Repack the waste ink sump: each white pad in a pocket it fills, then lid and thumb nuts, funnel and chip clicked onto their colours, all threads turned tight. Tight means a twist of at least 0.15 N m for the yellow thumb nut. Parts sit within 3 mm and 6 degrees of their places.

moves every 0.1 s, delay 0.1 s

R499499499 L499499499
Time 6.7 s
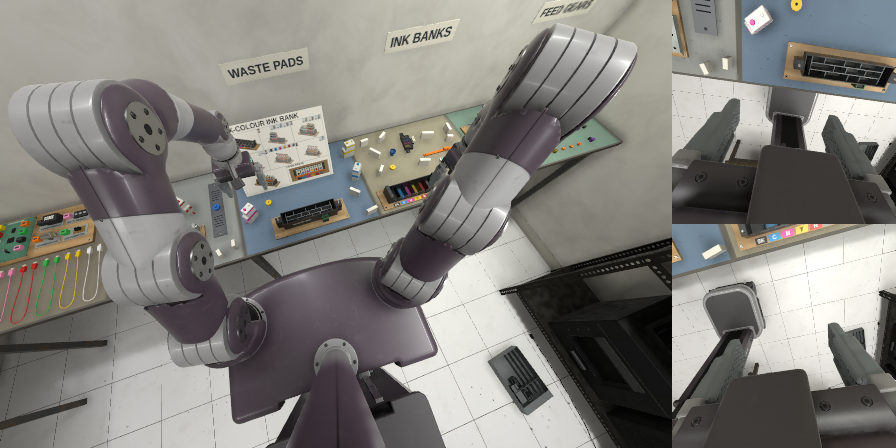C565 R587645354500600500596500527094e558541311 L434648350500600500596500527094e441545298

R499502498 L499502498
R499508498e500509500 L499509498e500509501
R500516499e500518500 L500517499e500518501
R500522499e501522501 L500523499e500522501
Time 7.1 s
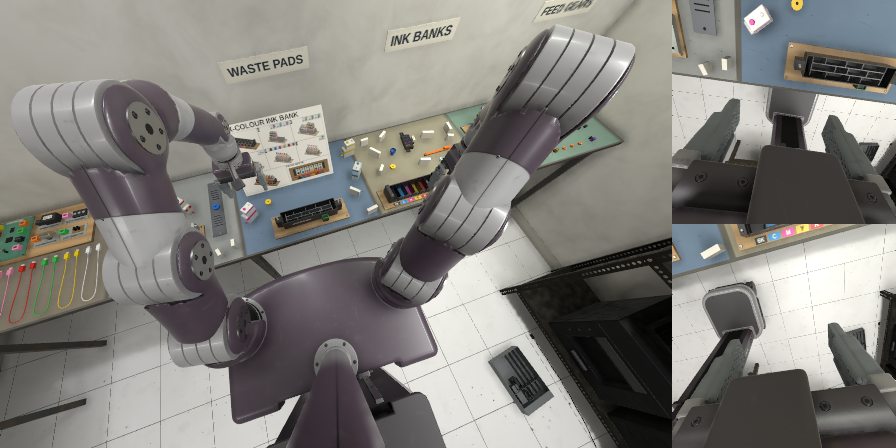C565 R587646354500600500596500527094e559540311 L434649350500600499596500527094e441544299

R499523499e501521502 L499523499e500522501
R499521499e500520501 L499521499e500521500
R499517498e499520498 L499517498e500519498
R500509498e498515496 L500510498e500515497
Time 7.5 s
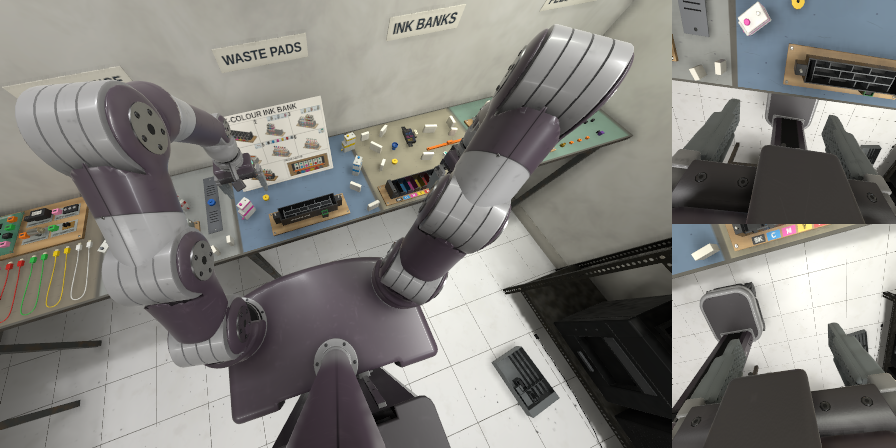C565 R587647354500600499596500527094e559540312 L434650350500600499596500527094e440544299

hold
hold
L499499499
hold
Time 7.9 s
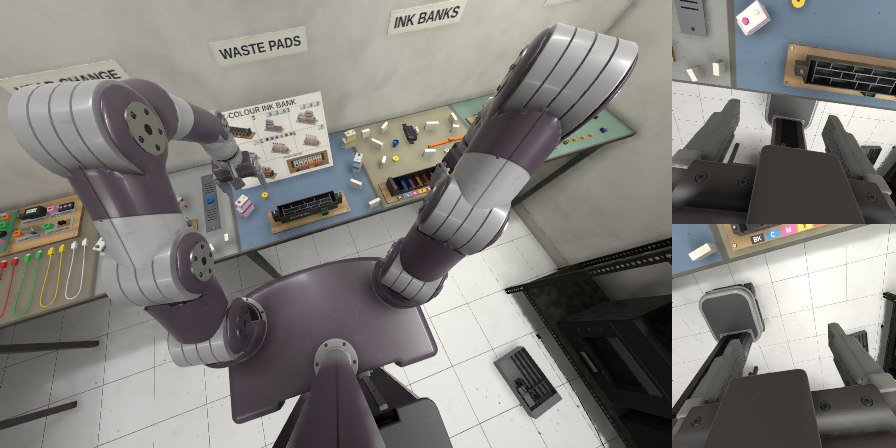C565 R587645354500600500596500527094e558541311 L434648350500600499596500527094e441545299

hold
L496501489
L491503478500499500500
R499499498 L485504465501498500500
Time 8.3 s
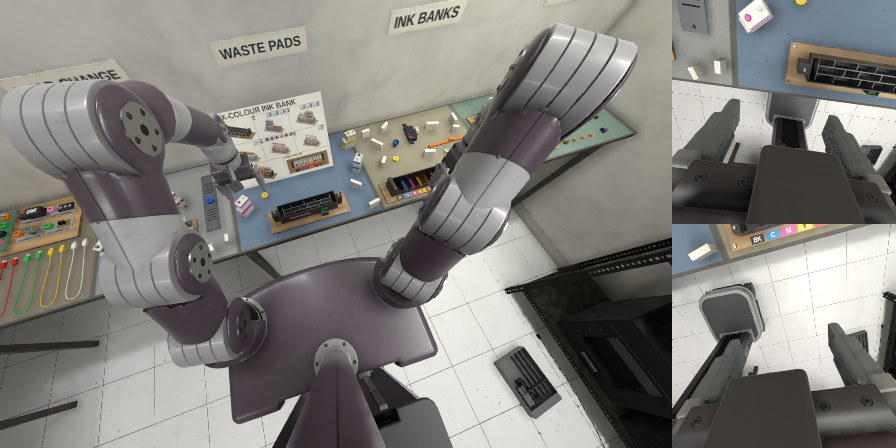C565 R587645354500600499596500527094e558541311 L433649347500600499596500527094e440544297

L481506454501498500500
L479506450500498500500
L480506453499498500500
L484505463499498500500
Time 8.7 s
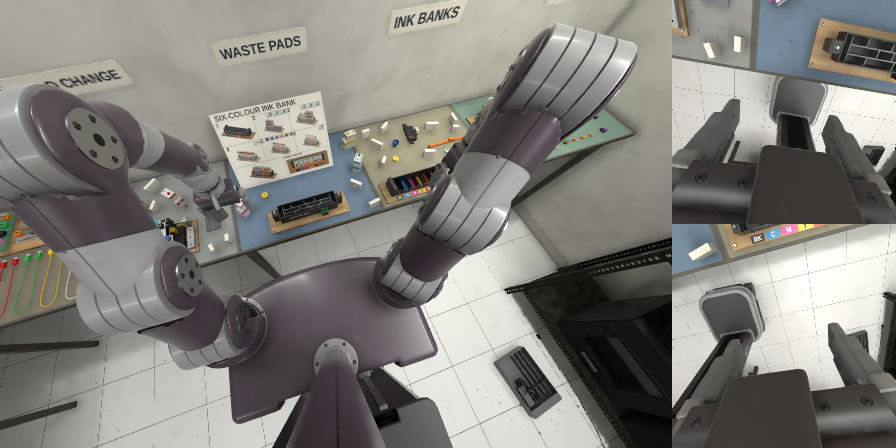C565 R587645354500600500596500527094e559541311 L425651328501600501595499530094e437540288

L490503476
L495502487
hold
hold
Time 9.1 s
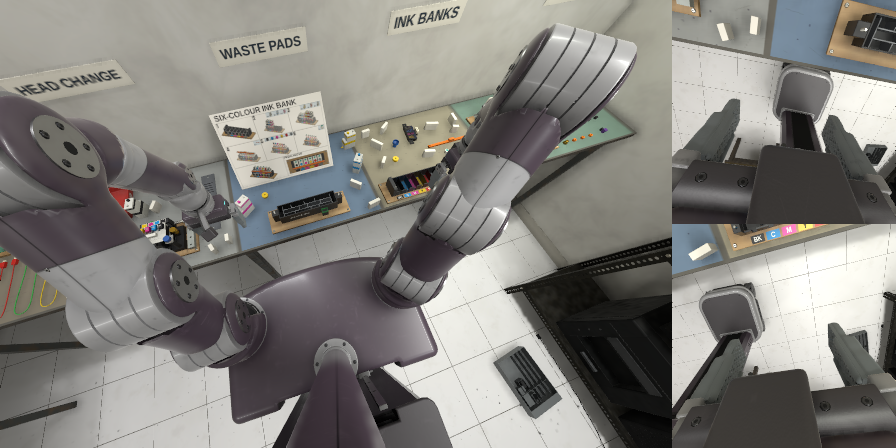C565 R587645354500600500596500527094e559541311 L421653319501600500595499532094e435538283

hold
L500499499
hold
L499499498
L499499498
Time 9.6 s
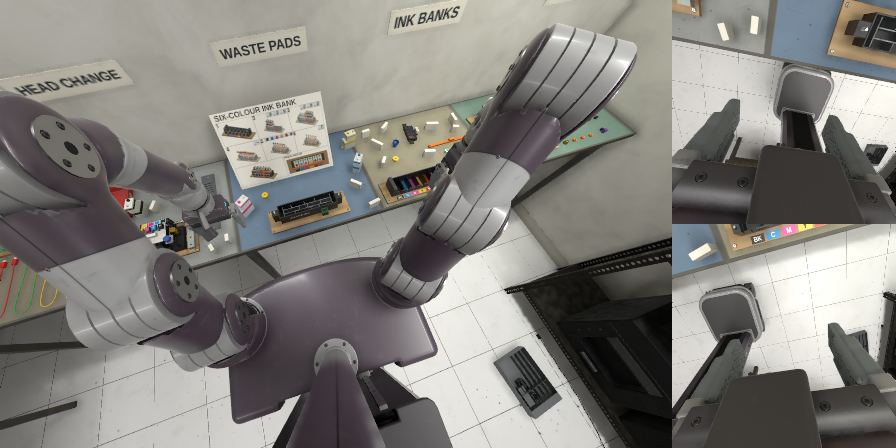C565 R587645354500600500596500527094e559541311 L421653320500600500595500532094e435538283

hold
L500499499
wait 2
B501504502
B504511505
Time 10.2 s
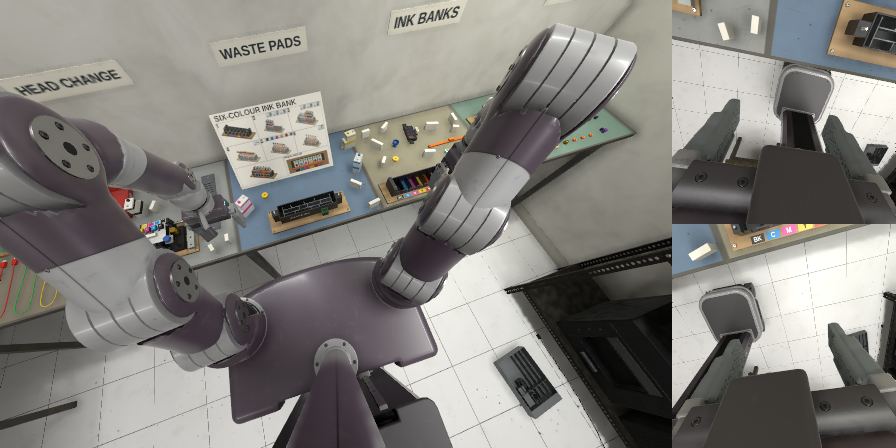C565 R587645354500600500596500527094e558541311 L421652319500600500595500532094e435538283

B507519509
B510526512
B512533515
B515540518
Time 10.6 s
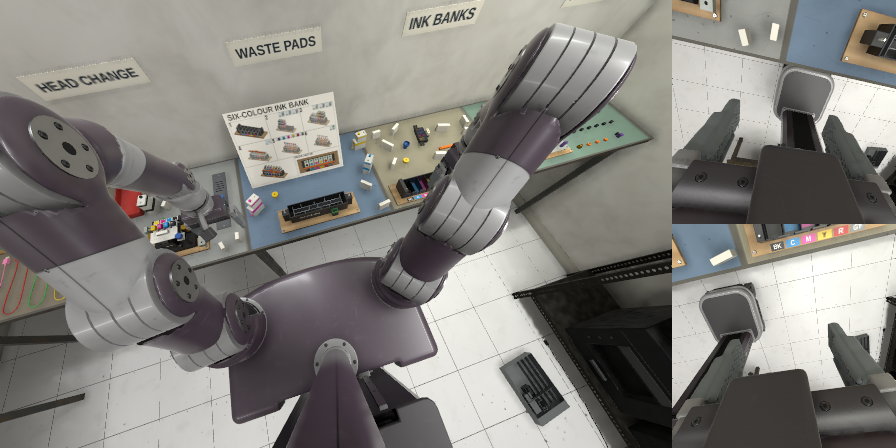C565 R586645354500600500596500527094e559541311 L420652319500600500595500532094e436538283

B516546521
B518551524
B519555526
B521560528
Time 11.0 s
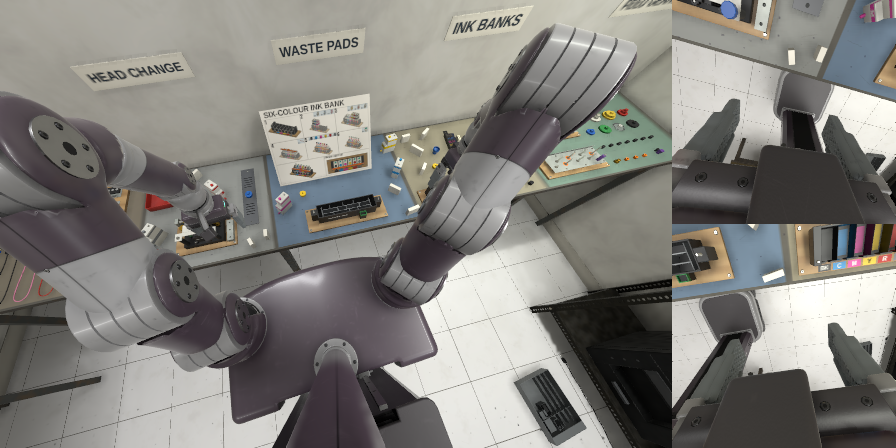C565 R586645354500600500596500527094e561541310 L421652319500600500595500532094e438538283

B522563530
B522564530
B522565530
B523566530
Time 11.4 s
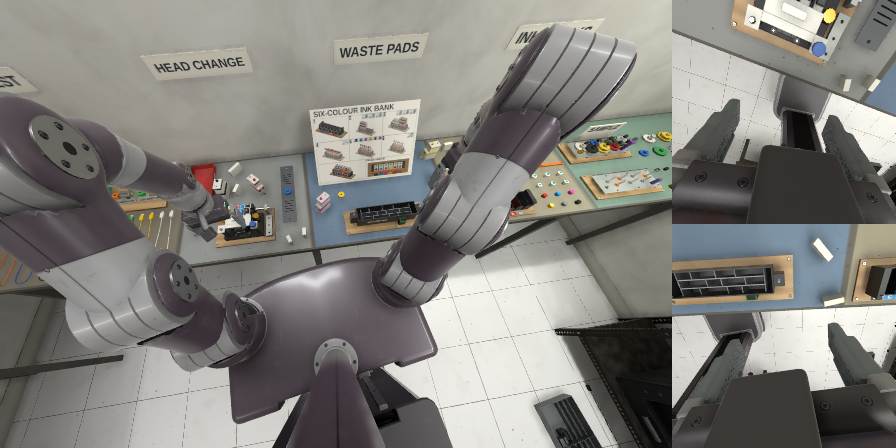C565 R587645354500600499596500527094e563541310 L421653319500600500595500532094e440538283

B523564530
B522563530
B521560528
B520556526
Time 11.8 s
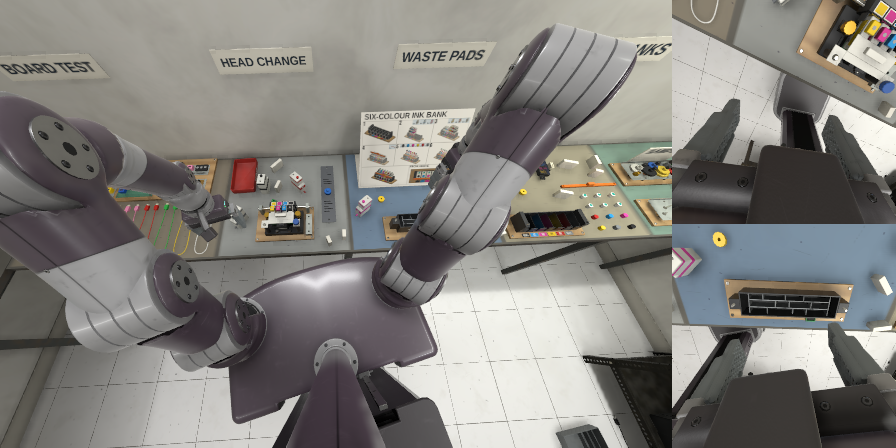C565 R587645354500600499596500527094e563541310 L421653319500600500595500532094e439538283

B518552524
B516547522
B515541519
B512533516
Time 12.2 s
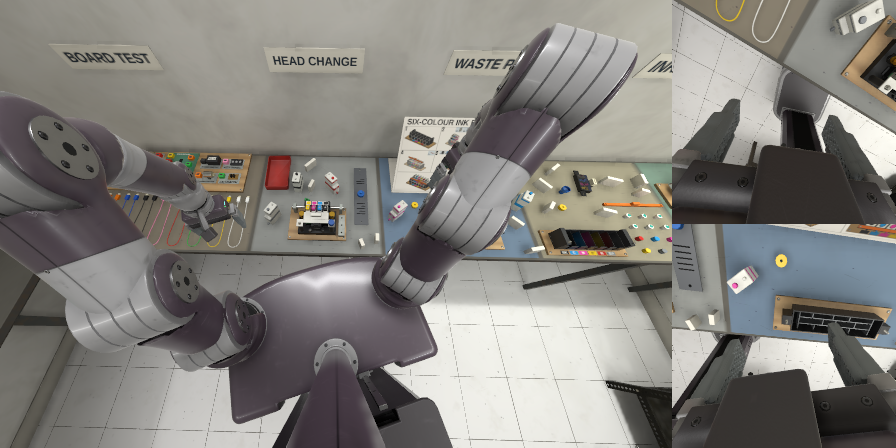C565 R587645354500600499596500527094e562541310 L422653319501600500595499532094e439538283

B510527513
B507520509
B504512505
B503504502
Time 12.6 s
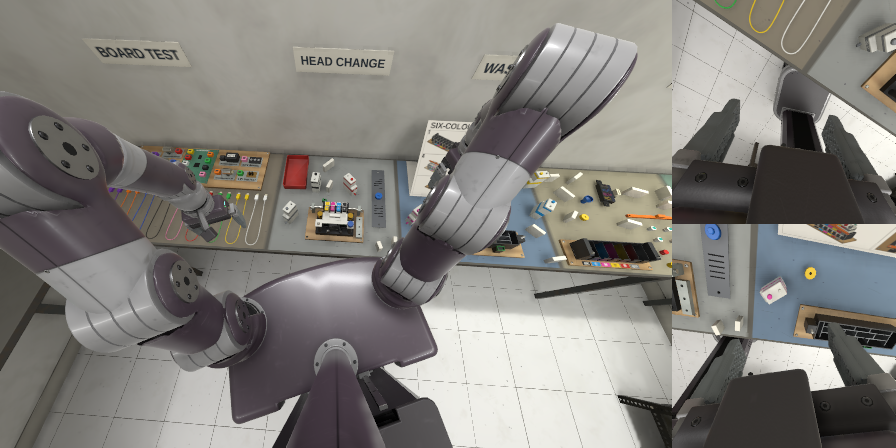C565 R587645354501600499596500527094e561541311 L422653319501600500595499532094e437538282

B510497501
B522492500
B532488500
B532488500
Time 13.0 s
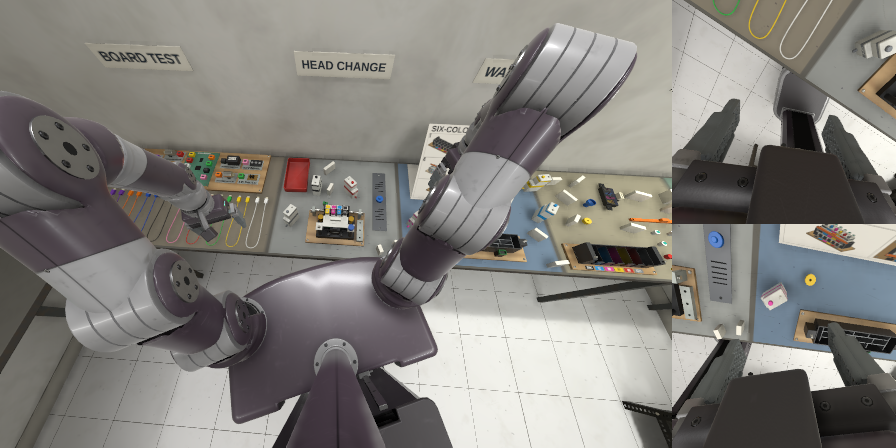C564 R587645355500600500596500527094e558541312 L421652321500600501595500532094e435538284

B522492500
hold
hold
hold
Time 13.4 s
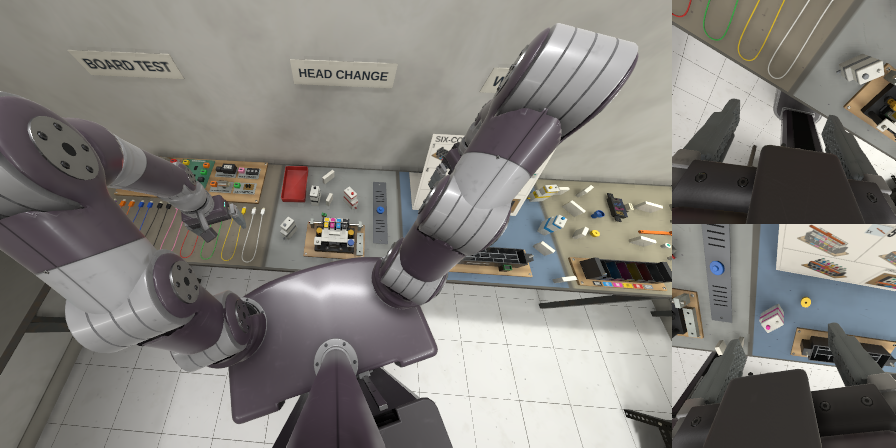C565 R587646352500600499596500527094e558541307 L421653317500600499595500531094e435538279

hold
hold
hold
hold
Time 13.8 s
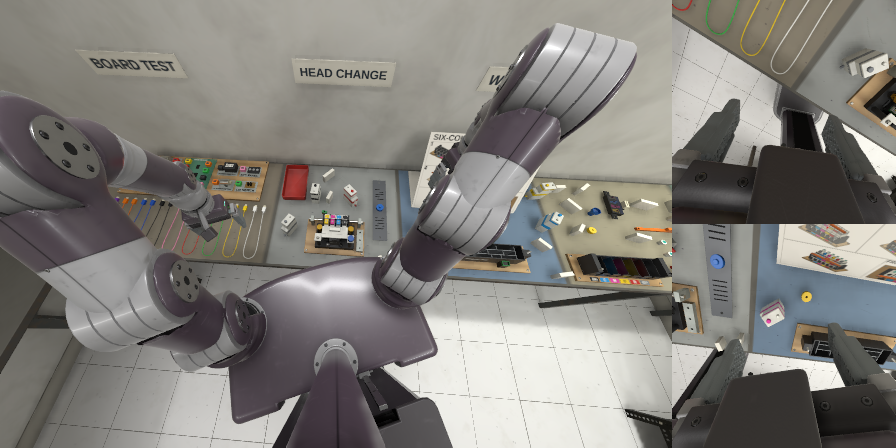C565 R587645354500600500596500527094e559541312 L421653320500600500595500532094e435538283

hold
hold
hold
R490503504500503500497
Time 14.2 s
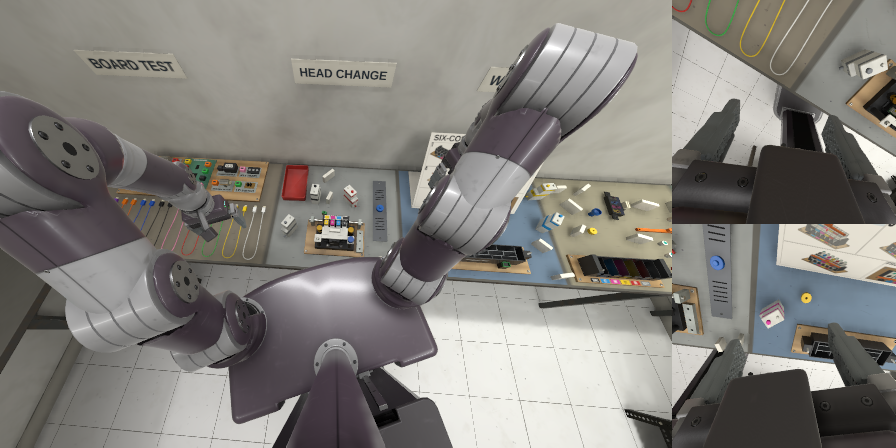C565 R587645354500600500596500527094e559541311 L421652319500600500595500532094e435538283

R479508511500506500489
R467513518500511500500
R457516523500514500492
R452517524500516500500
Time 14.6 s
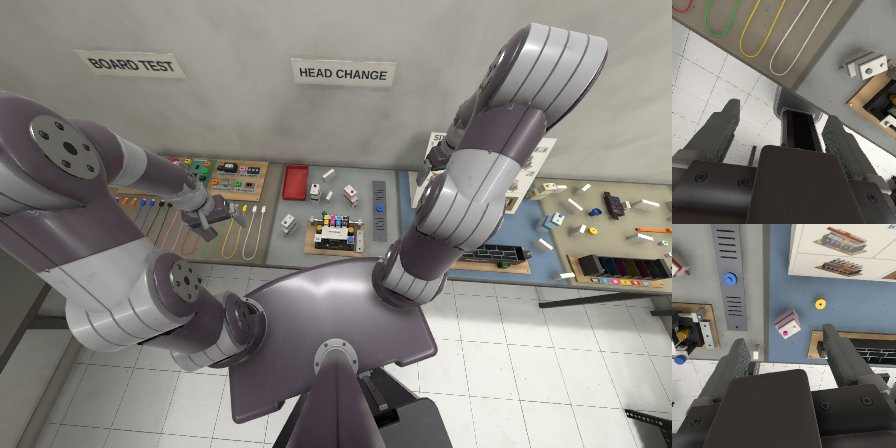C565 R576650360500600499599500515075e556542315 L421653319500600500595500532094e435538283

R450519525501517500492
R449519526501517501500
R449519526501516501492
R449519526501516501500
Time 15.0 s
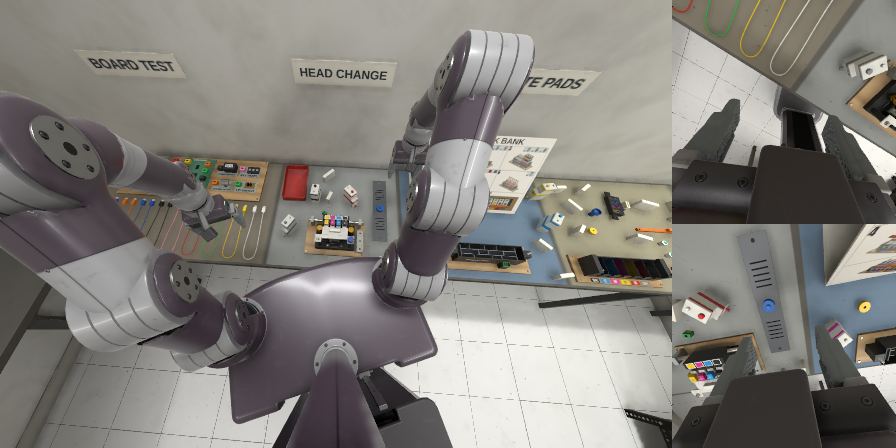C565 R554659372501600499599499489059e547548326 L421653319500600500595500532094e435538283

R450519526501516501492
R449519526501517501500
R450519526501517501492
R449519526501517501500
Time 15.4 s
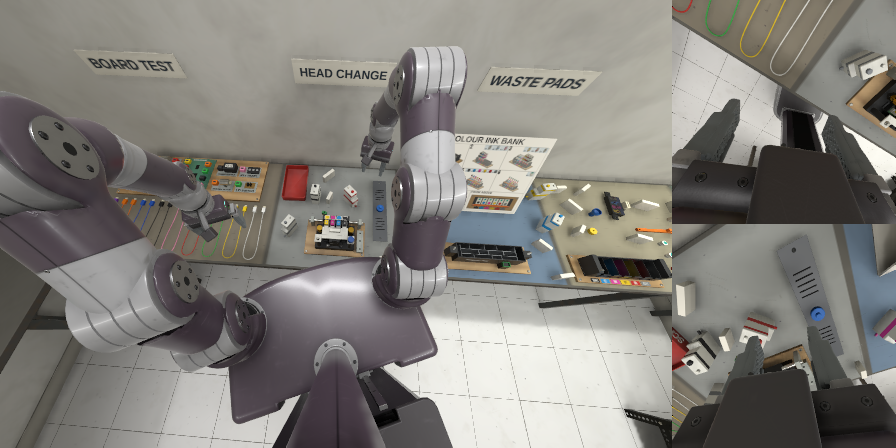C565 R532667384501600499594499465043e536557337 L421653319500600500595500532094e436538282

R449519527502517501492
R450519527501516501500
R450520526501516501493
R452523525501516501500
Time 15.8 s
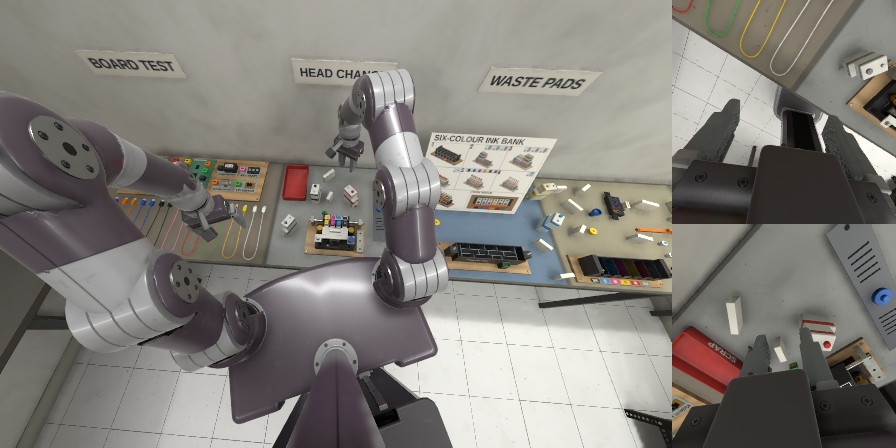C565 R510676396501600499582499442028e523570345 L421653319500600500595500532094e436538282

R459525522501514501500
R473524514501509501500
R488519506
R497510502502501501500
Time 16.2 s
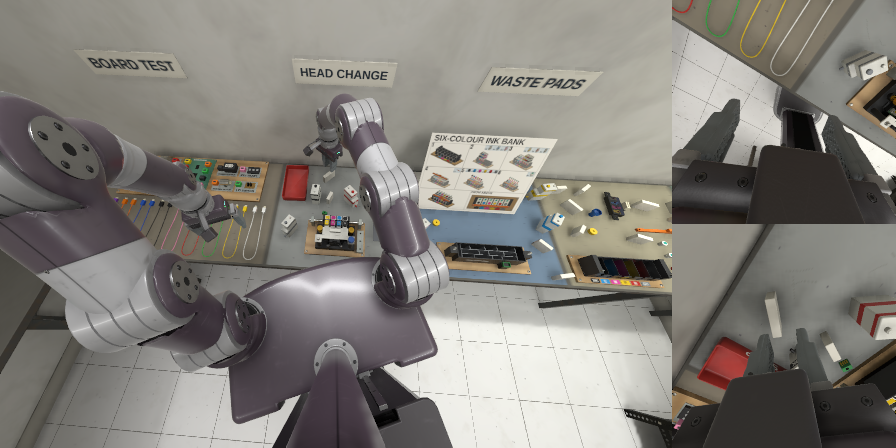C565 R496687404501600499571499429028e514588351 L422653319500600500595500532094e436538282

hold
hold
hold
hold
hold
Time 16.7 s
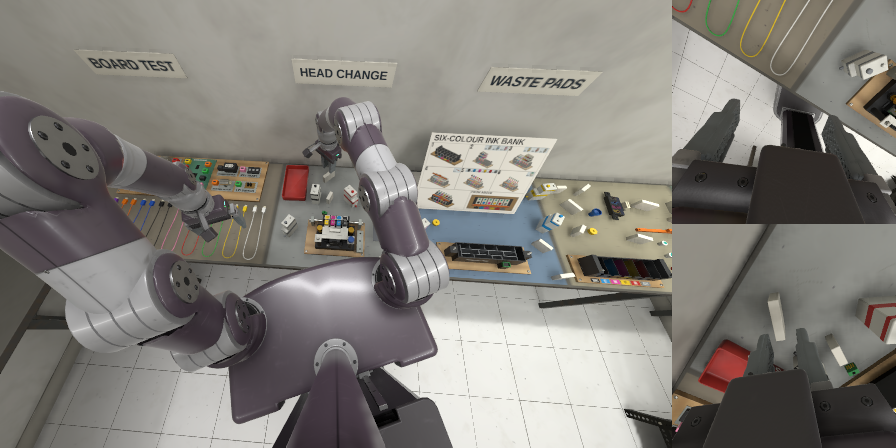C565 R495689404500600500570500429028e513590351 L421653319500600500595500532094e436538282

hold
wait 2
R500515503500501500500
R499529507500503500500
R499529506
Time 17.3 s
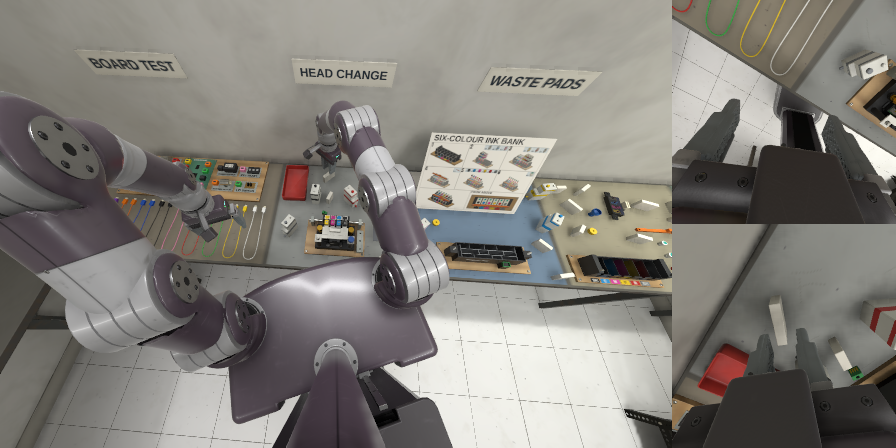C565 R495694406500600500569500428028e513593352 L421653319500600500595500532094e436538282

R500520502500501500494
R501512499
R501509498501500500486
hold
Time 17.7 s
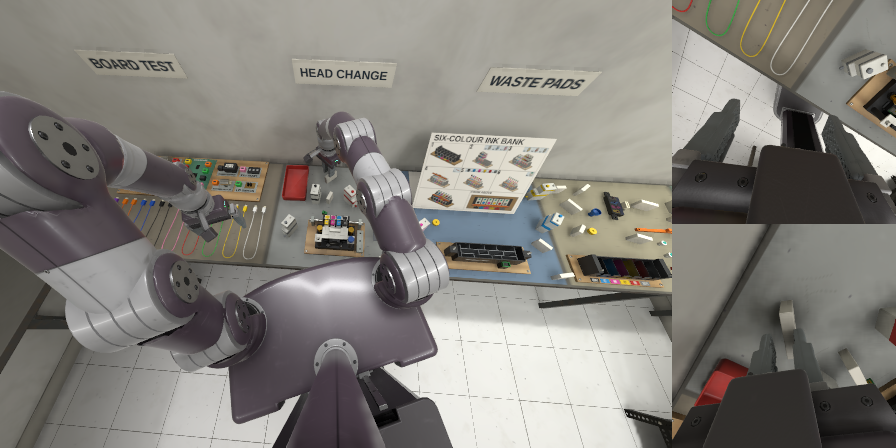C565 R495699408500600500568500427011e512602355 L421653319500600500595500532094e436538283

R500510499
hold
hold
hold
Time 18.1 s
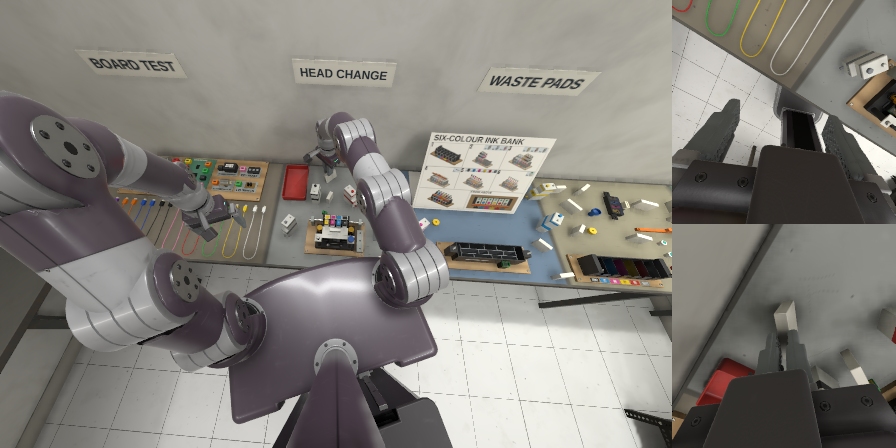C565 R494700408500600500568500427011e512602355 L421653320500600500595500532094e436538283

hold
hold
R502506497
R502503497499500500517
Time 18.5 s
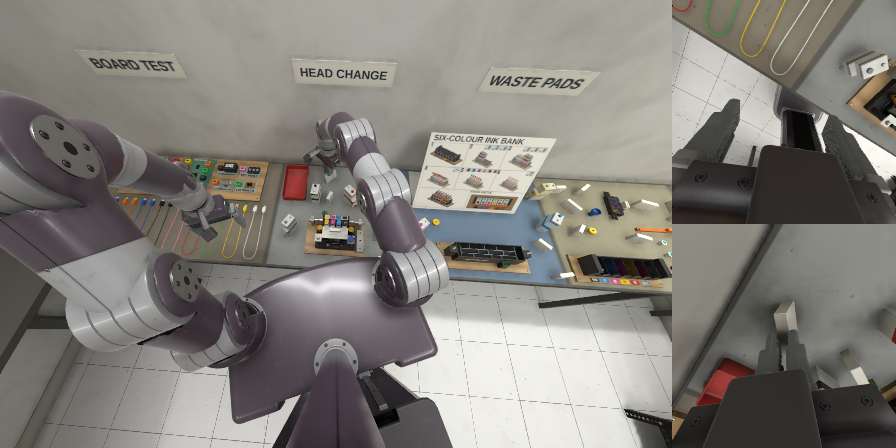C565 R494699408500600500568500427011e512602355 L421653320500600500595500532094e436538283

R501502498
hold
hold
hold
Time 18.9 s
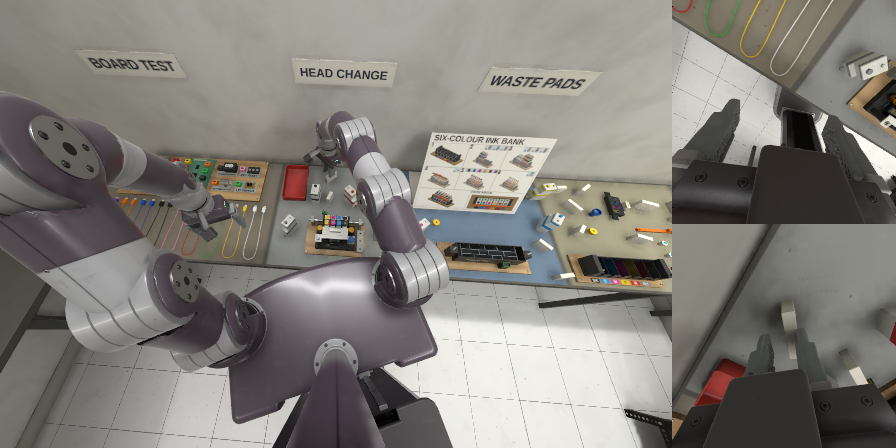C565 R495700407500600500568499427028e512602354 L421653319500600500595500532094e436538282

R501499498
R501495498
R502489498
R504484497
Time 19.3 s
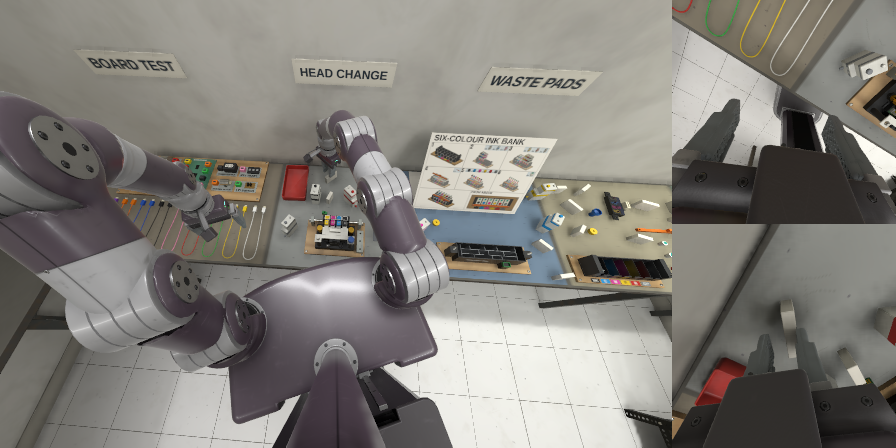C565 R495698406500600500568499427028e513601353 L421653319500600500595500532094e436538282

R505483497
R505484497
R504490497
hold
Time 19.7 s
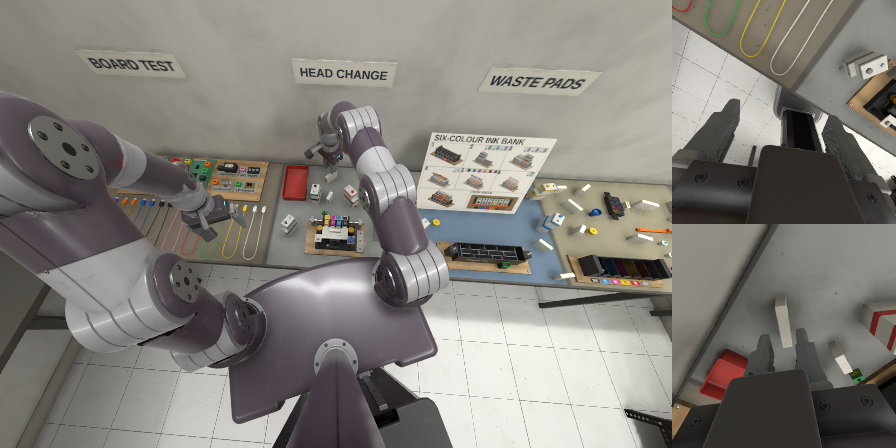C565 R497692406500600500568500427028e514594353 L421653319500600500595500532094e436538282

hold
hold
R501511500500501500500
R501523500500503500500
R501524500
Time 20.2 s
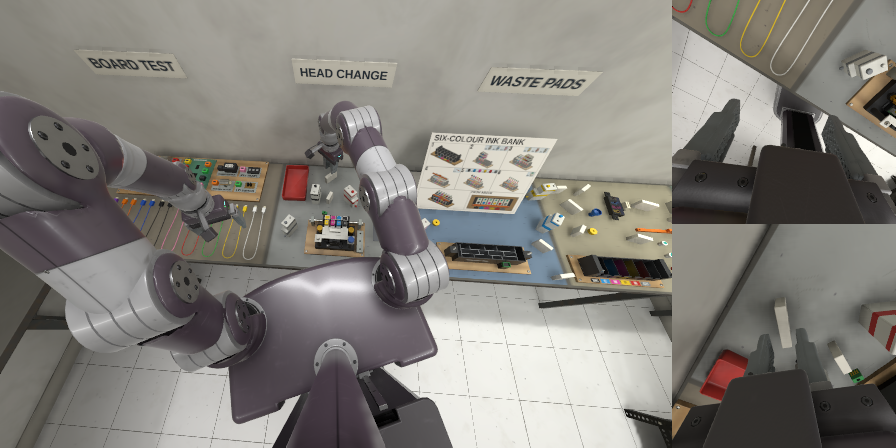C565 R497694406500600499568499427028e514595353 L421653319500600500595500532094e436538282

R500517500501501500497
R500510499
hold
R500500499
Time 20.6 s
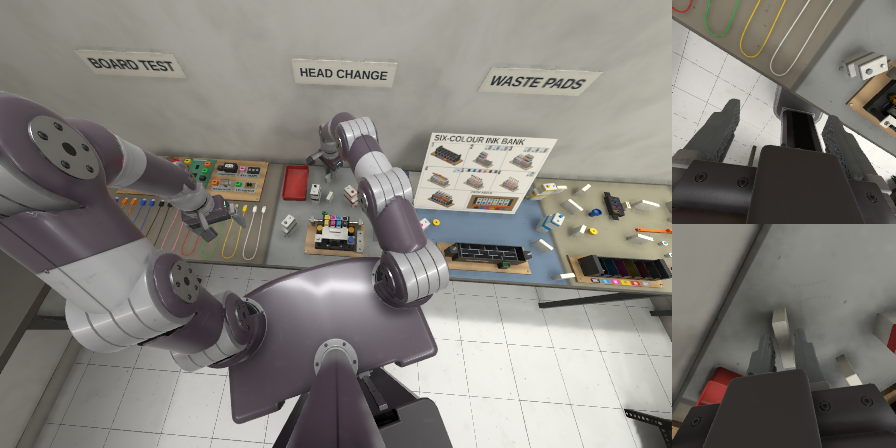C565 R497702406500600500566500425025e513602354 L421653319500600500595500532094e436538282

hold
hold
R501499499500500500486
hold
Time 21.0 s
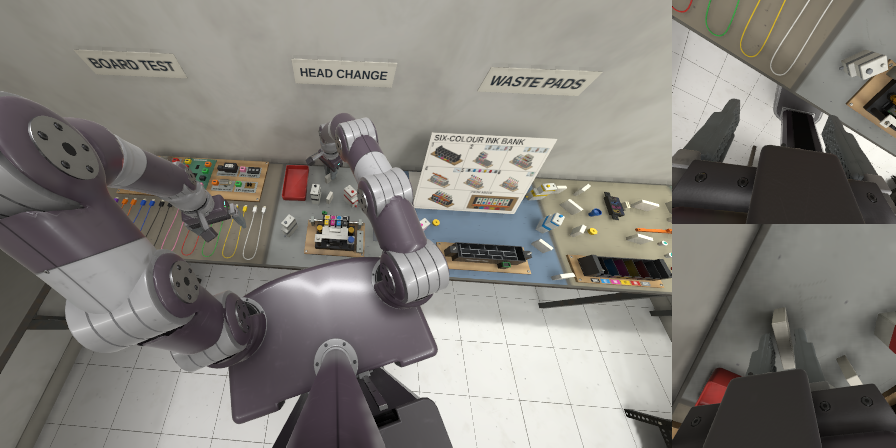C565 R497702406500600500566500425025e513602354 L421653319500600500595500532094e436538282

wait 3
R500499499500500500497
hold
R500499499500500500497
hold
R501497499
R501488499
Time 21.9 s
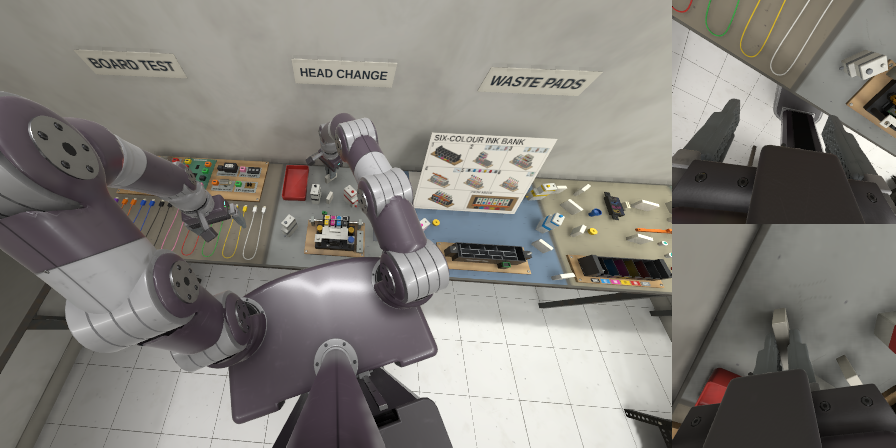C565 R497702406500600500566499425013e513602354 L421653319500600500595500532094e436538282

R501475499
R501459498
R503448497
R515450488500502500500
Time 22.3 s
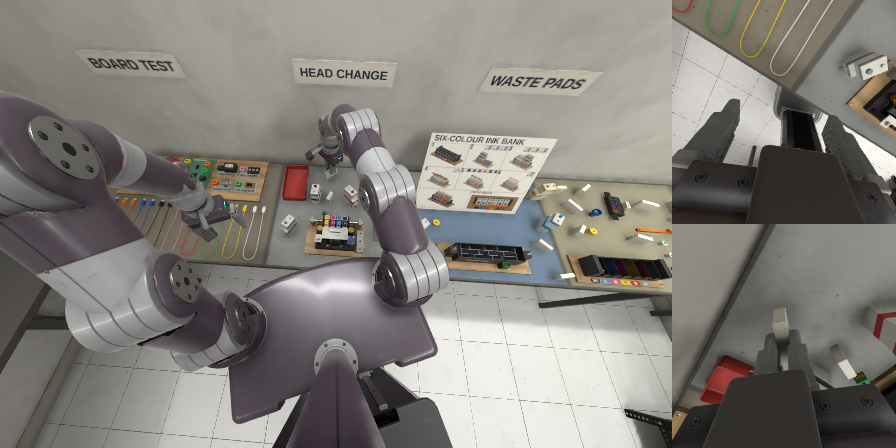C565 R497692406500600500566500425013e514593352 L421653319500600500595500532094e436538282

R529457479500505500500
R542474471499508500500
R549491466499509500500
R552499464499509500500
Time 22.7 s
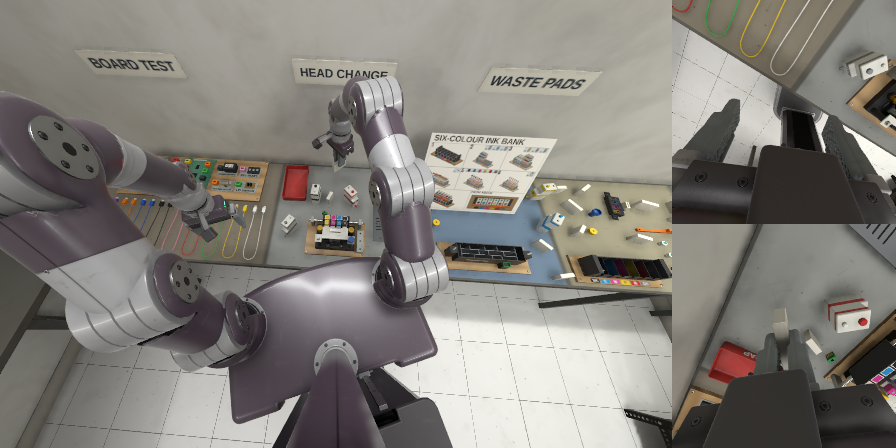C565 R508675398500600501561501421013e521572346 L421653319501600500595500532094e436538282

R552500464499509499500
R551500463499509499500
R552499463499509499500
R551499464499510499500
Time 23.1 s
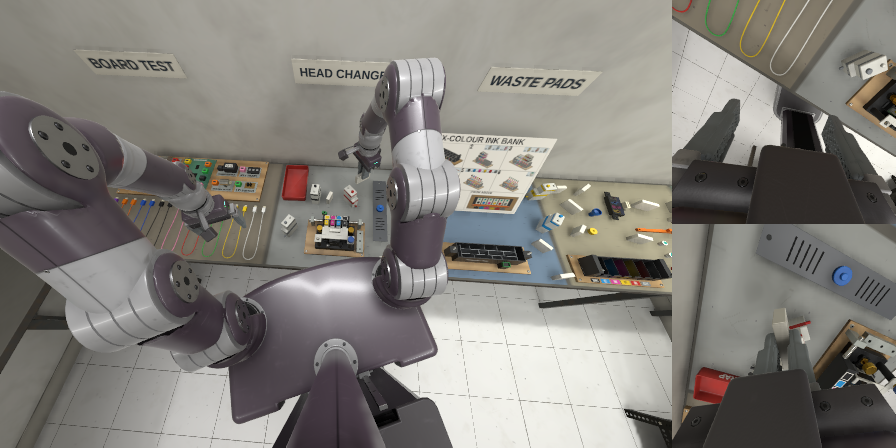C565 R530675382499600501549501413013e534562339 L421653319501600500595500532094e436538282

R551500463499510499500
R552500463499509499500
R552500463500509499500e533490488 Le500500499
R551500464500509499500
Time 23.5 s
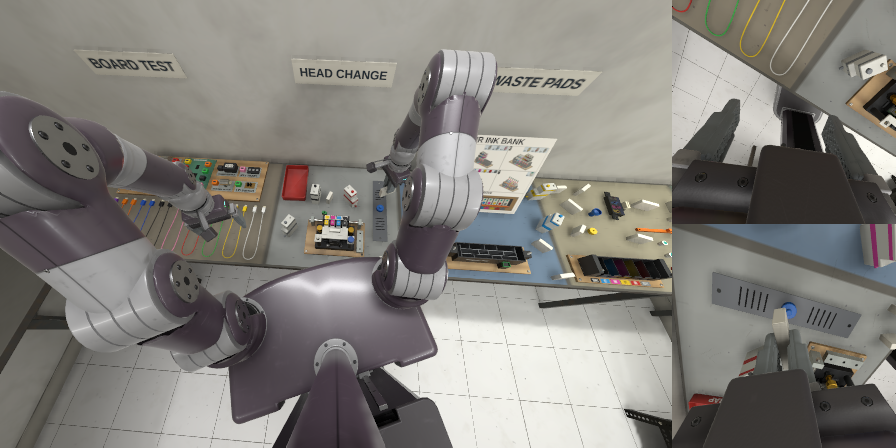C565 R553675367500600500536500407013e547556333 L421653319501600500595500532094e435538282

R551500464499509499500
R551499464499509499500
R550499463499509499500
R550499464499510499500
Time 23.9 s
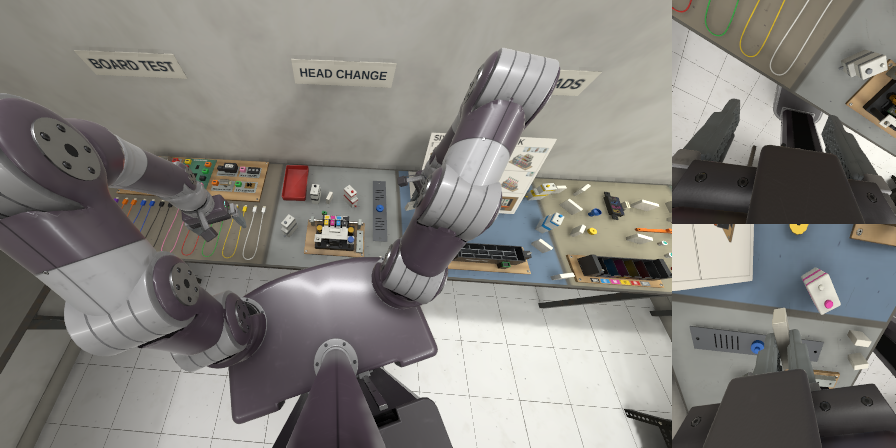C565 R575675351499600501523501403013e562554326 L421653319501600500595500532094e435538282

R552500463499510499500
R551500463499509499500
R551500463500509499500
R551499464500509499500
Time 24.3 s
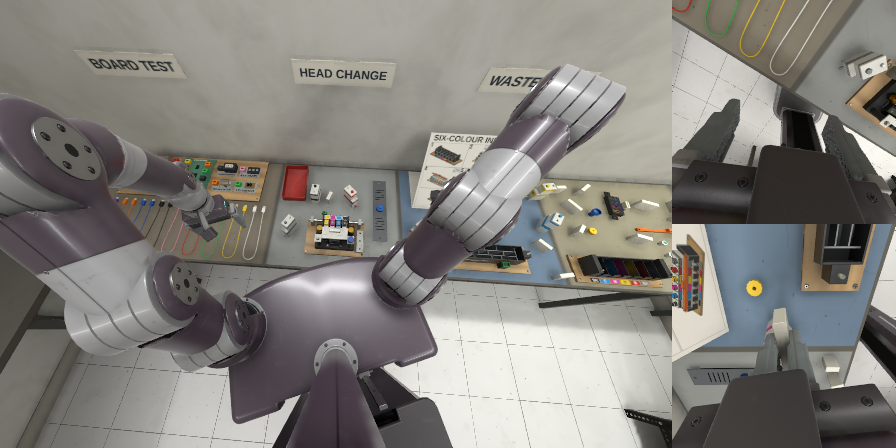C565 R597675336499600500509500400013e576554316 L421653319501600500595500532094e435538283

R551501464499509499500
R544510467499508499500
R536520473499507499500
R522523484
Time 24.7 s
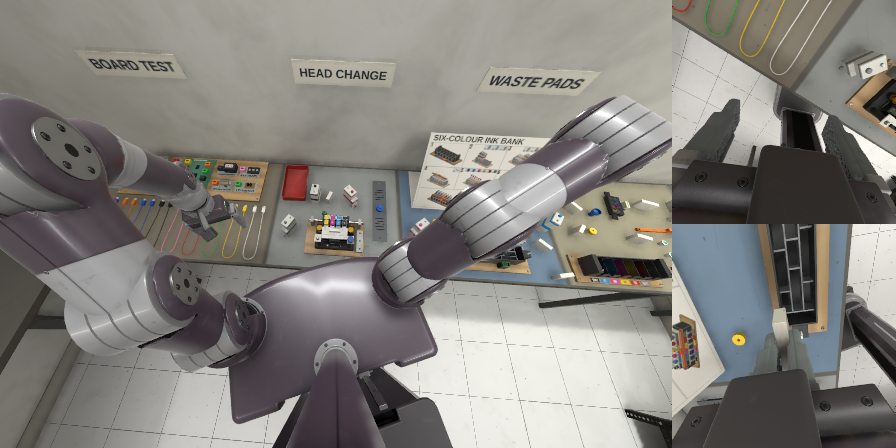C565 R618677321499600501496501400013e589558306 L421653319500600500595500532094e435538283

R508521494
R501512498
R499503499
hold
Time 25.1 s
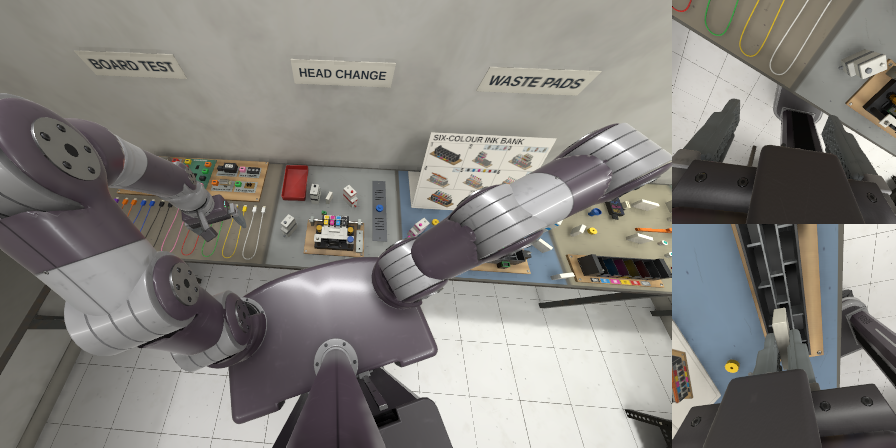C565 R624685317500600500493500400013e595565305 L421653319500600500595500532094e435538283

hold
hold
hold
hold
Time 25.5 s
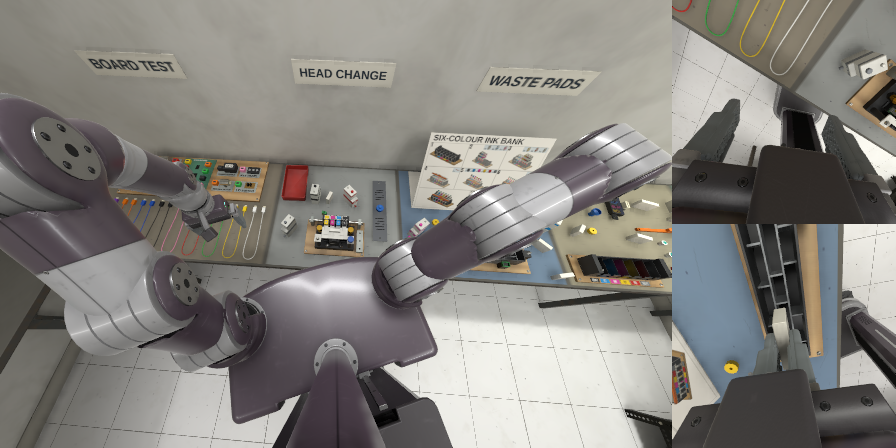C565 R624686317500600500493500400013e595566305 L421653319500600500595500532094e435538283

R498499499
hold
hold
hold
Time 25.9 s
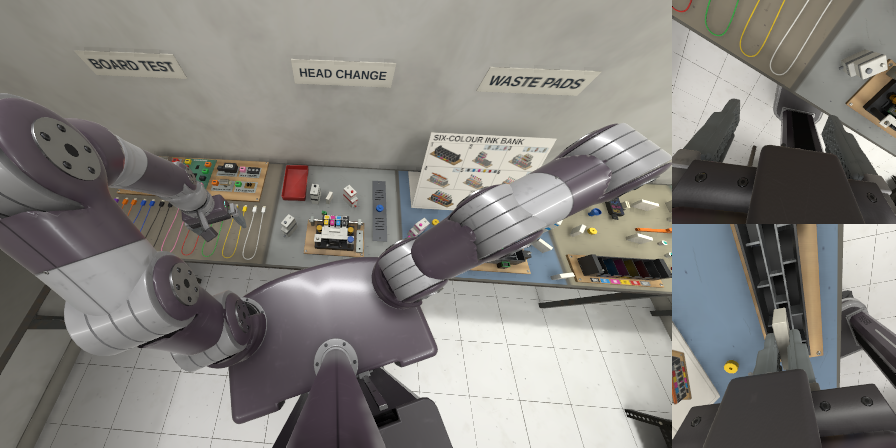C565 R623686317500600500493500400013e595565305 L421653319500600500595500532094e435538283

R498505498500501500500
R497511497
R498516498
R499519499
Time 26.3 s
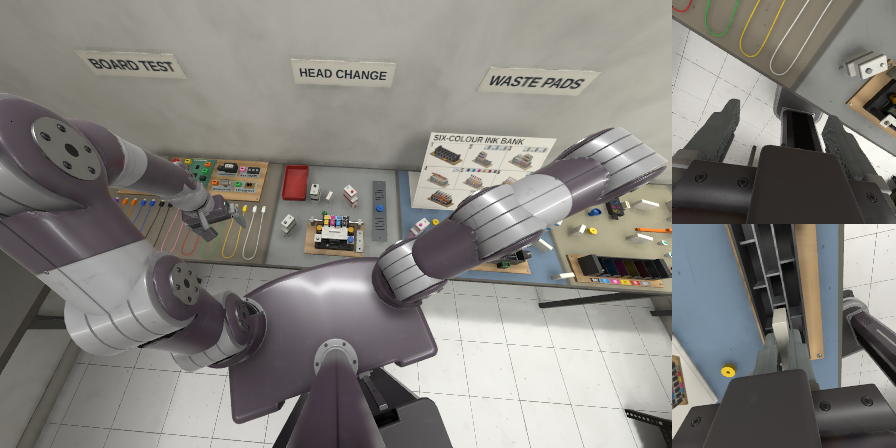C565 R623689316500600500492500400013e596567305 L421653319500600500595500532094e435538283

R499518500
R499514499
R499507499
R499502499501500500506
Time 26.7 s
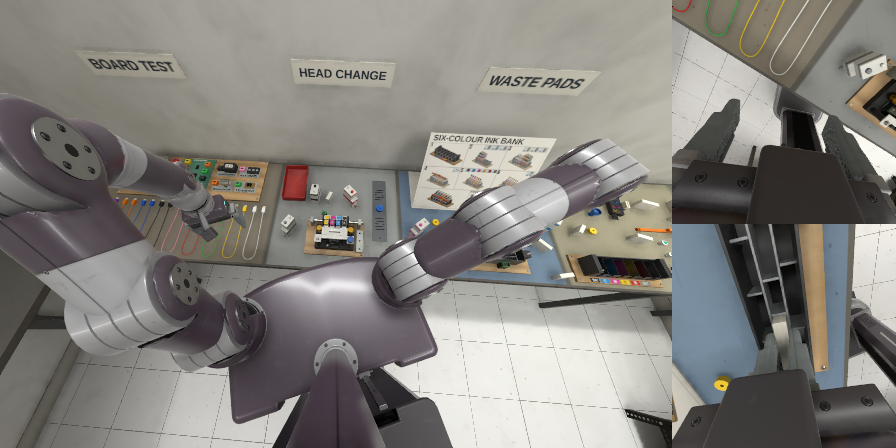C565 R623697316500600500492500400013e599574306 L421653319500600500595500532094e435538283

hold
hold
hold
hold
hold
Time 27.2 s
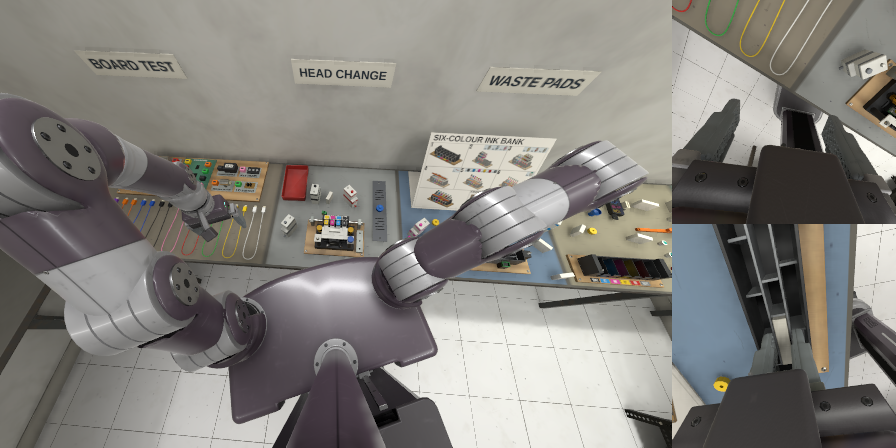C565 R623697316499600500492500400019e600575306 L421653319500600500595500532094e435538283

R499488500
R496475501500499500500
R485466506500496499500
R470465511500491500500
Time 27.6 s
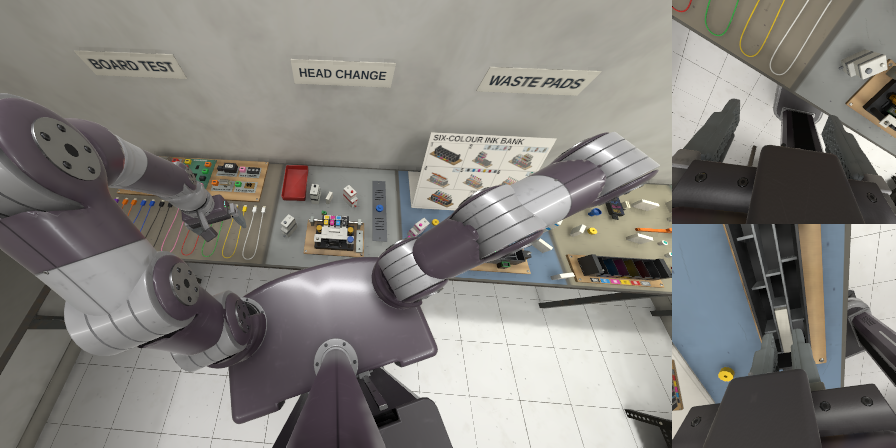C565 R621690317500600501493500400019e597570306 L421653319500600500595500532094e435538283

R456477518499487500500
R447492523499484500503
R442498525500483501500
R442500524500483501500
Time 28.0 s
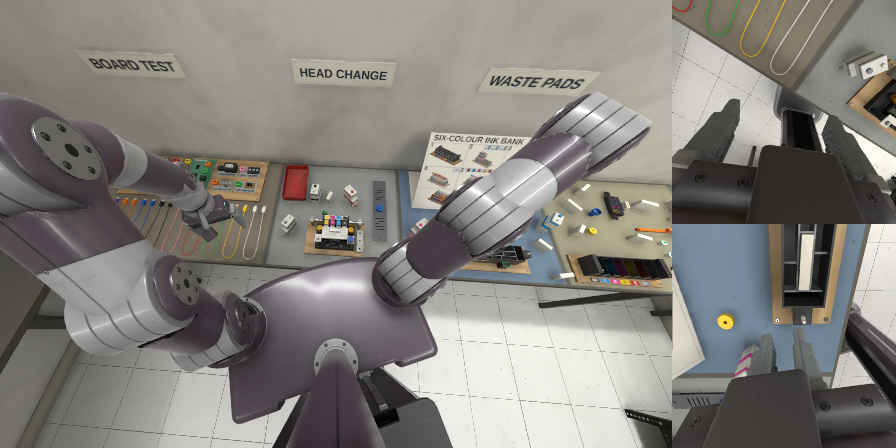C565 R602682326501600500514499401022e585559311 L421653319500600500595500532094e435538283

R442500524500482501500
R442500524501483501500
R442500523501483501500
R441500523500482501500
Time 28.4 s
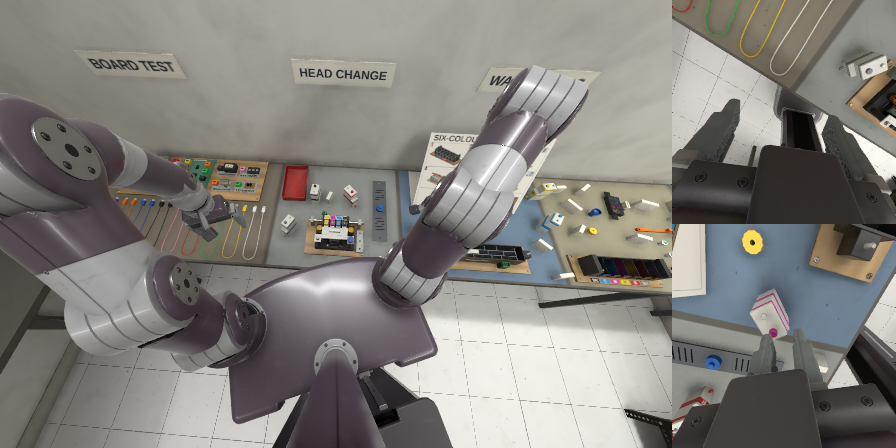C565 R577682337501600500539499408022e570557322 L421653319500600500595500532094e435538283

R442499524500483501500
R442499525500483501503
R442500525501482501500
R442500524501483501500
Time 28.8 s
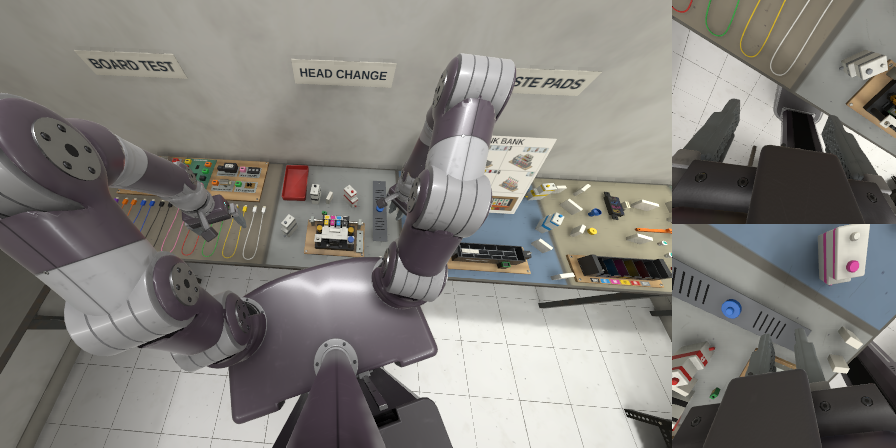C565 R552682348501600499562499421025e551557331 L421653319500600500595500532094e435538282

R441500524500483501500
R441499524500482501500
R441500525501482502500
R442500526501484502500
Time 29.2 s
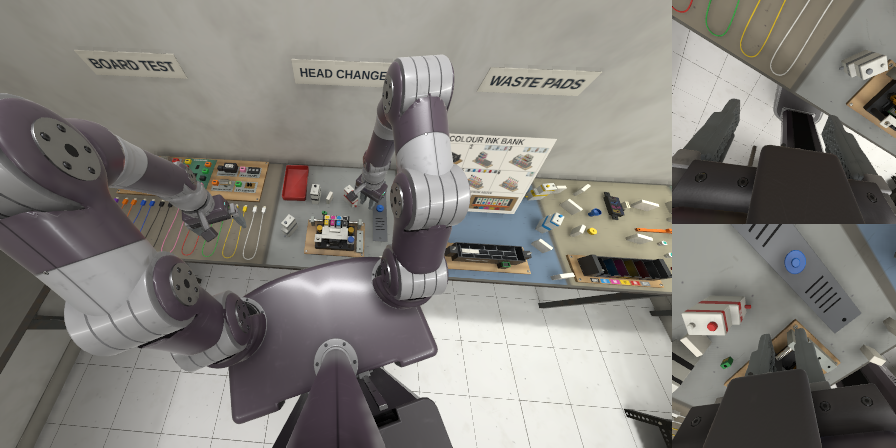C565 R527682359502600500580498440025e532559335 L421653319500600500595500532094e436538282

R445500529500486501500
R447501533500488501500
R454508535500493501500
R464516534
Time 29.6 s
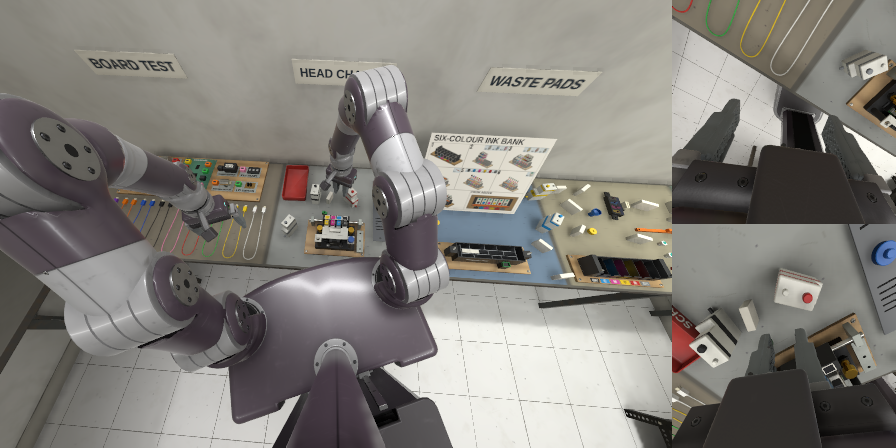C565 R504683373502600500590498457025e517565338 L421653319500600500595500532094e436538282

R479521522
R492521509
R498513501
hold
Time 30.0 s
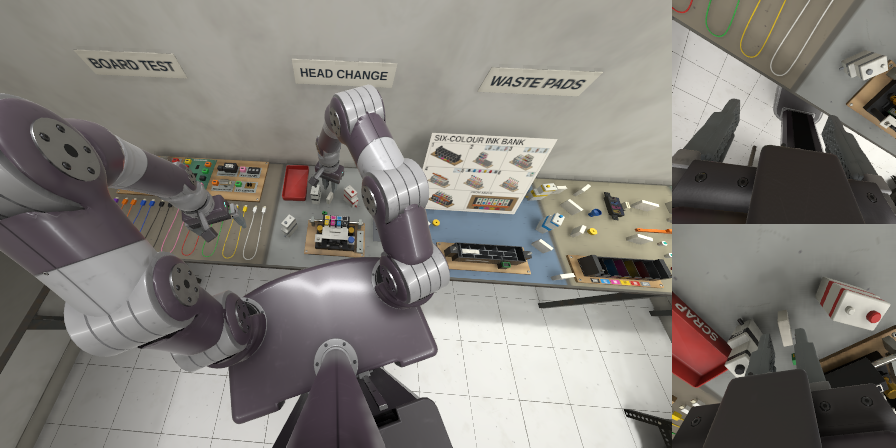C565 R497692381501600499590498457025e511577343 L421653319500600500595500532094e436538282

hold
hold
hold
hold
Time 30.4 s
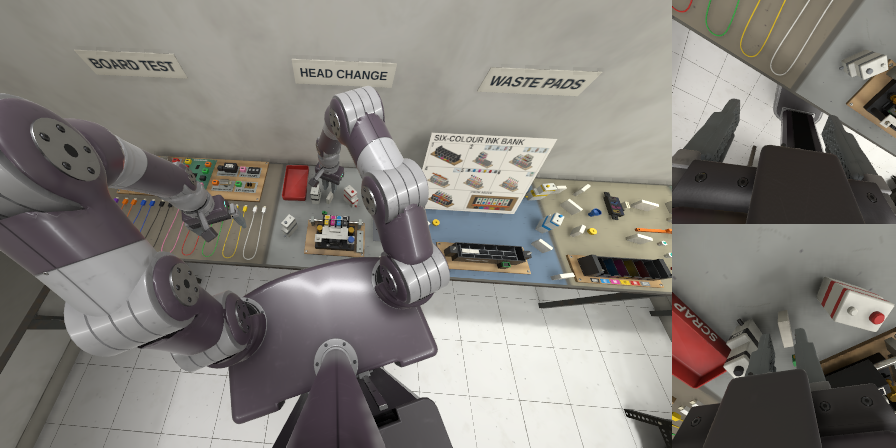C565 R496692381501600500590499457025e511577344 L421653319500600500595500532094e436538282

R501499500
R502499499
hold
hold
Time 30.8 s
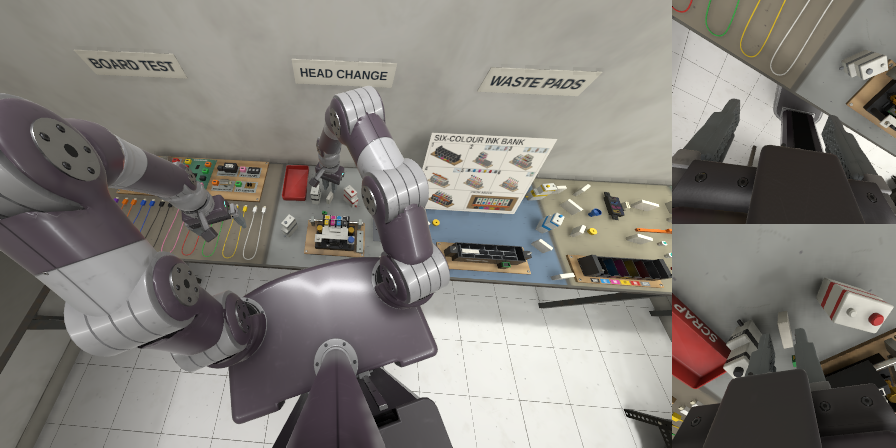C565 R497692381501600500590499457025e511577344 L421653319500600500595500532094e436538282

hold
R499512499501499501500
R499523498501498501500
R500523497
R500517498
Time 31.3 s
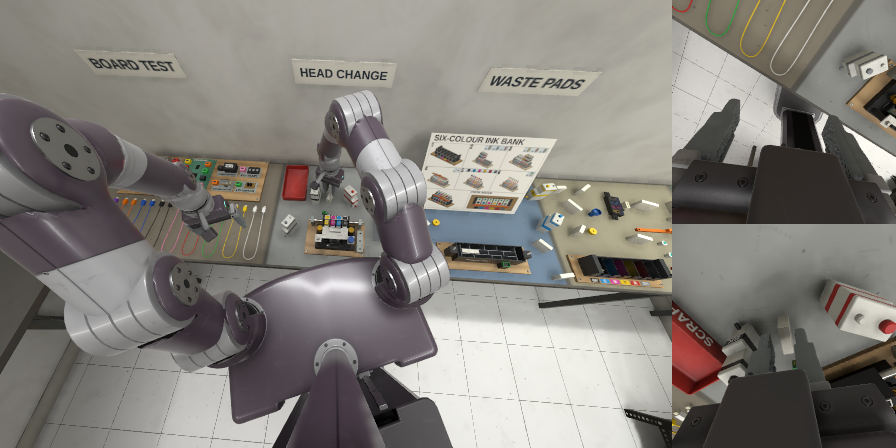C565 R496697381500600500591500459025e511581346 L421653319500600500595500532094e436538282

R500510499
R501504499
hold
hold
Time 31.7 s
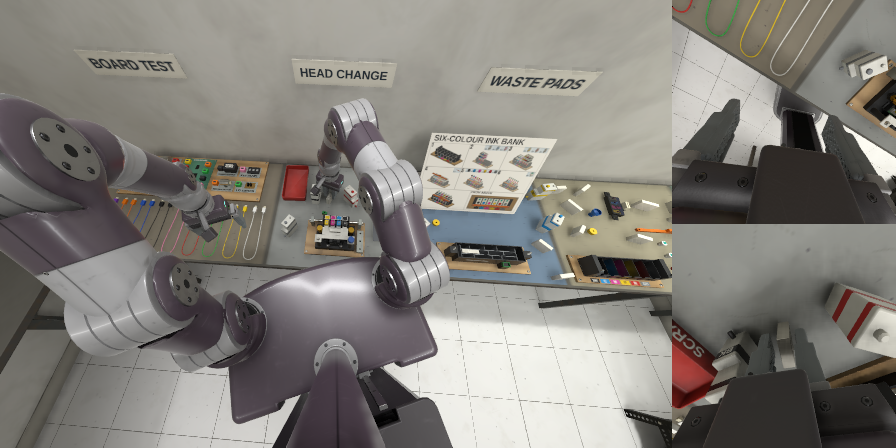C565 R496703381500600500591500459025e510585347 L421653319500600500595500532094e436538282

R500499499500500500485
hold
hold
hold
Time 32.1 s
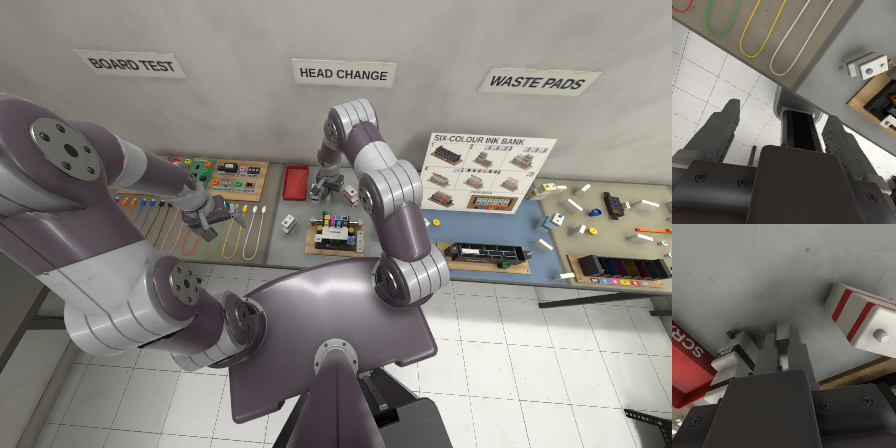C565 R496703381500600500591500459013e510585347 L421653319500600500595500532094e436538282

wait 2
R501488499
R501474499
R501457499
R503446496
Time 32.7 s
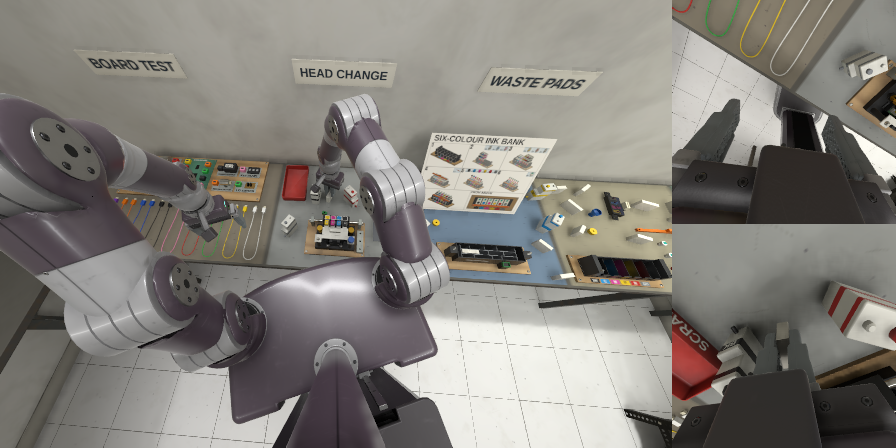C565 R496697380500600501591501459013e511581345 L421653319500600500595500532094e436538282

R512450485
R524460473
R537478466499504500500
R547492463499508500500
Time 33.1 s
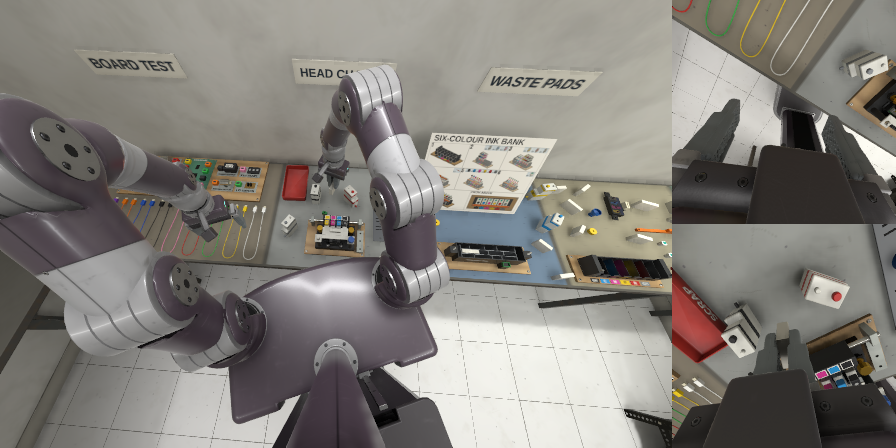C565 R502677375500600501591501459013e516562336 L421653319501600500595500532094e436538282

R553499466499512499500
R556500469499515499500
R558500470499517499500
R557500471499517499500e534491496 Le500500499
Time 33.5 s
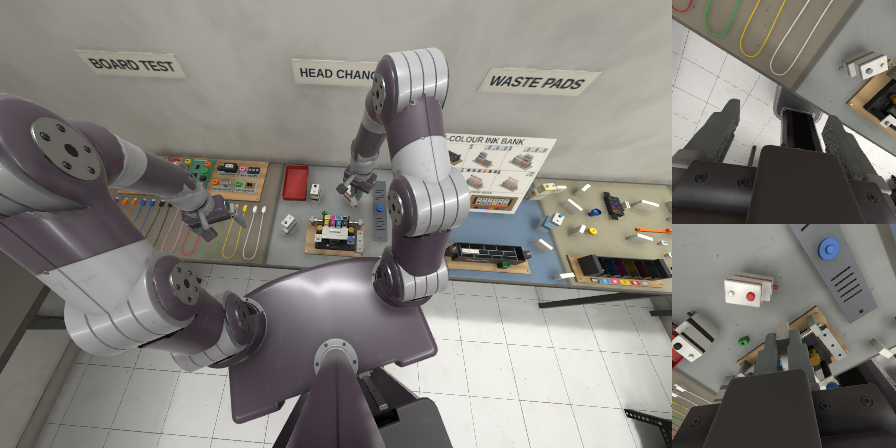C565 R523675360499600501583501444013e529554330 L421653319501600500595500532094e436538282

R558500472499517499500
R557500472499517498500
R558500471499518498500
R558499471499518499500
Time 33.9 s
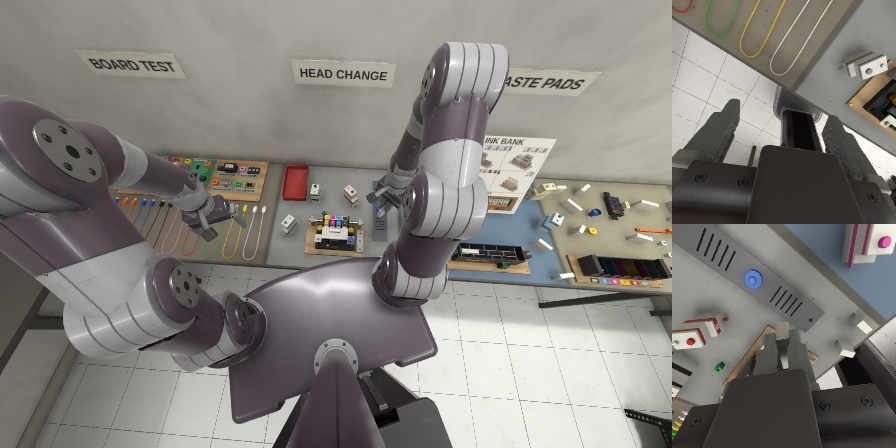C565 R548675348499600500566501425013e545551327 L421653319501600500595500532094e435538282

R557499471500517499500
R557500471500517499500
R558500472499518499500
R557499472499518499500
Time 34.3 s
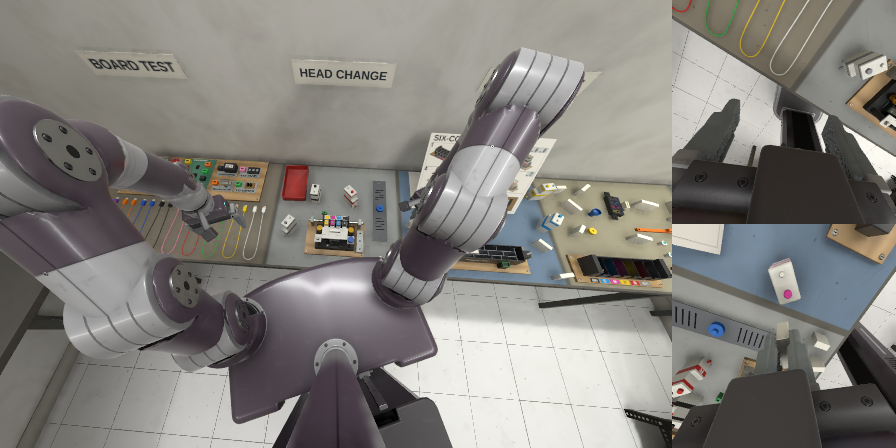C565 R573675336499600501544501410013e563551319 L421653319501600500595500532094e435538282

R557499472499517498500
R557500471499517499500
R557500471499518499500
R557501471499518499500
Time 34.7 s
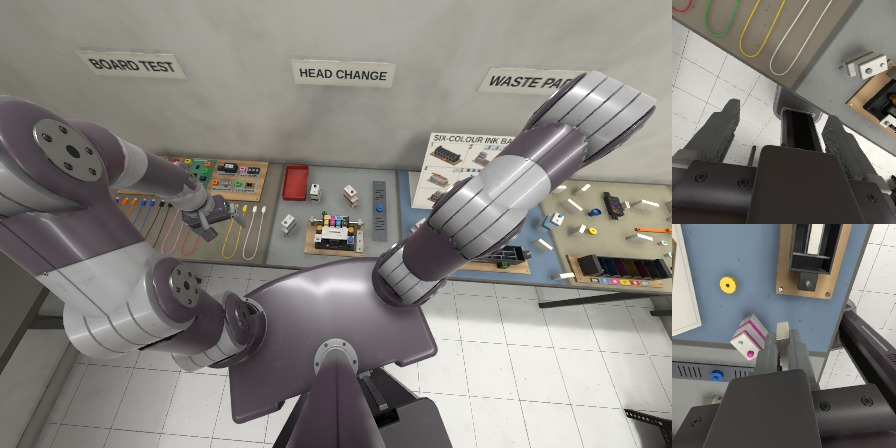C565 R598675324499600501519501402013e578553309 L421653319501600500595500532094e435538282

R551509474499516499500
R542518479499513499500
R526523487500508499500
R509522495
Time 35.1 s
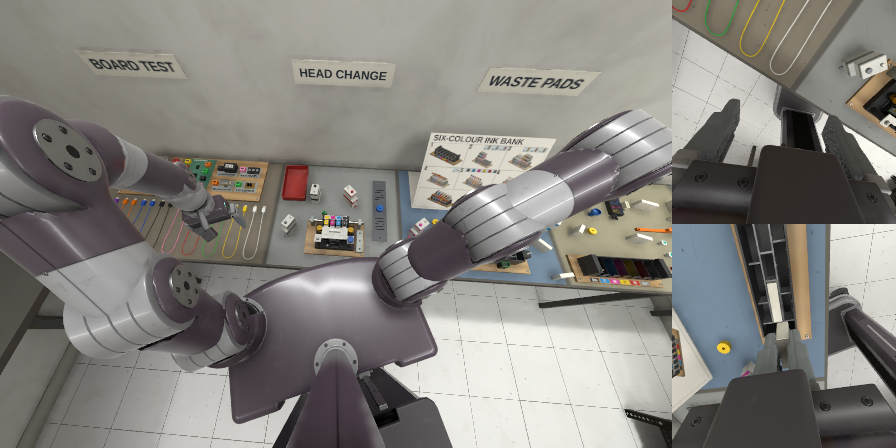C565 R620679313499600500495500400013e591560302 L421653320500600500595500532094e435538283

R500513498
hold
hold
hold
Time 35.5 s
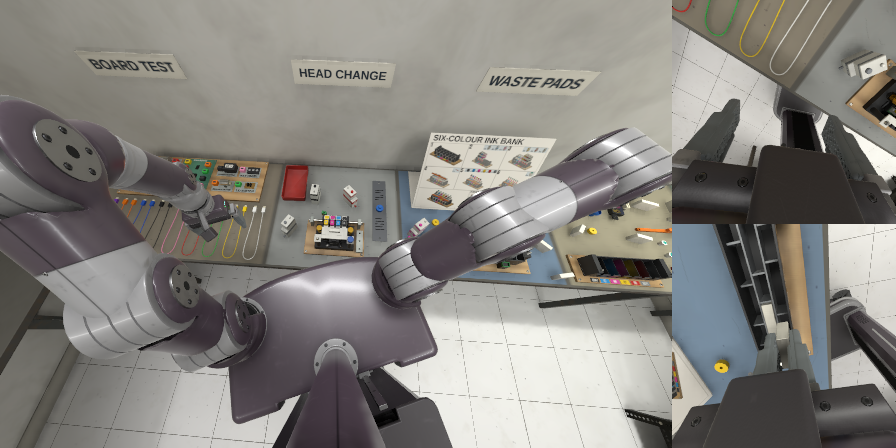C565 R622686312500600500493500400013e595564301 L421653319500600500595500532094e435538282

R500503499499500500500
R500507499
R500514500
R500518500
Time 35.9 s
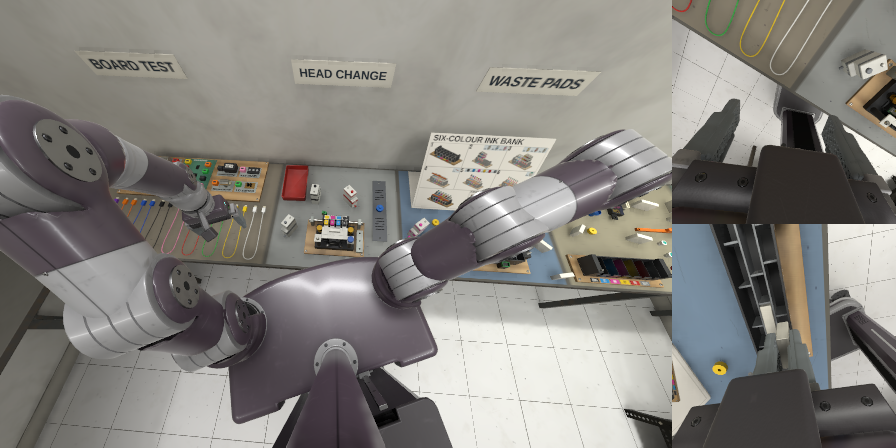C565 R622687312499600499493499400013e596566302 L421653319500600500595500532094e435538283

R499515499
R499509499
R499504499
R499501499500500500510
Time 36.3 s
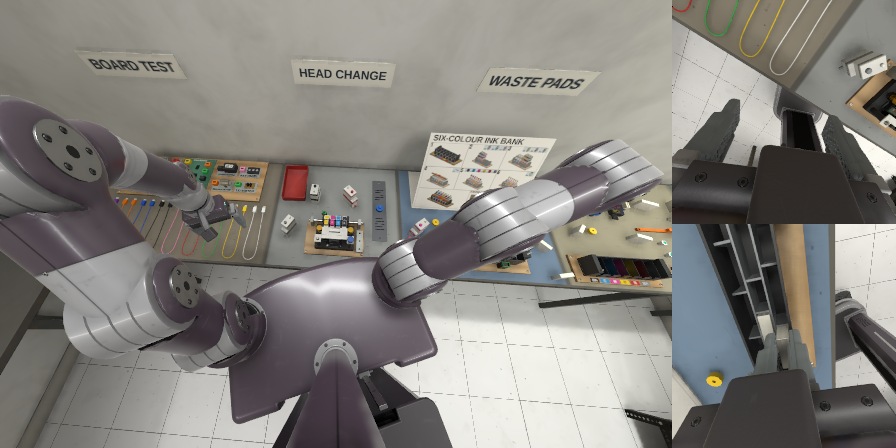C565 R622694312500600499493499400013e599571303 L421653319500600500595500532094e435538282

R499500499500500500506
hold
hold
hold
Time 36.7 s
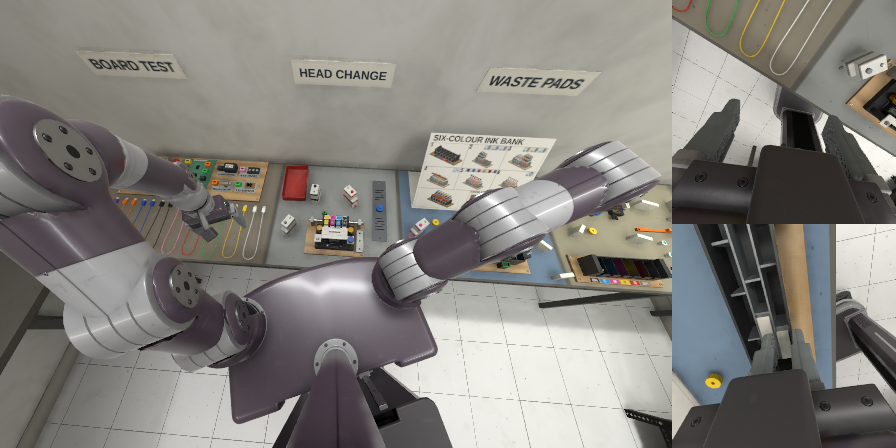C565 R622695312500600499493499400019e599572303 L421653319500600500595500532094e435538283

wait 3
R498498500
hold
R498499499
hold
hold
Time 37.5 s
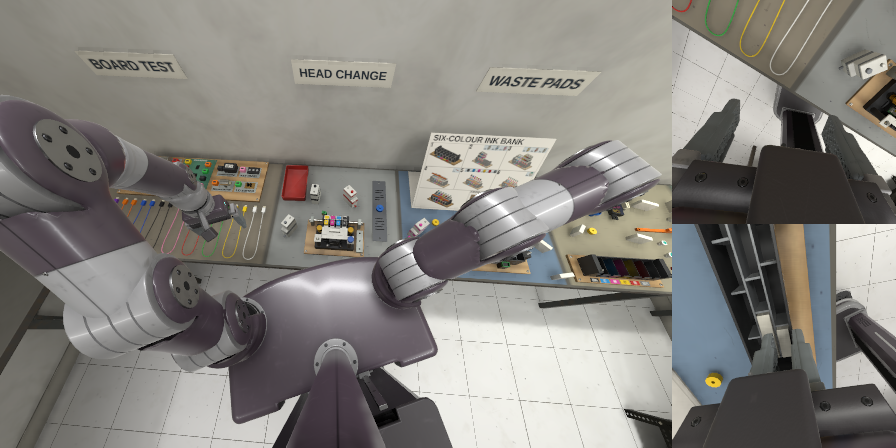C565 R622695312500600499493499400019e599572304 L421653319500600500595500532094e435538283

R499486499 L491500490500497500500
R499474500 L482500478500493500500
R498471499 L471500464500489500500
R499475499 L463499454500486500500
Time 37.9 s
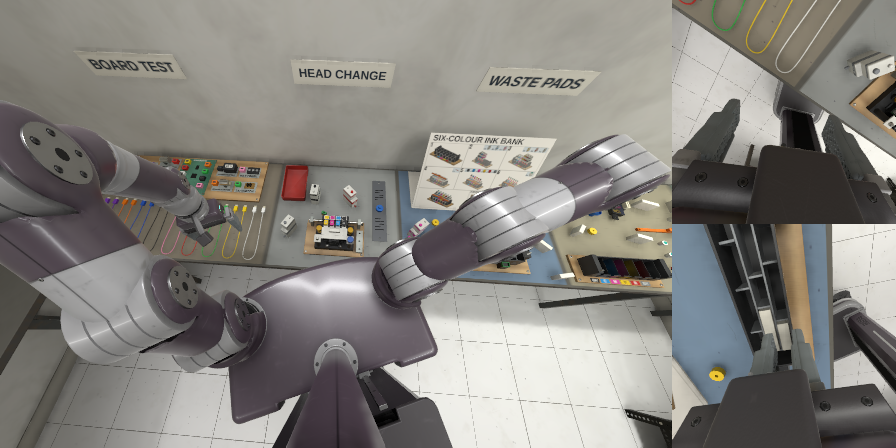C565 R621689312500600499493499400019e596567302 L417653315500600500593500536094e433538280

R500484499 L460499449500484501500
L461500447500483501500
L463500445499483501500
L464500444498483501500
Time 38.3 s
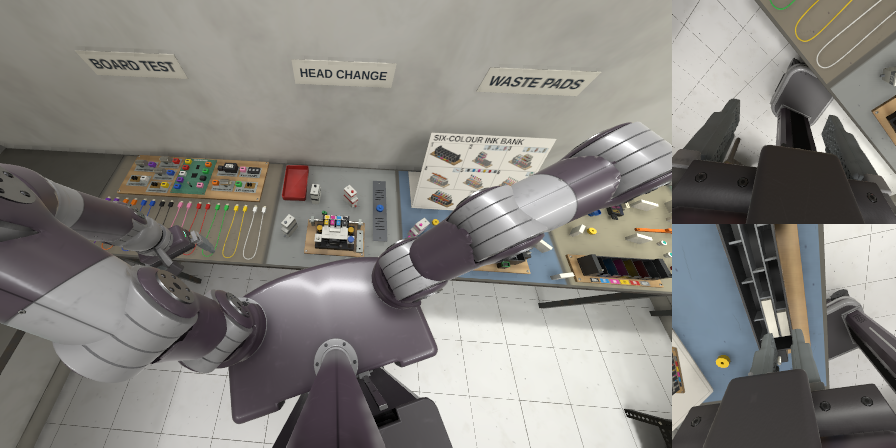C565 R622682312500600500493499400019e594562302 L401653295501600502582498557094e428536270

L465500443498483501500
L465500442498483501500
L467500443498484501500
L470499446498485501500
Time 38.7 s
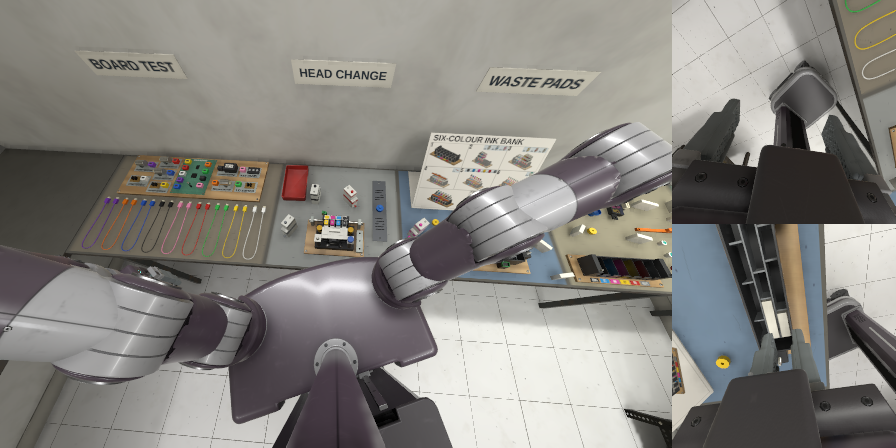C565 R622682312499600499493499400019e594562302 L386653270501600502565498576094e421537260

L477499458498488500500
L484500473498492500500
L491500486499495501500
L497500495
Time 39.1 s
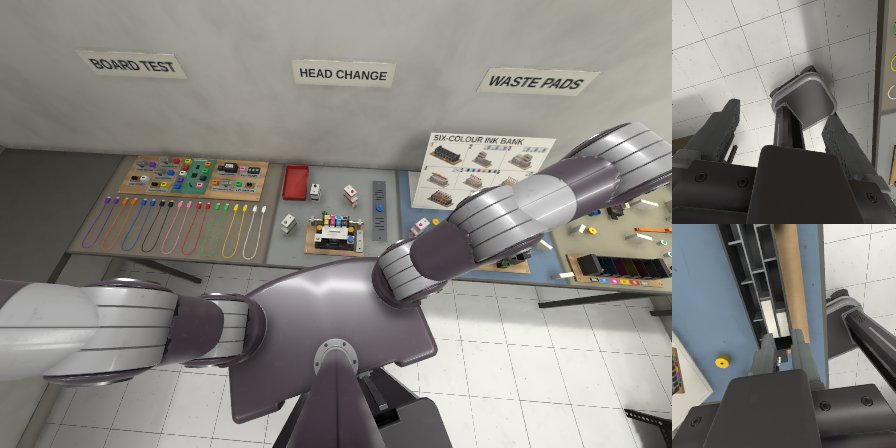C565 R622682312500600499493499400019e594562302 L376653253501600501550499587094e415539253

hold
hold
hold
hold
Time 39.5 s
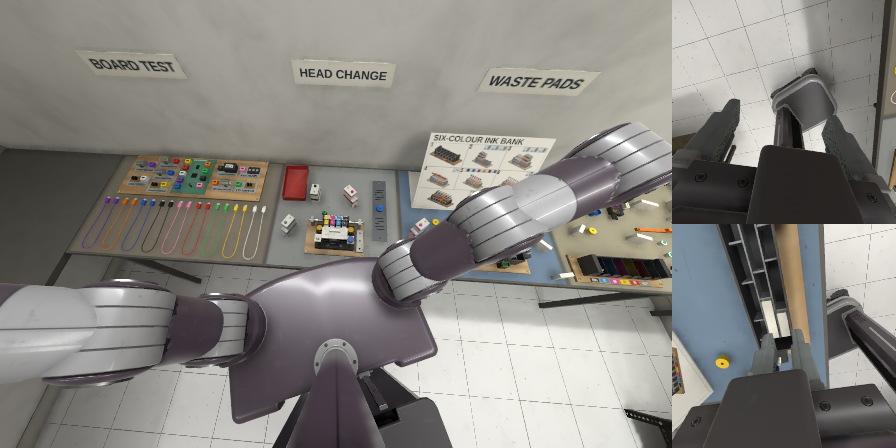C565 R622682312500600499493499400019e594562302 L375653251500600501549499587094e415539252

L499500501
R500500501 L499500502
L499500502
L499500501
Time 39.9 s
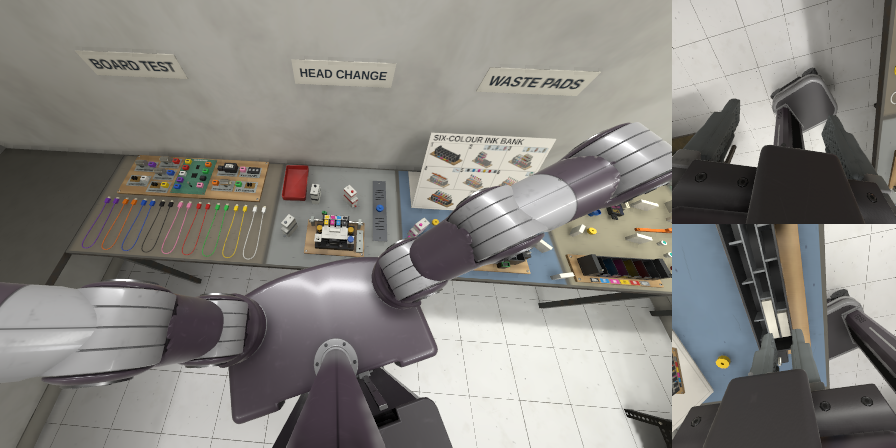C565 R622682312500600499493499400019e594562302 L375653252500600500549500587094e415539253

hold
hold
B497501500
B487505500
B475509500
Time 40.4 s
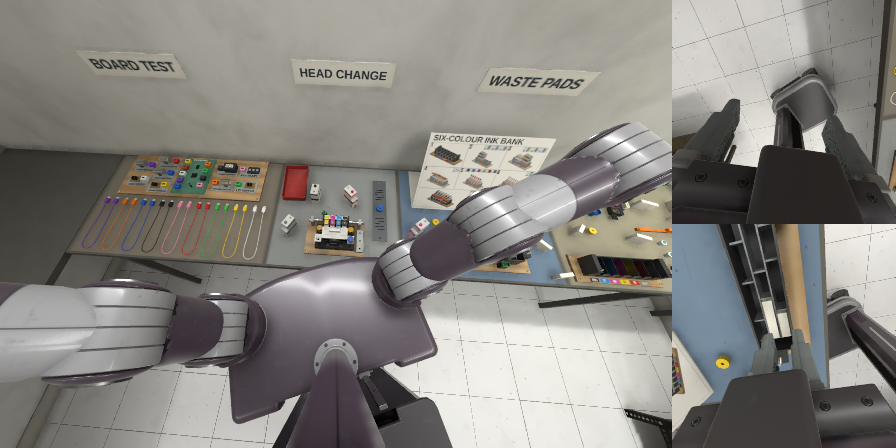C565 R622683312500600499493499400019e594562301 L375653252500600500549500587094e415539252

B471511500
B477509500
hold
B498497500
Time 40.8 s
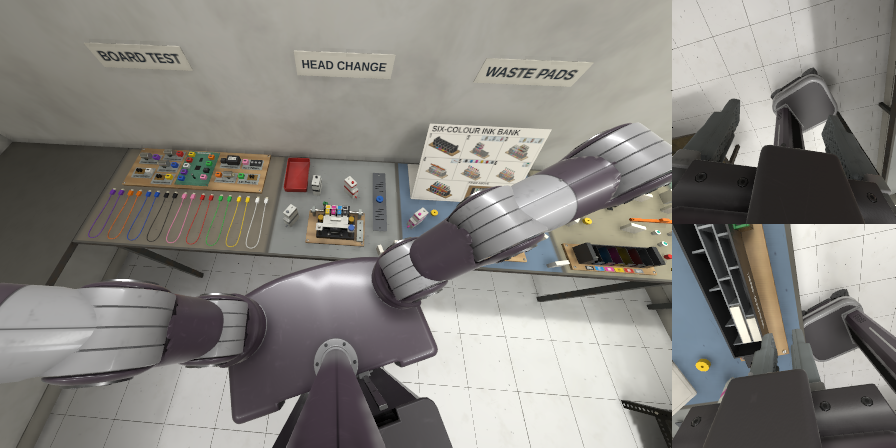C564 R622682313500600500492500400019e594562304 L375653252500600501549499587094e415539255

B499491500
B497486500
B494482500
B491477500
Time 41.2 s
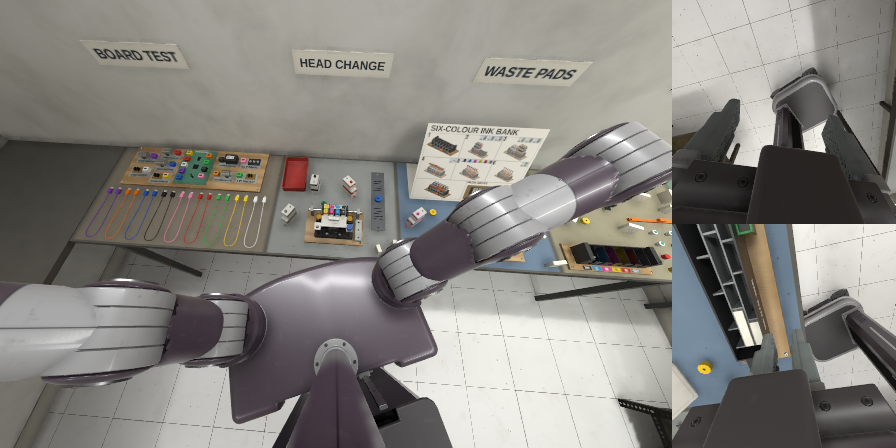C565 R622683312500600499493499400019e595562300 L375653251500600500549500587094e416539251

R501499496 B489473500
B488468500
B487463500
B485460500
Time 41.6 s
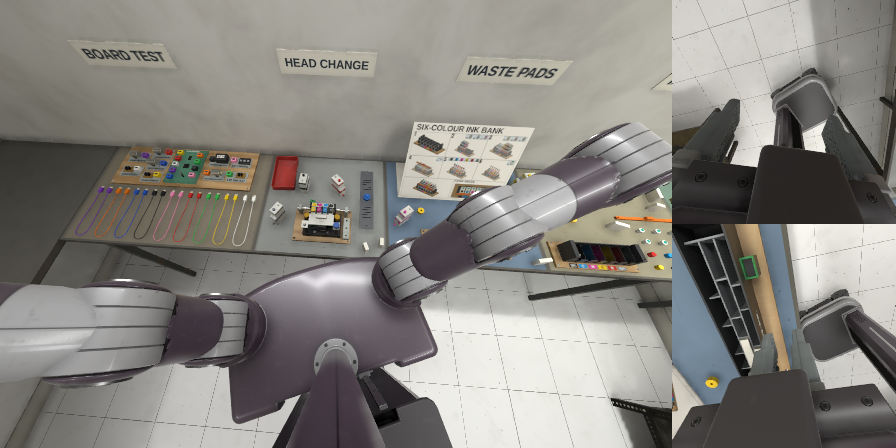C564 R622682313500600500493500400019e595562303 L375653252500600501549499587094e416539254

B484456500
B482452500
B481449499
B480445499
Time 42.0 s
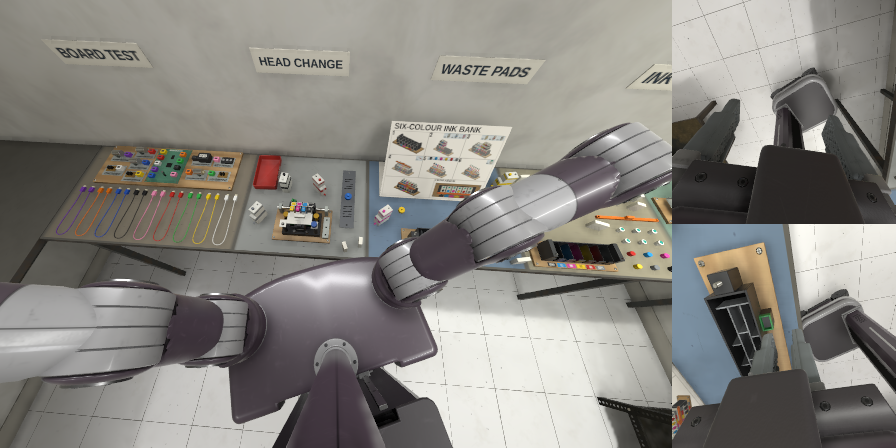C565 R622682312500600499493499400019e594562302 L375653252500600500549500587094e415539253

B479442500
B478440500
B477438500
B477435500
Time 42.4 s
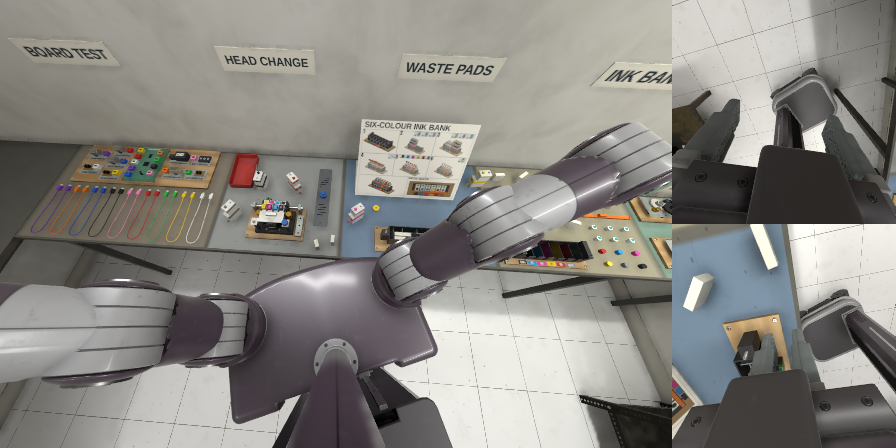C565 R622682312500600499493499400019e594562302 L375653252500600500549500587094e415539253

B476435500
B475433500
B475432500
B476432500
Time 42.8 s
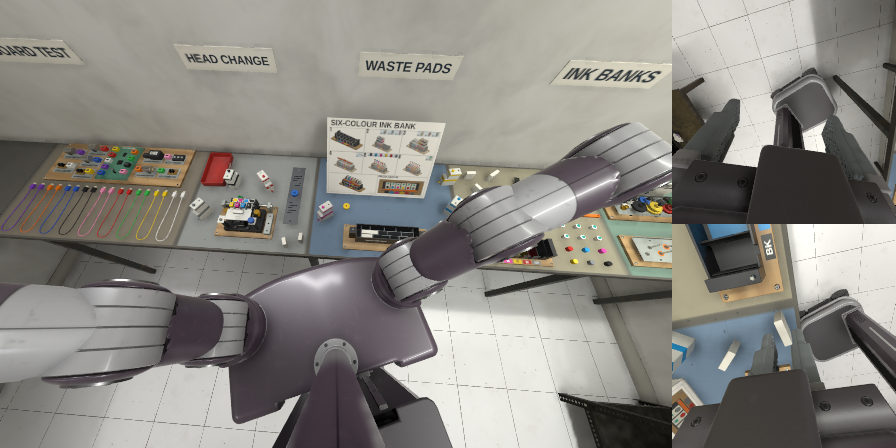C565 R622682312500600499493499400019e594562302 L375653252500600500549500587094e415539253

B475431500
B475431500
B475433500
B476434500
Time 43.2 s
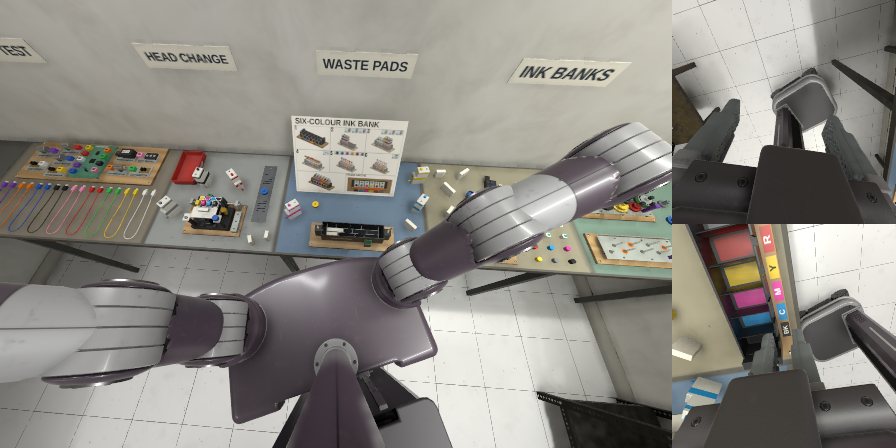C565 R622682312500600499493499400019e594562302 L375653252500600501549500587094e415539253

B476435500
B477437500
B477437500
B478440500
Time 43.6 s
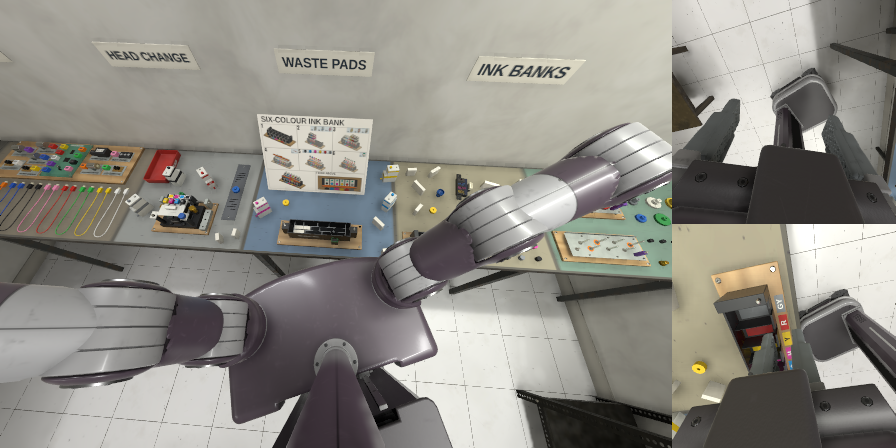C565 R622682312500600499493499400019e594562302 L375653252500600501549500587094e415539253

B479443500
B481447500
B481449500
B483453500
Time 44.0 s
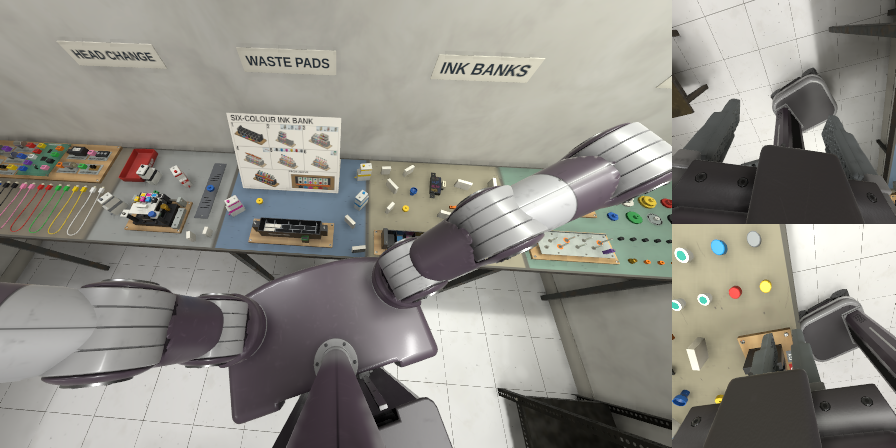C565 R622683312499600499493499400019e593562302 L375653252500600501549500587094e414539253

B484456500
B485460499
B487465499
B489469500
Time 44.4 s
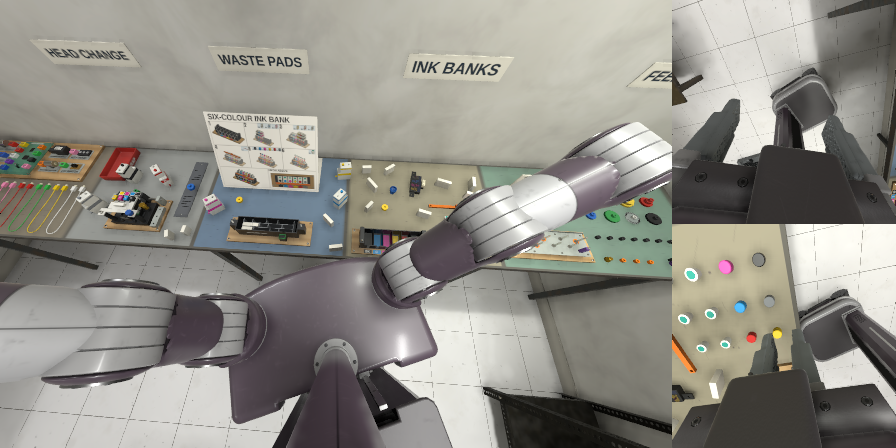C565 R622683312499600499493499400019e593562302 L375653252500600501549500587094e414539253

B491474500
B492479500
B494484500
B495488500
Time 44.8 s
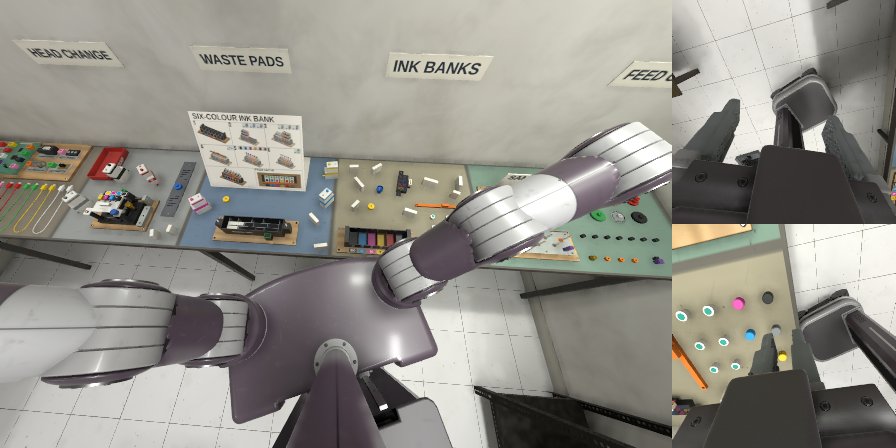C565 R621683312499600499493499400019e593562302 L375653252500600501549500587094e414539253

B497493500
B501497500
B512496500
B526491500
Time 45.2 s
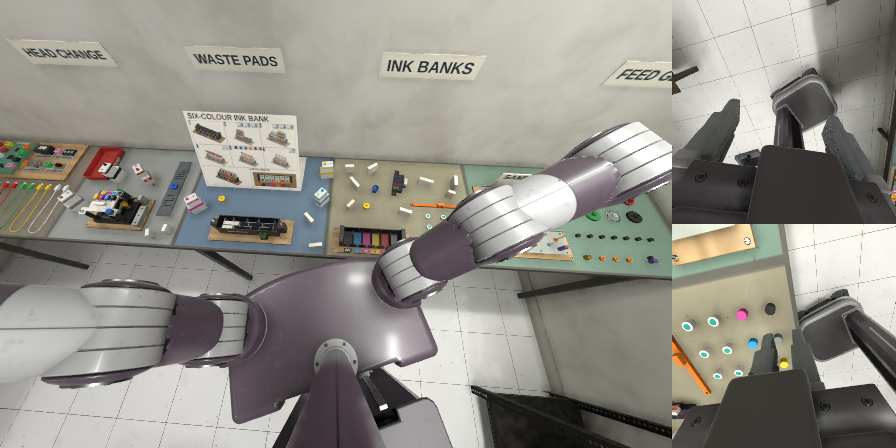C564 R621683313499600500493500400019e593562302 L375653252500600501549500587094e414539253

B537487500
B541485500
B535487500
B521492500
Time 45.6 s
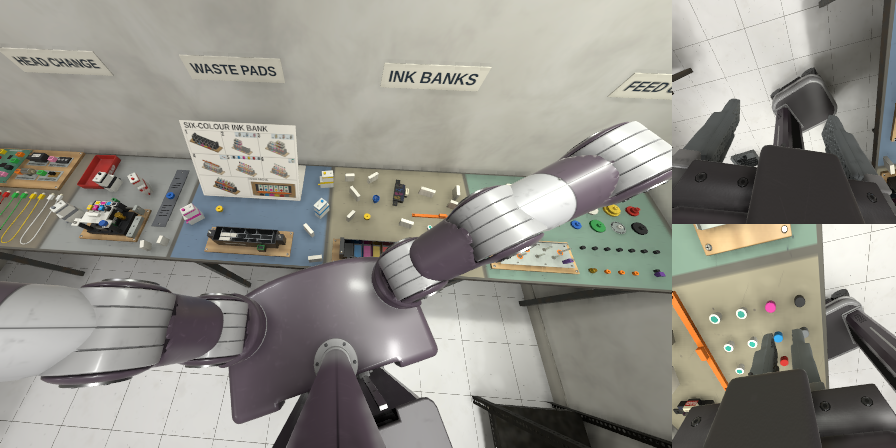C565 R622682313500600499493499400019e594562302 L375653252500600500549500587094e415539253

hold
hold
hold
hold
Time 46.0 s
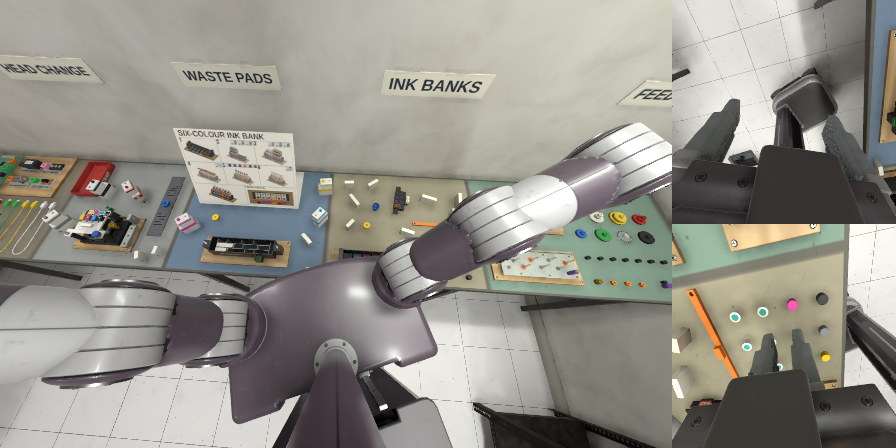C565 R622682311500600499492499400019e594562300 L375653251500600501549500587094e415539252

hold
hold
hold
hold
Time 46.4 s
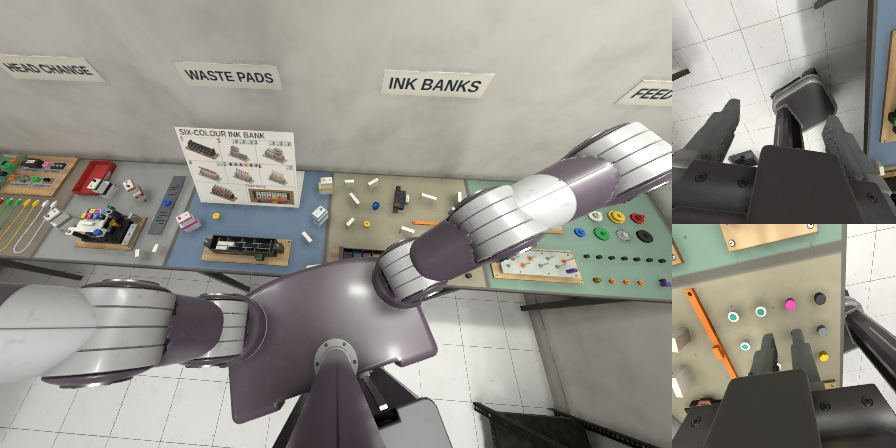C565 R622683312500600499493499400019e594562301 L375653252500600500549500587094e415539252

hold
hold
R491500507
R480500515
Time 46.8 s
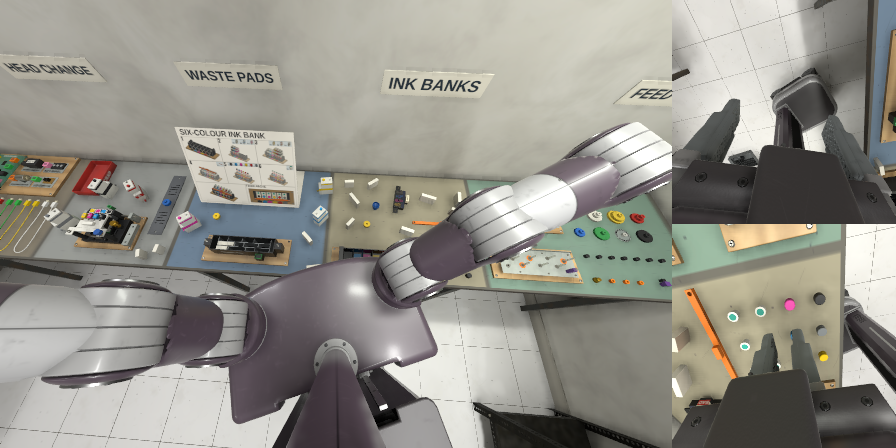C565 R622682312500600500493499400019e594562302 L375653252500600501549500587094e415539253

R468499525500499500500
R458499532500498500500
R452499535500498500500
R451499536501499500503
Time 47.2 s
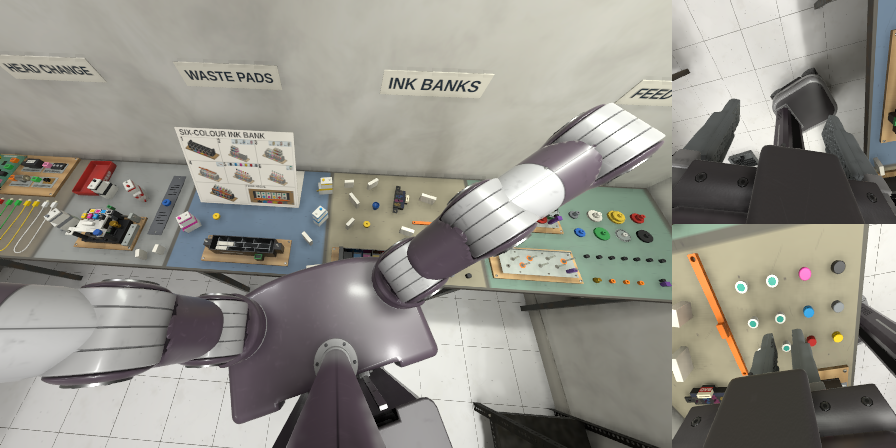C565 R609683322500600499494499400019e587560310 L375653252500600501549500587094e415539253

R450499537501499501500
R450500537500498501500
R451500537501498501500
R451499537501498501500
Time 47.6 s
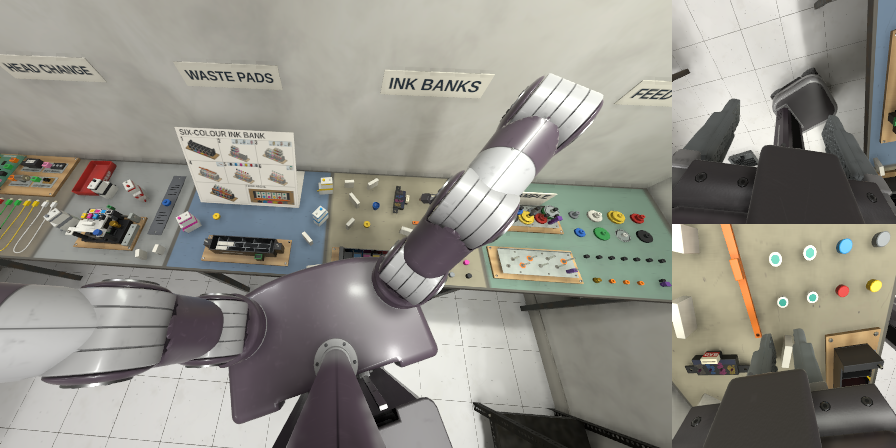C565 R588682339501600499496499400022e573559323 L375653252500600500549500587094e415539253

R450499537
R450500538501499501500
R450500537501498501500
R451499537501498501503
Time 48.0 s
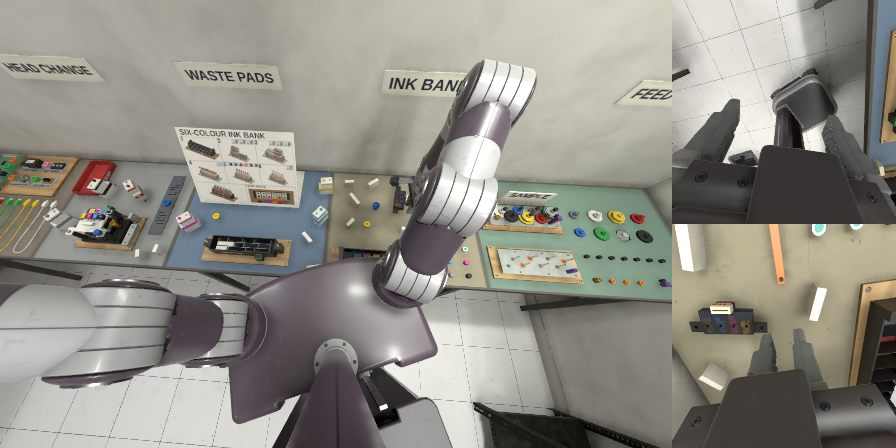C565 R567682355501600499498499400022e558560333 L375653252500600500549500587094e415539253

R452499537
R451499537501499501500
R451499536501498501500
R451499537
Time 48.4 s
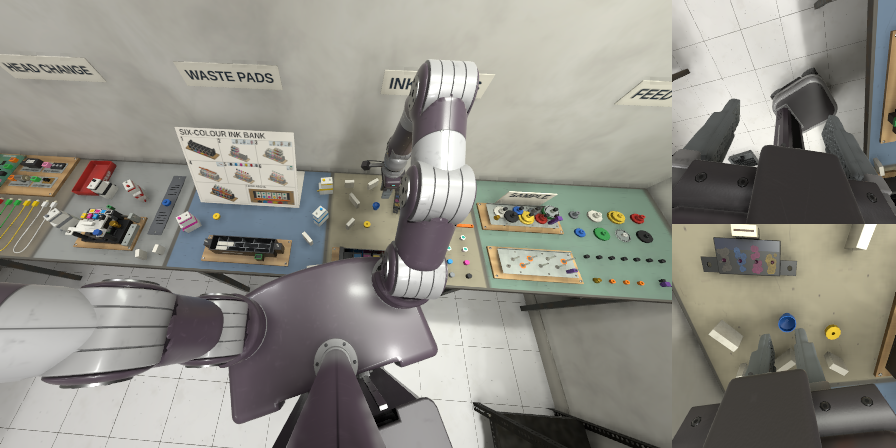C565 R545682371501600499500499400025e542563340 L375653252500600500549500587094e415539252

R451500537501499502500
R452501536501498502500
R455508534
R462516529500499501500
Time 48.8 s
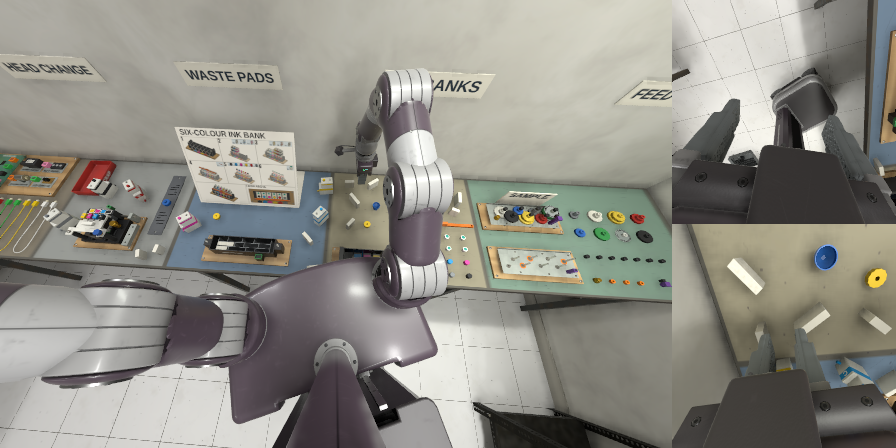C565 R524683388501600500503500400025e529570345 L375653252500600500549500587094e416539252

R477520518
R492520507
R499512501
hold
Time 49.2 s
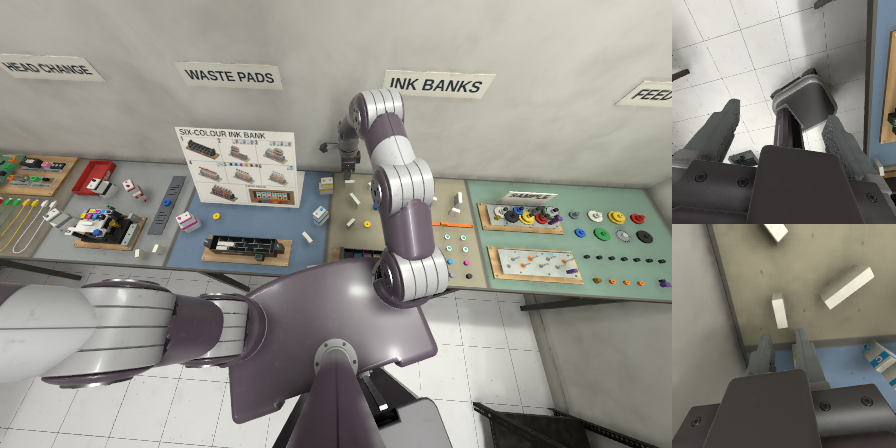C565 R513691396501600499504499400025e523582350 L375653251500600500549500587094e416539252

hold
R501499500501500500500
hold
hold
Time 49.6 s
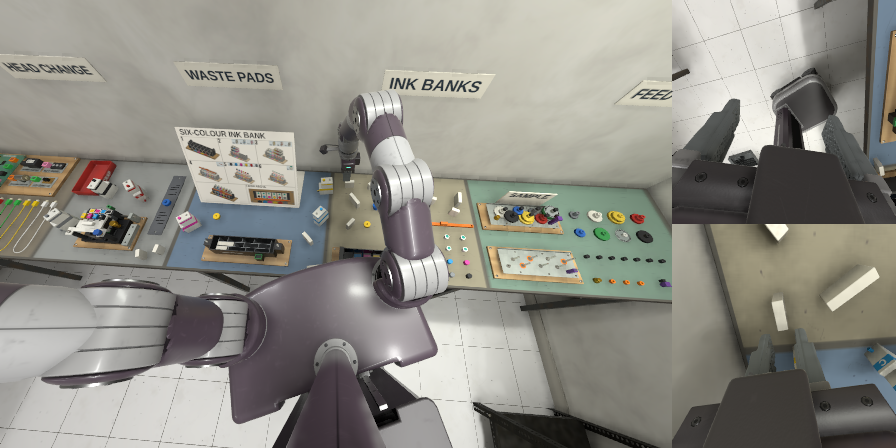C565 R513692396500600500504500400025e522583351 L375653252500600500549500587094e416539252

hold
hold
R502499499
hold
R502500499
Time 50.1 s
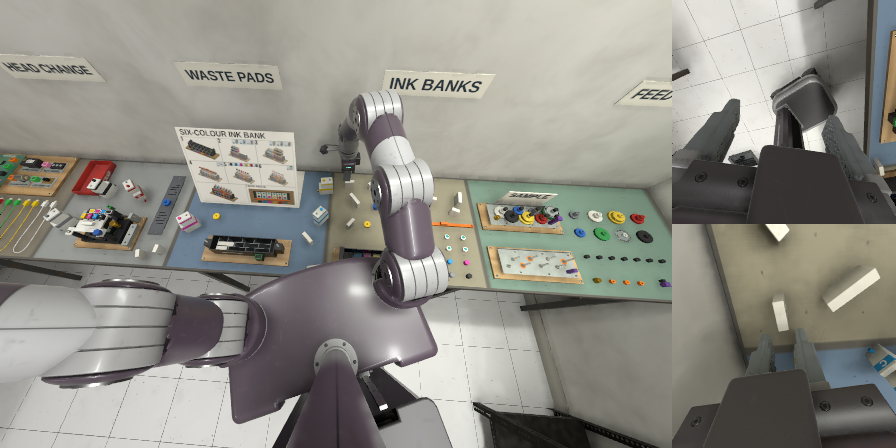C565 R513692396500600500504500400025e523583351 L375653251500600500549500587094e416539252

hold
hold
hold
R508505500
R515510501
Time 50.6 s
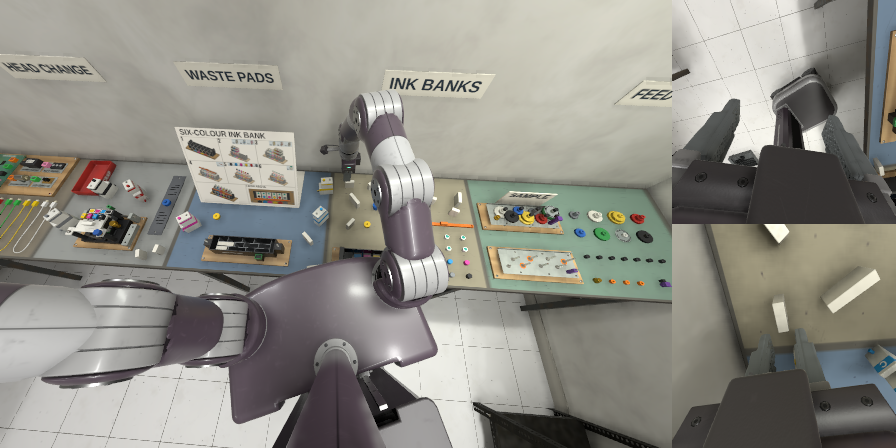C565 R513692396500600500504500400025e523583351 L375653251500600500549500587094e416539252

R511513501
R504514500500501500500
R501515499
R500515499
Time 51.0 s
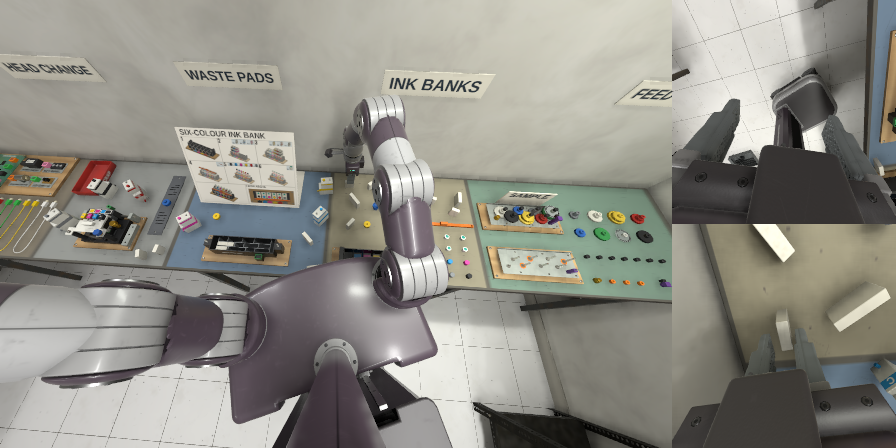C565 R517698397500600500503500400025e525587353 L375653251500600500549500587094e415539252

R501510499
R501504499
hold
hold
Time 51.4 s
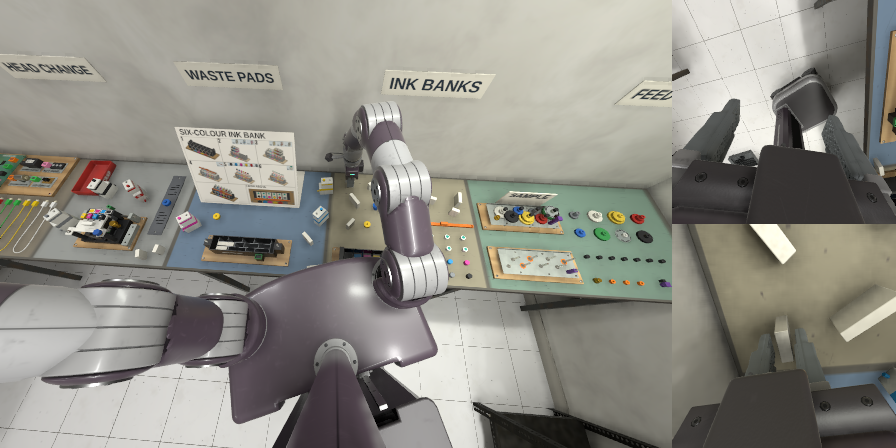C565 R517703396500600500503500400025e525591354 L375653251500600500549500587094e416539252

R501499499500500500485
hold
hold
hold
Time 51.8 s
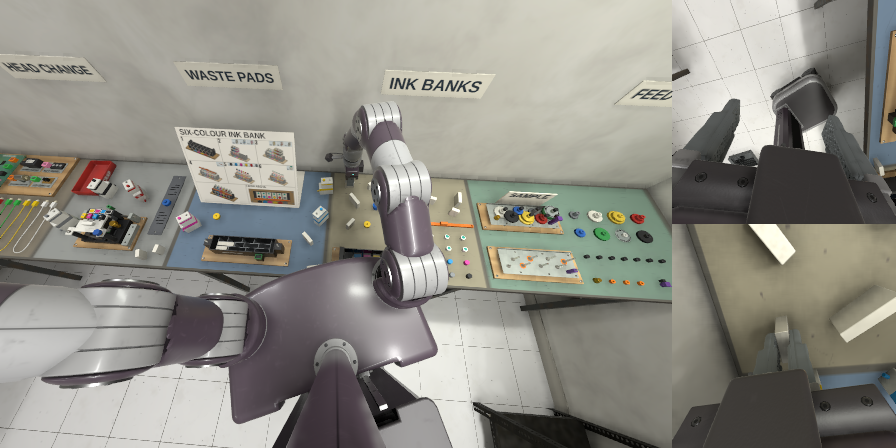C565 R517703396500600500503500400013e525591354 L375653251500600500549500587094e416539252

hold
R500499499500500500497
R500499499500500500497
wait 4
R501488500
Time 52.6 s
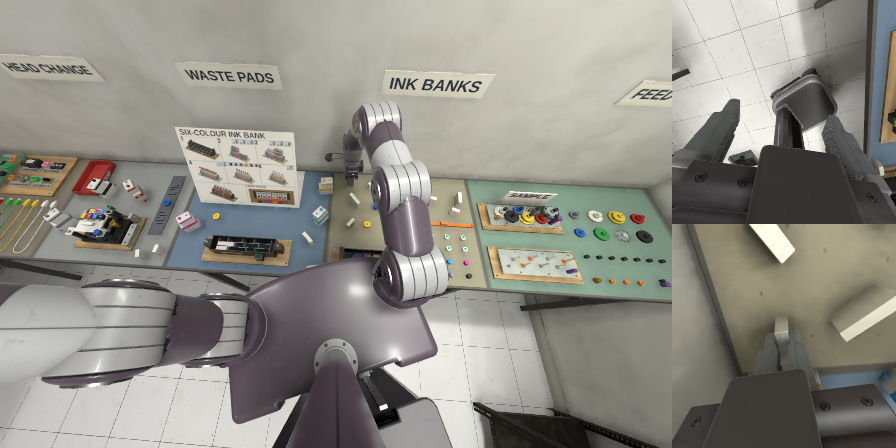C565 R517703396500600500503500400013e525591354 L375653251500600500549500587094e416539252

R501475500
R501459498
R498449496
R487450487
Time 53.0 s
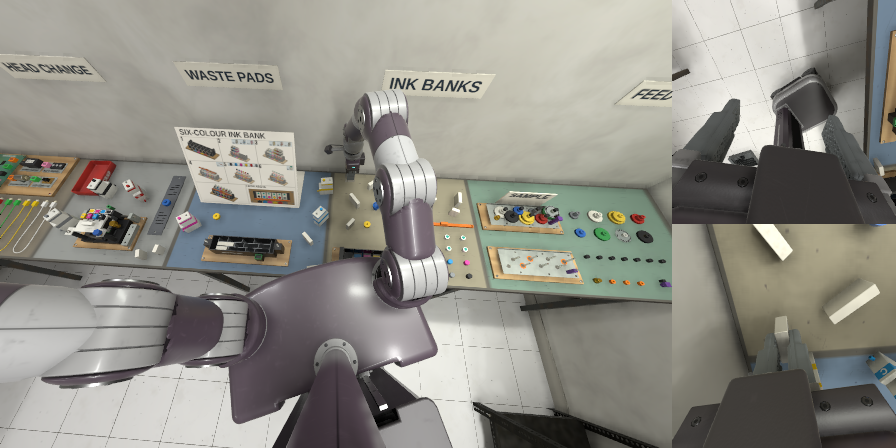C565 R517689396500600500503500400013e525582351 L375653251500600500549500587094e416539252

R475459476499501500500
R464475466
R458491460499501501500
R455498458499502501500
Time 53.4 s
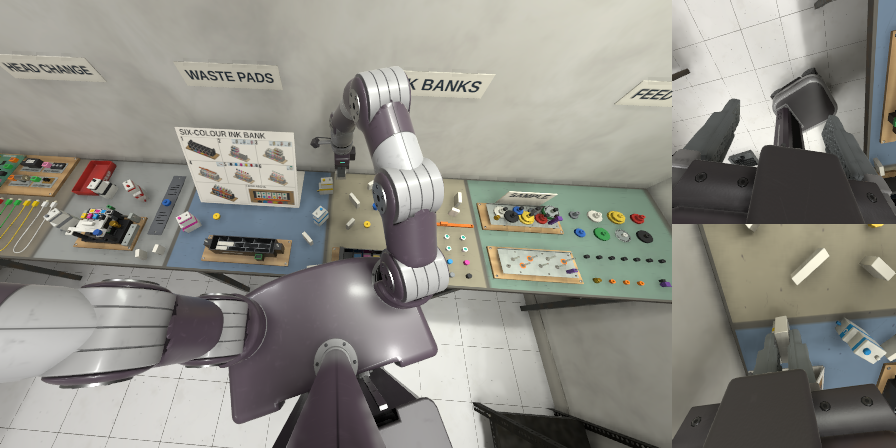C565 R504675385500600501502501400013e520567342 L375653252500600500549500587094e416539253

R455500457
R455500457500501500500
R456500457
R455500457499502501500
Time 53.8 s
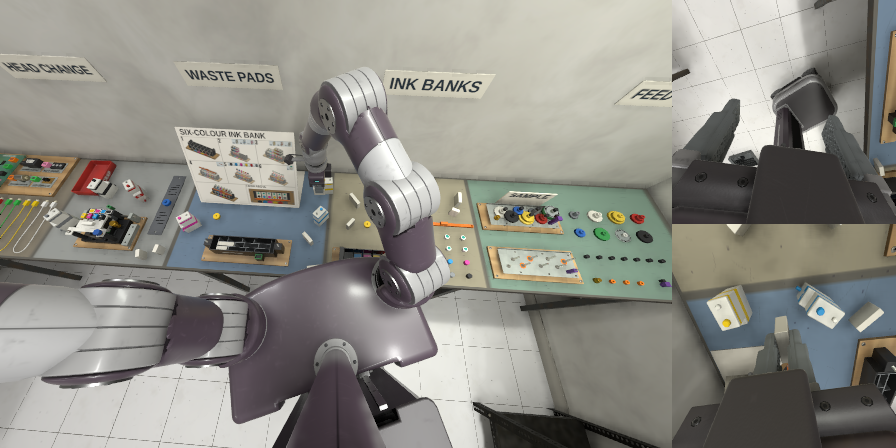C565 R484675367501600501500501400013e508562332 L375653252500600500549500587094e416539252

R456500458
R455500457499501501500
R455500457499501501500
R456500457499502501500
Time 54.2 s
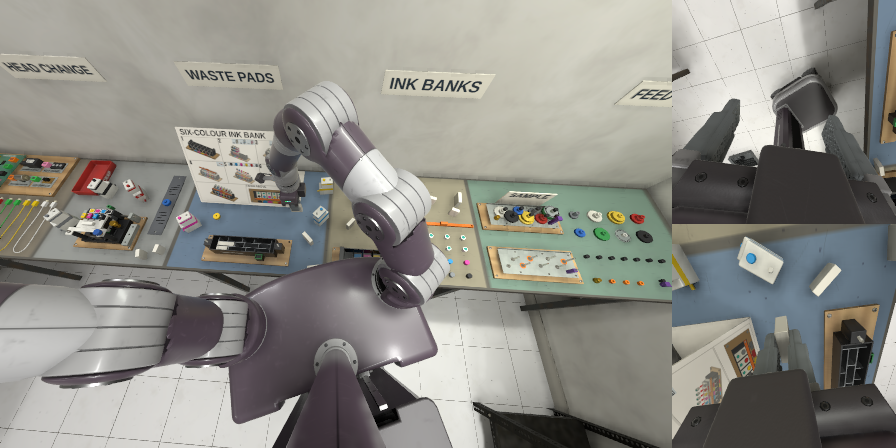C565 R464675349501600501497501400013e496562322 L375653252500600500549500587094e416539253

R456500457
R455499458500501501500
R455501458500502501500
R460510462
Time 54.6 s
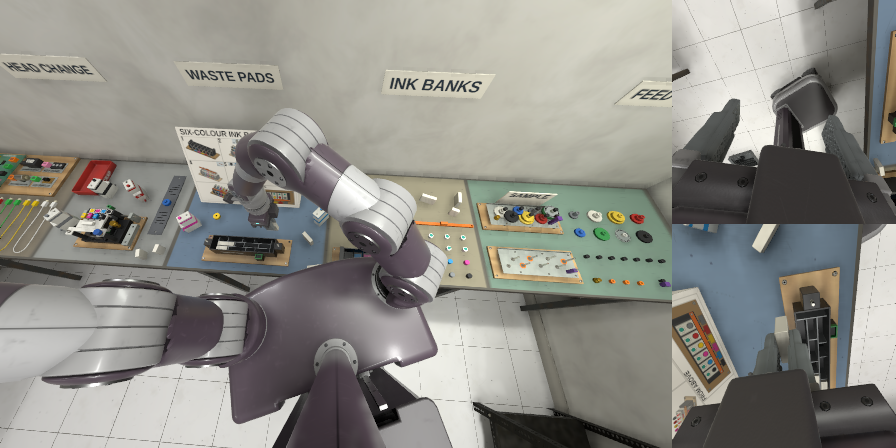C565 R444675331501600501495501400013e485564311 L375653252500600500549500587094e416539253

R468520469499501501500
R481524482
R494522493
R500513499
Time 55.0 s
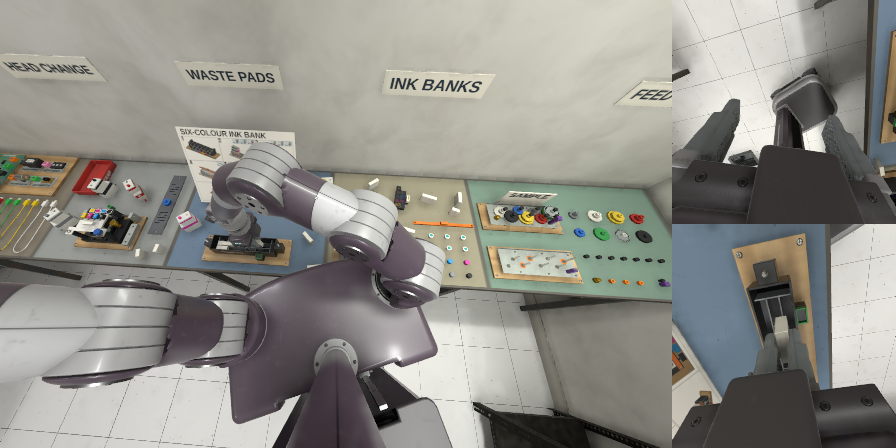C565 R433683321500600500493500400013e476572304 L376653252500600501549500587094e417539253

R501504500
hold
R501499499500500500497
R502500500500500500497
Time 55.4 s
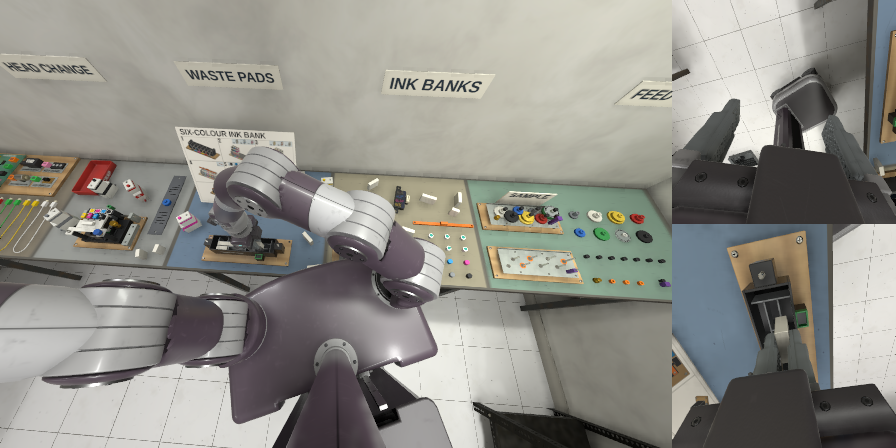C565 R432686321500600500493500400013e474575304 L376653252500600500549500587094e416539253

R508504505500500500497
R513507508500500500497
R510507506500500500497
R504506502501500500497
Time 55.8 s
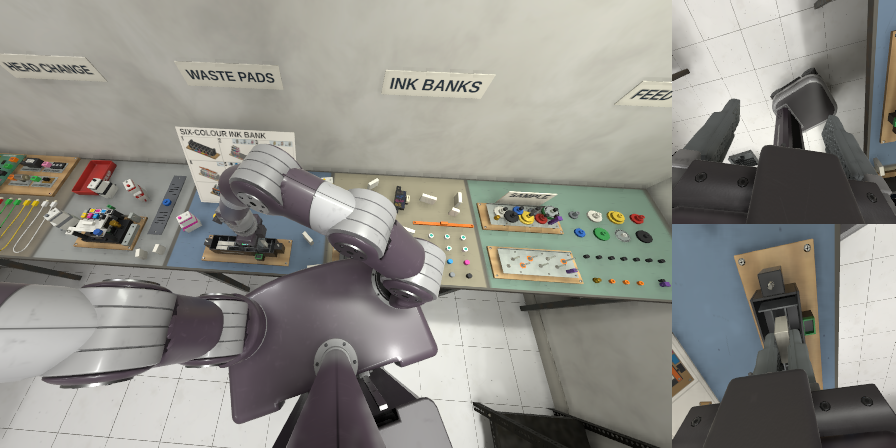C565 R436688323500600500493500400013e475575306 L376653252500600501549500587094e416539253

R502512500501500499497
R501518499500500500497
R501517499500500500497
R501513500
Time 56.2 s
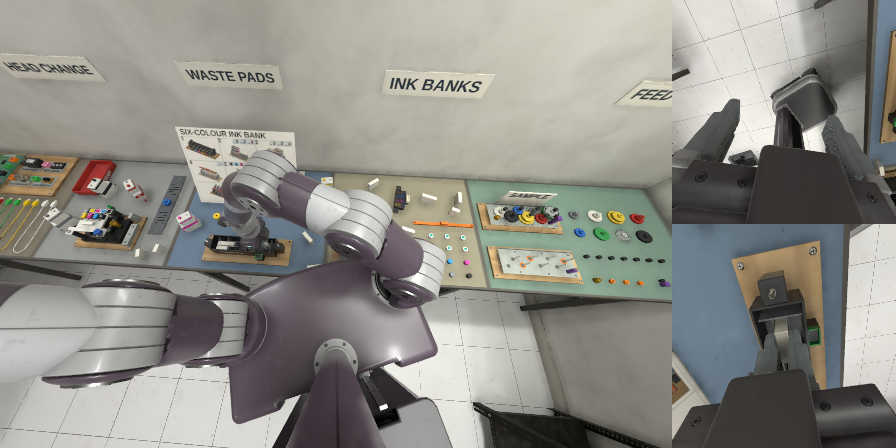C565 R436694323500600500493500400013e474579307 L376653252500600501549500587094e416539253

R501508500
R501503500500500501510
R501500500500500501506
R501499500
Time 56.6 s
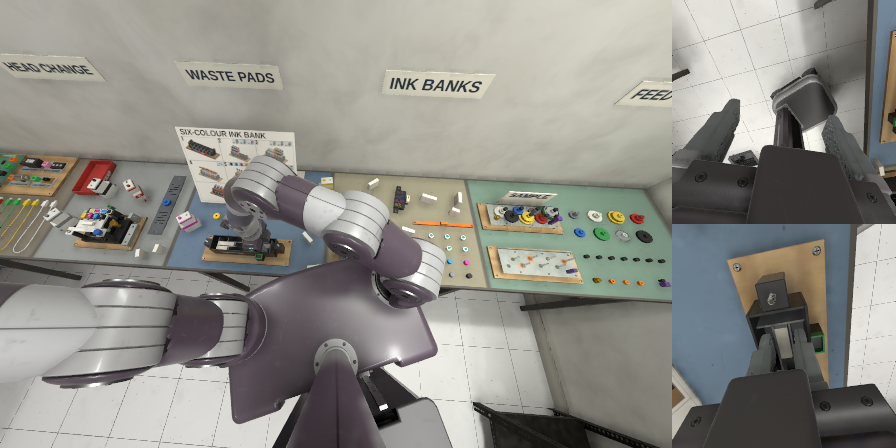C565 R436697323500600500494500400023e472582307 L376653252500600500549500587094e416539253

hold
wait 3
R501488500
R503476501
R514467508500498500500
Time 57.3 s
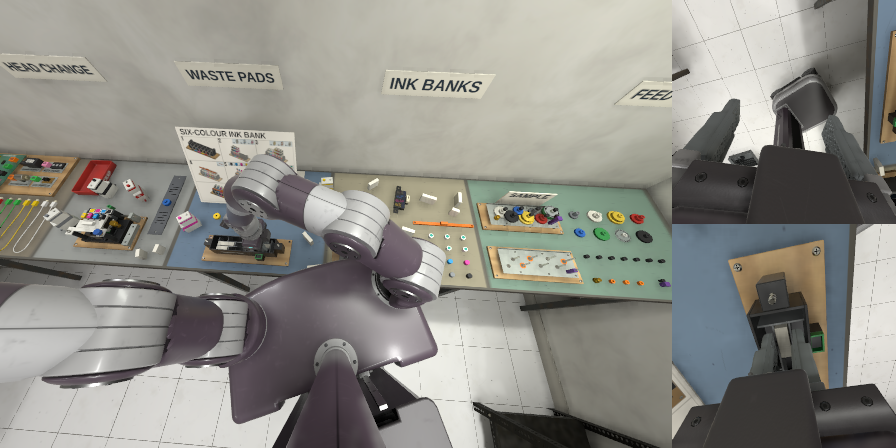C565 R436695323500600500493500400019e473581307 L376653252500600500549500587094e416539253

R526464517500495500500
R539477527500493500500
R548492534500492499500
R551499536500491499500
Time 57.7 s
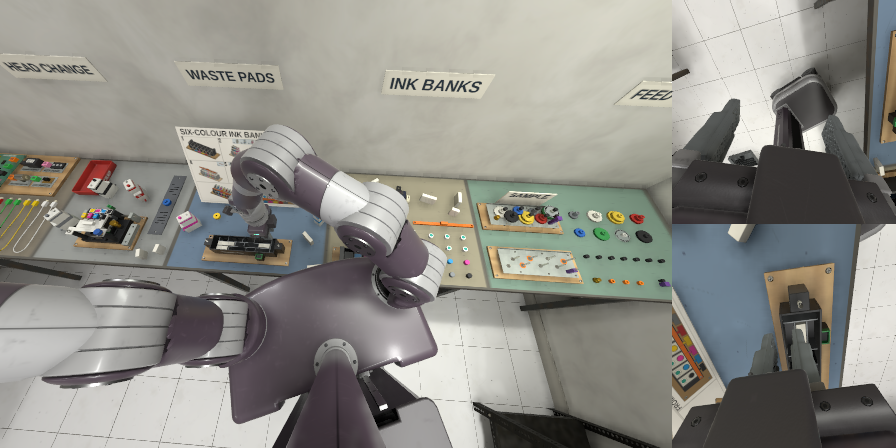C565 R446683331499600501500501400019e482568311 L376653252500600501549499587094e416539253

R552499537500491499503e524491528 Le500500500
R552500537500491499500
R552500536500490499500
R552500536501490499500
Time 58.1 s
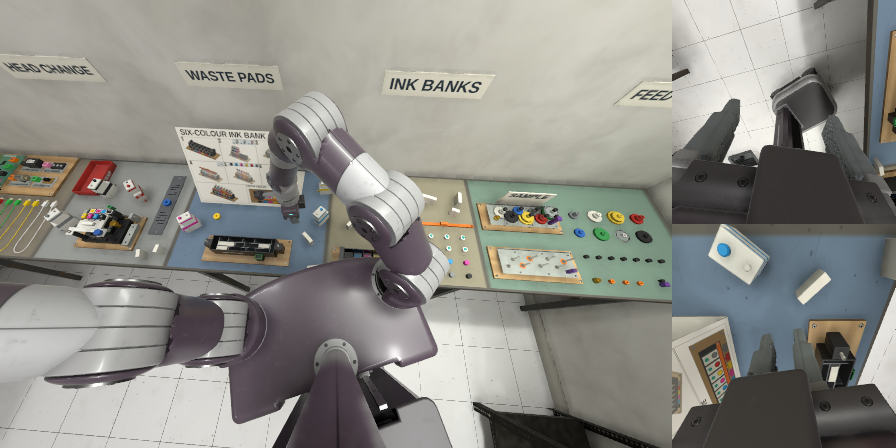C565 R468683346499600500513500401022e494565322 L375653252500600501549500587094e416539253

R552500536501491499500
R552500535500491499500
R552500535500491499500
R552500536501490499503
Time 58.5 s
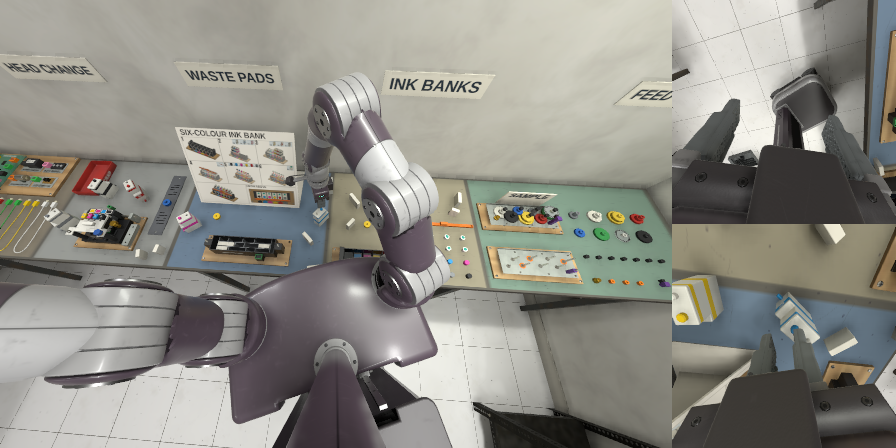C565 R490683362499600499527500404022e507564333 L375653252500600501549499587094e416539253

R551500536501490499500
R552500537501491499500
R553500537501491500500
R552500536500490500500
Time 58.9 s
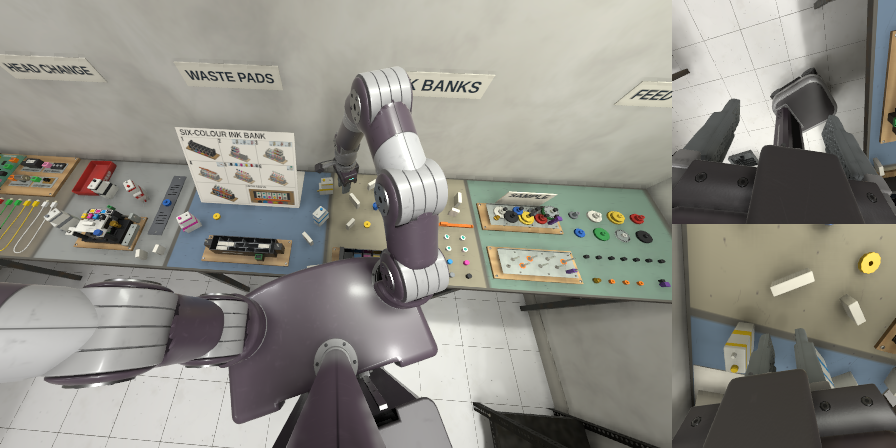C565 R512683378500600500541500409025e522567341 L375653252500600501549499587094e416539252

R551502536500491499500
R548509533501492499500
R542516529501492499500
R526521517
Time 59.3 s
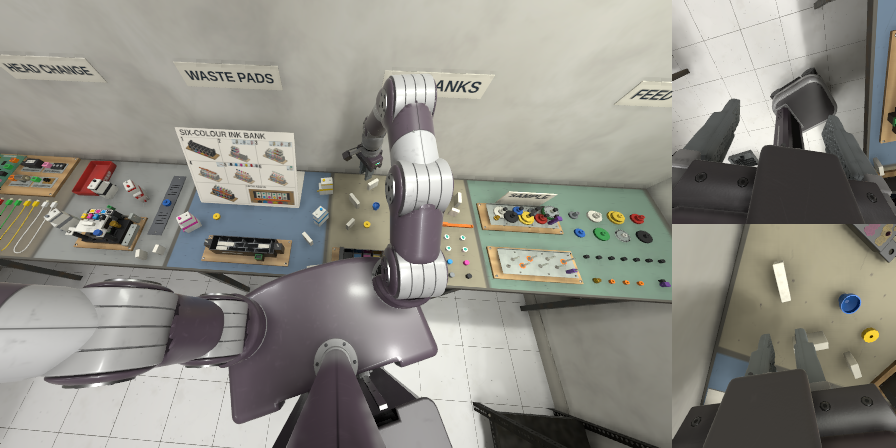C565 R534684393499600499553500415025e536574348 L375653252500600501549500587094e415539252

R511521506501498499500
R503513500
hold
hold
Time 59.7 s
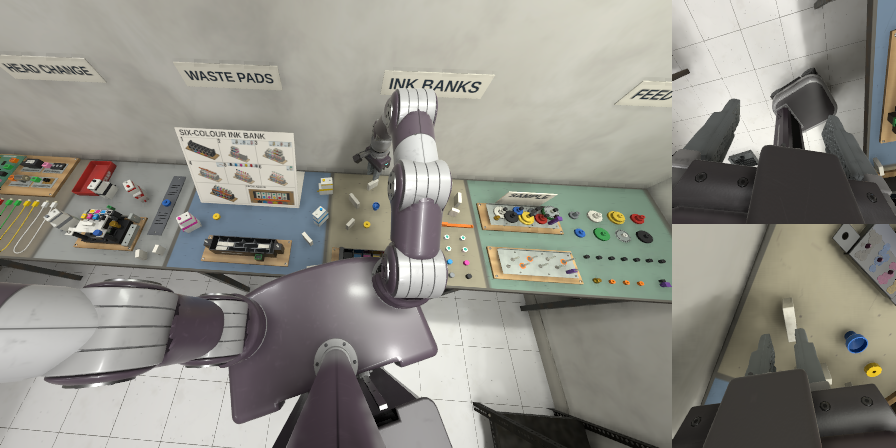C565 R540692397500600499557500418025e539582352 L375653251500600500549500587094e415539252

hold
R505506496500501500500
R508512494500502500500
R506514495
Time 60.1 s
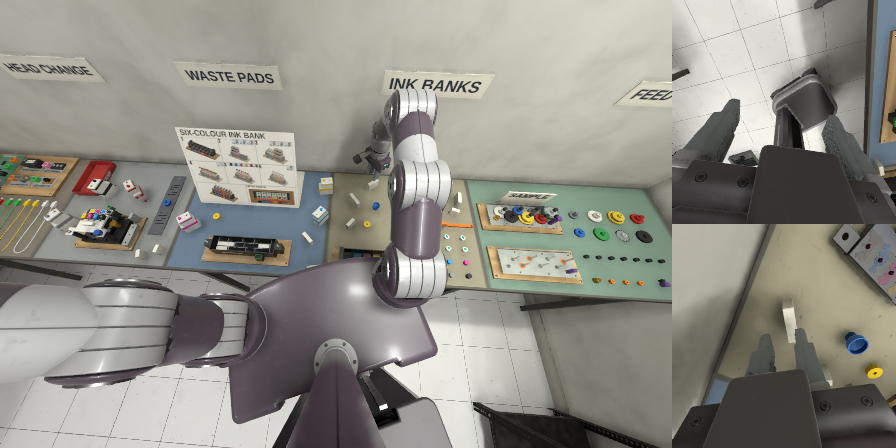C565 R541693397500600500556500417025e540583352 L375653252500600500549500587094e416539252

R502514497501501500500
R501515498
R500514499
R500509499
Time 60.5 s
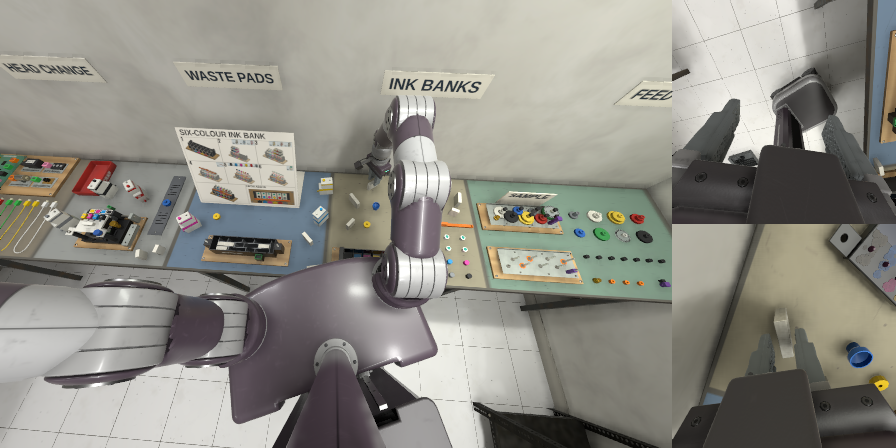C565 R543700396500600500555500416025e541587354 L375653252500600500549500587094e415539252

R501503500
R501501499
hold
hold
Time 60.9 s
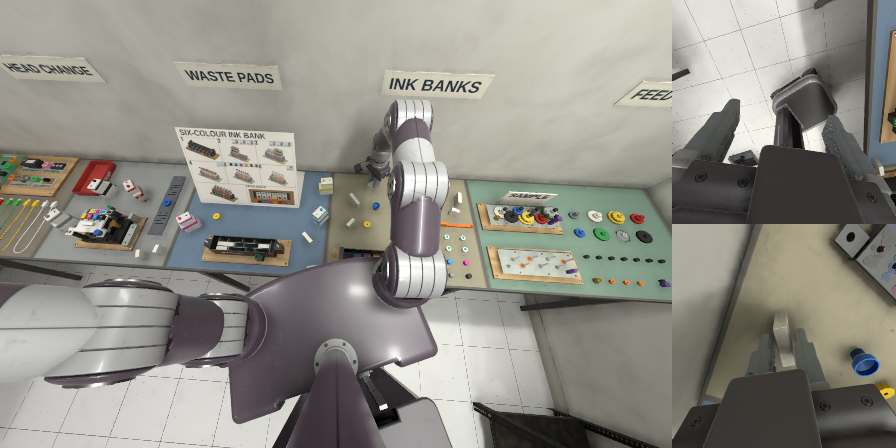C565 R543703396500600500555500416025e541590354 L375653251500600500549500587094e416539252

R500499500500500500485
hold
R501499499
hold
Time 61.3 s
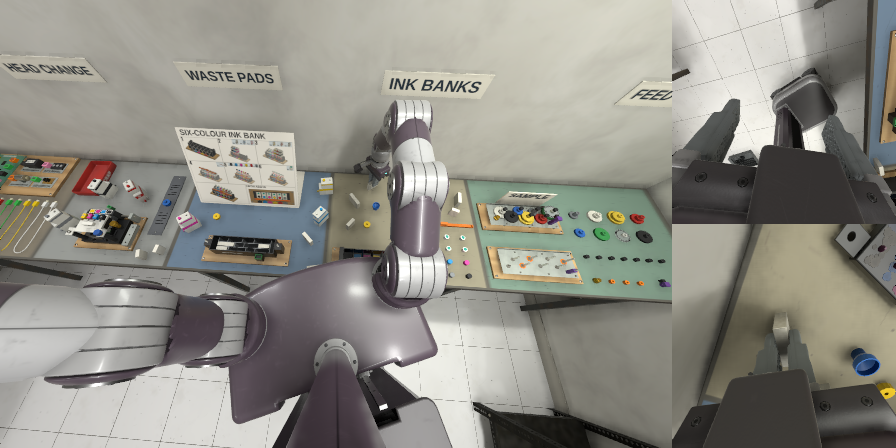C565 R542703396500600500555500416013e541590354 L375653252500600500549500587094e416539252

hold
R500499499500500501497
R500499499500500501497
R501499499500500500497
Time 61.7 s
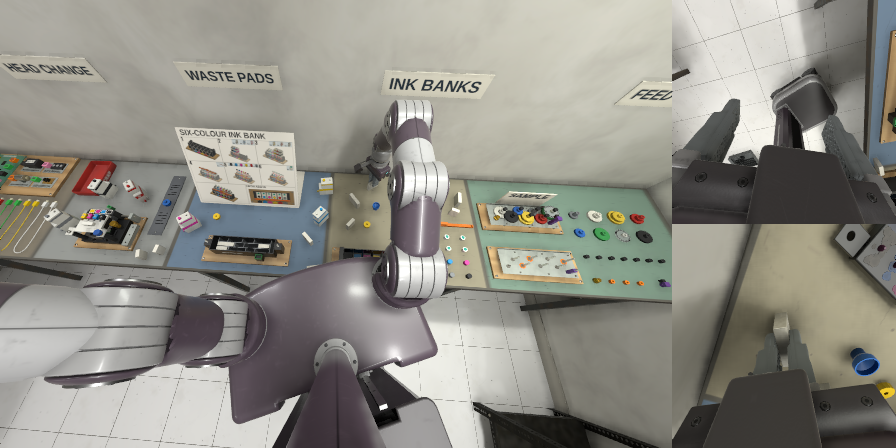C565 R542703396500600500555500416013e541590354 L375653252500600500549500587094e416539252

R501499499500500500497
R500497499500500500497
R500487499500500500497
R500473499500500500497
R500456499500500500497
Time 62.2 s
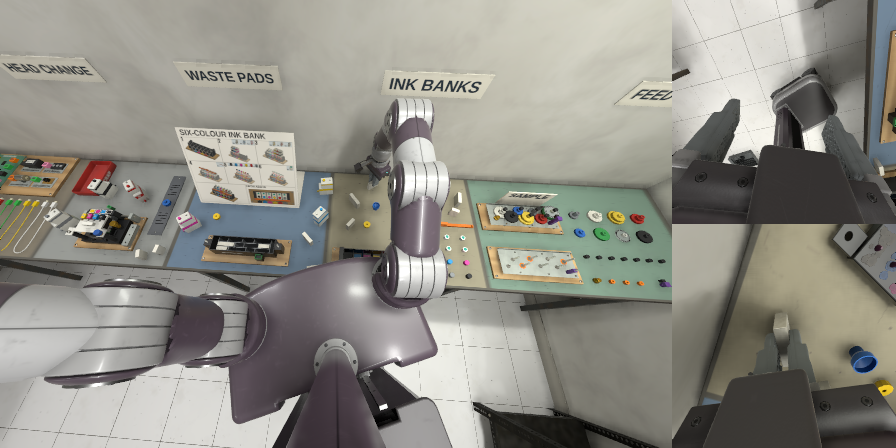C565 R542701396500600500555500416013e541588353 L375653251500600500549500587094e415539252

R496445496500500500497
R480450486500503500497
R463463476499506500497
R452480470499507500497
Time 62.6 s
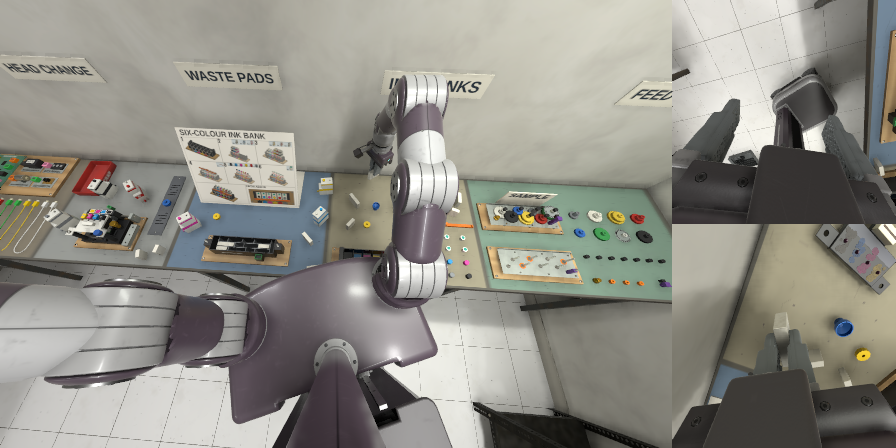C565 R538680393500600501553501415013e538571346 L375653251500600500549500587094e415539252

R446493466499508500497
R445499465499509501497
R445500464499509501497
R444500463499509501497
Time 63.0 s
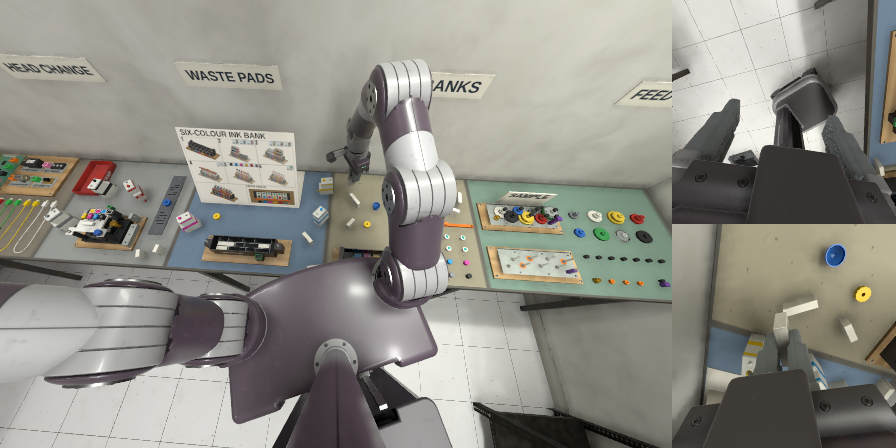C565 R516675380500600501543501410013e525562338 L375653252500600500549500587094e416539252

R444500464499509501497
R444500463499509501497
R444500463500509501497
R444499464500509501497
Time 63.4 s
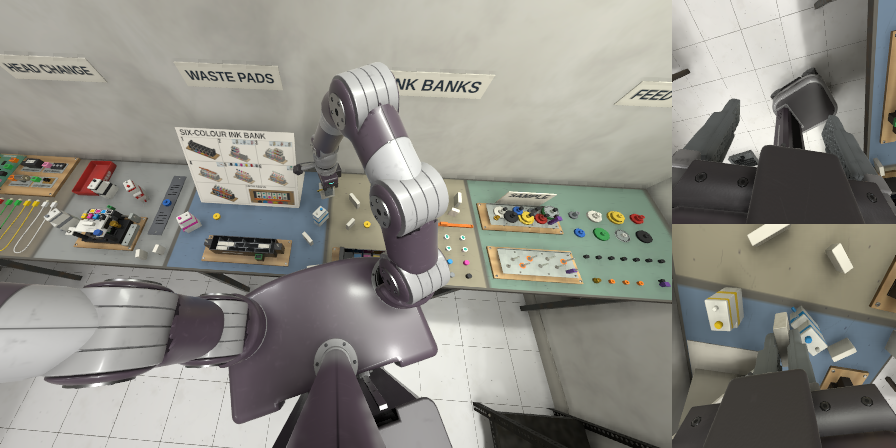C565 R491675365501600500530500405013e510560330 L375653252500600500549500587094e416539253

R444499464499509501497
R444500464499509501497
R444500464499509501497
R444500465500509501497
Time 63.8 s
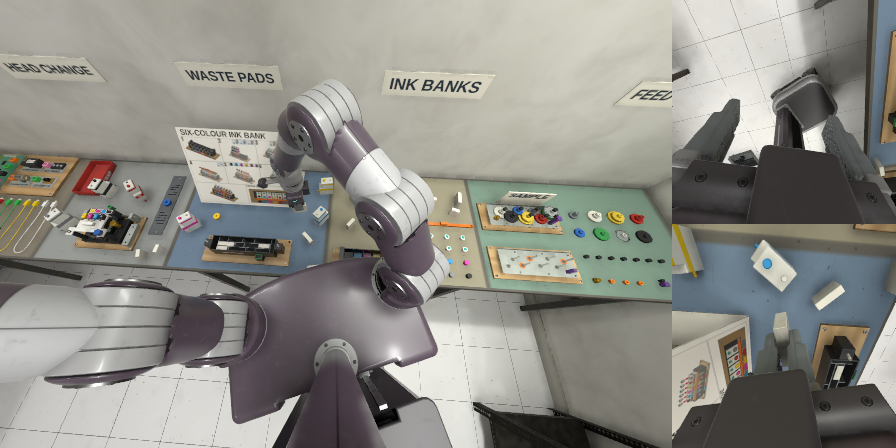C565 R467675350501600501517500401013e495562321 L375653252500600500549500587094e416539253

R444500464500509501497
R445500464499508501497
R445501464499508501497
R449509468499508501500
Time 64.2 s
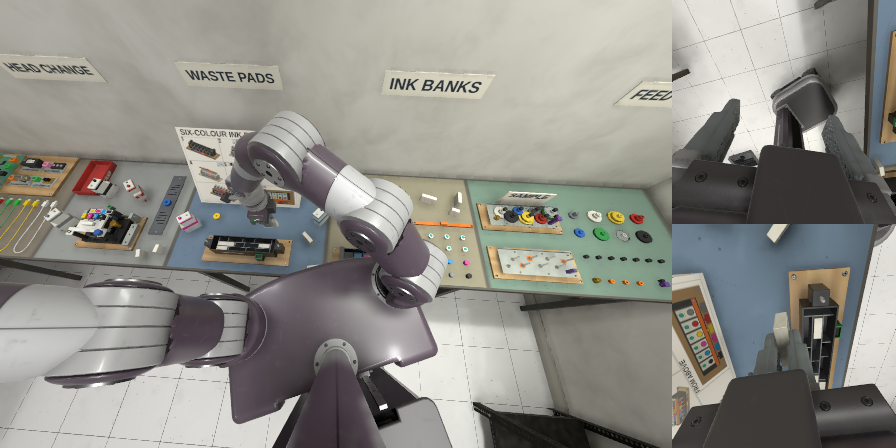C565 R442675335501600501504501400013e482567311 L376653252500600500549500587094e416539253

R456518472500507502497
R474523483500504502497
R491523493500502501497
R500514498
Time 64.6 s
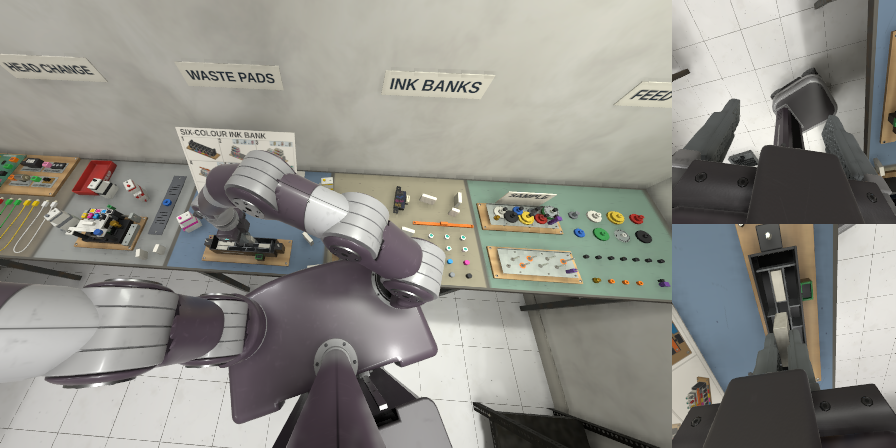C565 R424682324501600501494501400013e472578305 L376654252500600500549500587094e417539253

R501505499500500501497
R501501499500500501497
R501499500500500500497
R501499500500500500497
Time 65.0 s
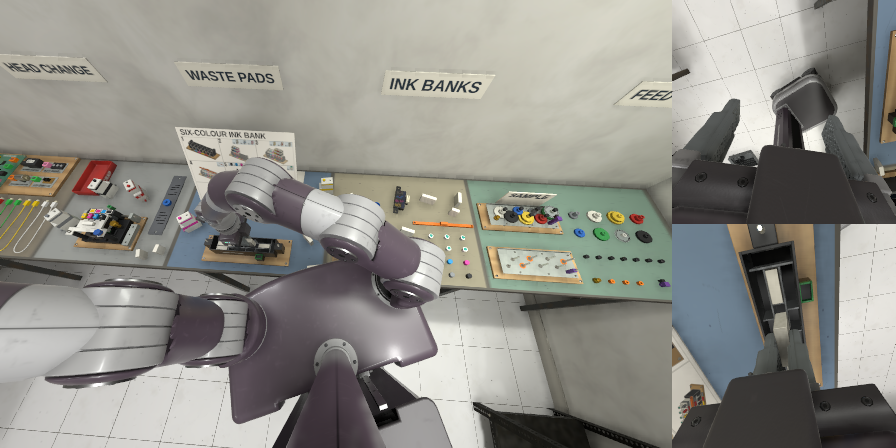C565 R423686324500600500494500400013e471581305 L376653252500600500549500587094e416539253

R501499500500500500497
R501499499500500500497
R502501500500500501497
R503506502500501501497
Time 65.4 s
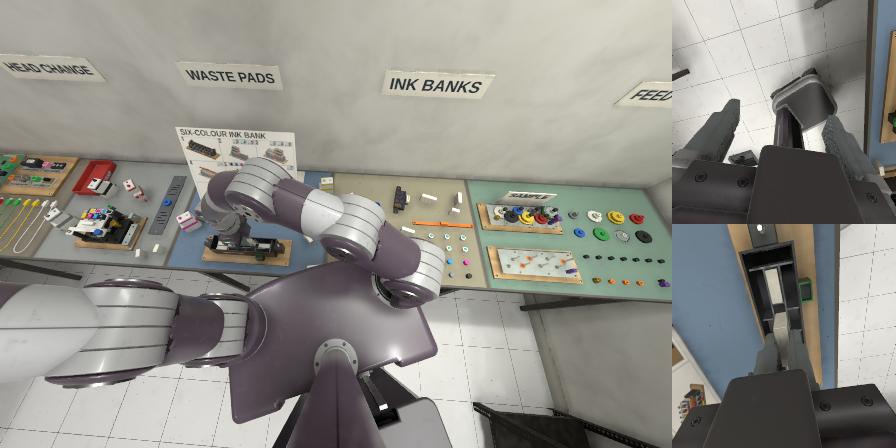C565 R423686324500600500494500400013e471581305 L376653252500600500549500587094e416539253

R503507502500501500497
R502505501500500500497
R501508500500500500497
R501515500500500500497
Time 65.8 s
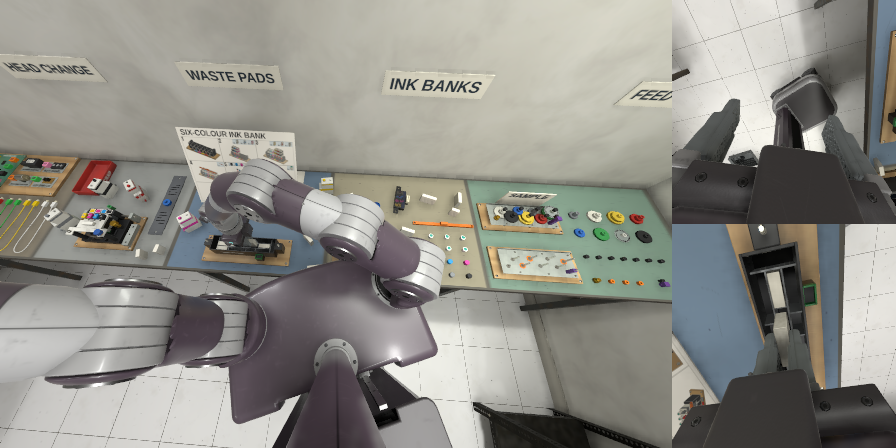C565 R424689325500600500493500400013e471583306 L376653252500600500549500587094e416539253

R501519500500500500497
R501516500500500501497
R501511499500500501497
R501505499
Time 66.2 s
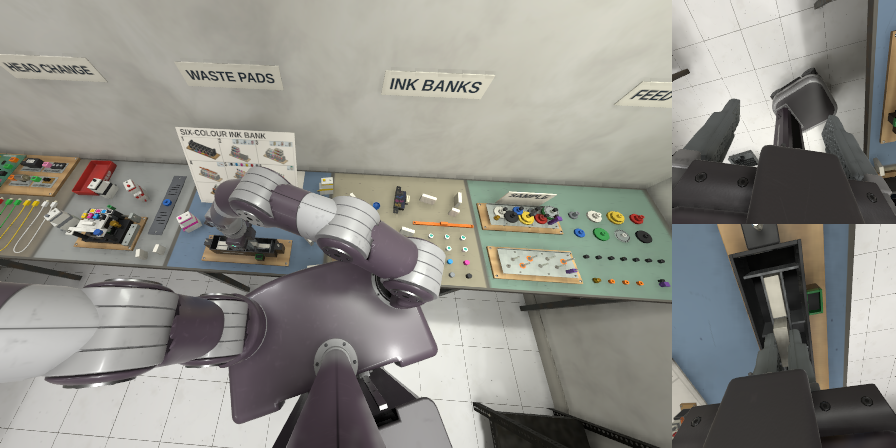C565 R424697324500600500493500400013e469588307 L376653252500600500549500587094e417539253

R501501499500500500506
hold
R501499500
hold
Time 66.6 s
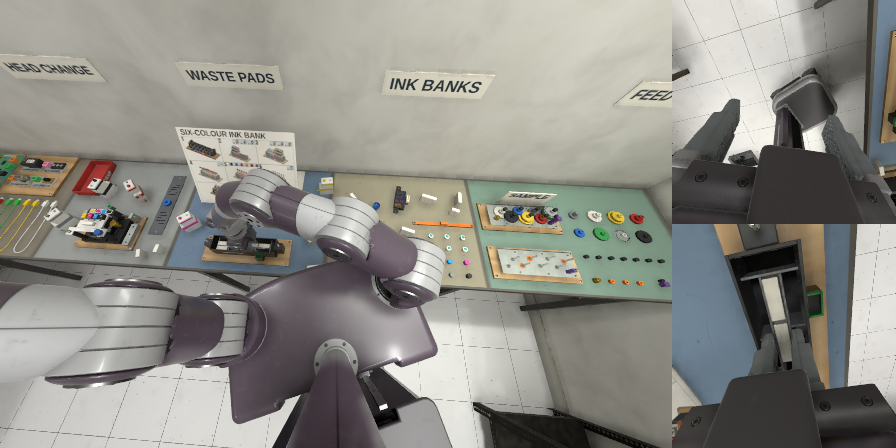C565 R424698324500600500493500400019e469590307 L376653252500600500549500587094e416539253

hold
hold
R501487500
R504474500
R518466501500501500500
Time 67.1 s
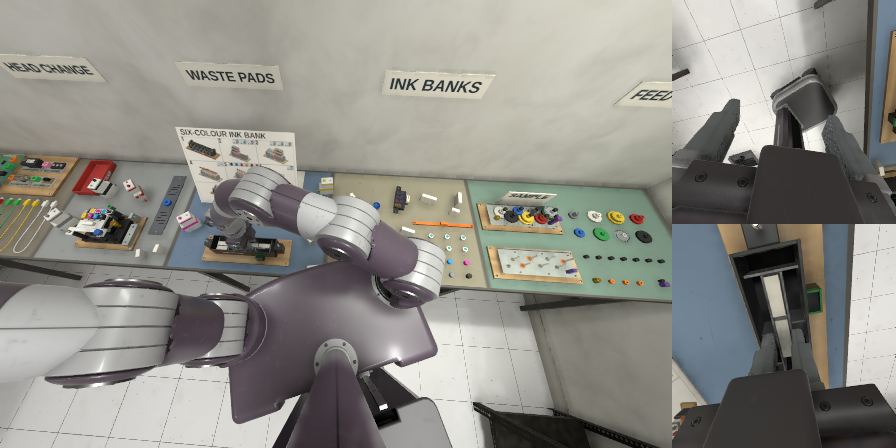C565 R424694325500600500493500400019e469588307 L376654252500600500549500587094e417539253

R535465504500502500500
R551477506500503500500
R561492507500503499500
R564499507500503499500e523476511 Le500501500
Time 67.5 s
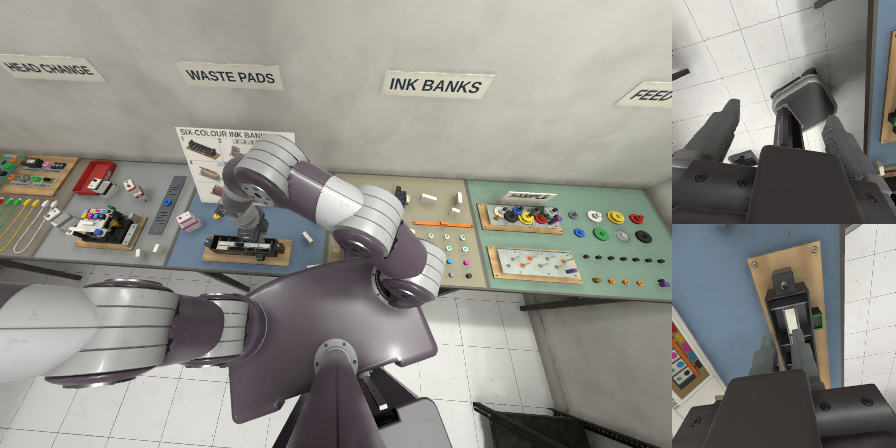C565 R441683327499600500490500401019e478571307 L376653252500600501549500587094e416539253

R565500508500504499503
R565500508500504498500
R566500507500504498500
R566500507500504499500
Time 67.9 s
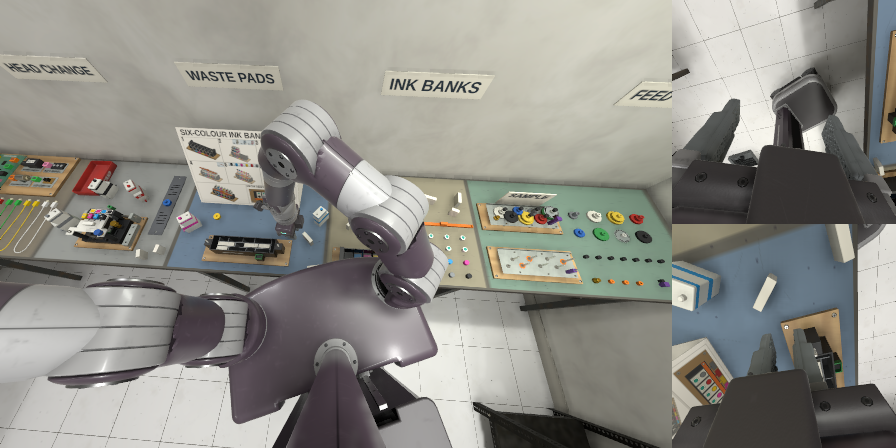C565 R468683330499600500484500401022e490562313 L376654252500600501549499587094e416540253

R565500507500503499500
R566500508500503499500
R565500508500504499500
R565500507500504499500
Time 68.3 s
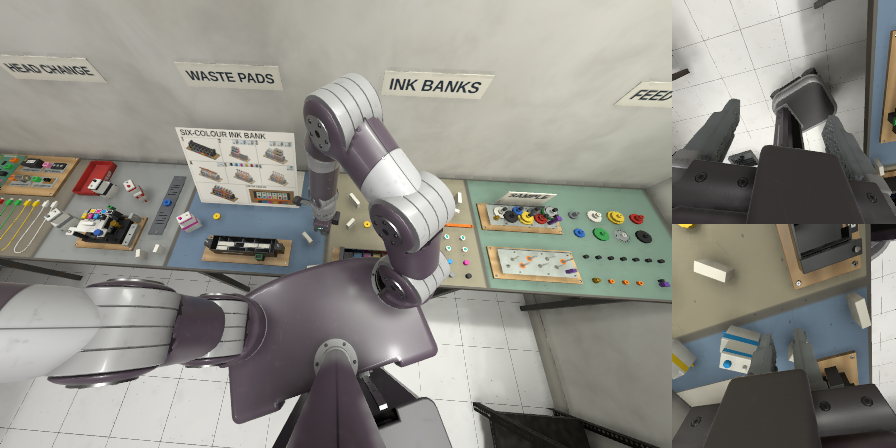C565 R496683333499600500479500402022e504558320 L375654252500600501549499587094e416540253

R564500507500503499503
R564499508499503500500
R565498509499504500500
R564498510500504499500
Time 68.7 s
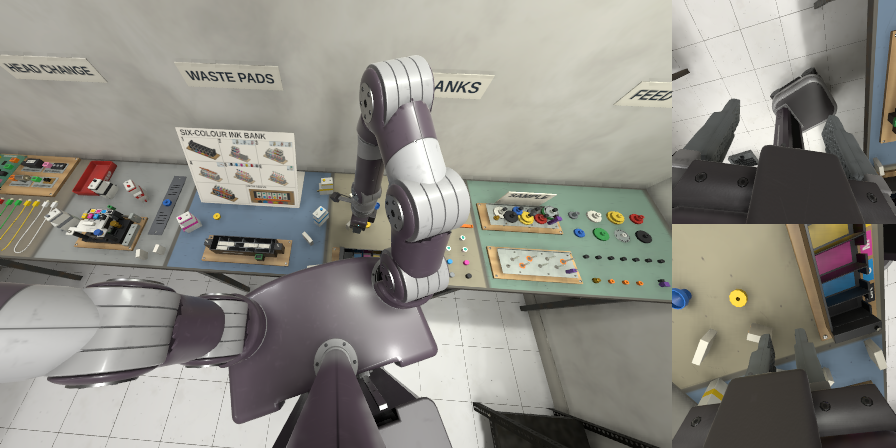C565 R524684335499600500474500404025e523557330 L375654252500600501549499587094e416540253

R564497510500504499500
R564496510500504499500
R564498511500503498500
R562505511500503498500
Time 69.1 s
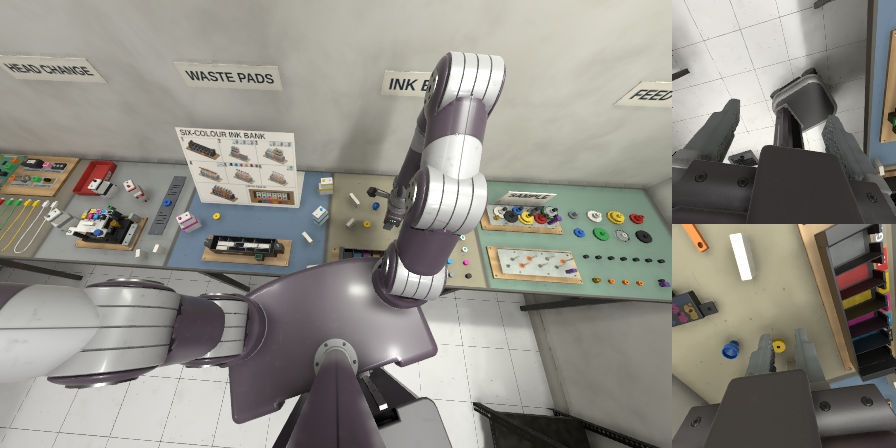C565 R551684339499600500468500405025e548557333 L375654252500600501549499587094e416540253

R554512509500503499500
R534517507
R515518505
R505510503
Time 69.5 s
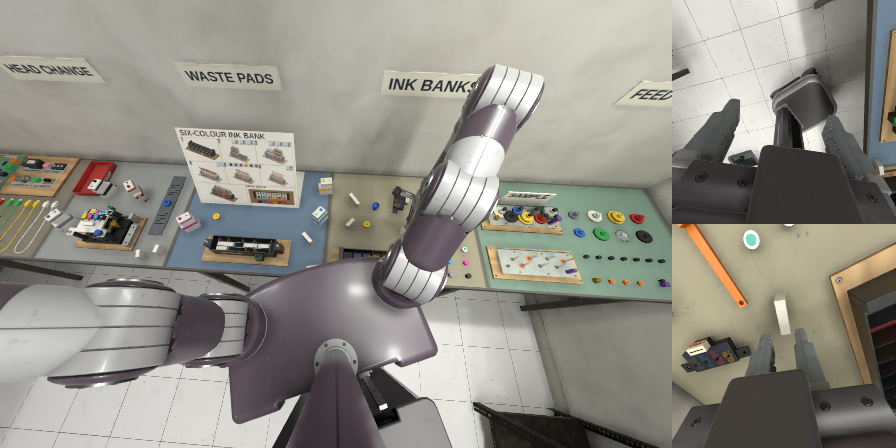C565 R569691341499600500465499406025e565563334 L375653252500600501549500587094e415540252

R501502502
hold
hold
hold
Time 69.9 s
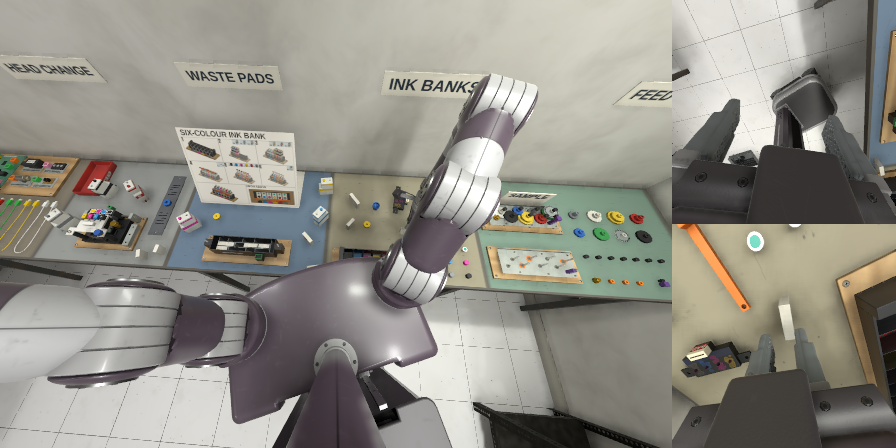C565 R570693342500600500465500406025e566566334 L375654252500600501549500587094e416540253

hold
hold
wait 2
R501506496500501500500
R503512493
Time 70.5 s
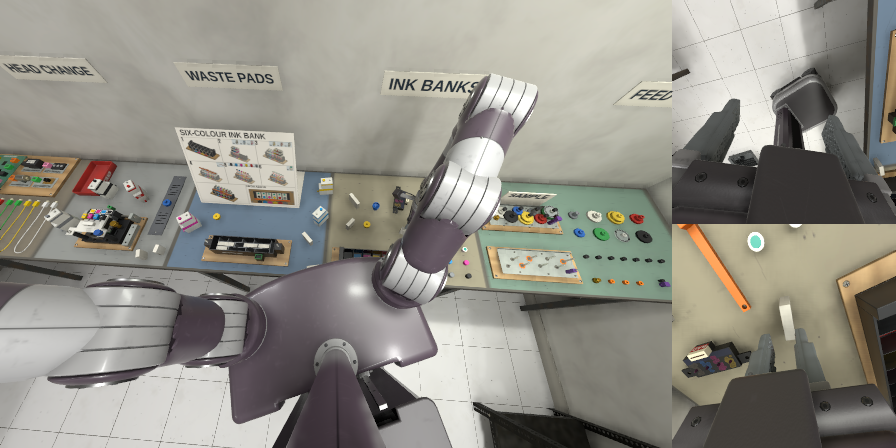C565 R570693342500600500465500406025e566566334 L375654252500600500549500587094e416540253

R502513494500501500500
R501514498
R500515500
R500514500
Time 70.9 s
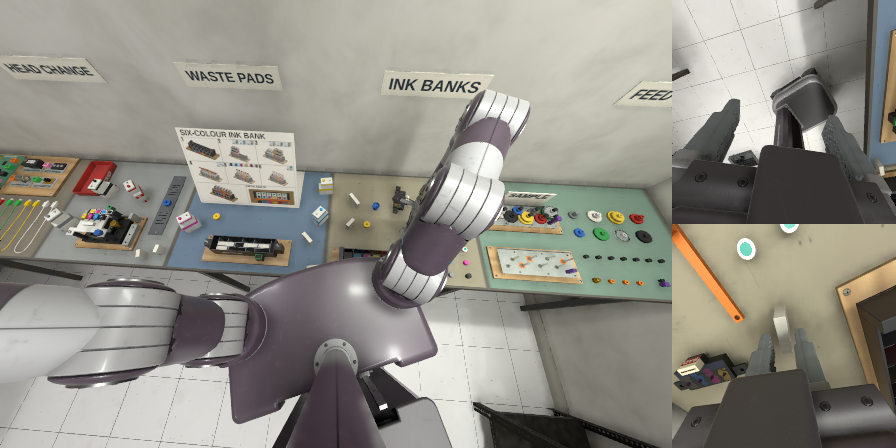C565 R571699340500600500464500407025e567572332 L375654252500600501549500587094e416540253

R500509500
R500504500
hold
R500500499
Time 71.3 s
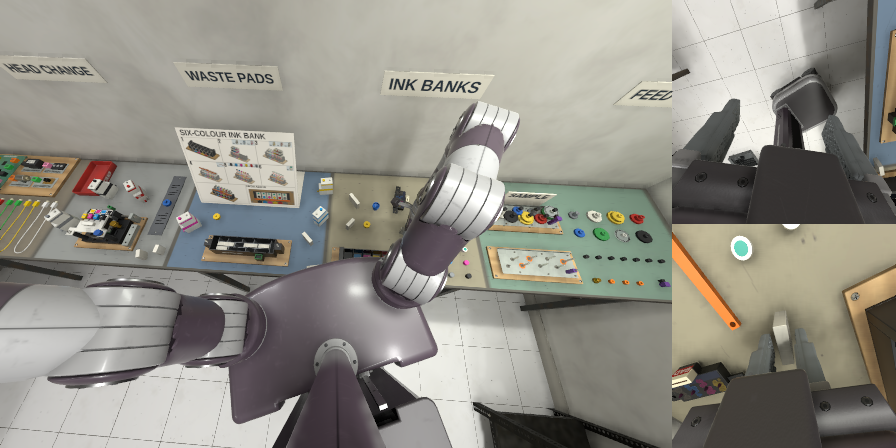C565 R571703340500600500464500407025e567577332 L375654252500600500549500587094e416540253

R500500499500500500485
hold
hold
hold
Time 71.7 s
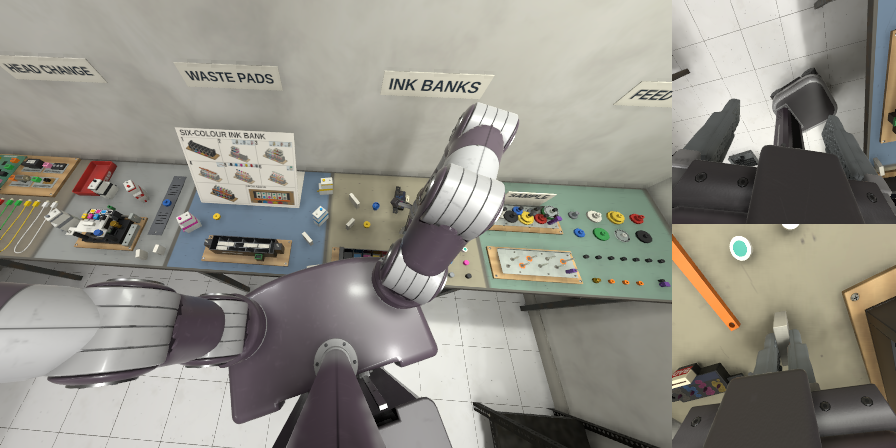C565 R571703340500600500464500407013e567577332 L375654252500600500549500587094e416540253

R501499500501500500497
hold
R500499500500500500500
hold
hold
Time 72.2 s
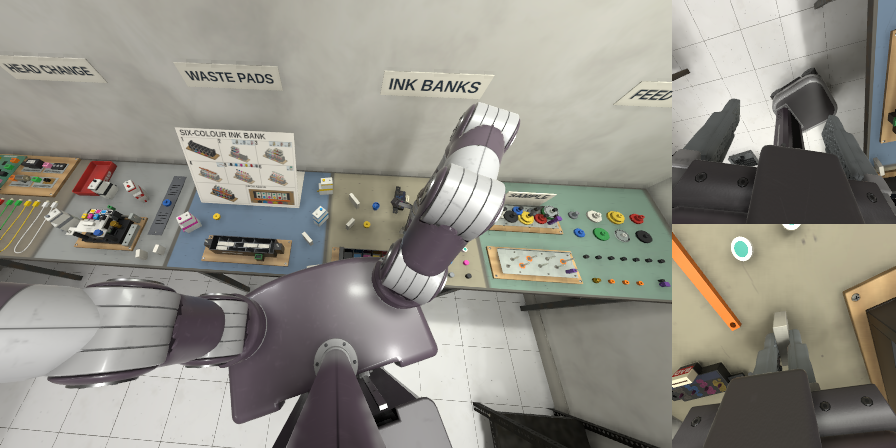C565 R571703340500600500464500407013e567577332 L375654252500600500549500587094e416540253

R500488499
R500476499
R500473499
R499475499
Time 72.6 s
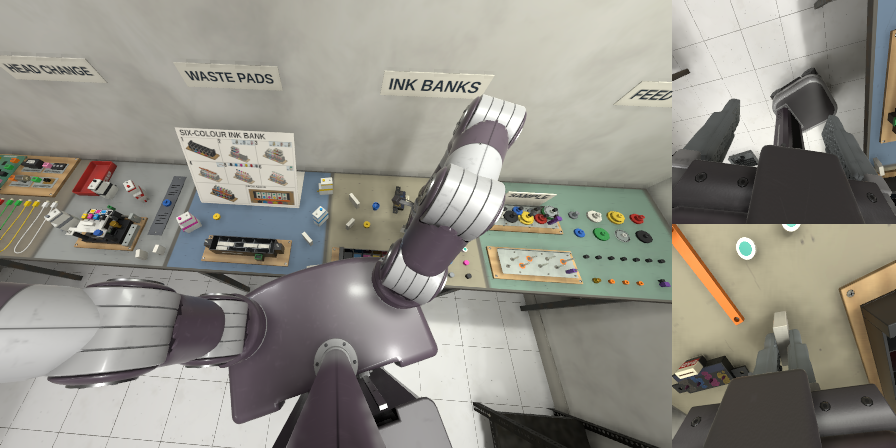C565 R571698340500600501464501407013e566571332 L375654252500600500549500587094e415540253

R499476499
R499477500
R499477500
R485474497499499500500
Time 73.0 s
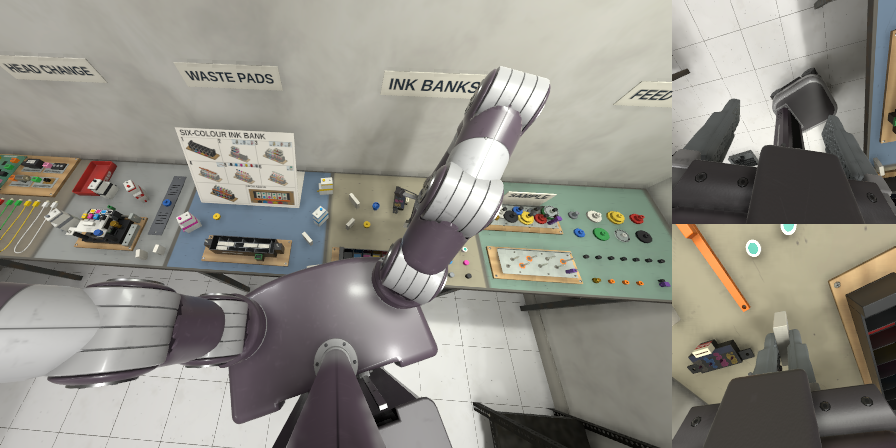C565 R571687340500600501464501407013e566561331 L375654252500600500549500587094e416540253

R465471493500498500500e470471494 Le501500500
R452477491500497501500e461477494
R447491489500496501500e460491498
R446502488500496501500e479501501 Le499499500
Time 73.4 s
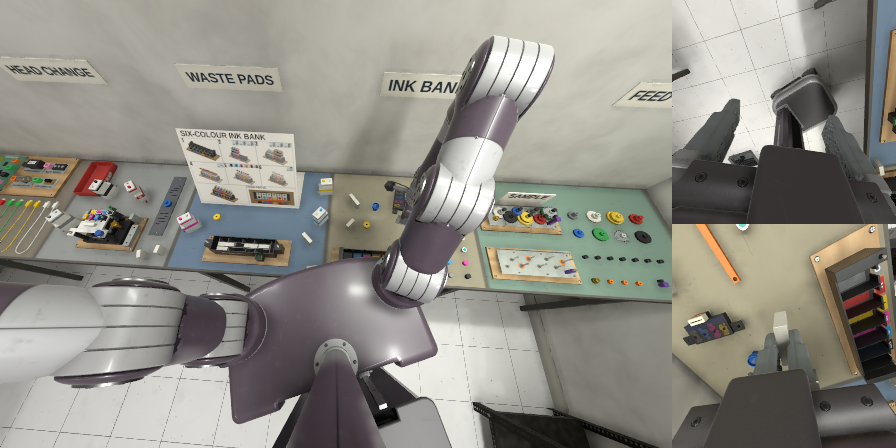C565 R558676339501600500466501406013e554550328 L375654252500600500549500587094e416541253

R443503488500497500500
R435504486499496500500e446505479 Le497499500
R435503486500496501500e452506478 Le498500500
R435503485500496502500e455504488 Le498500500
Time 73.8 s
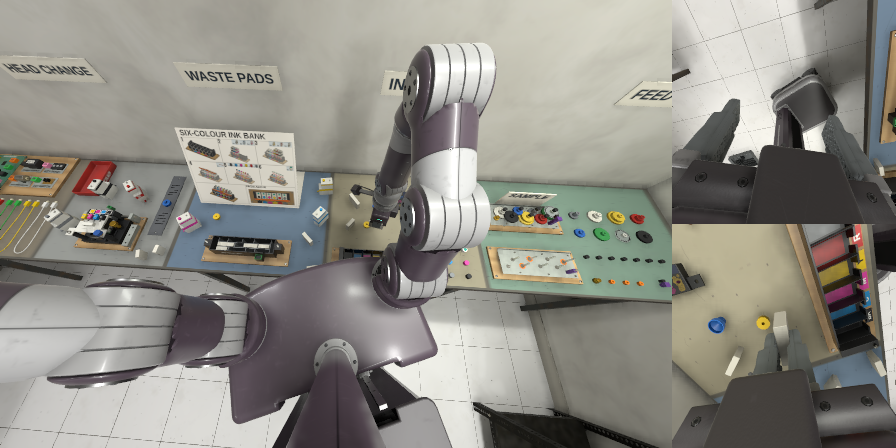C565 R533674335502600500472500404013e533549320 L375653252500600500549500587094e416539252

R435502487499496502500e454503489
R435500489499496501500e457504487
R435499489500496501500e460505484
R434500488500496502500e463507485
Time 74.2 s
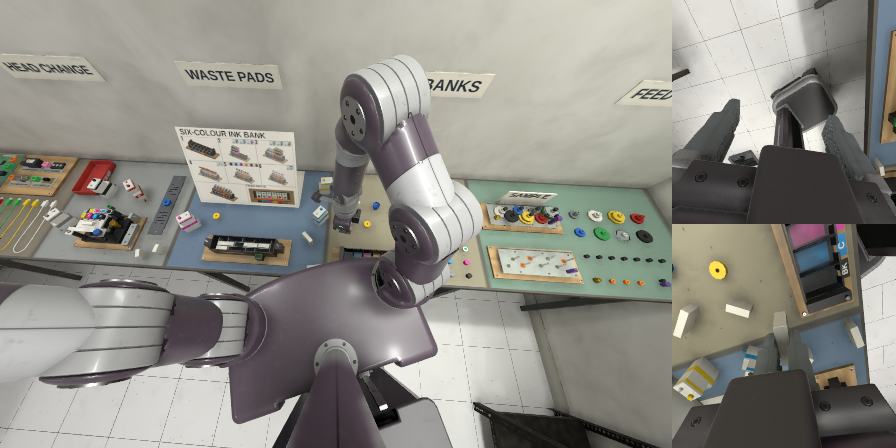C565 R504675330502600500478501403013e514550315 L375653252500600500549500587094e415539253

R435500488499496502500e466509487
R435499489499495502500e468511487
R435500489499495502500
R435500488499496502500
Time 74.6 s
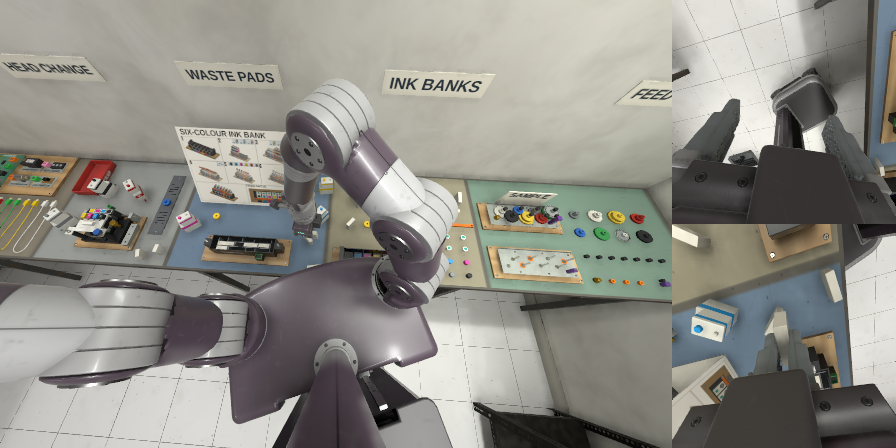C565 R476675326501600501484501401013e498554309 L375653252500600500549500587094e416539253

R435499488500496501500
R436502489500496501500
R441510490500496501500
R452518492500497502500
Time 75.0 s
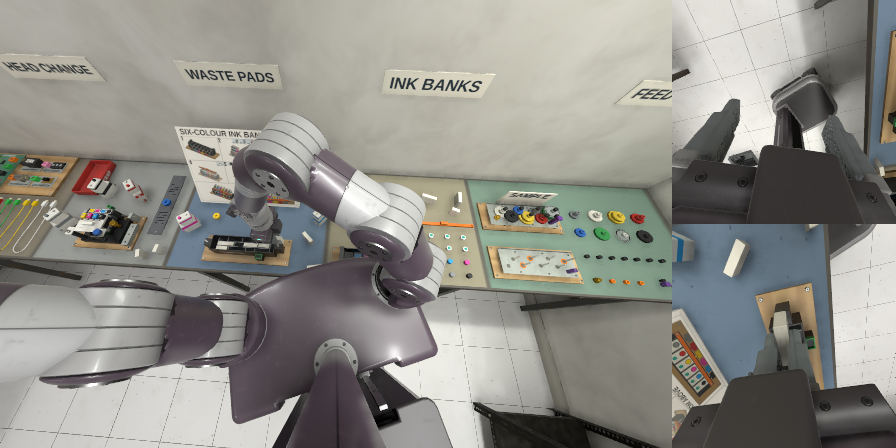C565 R447675321501600501490501401013e484562304 L375653252500600500549500587094e416539253

R473523495
R492522498
R500513499
hold
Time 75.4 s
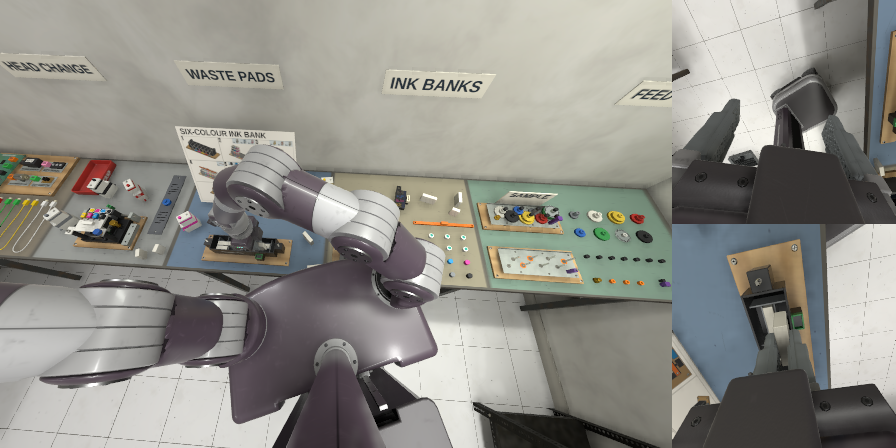C565 R434684319500600500493501400013e476573303 L376653252500600500549500587094e417538253

hold
hold
R500502500
R501507500500499500500
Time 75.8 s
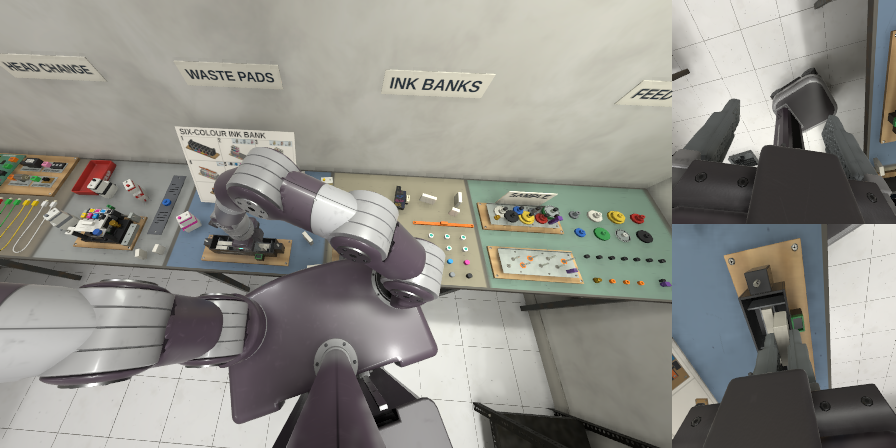C565 R434685319500600501493501400013e475574303 L376653252500600501549500587094e416538253

R501514500
R501519500
R501516500
R501509500
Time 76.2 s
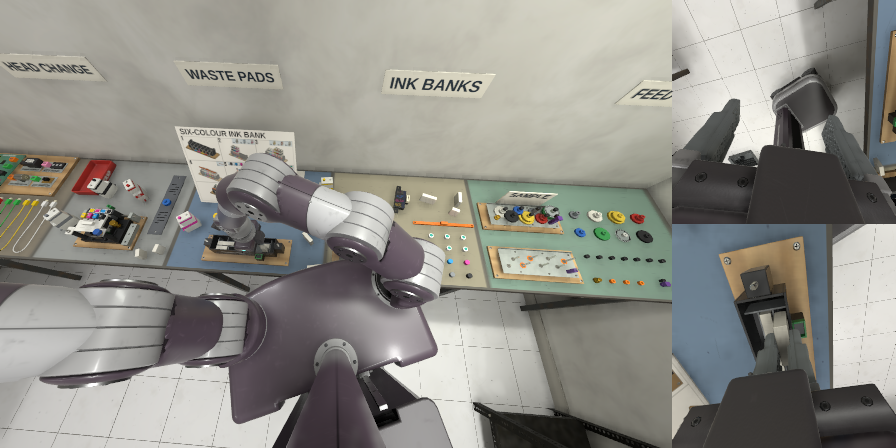C565 R434691319500600500494500400013e473578304 L376653252500600501549500587094e416538253

R501504500
R501502500500500500510
R501500500500500500506
hold
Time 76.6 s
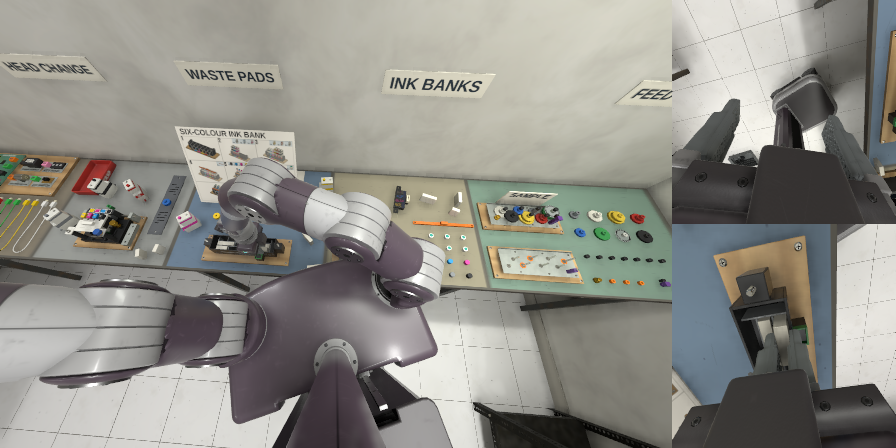C565 R434694319500600500493500400013e472580304 L376653252500600501549500587094e416538253

hold
hold
hold
R501488499
R504476501
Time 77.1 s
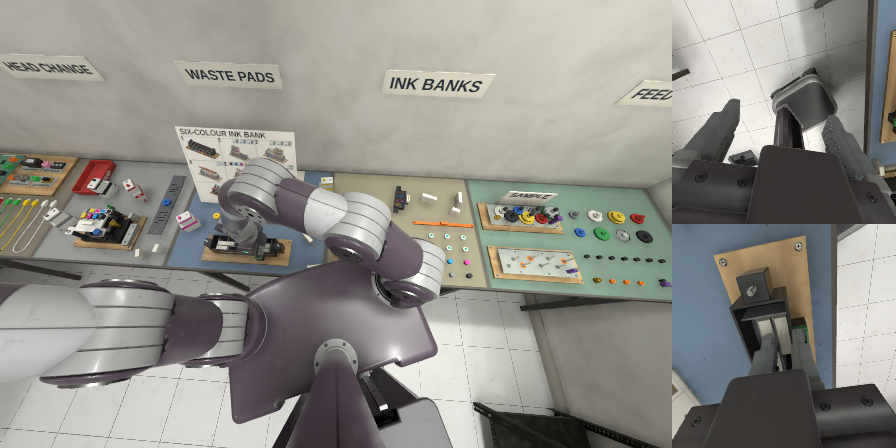C565 R434694319500600500493500400019e472580304 L376653252500600500549500587094e416538253

R520472507500501500500
R537475513500502500500
R550485518500503500500
R558495520500504499500
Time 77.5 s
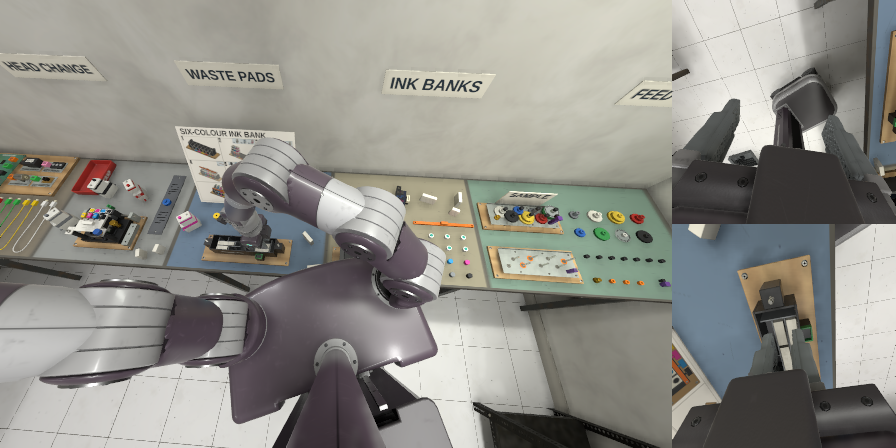C565 R442684322499600501492501400019e480569306 L376653252500600501549499587094e416538253

R560499521500503499500
R561500522500503499503
R561500522500503499500
R560500521500503499500
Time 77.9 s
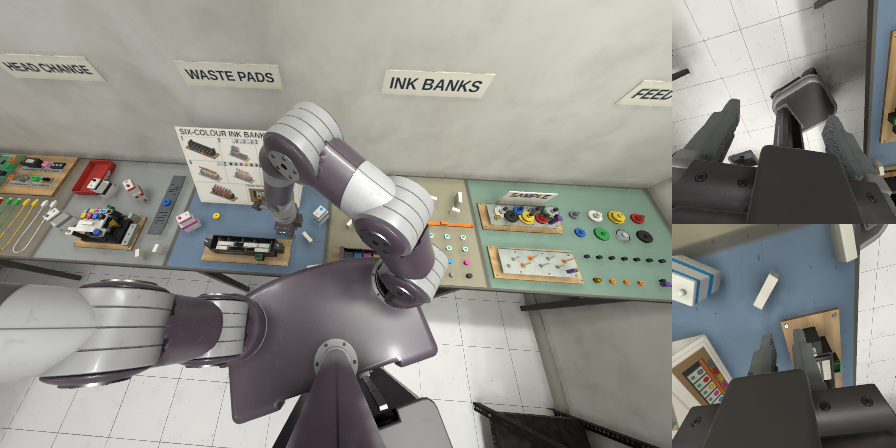C565 R467682331499600500487500401022e492562313 L375653252500600501549499587094e416539253

R561500521500504499500
R562500522500504499500
R561500522500503499500
R561500522501503499500
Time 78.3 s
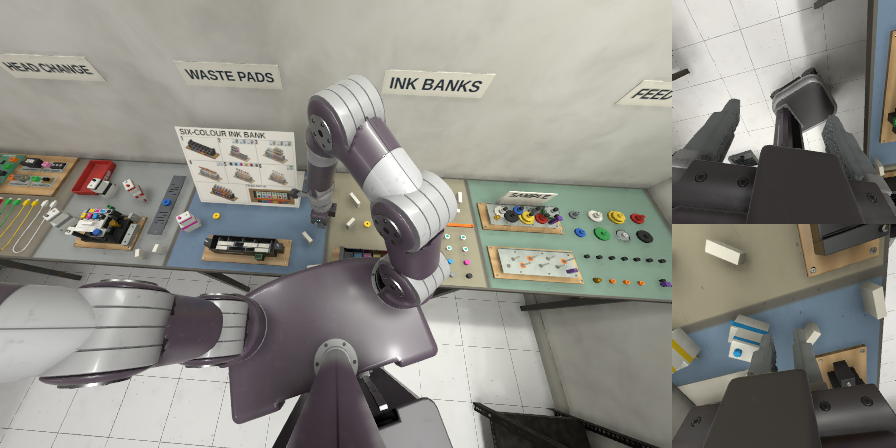C565 R493682340499600500482499402022e507559322 L375653252500600501549499587094e416539253

R562500522501503499500
R562500521500503499500
R561500521500503499500
R561500522501503498503
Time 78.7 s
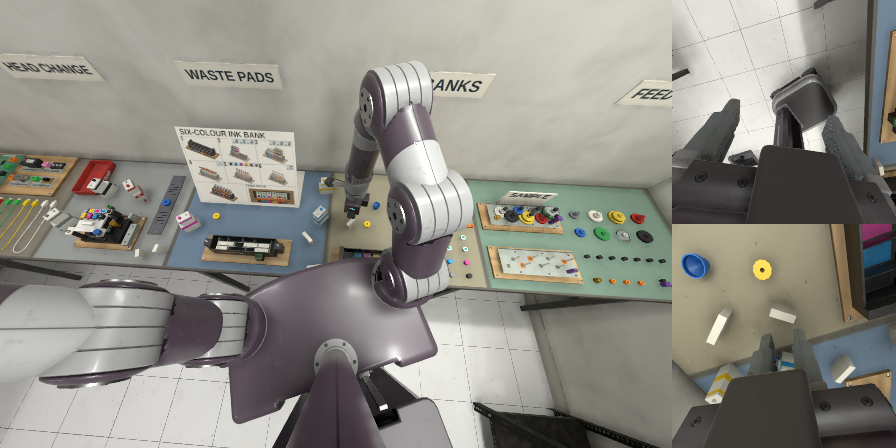C565 R519682349499600499477499403022e525558330 L375653252500600501549499587094e415539253

R561500522501503498500
R561500522500504499500
R561500521500504499500
R562500522500503499500
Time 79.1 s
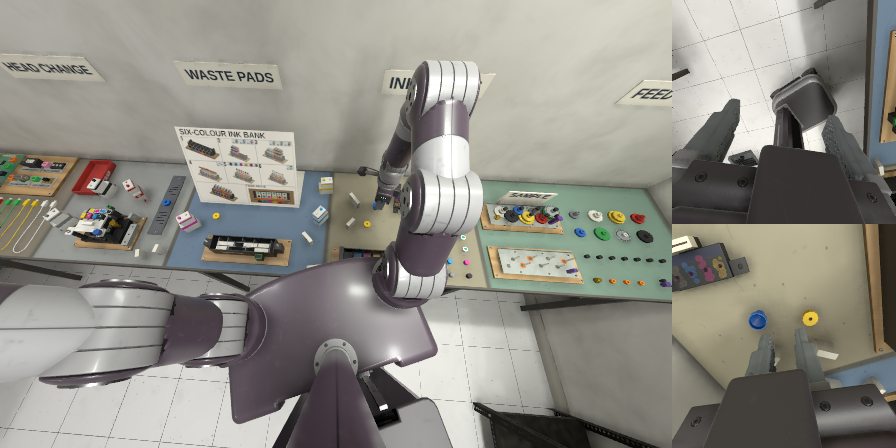C565 R545682359499600500472499404025e543560334 L375653252500600501549499587094e415539253

R561500521500503498500
R561500522501503498500
R560500522501503499500
R560501521500503499500
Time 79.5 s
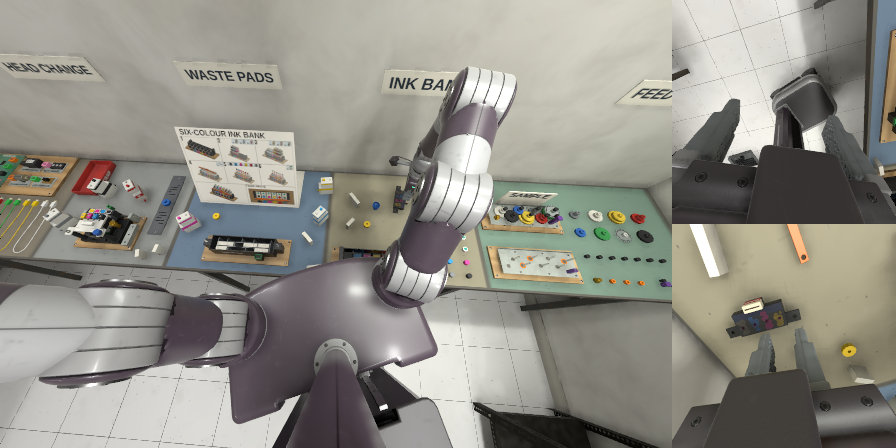C565 R571682368499600500468500405025e559565336 L375653252500600501549500587094e415539252

R556508519500503499500
R549516517500503499500
R530521511
R513521504
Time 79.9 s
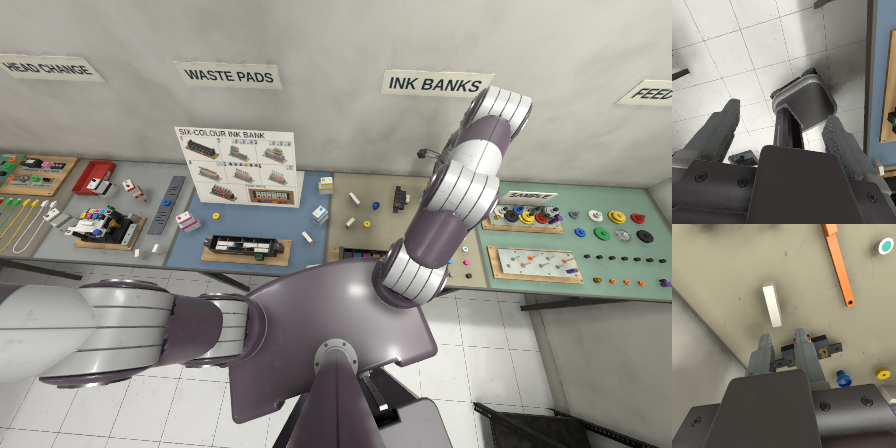C565 R595686376499600499463499407025e573575338 L375653252500600501549500587094e415539252

R503513500
R500504499501500499500
hold
hold
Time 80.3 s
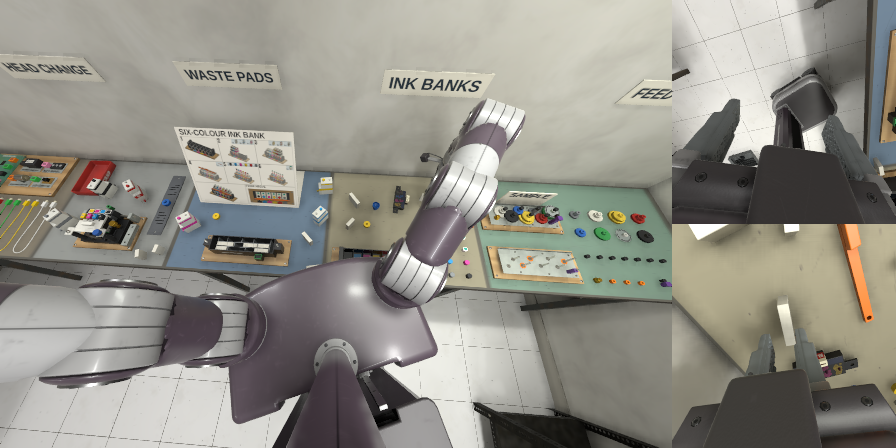C565 R598692377500600500463499407025e575581340 L375653252500600500549500587094e415539252

R501505498
R501511496
R500513496
R500514498501499499500
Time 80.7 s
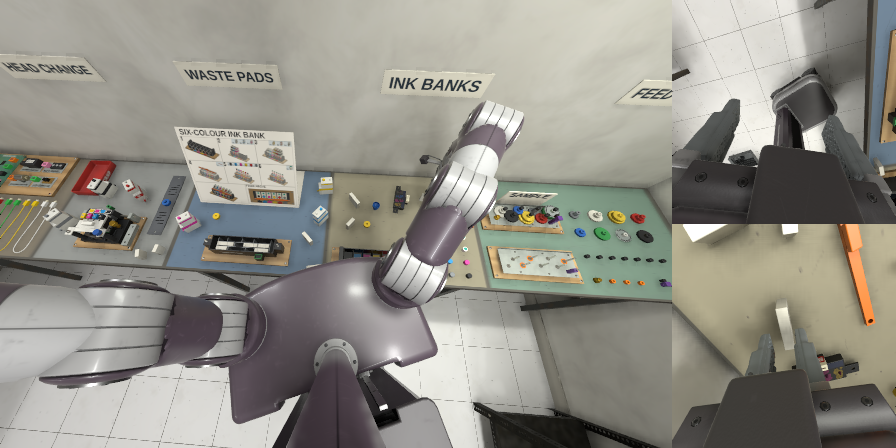C565 R599694377500600500463500407025e576583340 L375653252500600500549500587094e415539252

R500515499
R500514499500500500500
R500509500
R500504500
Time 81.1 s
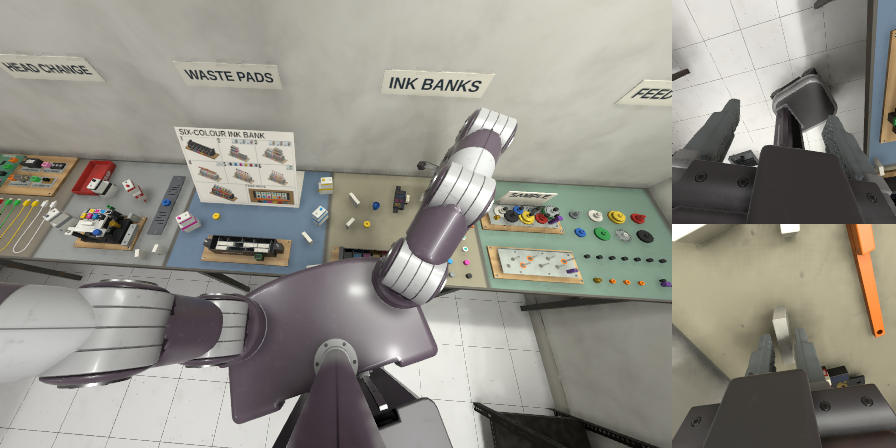C565 R599701376500600500464500407025e577588342 L375653252500600500549500587094e415539252

hold
hold
R500499499500500500485
hold
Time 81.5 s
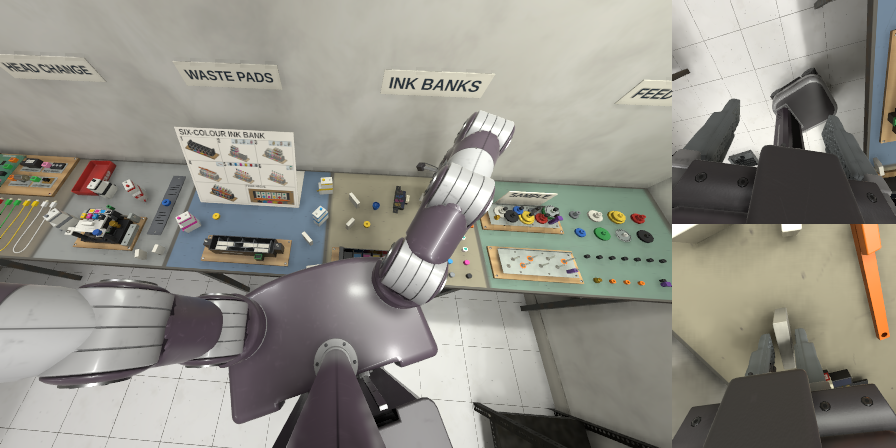C565 R599702377500600500463500407025e577589342 L375653252500600500549500587094e415539252

hold
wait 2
R499499499500500500497
hold
hold
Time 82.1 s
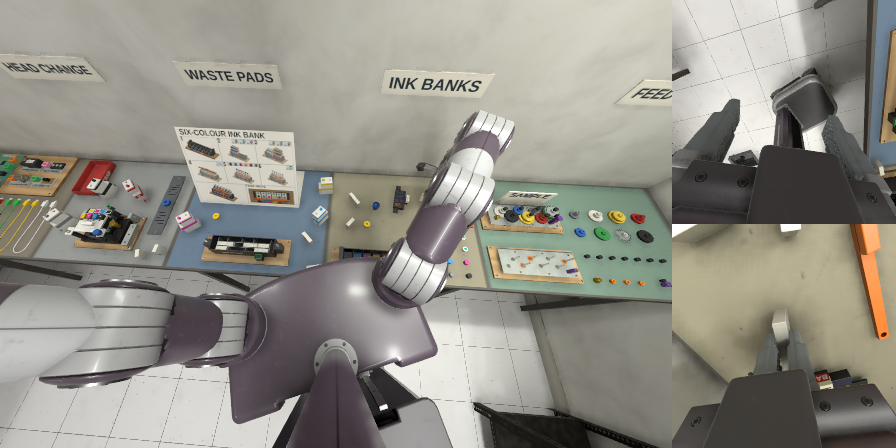C565 R598702376500600500463500407013e577589342 L375653252500600500549500587094e415539252

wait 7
R500488499
R499474499
R499457499
R495447497
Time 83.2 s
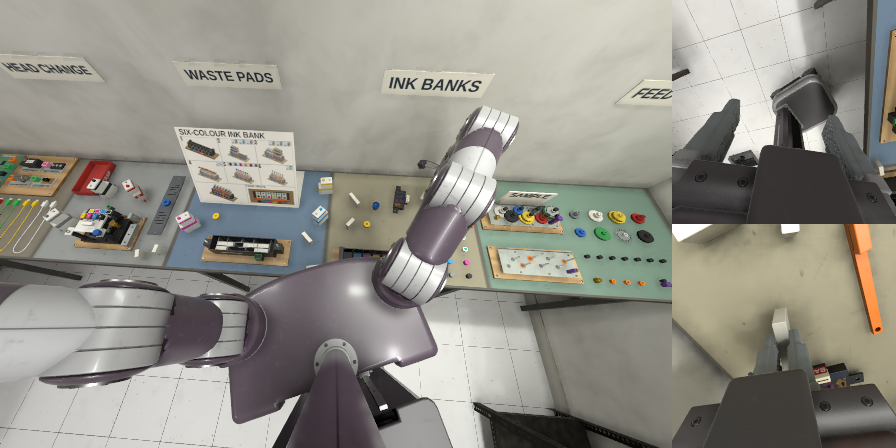C565 R598697376500600500463500407013e576584340 L375653252500600500549500587094e415539252

R480449493500499500500
R464459488500498500500
R451478484499497501500
R443493482499497501500
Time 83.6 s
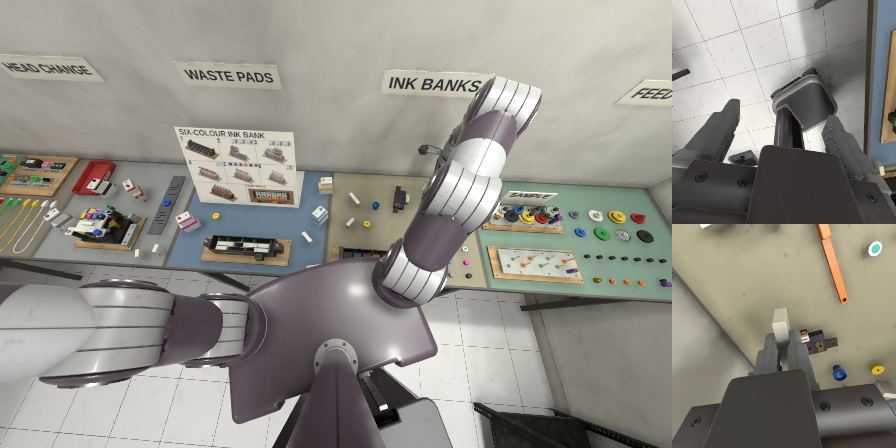C565 R590676374501600501465502406013e567566334 L375653252500600500549500587094e415539253

R440499481499497501500
R439500481499497501500
R439500480499497501500
R440500480500497501500
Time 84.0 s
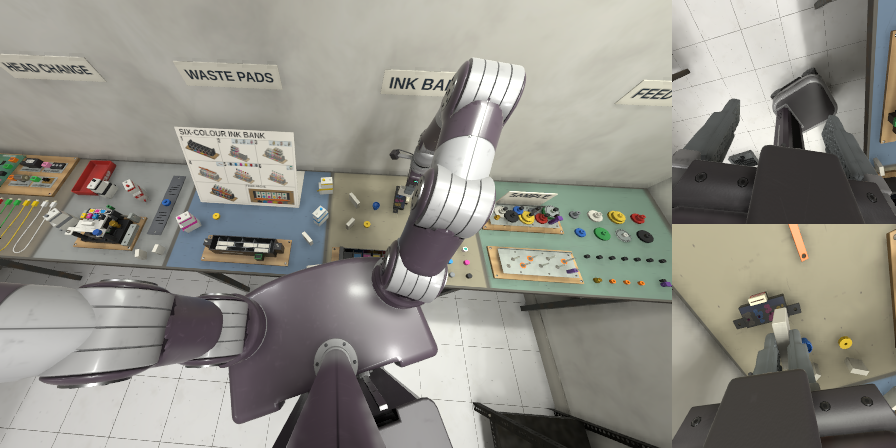C565 R564675367501600501469501405013e553558331 L375653252500600500549500587094e415539252

R440500480500497501500
R440499481499497502500
R440500481499496502500
R440500481500496501500
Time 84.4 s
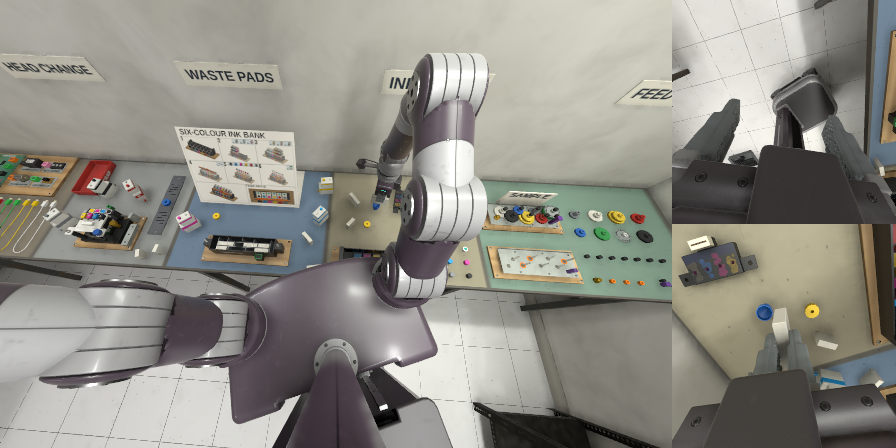C565 R538674359501600501474501404013e538554328 L375653252500600500549500587094e415539253

R440500481500497501500
R440500480499497502500e462499493 Le501500500
R440500480499497502500
R440500481500497501500
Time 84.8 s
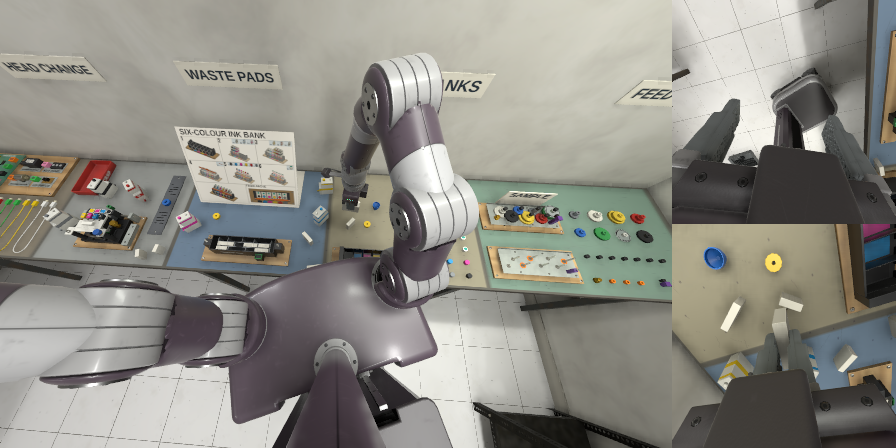C565 R512675351501600501479501402013e521553325 L375653252500600500549500587094e416539253

R440500481500497501500
R441500481499497502500
R440500481499497502500
R441500481499496501500
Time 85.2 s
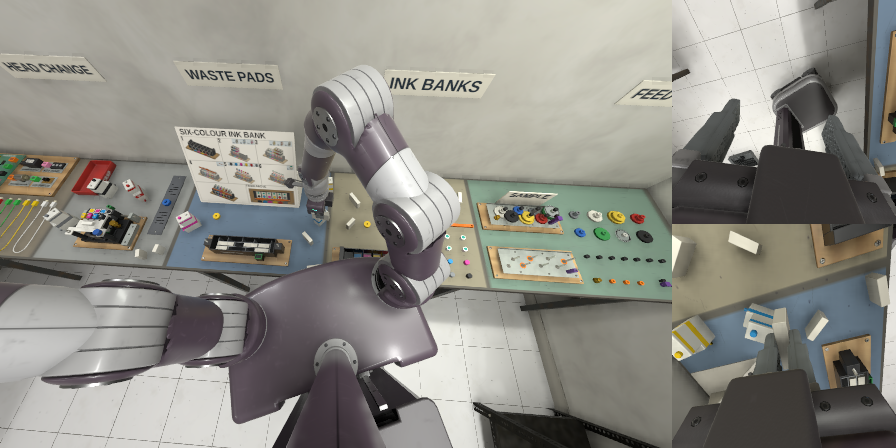C565 R485675343501600501483501401013e505555318 L375653252500600500549500587094e416539253

R440500481499496501500
R441500481500497502500
R440500481500497502500
R442501481499497501500
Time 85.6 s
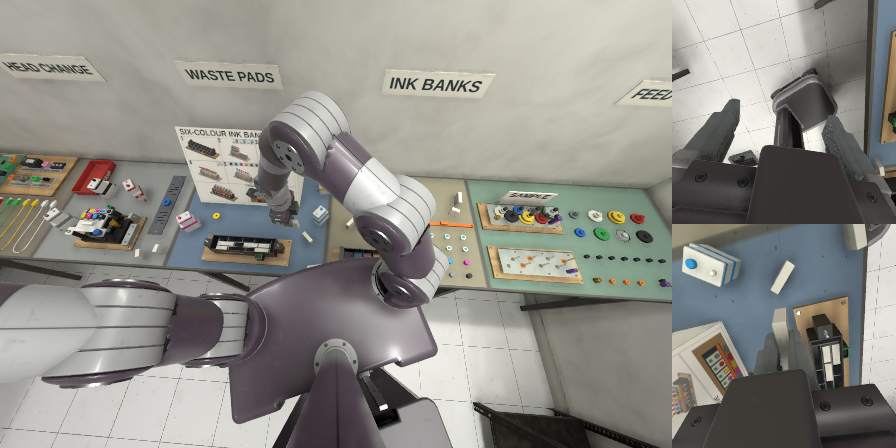C565 R459675335501600501488501401013e491560312 L375653252500600500549500587094e416539253

R447510483499497501500
R455519486500497501500
R474523492
R491522496500500501497
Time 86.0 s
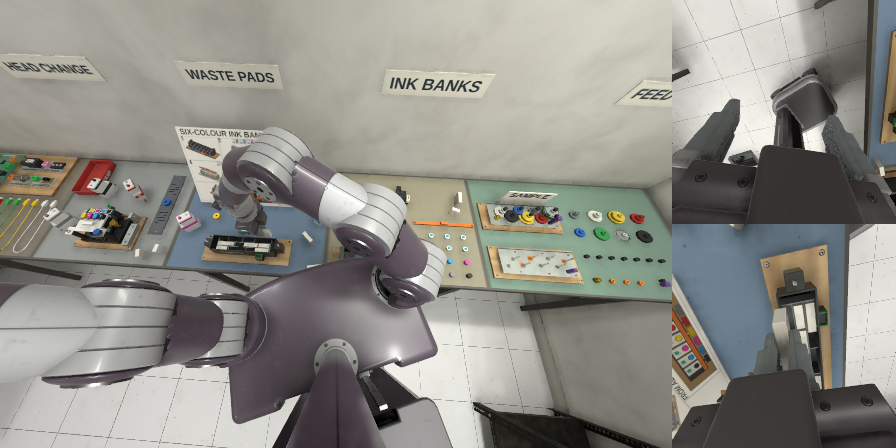C565 R436679329501600500493500400013e478571308 L376653252500600500549500587094e416539253

R500513499500500501497
R501504500500500501497
R501500499500500501497
R501500499500500501497
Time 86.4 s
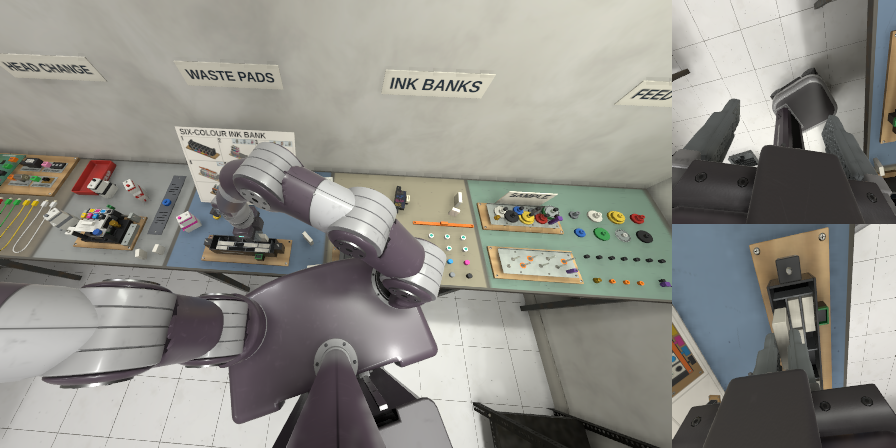C565 R433685328501600500493500400013e475576308 L376653252500600500549500587094e416539253

R501499499500500500497
R501499500500500500497
R501499500500500500497
R502500500500500500497
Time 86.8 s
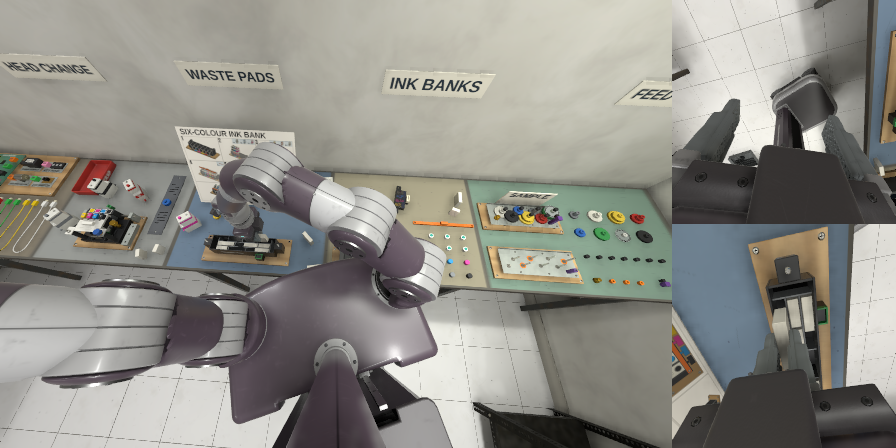C565 R433685328501600500493500400013e476576308 L376653252500600500549500587094e416539253

R501499500500500500497
R501500499500500500497
R502502500500500501497
R503506501500500501497
R502513501500500500497
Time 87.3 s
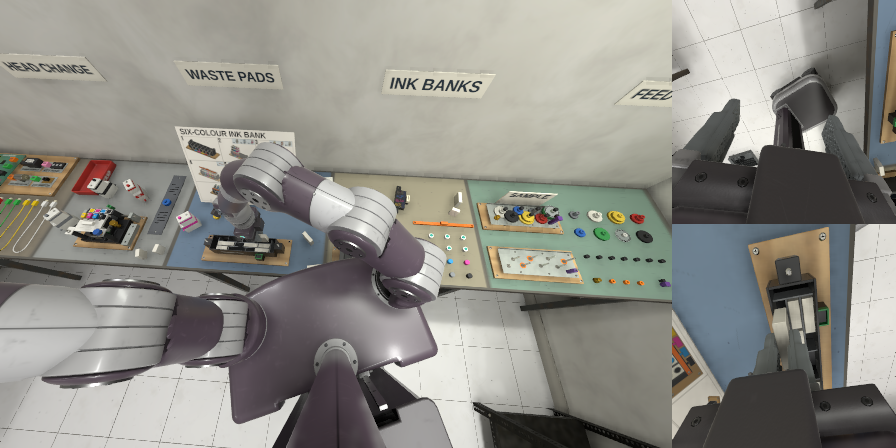C565 R434686328500600500493500400013e476576308 L376653252500600501549500587094e416539253

R501519500500500500497
R501516499500500500497
R500509499
R501504500
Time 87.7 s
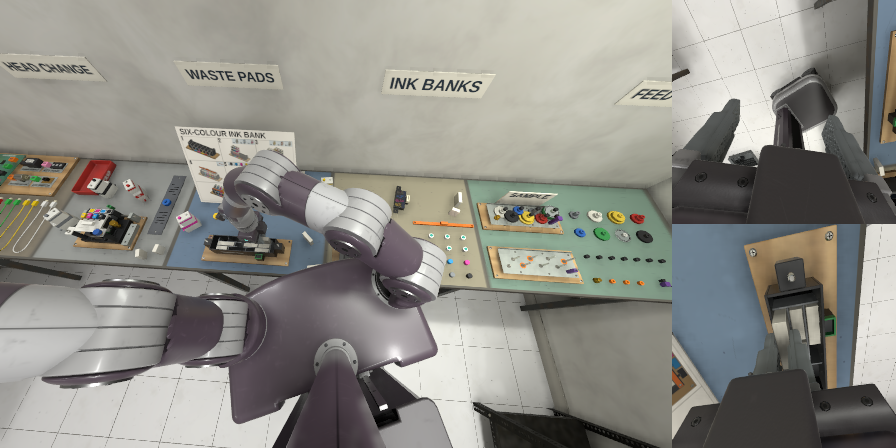C565 R434693328501600500493500400013e474582309 L376653252500600500549500587094e416539253

R501502500501500501510
R500501500500500500506
R501499499500500500500
hold
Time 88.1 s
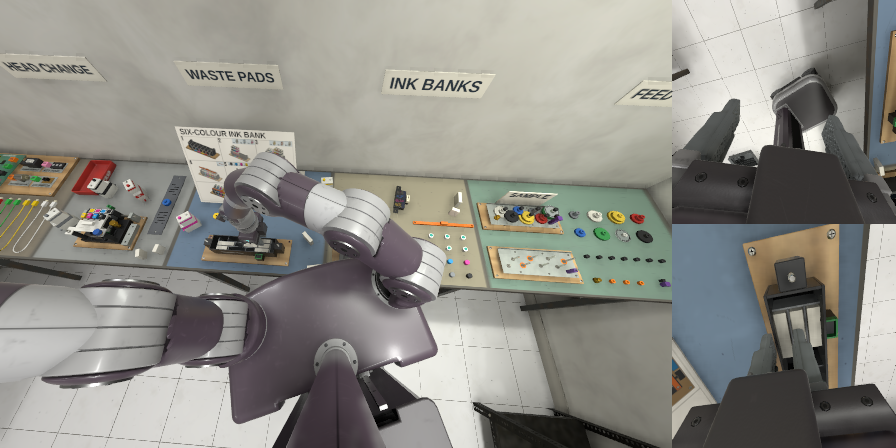C565 R433694328501600500493500400019e473583309 L376653252500600500549500587094e416539253

hold
hold
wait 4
R502499500
hold
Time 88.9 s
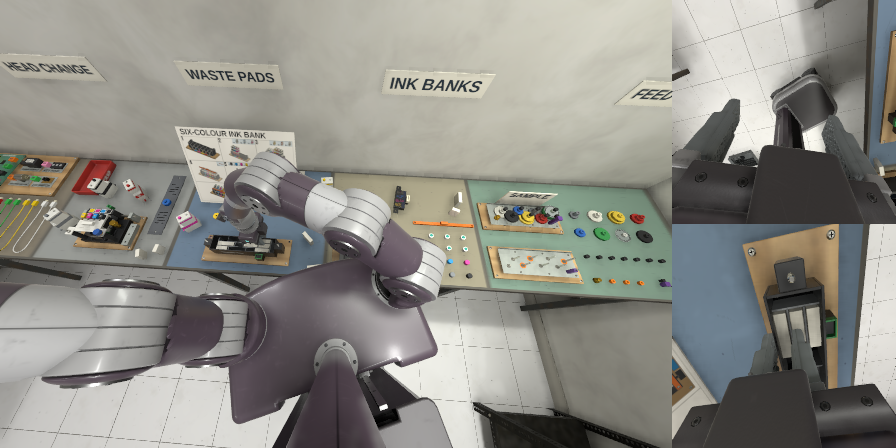C565 R434694328500600501493501400019e473582309 L376653252500600500549500587094e416539253

hold
R501500500
hold
R501497500
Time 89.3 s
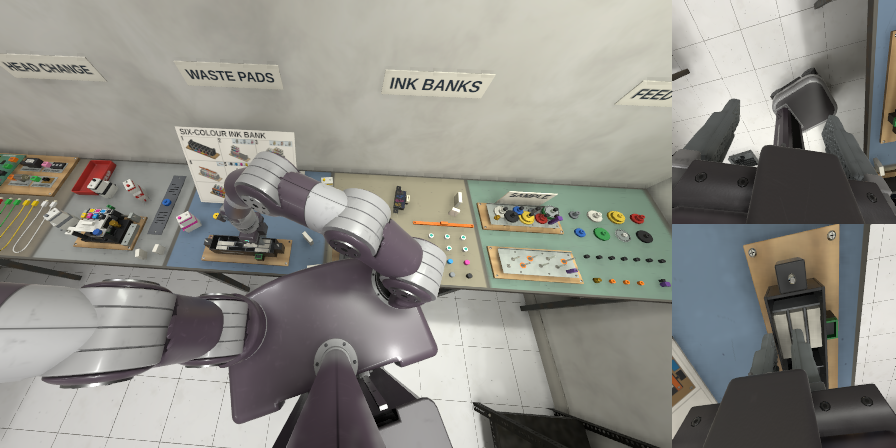C565 R434694328500600501493501400019e473582309 L376653252500600500549500587094e416539253

R502487500
R505477500500499500500
R521473503500491500500
R540474507500483500500
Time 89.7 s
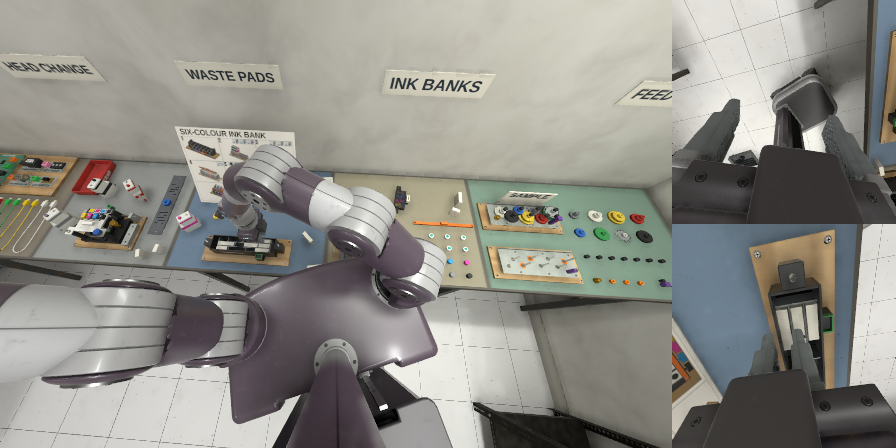C565 R436688328500600501496501400019e475578309 L376653252500600500549500587094e417539253

R554484509500478500500
R561495511500475499500
R563500511500474499500
R564500511500473499500
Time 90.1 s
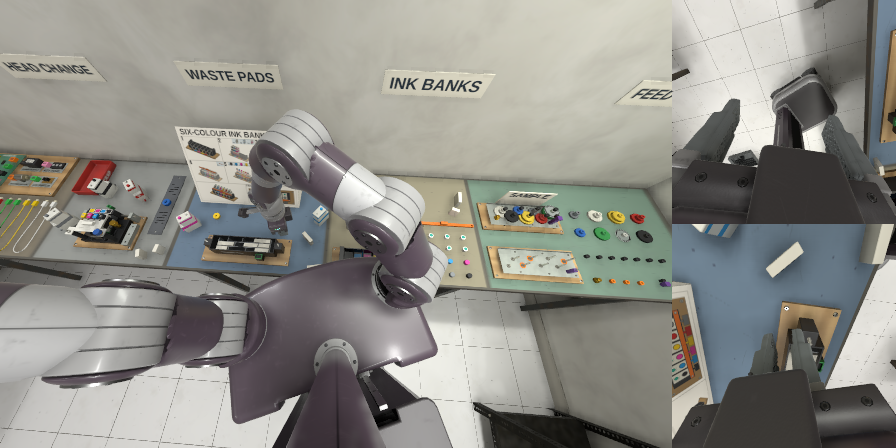C565 R459682333499600501530501405019e487565312 L376653252500600501549500587094e416539253

R564500511500473499500
R564500511500473499503
R565500511500473499500
R564500511500474499500
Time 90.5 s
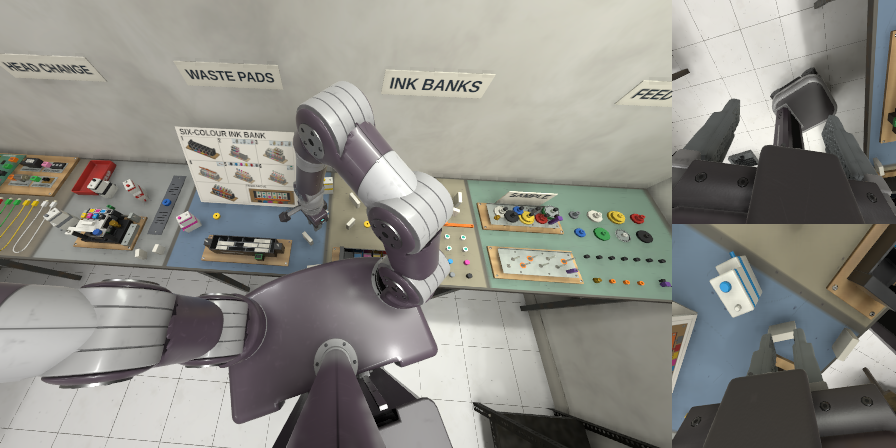C565 R487682337499600500566501425022e501560319 L375653252500600501549499587094e416539253

R564500512500473499500
R565500511501473499500
R565500511501473499500
R565500511500473499500
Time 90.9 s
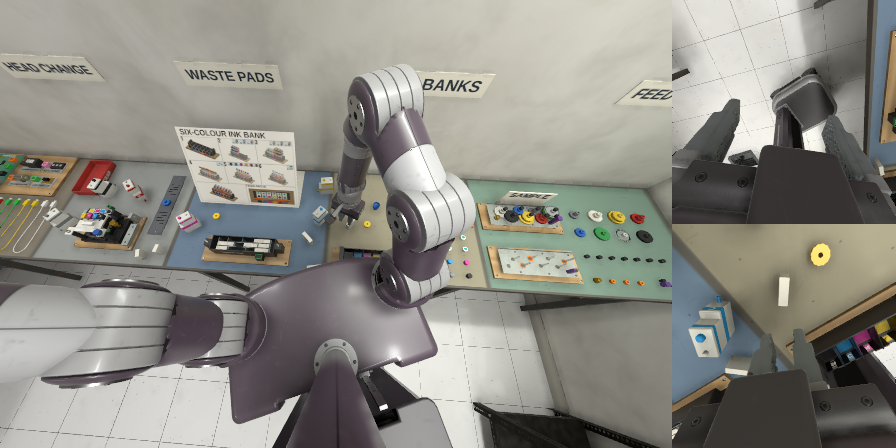C565 R514682342498600500590501457022e519557325 L375653252500600501549499587094e416539253

R565501511500473498500
R565501511501473498503
R564500511500474499500
R565500512500473499500
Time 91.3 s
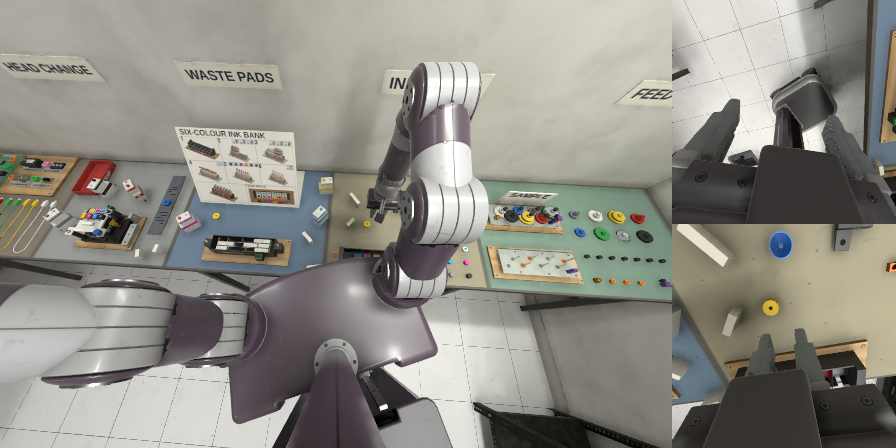C565 R541682347499600500600501496025e539557329 L375653252500600501549499587094e415539253

R566500511500473498500
R565500511500473498500
R565500512501473499500
R565500512501473499500
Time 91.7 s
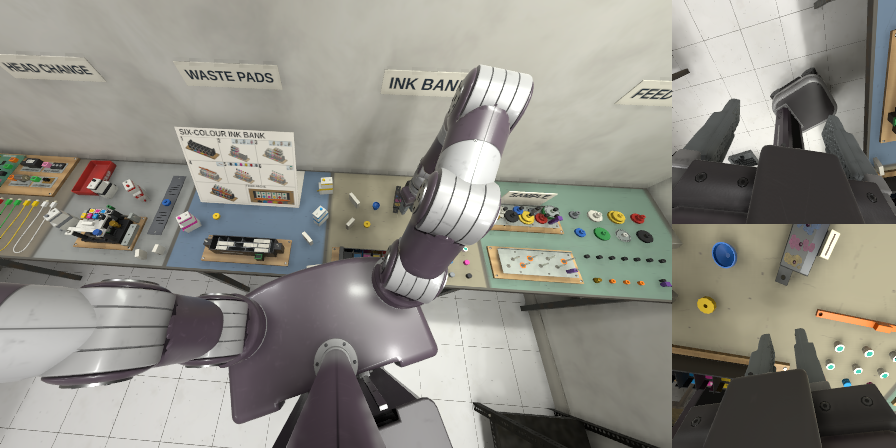C565 R569682352498600500593502536025e557560329 L375653252500600501549499587094e415539253

R563500511500473498500
R564500511500473498500
R565500512500473498500
R563501512500474499500
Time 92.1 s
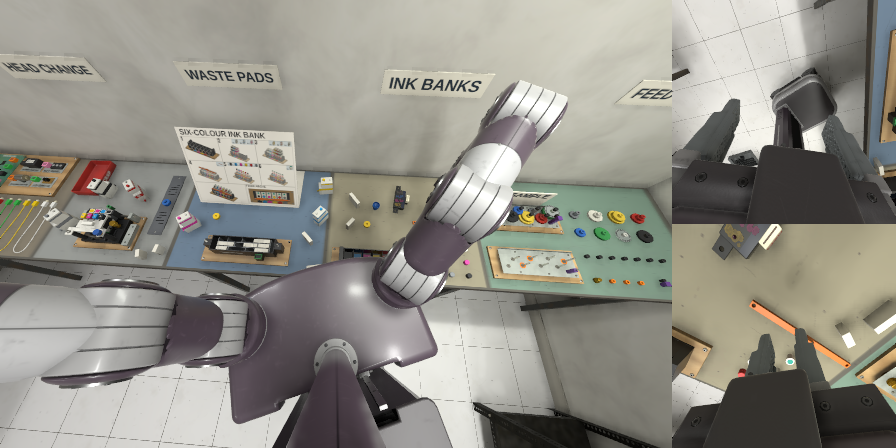C565 R597682357499600500571501571025e573565328 L375653252500600501549500587094e415539253

R559508510501475499500
R552516509501478499500
R533521506500487498500
R514521502500494498500
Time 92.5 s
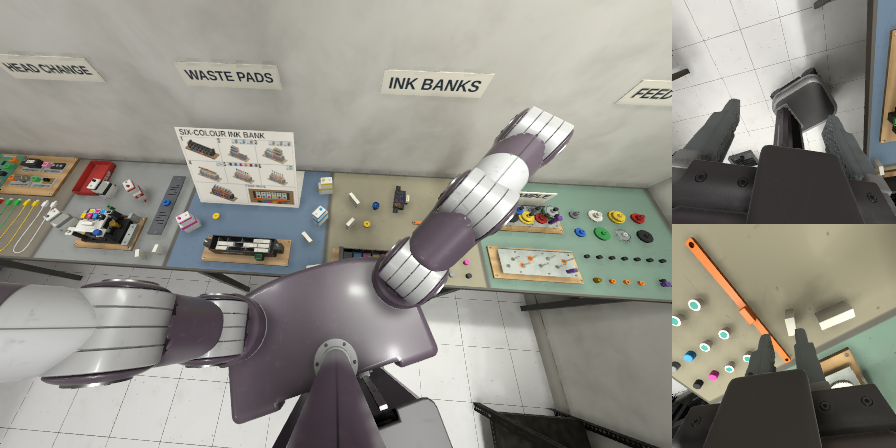C565 R620687361498600499543501590025e586577328 L375653252500600501549500587094e415539253

R503513500
hold
hold
R500499500
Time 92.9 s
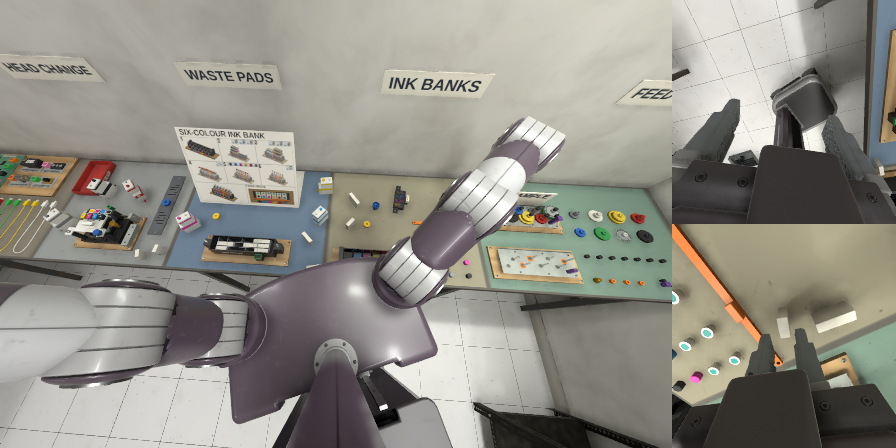C565 R622692361500600499541501591025e589582329 L375653252500600500549500587094e415539252

R500501500
R499512500501502500500
R499522500501503500500
R499522500
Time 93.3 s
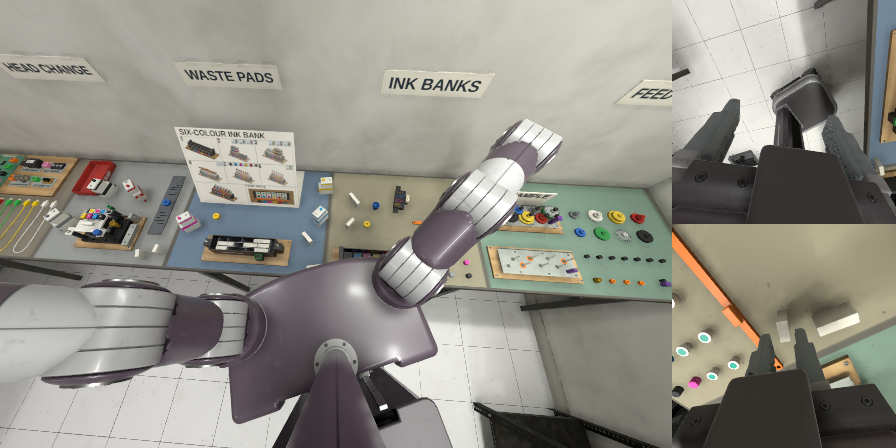C565 R622696361500600500542500591025e589584330 L375653252500600500549500587094e415539253

R499517499
R500510499
R499504499
hold
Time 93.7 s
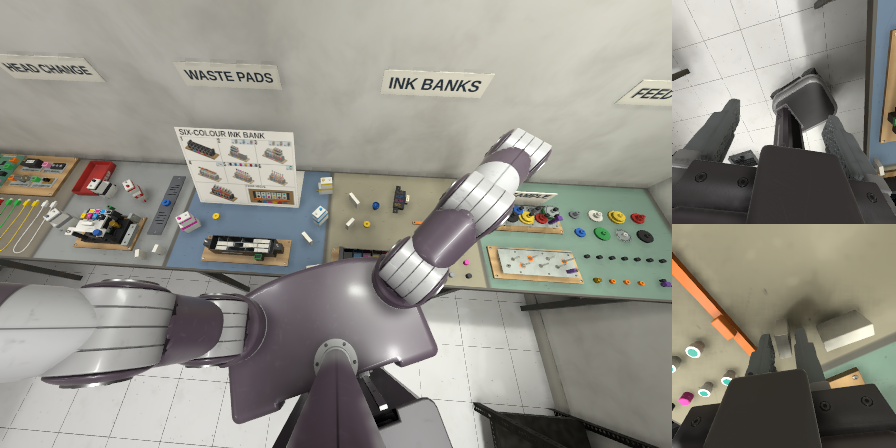C565 R622702361500600500543500590025e591590331 L375653252500600500549500587094e415539252

hold
R500499500500500500485
hold
hold
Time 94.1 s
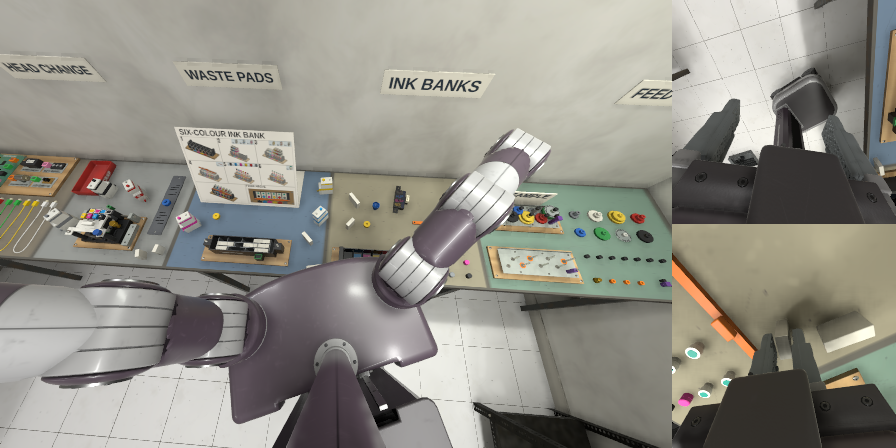C565 R622703361500600500543500590013e591591331 L375653252500600500549500587094e415539253

R500499499
hold
R500499499500500500497
hold
hold
R499499500
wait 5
R498499499
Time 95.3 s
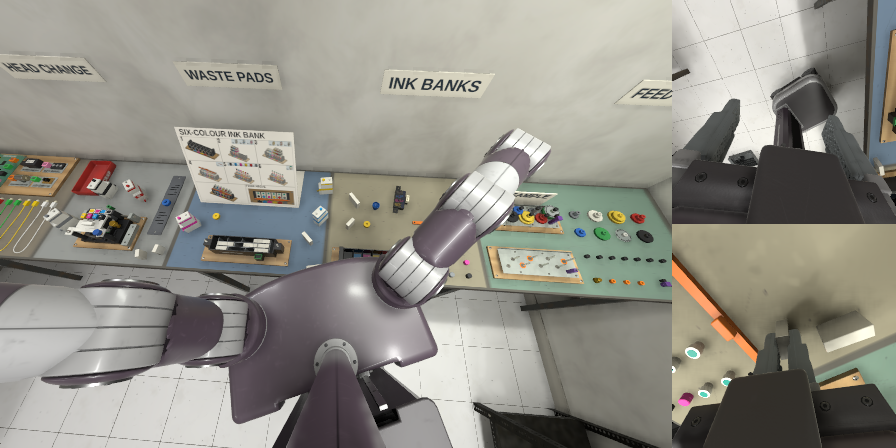C565 R622702361500600500543500590013e591591331 L375653252500600500549500587094e415539253

hold
hold
hold
R500488499
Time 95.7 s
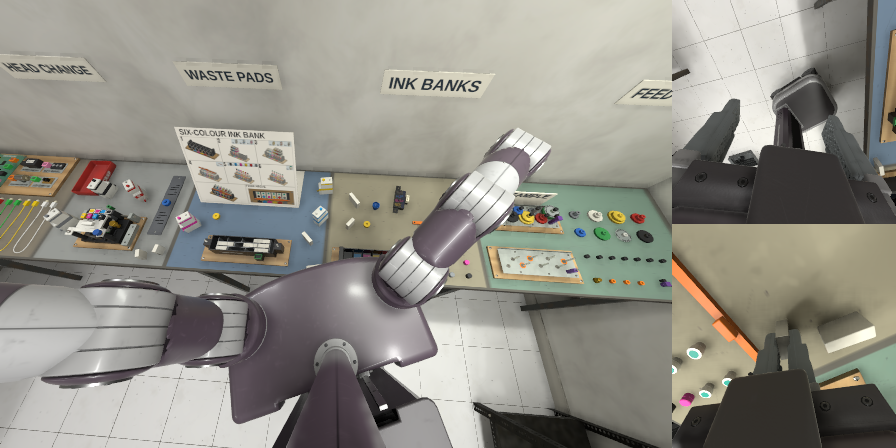C565 R622702361500600500543500590013e591590331 L375653252500600500549500587094e415539253

R500474499
R498457499
R494446498500500500500
R479449495500499500500
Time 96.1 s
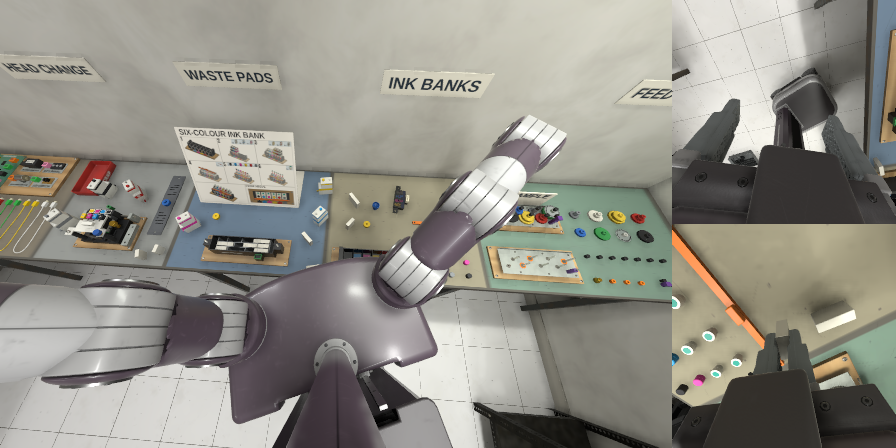C565 R621689361500600501543499590013e588581329 L375653252500600500549500587094e415539252

R462460492500498500500
R448478488499497501500
R440492486499497501500
R437499486499497501500
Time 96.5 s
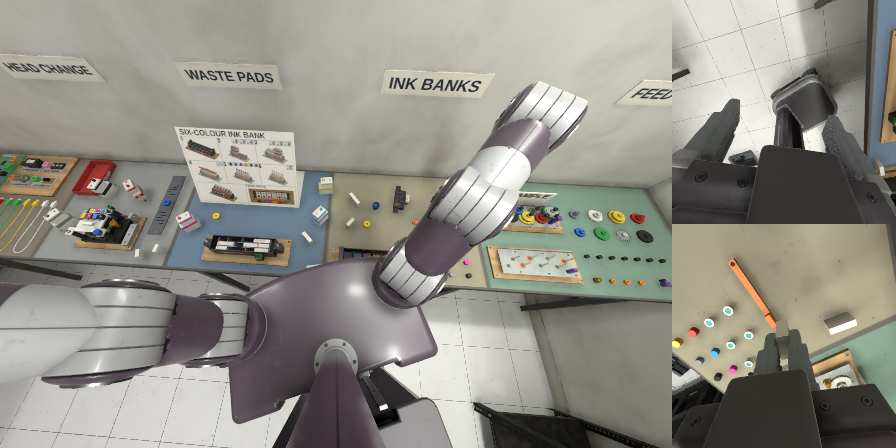C565 R604675357501600501540499592013e577564325 L375653252500600500549500587094e415539253

R437500486499496501500
R438500486499496502500
R437500485500497502500
R437500485500497501500e467489501 Le501500500
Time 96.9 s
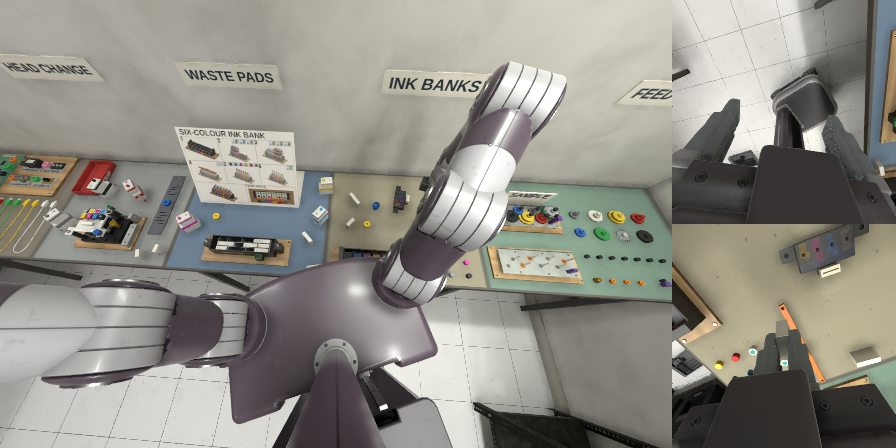C565 R576674352501600500535500594013e562556323 L375653252500600500549500587094e415539253

R438500486499496501500
R437500486499496501500
R438500486500497502500
R437500485500497502500
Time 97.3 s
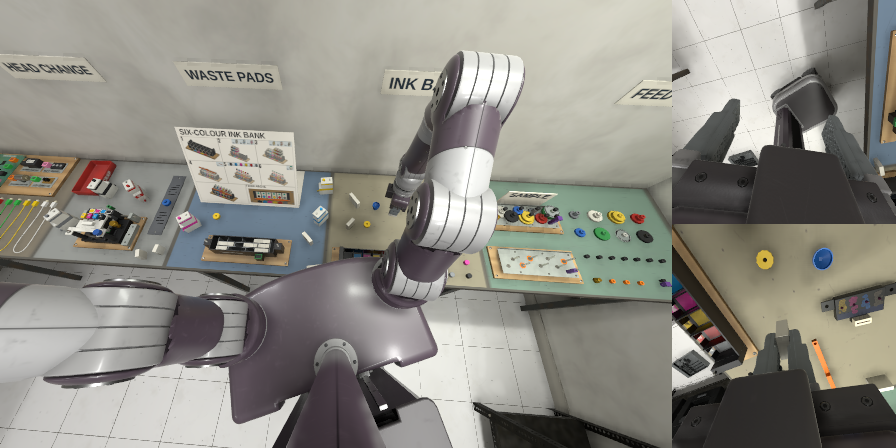C565 R549675346502600500530500595013e547552323 L375653252500600500549500587094e416539253

R437500485500496502500
R437500486500496501500
R437500486499497501500
R437500486499497502500
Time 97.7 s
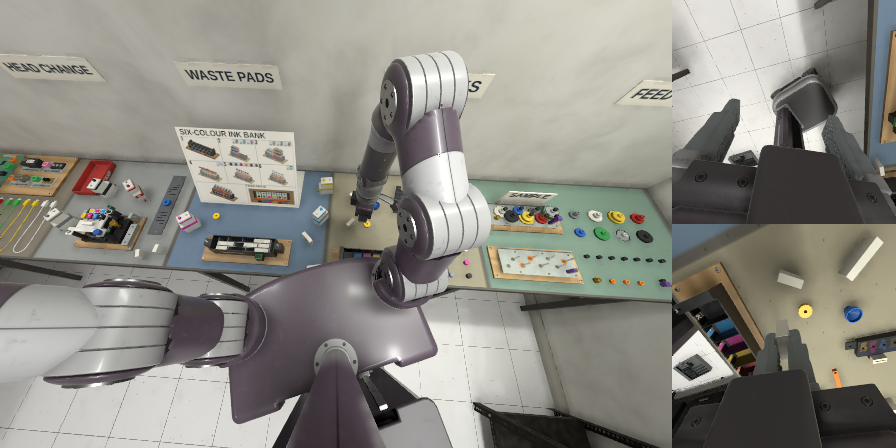C565 R521675340502600500525499597013e529551321 L375653252500600500549500587094e416539253

R438500485499497502500
R438500486500496502500
R437500486500496502500
R437500485499497502500
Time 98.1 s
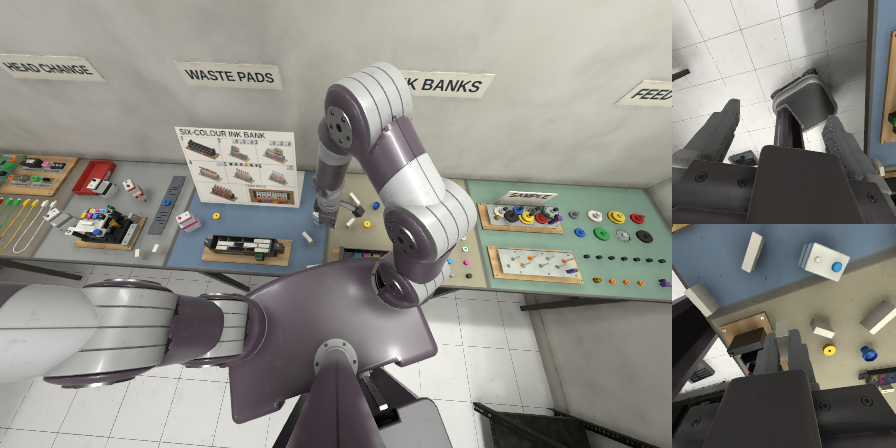C565 R494675335501600501520499598013e511552315 L375653252500600500549500587094e416539253

R437500485499497501500
R438500486499497501500
R438500486500496502500
R437499486500496502500
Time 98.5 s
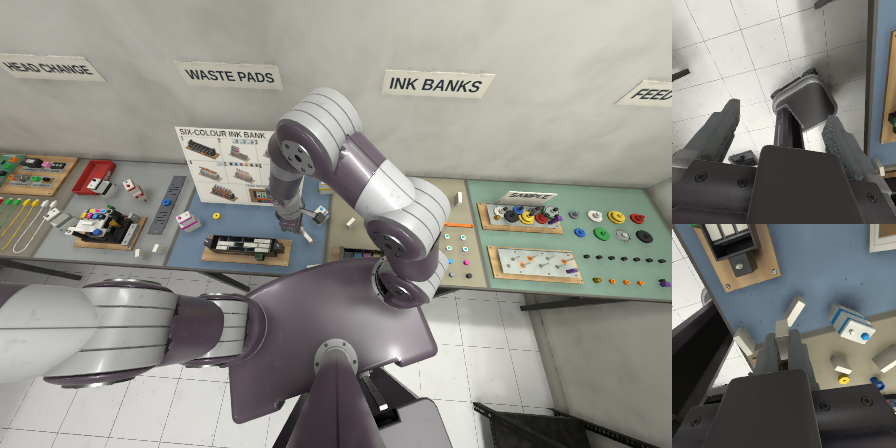C565 R467675329501600500515499599013e496556310 L375653252500600500549500587094e416539253

R438499486499497501500
R438500486499497501500
R439502486500496502500
R445510487500497502497
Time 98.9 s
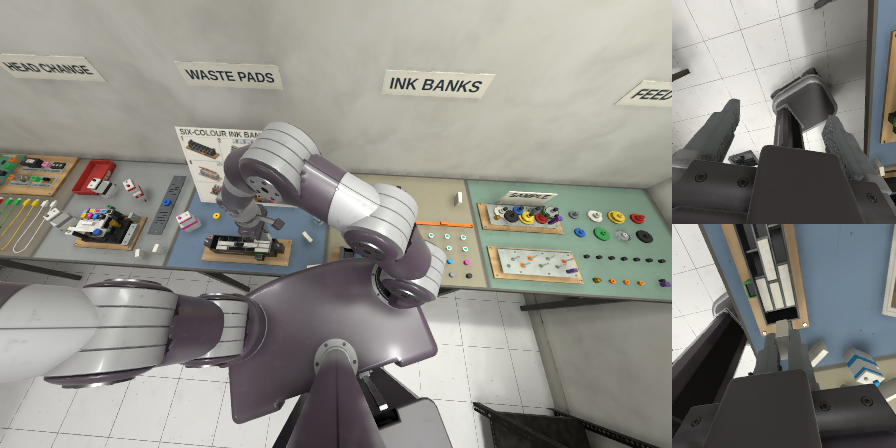C565 R439675323501600500510500599013e483564305 L376653252500600500549500587094e416539253

R453519489500498501497
R473523494500498501497
R490522498500499502497
R499514499500500502497
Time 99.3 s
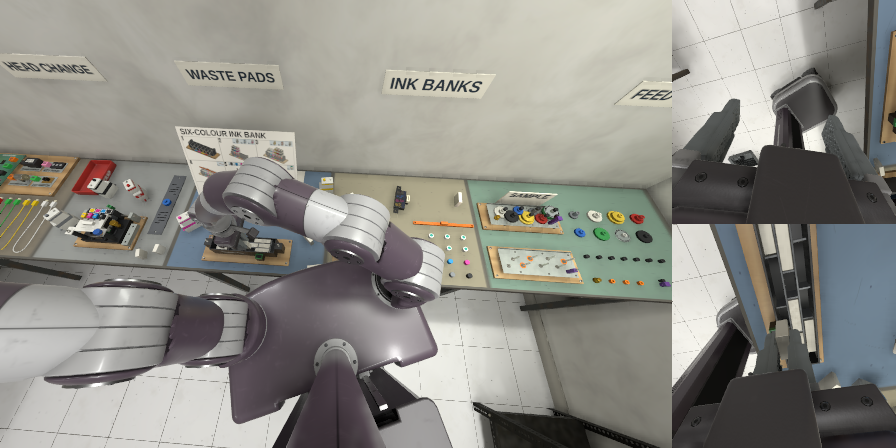C565 R423683320501600500507499600013e472578303 L376653252500600500549500587094e417539253

R501505499500500501497
R501500499500500501497
R501499500500500500497
R500499500500500500497
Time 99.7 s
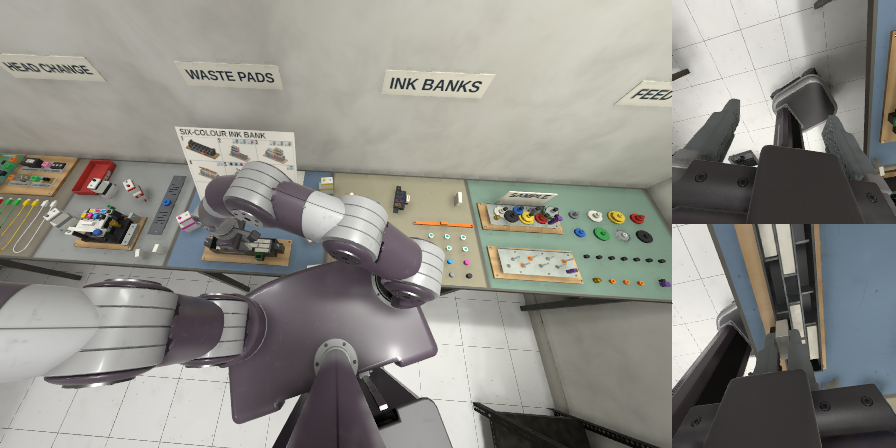C565 R423685320500600500507500600013e471580303 L376653252500600500549500587094e417539253

R500499500500500500497
R501499500500500500497
R502500500500500500497
R501502500500500500497
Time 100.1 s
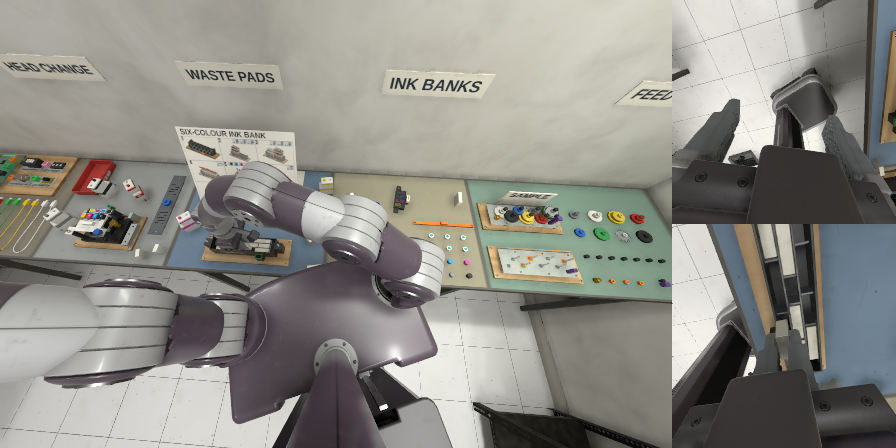C565 R423685320501600500507500600013e471581303 L376653252500600500549500587094e417539253

R501506500500500501497
R501513500500500501497
R501519500500500500497
R501516500500500500497
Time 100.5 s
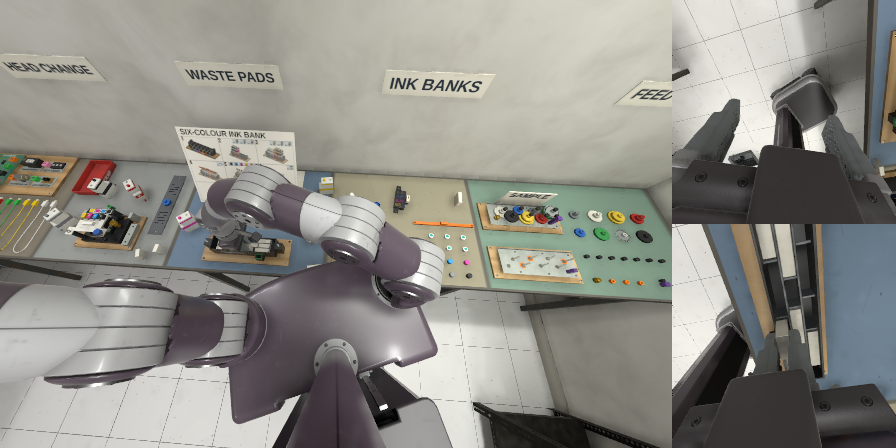C565 R423690320500600500507500600013e470583303 L376653252500600501549500587094e417539253

R501510500500500500506
R500504500
R500501500500500501510
R500500500500500501506
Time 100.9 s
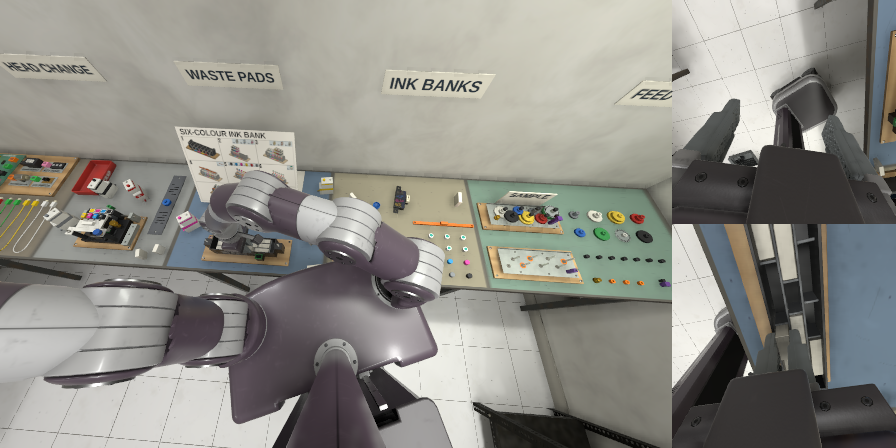C565 R423694320501600500507500600013e469587304 L376653252500600500549500587094e417539253

hold
hold
hold
hold
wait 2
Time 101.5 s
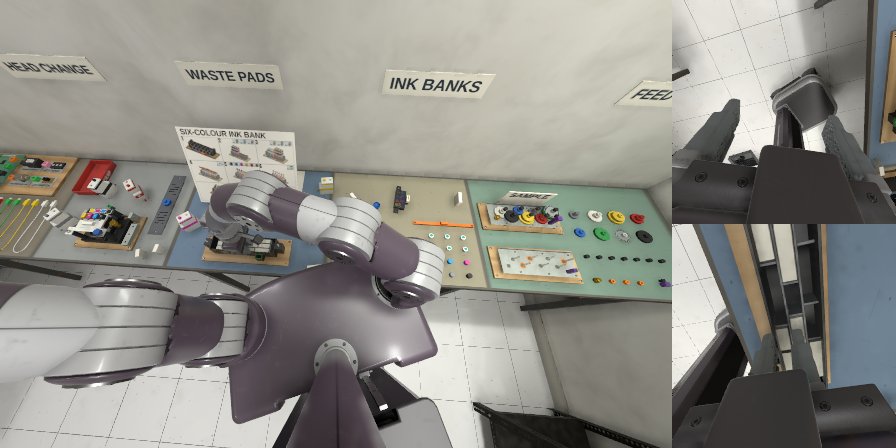C565 R423694320500600500507500600019e469587304 L376653252500600500549500587094e417539253

R503499499
hold
R502499500
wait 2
R501488500
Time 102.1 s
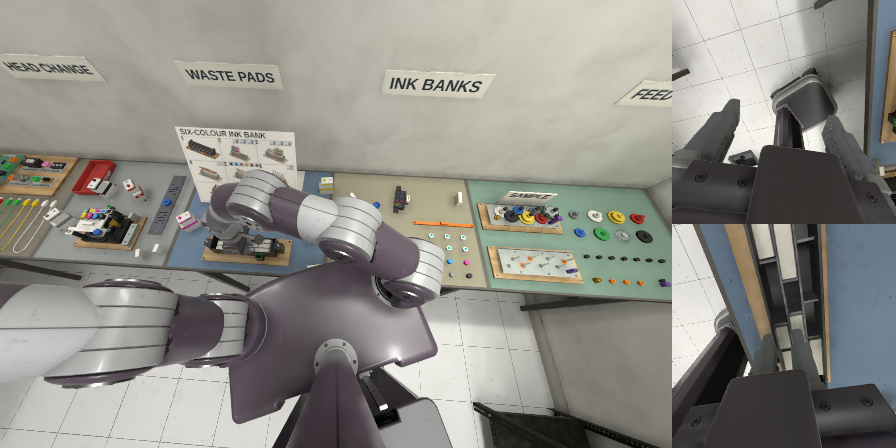C565 R423694320500600500507500600019e469587304 L376653252500600500549500587094e417539253

R504476500500501500500
R520472505500504500500
R538474510500508500500
R552484514500512500500
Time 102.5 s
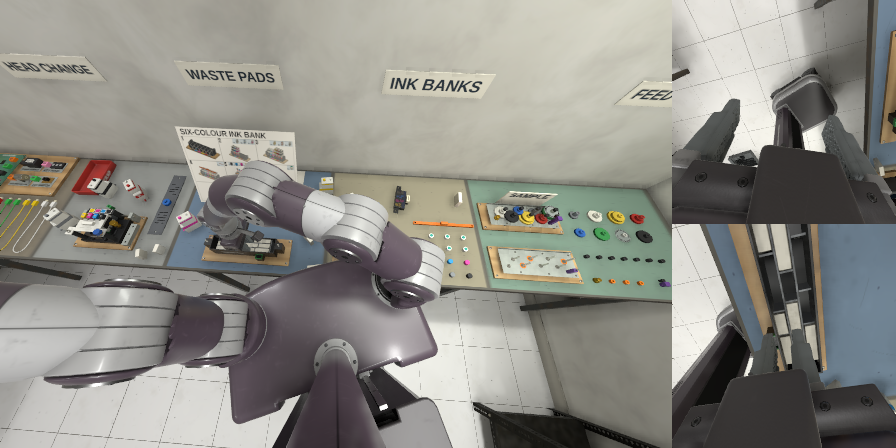C565 R427686321500600500510500600019e473579304 L376653252500600501549500587094e417539253

R560494516500514499500
R561499516500514499500
R561500517500514499500
R561500517500515499500
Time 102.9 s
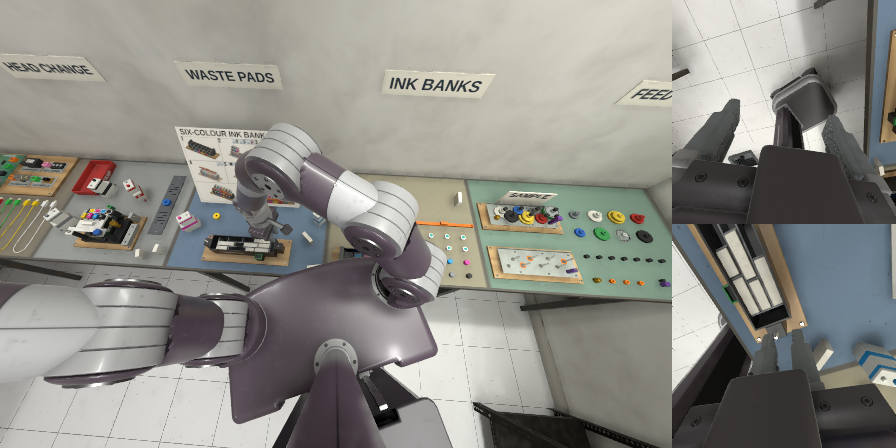C565 R450682327499600500529500596019e485566309 L376653252500600501549500587094e416539253

R561500516500515499503
R562500516500514499500
R562500516500514499500
R562500517500514499500
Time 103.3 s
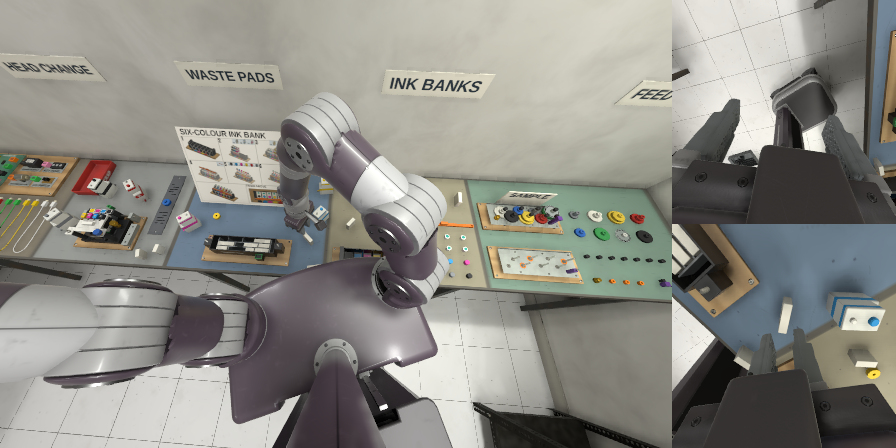C565 R477682335499600500549501587022e498561316 L375653252500600501549499587094e416539253

R562500517500514499500
R561500517501515499500
R562500516501515499500
R562500516500514499500
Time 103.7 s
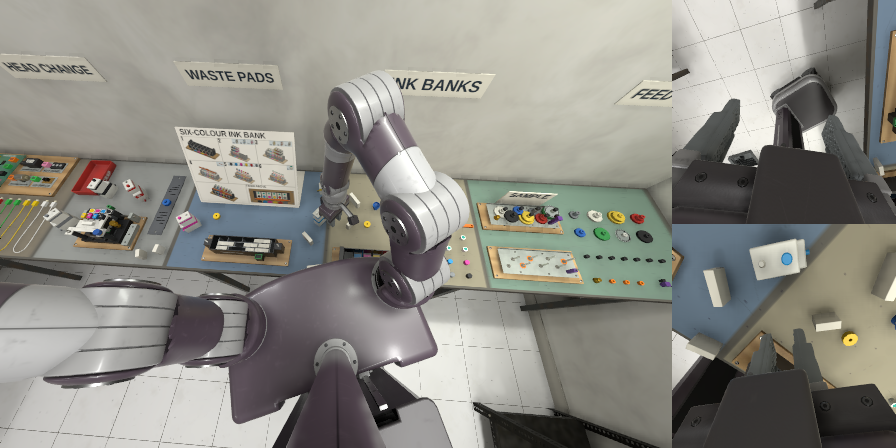C565 R503682342499600500567501574022e514558324 L375653252500600501549499587094e416539253

R562500516500514499500
R562500517500514498500
R563501517500515498500
R562501517501515499500
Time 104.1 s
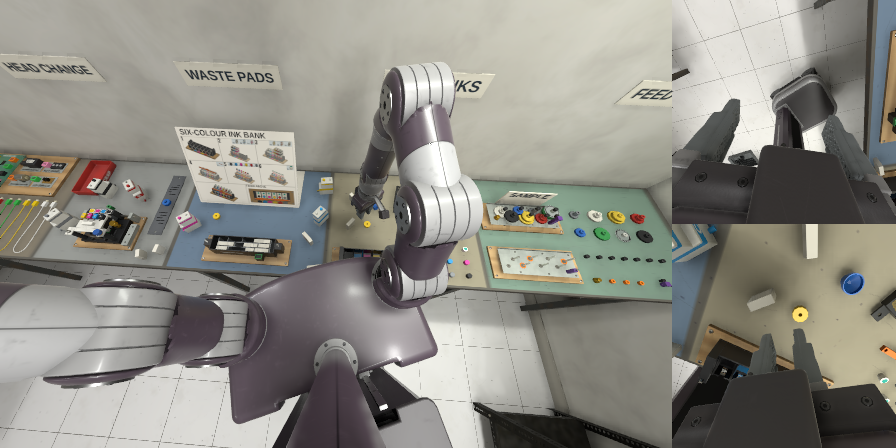C565 R530682349499600499581501558022e533558329 L375653252500600501549499587094e416539253

R562500517501514499503
R562500517500514498500
R563500516500515498500
R563500517500515499500
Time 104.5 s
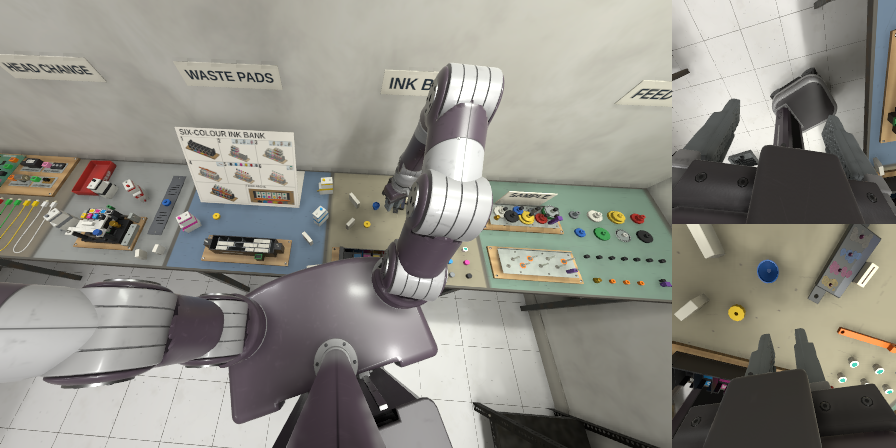C565 R556682356499600500592501539025e551560331 L375653252500600501549499587094e416539253

R562500517500514499500
R562500517500514499500
R562500517500514499500
R562500517501515498500
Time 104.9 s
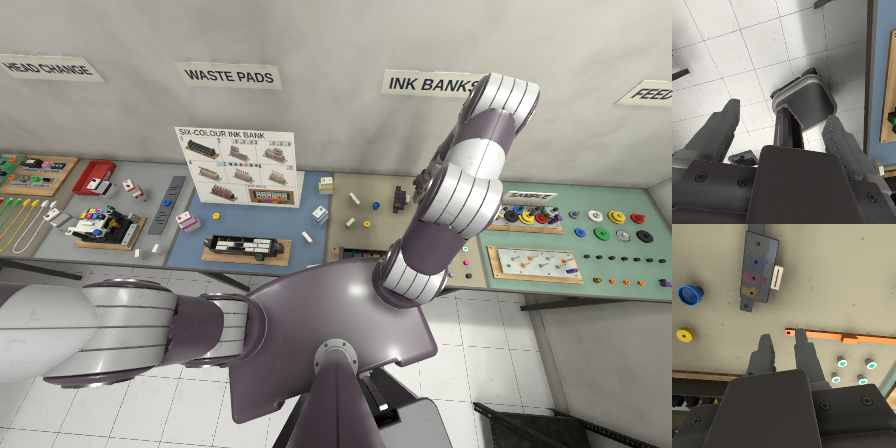C565 R583682363498600500598502518025e566565332 L375653252500600501549500587094e415539253

R561500516501515498500
R562500517500514499500
R561501517500514499500
R557509515500513499500
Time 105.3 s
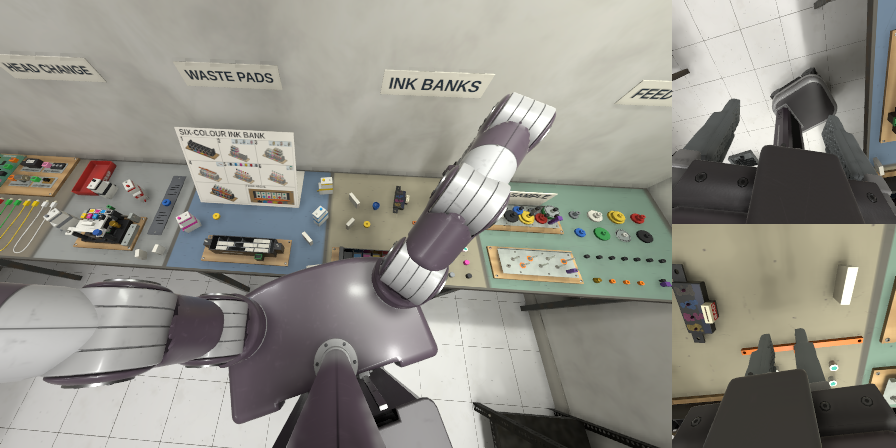C565 R609682370499600500600501496025e580575333 L375653252500600501549500587094e415539253

R549517513501511499500
R531521508501507499500
R512520503501503499500
R503513500
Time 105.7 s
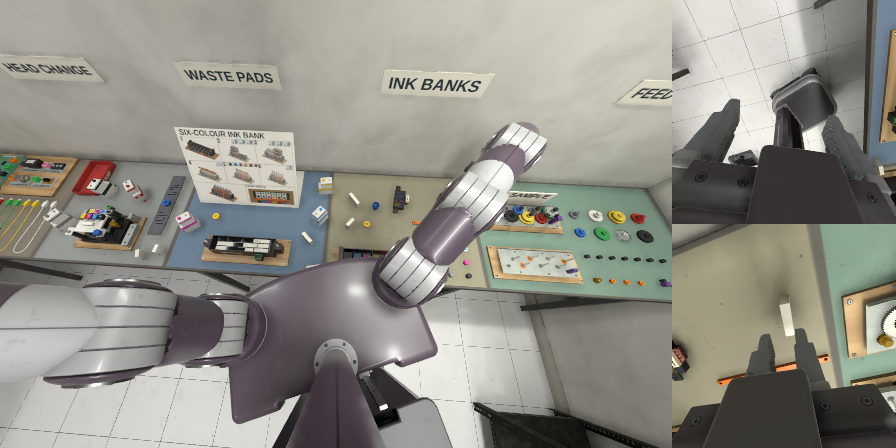C565 R629689375499600500598501480025e590592334 L375653252500600501549500587094e415539252

hold
R499499500500500499500
R499499500
hold
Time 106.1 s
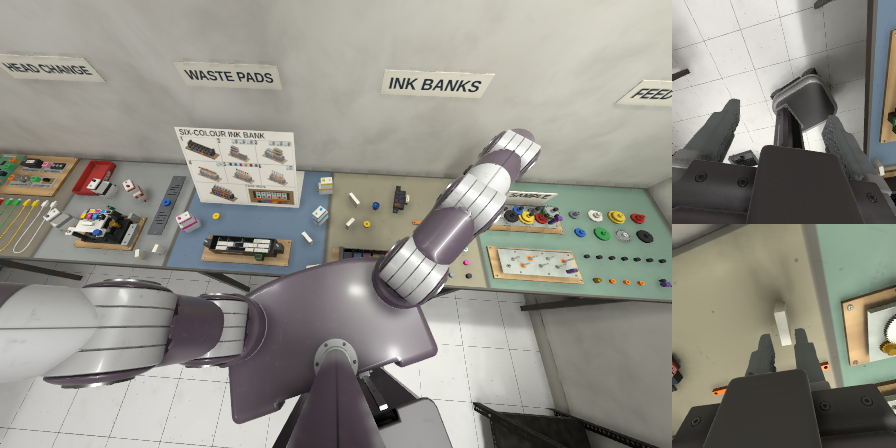C565 R630692376499600500598501479025e591595335 L375653252500600500549500587094e415539253

hold
hold
hold
R498499499
hold
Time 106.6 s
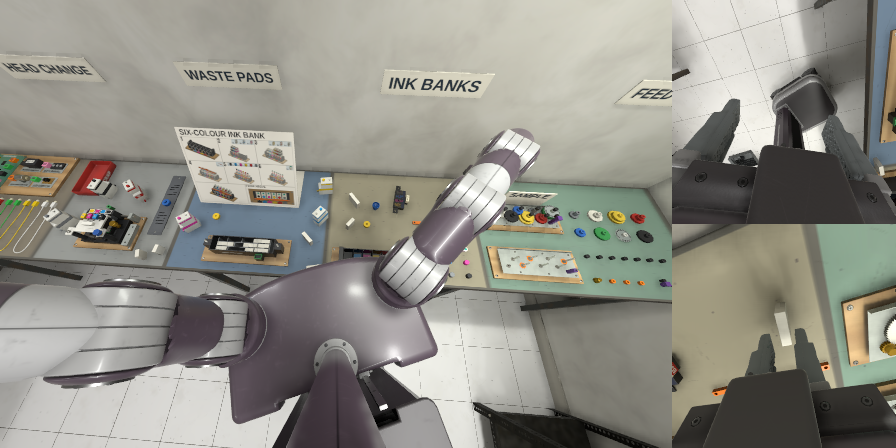C565 R630692376500600500598500479025e591595335 L375653252500600500549500587094e415539252

hold
hold
R500511499
R500522498500499500500
R500522499
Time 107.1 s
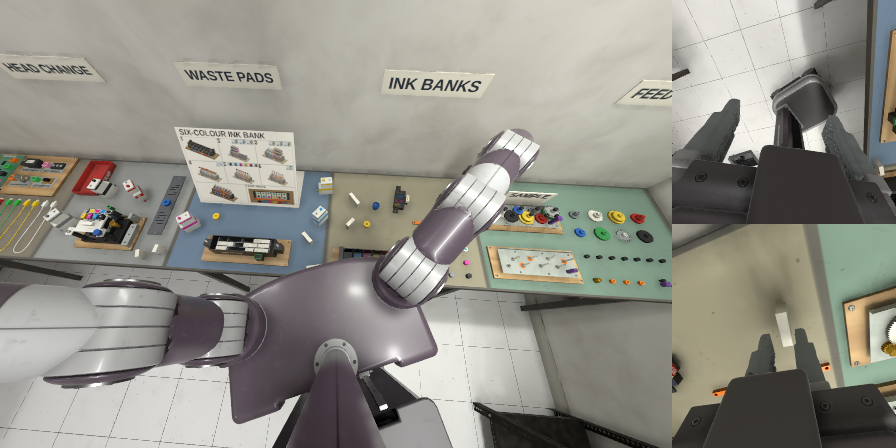C565 R630694376500600500598500479025e591596335 L375653252500600500549500587094e415539253

R500516500
R500510499
R500504499
hold
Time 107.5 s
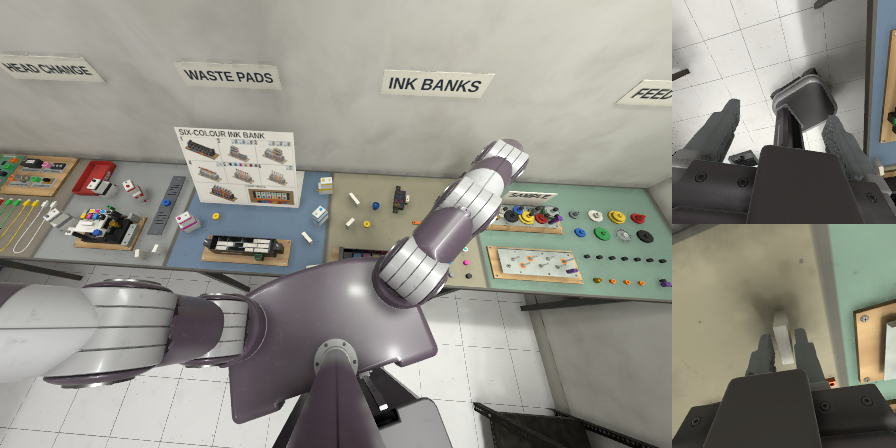C565 R630702375499600500598501480025e592603336 L375653252500600500549500587094e415539252

hold
R499499499500500500485
hold
hold
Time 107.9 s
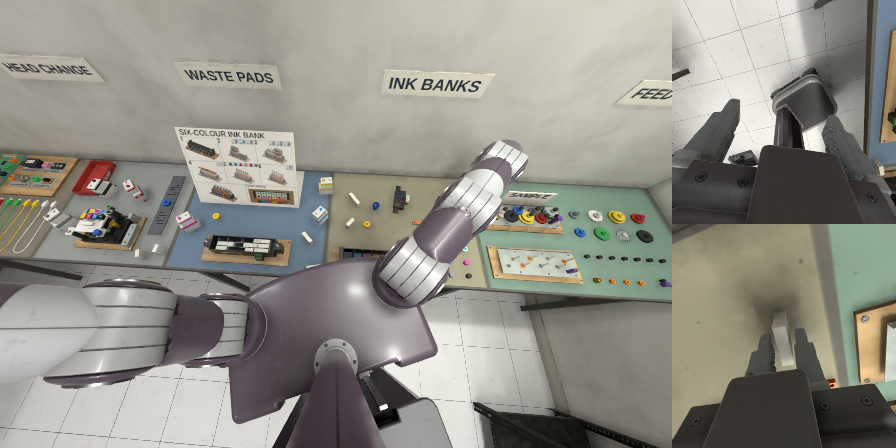C565 R630703375500600500598500480014e592603336 L375653252500600500549500587094e415539252

hold
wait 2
R499487500
R499472500
R499455499
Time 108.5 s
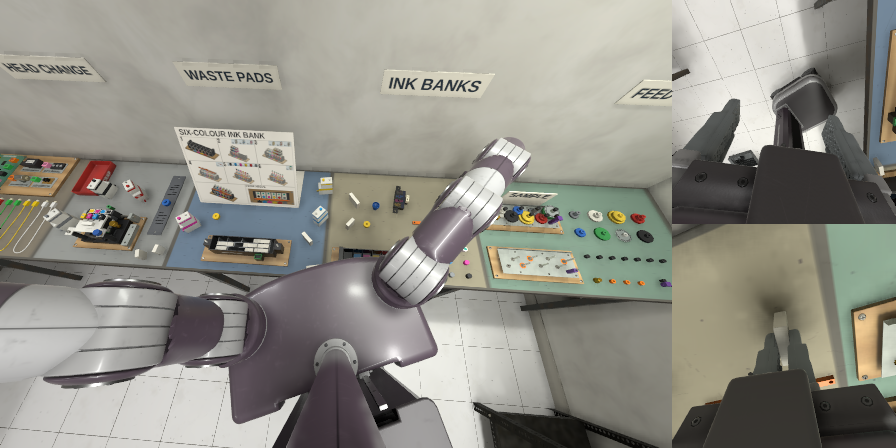C565 R630699376500600500598500480013e591601335 L375653252500600500549500587094e415539252

R494444497
R477449492
R460462487499499500500
R447478484
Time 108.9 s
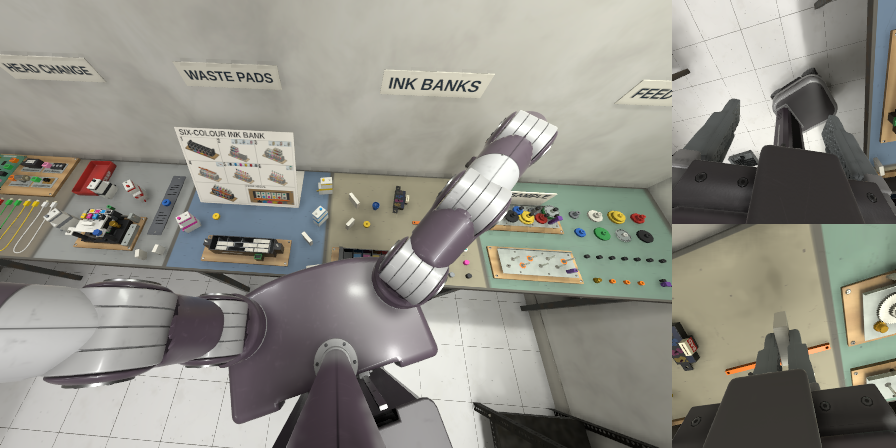C565 R623678374501600501598500480013e587582333 L375653252500600500549500587094e415539253

R439492482499499501500
R437499481
R436500480499498501500
R437500480
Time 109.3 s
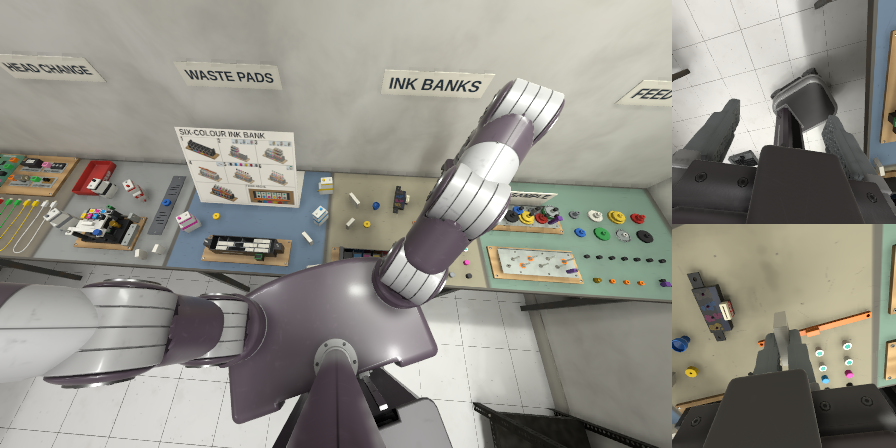C565 R598674367501600500598499482013e573565329 L375653252500600500549500587094e415539253

R437500480
R437500481500499502500
R437500481500498502500
R437500481e466488498 Le501500500
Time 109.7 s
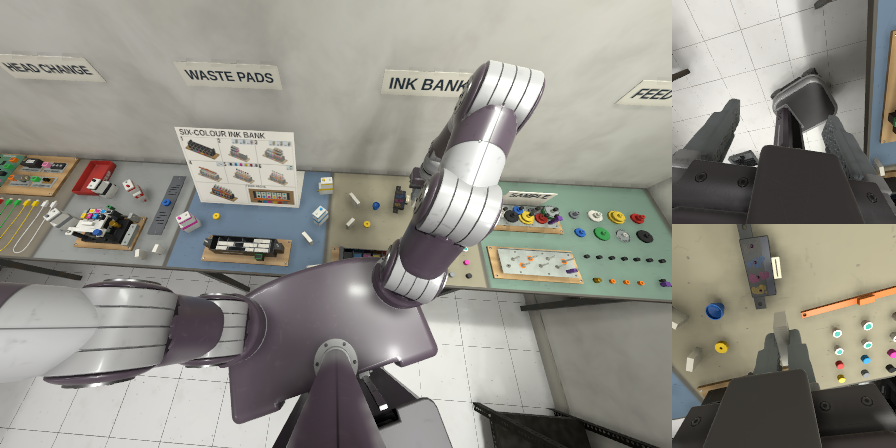C565 R570674359501600500599499484013e559557327 L375653252500600500549500587094e416539253

R437500480499499501500
R438500481
R437500481500499502500
R438500481500498502500
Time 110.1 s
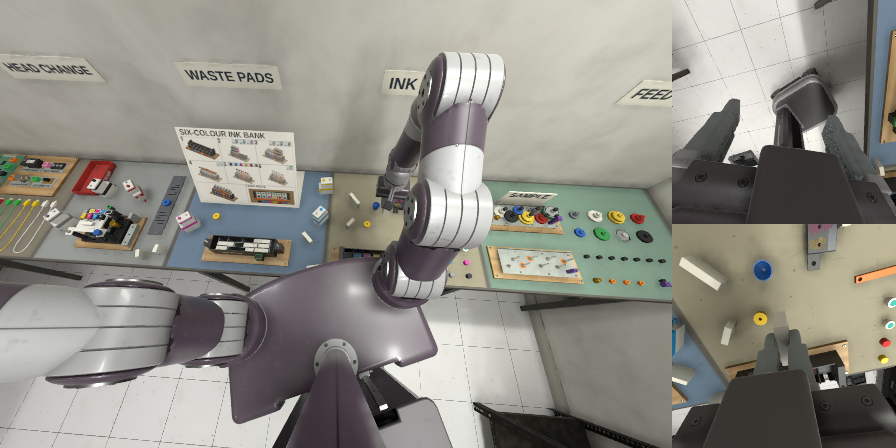C565 R542675351501600500599499486013e542553325 L375653252500600500549500587094e416539253

R438500480
R438500481
R437500481499499501500
R437500481499498501500
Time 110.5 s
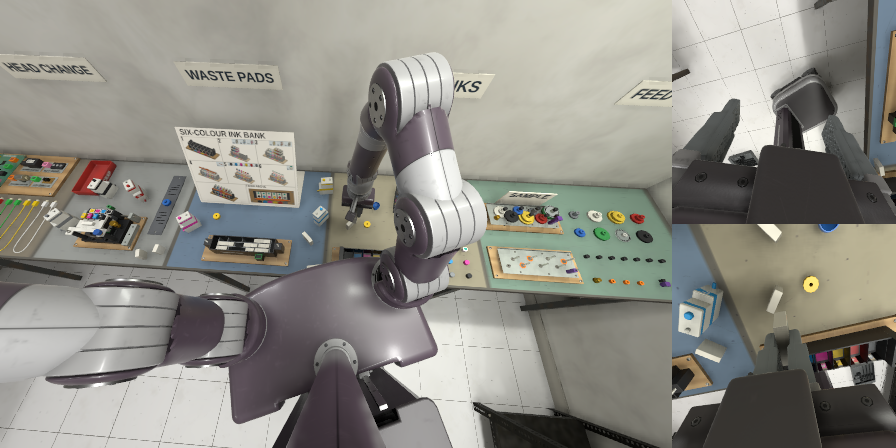C565 R515675343501600500599499487013e525552321 L375653252500600500549500587094e416539253

R437500481500498502500
R438500481
R437499481499499502500
R438500481
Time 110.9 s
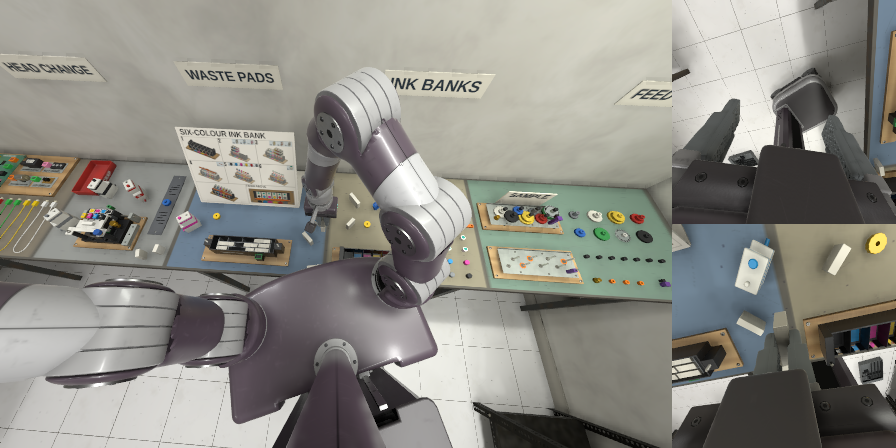C565 R488675336501600501599499489013e508553315 L375653252500600500549500587094e416539253

R438500480499499501500
R438500481499498501500
R438501481
R444509483500499502500
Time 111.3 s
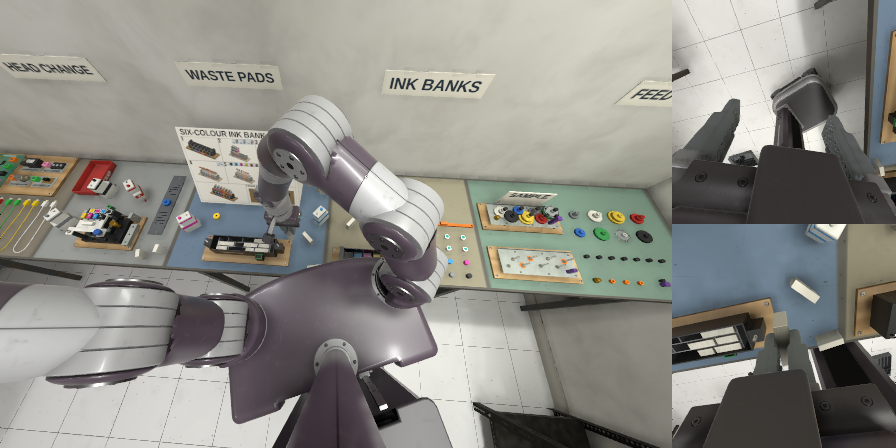C565 R460675328502600500600498492013e493558309 L375653252500600500549500587094e416539253

R452518485500499502500
R472523491
R490523497
R499515499
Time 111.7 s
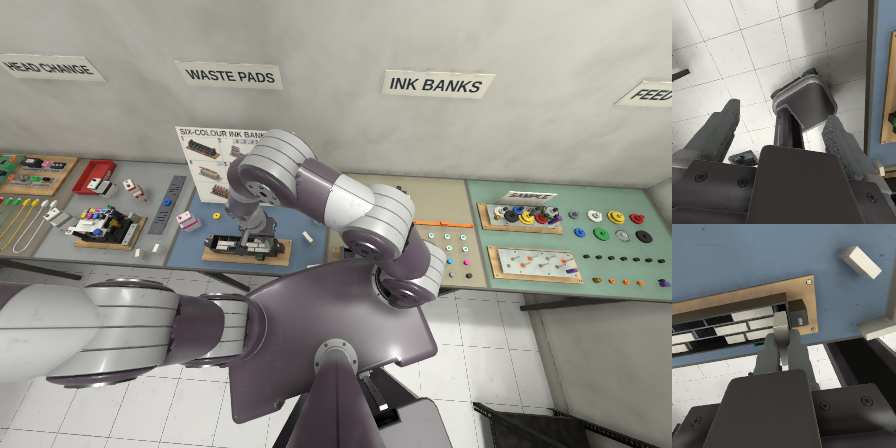C565 R444683323501600500600499493013e482568306 L376653252500600501549500587094e417539253

hold
hold
hold
hold
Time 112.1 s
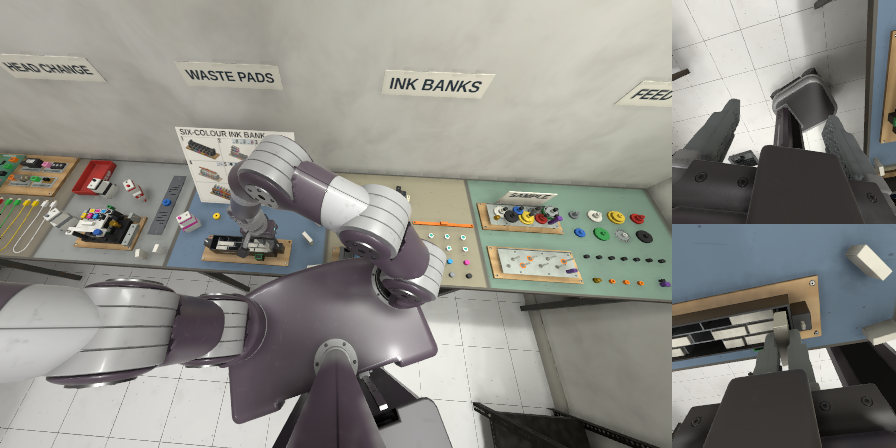C565 R443685323500600500600500493013e480571306 L376653252500600500549500587094e417539253

hold
hold
R502500501
hold
hold
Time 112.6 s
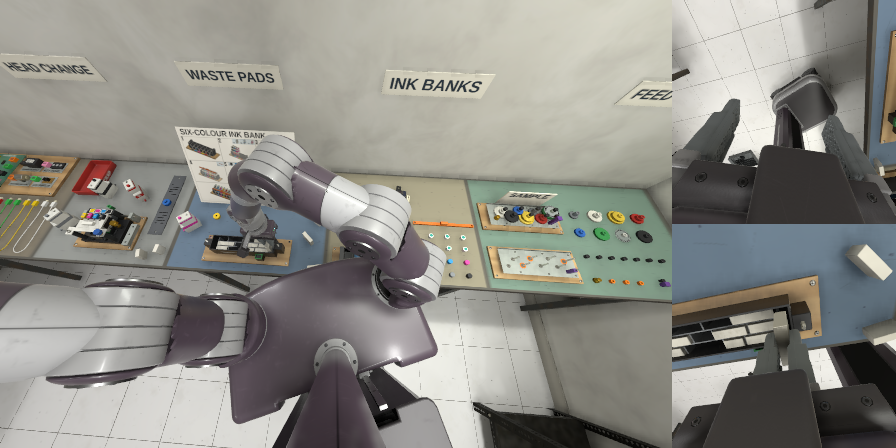C565 R443685323500600500600500493013e480571306 L376653252500600500549500587094e417539253

hold
R502502499
R502507499
R502515499
R501519500
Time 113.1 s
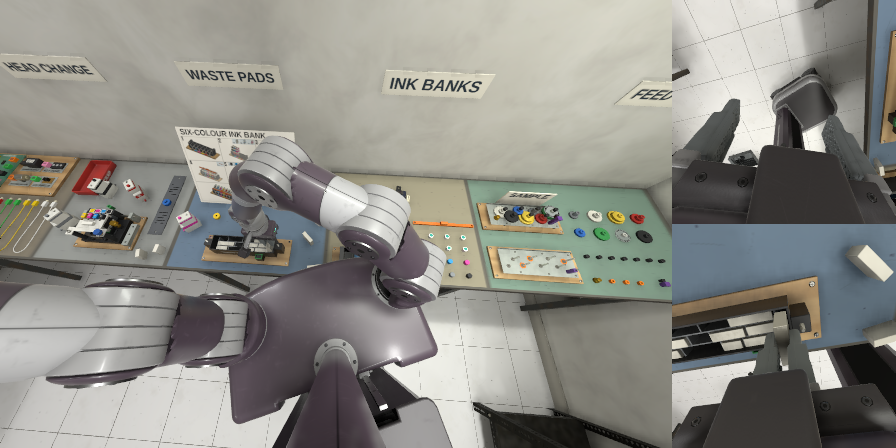C565 R444687323500600500600500493013e479572306 L376653252500600501549500587094e417539253

R501515500
R501509500
R501505500
R501502500500499500510
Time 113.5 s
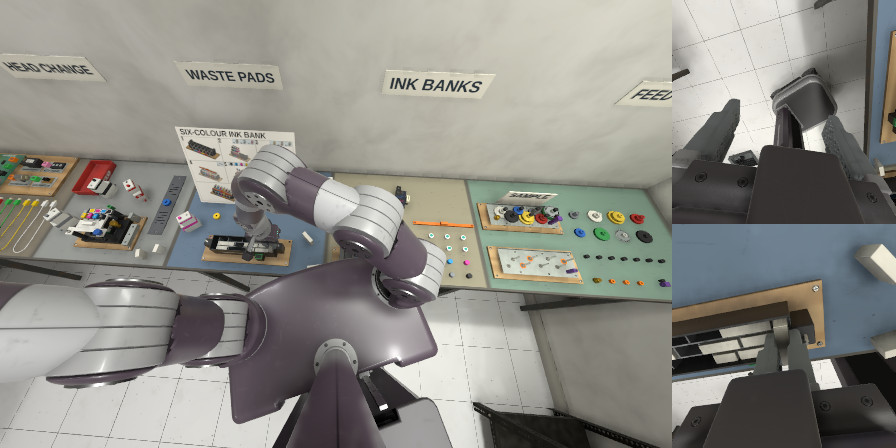C565 R444694323500600500600500493013e477577307 L376653252500600500549500587094e417539253

R501500499500499500504
hold
hold
hold
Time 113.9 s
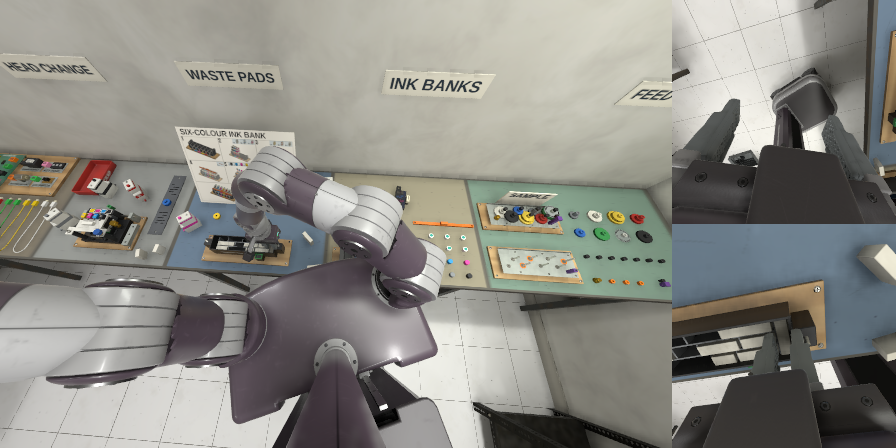C565 R444695323500600500600500493017e477578307 L376653252500600500549500587094e417539253

hold
hold
R501486500
R501472500
R501468500
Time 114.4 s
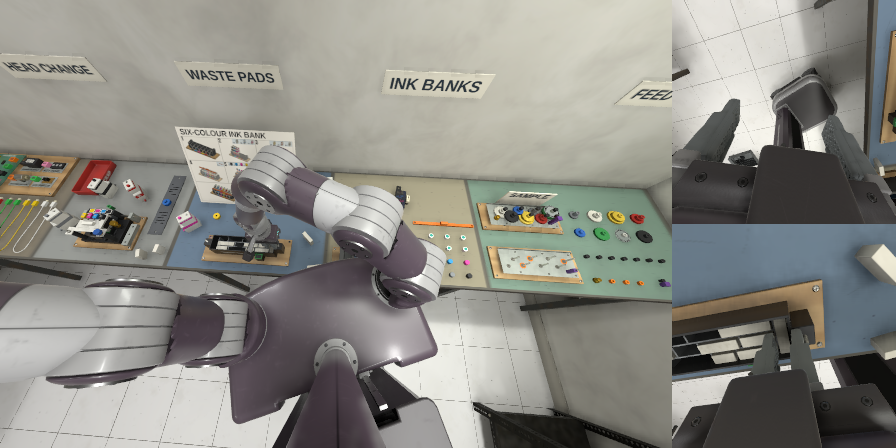C565 R444692323500600500600500493017e478576307 L376653252500600500549500587094e417539253

R501472500
R501483500
R501494500
hold
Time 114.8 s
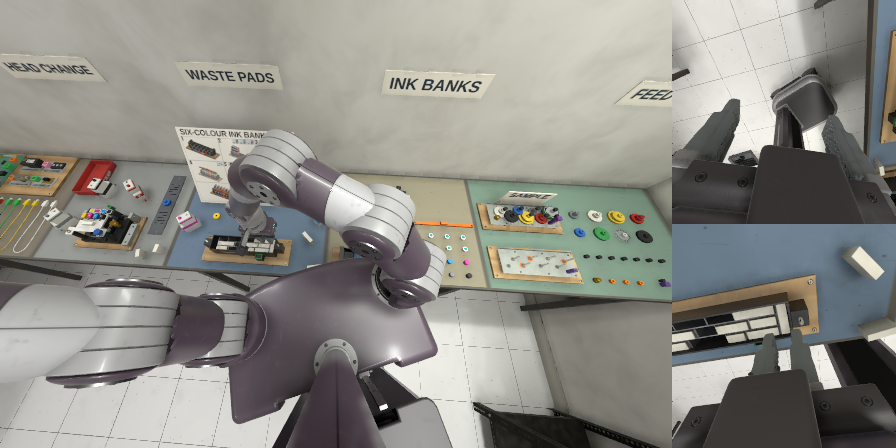C565 R444681323500600500600500493017e481568306 L375653252500600501549500587094e416539253

hold
hold
B501505497
B502514492
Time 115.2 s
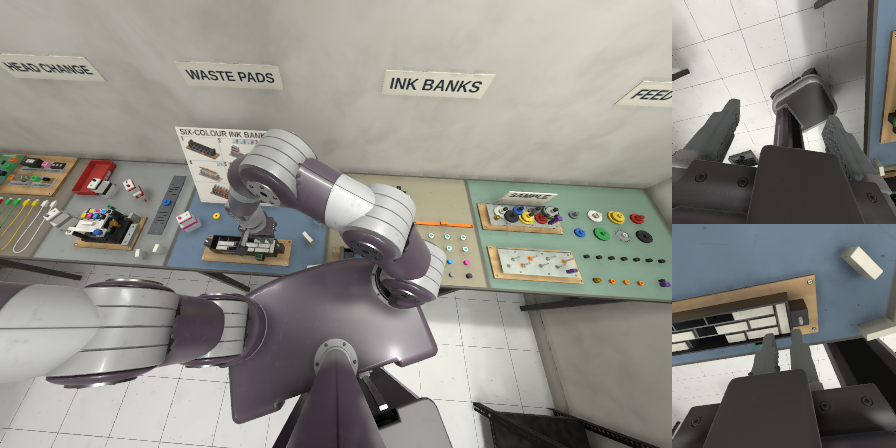C565 R444681323500600500600500493017e482568305 L376653252500600500549500587094e417539253

B503524486
B503532480
R497500499 B505541475
B506548471
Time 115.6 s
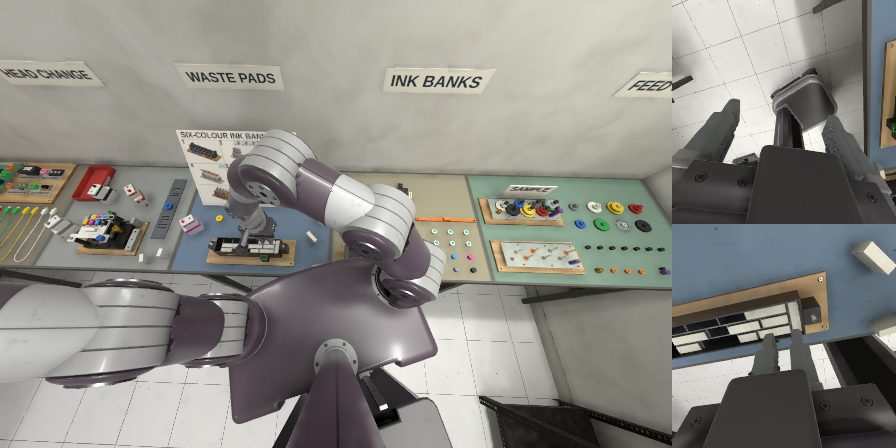C565 R443681323500600500600500493017e480568305 L375653252500600500549500587094e415539252

B507553469
B507556466
B508559464
B508560463
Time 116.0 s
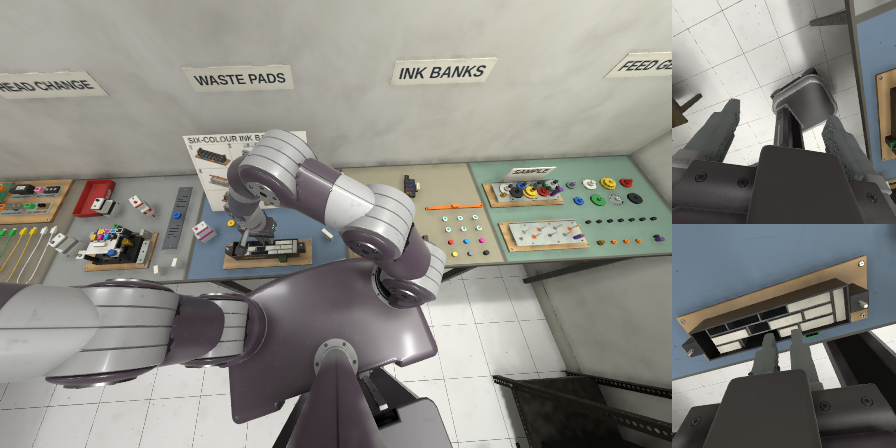C565 R443681323500600500600500493017e481568306 L375653252500600501549500587094e416539253

B508560464
B507557466
B507553468
B506547471
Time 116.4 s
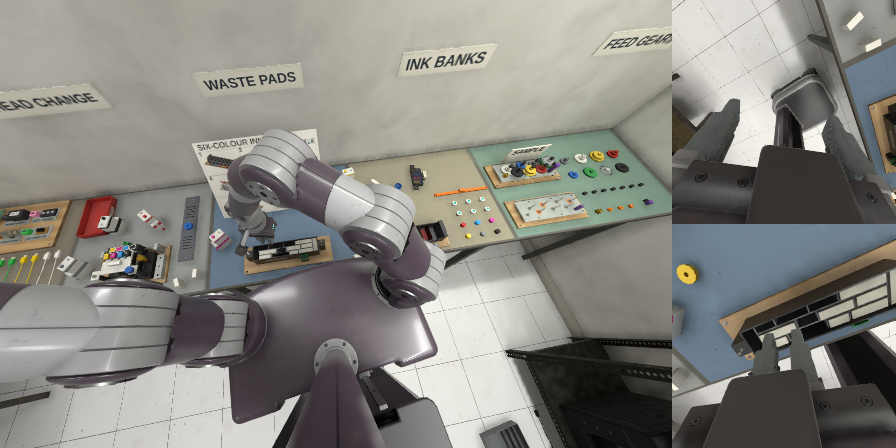C565 R444681323500600500600500493017e482568306 L376653252500600501549500587094e417539253

B505541475
B504532481
B503523486
B502513492
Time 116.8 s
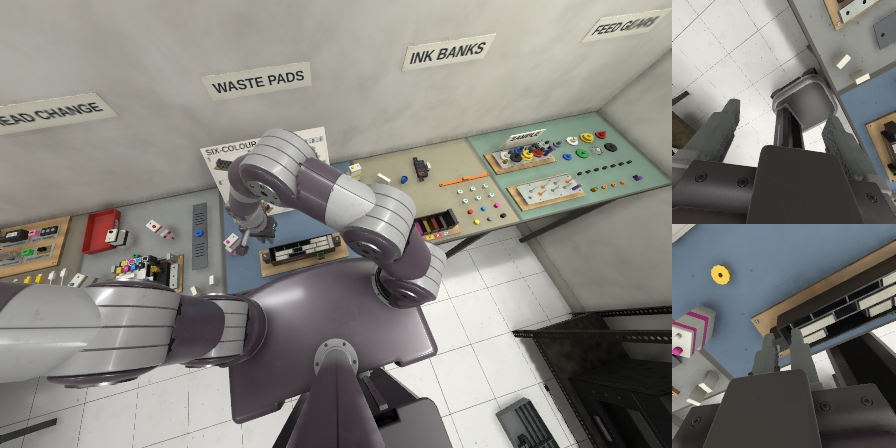C565 R445681323500600500600500493017e483568306 L376653252500600500549500587094e418539253

hold
hold
hold
hold
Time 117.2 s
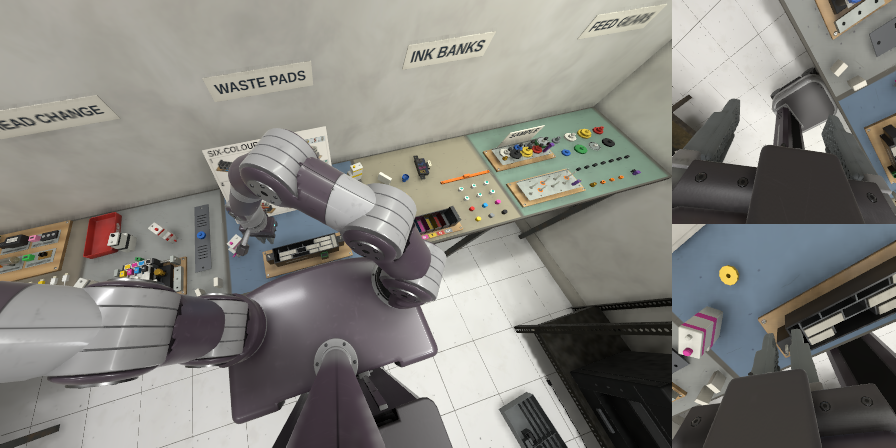C565 R444681323500600500600500493017e482567305 L376653252500600500549500587094e418539253

hold
hold
hold
hold
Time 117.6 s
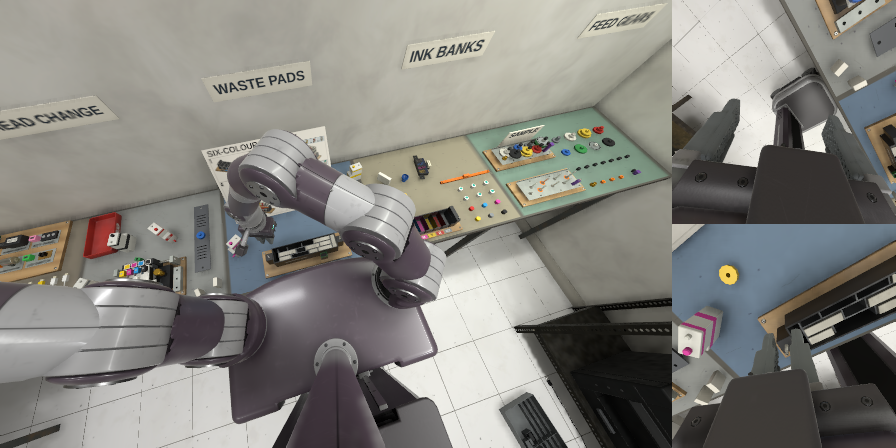C565 R444681323500600500600500493017e482568305 L376653252500600501549499587094e417539253

hold
hold
R511500503500496500500
R524500507500491500503
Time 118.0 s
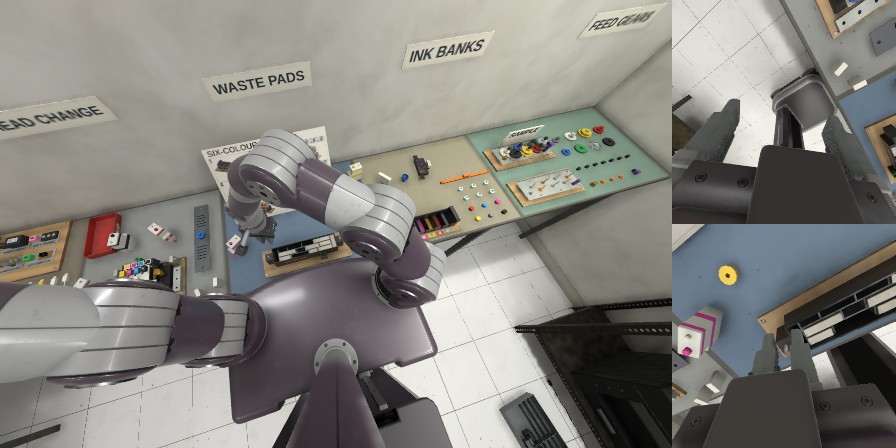C565 R444681323500600500600500493017e481568305 L375653252500600500549500587094e416539253

R539499513500485500500
R552500517500480500500
R558500519500477500500
R558500519500477500500
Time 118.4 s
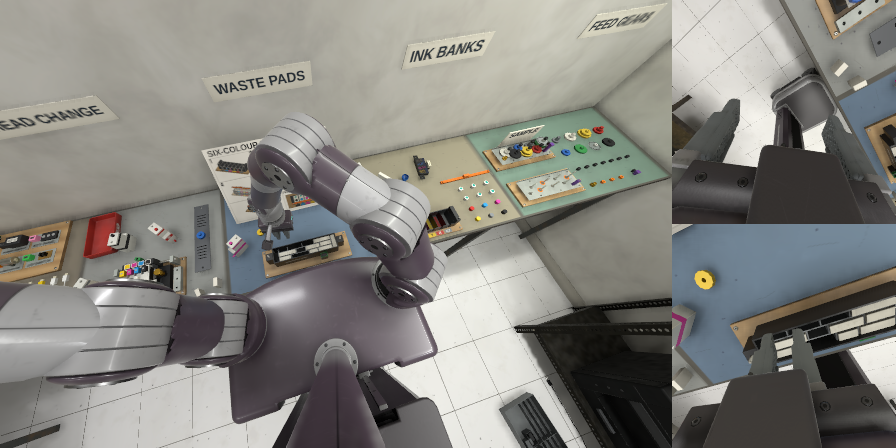C565 R460681328500600500599500515020e489563310 L376653252500600501549499587094e417539253

R559501519501477499500
R560501519501476499504
R559500519500477499500
R560500520500477499500
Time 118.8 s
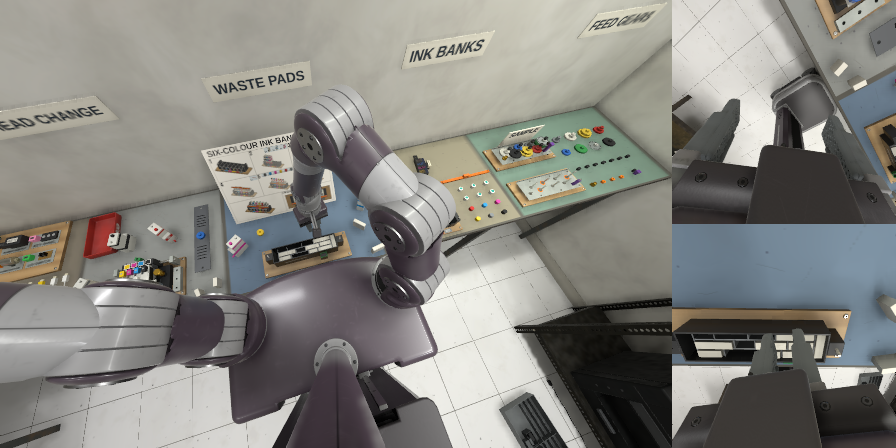C565 R485682336499600500587501549025e503559318 L375653252500600501549499587094e416539253

R561501519501476499500
R560502519501477499500
R555510517501479499500
R547517516501482499503
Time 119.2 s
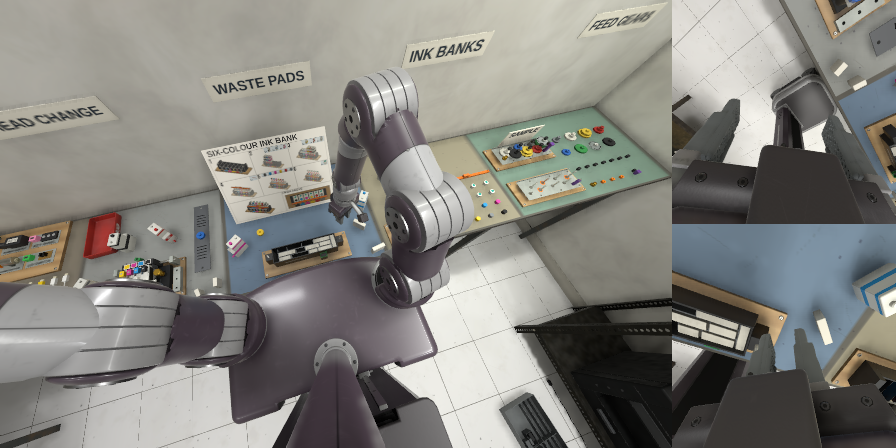C565 R511682344499600499565501576024e519558326 L375653252500600501549499587094e416539253

R529521510500489498500
R512520503500495498500
R503512501
R501503501501500500500
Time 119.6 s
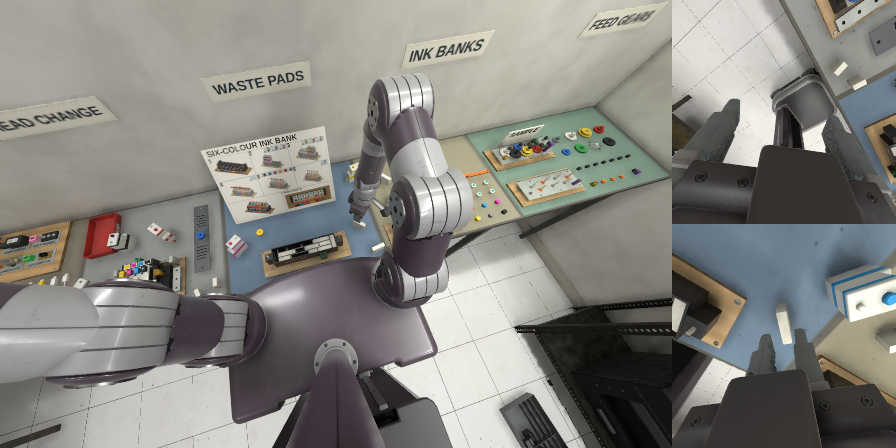C565 R524691348500600499549501587024e526565334 L375653252500600501549500587094e416539252

hold
hold
R501500499
hold
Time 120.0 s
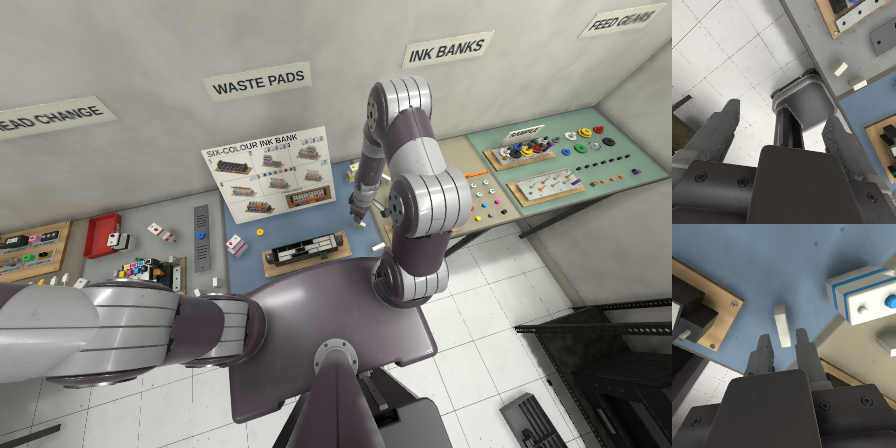C565 R524692349500600500549500587027e527566335 L375653252500600501549500587094e416539253

hold
hold
R502505498
R504511497
R503514498e501514503 Le499500500
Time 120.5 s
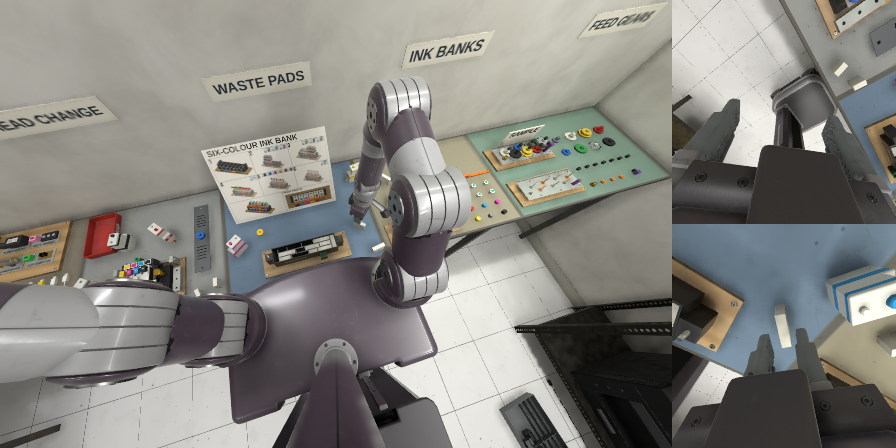C565 R524693349500600500549500587027e527567335 L375653252500600500549500587094e416539253

R501515499e500515500 Le498500500
R501515499e500515500 Le498500500
R501514499500501500497e500515500 Le498500500
R501509499e500509500
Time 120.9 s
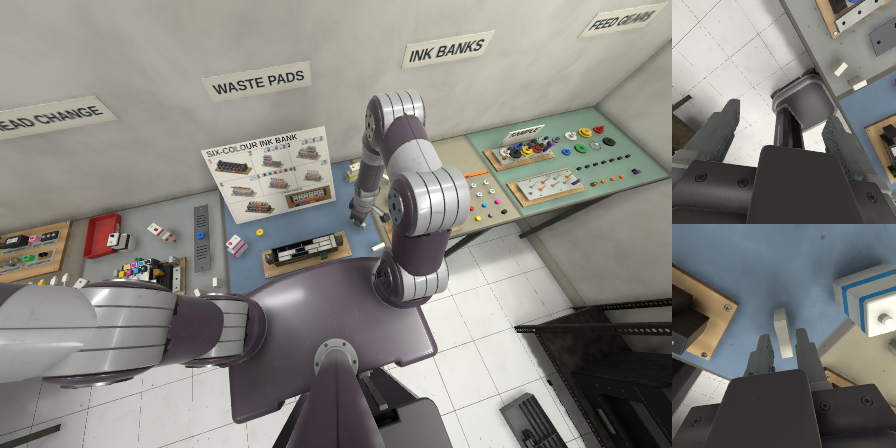C565 R525700348500600500549500587027e527574336 L375653252500600500549500587094e416539253

R501504499e500505498 Le500500500
R501501500
hold
hold
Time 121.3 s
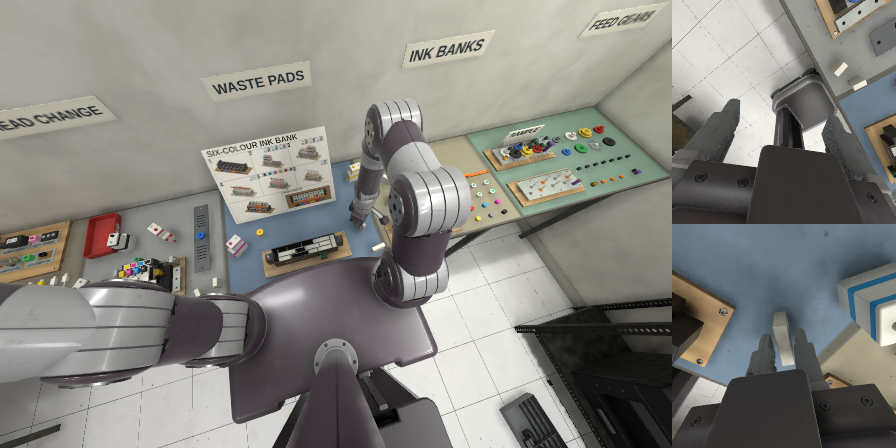C565 R525703348500600500550500587024e527577336 L375653252500600500549500587094e415539253

R500499500501499500486
hold
R501500499500500500500
hold
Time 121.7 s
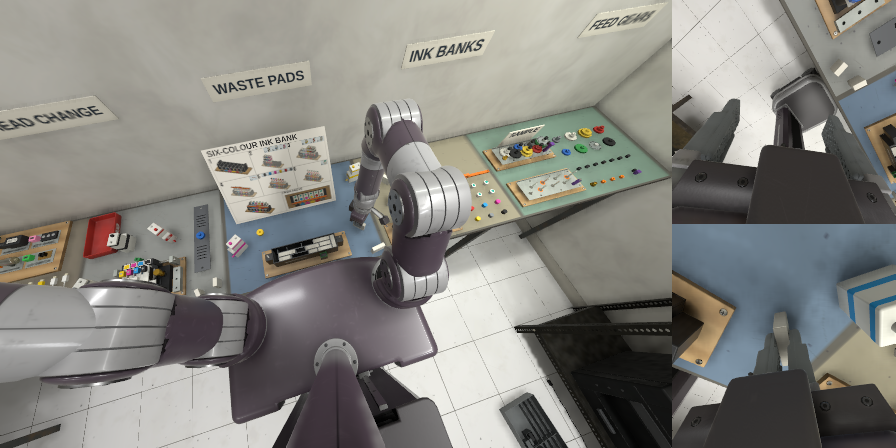C565 R525702348500600500549500587013e527576335 L375653252500600500549500587094e415539253

R501500500500500500497
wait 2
R501489500
R501476500
R500461498
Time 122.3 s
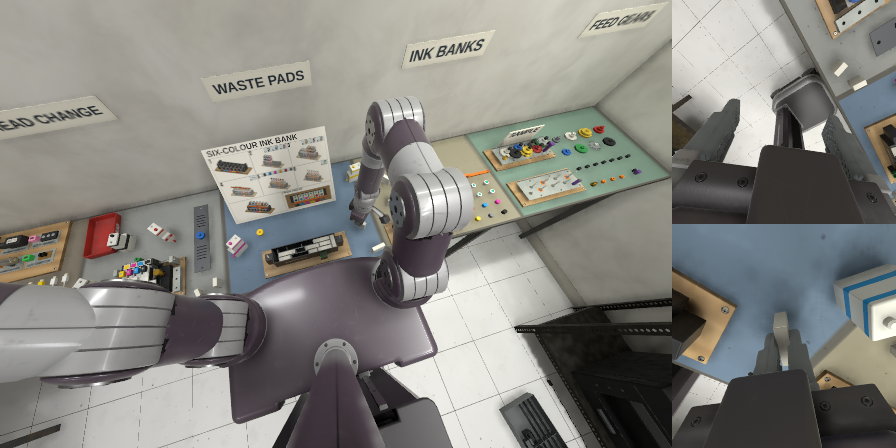C565 R525699348500600500550500587013e527575334 L375653252500600500549500587094e415539252

R497449497499501500500
R485450491499505500500
R470459485499509500500
R457476480499512501500
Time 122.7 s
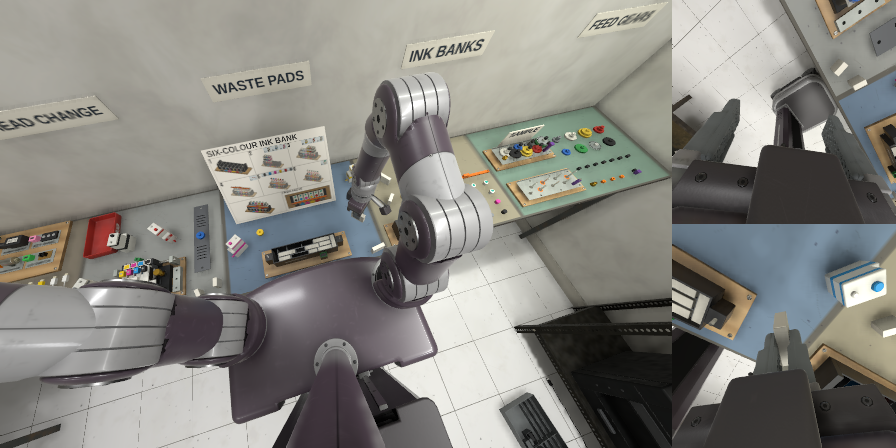C565 R520679346501600501554499584013e527558323 L375653252500600500549500587094e415539253

R448492476499514501500
R445499474499516501500
R444500473499516501500
R445500473499516502500
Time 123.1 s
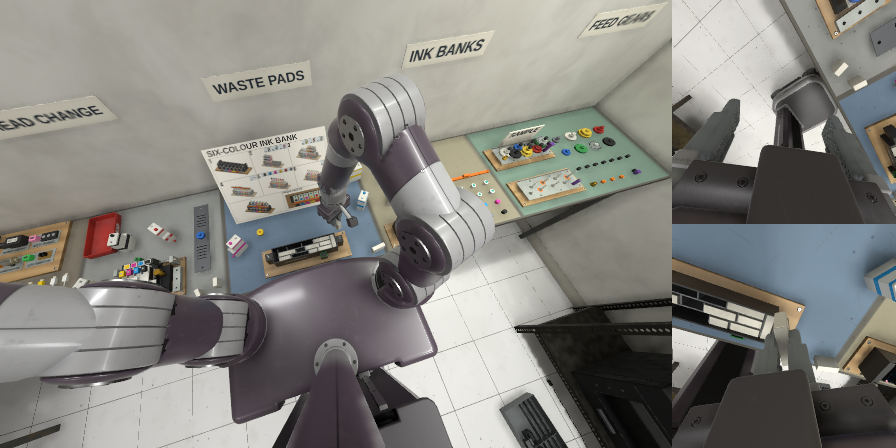C565 R497675336502600501571498570013e515554313 L375653252500600500549500587094e416539253

R446500473499516502500
R445500473499516502500
R444500473499516501500
R445500473499516501500
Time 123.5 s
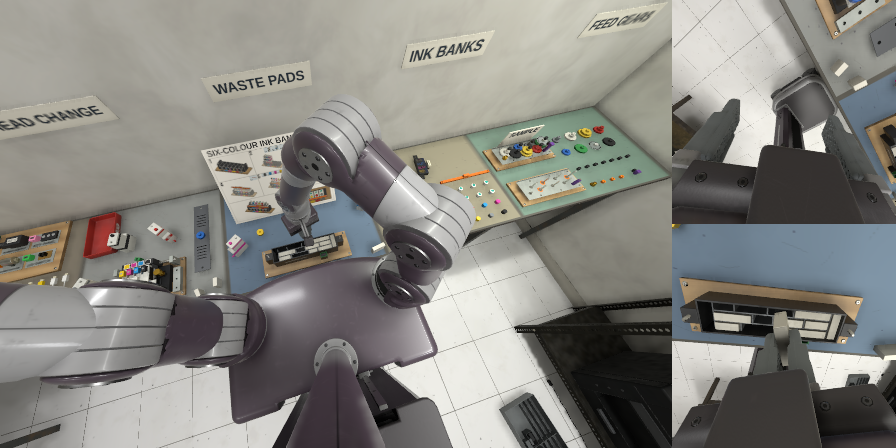C565 R473675325501600501586499551013e502556306 L375653252500600500549500587094e416539253

R446502474499516502500
R452511477499514502500
R460520480499511501500
R476523488500507501500
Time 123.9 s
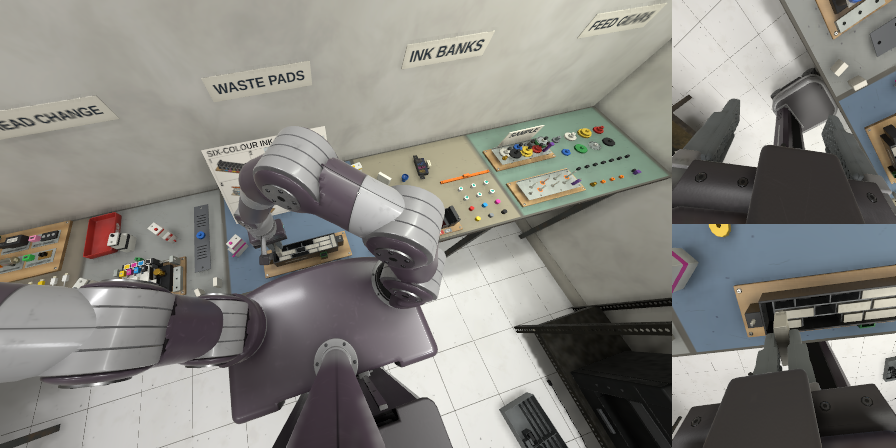C565 R451678315501600500595499531013e489562300 L376653252500600500549500587094e416539253

R493521496
R501513499
R502504500
hold
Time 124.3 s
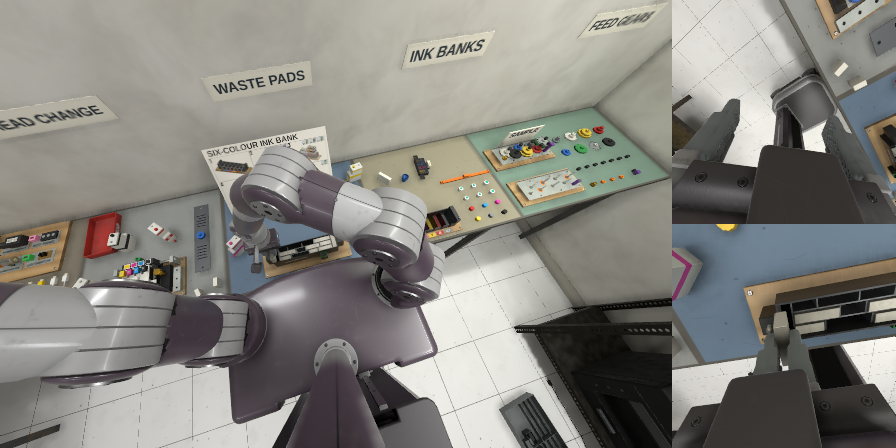C565 R447685313500600500596500527013e483569299 L376653252500600500549500587094e416539253

hold
R502501502
R503503504
R503504504
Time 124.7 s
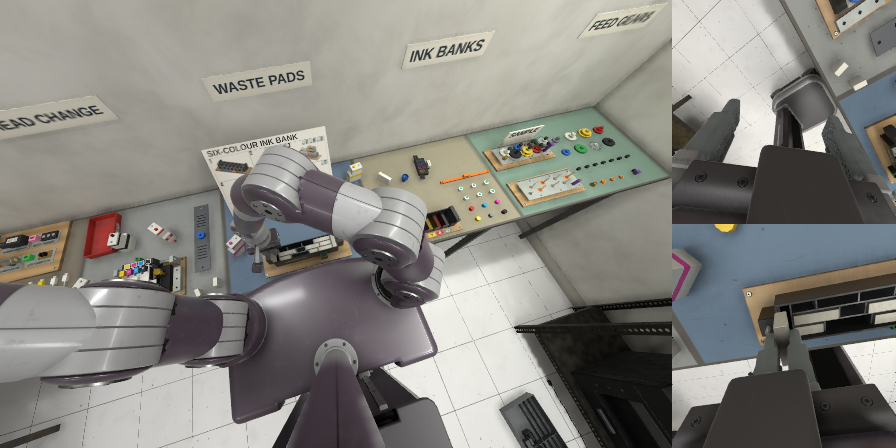C565 R447686313500600500596500527013e483569300 L376653252500600501549500587094e416539253

R502505502500501500500
R501512500
R501518499
R501516499
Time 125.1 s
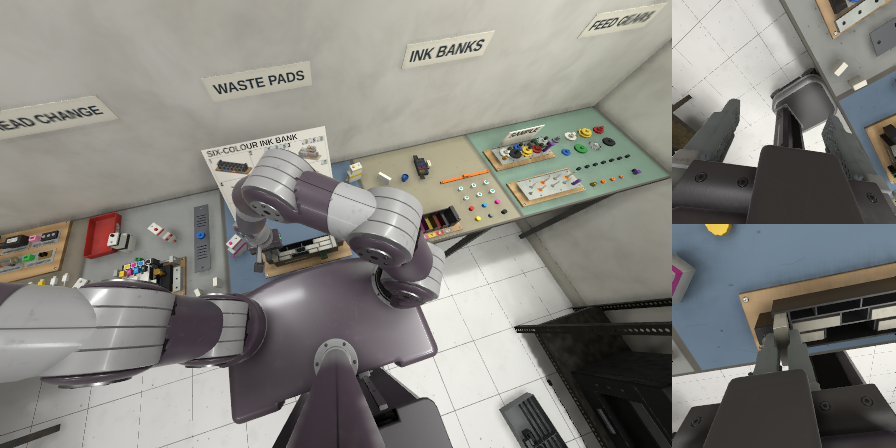C565 R447690314501600500596499526013e481572301 L375653252500600501549500587094e416539253

R501510500
R501505500
R501502500500500501510
R501500500500500501504
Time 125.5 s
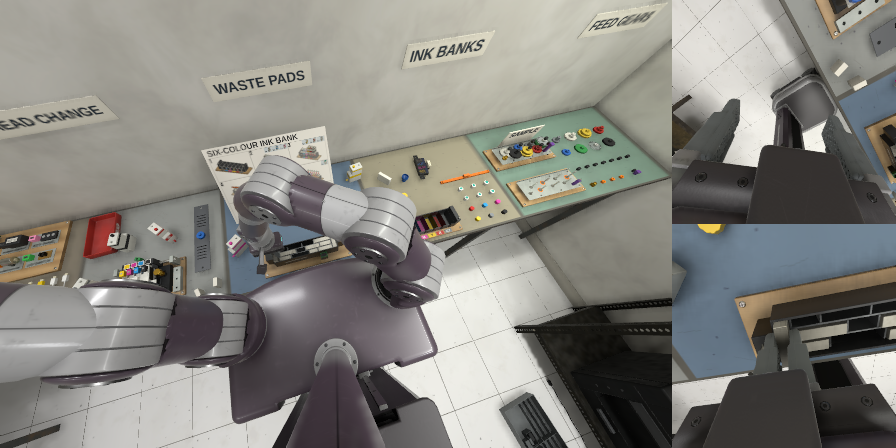C565 R447695314500600500596500526013e479576302 L376653252500600500549500587094e416539253

hold
hold
hold
hold
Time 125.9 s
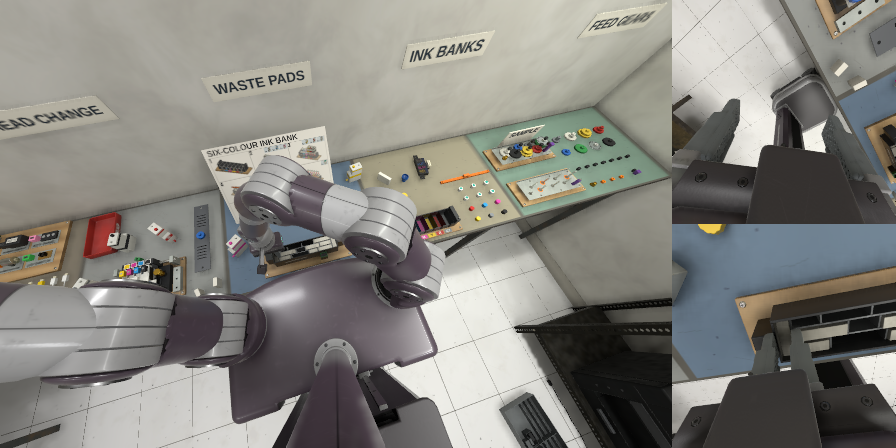C565 R447695314500600500596500526017e479576302 L376653252500600501549500587094e416539253

hold
R501488500
R503477501
R514470507500502500500
R528469515500504499500
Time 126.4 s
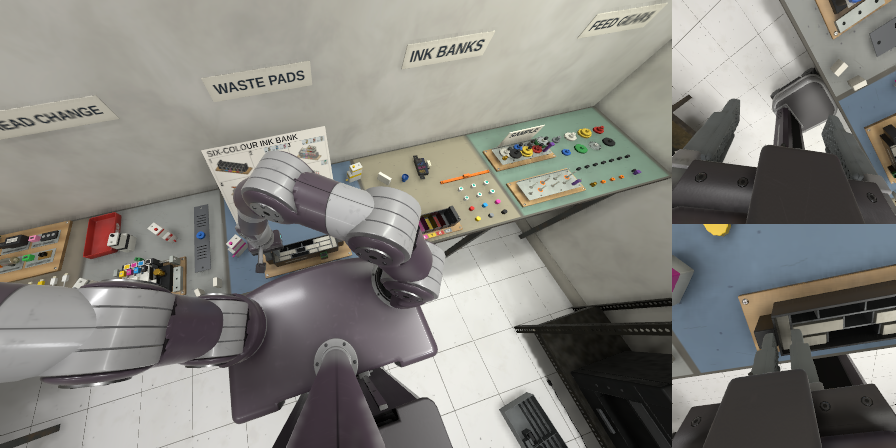C565 R448690314499600500596501526017e482572301 L376653252500600500549500587094e416539253

R542480523500507499500
R551494529500509500503
R554500531500509500500
R555501531500509499500
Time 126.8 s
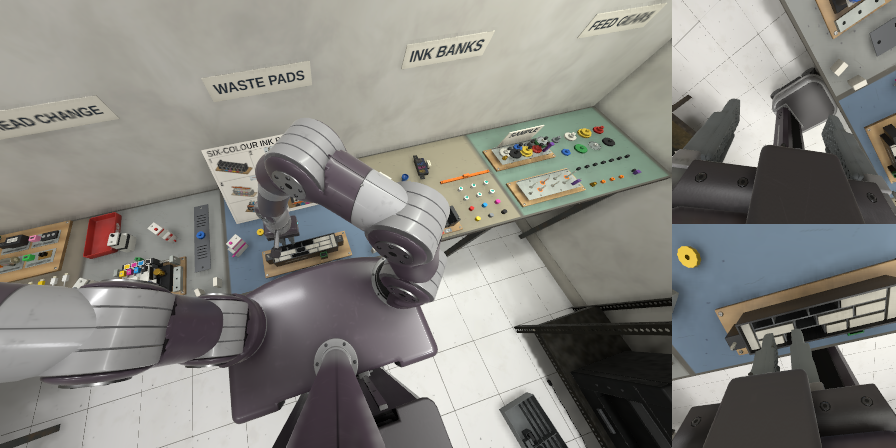C565 R464681324499600500599501517020e493563307 L376653252500600501549499587094e416539253

R555501531500509499500
R555500531500509499500
R554500531501509499500
R556501531501510499503
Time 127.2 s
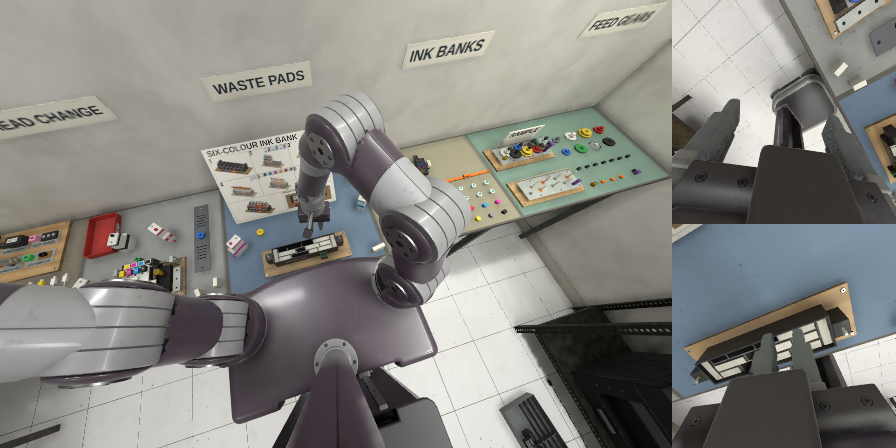C565 R487681337499600499600501504020e506560316 L375653252500600501549499587094e416539253

R555501532501510499500
R554501531500509498500
R556501532500509498500
R556500532501509499500
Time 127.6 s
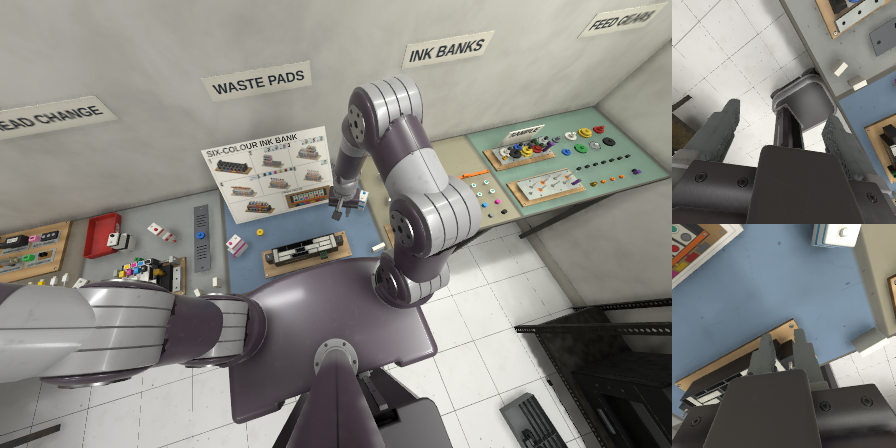C565 R511682350499600499599501489023e521560325 L375653252500600501549499587094e415539253

R555500531501509499500
R555501531501509499503
R555501531501509498500
R554502530500509498500
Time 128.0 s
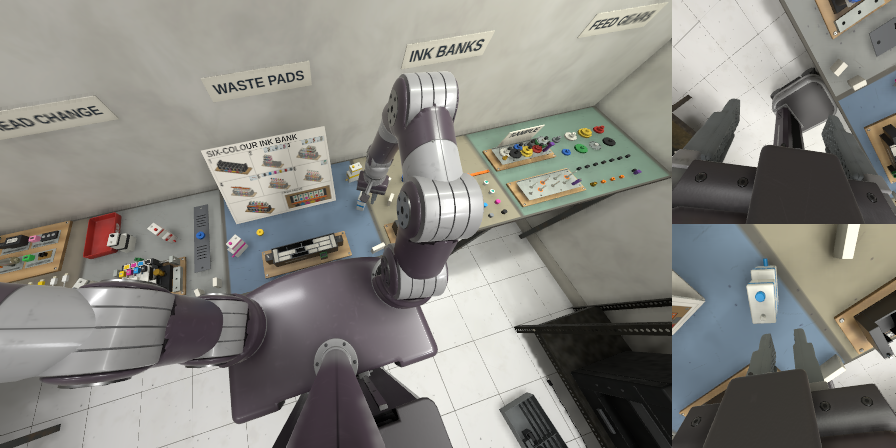C565 R534682364499600499597501476026e536563332 L375653252500600501549499587094e415539253

R551509528500509499500
R544517525501508499500
R527521516
R511521505
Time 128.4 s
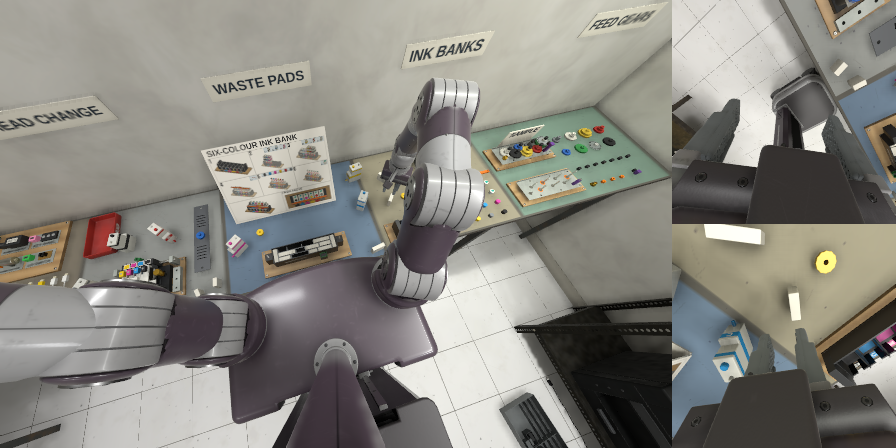C565 R556686376499600499593501464026e549570339 L375653252500600501549500587094e415539252

R503513501501501499500
hold
hold
hold
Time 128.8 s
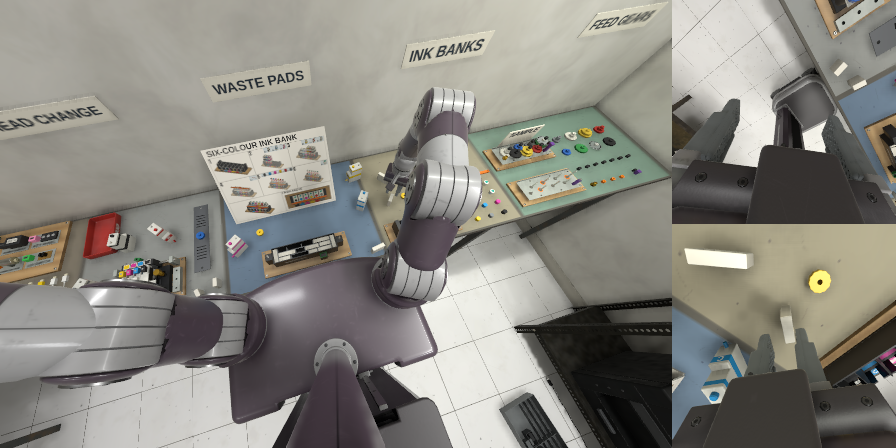C565 R558692377500600500593500462026e551575341 L375653252500600500549500587094e415539252

hold
hold
R503505497
R504511495500501500500
R503514497
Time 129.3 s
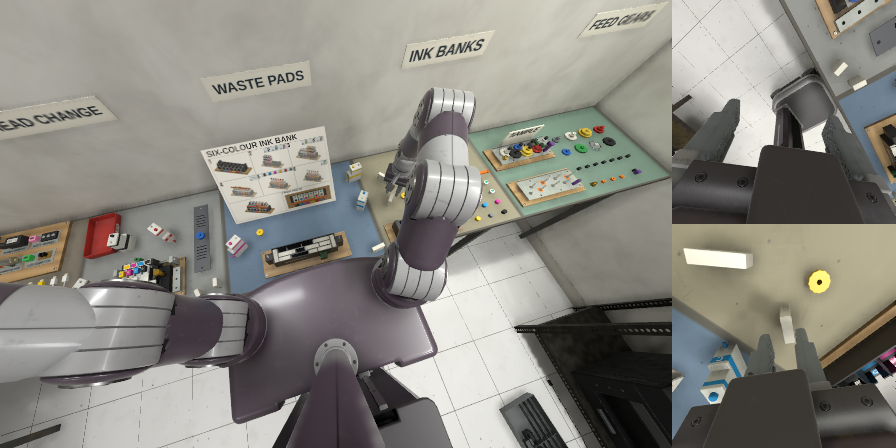C565 R559693377500600500593500462026e551576342 L375653252500600500549500587094e415539252

R501514499
R501514500
R500514499500500500497
R500510499
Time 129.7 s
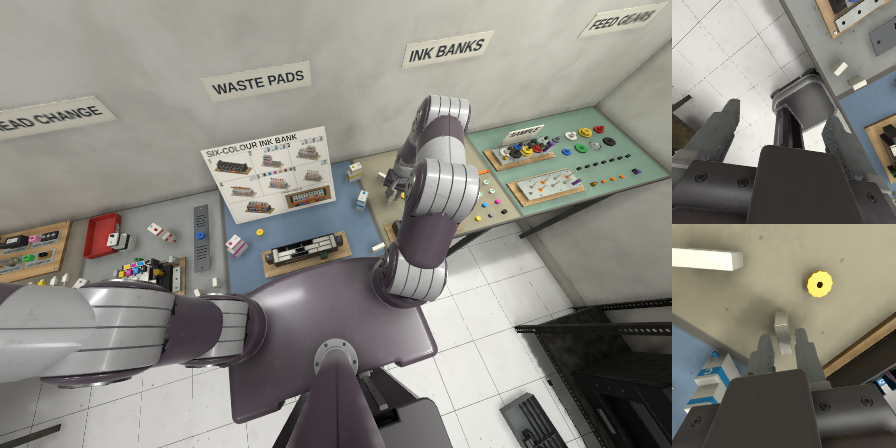C565 R559700376500600500592500461026e552581344 L375653252500600500549500587094e415539252

hold
R501500499
R501500499500500500487
hold
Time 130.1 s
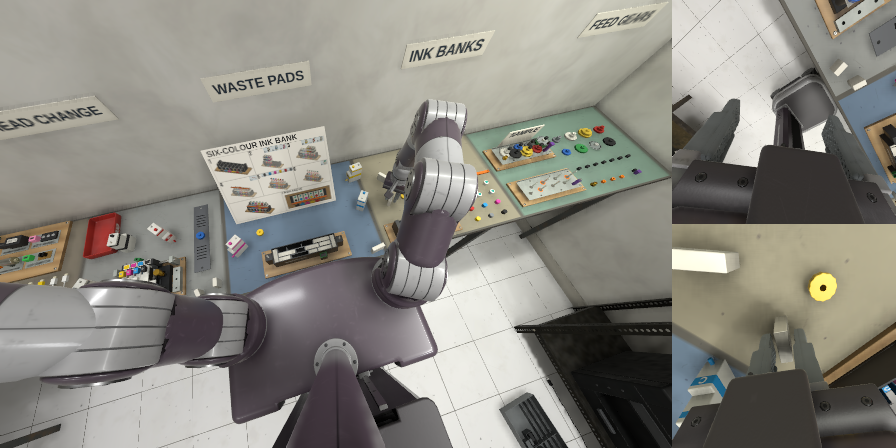C565 R559703376500600500592500461023e552583345 L375653252500600500549500587094e415539252

hold
hold
R500499499501500500497
R500498499
R500489500500500500500
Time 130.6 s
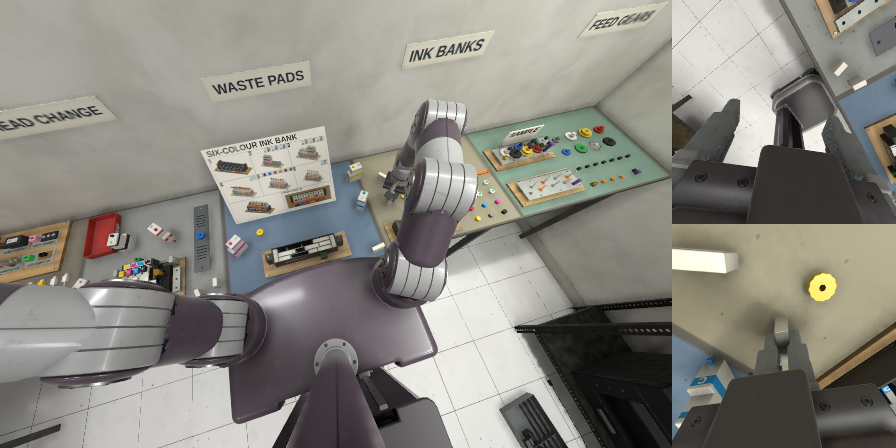C565 R559703376500600500592500461013e552583345 L375653252500600500549500587094e415539252

R500476500
R500460499
R497449497500501500500
R485450490499505500500
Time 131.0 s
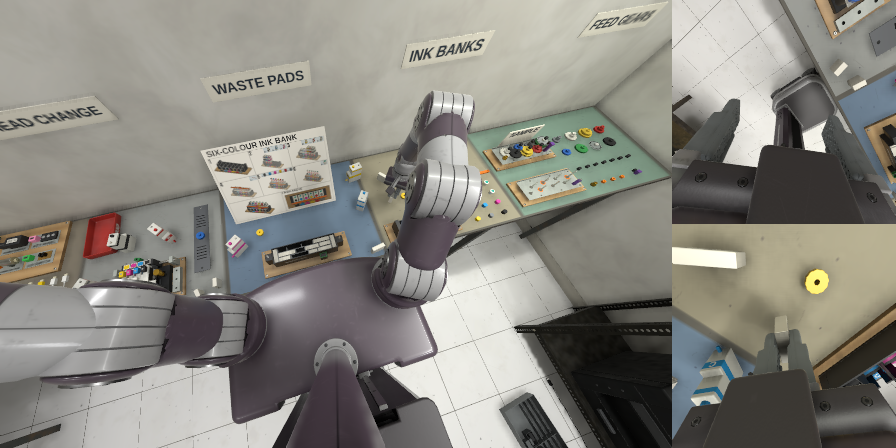C565 R559693376500600501592500461013e551575341 L375653252500600500549500587094e415539252

R472459481499508501500
R460475474499512501500
R452491470499515501500
R449498469499516501500
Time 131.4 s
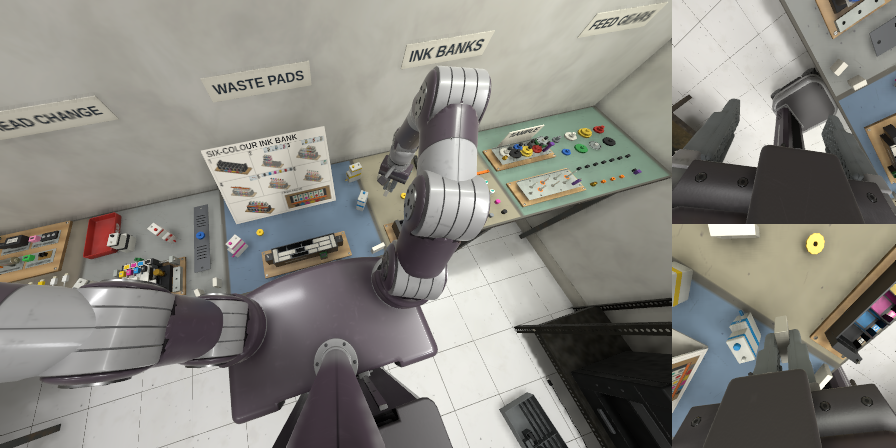C565 R548675369500600501587500450013e543560331 L375653252500600500549500587094e415539253

R448500468499516501500
R448500467500516501500
R448500467500516501500
R449500468499516501500
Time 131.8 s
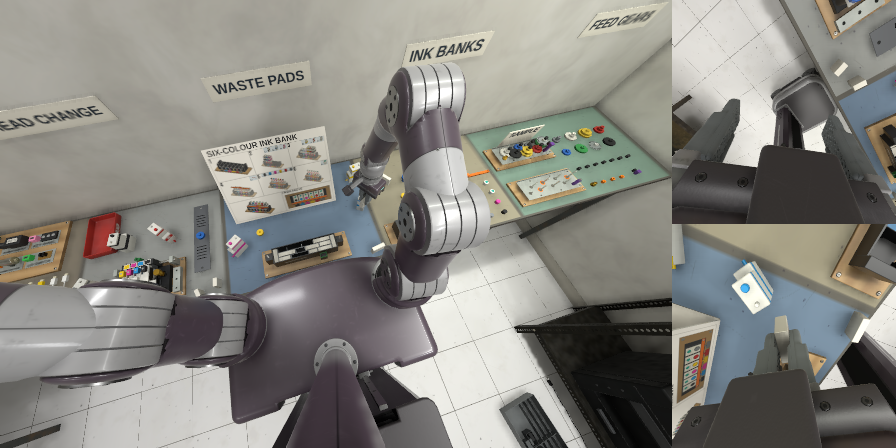C565 R525675356501600501572500431013e530555324 L375653252500600500549500587094e415539252

R448500467499516502500
R448500467499515502500
R449500468499515501500e472502480 Le499500500
R449500468499516501500
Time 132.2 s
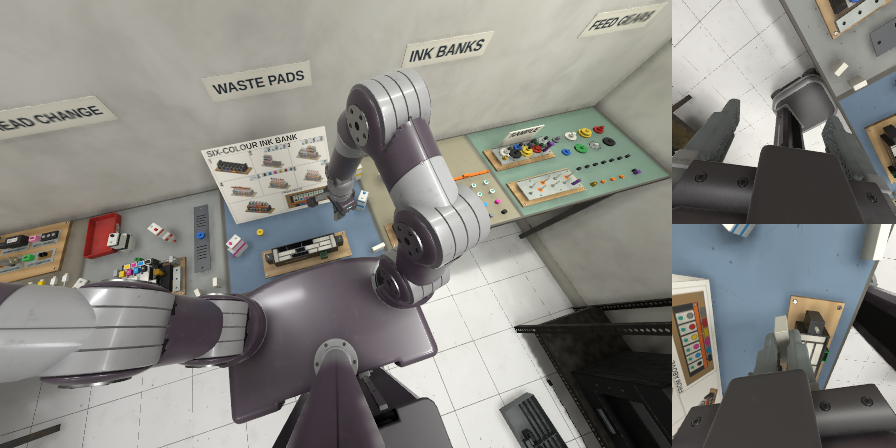C565 R502675342501600501554500416013e516554316 L375653252500600500549500587094e416539253

R449502468499516502500
R455511471499514502500
R463520477499512501500
R479524487499507501500
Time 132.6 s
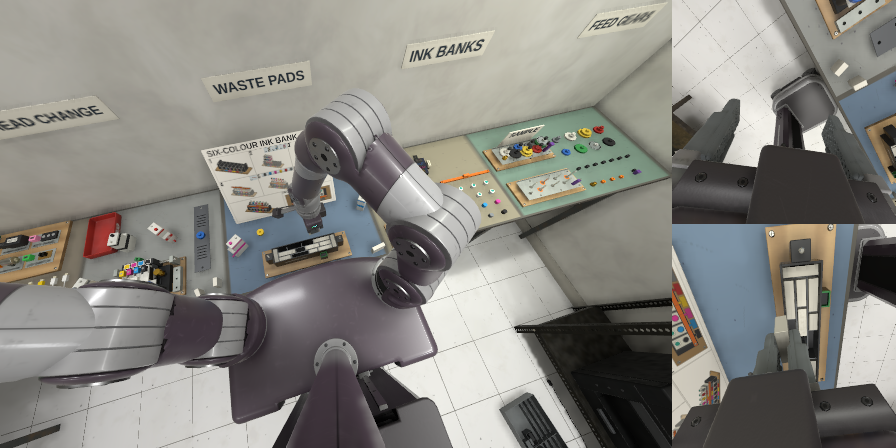C565 R480677329501600500533500406013e504557309 L375653252500600500549500587094e416539253

R494521495
R500513499
hold
hold
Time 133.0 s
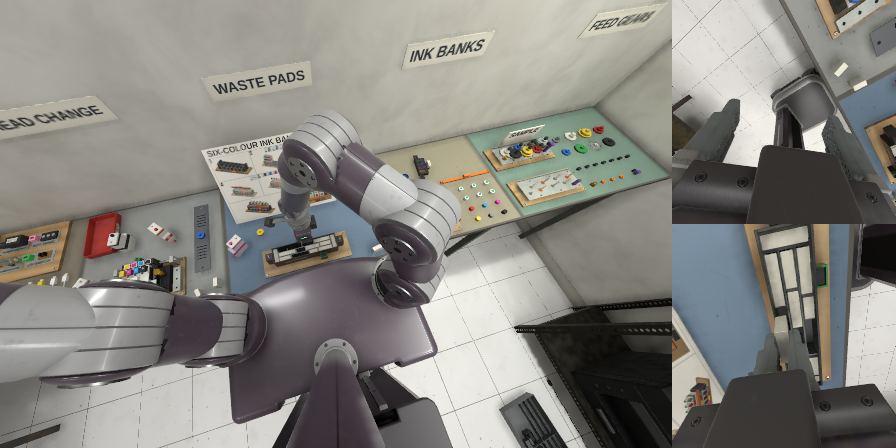C565 R475685326500600499527499404013e497564310 L376653252500600500549500587094e416538253

hold
R501502499501500500500
R502506499501501500500
R502513499
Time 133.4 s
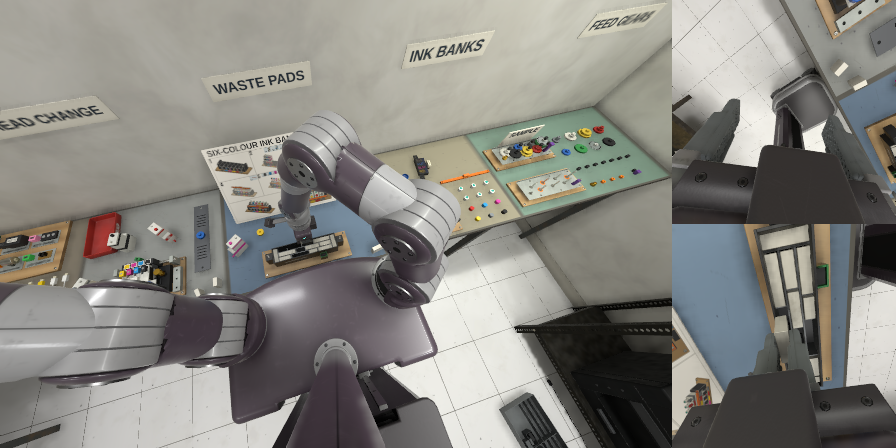C565 R475686326500600500527500404013e496564310 L375653252500600501549500587094e416539253

R501519500
R501516500
R501509500
R501505500
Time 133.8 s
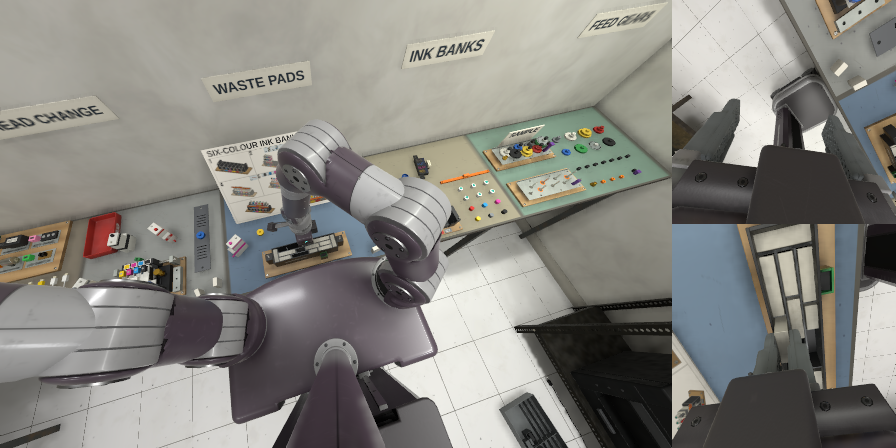C565 R475693326500600500526500404014e493570312 L375653252500600501549500587094e416539253

R501502500500500500510
R501500500500500500506
hold
hold
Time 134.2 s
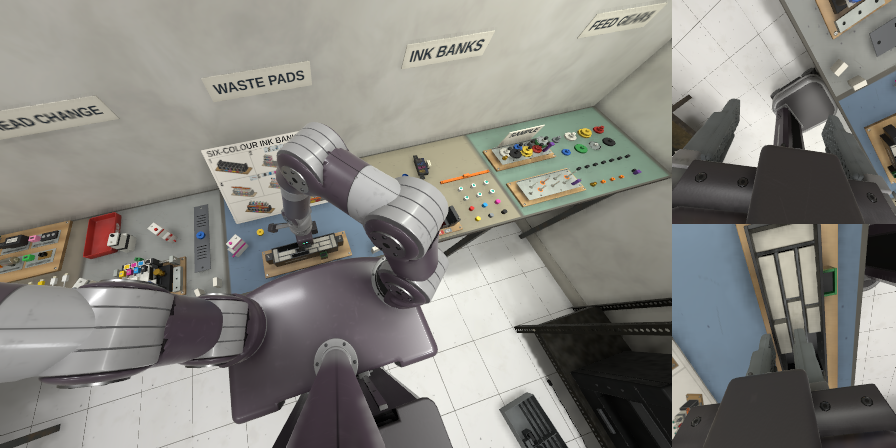C565 R475694326500600500526500404022e493571312 L375653252500600501549500587094e416539253

hold
hold
R501487500
R504475503500501500500
R517472515500505500500
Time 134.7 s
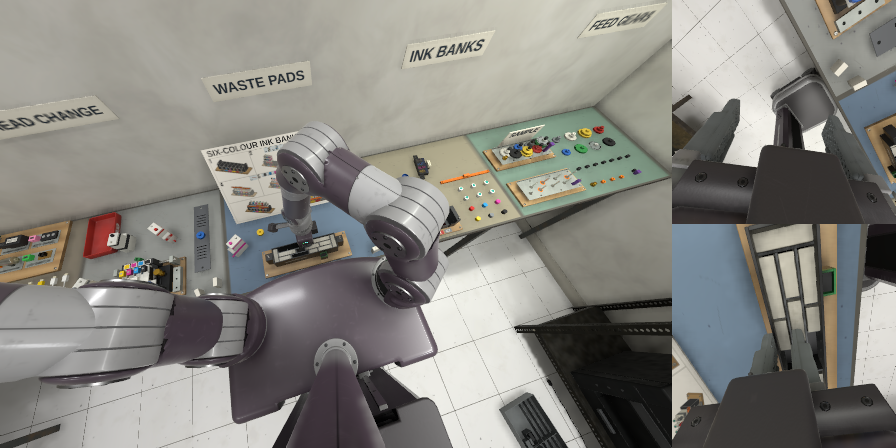C565 R475692326500600500526500404019e494569312 L375653252500600500549500587094e416539253

R531476529500510500500
R542486540500513500500
R547496545500515500503
R548500546500516499500
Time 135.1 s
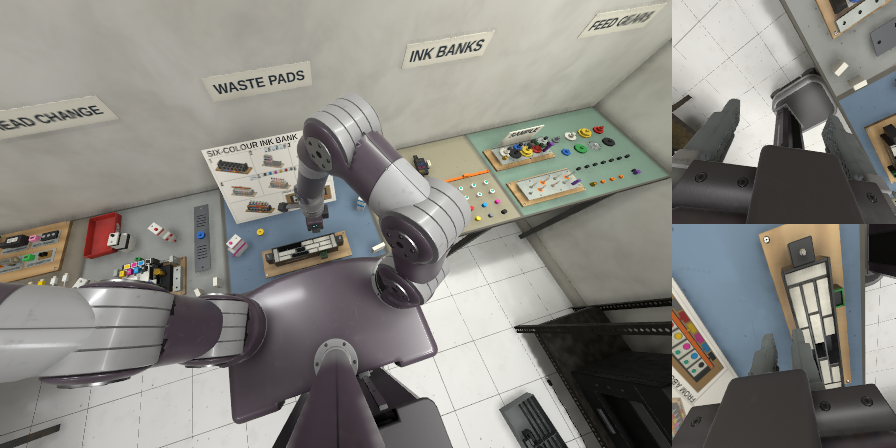C565 R486682337499600500514501401019e506561317 L375653252500600501549499587094e416539253

R547500546500516499500
R547499547501516499500
R548500547501516499500
R549500547501515499500
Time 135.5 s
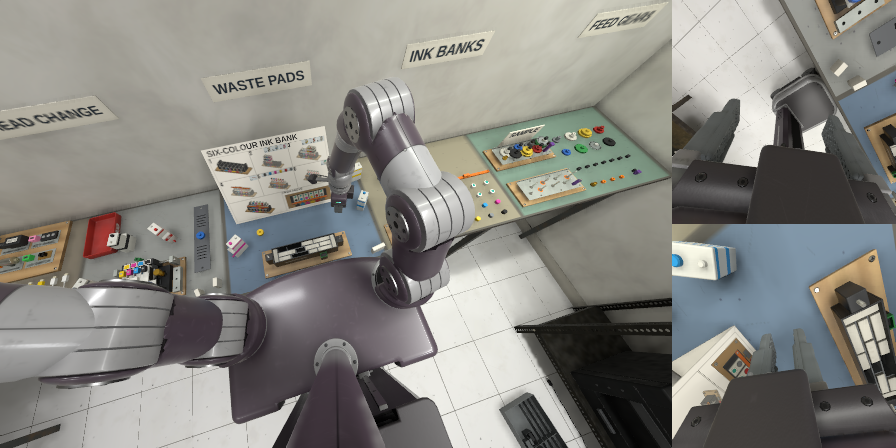C565 R507682357499600500490500401022e519563328 L375653252500600501549499587094e415539252

R549500546501515499503
R548500546501516499500
R547500546501516499500
R547500546500516499500
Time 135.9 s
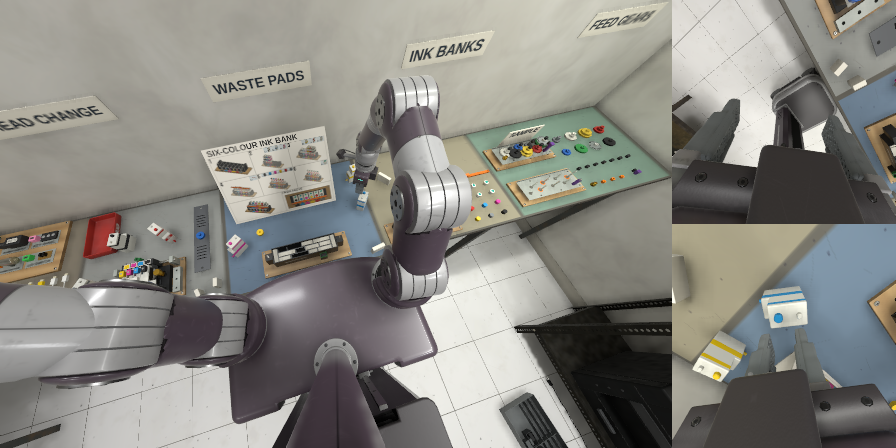C565 R528682378499600500466500406025e532568338 L375653252500600501549500587094e415539252

R547501546500515499500
R545508544501514499500
R540515538501513499500
R525520523501508499500
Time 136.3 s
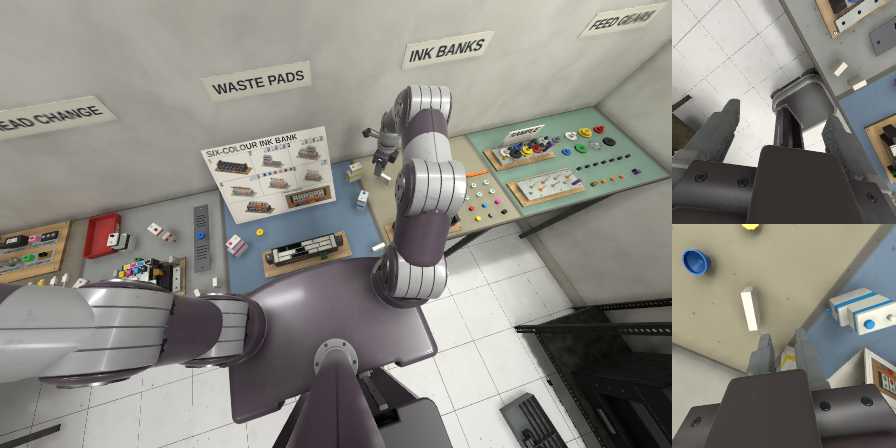C565 R548684397499600499446499416025e544579347 L375653252500600501549500587094e415539252

R511522509501504500500
R503514502
hold
R500500499501500499500
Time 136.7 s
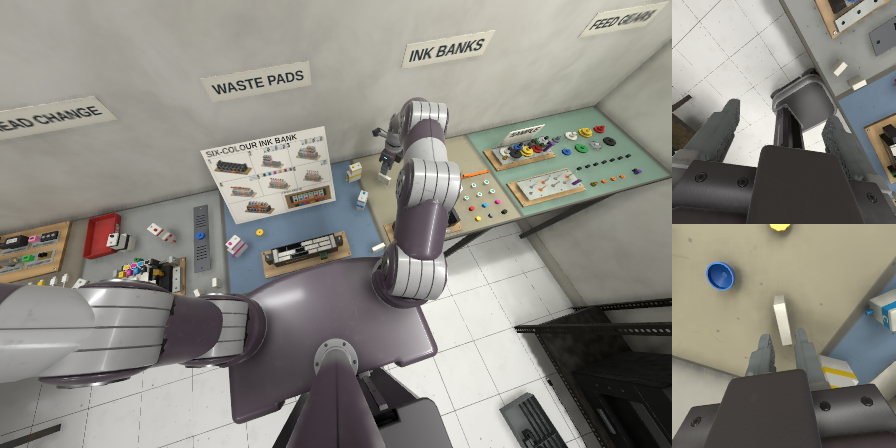C565 R554692403499600499439499421025e548589351 L375653251500600500549500587094e415539252

hold
hold
R502512498
R503523497
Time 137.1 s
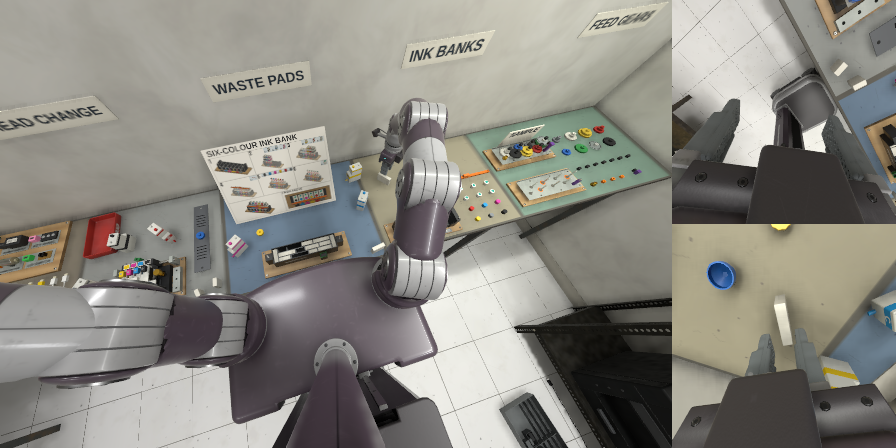C565 R554692404500600500439500421025e547589351 L375653252500600500549500587094e415539252

R502522498
R501517498
R501510499
R500504499
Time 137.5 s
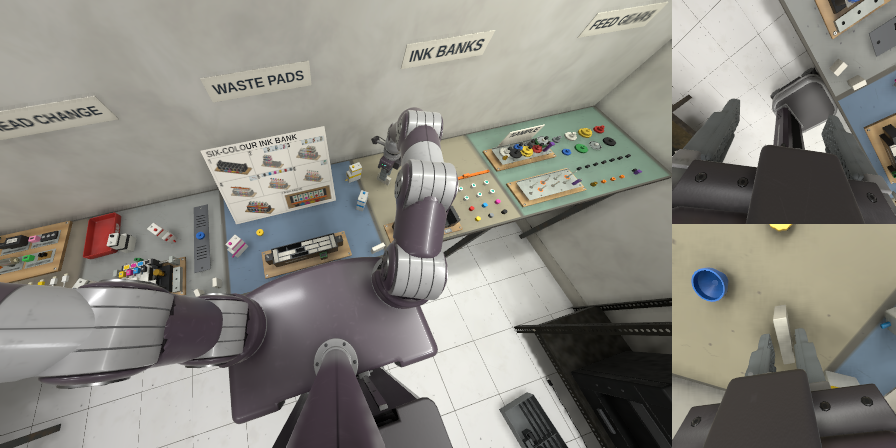C565 R555701403500600500439500421025e548596353 L375653252500600500549500587094e415539252

hold
hold
R501499499500500500485
hold
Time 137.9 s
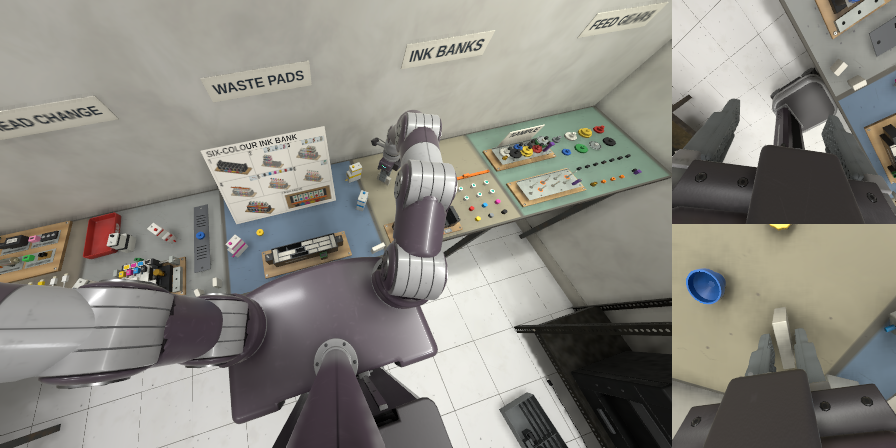C565 R555703403500600500439500421025e548597353 L375653251500600500549500587094e415539252

hold
hold
hold
R500499499500500500497
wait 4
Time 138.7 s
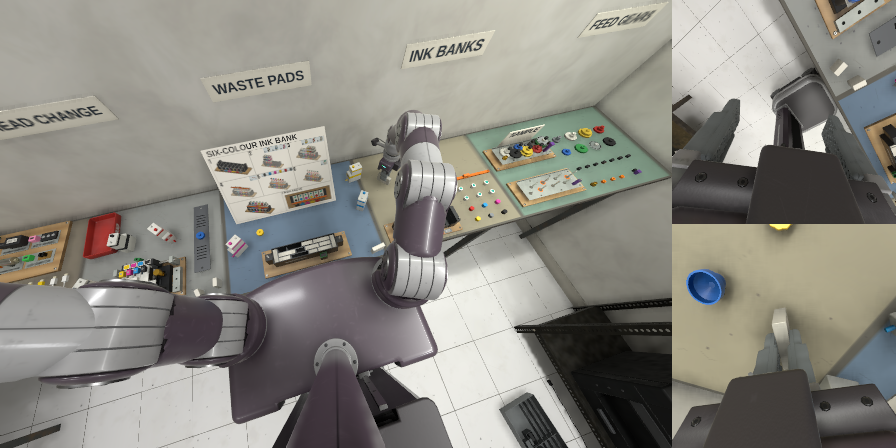C565 R555703403500600500439500421013e548597353 L375653252500600500549500587094e415539252

hold
R500498498
hold
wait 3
R500487499
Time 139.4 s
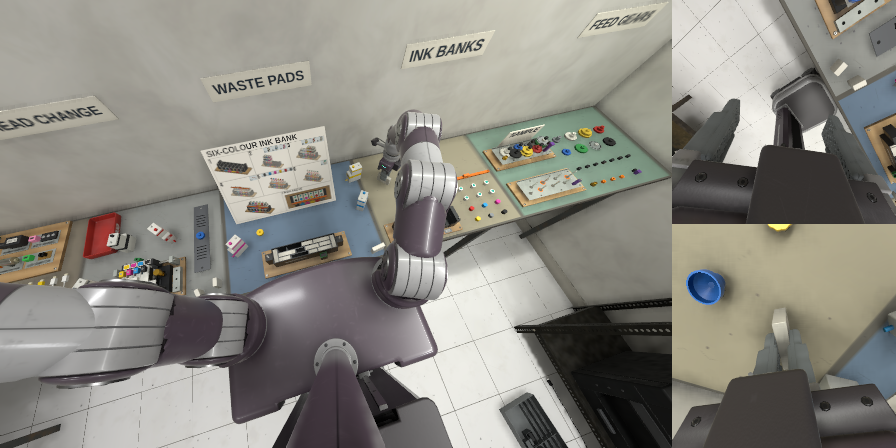C565 R555702403500600500439500421013e548597353 L375653252500600500549500587094e415539252

R500473499
R500456498
R497445495500499500500
R484449482500495500500
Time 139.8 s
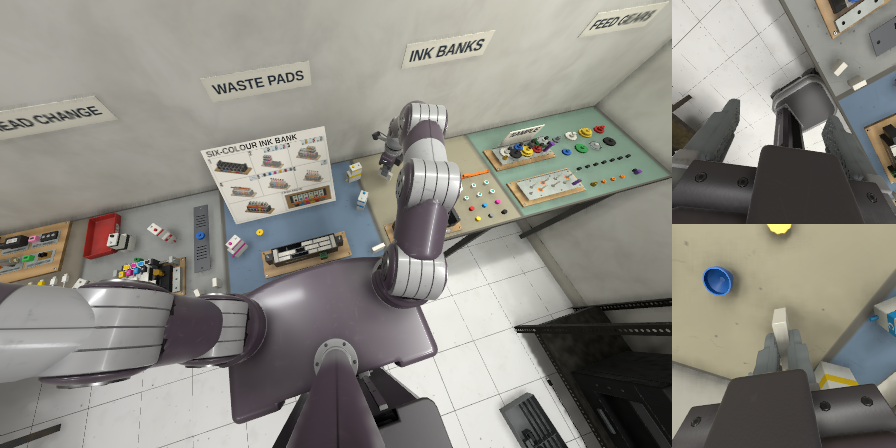C565 R555691402500600501439501421013e548588350 L375653251500600500549500587094e415539252

R471461469499491500500
R461479459499488500500
R457493454499486501500
R456499452499486501500
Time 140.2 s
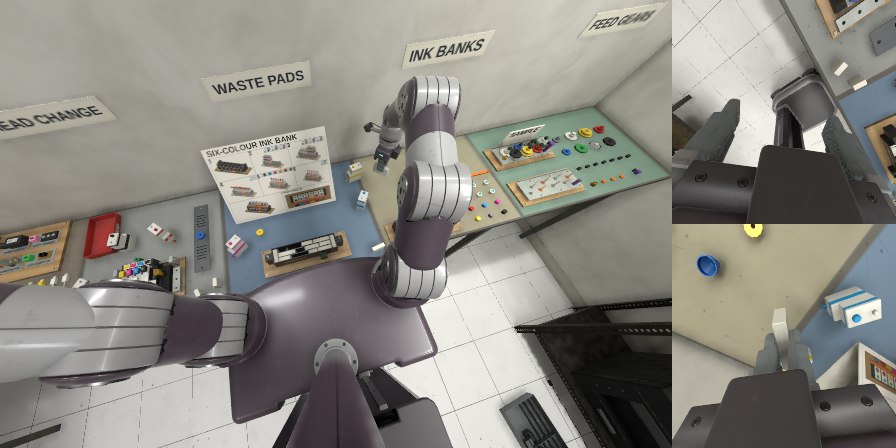C565 R543675391501600501449502414013e541569341 L375653252500600500549500587094e415539253

R456500452499486501500
R455500452499486500500
R456499452499486500500
R456499452499486501500
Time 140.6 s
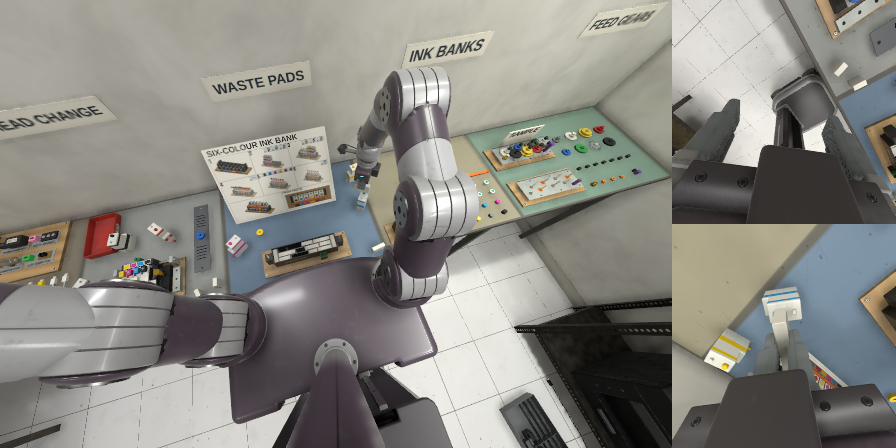C565 R524675371501600501469501405013e529560331 L375653252500600500549500587094e415539252

R455500452499486501500
R455500452499486501500
R455500452499486501500
R456500452499486501500
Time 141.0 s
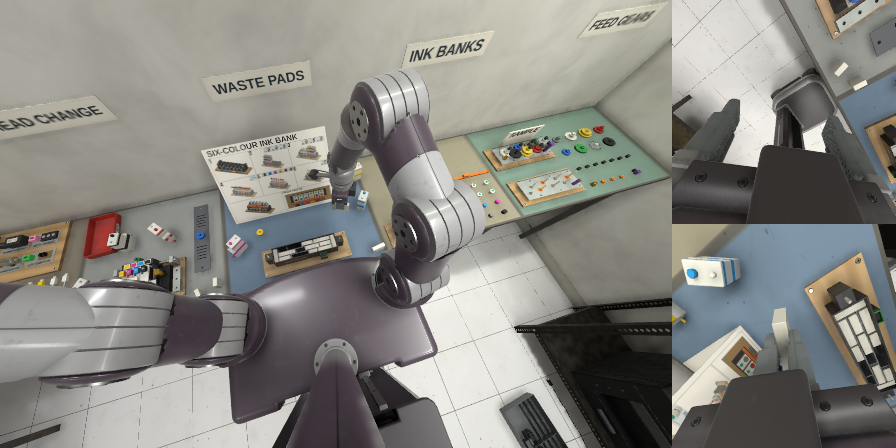C565 R503675350501600501490502401013e518556320 L375653252500600500549500587094e415539253

R456500453499485501500
R456500453498486501500
R456501453498486501500
R460509457499487501500
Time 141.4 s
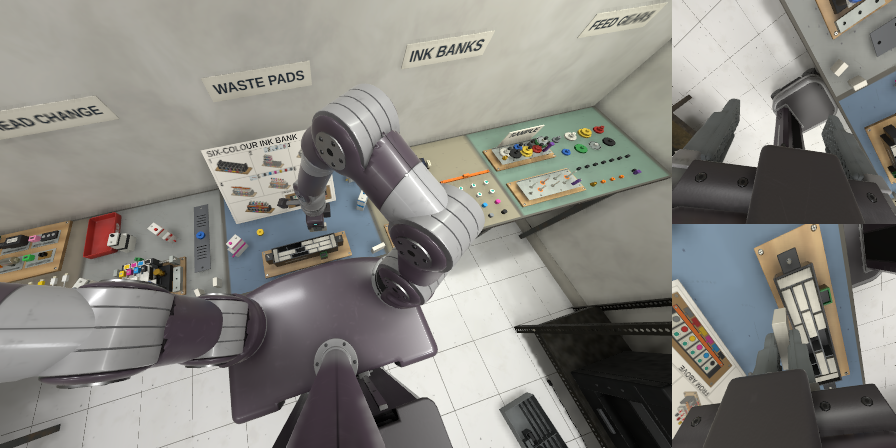C565 R484675330501600501511501401013e506555308 L375653252500600500549500587094e416539253

R466518463499489502500
R480523478499493502500
R493523492
R499514499
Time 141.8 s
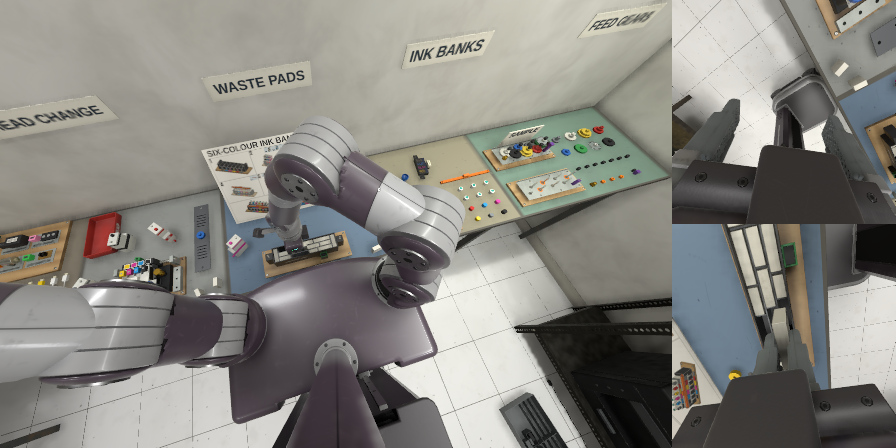C565 R469682315501600501527501404013e495561302 L376653252500600501549500587094e416539253

R501504500
hold
hold
R501503500
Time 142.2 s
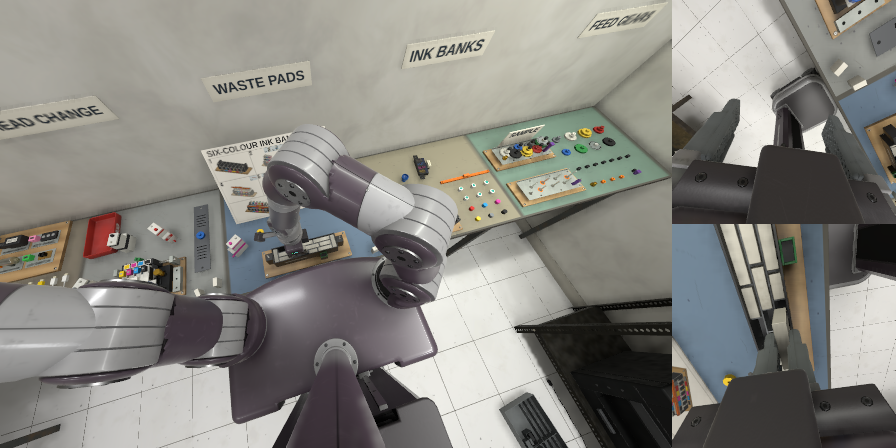C565 R469685315500600501527501404013e493563302 L375653252500600500549500587094e416539253

R502507500499500500500
R502513500
R502519500500500500500
R501516500
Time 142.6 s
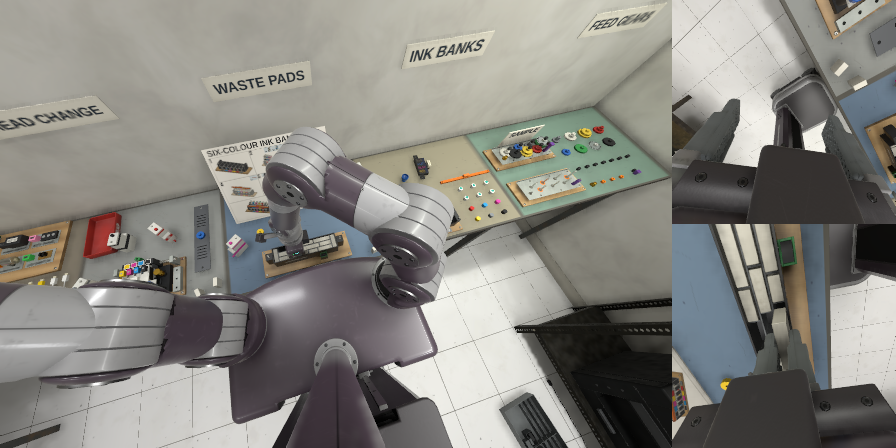C565 R469689315500600500527500404014e491566304 L375653252500600501549500587094e416539253

R501510500
R501505500
R501502500500500500510
R501500500500500500506
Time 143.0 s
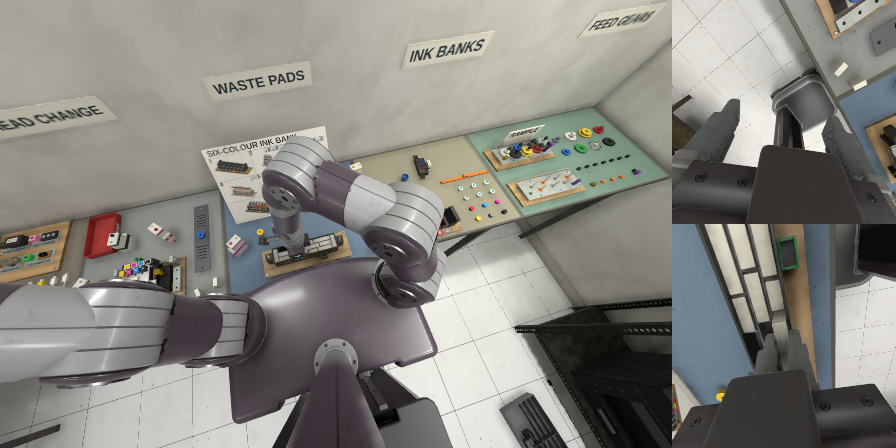C565 R469694315500600500527500404013e488570305 L375653252500600501549500587094e416539253

hold
hold
hold
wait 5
R501488500 L503507508500503500491
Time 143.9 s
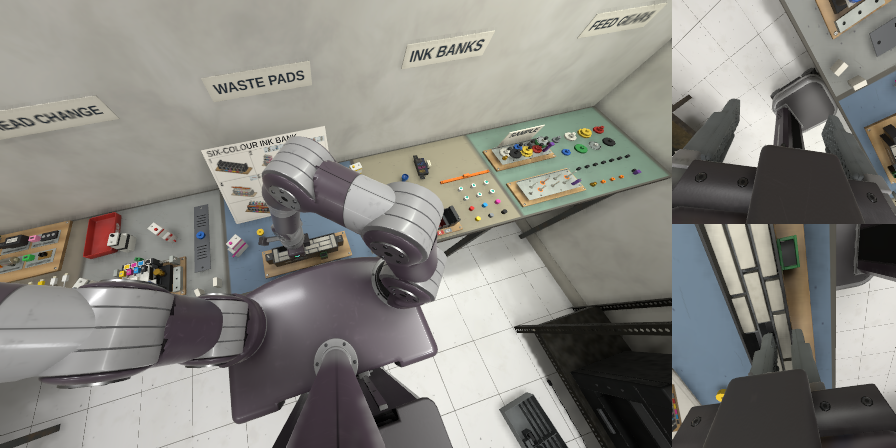C565 R469694315500600500527500404019e488571305 L375653252500600501549500587094e416539253

R503476501 L506517518500507500470
R512464503500499500500 L508528529500512500500
R524460507500498500500e515481496 L510536538500516500478e478521522
R539473516500497500500 L512540543500517501500
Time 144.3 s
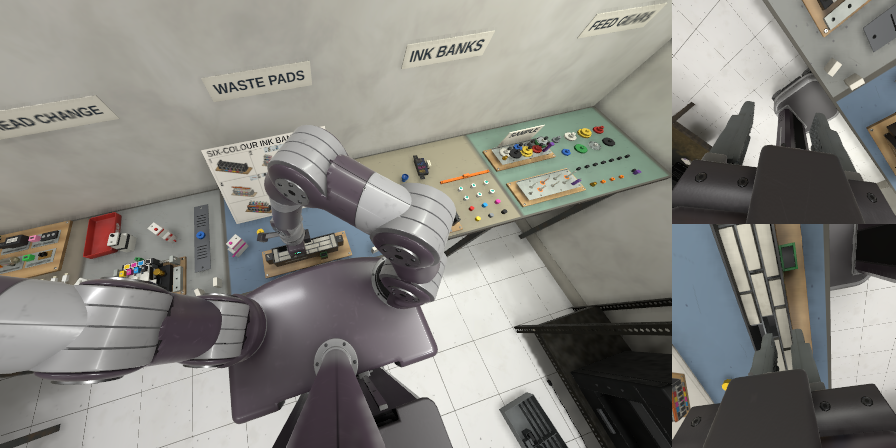C565 R471685316500600500527500404019e494562303 L377660259501600500557500582064e411542257

R550490525500496500500 L512542543501517501486
R553498533500495499500 L511545538501515500500
R552501536500495499500 L509546531501512500500
R553501530500495499500 L506537518501507501500
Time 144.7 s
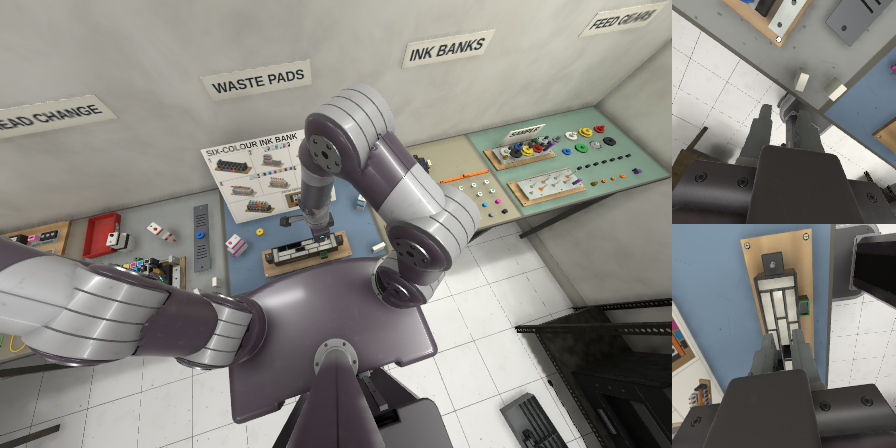C565 R490677326499600500533500406019e507554310 L382679277501600499576500565028e399554271

R559500522501495499500 L503526506501503501500
R563499510501495499500 L502512500
R564500501501495498500e541500496 Le500504500
R565500496501495498500
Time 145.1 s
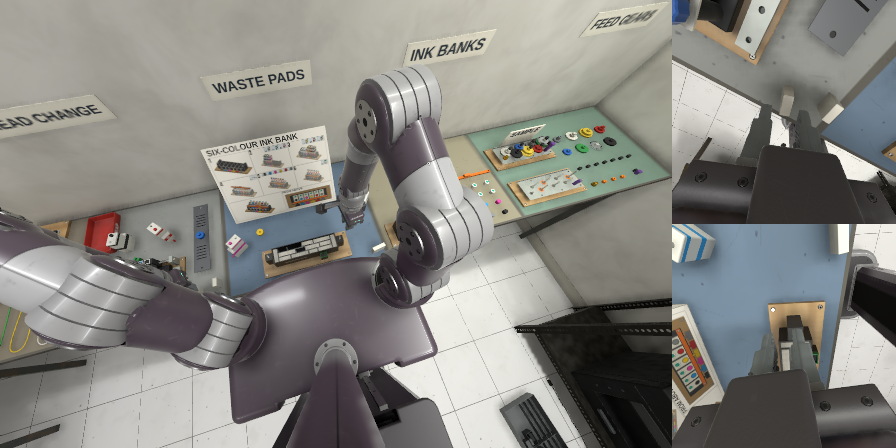C565 R515677335499600500540500408019e523553317 L383691281500600500580500560028e393565277

R564500493500496499500 L501499500
R563500492500496499500
R563500493500495498500
R564500492500495498500
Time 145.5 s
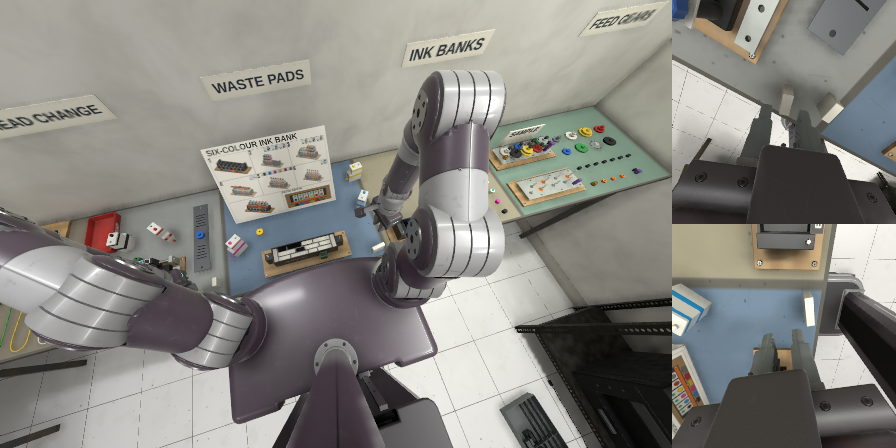C565 R542677333499600500546501411019e541552315 L383691281500600500580500560028e393565277

R564500491500495499500 L501499499
R564500490500495499500
R562500486500495498500
R558500477499495498500
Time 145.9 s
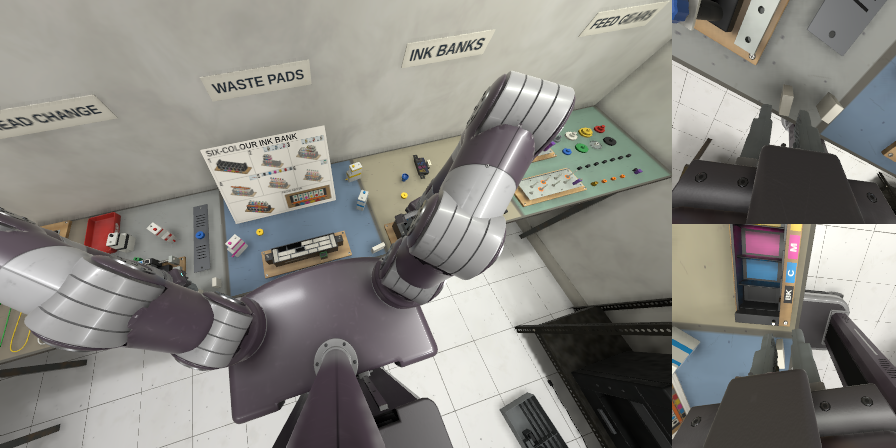C565 R569677329498600501553501415019e559553312 L383691281500600500580500560028e393565277

R553500467499495498500
R546500457500495498500
R538500449499495499500
R533500445499495499500
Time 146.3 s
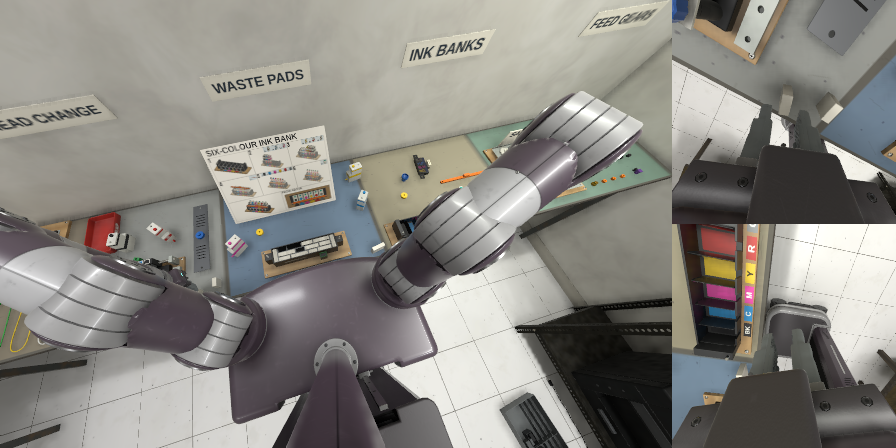C565 R592677316499600501559501420019e573554302 L383691281500600500580500560028e393565276

R530500444499495499500
R527500445499496499500
R523500447498496499500
R517500458498496499500
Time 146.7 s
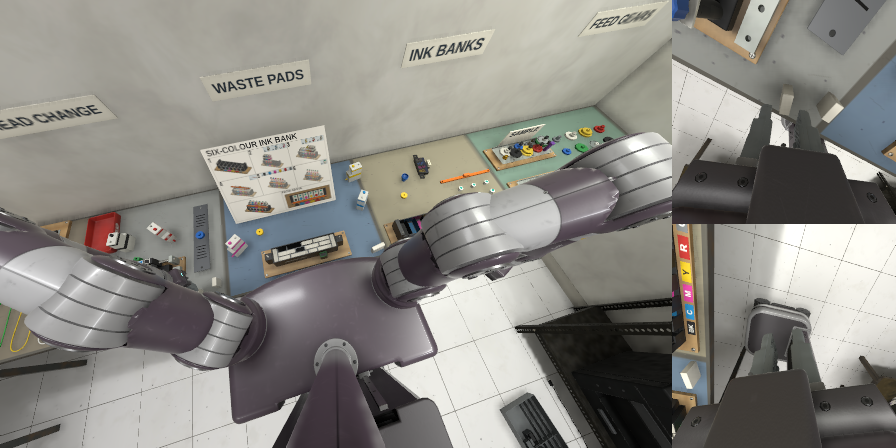C565 R605677292499600502565502424019e581555287 L383691281500600500580500560028e393565277

R510500473
R505500486
hold
hold
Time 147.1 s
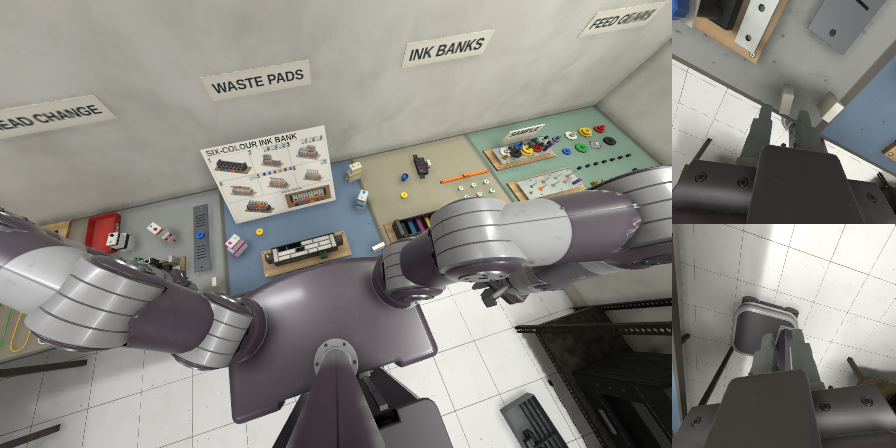C565 R610677279500600501568501426019e583555279 L383691282500600500580500560028e393565277

hold
hold
hold
hold
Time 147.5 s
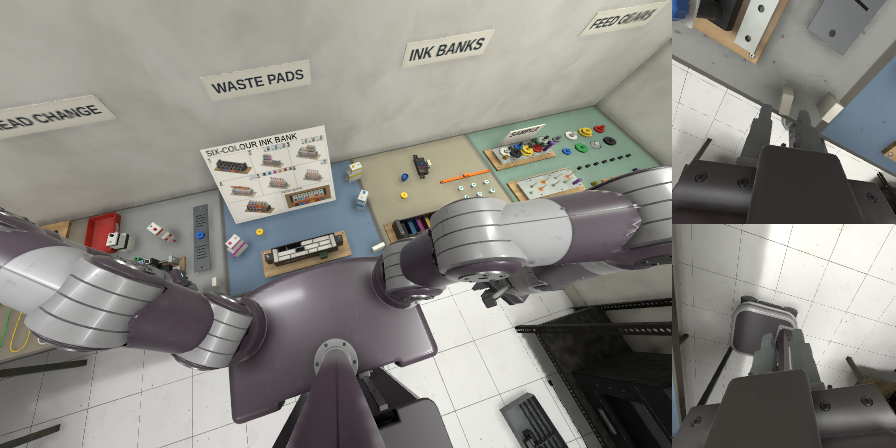C565 R610677279500600500568500426019e583556279 L383691281500600500580500560028e393565277

R499500500 L501499500
hold
hold
hold
L500513501500501500500
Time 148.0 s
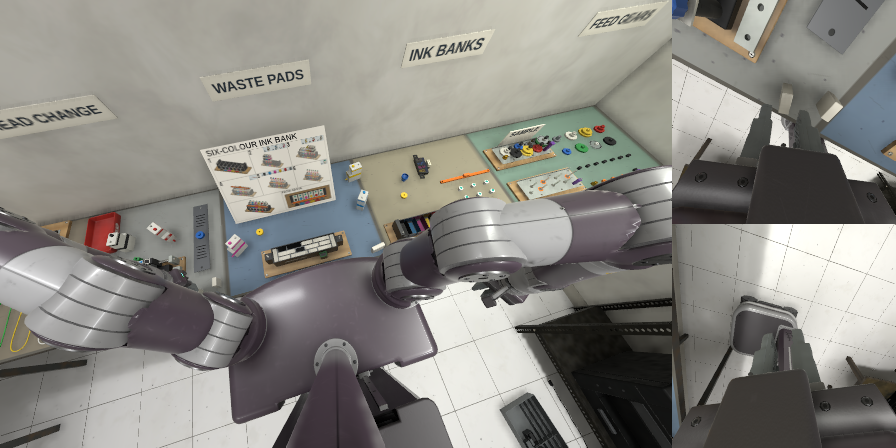C565 R609677279500600500568500426019e583556279 L383691281500600500580500560028e393565277

L501525502499502500500
L500524502500502500500
L499518501500501500496
L500510500
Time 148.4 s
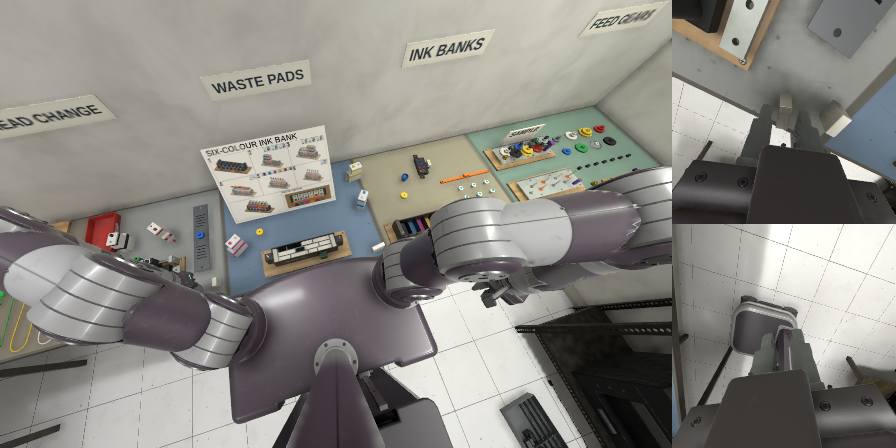C565 R609677279500600500568500426019e583556279 L383700282500600500581500558028e389572279

L501504499
hold
hold
hold
L500499501500500500487
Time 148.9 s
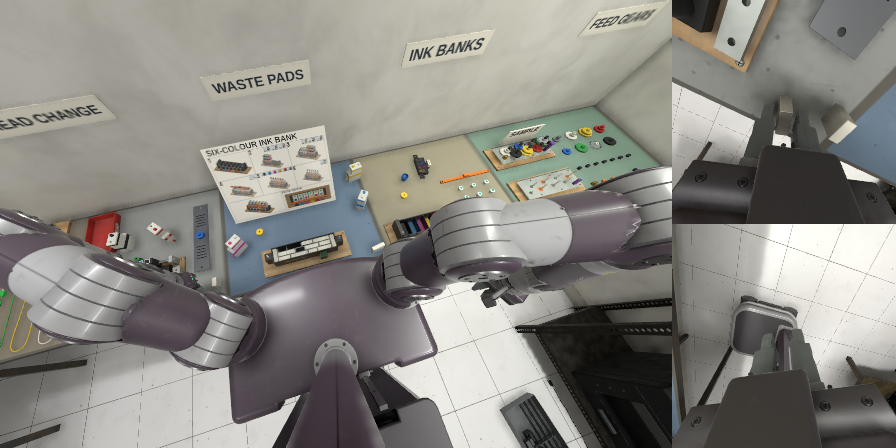C565 R609677279500600500568500426019e583556279 L383702282500600500581500558024e388575280

hold
L500500500
hold
hold
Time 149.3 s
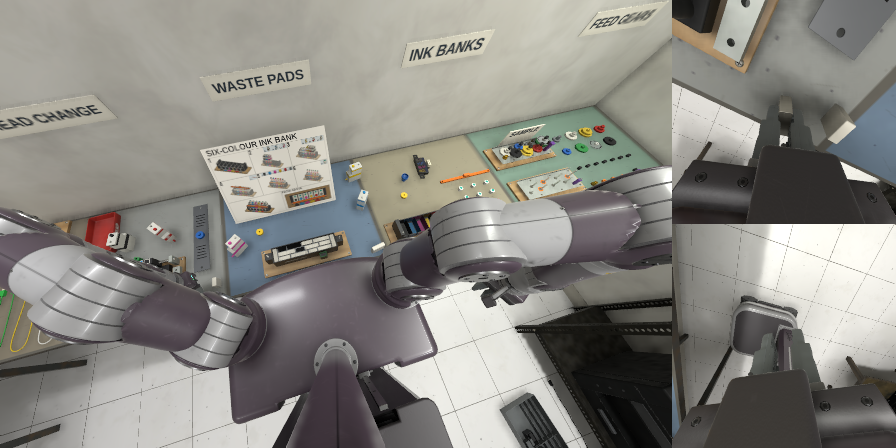C565 R609677279500600500568500426019e583556279 L383702282500600500581500558014e388575280

L500500500500500500497
L500500500500500500497
L500500500500500500497
L500500500500500500497
L500493500500500500497
Re496501499 L500482500500500500497e503482499
L500466500500500500497e512468495
L501451501500500500497e527456488
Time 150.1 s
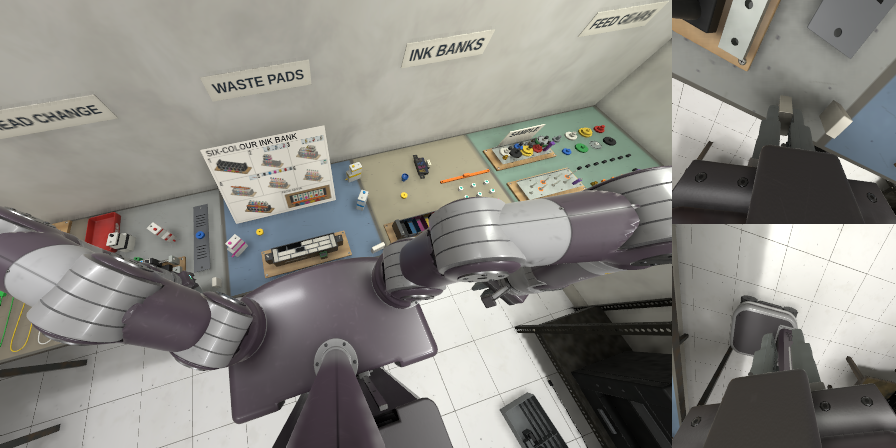C565 R609678279500600500568500426019e582556279 L383698282500600500581500558013e389572279

L511446505500495500497
L529454512500488500497
L544469520500482500497
L553488525500479499497
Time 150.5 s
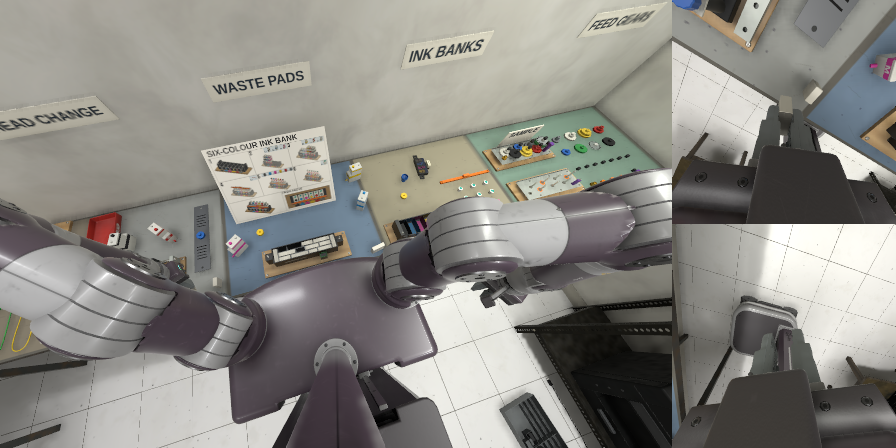C565 R609678279500600500568500426019e582557280 L389678285499600500576501565013e405553277

L558498527500477498497
L559501527500476499497
L559501527500475499497
L558499527500475499497
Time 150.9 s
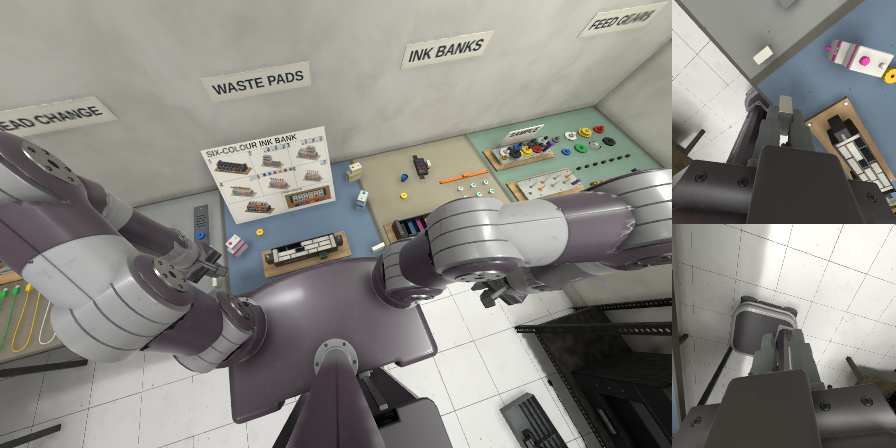C565 R609678279500600500568500426019e582557279 L414675295500600500550500587013e419549288

L559496529500475499497
L559495529501476499497e552498507
L559496528501476499497
L561496530501474499500
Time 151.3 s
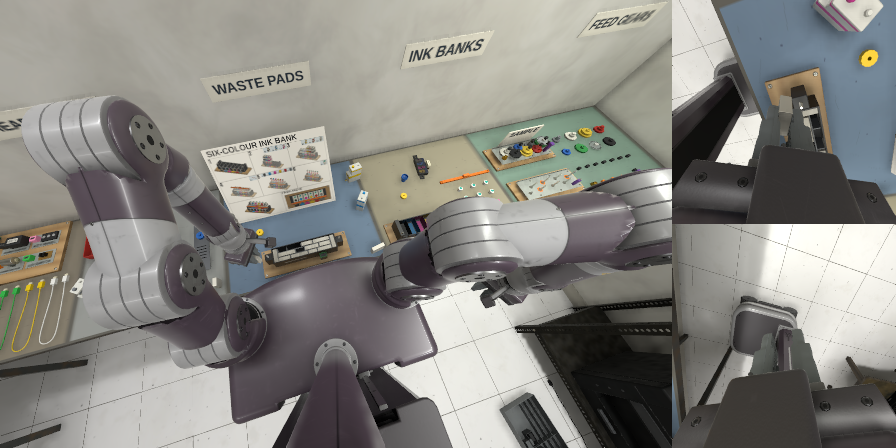C565 R609678279500600500568500426019e582557279 L439676306499600500516501599013e440549300

L556501529500477500500
L551510527500479500497
L537518519501485500500
L518522508501492499497
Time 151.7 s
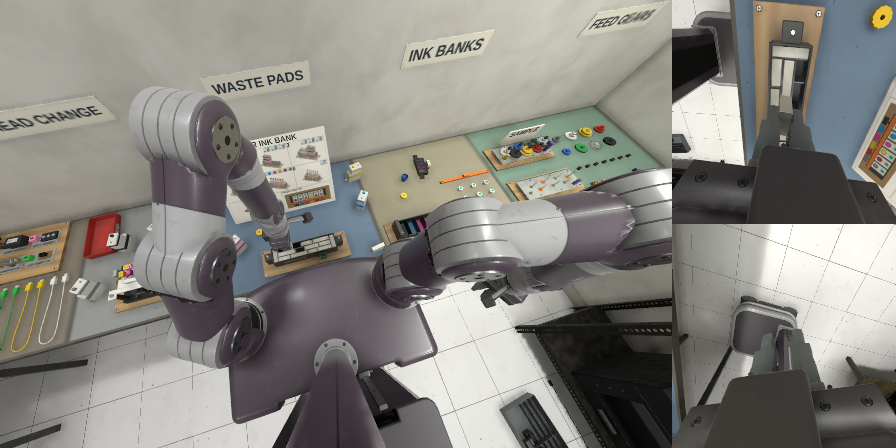C565 R609678279500600500568500426019e582556279 L463678317499600499480501598013e460552306

L504517502
L499508500
hold
hold
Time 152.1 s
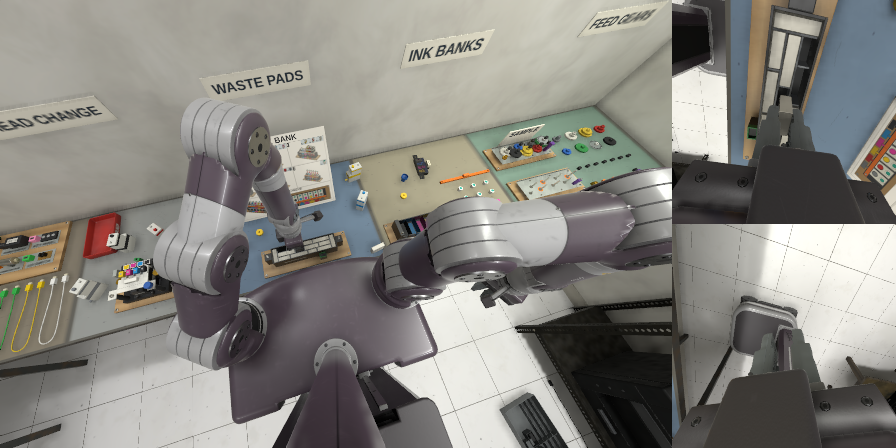C565 R609678279500600500568500426019e582556279 L468685319500600500473500596013e465559311

hold
L500506499
L500513498
L500517498500500500497
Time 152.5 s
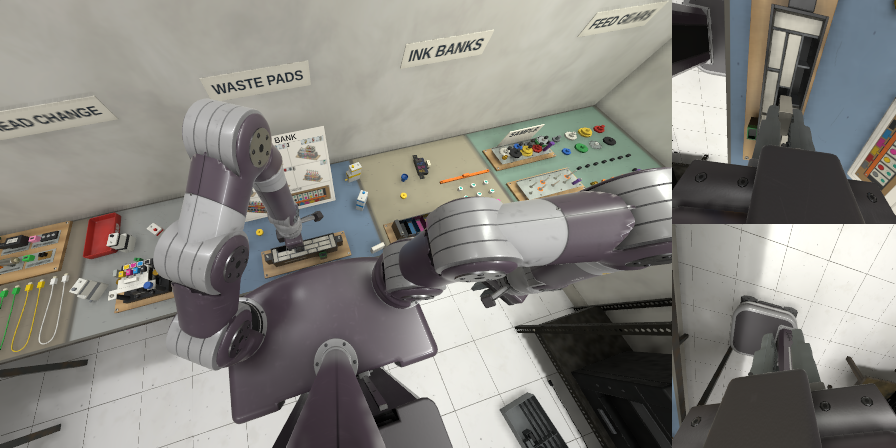C565 R609678279500600500568500426019e582556279 L468686319500600500473500596013e465560312

L500518499500500500497
L499515500500500499497
L499512500
L499507499
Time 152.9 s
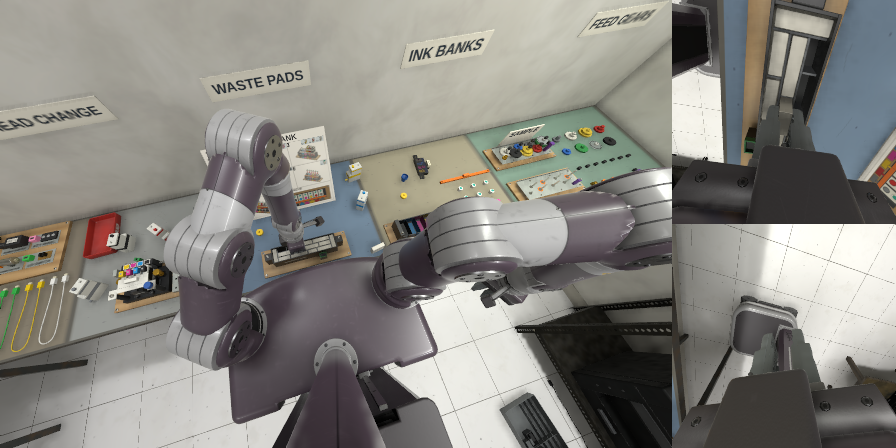C565 R609678279500600500568500426019e582556279 L468694318500600499473501596014e467567316

L500502499500500500510
L500500500500500500506
hold
hold
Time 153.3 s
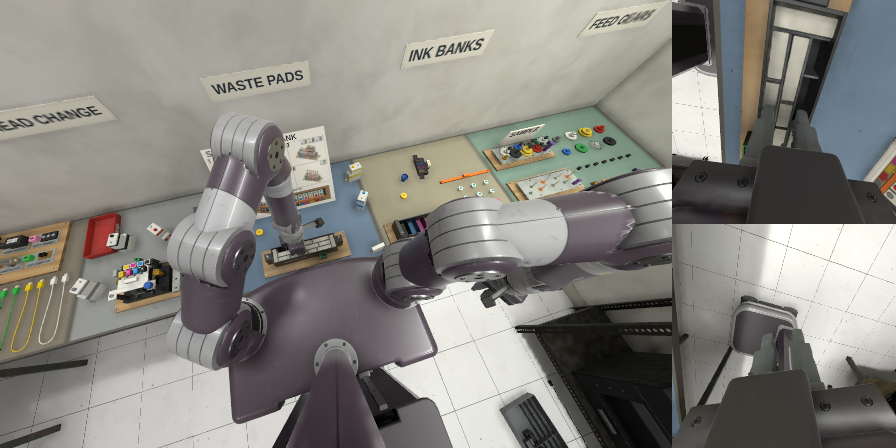C565 R609678279500600500568500426019e582556279 L468696318500600499473501596020e467569317

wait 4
L498500499
hold
L499499499
hold
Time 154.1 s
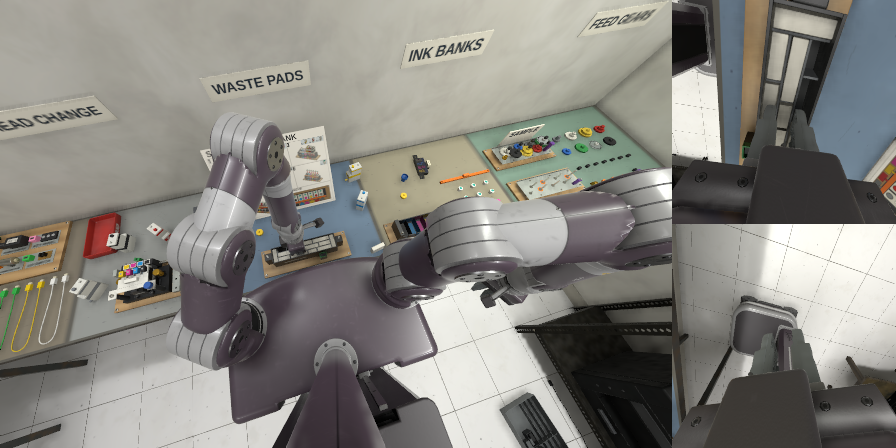C565 R609678279500600500568500426019e582556279 L468696318500600499473501596019e467569317

hold
L499488500
L501476500501502500500
L508469501501514500500
L517469503500527501500
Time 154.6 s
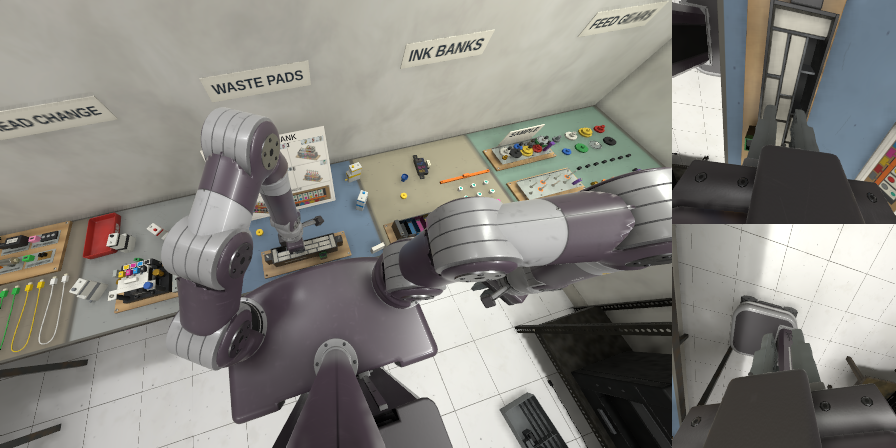C565 R609678279500600500568500426019e582556279 L468691318500600500475500597019e466564314

L524480505499536501500
L528493506499542500503
L528500506500544500500
L528500507500544500500
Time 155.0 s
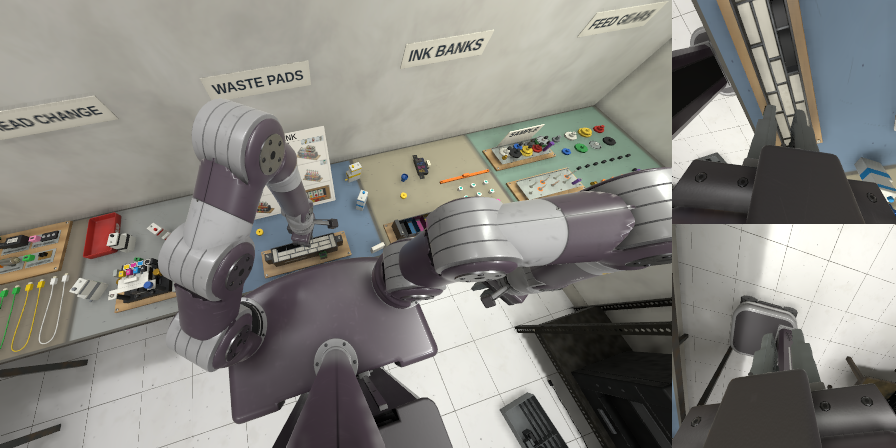C565 R609678279500600500568500426019e582556279 L478682321499600500526500597021e471557307

L529500506500544499500
L528499506500544499500
L528499506500544500500
L529500506500544500500
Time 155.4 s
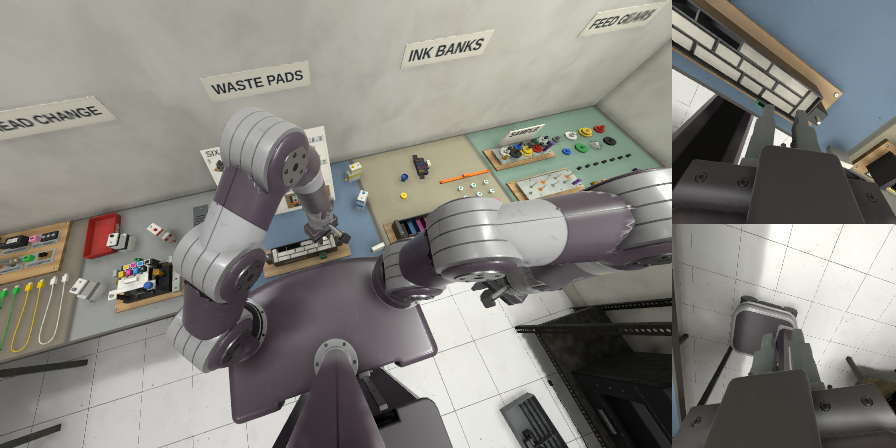C565 R609678279500600500568500426019e581556279 L491682324500600500581500559022e479559305

L529500507500544499503
L528500507500544499500
L528499507500544500500
L528499506500544500500
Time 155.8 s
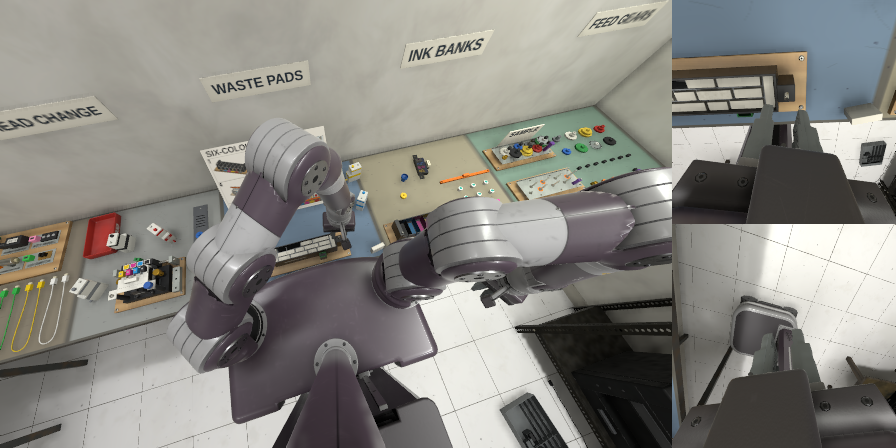C565 R609678279500600500568500426019e581556279 L504682327500600500600500495025e485562303

L528500506500544500500
L530499506500544500500
L537499501500543499500
L543501494500538499500
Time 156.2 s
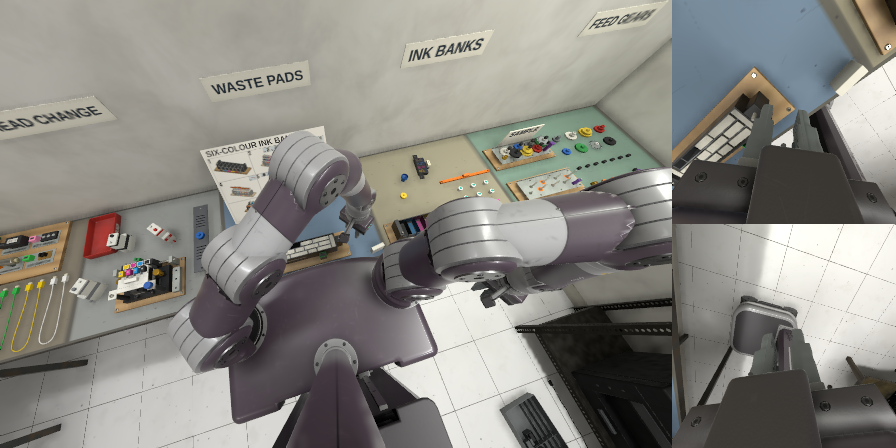C565 R609678279500600500568500426019e581556279 L518682329499600500574501433025e492566302

L546508486501524499500
L543516480501509499500
L527521485
L509520494500500499500
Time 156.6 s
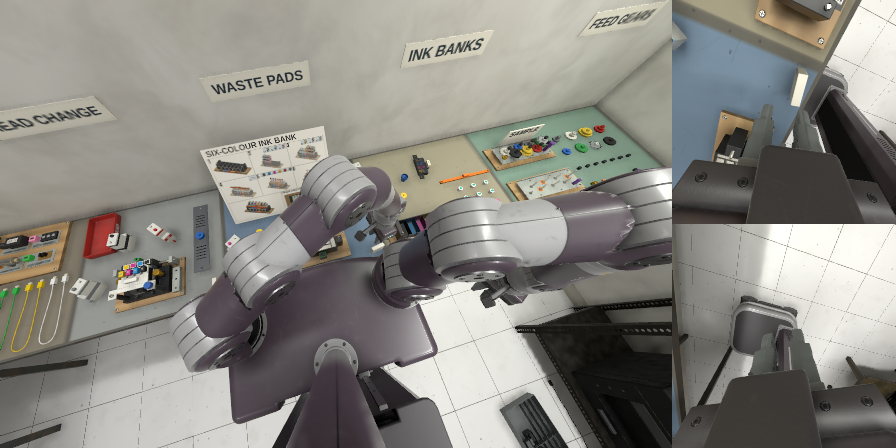C565 R609678279500600500568500426019e581556279 L537686324500600500544501410025e502574297

L500513499
L498504500
hold
hold
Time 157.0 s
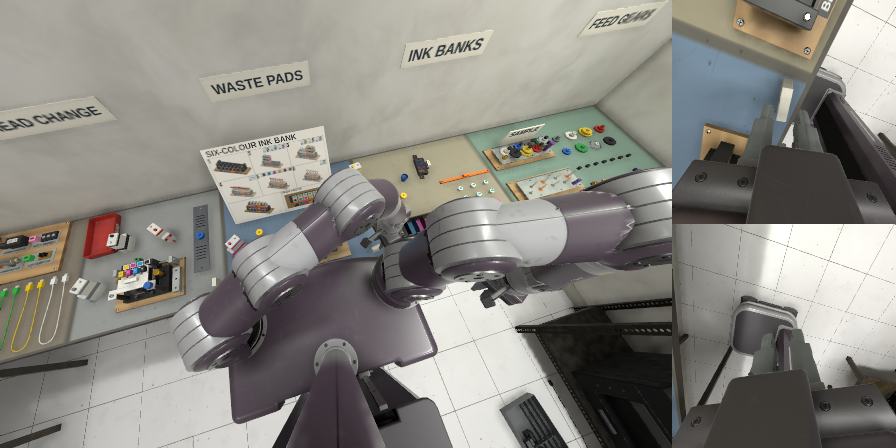C565 R609678279500600500568500426019e581556279 L540692322500600500544500410025e505579297

L499512499
L498523498
L498523499499500500500
L499517500
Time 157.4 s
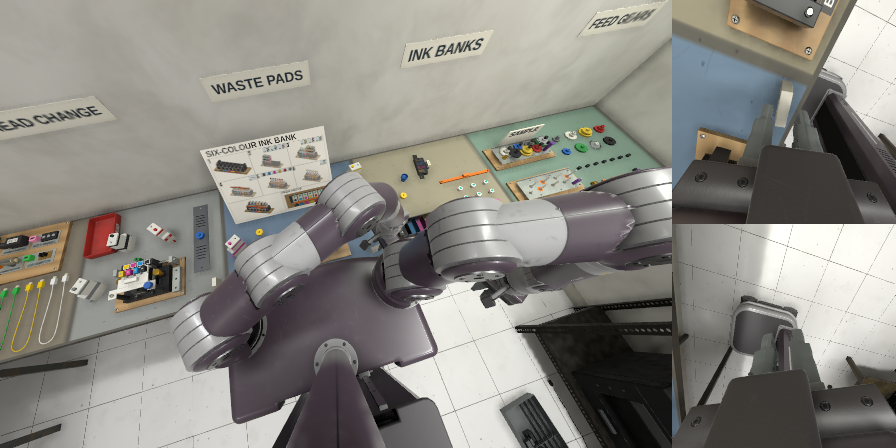C565 R609678279500600500568500426019e581556279 L539697322500600500544500410025e506583298

L499510500
L499504500
hold
hold
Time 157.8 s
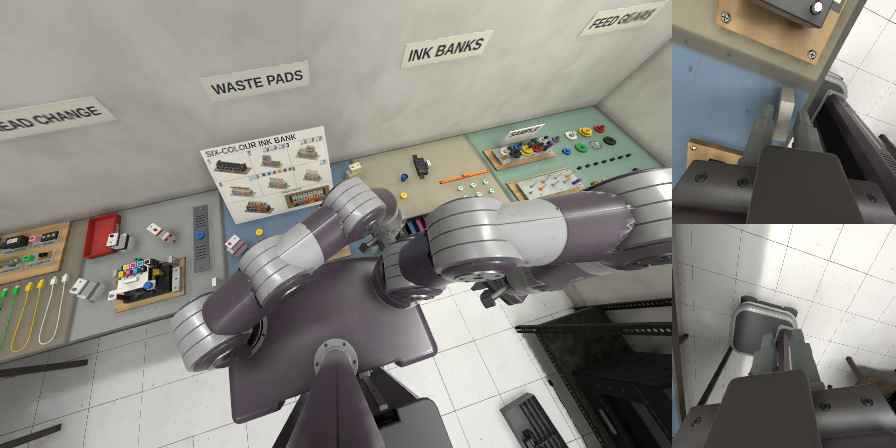C565 R609678279500600500568500426019e581556279 L539702322500600499544499410025e507587299

L499499500501500500485
hold
L499500499500500500500
hold
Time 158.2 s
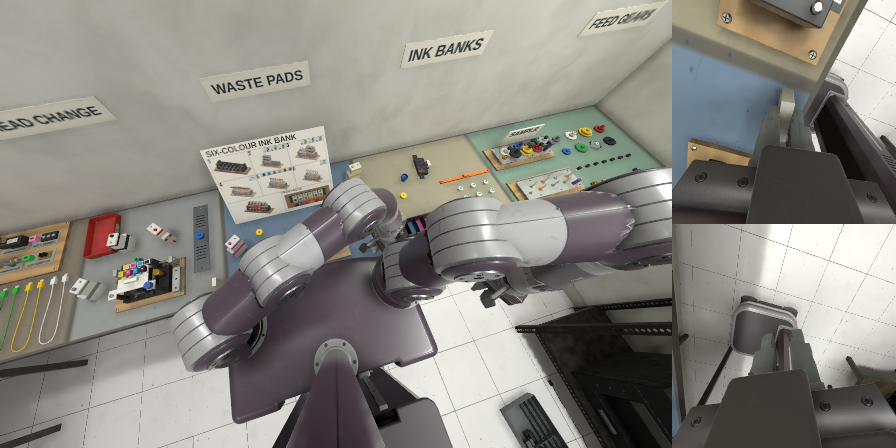C565 R609678279500600500568500426019e581556279 L539702322500600500544500410013e508587299

L499500500500500500497
L499500500500500500497
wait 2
L499488500
L499474500
L498457500
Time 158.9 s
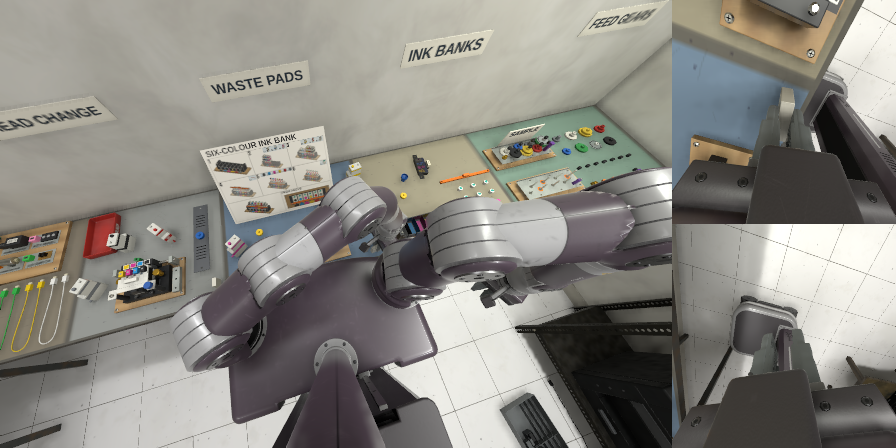C565 R609678279500600500568500426019e581556279 L539699322500600500544500410013e507586299

L494446499
L478449499500501500500
L460461500499503500500
L445477500499504501500
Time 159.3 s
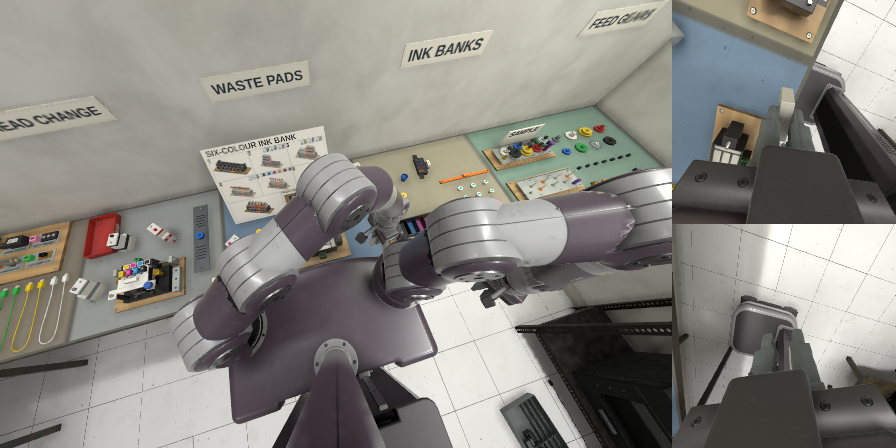C565 R609678279500600500568500426019e581556279 L533678322501600501543500410013e500569295

L437493499500504501500
L435499499500504501500
L434500499500504501500
L434500499500504501500
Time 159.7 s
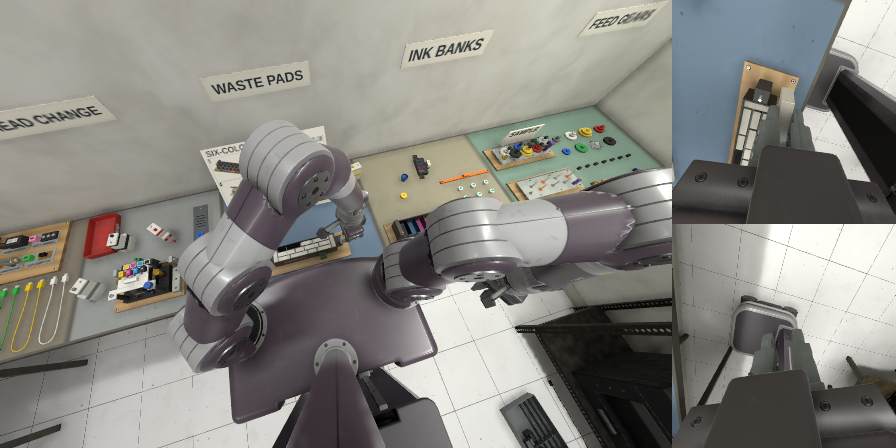C565 R609678279500600500568500426019e581556279 L507674322501600500537500407013e486557297

L434500499500504501500
L434500499500504501500
L436502499500504501500
L441510499500504501500
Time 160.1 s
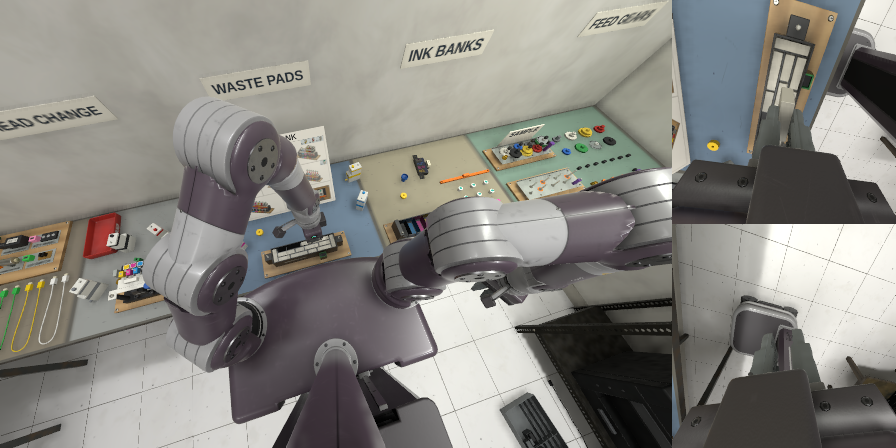C565 R609678279500600500568500426019e582556279 L479675322501600500531500405013e470552300

L450519498500503501500
L469523499500502501500
L488522500500501501500
L497514499
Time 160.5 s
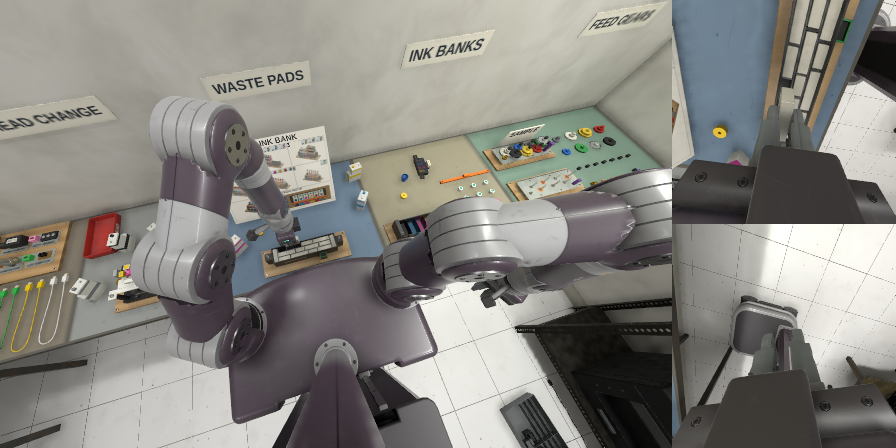C565 R609678279500600500568500426019e582556279 L463683321501600500527500404013e459556308

Le503504511
Le502500508
L498500499
Le501500506
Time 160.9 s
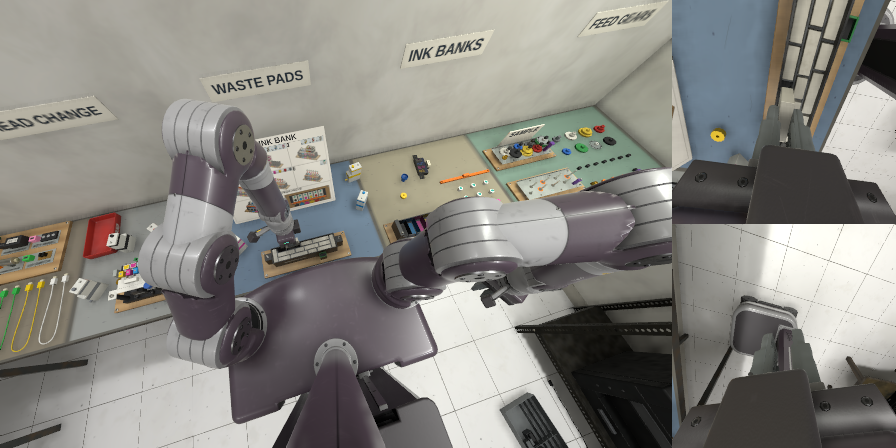C565 R609678279500600500568500426019e582556279 L462685321500600500527500404013e459559311

hold
hold
L500503500
L500507500
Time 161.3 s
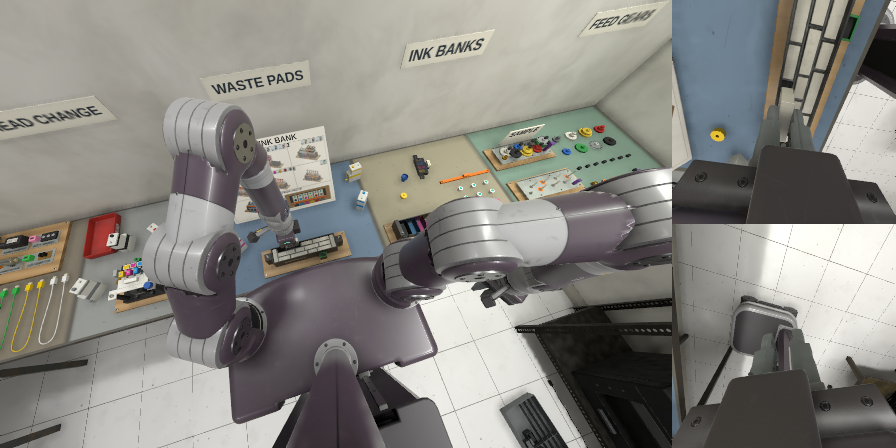C565 R609678279500600500568500426019e582556279 L462685321500600500527500404013e459559311

L499514500
L499520499
L499516500
L499510500
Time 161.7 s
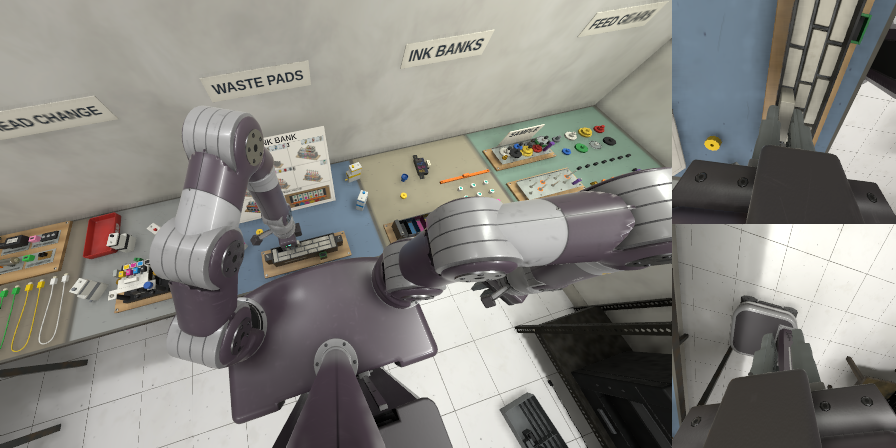C565 R609678279500600500568500426019e582556279 L462692321500600500527500404013e460564315

L499505499
L499502499500500500506
hold
hold
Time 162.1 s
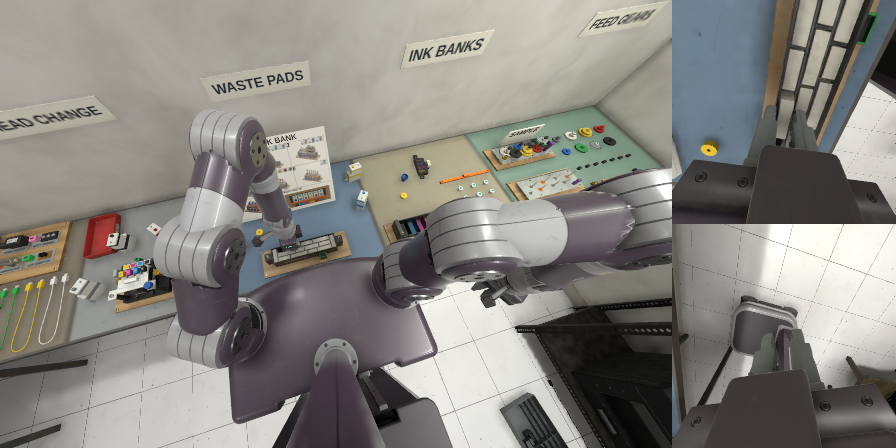C565 R609678279500600500568500426019e582556279 L462694321500600500527500404019e461567317

hold
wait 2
L500489500
L497478498500499500500
L483472492501490500500
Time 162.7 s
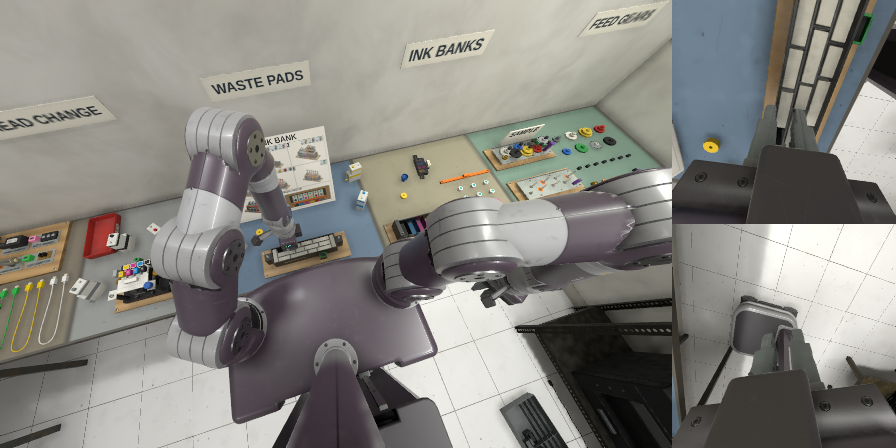C565 R609678279500600500568500426019e582556279 L462691321500600500527500404019e460566316

L468473485500479500503
L456484480500471500500
L448495476500466500500
L444500474500463499500
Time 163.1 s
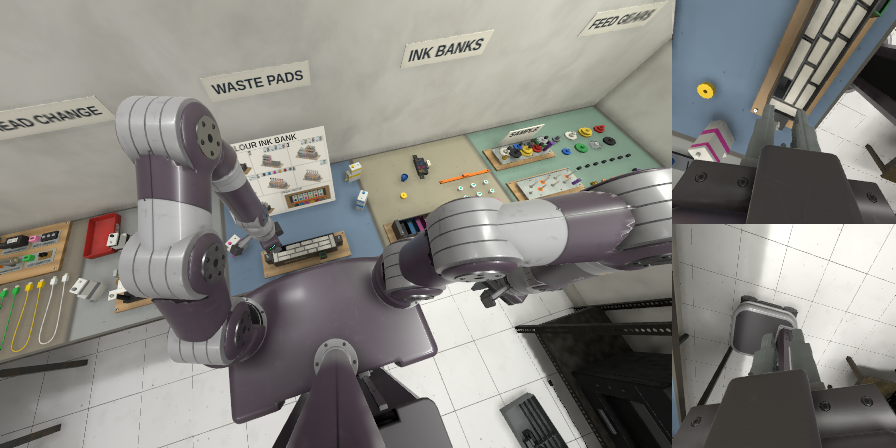C565 R609678279500600500568500426019e582556279 L447682315500600501558501419022e449555309

L444502474499463500500
L443501473499462501500
L445500474500463501503
L445500473500463501500
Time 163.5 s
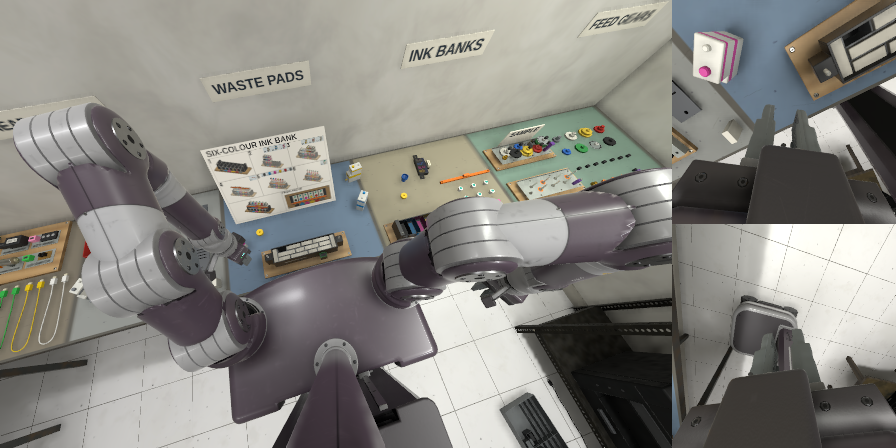C565 R609678279500600500568500426019e582556279 L423682303501600500593499462022e426555303

L446502474499464501500
L450510476499466501500
L457518480500471501500
L474522488500483500500
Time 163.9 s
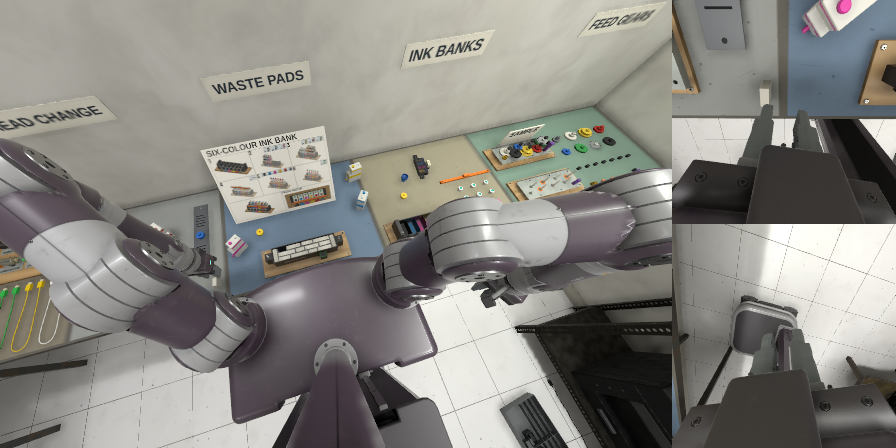C565 R609678279500600500568500426019e582556279 L401685293500600500599500514025e405557291

L489521496500493500500
L498512500500498501500
Le521505488
Le522502487
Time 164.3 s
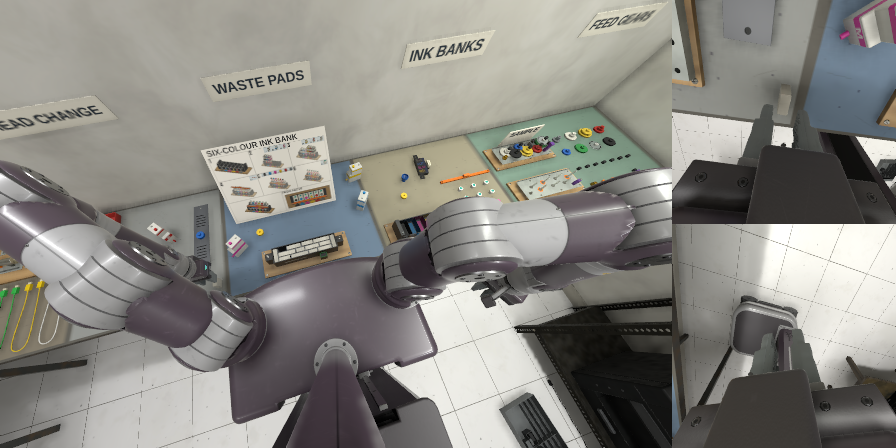C565 R610678279500600500568500426019e582556279 L396692291501600500597499524025e397565290

Le522502487
hold
hold
L499512500
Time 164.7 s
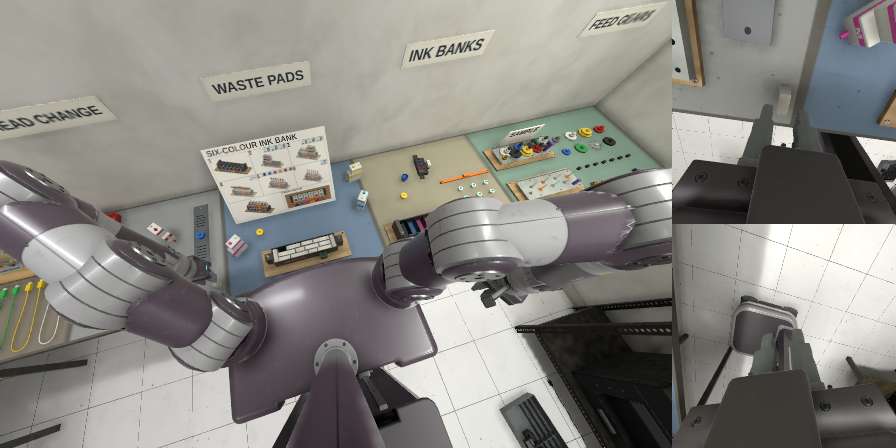C565 R609678279500600500568500426019e582556279 L396692291500600501597500524025e397565290

L499524500
L500524500
L499517500
L500510500
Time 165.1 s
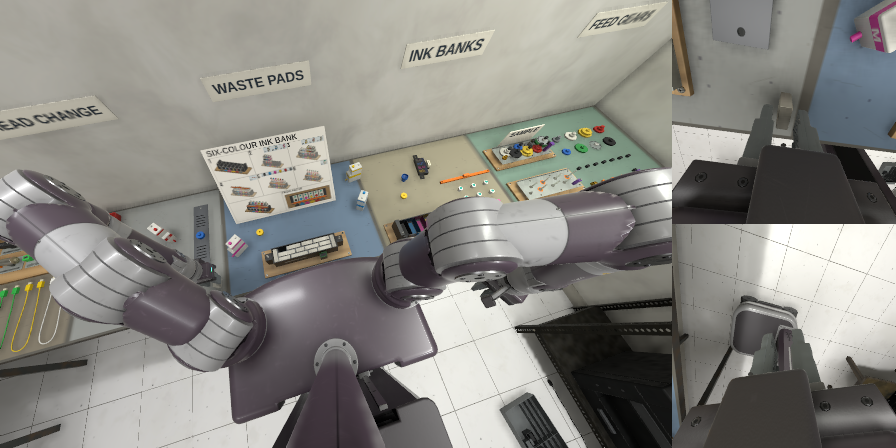C565 R609678279500600500568500426019e582556279 L396701291500600500597500524025e393573293

L501504500
hold
hold
L499500500500501500485
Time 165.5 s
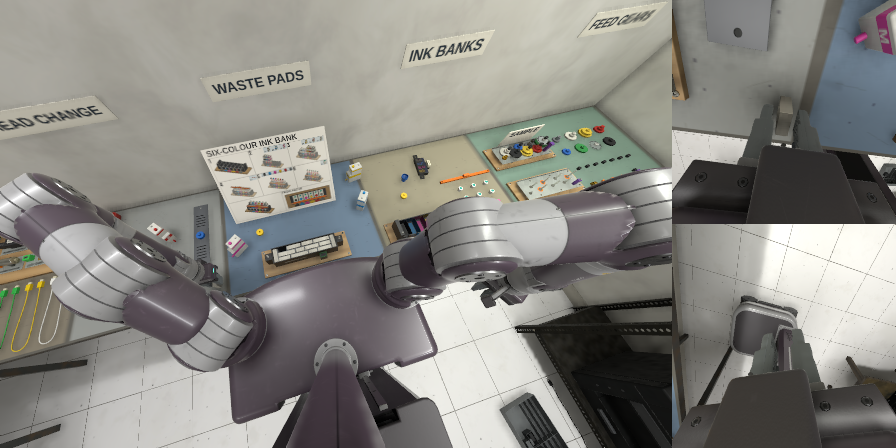C565 R609678279500600500568500426019e582556279 L396702291500600500597500524025e392576294

hold
hold
hold
L500500500500500500497
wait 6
L501500500
hold
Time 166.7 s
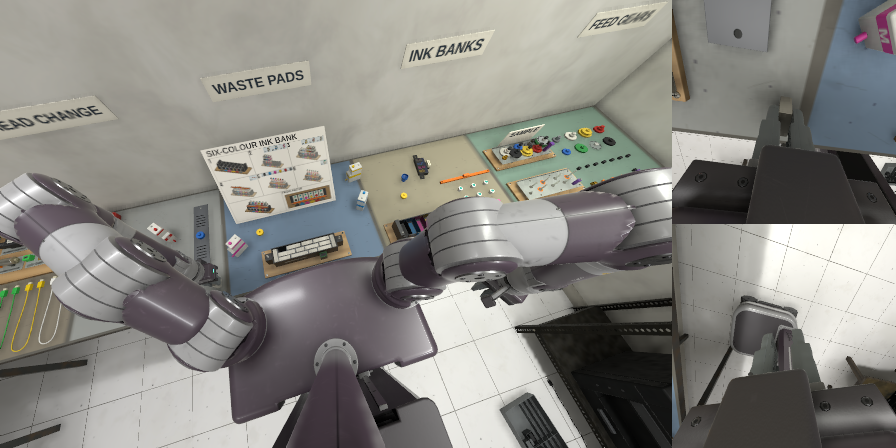C565 R609678279500600500568500426019e582556279 L396703291500600500597500523013e392576294

hold
hold
L500488500
L500474500
L501458500500500500497
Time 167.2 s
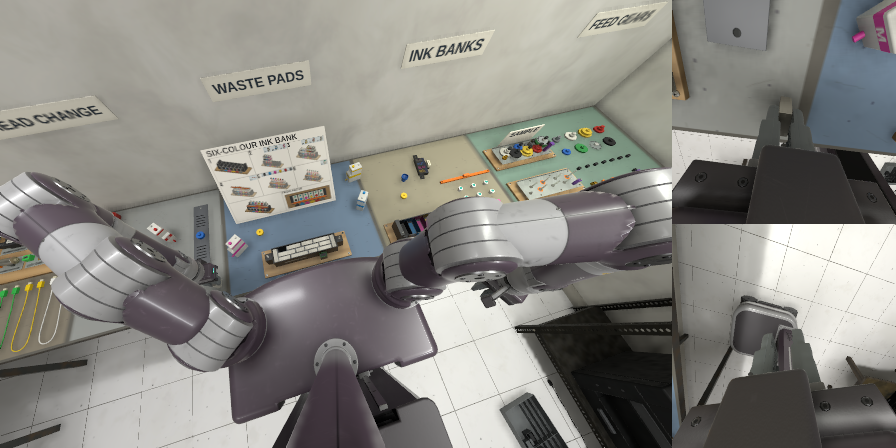C565 R609678279500600500568500426019e582556279 L396701291500600501597500523013e393574293

L504447501499503500497
L518449508499514500497e544453487
L534461517500526499497
L546478524499536499497
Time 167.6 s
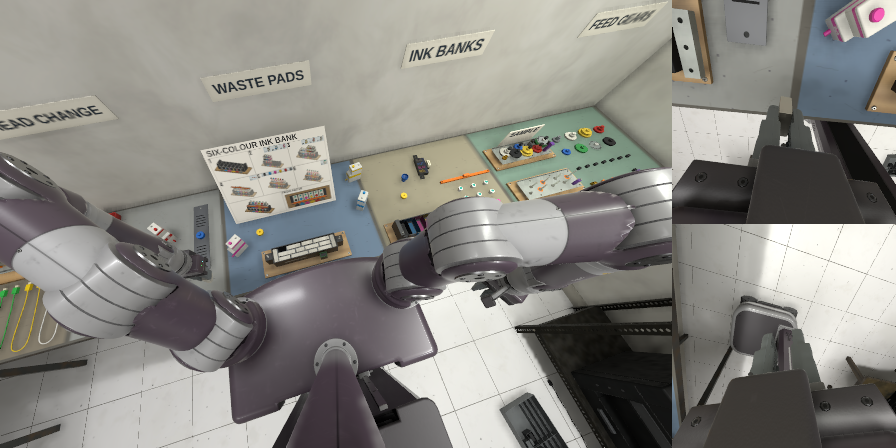C565 R609678279500600500568500426019e582556280 L399680293499600501599501514013e407553287

L553493527499542499497
L557499529500545499497
L556500529500545500497
L557500528500545500497
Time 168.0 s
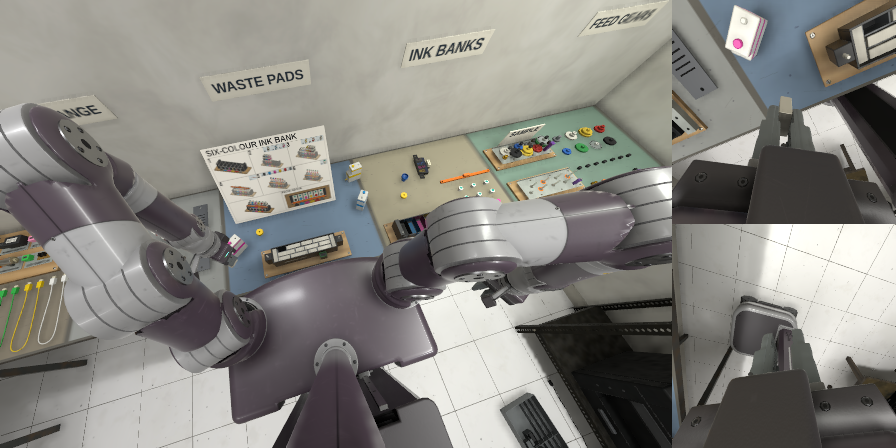C565 R609677279500600500568500426019e582556279 L421674304500600500590500456013e426548294

L557501528501544499497
L552511524500540499497
L544520520500535499497
L525523513501521499497
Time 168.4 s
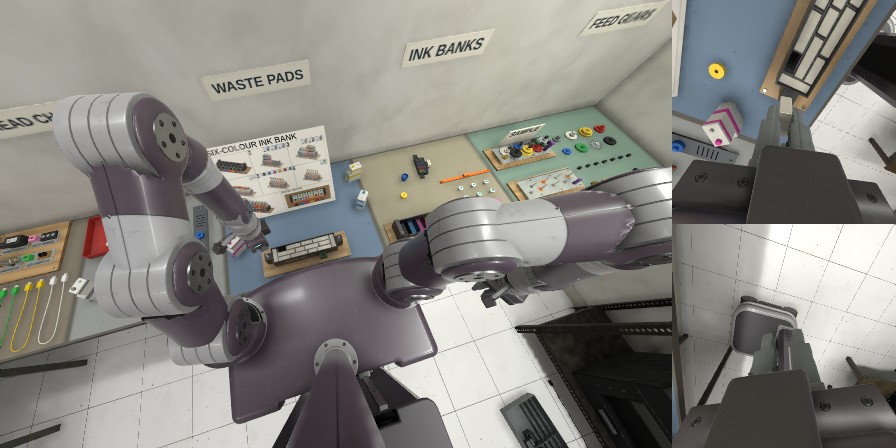C565 R609678279500600500568500426019e581556279 L445676315499600499544500410013e445550303

L509523504501507499497
L501514500500501499497
L499505499500500500497
L500500499501500500497
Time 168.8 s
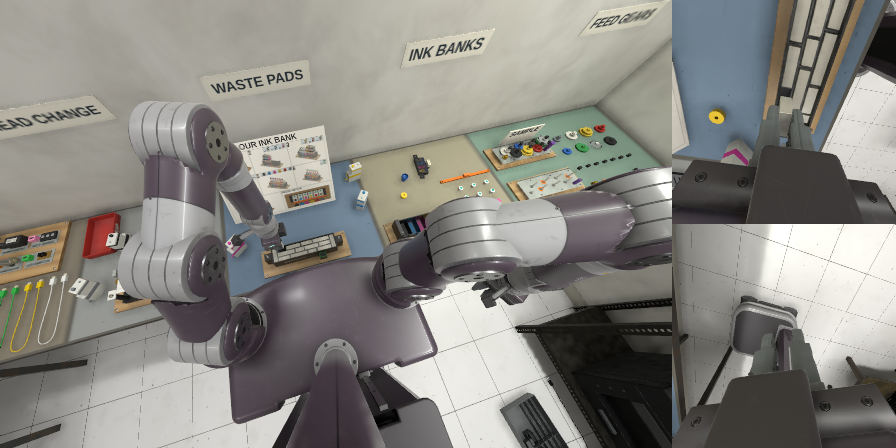C565 R609677279500600500568500426019e581556279 L451685318500600499527499404013e451558310

L500500499501500500497
L499500499500500500497
L499500500500500500497
Re499500500 L500503500500501500497e501502507
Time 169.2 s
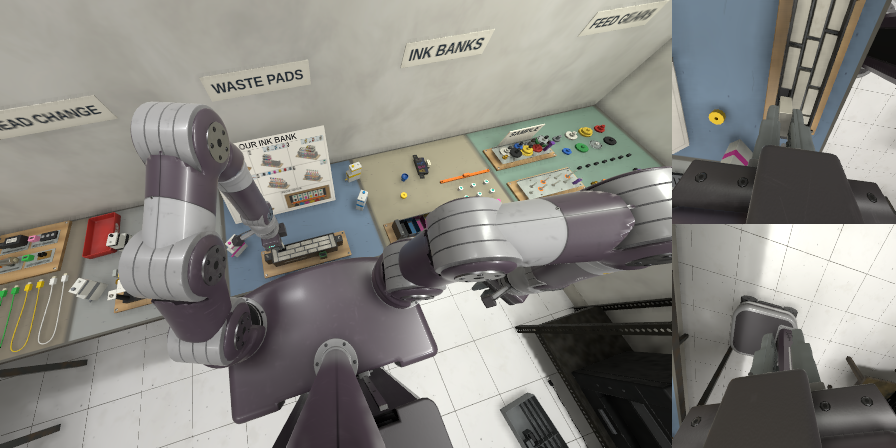C565 R609678279500600500568500426019e581556279 L451685319500600500527500404013e450558310

L500507500500501500497
L500514500500500500497
L500519500500500500497
L499516500501500499497
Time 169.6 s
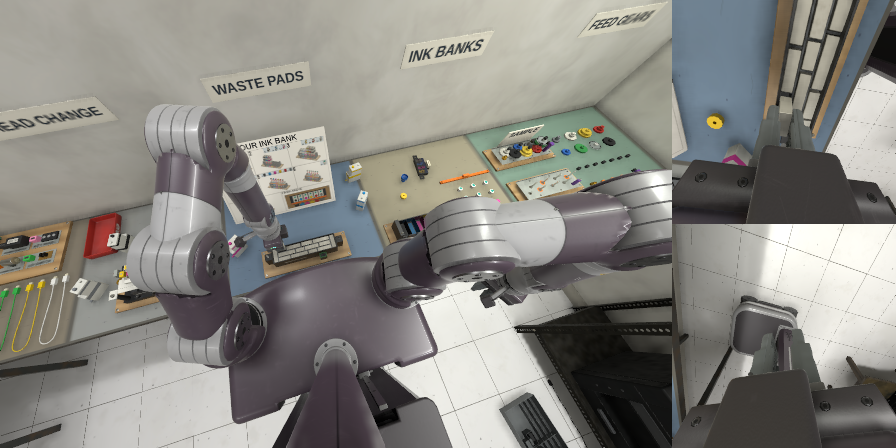C565 R609678279500600500568500426019e581557279 L452689319500600500526500404013e451563314

L499510499
L499504499500500500500
L499501499500500500510
L500500499500500500506
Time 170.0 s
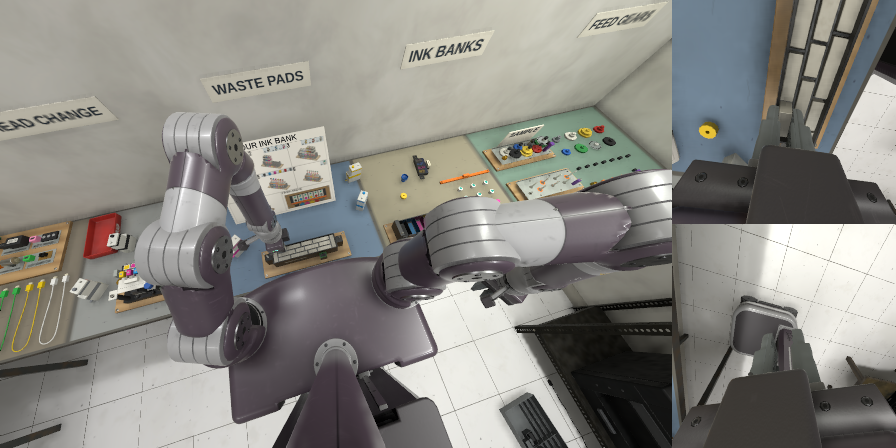C565 R609678279500600500568500426019e581557279 L452694319500600500526500404013e451567317

hold
hold
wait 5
L498499499
hold
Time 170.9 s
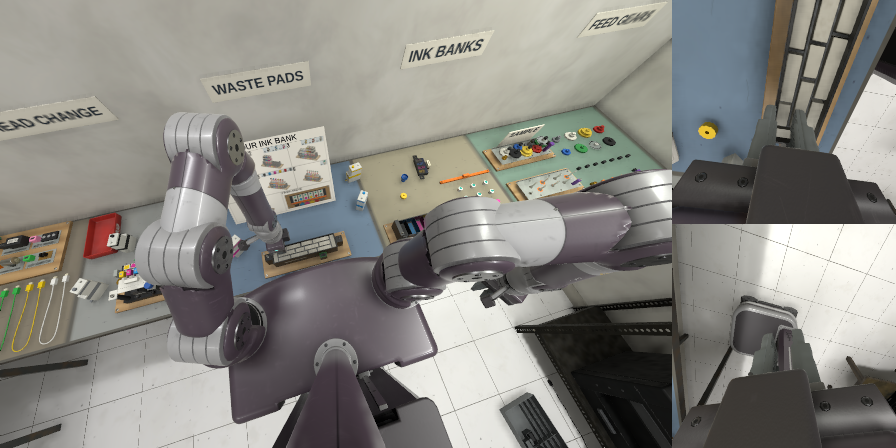C565 R609678279500600500568500426019e581557279 L452695319500600500526500404019e451568317

hold
hold
L499490499
L496478500500500500503
L482473503
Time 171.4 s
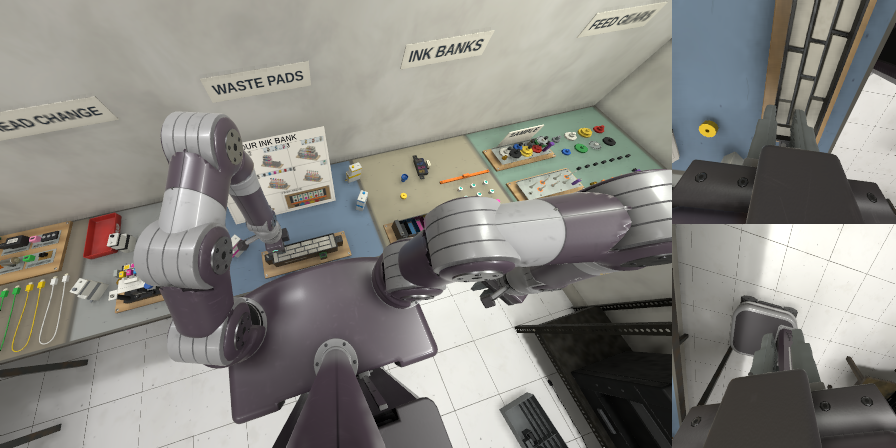C565 R609678279500600500568500426019e581557279 L452693318500600500526500404019e451566315

L466474506500500500503
L452483509
L444494512499500500504e458498492
L439498513
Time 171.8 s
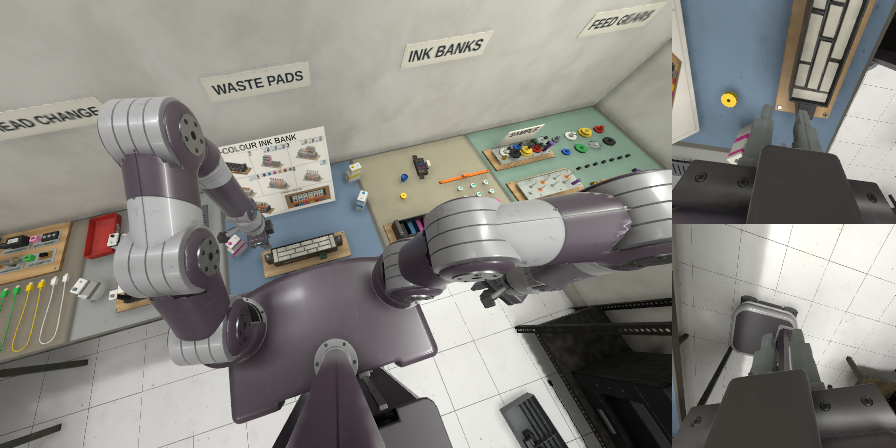C565 R609678279500600500568500426019e581557279 L439683321500600500526500404026e440557310

L439499512500500500504
L439500511
L439500511500499501504
L439500511
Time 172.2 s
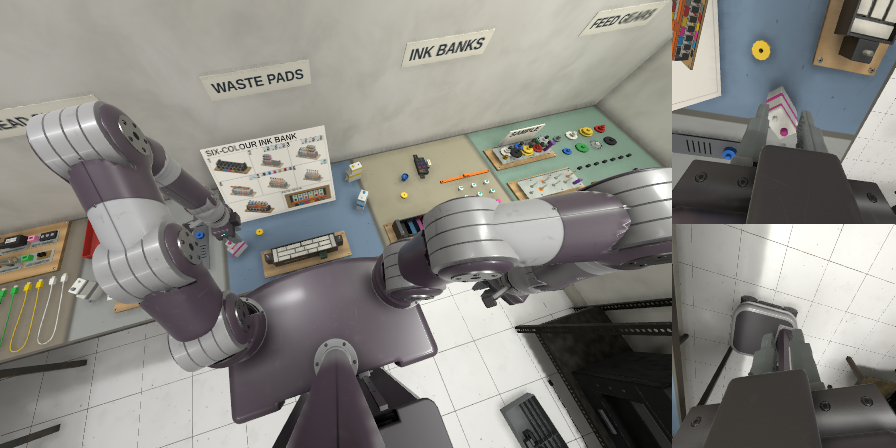C565 R609677279500600500568500426019e581556279 L414681327501600500526500403034e422558307

L439500512500500501504
L440501511
L441502511
L446510510
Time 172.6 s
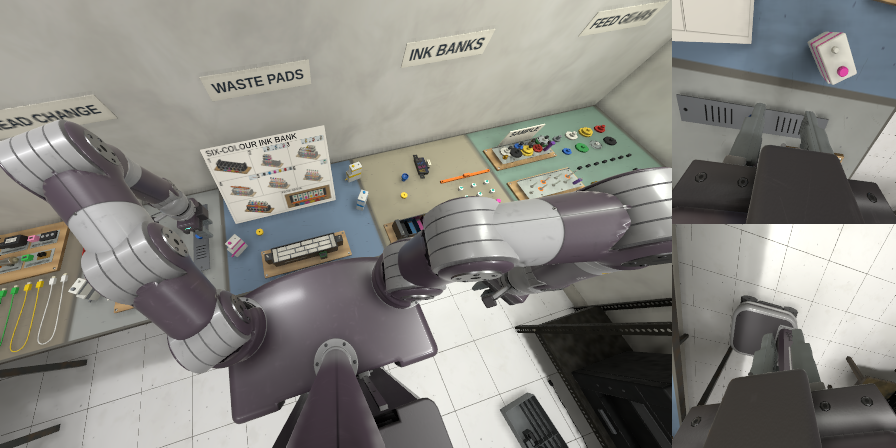C565 R609677279500600500568500426019e581556279 L388681332502600500527499404042e408564305

L456519508
L473523505
L490521502500500502503
L498512500
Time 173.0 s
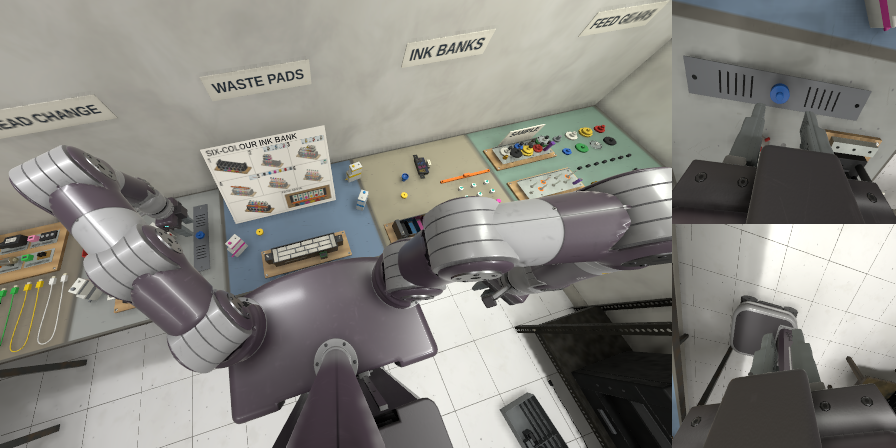C565 R610677279500600500568500426019e581556279 L370688336502600500527499404042e398576305

hold
hold
hold
hold
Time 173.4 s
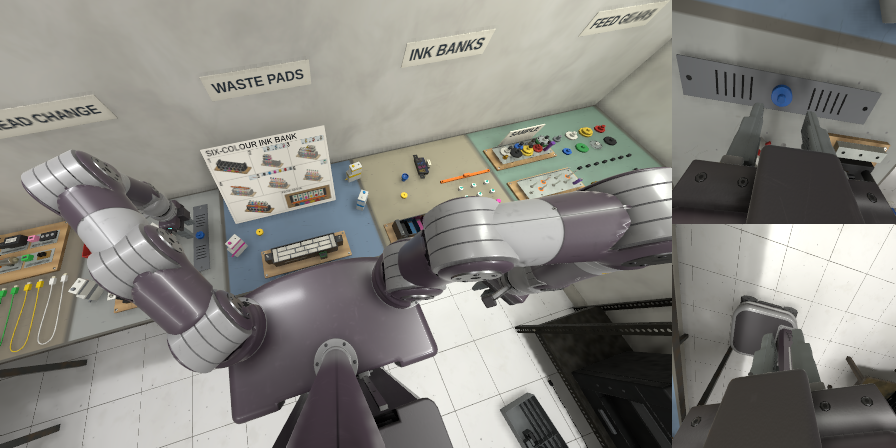C565 R609677279500600500568500426019e581556279 L369692336500600500527500404045e397578306

hold
L500506501501500500500
L500513502
L500517502
L500519501
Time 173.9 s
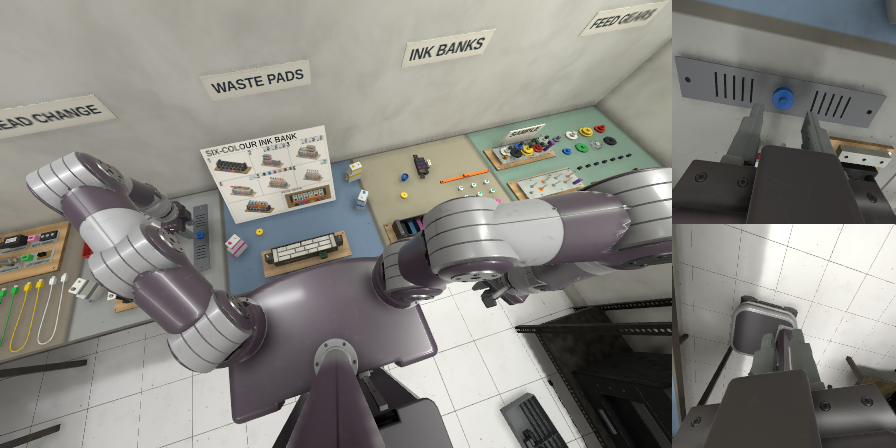C565 R609677279500600500568500426019e581556279 L369694337500600500527500404045e396580307

L500523499
L500524499500500500497
L500517500
L500508500
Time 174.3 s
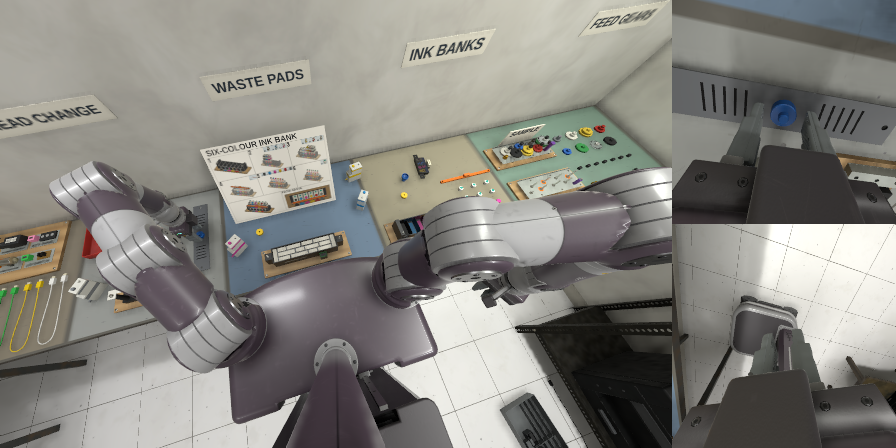C565 R609677279500600500568500426019e581556279 L369704337500600500527500404041e395589309

hold
hold
hold
L500499499501500500479
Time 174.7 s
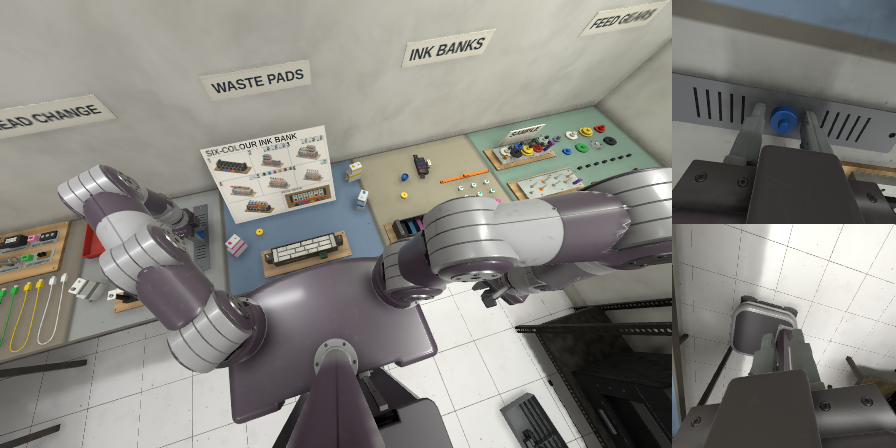C565 R609677279500600500568500426019e581556279 L369707337500600500527500404042e394591310

hold
L500499500500500500500
hold
hold
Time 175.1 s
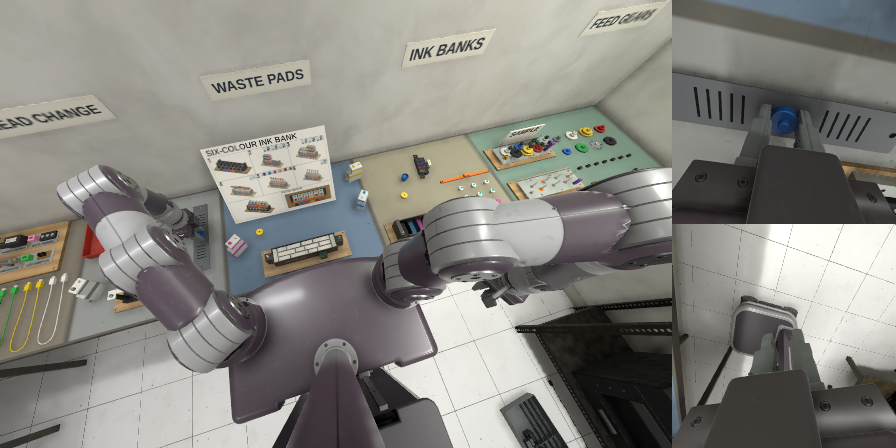C565 R609677279500600500568500426019e581556279 L369707337500600500527500404029e394590309

hold
hold
hold
L501499499
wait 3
L500488499
L500474499
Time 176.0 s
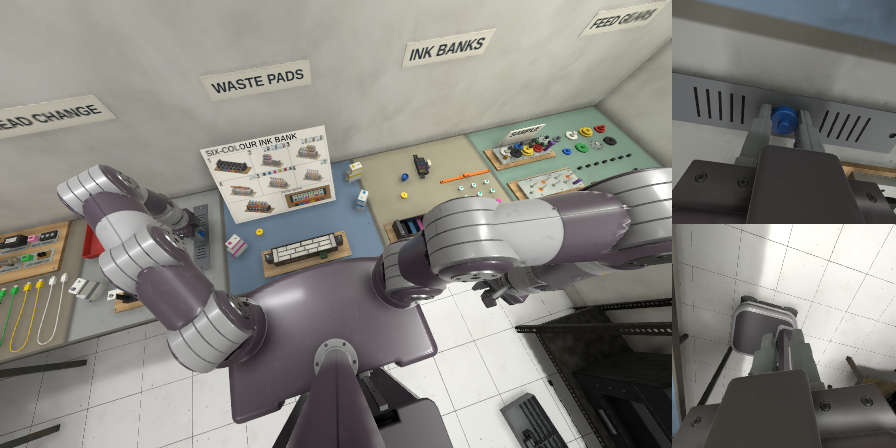C565 R609677279500600500568500426019e581556279 L369707337500600500527500404029e394590309

L500457499
L501444499
L501438499
L504438499499498499500
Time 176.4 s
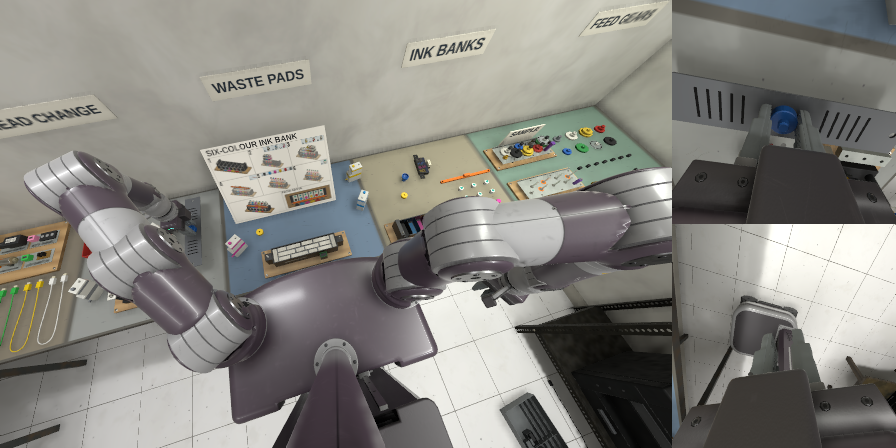C565 R609677279500600500568500426019e581556279 L369689337500600501527501404029e398576306

L519446497499492499500
L535457494500485500500
L550475492500479499500
L560491490500475498500
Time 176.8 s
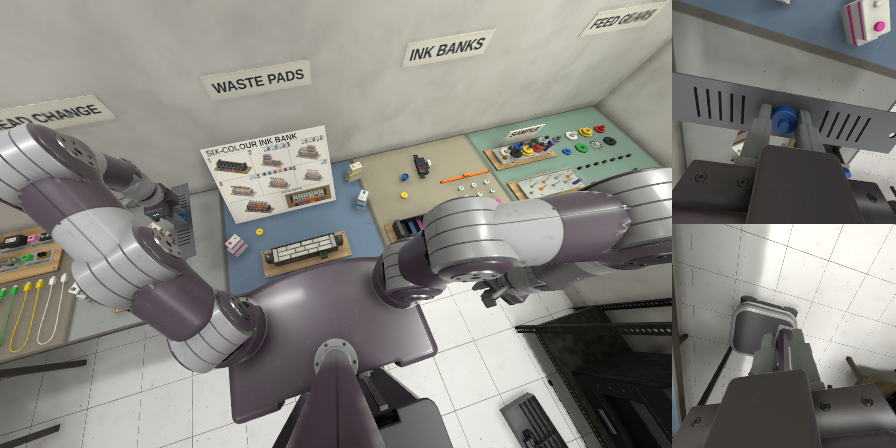C565 R610677279500600500568500426019e581556279 L377666336499600501538501408029e408558299

L562498490500473499500
L563500489499472499500
L563500489499473498500
L563500490500473498500
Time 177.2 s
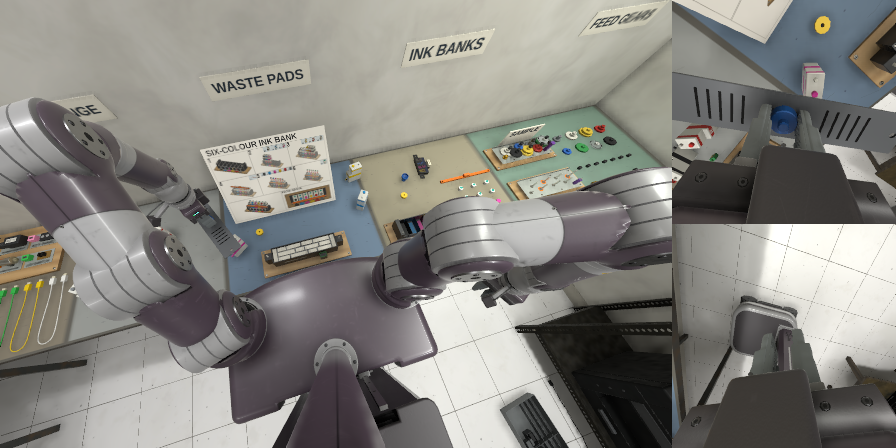C565 R609677279500600500568500426019e581556279 L403664331499600501571501430029e423549297

L563500489500473498500
L563500489500473498500
L562500489500473498500e533494500
L563500489500472498500e535496500
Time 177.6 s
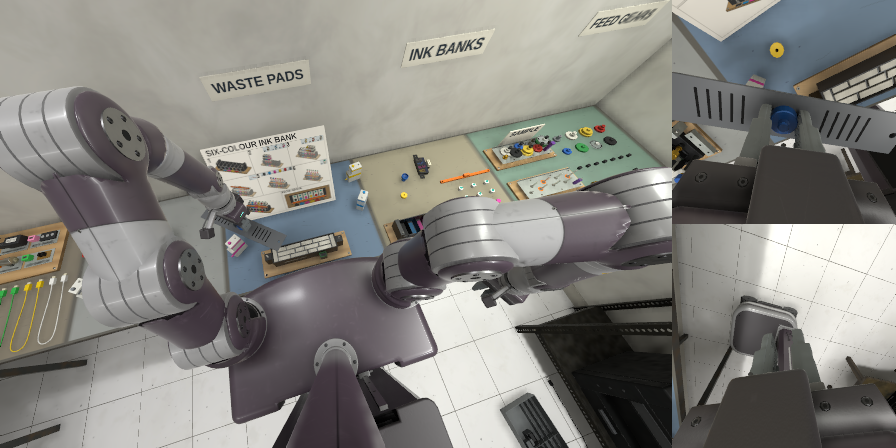C565 R609677279500600500568500426019e581556279 L431664327499600501593501464029e438545296

L562500490500473498500e535498498
L561502489500474498500e535501497
L558509490500475498500e535507502
L552520491500477498500e536515511
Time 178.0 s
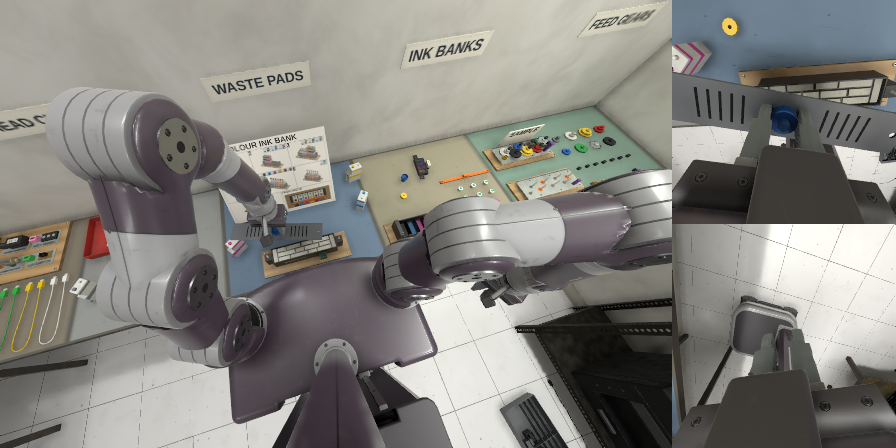C565 R609678279500600500568500426019e581557279 L458665322499600501600501505029e453544295

L531537494500486498500e529528526
L511550497e520538536
L501544499e512535530
L498529500e508525519
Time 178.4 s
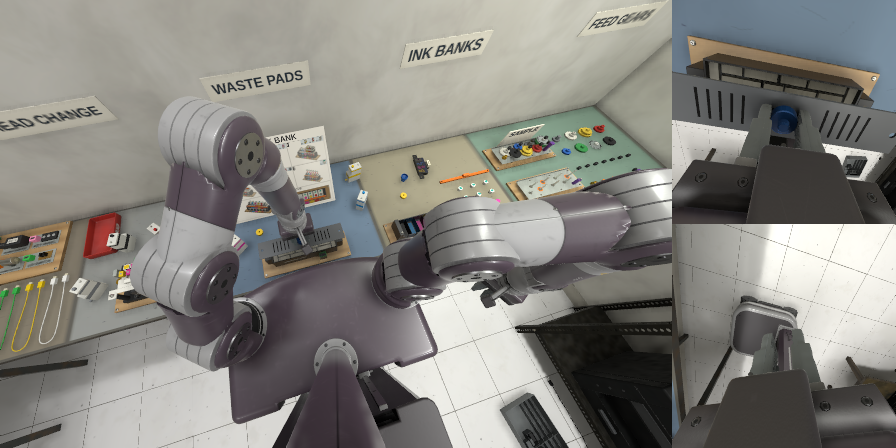C565 R609678279500600500568500426019e580557279 L472680320499600500596500527029e466555305

L499513499
hold
L500500499
hold
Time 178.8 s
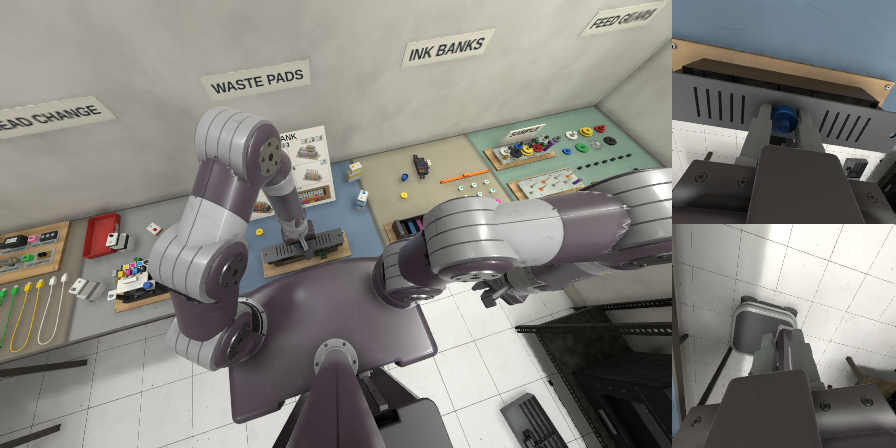C565 R609677279500600500568500426019e581556279 L472687319500600501596500527029e468561309

hold
L499501500500500501500
L499502499
L499502499500500501500
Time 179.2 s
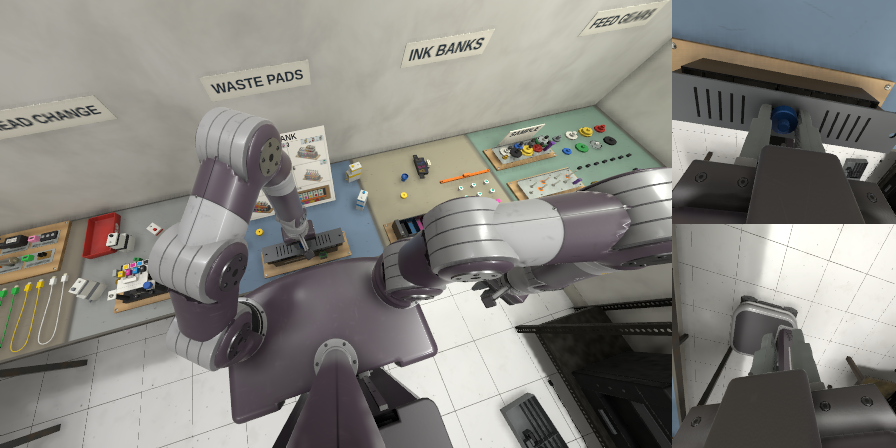C565 R609677279500600500568500426019e581556279 L472688320500600500596500527029e468562309

L499502499
L499504500
L499506500
L499504500
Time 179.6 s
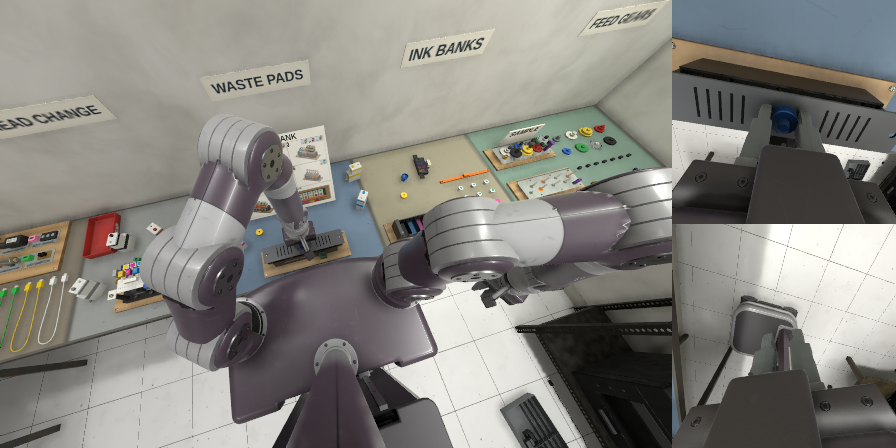C565 R609677279500600500568500426019e580556279 L472689319499600500596501527029e468563309

hold
hold
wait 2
L499500500
hold
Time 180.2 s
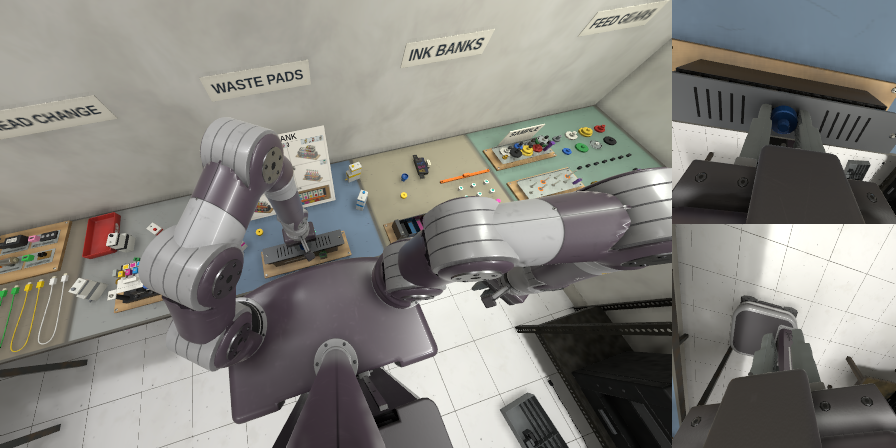C565 R609677279500600500568500426019e581556279 L472691319499600500596501527029e468564309

L499500500
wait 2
L499502500
L499505500
L499505499
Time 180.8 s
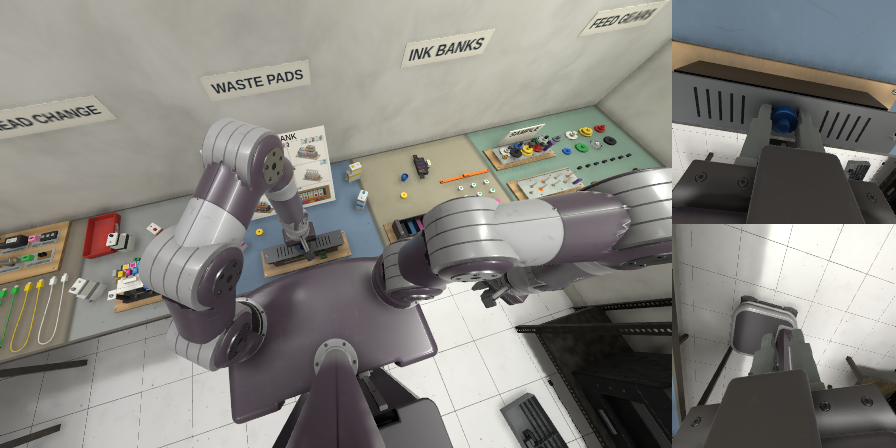C565 R609677279500600500568500426019e581556279 L472692320499600500596501527029e468565309

Re501500500 L499505499e499507496
R499499500 L499506500
L499507500499500500511
hold
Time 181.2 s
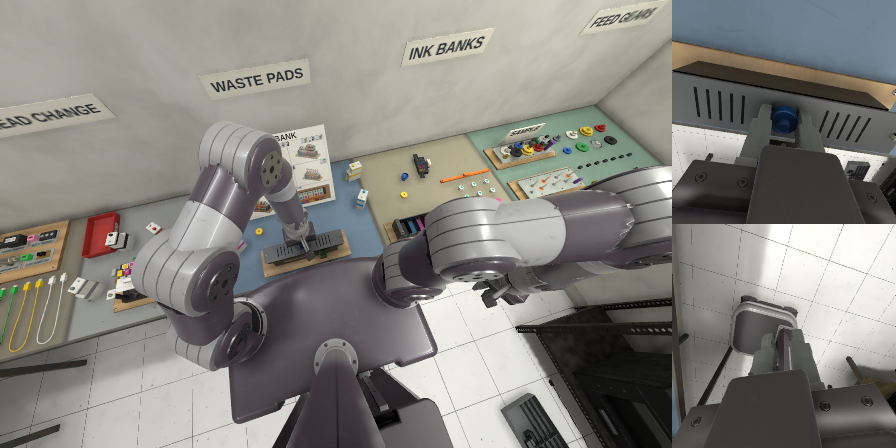C565 R609677279500600500568500426019e581555280 L472691320499600501596501527029e468565308

hold
L499500502
hold
L499500501
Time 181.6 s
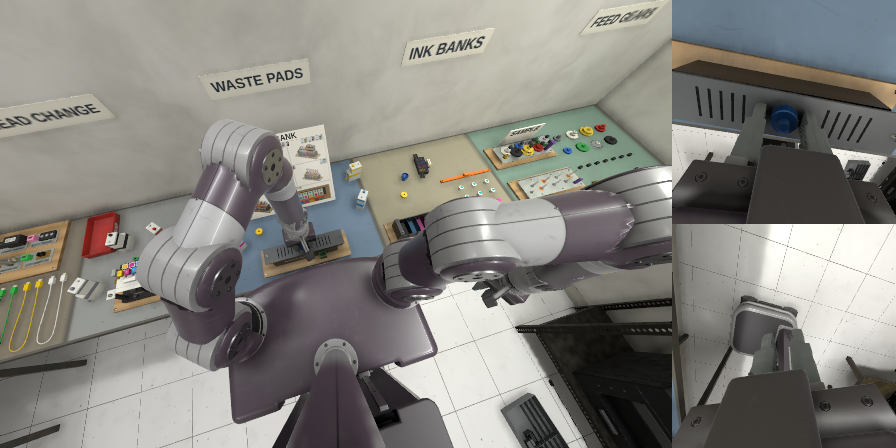C565 R609677279500600500568500426019e581555279 L472691320499600500596501527040e468565309

hold
hold
L497500500
L496500500
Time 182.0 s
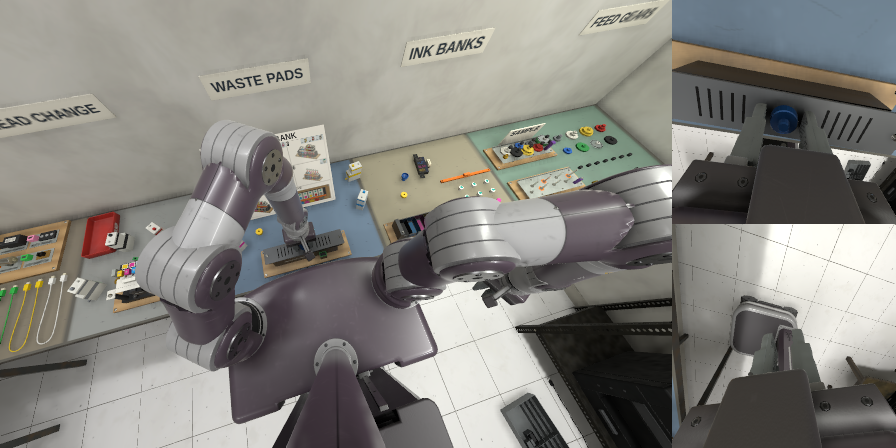C565 R609676279500600500568500426019e581555279 L472691320499600500596501527040e468565309

L496500500
L497499500
hold
L498499499
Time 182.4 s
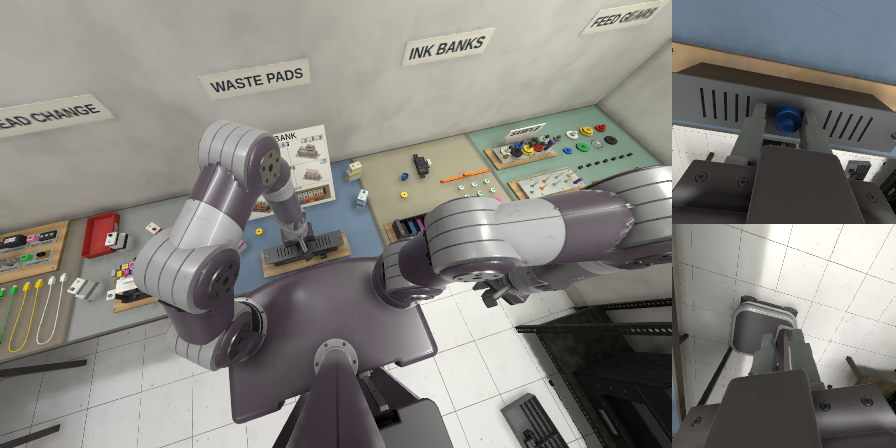C565 R609676279500600500568500426019e581555279 L471691319499600500596501527040e467565308

hold
hold
hold
R495502511500493500505 L499500500500500500510
R491504525500485500514 L499498500
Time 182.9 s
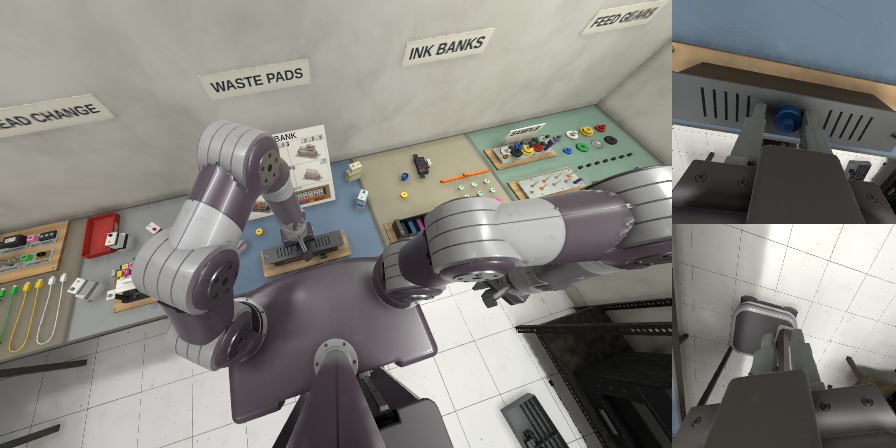C565 R609676279500600500568500426019e581555279 L471691319499600500596501527040e467565308

R484506540500477500500 L500489500500500499500
R476508551500469500505 L497478500
R467507552501464500500 L485469499500498499500
R458504549501462500500 L471465498500495500500
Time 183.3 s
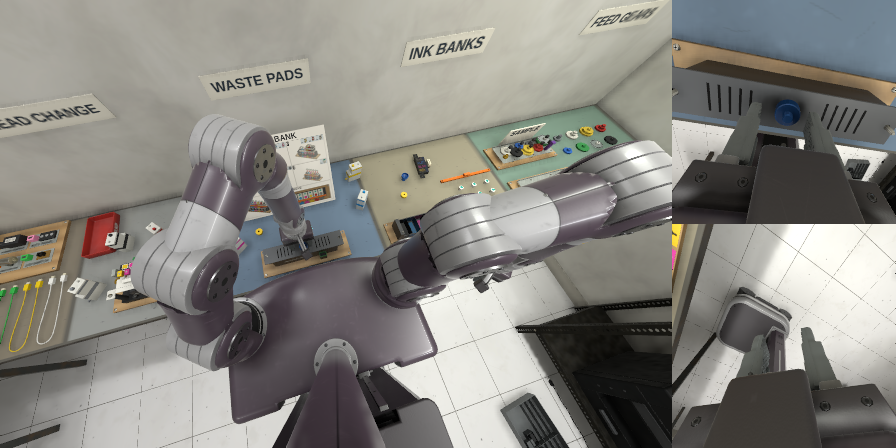C565 R603679295500600499588500453038e579556290 L470686319499600500596501527050e465561307

R451502543501462500500 L454476497500493500500
R446500538501463500500 L442492496500491500500
R443500536501463501500e482498515 L438499496500490500500e457497504
R443500534501464501500e464498525 L438500495499490501500
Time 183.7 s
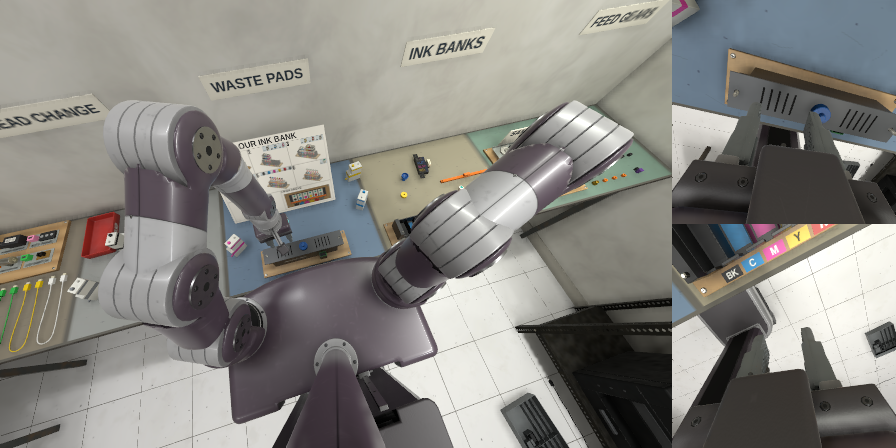C565 R583681315501600499600499508038e569556305 L452676319500600501593499536050e450552301

R444499534500464500500e460499525 L439501493499490501500e476501498
R444498534501464500500e458500520 L438500489500489501500e457502490
R442499533501464501500 L439499480501489501500e457500486
R441500531501464502500 L445500471500489501500e461499481
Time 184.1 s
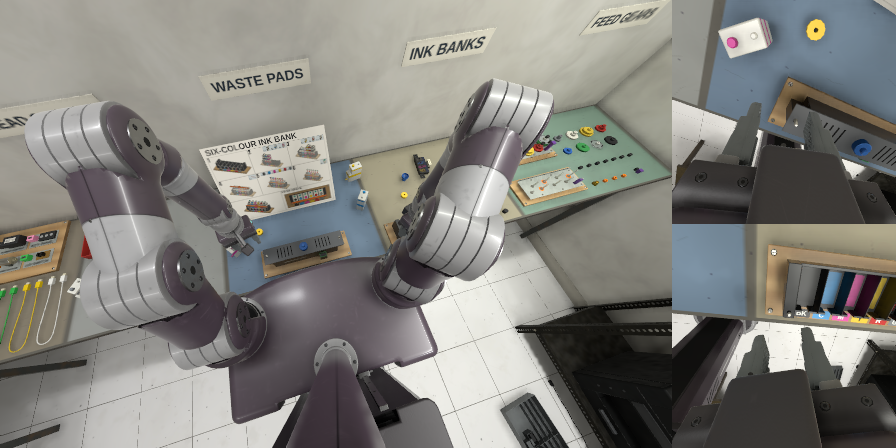C565 R559681330502600499581499559038e552556315 L427677316501600500586500551050e431552299

R440500525501462502500 L452500462499489501500e464499476
R438499517501461502500 L456499456500490501500e466498471
R437499502500461502500 L460499452500490501500e469499467
R437499490500460501500 L461499450499490501500e471500464
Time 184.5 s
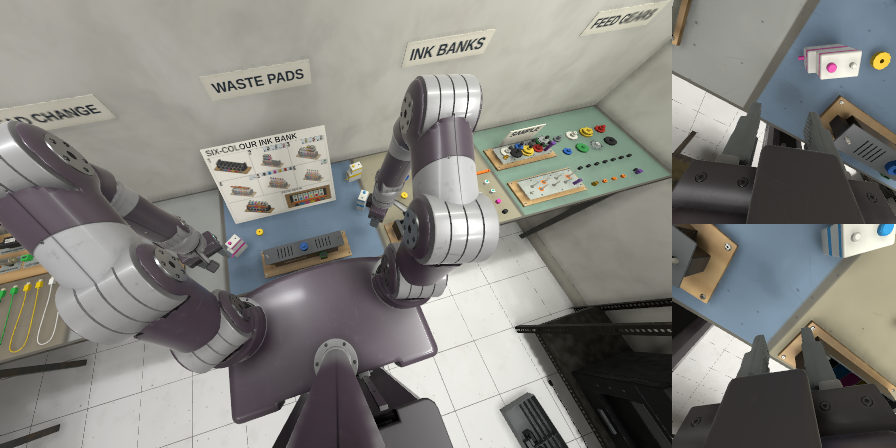C565 R534682342501600500536500593038e535557321 L405677301501600501577499564050e415552289

R438499480500462501500 L462500449499490501500e472501463
R439499474500463502500 L462500448499490501500e475502462
R439499474500463502500 L463499450499490501500e479503463
R439499479500463502500 L467499455499491501500e484504466
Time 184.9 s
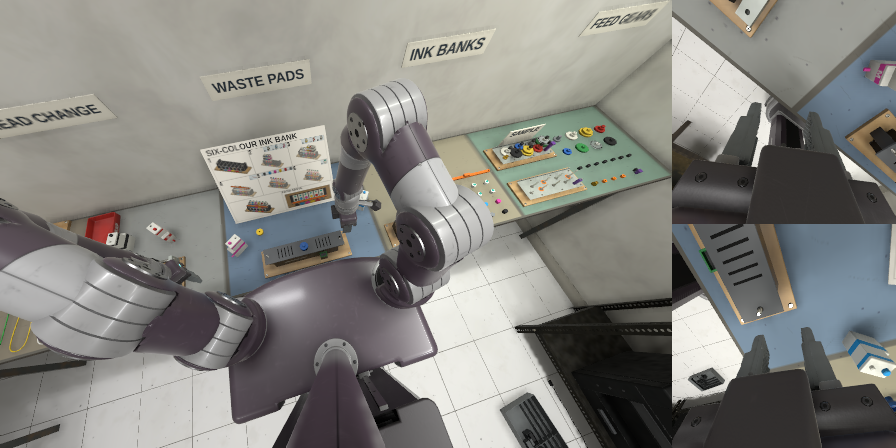C565 R507682335502600500478500598038e516558317 L389678280501600501567499575050e403552273

R438500488499462502500 L476499465499493501500e489504475
R437500497499462502500 L484499477499495501500e493503484
R436500505499463501500 L492499489e496502493
R436499510499464501500 Le498502498
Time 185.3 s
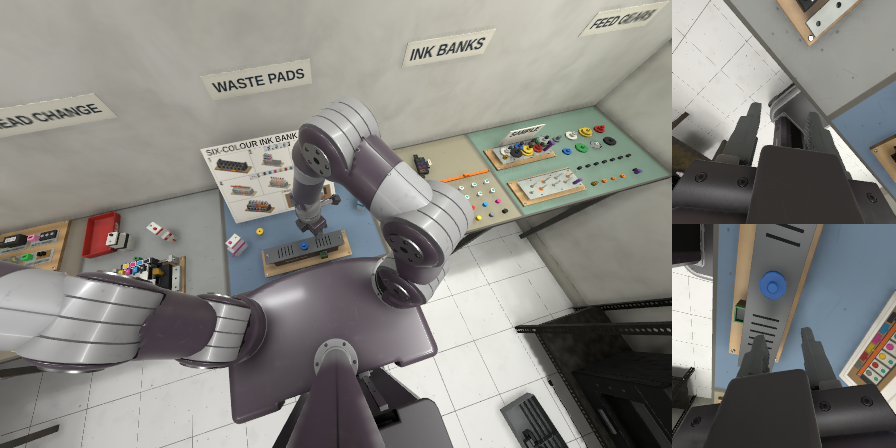C565 R479681330501600501429500570038e501561311 L377677266500600501558499581050e398553262

R436499513499464502500 L501499499
R437499514500464502500 L501499499
R436499514500463502500
R438501514500464501500
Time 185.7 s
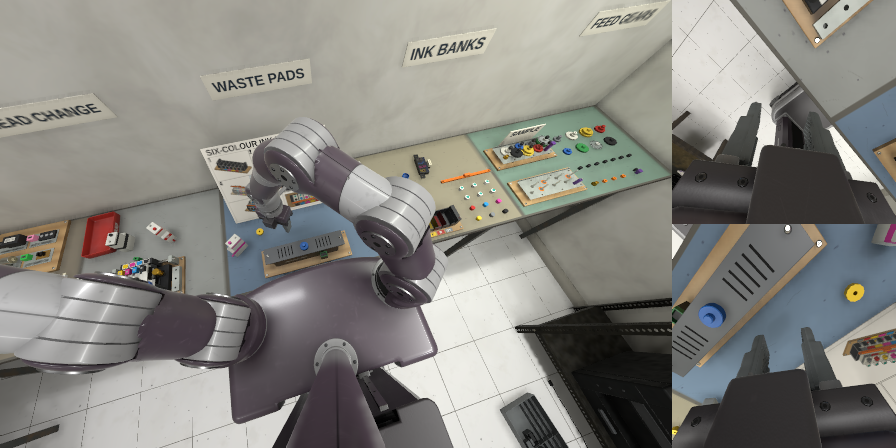C565 R451681336501600500403501523038e487570312 L377677265500600500558500582050e398553261

R448515512500470501500
R459529509500477502500
R478530505500487502500
R494524502
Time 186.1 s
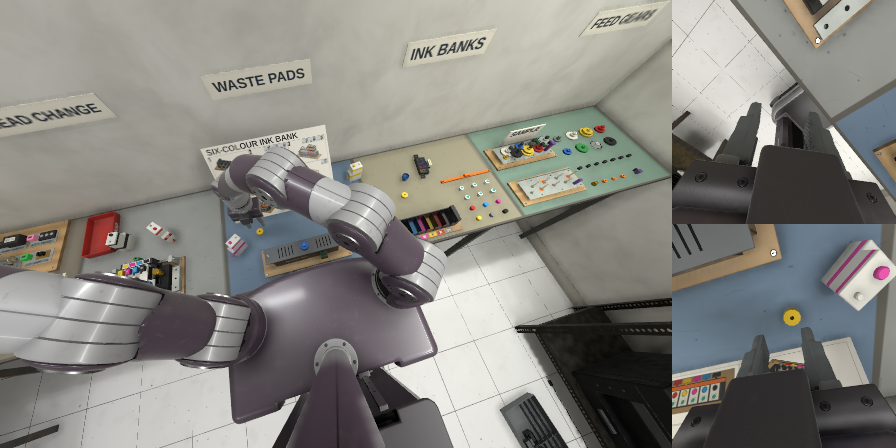C565 R428688341501600500403501477038e475587314 L377677265500600500558500582050e398553261

R501514500
hold
hold
hold
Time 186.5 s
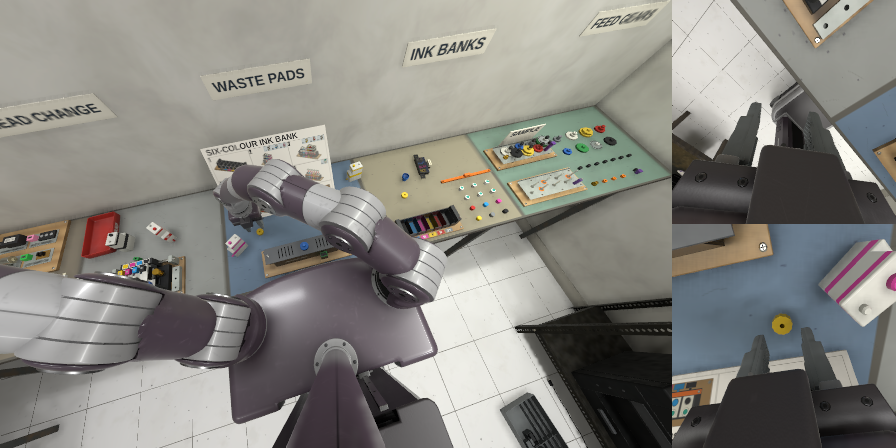C565 R426695341500600500404500474038e473594315 L377677265500600500558500582050e398553261

hold
hold
L502499499
R502498499 L503498499
hold
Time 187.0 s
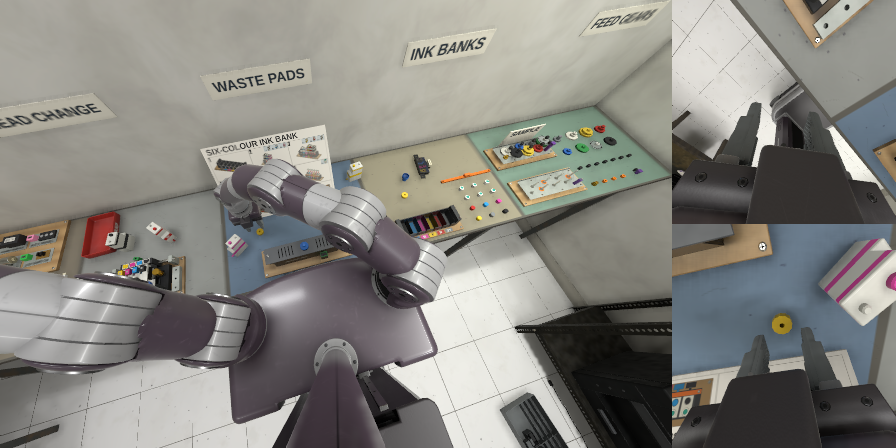C565 R427695341500600500404500474038e474594315 L377677265500600500558500582050e398553261

hold
hold
R502511500501485500500
R503521500501473500500
R503522499500481501500
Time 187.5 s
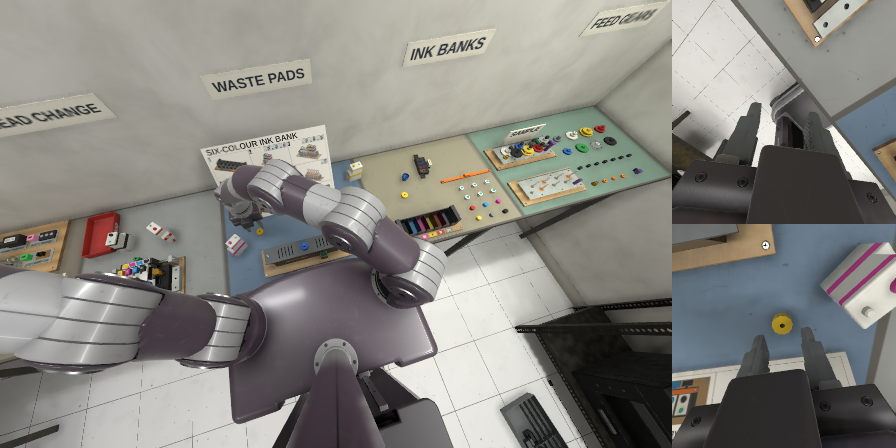C565 R427697342500600500406500465038e473595315 L377677265500600500558500582050e398553261

R502519499
R501514499500499500500
R501506500500500500479
R501501500
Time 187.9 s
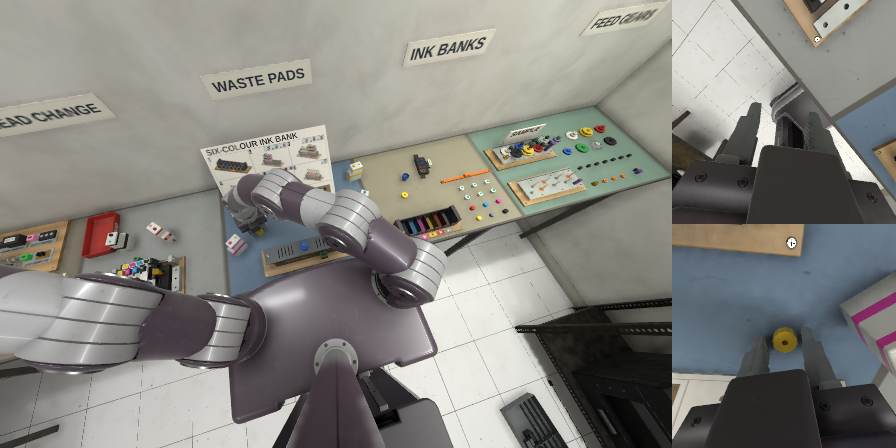C565 R427706341500600500414500449038e472602316 L377677265500600500558500582050e398553261

hold
hold
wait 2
R501490499500500500490
R501478499
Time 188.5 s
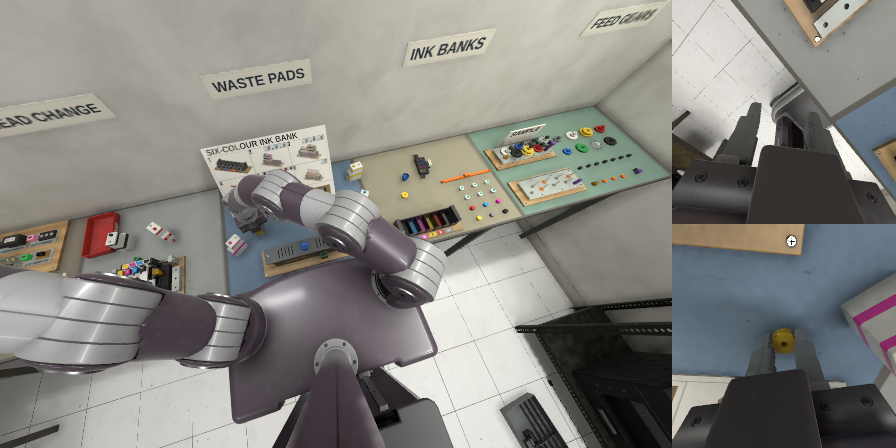C565 R427706342500600500414500449025e472602316 L377677265500600500558500582050e398553261

R501463499
R503453496500499500500
R508452486500494500500
R515457474500488499500
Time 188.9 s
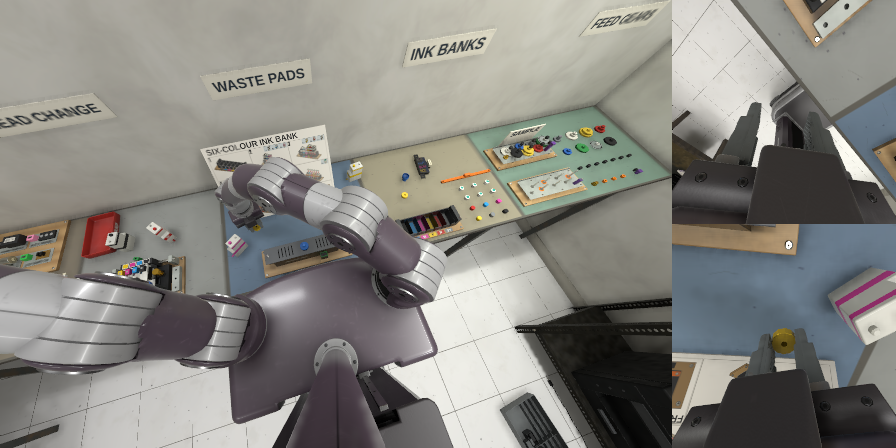C565 R427692341499600500414500449025e475590314 L377677265500600500558500582050e398553261

R521474461500483499500
R525490453499480499500
R526500451499479499500
R523505456499481500500
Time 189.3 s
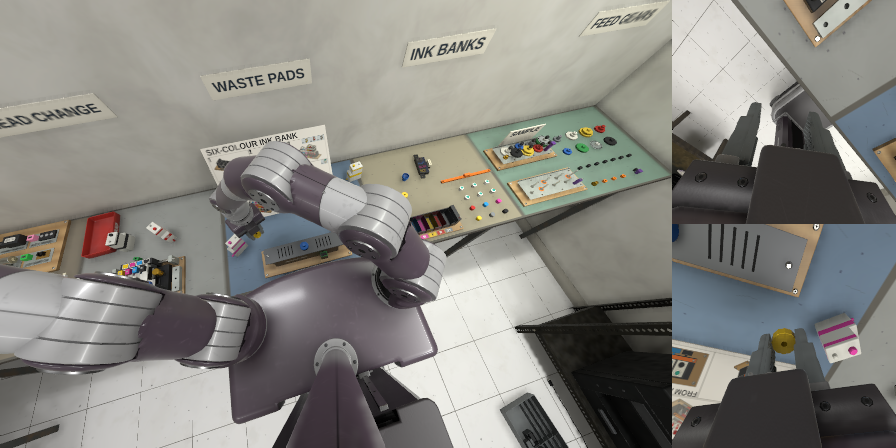C565 R435680326499600501429500430025e480573305 L377677265500600500558500582050e398553261

R516510471499487500500
R509513486500494500500
R503509495500498500500
hold
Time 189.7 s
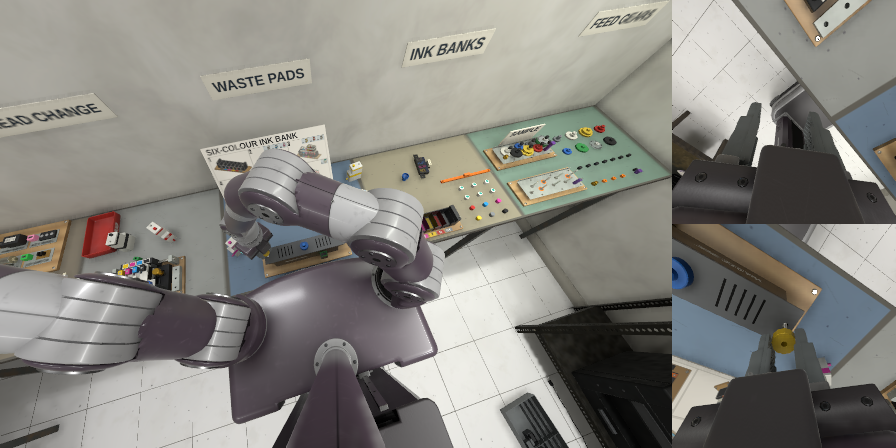C565 R442684313500600501444500417025e481571299 L377677265500600500558500582050e398553262

hold
hold
R502502499
R501504499
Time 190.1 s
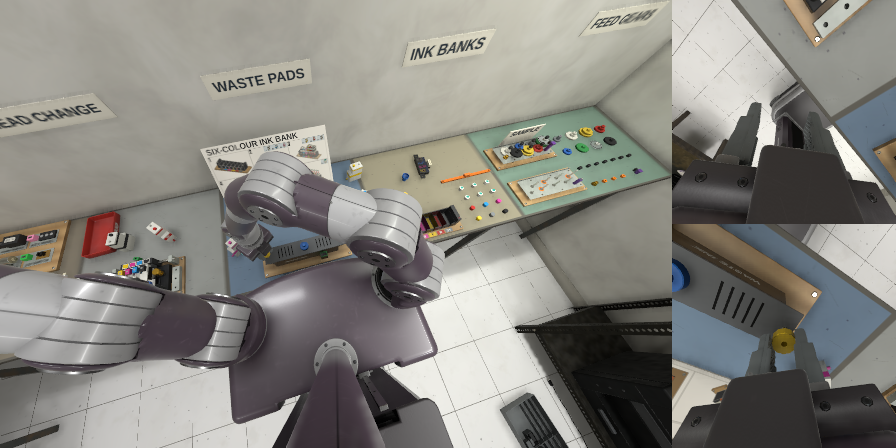C565 R442685312500600500444500417025e481571299 L377677265500600500558500582050e398553261

R501504500
R501502500
R501503500
R501505500
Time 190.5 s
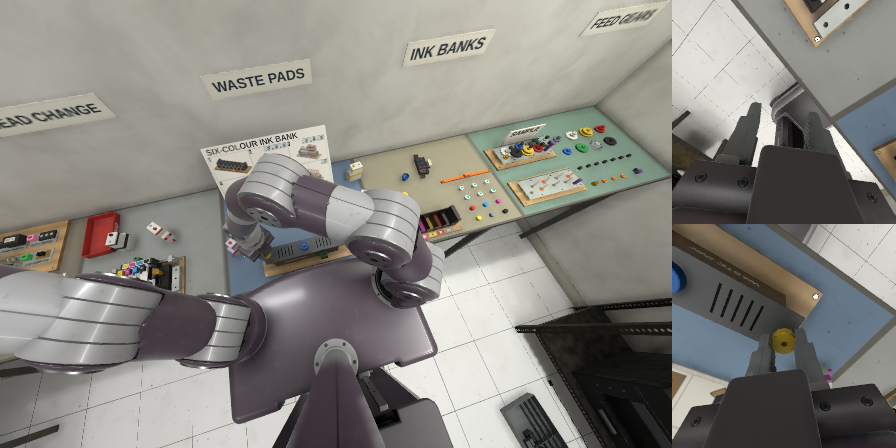C565 R442687312500600500444500417025e480572299 L377677265500600500558500582050e398553261

hold
hold
hold
R500503500
R500501500
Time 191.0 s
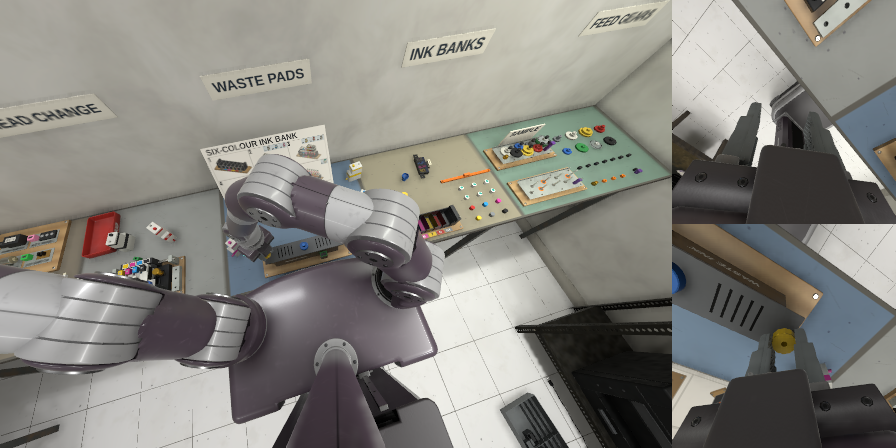C565 R442687312500600501444500417025e480573299 L377677265500600500558500582050e398553262

hold
R500500501
R501501500 L502499500
R501502500
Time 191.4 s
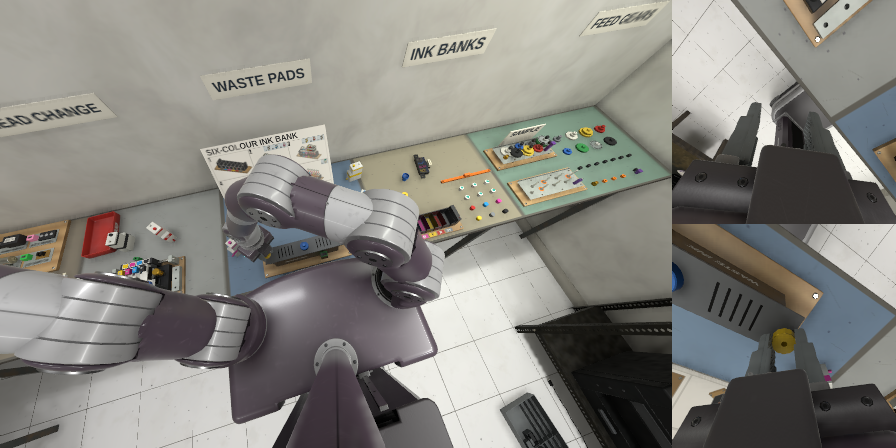C565 R442688312500600500444500417025e480573299 L377677265500600500558500582050e398553261

R501502500
hold
hold
hold
R501501499
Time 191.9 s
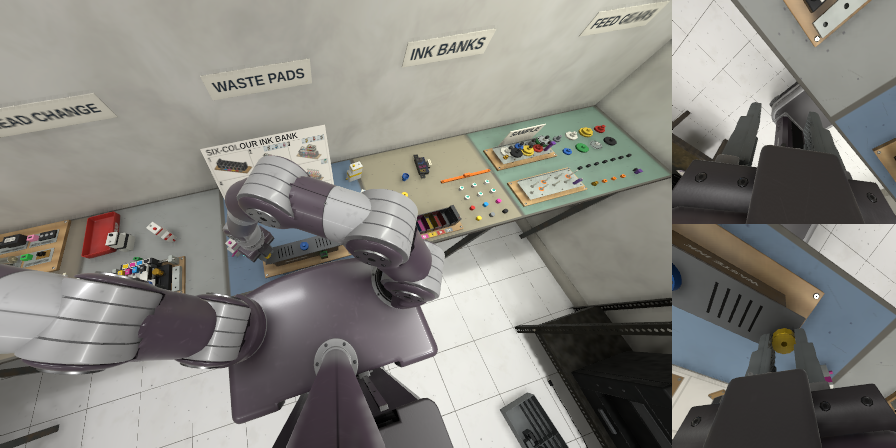C565 R442689312500600500444500417025e479574299 L377677265500600500558500582050e398553262

R501504499
R501504500
R501502500500504500500
R501502500500524500500
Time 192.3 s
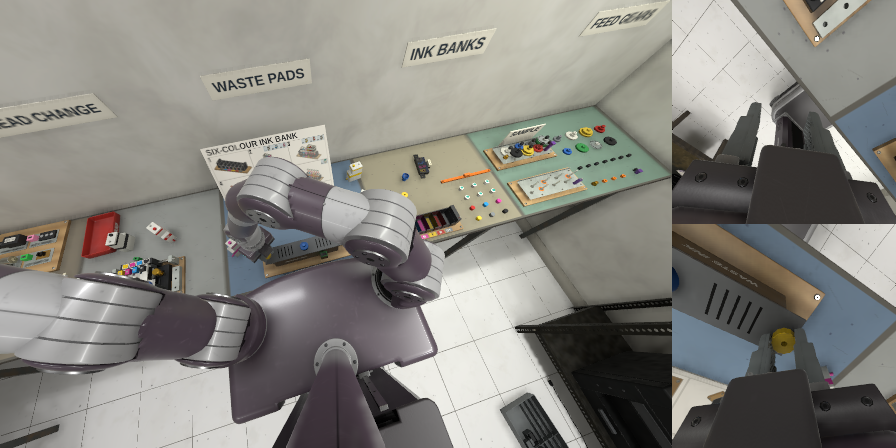C565 R441690312500600500444500417024e479575299 L377677265500600500558500582050e398553261

R501502500500546500500
R501502500499556500500
R501502500499559500500
R501502500500559500500
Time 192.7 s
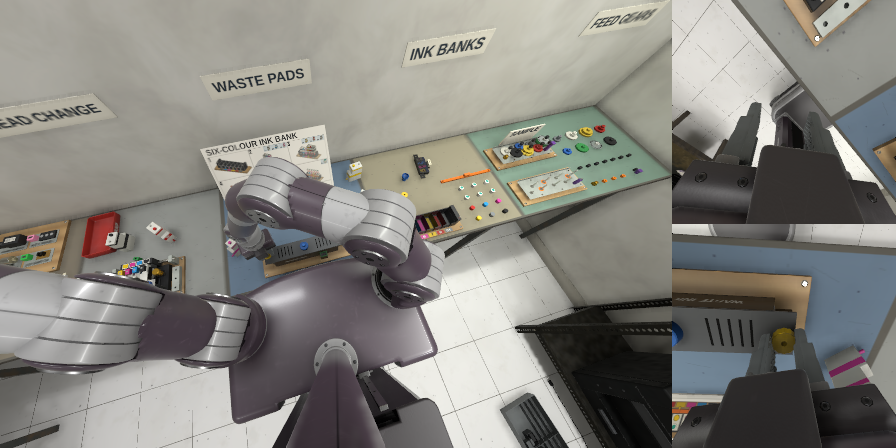C565 R441690313500600500408500461024e479575300 L377677265500600500558500582050e398553262

R501502499500558500500
R501502499500558500500
R501502499500558500500
R501502499500559500500
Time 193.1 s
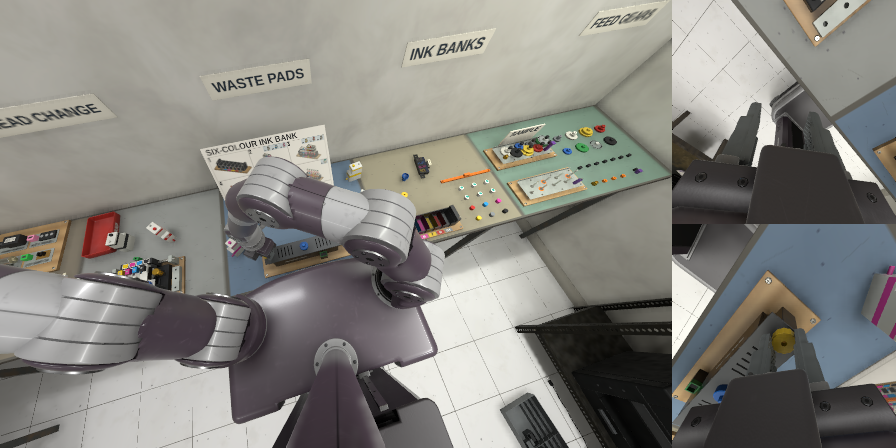C565 R442690313500600500412500547024e479575300 L377677265500600500558500582050e398553261

R500502499500559500500
R500502500500558500500
R500502500500558500500
R500502500500559501500
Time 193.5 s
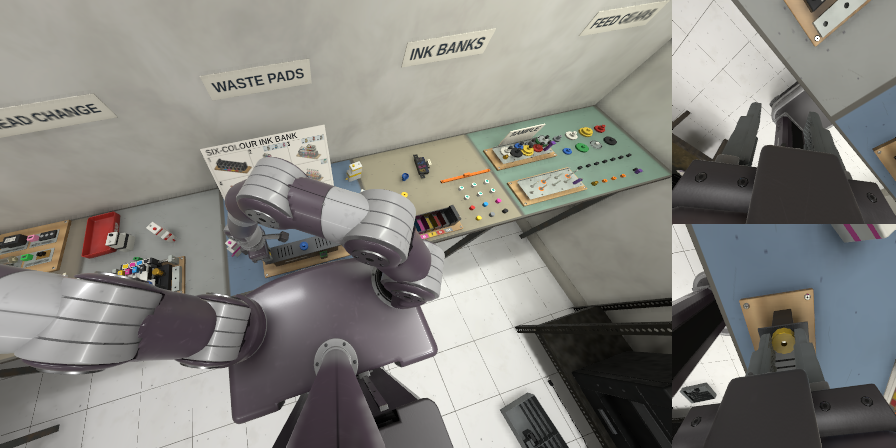C565 R442690312501600501481500598024e478575300 L377677265500600500558500582050e398553262

R500502500500558501500
R500502500499558501500
R500502500500559501500
R500502500500558500500
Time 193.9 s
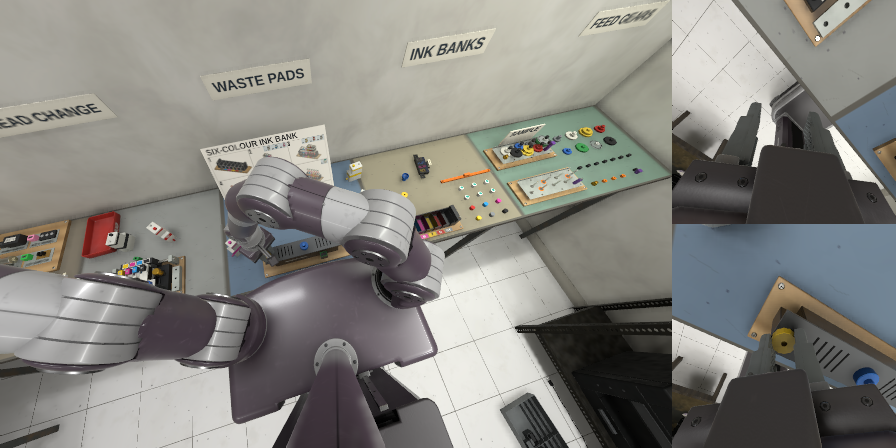C565 R442690312500600500564500577024e479575300 L377677265500600500558500582050e398553262

R500502501500559500500
R500502501500558500500
R500502501500558500500
R501502501500558500500
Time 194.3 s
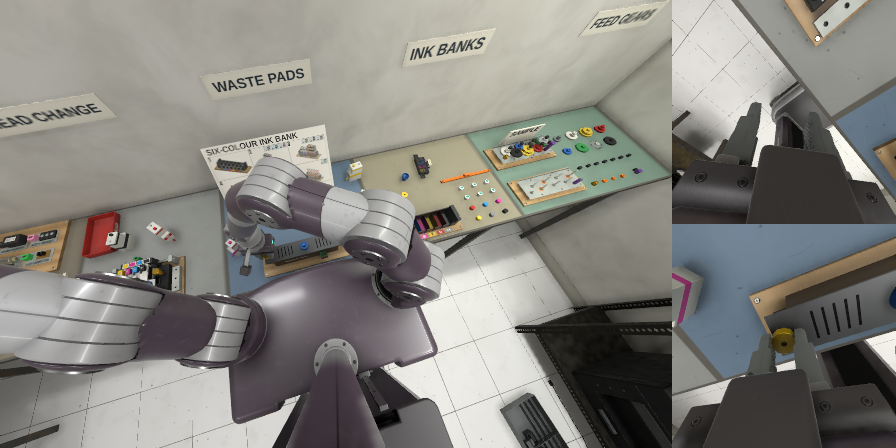C565 R442690312501600500600499499024e478575300 L377677265500600500558500582050e398553262

R501501501500558500500
R501501501500559500500
R501501501500558500500
R501501501500558500500
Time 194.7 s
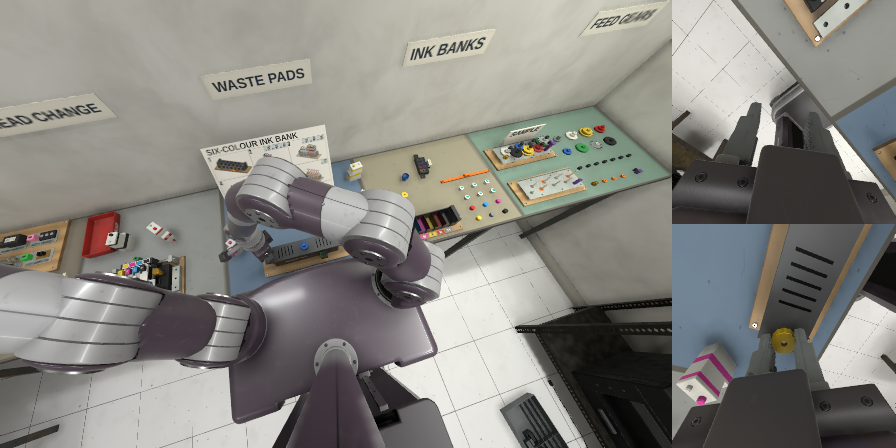C565 R442690312500600499562499422024e479575300 L377677265500600500558500582050e398553262

R501501501500554500500
R501501500500533500500
R501501500500511500500
hold
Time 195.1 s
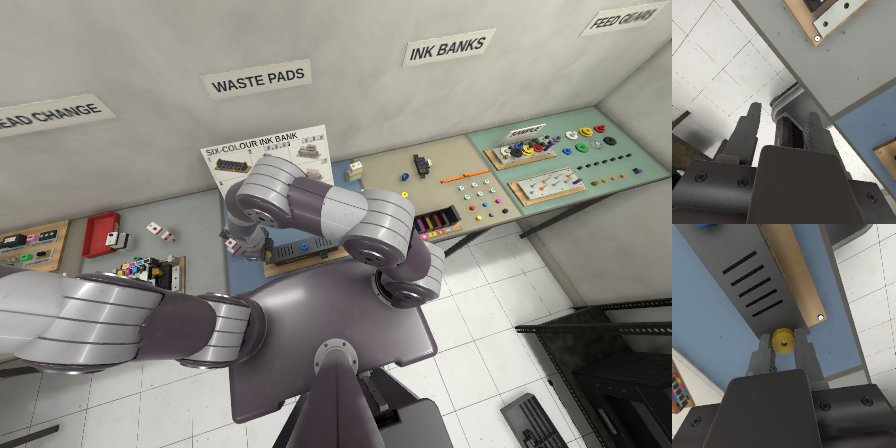C565 R441690312500600500495500400024e478575300 L377677265500600500558500582050e398553262

hold
R501501500500500500510
R501501500500500500509
hold
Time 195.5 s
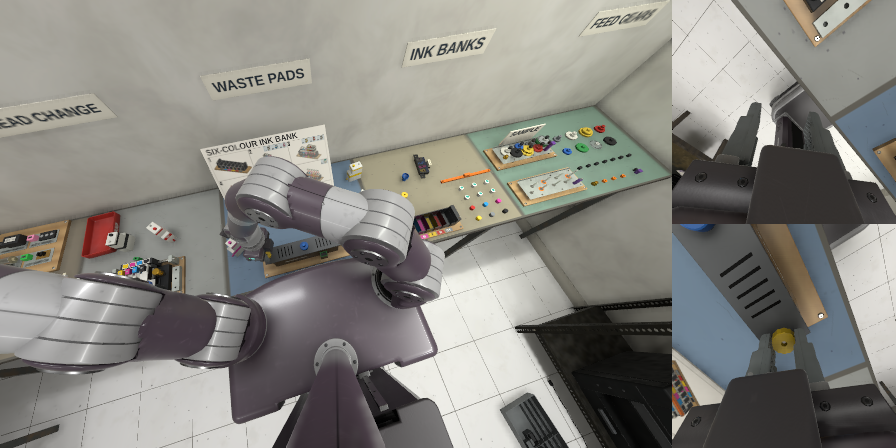C565 R441690312500600500493500400032e478575300 L377677265500600500558500582050e398553262

hold
R502499500500488500500
R503500500500465500500
R502500499500449500500
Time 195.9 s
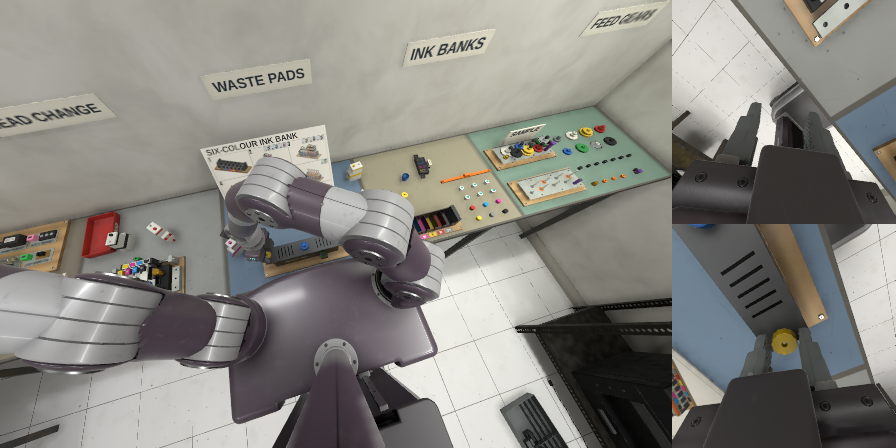C565 R442690312500600500500500400033e479575300 L377677265500600500558500582050e398553261

R501500499500444501500
R501499500500444501500
R502499500500444500500
R501500500500444500500
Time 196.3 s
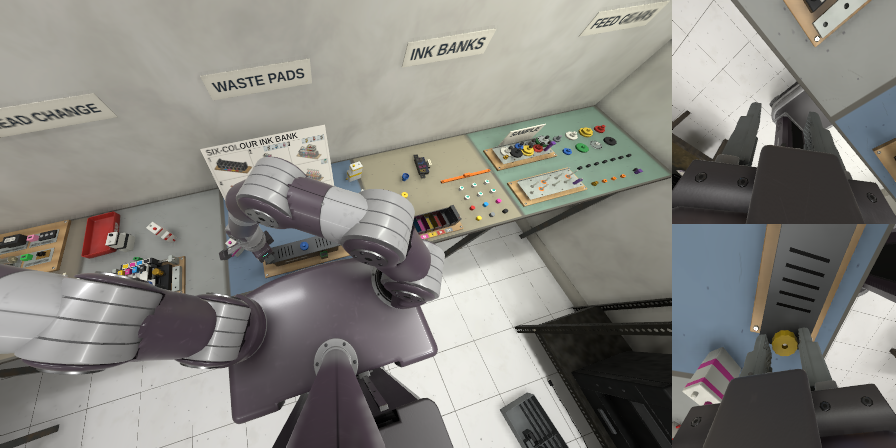C565 R442690312500600500573500432033e479575300 L377677265500600500558500582050e398553262

R501500500500443500500
R501499500500445500500
R501499499500445501500
R501499499500445501500
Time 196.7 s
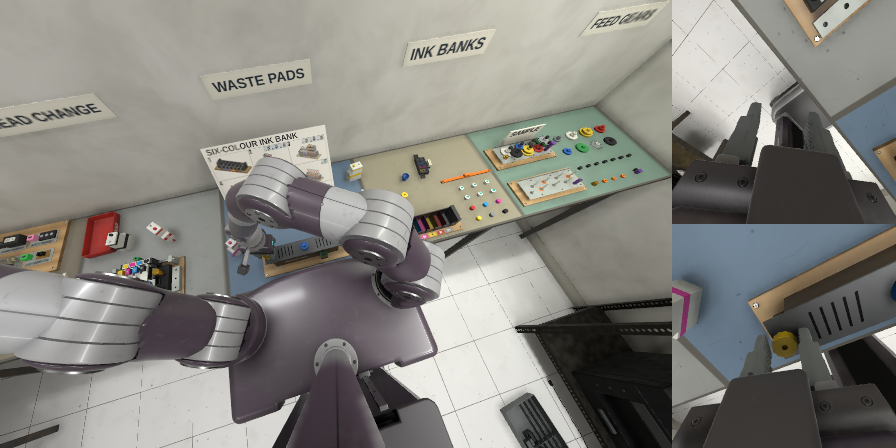C565 R442691312500600500599500511033e478575300 L377677265500600500558500582050e398553262

R502499500500444500500
R501500500500445500500
R501500500500444500500
R501499500501444500500
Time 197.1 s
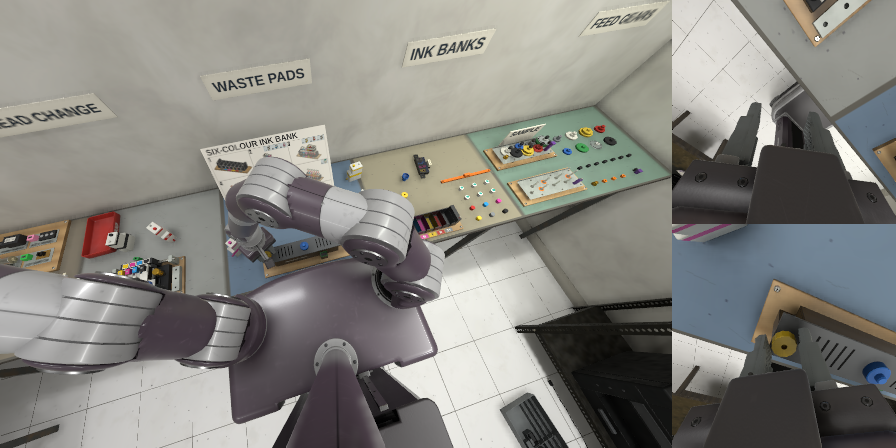C565 R442691312500600499557500582033e478575300 L377677265500600500558500582050e398553262

R501499499501445500500
R501499499500444500500
R501499500500444500500
R501499500500445500500
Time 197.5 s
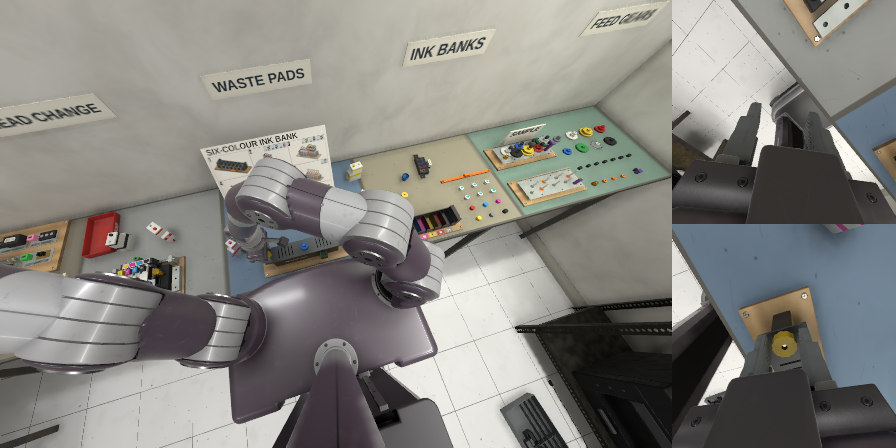C565 R442691312501600500475500597033e478575300 L377677265500600500558500582050e398553262

R501500500500445500500
R501500500500445501500
R501499500500444501500
R502499499500457500484
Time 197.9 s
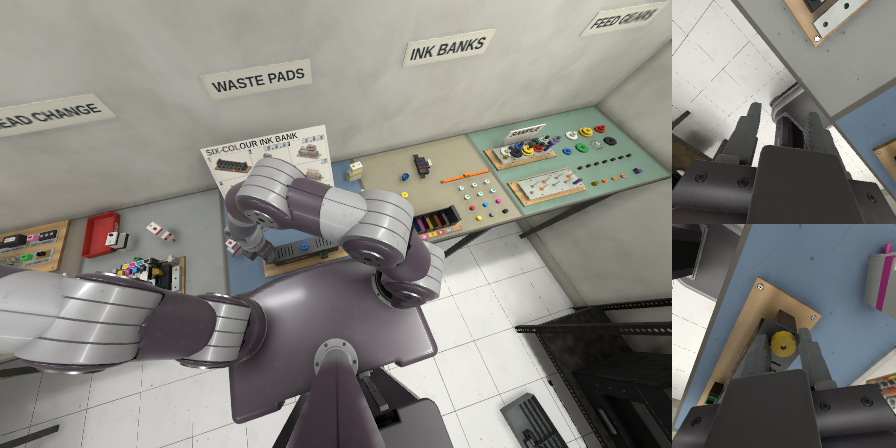C565 R442691312500600500411500545033e478575300 L377677265500600500558500582050e398553262

R501499499500479500500
R501499500
hold
R501499500500513500500
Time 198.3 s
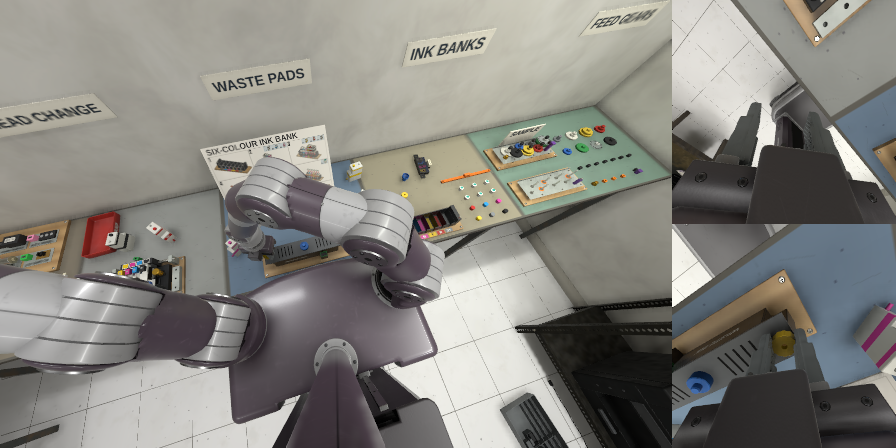C565 R442691312500600500400500507024e478575300 L377677265500600500558500582050e398553262

R501499500500536500500
R501499500500551500490
R501499500500556500500
R501499500500556500500
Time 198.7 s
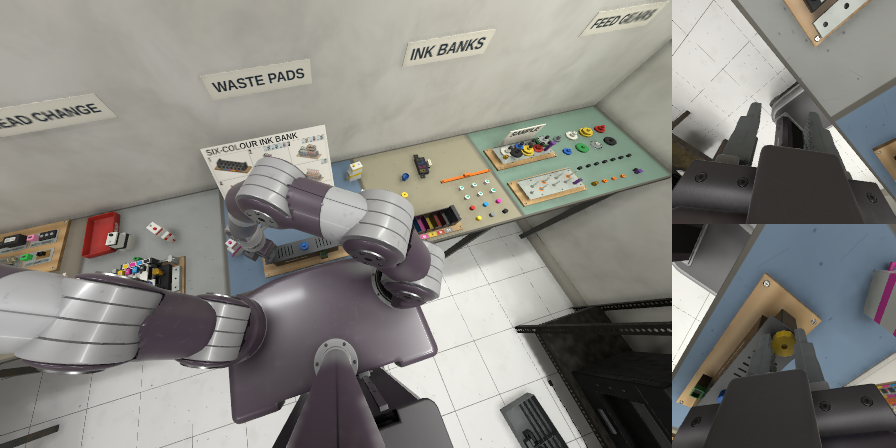C565 R442691312500600500414500551024e478575300 L377677265500600500558500582050e398553262

R501499500500556500500
R501499500500555500500
R501499500500555500500
R501499500500556500500
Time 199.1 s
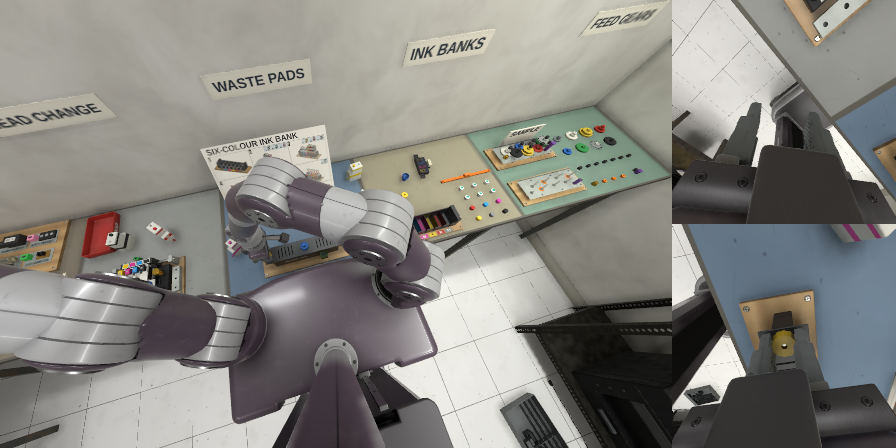C565 R442691312500600500482500598024e478575300 L377677265500600500558500582050e398553262

R501499500500556500500
R501499500500555500500
R501499500500556500500
R501499500499556500500
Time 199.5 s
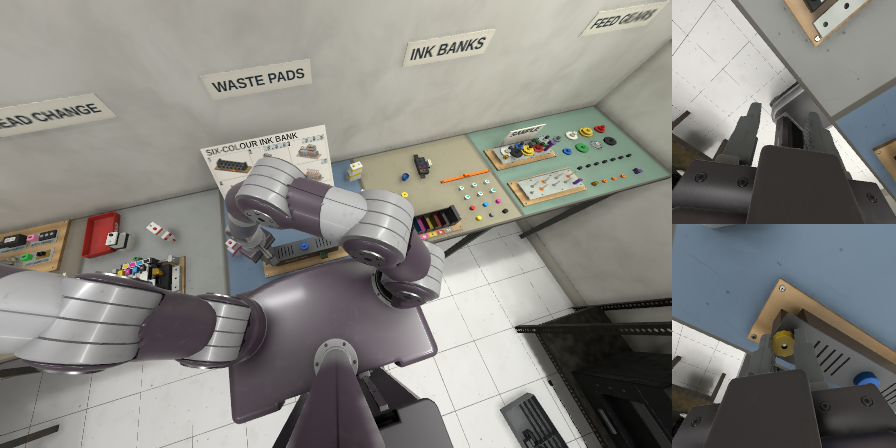C565 R442691312500600500563500578024e478575300 L377677265500600500558500582050e398553262

R501499500499556500500
R501499500499556500500
R501499500500556500500
R501499500500555500500
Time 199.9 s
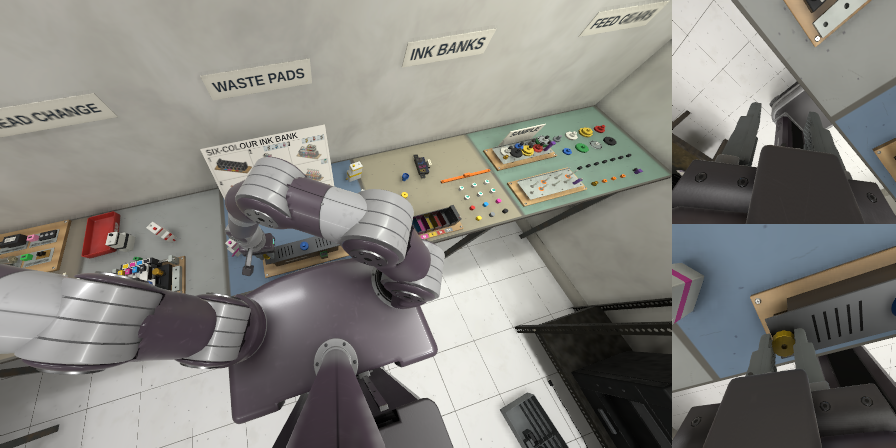C565 R442691312500600500600500503024e478575300 L377677265500600500558500582050e398553262

R501499500499555500500
R501499500500556500500
R501499500500556500500
R501499500500556500500
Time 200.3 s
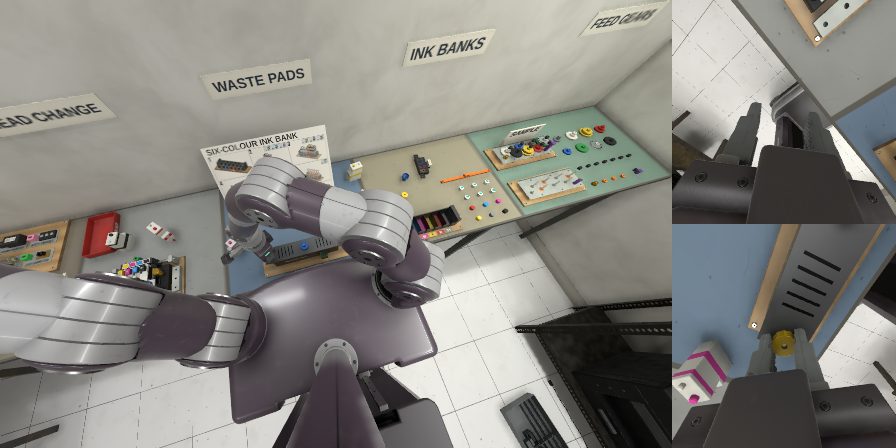C565 R442691312500600500568500427024e478575300 L377677265500600500558500582050e398553262

R501498500500556500500
R501498500500543500500
R501498500500521500500
hold
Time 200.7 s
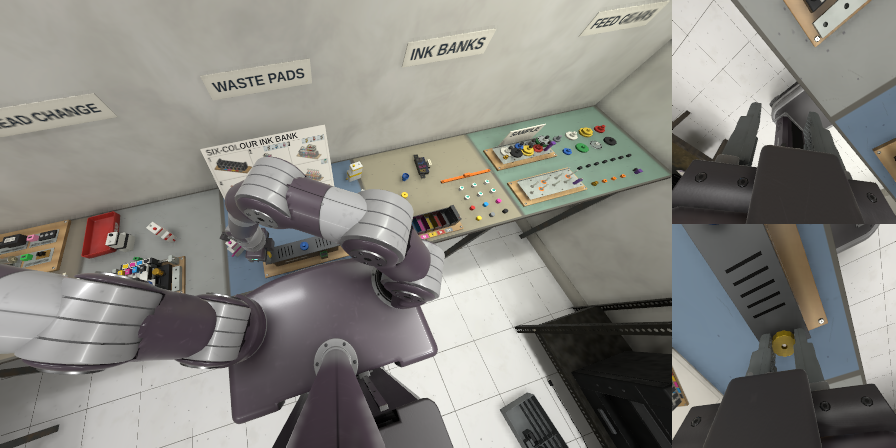C565 R442691312500600500497500400024e478575300 L378677265500600500558500582050e398553262

hold
R501498500500500500510
R501498500500500500509
hold
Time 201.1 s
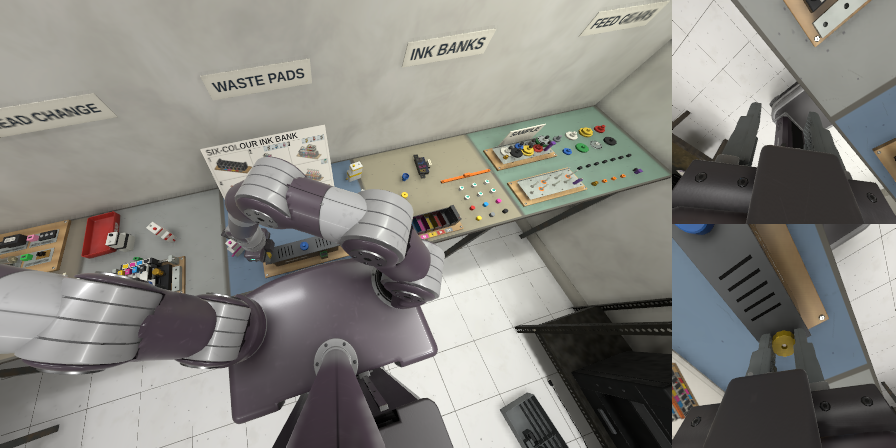C565 R442691312500600500492500400032e478575300 L377677265500600500558500582050e398553262

hold
R501500499500496500500
R501500499500476500500
R501500500500455500500
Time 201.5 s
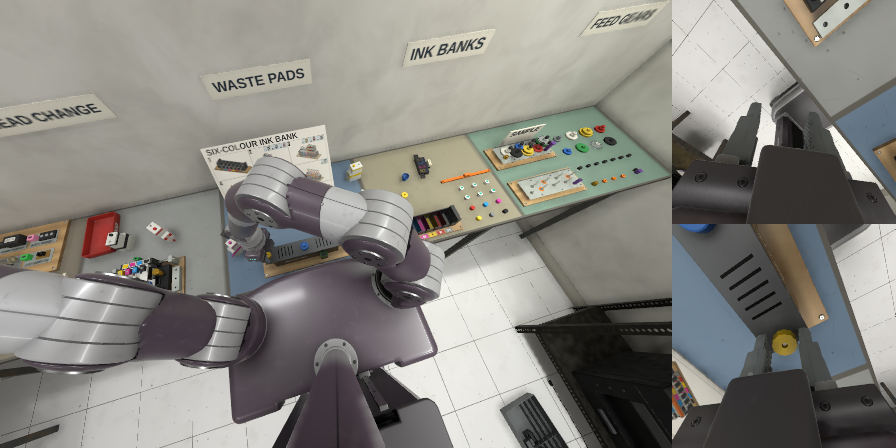C565 R442691312500600500495500400033e478575300 L377677265500600500558500582050e398553262

R502500500500446500500
R502500500500445500500
R501499500500444500500
R501499500500443500500
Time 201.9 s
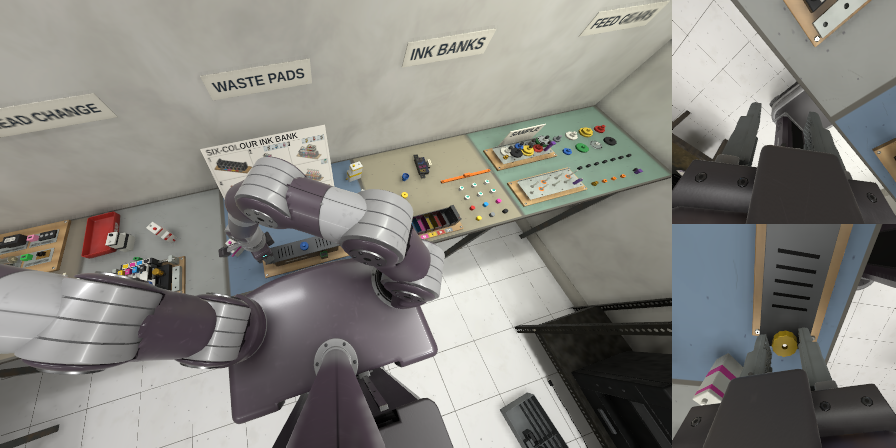C565 R442691312500600500565500424033e478575300 L377677265500600500558500582050e398553261

R501499499499445500500
R501500499499445500500
R501500500500444500500
R501499500500444501500
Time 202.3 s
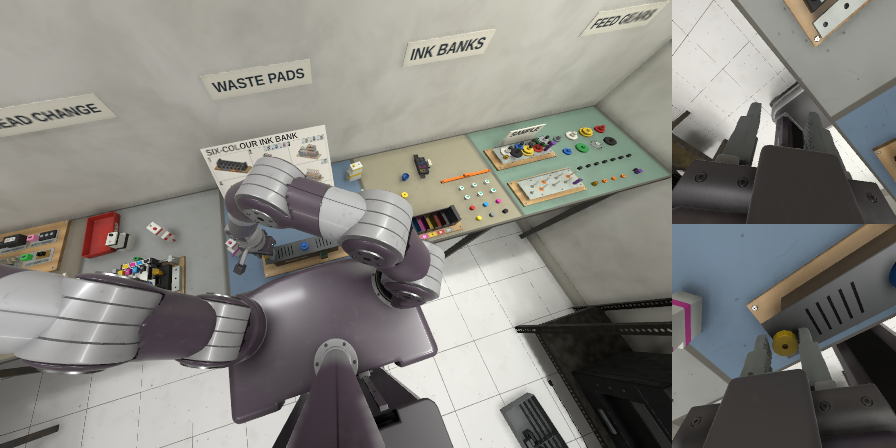C565 R442691312500600499600500499033e478575300 L377677265500600500558500582050e398553262

R501499500500445501500
R502499500500444500500
R502499499500444500500
R501499499500445500500
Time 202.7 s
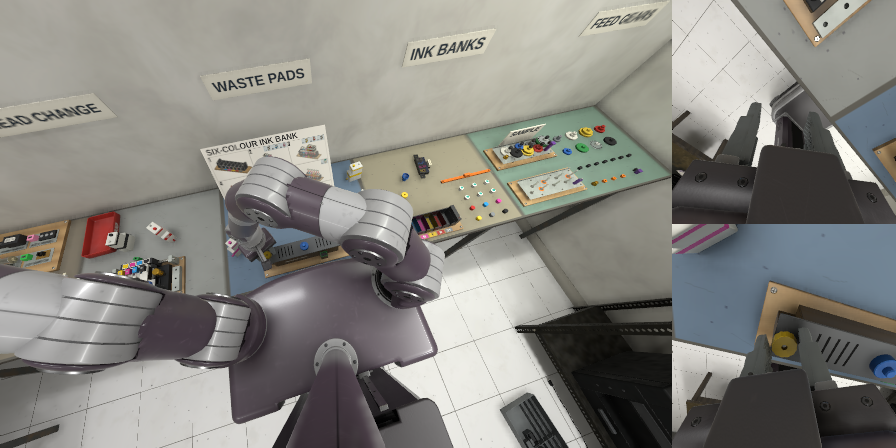C565 R442691312500600500565500576033e478575300 L377677265500600500558500582050e398553262

R501500500501444500500
R501500500501444500500
R501499500500445500500
R501499500500445500500
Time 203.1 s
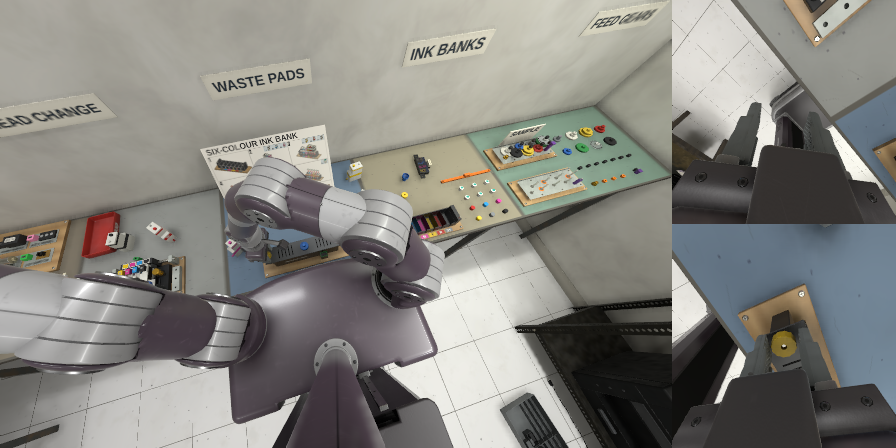C565 R442691312501600500485500599033e478575300 L377677265500600500558500582050e398553262

R501499500500445500500
R501499499500444500500
R501499499500444501500
R501499500500448501484
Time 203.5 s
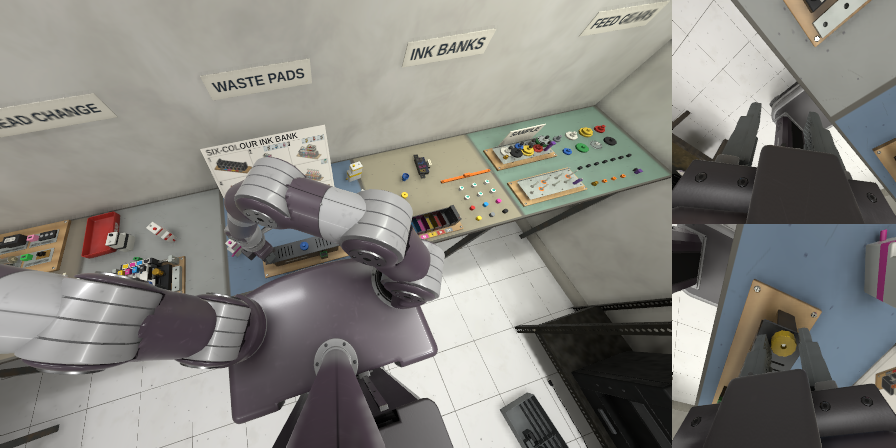C565 R442691312501600500416500554033e478575300 L377677265500600500558500582050e398553261

R501499500500468500500
hold
hold
R501500500500504500500
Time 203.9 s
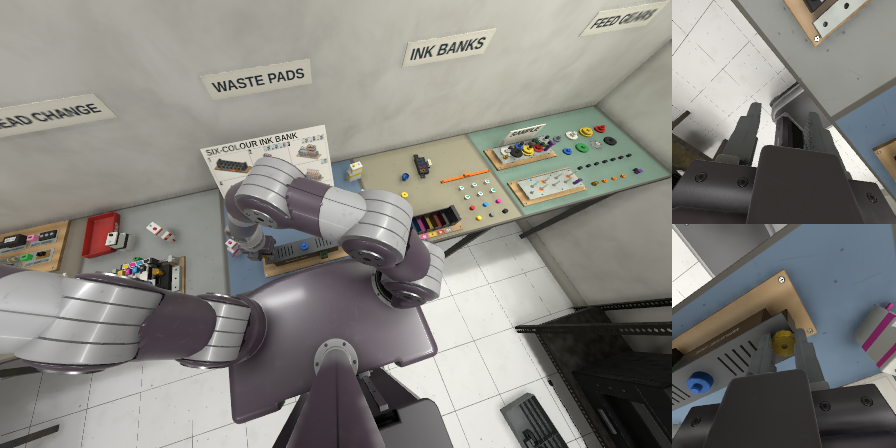C565 R442691312500600500400500507024e478575300 L377677265500600500558500582050e398553262

R501500500500524500500
R501500500500545500490
R501500500500554500500
R501499500500556500500
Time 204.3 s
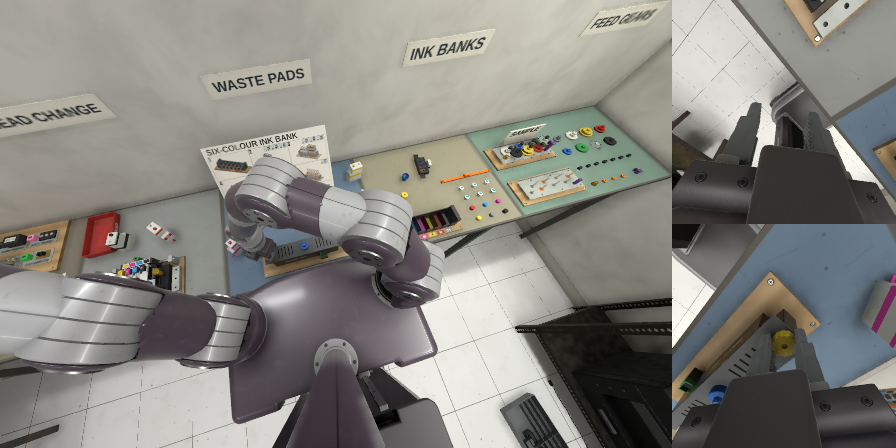C565 R442691312500600500409500542024e478575300 L377677265500600500558500582050e398553262

R501499500500557500500
R501499500500556500500
R501499500500556500500
R501499500500556500500
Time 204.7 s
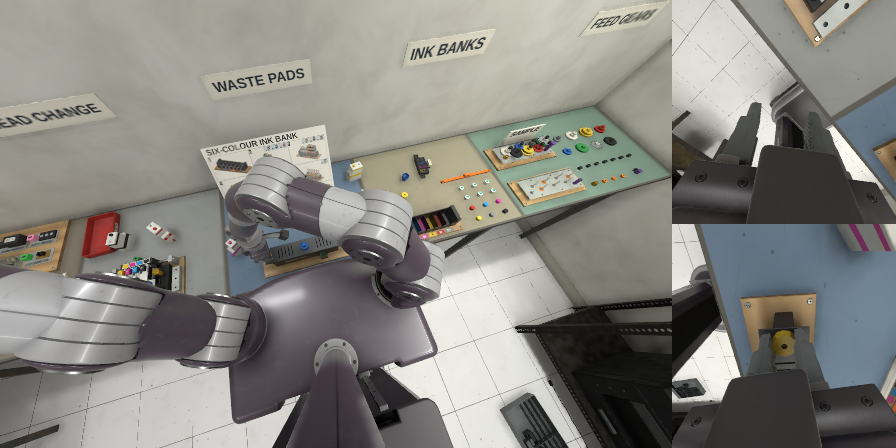C565 R442691312500600500472500596024e478575300 L377677265500600500558500582050e398553262

R501499500500556500500
R501499500500556500500
R501499500500556499500
R501499500500556499500
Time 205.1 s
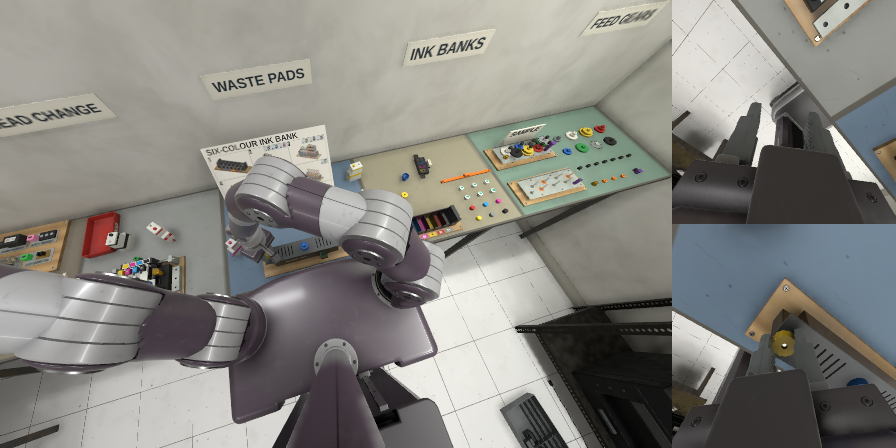C565 R442691312500600500554501584024e478575300 L377677265500600500558500582050e398553262

R501499500500555499500
R501499500500556499500
R501499500500556499500
R501499500500556499500
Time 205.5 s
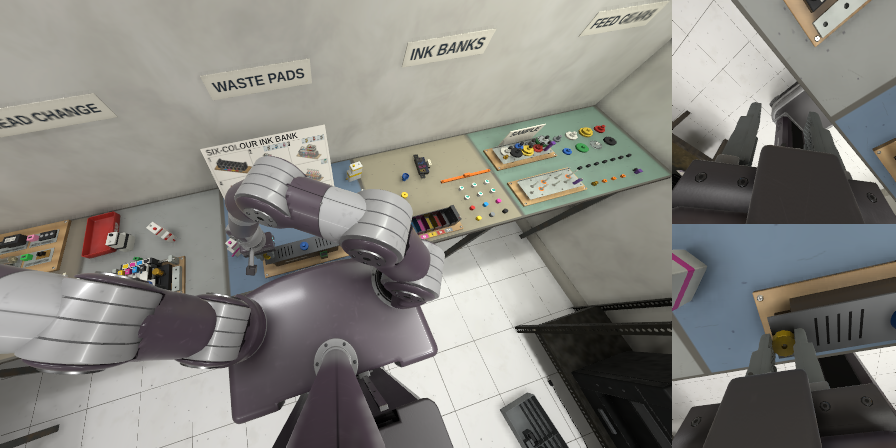C565 R442691312500600500599500514024e478575300 L377677265500600500558500582050e398553262

R501499500500556499500
R501499500500556500500
R501499500500556500500
R501499500499556500500
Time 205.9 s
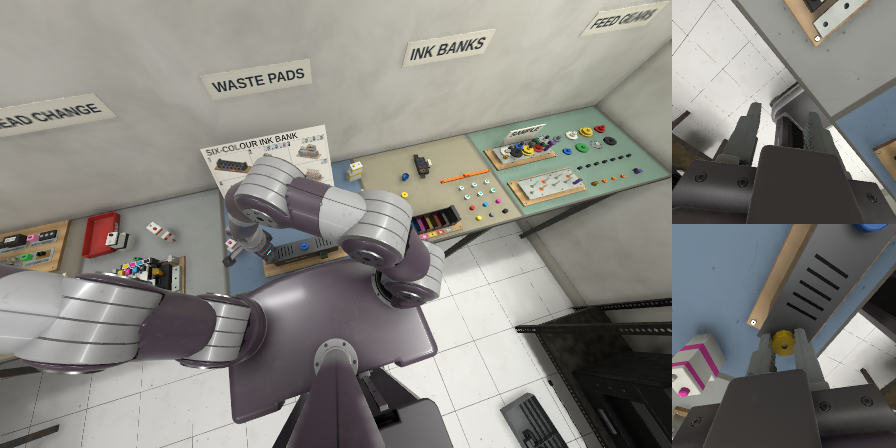C565 R442691312500600500576500435024e478575300 L377677265500600500558500582050e398553262

R501499500499556500500
R501499500499552500500
R501499500499533500500
hold
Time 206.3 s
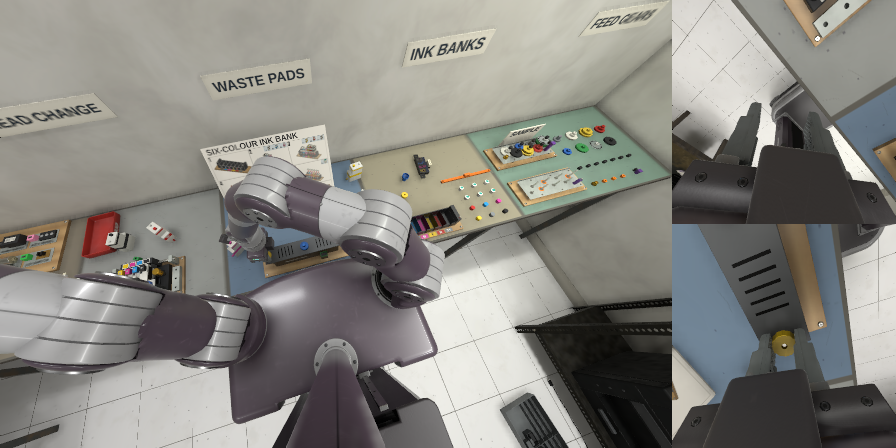C565 R442691312500600500503500400024e478575300 L377677265500600500558500582050e398553262

hold
R501499500500500500500
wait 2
R501499500500500500510
R501499500500500500509
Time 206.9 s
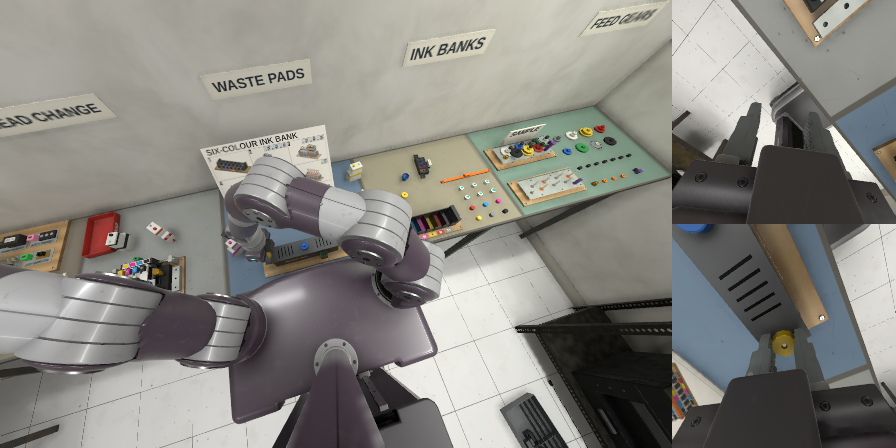C565 R442691312500600500493500400024e478575300 L377677265500600500558500582050e398553262

hold
hold
R501499500500496500500
R501500500500476500500
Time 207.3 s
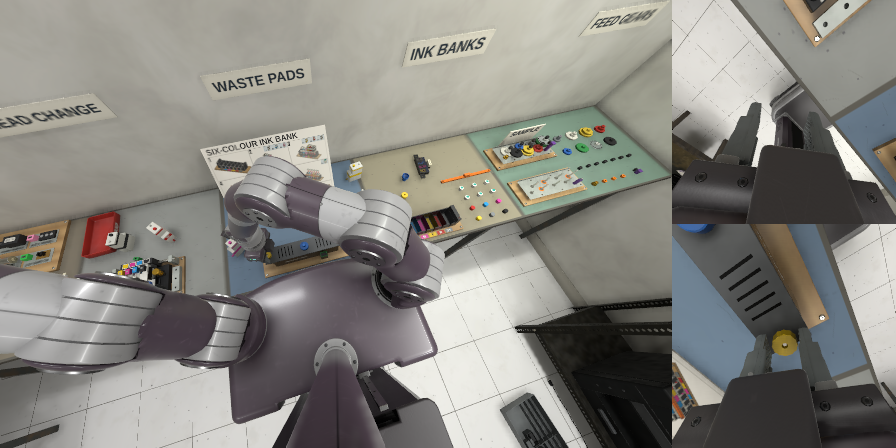C565 R442691312500600500493500400033e478575300 L377677265500600500558500582050e398553261

R501500499500455500500
R501500499500446501500
R501499500500445501500
R502499500500445500500
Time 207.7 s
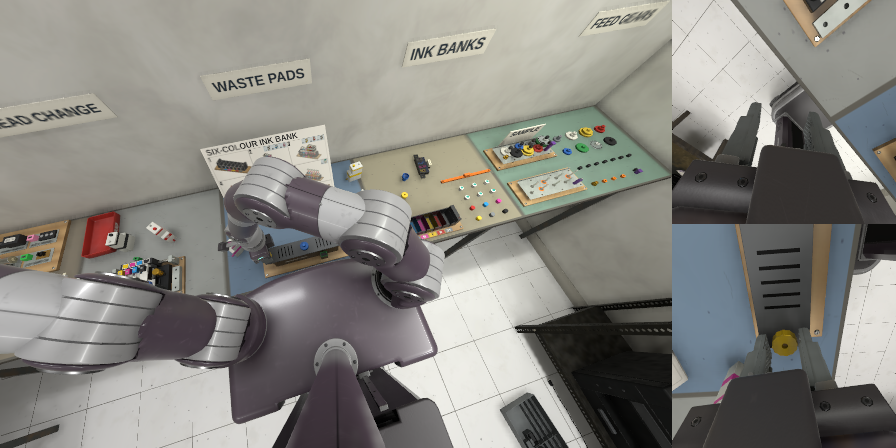C565 R442691312500600500548500412033e478575300 L377677265500600500558500582050e398553262

R502499500500444500500
R501499500500444500500
R501499499500443500500
R501500499500445500500
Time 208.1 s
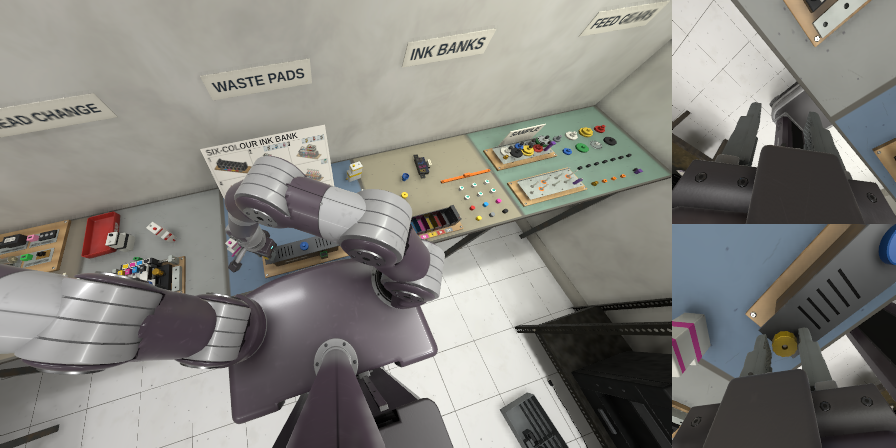C565 R442691312500600500598500479033e478575300 L377677265500600500558500582050e398553262

R501500500500444500500
R501499500500444500500
R501499500500444500500
R501499499500445500500
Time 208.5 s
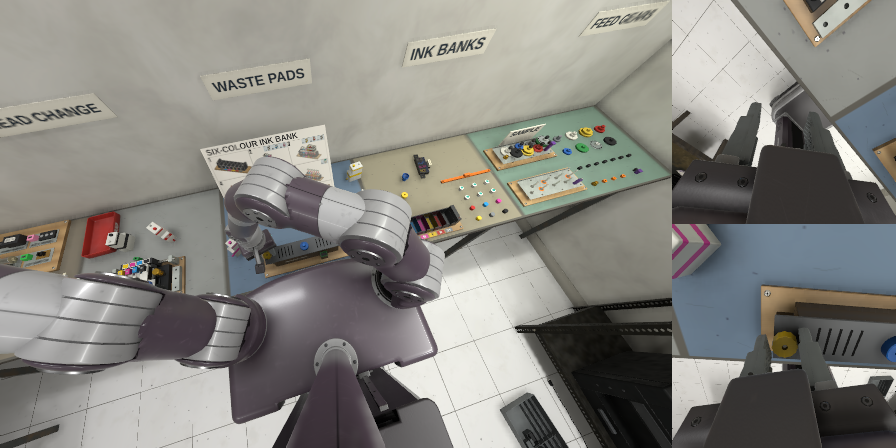C565 R442691312500600500580500560033e478575300 L377677265500600500558500582050e398553262

R501499499500445500500
R501499500500444500500
R502499500500444501500
R502500500500444501500
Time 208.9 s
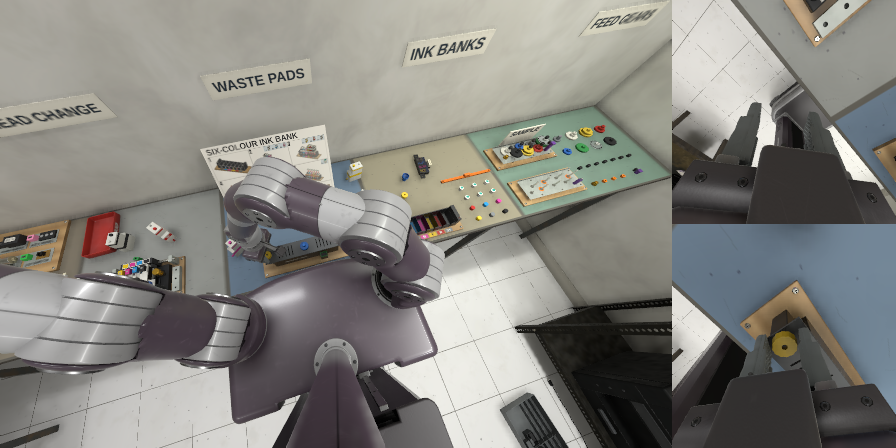C565 R442691312501600500508500600033e478575300 L377677265500600500558500582050e398553262

R501500500500445500500
R501499500500444500500
R501499500501444500500
R501499500501444500500
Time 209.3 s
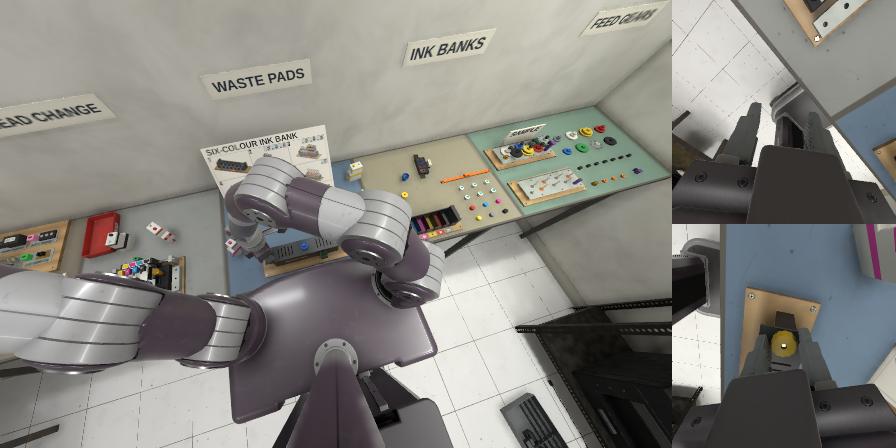C565 R442691312500600500430500571033e478575300 L377677265500600500558500582050e398553261

R501499499500448500484
R501499499500468501500
R501500500500489501500
hold
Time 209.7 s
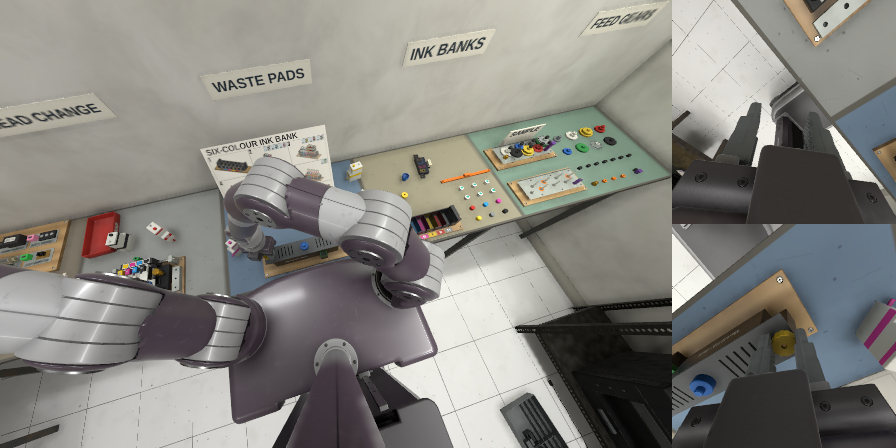C565 R442691312500600500400500508025e478575300 L377677265500600500558500582050e398553261

R501500500500504500500
R501500500500523500500
R501500500500543500500
R501500500500551500500
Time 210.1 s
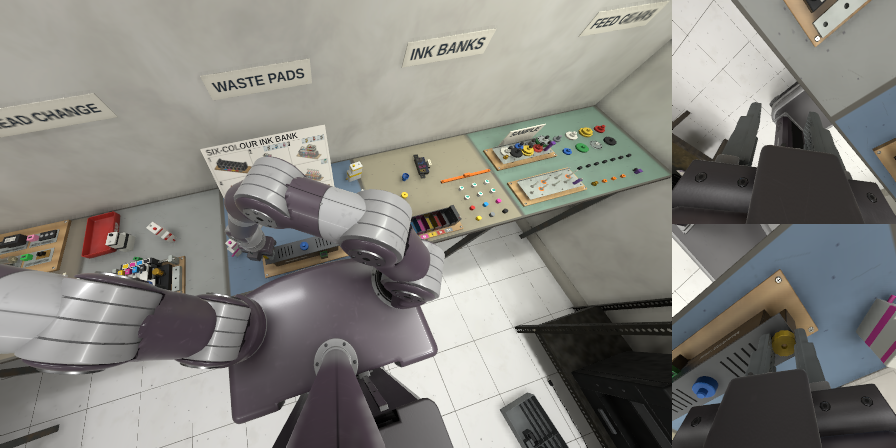C565 R442691312500600500402500522025e478575300 L377677265500600500558500582050e398553262

R501500500500553500500
R501500500500554500500
R501500500500553500500
R501499500500554500500
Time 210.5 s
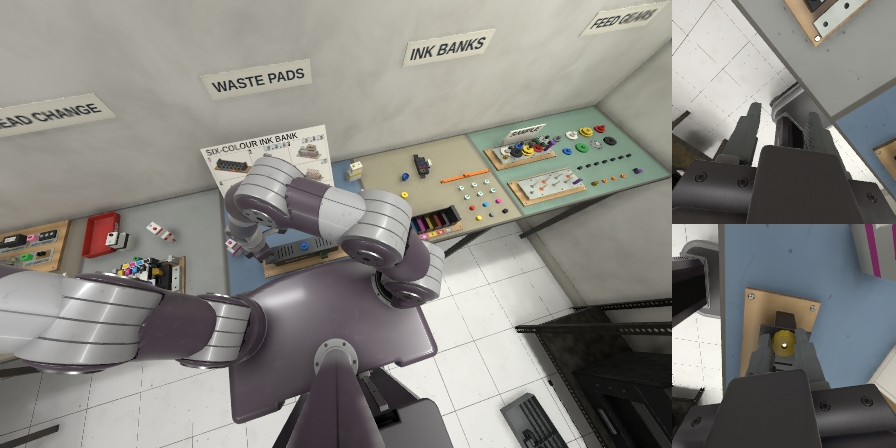C565 R442691312500600500448500585025e478575300 L377677265500600500558500582050e398553262

R501499500500553500490
R500499500500553500500
R500499500500554500500
R500499500500554500500
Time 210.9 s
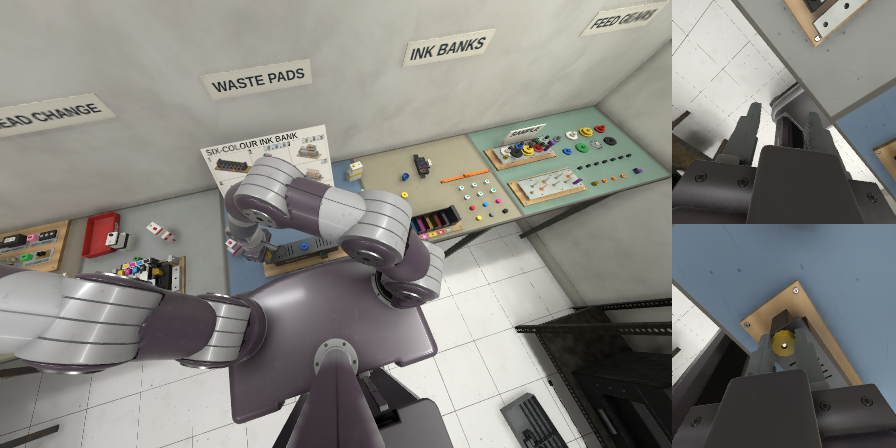C565 R442691312500600500527500596025e478575300 L377677265500600500558500582050e398553262

R500499500500554500500
R501499500500553500500
R501499500500553500500
R501499500500553500500
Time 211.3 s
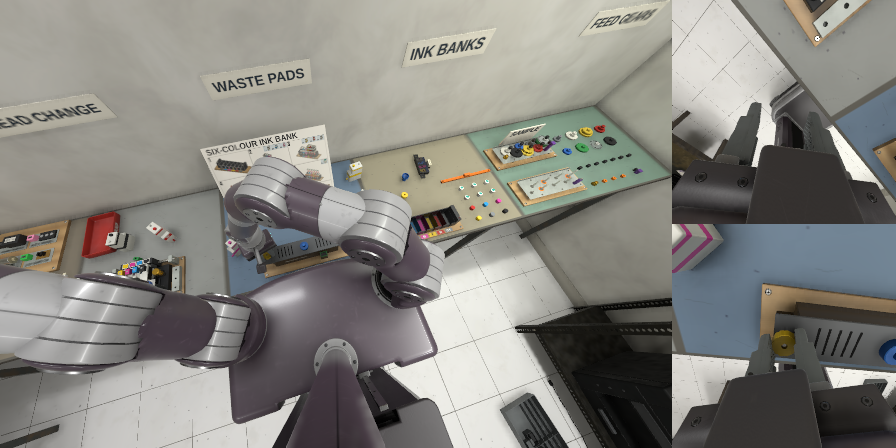C565 R442691312500600500589500546025e478575300 L377677265500600500558500582050e398553262

R501499500500553500500
R501499500500553500500
R501499500500553500500
R501499500500554500500
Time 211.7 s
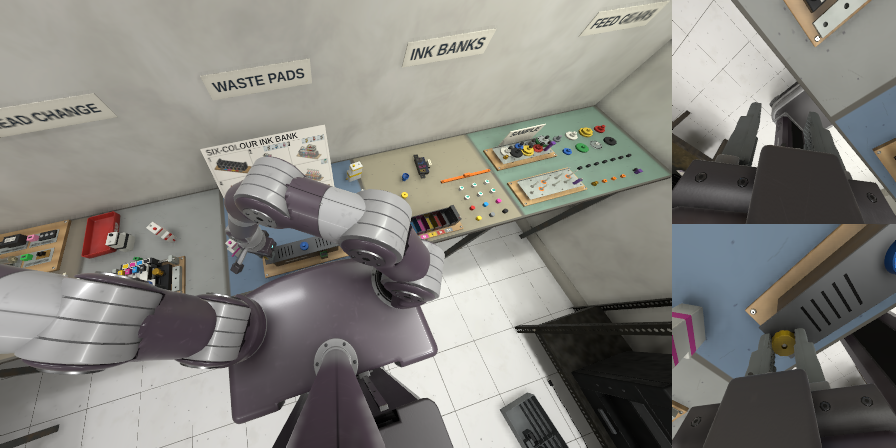C565 R442691312500600500595500467025e478575300 L377677265500600500558500582050e398553262

R501499500500553500500
R501499500500554500500
R501499500500550500500
R501499500500532500500
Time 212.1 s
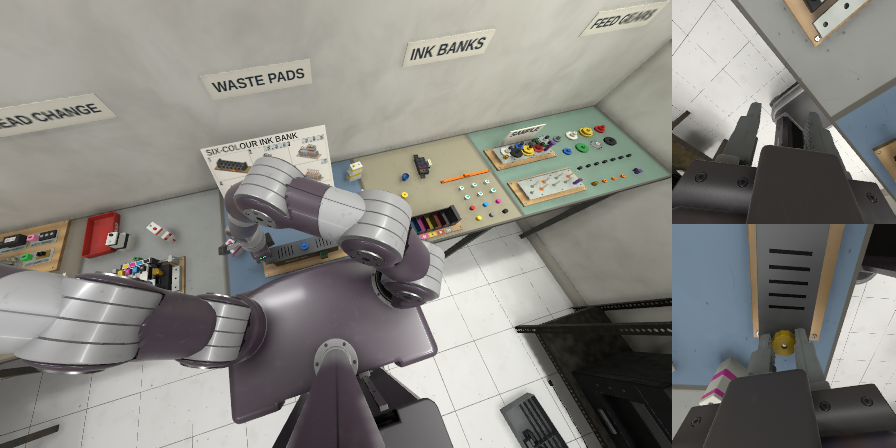C565 R442691312500600500541500409025e478575300 L377677265500600500558500582050e398553262

R501499500500513500490
hold
hold
hold
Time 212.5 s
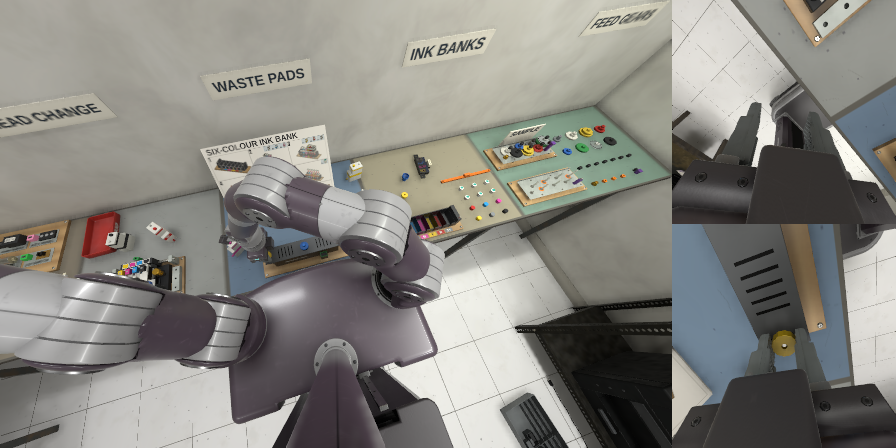C565 R442691312500600500514500401026e478575300 L377677265500600500558500582050e398553262

hold
R501499500500500501510
R501499500500500501507
hold
hold
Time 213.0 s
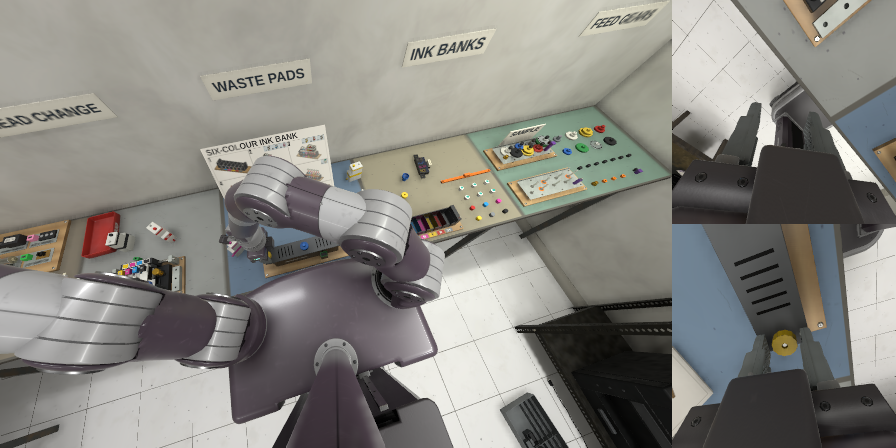C565 R442691312499600500514500401033e478575300 L377677265500600500558500582050e398553261

R501499500500488500500
R501500500500468500500
R501500499500454500500
R501499499500449500500
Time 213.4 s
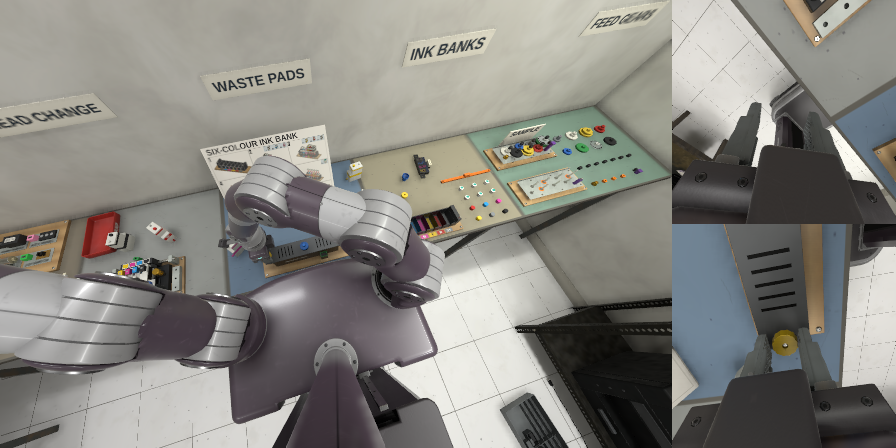C565 R442691312500600500537500407033e478575300 L377677265500600500558500582050e398553262

R501499500500449500500
R501499500500449500500
R501499500500450500500
R501499500500449501500
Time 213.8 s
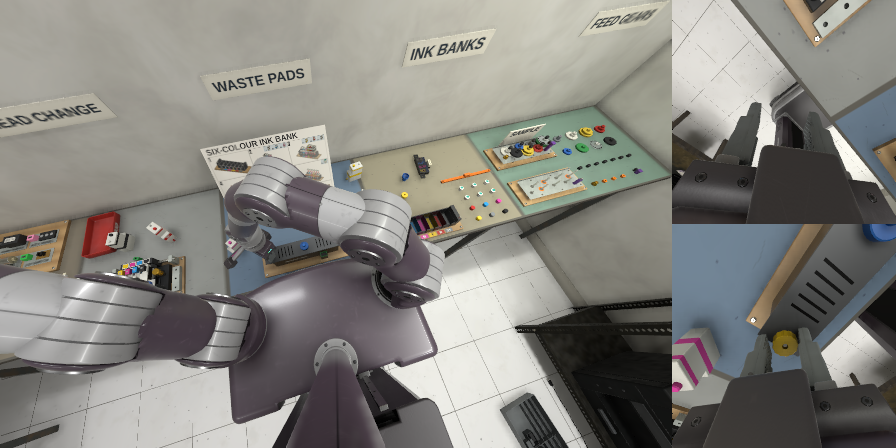C565 R442691312500600500591500460033e478575300 L377677265500600500558500582050e398553262

R502500499500460500484
R502500499500482500500
hold
R501499500
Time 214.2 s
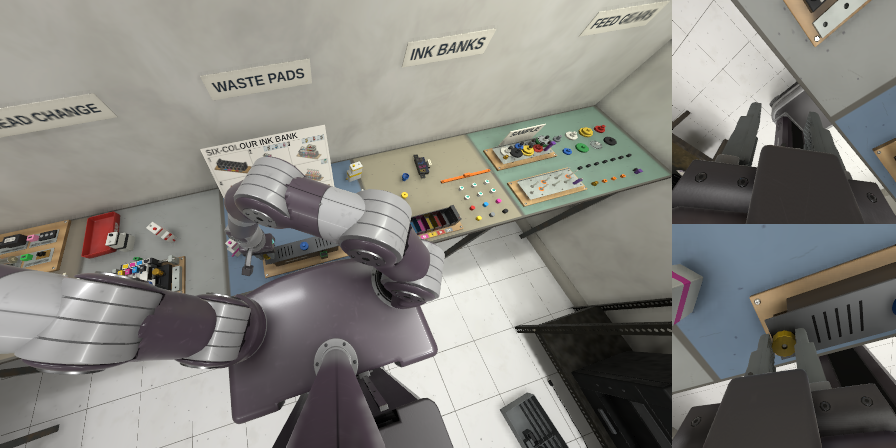C565 R442691312500600500599500514026e478575300 L377677265500600500558500582050e398553261

R501499500500510500500
R501499500500528500500
R501499500500531500500
R501499500500517500500
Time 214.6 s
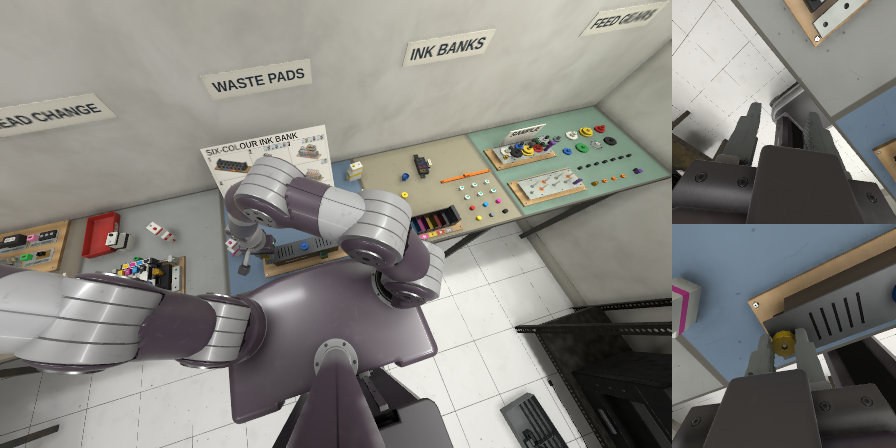C565 R442691312500600500600500494026e478575300 L377677265500600500558500582050e398553262

R501499499500505500490
hold
hold
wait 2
R501499499500501500514
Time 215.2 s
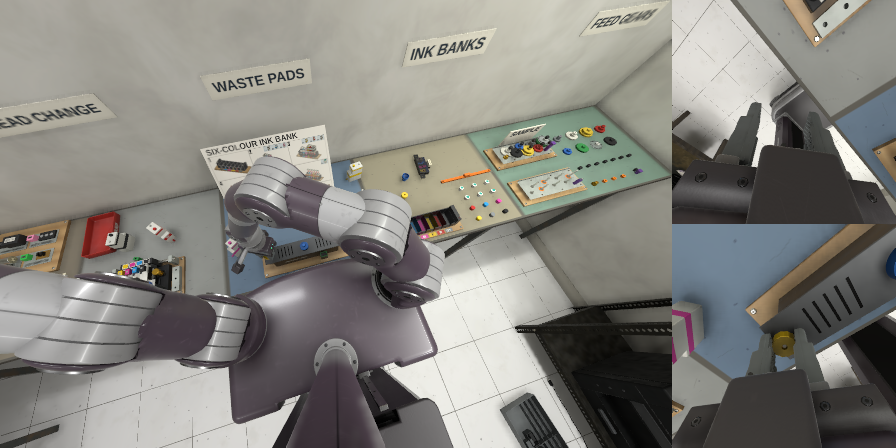C565 R442691312500600499598500480024e478575300 L377677265500600500558500582050e398553261

hold
hold
hold
R501493500
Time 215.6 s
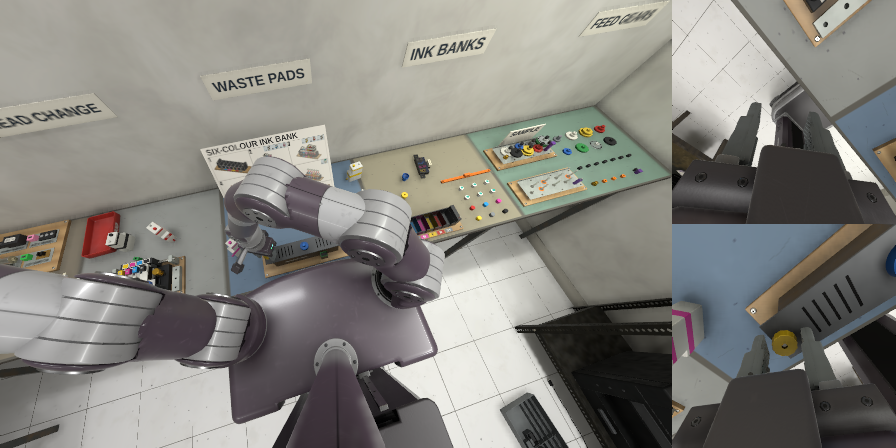C565 R442691312500600500598499479038e478575300 L377677265500600500558500582050e398553262

R501481500
R512474506500494500500
R531475516500483500500
R547482524500475500500e531478513
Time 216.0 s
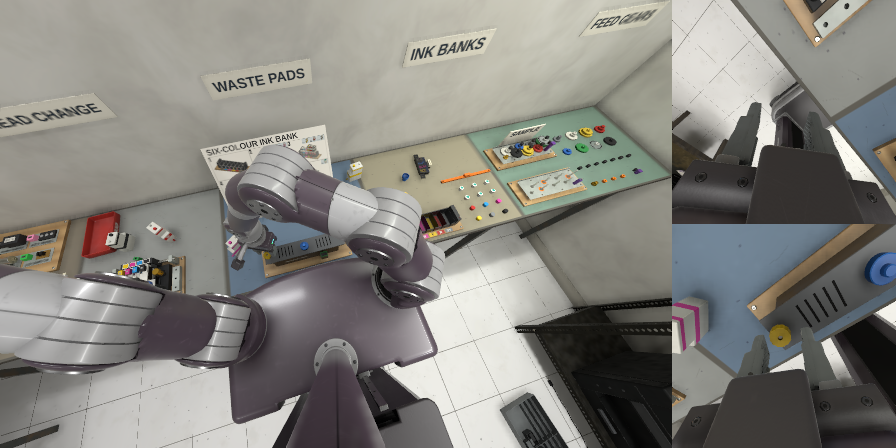C565 R446683314500600500599500487038e482569300 L378677265500600500558500582050e399553262

R555492529500470500500e532484516
R558499530500468500500 Le498501500
R559500531501468499500
R559501531501468499500
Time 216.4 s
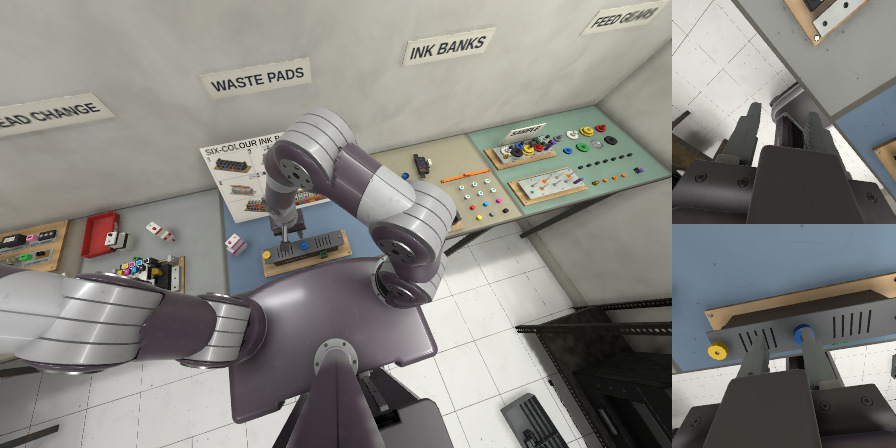C565 R469679327499600499595501532038e495561307 L377677265500600500558500582050e398553261

R559501530501468499500
R561501531501468499500
R561501530501468499500
R560501531501467499500
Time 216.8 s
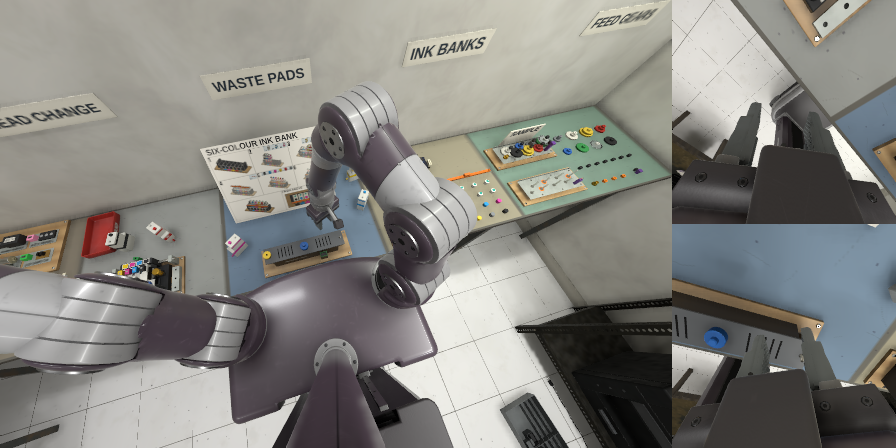C565 R495680340499600499569501572038e509558317 L377677265500600500558500582050e398553261

R559501531501467499500
R560501531501468498500
R560501530501468498500
R561500531501467499500
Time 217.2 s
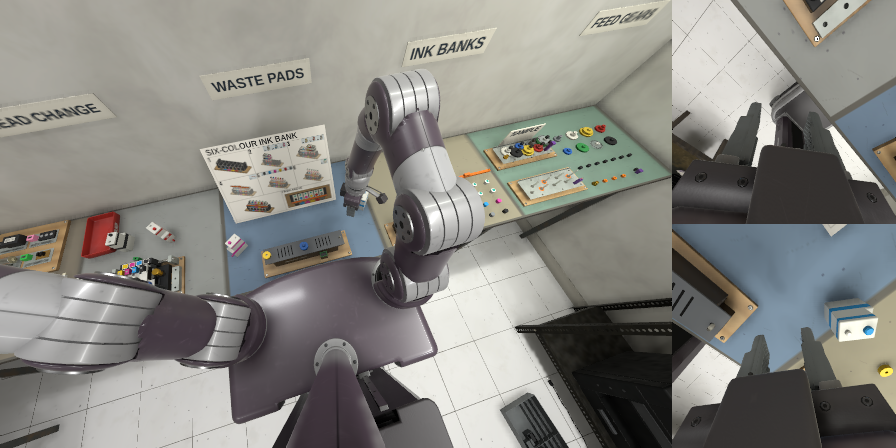C565 R520680353499600499526501596038e525559326 L377677265500600500558500582050e398553261

R560500531501468499500
R560501531501468498500
R560501531501468498500
R559500530501468499500
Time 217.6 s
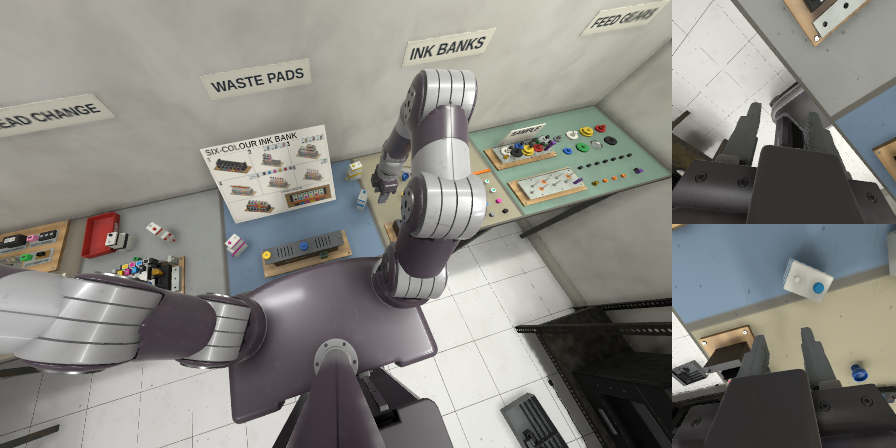C565 R546681366499600499478500597038e541562332 L377677265500600500558500582050e397553261

R560501531501467499500
R555509528501471499500
R546524523501476499500
R532532516501483499500
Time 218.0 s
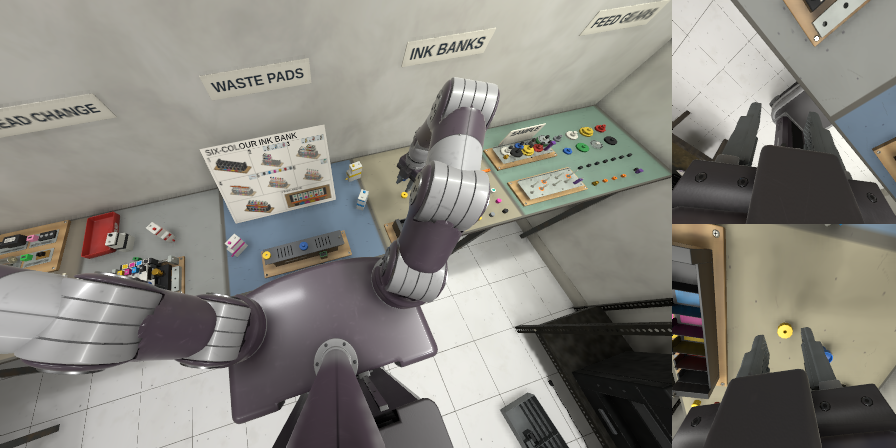C565 R570684379499600500437500578038e555569338 L377677265500600500558500582050e397553261

R515530507501492499500
R504521501
hold
hold
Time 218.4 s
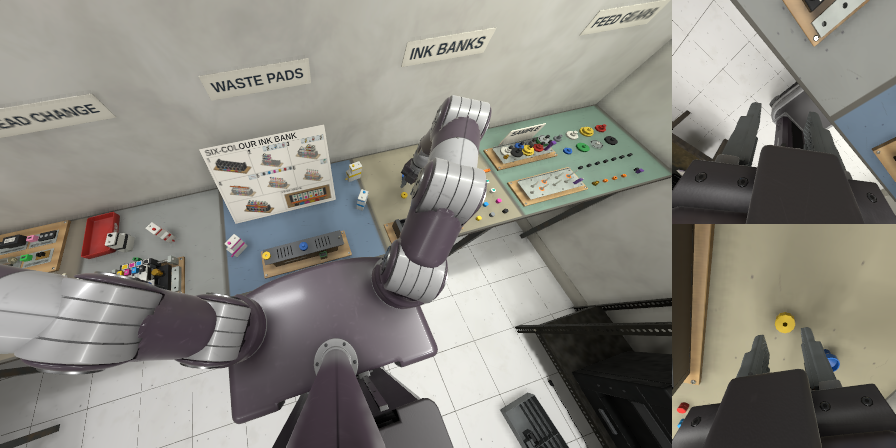C565 R575695382500600500429500570038e561581343 L377677264500600500558500582050e397553261

hold
hold
hold
R500500499
R499500499
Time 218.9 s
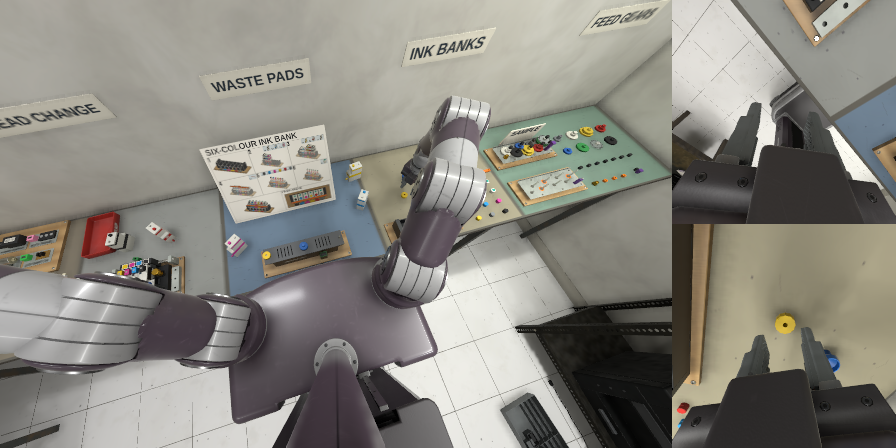C565 R575695382500600500429500570038e561581343 L377677265500600500558500582050e397553261

hold
hold
hold
R501510499500496500500
R501520500500493500500
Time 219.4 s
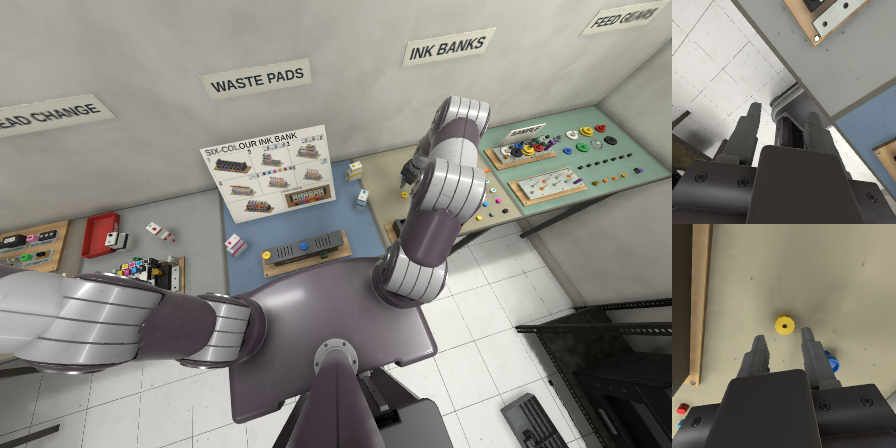C565 R575695382500600500429500570038e561581343 L377677265500600500558500582050e397553261

R500522500500495500500
R500519500
R500513499
R500506499
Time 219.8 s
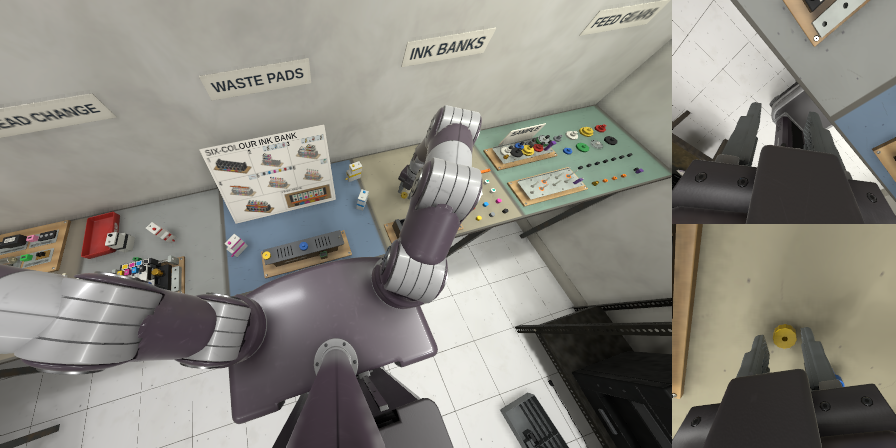C565 R575704382500600500424500565038e562589346 L377677264500600500558500582050e397553261

hold
hold
R501500499500500500479
hold
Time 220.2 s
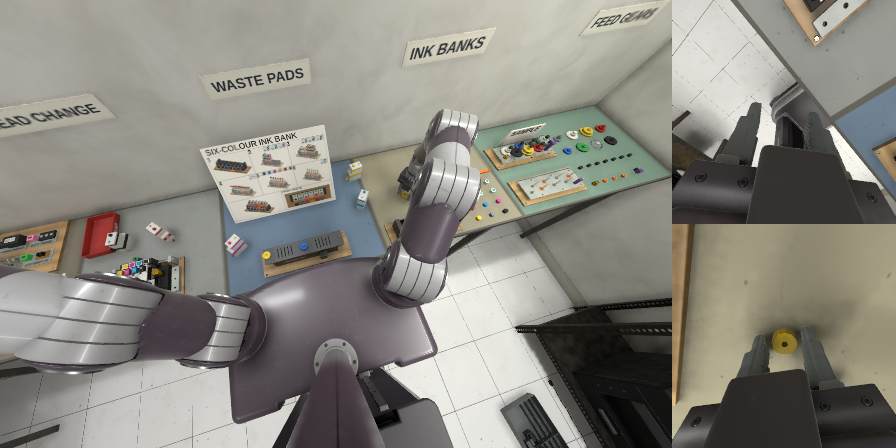C565 R575706382500600500424500565038e562590346 L377677265500600500558500582050e397553261

R500499499
hold
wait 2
R500499499500500500490
R501497499
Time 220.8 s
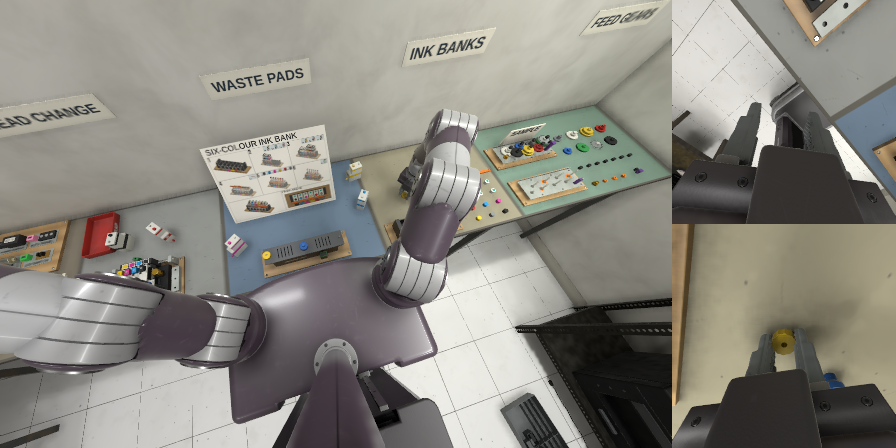C565 R575706382500600500424500565025e562590346 L377677265500600500558500582050e397553261

R501487499
R500474499
R498457498
R494446496500498500500
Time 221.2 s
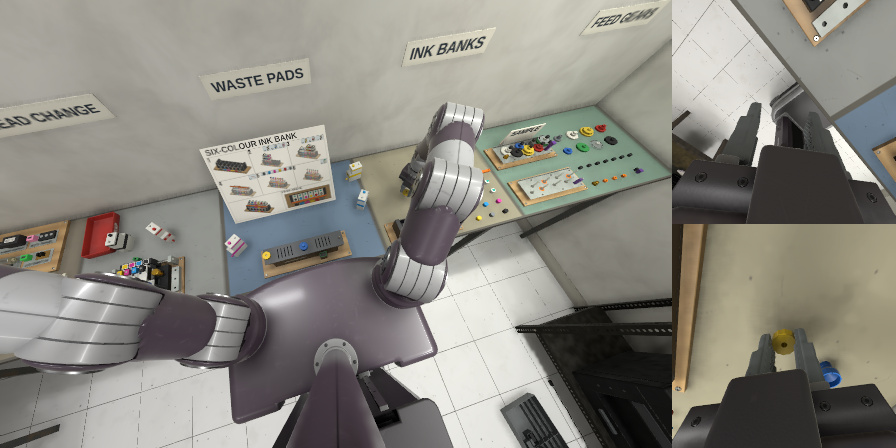C565 R575698382500600500424500565025e561586345 L377677264500600500558500582050e397553261

R478453488500494500500
R461466479499489500500
R450482474499486500500
R444494471499485501500
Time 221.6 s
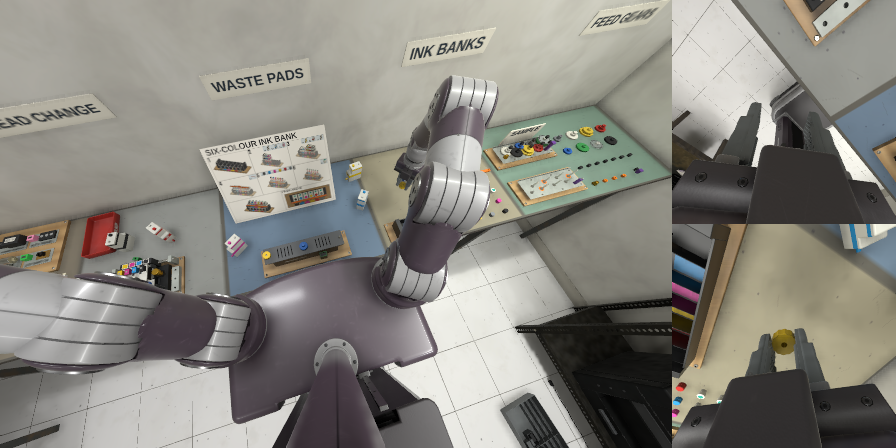C565 R563680376501600501417501556025e554568337 L377677265500600500558500582050e397553261

R443500470499485501500
R443500470499485501500
R443500469499484501500
R444500469500484502500
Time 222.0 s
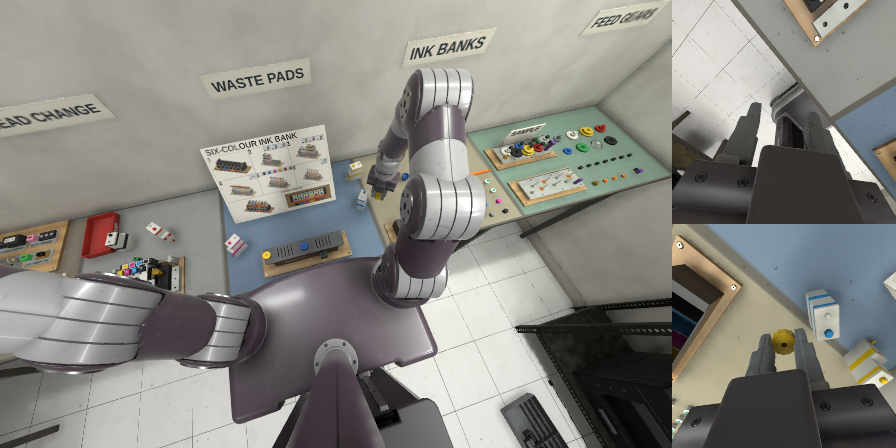C565 R538680364502600500407501536025e539561332 L377677265500600500558500582050e398553261

R443500469500484502500
R442500470499484501500
R443499470499485501500
R443500469499485501500
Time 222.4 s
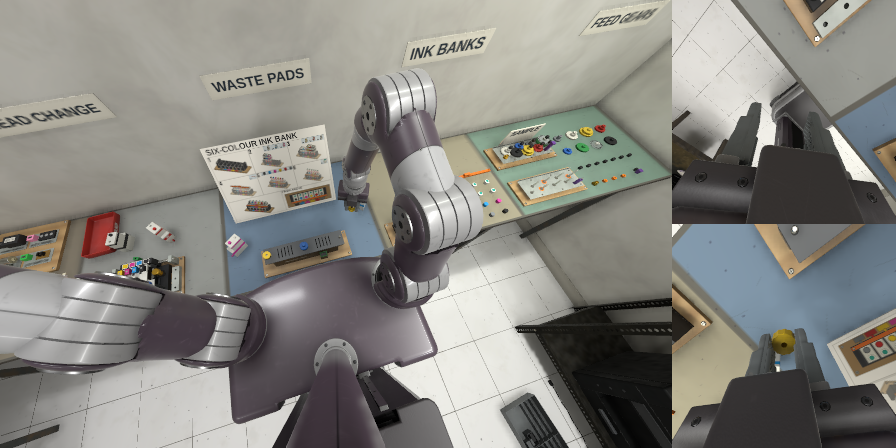C565 R513680351502600501401501512025e524559326 L377677265500600500558500582050e398553261

R442500469499484502500
R443500470499484502500
R443499470499484502500
R444499470499485501500
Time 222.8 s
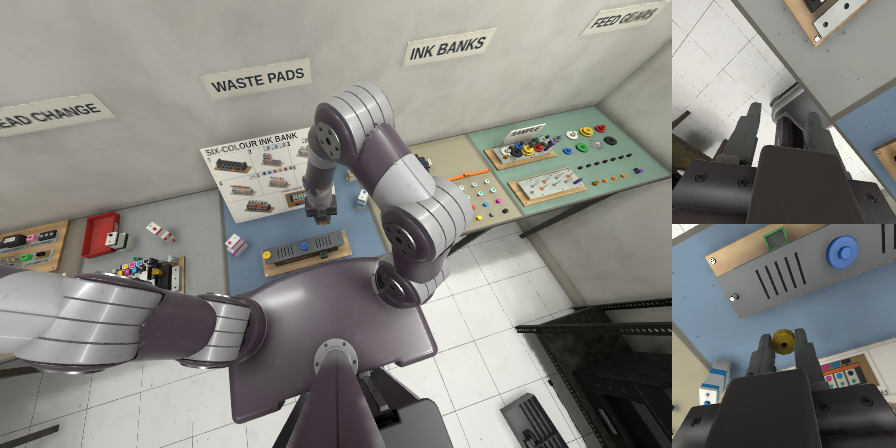C565 R487680338501600501401501489025e508559317 L377677265500600500558500582050e398553261

R444500470499485501500
R447500472499485502500
R459499478499488502500
R474500485499493501500
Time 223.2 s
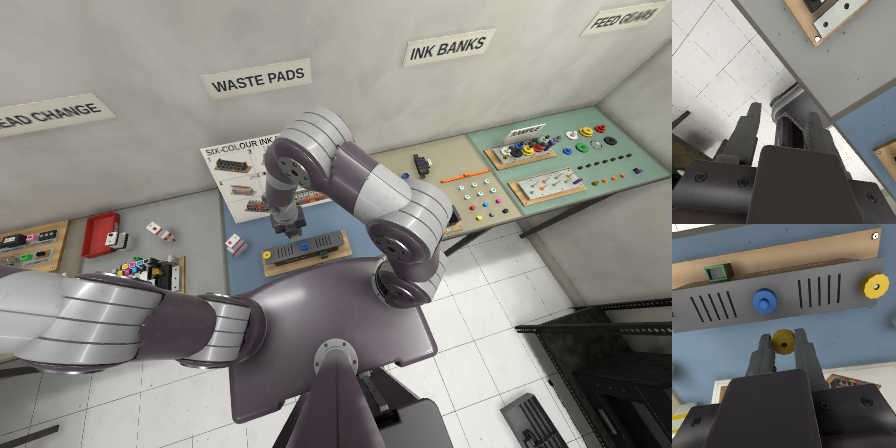C565 R464680327501600500405501468025e494562309 L377677265500600500558500582050e398553261

R487500492500497501500
hold
hold
hold
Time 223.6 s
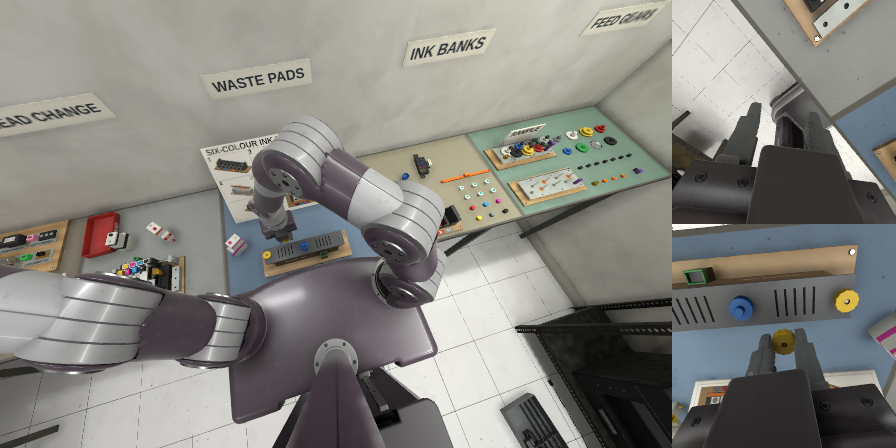C565 R459680324500600500407500463025e491563306 L377677265500600500558500582050e398553261

B500499500
B499492500
B497479500
B494465499
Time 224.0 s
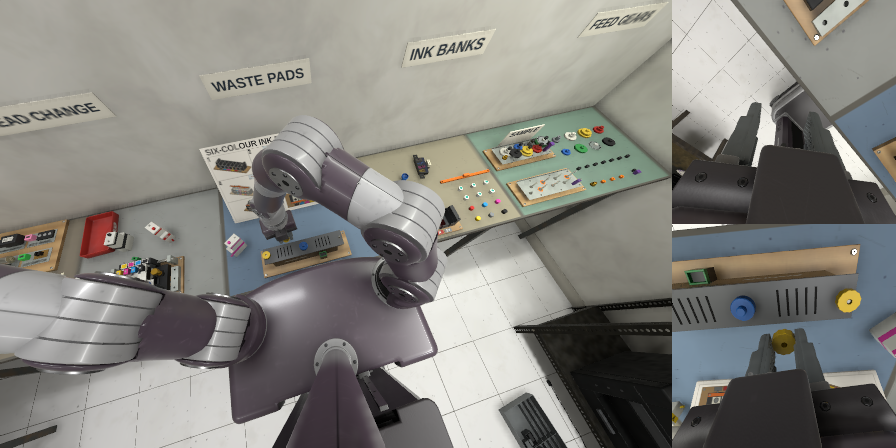C565 R460680324500600500407501463025e492563306 L378677265500600500558500582050e399553262

B492454499
B491447499
B491443499
B491445499
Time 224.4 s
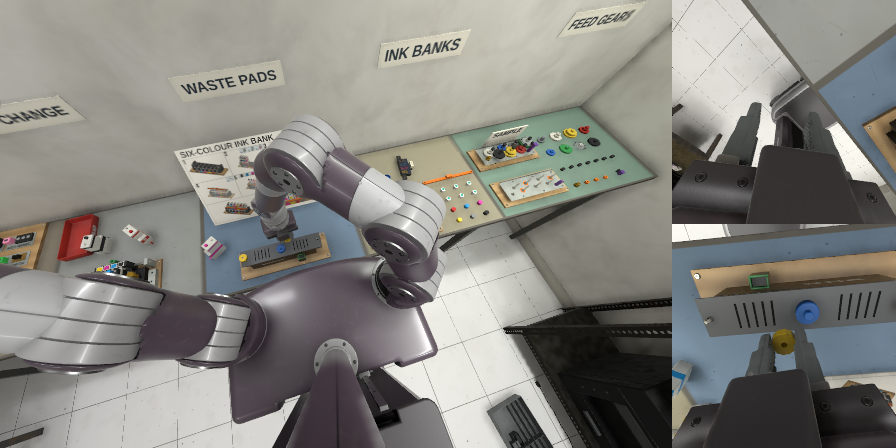C565 R459680324500600500407500464025e488563306 L378676265499600500558500582050e395552261

B492452499
B493461499
B496473499
B498488500
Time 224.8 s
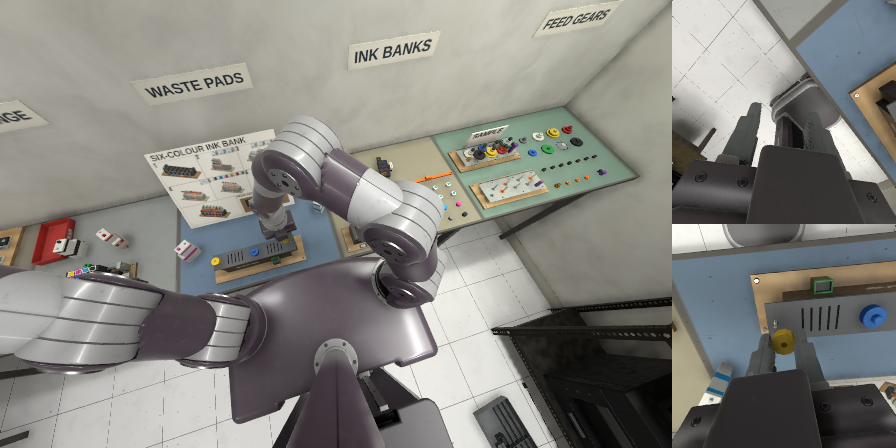C565 R458680324499600500407500463025e487563306 L376676265499600500558500582050e395553261

hold
hold
hold
hold
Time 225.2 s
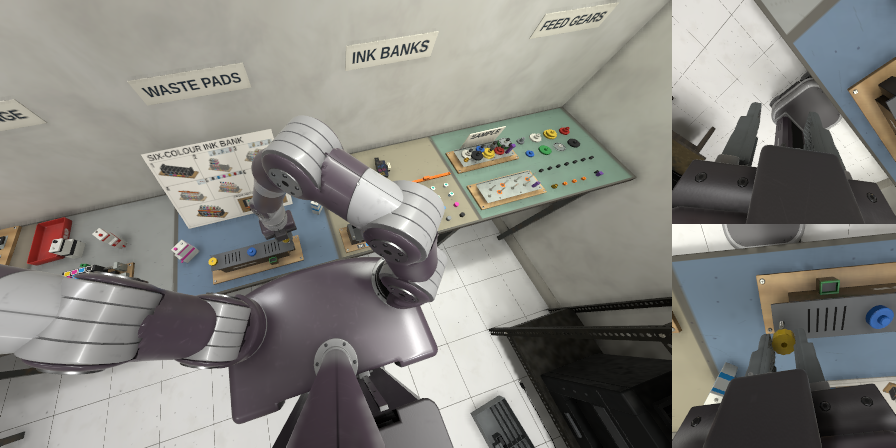C565 R459680324500600500407500463025e491563306 L378677265500600500558500582050e399553262

hold
hold
hold
hold
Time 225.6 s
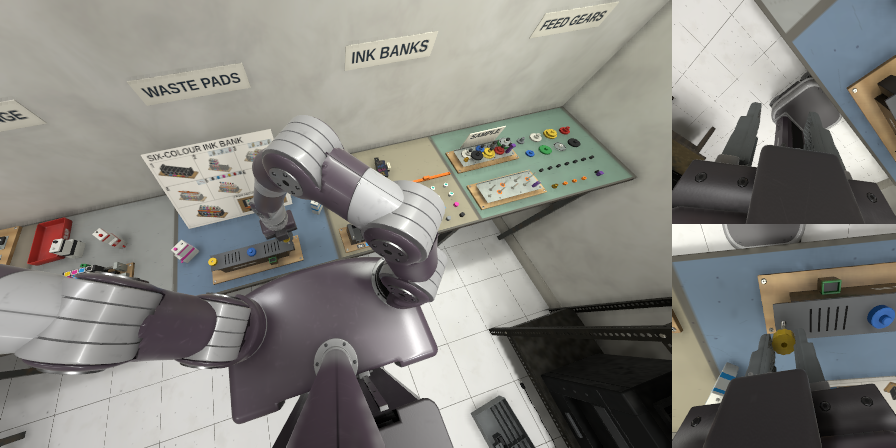C565 R459680324500600500407500464025e490563306 L377677265499600500558500582050e398553261

hold
R501504500
R501509501500499500500
R501511501
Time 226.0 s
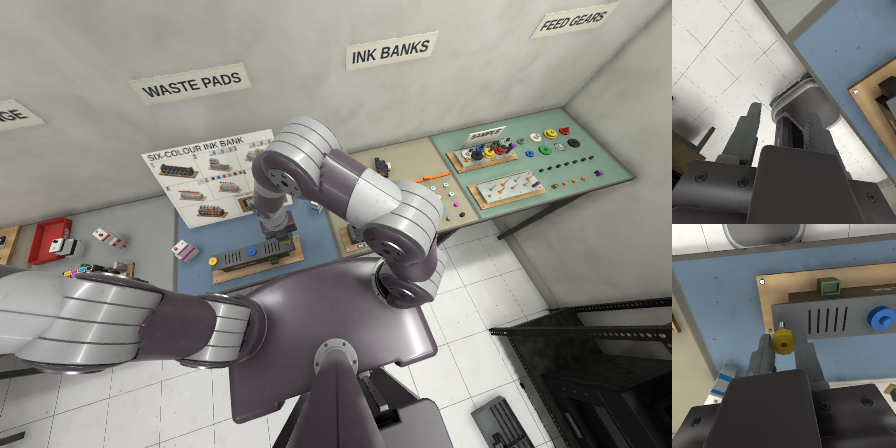C565 R459681324500600500407500463025e490564306 L377677265500600500558500582050e398553262

R501510500
R501505499
hold
hold
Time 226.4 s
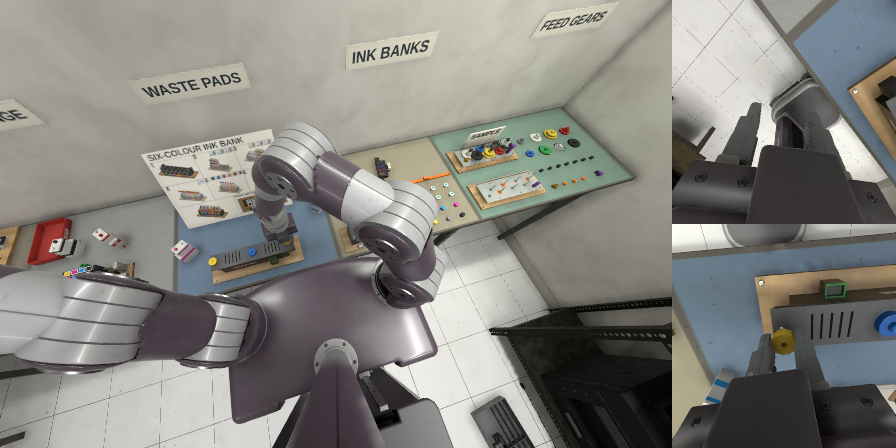C565 R459685324500600500407500463025e488567307 L377677265500600500558500582050e398553261

R501499500
hold
hold
R501499500
hold
R502499500
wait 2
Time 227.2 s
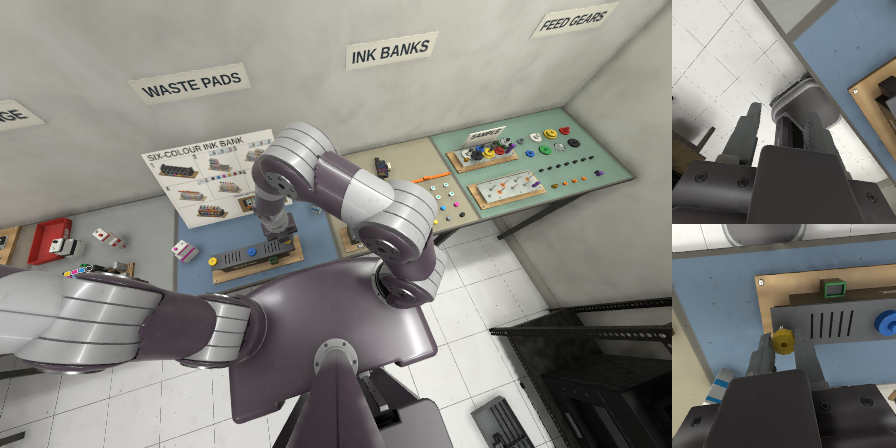C565 R459685324500600500407500463025e488567307 L377677265500600500558500582050e398553261

R502500500
R503502500
R503503500
R502503500
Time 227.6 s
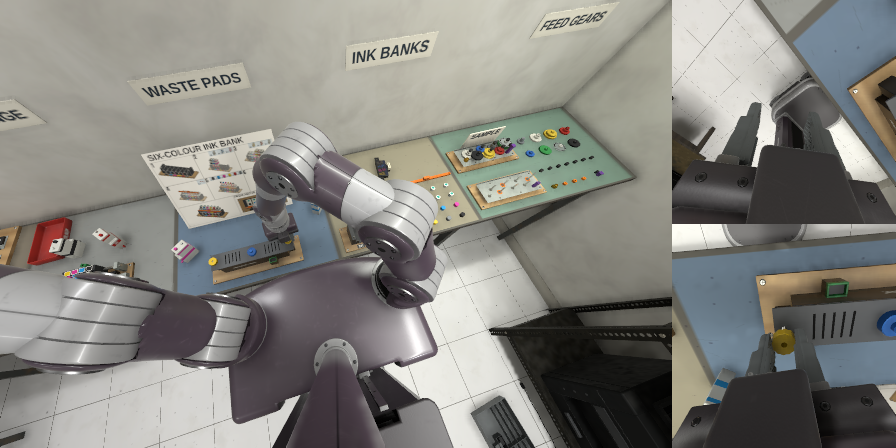C565 R459686325500600500407500463025e488567308 L377677265500600500558500582050e398553261

R501502500
R501502500
R501504499
R501505499
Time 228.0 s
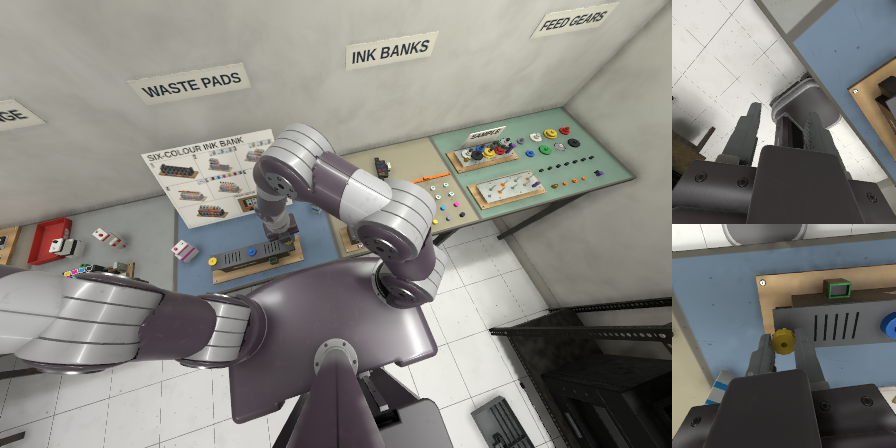C565 R459687325500600500407500463025e488568308 L377677265500600500558500582050e398553261

hold
R501500500
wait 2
R501502500
R501504500
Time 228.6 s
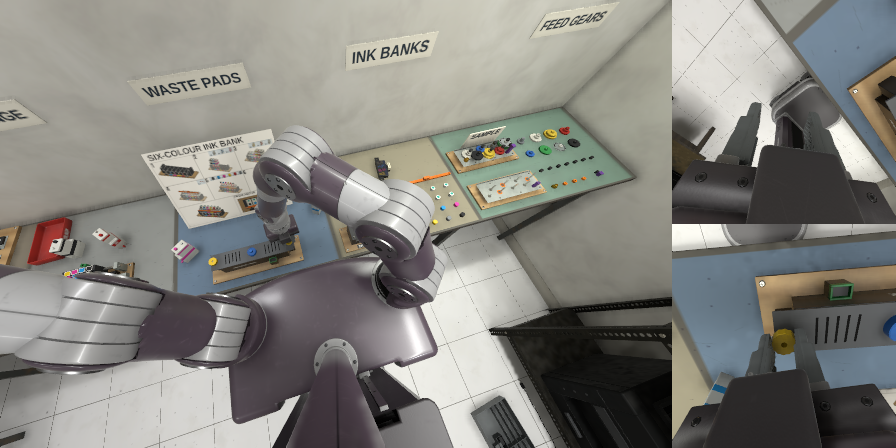C565 R459688325500600500407500463025e487569308 L377677265500600500558500582050e398553261

R501504500
R501502500500504500500
R501501500500525500500
R502501500500547500500
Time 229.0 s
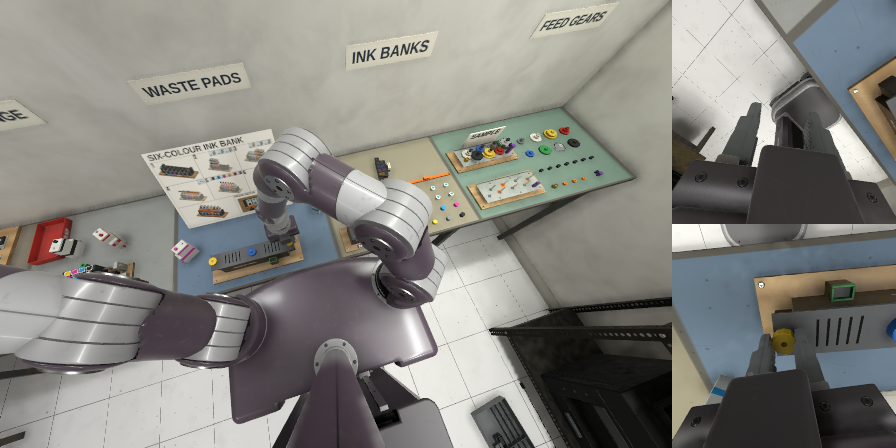C565 R459690325500600500406500465024e487570309 L377677265500600500558500582050e398553262

R502501500500556500500
R502501500500558500500
R501501499500558500500
R501501499500558500500
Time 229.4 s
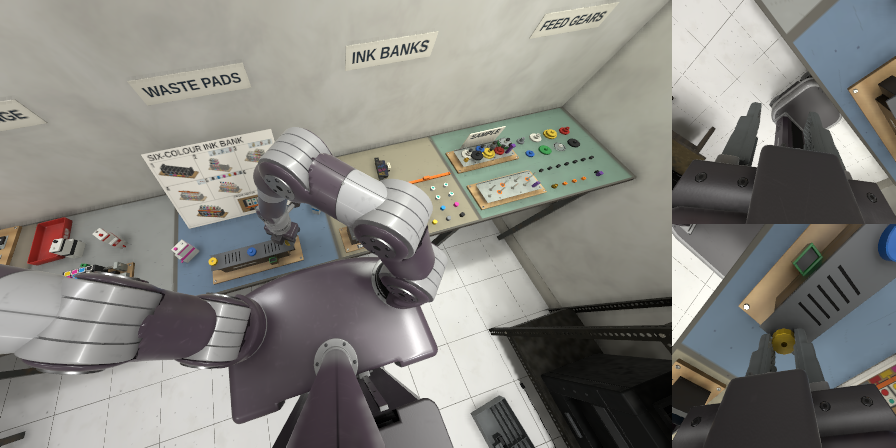C565 R460690325500600500409500542024e487570309 L377677265500600500558500582050e398553262

R501501499500559500500
R501501499500559500500
R501501500500559500500
R501501500500559500500
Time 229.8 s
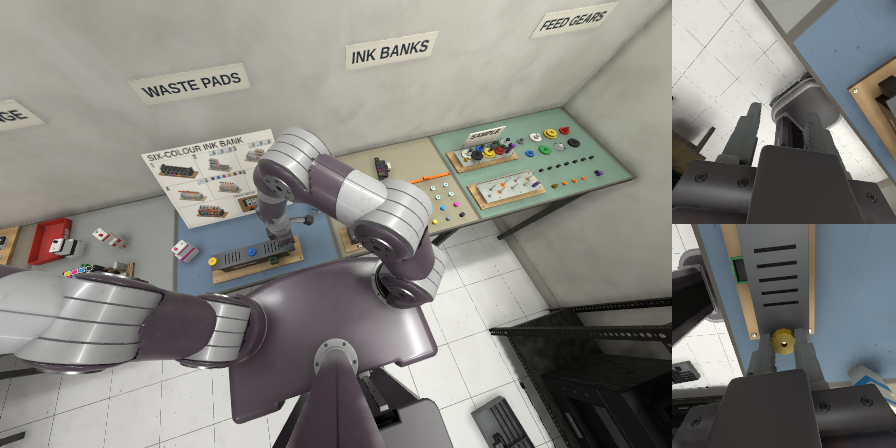C565 R460690325500600500475500597024e487570309 L377677265500600500558500582050e398553262

R501501500500559501500
R500501500500558501500
R500501500500558500500
R500501500500559500500
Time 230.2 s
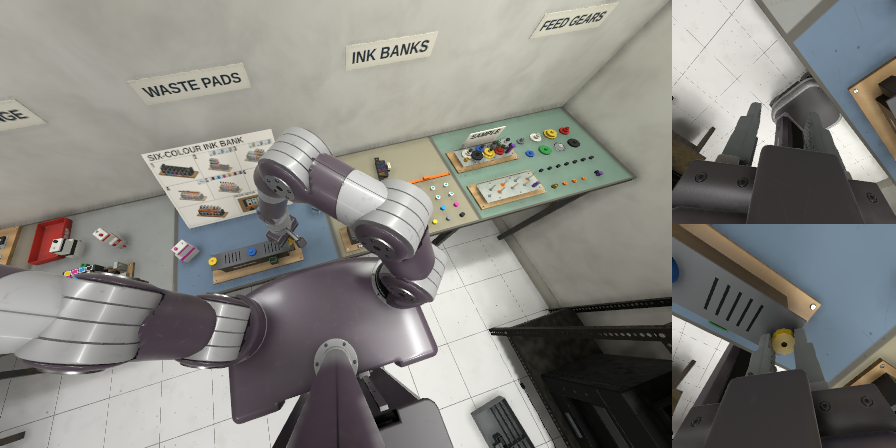C565 R460690324500600500559500580024e487570309 L377677265500600500558500582050e398553262

R500501500500558500500
R500501500500558500500
R501501501500559500500
R501500501500559500500
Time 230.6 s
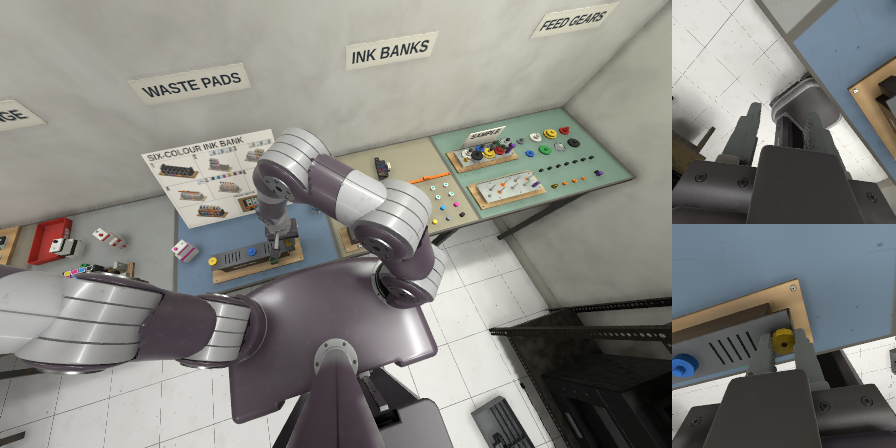C565 R459690324500600500600500504024e486570309 L377677265500600500558500582050e398553262

R501500501500559500500
R501500501500558500500
R501500501500558500500
R501500501500558500500
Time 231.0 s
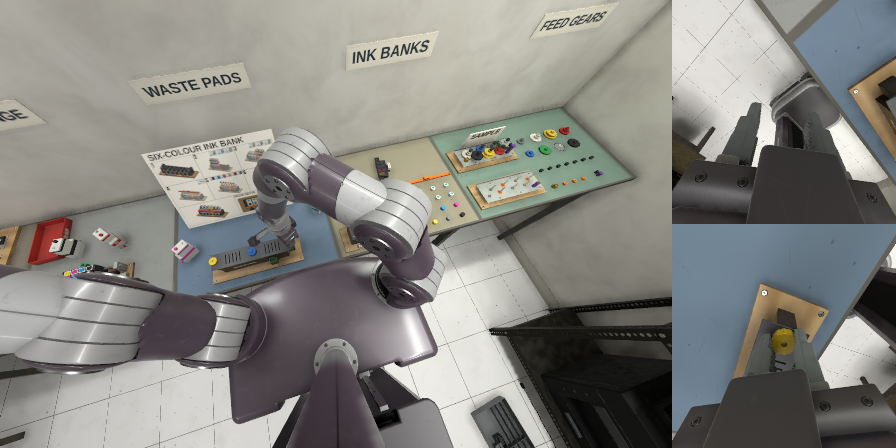C565 R459690324500600500566500425024e487570309 L377677265500600500558500582050e398553262

R501500501500558500500
R502500501500553500500
R502500501500534500500
hold
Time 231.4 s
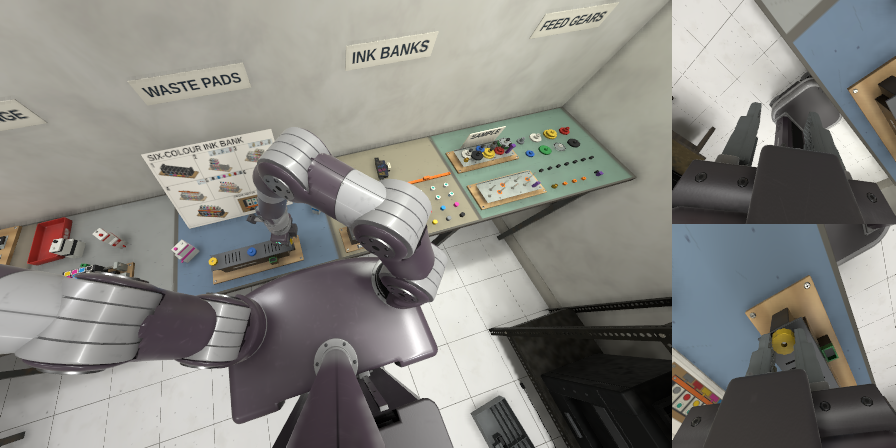C565 R459690325500600500486500401024e487570309 L377677265500600500558500582050e398553262

R502500500500502500500
hold
hold
R502500500500499500510
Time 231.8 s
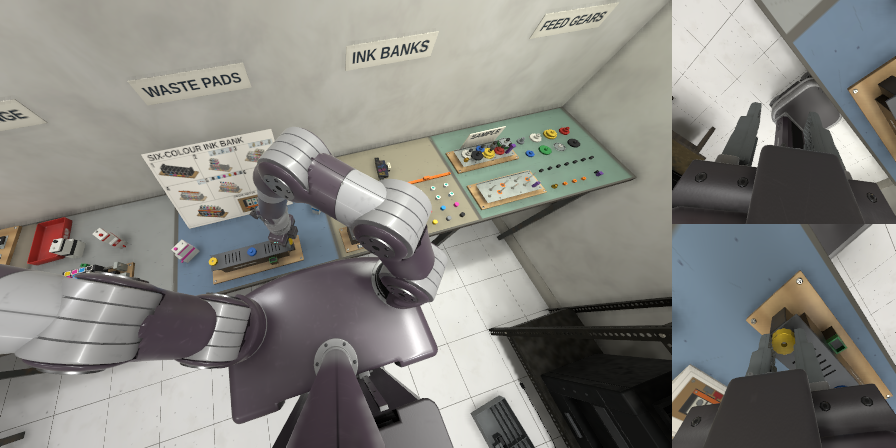C565 R459690325499600500475500403024e487570309 L378677265500600500558500582050e398553262

R502500500500499500509
hold
hold
R500499500500496500500
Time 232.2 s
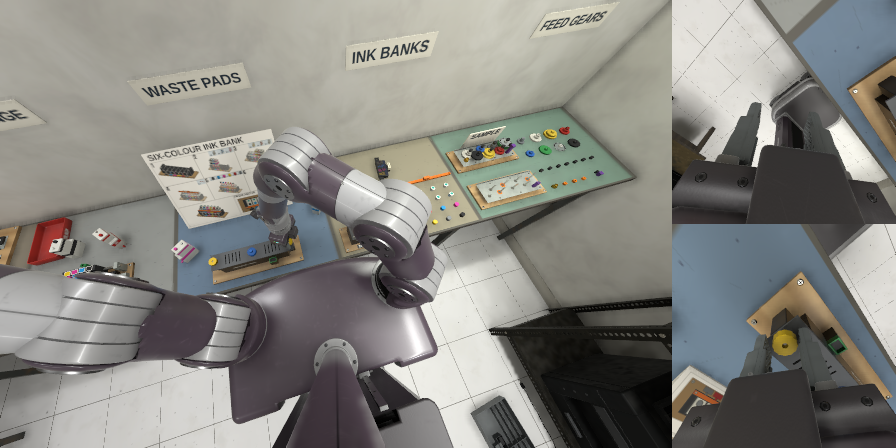C565 R459690324499600500475500403033e487570309 L377677265500600500558500582050e398553261

R501500499500476500500
R502500499500455500500
R502500500500446500500
R501500500500445500500
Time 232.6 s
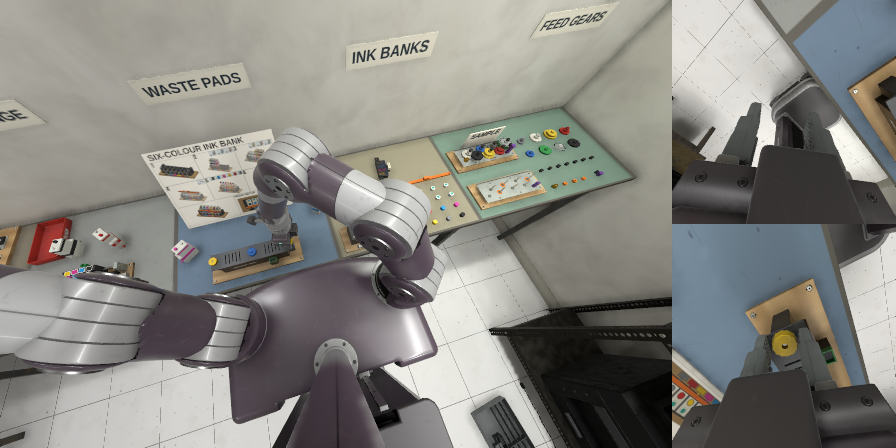C565 R460690324500600500511500401033e486570309 L377677265500600500558500582050e398553261

R501499499500445500500
R501499499500445500500
R502499500500445500500
R502500500500445500500
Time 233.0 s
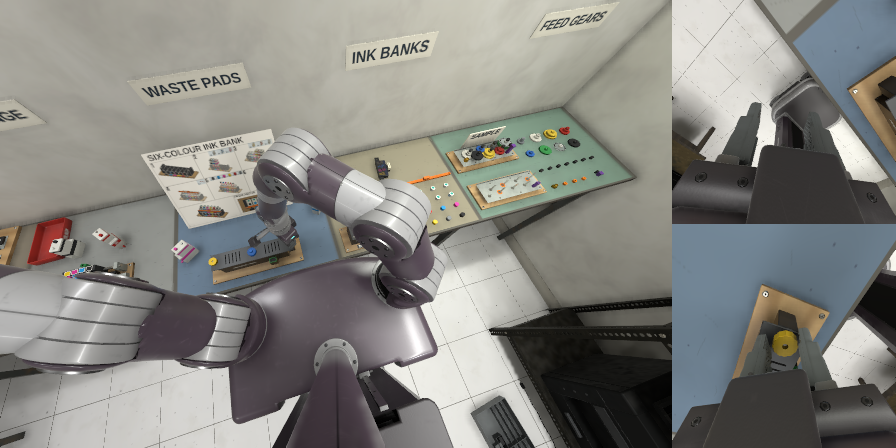C565 R459690324500600500581500442033e486570309 L377677265500600500558500582050e398553261

R501500499500445501500
R501499499500445501500
R501499500500444500500
R501499500500445500500
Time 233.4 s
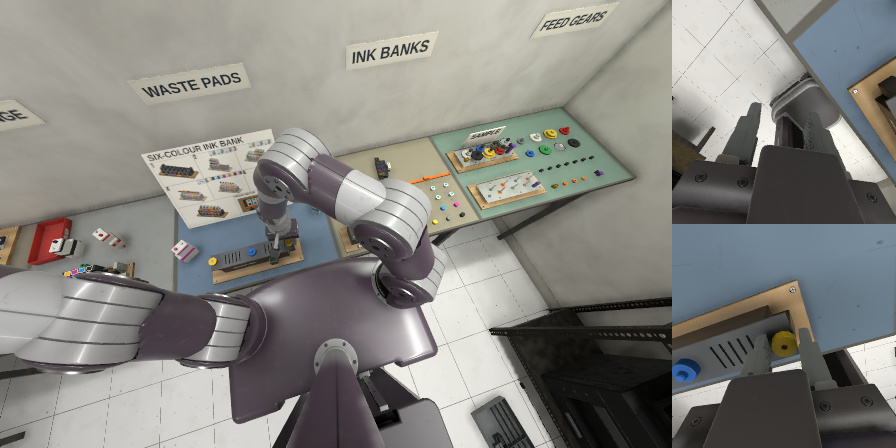C565 R460690324500600500597500522033e487570309 L377677265500600500558500582050e398553261

R501499500500446500500
R501500500500445500500
R501500499500445500500
R502499499501445500500
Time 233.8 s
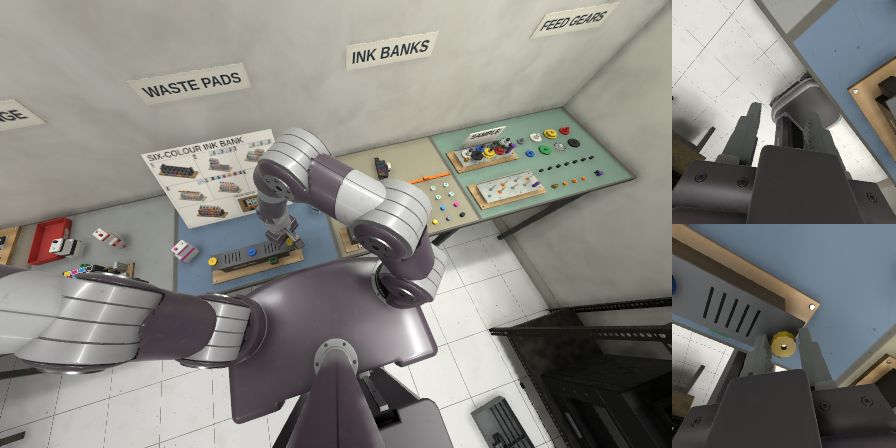C565 R459690325500600500548500588033e486571309 L377677265500600500558500582050e398553261

R502499499501445500500
R501499500500445500500
R501499500500445500500
R501500500500445500500
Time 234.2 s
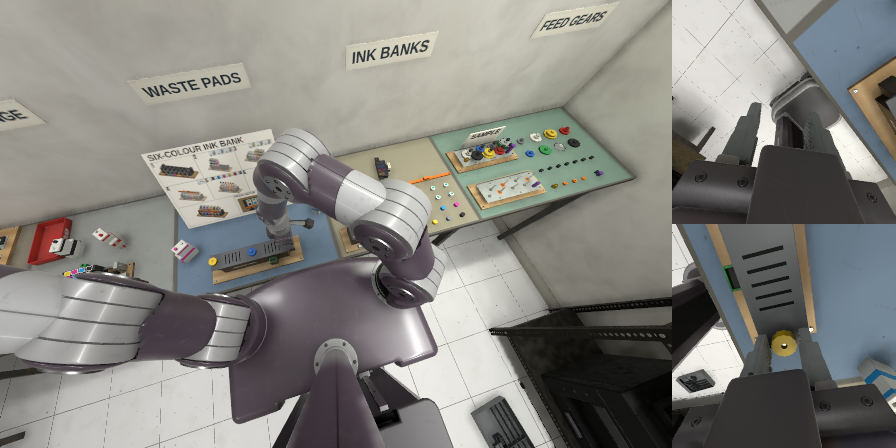C565 R460690325500600500466500594033e486570309 L377677265500600500558500582050e398553261

R501500499500445500500
R501499499500446500500
R501499500500446501500
R501499500500445501500
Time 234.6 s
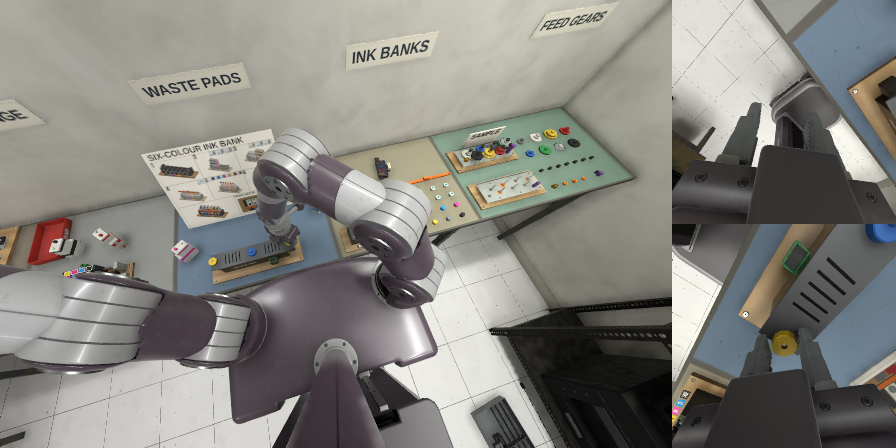C565 R460690324500600500407500537033e486570309 L377677265500600500558500582050e398553261

R501499500500445500500
R501499500500449500484
R501500499500468500500
hold
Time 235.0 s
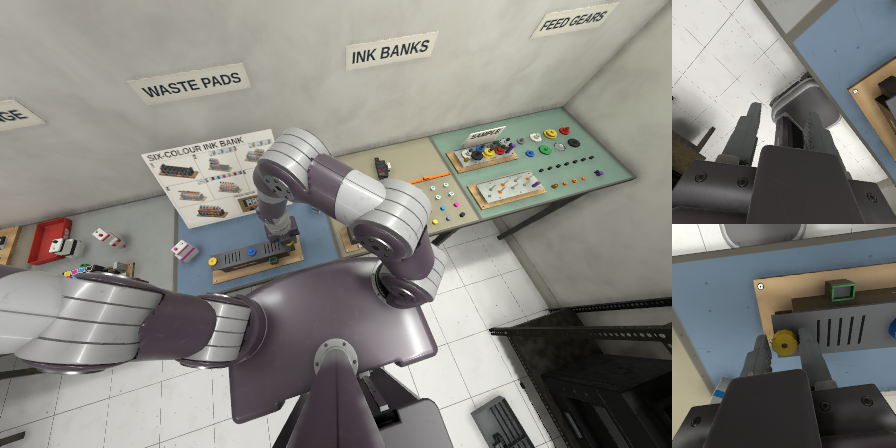C565 R459690325500600500410500457028e486570309 L377677265500600500558500582050e398553261

R502500499500499500500
R502500499500504500500
R502500499500524500500
R502500499500545500490
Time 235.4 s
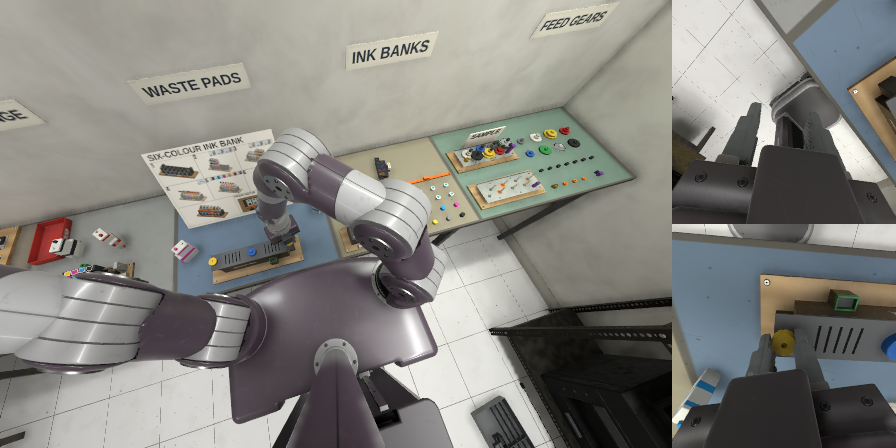C565 R459690325500600500413500450024e487570309 L377677265500600500558500582050e398553261

R502500499500553500500
R501500499500555500500
R501500499500556500500
R501500499500555500500
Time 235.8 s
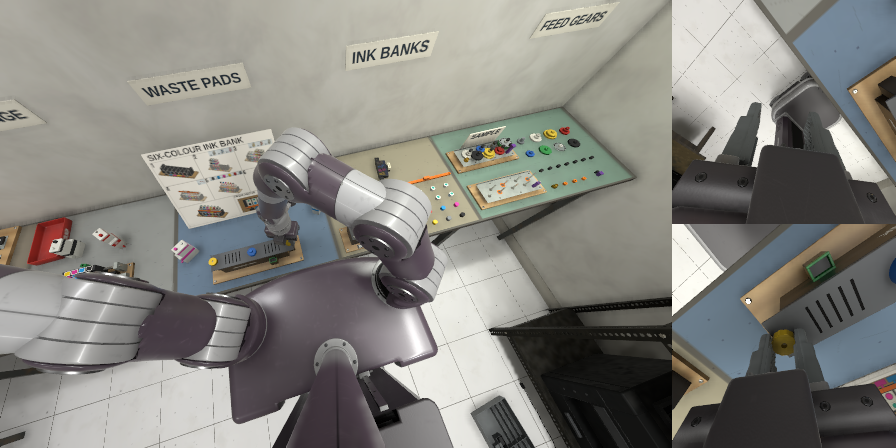C565 R460690325500600500403500523024e486570309 L377677265500600500558500582050e398553261

R501499499500554500500
R500499499500555500500
R500499500500554500500
R500499500500555500500
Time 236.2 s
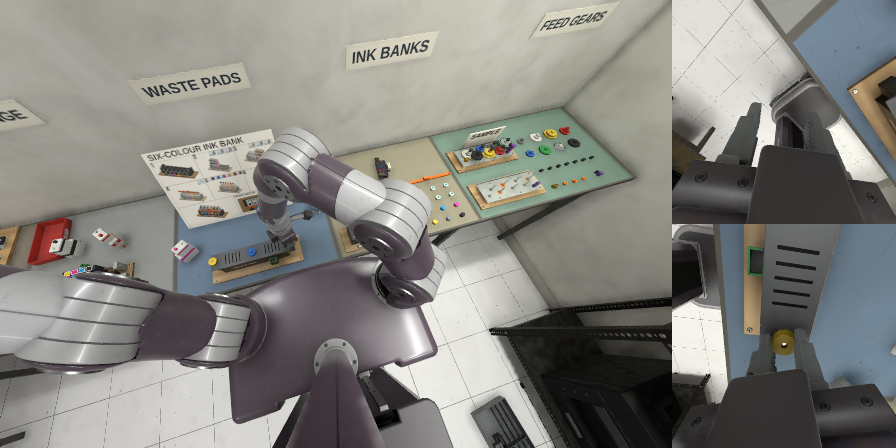C565 R460690324500600500453500588024e486570309 L377677265500600500558500582050e398553261

R500499500500555500500
R500499500500554500500
R500499500500555500500
R500499501500555500500
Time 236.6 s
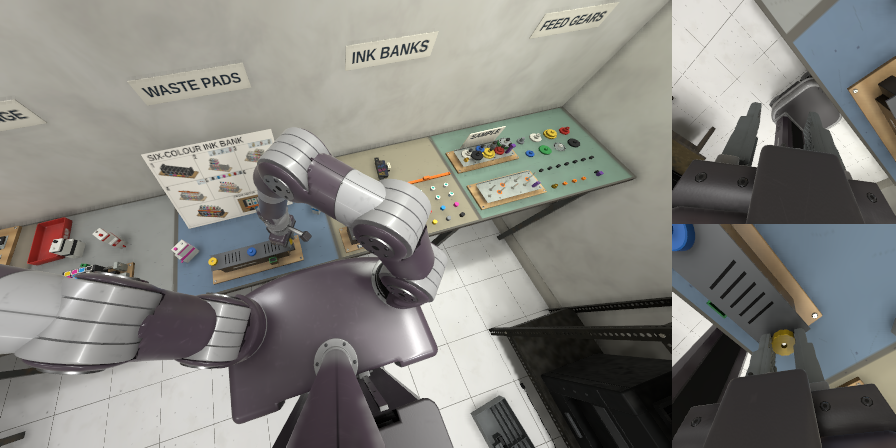C565 R460690324500600500535500594024e486570309 L377677265500600500558500582050e398553262

R500499501500555500500
R500499501500555500500
R501499501500555499500
R501499501500551499500
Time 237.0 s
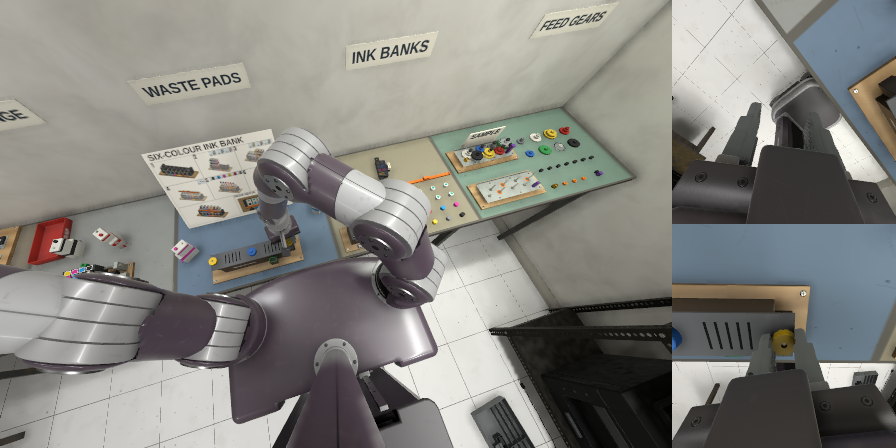C565 R460690324500600500593501536024e486570309 L377677265500600500558500582050e398553262

R501499501500531499500
R501499501500511500500
hold
hold
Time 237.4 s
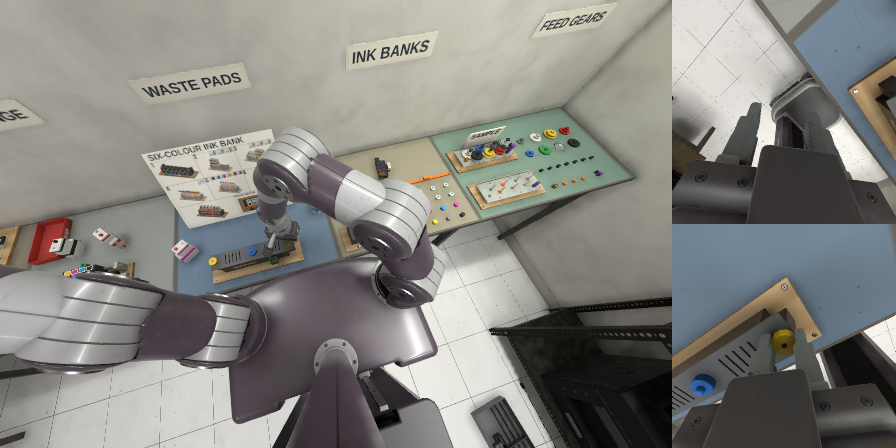C565 R460690324500600500599500488024e486570309 L377677265500600500558500582050e398553262

R501499501500523499500
R501499502500547499500
R501499501500554500500
R502499501500554500500
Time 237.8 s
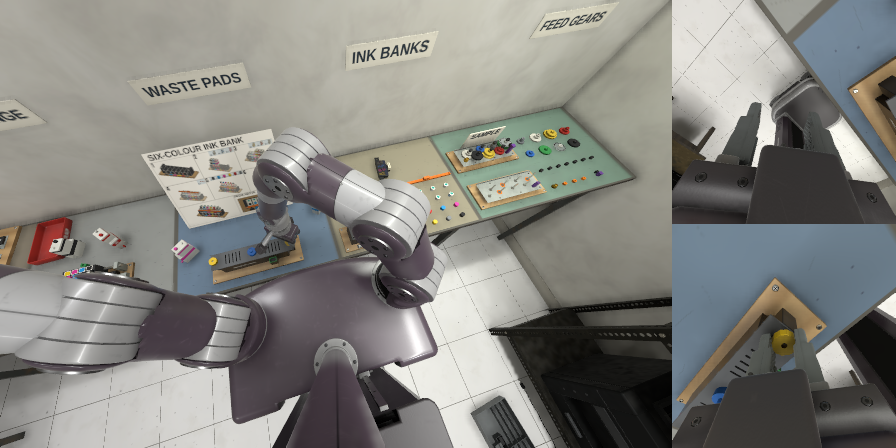C565 R459690324500600500588500453024e486570309 L377677265500600500558500582050e398553262

R502499501500554500500
R502499501499555500500
R502499501499556500500
R502499501499551500500
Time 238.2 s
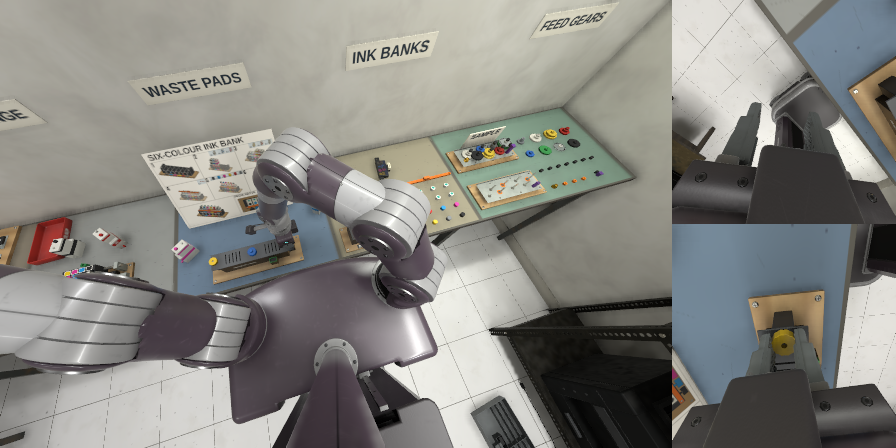C565 R459691324499600500525500403024e486570309 L378677265500600500558500582050e399553262

R502499500499531500500
hold
hold
hold
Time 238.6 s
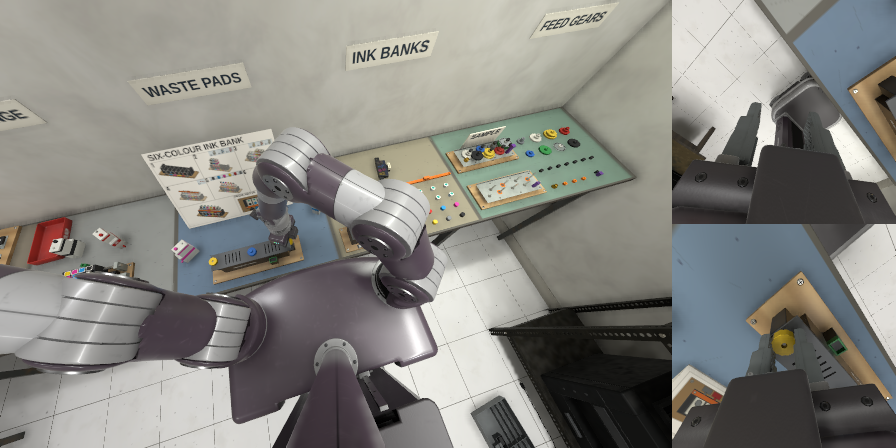C565 R459691325500600500476500403024e486570309 L378677265500600500558500582050e398553262

R502499500500500500510
R502499500500500500509
hold
hold
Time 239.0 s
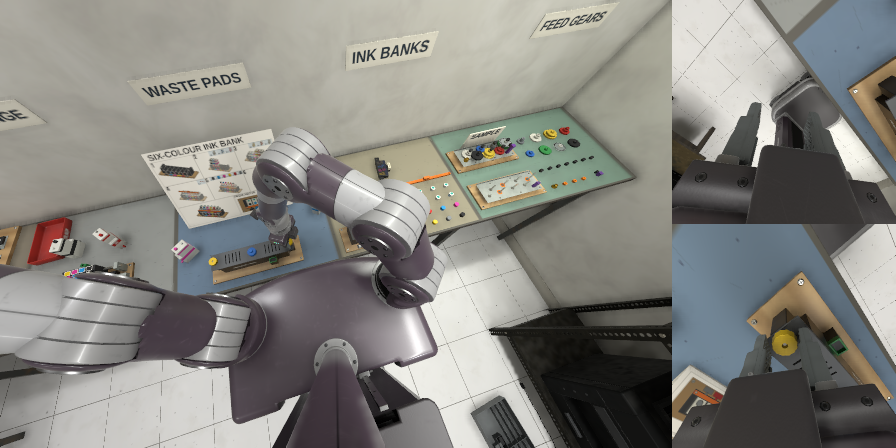C565 R459690325500600501475501403033e486570309 L377677265500600500558500582050e398553261

R501499499499487500500
R501500499500465500500
R501500500500450500500
R502500500500446500500
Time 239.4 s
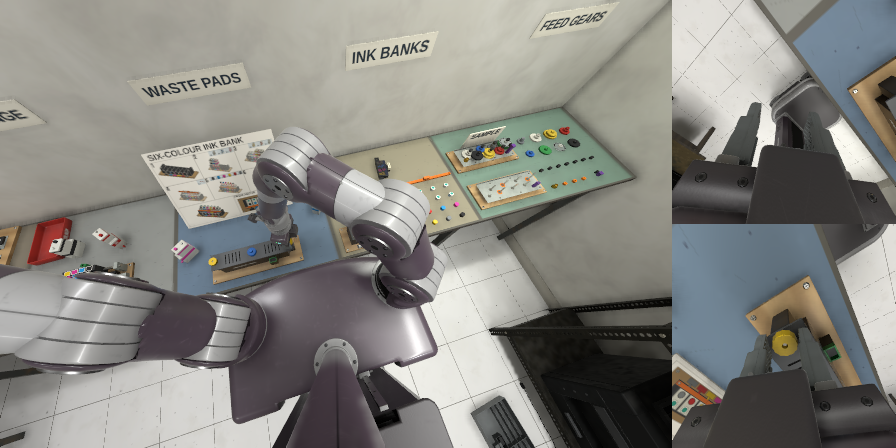C565 R459691324500600500501500400033e486570309 L377677265500600500558500582050e398553261

R501499500500444500500
R501499499500445500500
R501499499500445500500
R501499500500446500500
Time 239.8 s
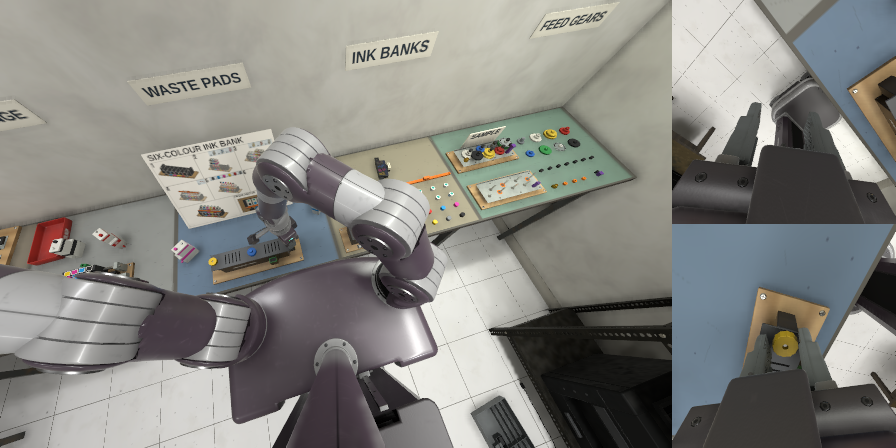C565 R459691324500600500575500434033e486570309 L377677265500600500558500582050e398553261

R501499500500445500500
R501500500500445500500
R501500499500445500500
R501499499500445500500
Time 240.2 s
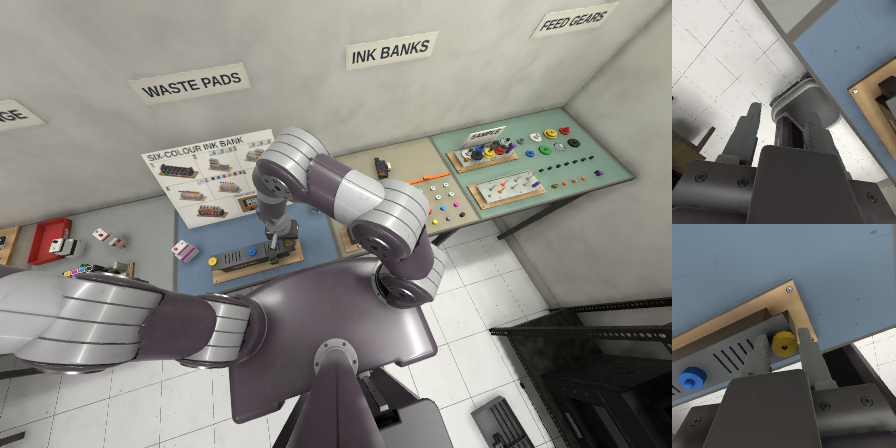C565 R459691325500600500599500513033e486571309 L377677265500600500558500582050e398553261

R501499500500445500500
R501499500500445500500
R502499500500446500500
R502500499500445500500
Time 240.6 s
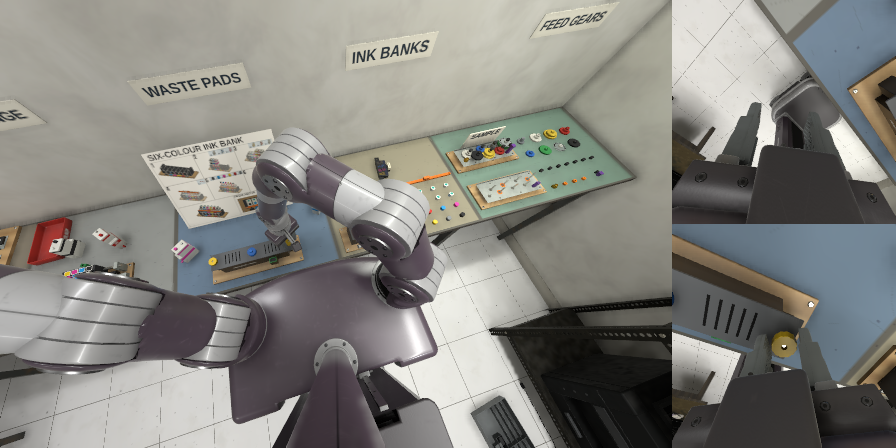C565 R459691325500600500556500583033e486570309 L377677265500600500558500582050e398553261

R501500499500445500500
R501499500500445500500
R501499500500445500500
R501499500500445500500
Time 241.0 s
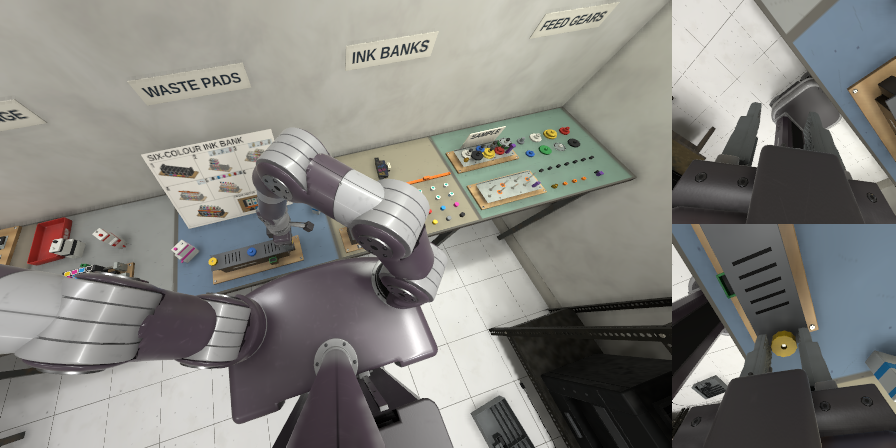C565 R460691325500600500476500597033e486570309 L377677265500600500558500582050e398553261

R501499499500445500500
R501500499500445500500
R501500500500445501500
R501499500500446501500
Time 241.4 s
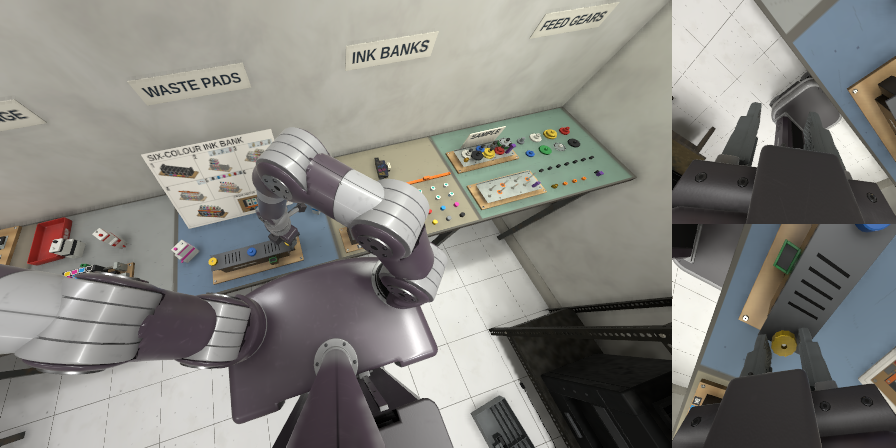C565 R459691324501600500411500546033e486571309 L377677265500600500558500582050e398553261

R502499500500445500500
R501499499500445500500
R501499499500458500484
R501499500501480500500
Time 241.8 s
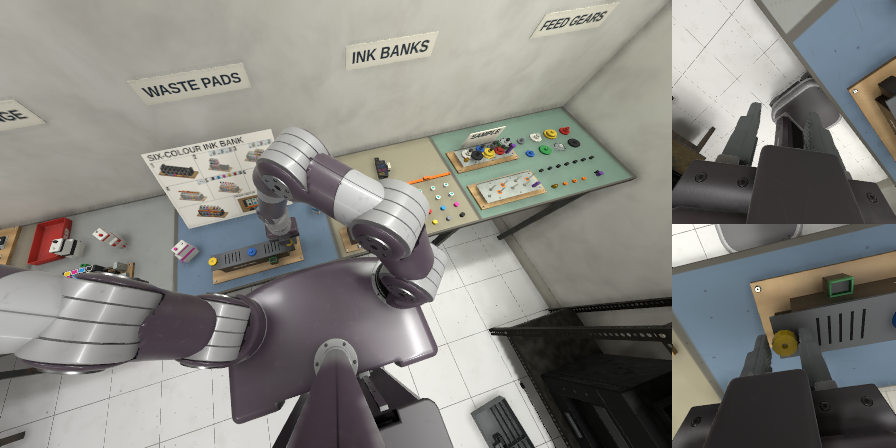C565 R459691324500600500406500465033e486570309 L377677265500600500558500582050e398553261

hold
R501500500500500501500
R501500500500513501500
R501500500500535500490
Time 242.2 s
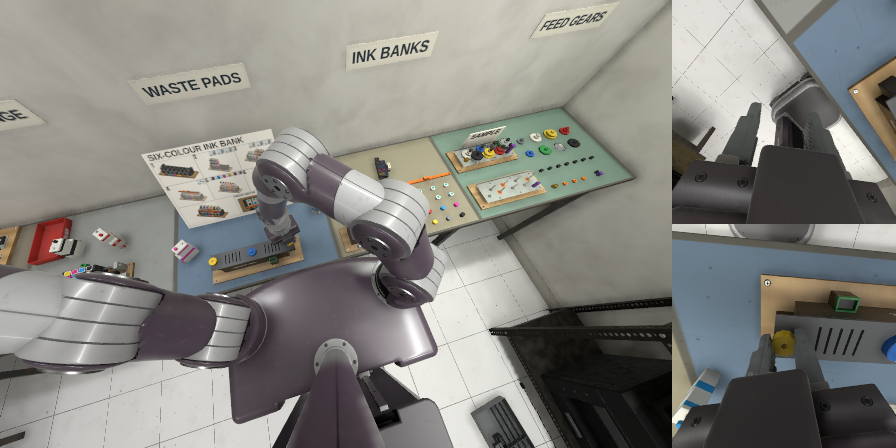C565 R460691325500600500414500448024e486570309 L377677265500600500558500582050e398553262

R501499500500550500500
R501499500500555500500
R501499500500555500500
R501499500500555500500
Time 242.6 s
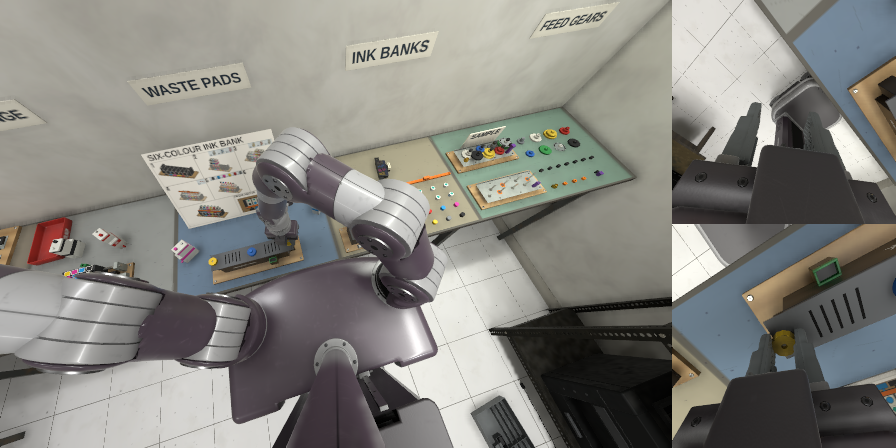C565 R460691324500600500401500513024e486570309 L377677265500600500558500582050e398553261

R501499500500556500500
R501499500500555500500
R501499500500555500500
R501499500500554500500
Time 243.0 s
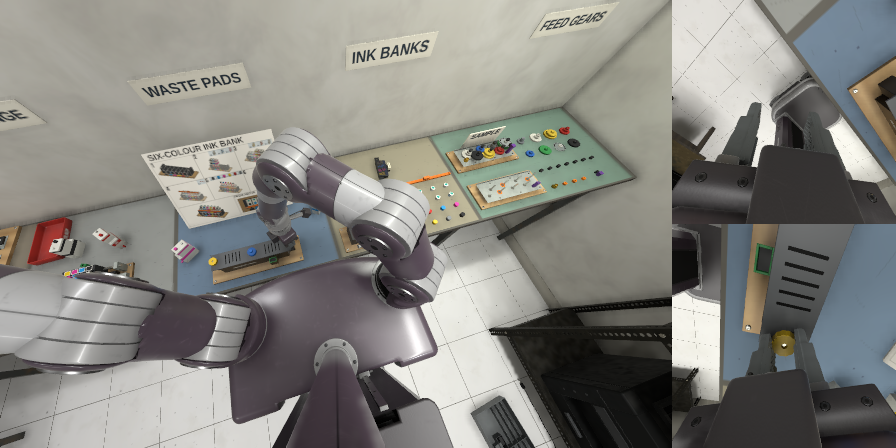C565 R460691324500600500444500583024e486570309 L377677265500600500558500582050e398553262

R501499500500555500500
R501499500500556500500
R501499500500556500500
R501499500500555500500
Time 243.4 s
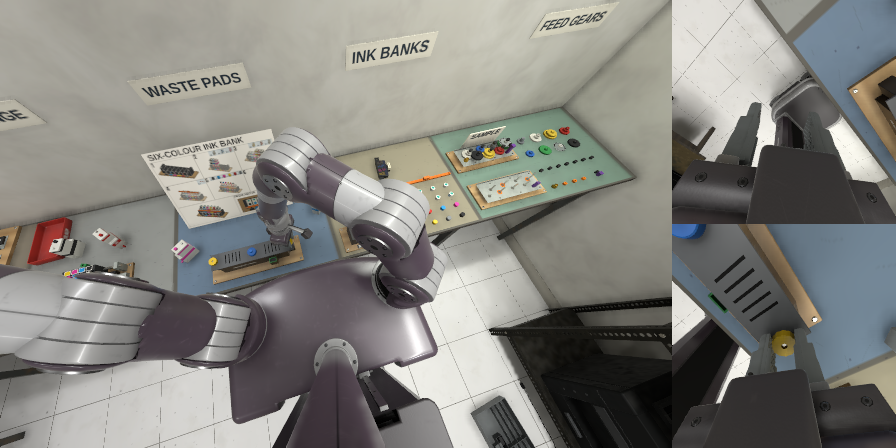C565 R460691324500600500525500597024e486570309 L377677265500600500558500582050e398553262

R501499501500554500500
R501499501500555500500
R501499501500555500500
R501499501500555499500
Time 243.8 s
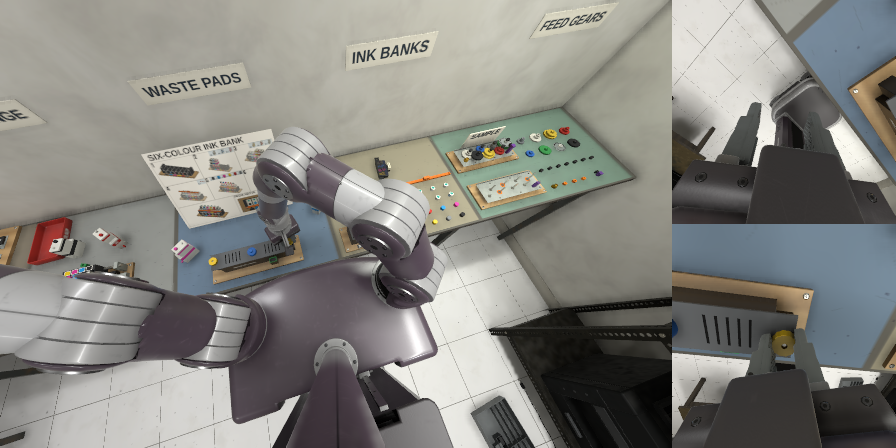C565 R460691325500600500589500546024e486570310 L377677265500600500558500582050e398553262

R501499501500543499500
R501499501500520500500
hold
hold
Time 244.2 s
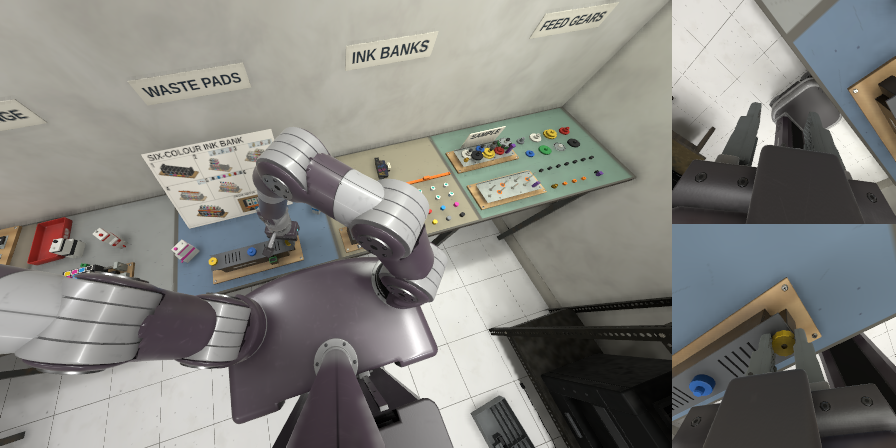C565 R459691324500600500599500488024e486570310 L377677265500600500558500582050e398553262

R501499501500523499500
R501499501500546499500
R501499501500554499500
R501499501500555500500
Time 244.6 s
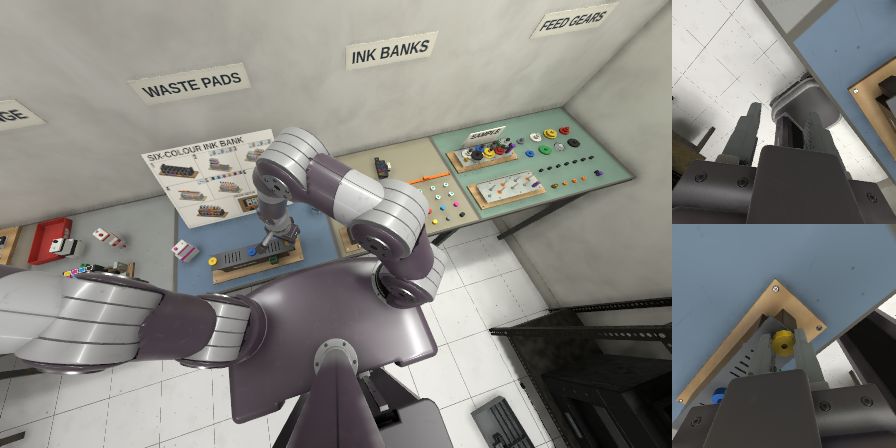C565 R459691325500600500589500454024e486570310 L377677265500600500558500582050e398553262

R501499501500556500500
R502499501499554500500
R502499500499555500500
R502499500500552500500
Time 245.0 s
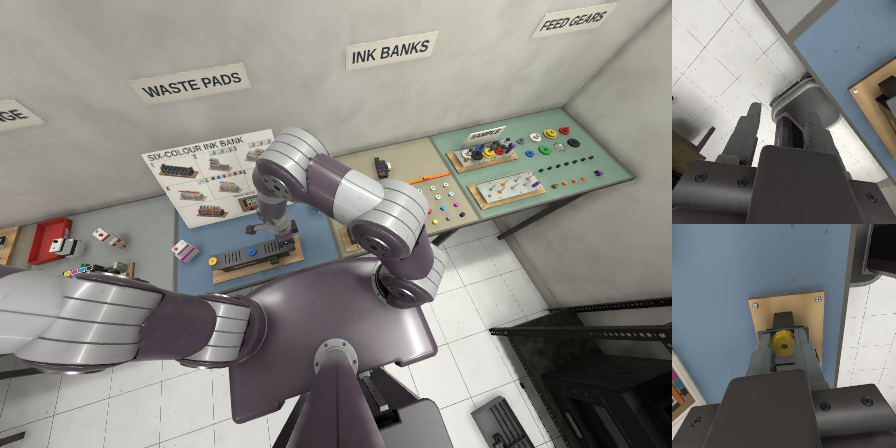C565 R460691325500600500525500403024e486570310 L377677265500600500558500582050e398553262

R502499500500532500500
hold
hold
hold
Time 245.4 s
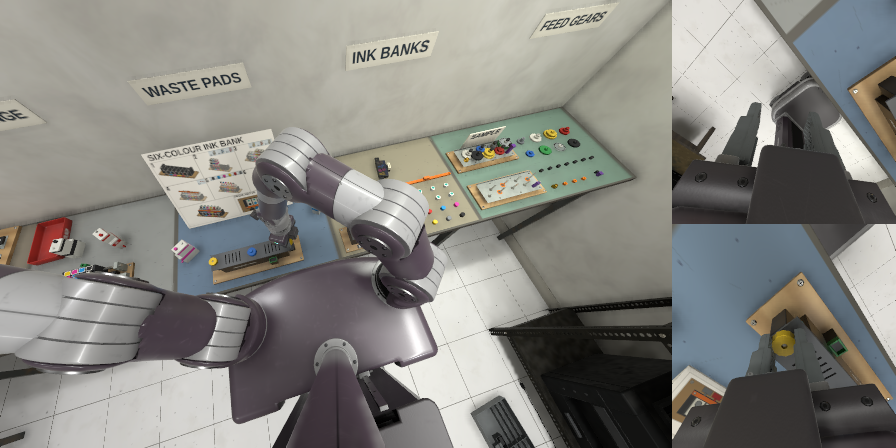C565 R460691324500600500476500403024e486570309 L378677265500600500558500582050e398553262

R502499500499500500510
R502499500499500500509
R501499500
hold
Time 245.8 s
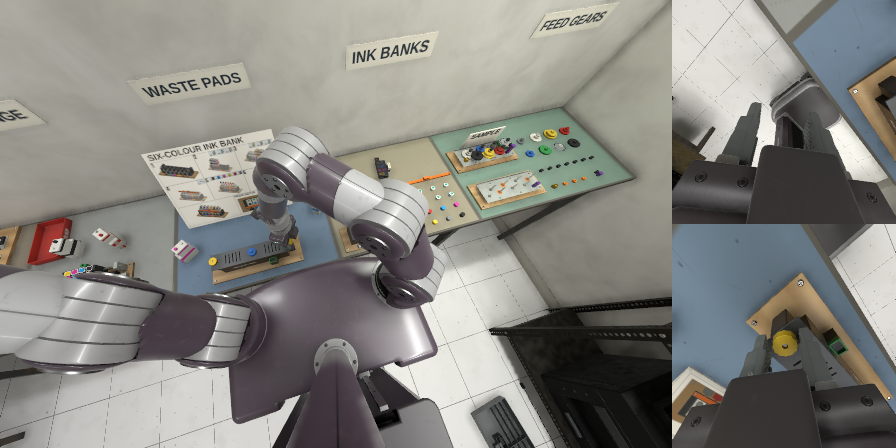C565 R460691324500600500475500403033e486570310 L377677265500600500558500582050e398553261

R501500499500487500500
R501500499500465500500
R501500500500450500500
R502500500500445500500
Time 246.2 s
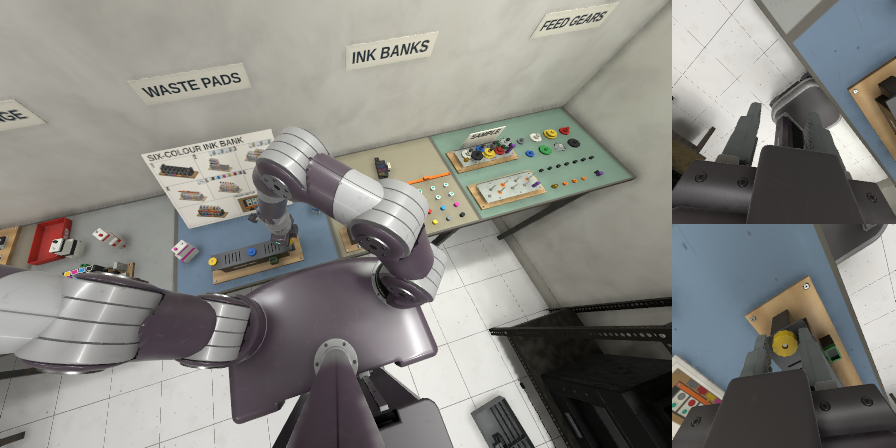C565 R459691324500600500500500400033e486570310 L377677265500600500558500582050e398553261

R502499499500444500500
R501499499500445501500
R501499499500445501500
R501499500500445500500
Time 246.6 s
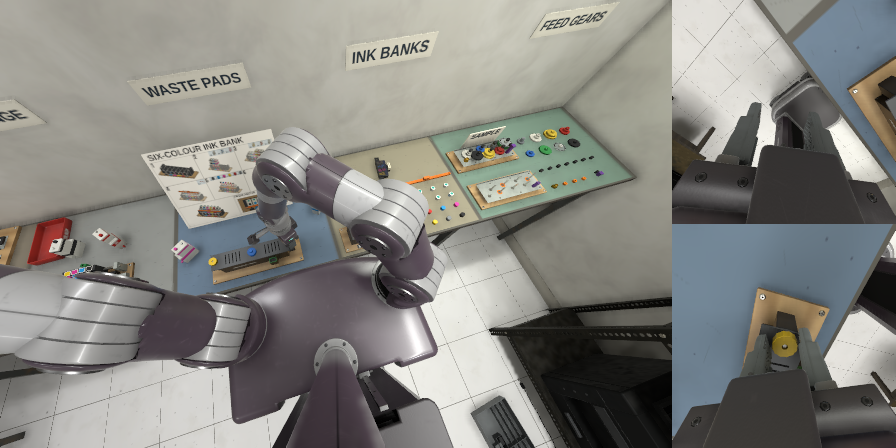C565 R460691324500600500575500434033e486571309 L377677265500600500558500582050e398553261

R501499500500445500500
R501500500500445500500
R501500500500445500500
R501499499500444500500
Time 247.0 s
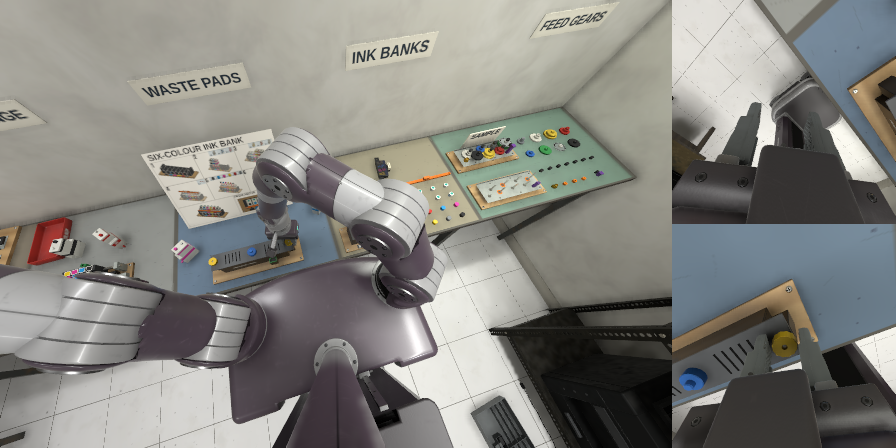C565 R460691325500600500599500511033e486571309 L377677265500600500558500582050e398553261

R501499499500445500500
R501499500500445500500
R501499500500446501500
R501500500500445501500
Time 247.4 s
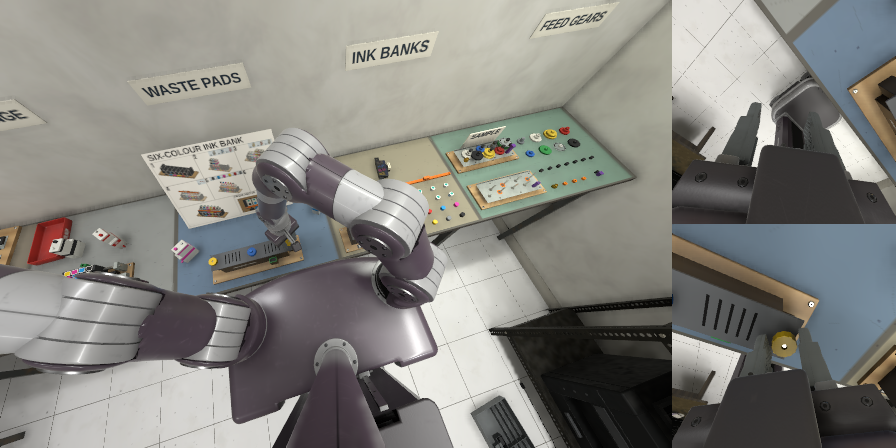C565 R459691325501600500557500582033e486571309 L377677265500600500558500582050e398553261

R502500500500445500500
R502499499501445500500
R501499499501445500500
R501499500500445500500
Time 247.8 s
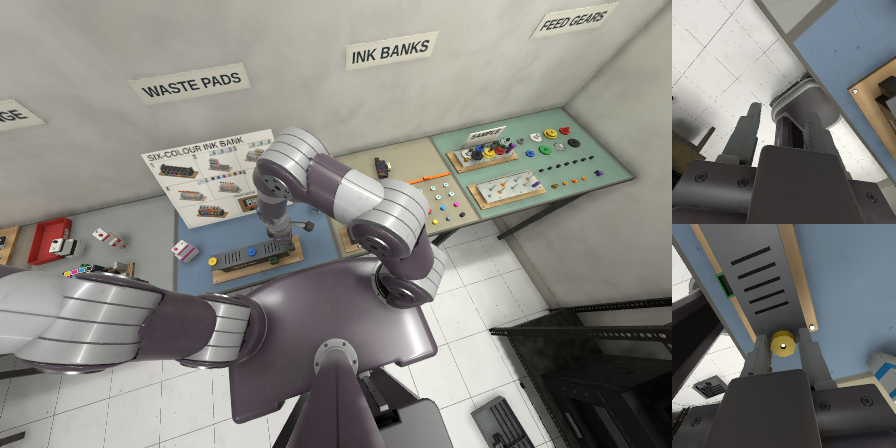C565 R460691324500600500476500597033e486571309 L377677265500600500558500582050e398553261

R501499500500445500500
R501499500500445500500
R501499499500445500500
R501500499500445501500
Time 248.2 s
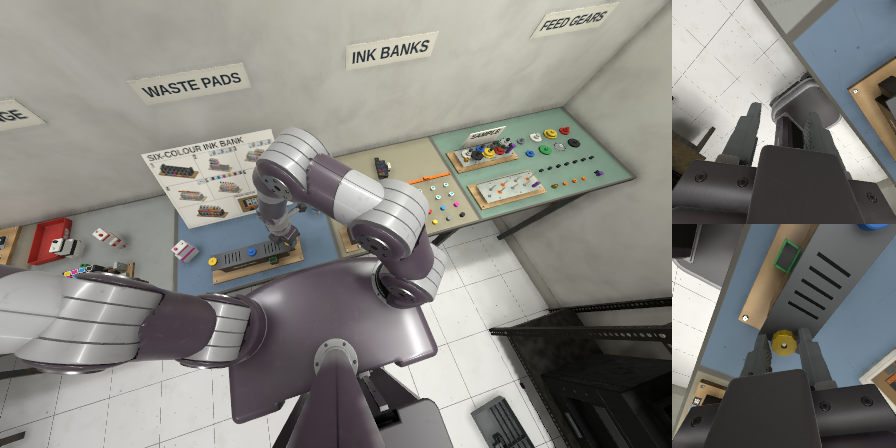C565 R460691325500600500411500546033e486571309 L377677265500600500558500582050e398553261

R501500500500446501500
R501499500500445500500
R501499500500458500484
R501499500500480500500
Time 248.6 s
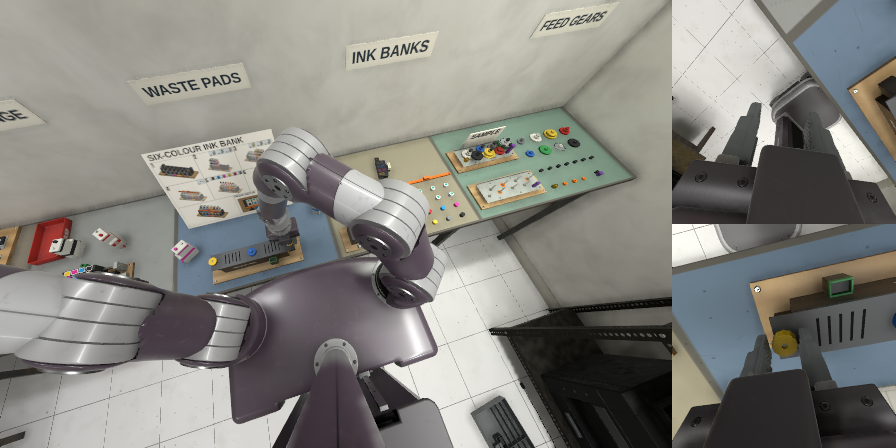C565 R460691325500600500407500464033e486571309 L377677265500600500558500582050e398553261

hold
hold
R502499499500513500500
R502499499500535500490
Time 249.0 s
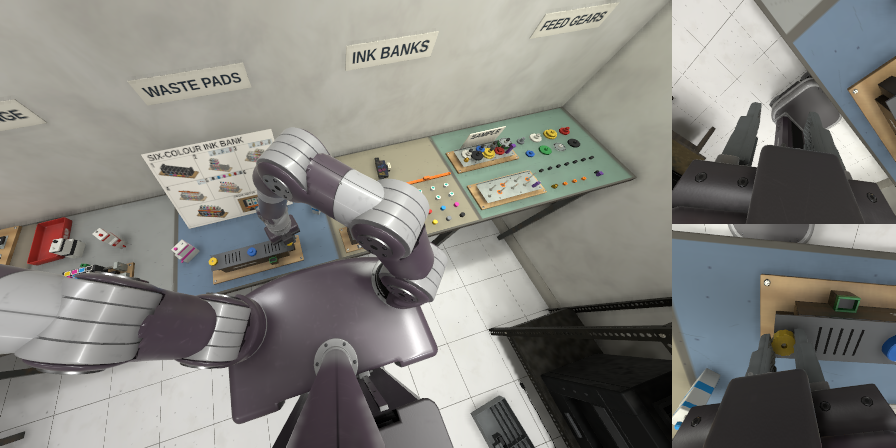C565 R460691325500600500414500448025e486571309 L377677265500600500558500582050e398553261

R502499499500550500500
R502499499500554500500
R501499499500554500500
R501499499500555500500
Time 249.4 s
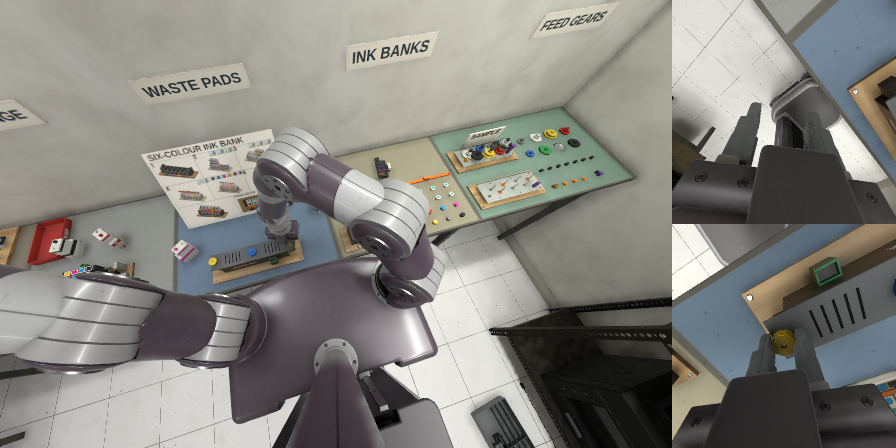C565 R460691324500600500401500512024e486571309 L377677265500600500558500582050e398553261

R501499499500554500500
R501499499500555500500
R500499499500554500500
R500499500500555500500
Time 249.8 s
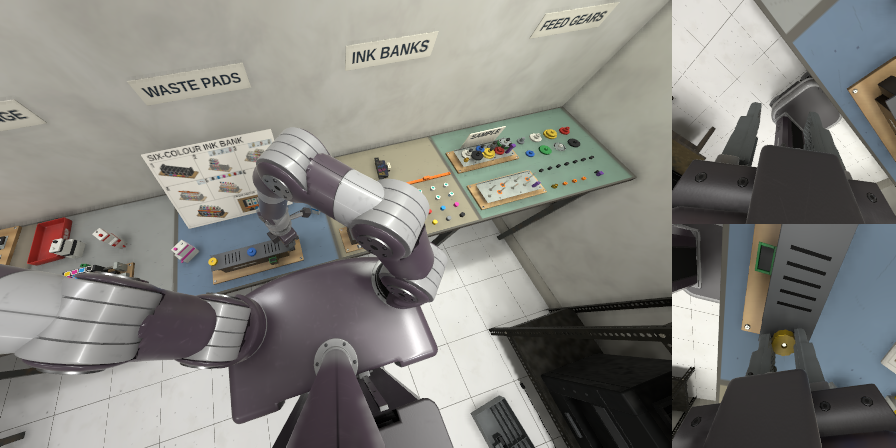C565 R460691324500600500442500582024e486570309 L377677265500600500558500582050e398553261

R500499500500555500500
R500499500500555500500
R500499500500555500500
R500499501500554500500
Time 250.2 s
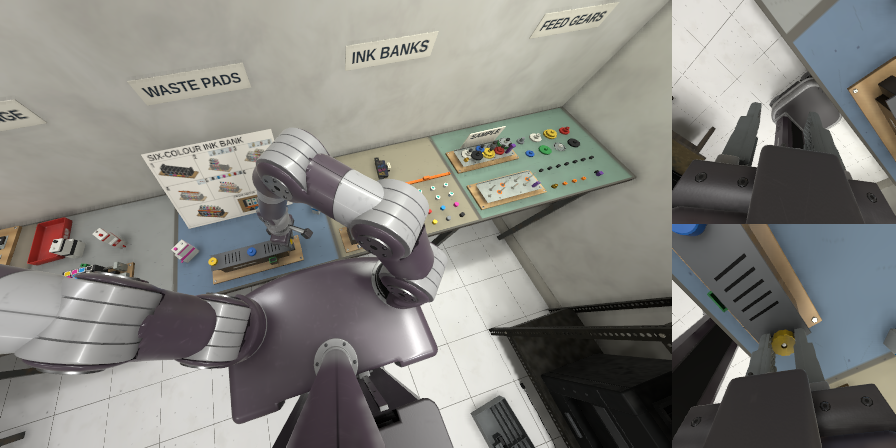C565 R460691324500600500523500597024e486571309 L377677265500600500558500582050e398553262

R500499501500555500500
R500499501500556500500
R500499501500544500500
R501499501500522500500
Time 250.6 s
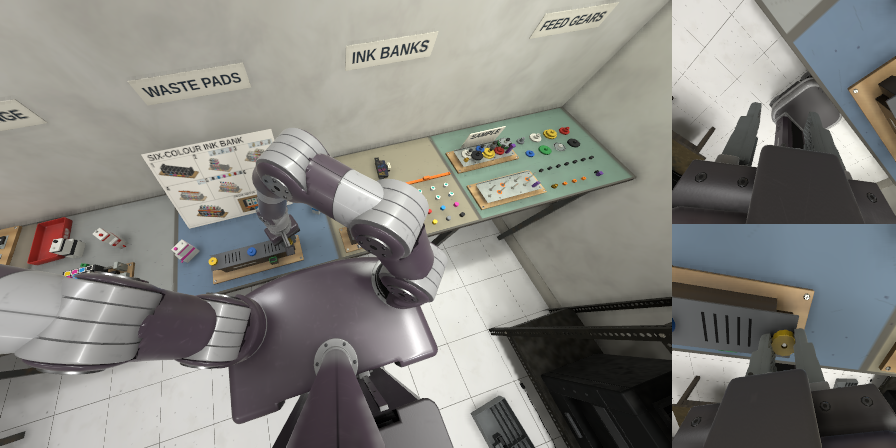C565 R460691324501600500587500550024e486571310 L377677265500600500558500582050e398553262

hold
R501499501
hold
R501499501501501500513
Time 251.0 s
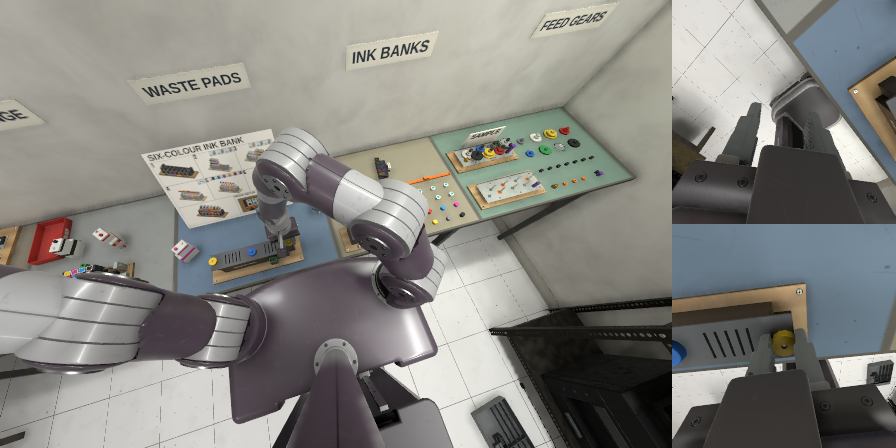C565 R460691324501600499594500534025e486571310 L377677265500600500558500582050e398553262

hold
hold
hold
R501493499
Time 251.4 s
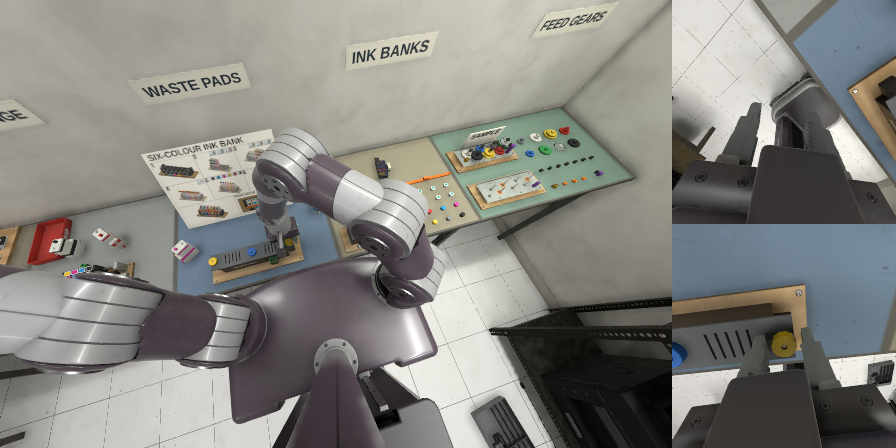C565 R460691325501600500594499533038e486571309 L377677265500600500558500582050e398553261

R501482499
R509475508
R523474522500501501500
R534481535
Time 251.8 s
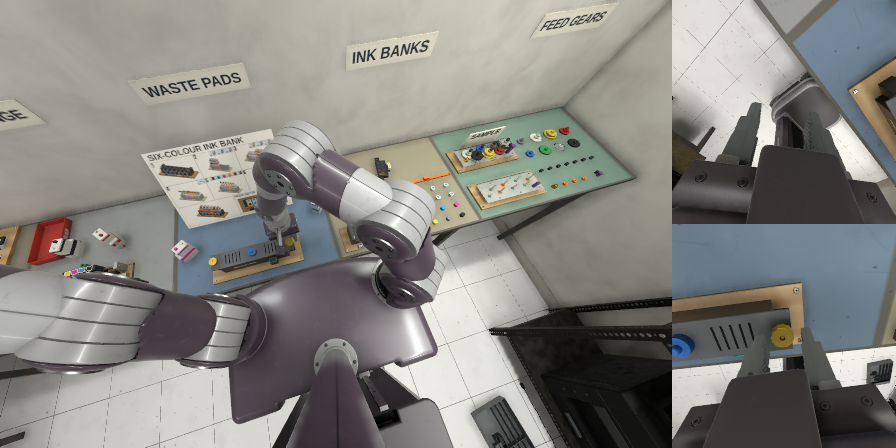C565 R461684326500600500594500533038e489566309 L377677265500600500558500582050e398553262

R541492543
R544499546500501499503
R544501546
R544501546500501499500
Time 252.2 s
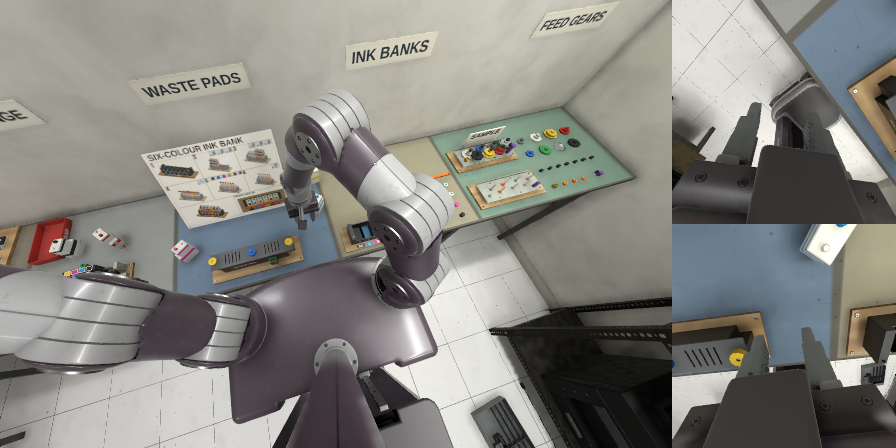C565 R477680343499600499595501531041e501561319 L377677265500600500558500582050e398553261

R545501546
R545501545501501499500
R545500546
R545501546501501499503
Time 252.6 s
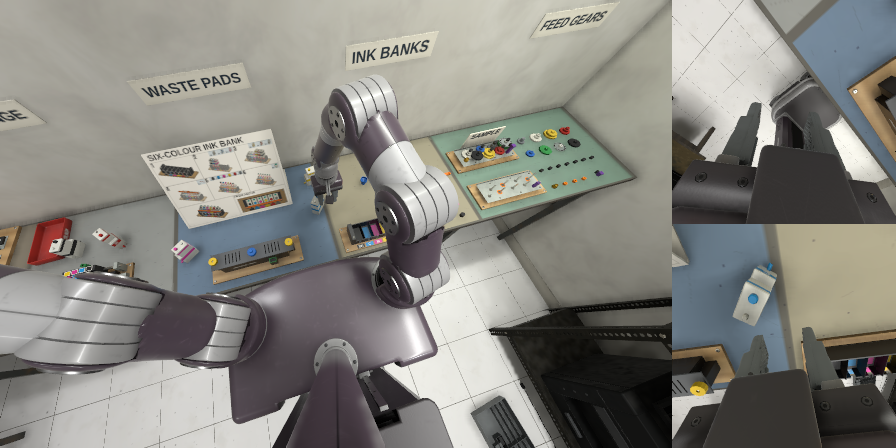C565 R496680363499600499595501530041e513564330 L377677265500600500558500582050e398553261

R545501546
R545501546501501500500
R545501546
R543507544501501499500
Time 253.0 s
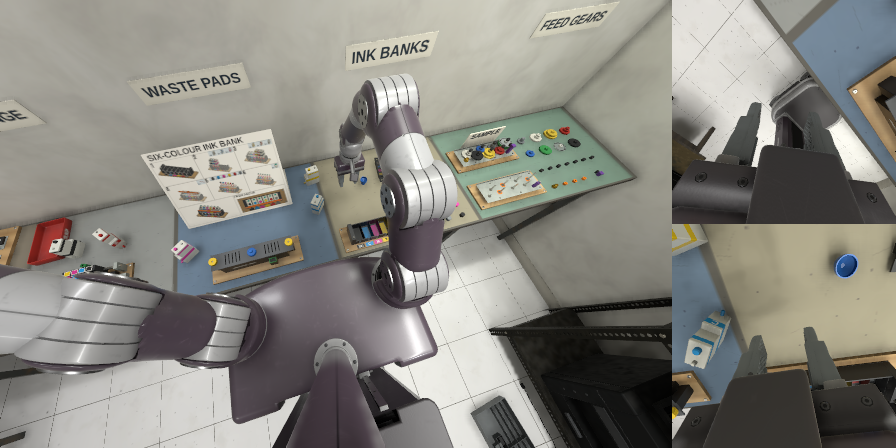C565 R516680383499600499596501529044e525569340 L377677265500600500558500582050e398553261

R537519538
R525527526
R513527512
R504519502
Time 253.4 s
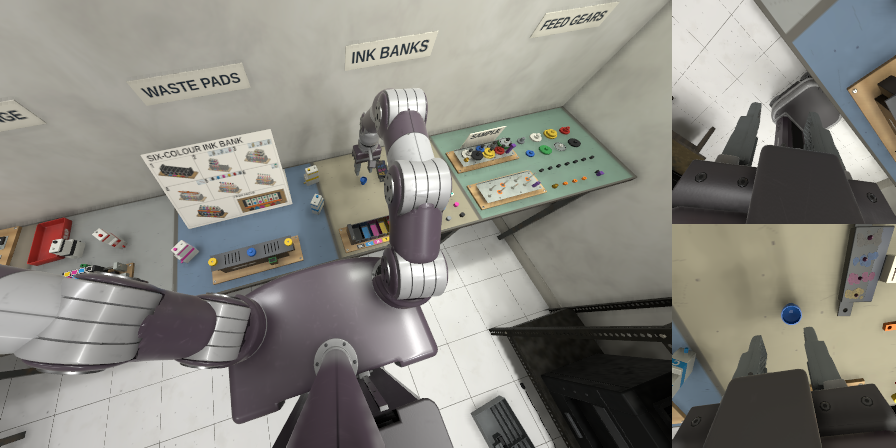C565 R530688399500600498596501528044e534582350 L377677264500600500558500582050e397553261

R501509499
hold
hold
hold
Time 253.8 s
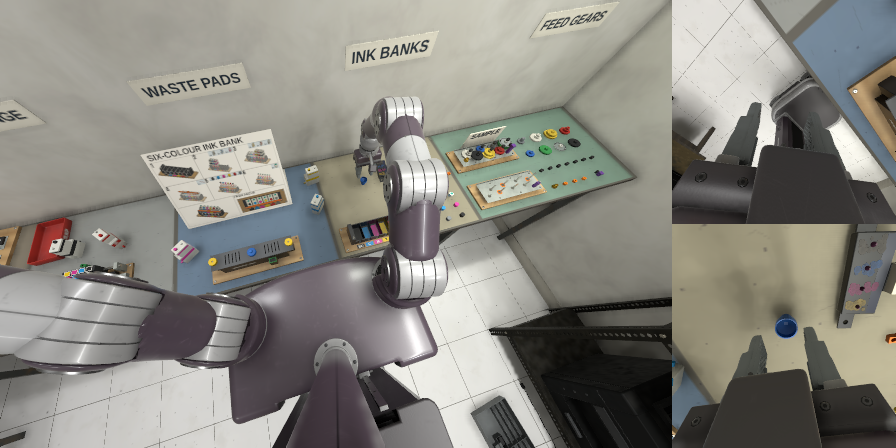C565 R532693400500600499596500528044e534586351 L377677264500600500558500582050e398553261

R502511499501501500500
R503521499
R503523499
R502521499501500500497
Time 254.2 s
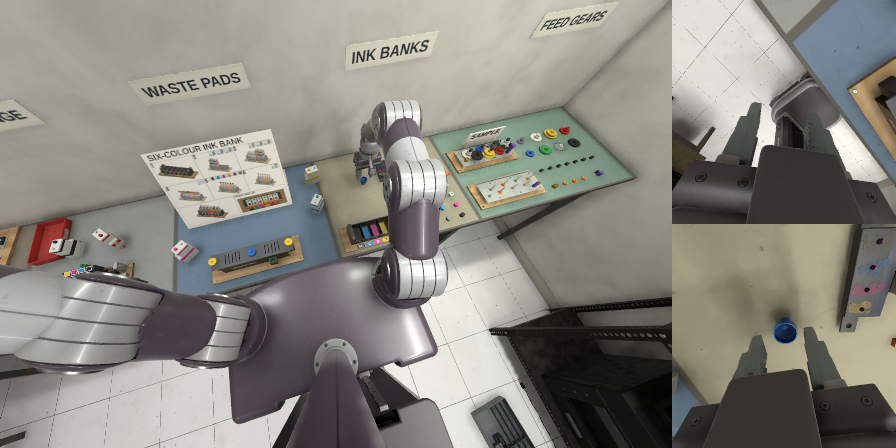C565 R532698400500600500596500527044e534590352 L377677264500600500558500582050e398553261

R501513499
R500506499
hold
hold
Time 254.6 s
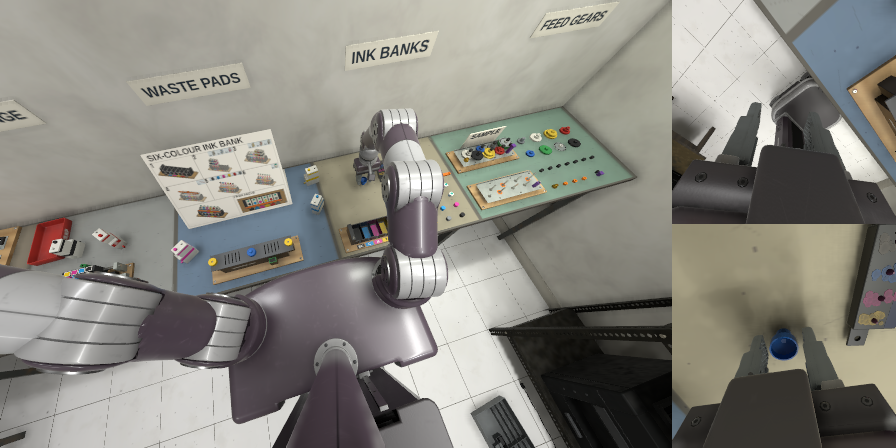C565 R532704399500600500596500527041e534595353 L377677264500600500558500582050e398553261

R501499500500500501479
hold
R501499499500500500500
hold
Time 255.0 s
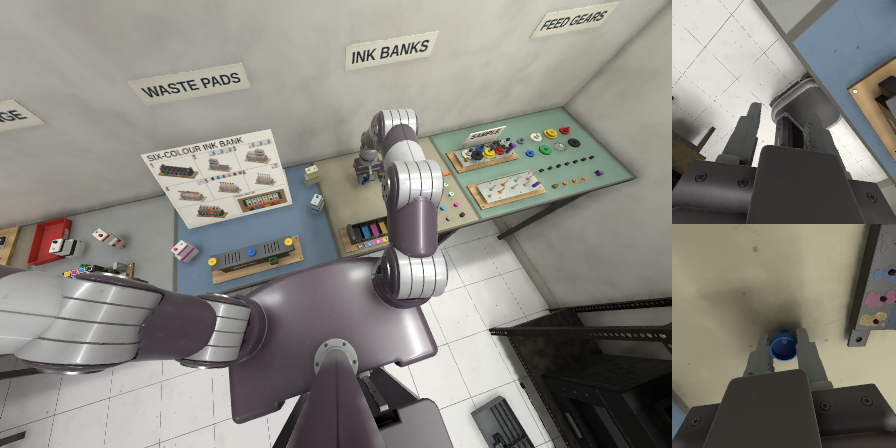C565 R532705400500600500596500527028e535595353 L377677264500600500558500582050e398553261

hold
hold
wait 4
R500488498
R500475498
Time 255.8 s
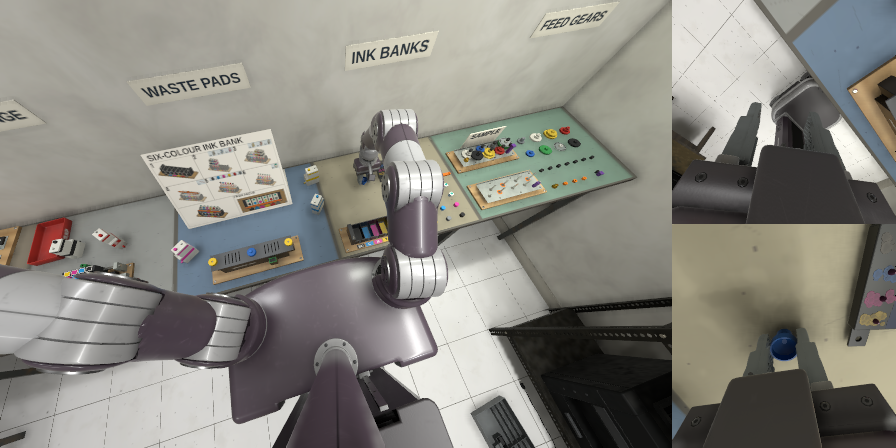C565 R532704400500600500596500527028e535595353 L377677264500600500558500582050e398553261

R500459498
R497448496
R486451486
R473461476
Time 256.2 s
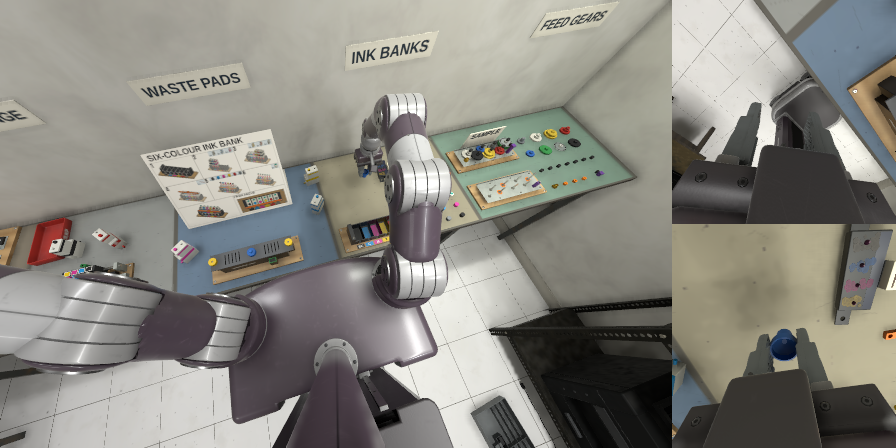C565 R532688399500600501596500527028e534581349 L377677264500600500558500582050e398553261

R461477467
R454492462
R453499460
R453500459
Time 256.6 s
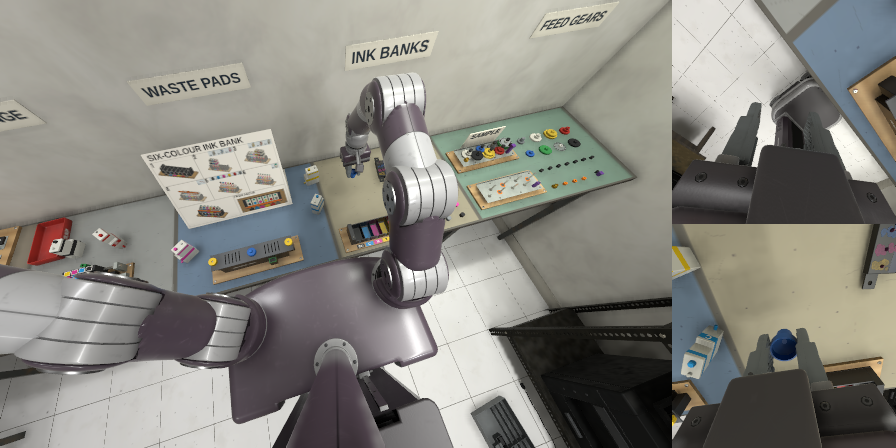C565 R516677386501600501596499527028e525568340 L377677265500600500558500582050e398553261

R454500459
R453500459
R453500460
R453500460
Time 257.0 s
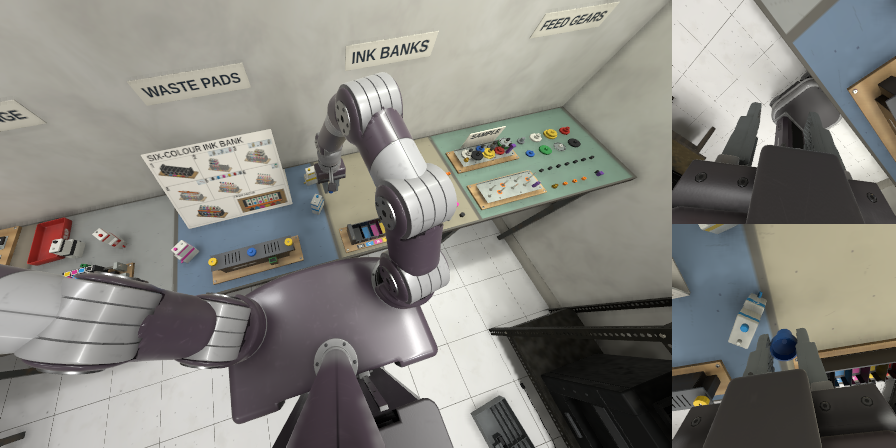C565 R494677369501600501596499527028e513564331 L377677265500600500558500582050e398553261

R453500459
R453500459
R453499459
R453499459
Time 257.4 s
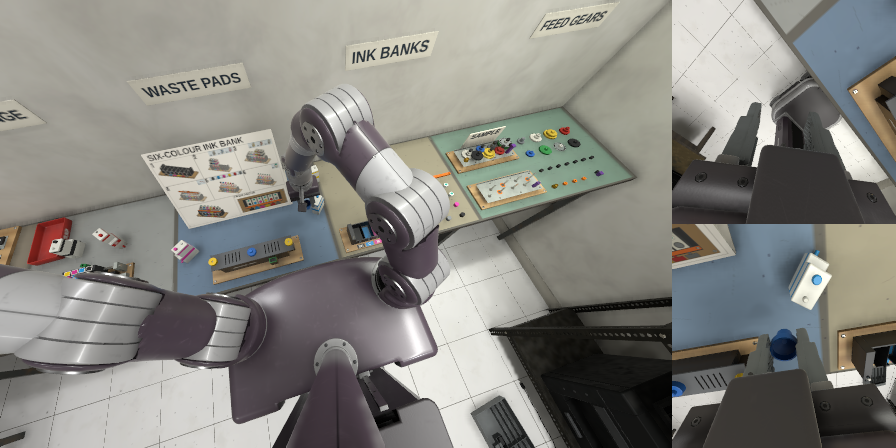C565 R473677352501600501596499527028e500563321 L377677265500600500558500582050e398553261

R453500459
R453500460
R453500460
R453500460
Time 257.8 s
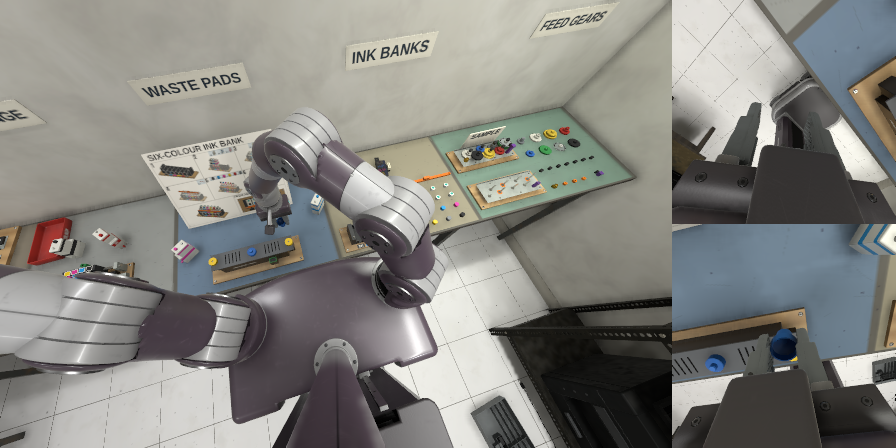C565 R452677335501600501596499527028e489565311 L377677265500600500558500582050e398553261

R454501460
R457502463499500501500
R470507473
R484512485
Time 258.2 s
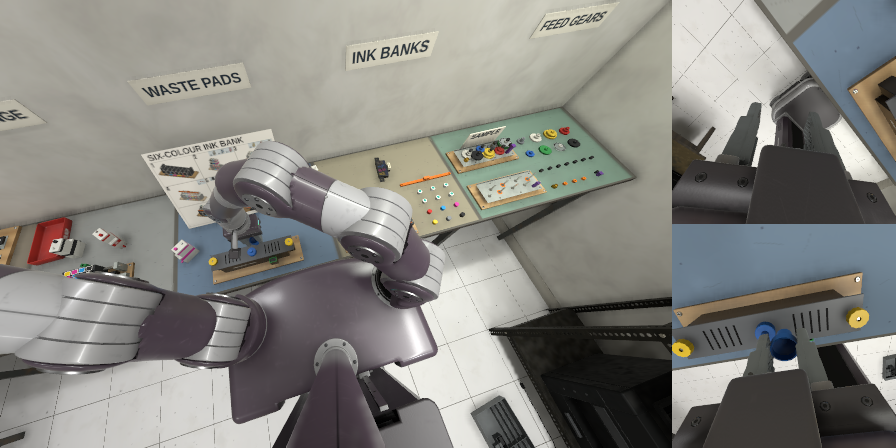C565 R432678319501600501596499527028e478571301 L377677265500600500558500582050e398553262

R494508494
hold
R501500499
hold
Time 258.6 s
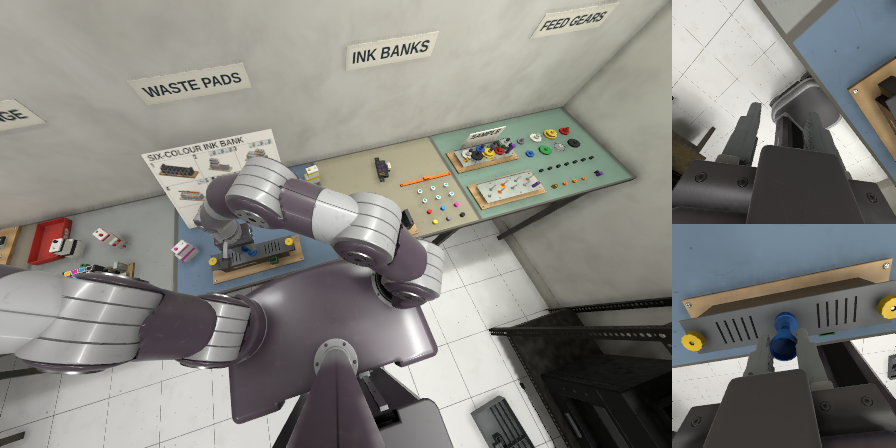C565 R428681315500600501596500527028e475574299 L378677265500600500558500582050e399553261

hold
R501501501
R502503503499500500500
R502504502
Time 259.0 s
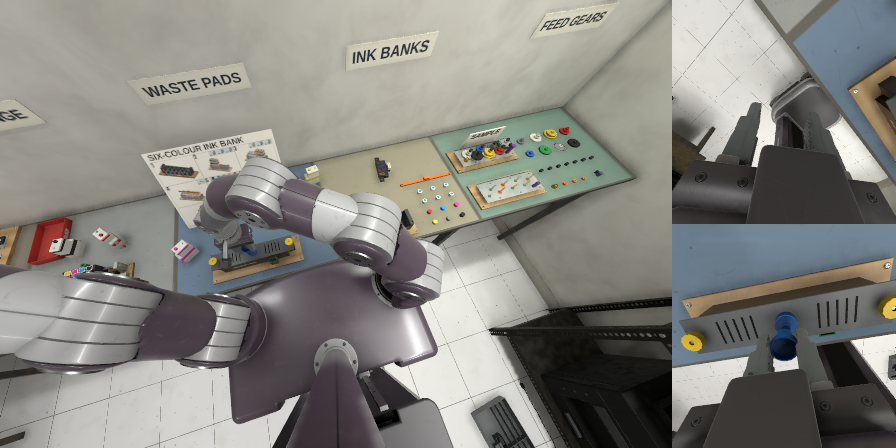C565 R427681315500600501596500527028e475575300 L378677265500600500558500582050e398553262

R502503500
R502502500
R501502500
R501504499
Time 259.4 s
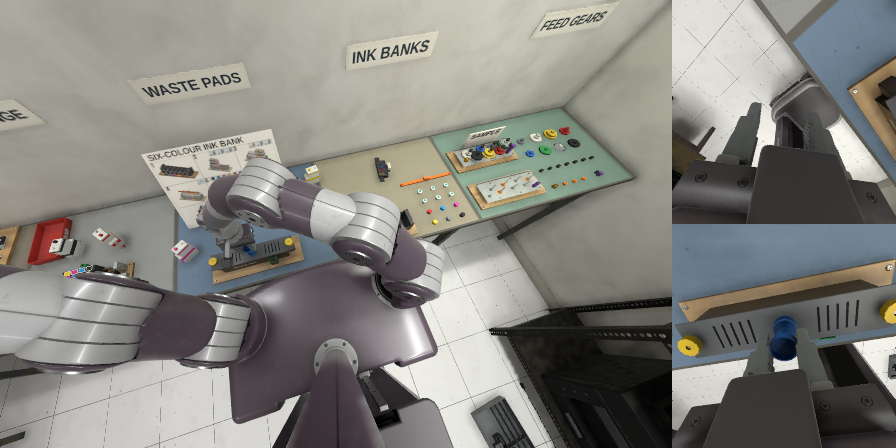C565 R428683316500600500596500527028e475576300 L378677265500600500558500582050e398553261

R501505499
hold
R501501499500500500500
hold
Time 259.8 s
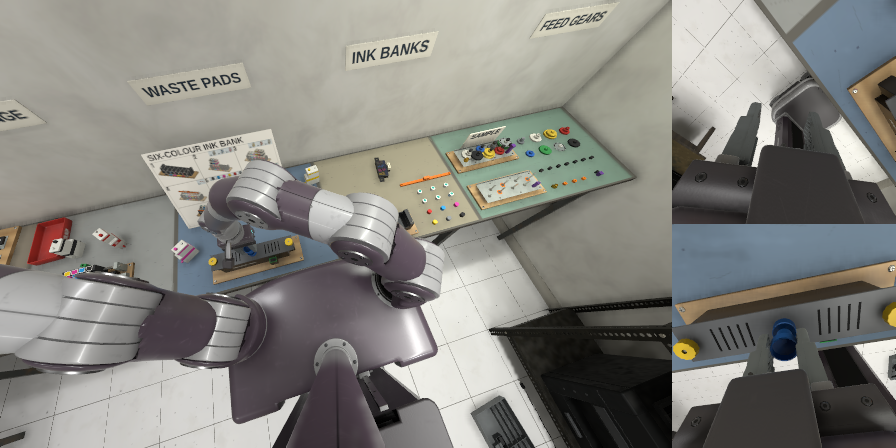C565 R428685316500600500596500527028e474577300 L377677265500600500558500582050e398553261

hold
R501502499
R501505499
R501506499
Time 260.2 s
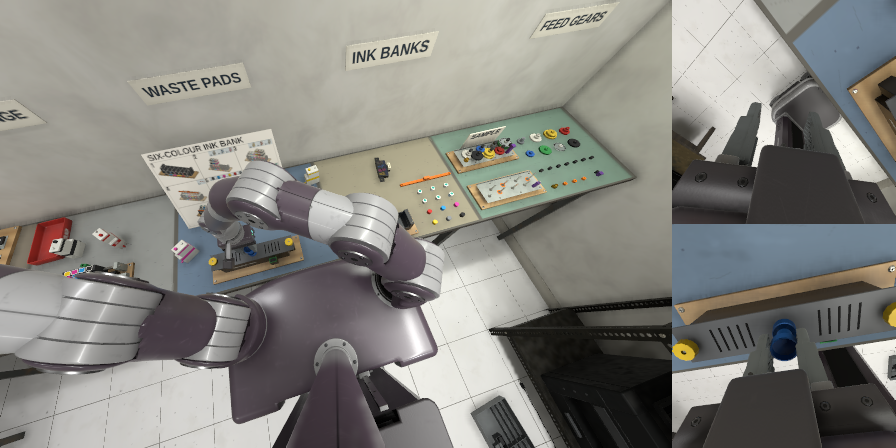C565 R428685316500600500596500527028e474578300 L377677265500600500558500582050e398553261

R501509499
R501511499
R501511499
hold
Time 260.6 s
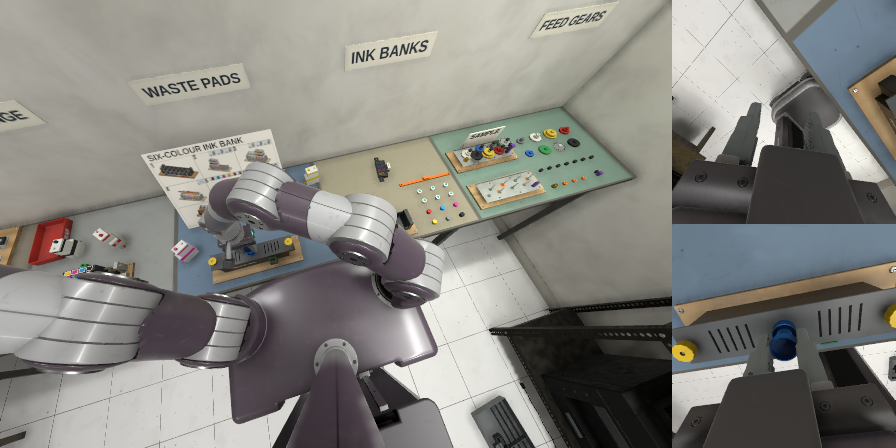C565 R427686316500600500596500527028e472579301 L377677265500600500558500582050e397553262

hold
R501505499
R501500499
R501498499
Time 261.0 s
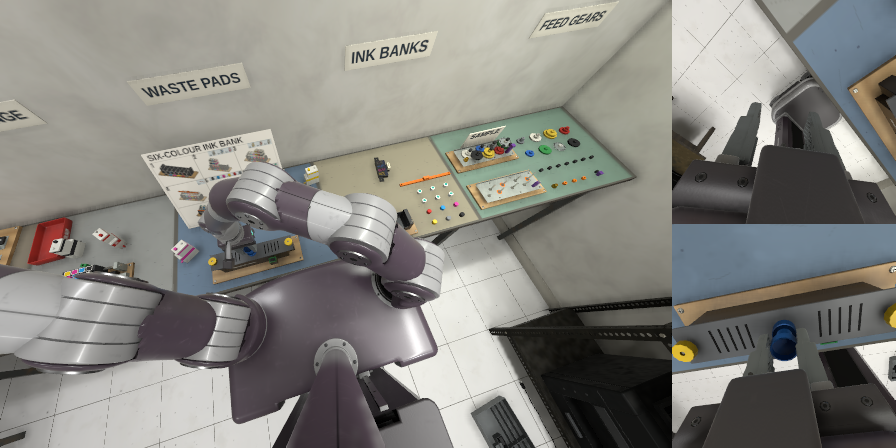C565 R427686316500600500596500527028e473578301 L377677265500600500558500582050e398553262

hold
hold
hold
R500498499500500500519
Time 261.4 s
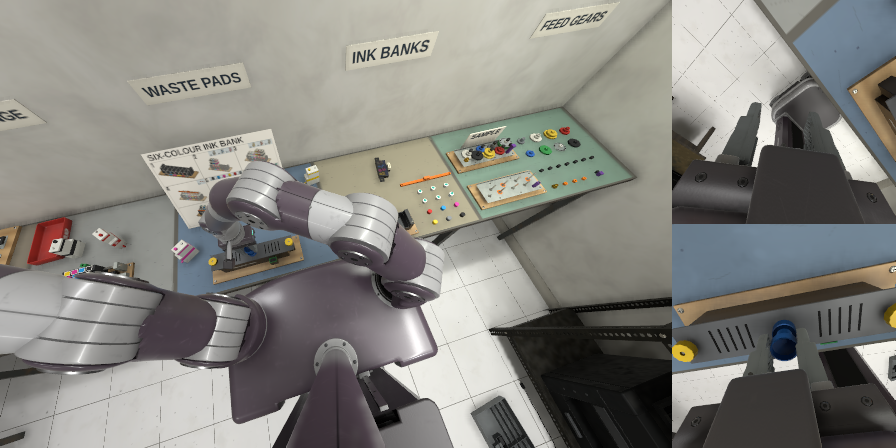C565 R428686316500600500596500527028e474578300 L377677265500600500558500582050e398553261

hold
hold
hold
hold
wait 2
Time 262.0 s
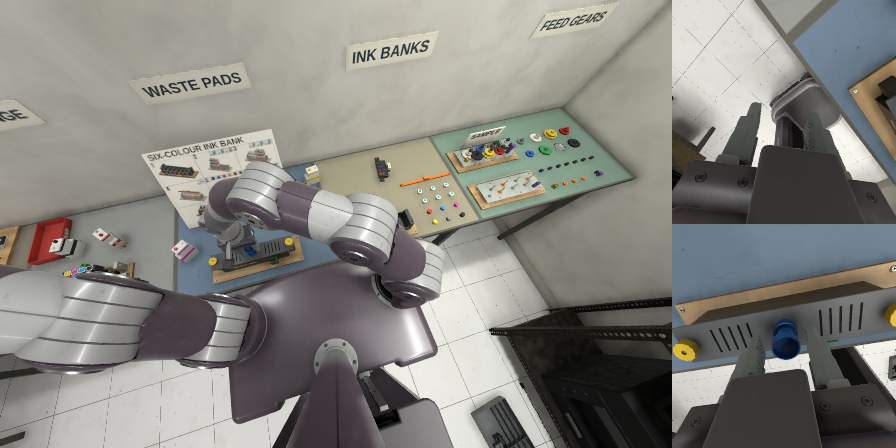C565 R428685316500600500596500527047e474578300 L378677265500600500558500582050e398553261

R502487499
R504475500
R519470502500502500500
R536471505500504500500
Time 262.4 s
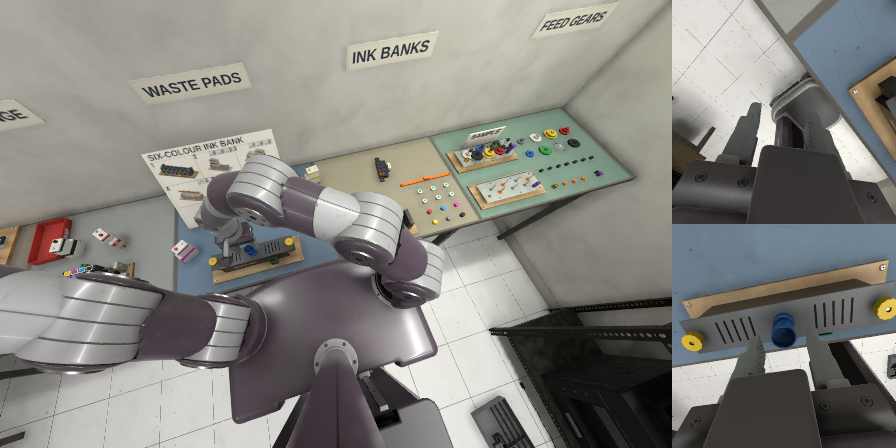C565 R429679316500600500596500527047e476574300 L378677265500600500558500582050e399553261

R552484507500506500500
R562498508500507499500
R566504508500508499500
R564505509500508499500
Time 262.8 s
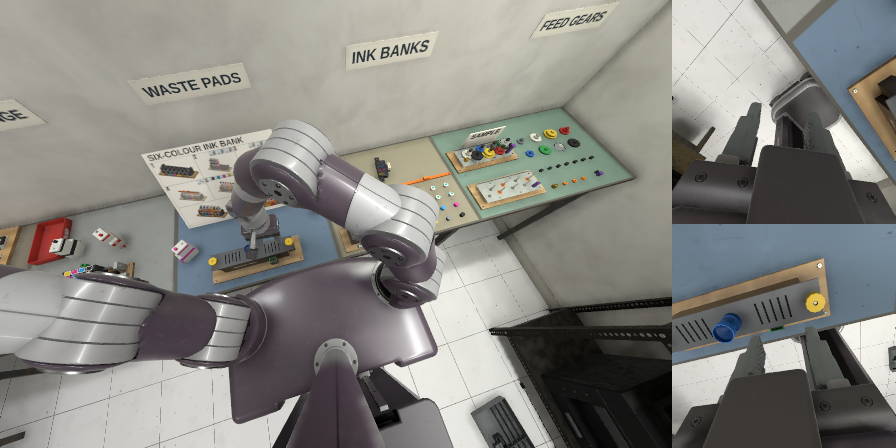C565 R452673319499600500598501517047e488561301 L377677265500600500558500582050e398553262

R565505510500508499500
R565505511500508499500
R564504515500508499500
R564503519500508499500
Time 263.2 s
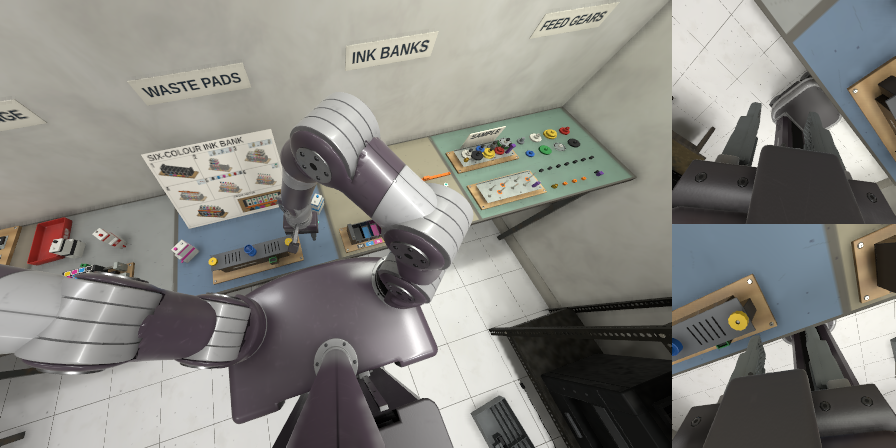C565 R480675324499600500600501505047e501555306 L377677265500600500558500582050e398553261

R561502524500508498500
R560502529500508498500
R559501531501508499500
R559500529501508499500
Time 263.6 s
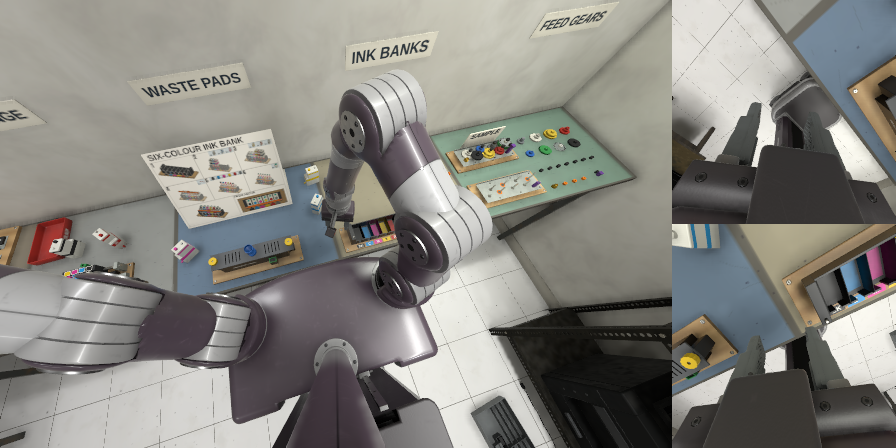C565 R506676335499600499600501493047e516553314 L377677265500600500558500582050e398553261

R562500523501508498500
R565500515501508498500
R566500504500508499500
R567499495500508499500e541499496
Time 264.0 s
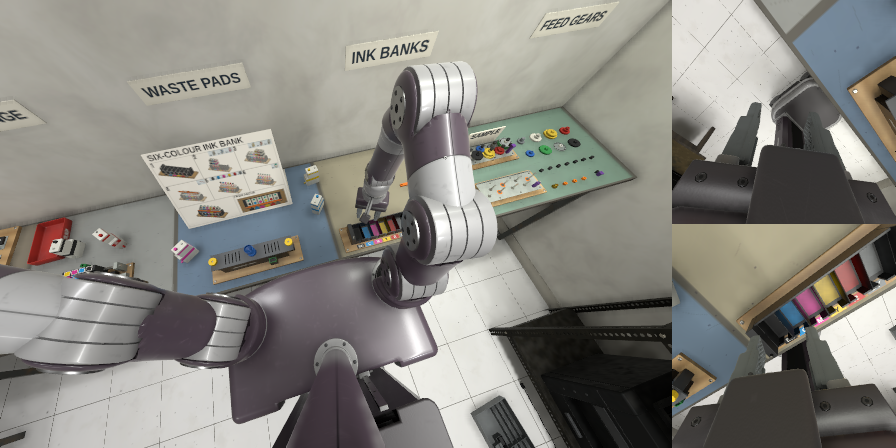C565 R532676343499600500598501481047e533553320 L377677265500600500558500582050e398553261

R567499489501508498500e540499491
R566500487500508498500e539500491
R564500485500508498500e538501490
R563500482500508498500e537503488
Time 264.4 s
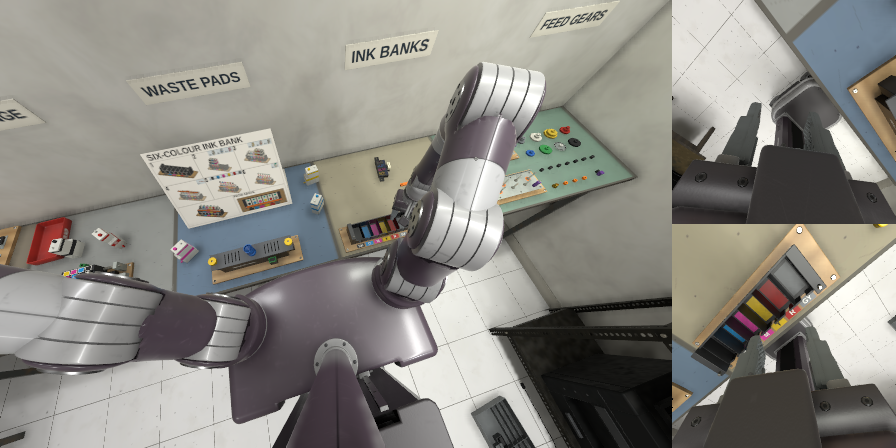C565 R560676338498600500595502469047e551552318 L377676265500600500558500582050e398552261

R562500477499508498500e537503485
R559500471499508498500e534504482
R555500465499508499500e531503478
R548500463499507499500e527503477
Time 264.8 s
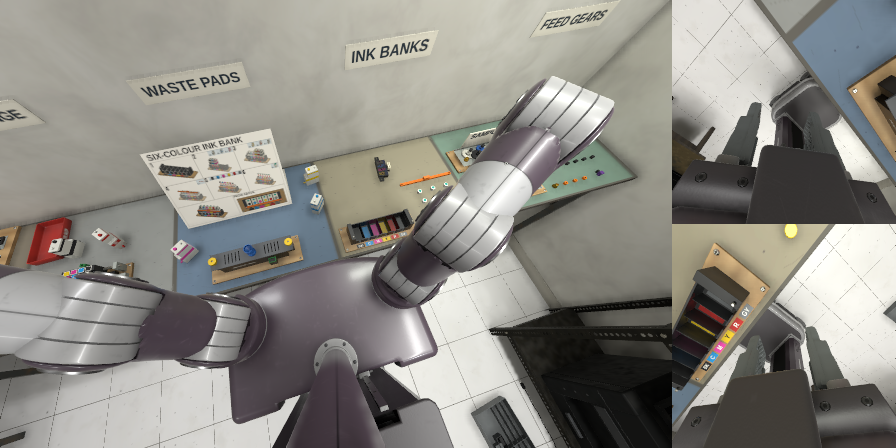C565 R586676327499600500591501458047e567553310 L377676265500600500558500582050e398552261

R536500469499505498500e520503481
R524500478499504498500e512501487
R512500489e506501493
R504500497e502500498
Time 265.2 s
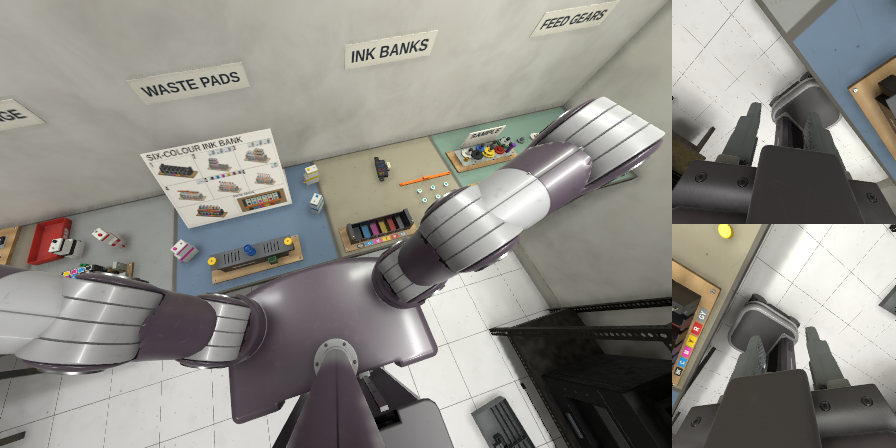C565 R600676316499600500587501451047e576554302 L377676265500600500558500582050e398552262

Re500500500
hold
R500500500500500500500
hold
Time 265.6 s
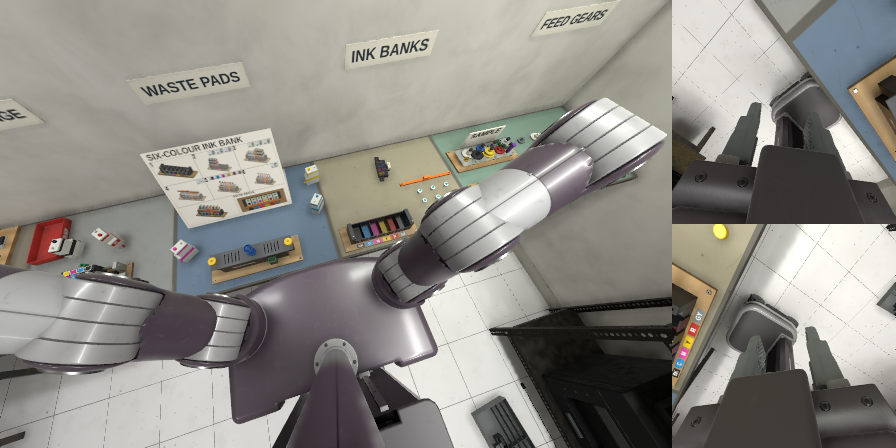C565 R600676315500600500587500451047e576554302 L377676265500600500558500582050e398552261

B500502500
B499510500
B498520500
B498530500
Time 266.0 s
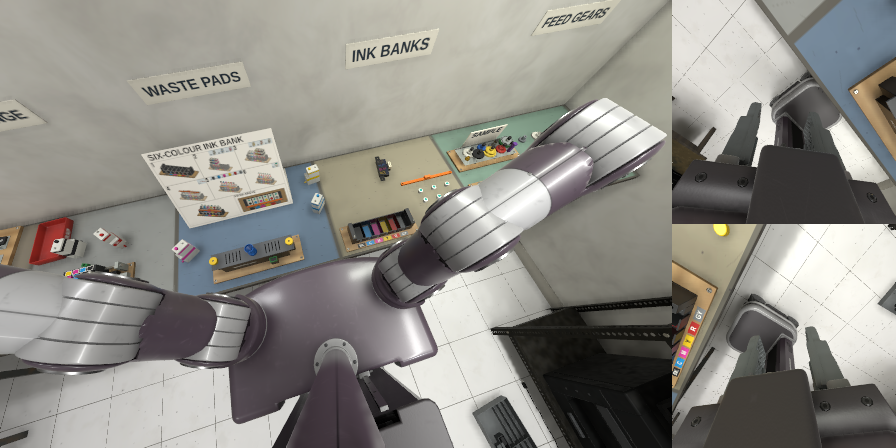C565 R599676315500600500587500451047e575554301 L376675264499600500558501582050e397552261

B497540501
B496548501
B496555500
R500499499 B496559500
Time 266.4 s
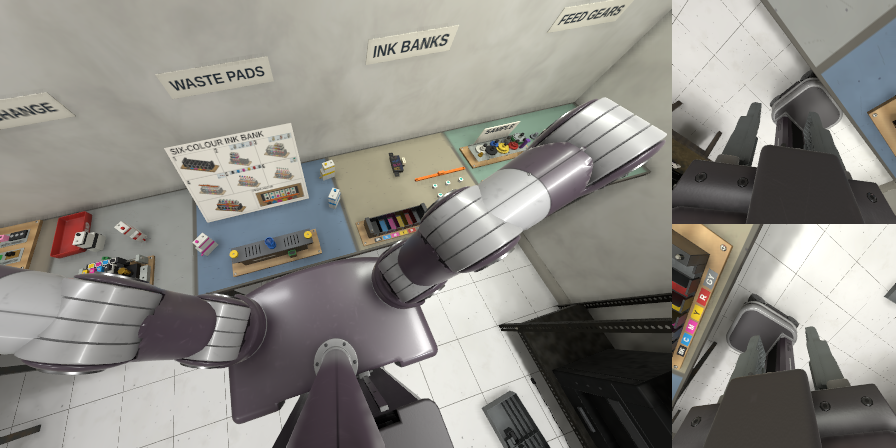C565 R600676315500600500587500451047e579554302 L376676265500600500558500582050e400552262

B495564500
B495566501
B495566501
B495563500
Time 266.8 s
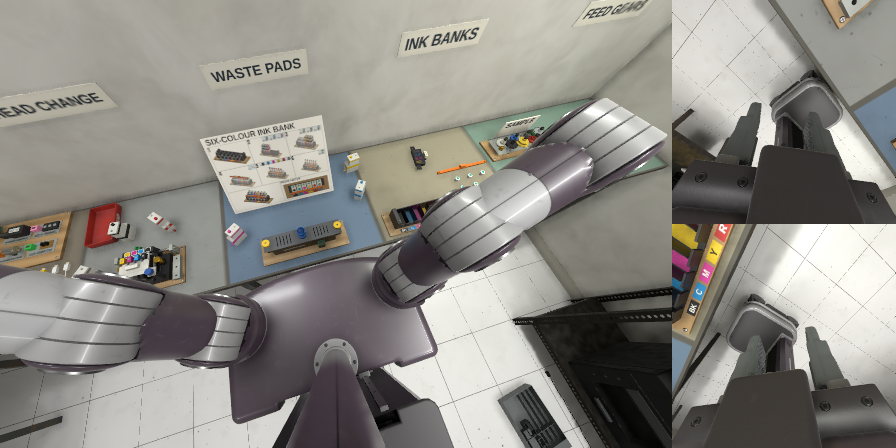C565 R600676315500600500587500451047e580554303 L377676265499600500558500582050e401552263

B495561500
B496556501
B496549501
B497541500
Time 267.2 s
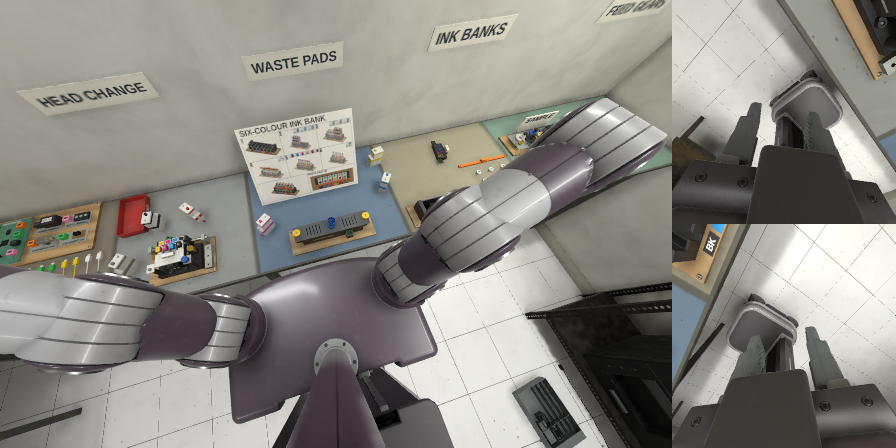C564 R601675315500600500587500451047e580554303 L377676265500600500558500582050e401552263

B498533500
B498523500
B499512500
hold
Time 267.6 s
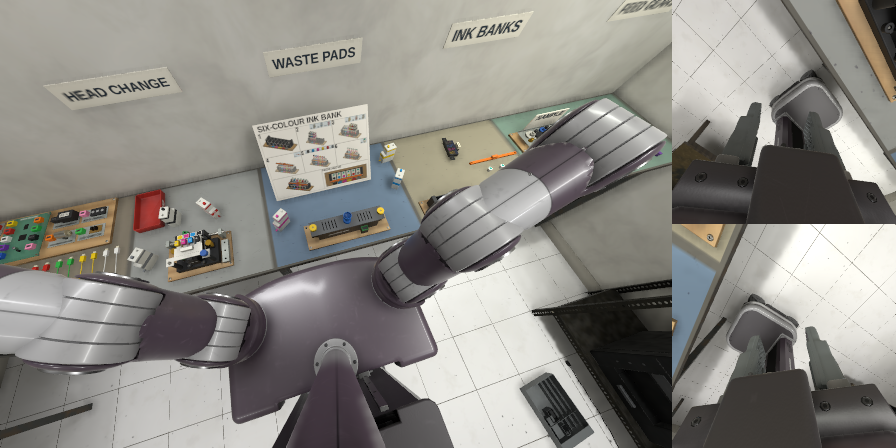C565 R601675315500600500587500451047e579554302 L378676265500600500558500582050e400552262

hold
hold
hold
hold
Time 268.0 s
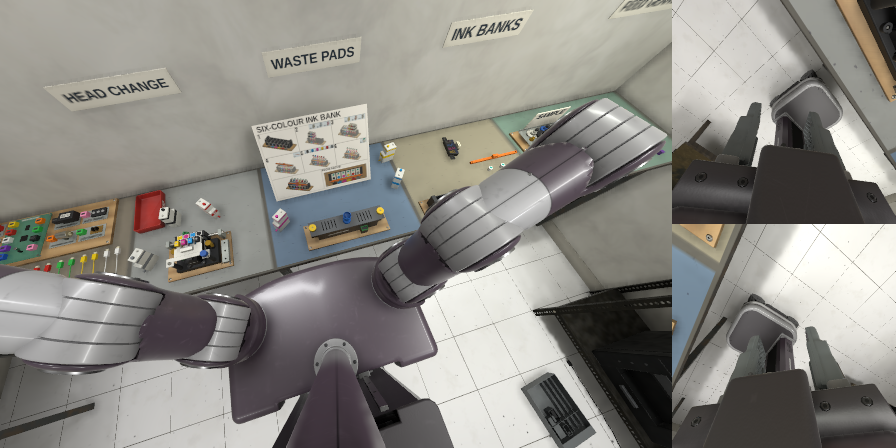C565 R600676315500600500587500451047e576554301 L377676265499600500558500582050e397552261

L498489501500499499500
L498477506500495499497
L495474522500482500500
L490478539500468500500
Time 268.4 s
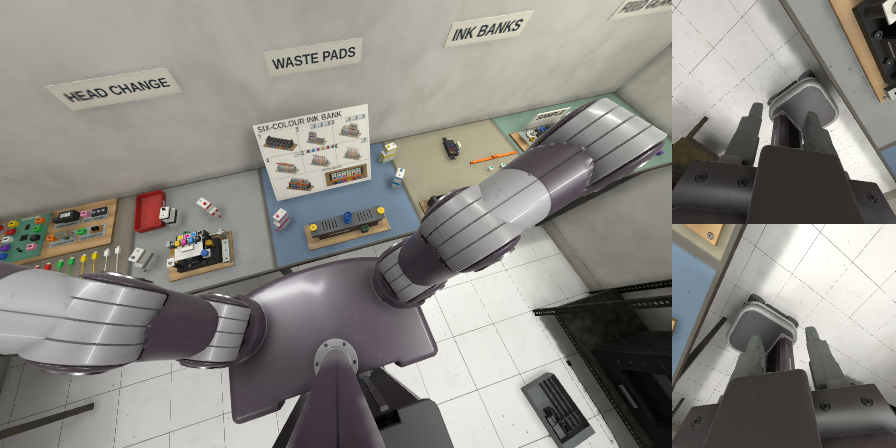C565 R600675315500600500587500451047e577554302 L376670267500600500552500586047e402549262

L486487549501460500500
L484497553501457500496
L483500553501457500500
L483500554501456500497
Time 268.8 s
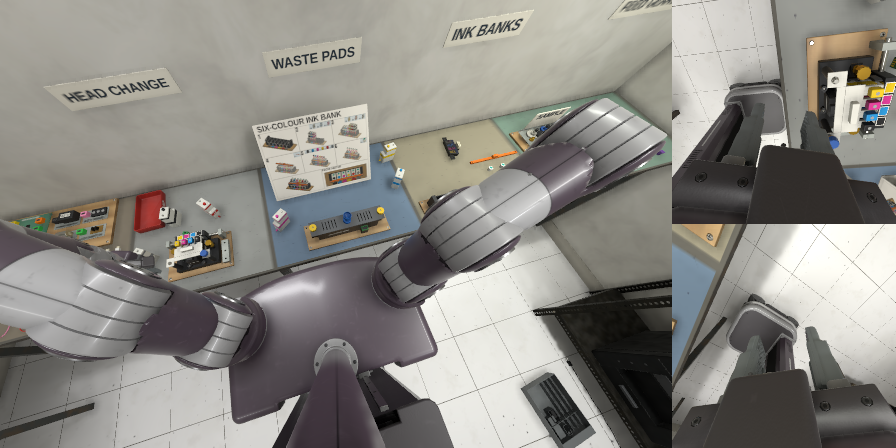C565 R600676315500600500587500451047e576554302 L370665288500600499494501600043e404548272

L484500554502455500500
L485500553502456500497
L485500552501456500500
L484500553501456501500
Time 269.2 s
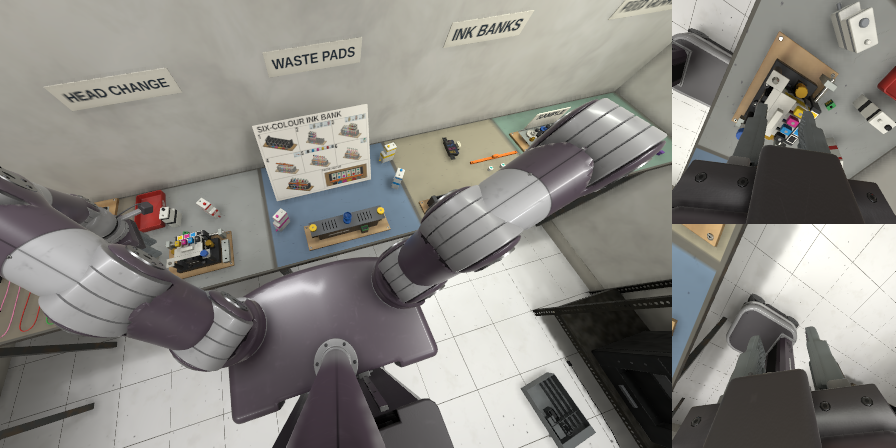C565 R600676315500600500587500451047e576554301 L363665311500600499433501574037e401554284

L484501553501456501500
L484504551502457500496
L487521541502465500500
L491540528501476501500
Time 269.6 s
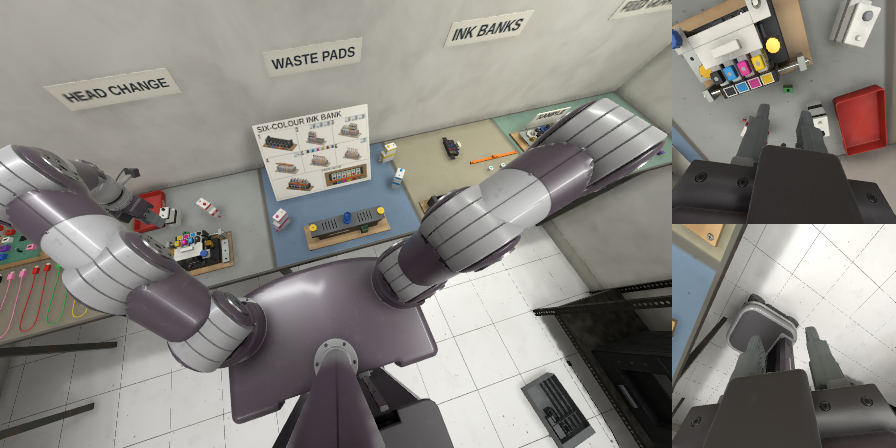C565 R600676315500600500587500451047e576554301 L356667334500600500402500518033e398565296

L496552515501487501500
L499554504
L500543499
L500529498
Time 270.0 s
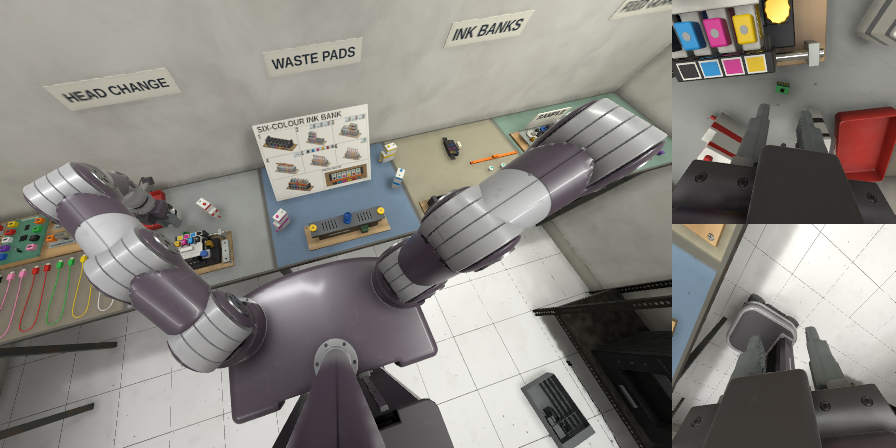C565 R600676315500600500587500451047e577554301 L355689339501600499400501502033e393583304

L500515499
hold
hold
hold
Re506498503 L503503500500501500500
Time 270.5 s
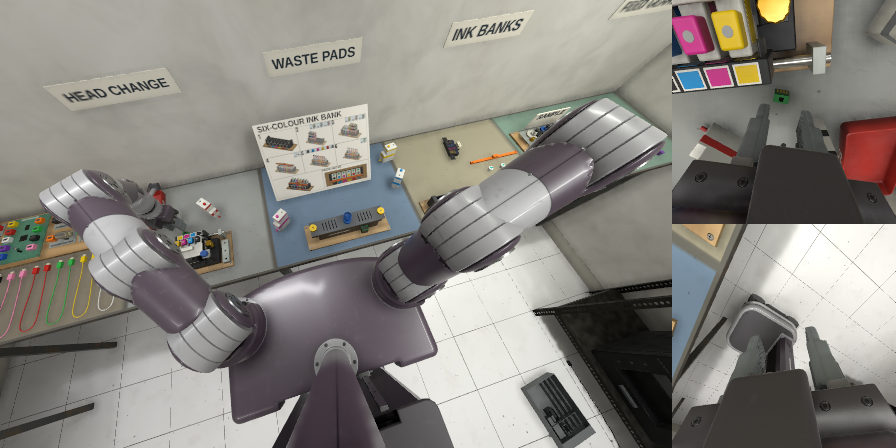C565 R600676315500600500587500451047e577554301 L355694340500600500400500502033e391589305

L505507501500502500500
L504511501
L501514500
L500516499
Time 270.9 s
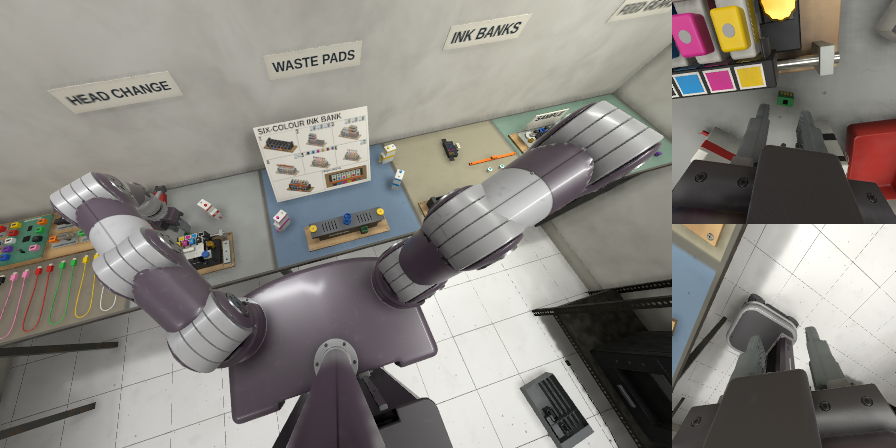C565 R600678315500600500587500451047e578556302 L356699340500600500400500504033e391592306

L500517499
L500513499
L500506499
L500501499
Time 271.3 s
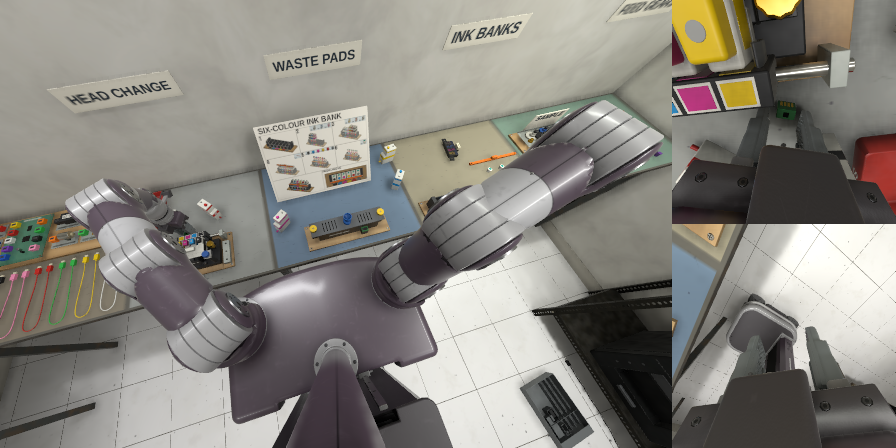C565 R600678315500600500587500451047e578555302 L356706340500600500400500504033e391598307

hold
L500499499500500500477
hold
hold
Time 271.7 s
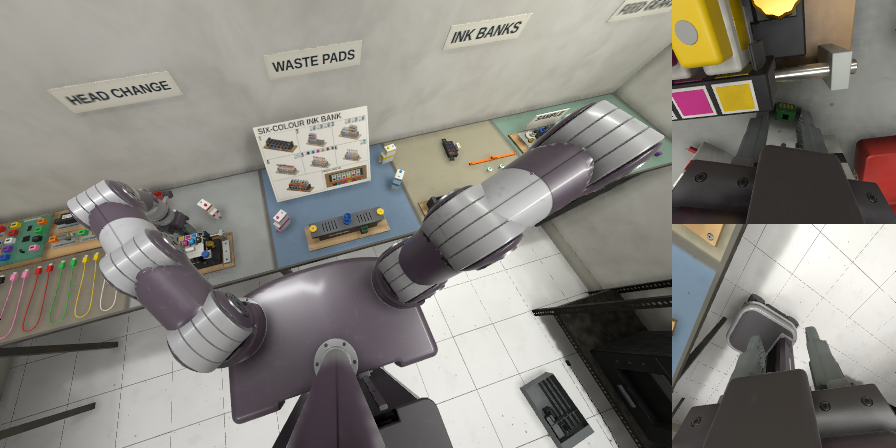C565 R600678315500600500587500451047e578555302 L356707340500600500400500504028e390599307

hold
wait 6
L500488499
L500473499
L502456499
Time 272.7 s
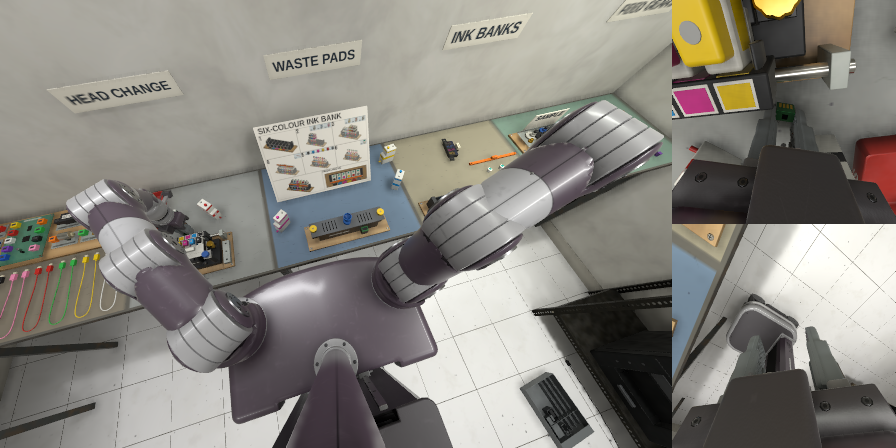C565 R600678315500600500587500451047e578555302 L356705340500600500400500504019e391597307

L507446500500503500500
L523451505500511499500
L540464511499519499500
L553481515499524499500
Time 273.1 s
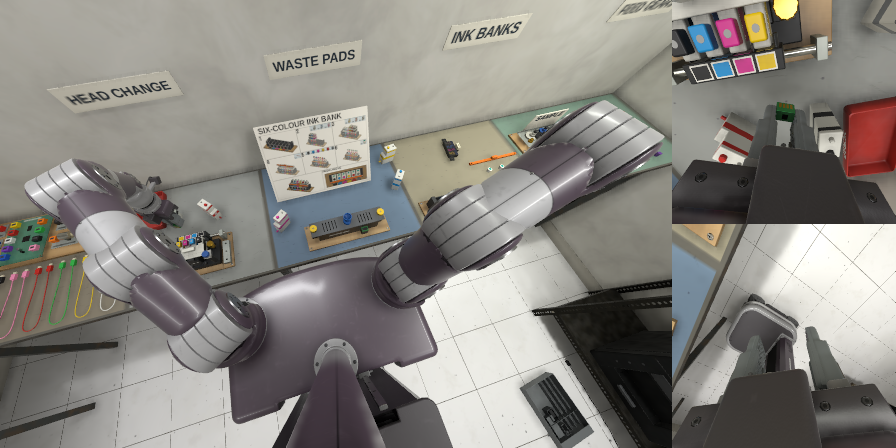C565 R600677315500600500587500451047e578555302 L360685341499600501401499511019e396579305

L560493517500528499500
L562499517500529499500
L562500517500530499500
L563500517500530499500
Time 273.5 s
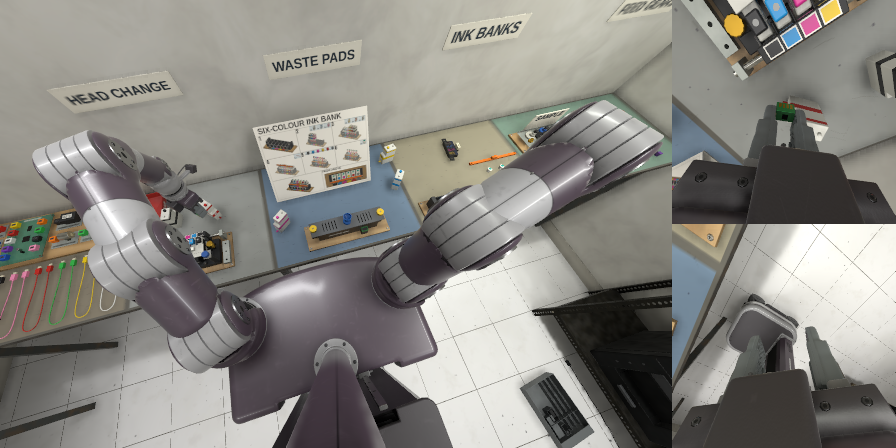C565 R600678315500600500587500451047e578555302 L385680348499600500413499549019e410570310

L562499517500529499500
L562499516500529499500
L563500516500530499500
L563500512500531499500
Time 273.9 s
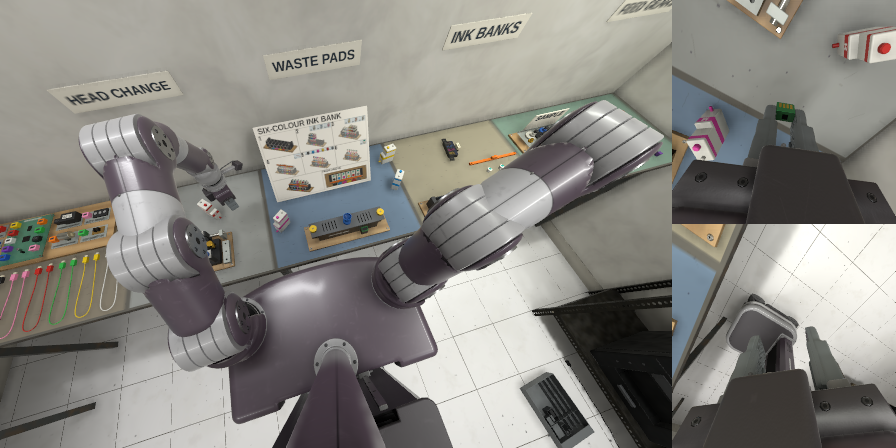C565 R600678315500600500587500451047e578555302 L412680356499600500443499582019e426568315

L563500506500531499500
L563499497500531499500
L562499487500531499500
L561500480500530499500
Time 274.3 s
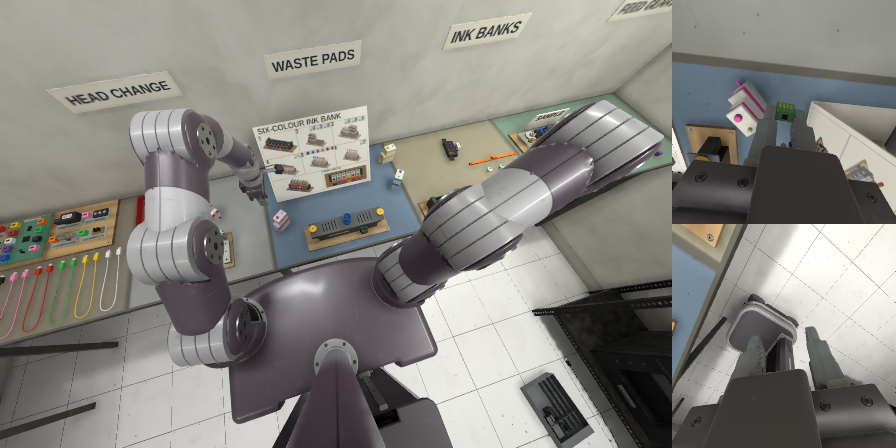C565 R600678315500600500587500451047e577555302 L439680359499600500486500599019e442566317

L559500474499529499500
L559500472499530499500
L558500472500530499500
L557500472500529499500
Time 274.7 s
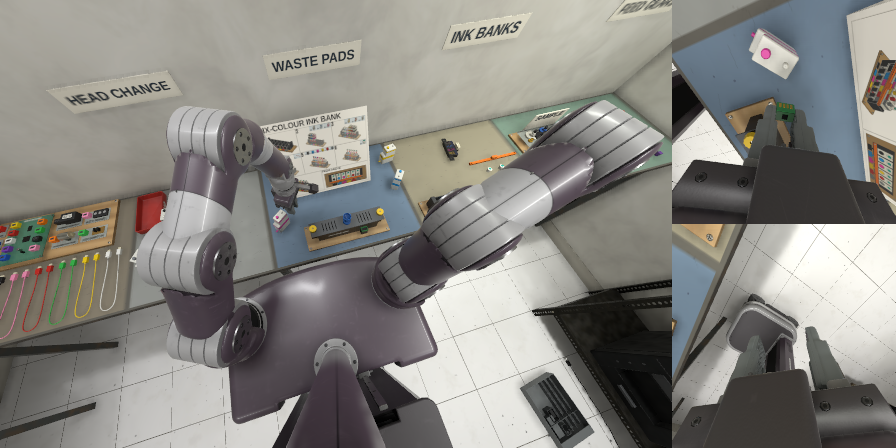C565 R600678315500600500587500451047e577555302 L466680349499600500531500595019e458563313

L558500471499530499500
L559500471499530499500
L559500471499530499500
L558500472499529499500
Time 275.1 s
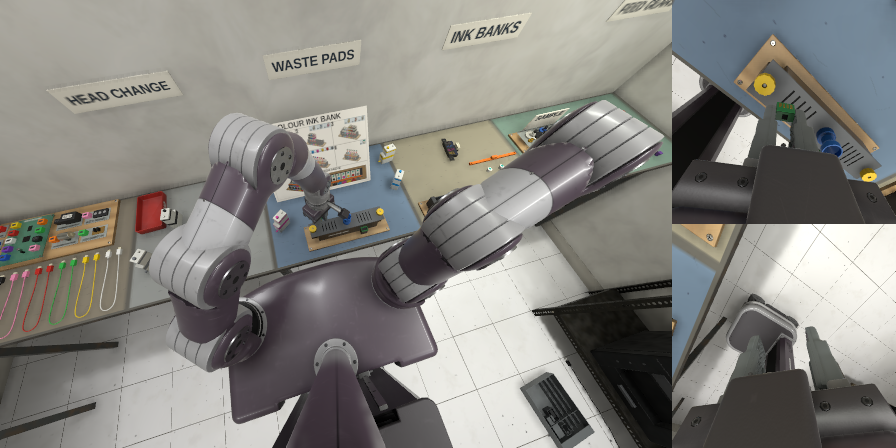C565 R600678315500600500587500451047e577555302 L491680337499600501570500572019e475562306

L559500476499529499500
L558500491499525499500
L555502507499521499500
L540514521500512499500
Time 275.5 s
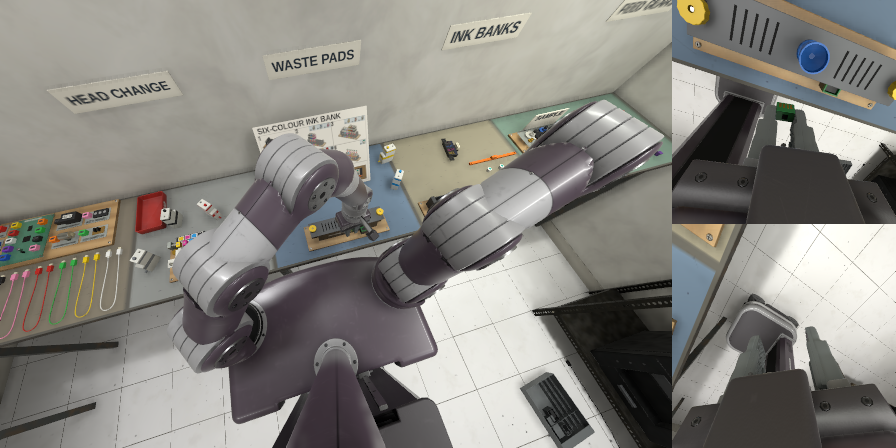C565 R600678315500600500587500451047e577555302 L516680329499600500593501537019e489565300

L525527528
L511530519
L502524507
L499514500
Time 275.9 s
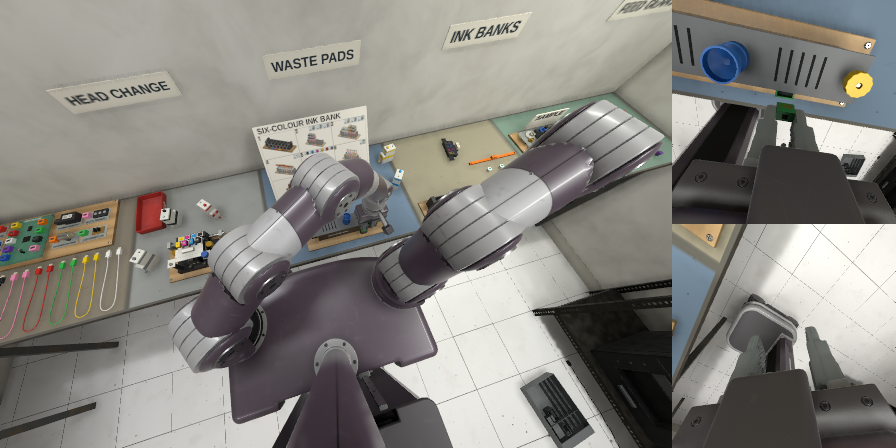C565 R600678315500600500587500451047e576555302 L529689337499600499596501527019e496580305

hold
hold
hold
hold
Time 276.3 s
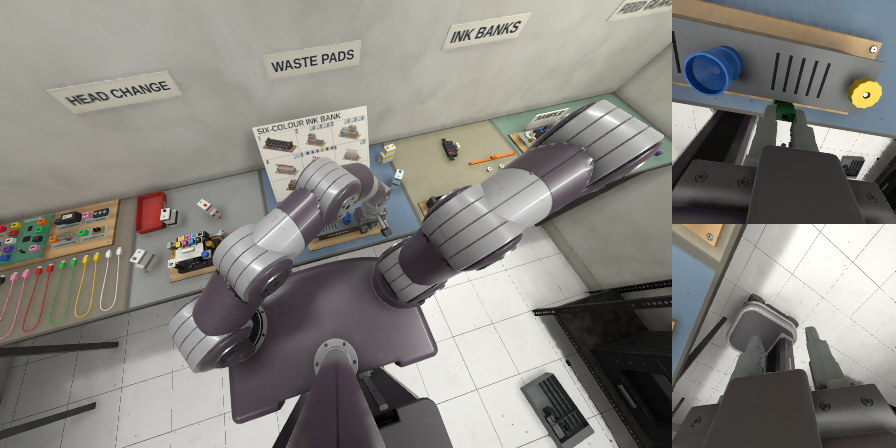C565 R600678315500600500587500451047e577555302 L529693338500600500596500527019e497582306

hold
L498499500
hold
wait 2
L499505499
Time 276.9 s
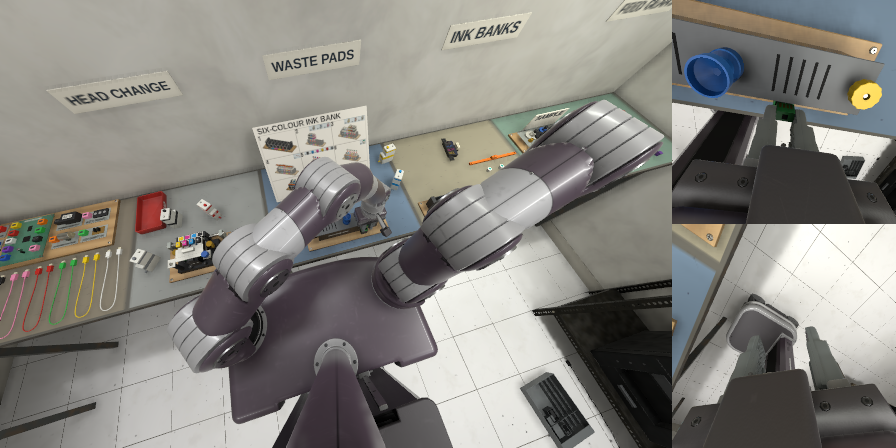C565 R600678315500600500587500451047e577555302 L528693338500600500596500527019e497582306

L498509499500501500500
L498507499
L499503500
L500504499
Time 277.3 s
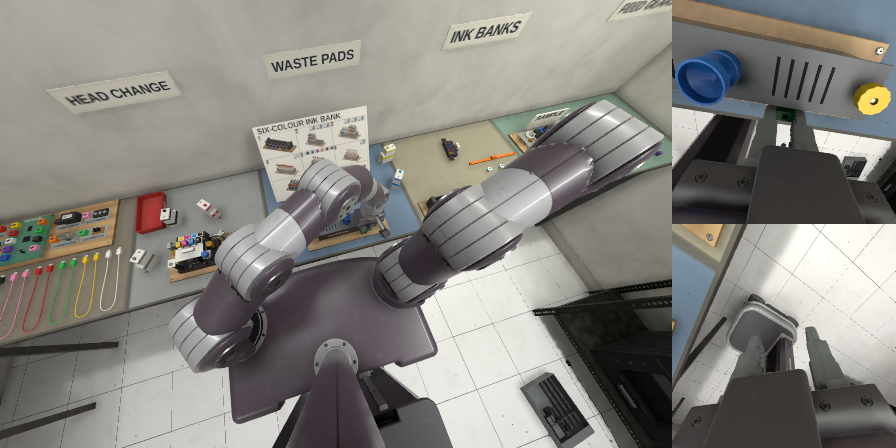C565 R600678315500600500587500451047e577555302 L528696338500600500596500527019e497584306

L499505499
hold
hold
hold
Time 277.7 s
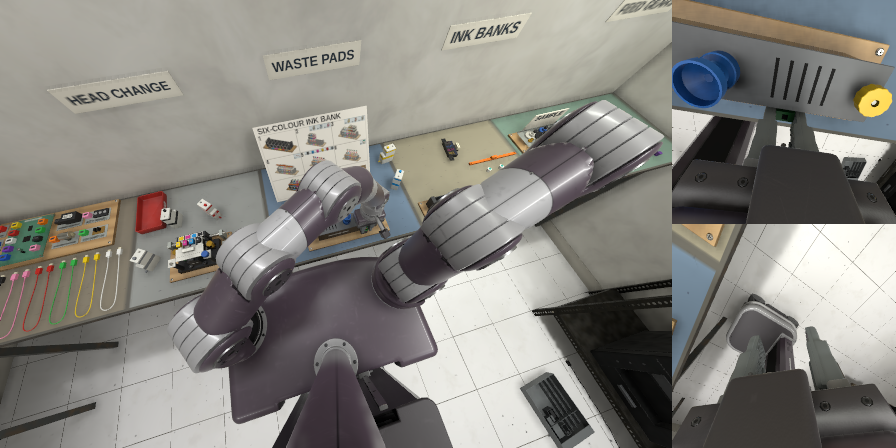C565 R600678315500600500587500451047e577555302 L528696339500600501596500527019e498585307

hold
L499504500
L499507500
L499509500
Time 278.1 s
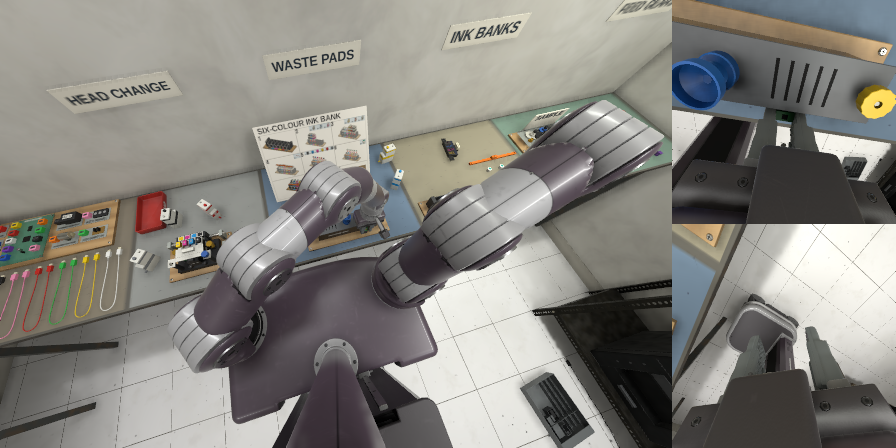C565 R600678315500600500587500451047e577555302 L528697338500600500596500527019e498586307

L499510500
L499509500
L499511500
hold
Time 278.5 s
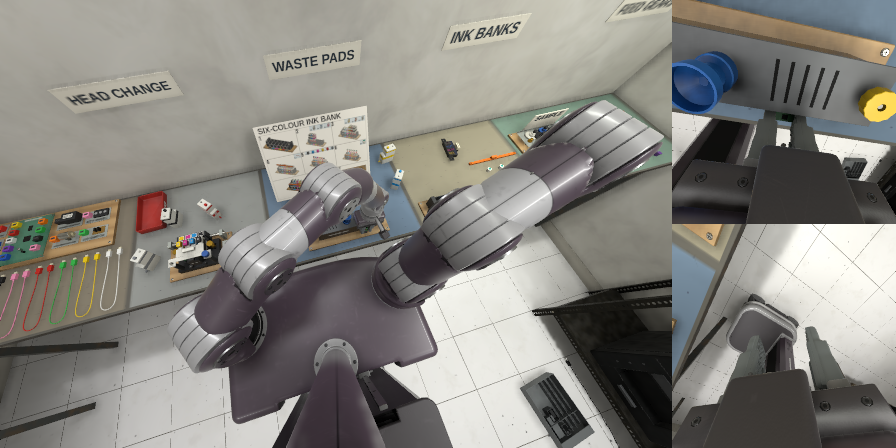C565 R600678315500600500587500451047e577556303 L529699339500600500596500527019e498587308

hold
L499505500
L499499500
L499498499
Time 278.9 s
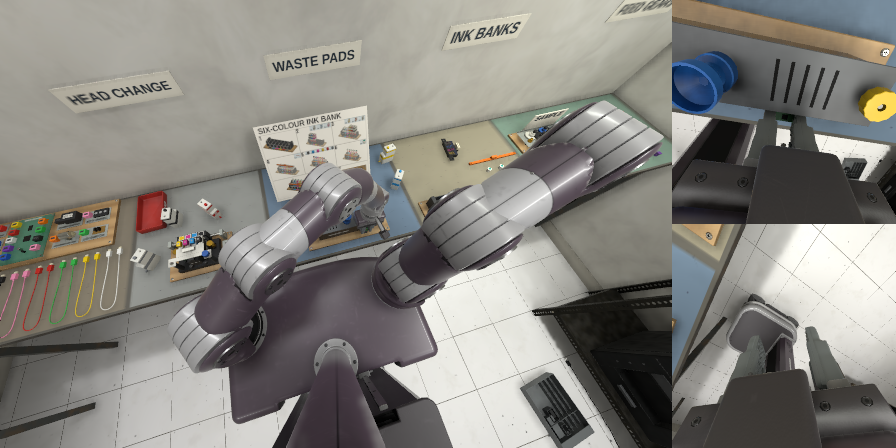C565 R600678315500600500587500451047e578556303 L529698339500600500596500527019e498587308

hold
hold
hold
L499498500500500499518
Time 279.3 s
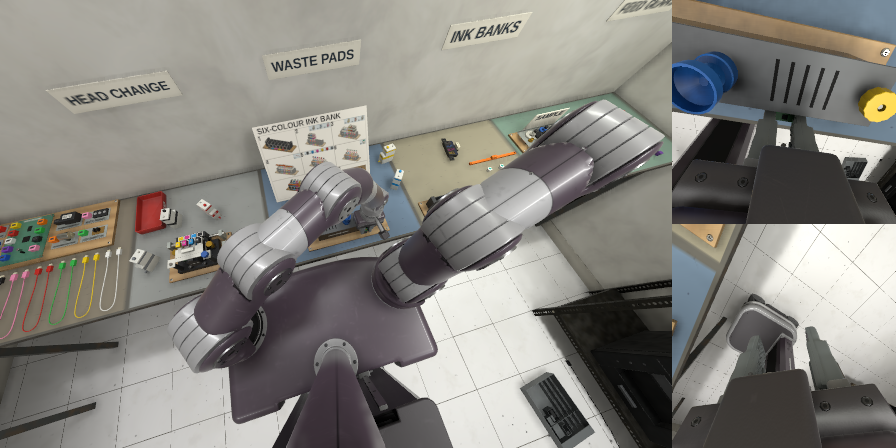C565 R600677315500600500587500451047e577555302 L528698338500600500596500527019e498586307

hold
L499499499500500500500
hold
hold
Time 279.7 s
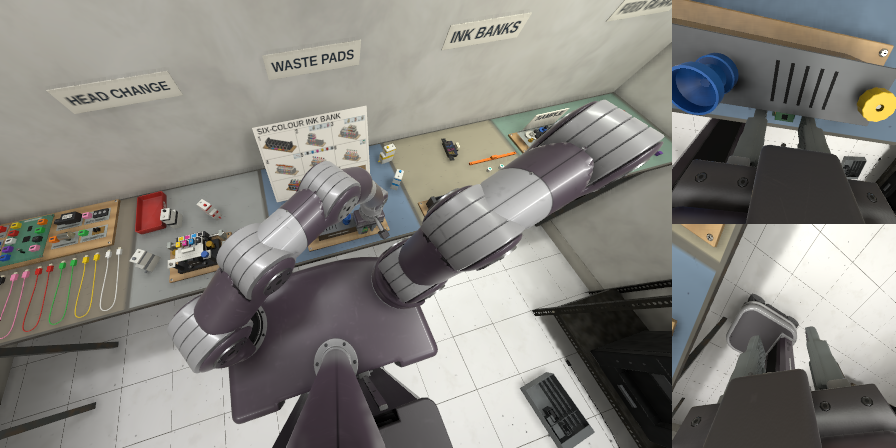C565 R600678315500600500587500451047e577555302 L528698338500600500596500527037e497586307

hold
L499488499
L499475499
L498461498
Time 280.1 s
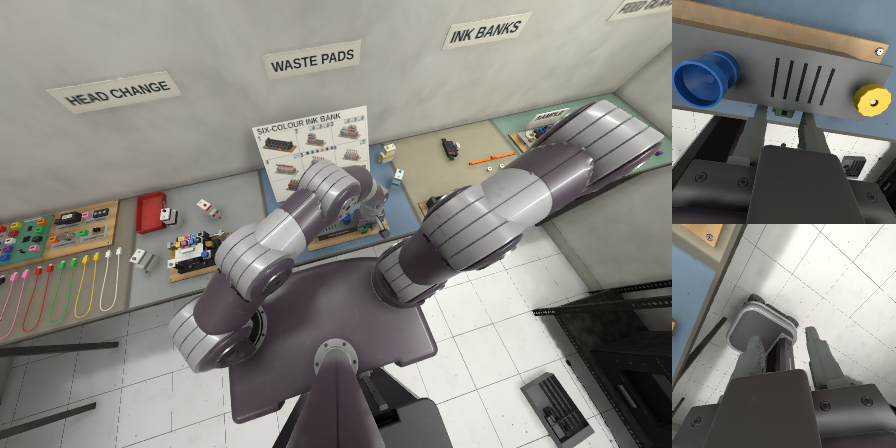C565 R600678315500600500587500451047e577555302 L528695338500600500596500527037e497585306

L494450498500500500512
L480451494
L465460489499500500515
L454477485
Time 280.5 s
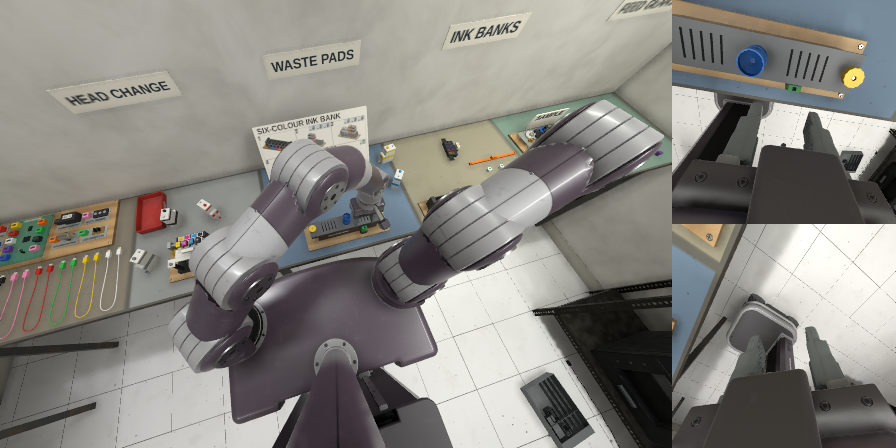C565 R600678315500600500587500451047e576555302 L522675337501600500596499526062e491569302

L450492484500500501506
L459498487
Re500501500 L473499491e490490501
L486500495
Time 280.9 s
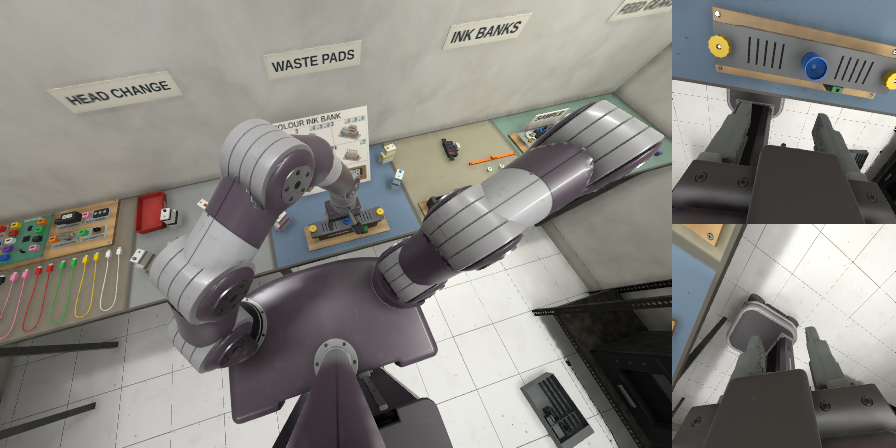C565 R600678315500600500587500451047e577555302 L505671331501600501596499527070e480558298

hold
hold
hold
hold
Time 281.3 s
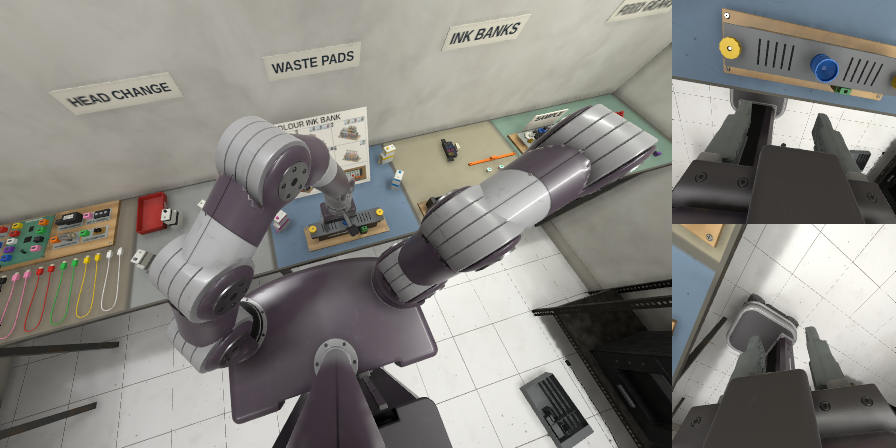C565 R600679315500600500587500451047e577557302 L502672330500600500596500527070e479557299

hold
hold
hold
hold
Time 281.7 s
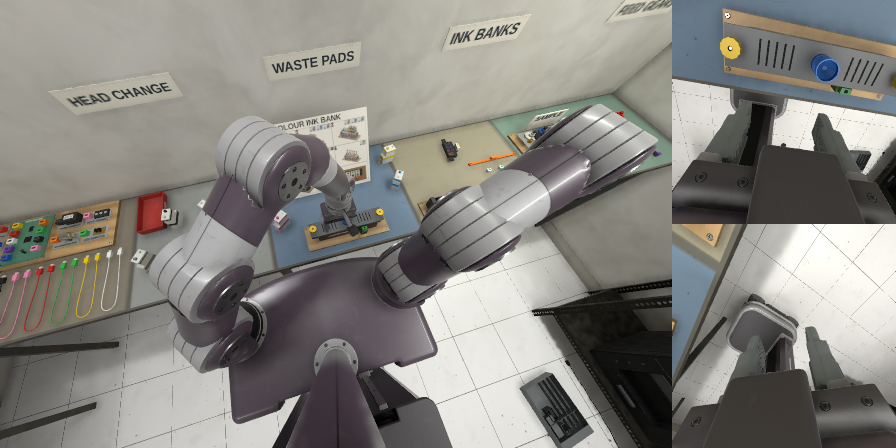C565 R600679315500600500587500451047e577556302 L502672330500600500596500527070e479557299

hold
hold
hold
hold
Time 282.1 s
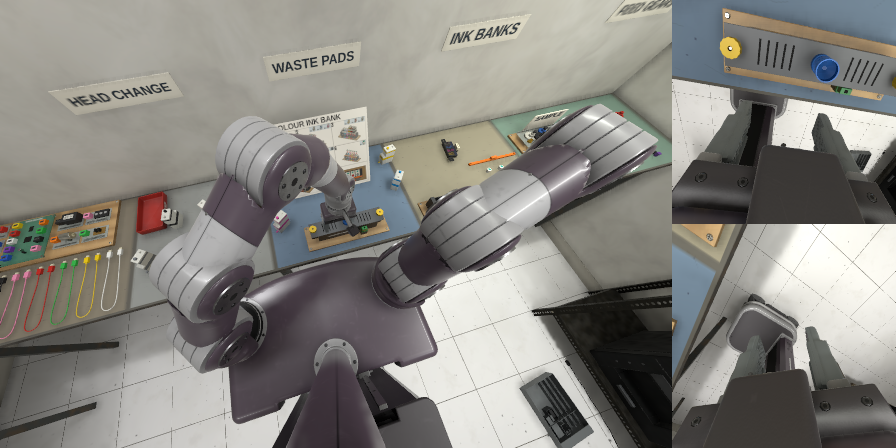C565 R600679315500600500587500451047e577556302 L502672330500600500596500527070e479557299

done
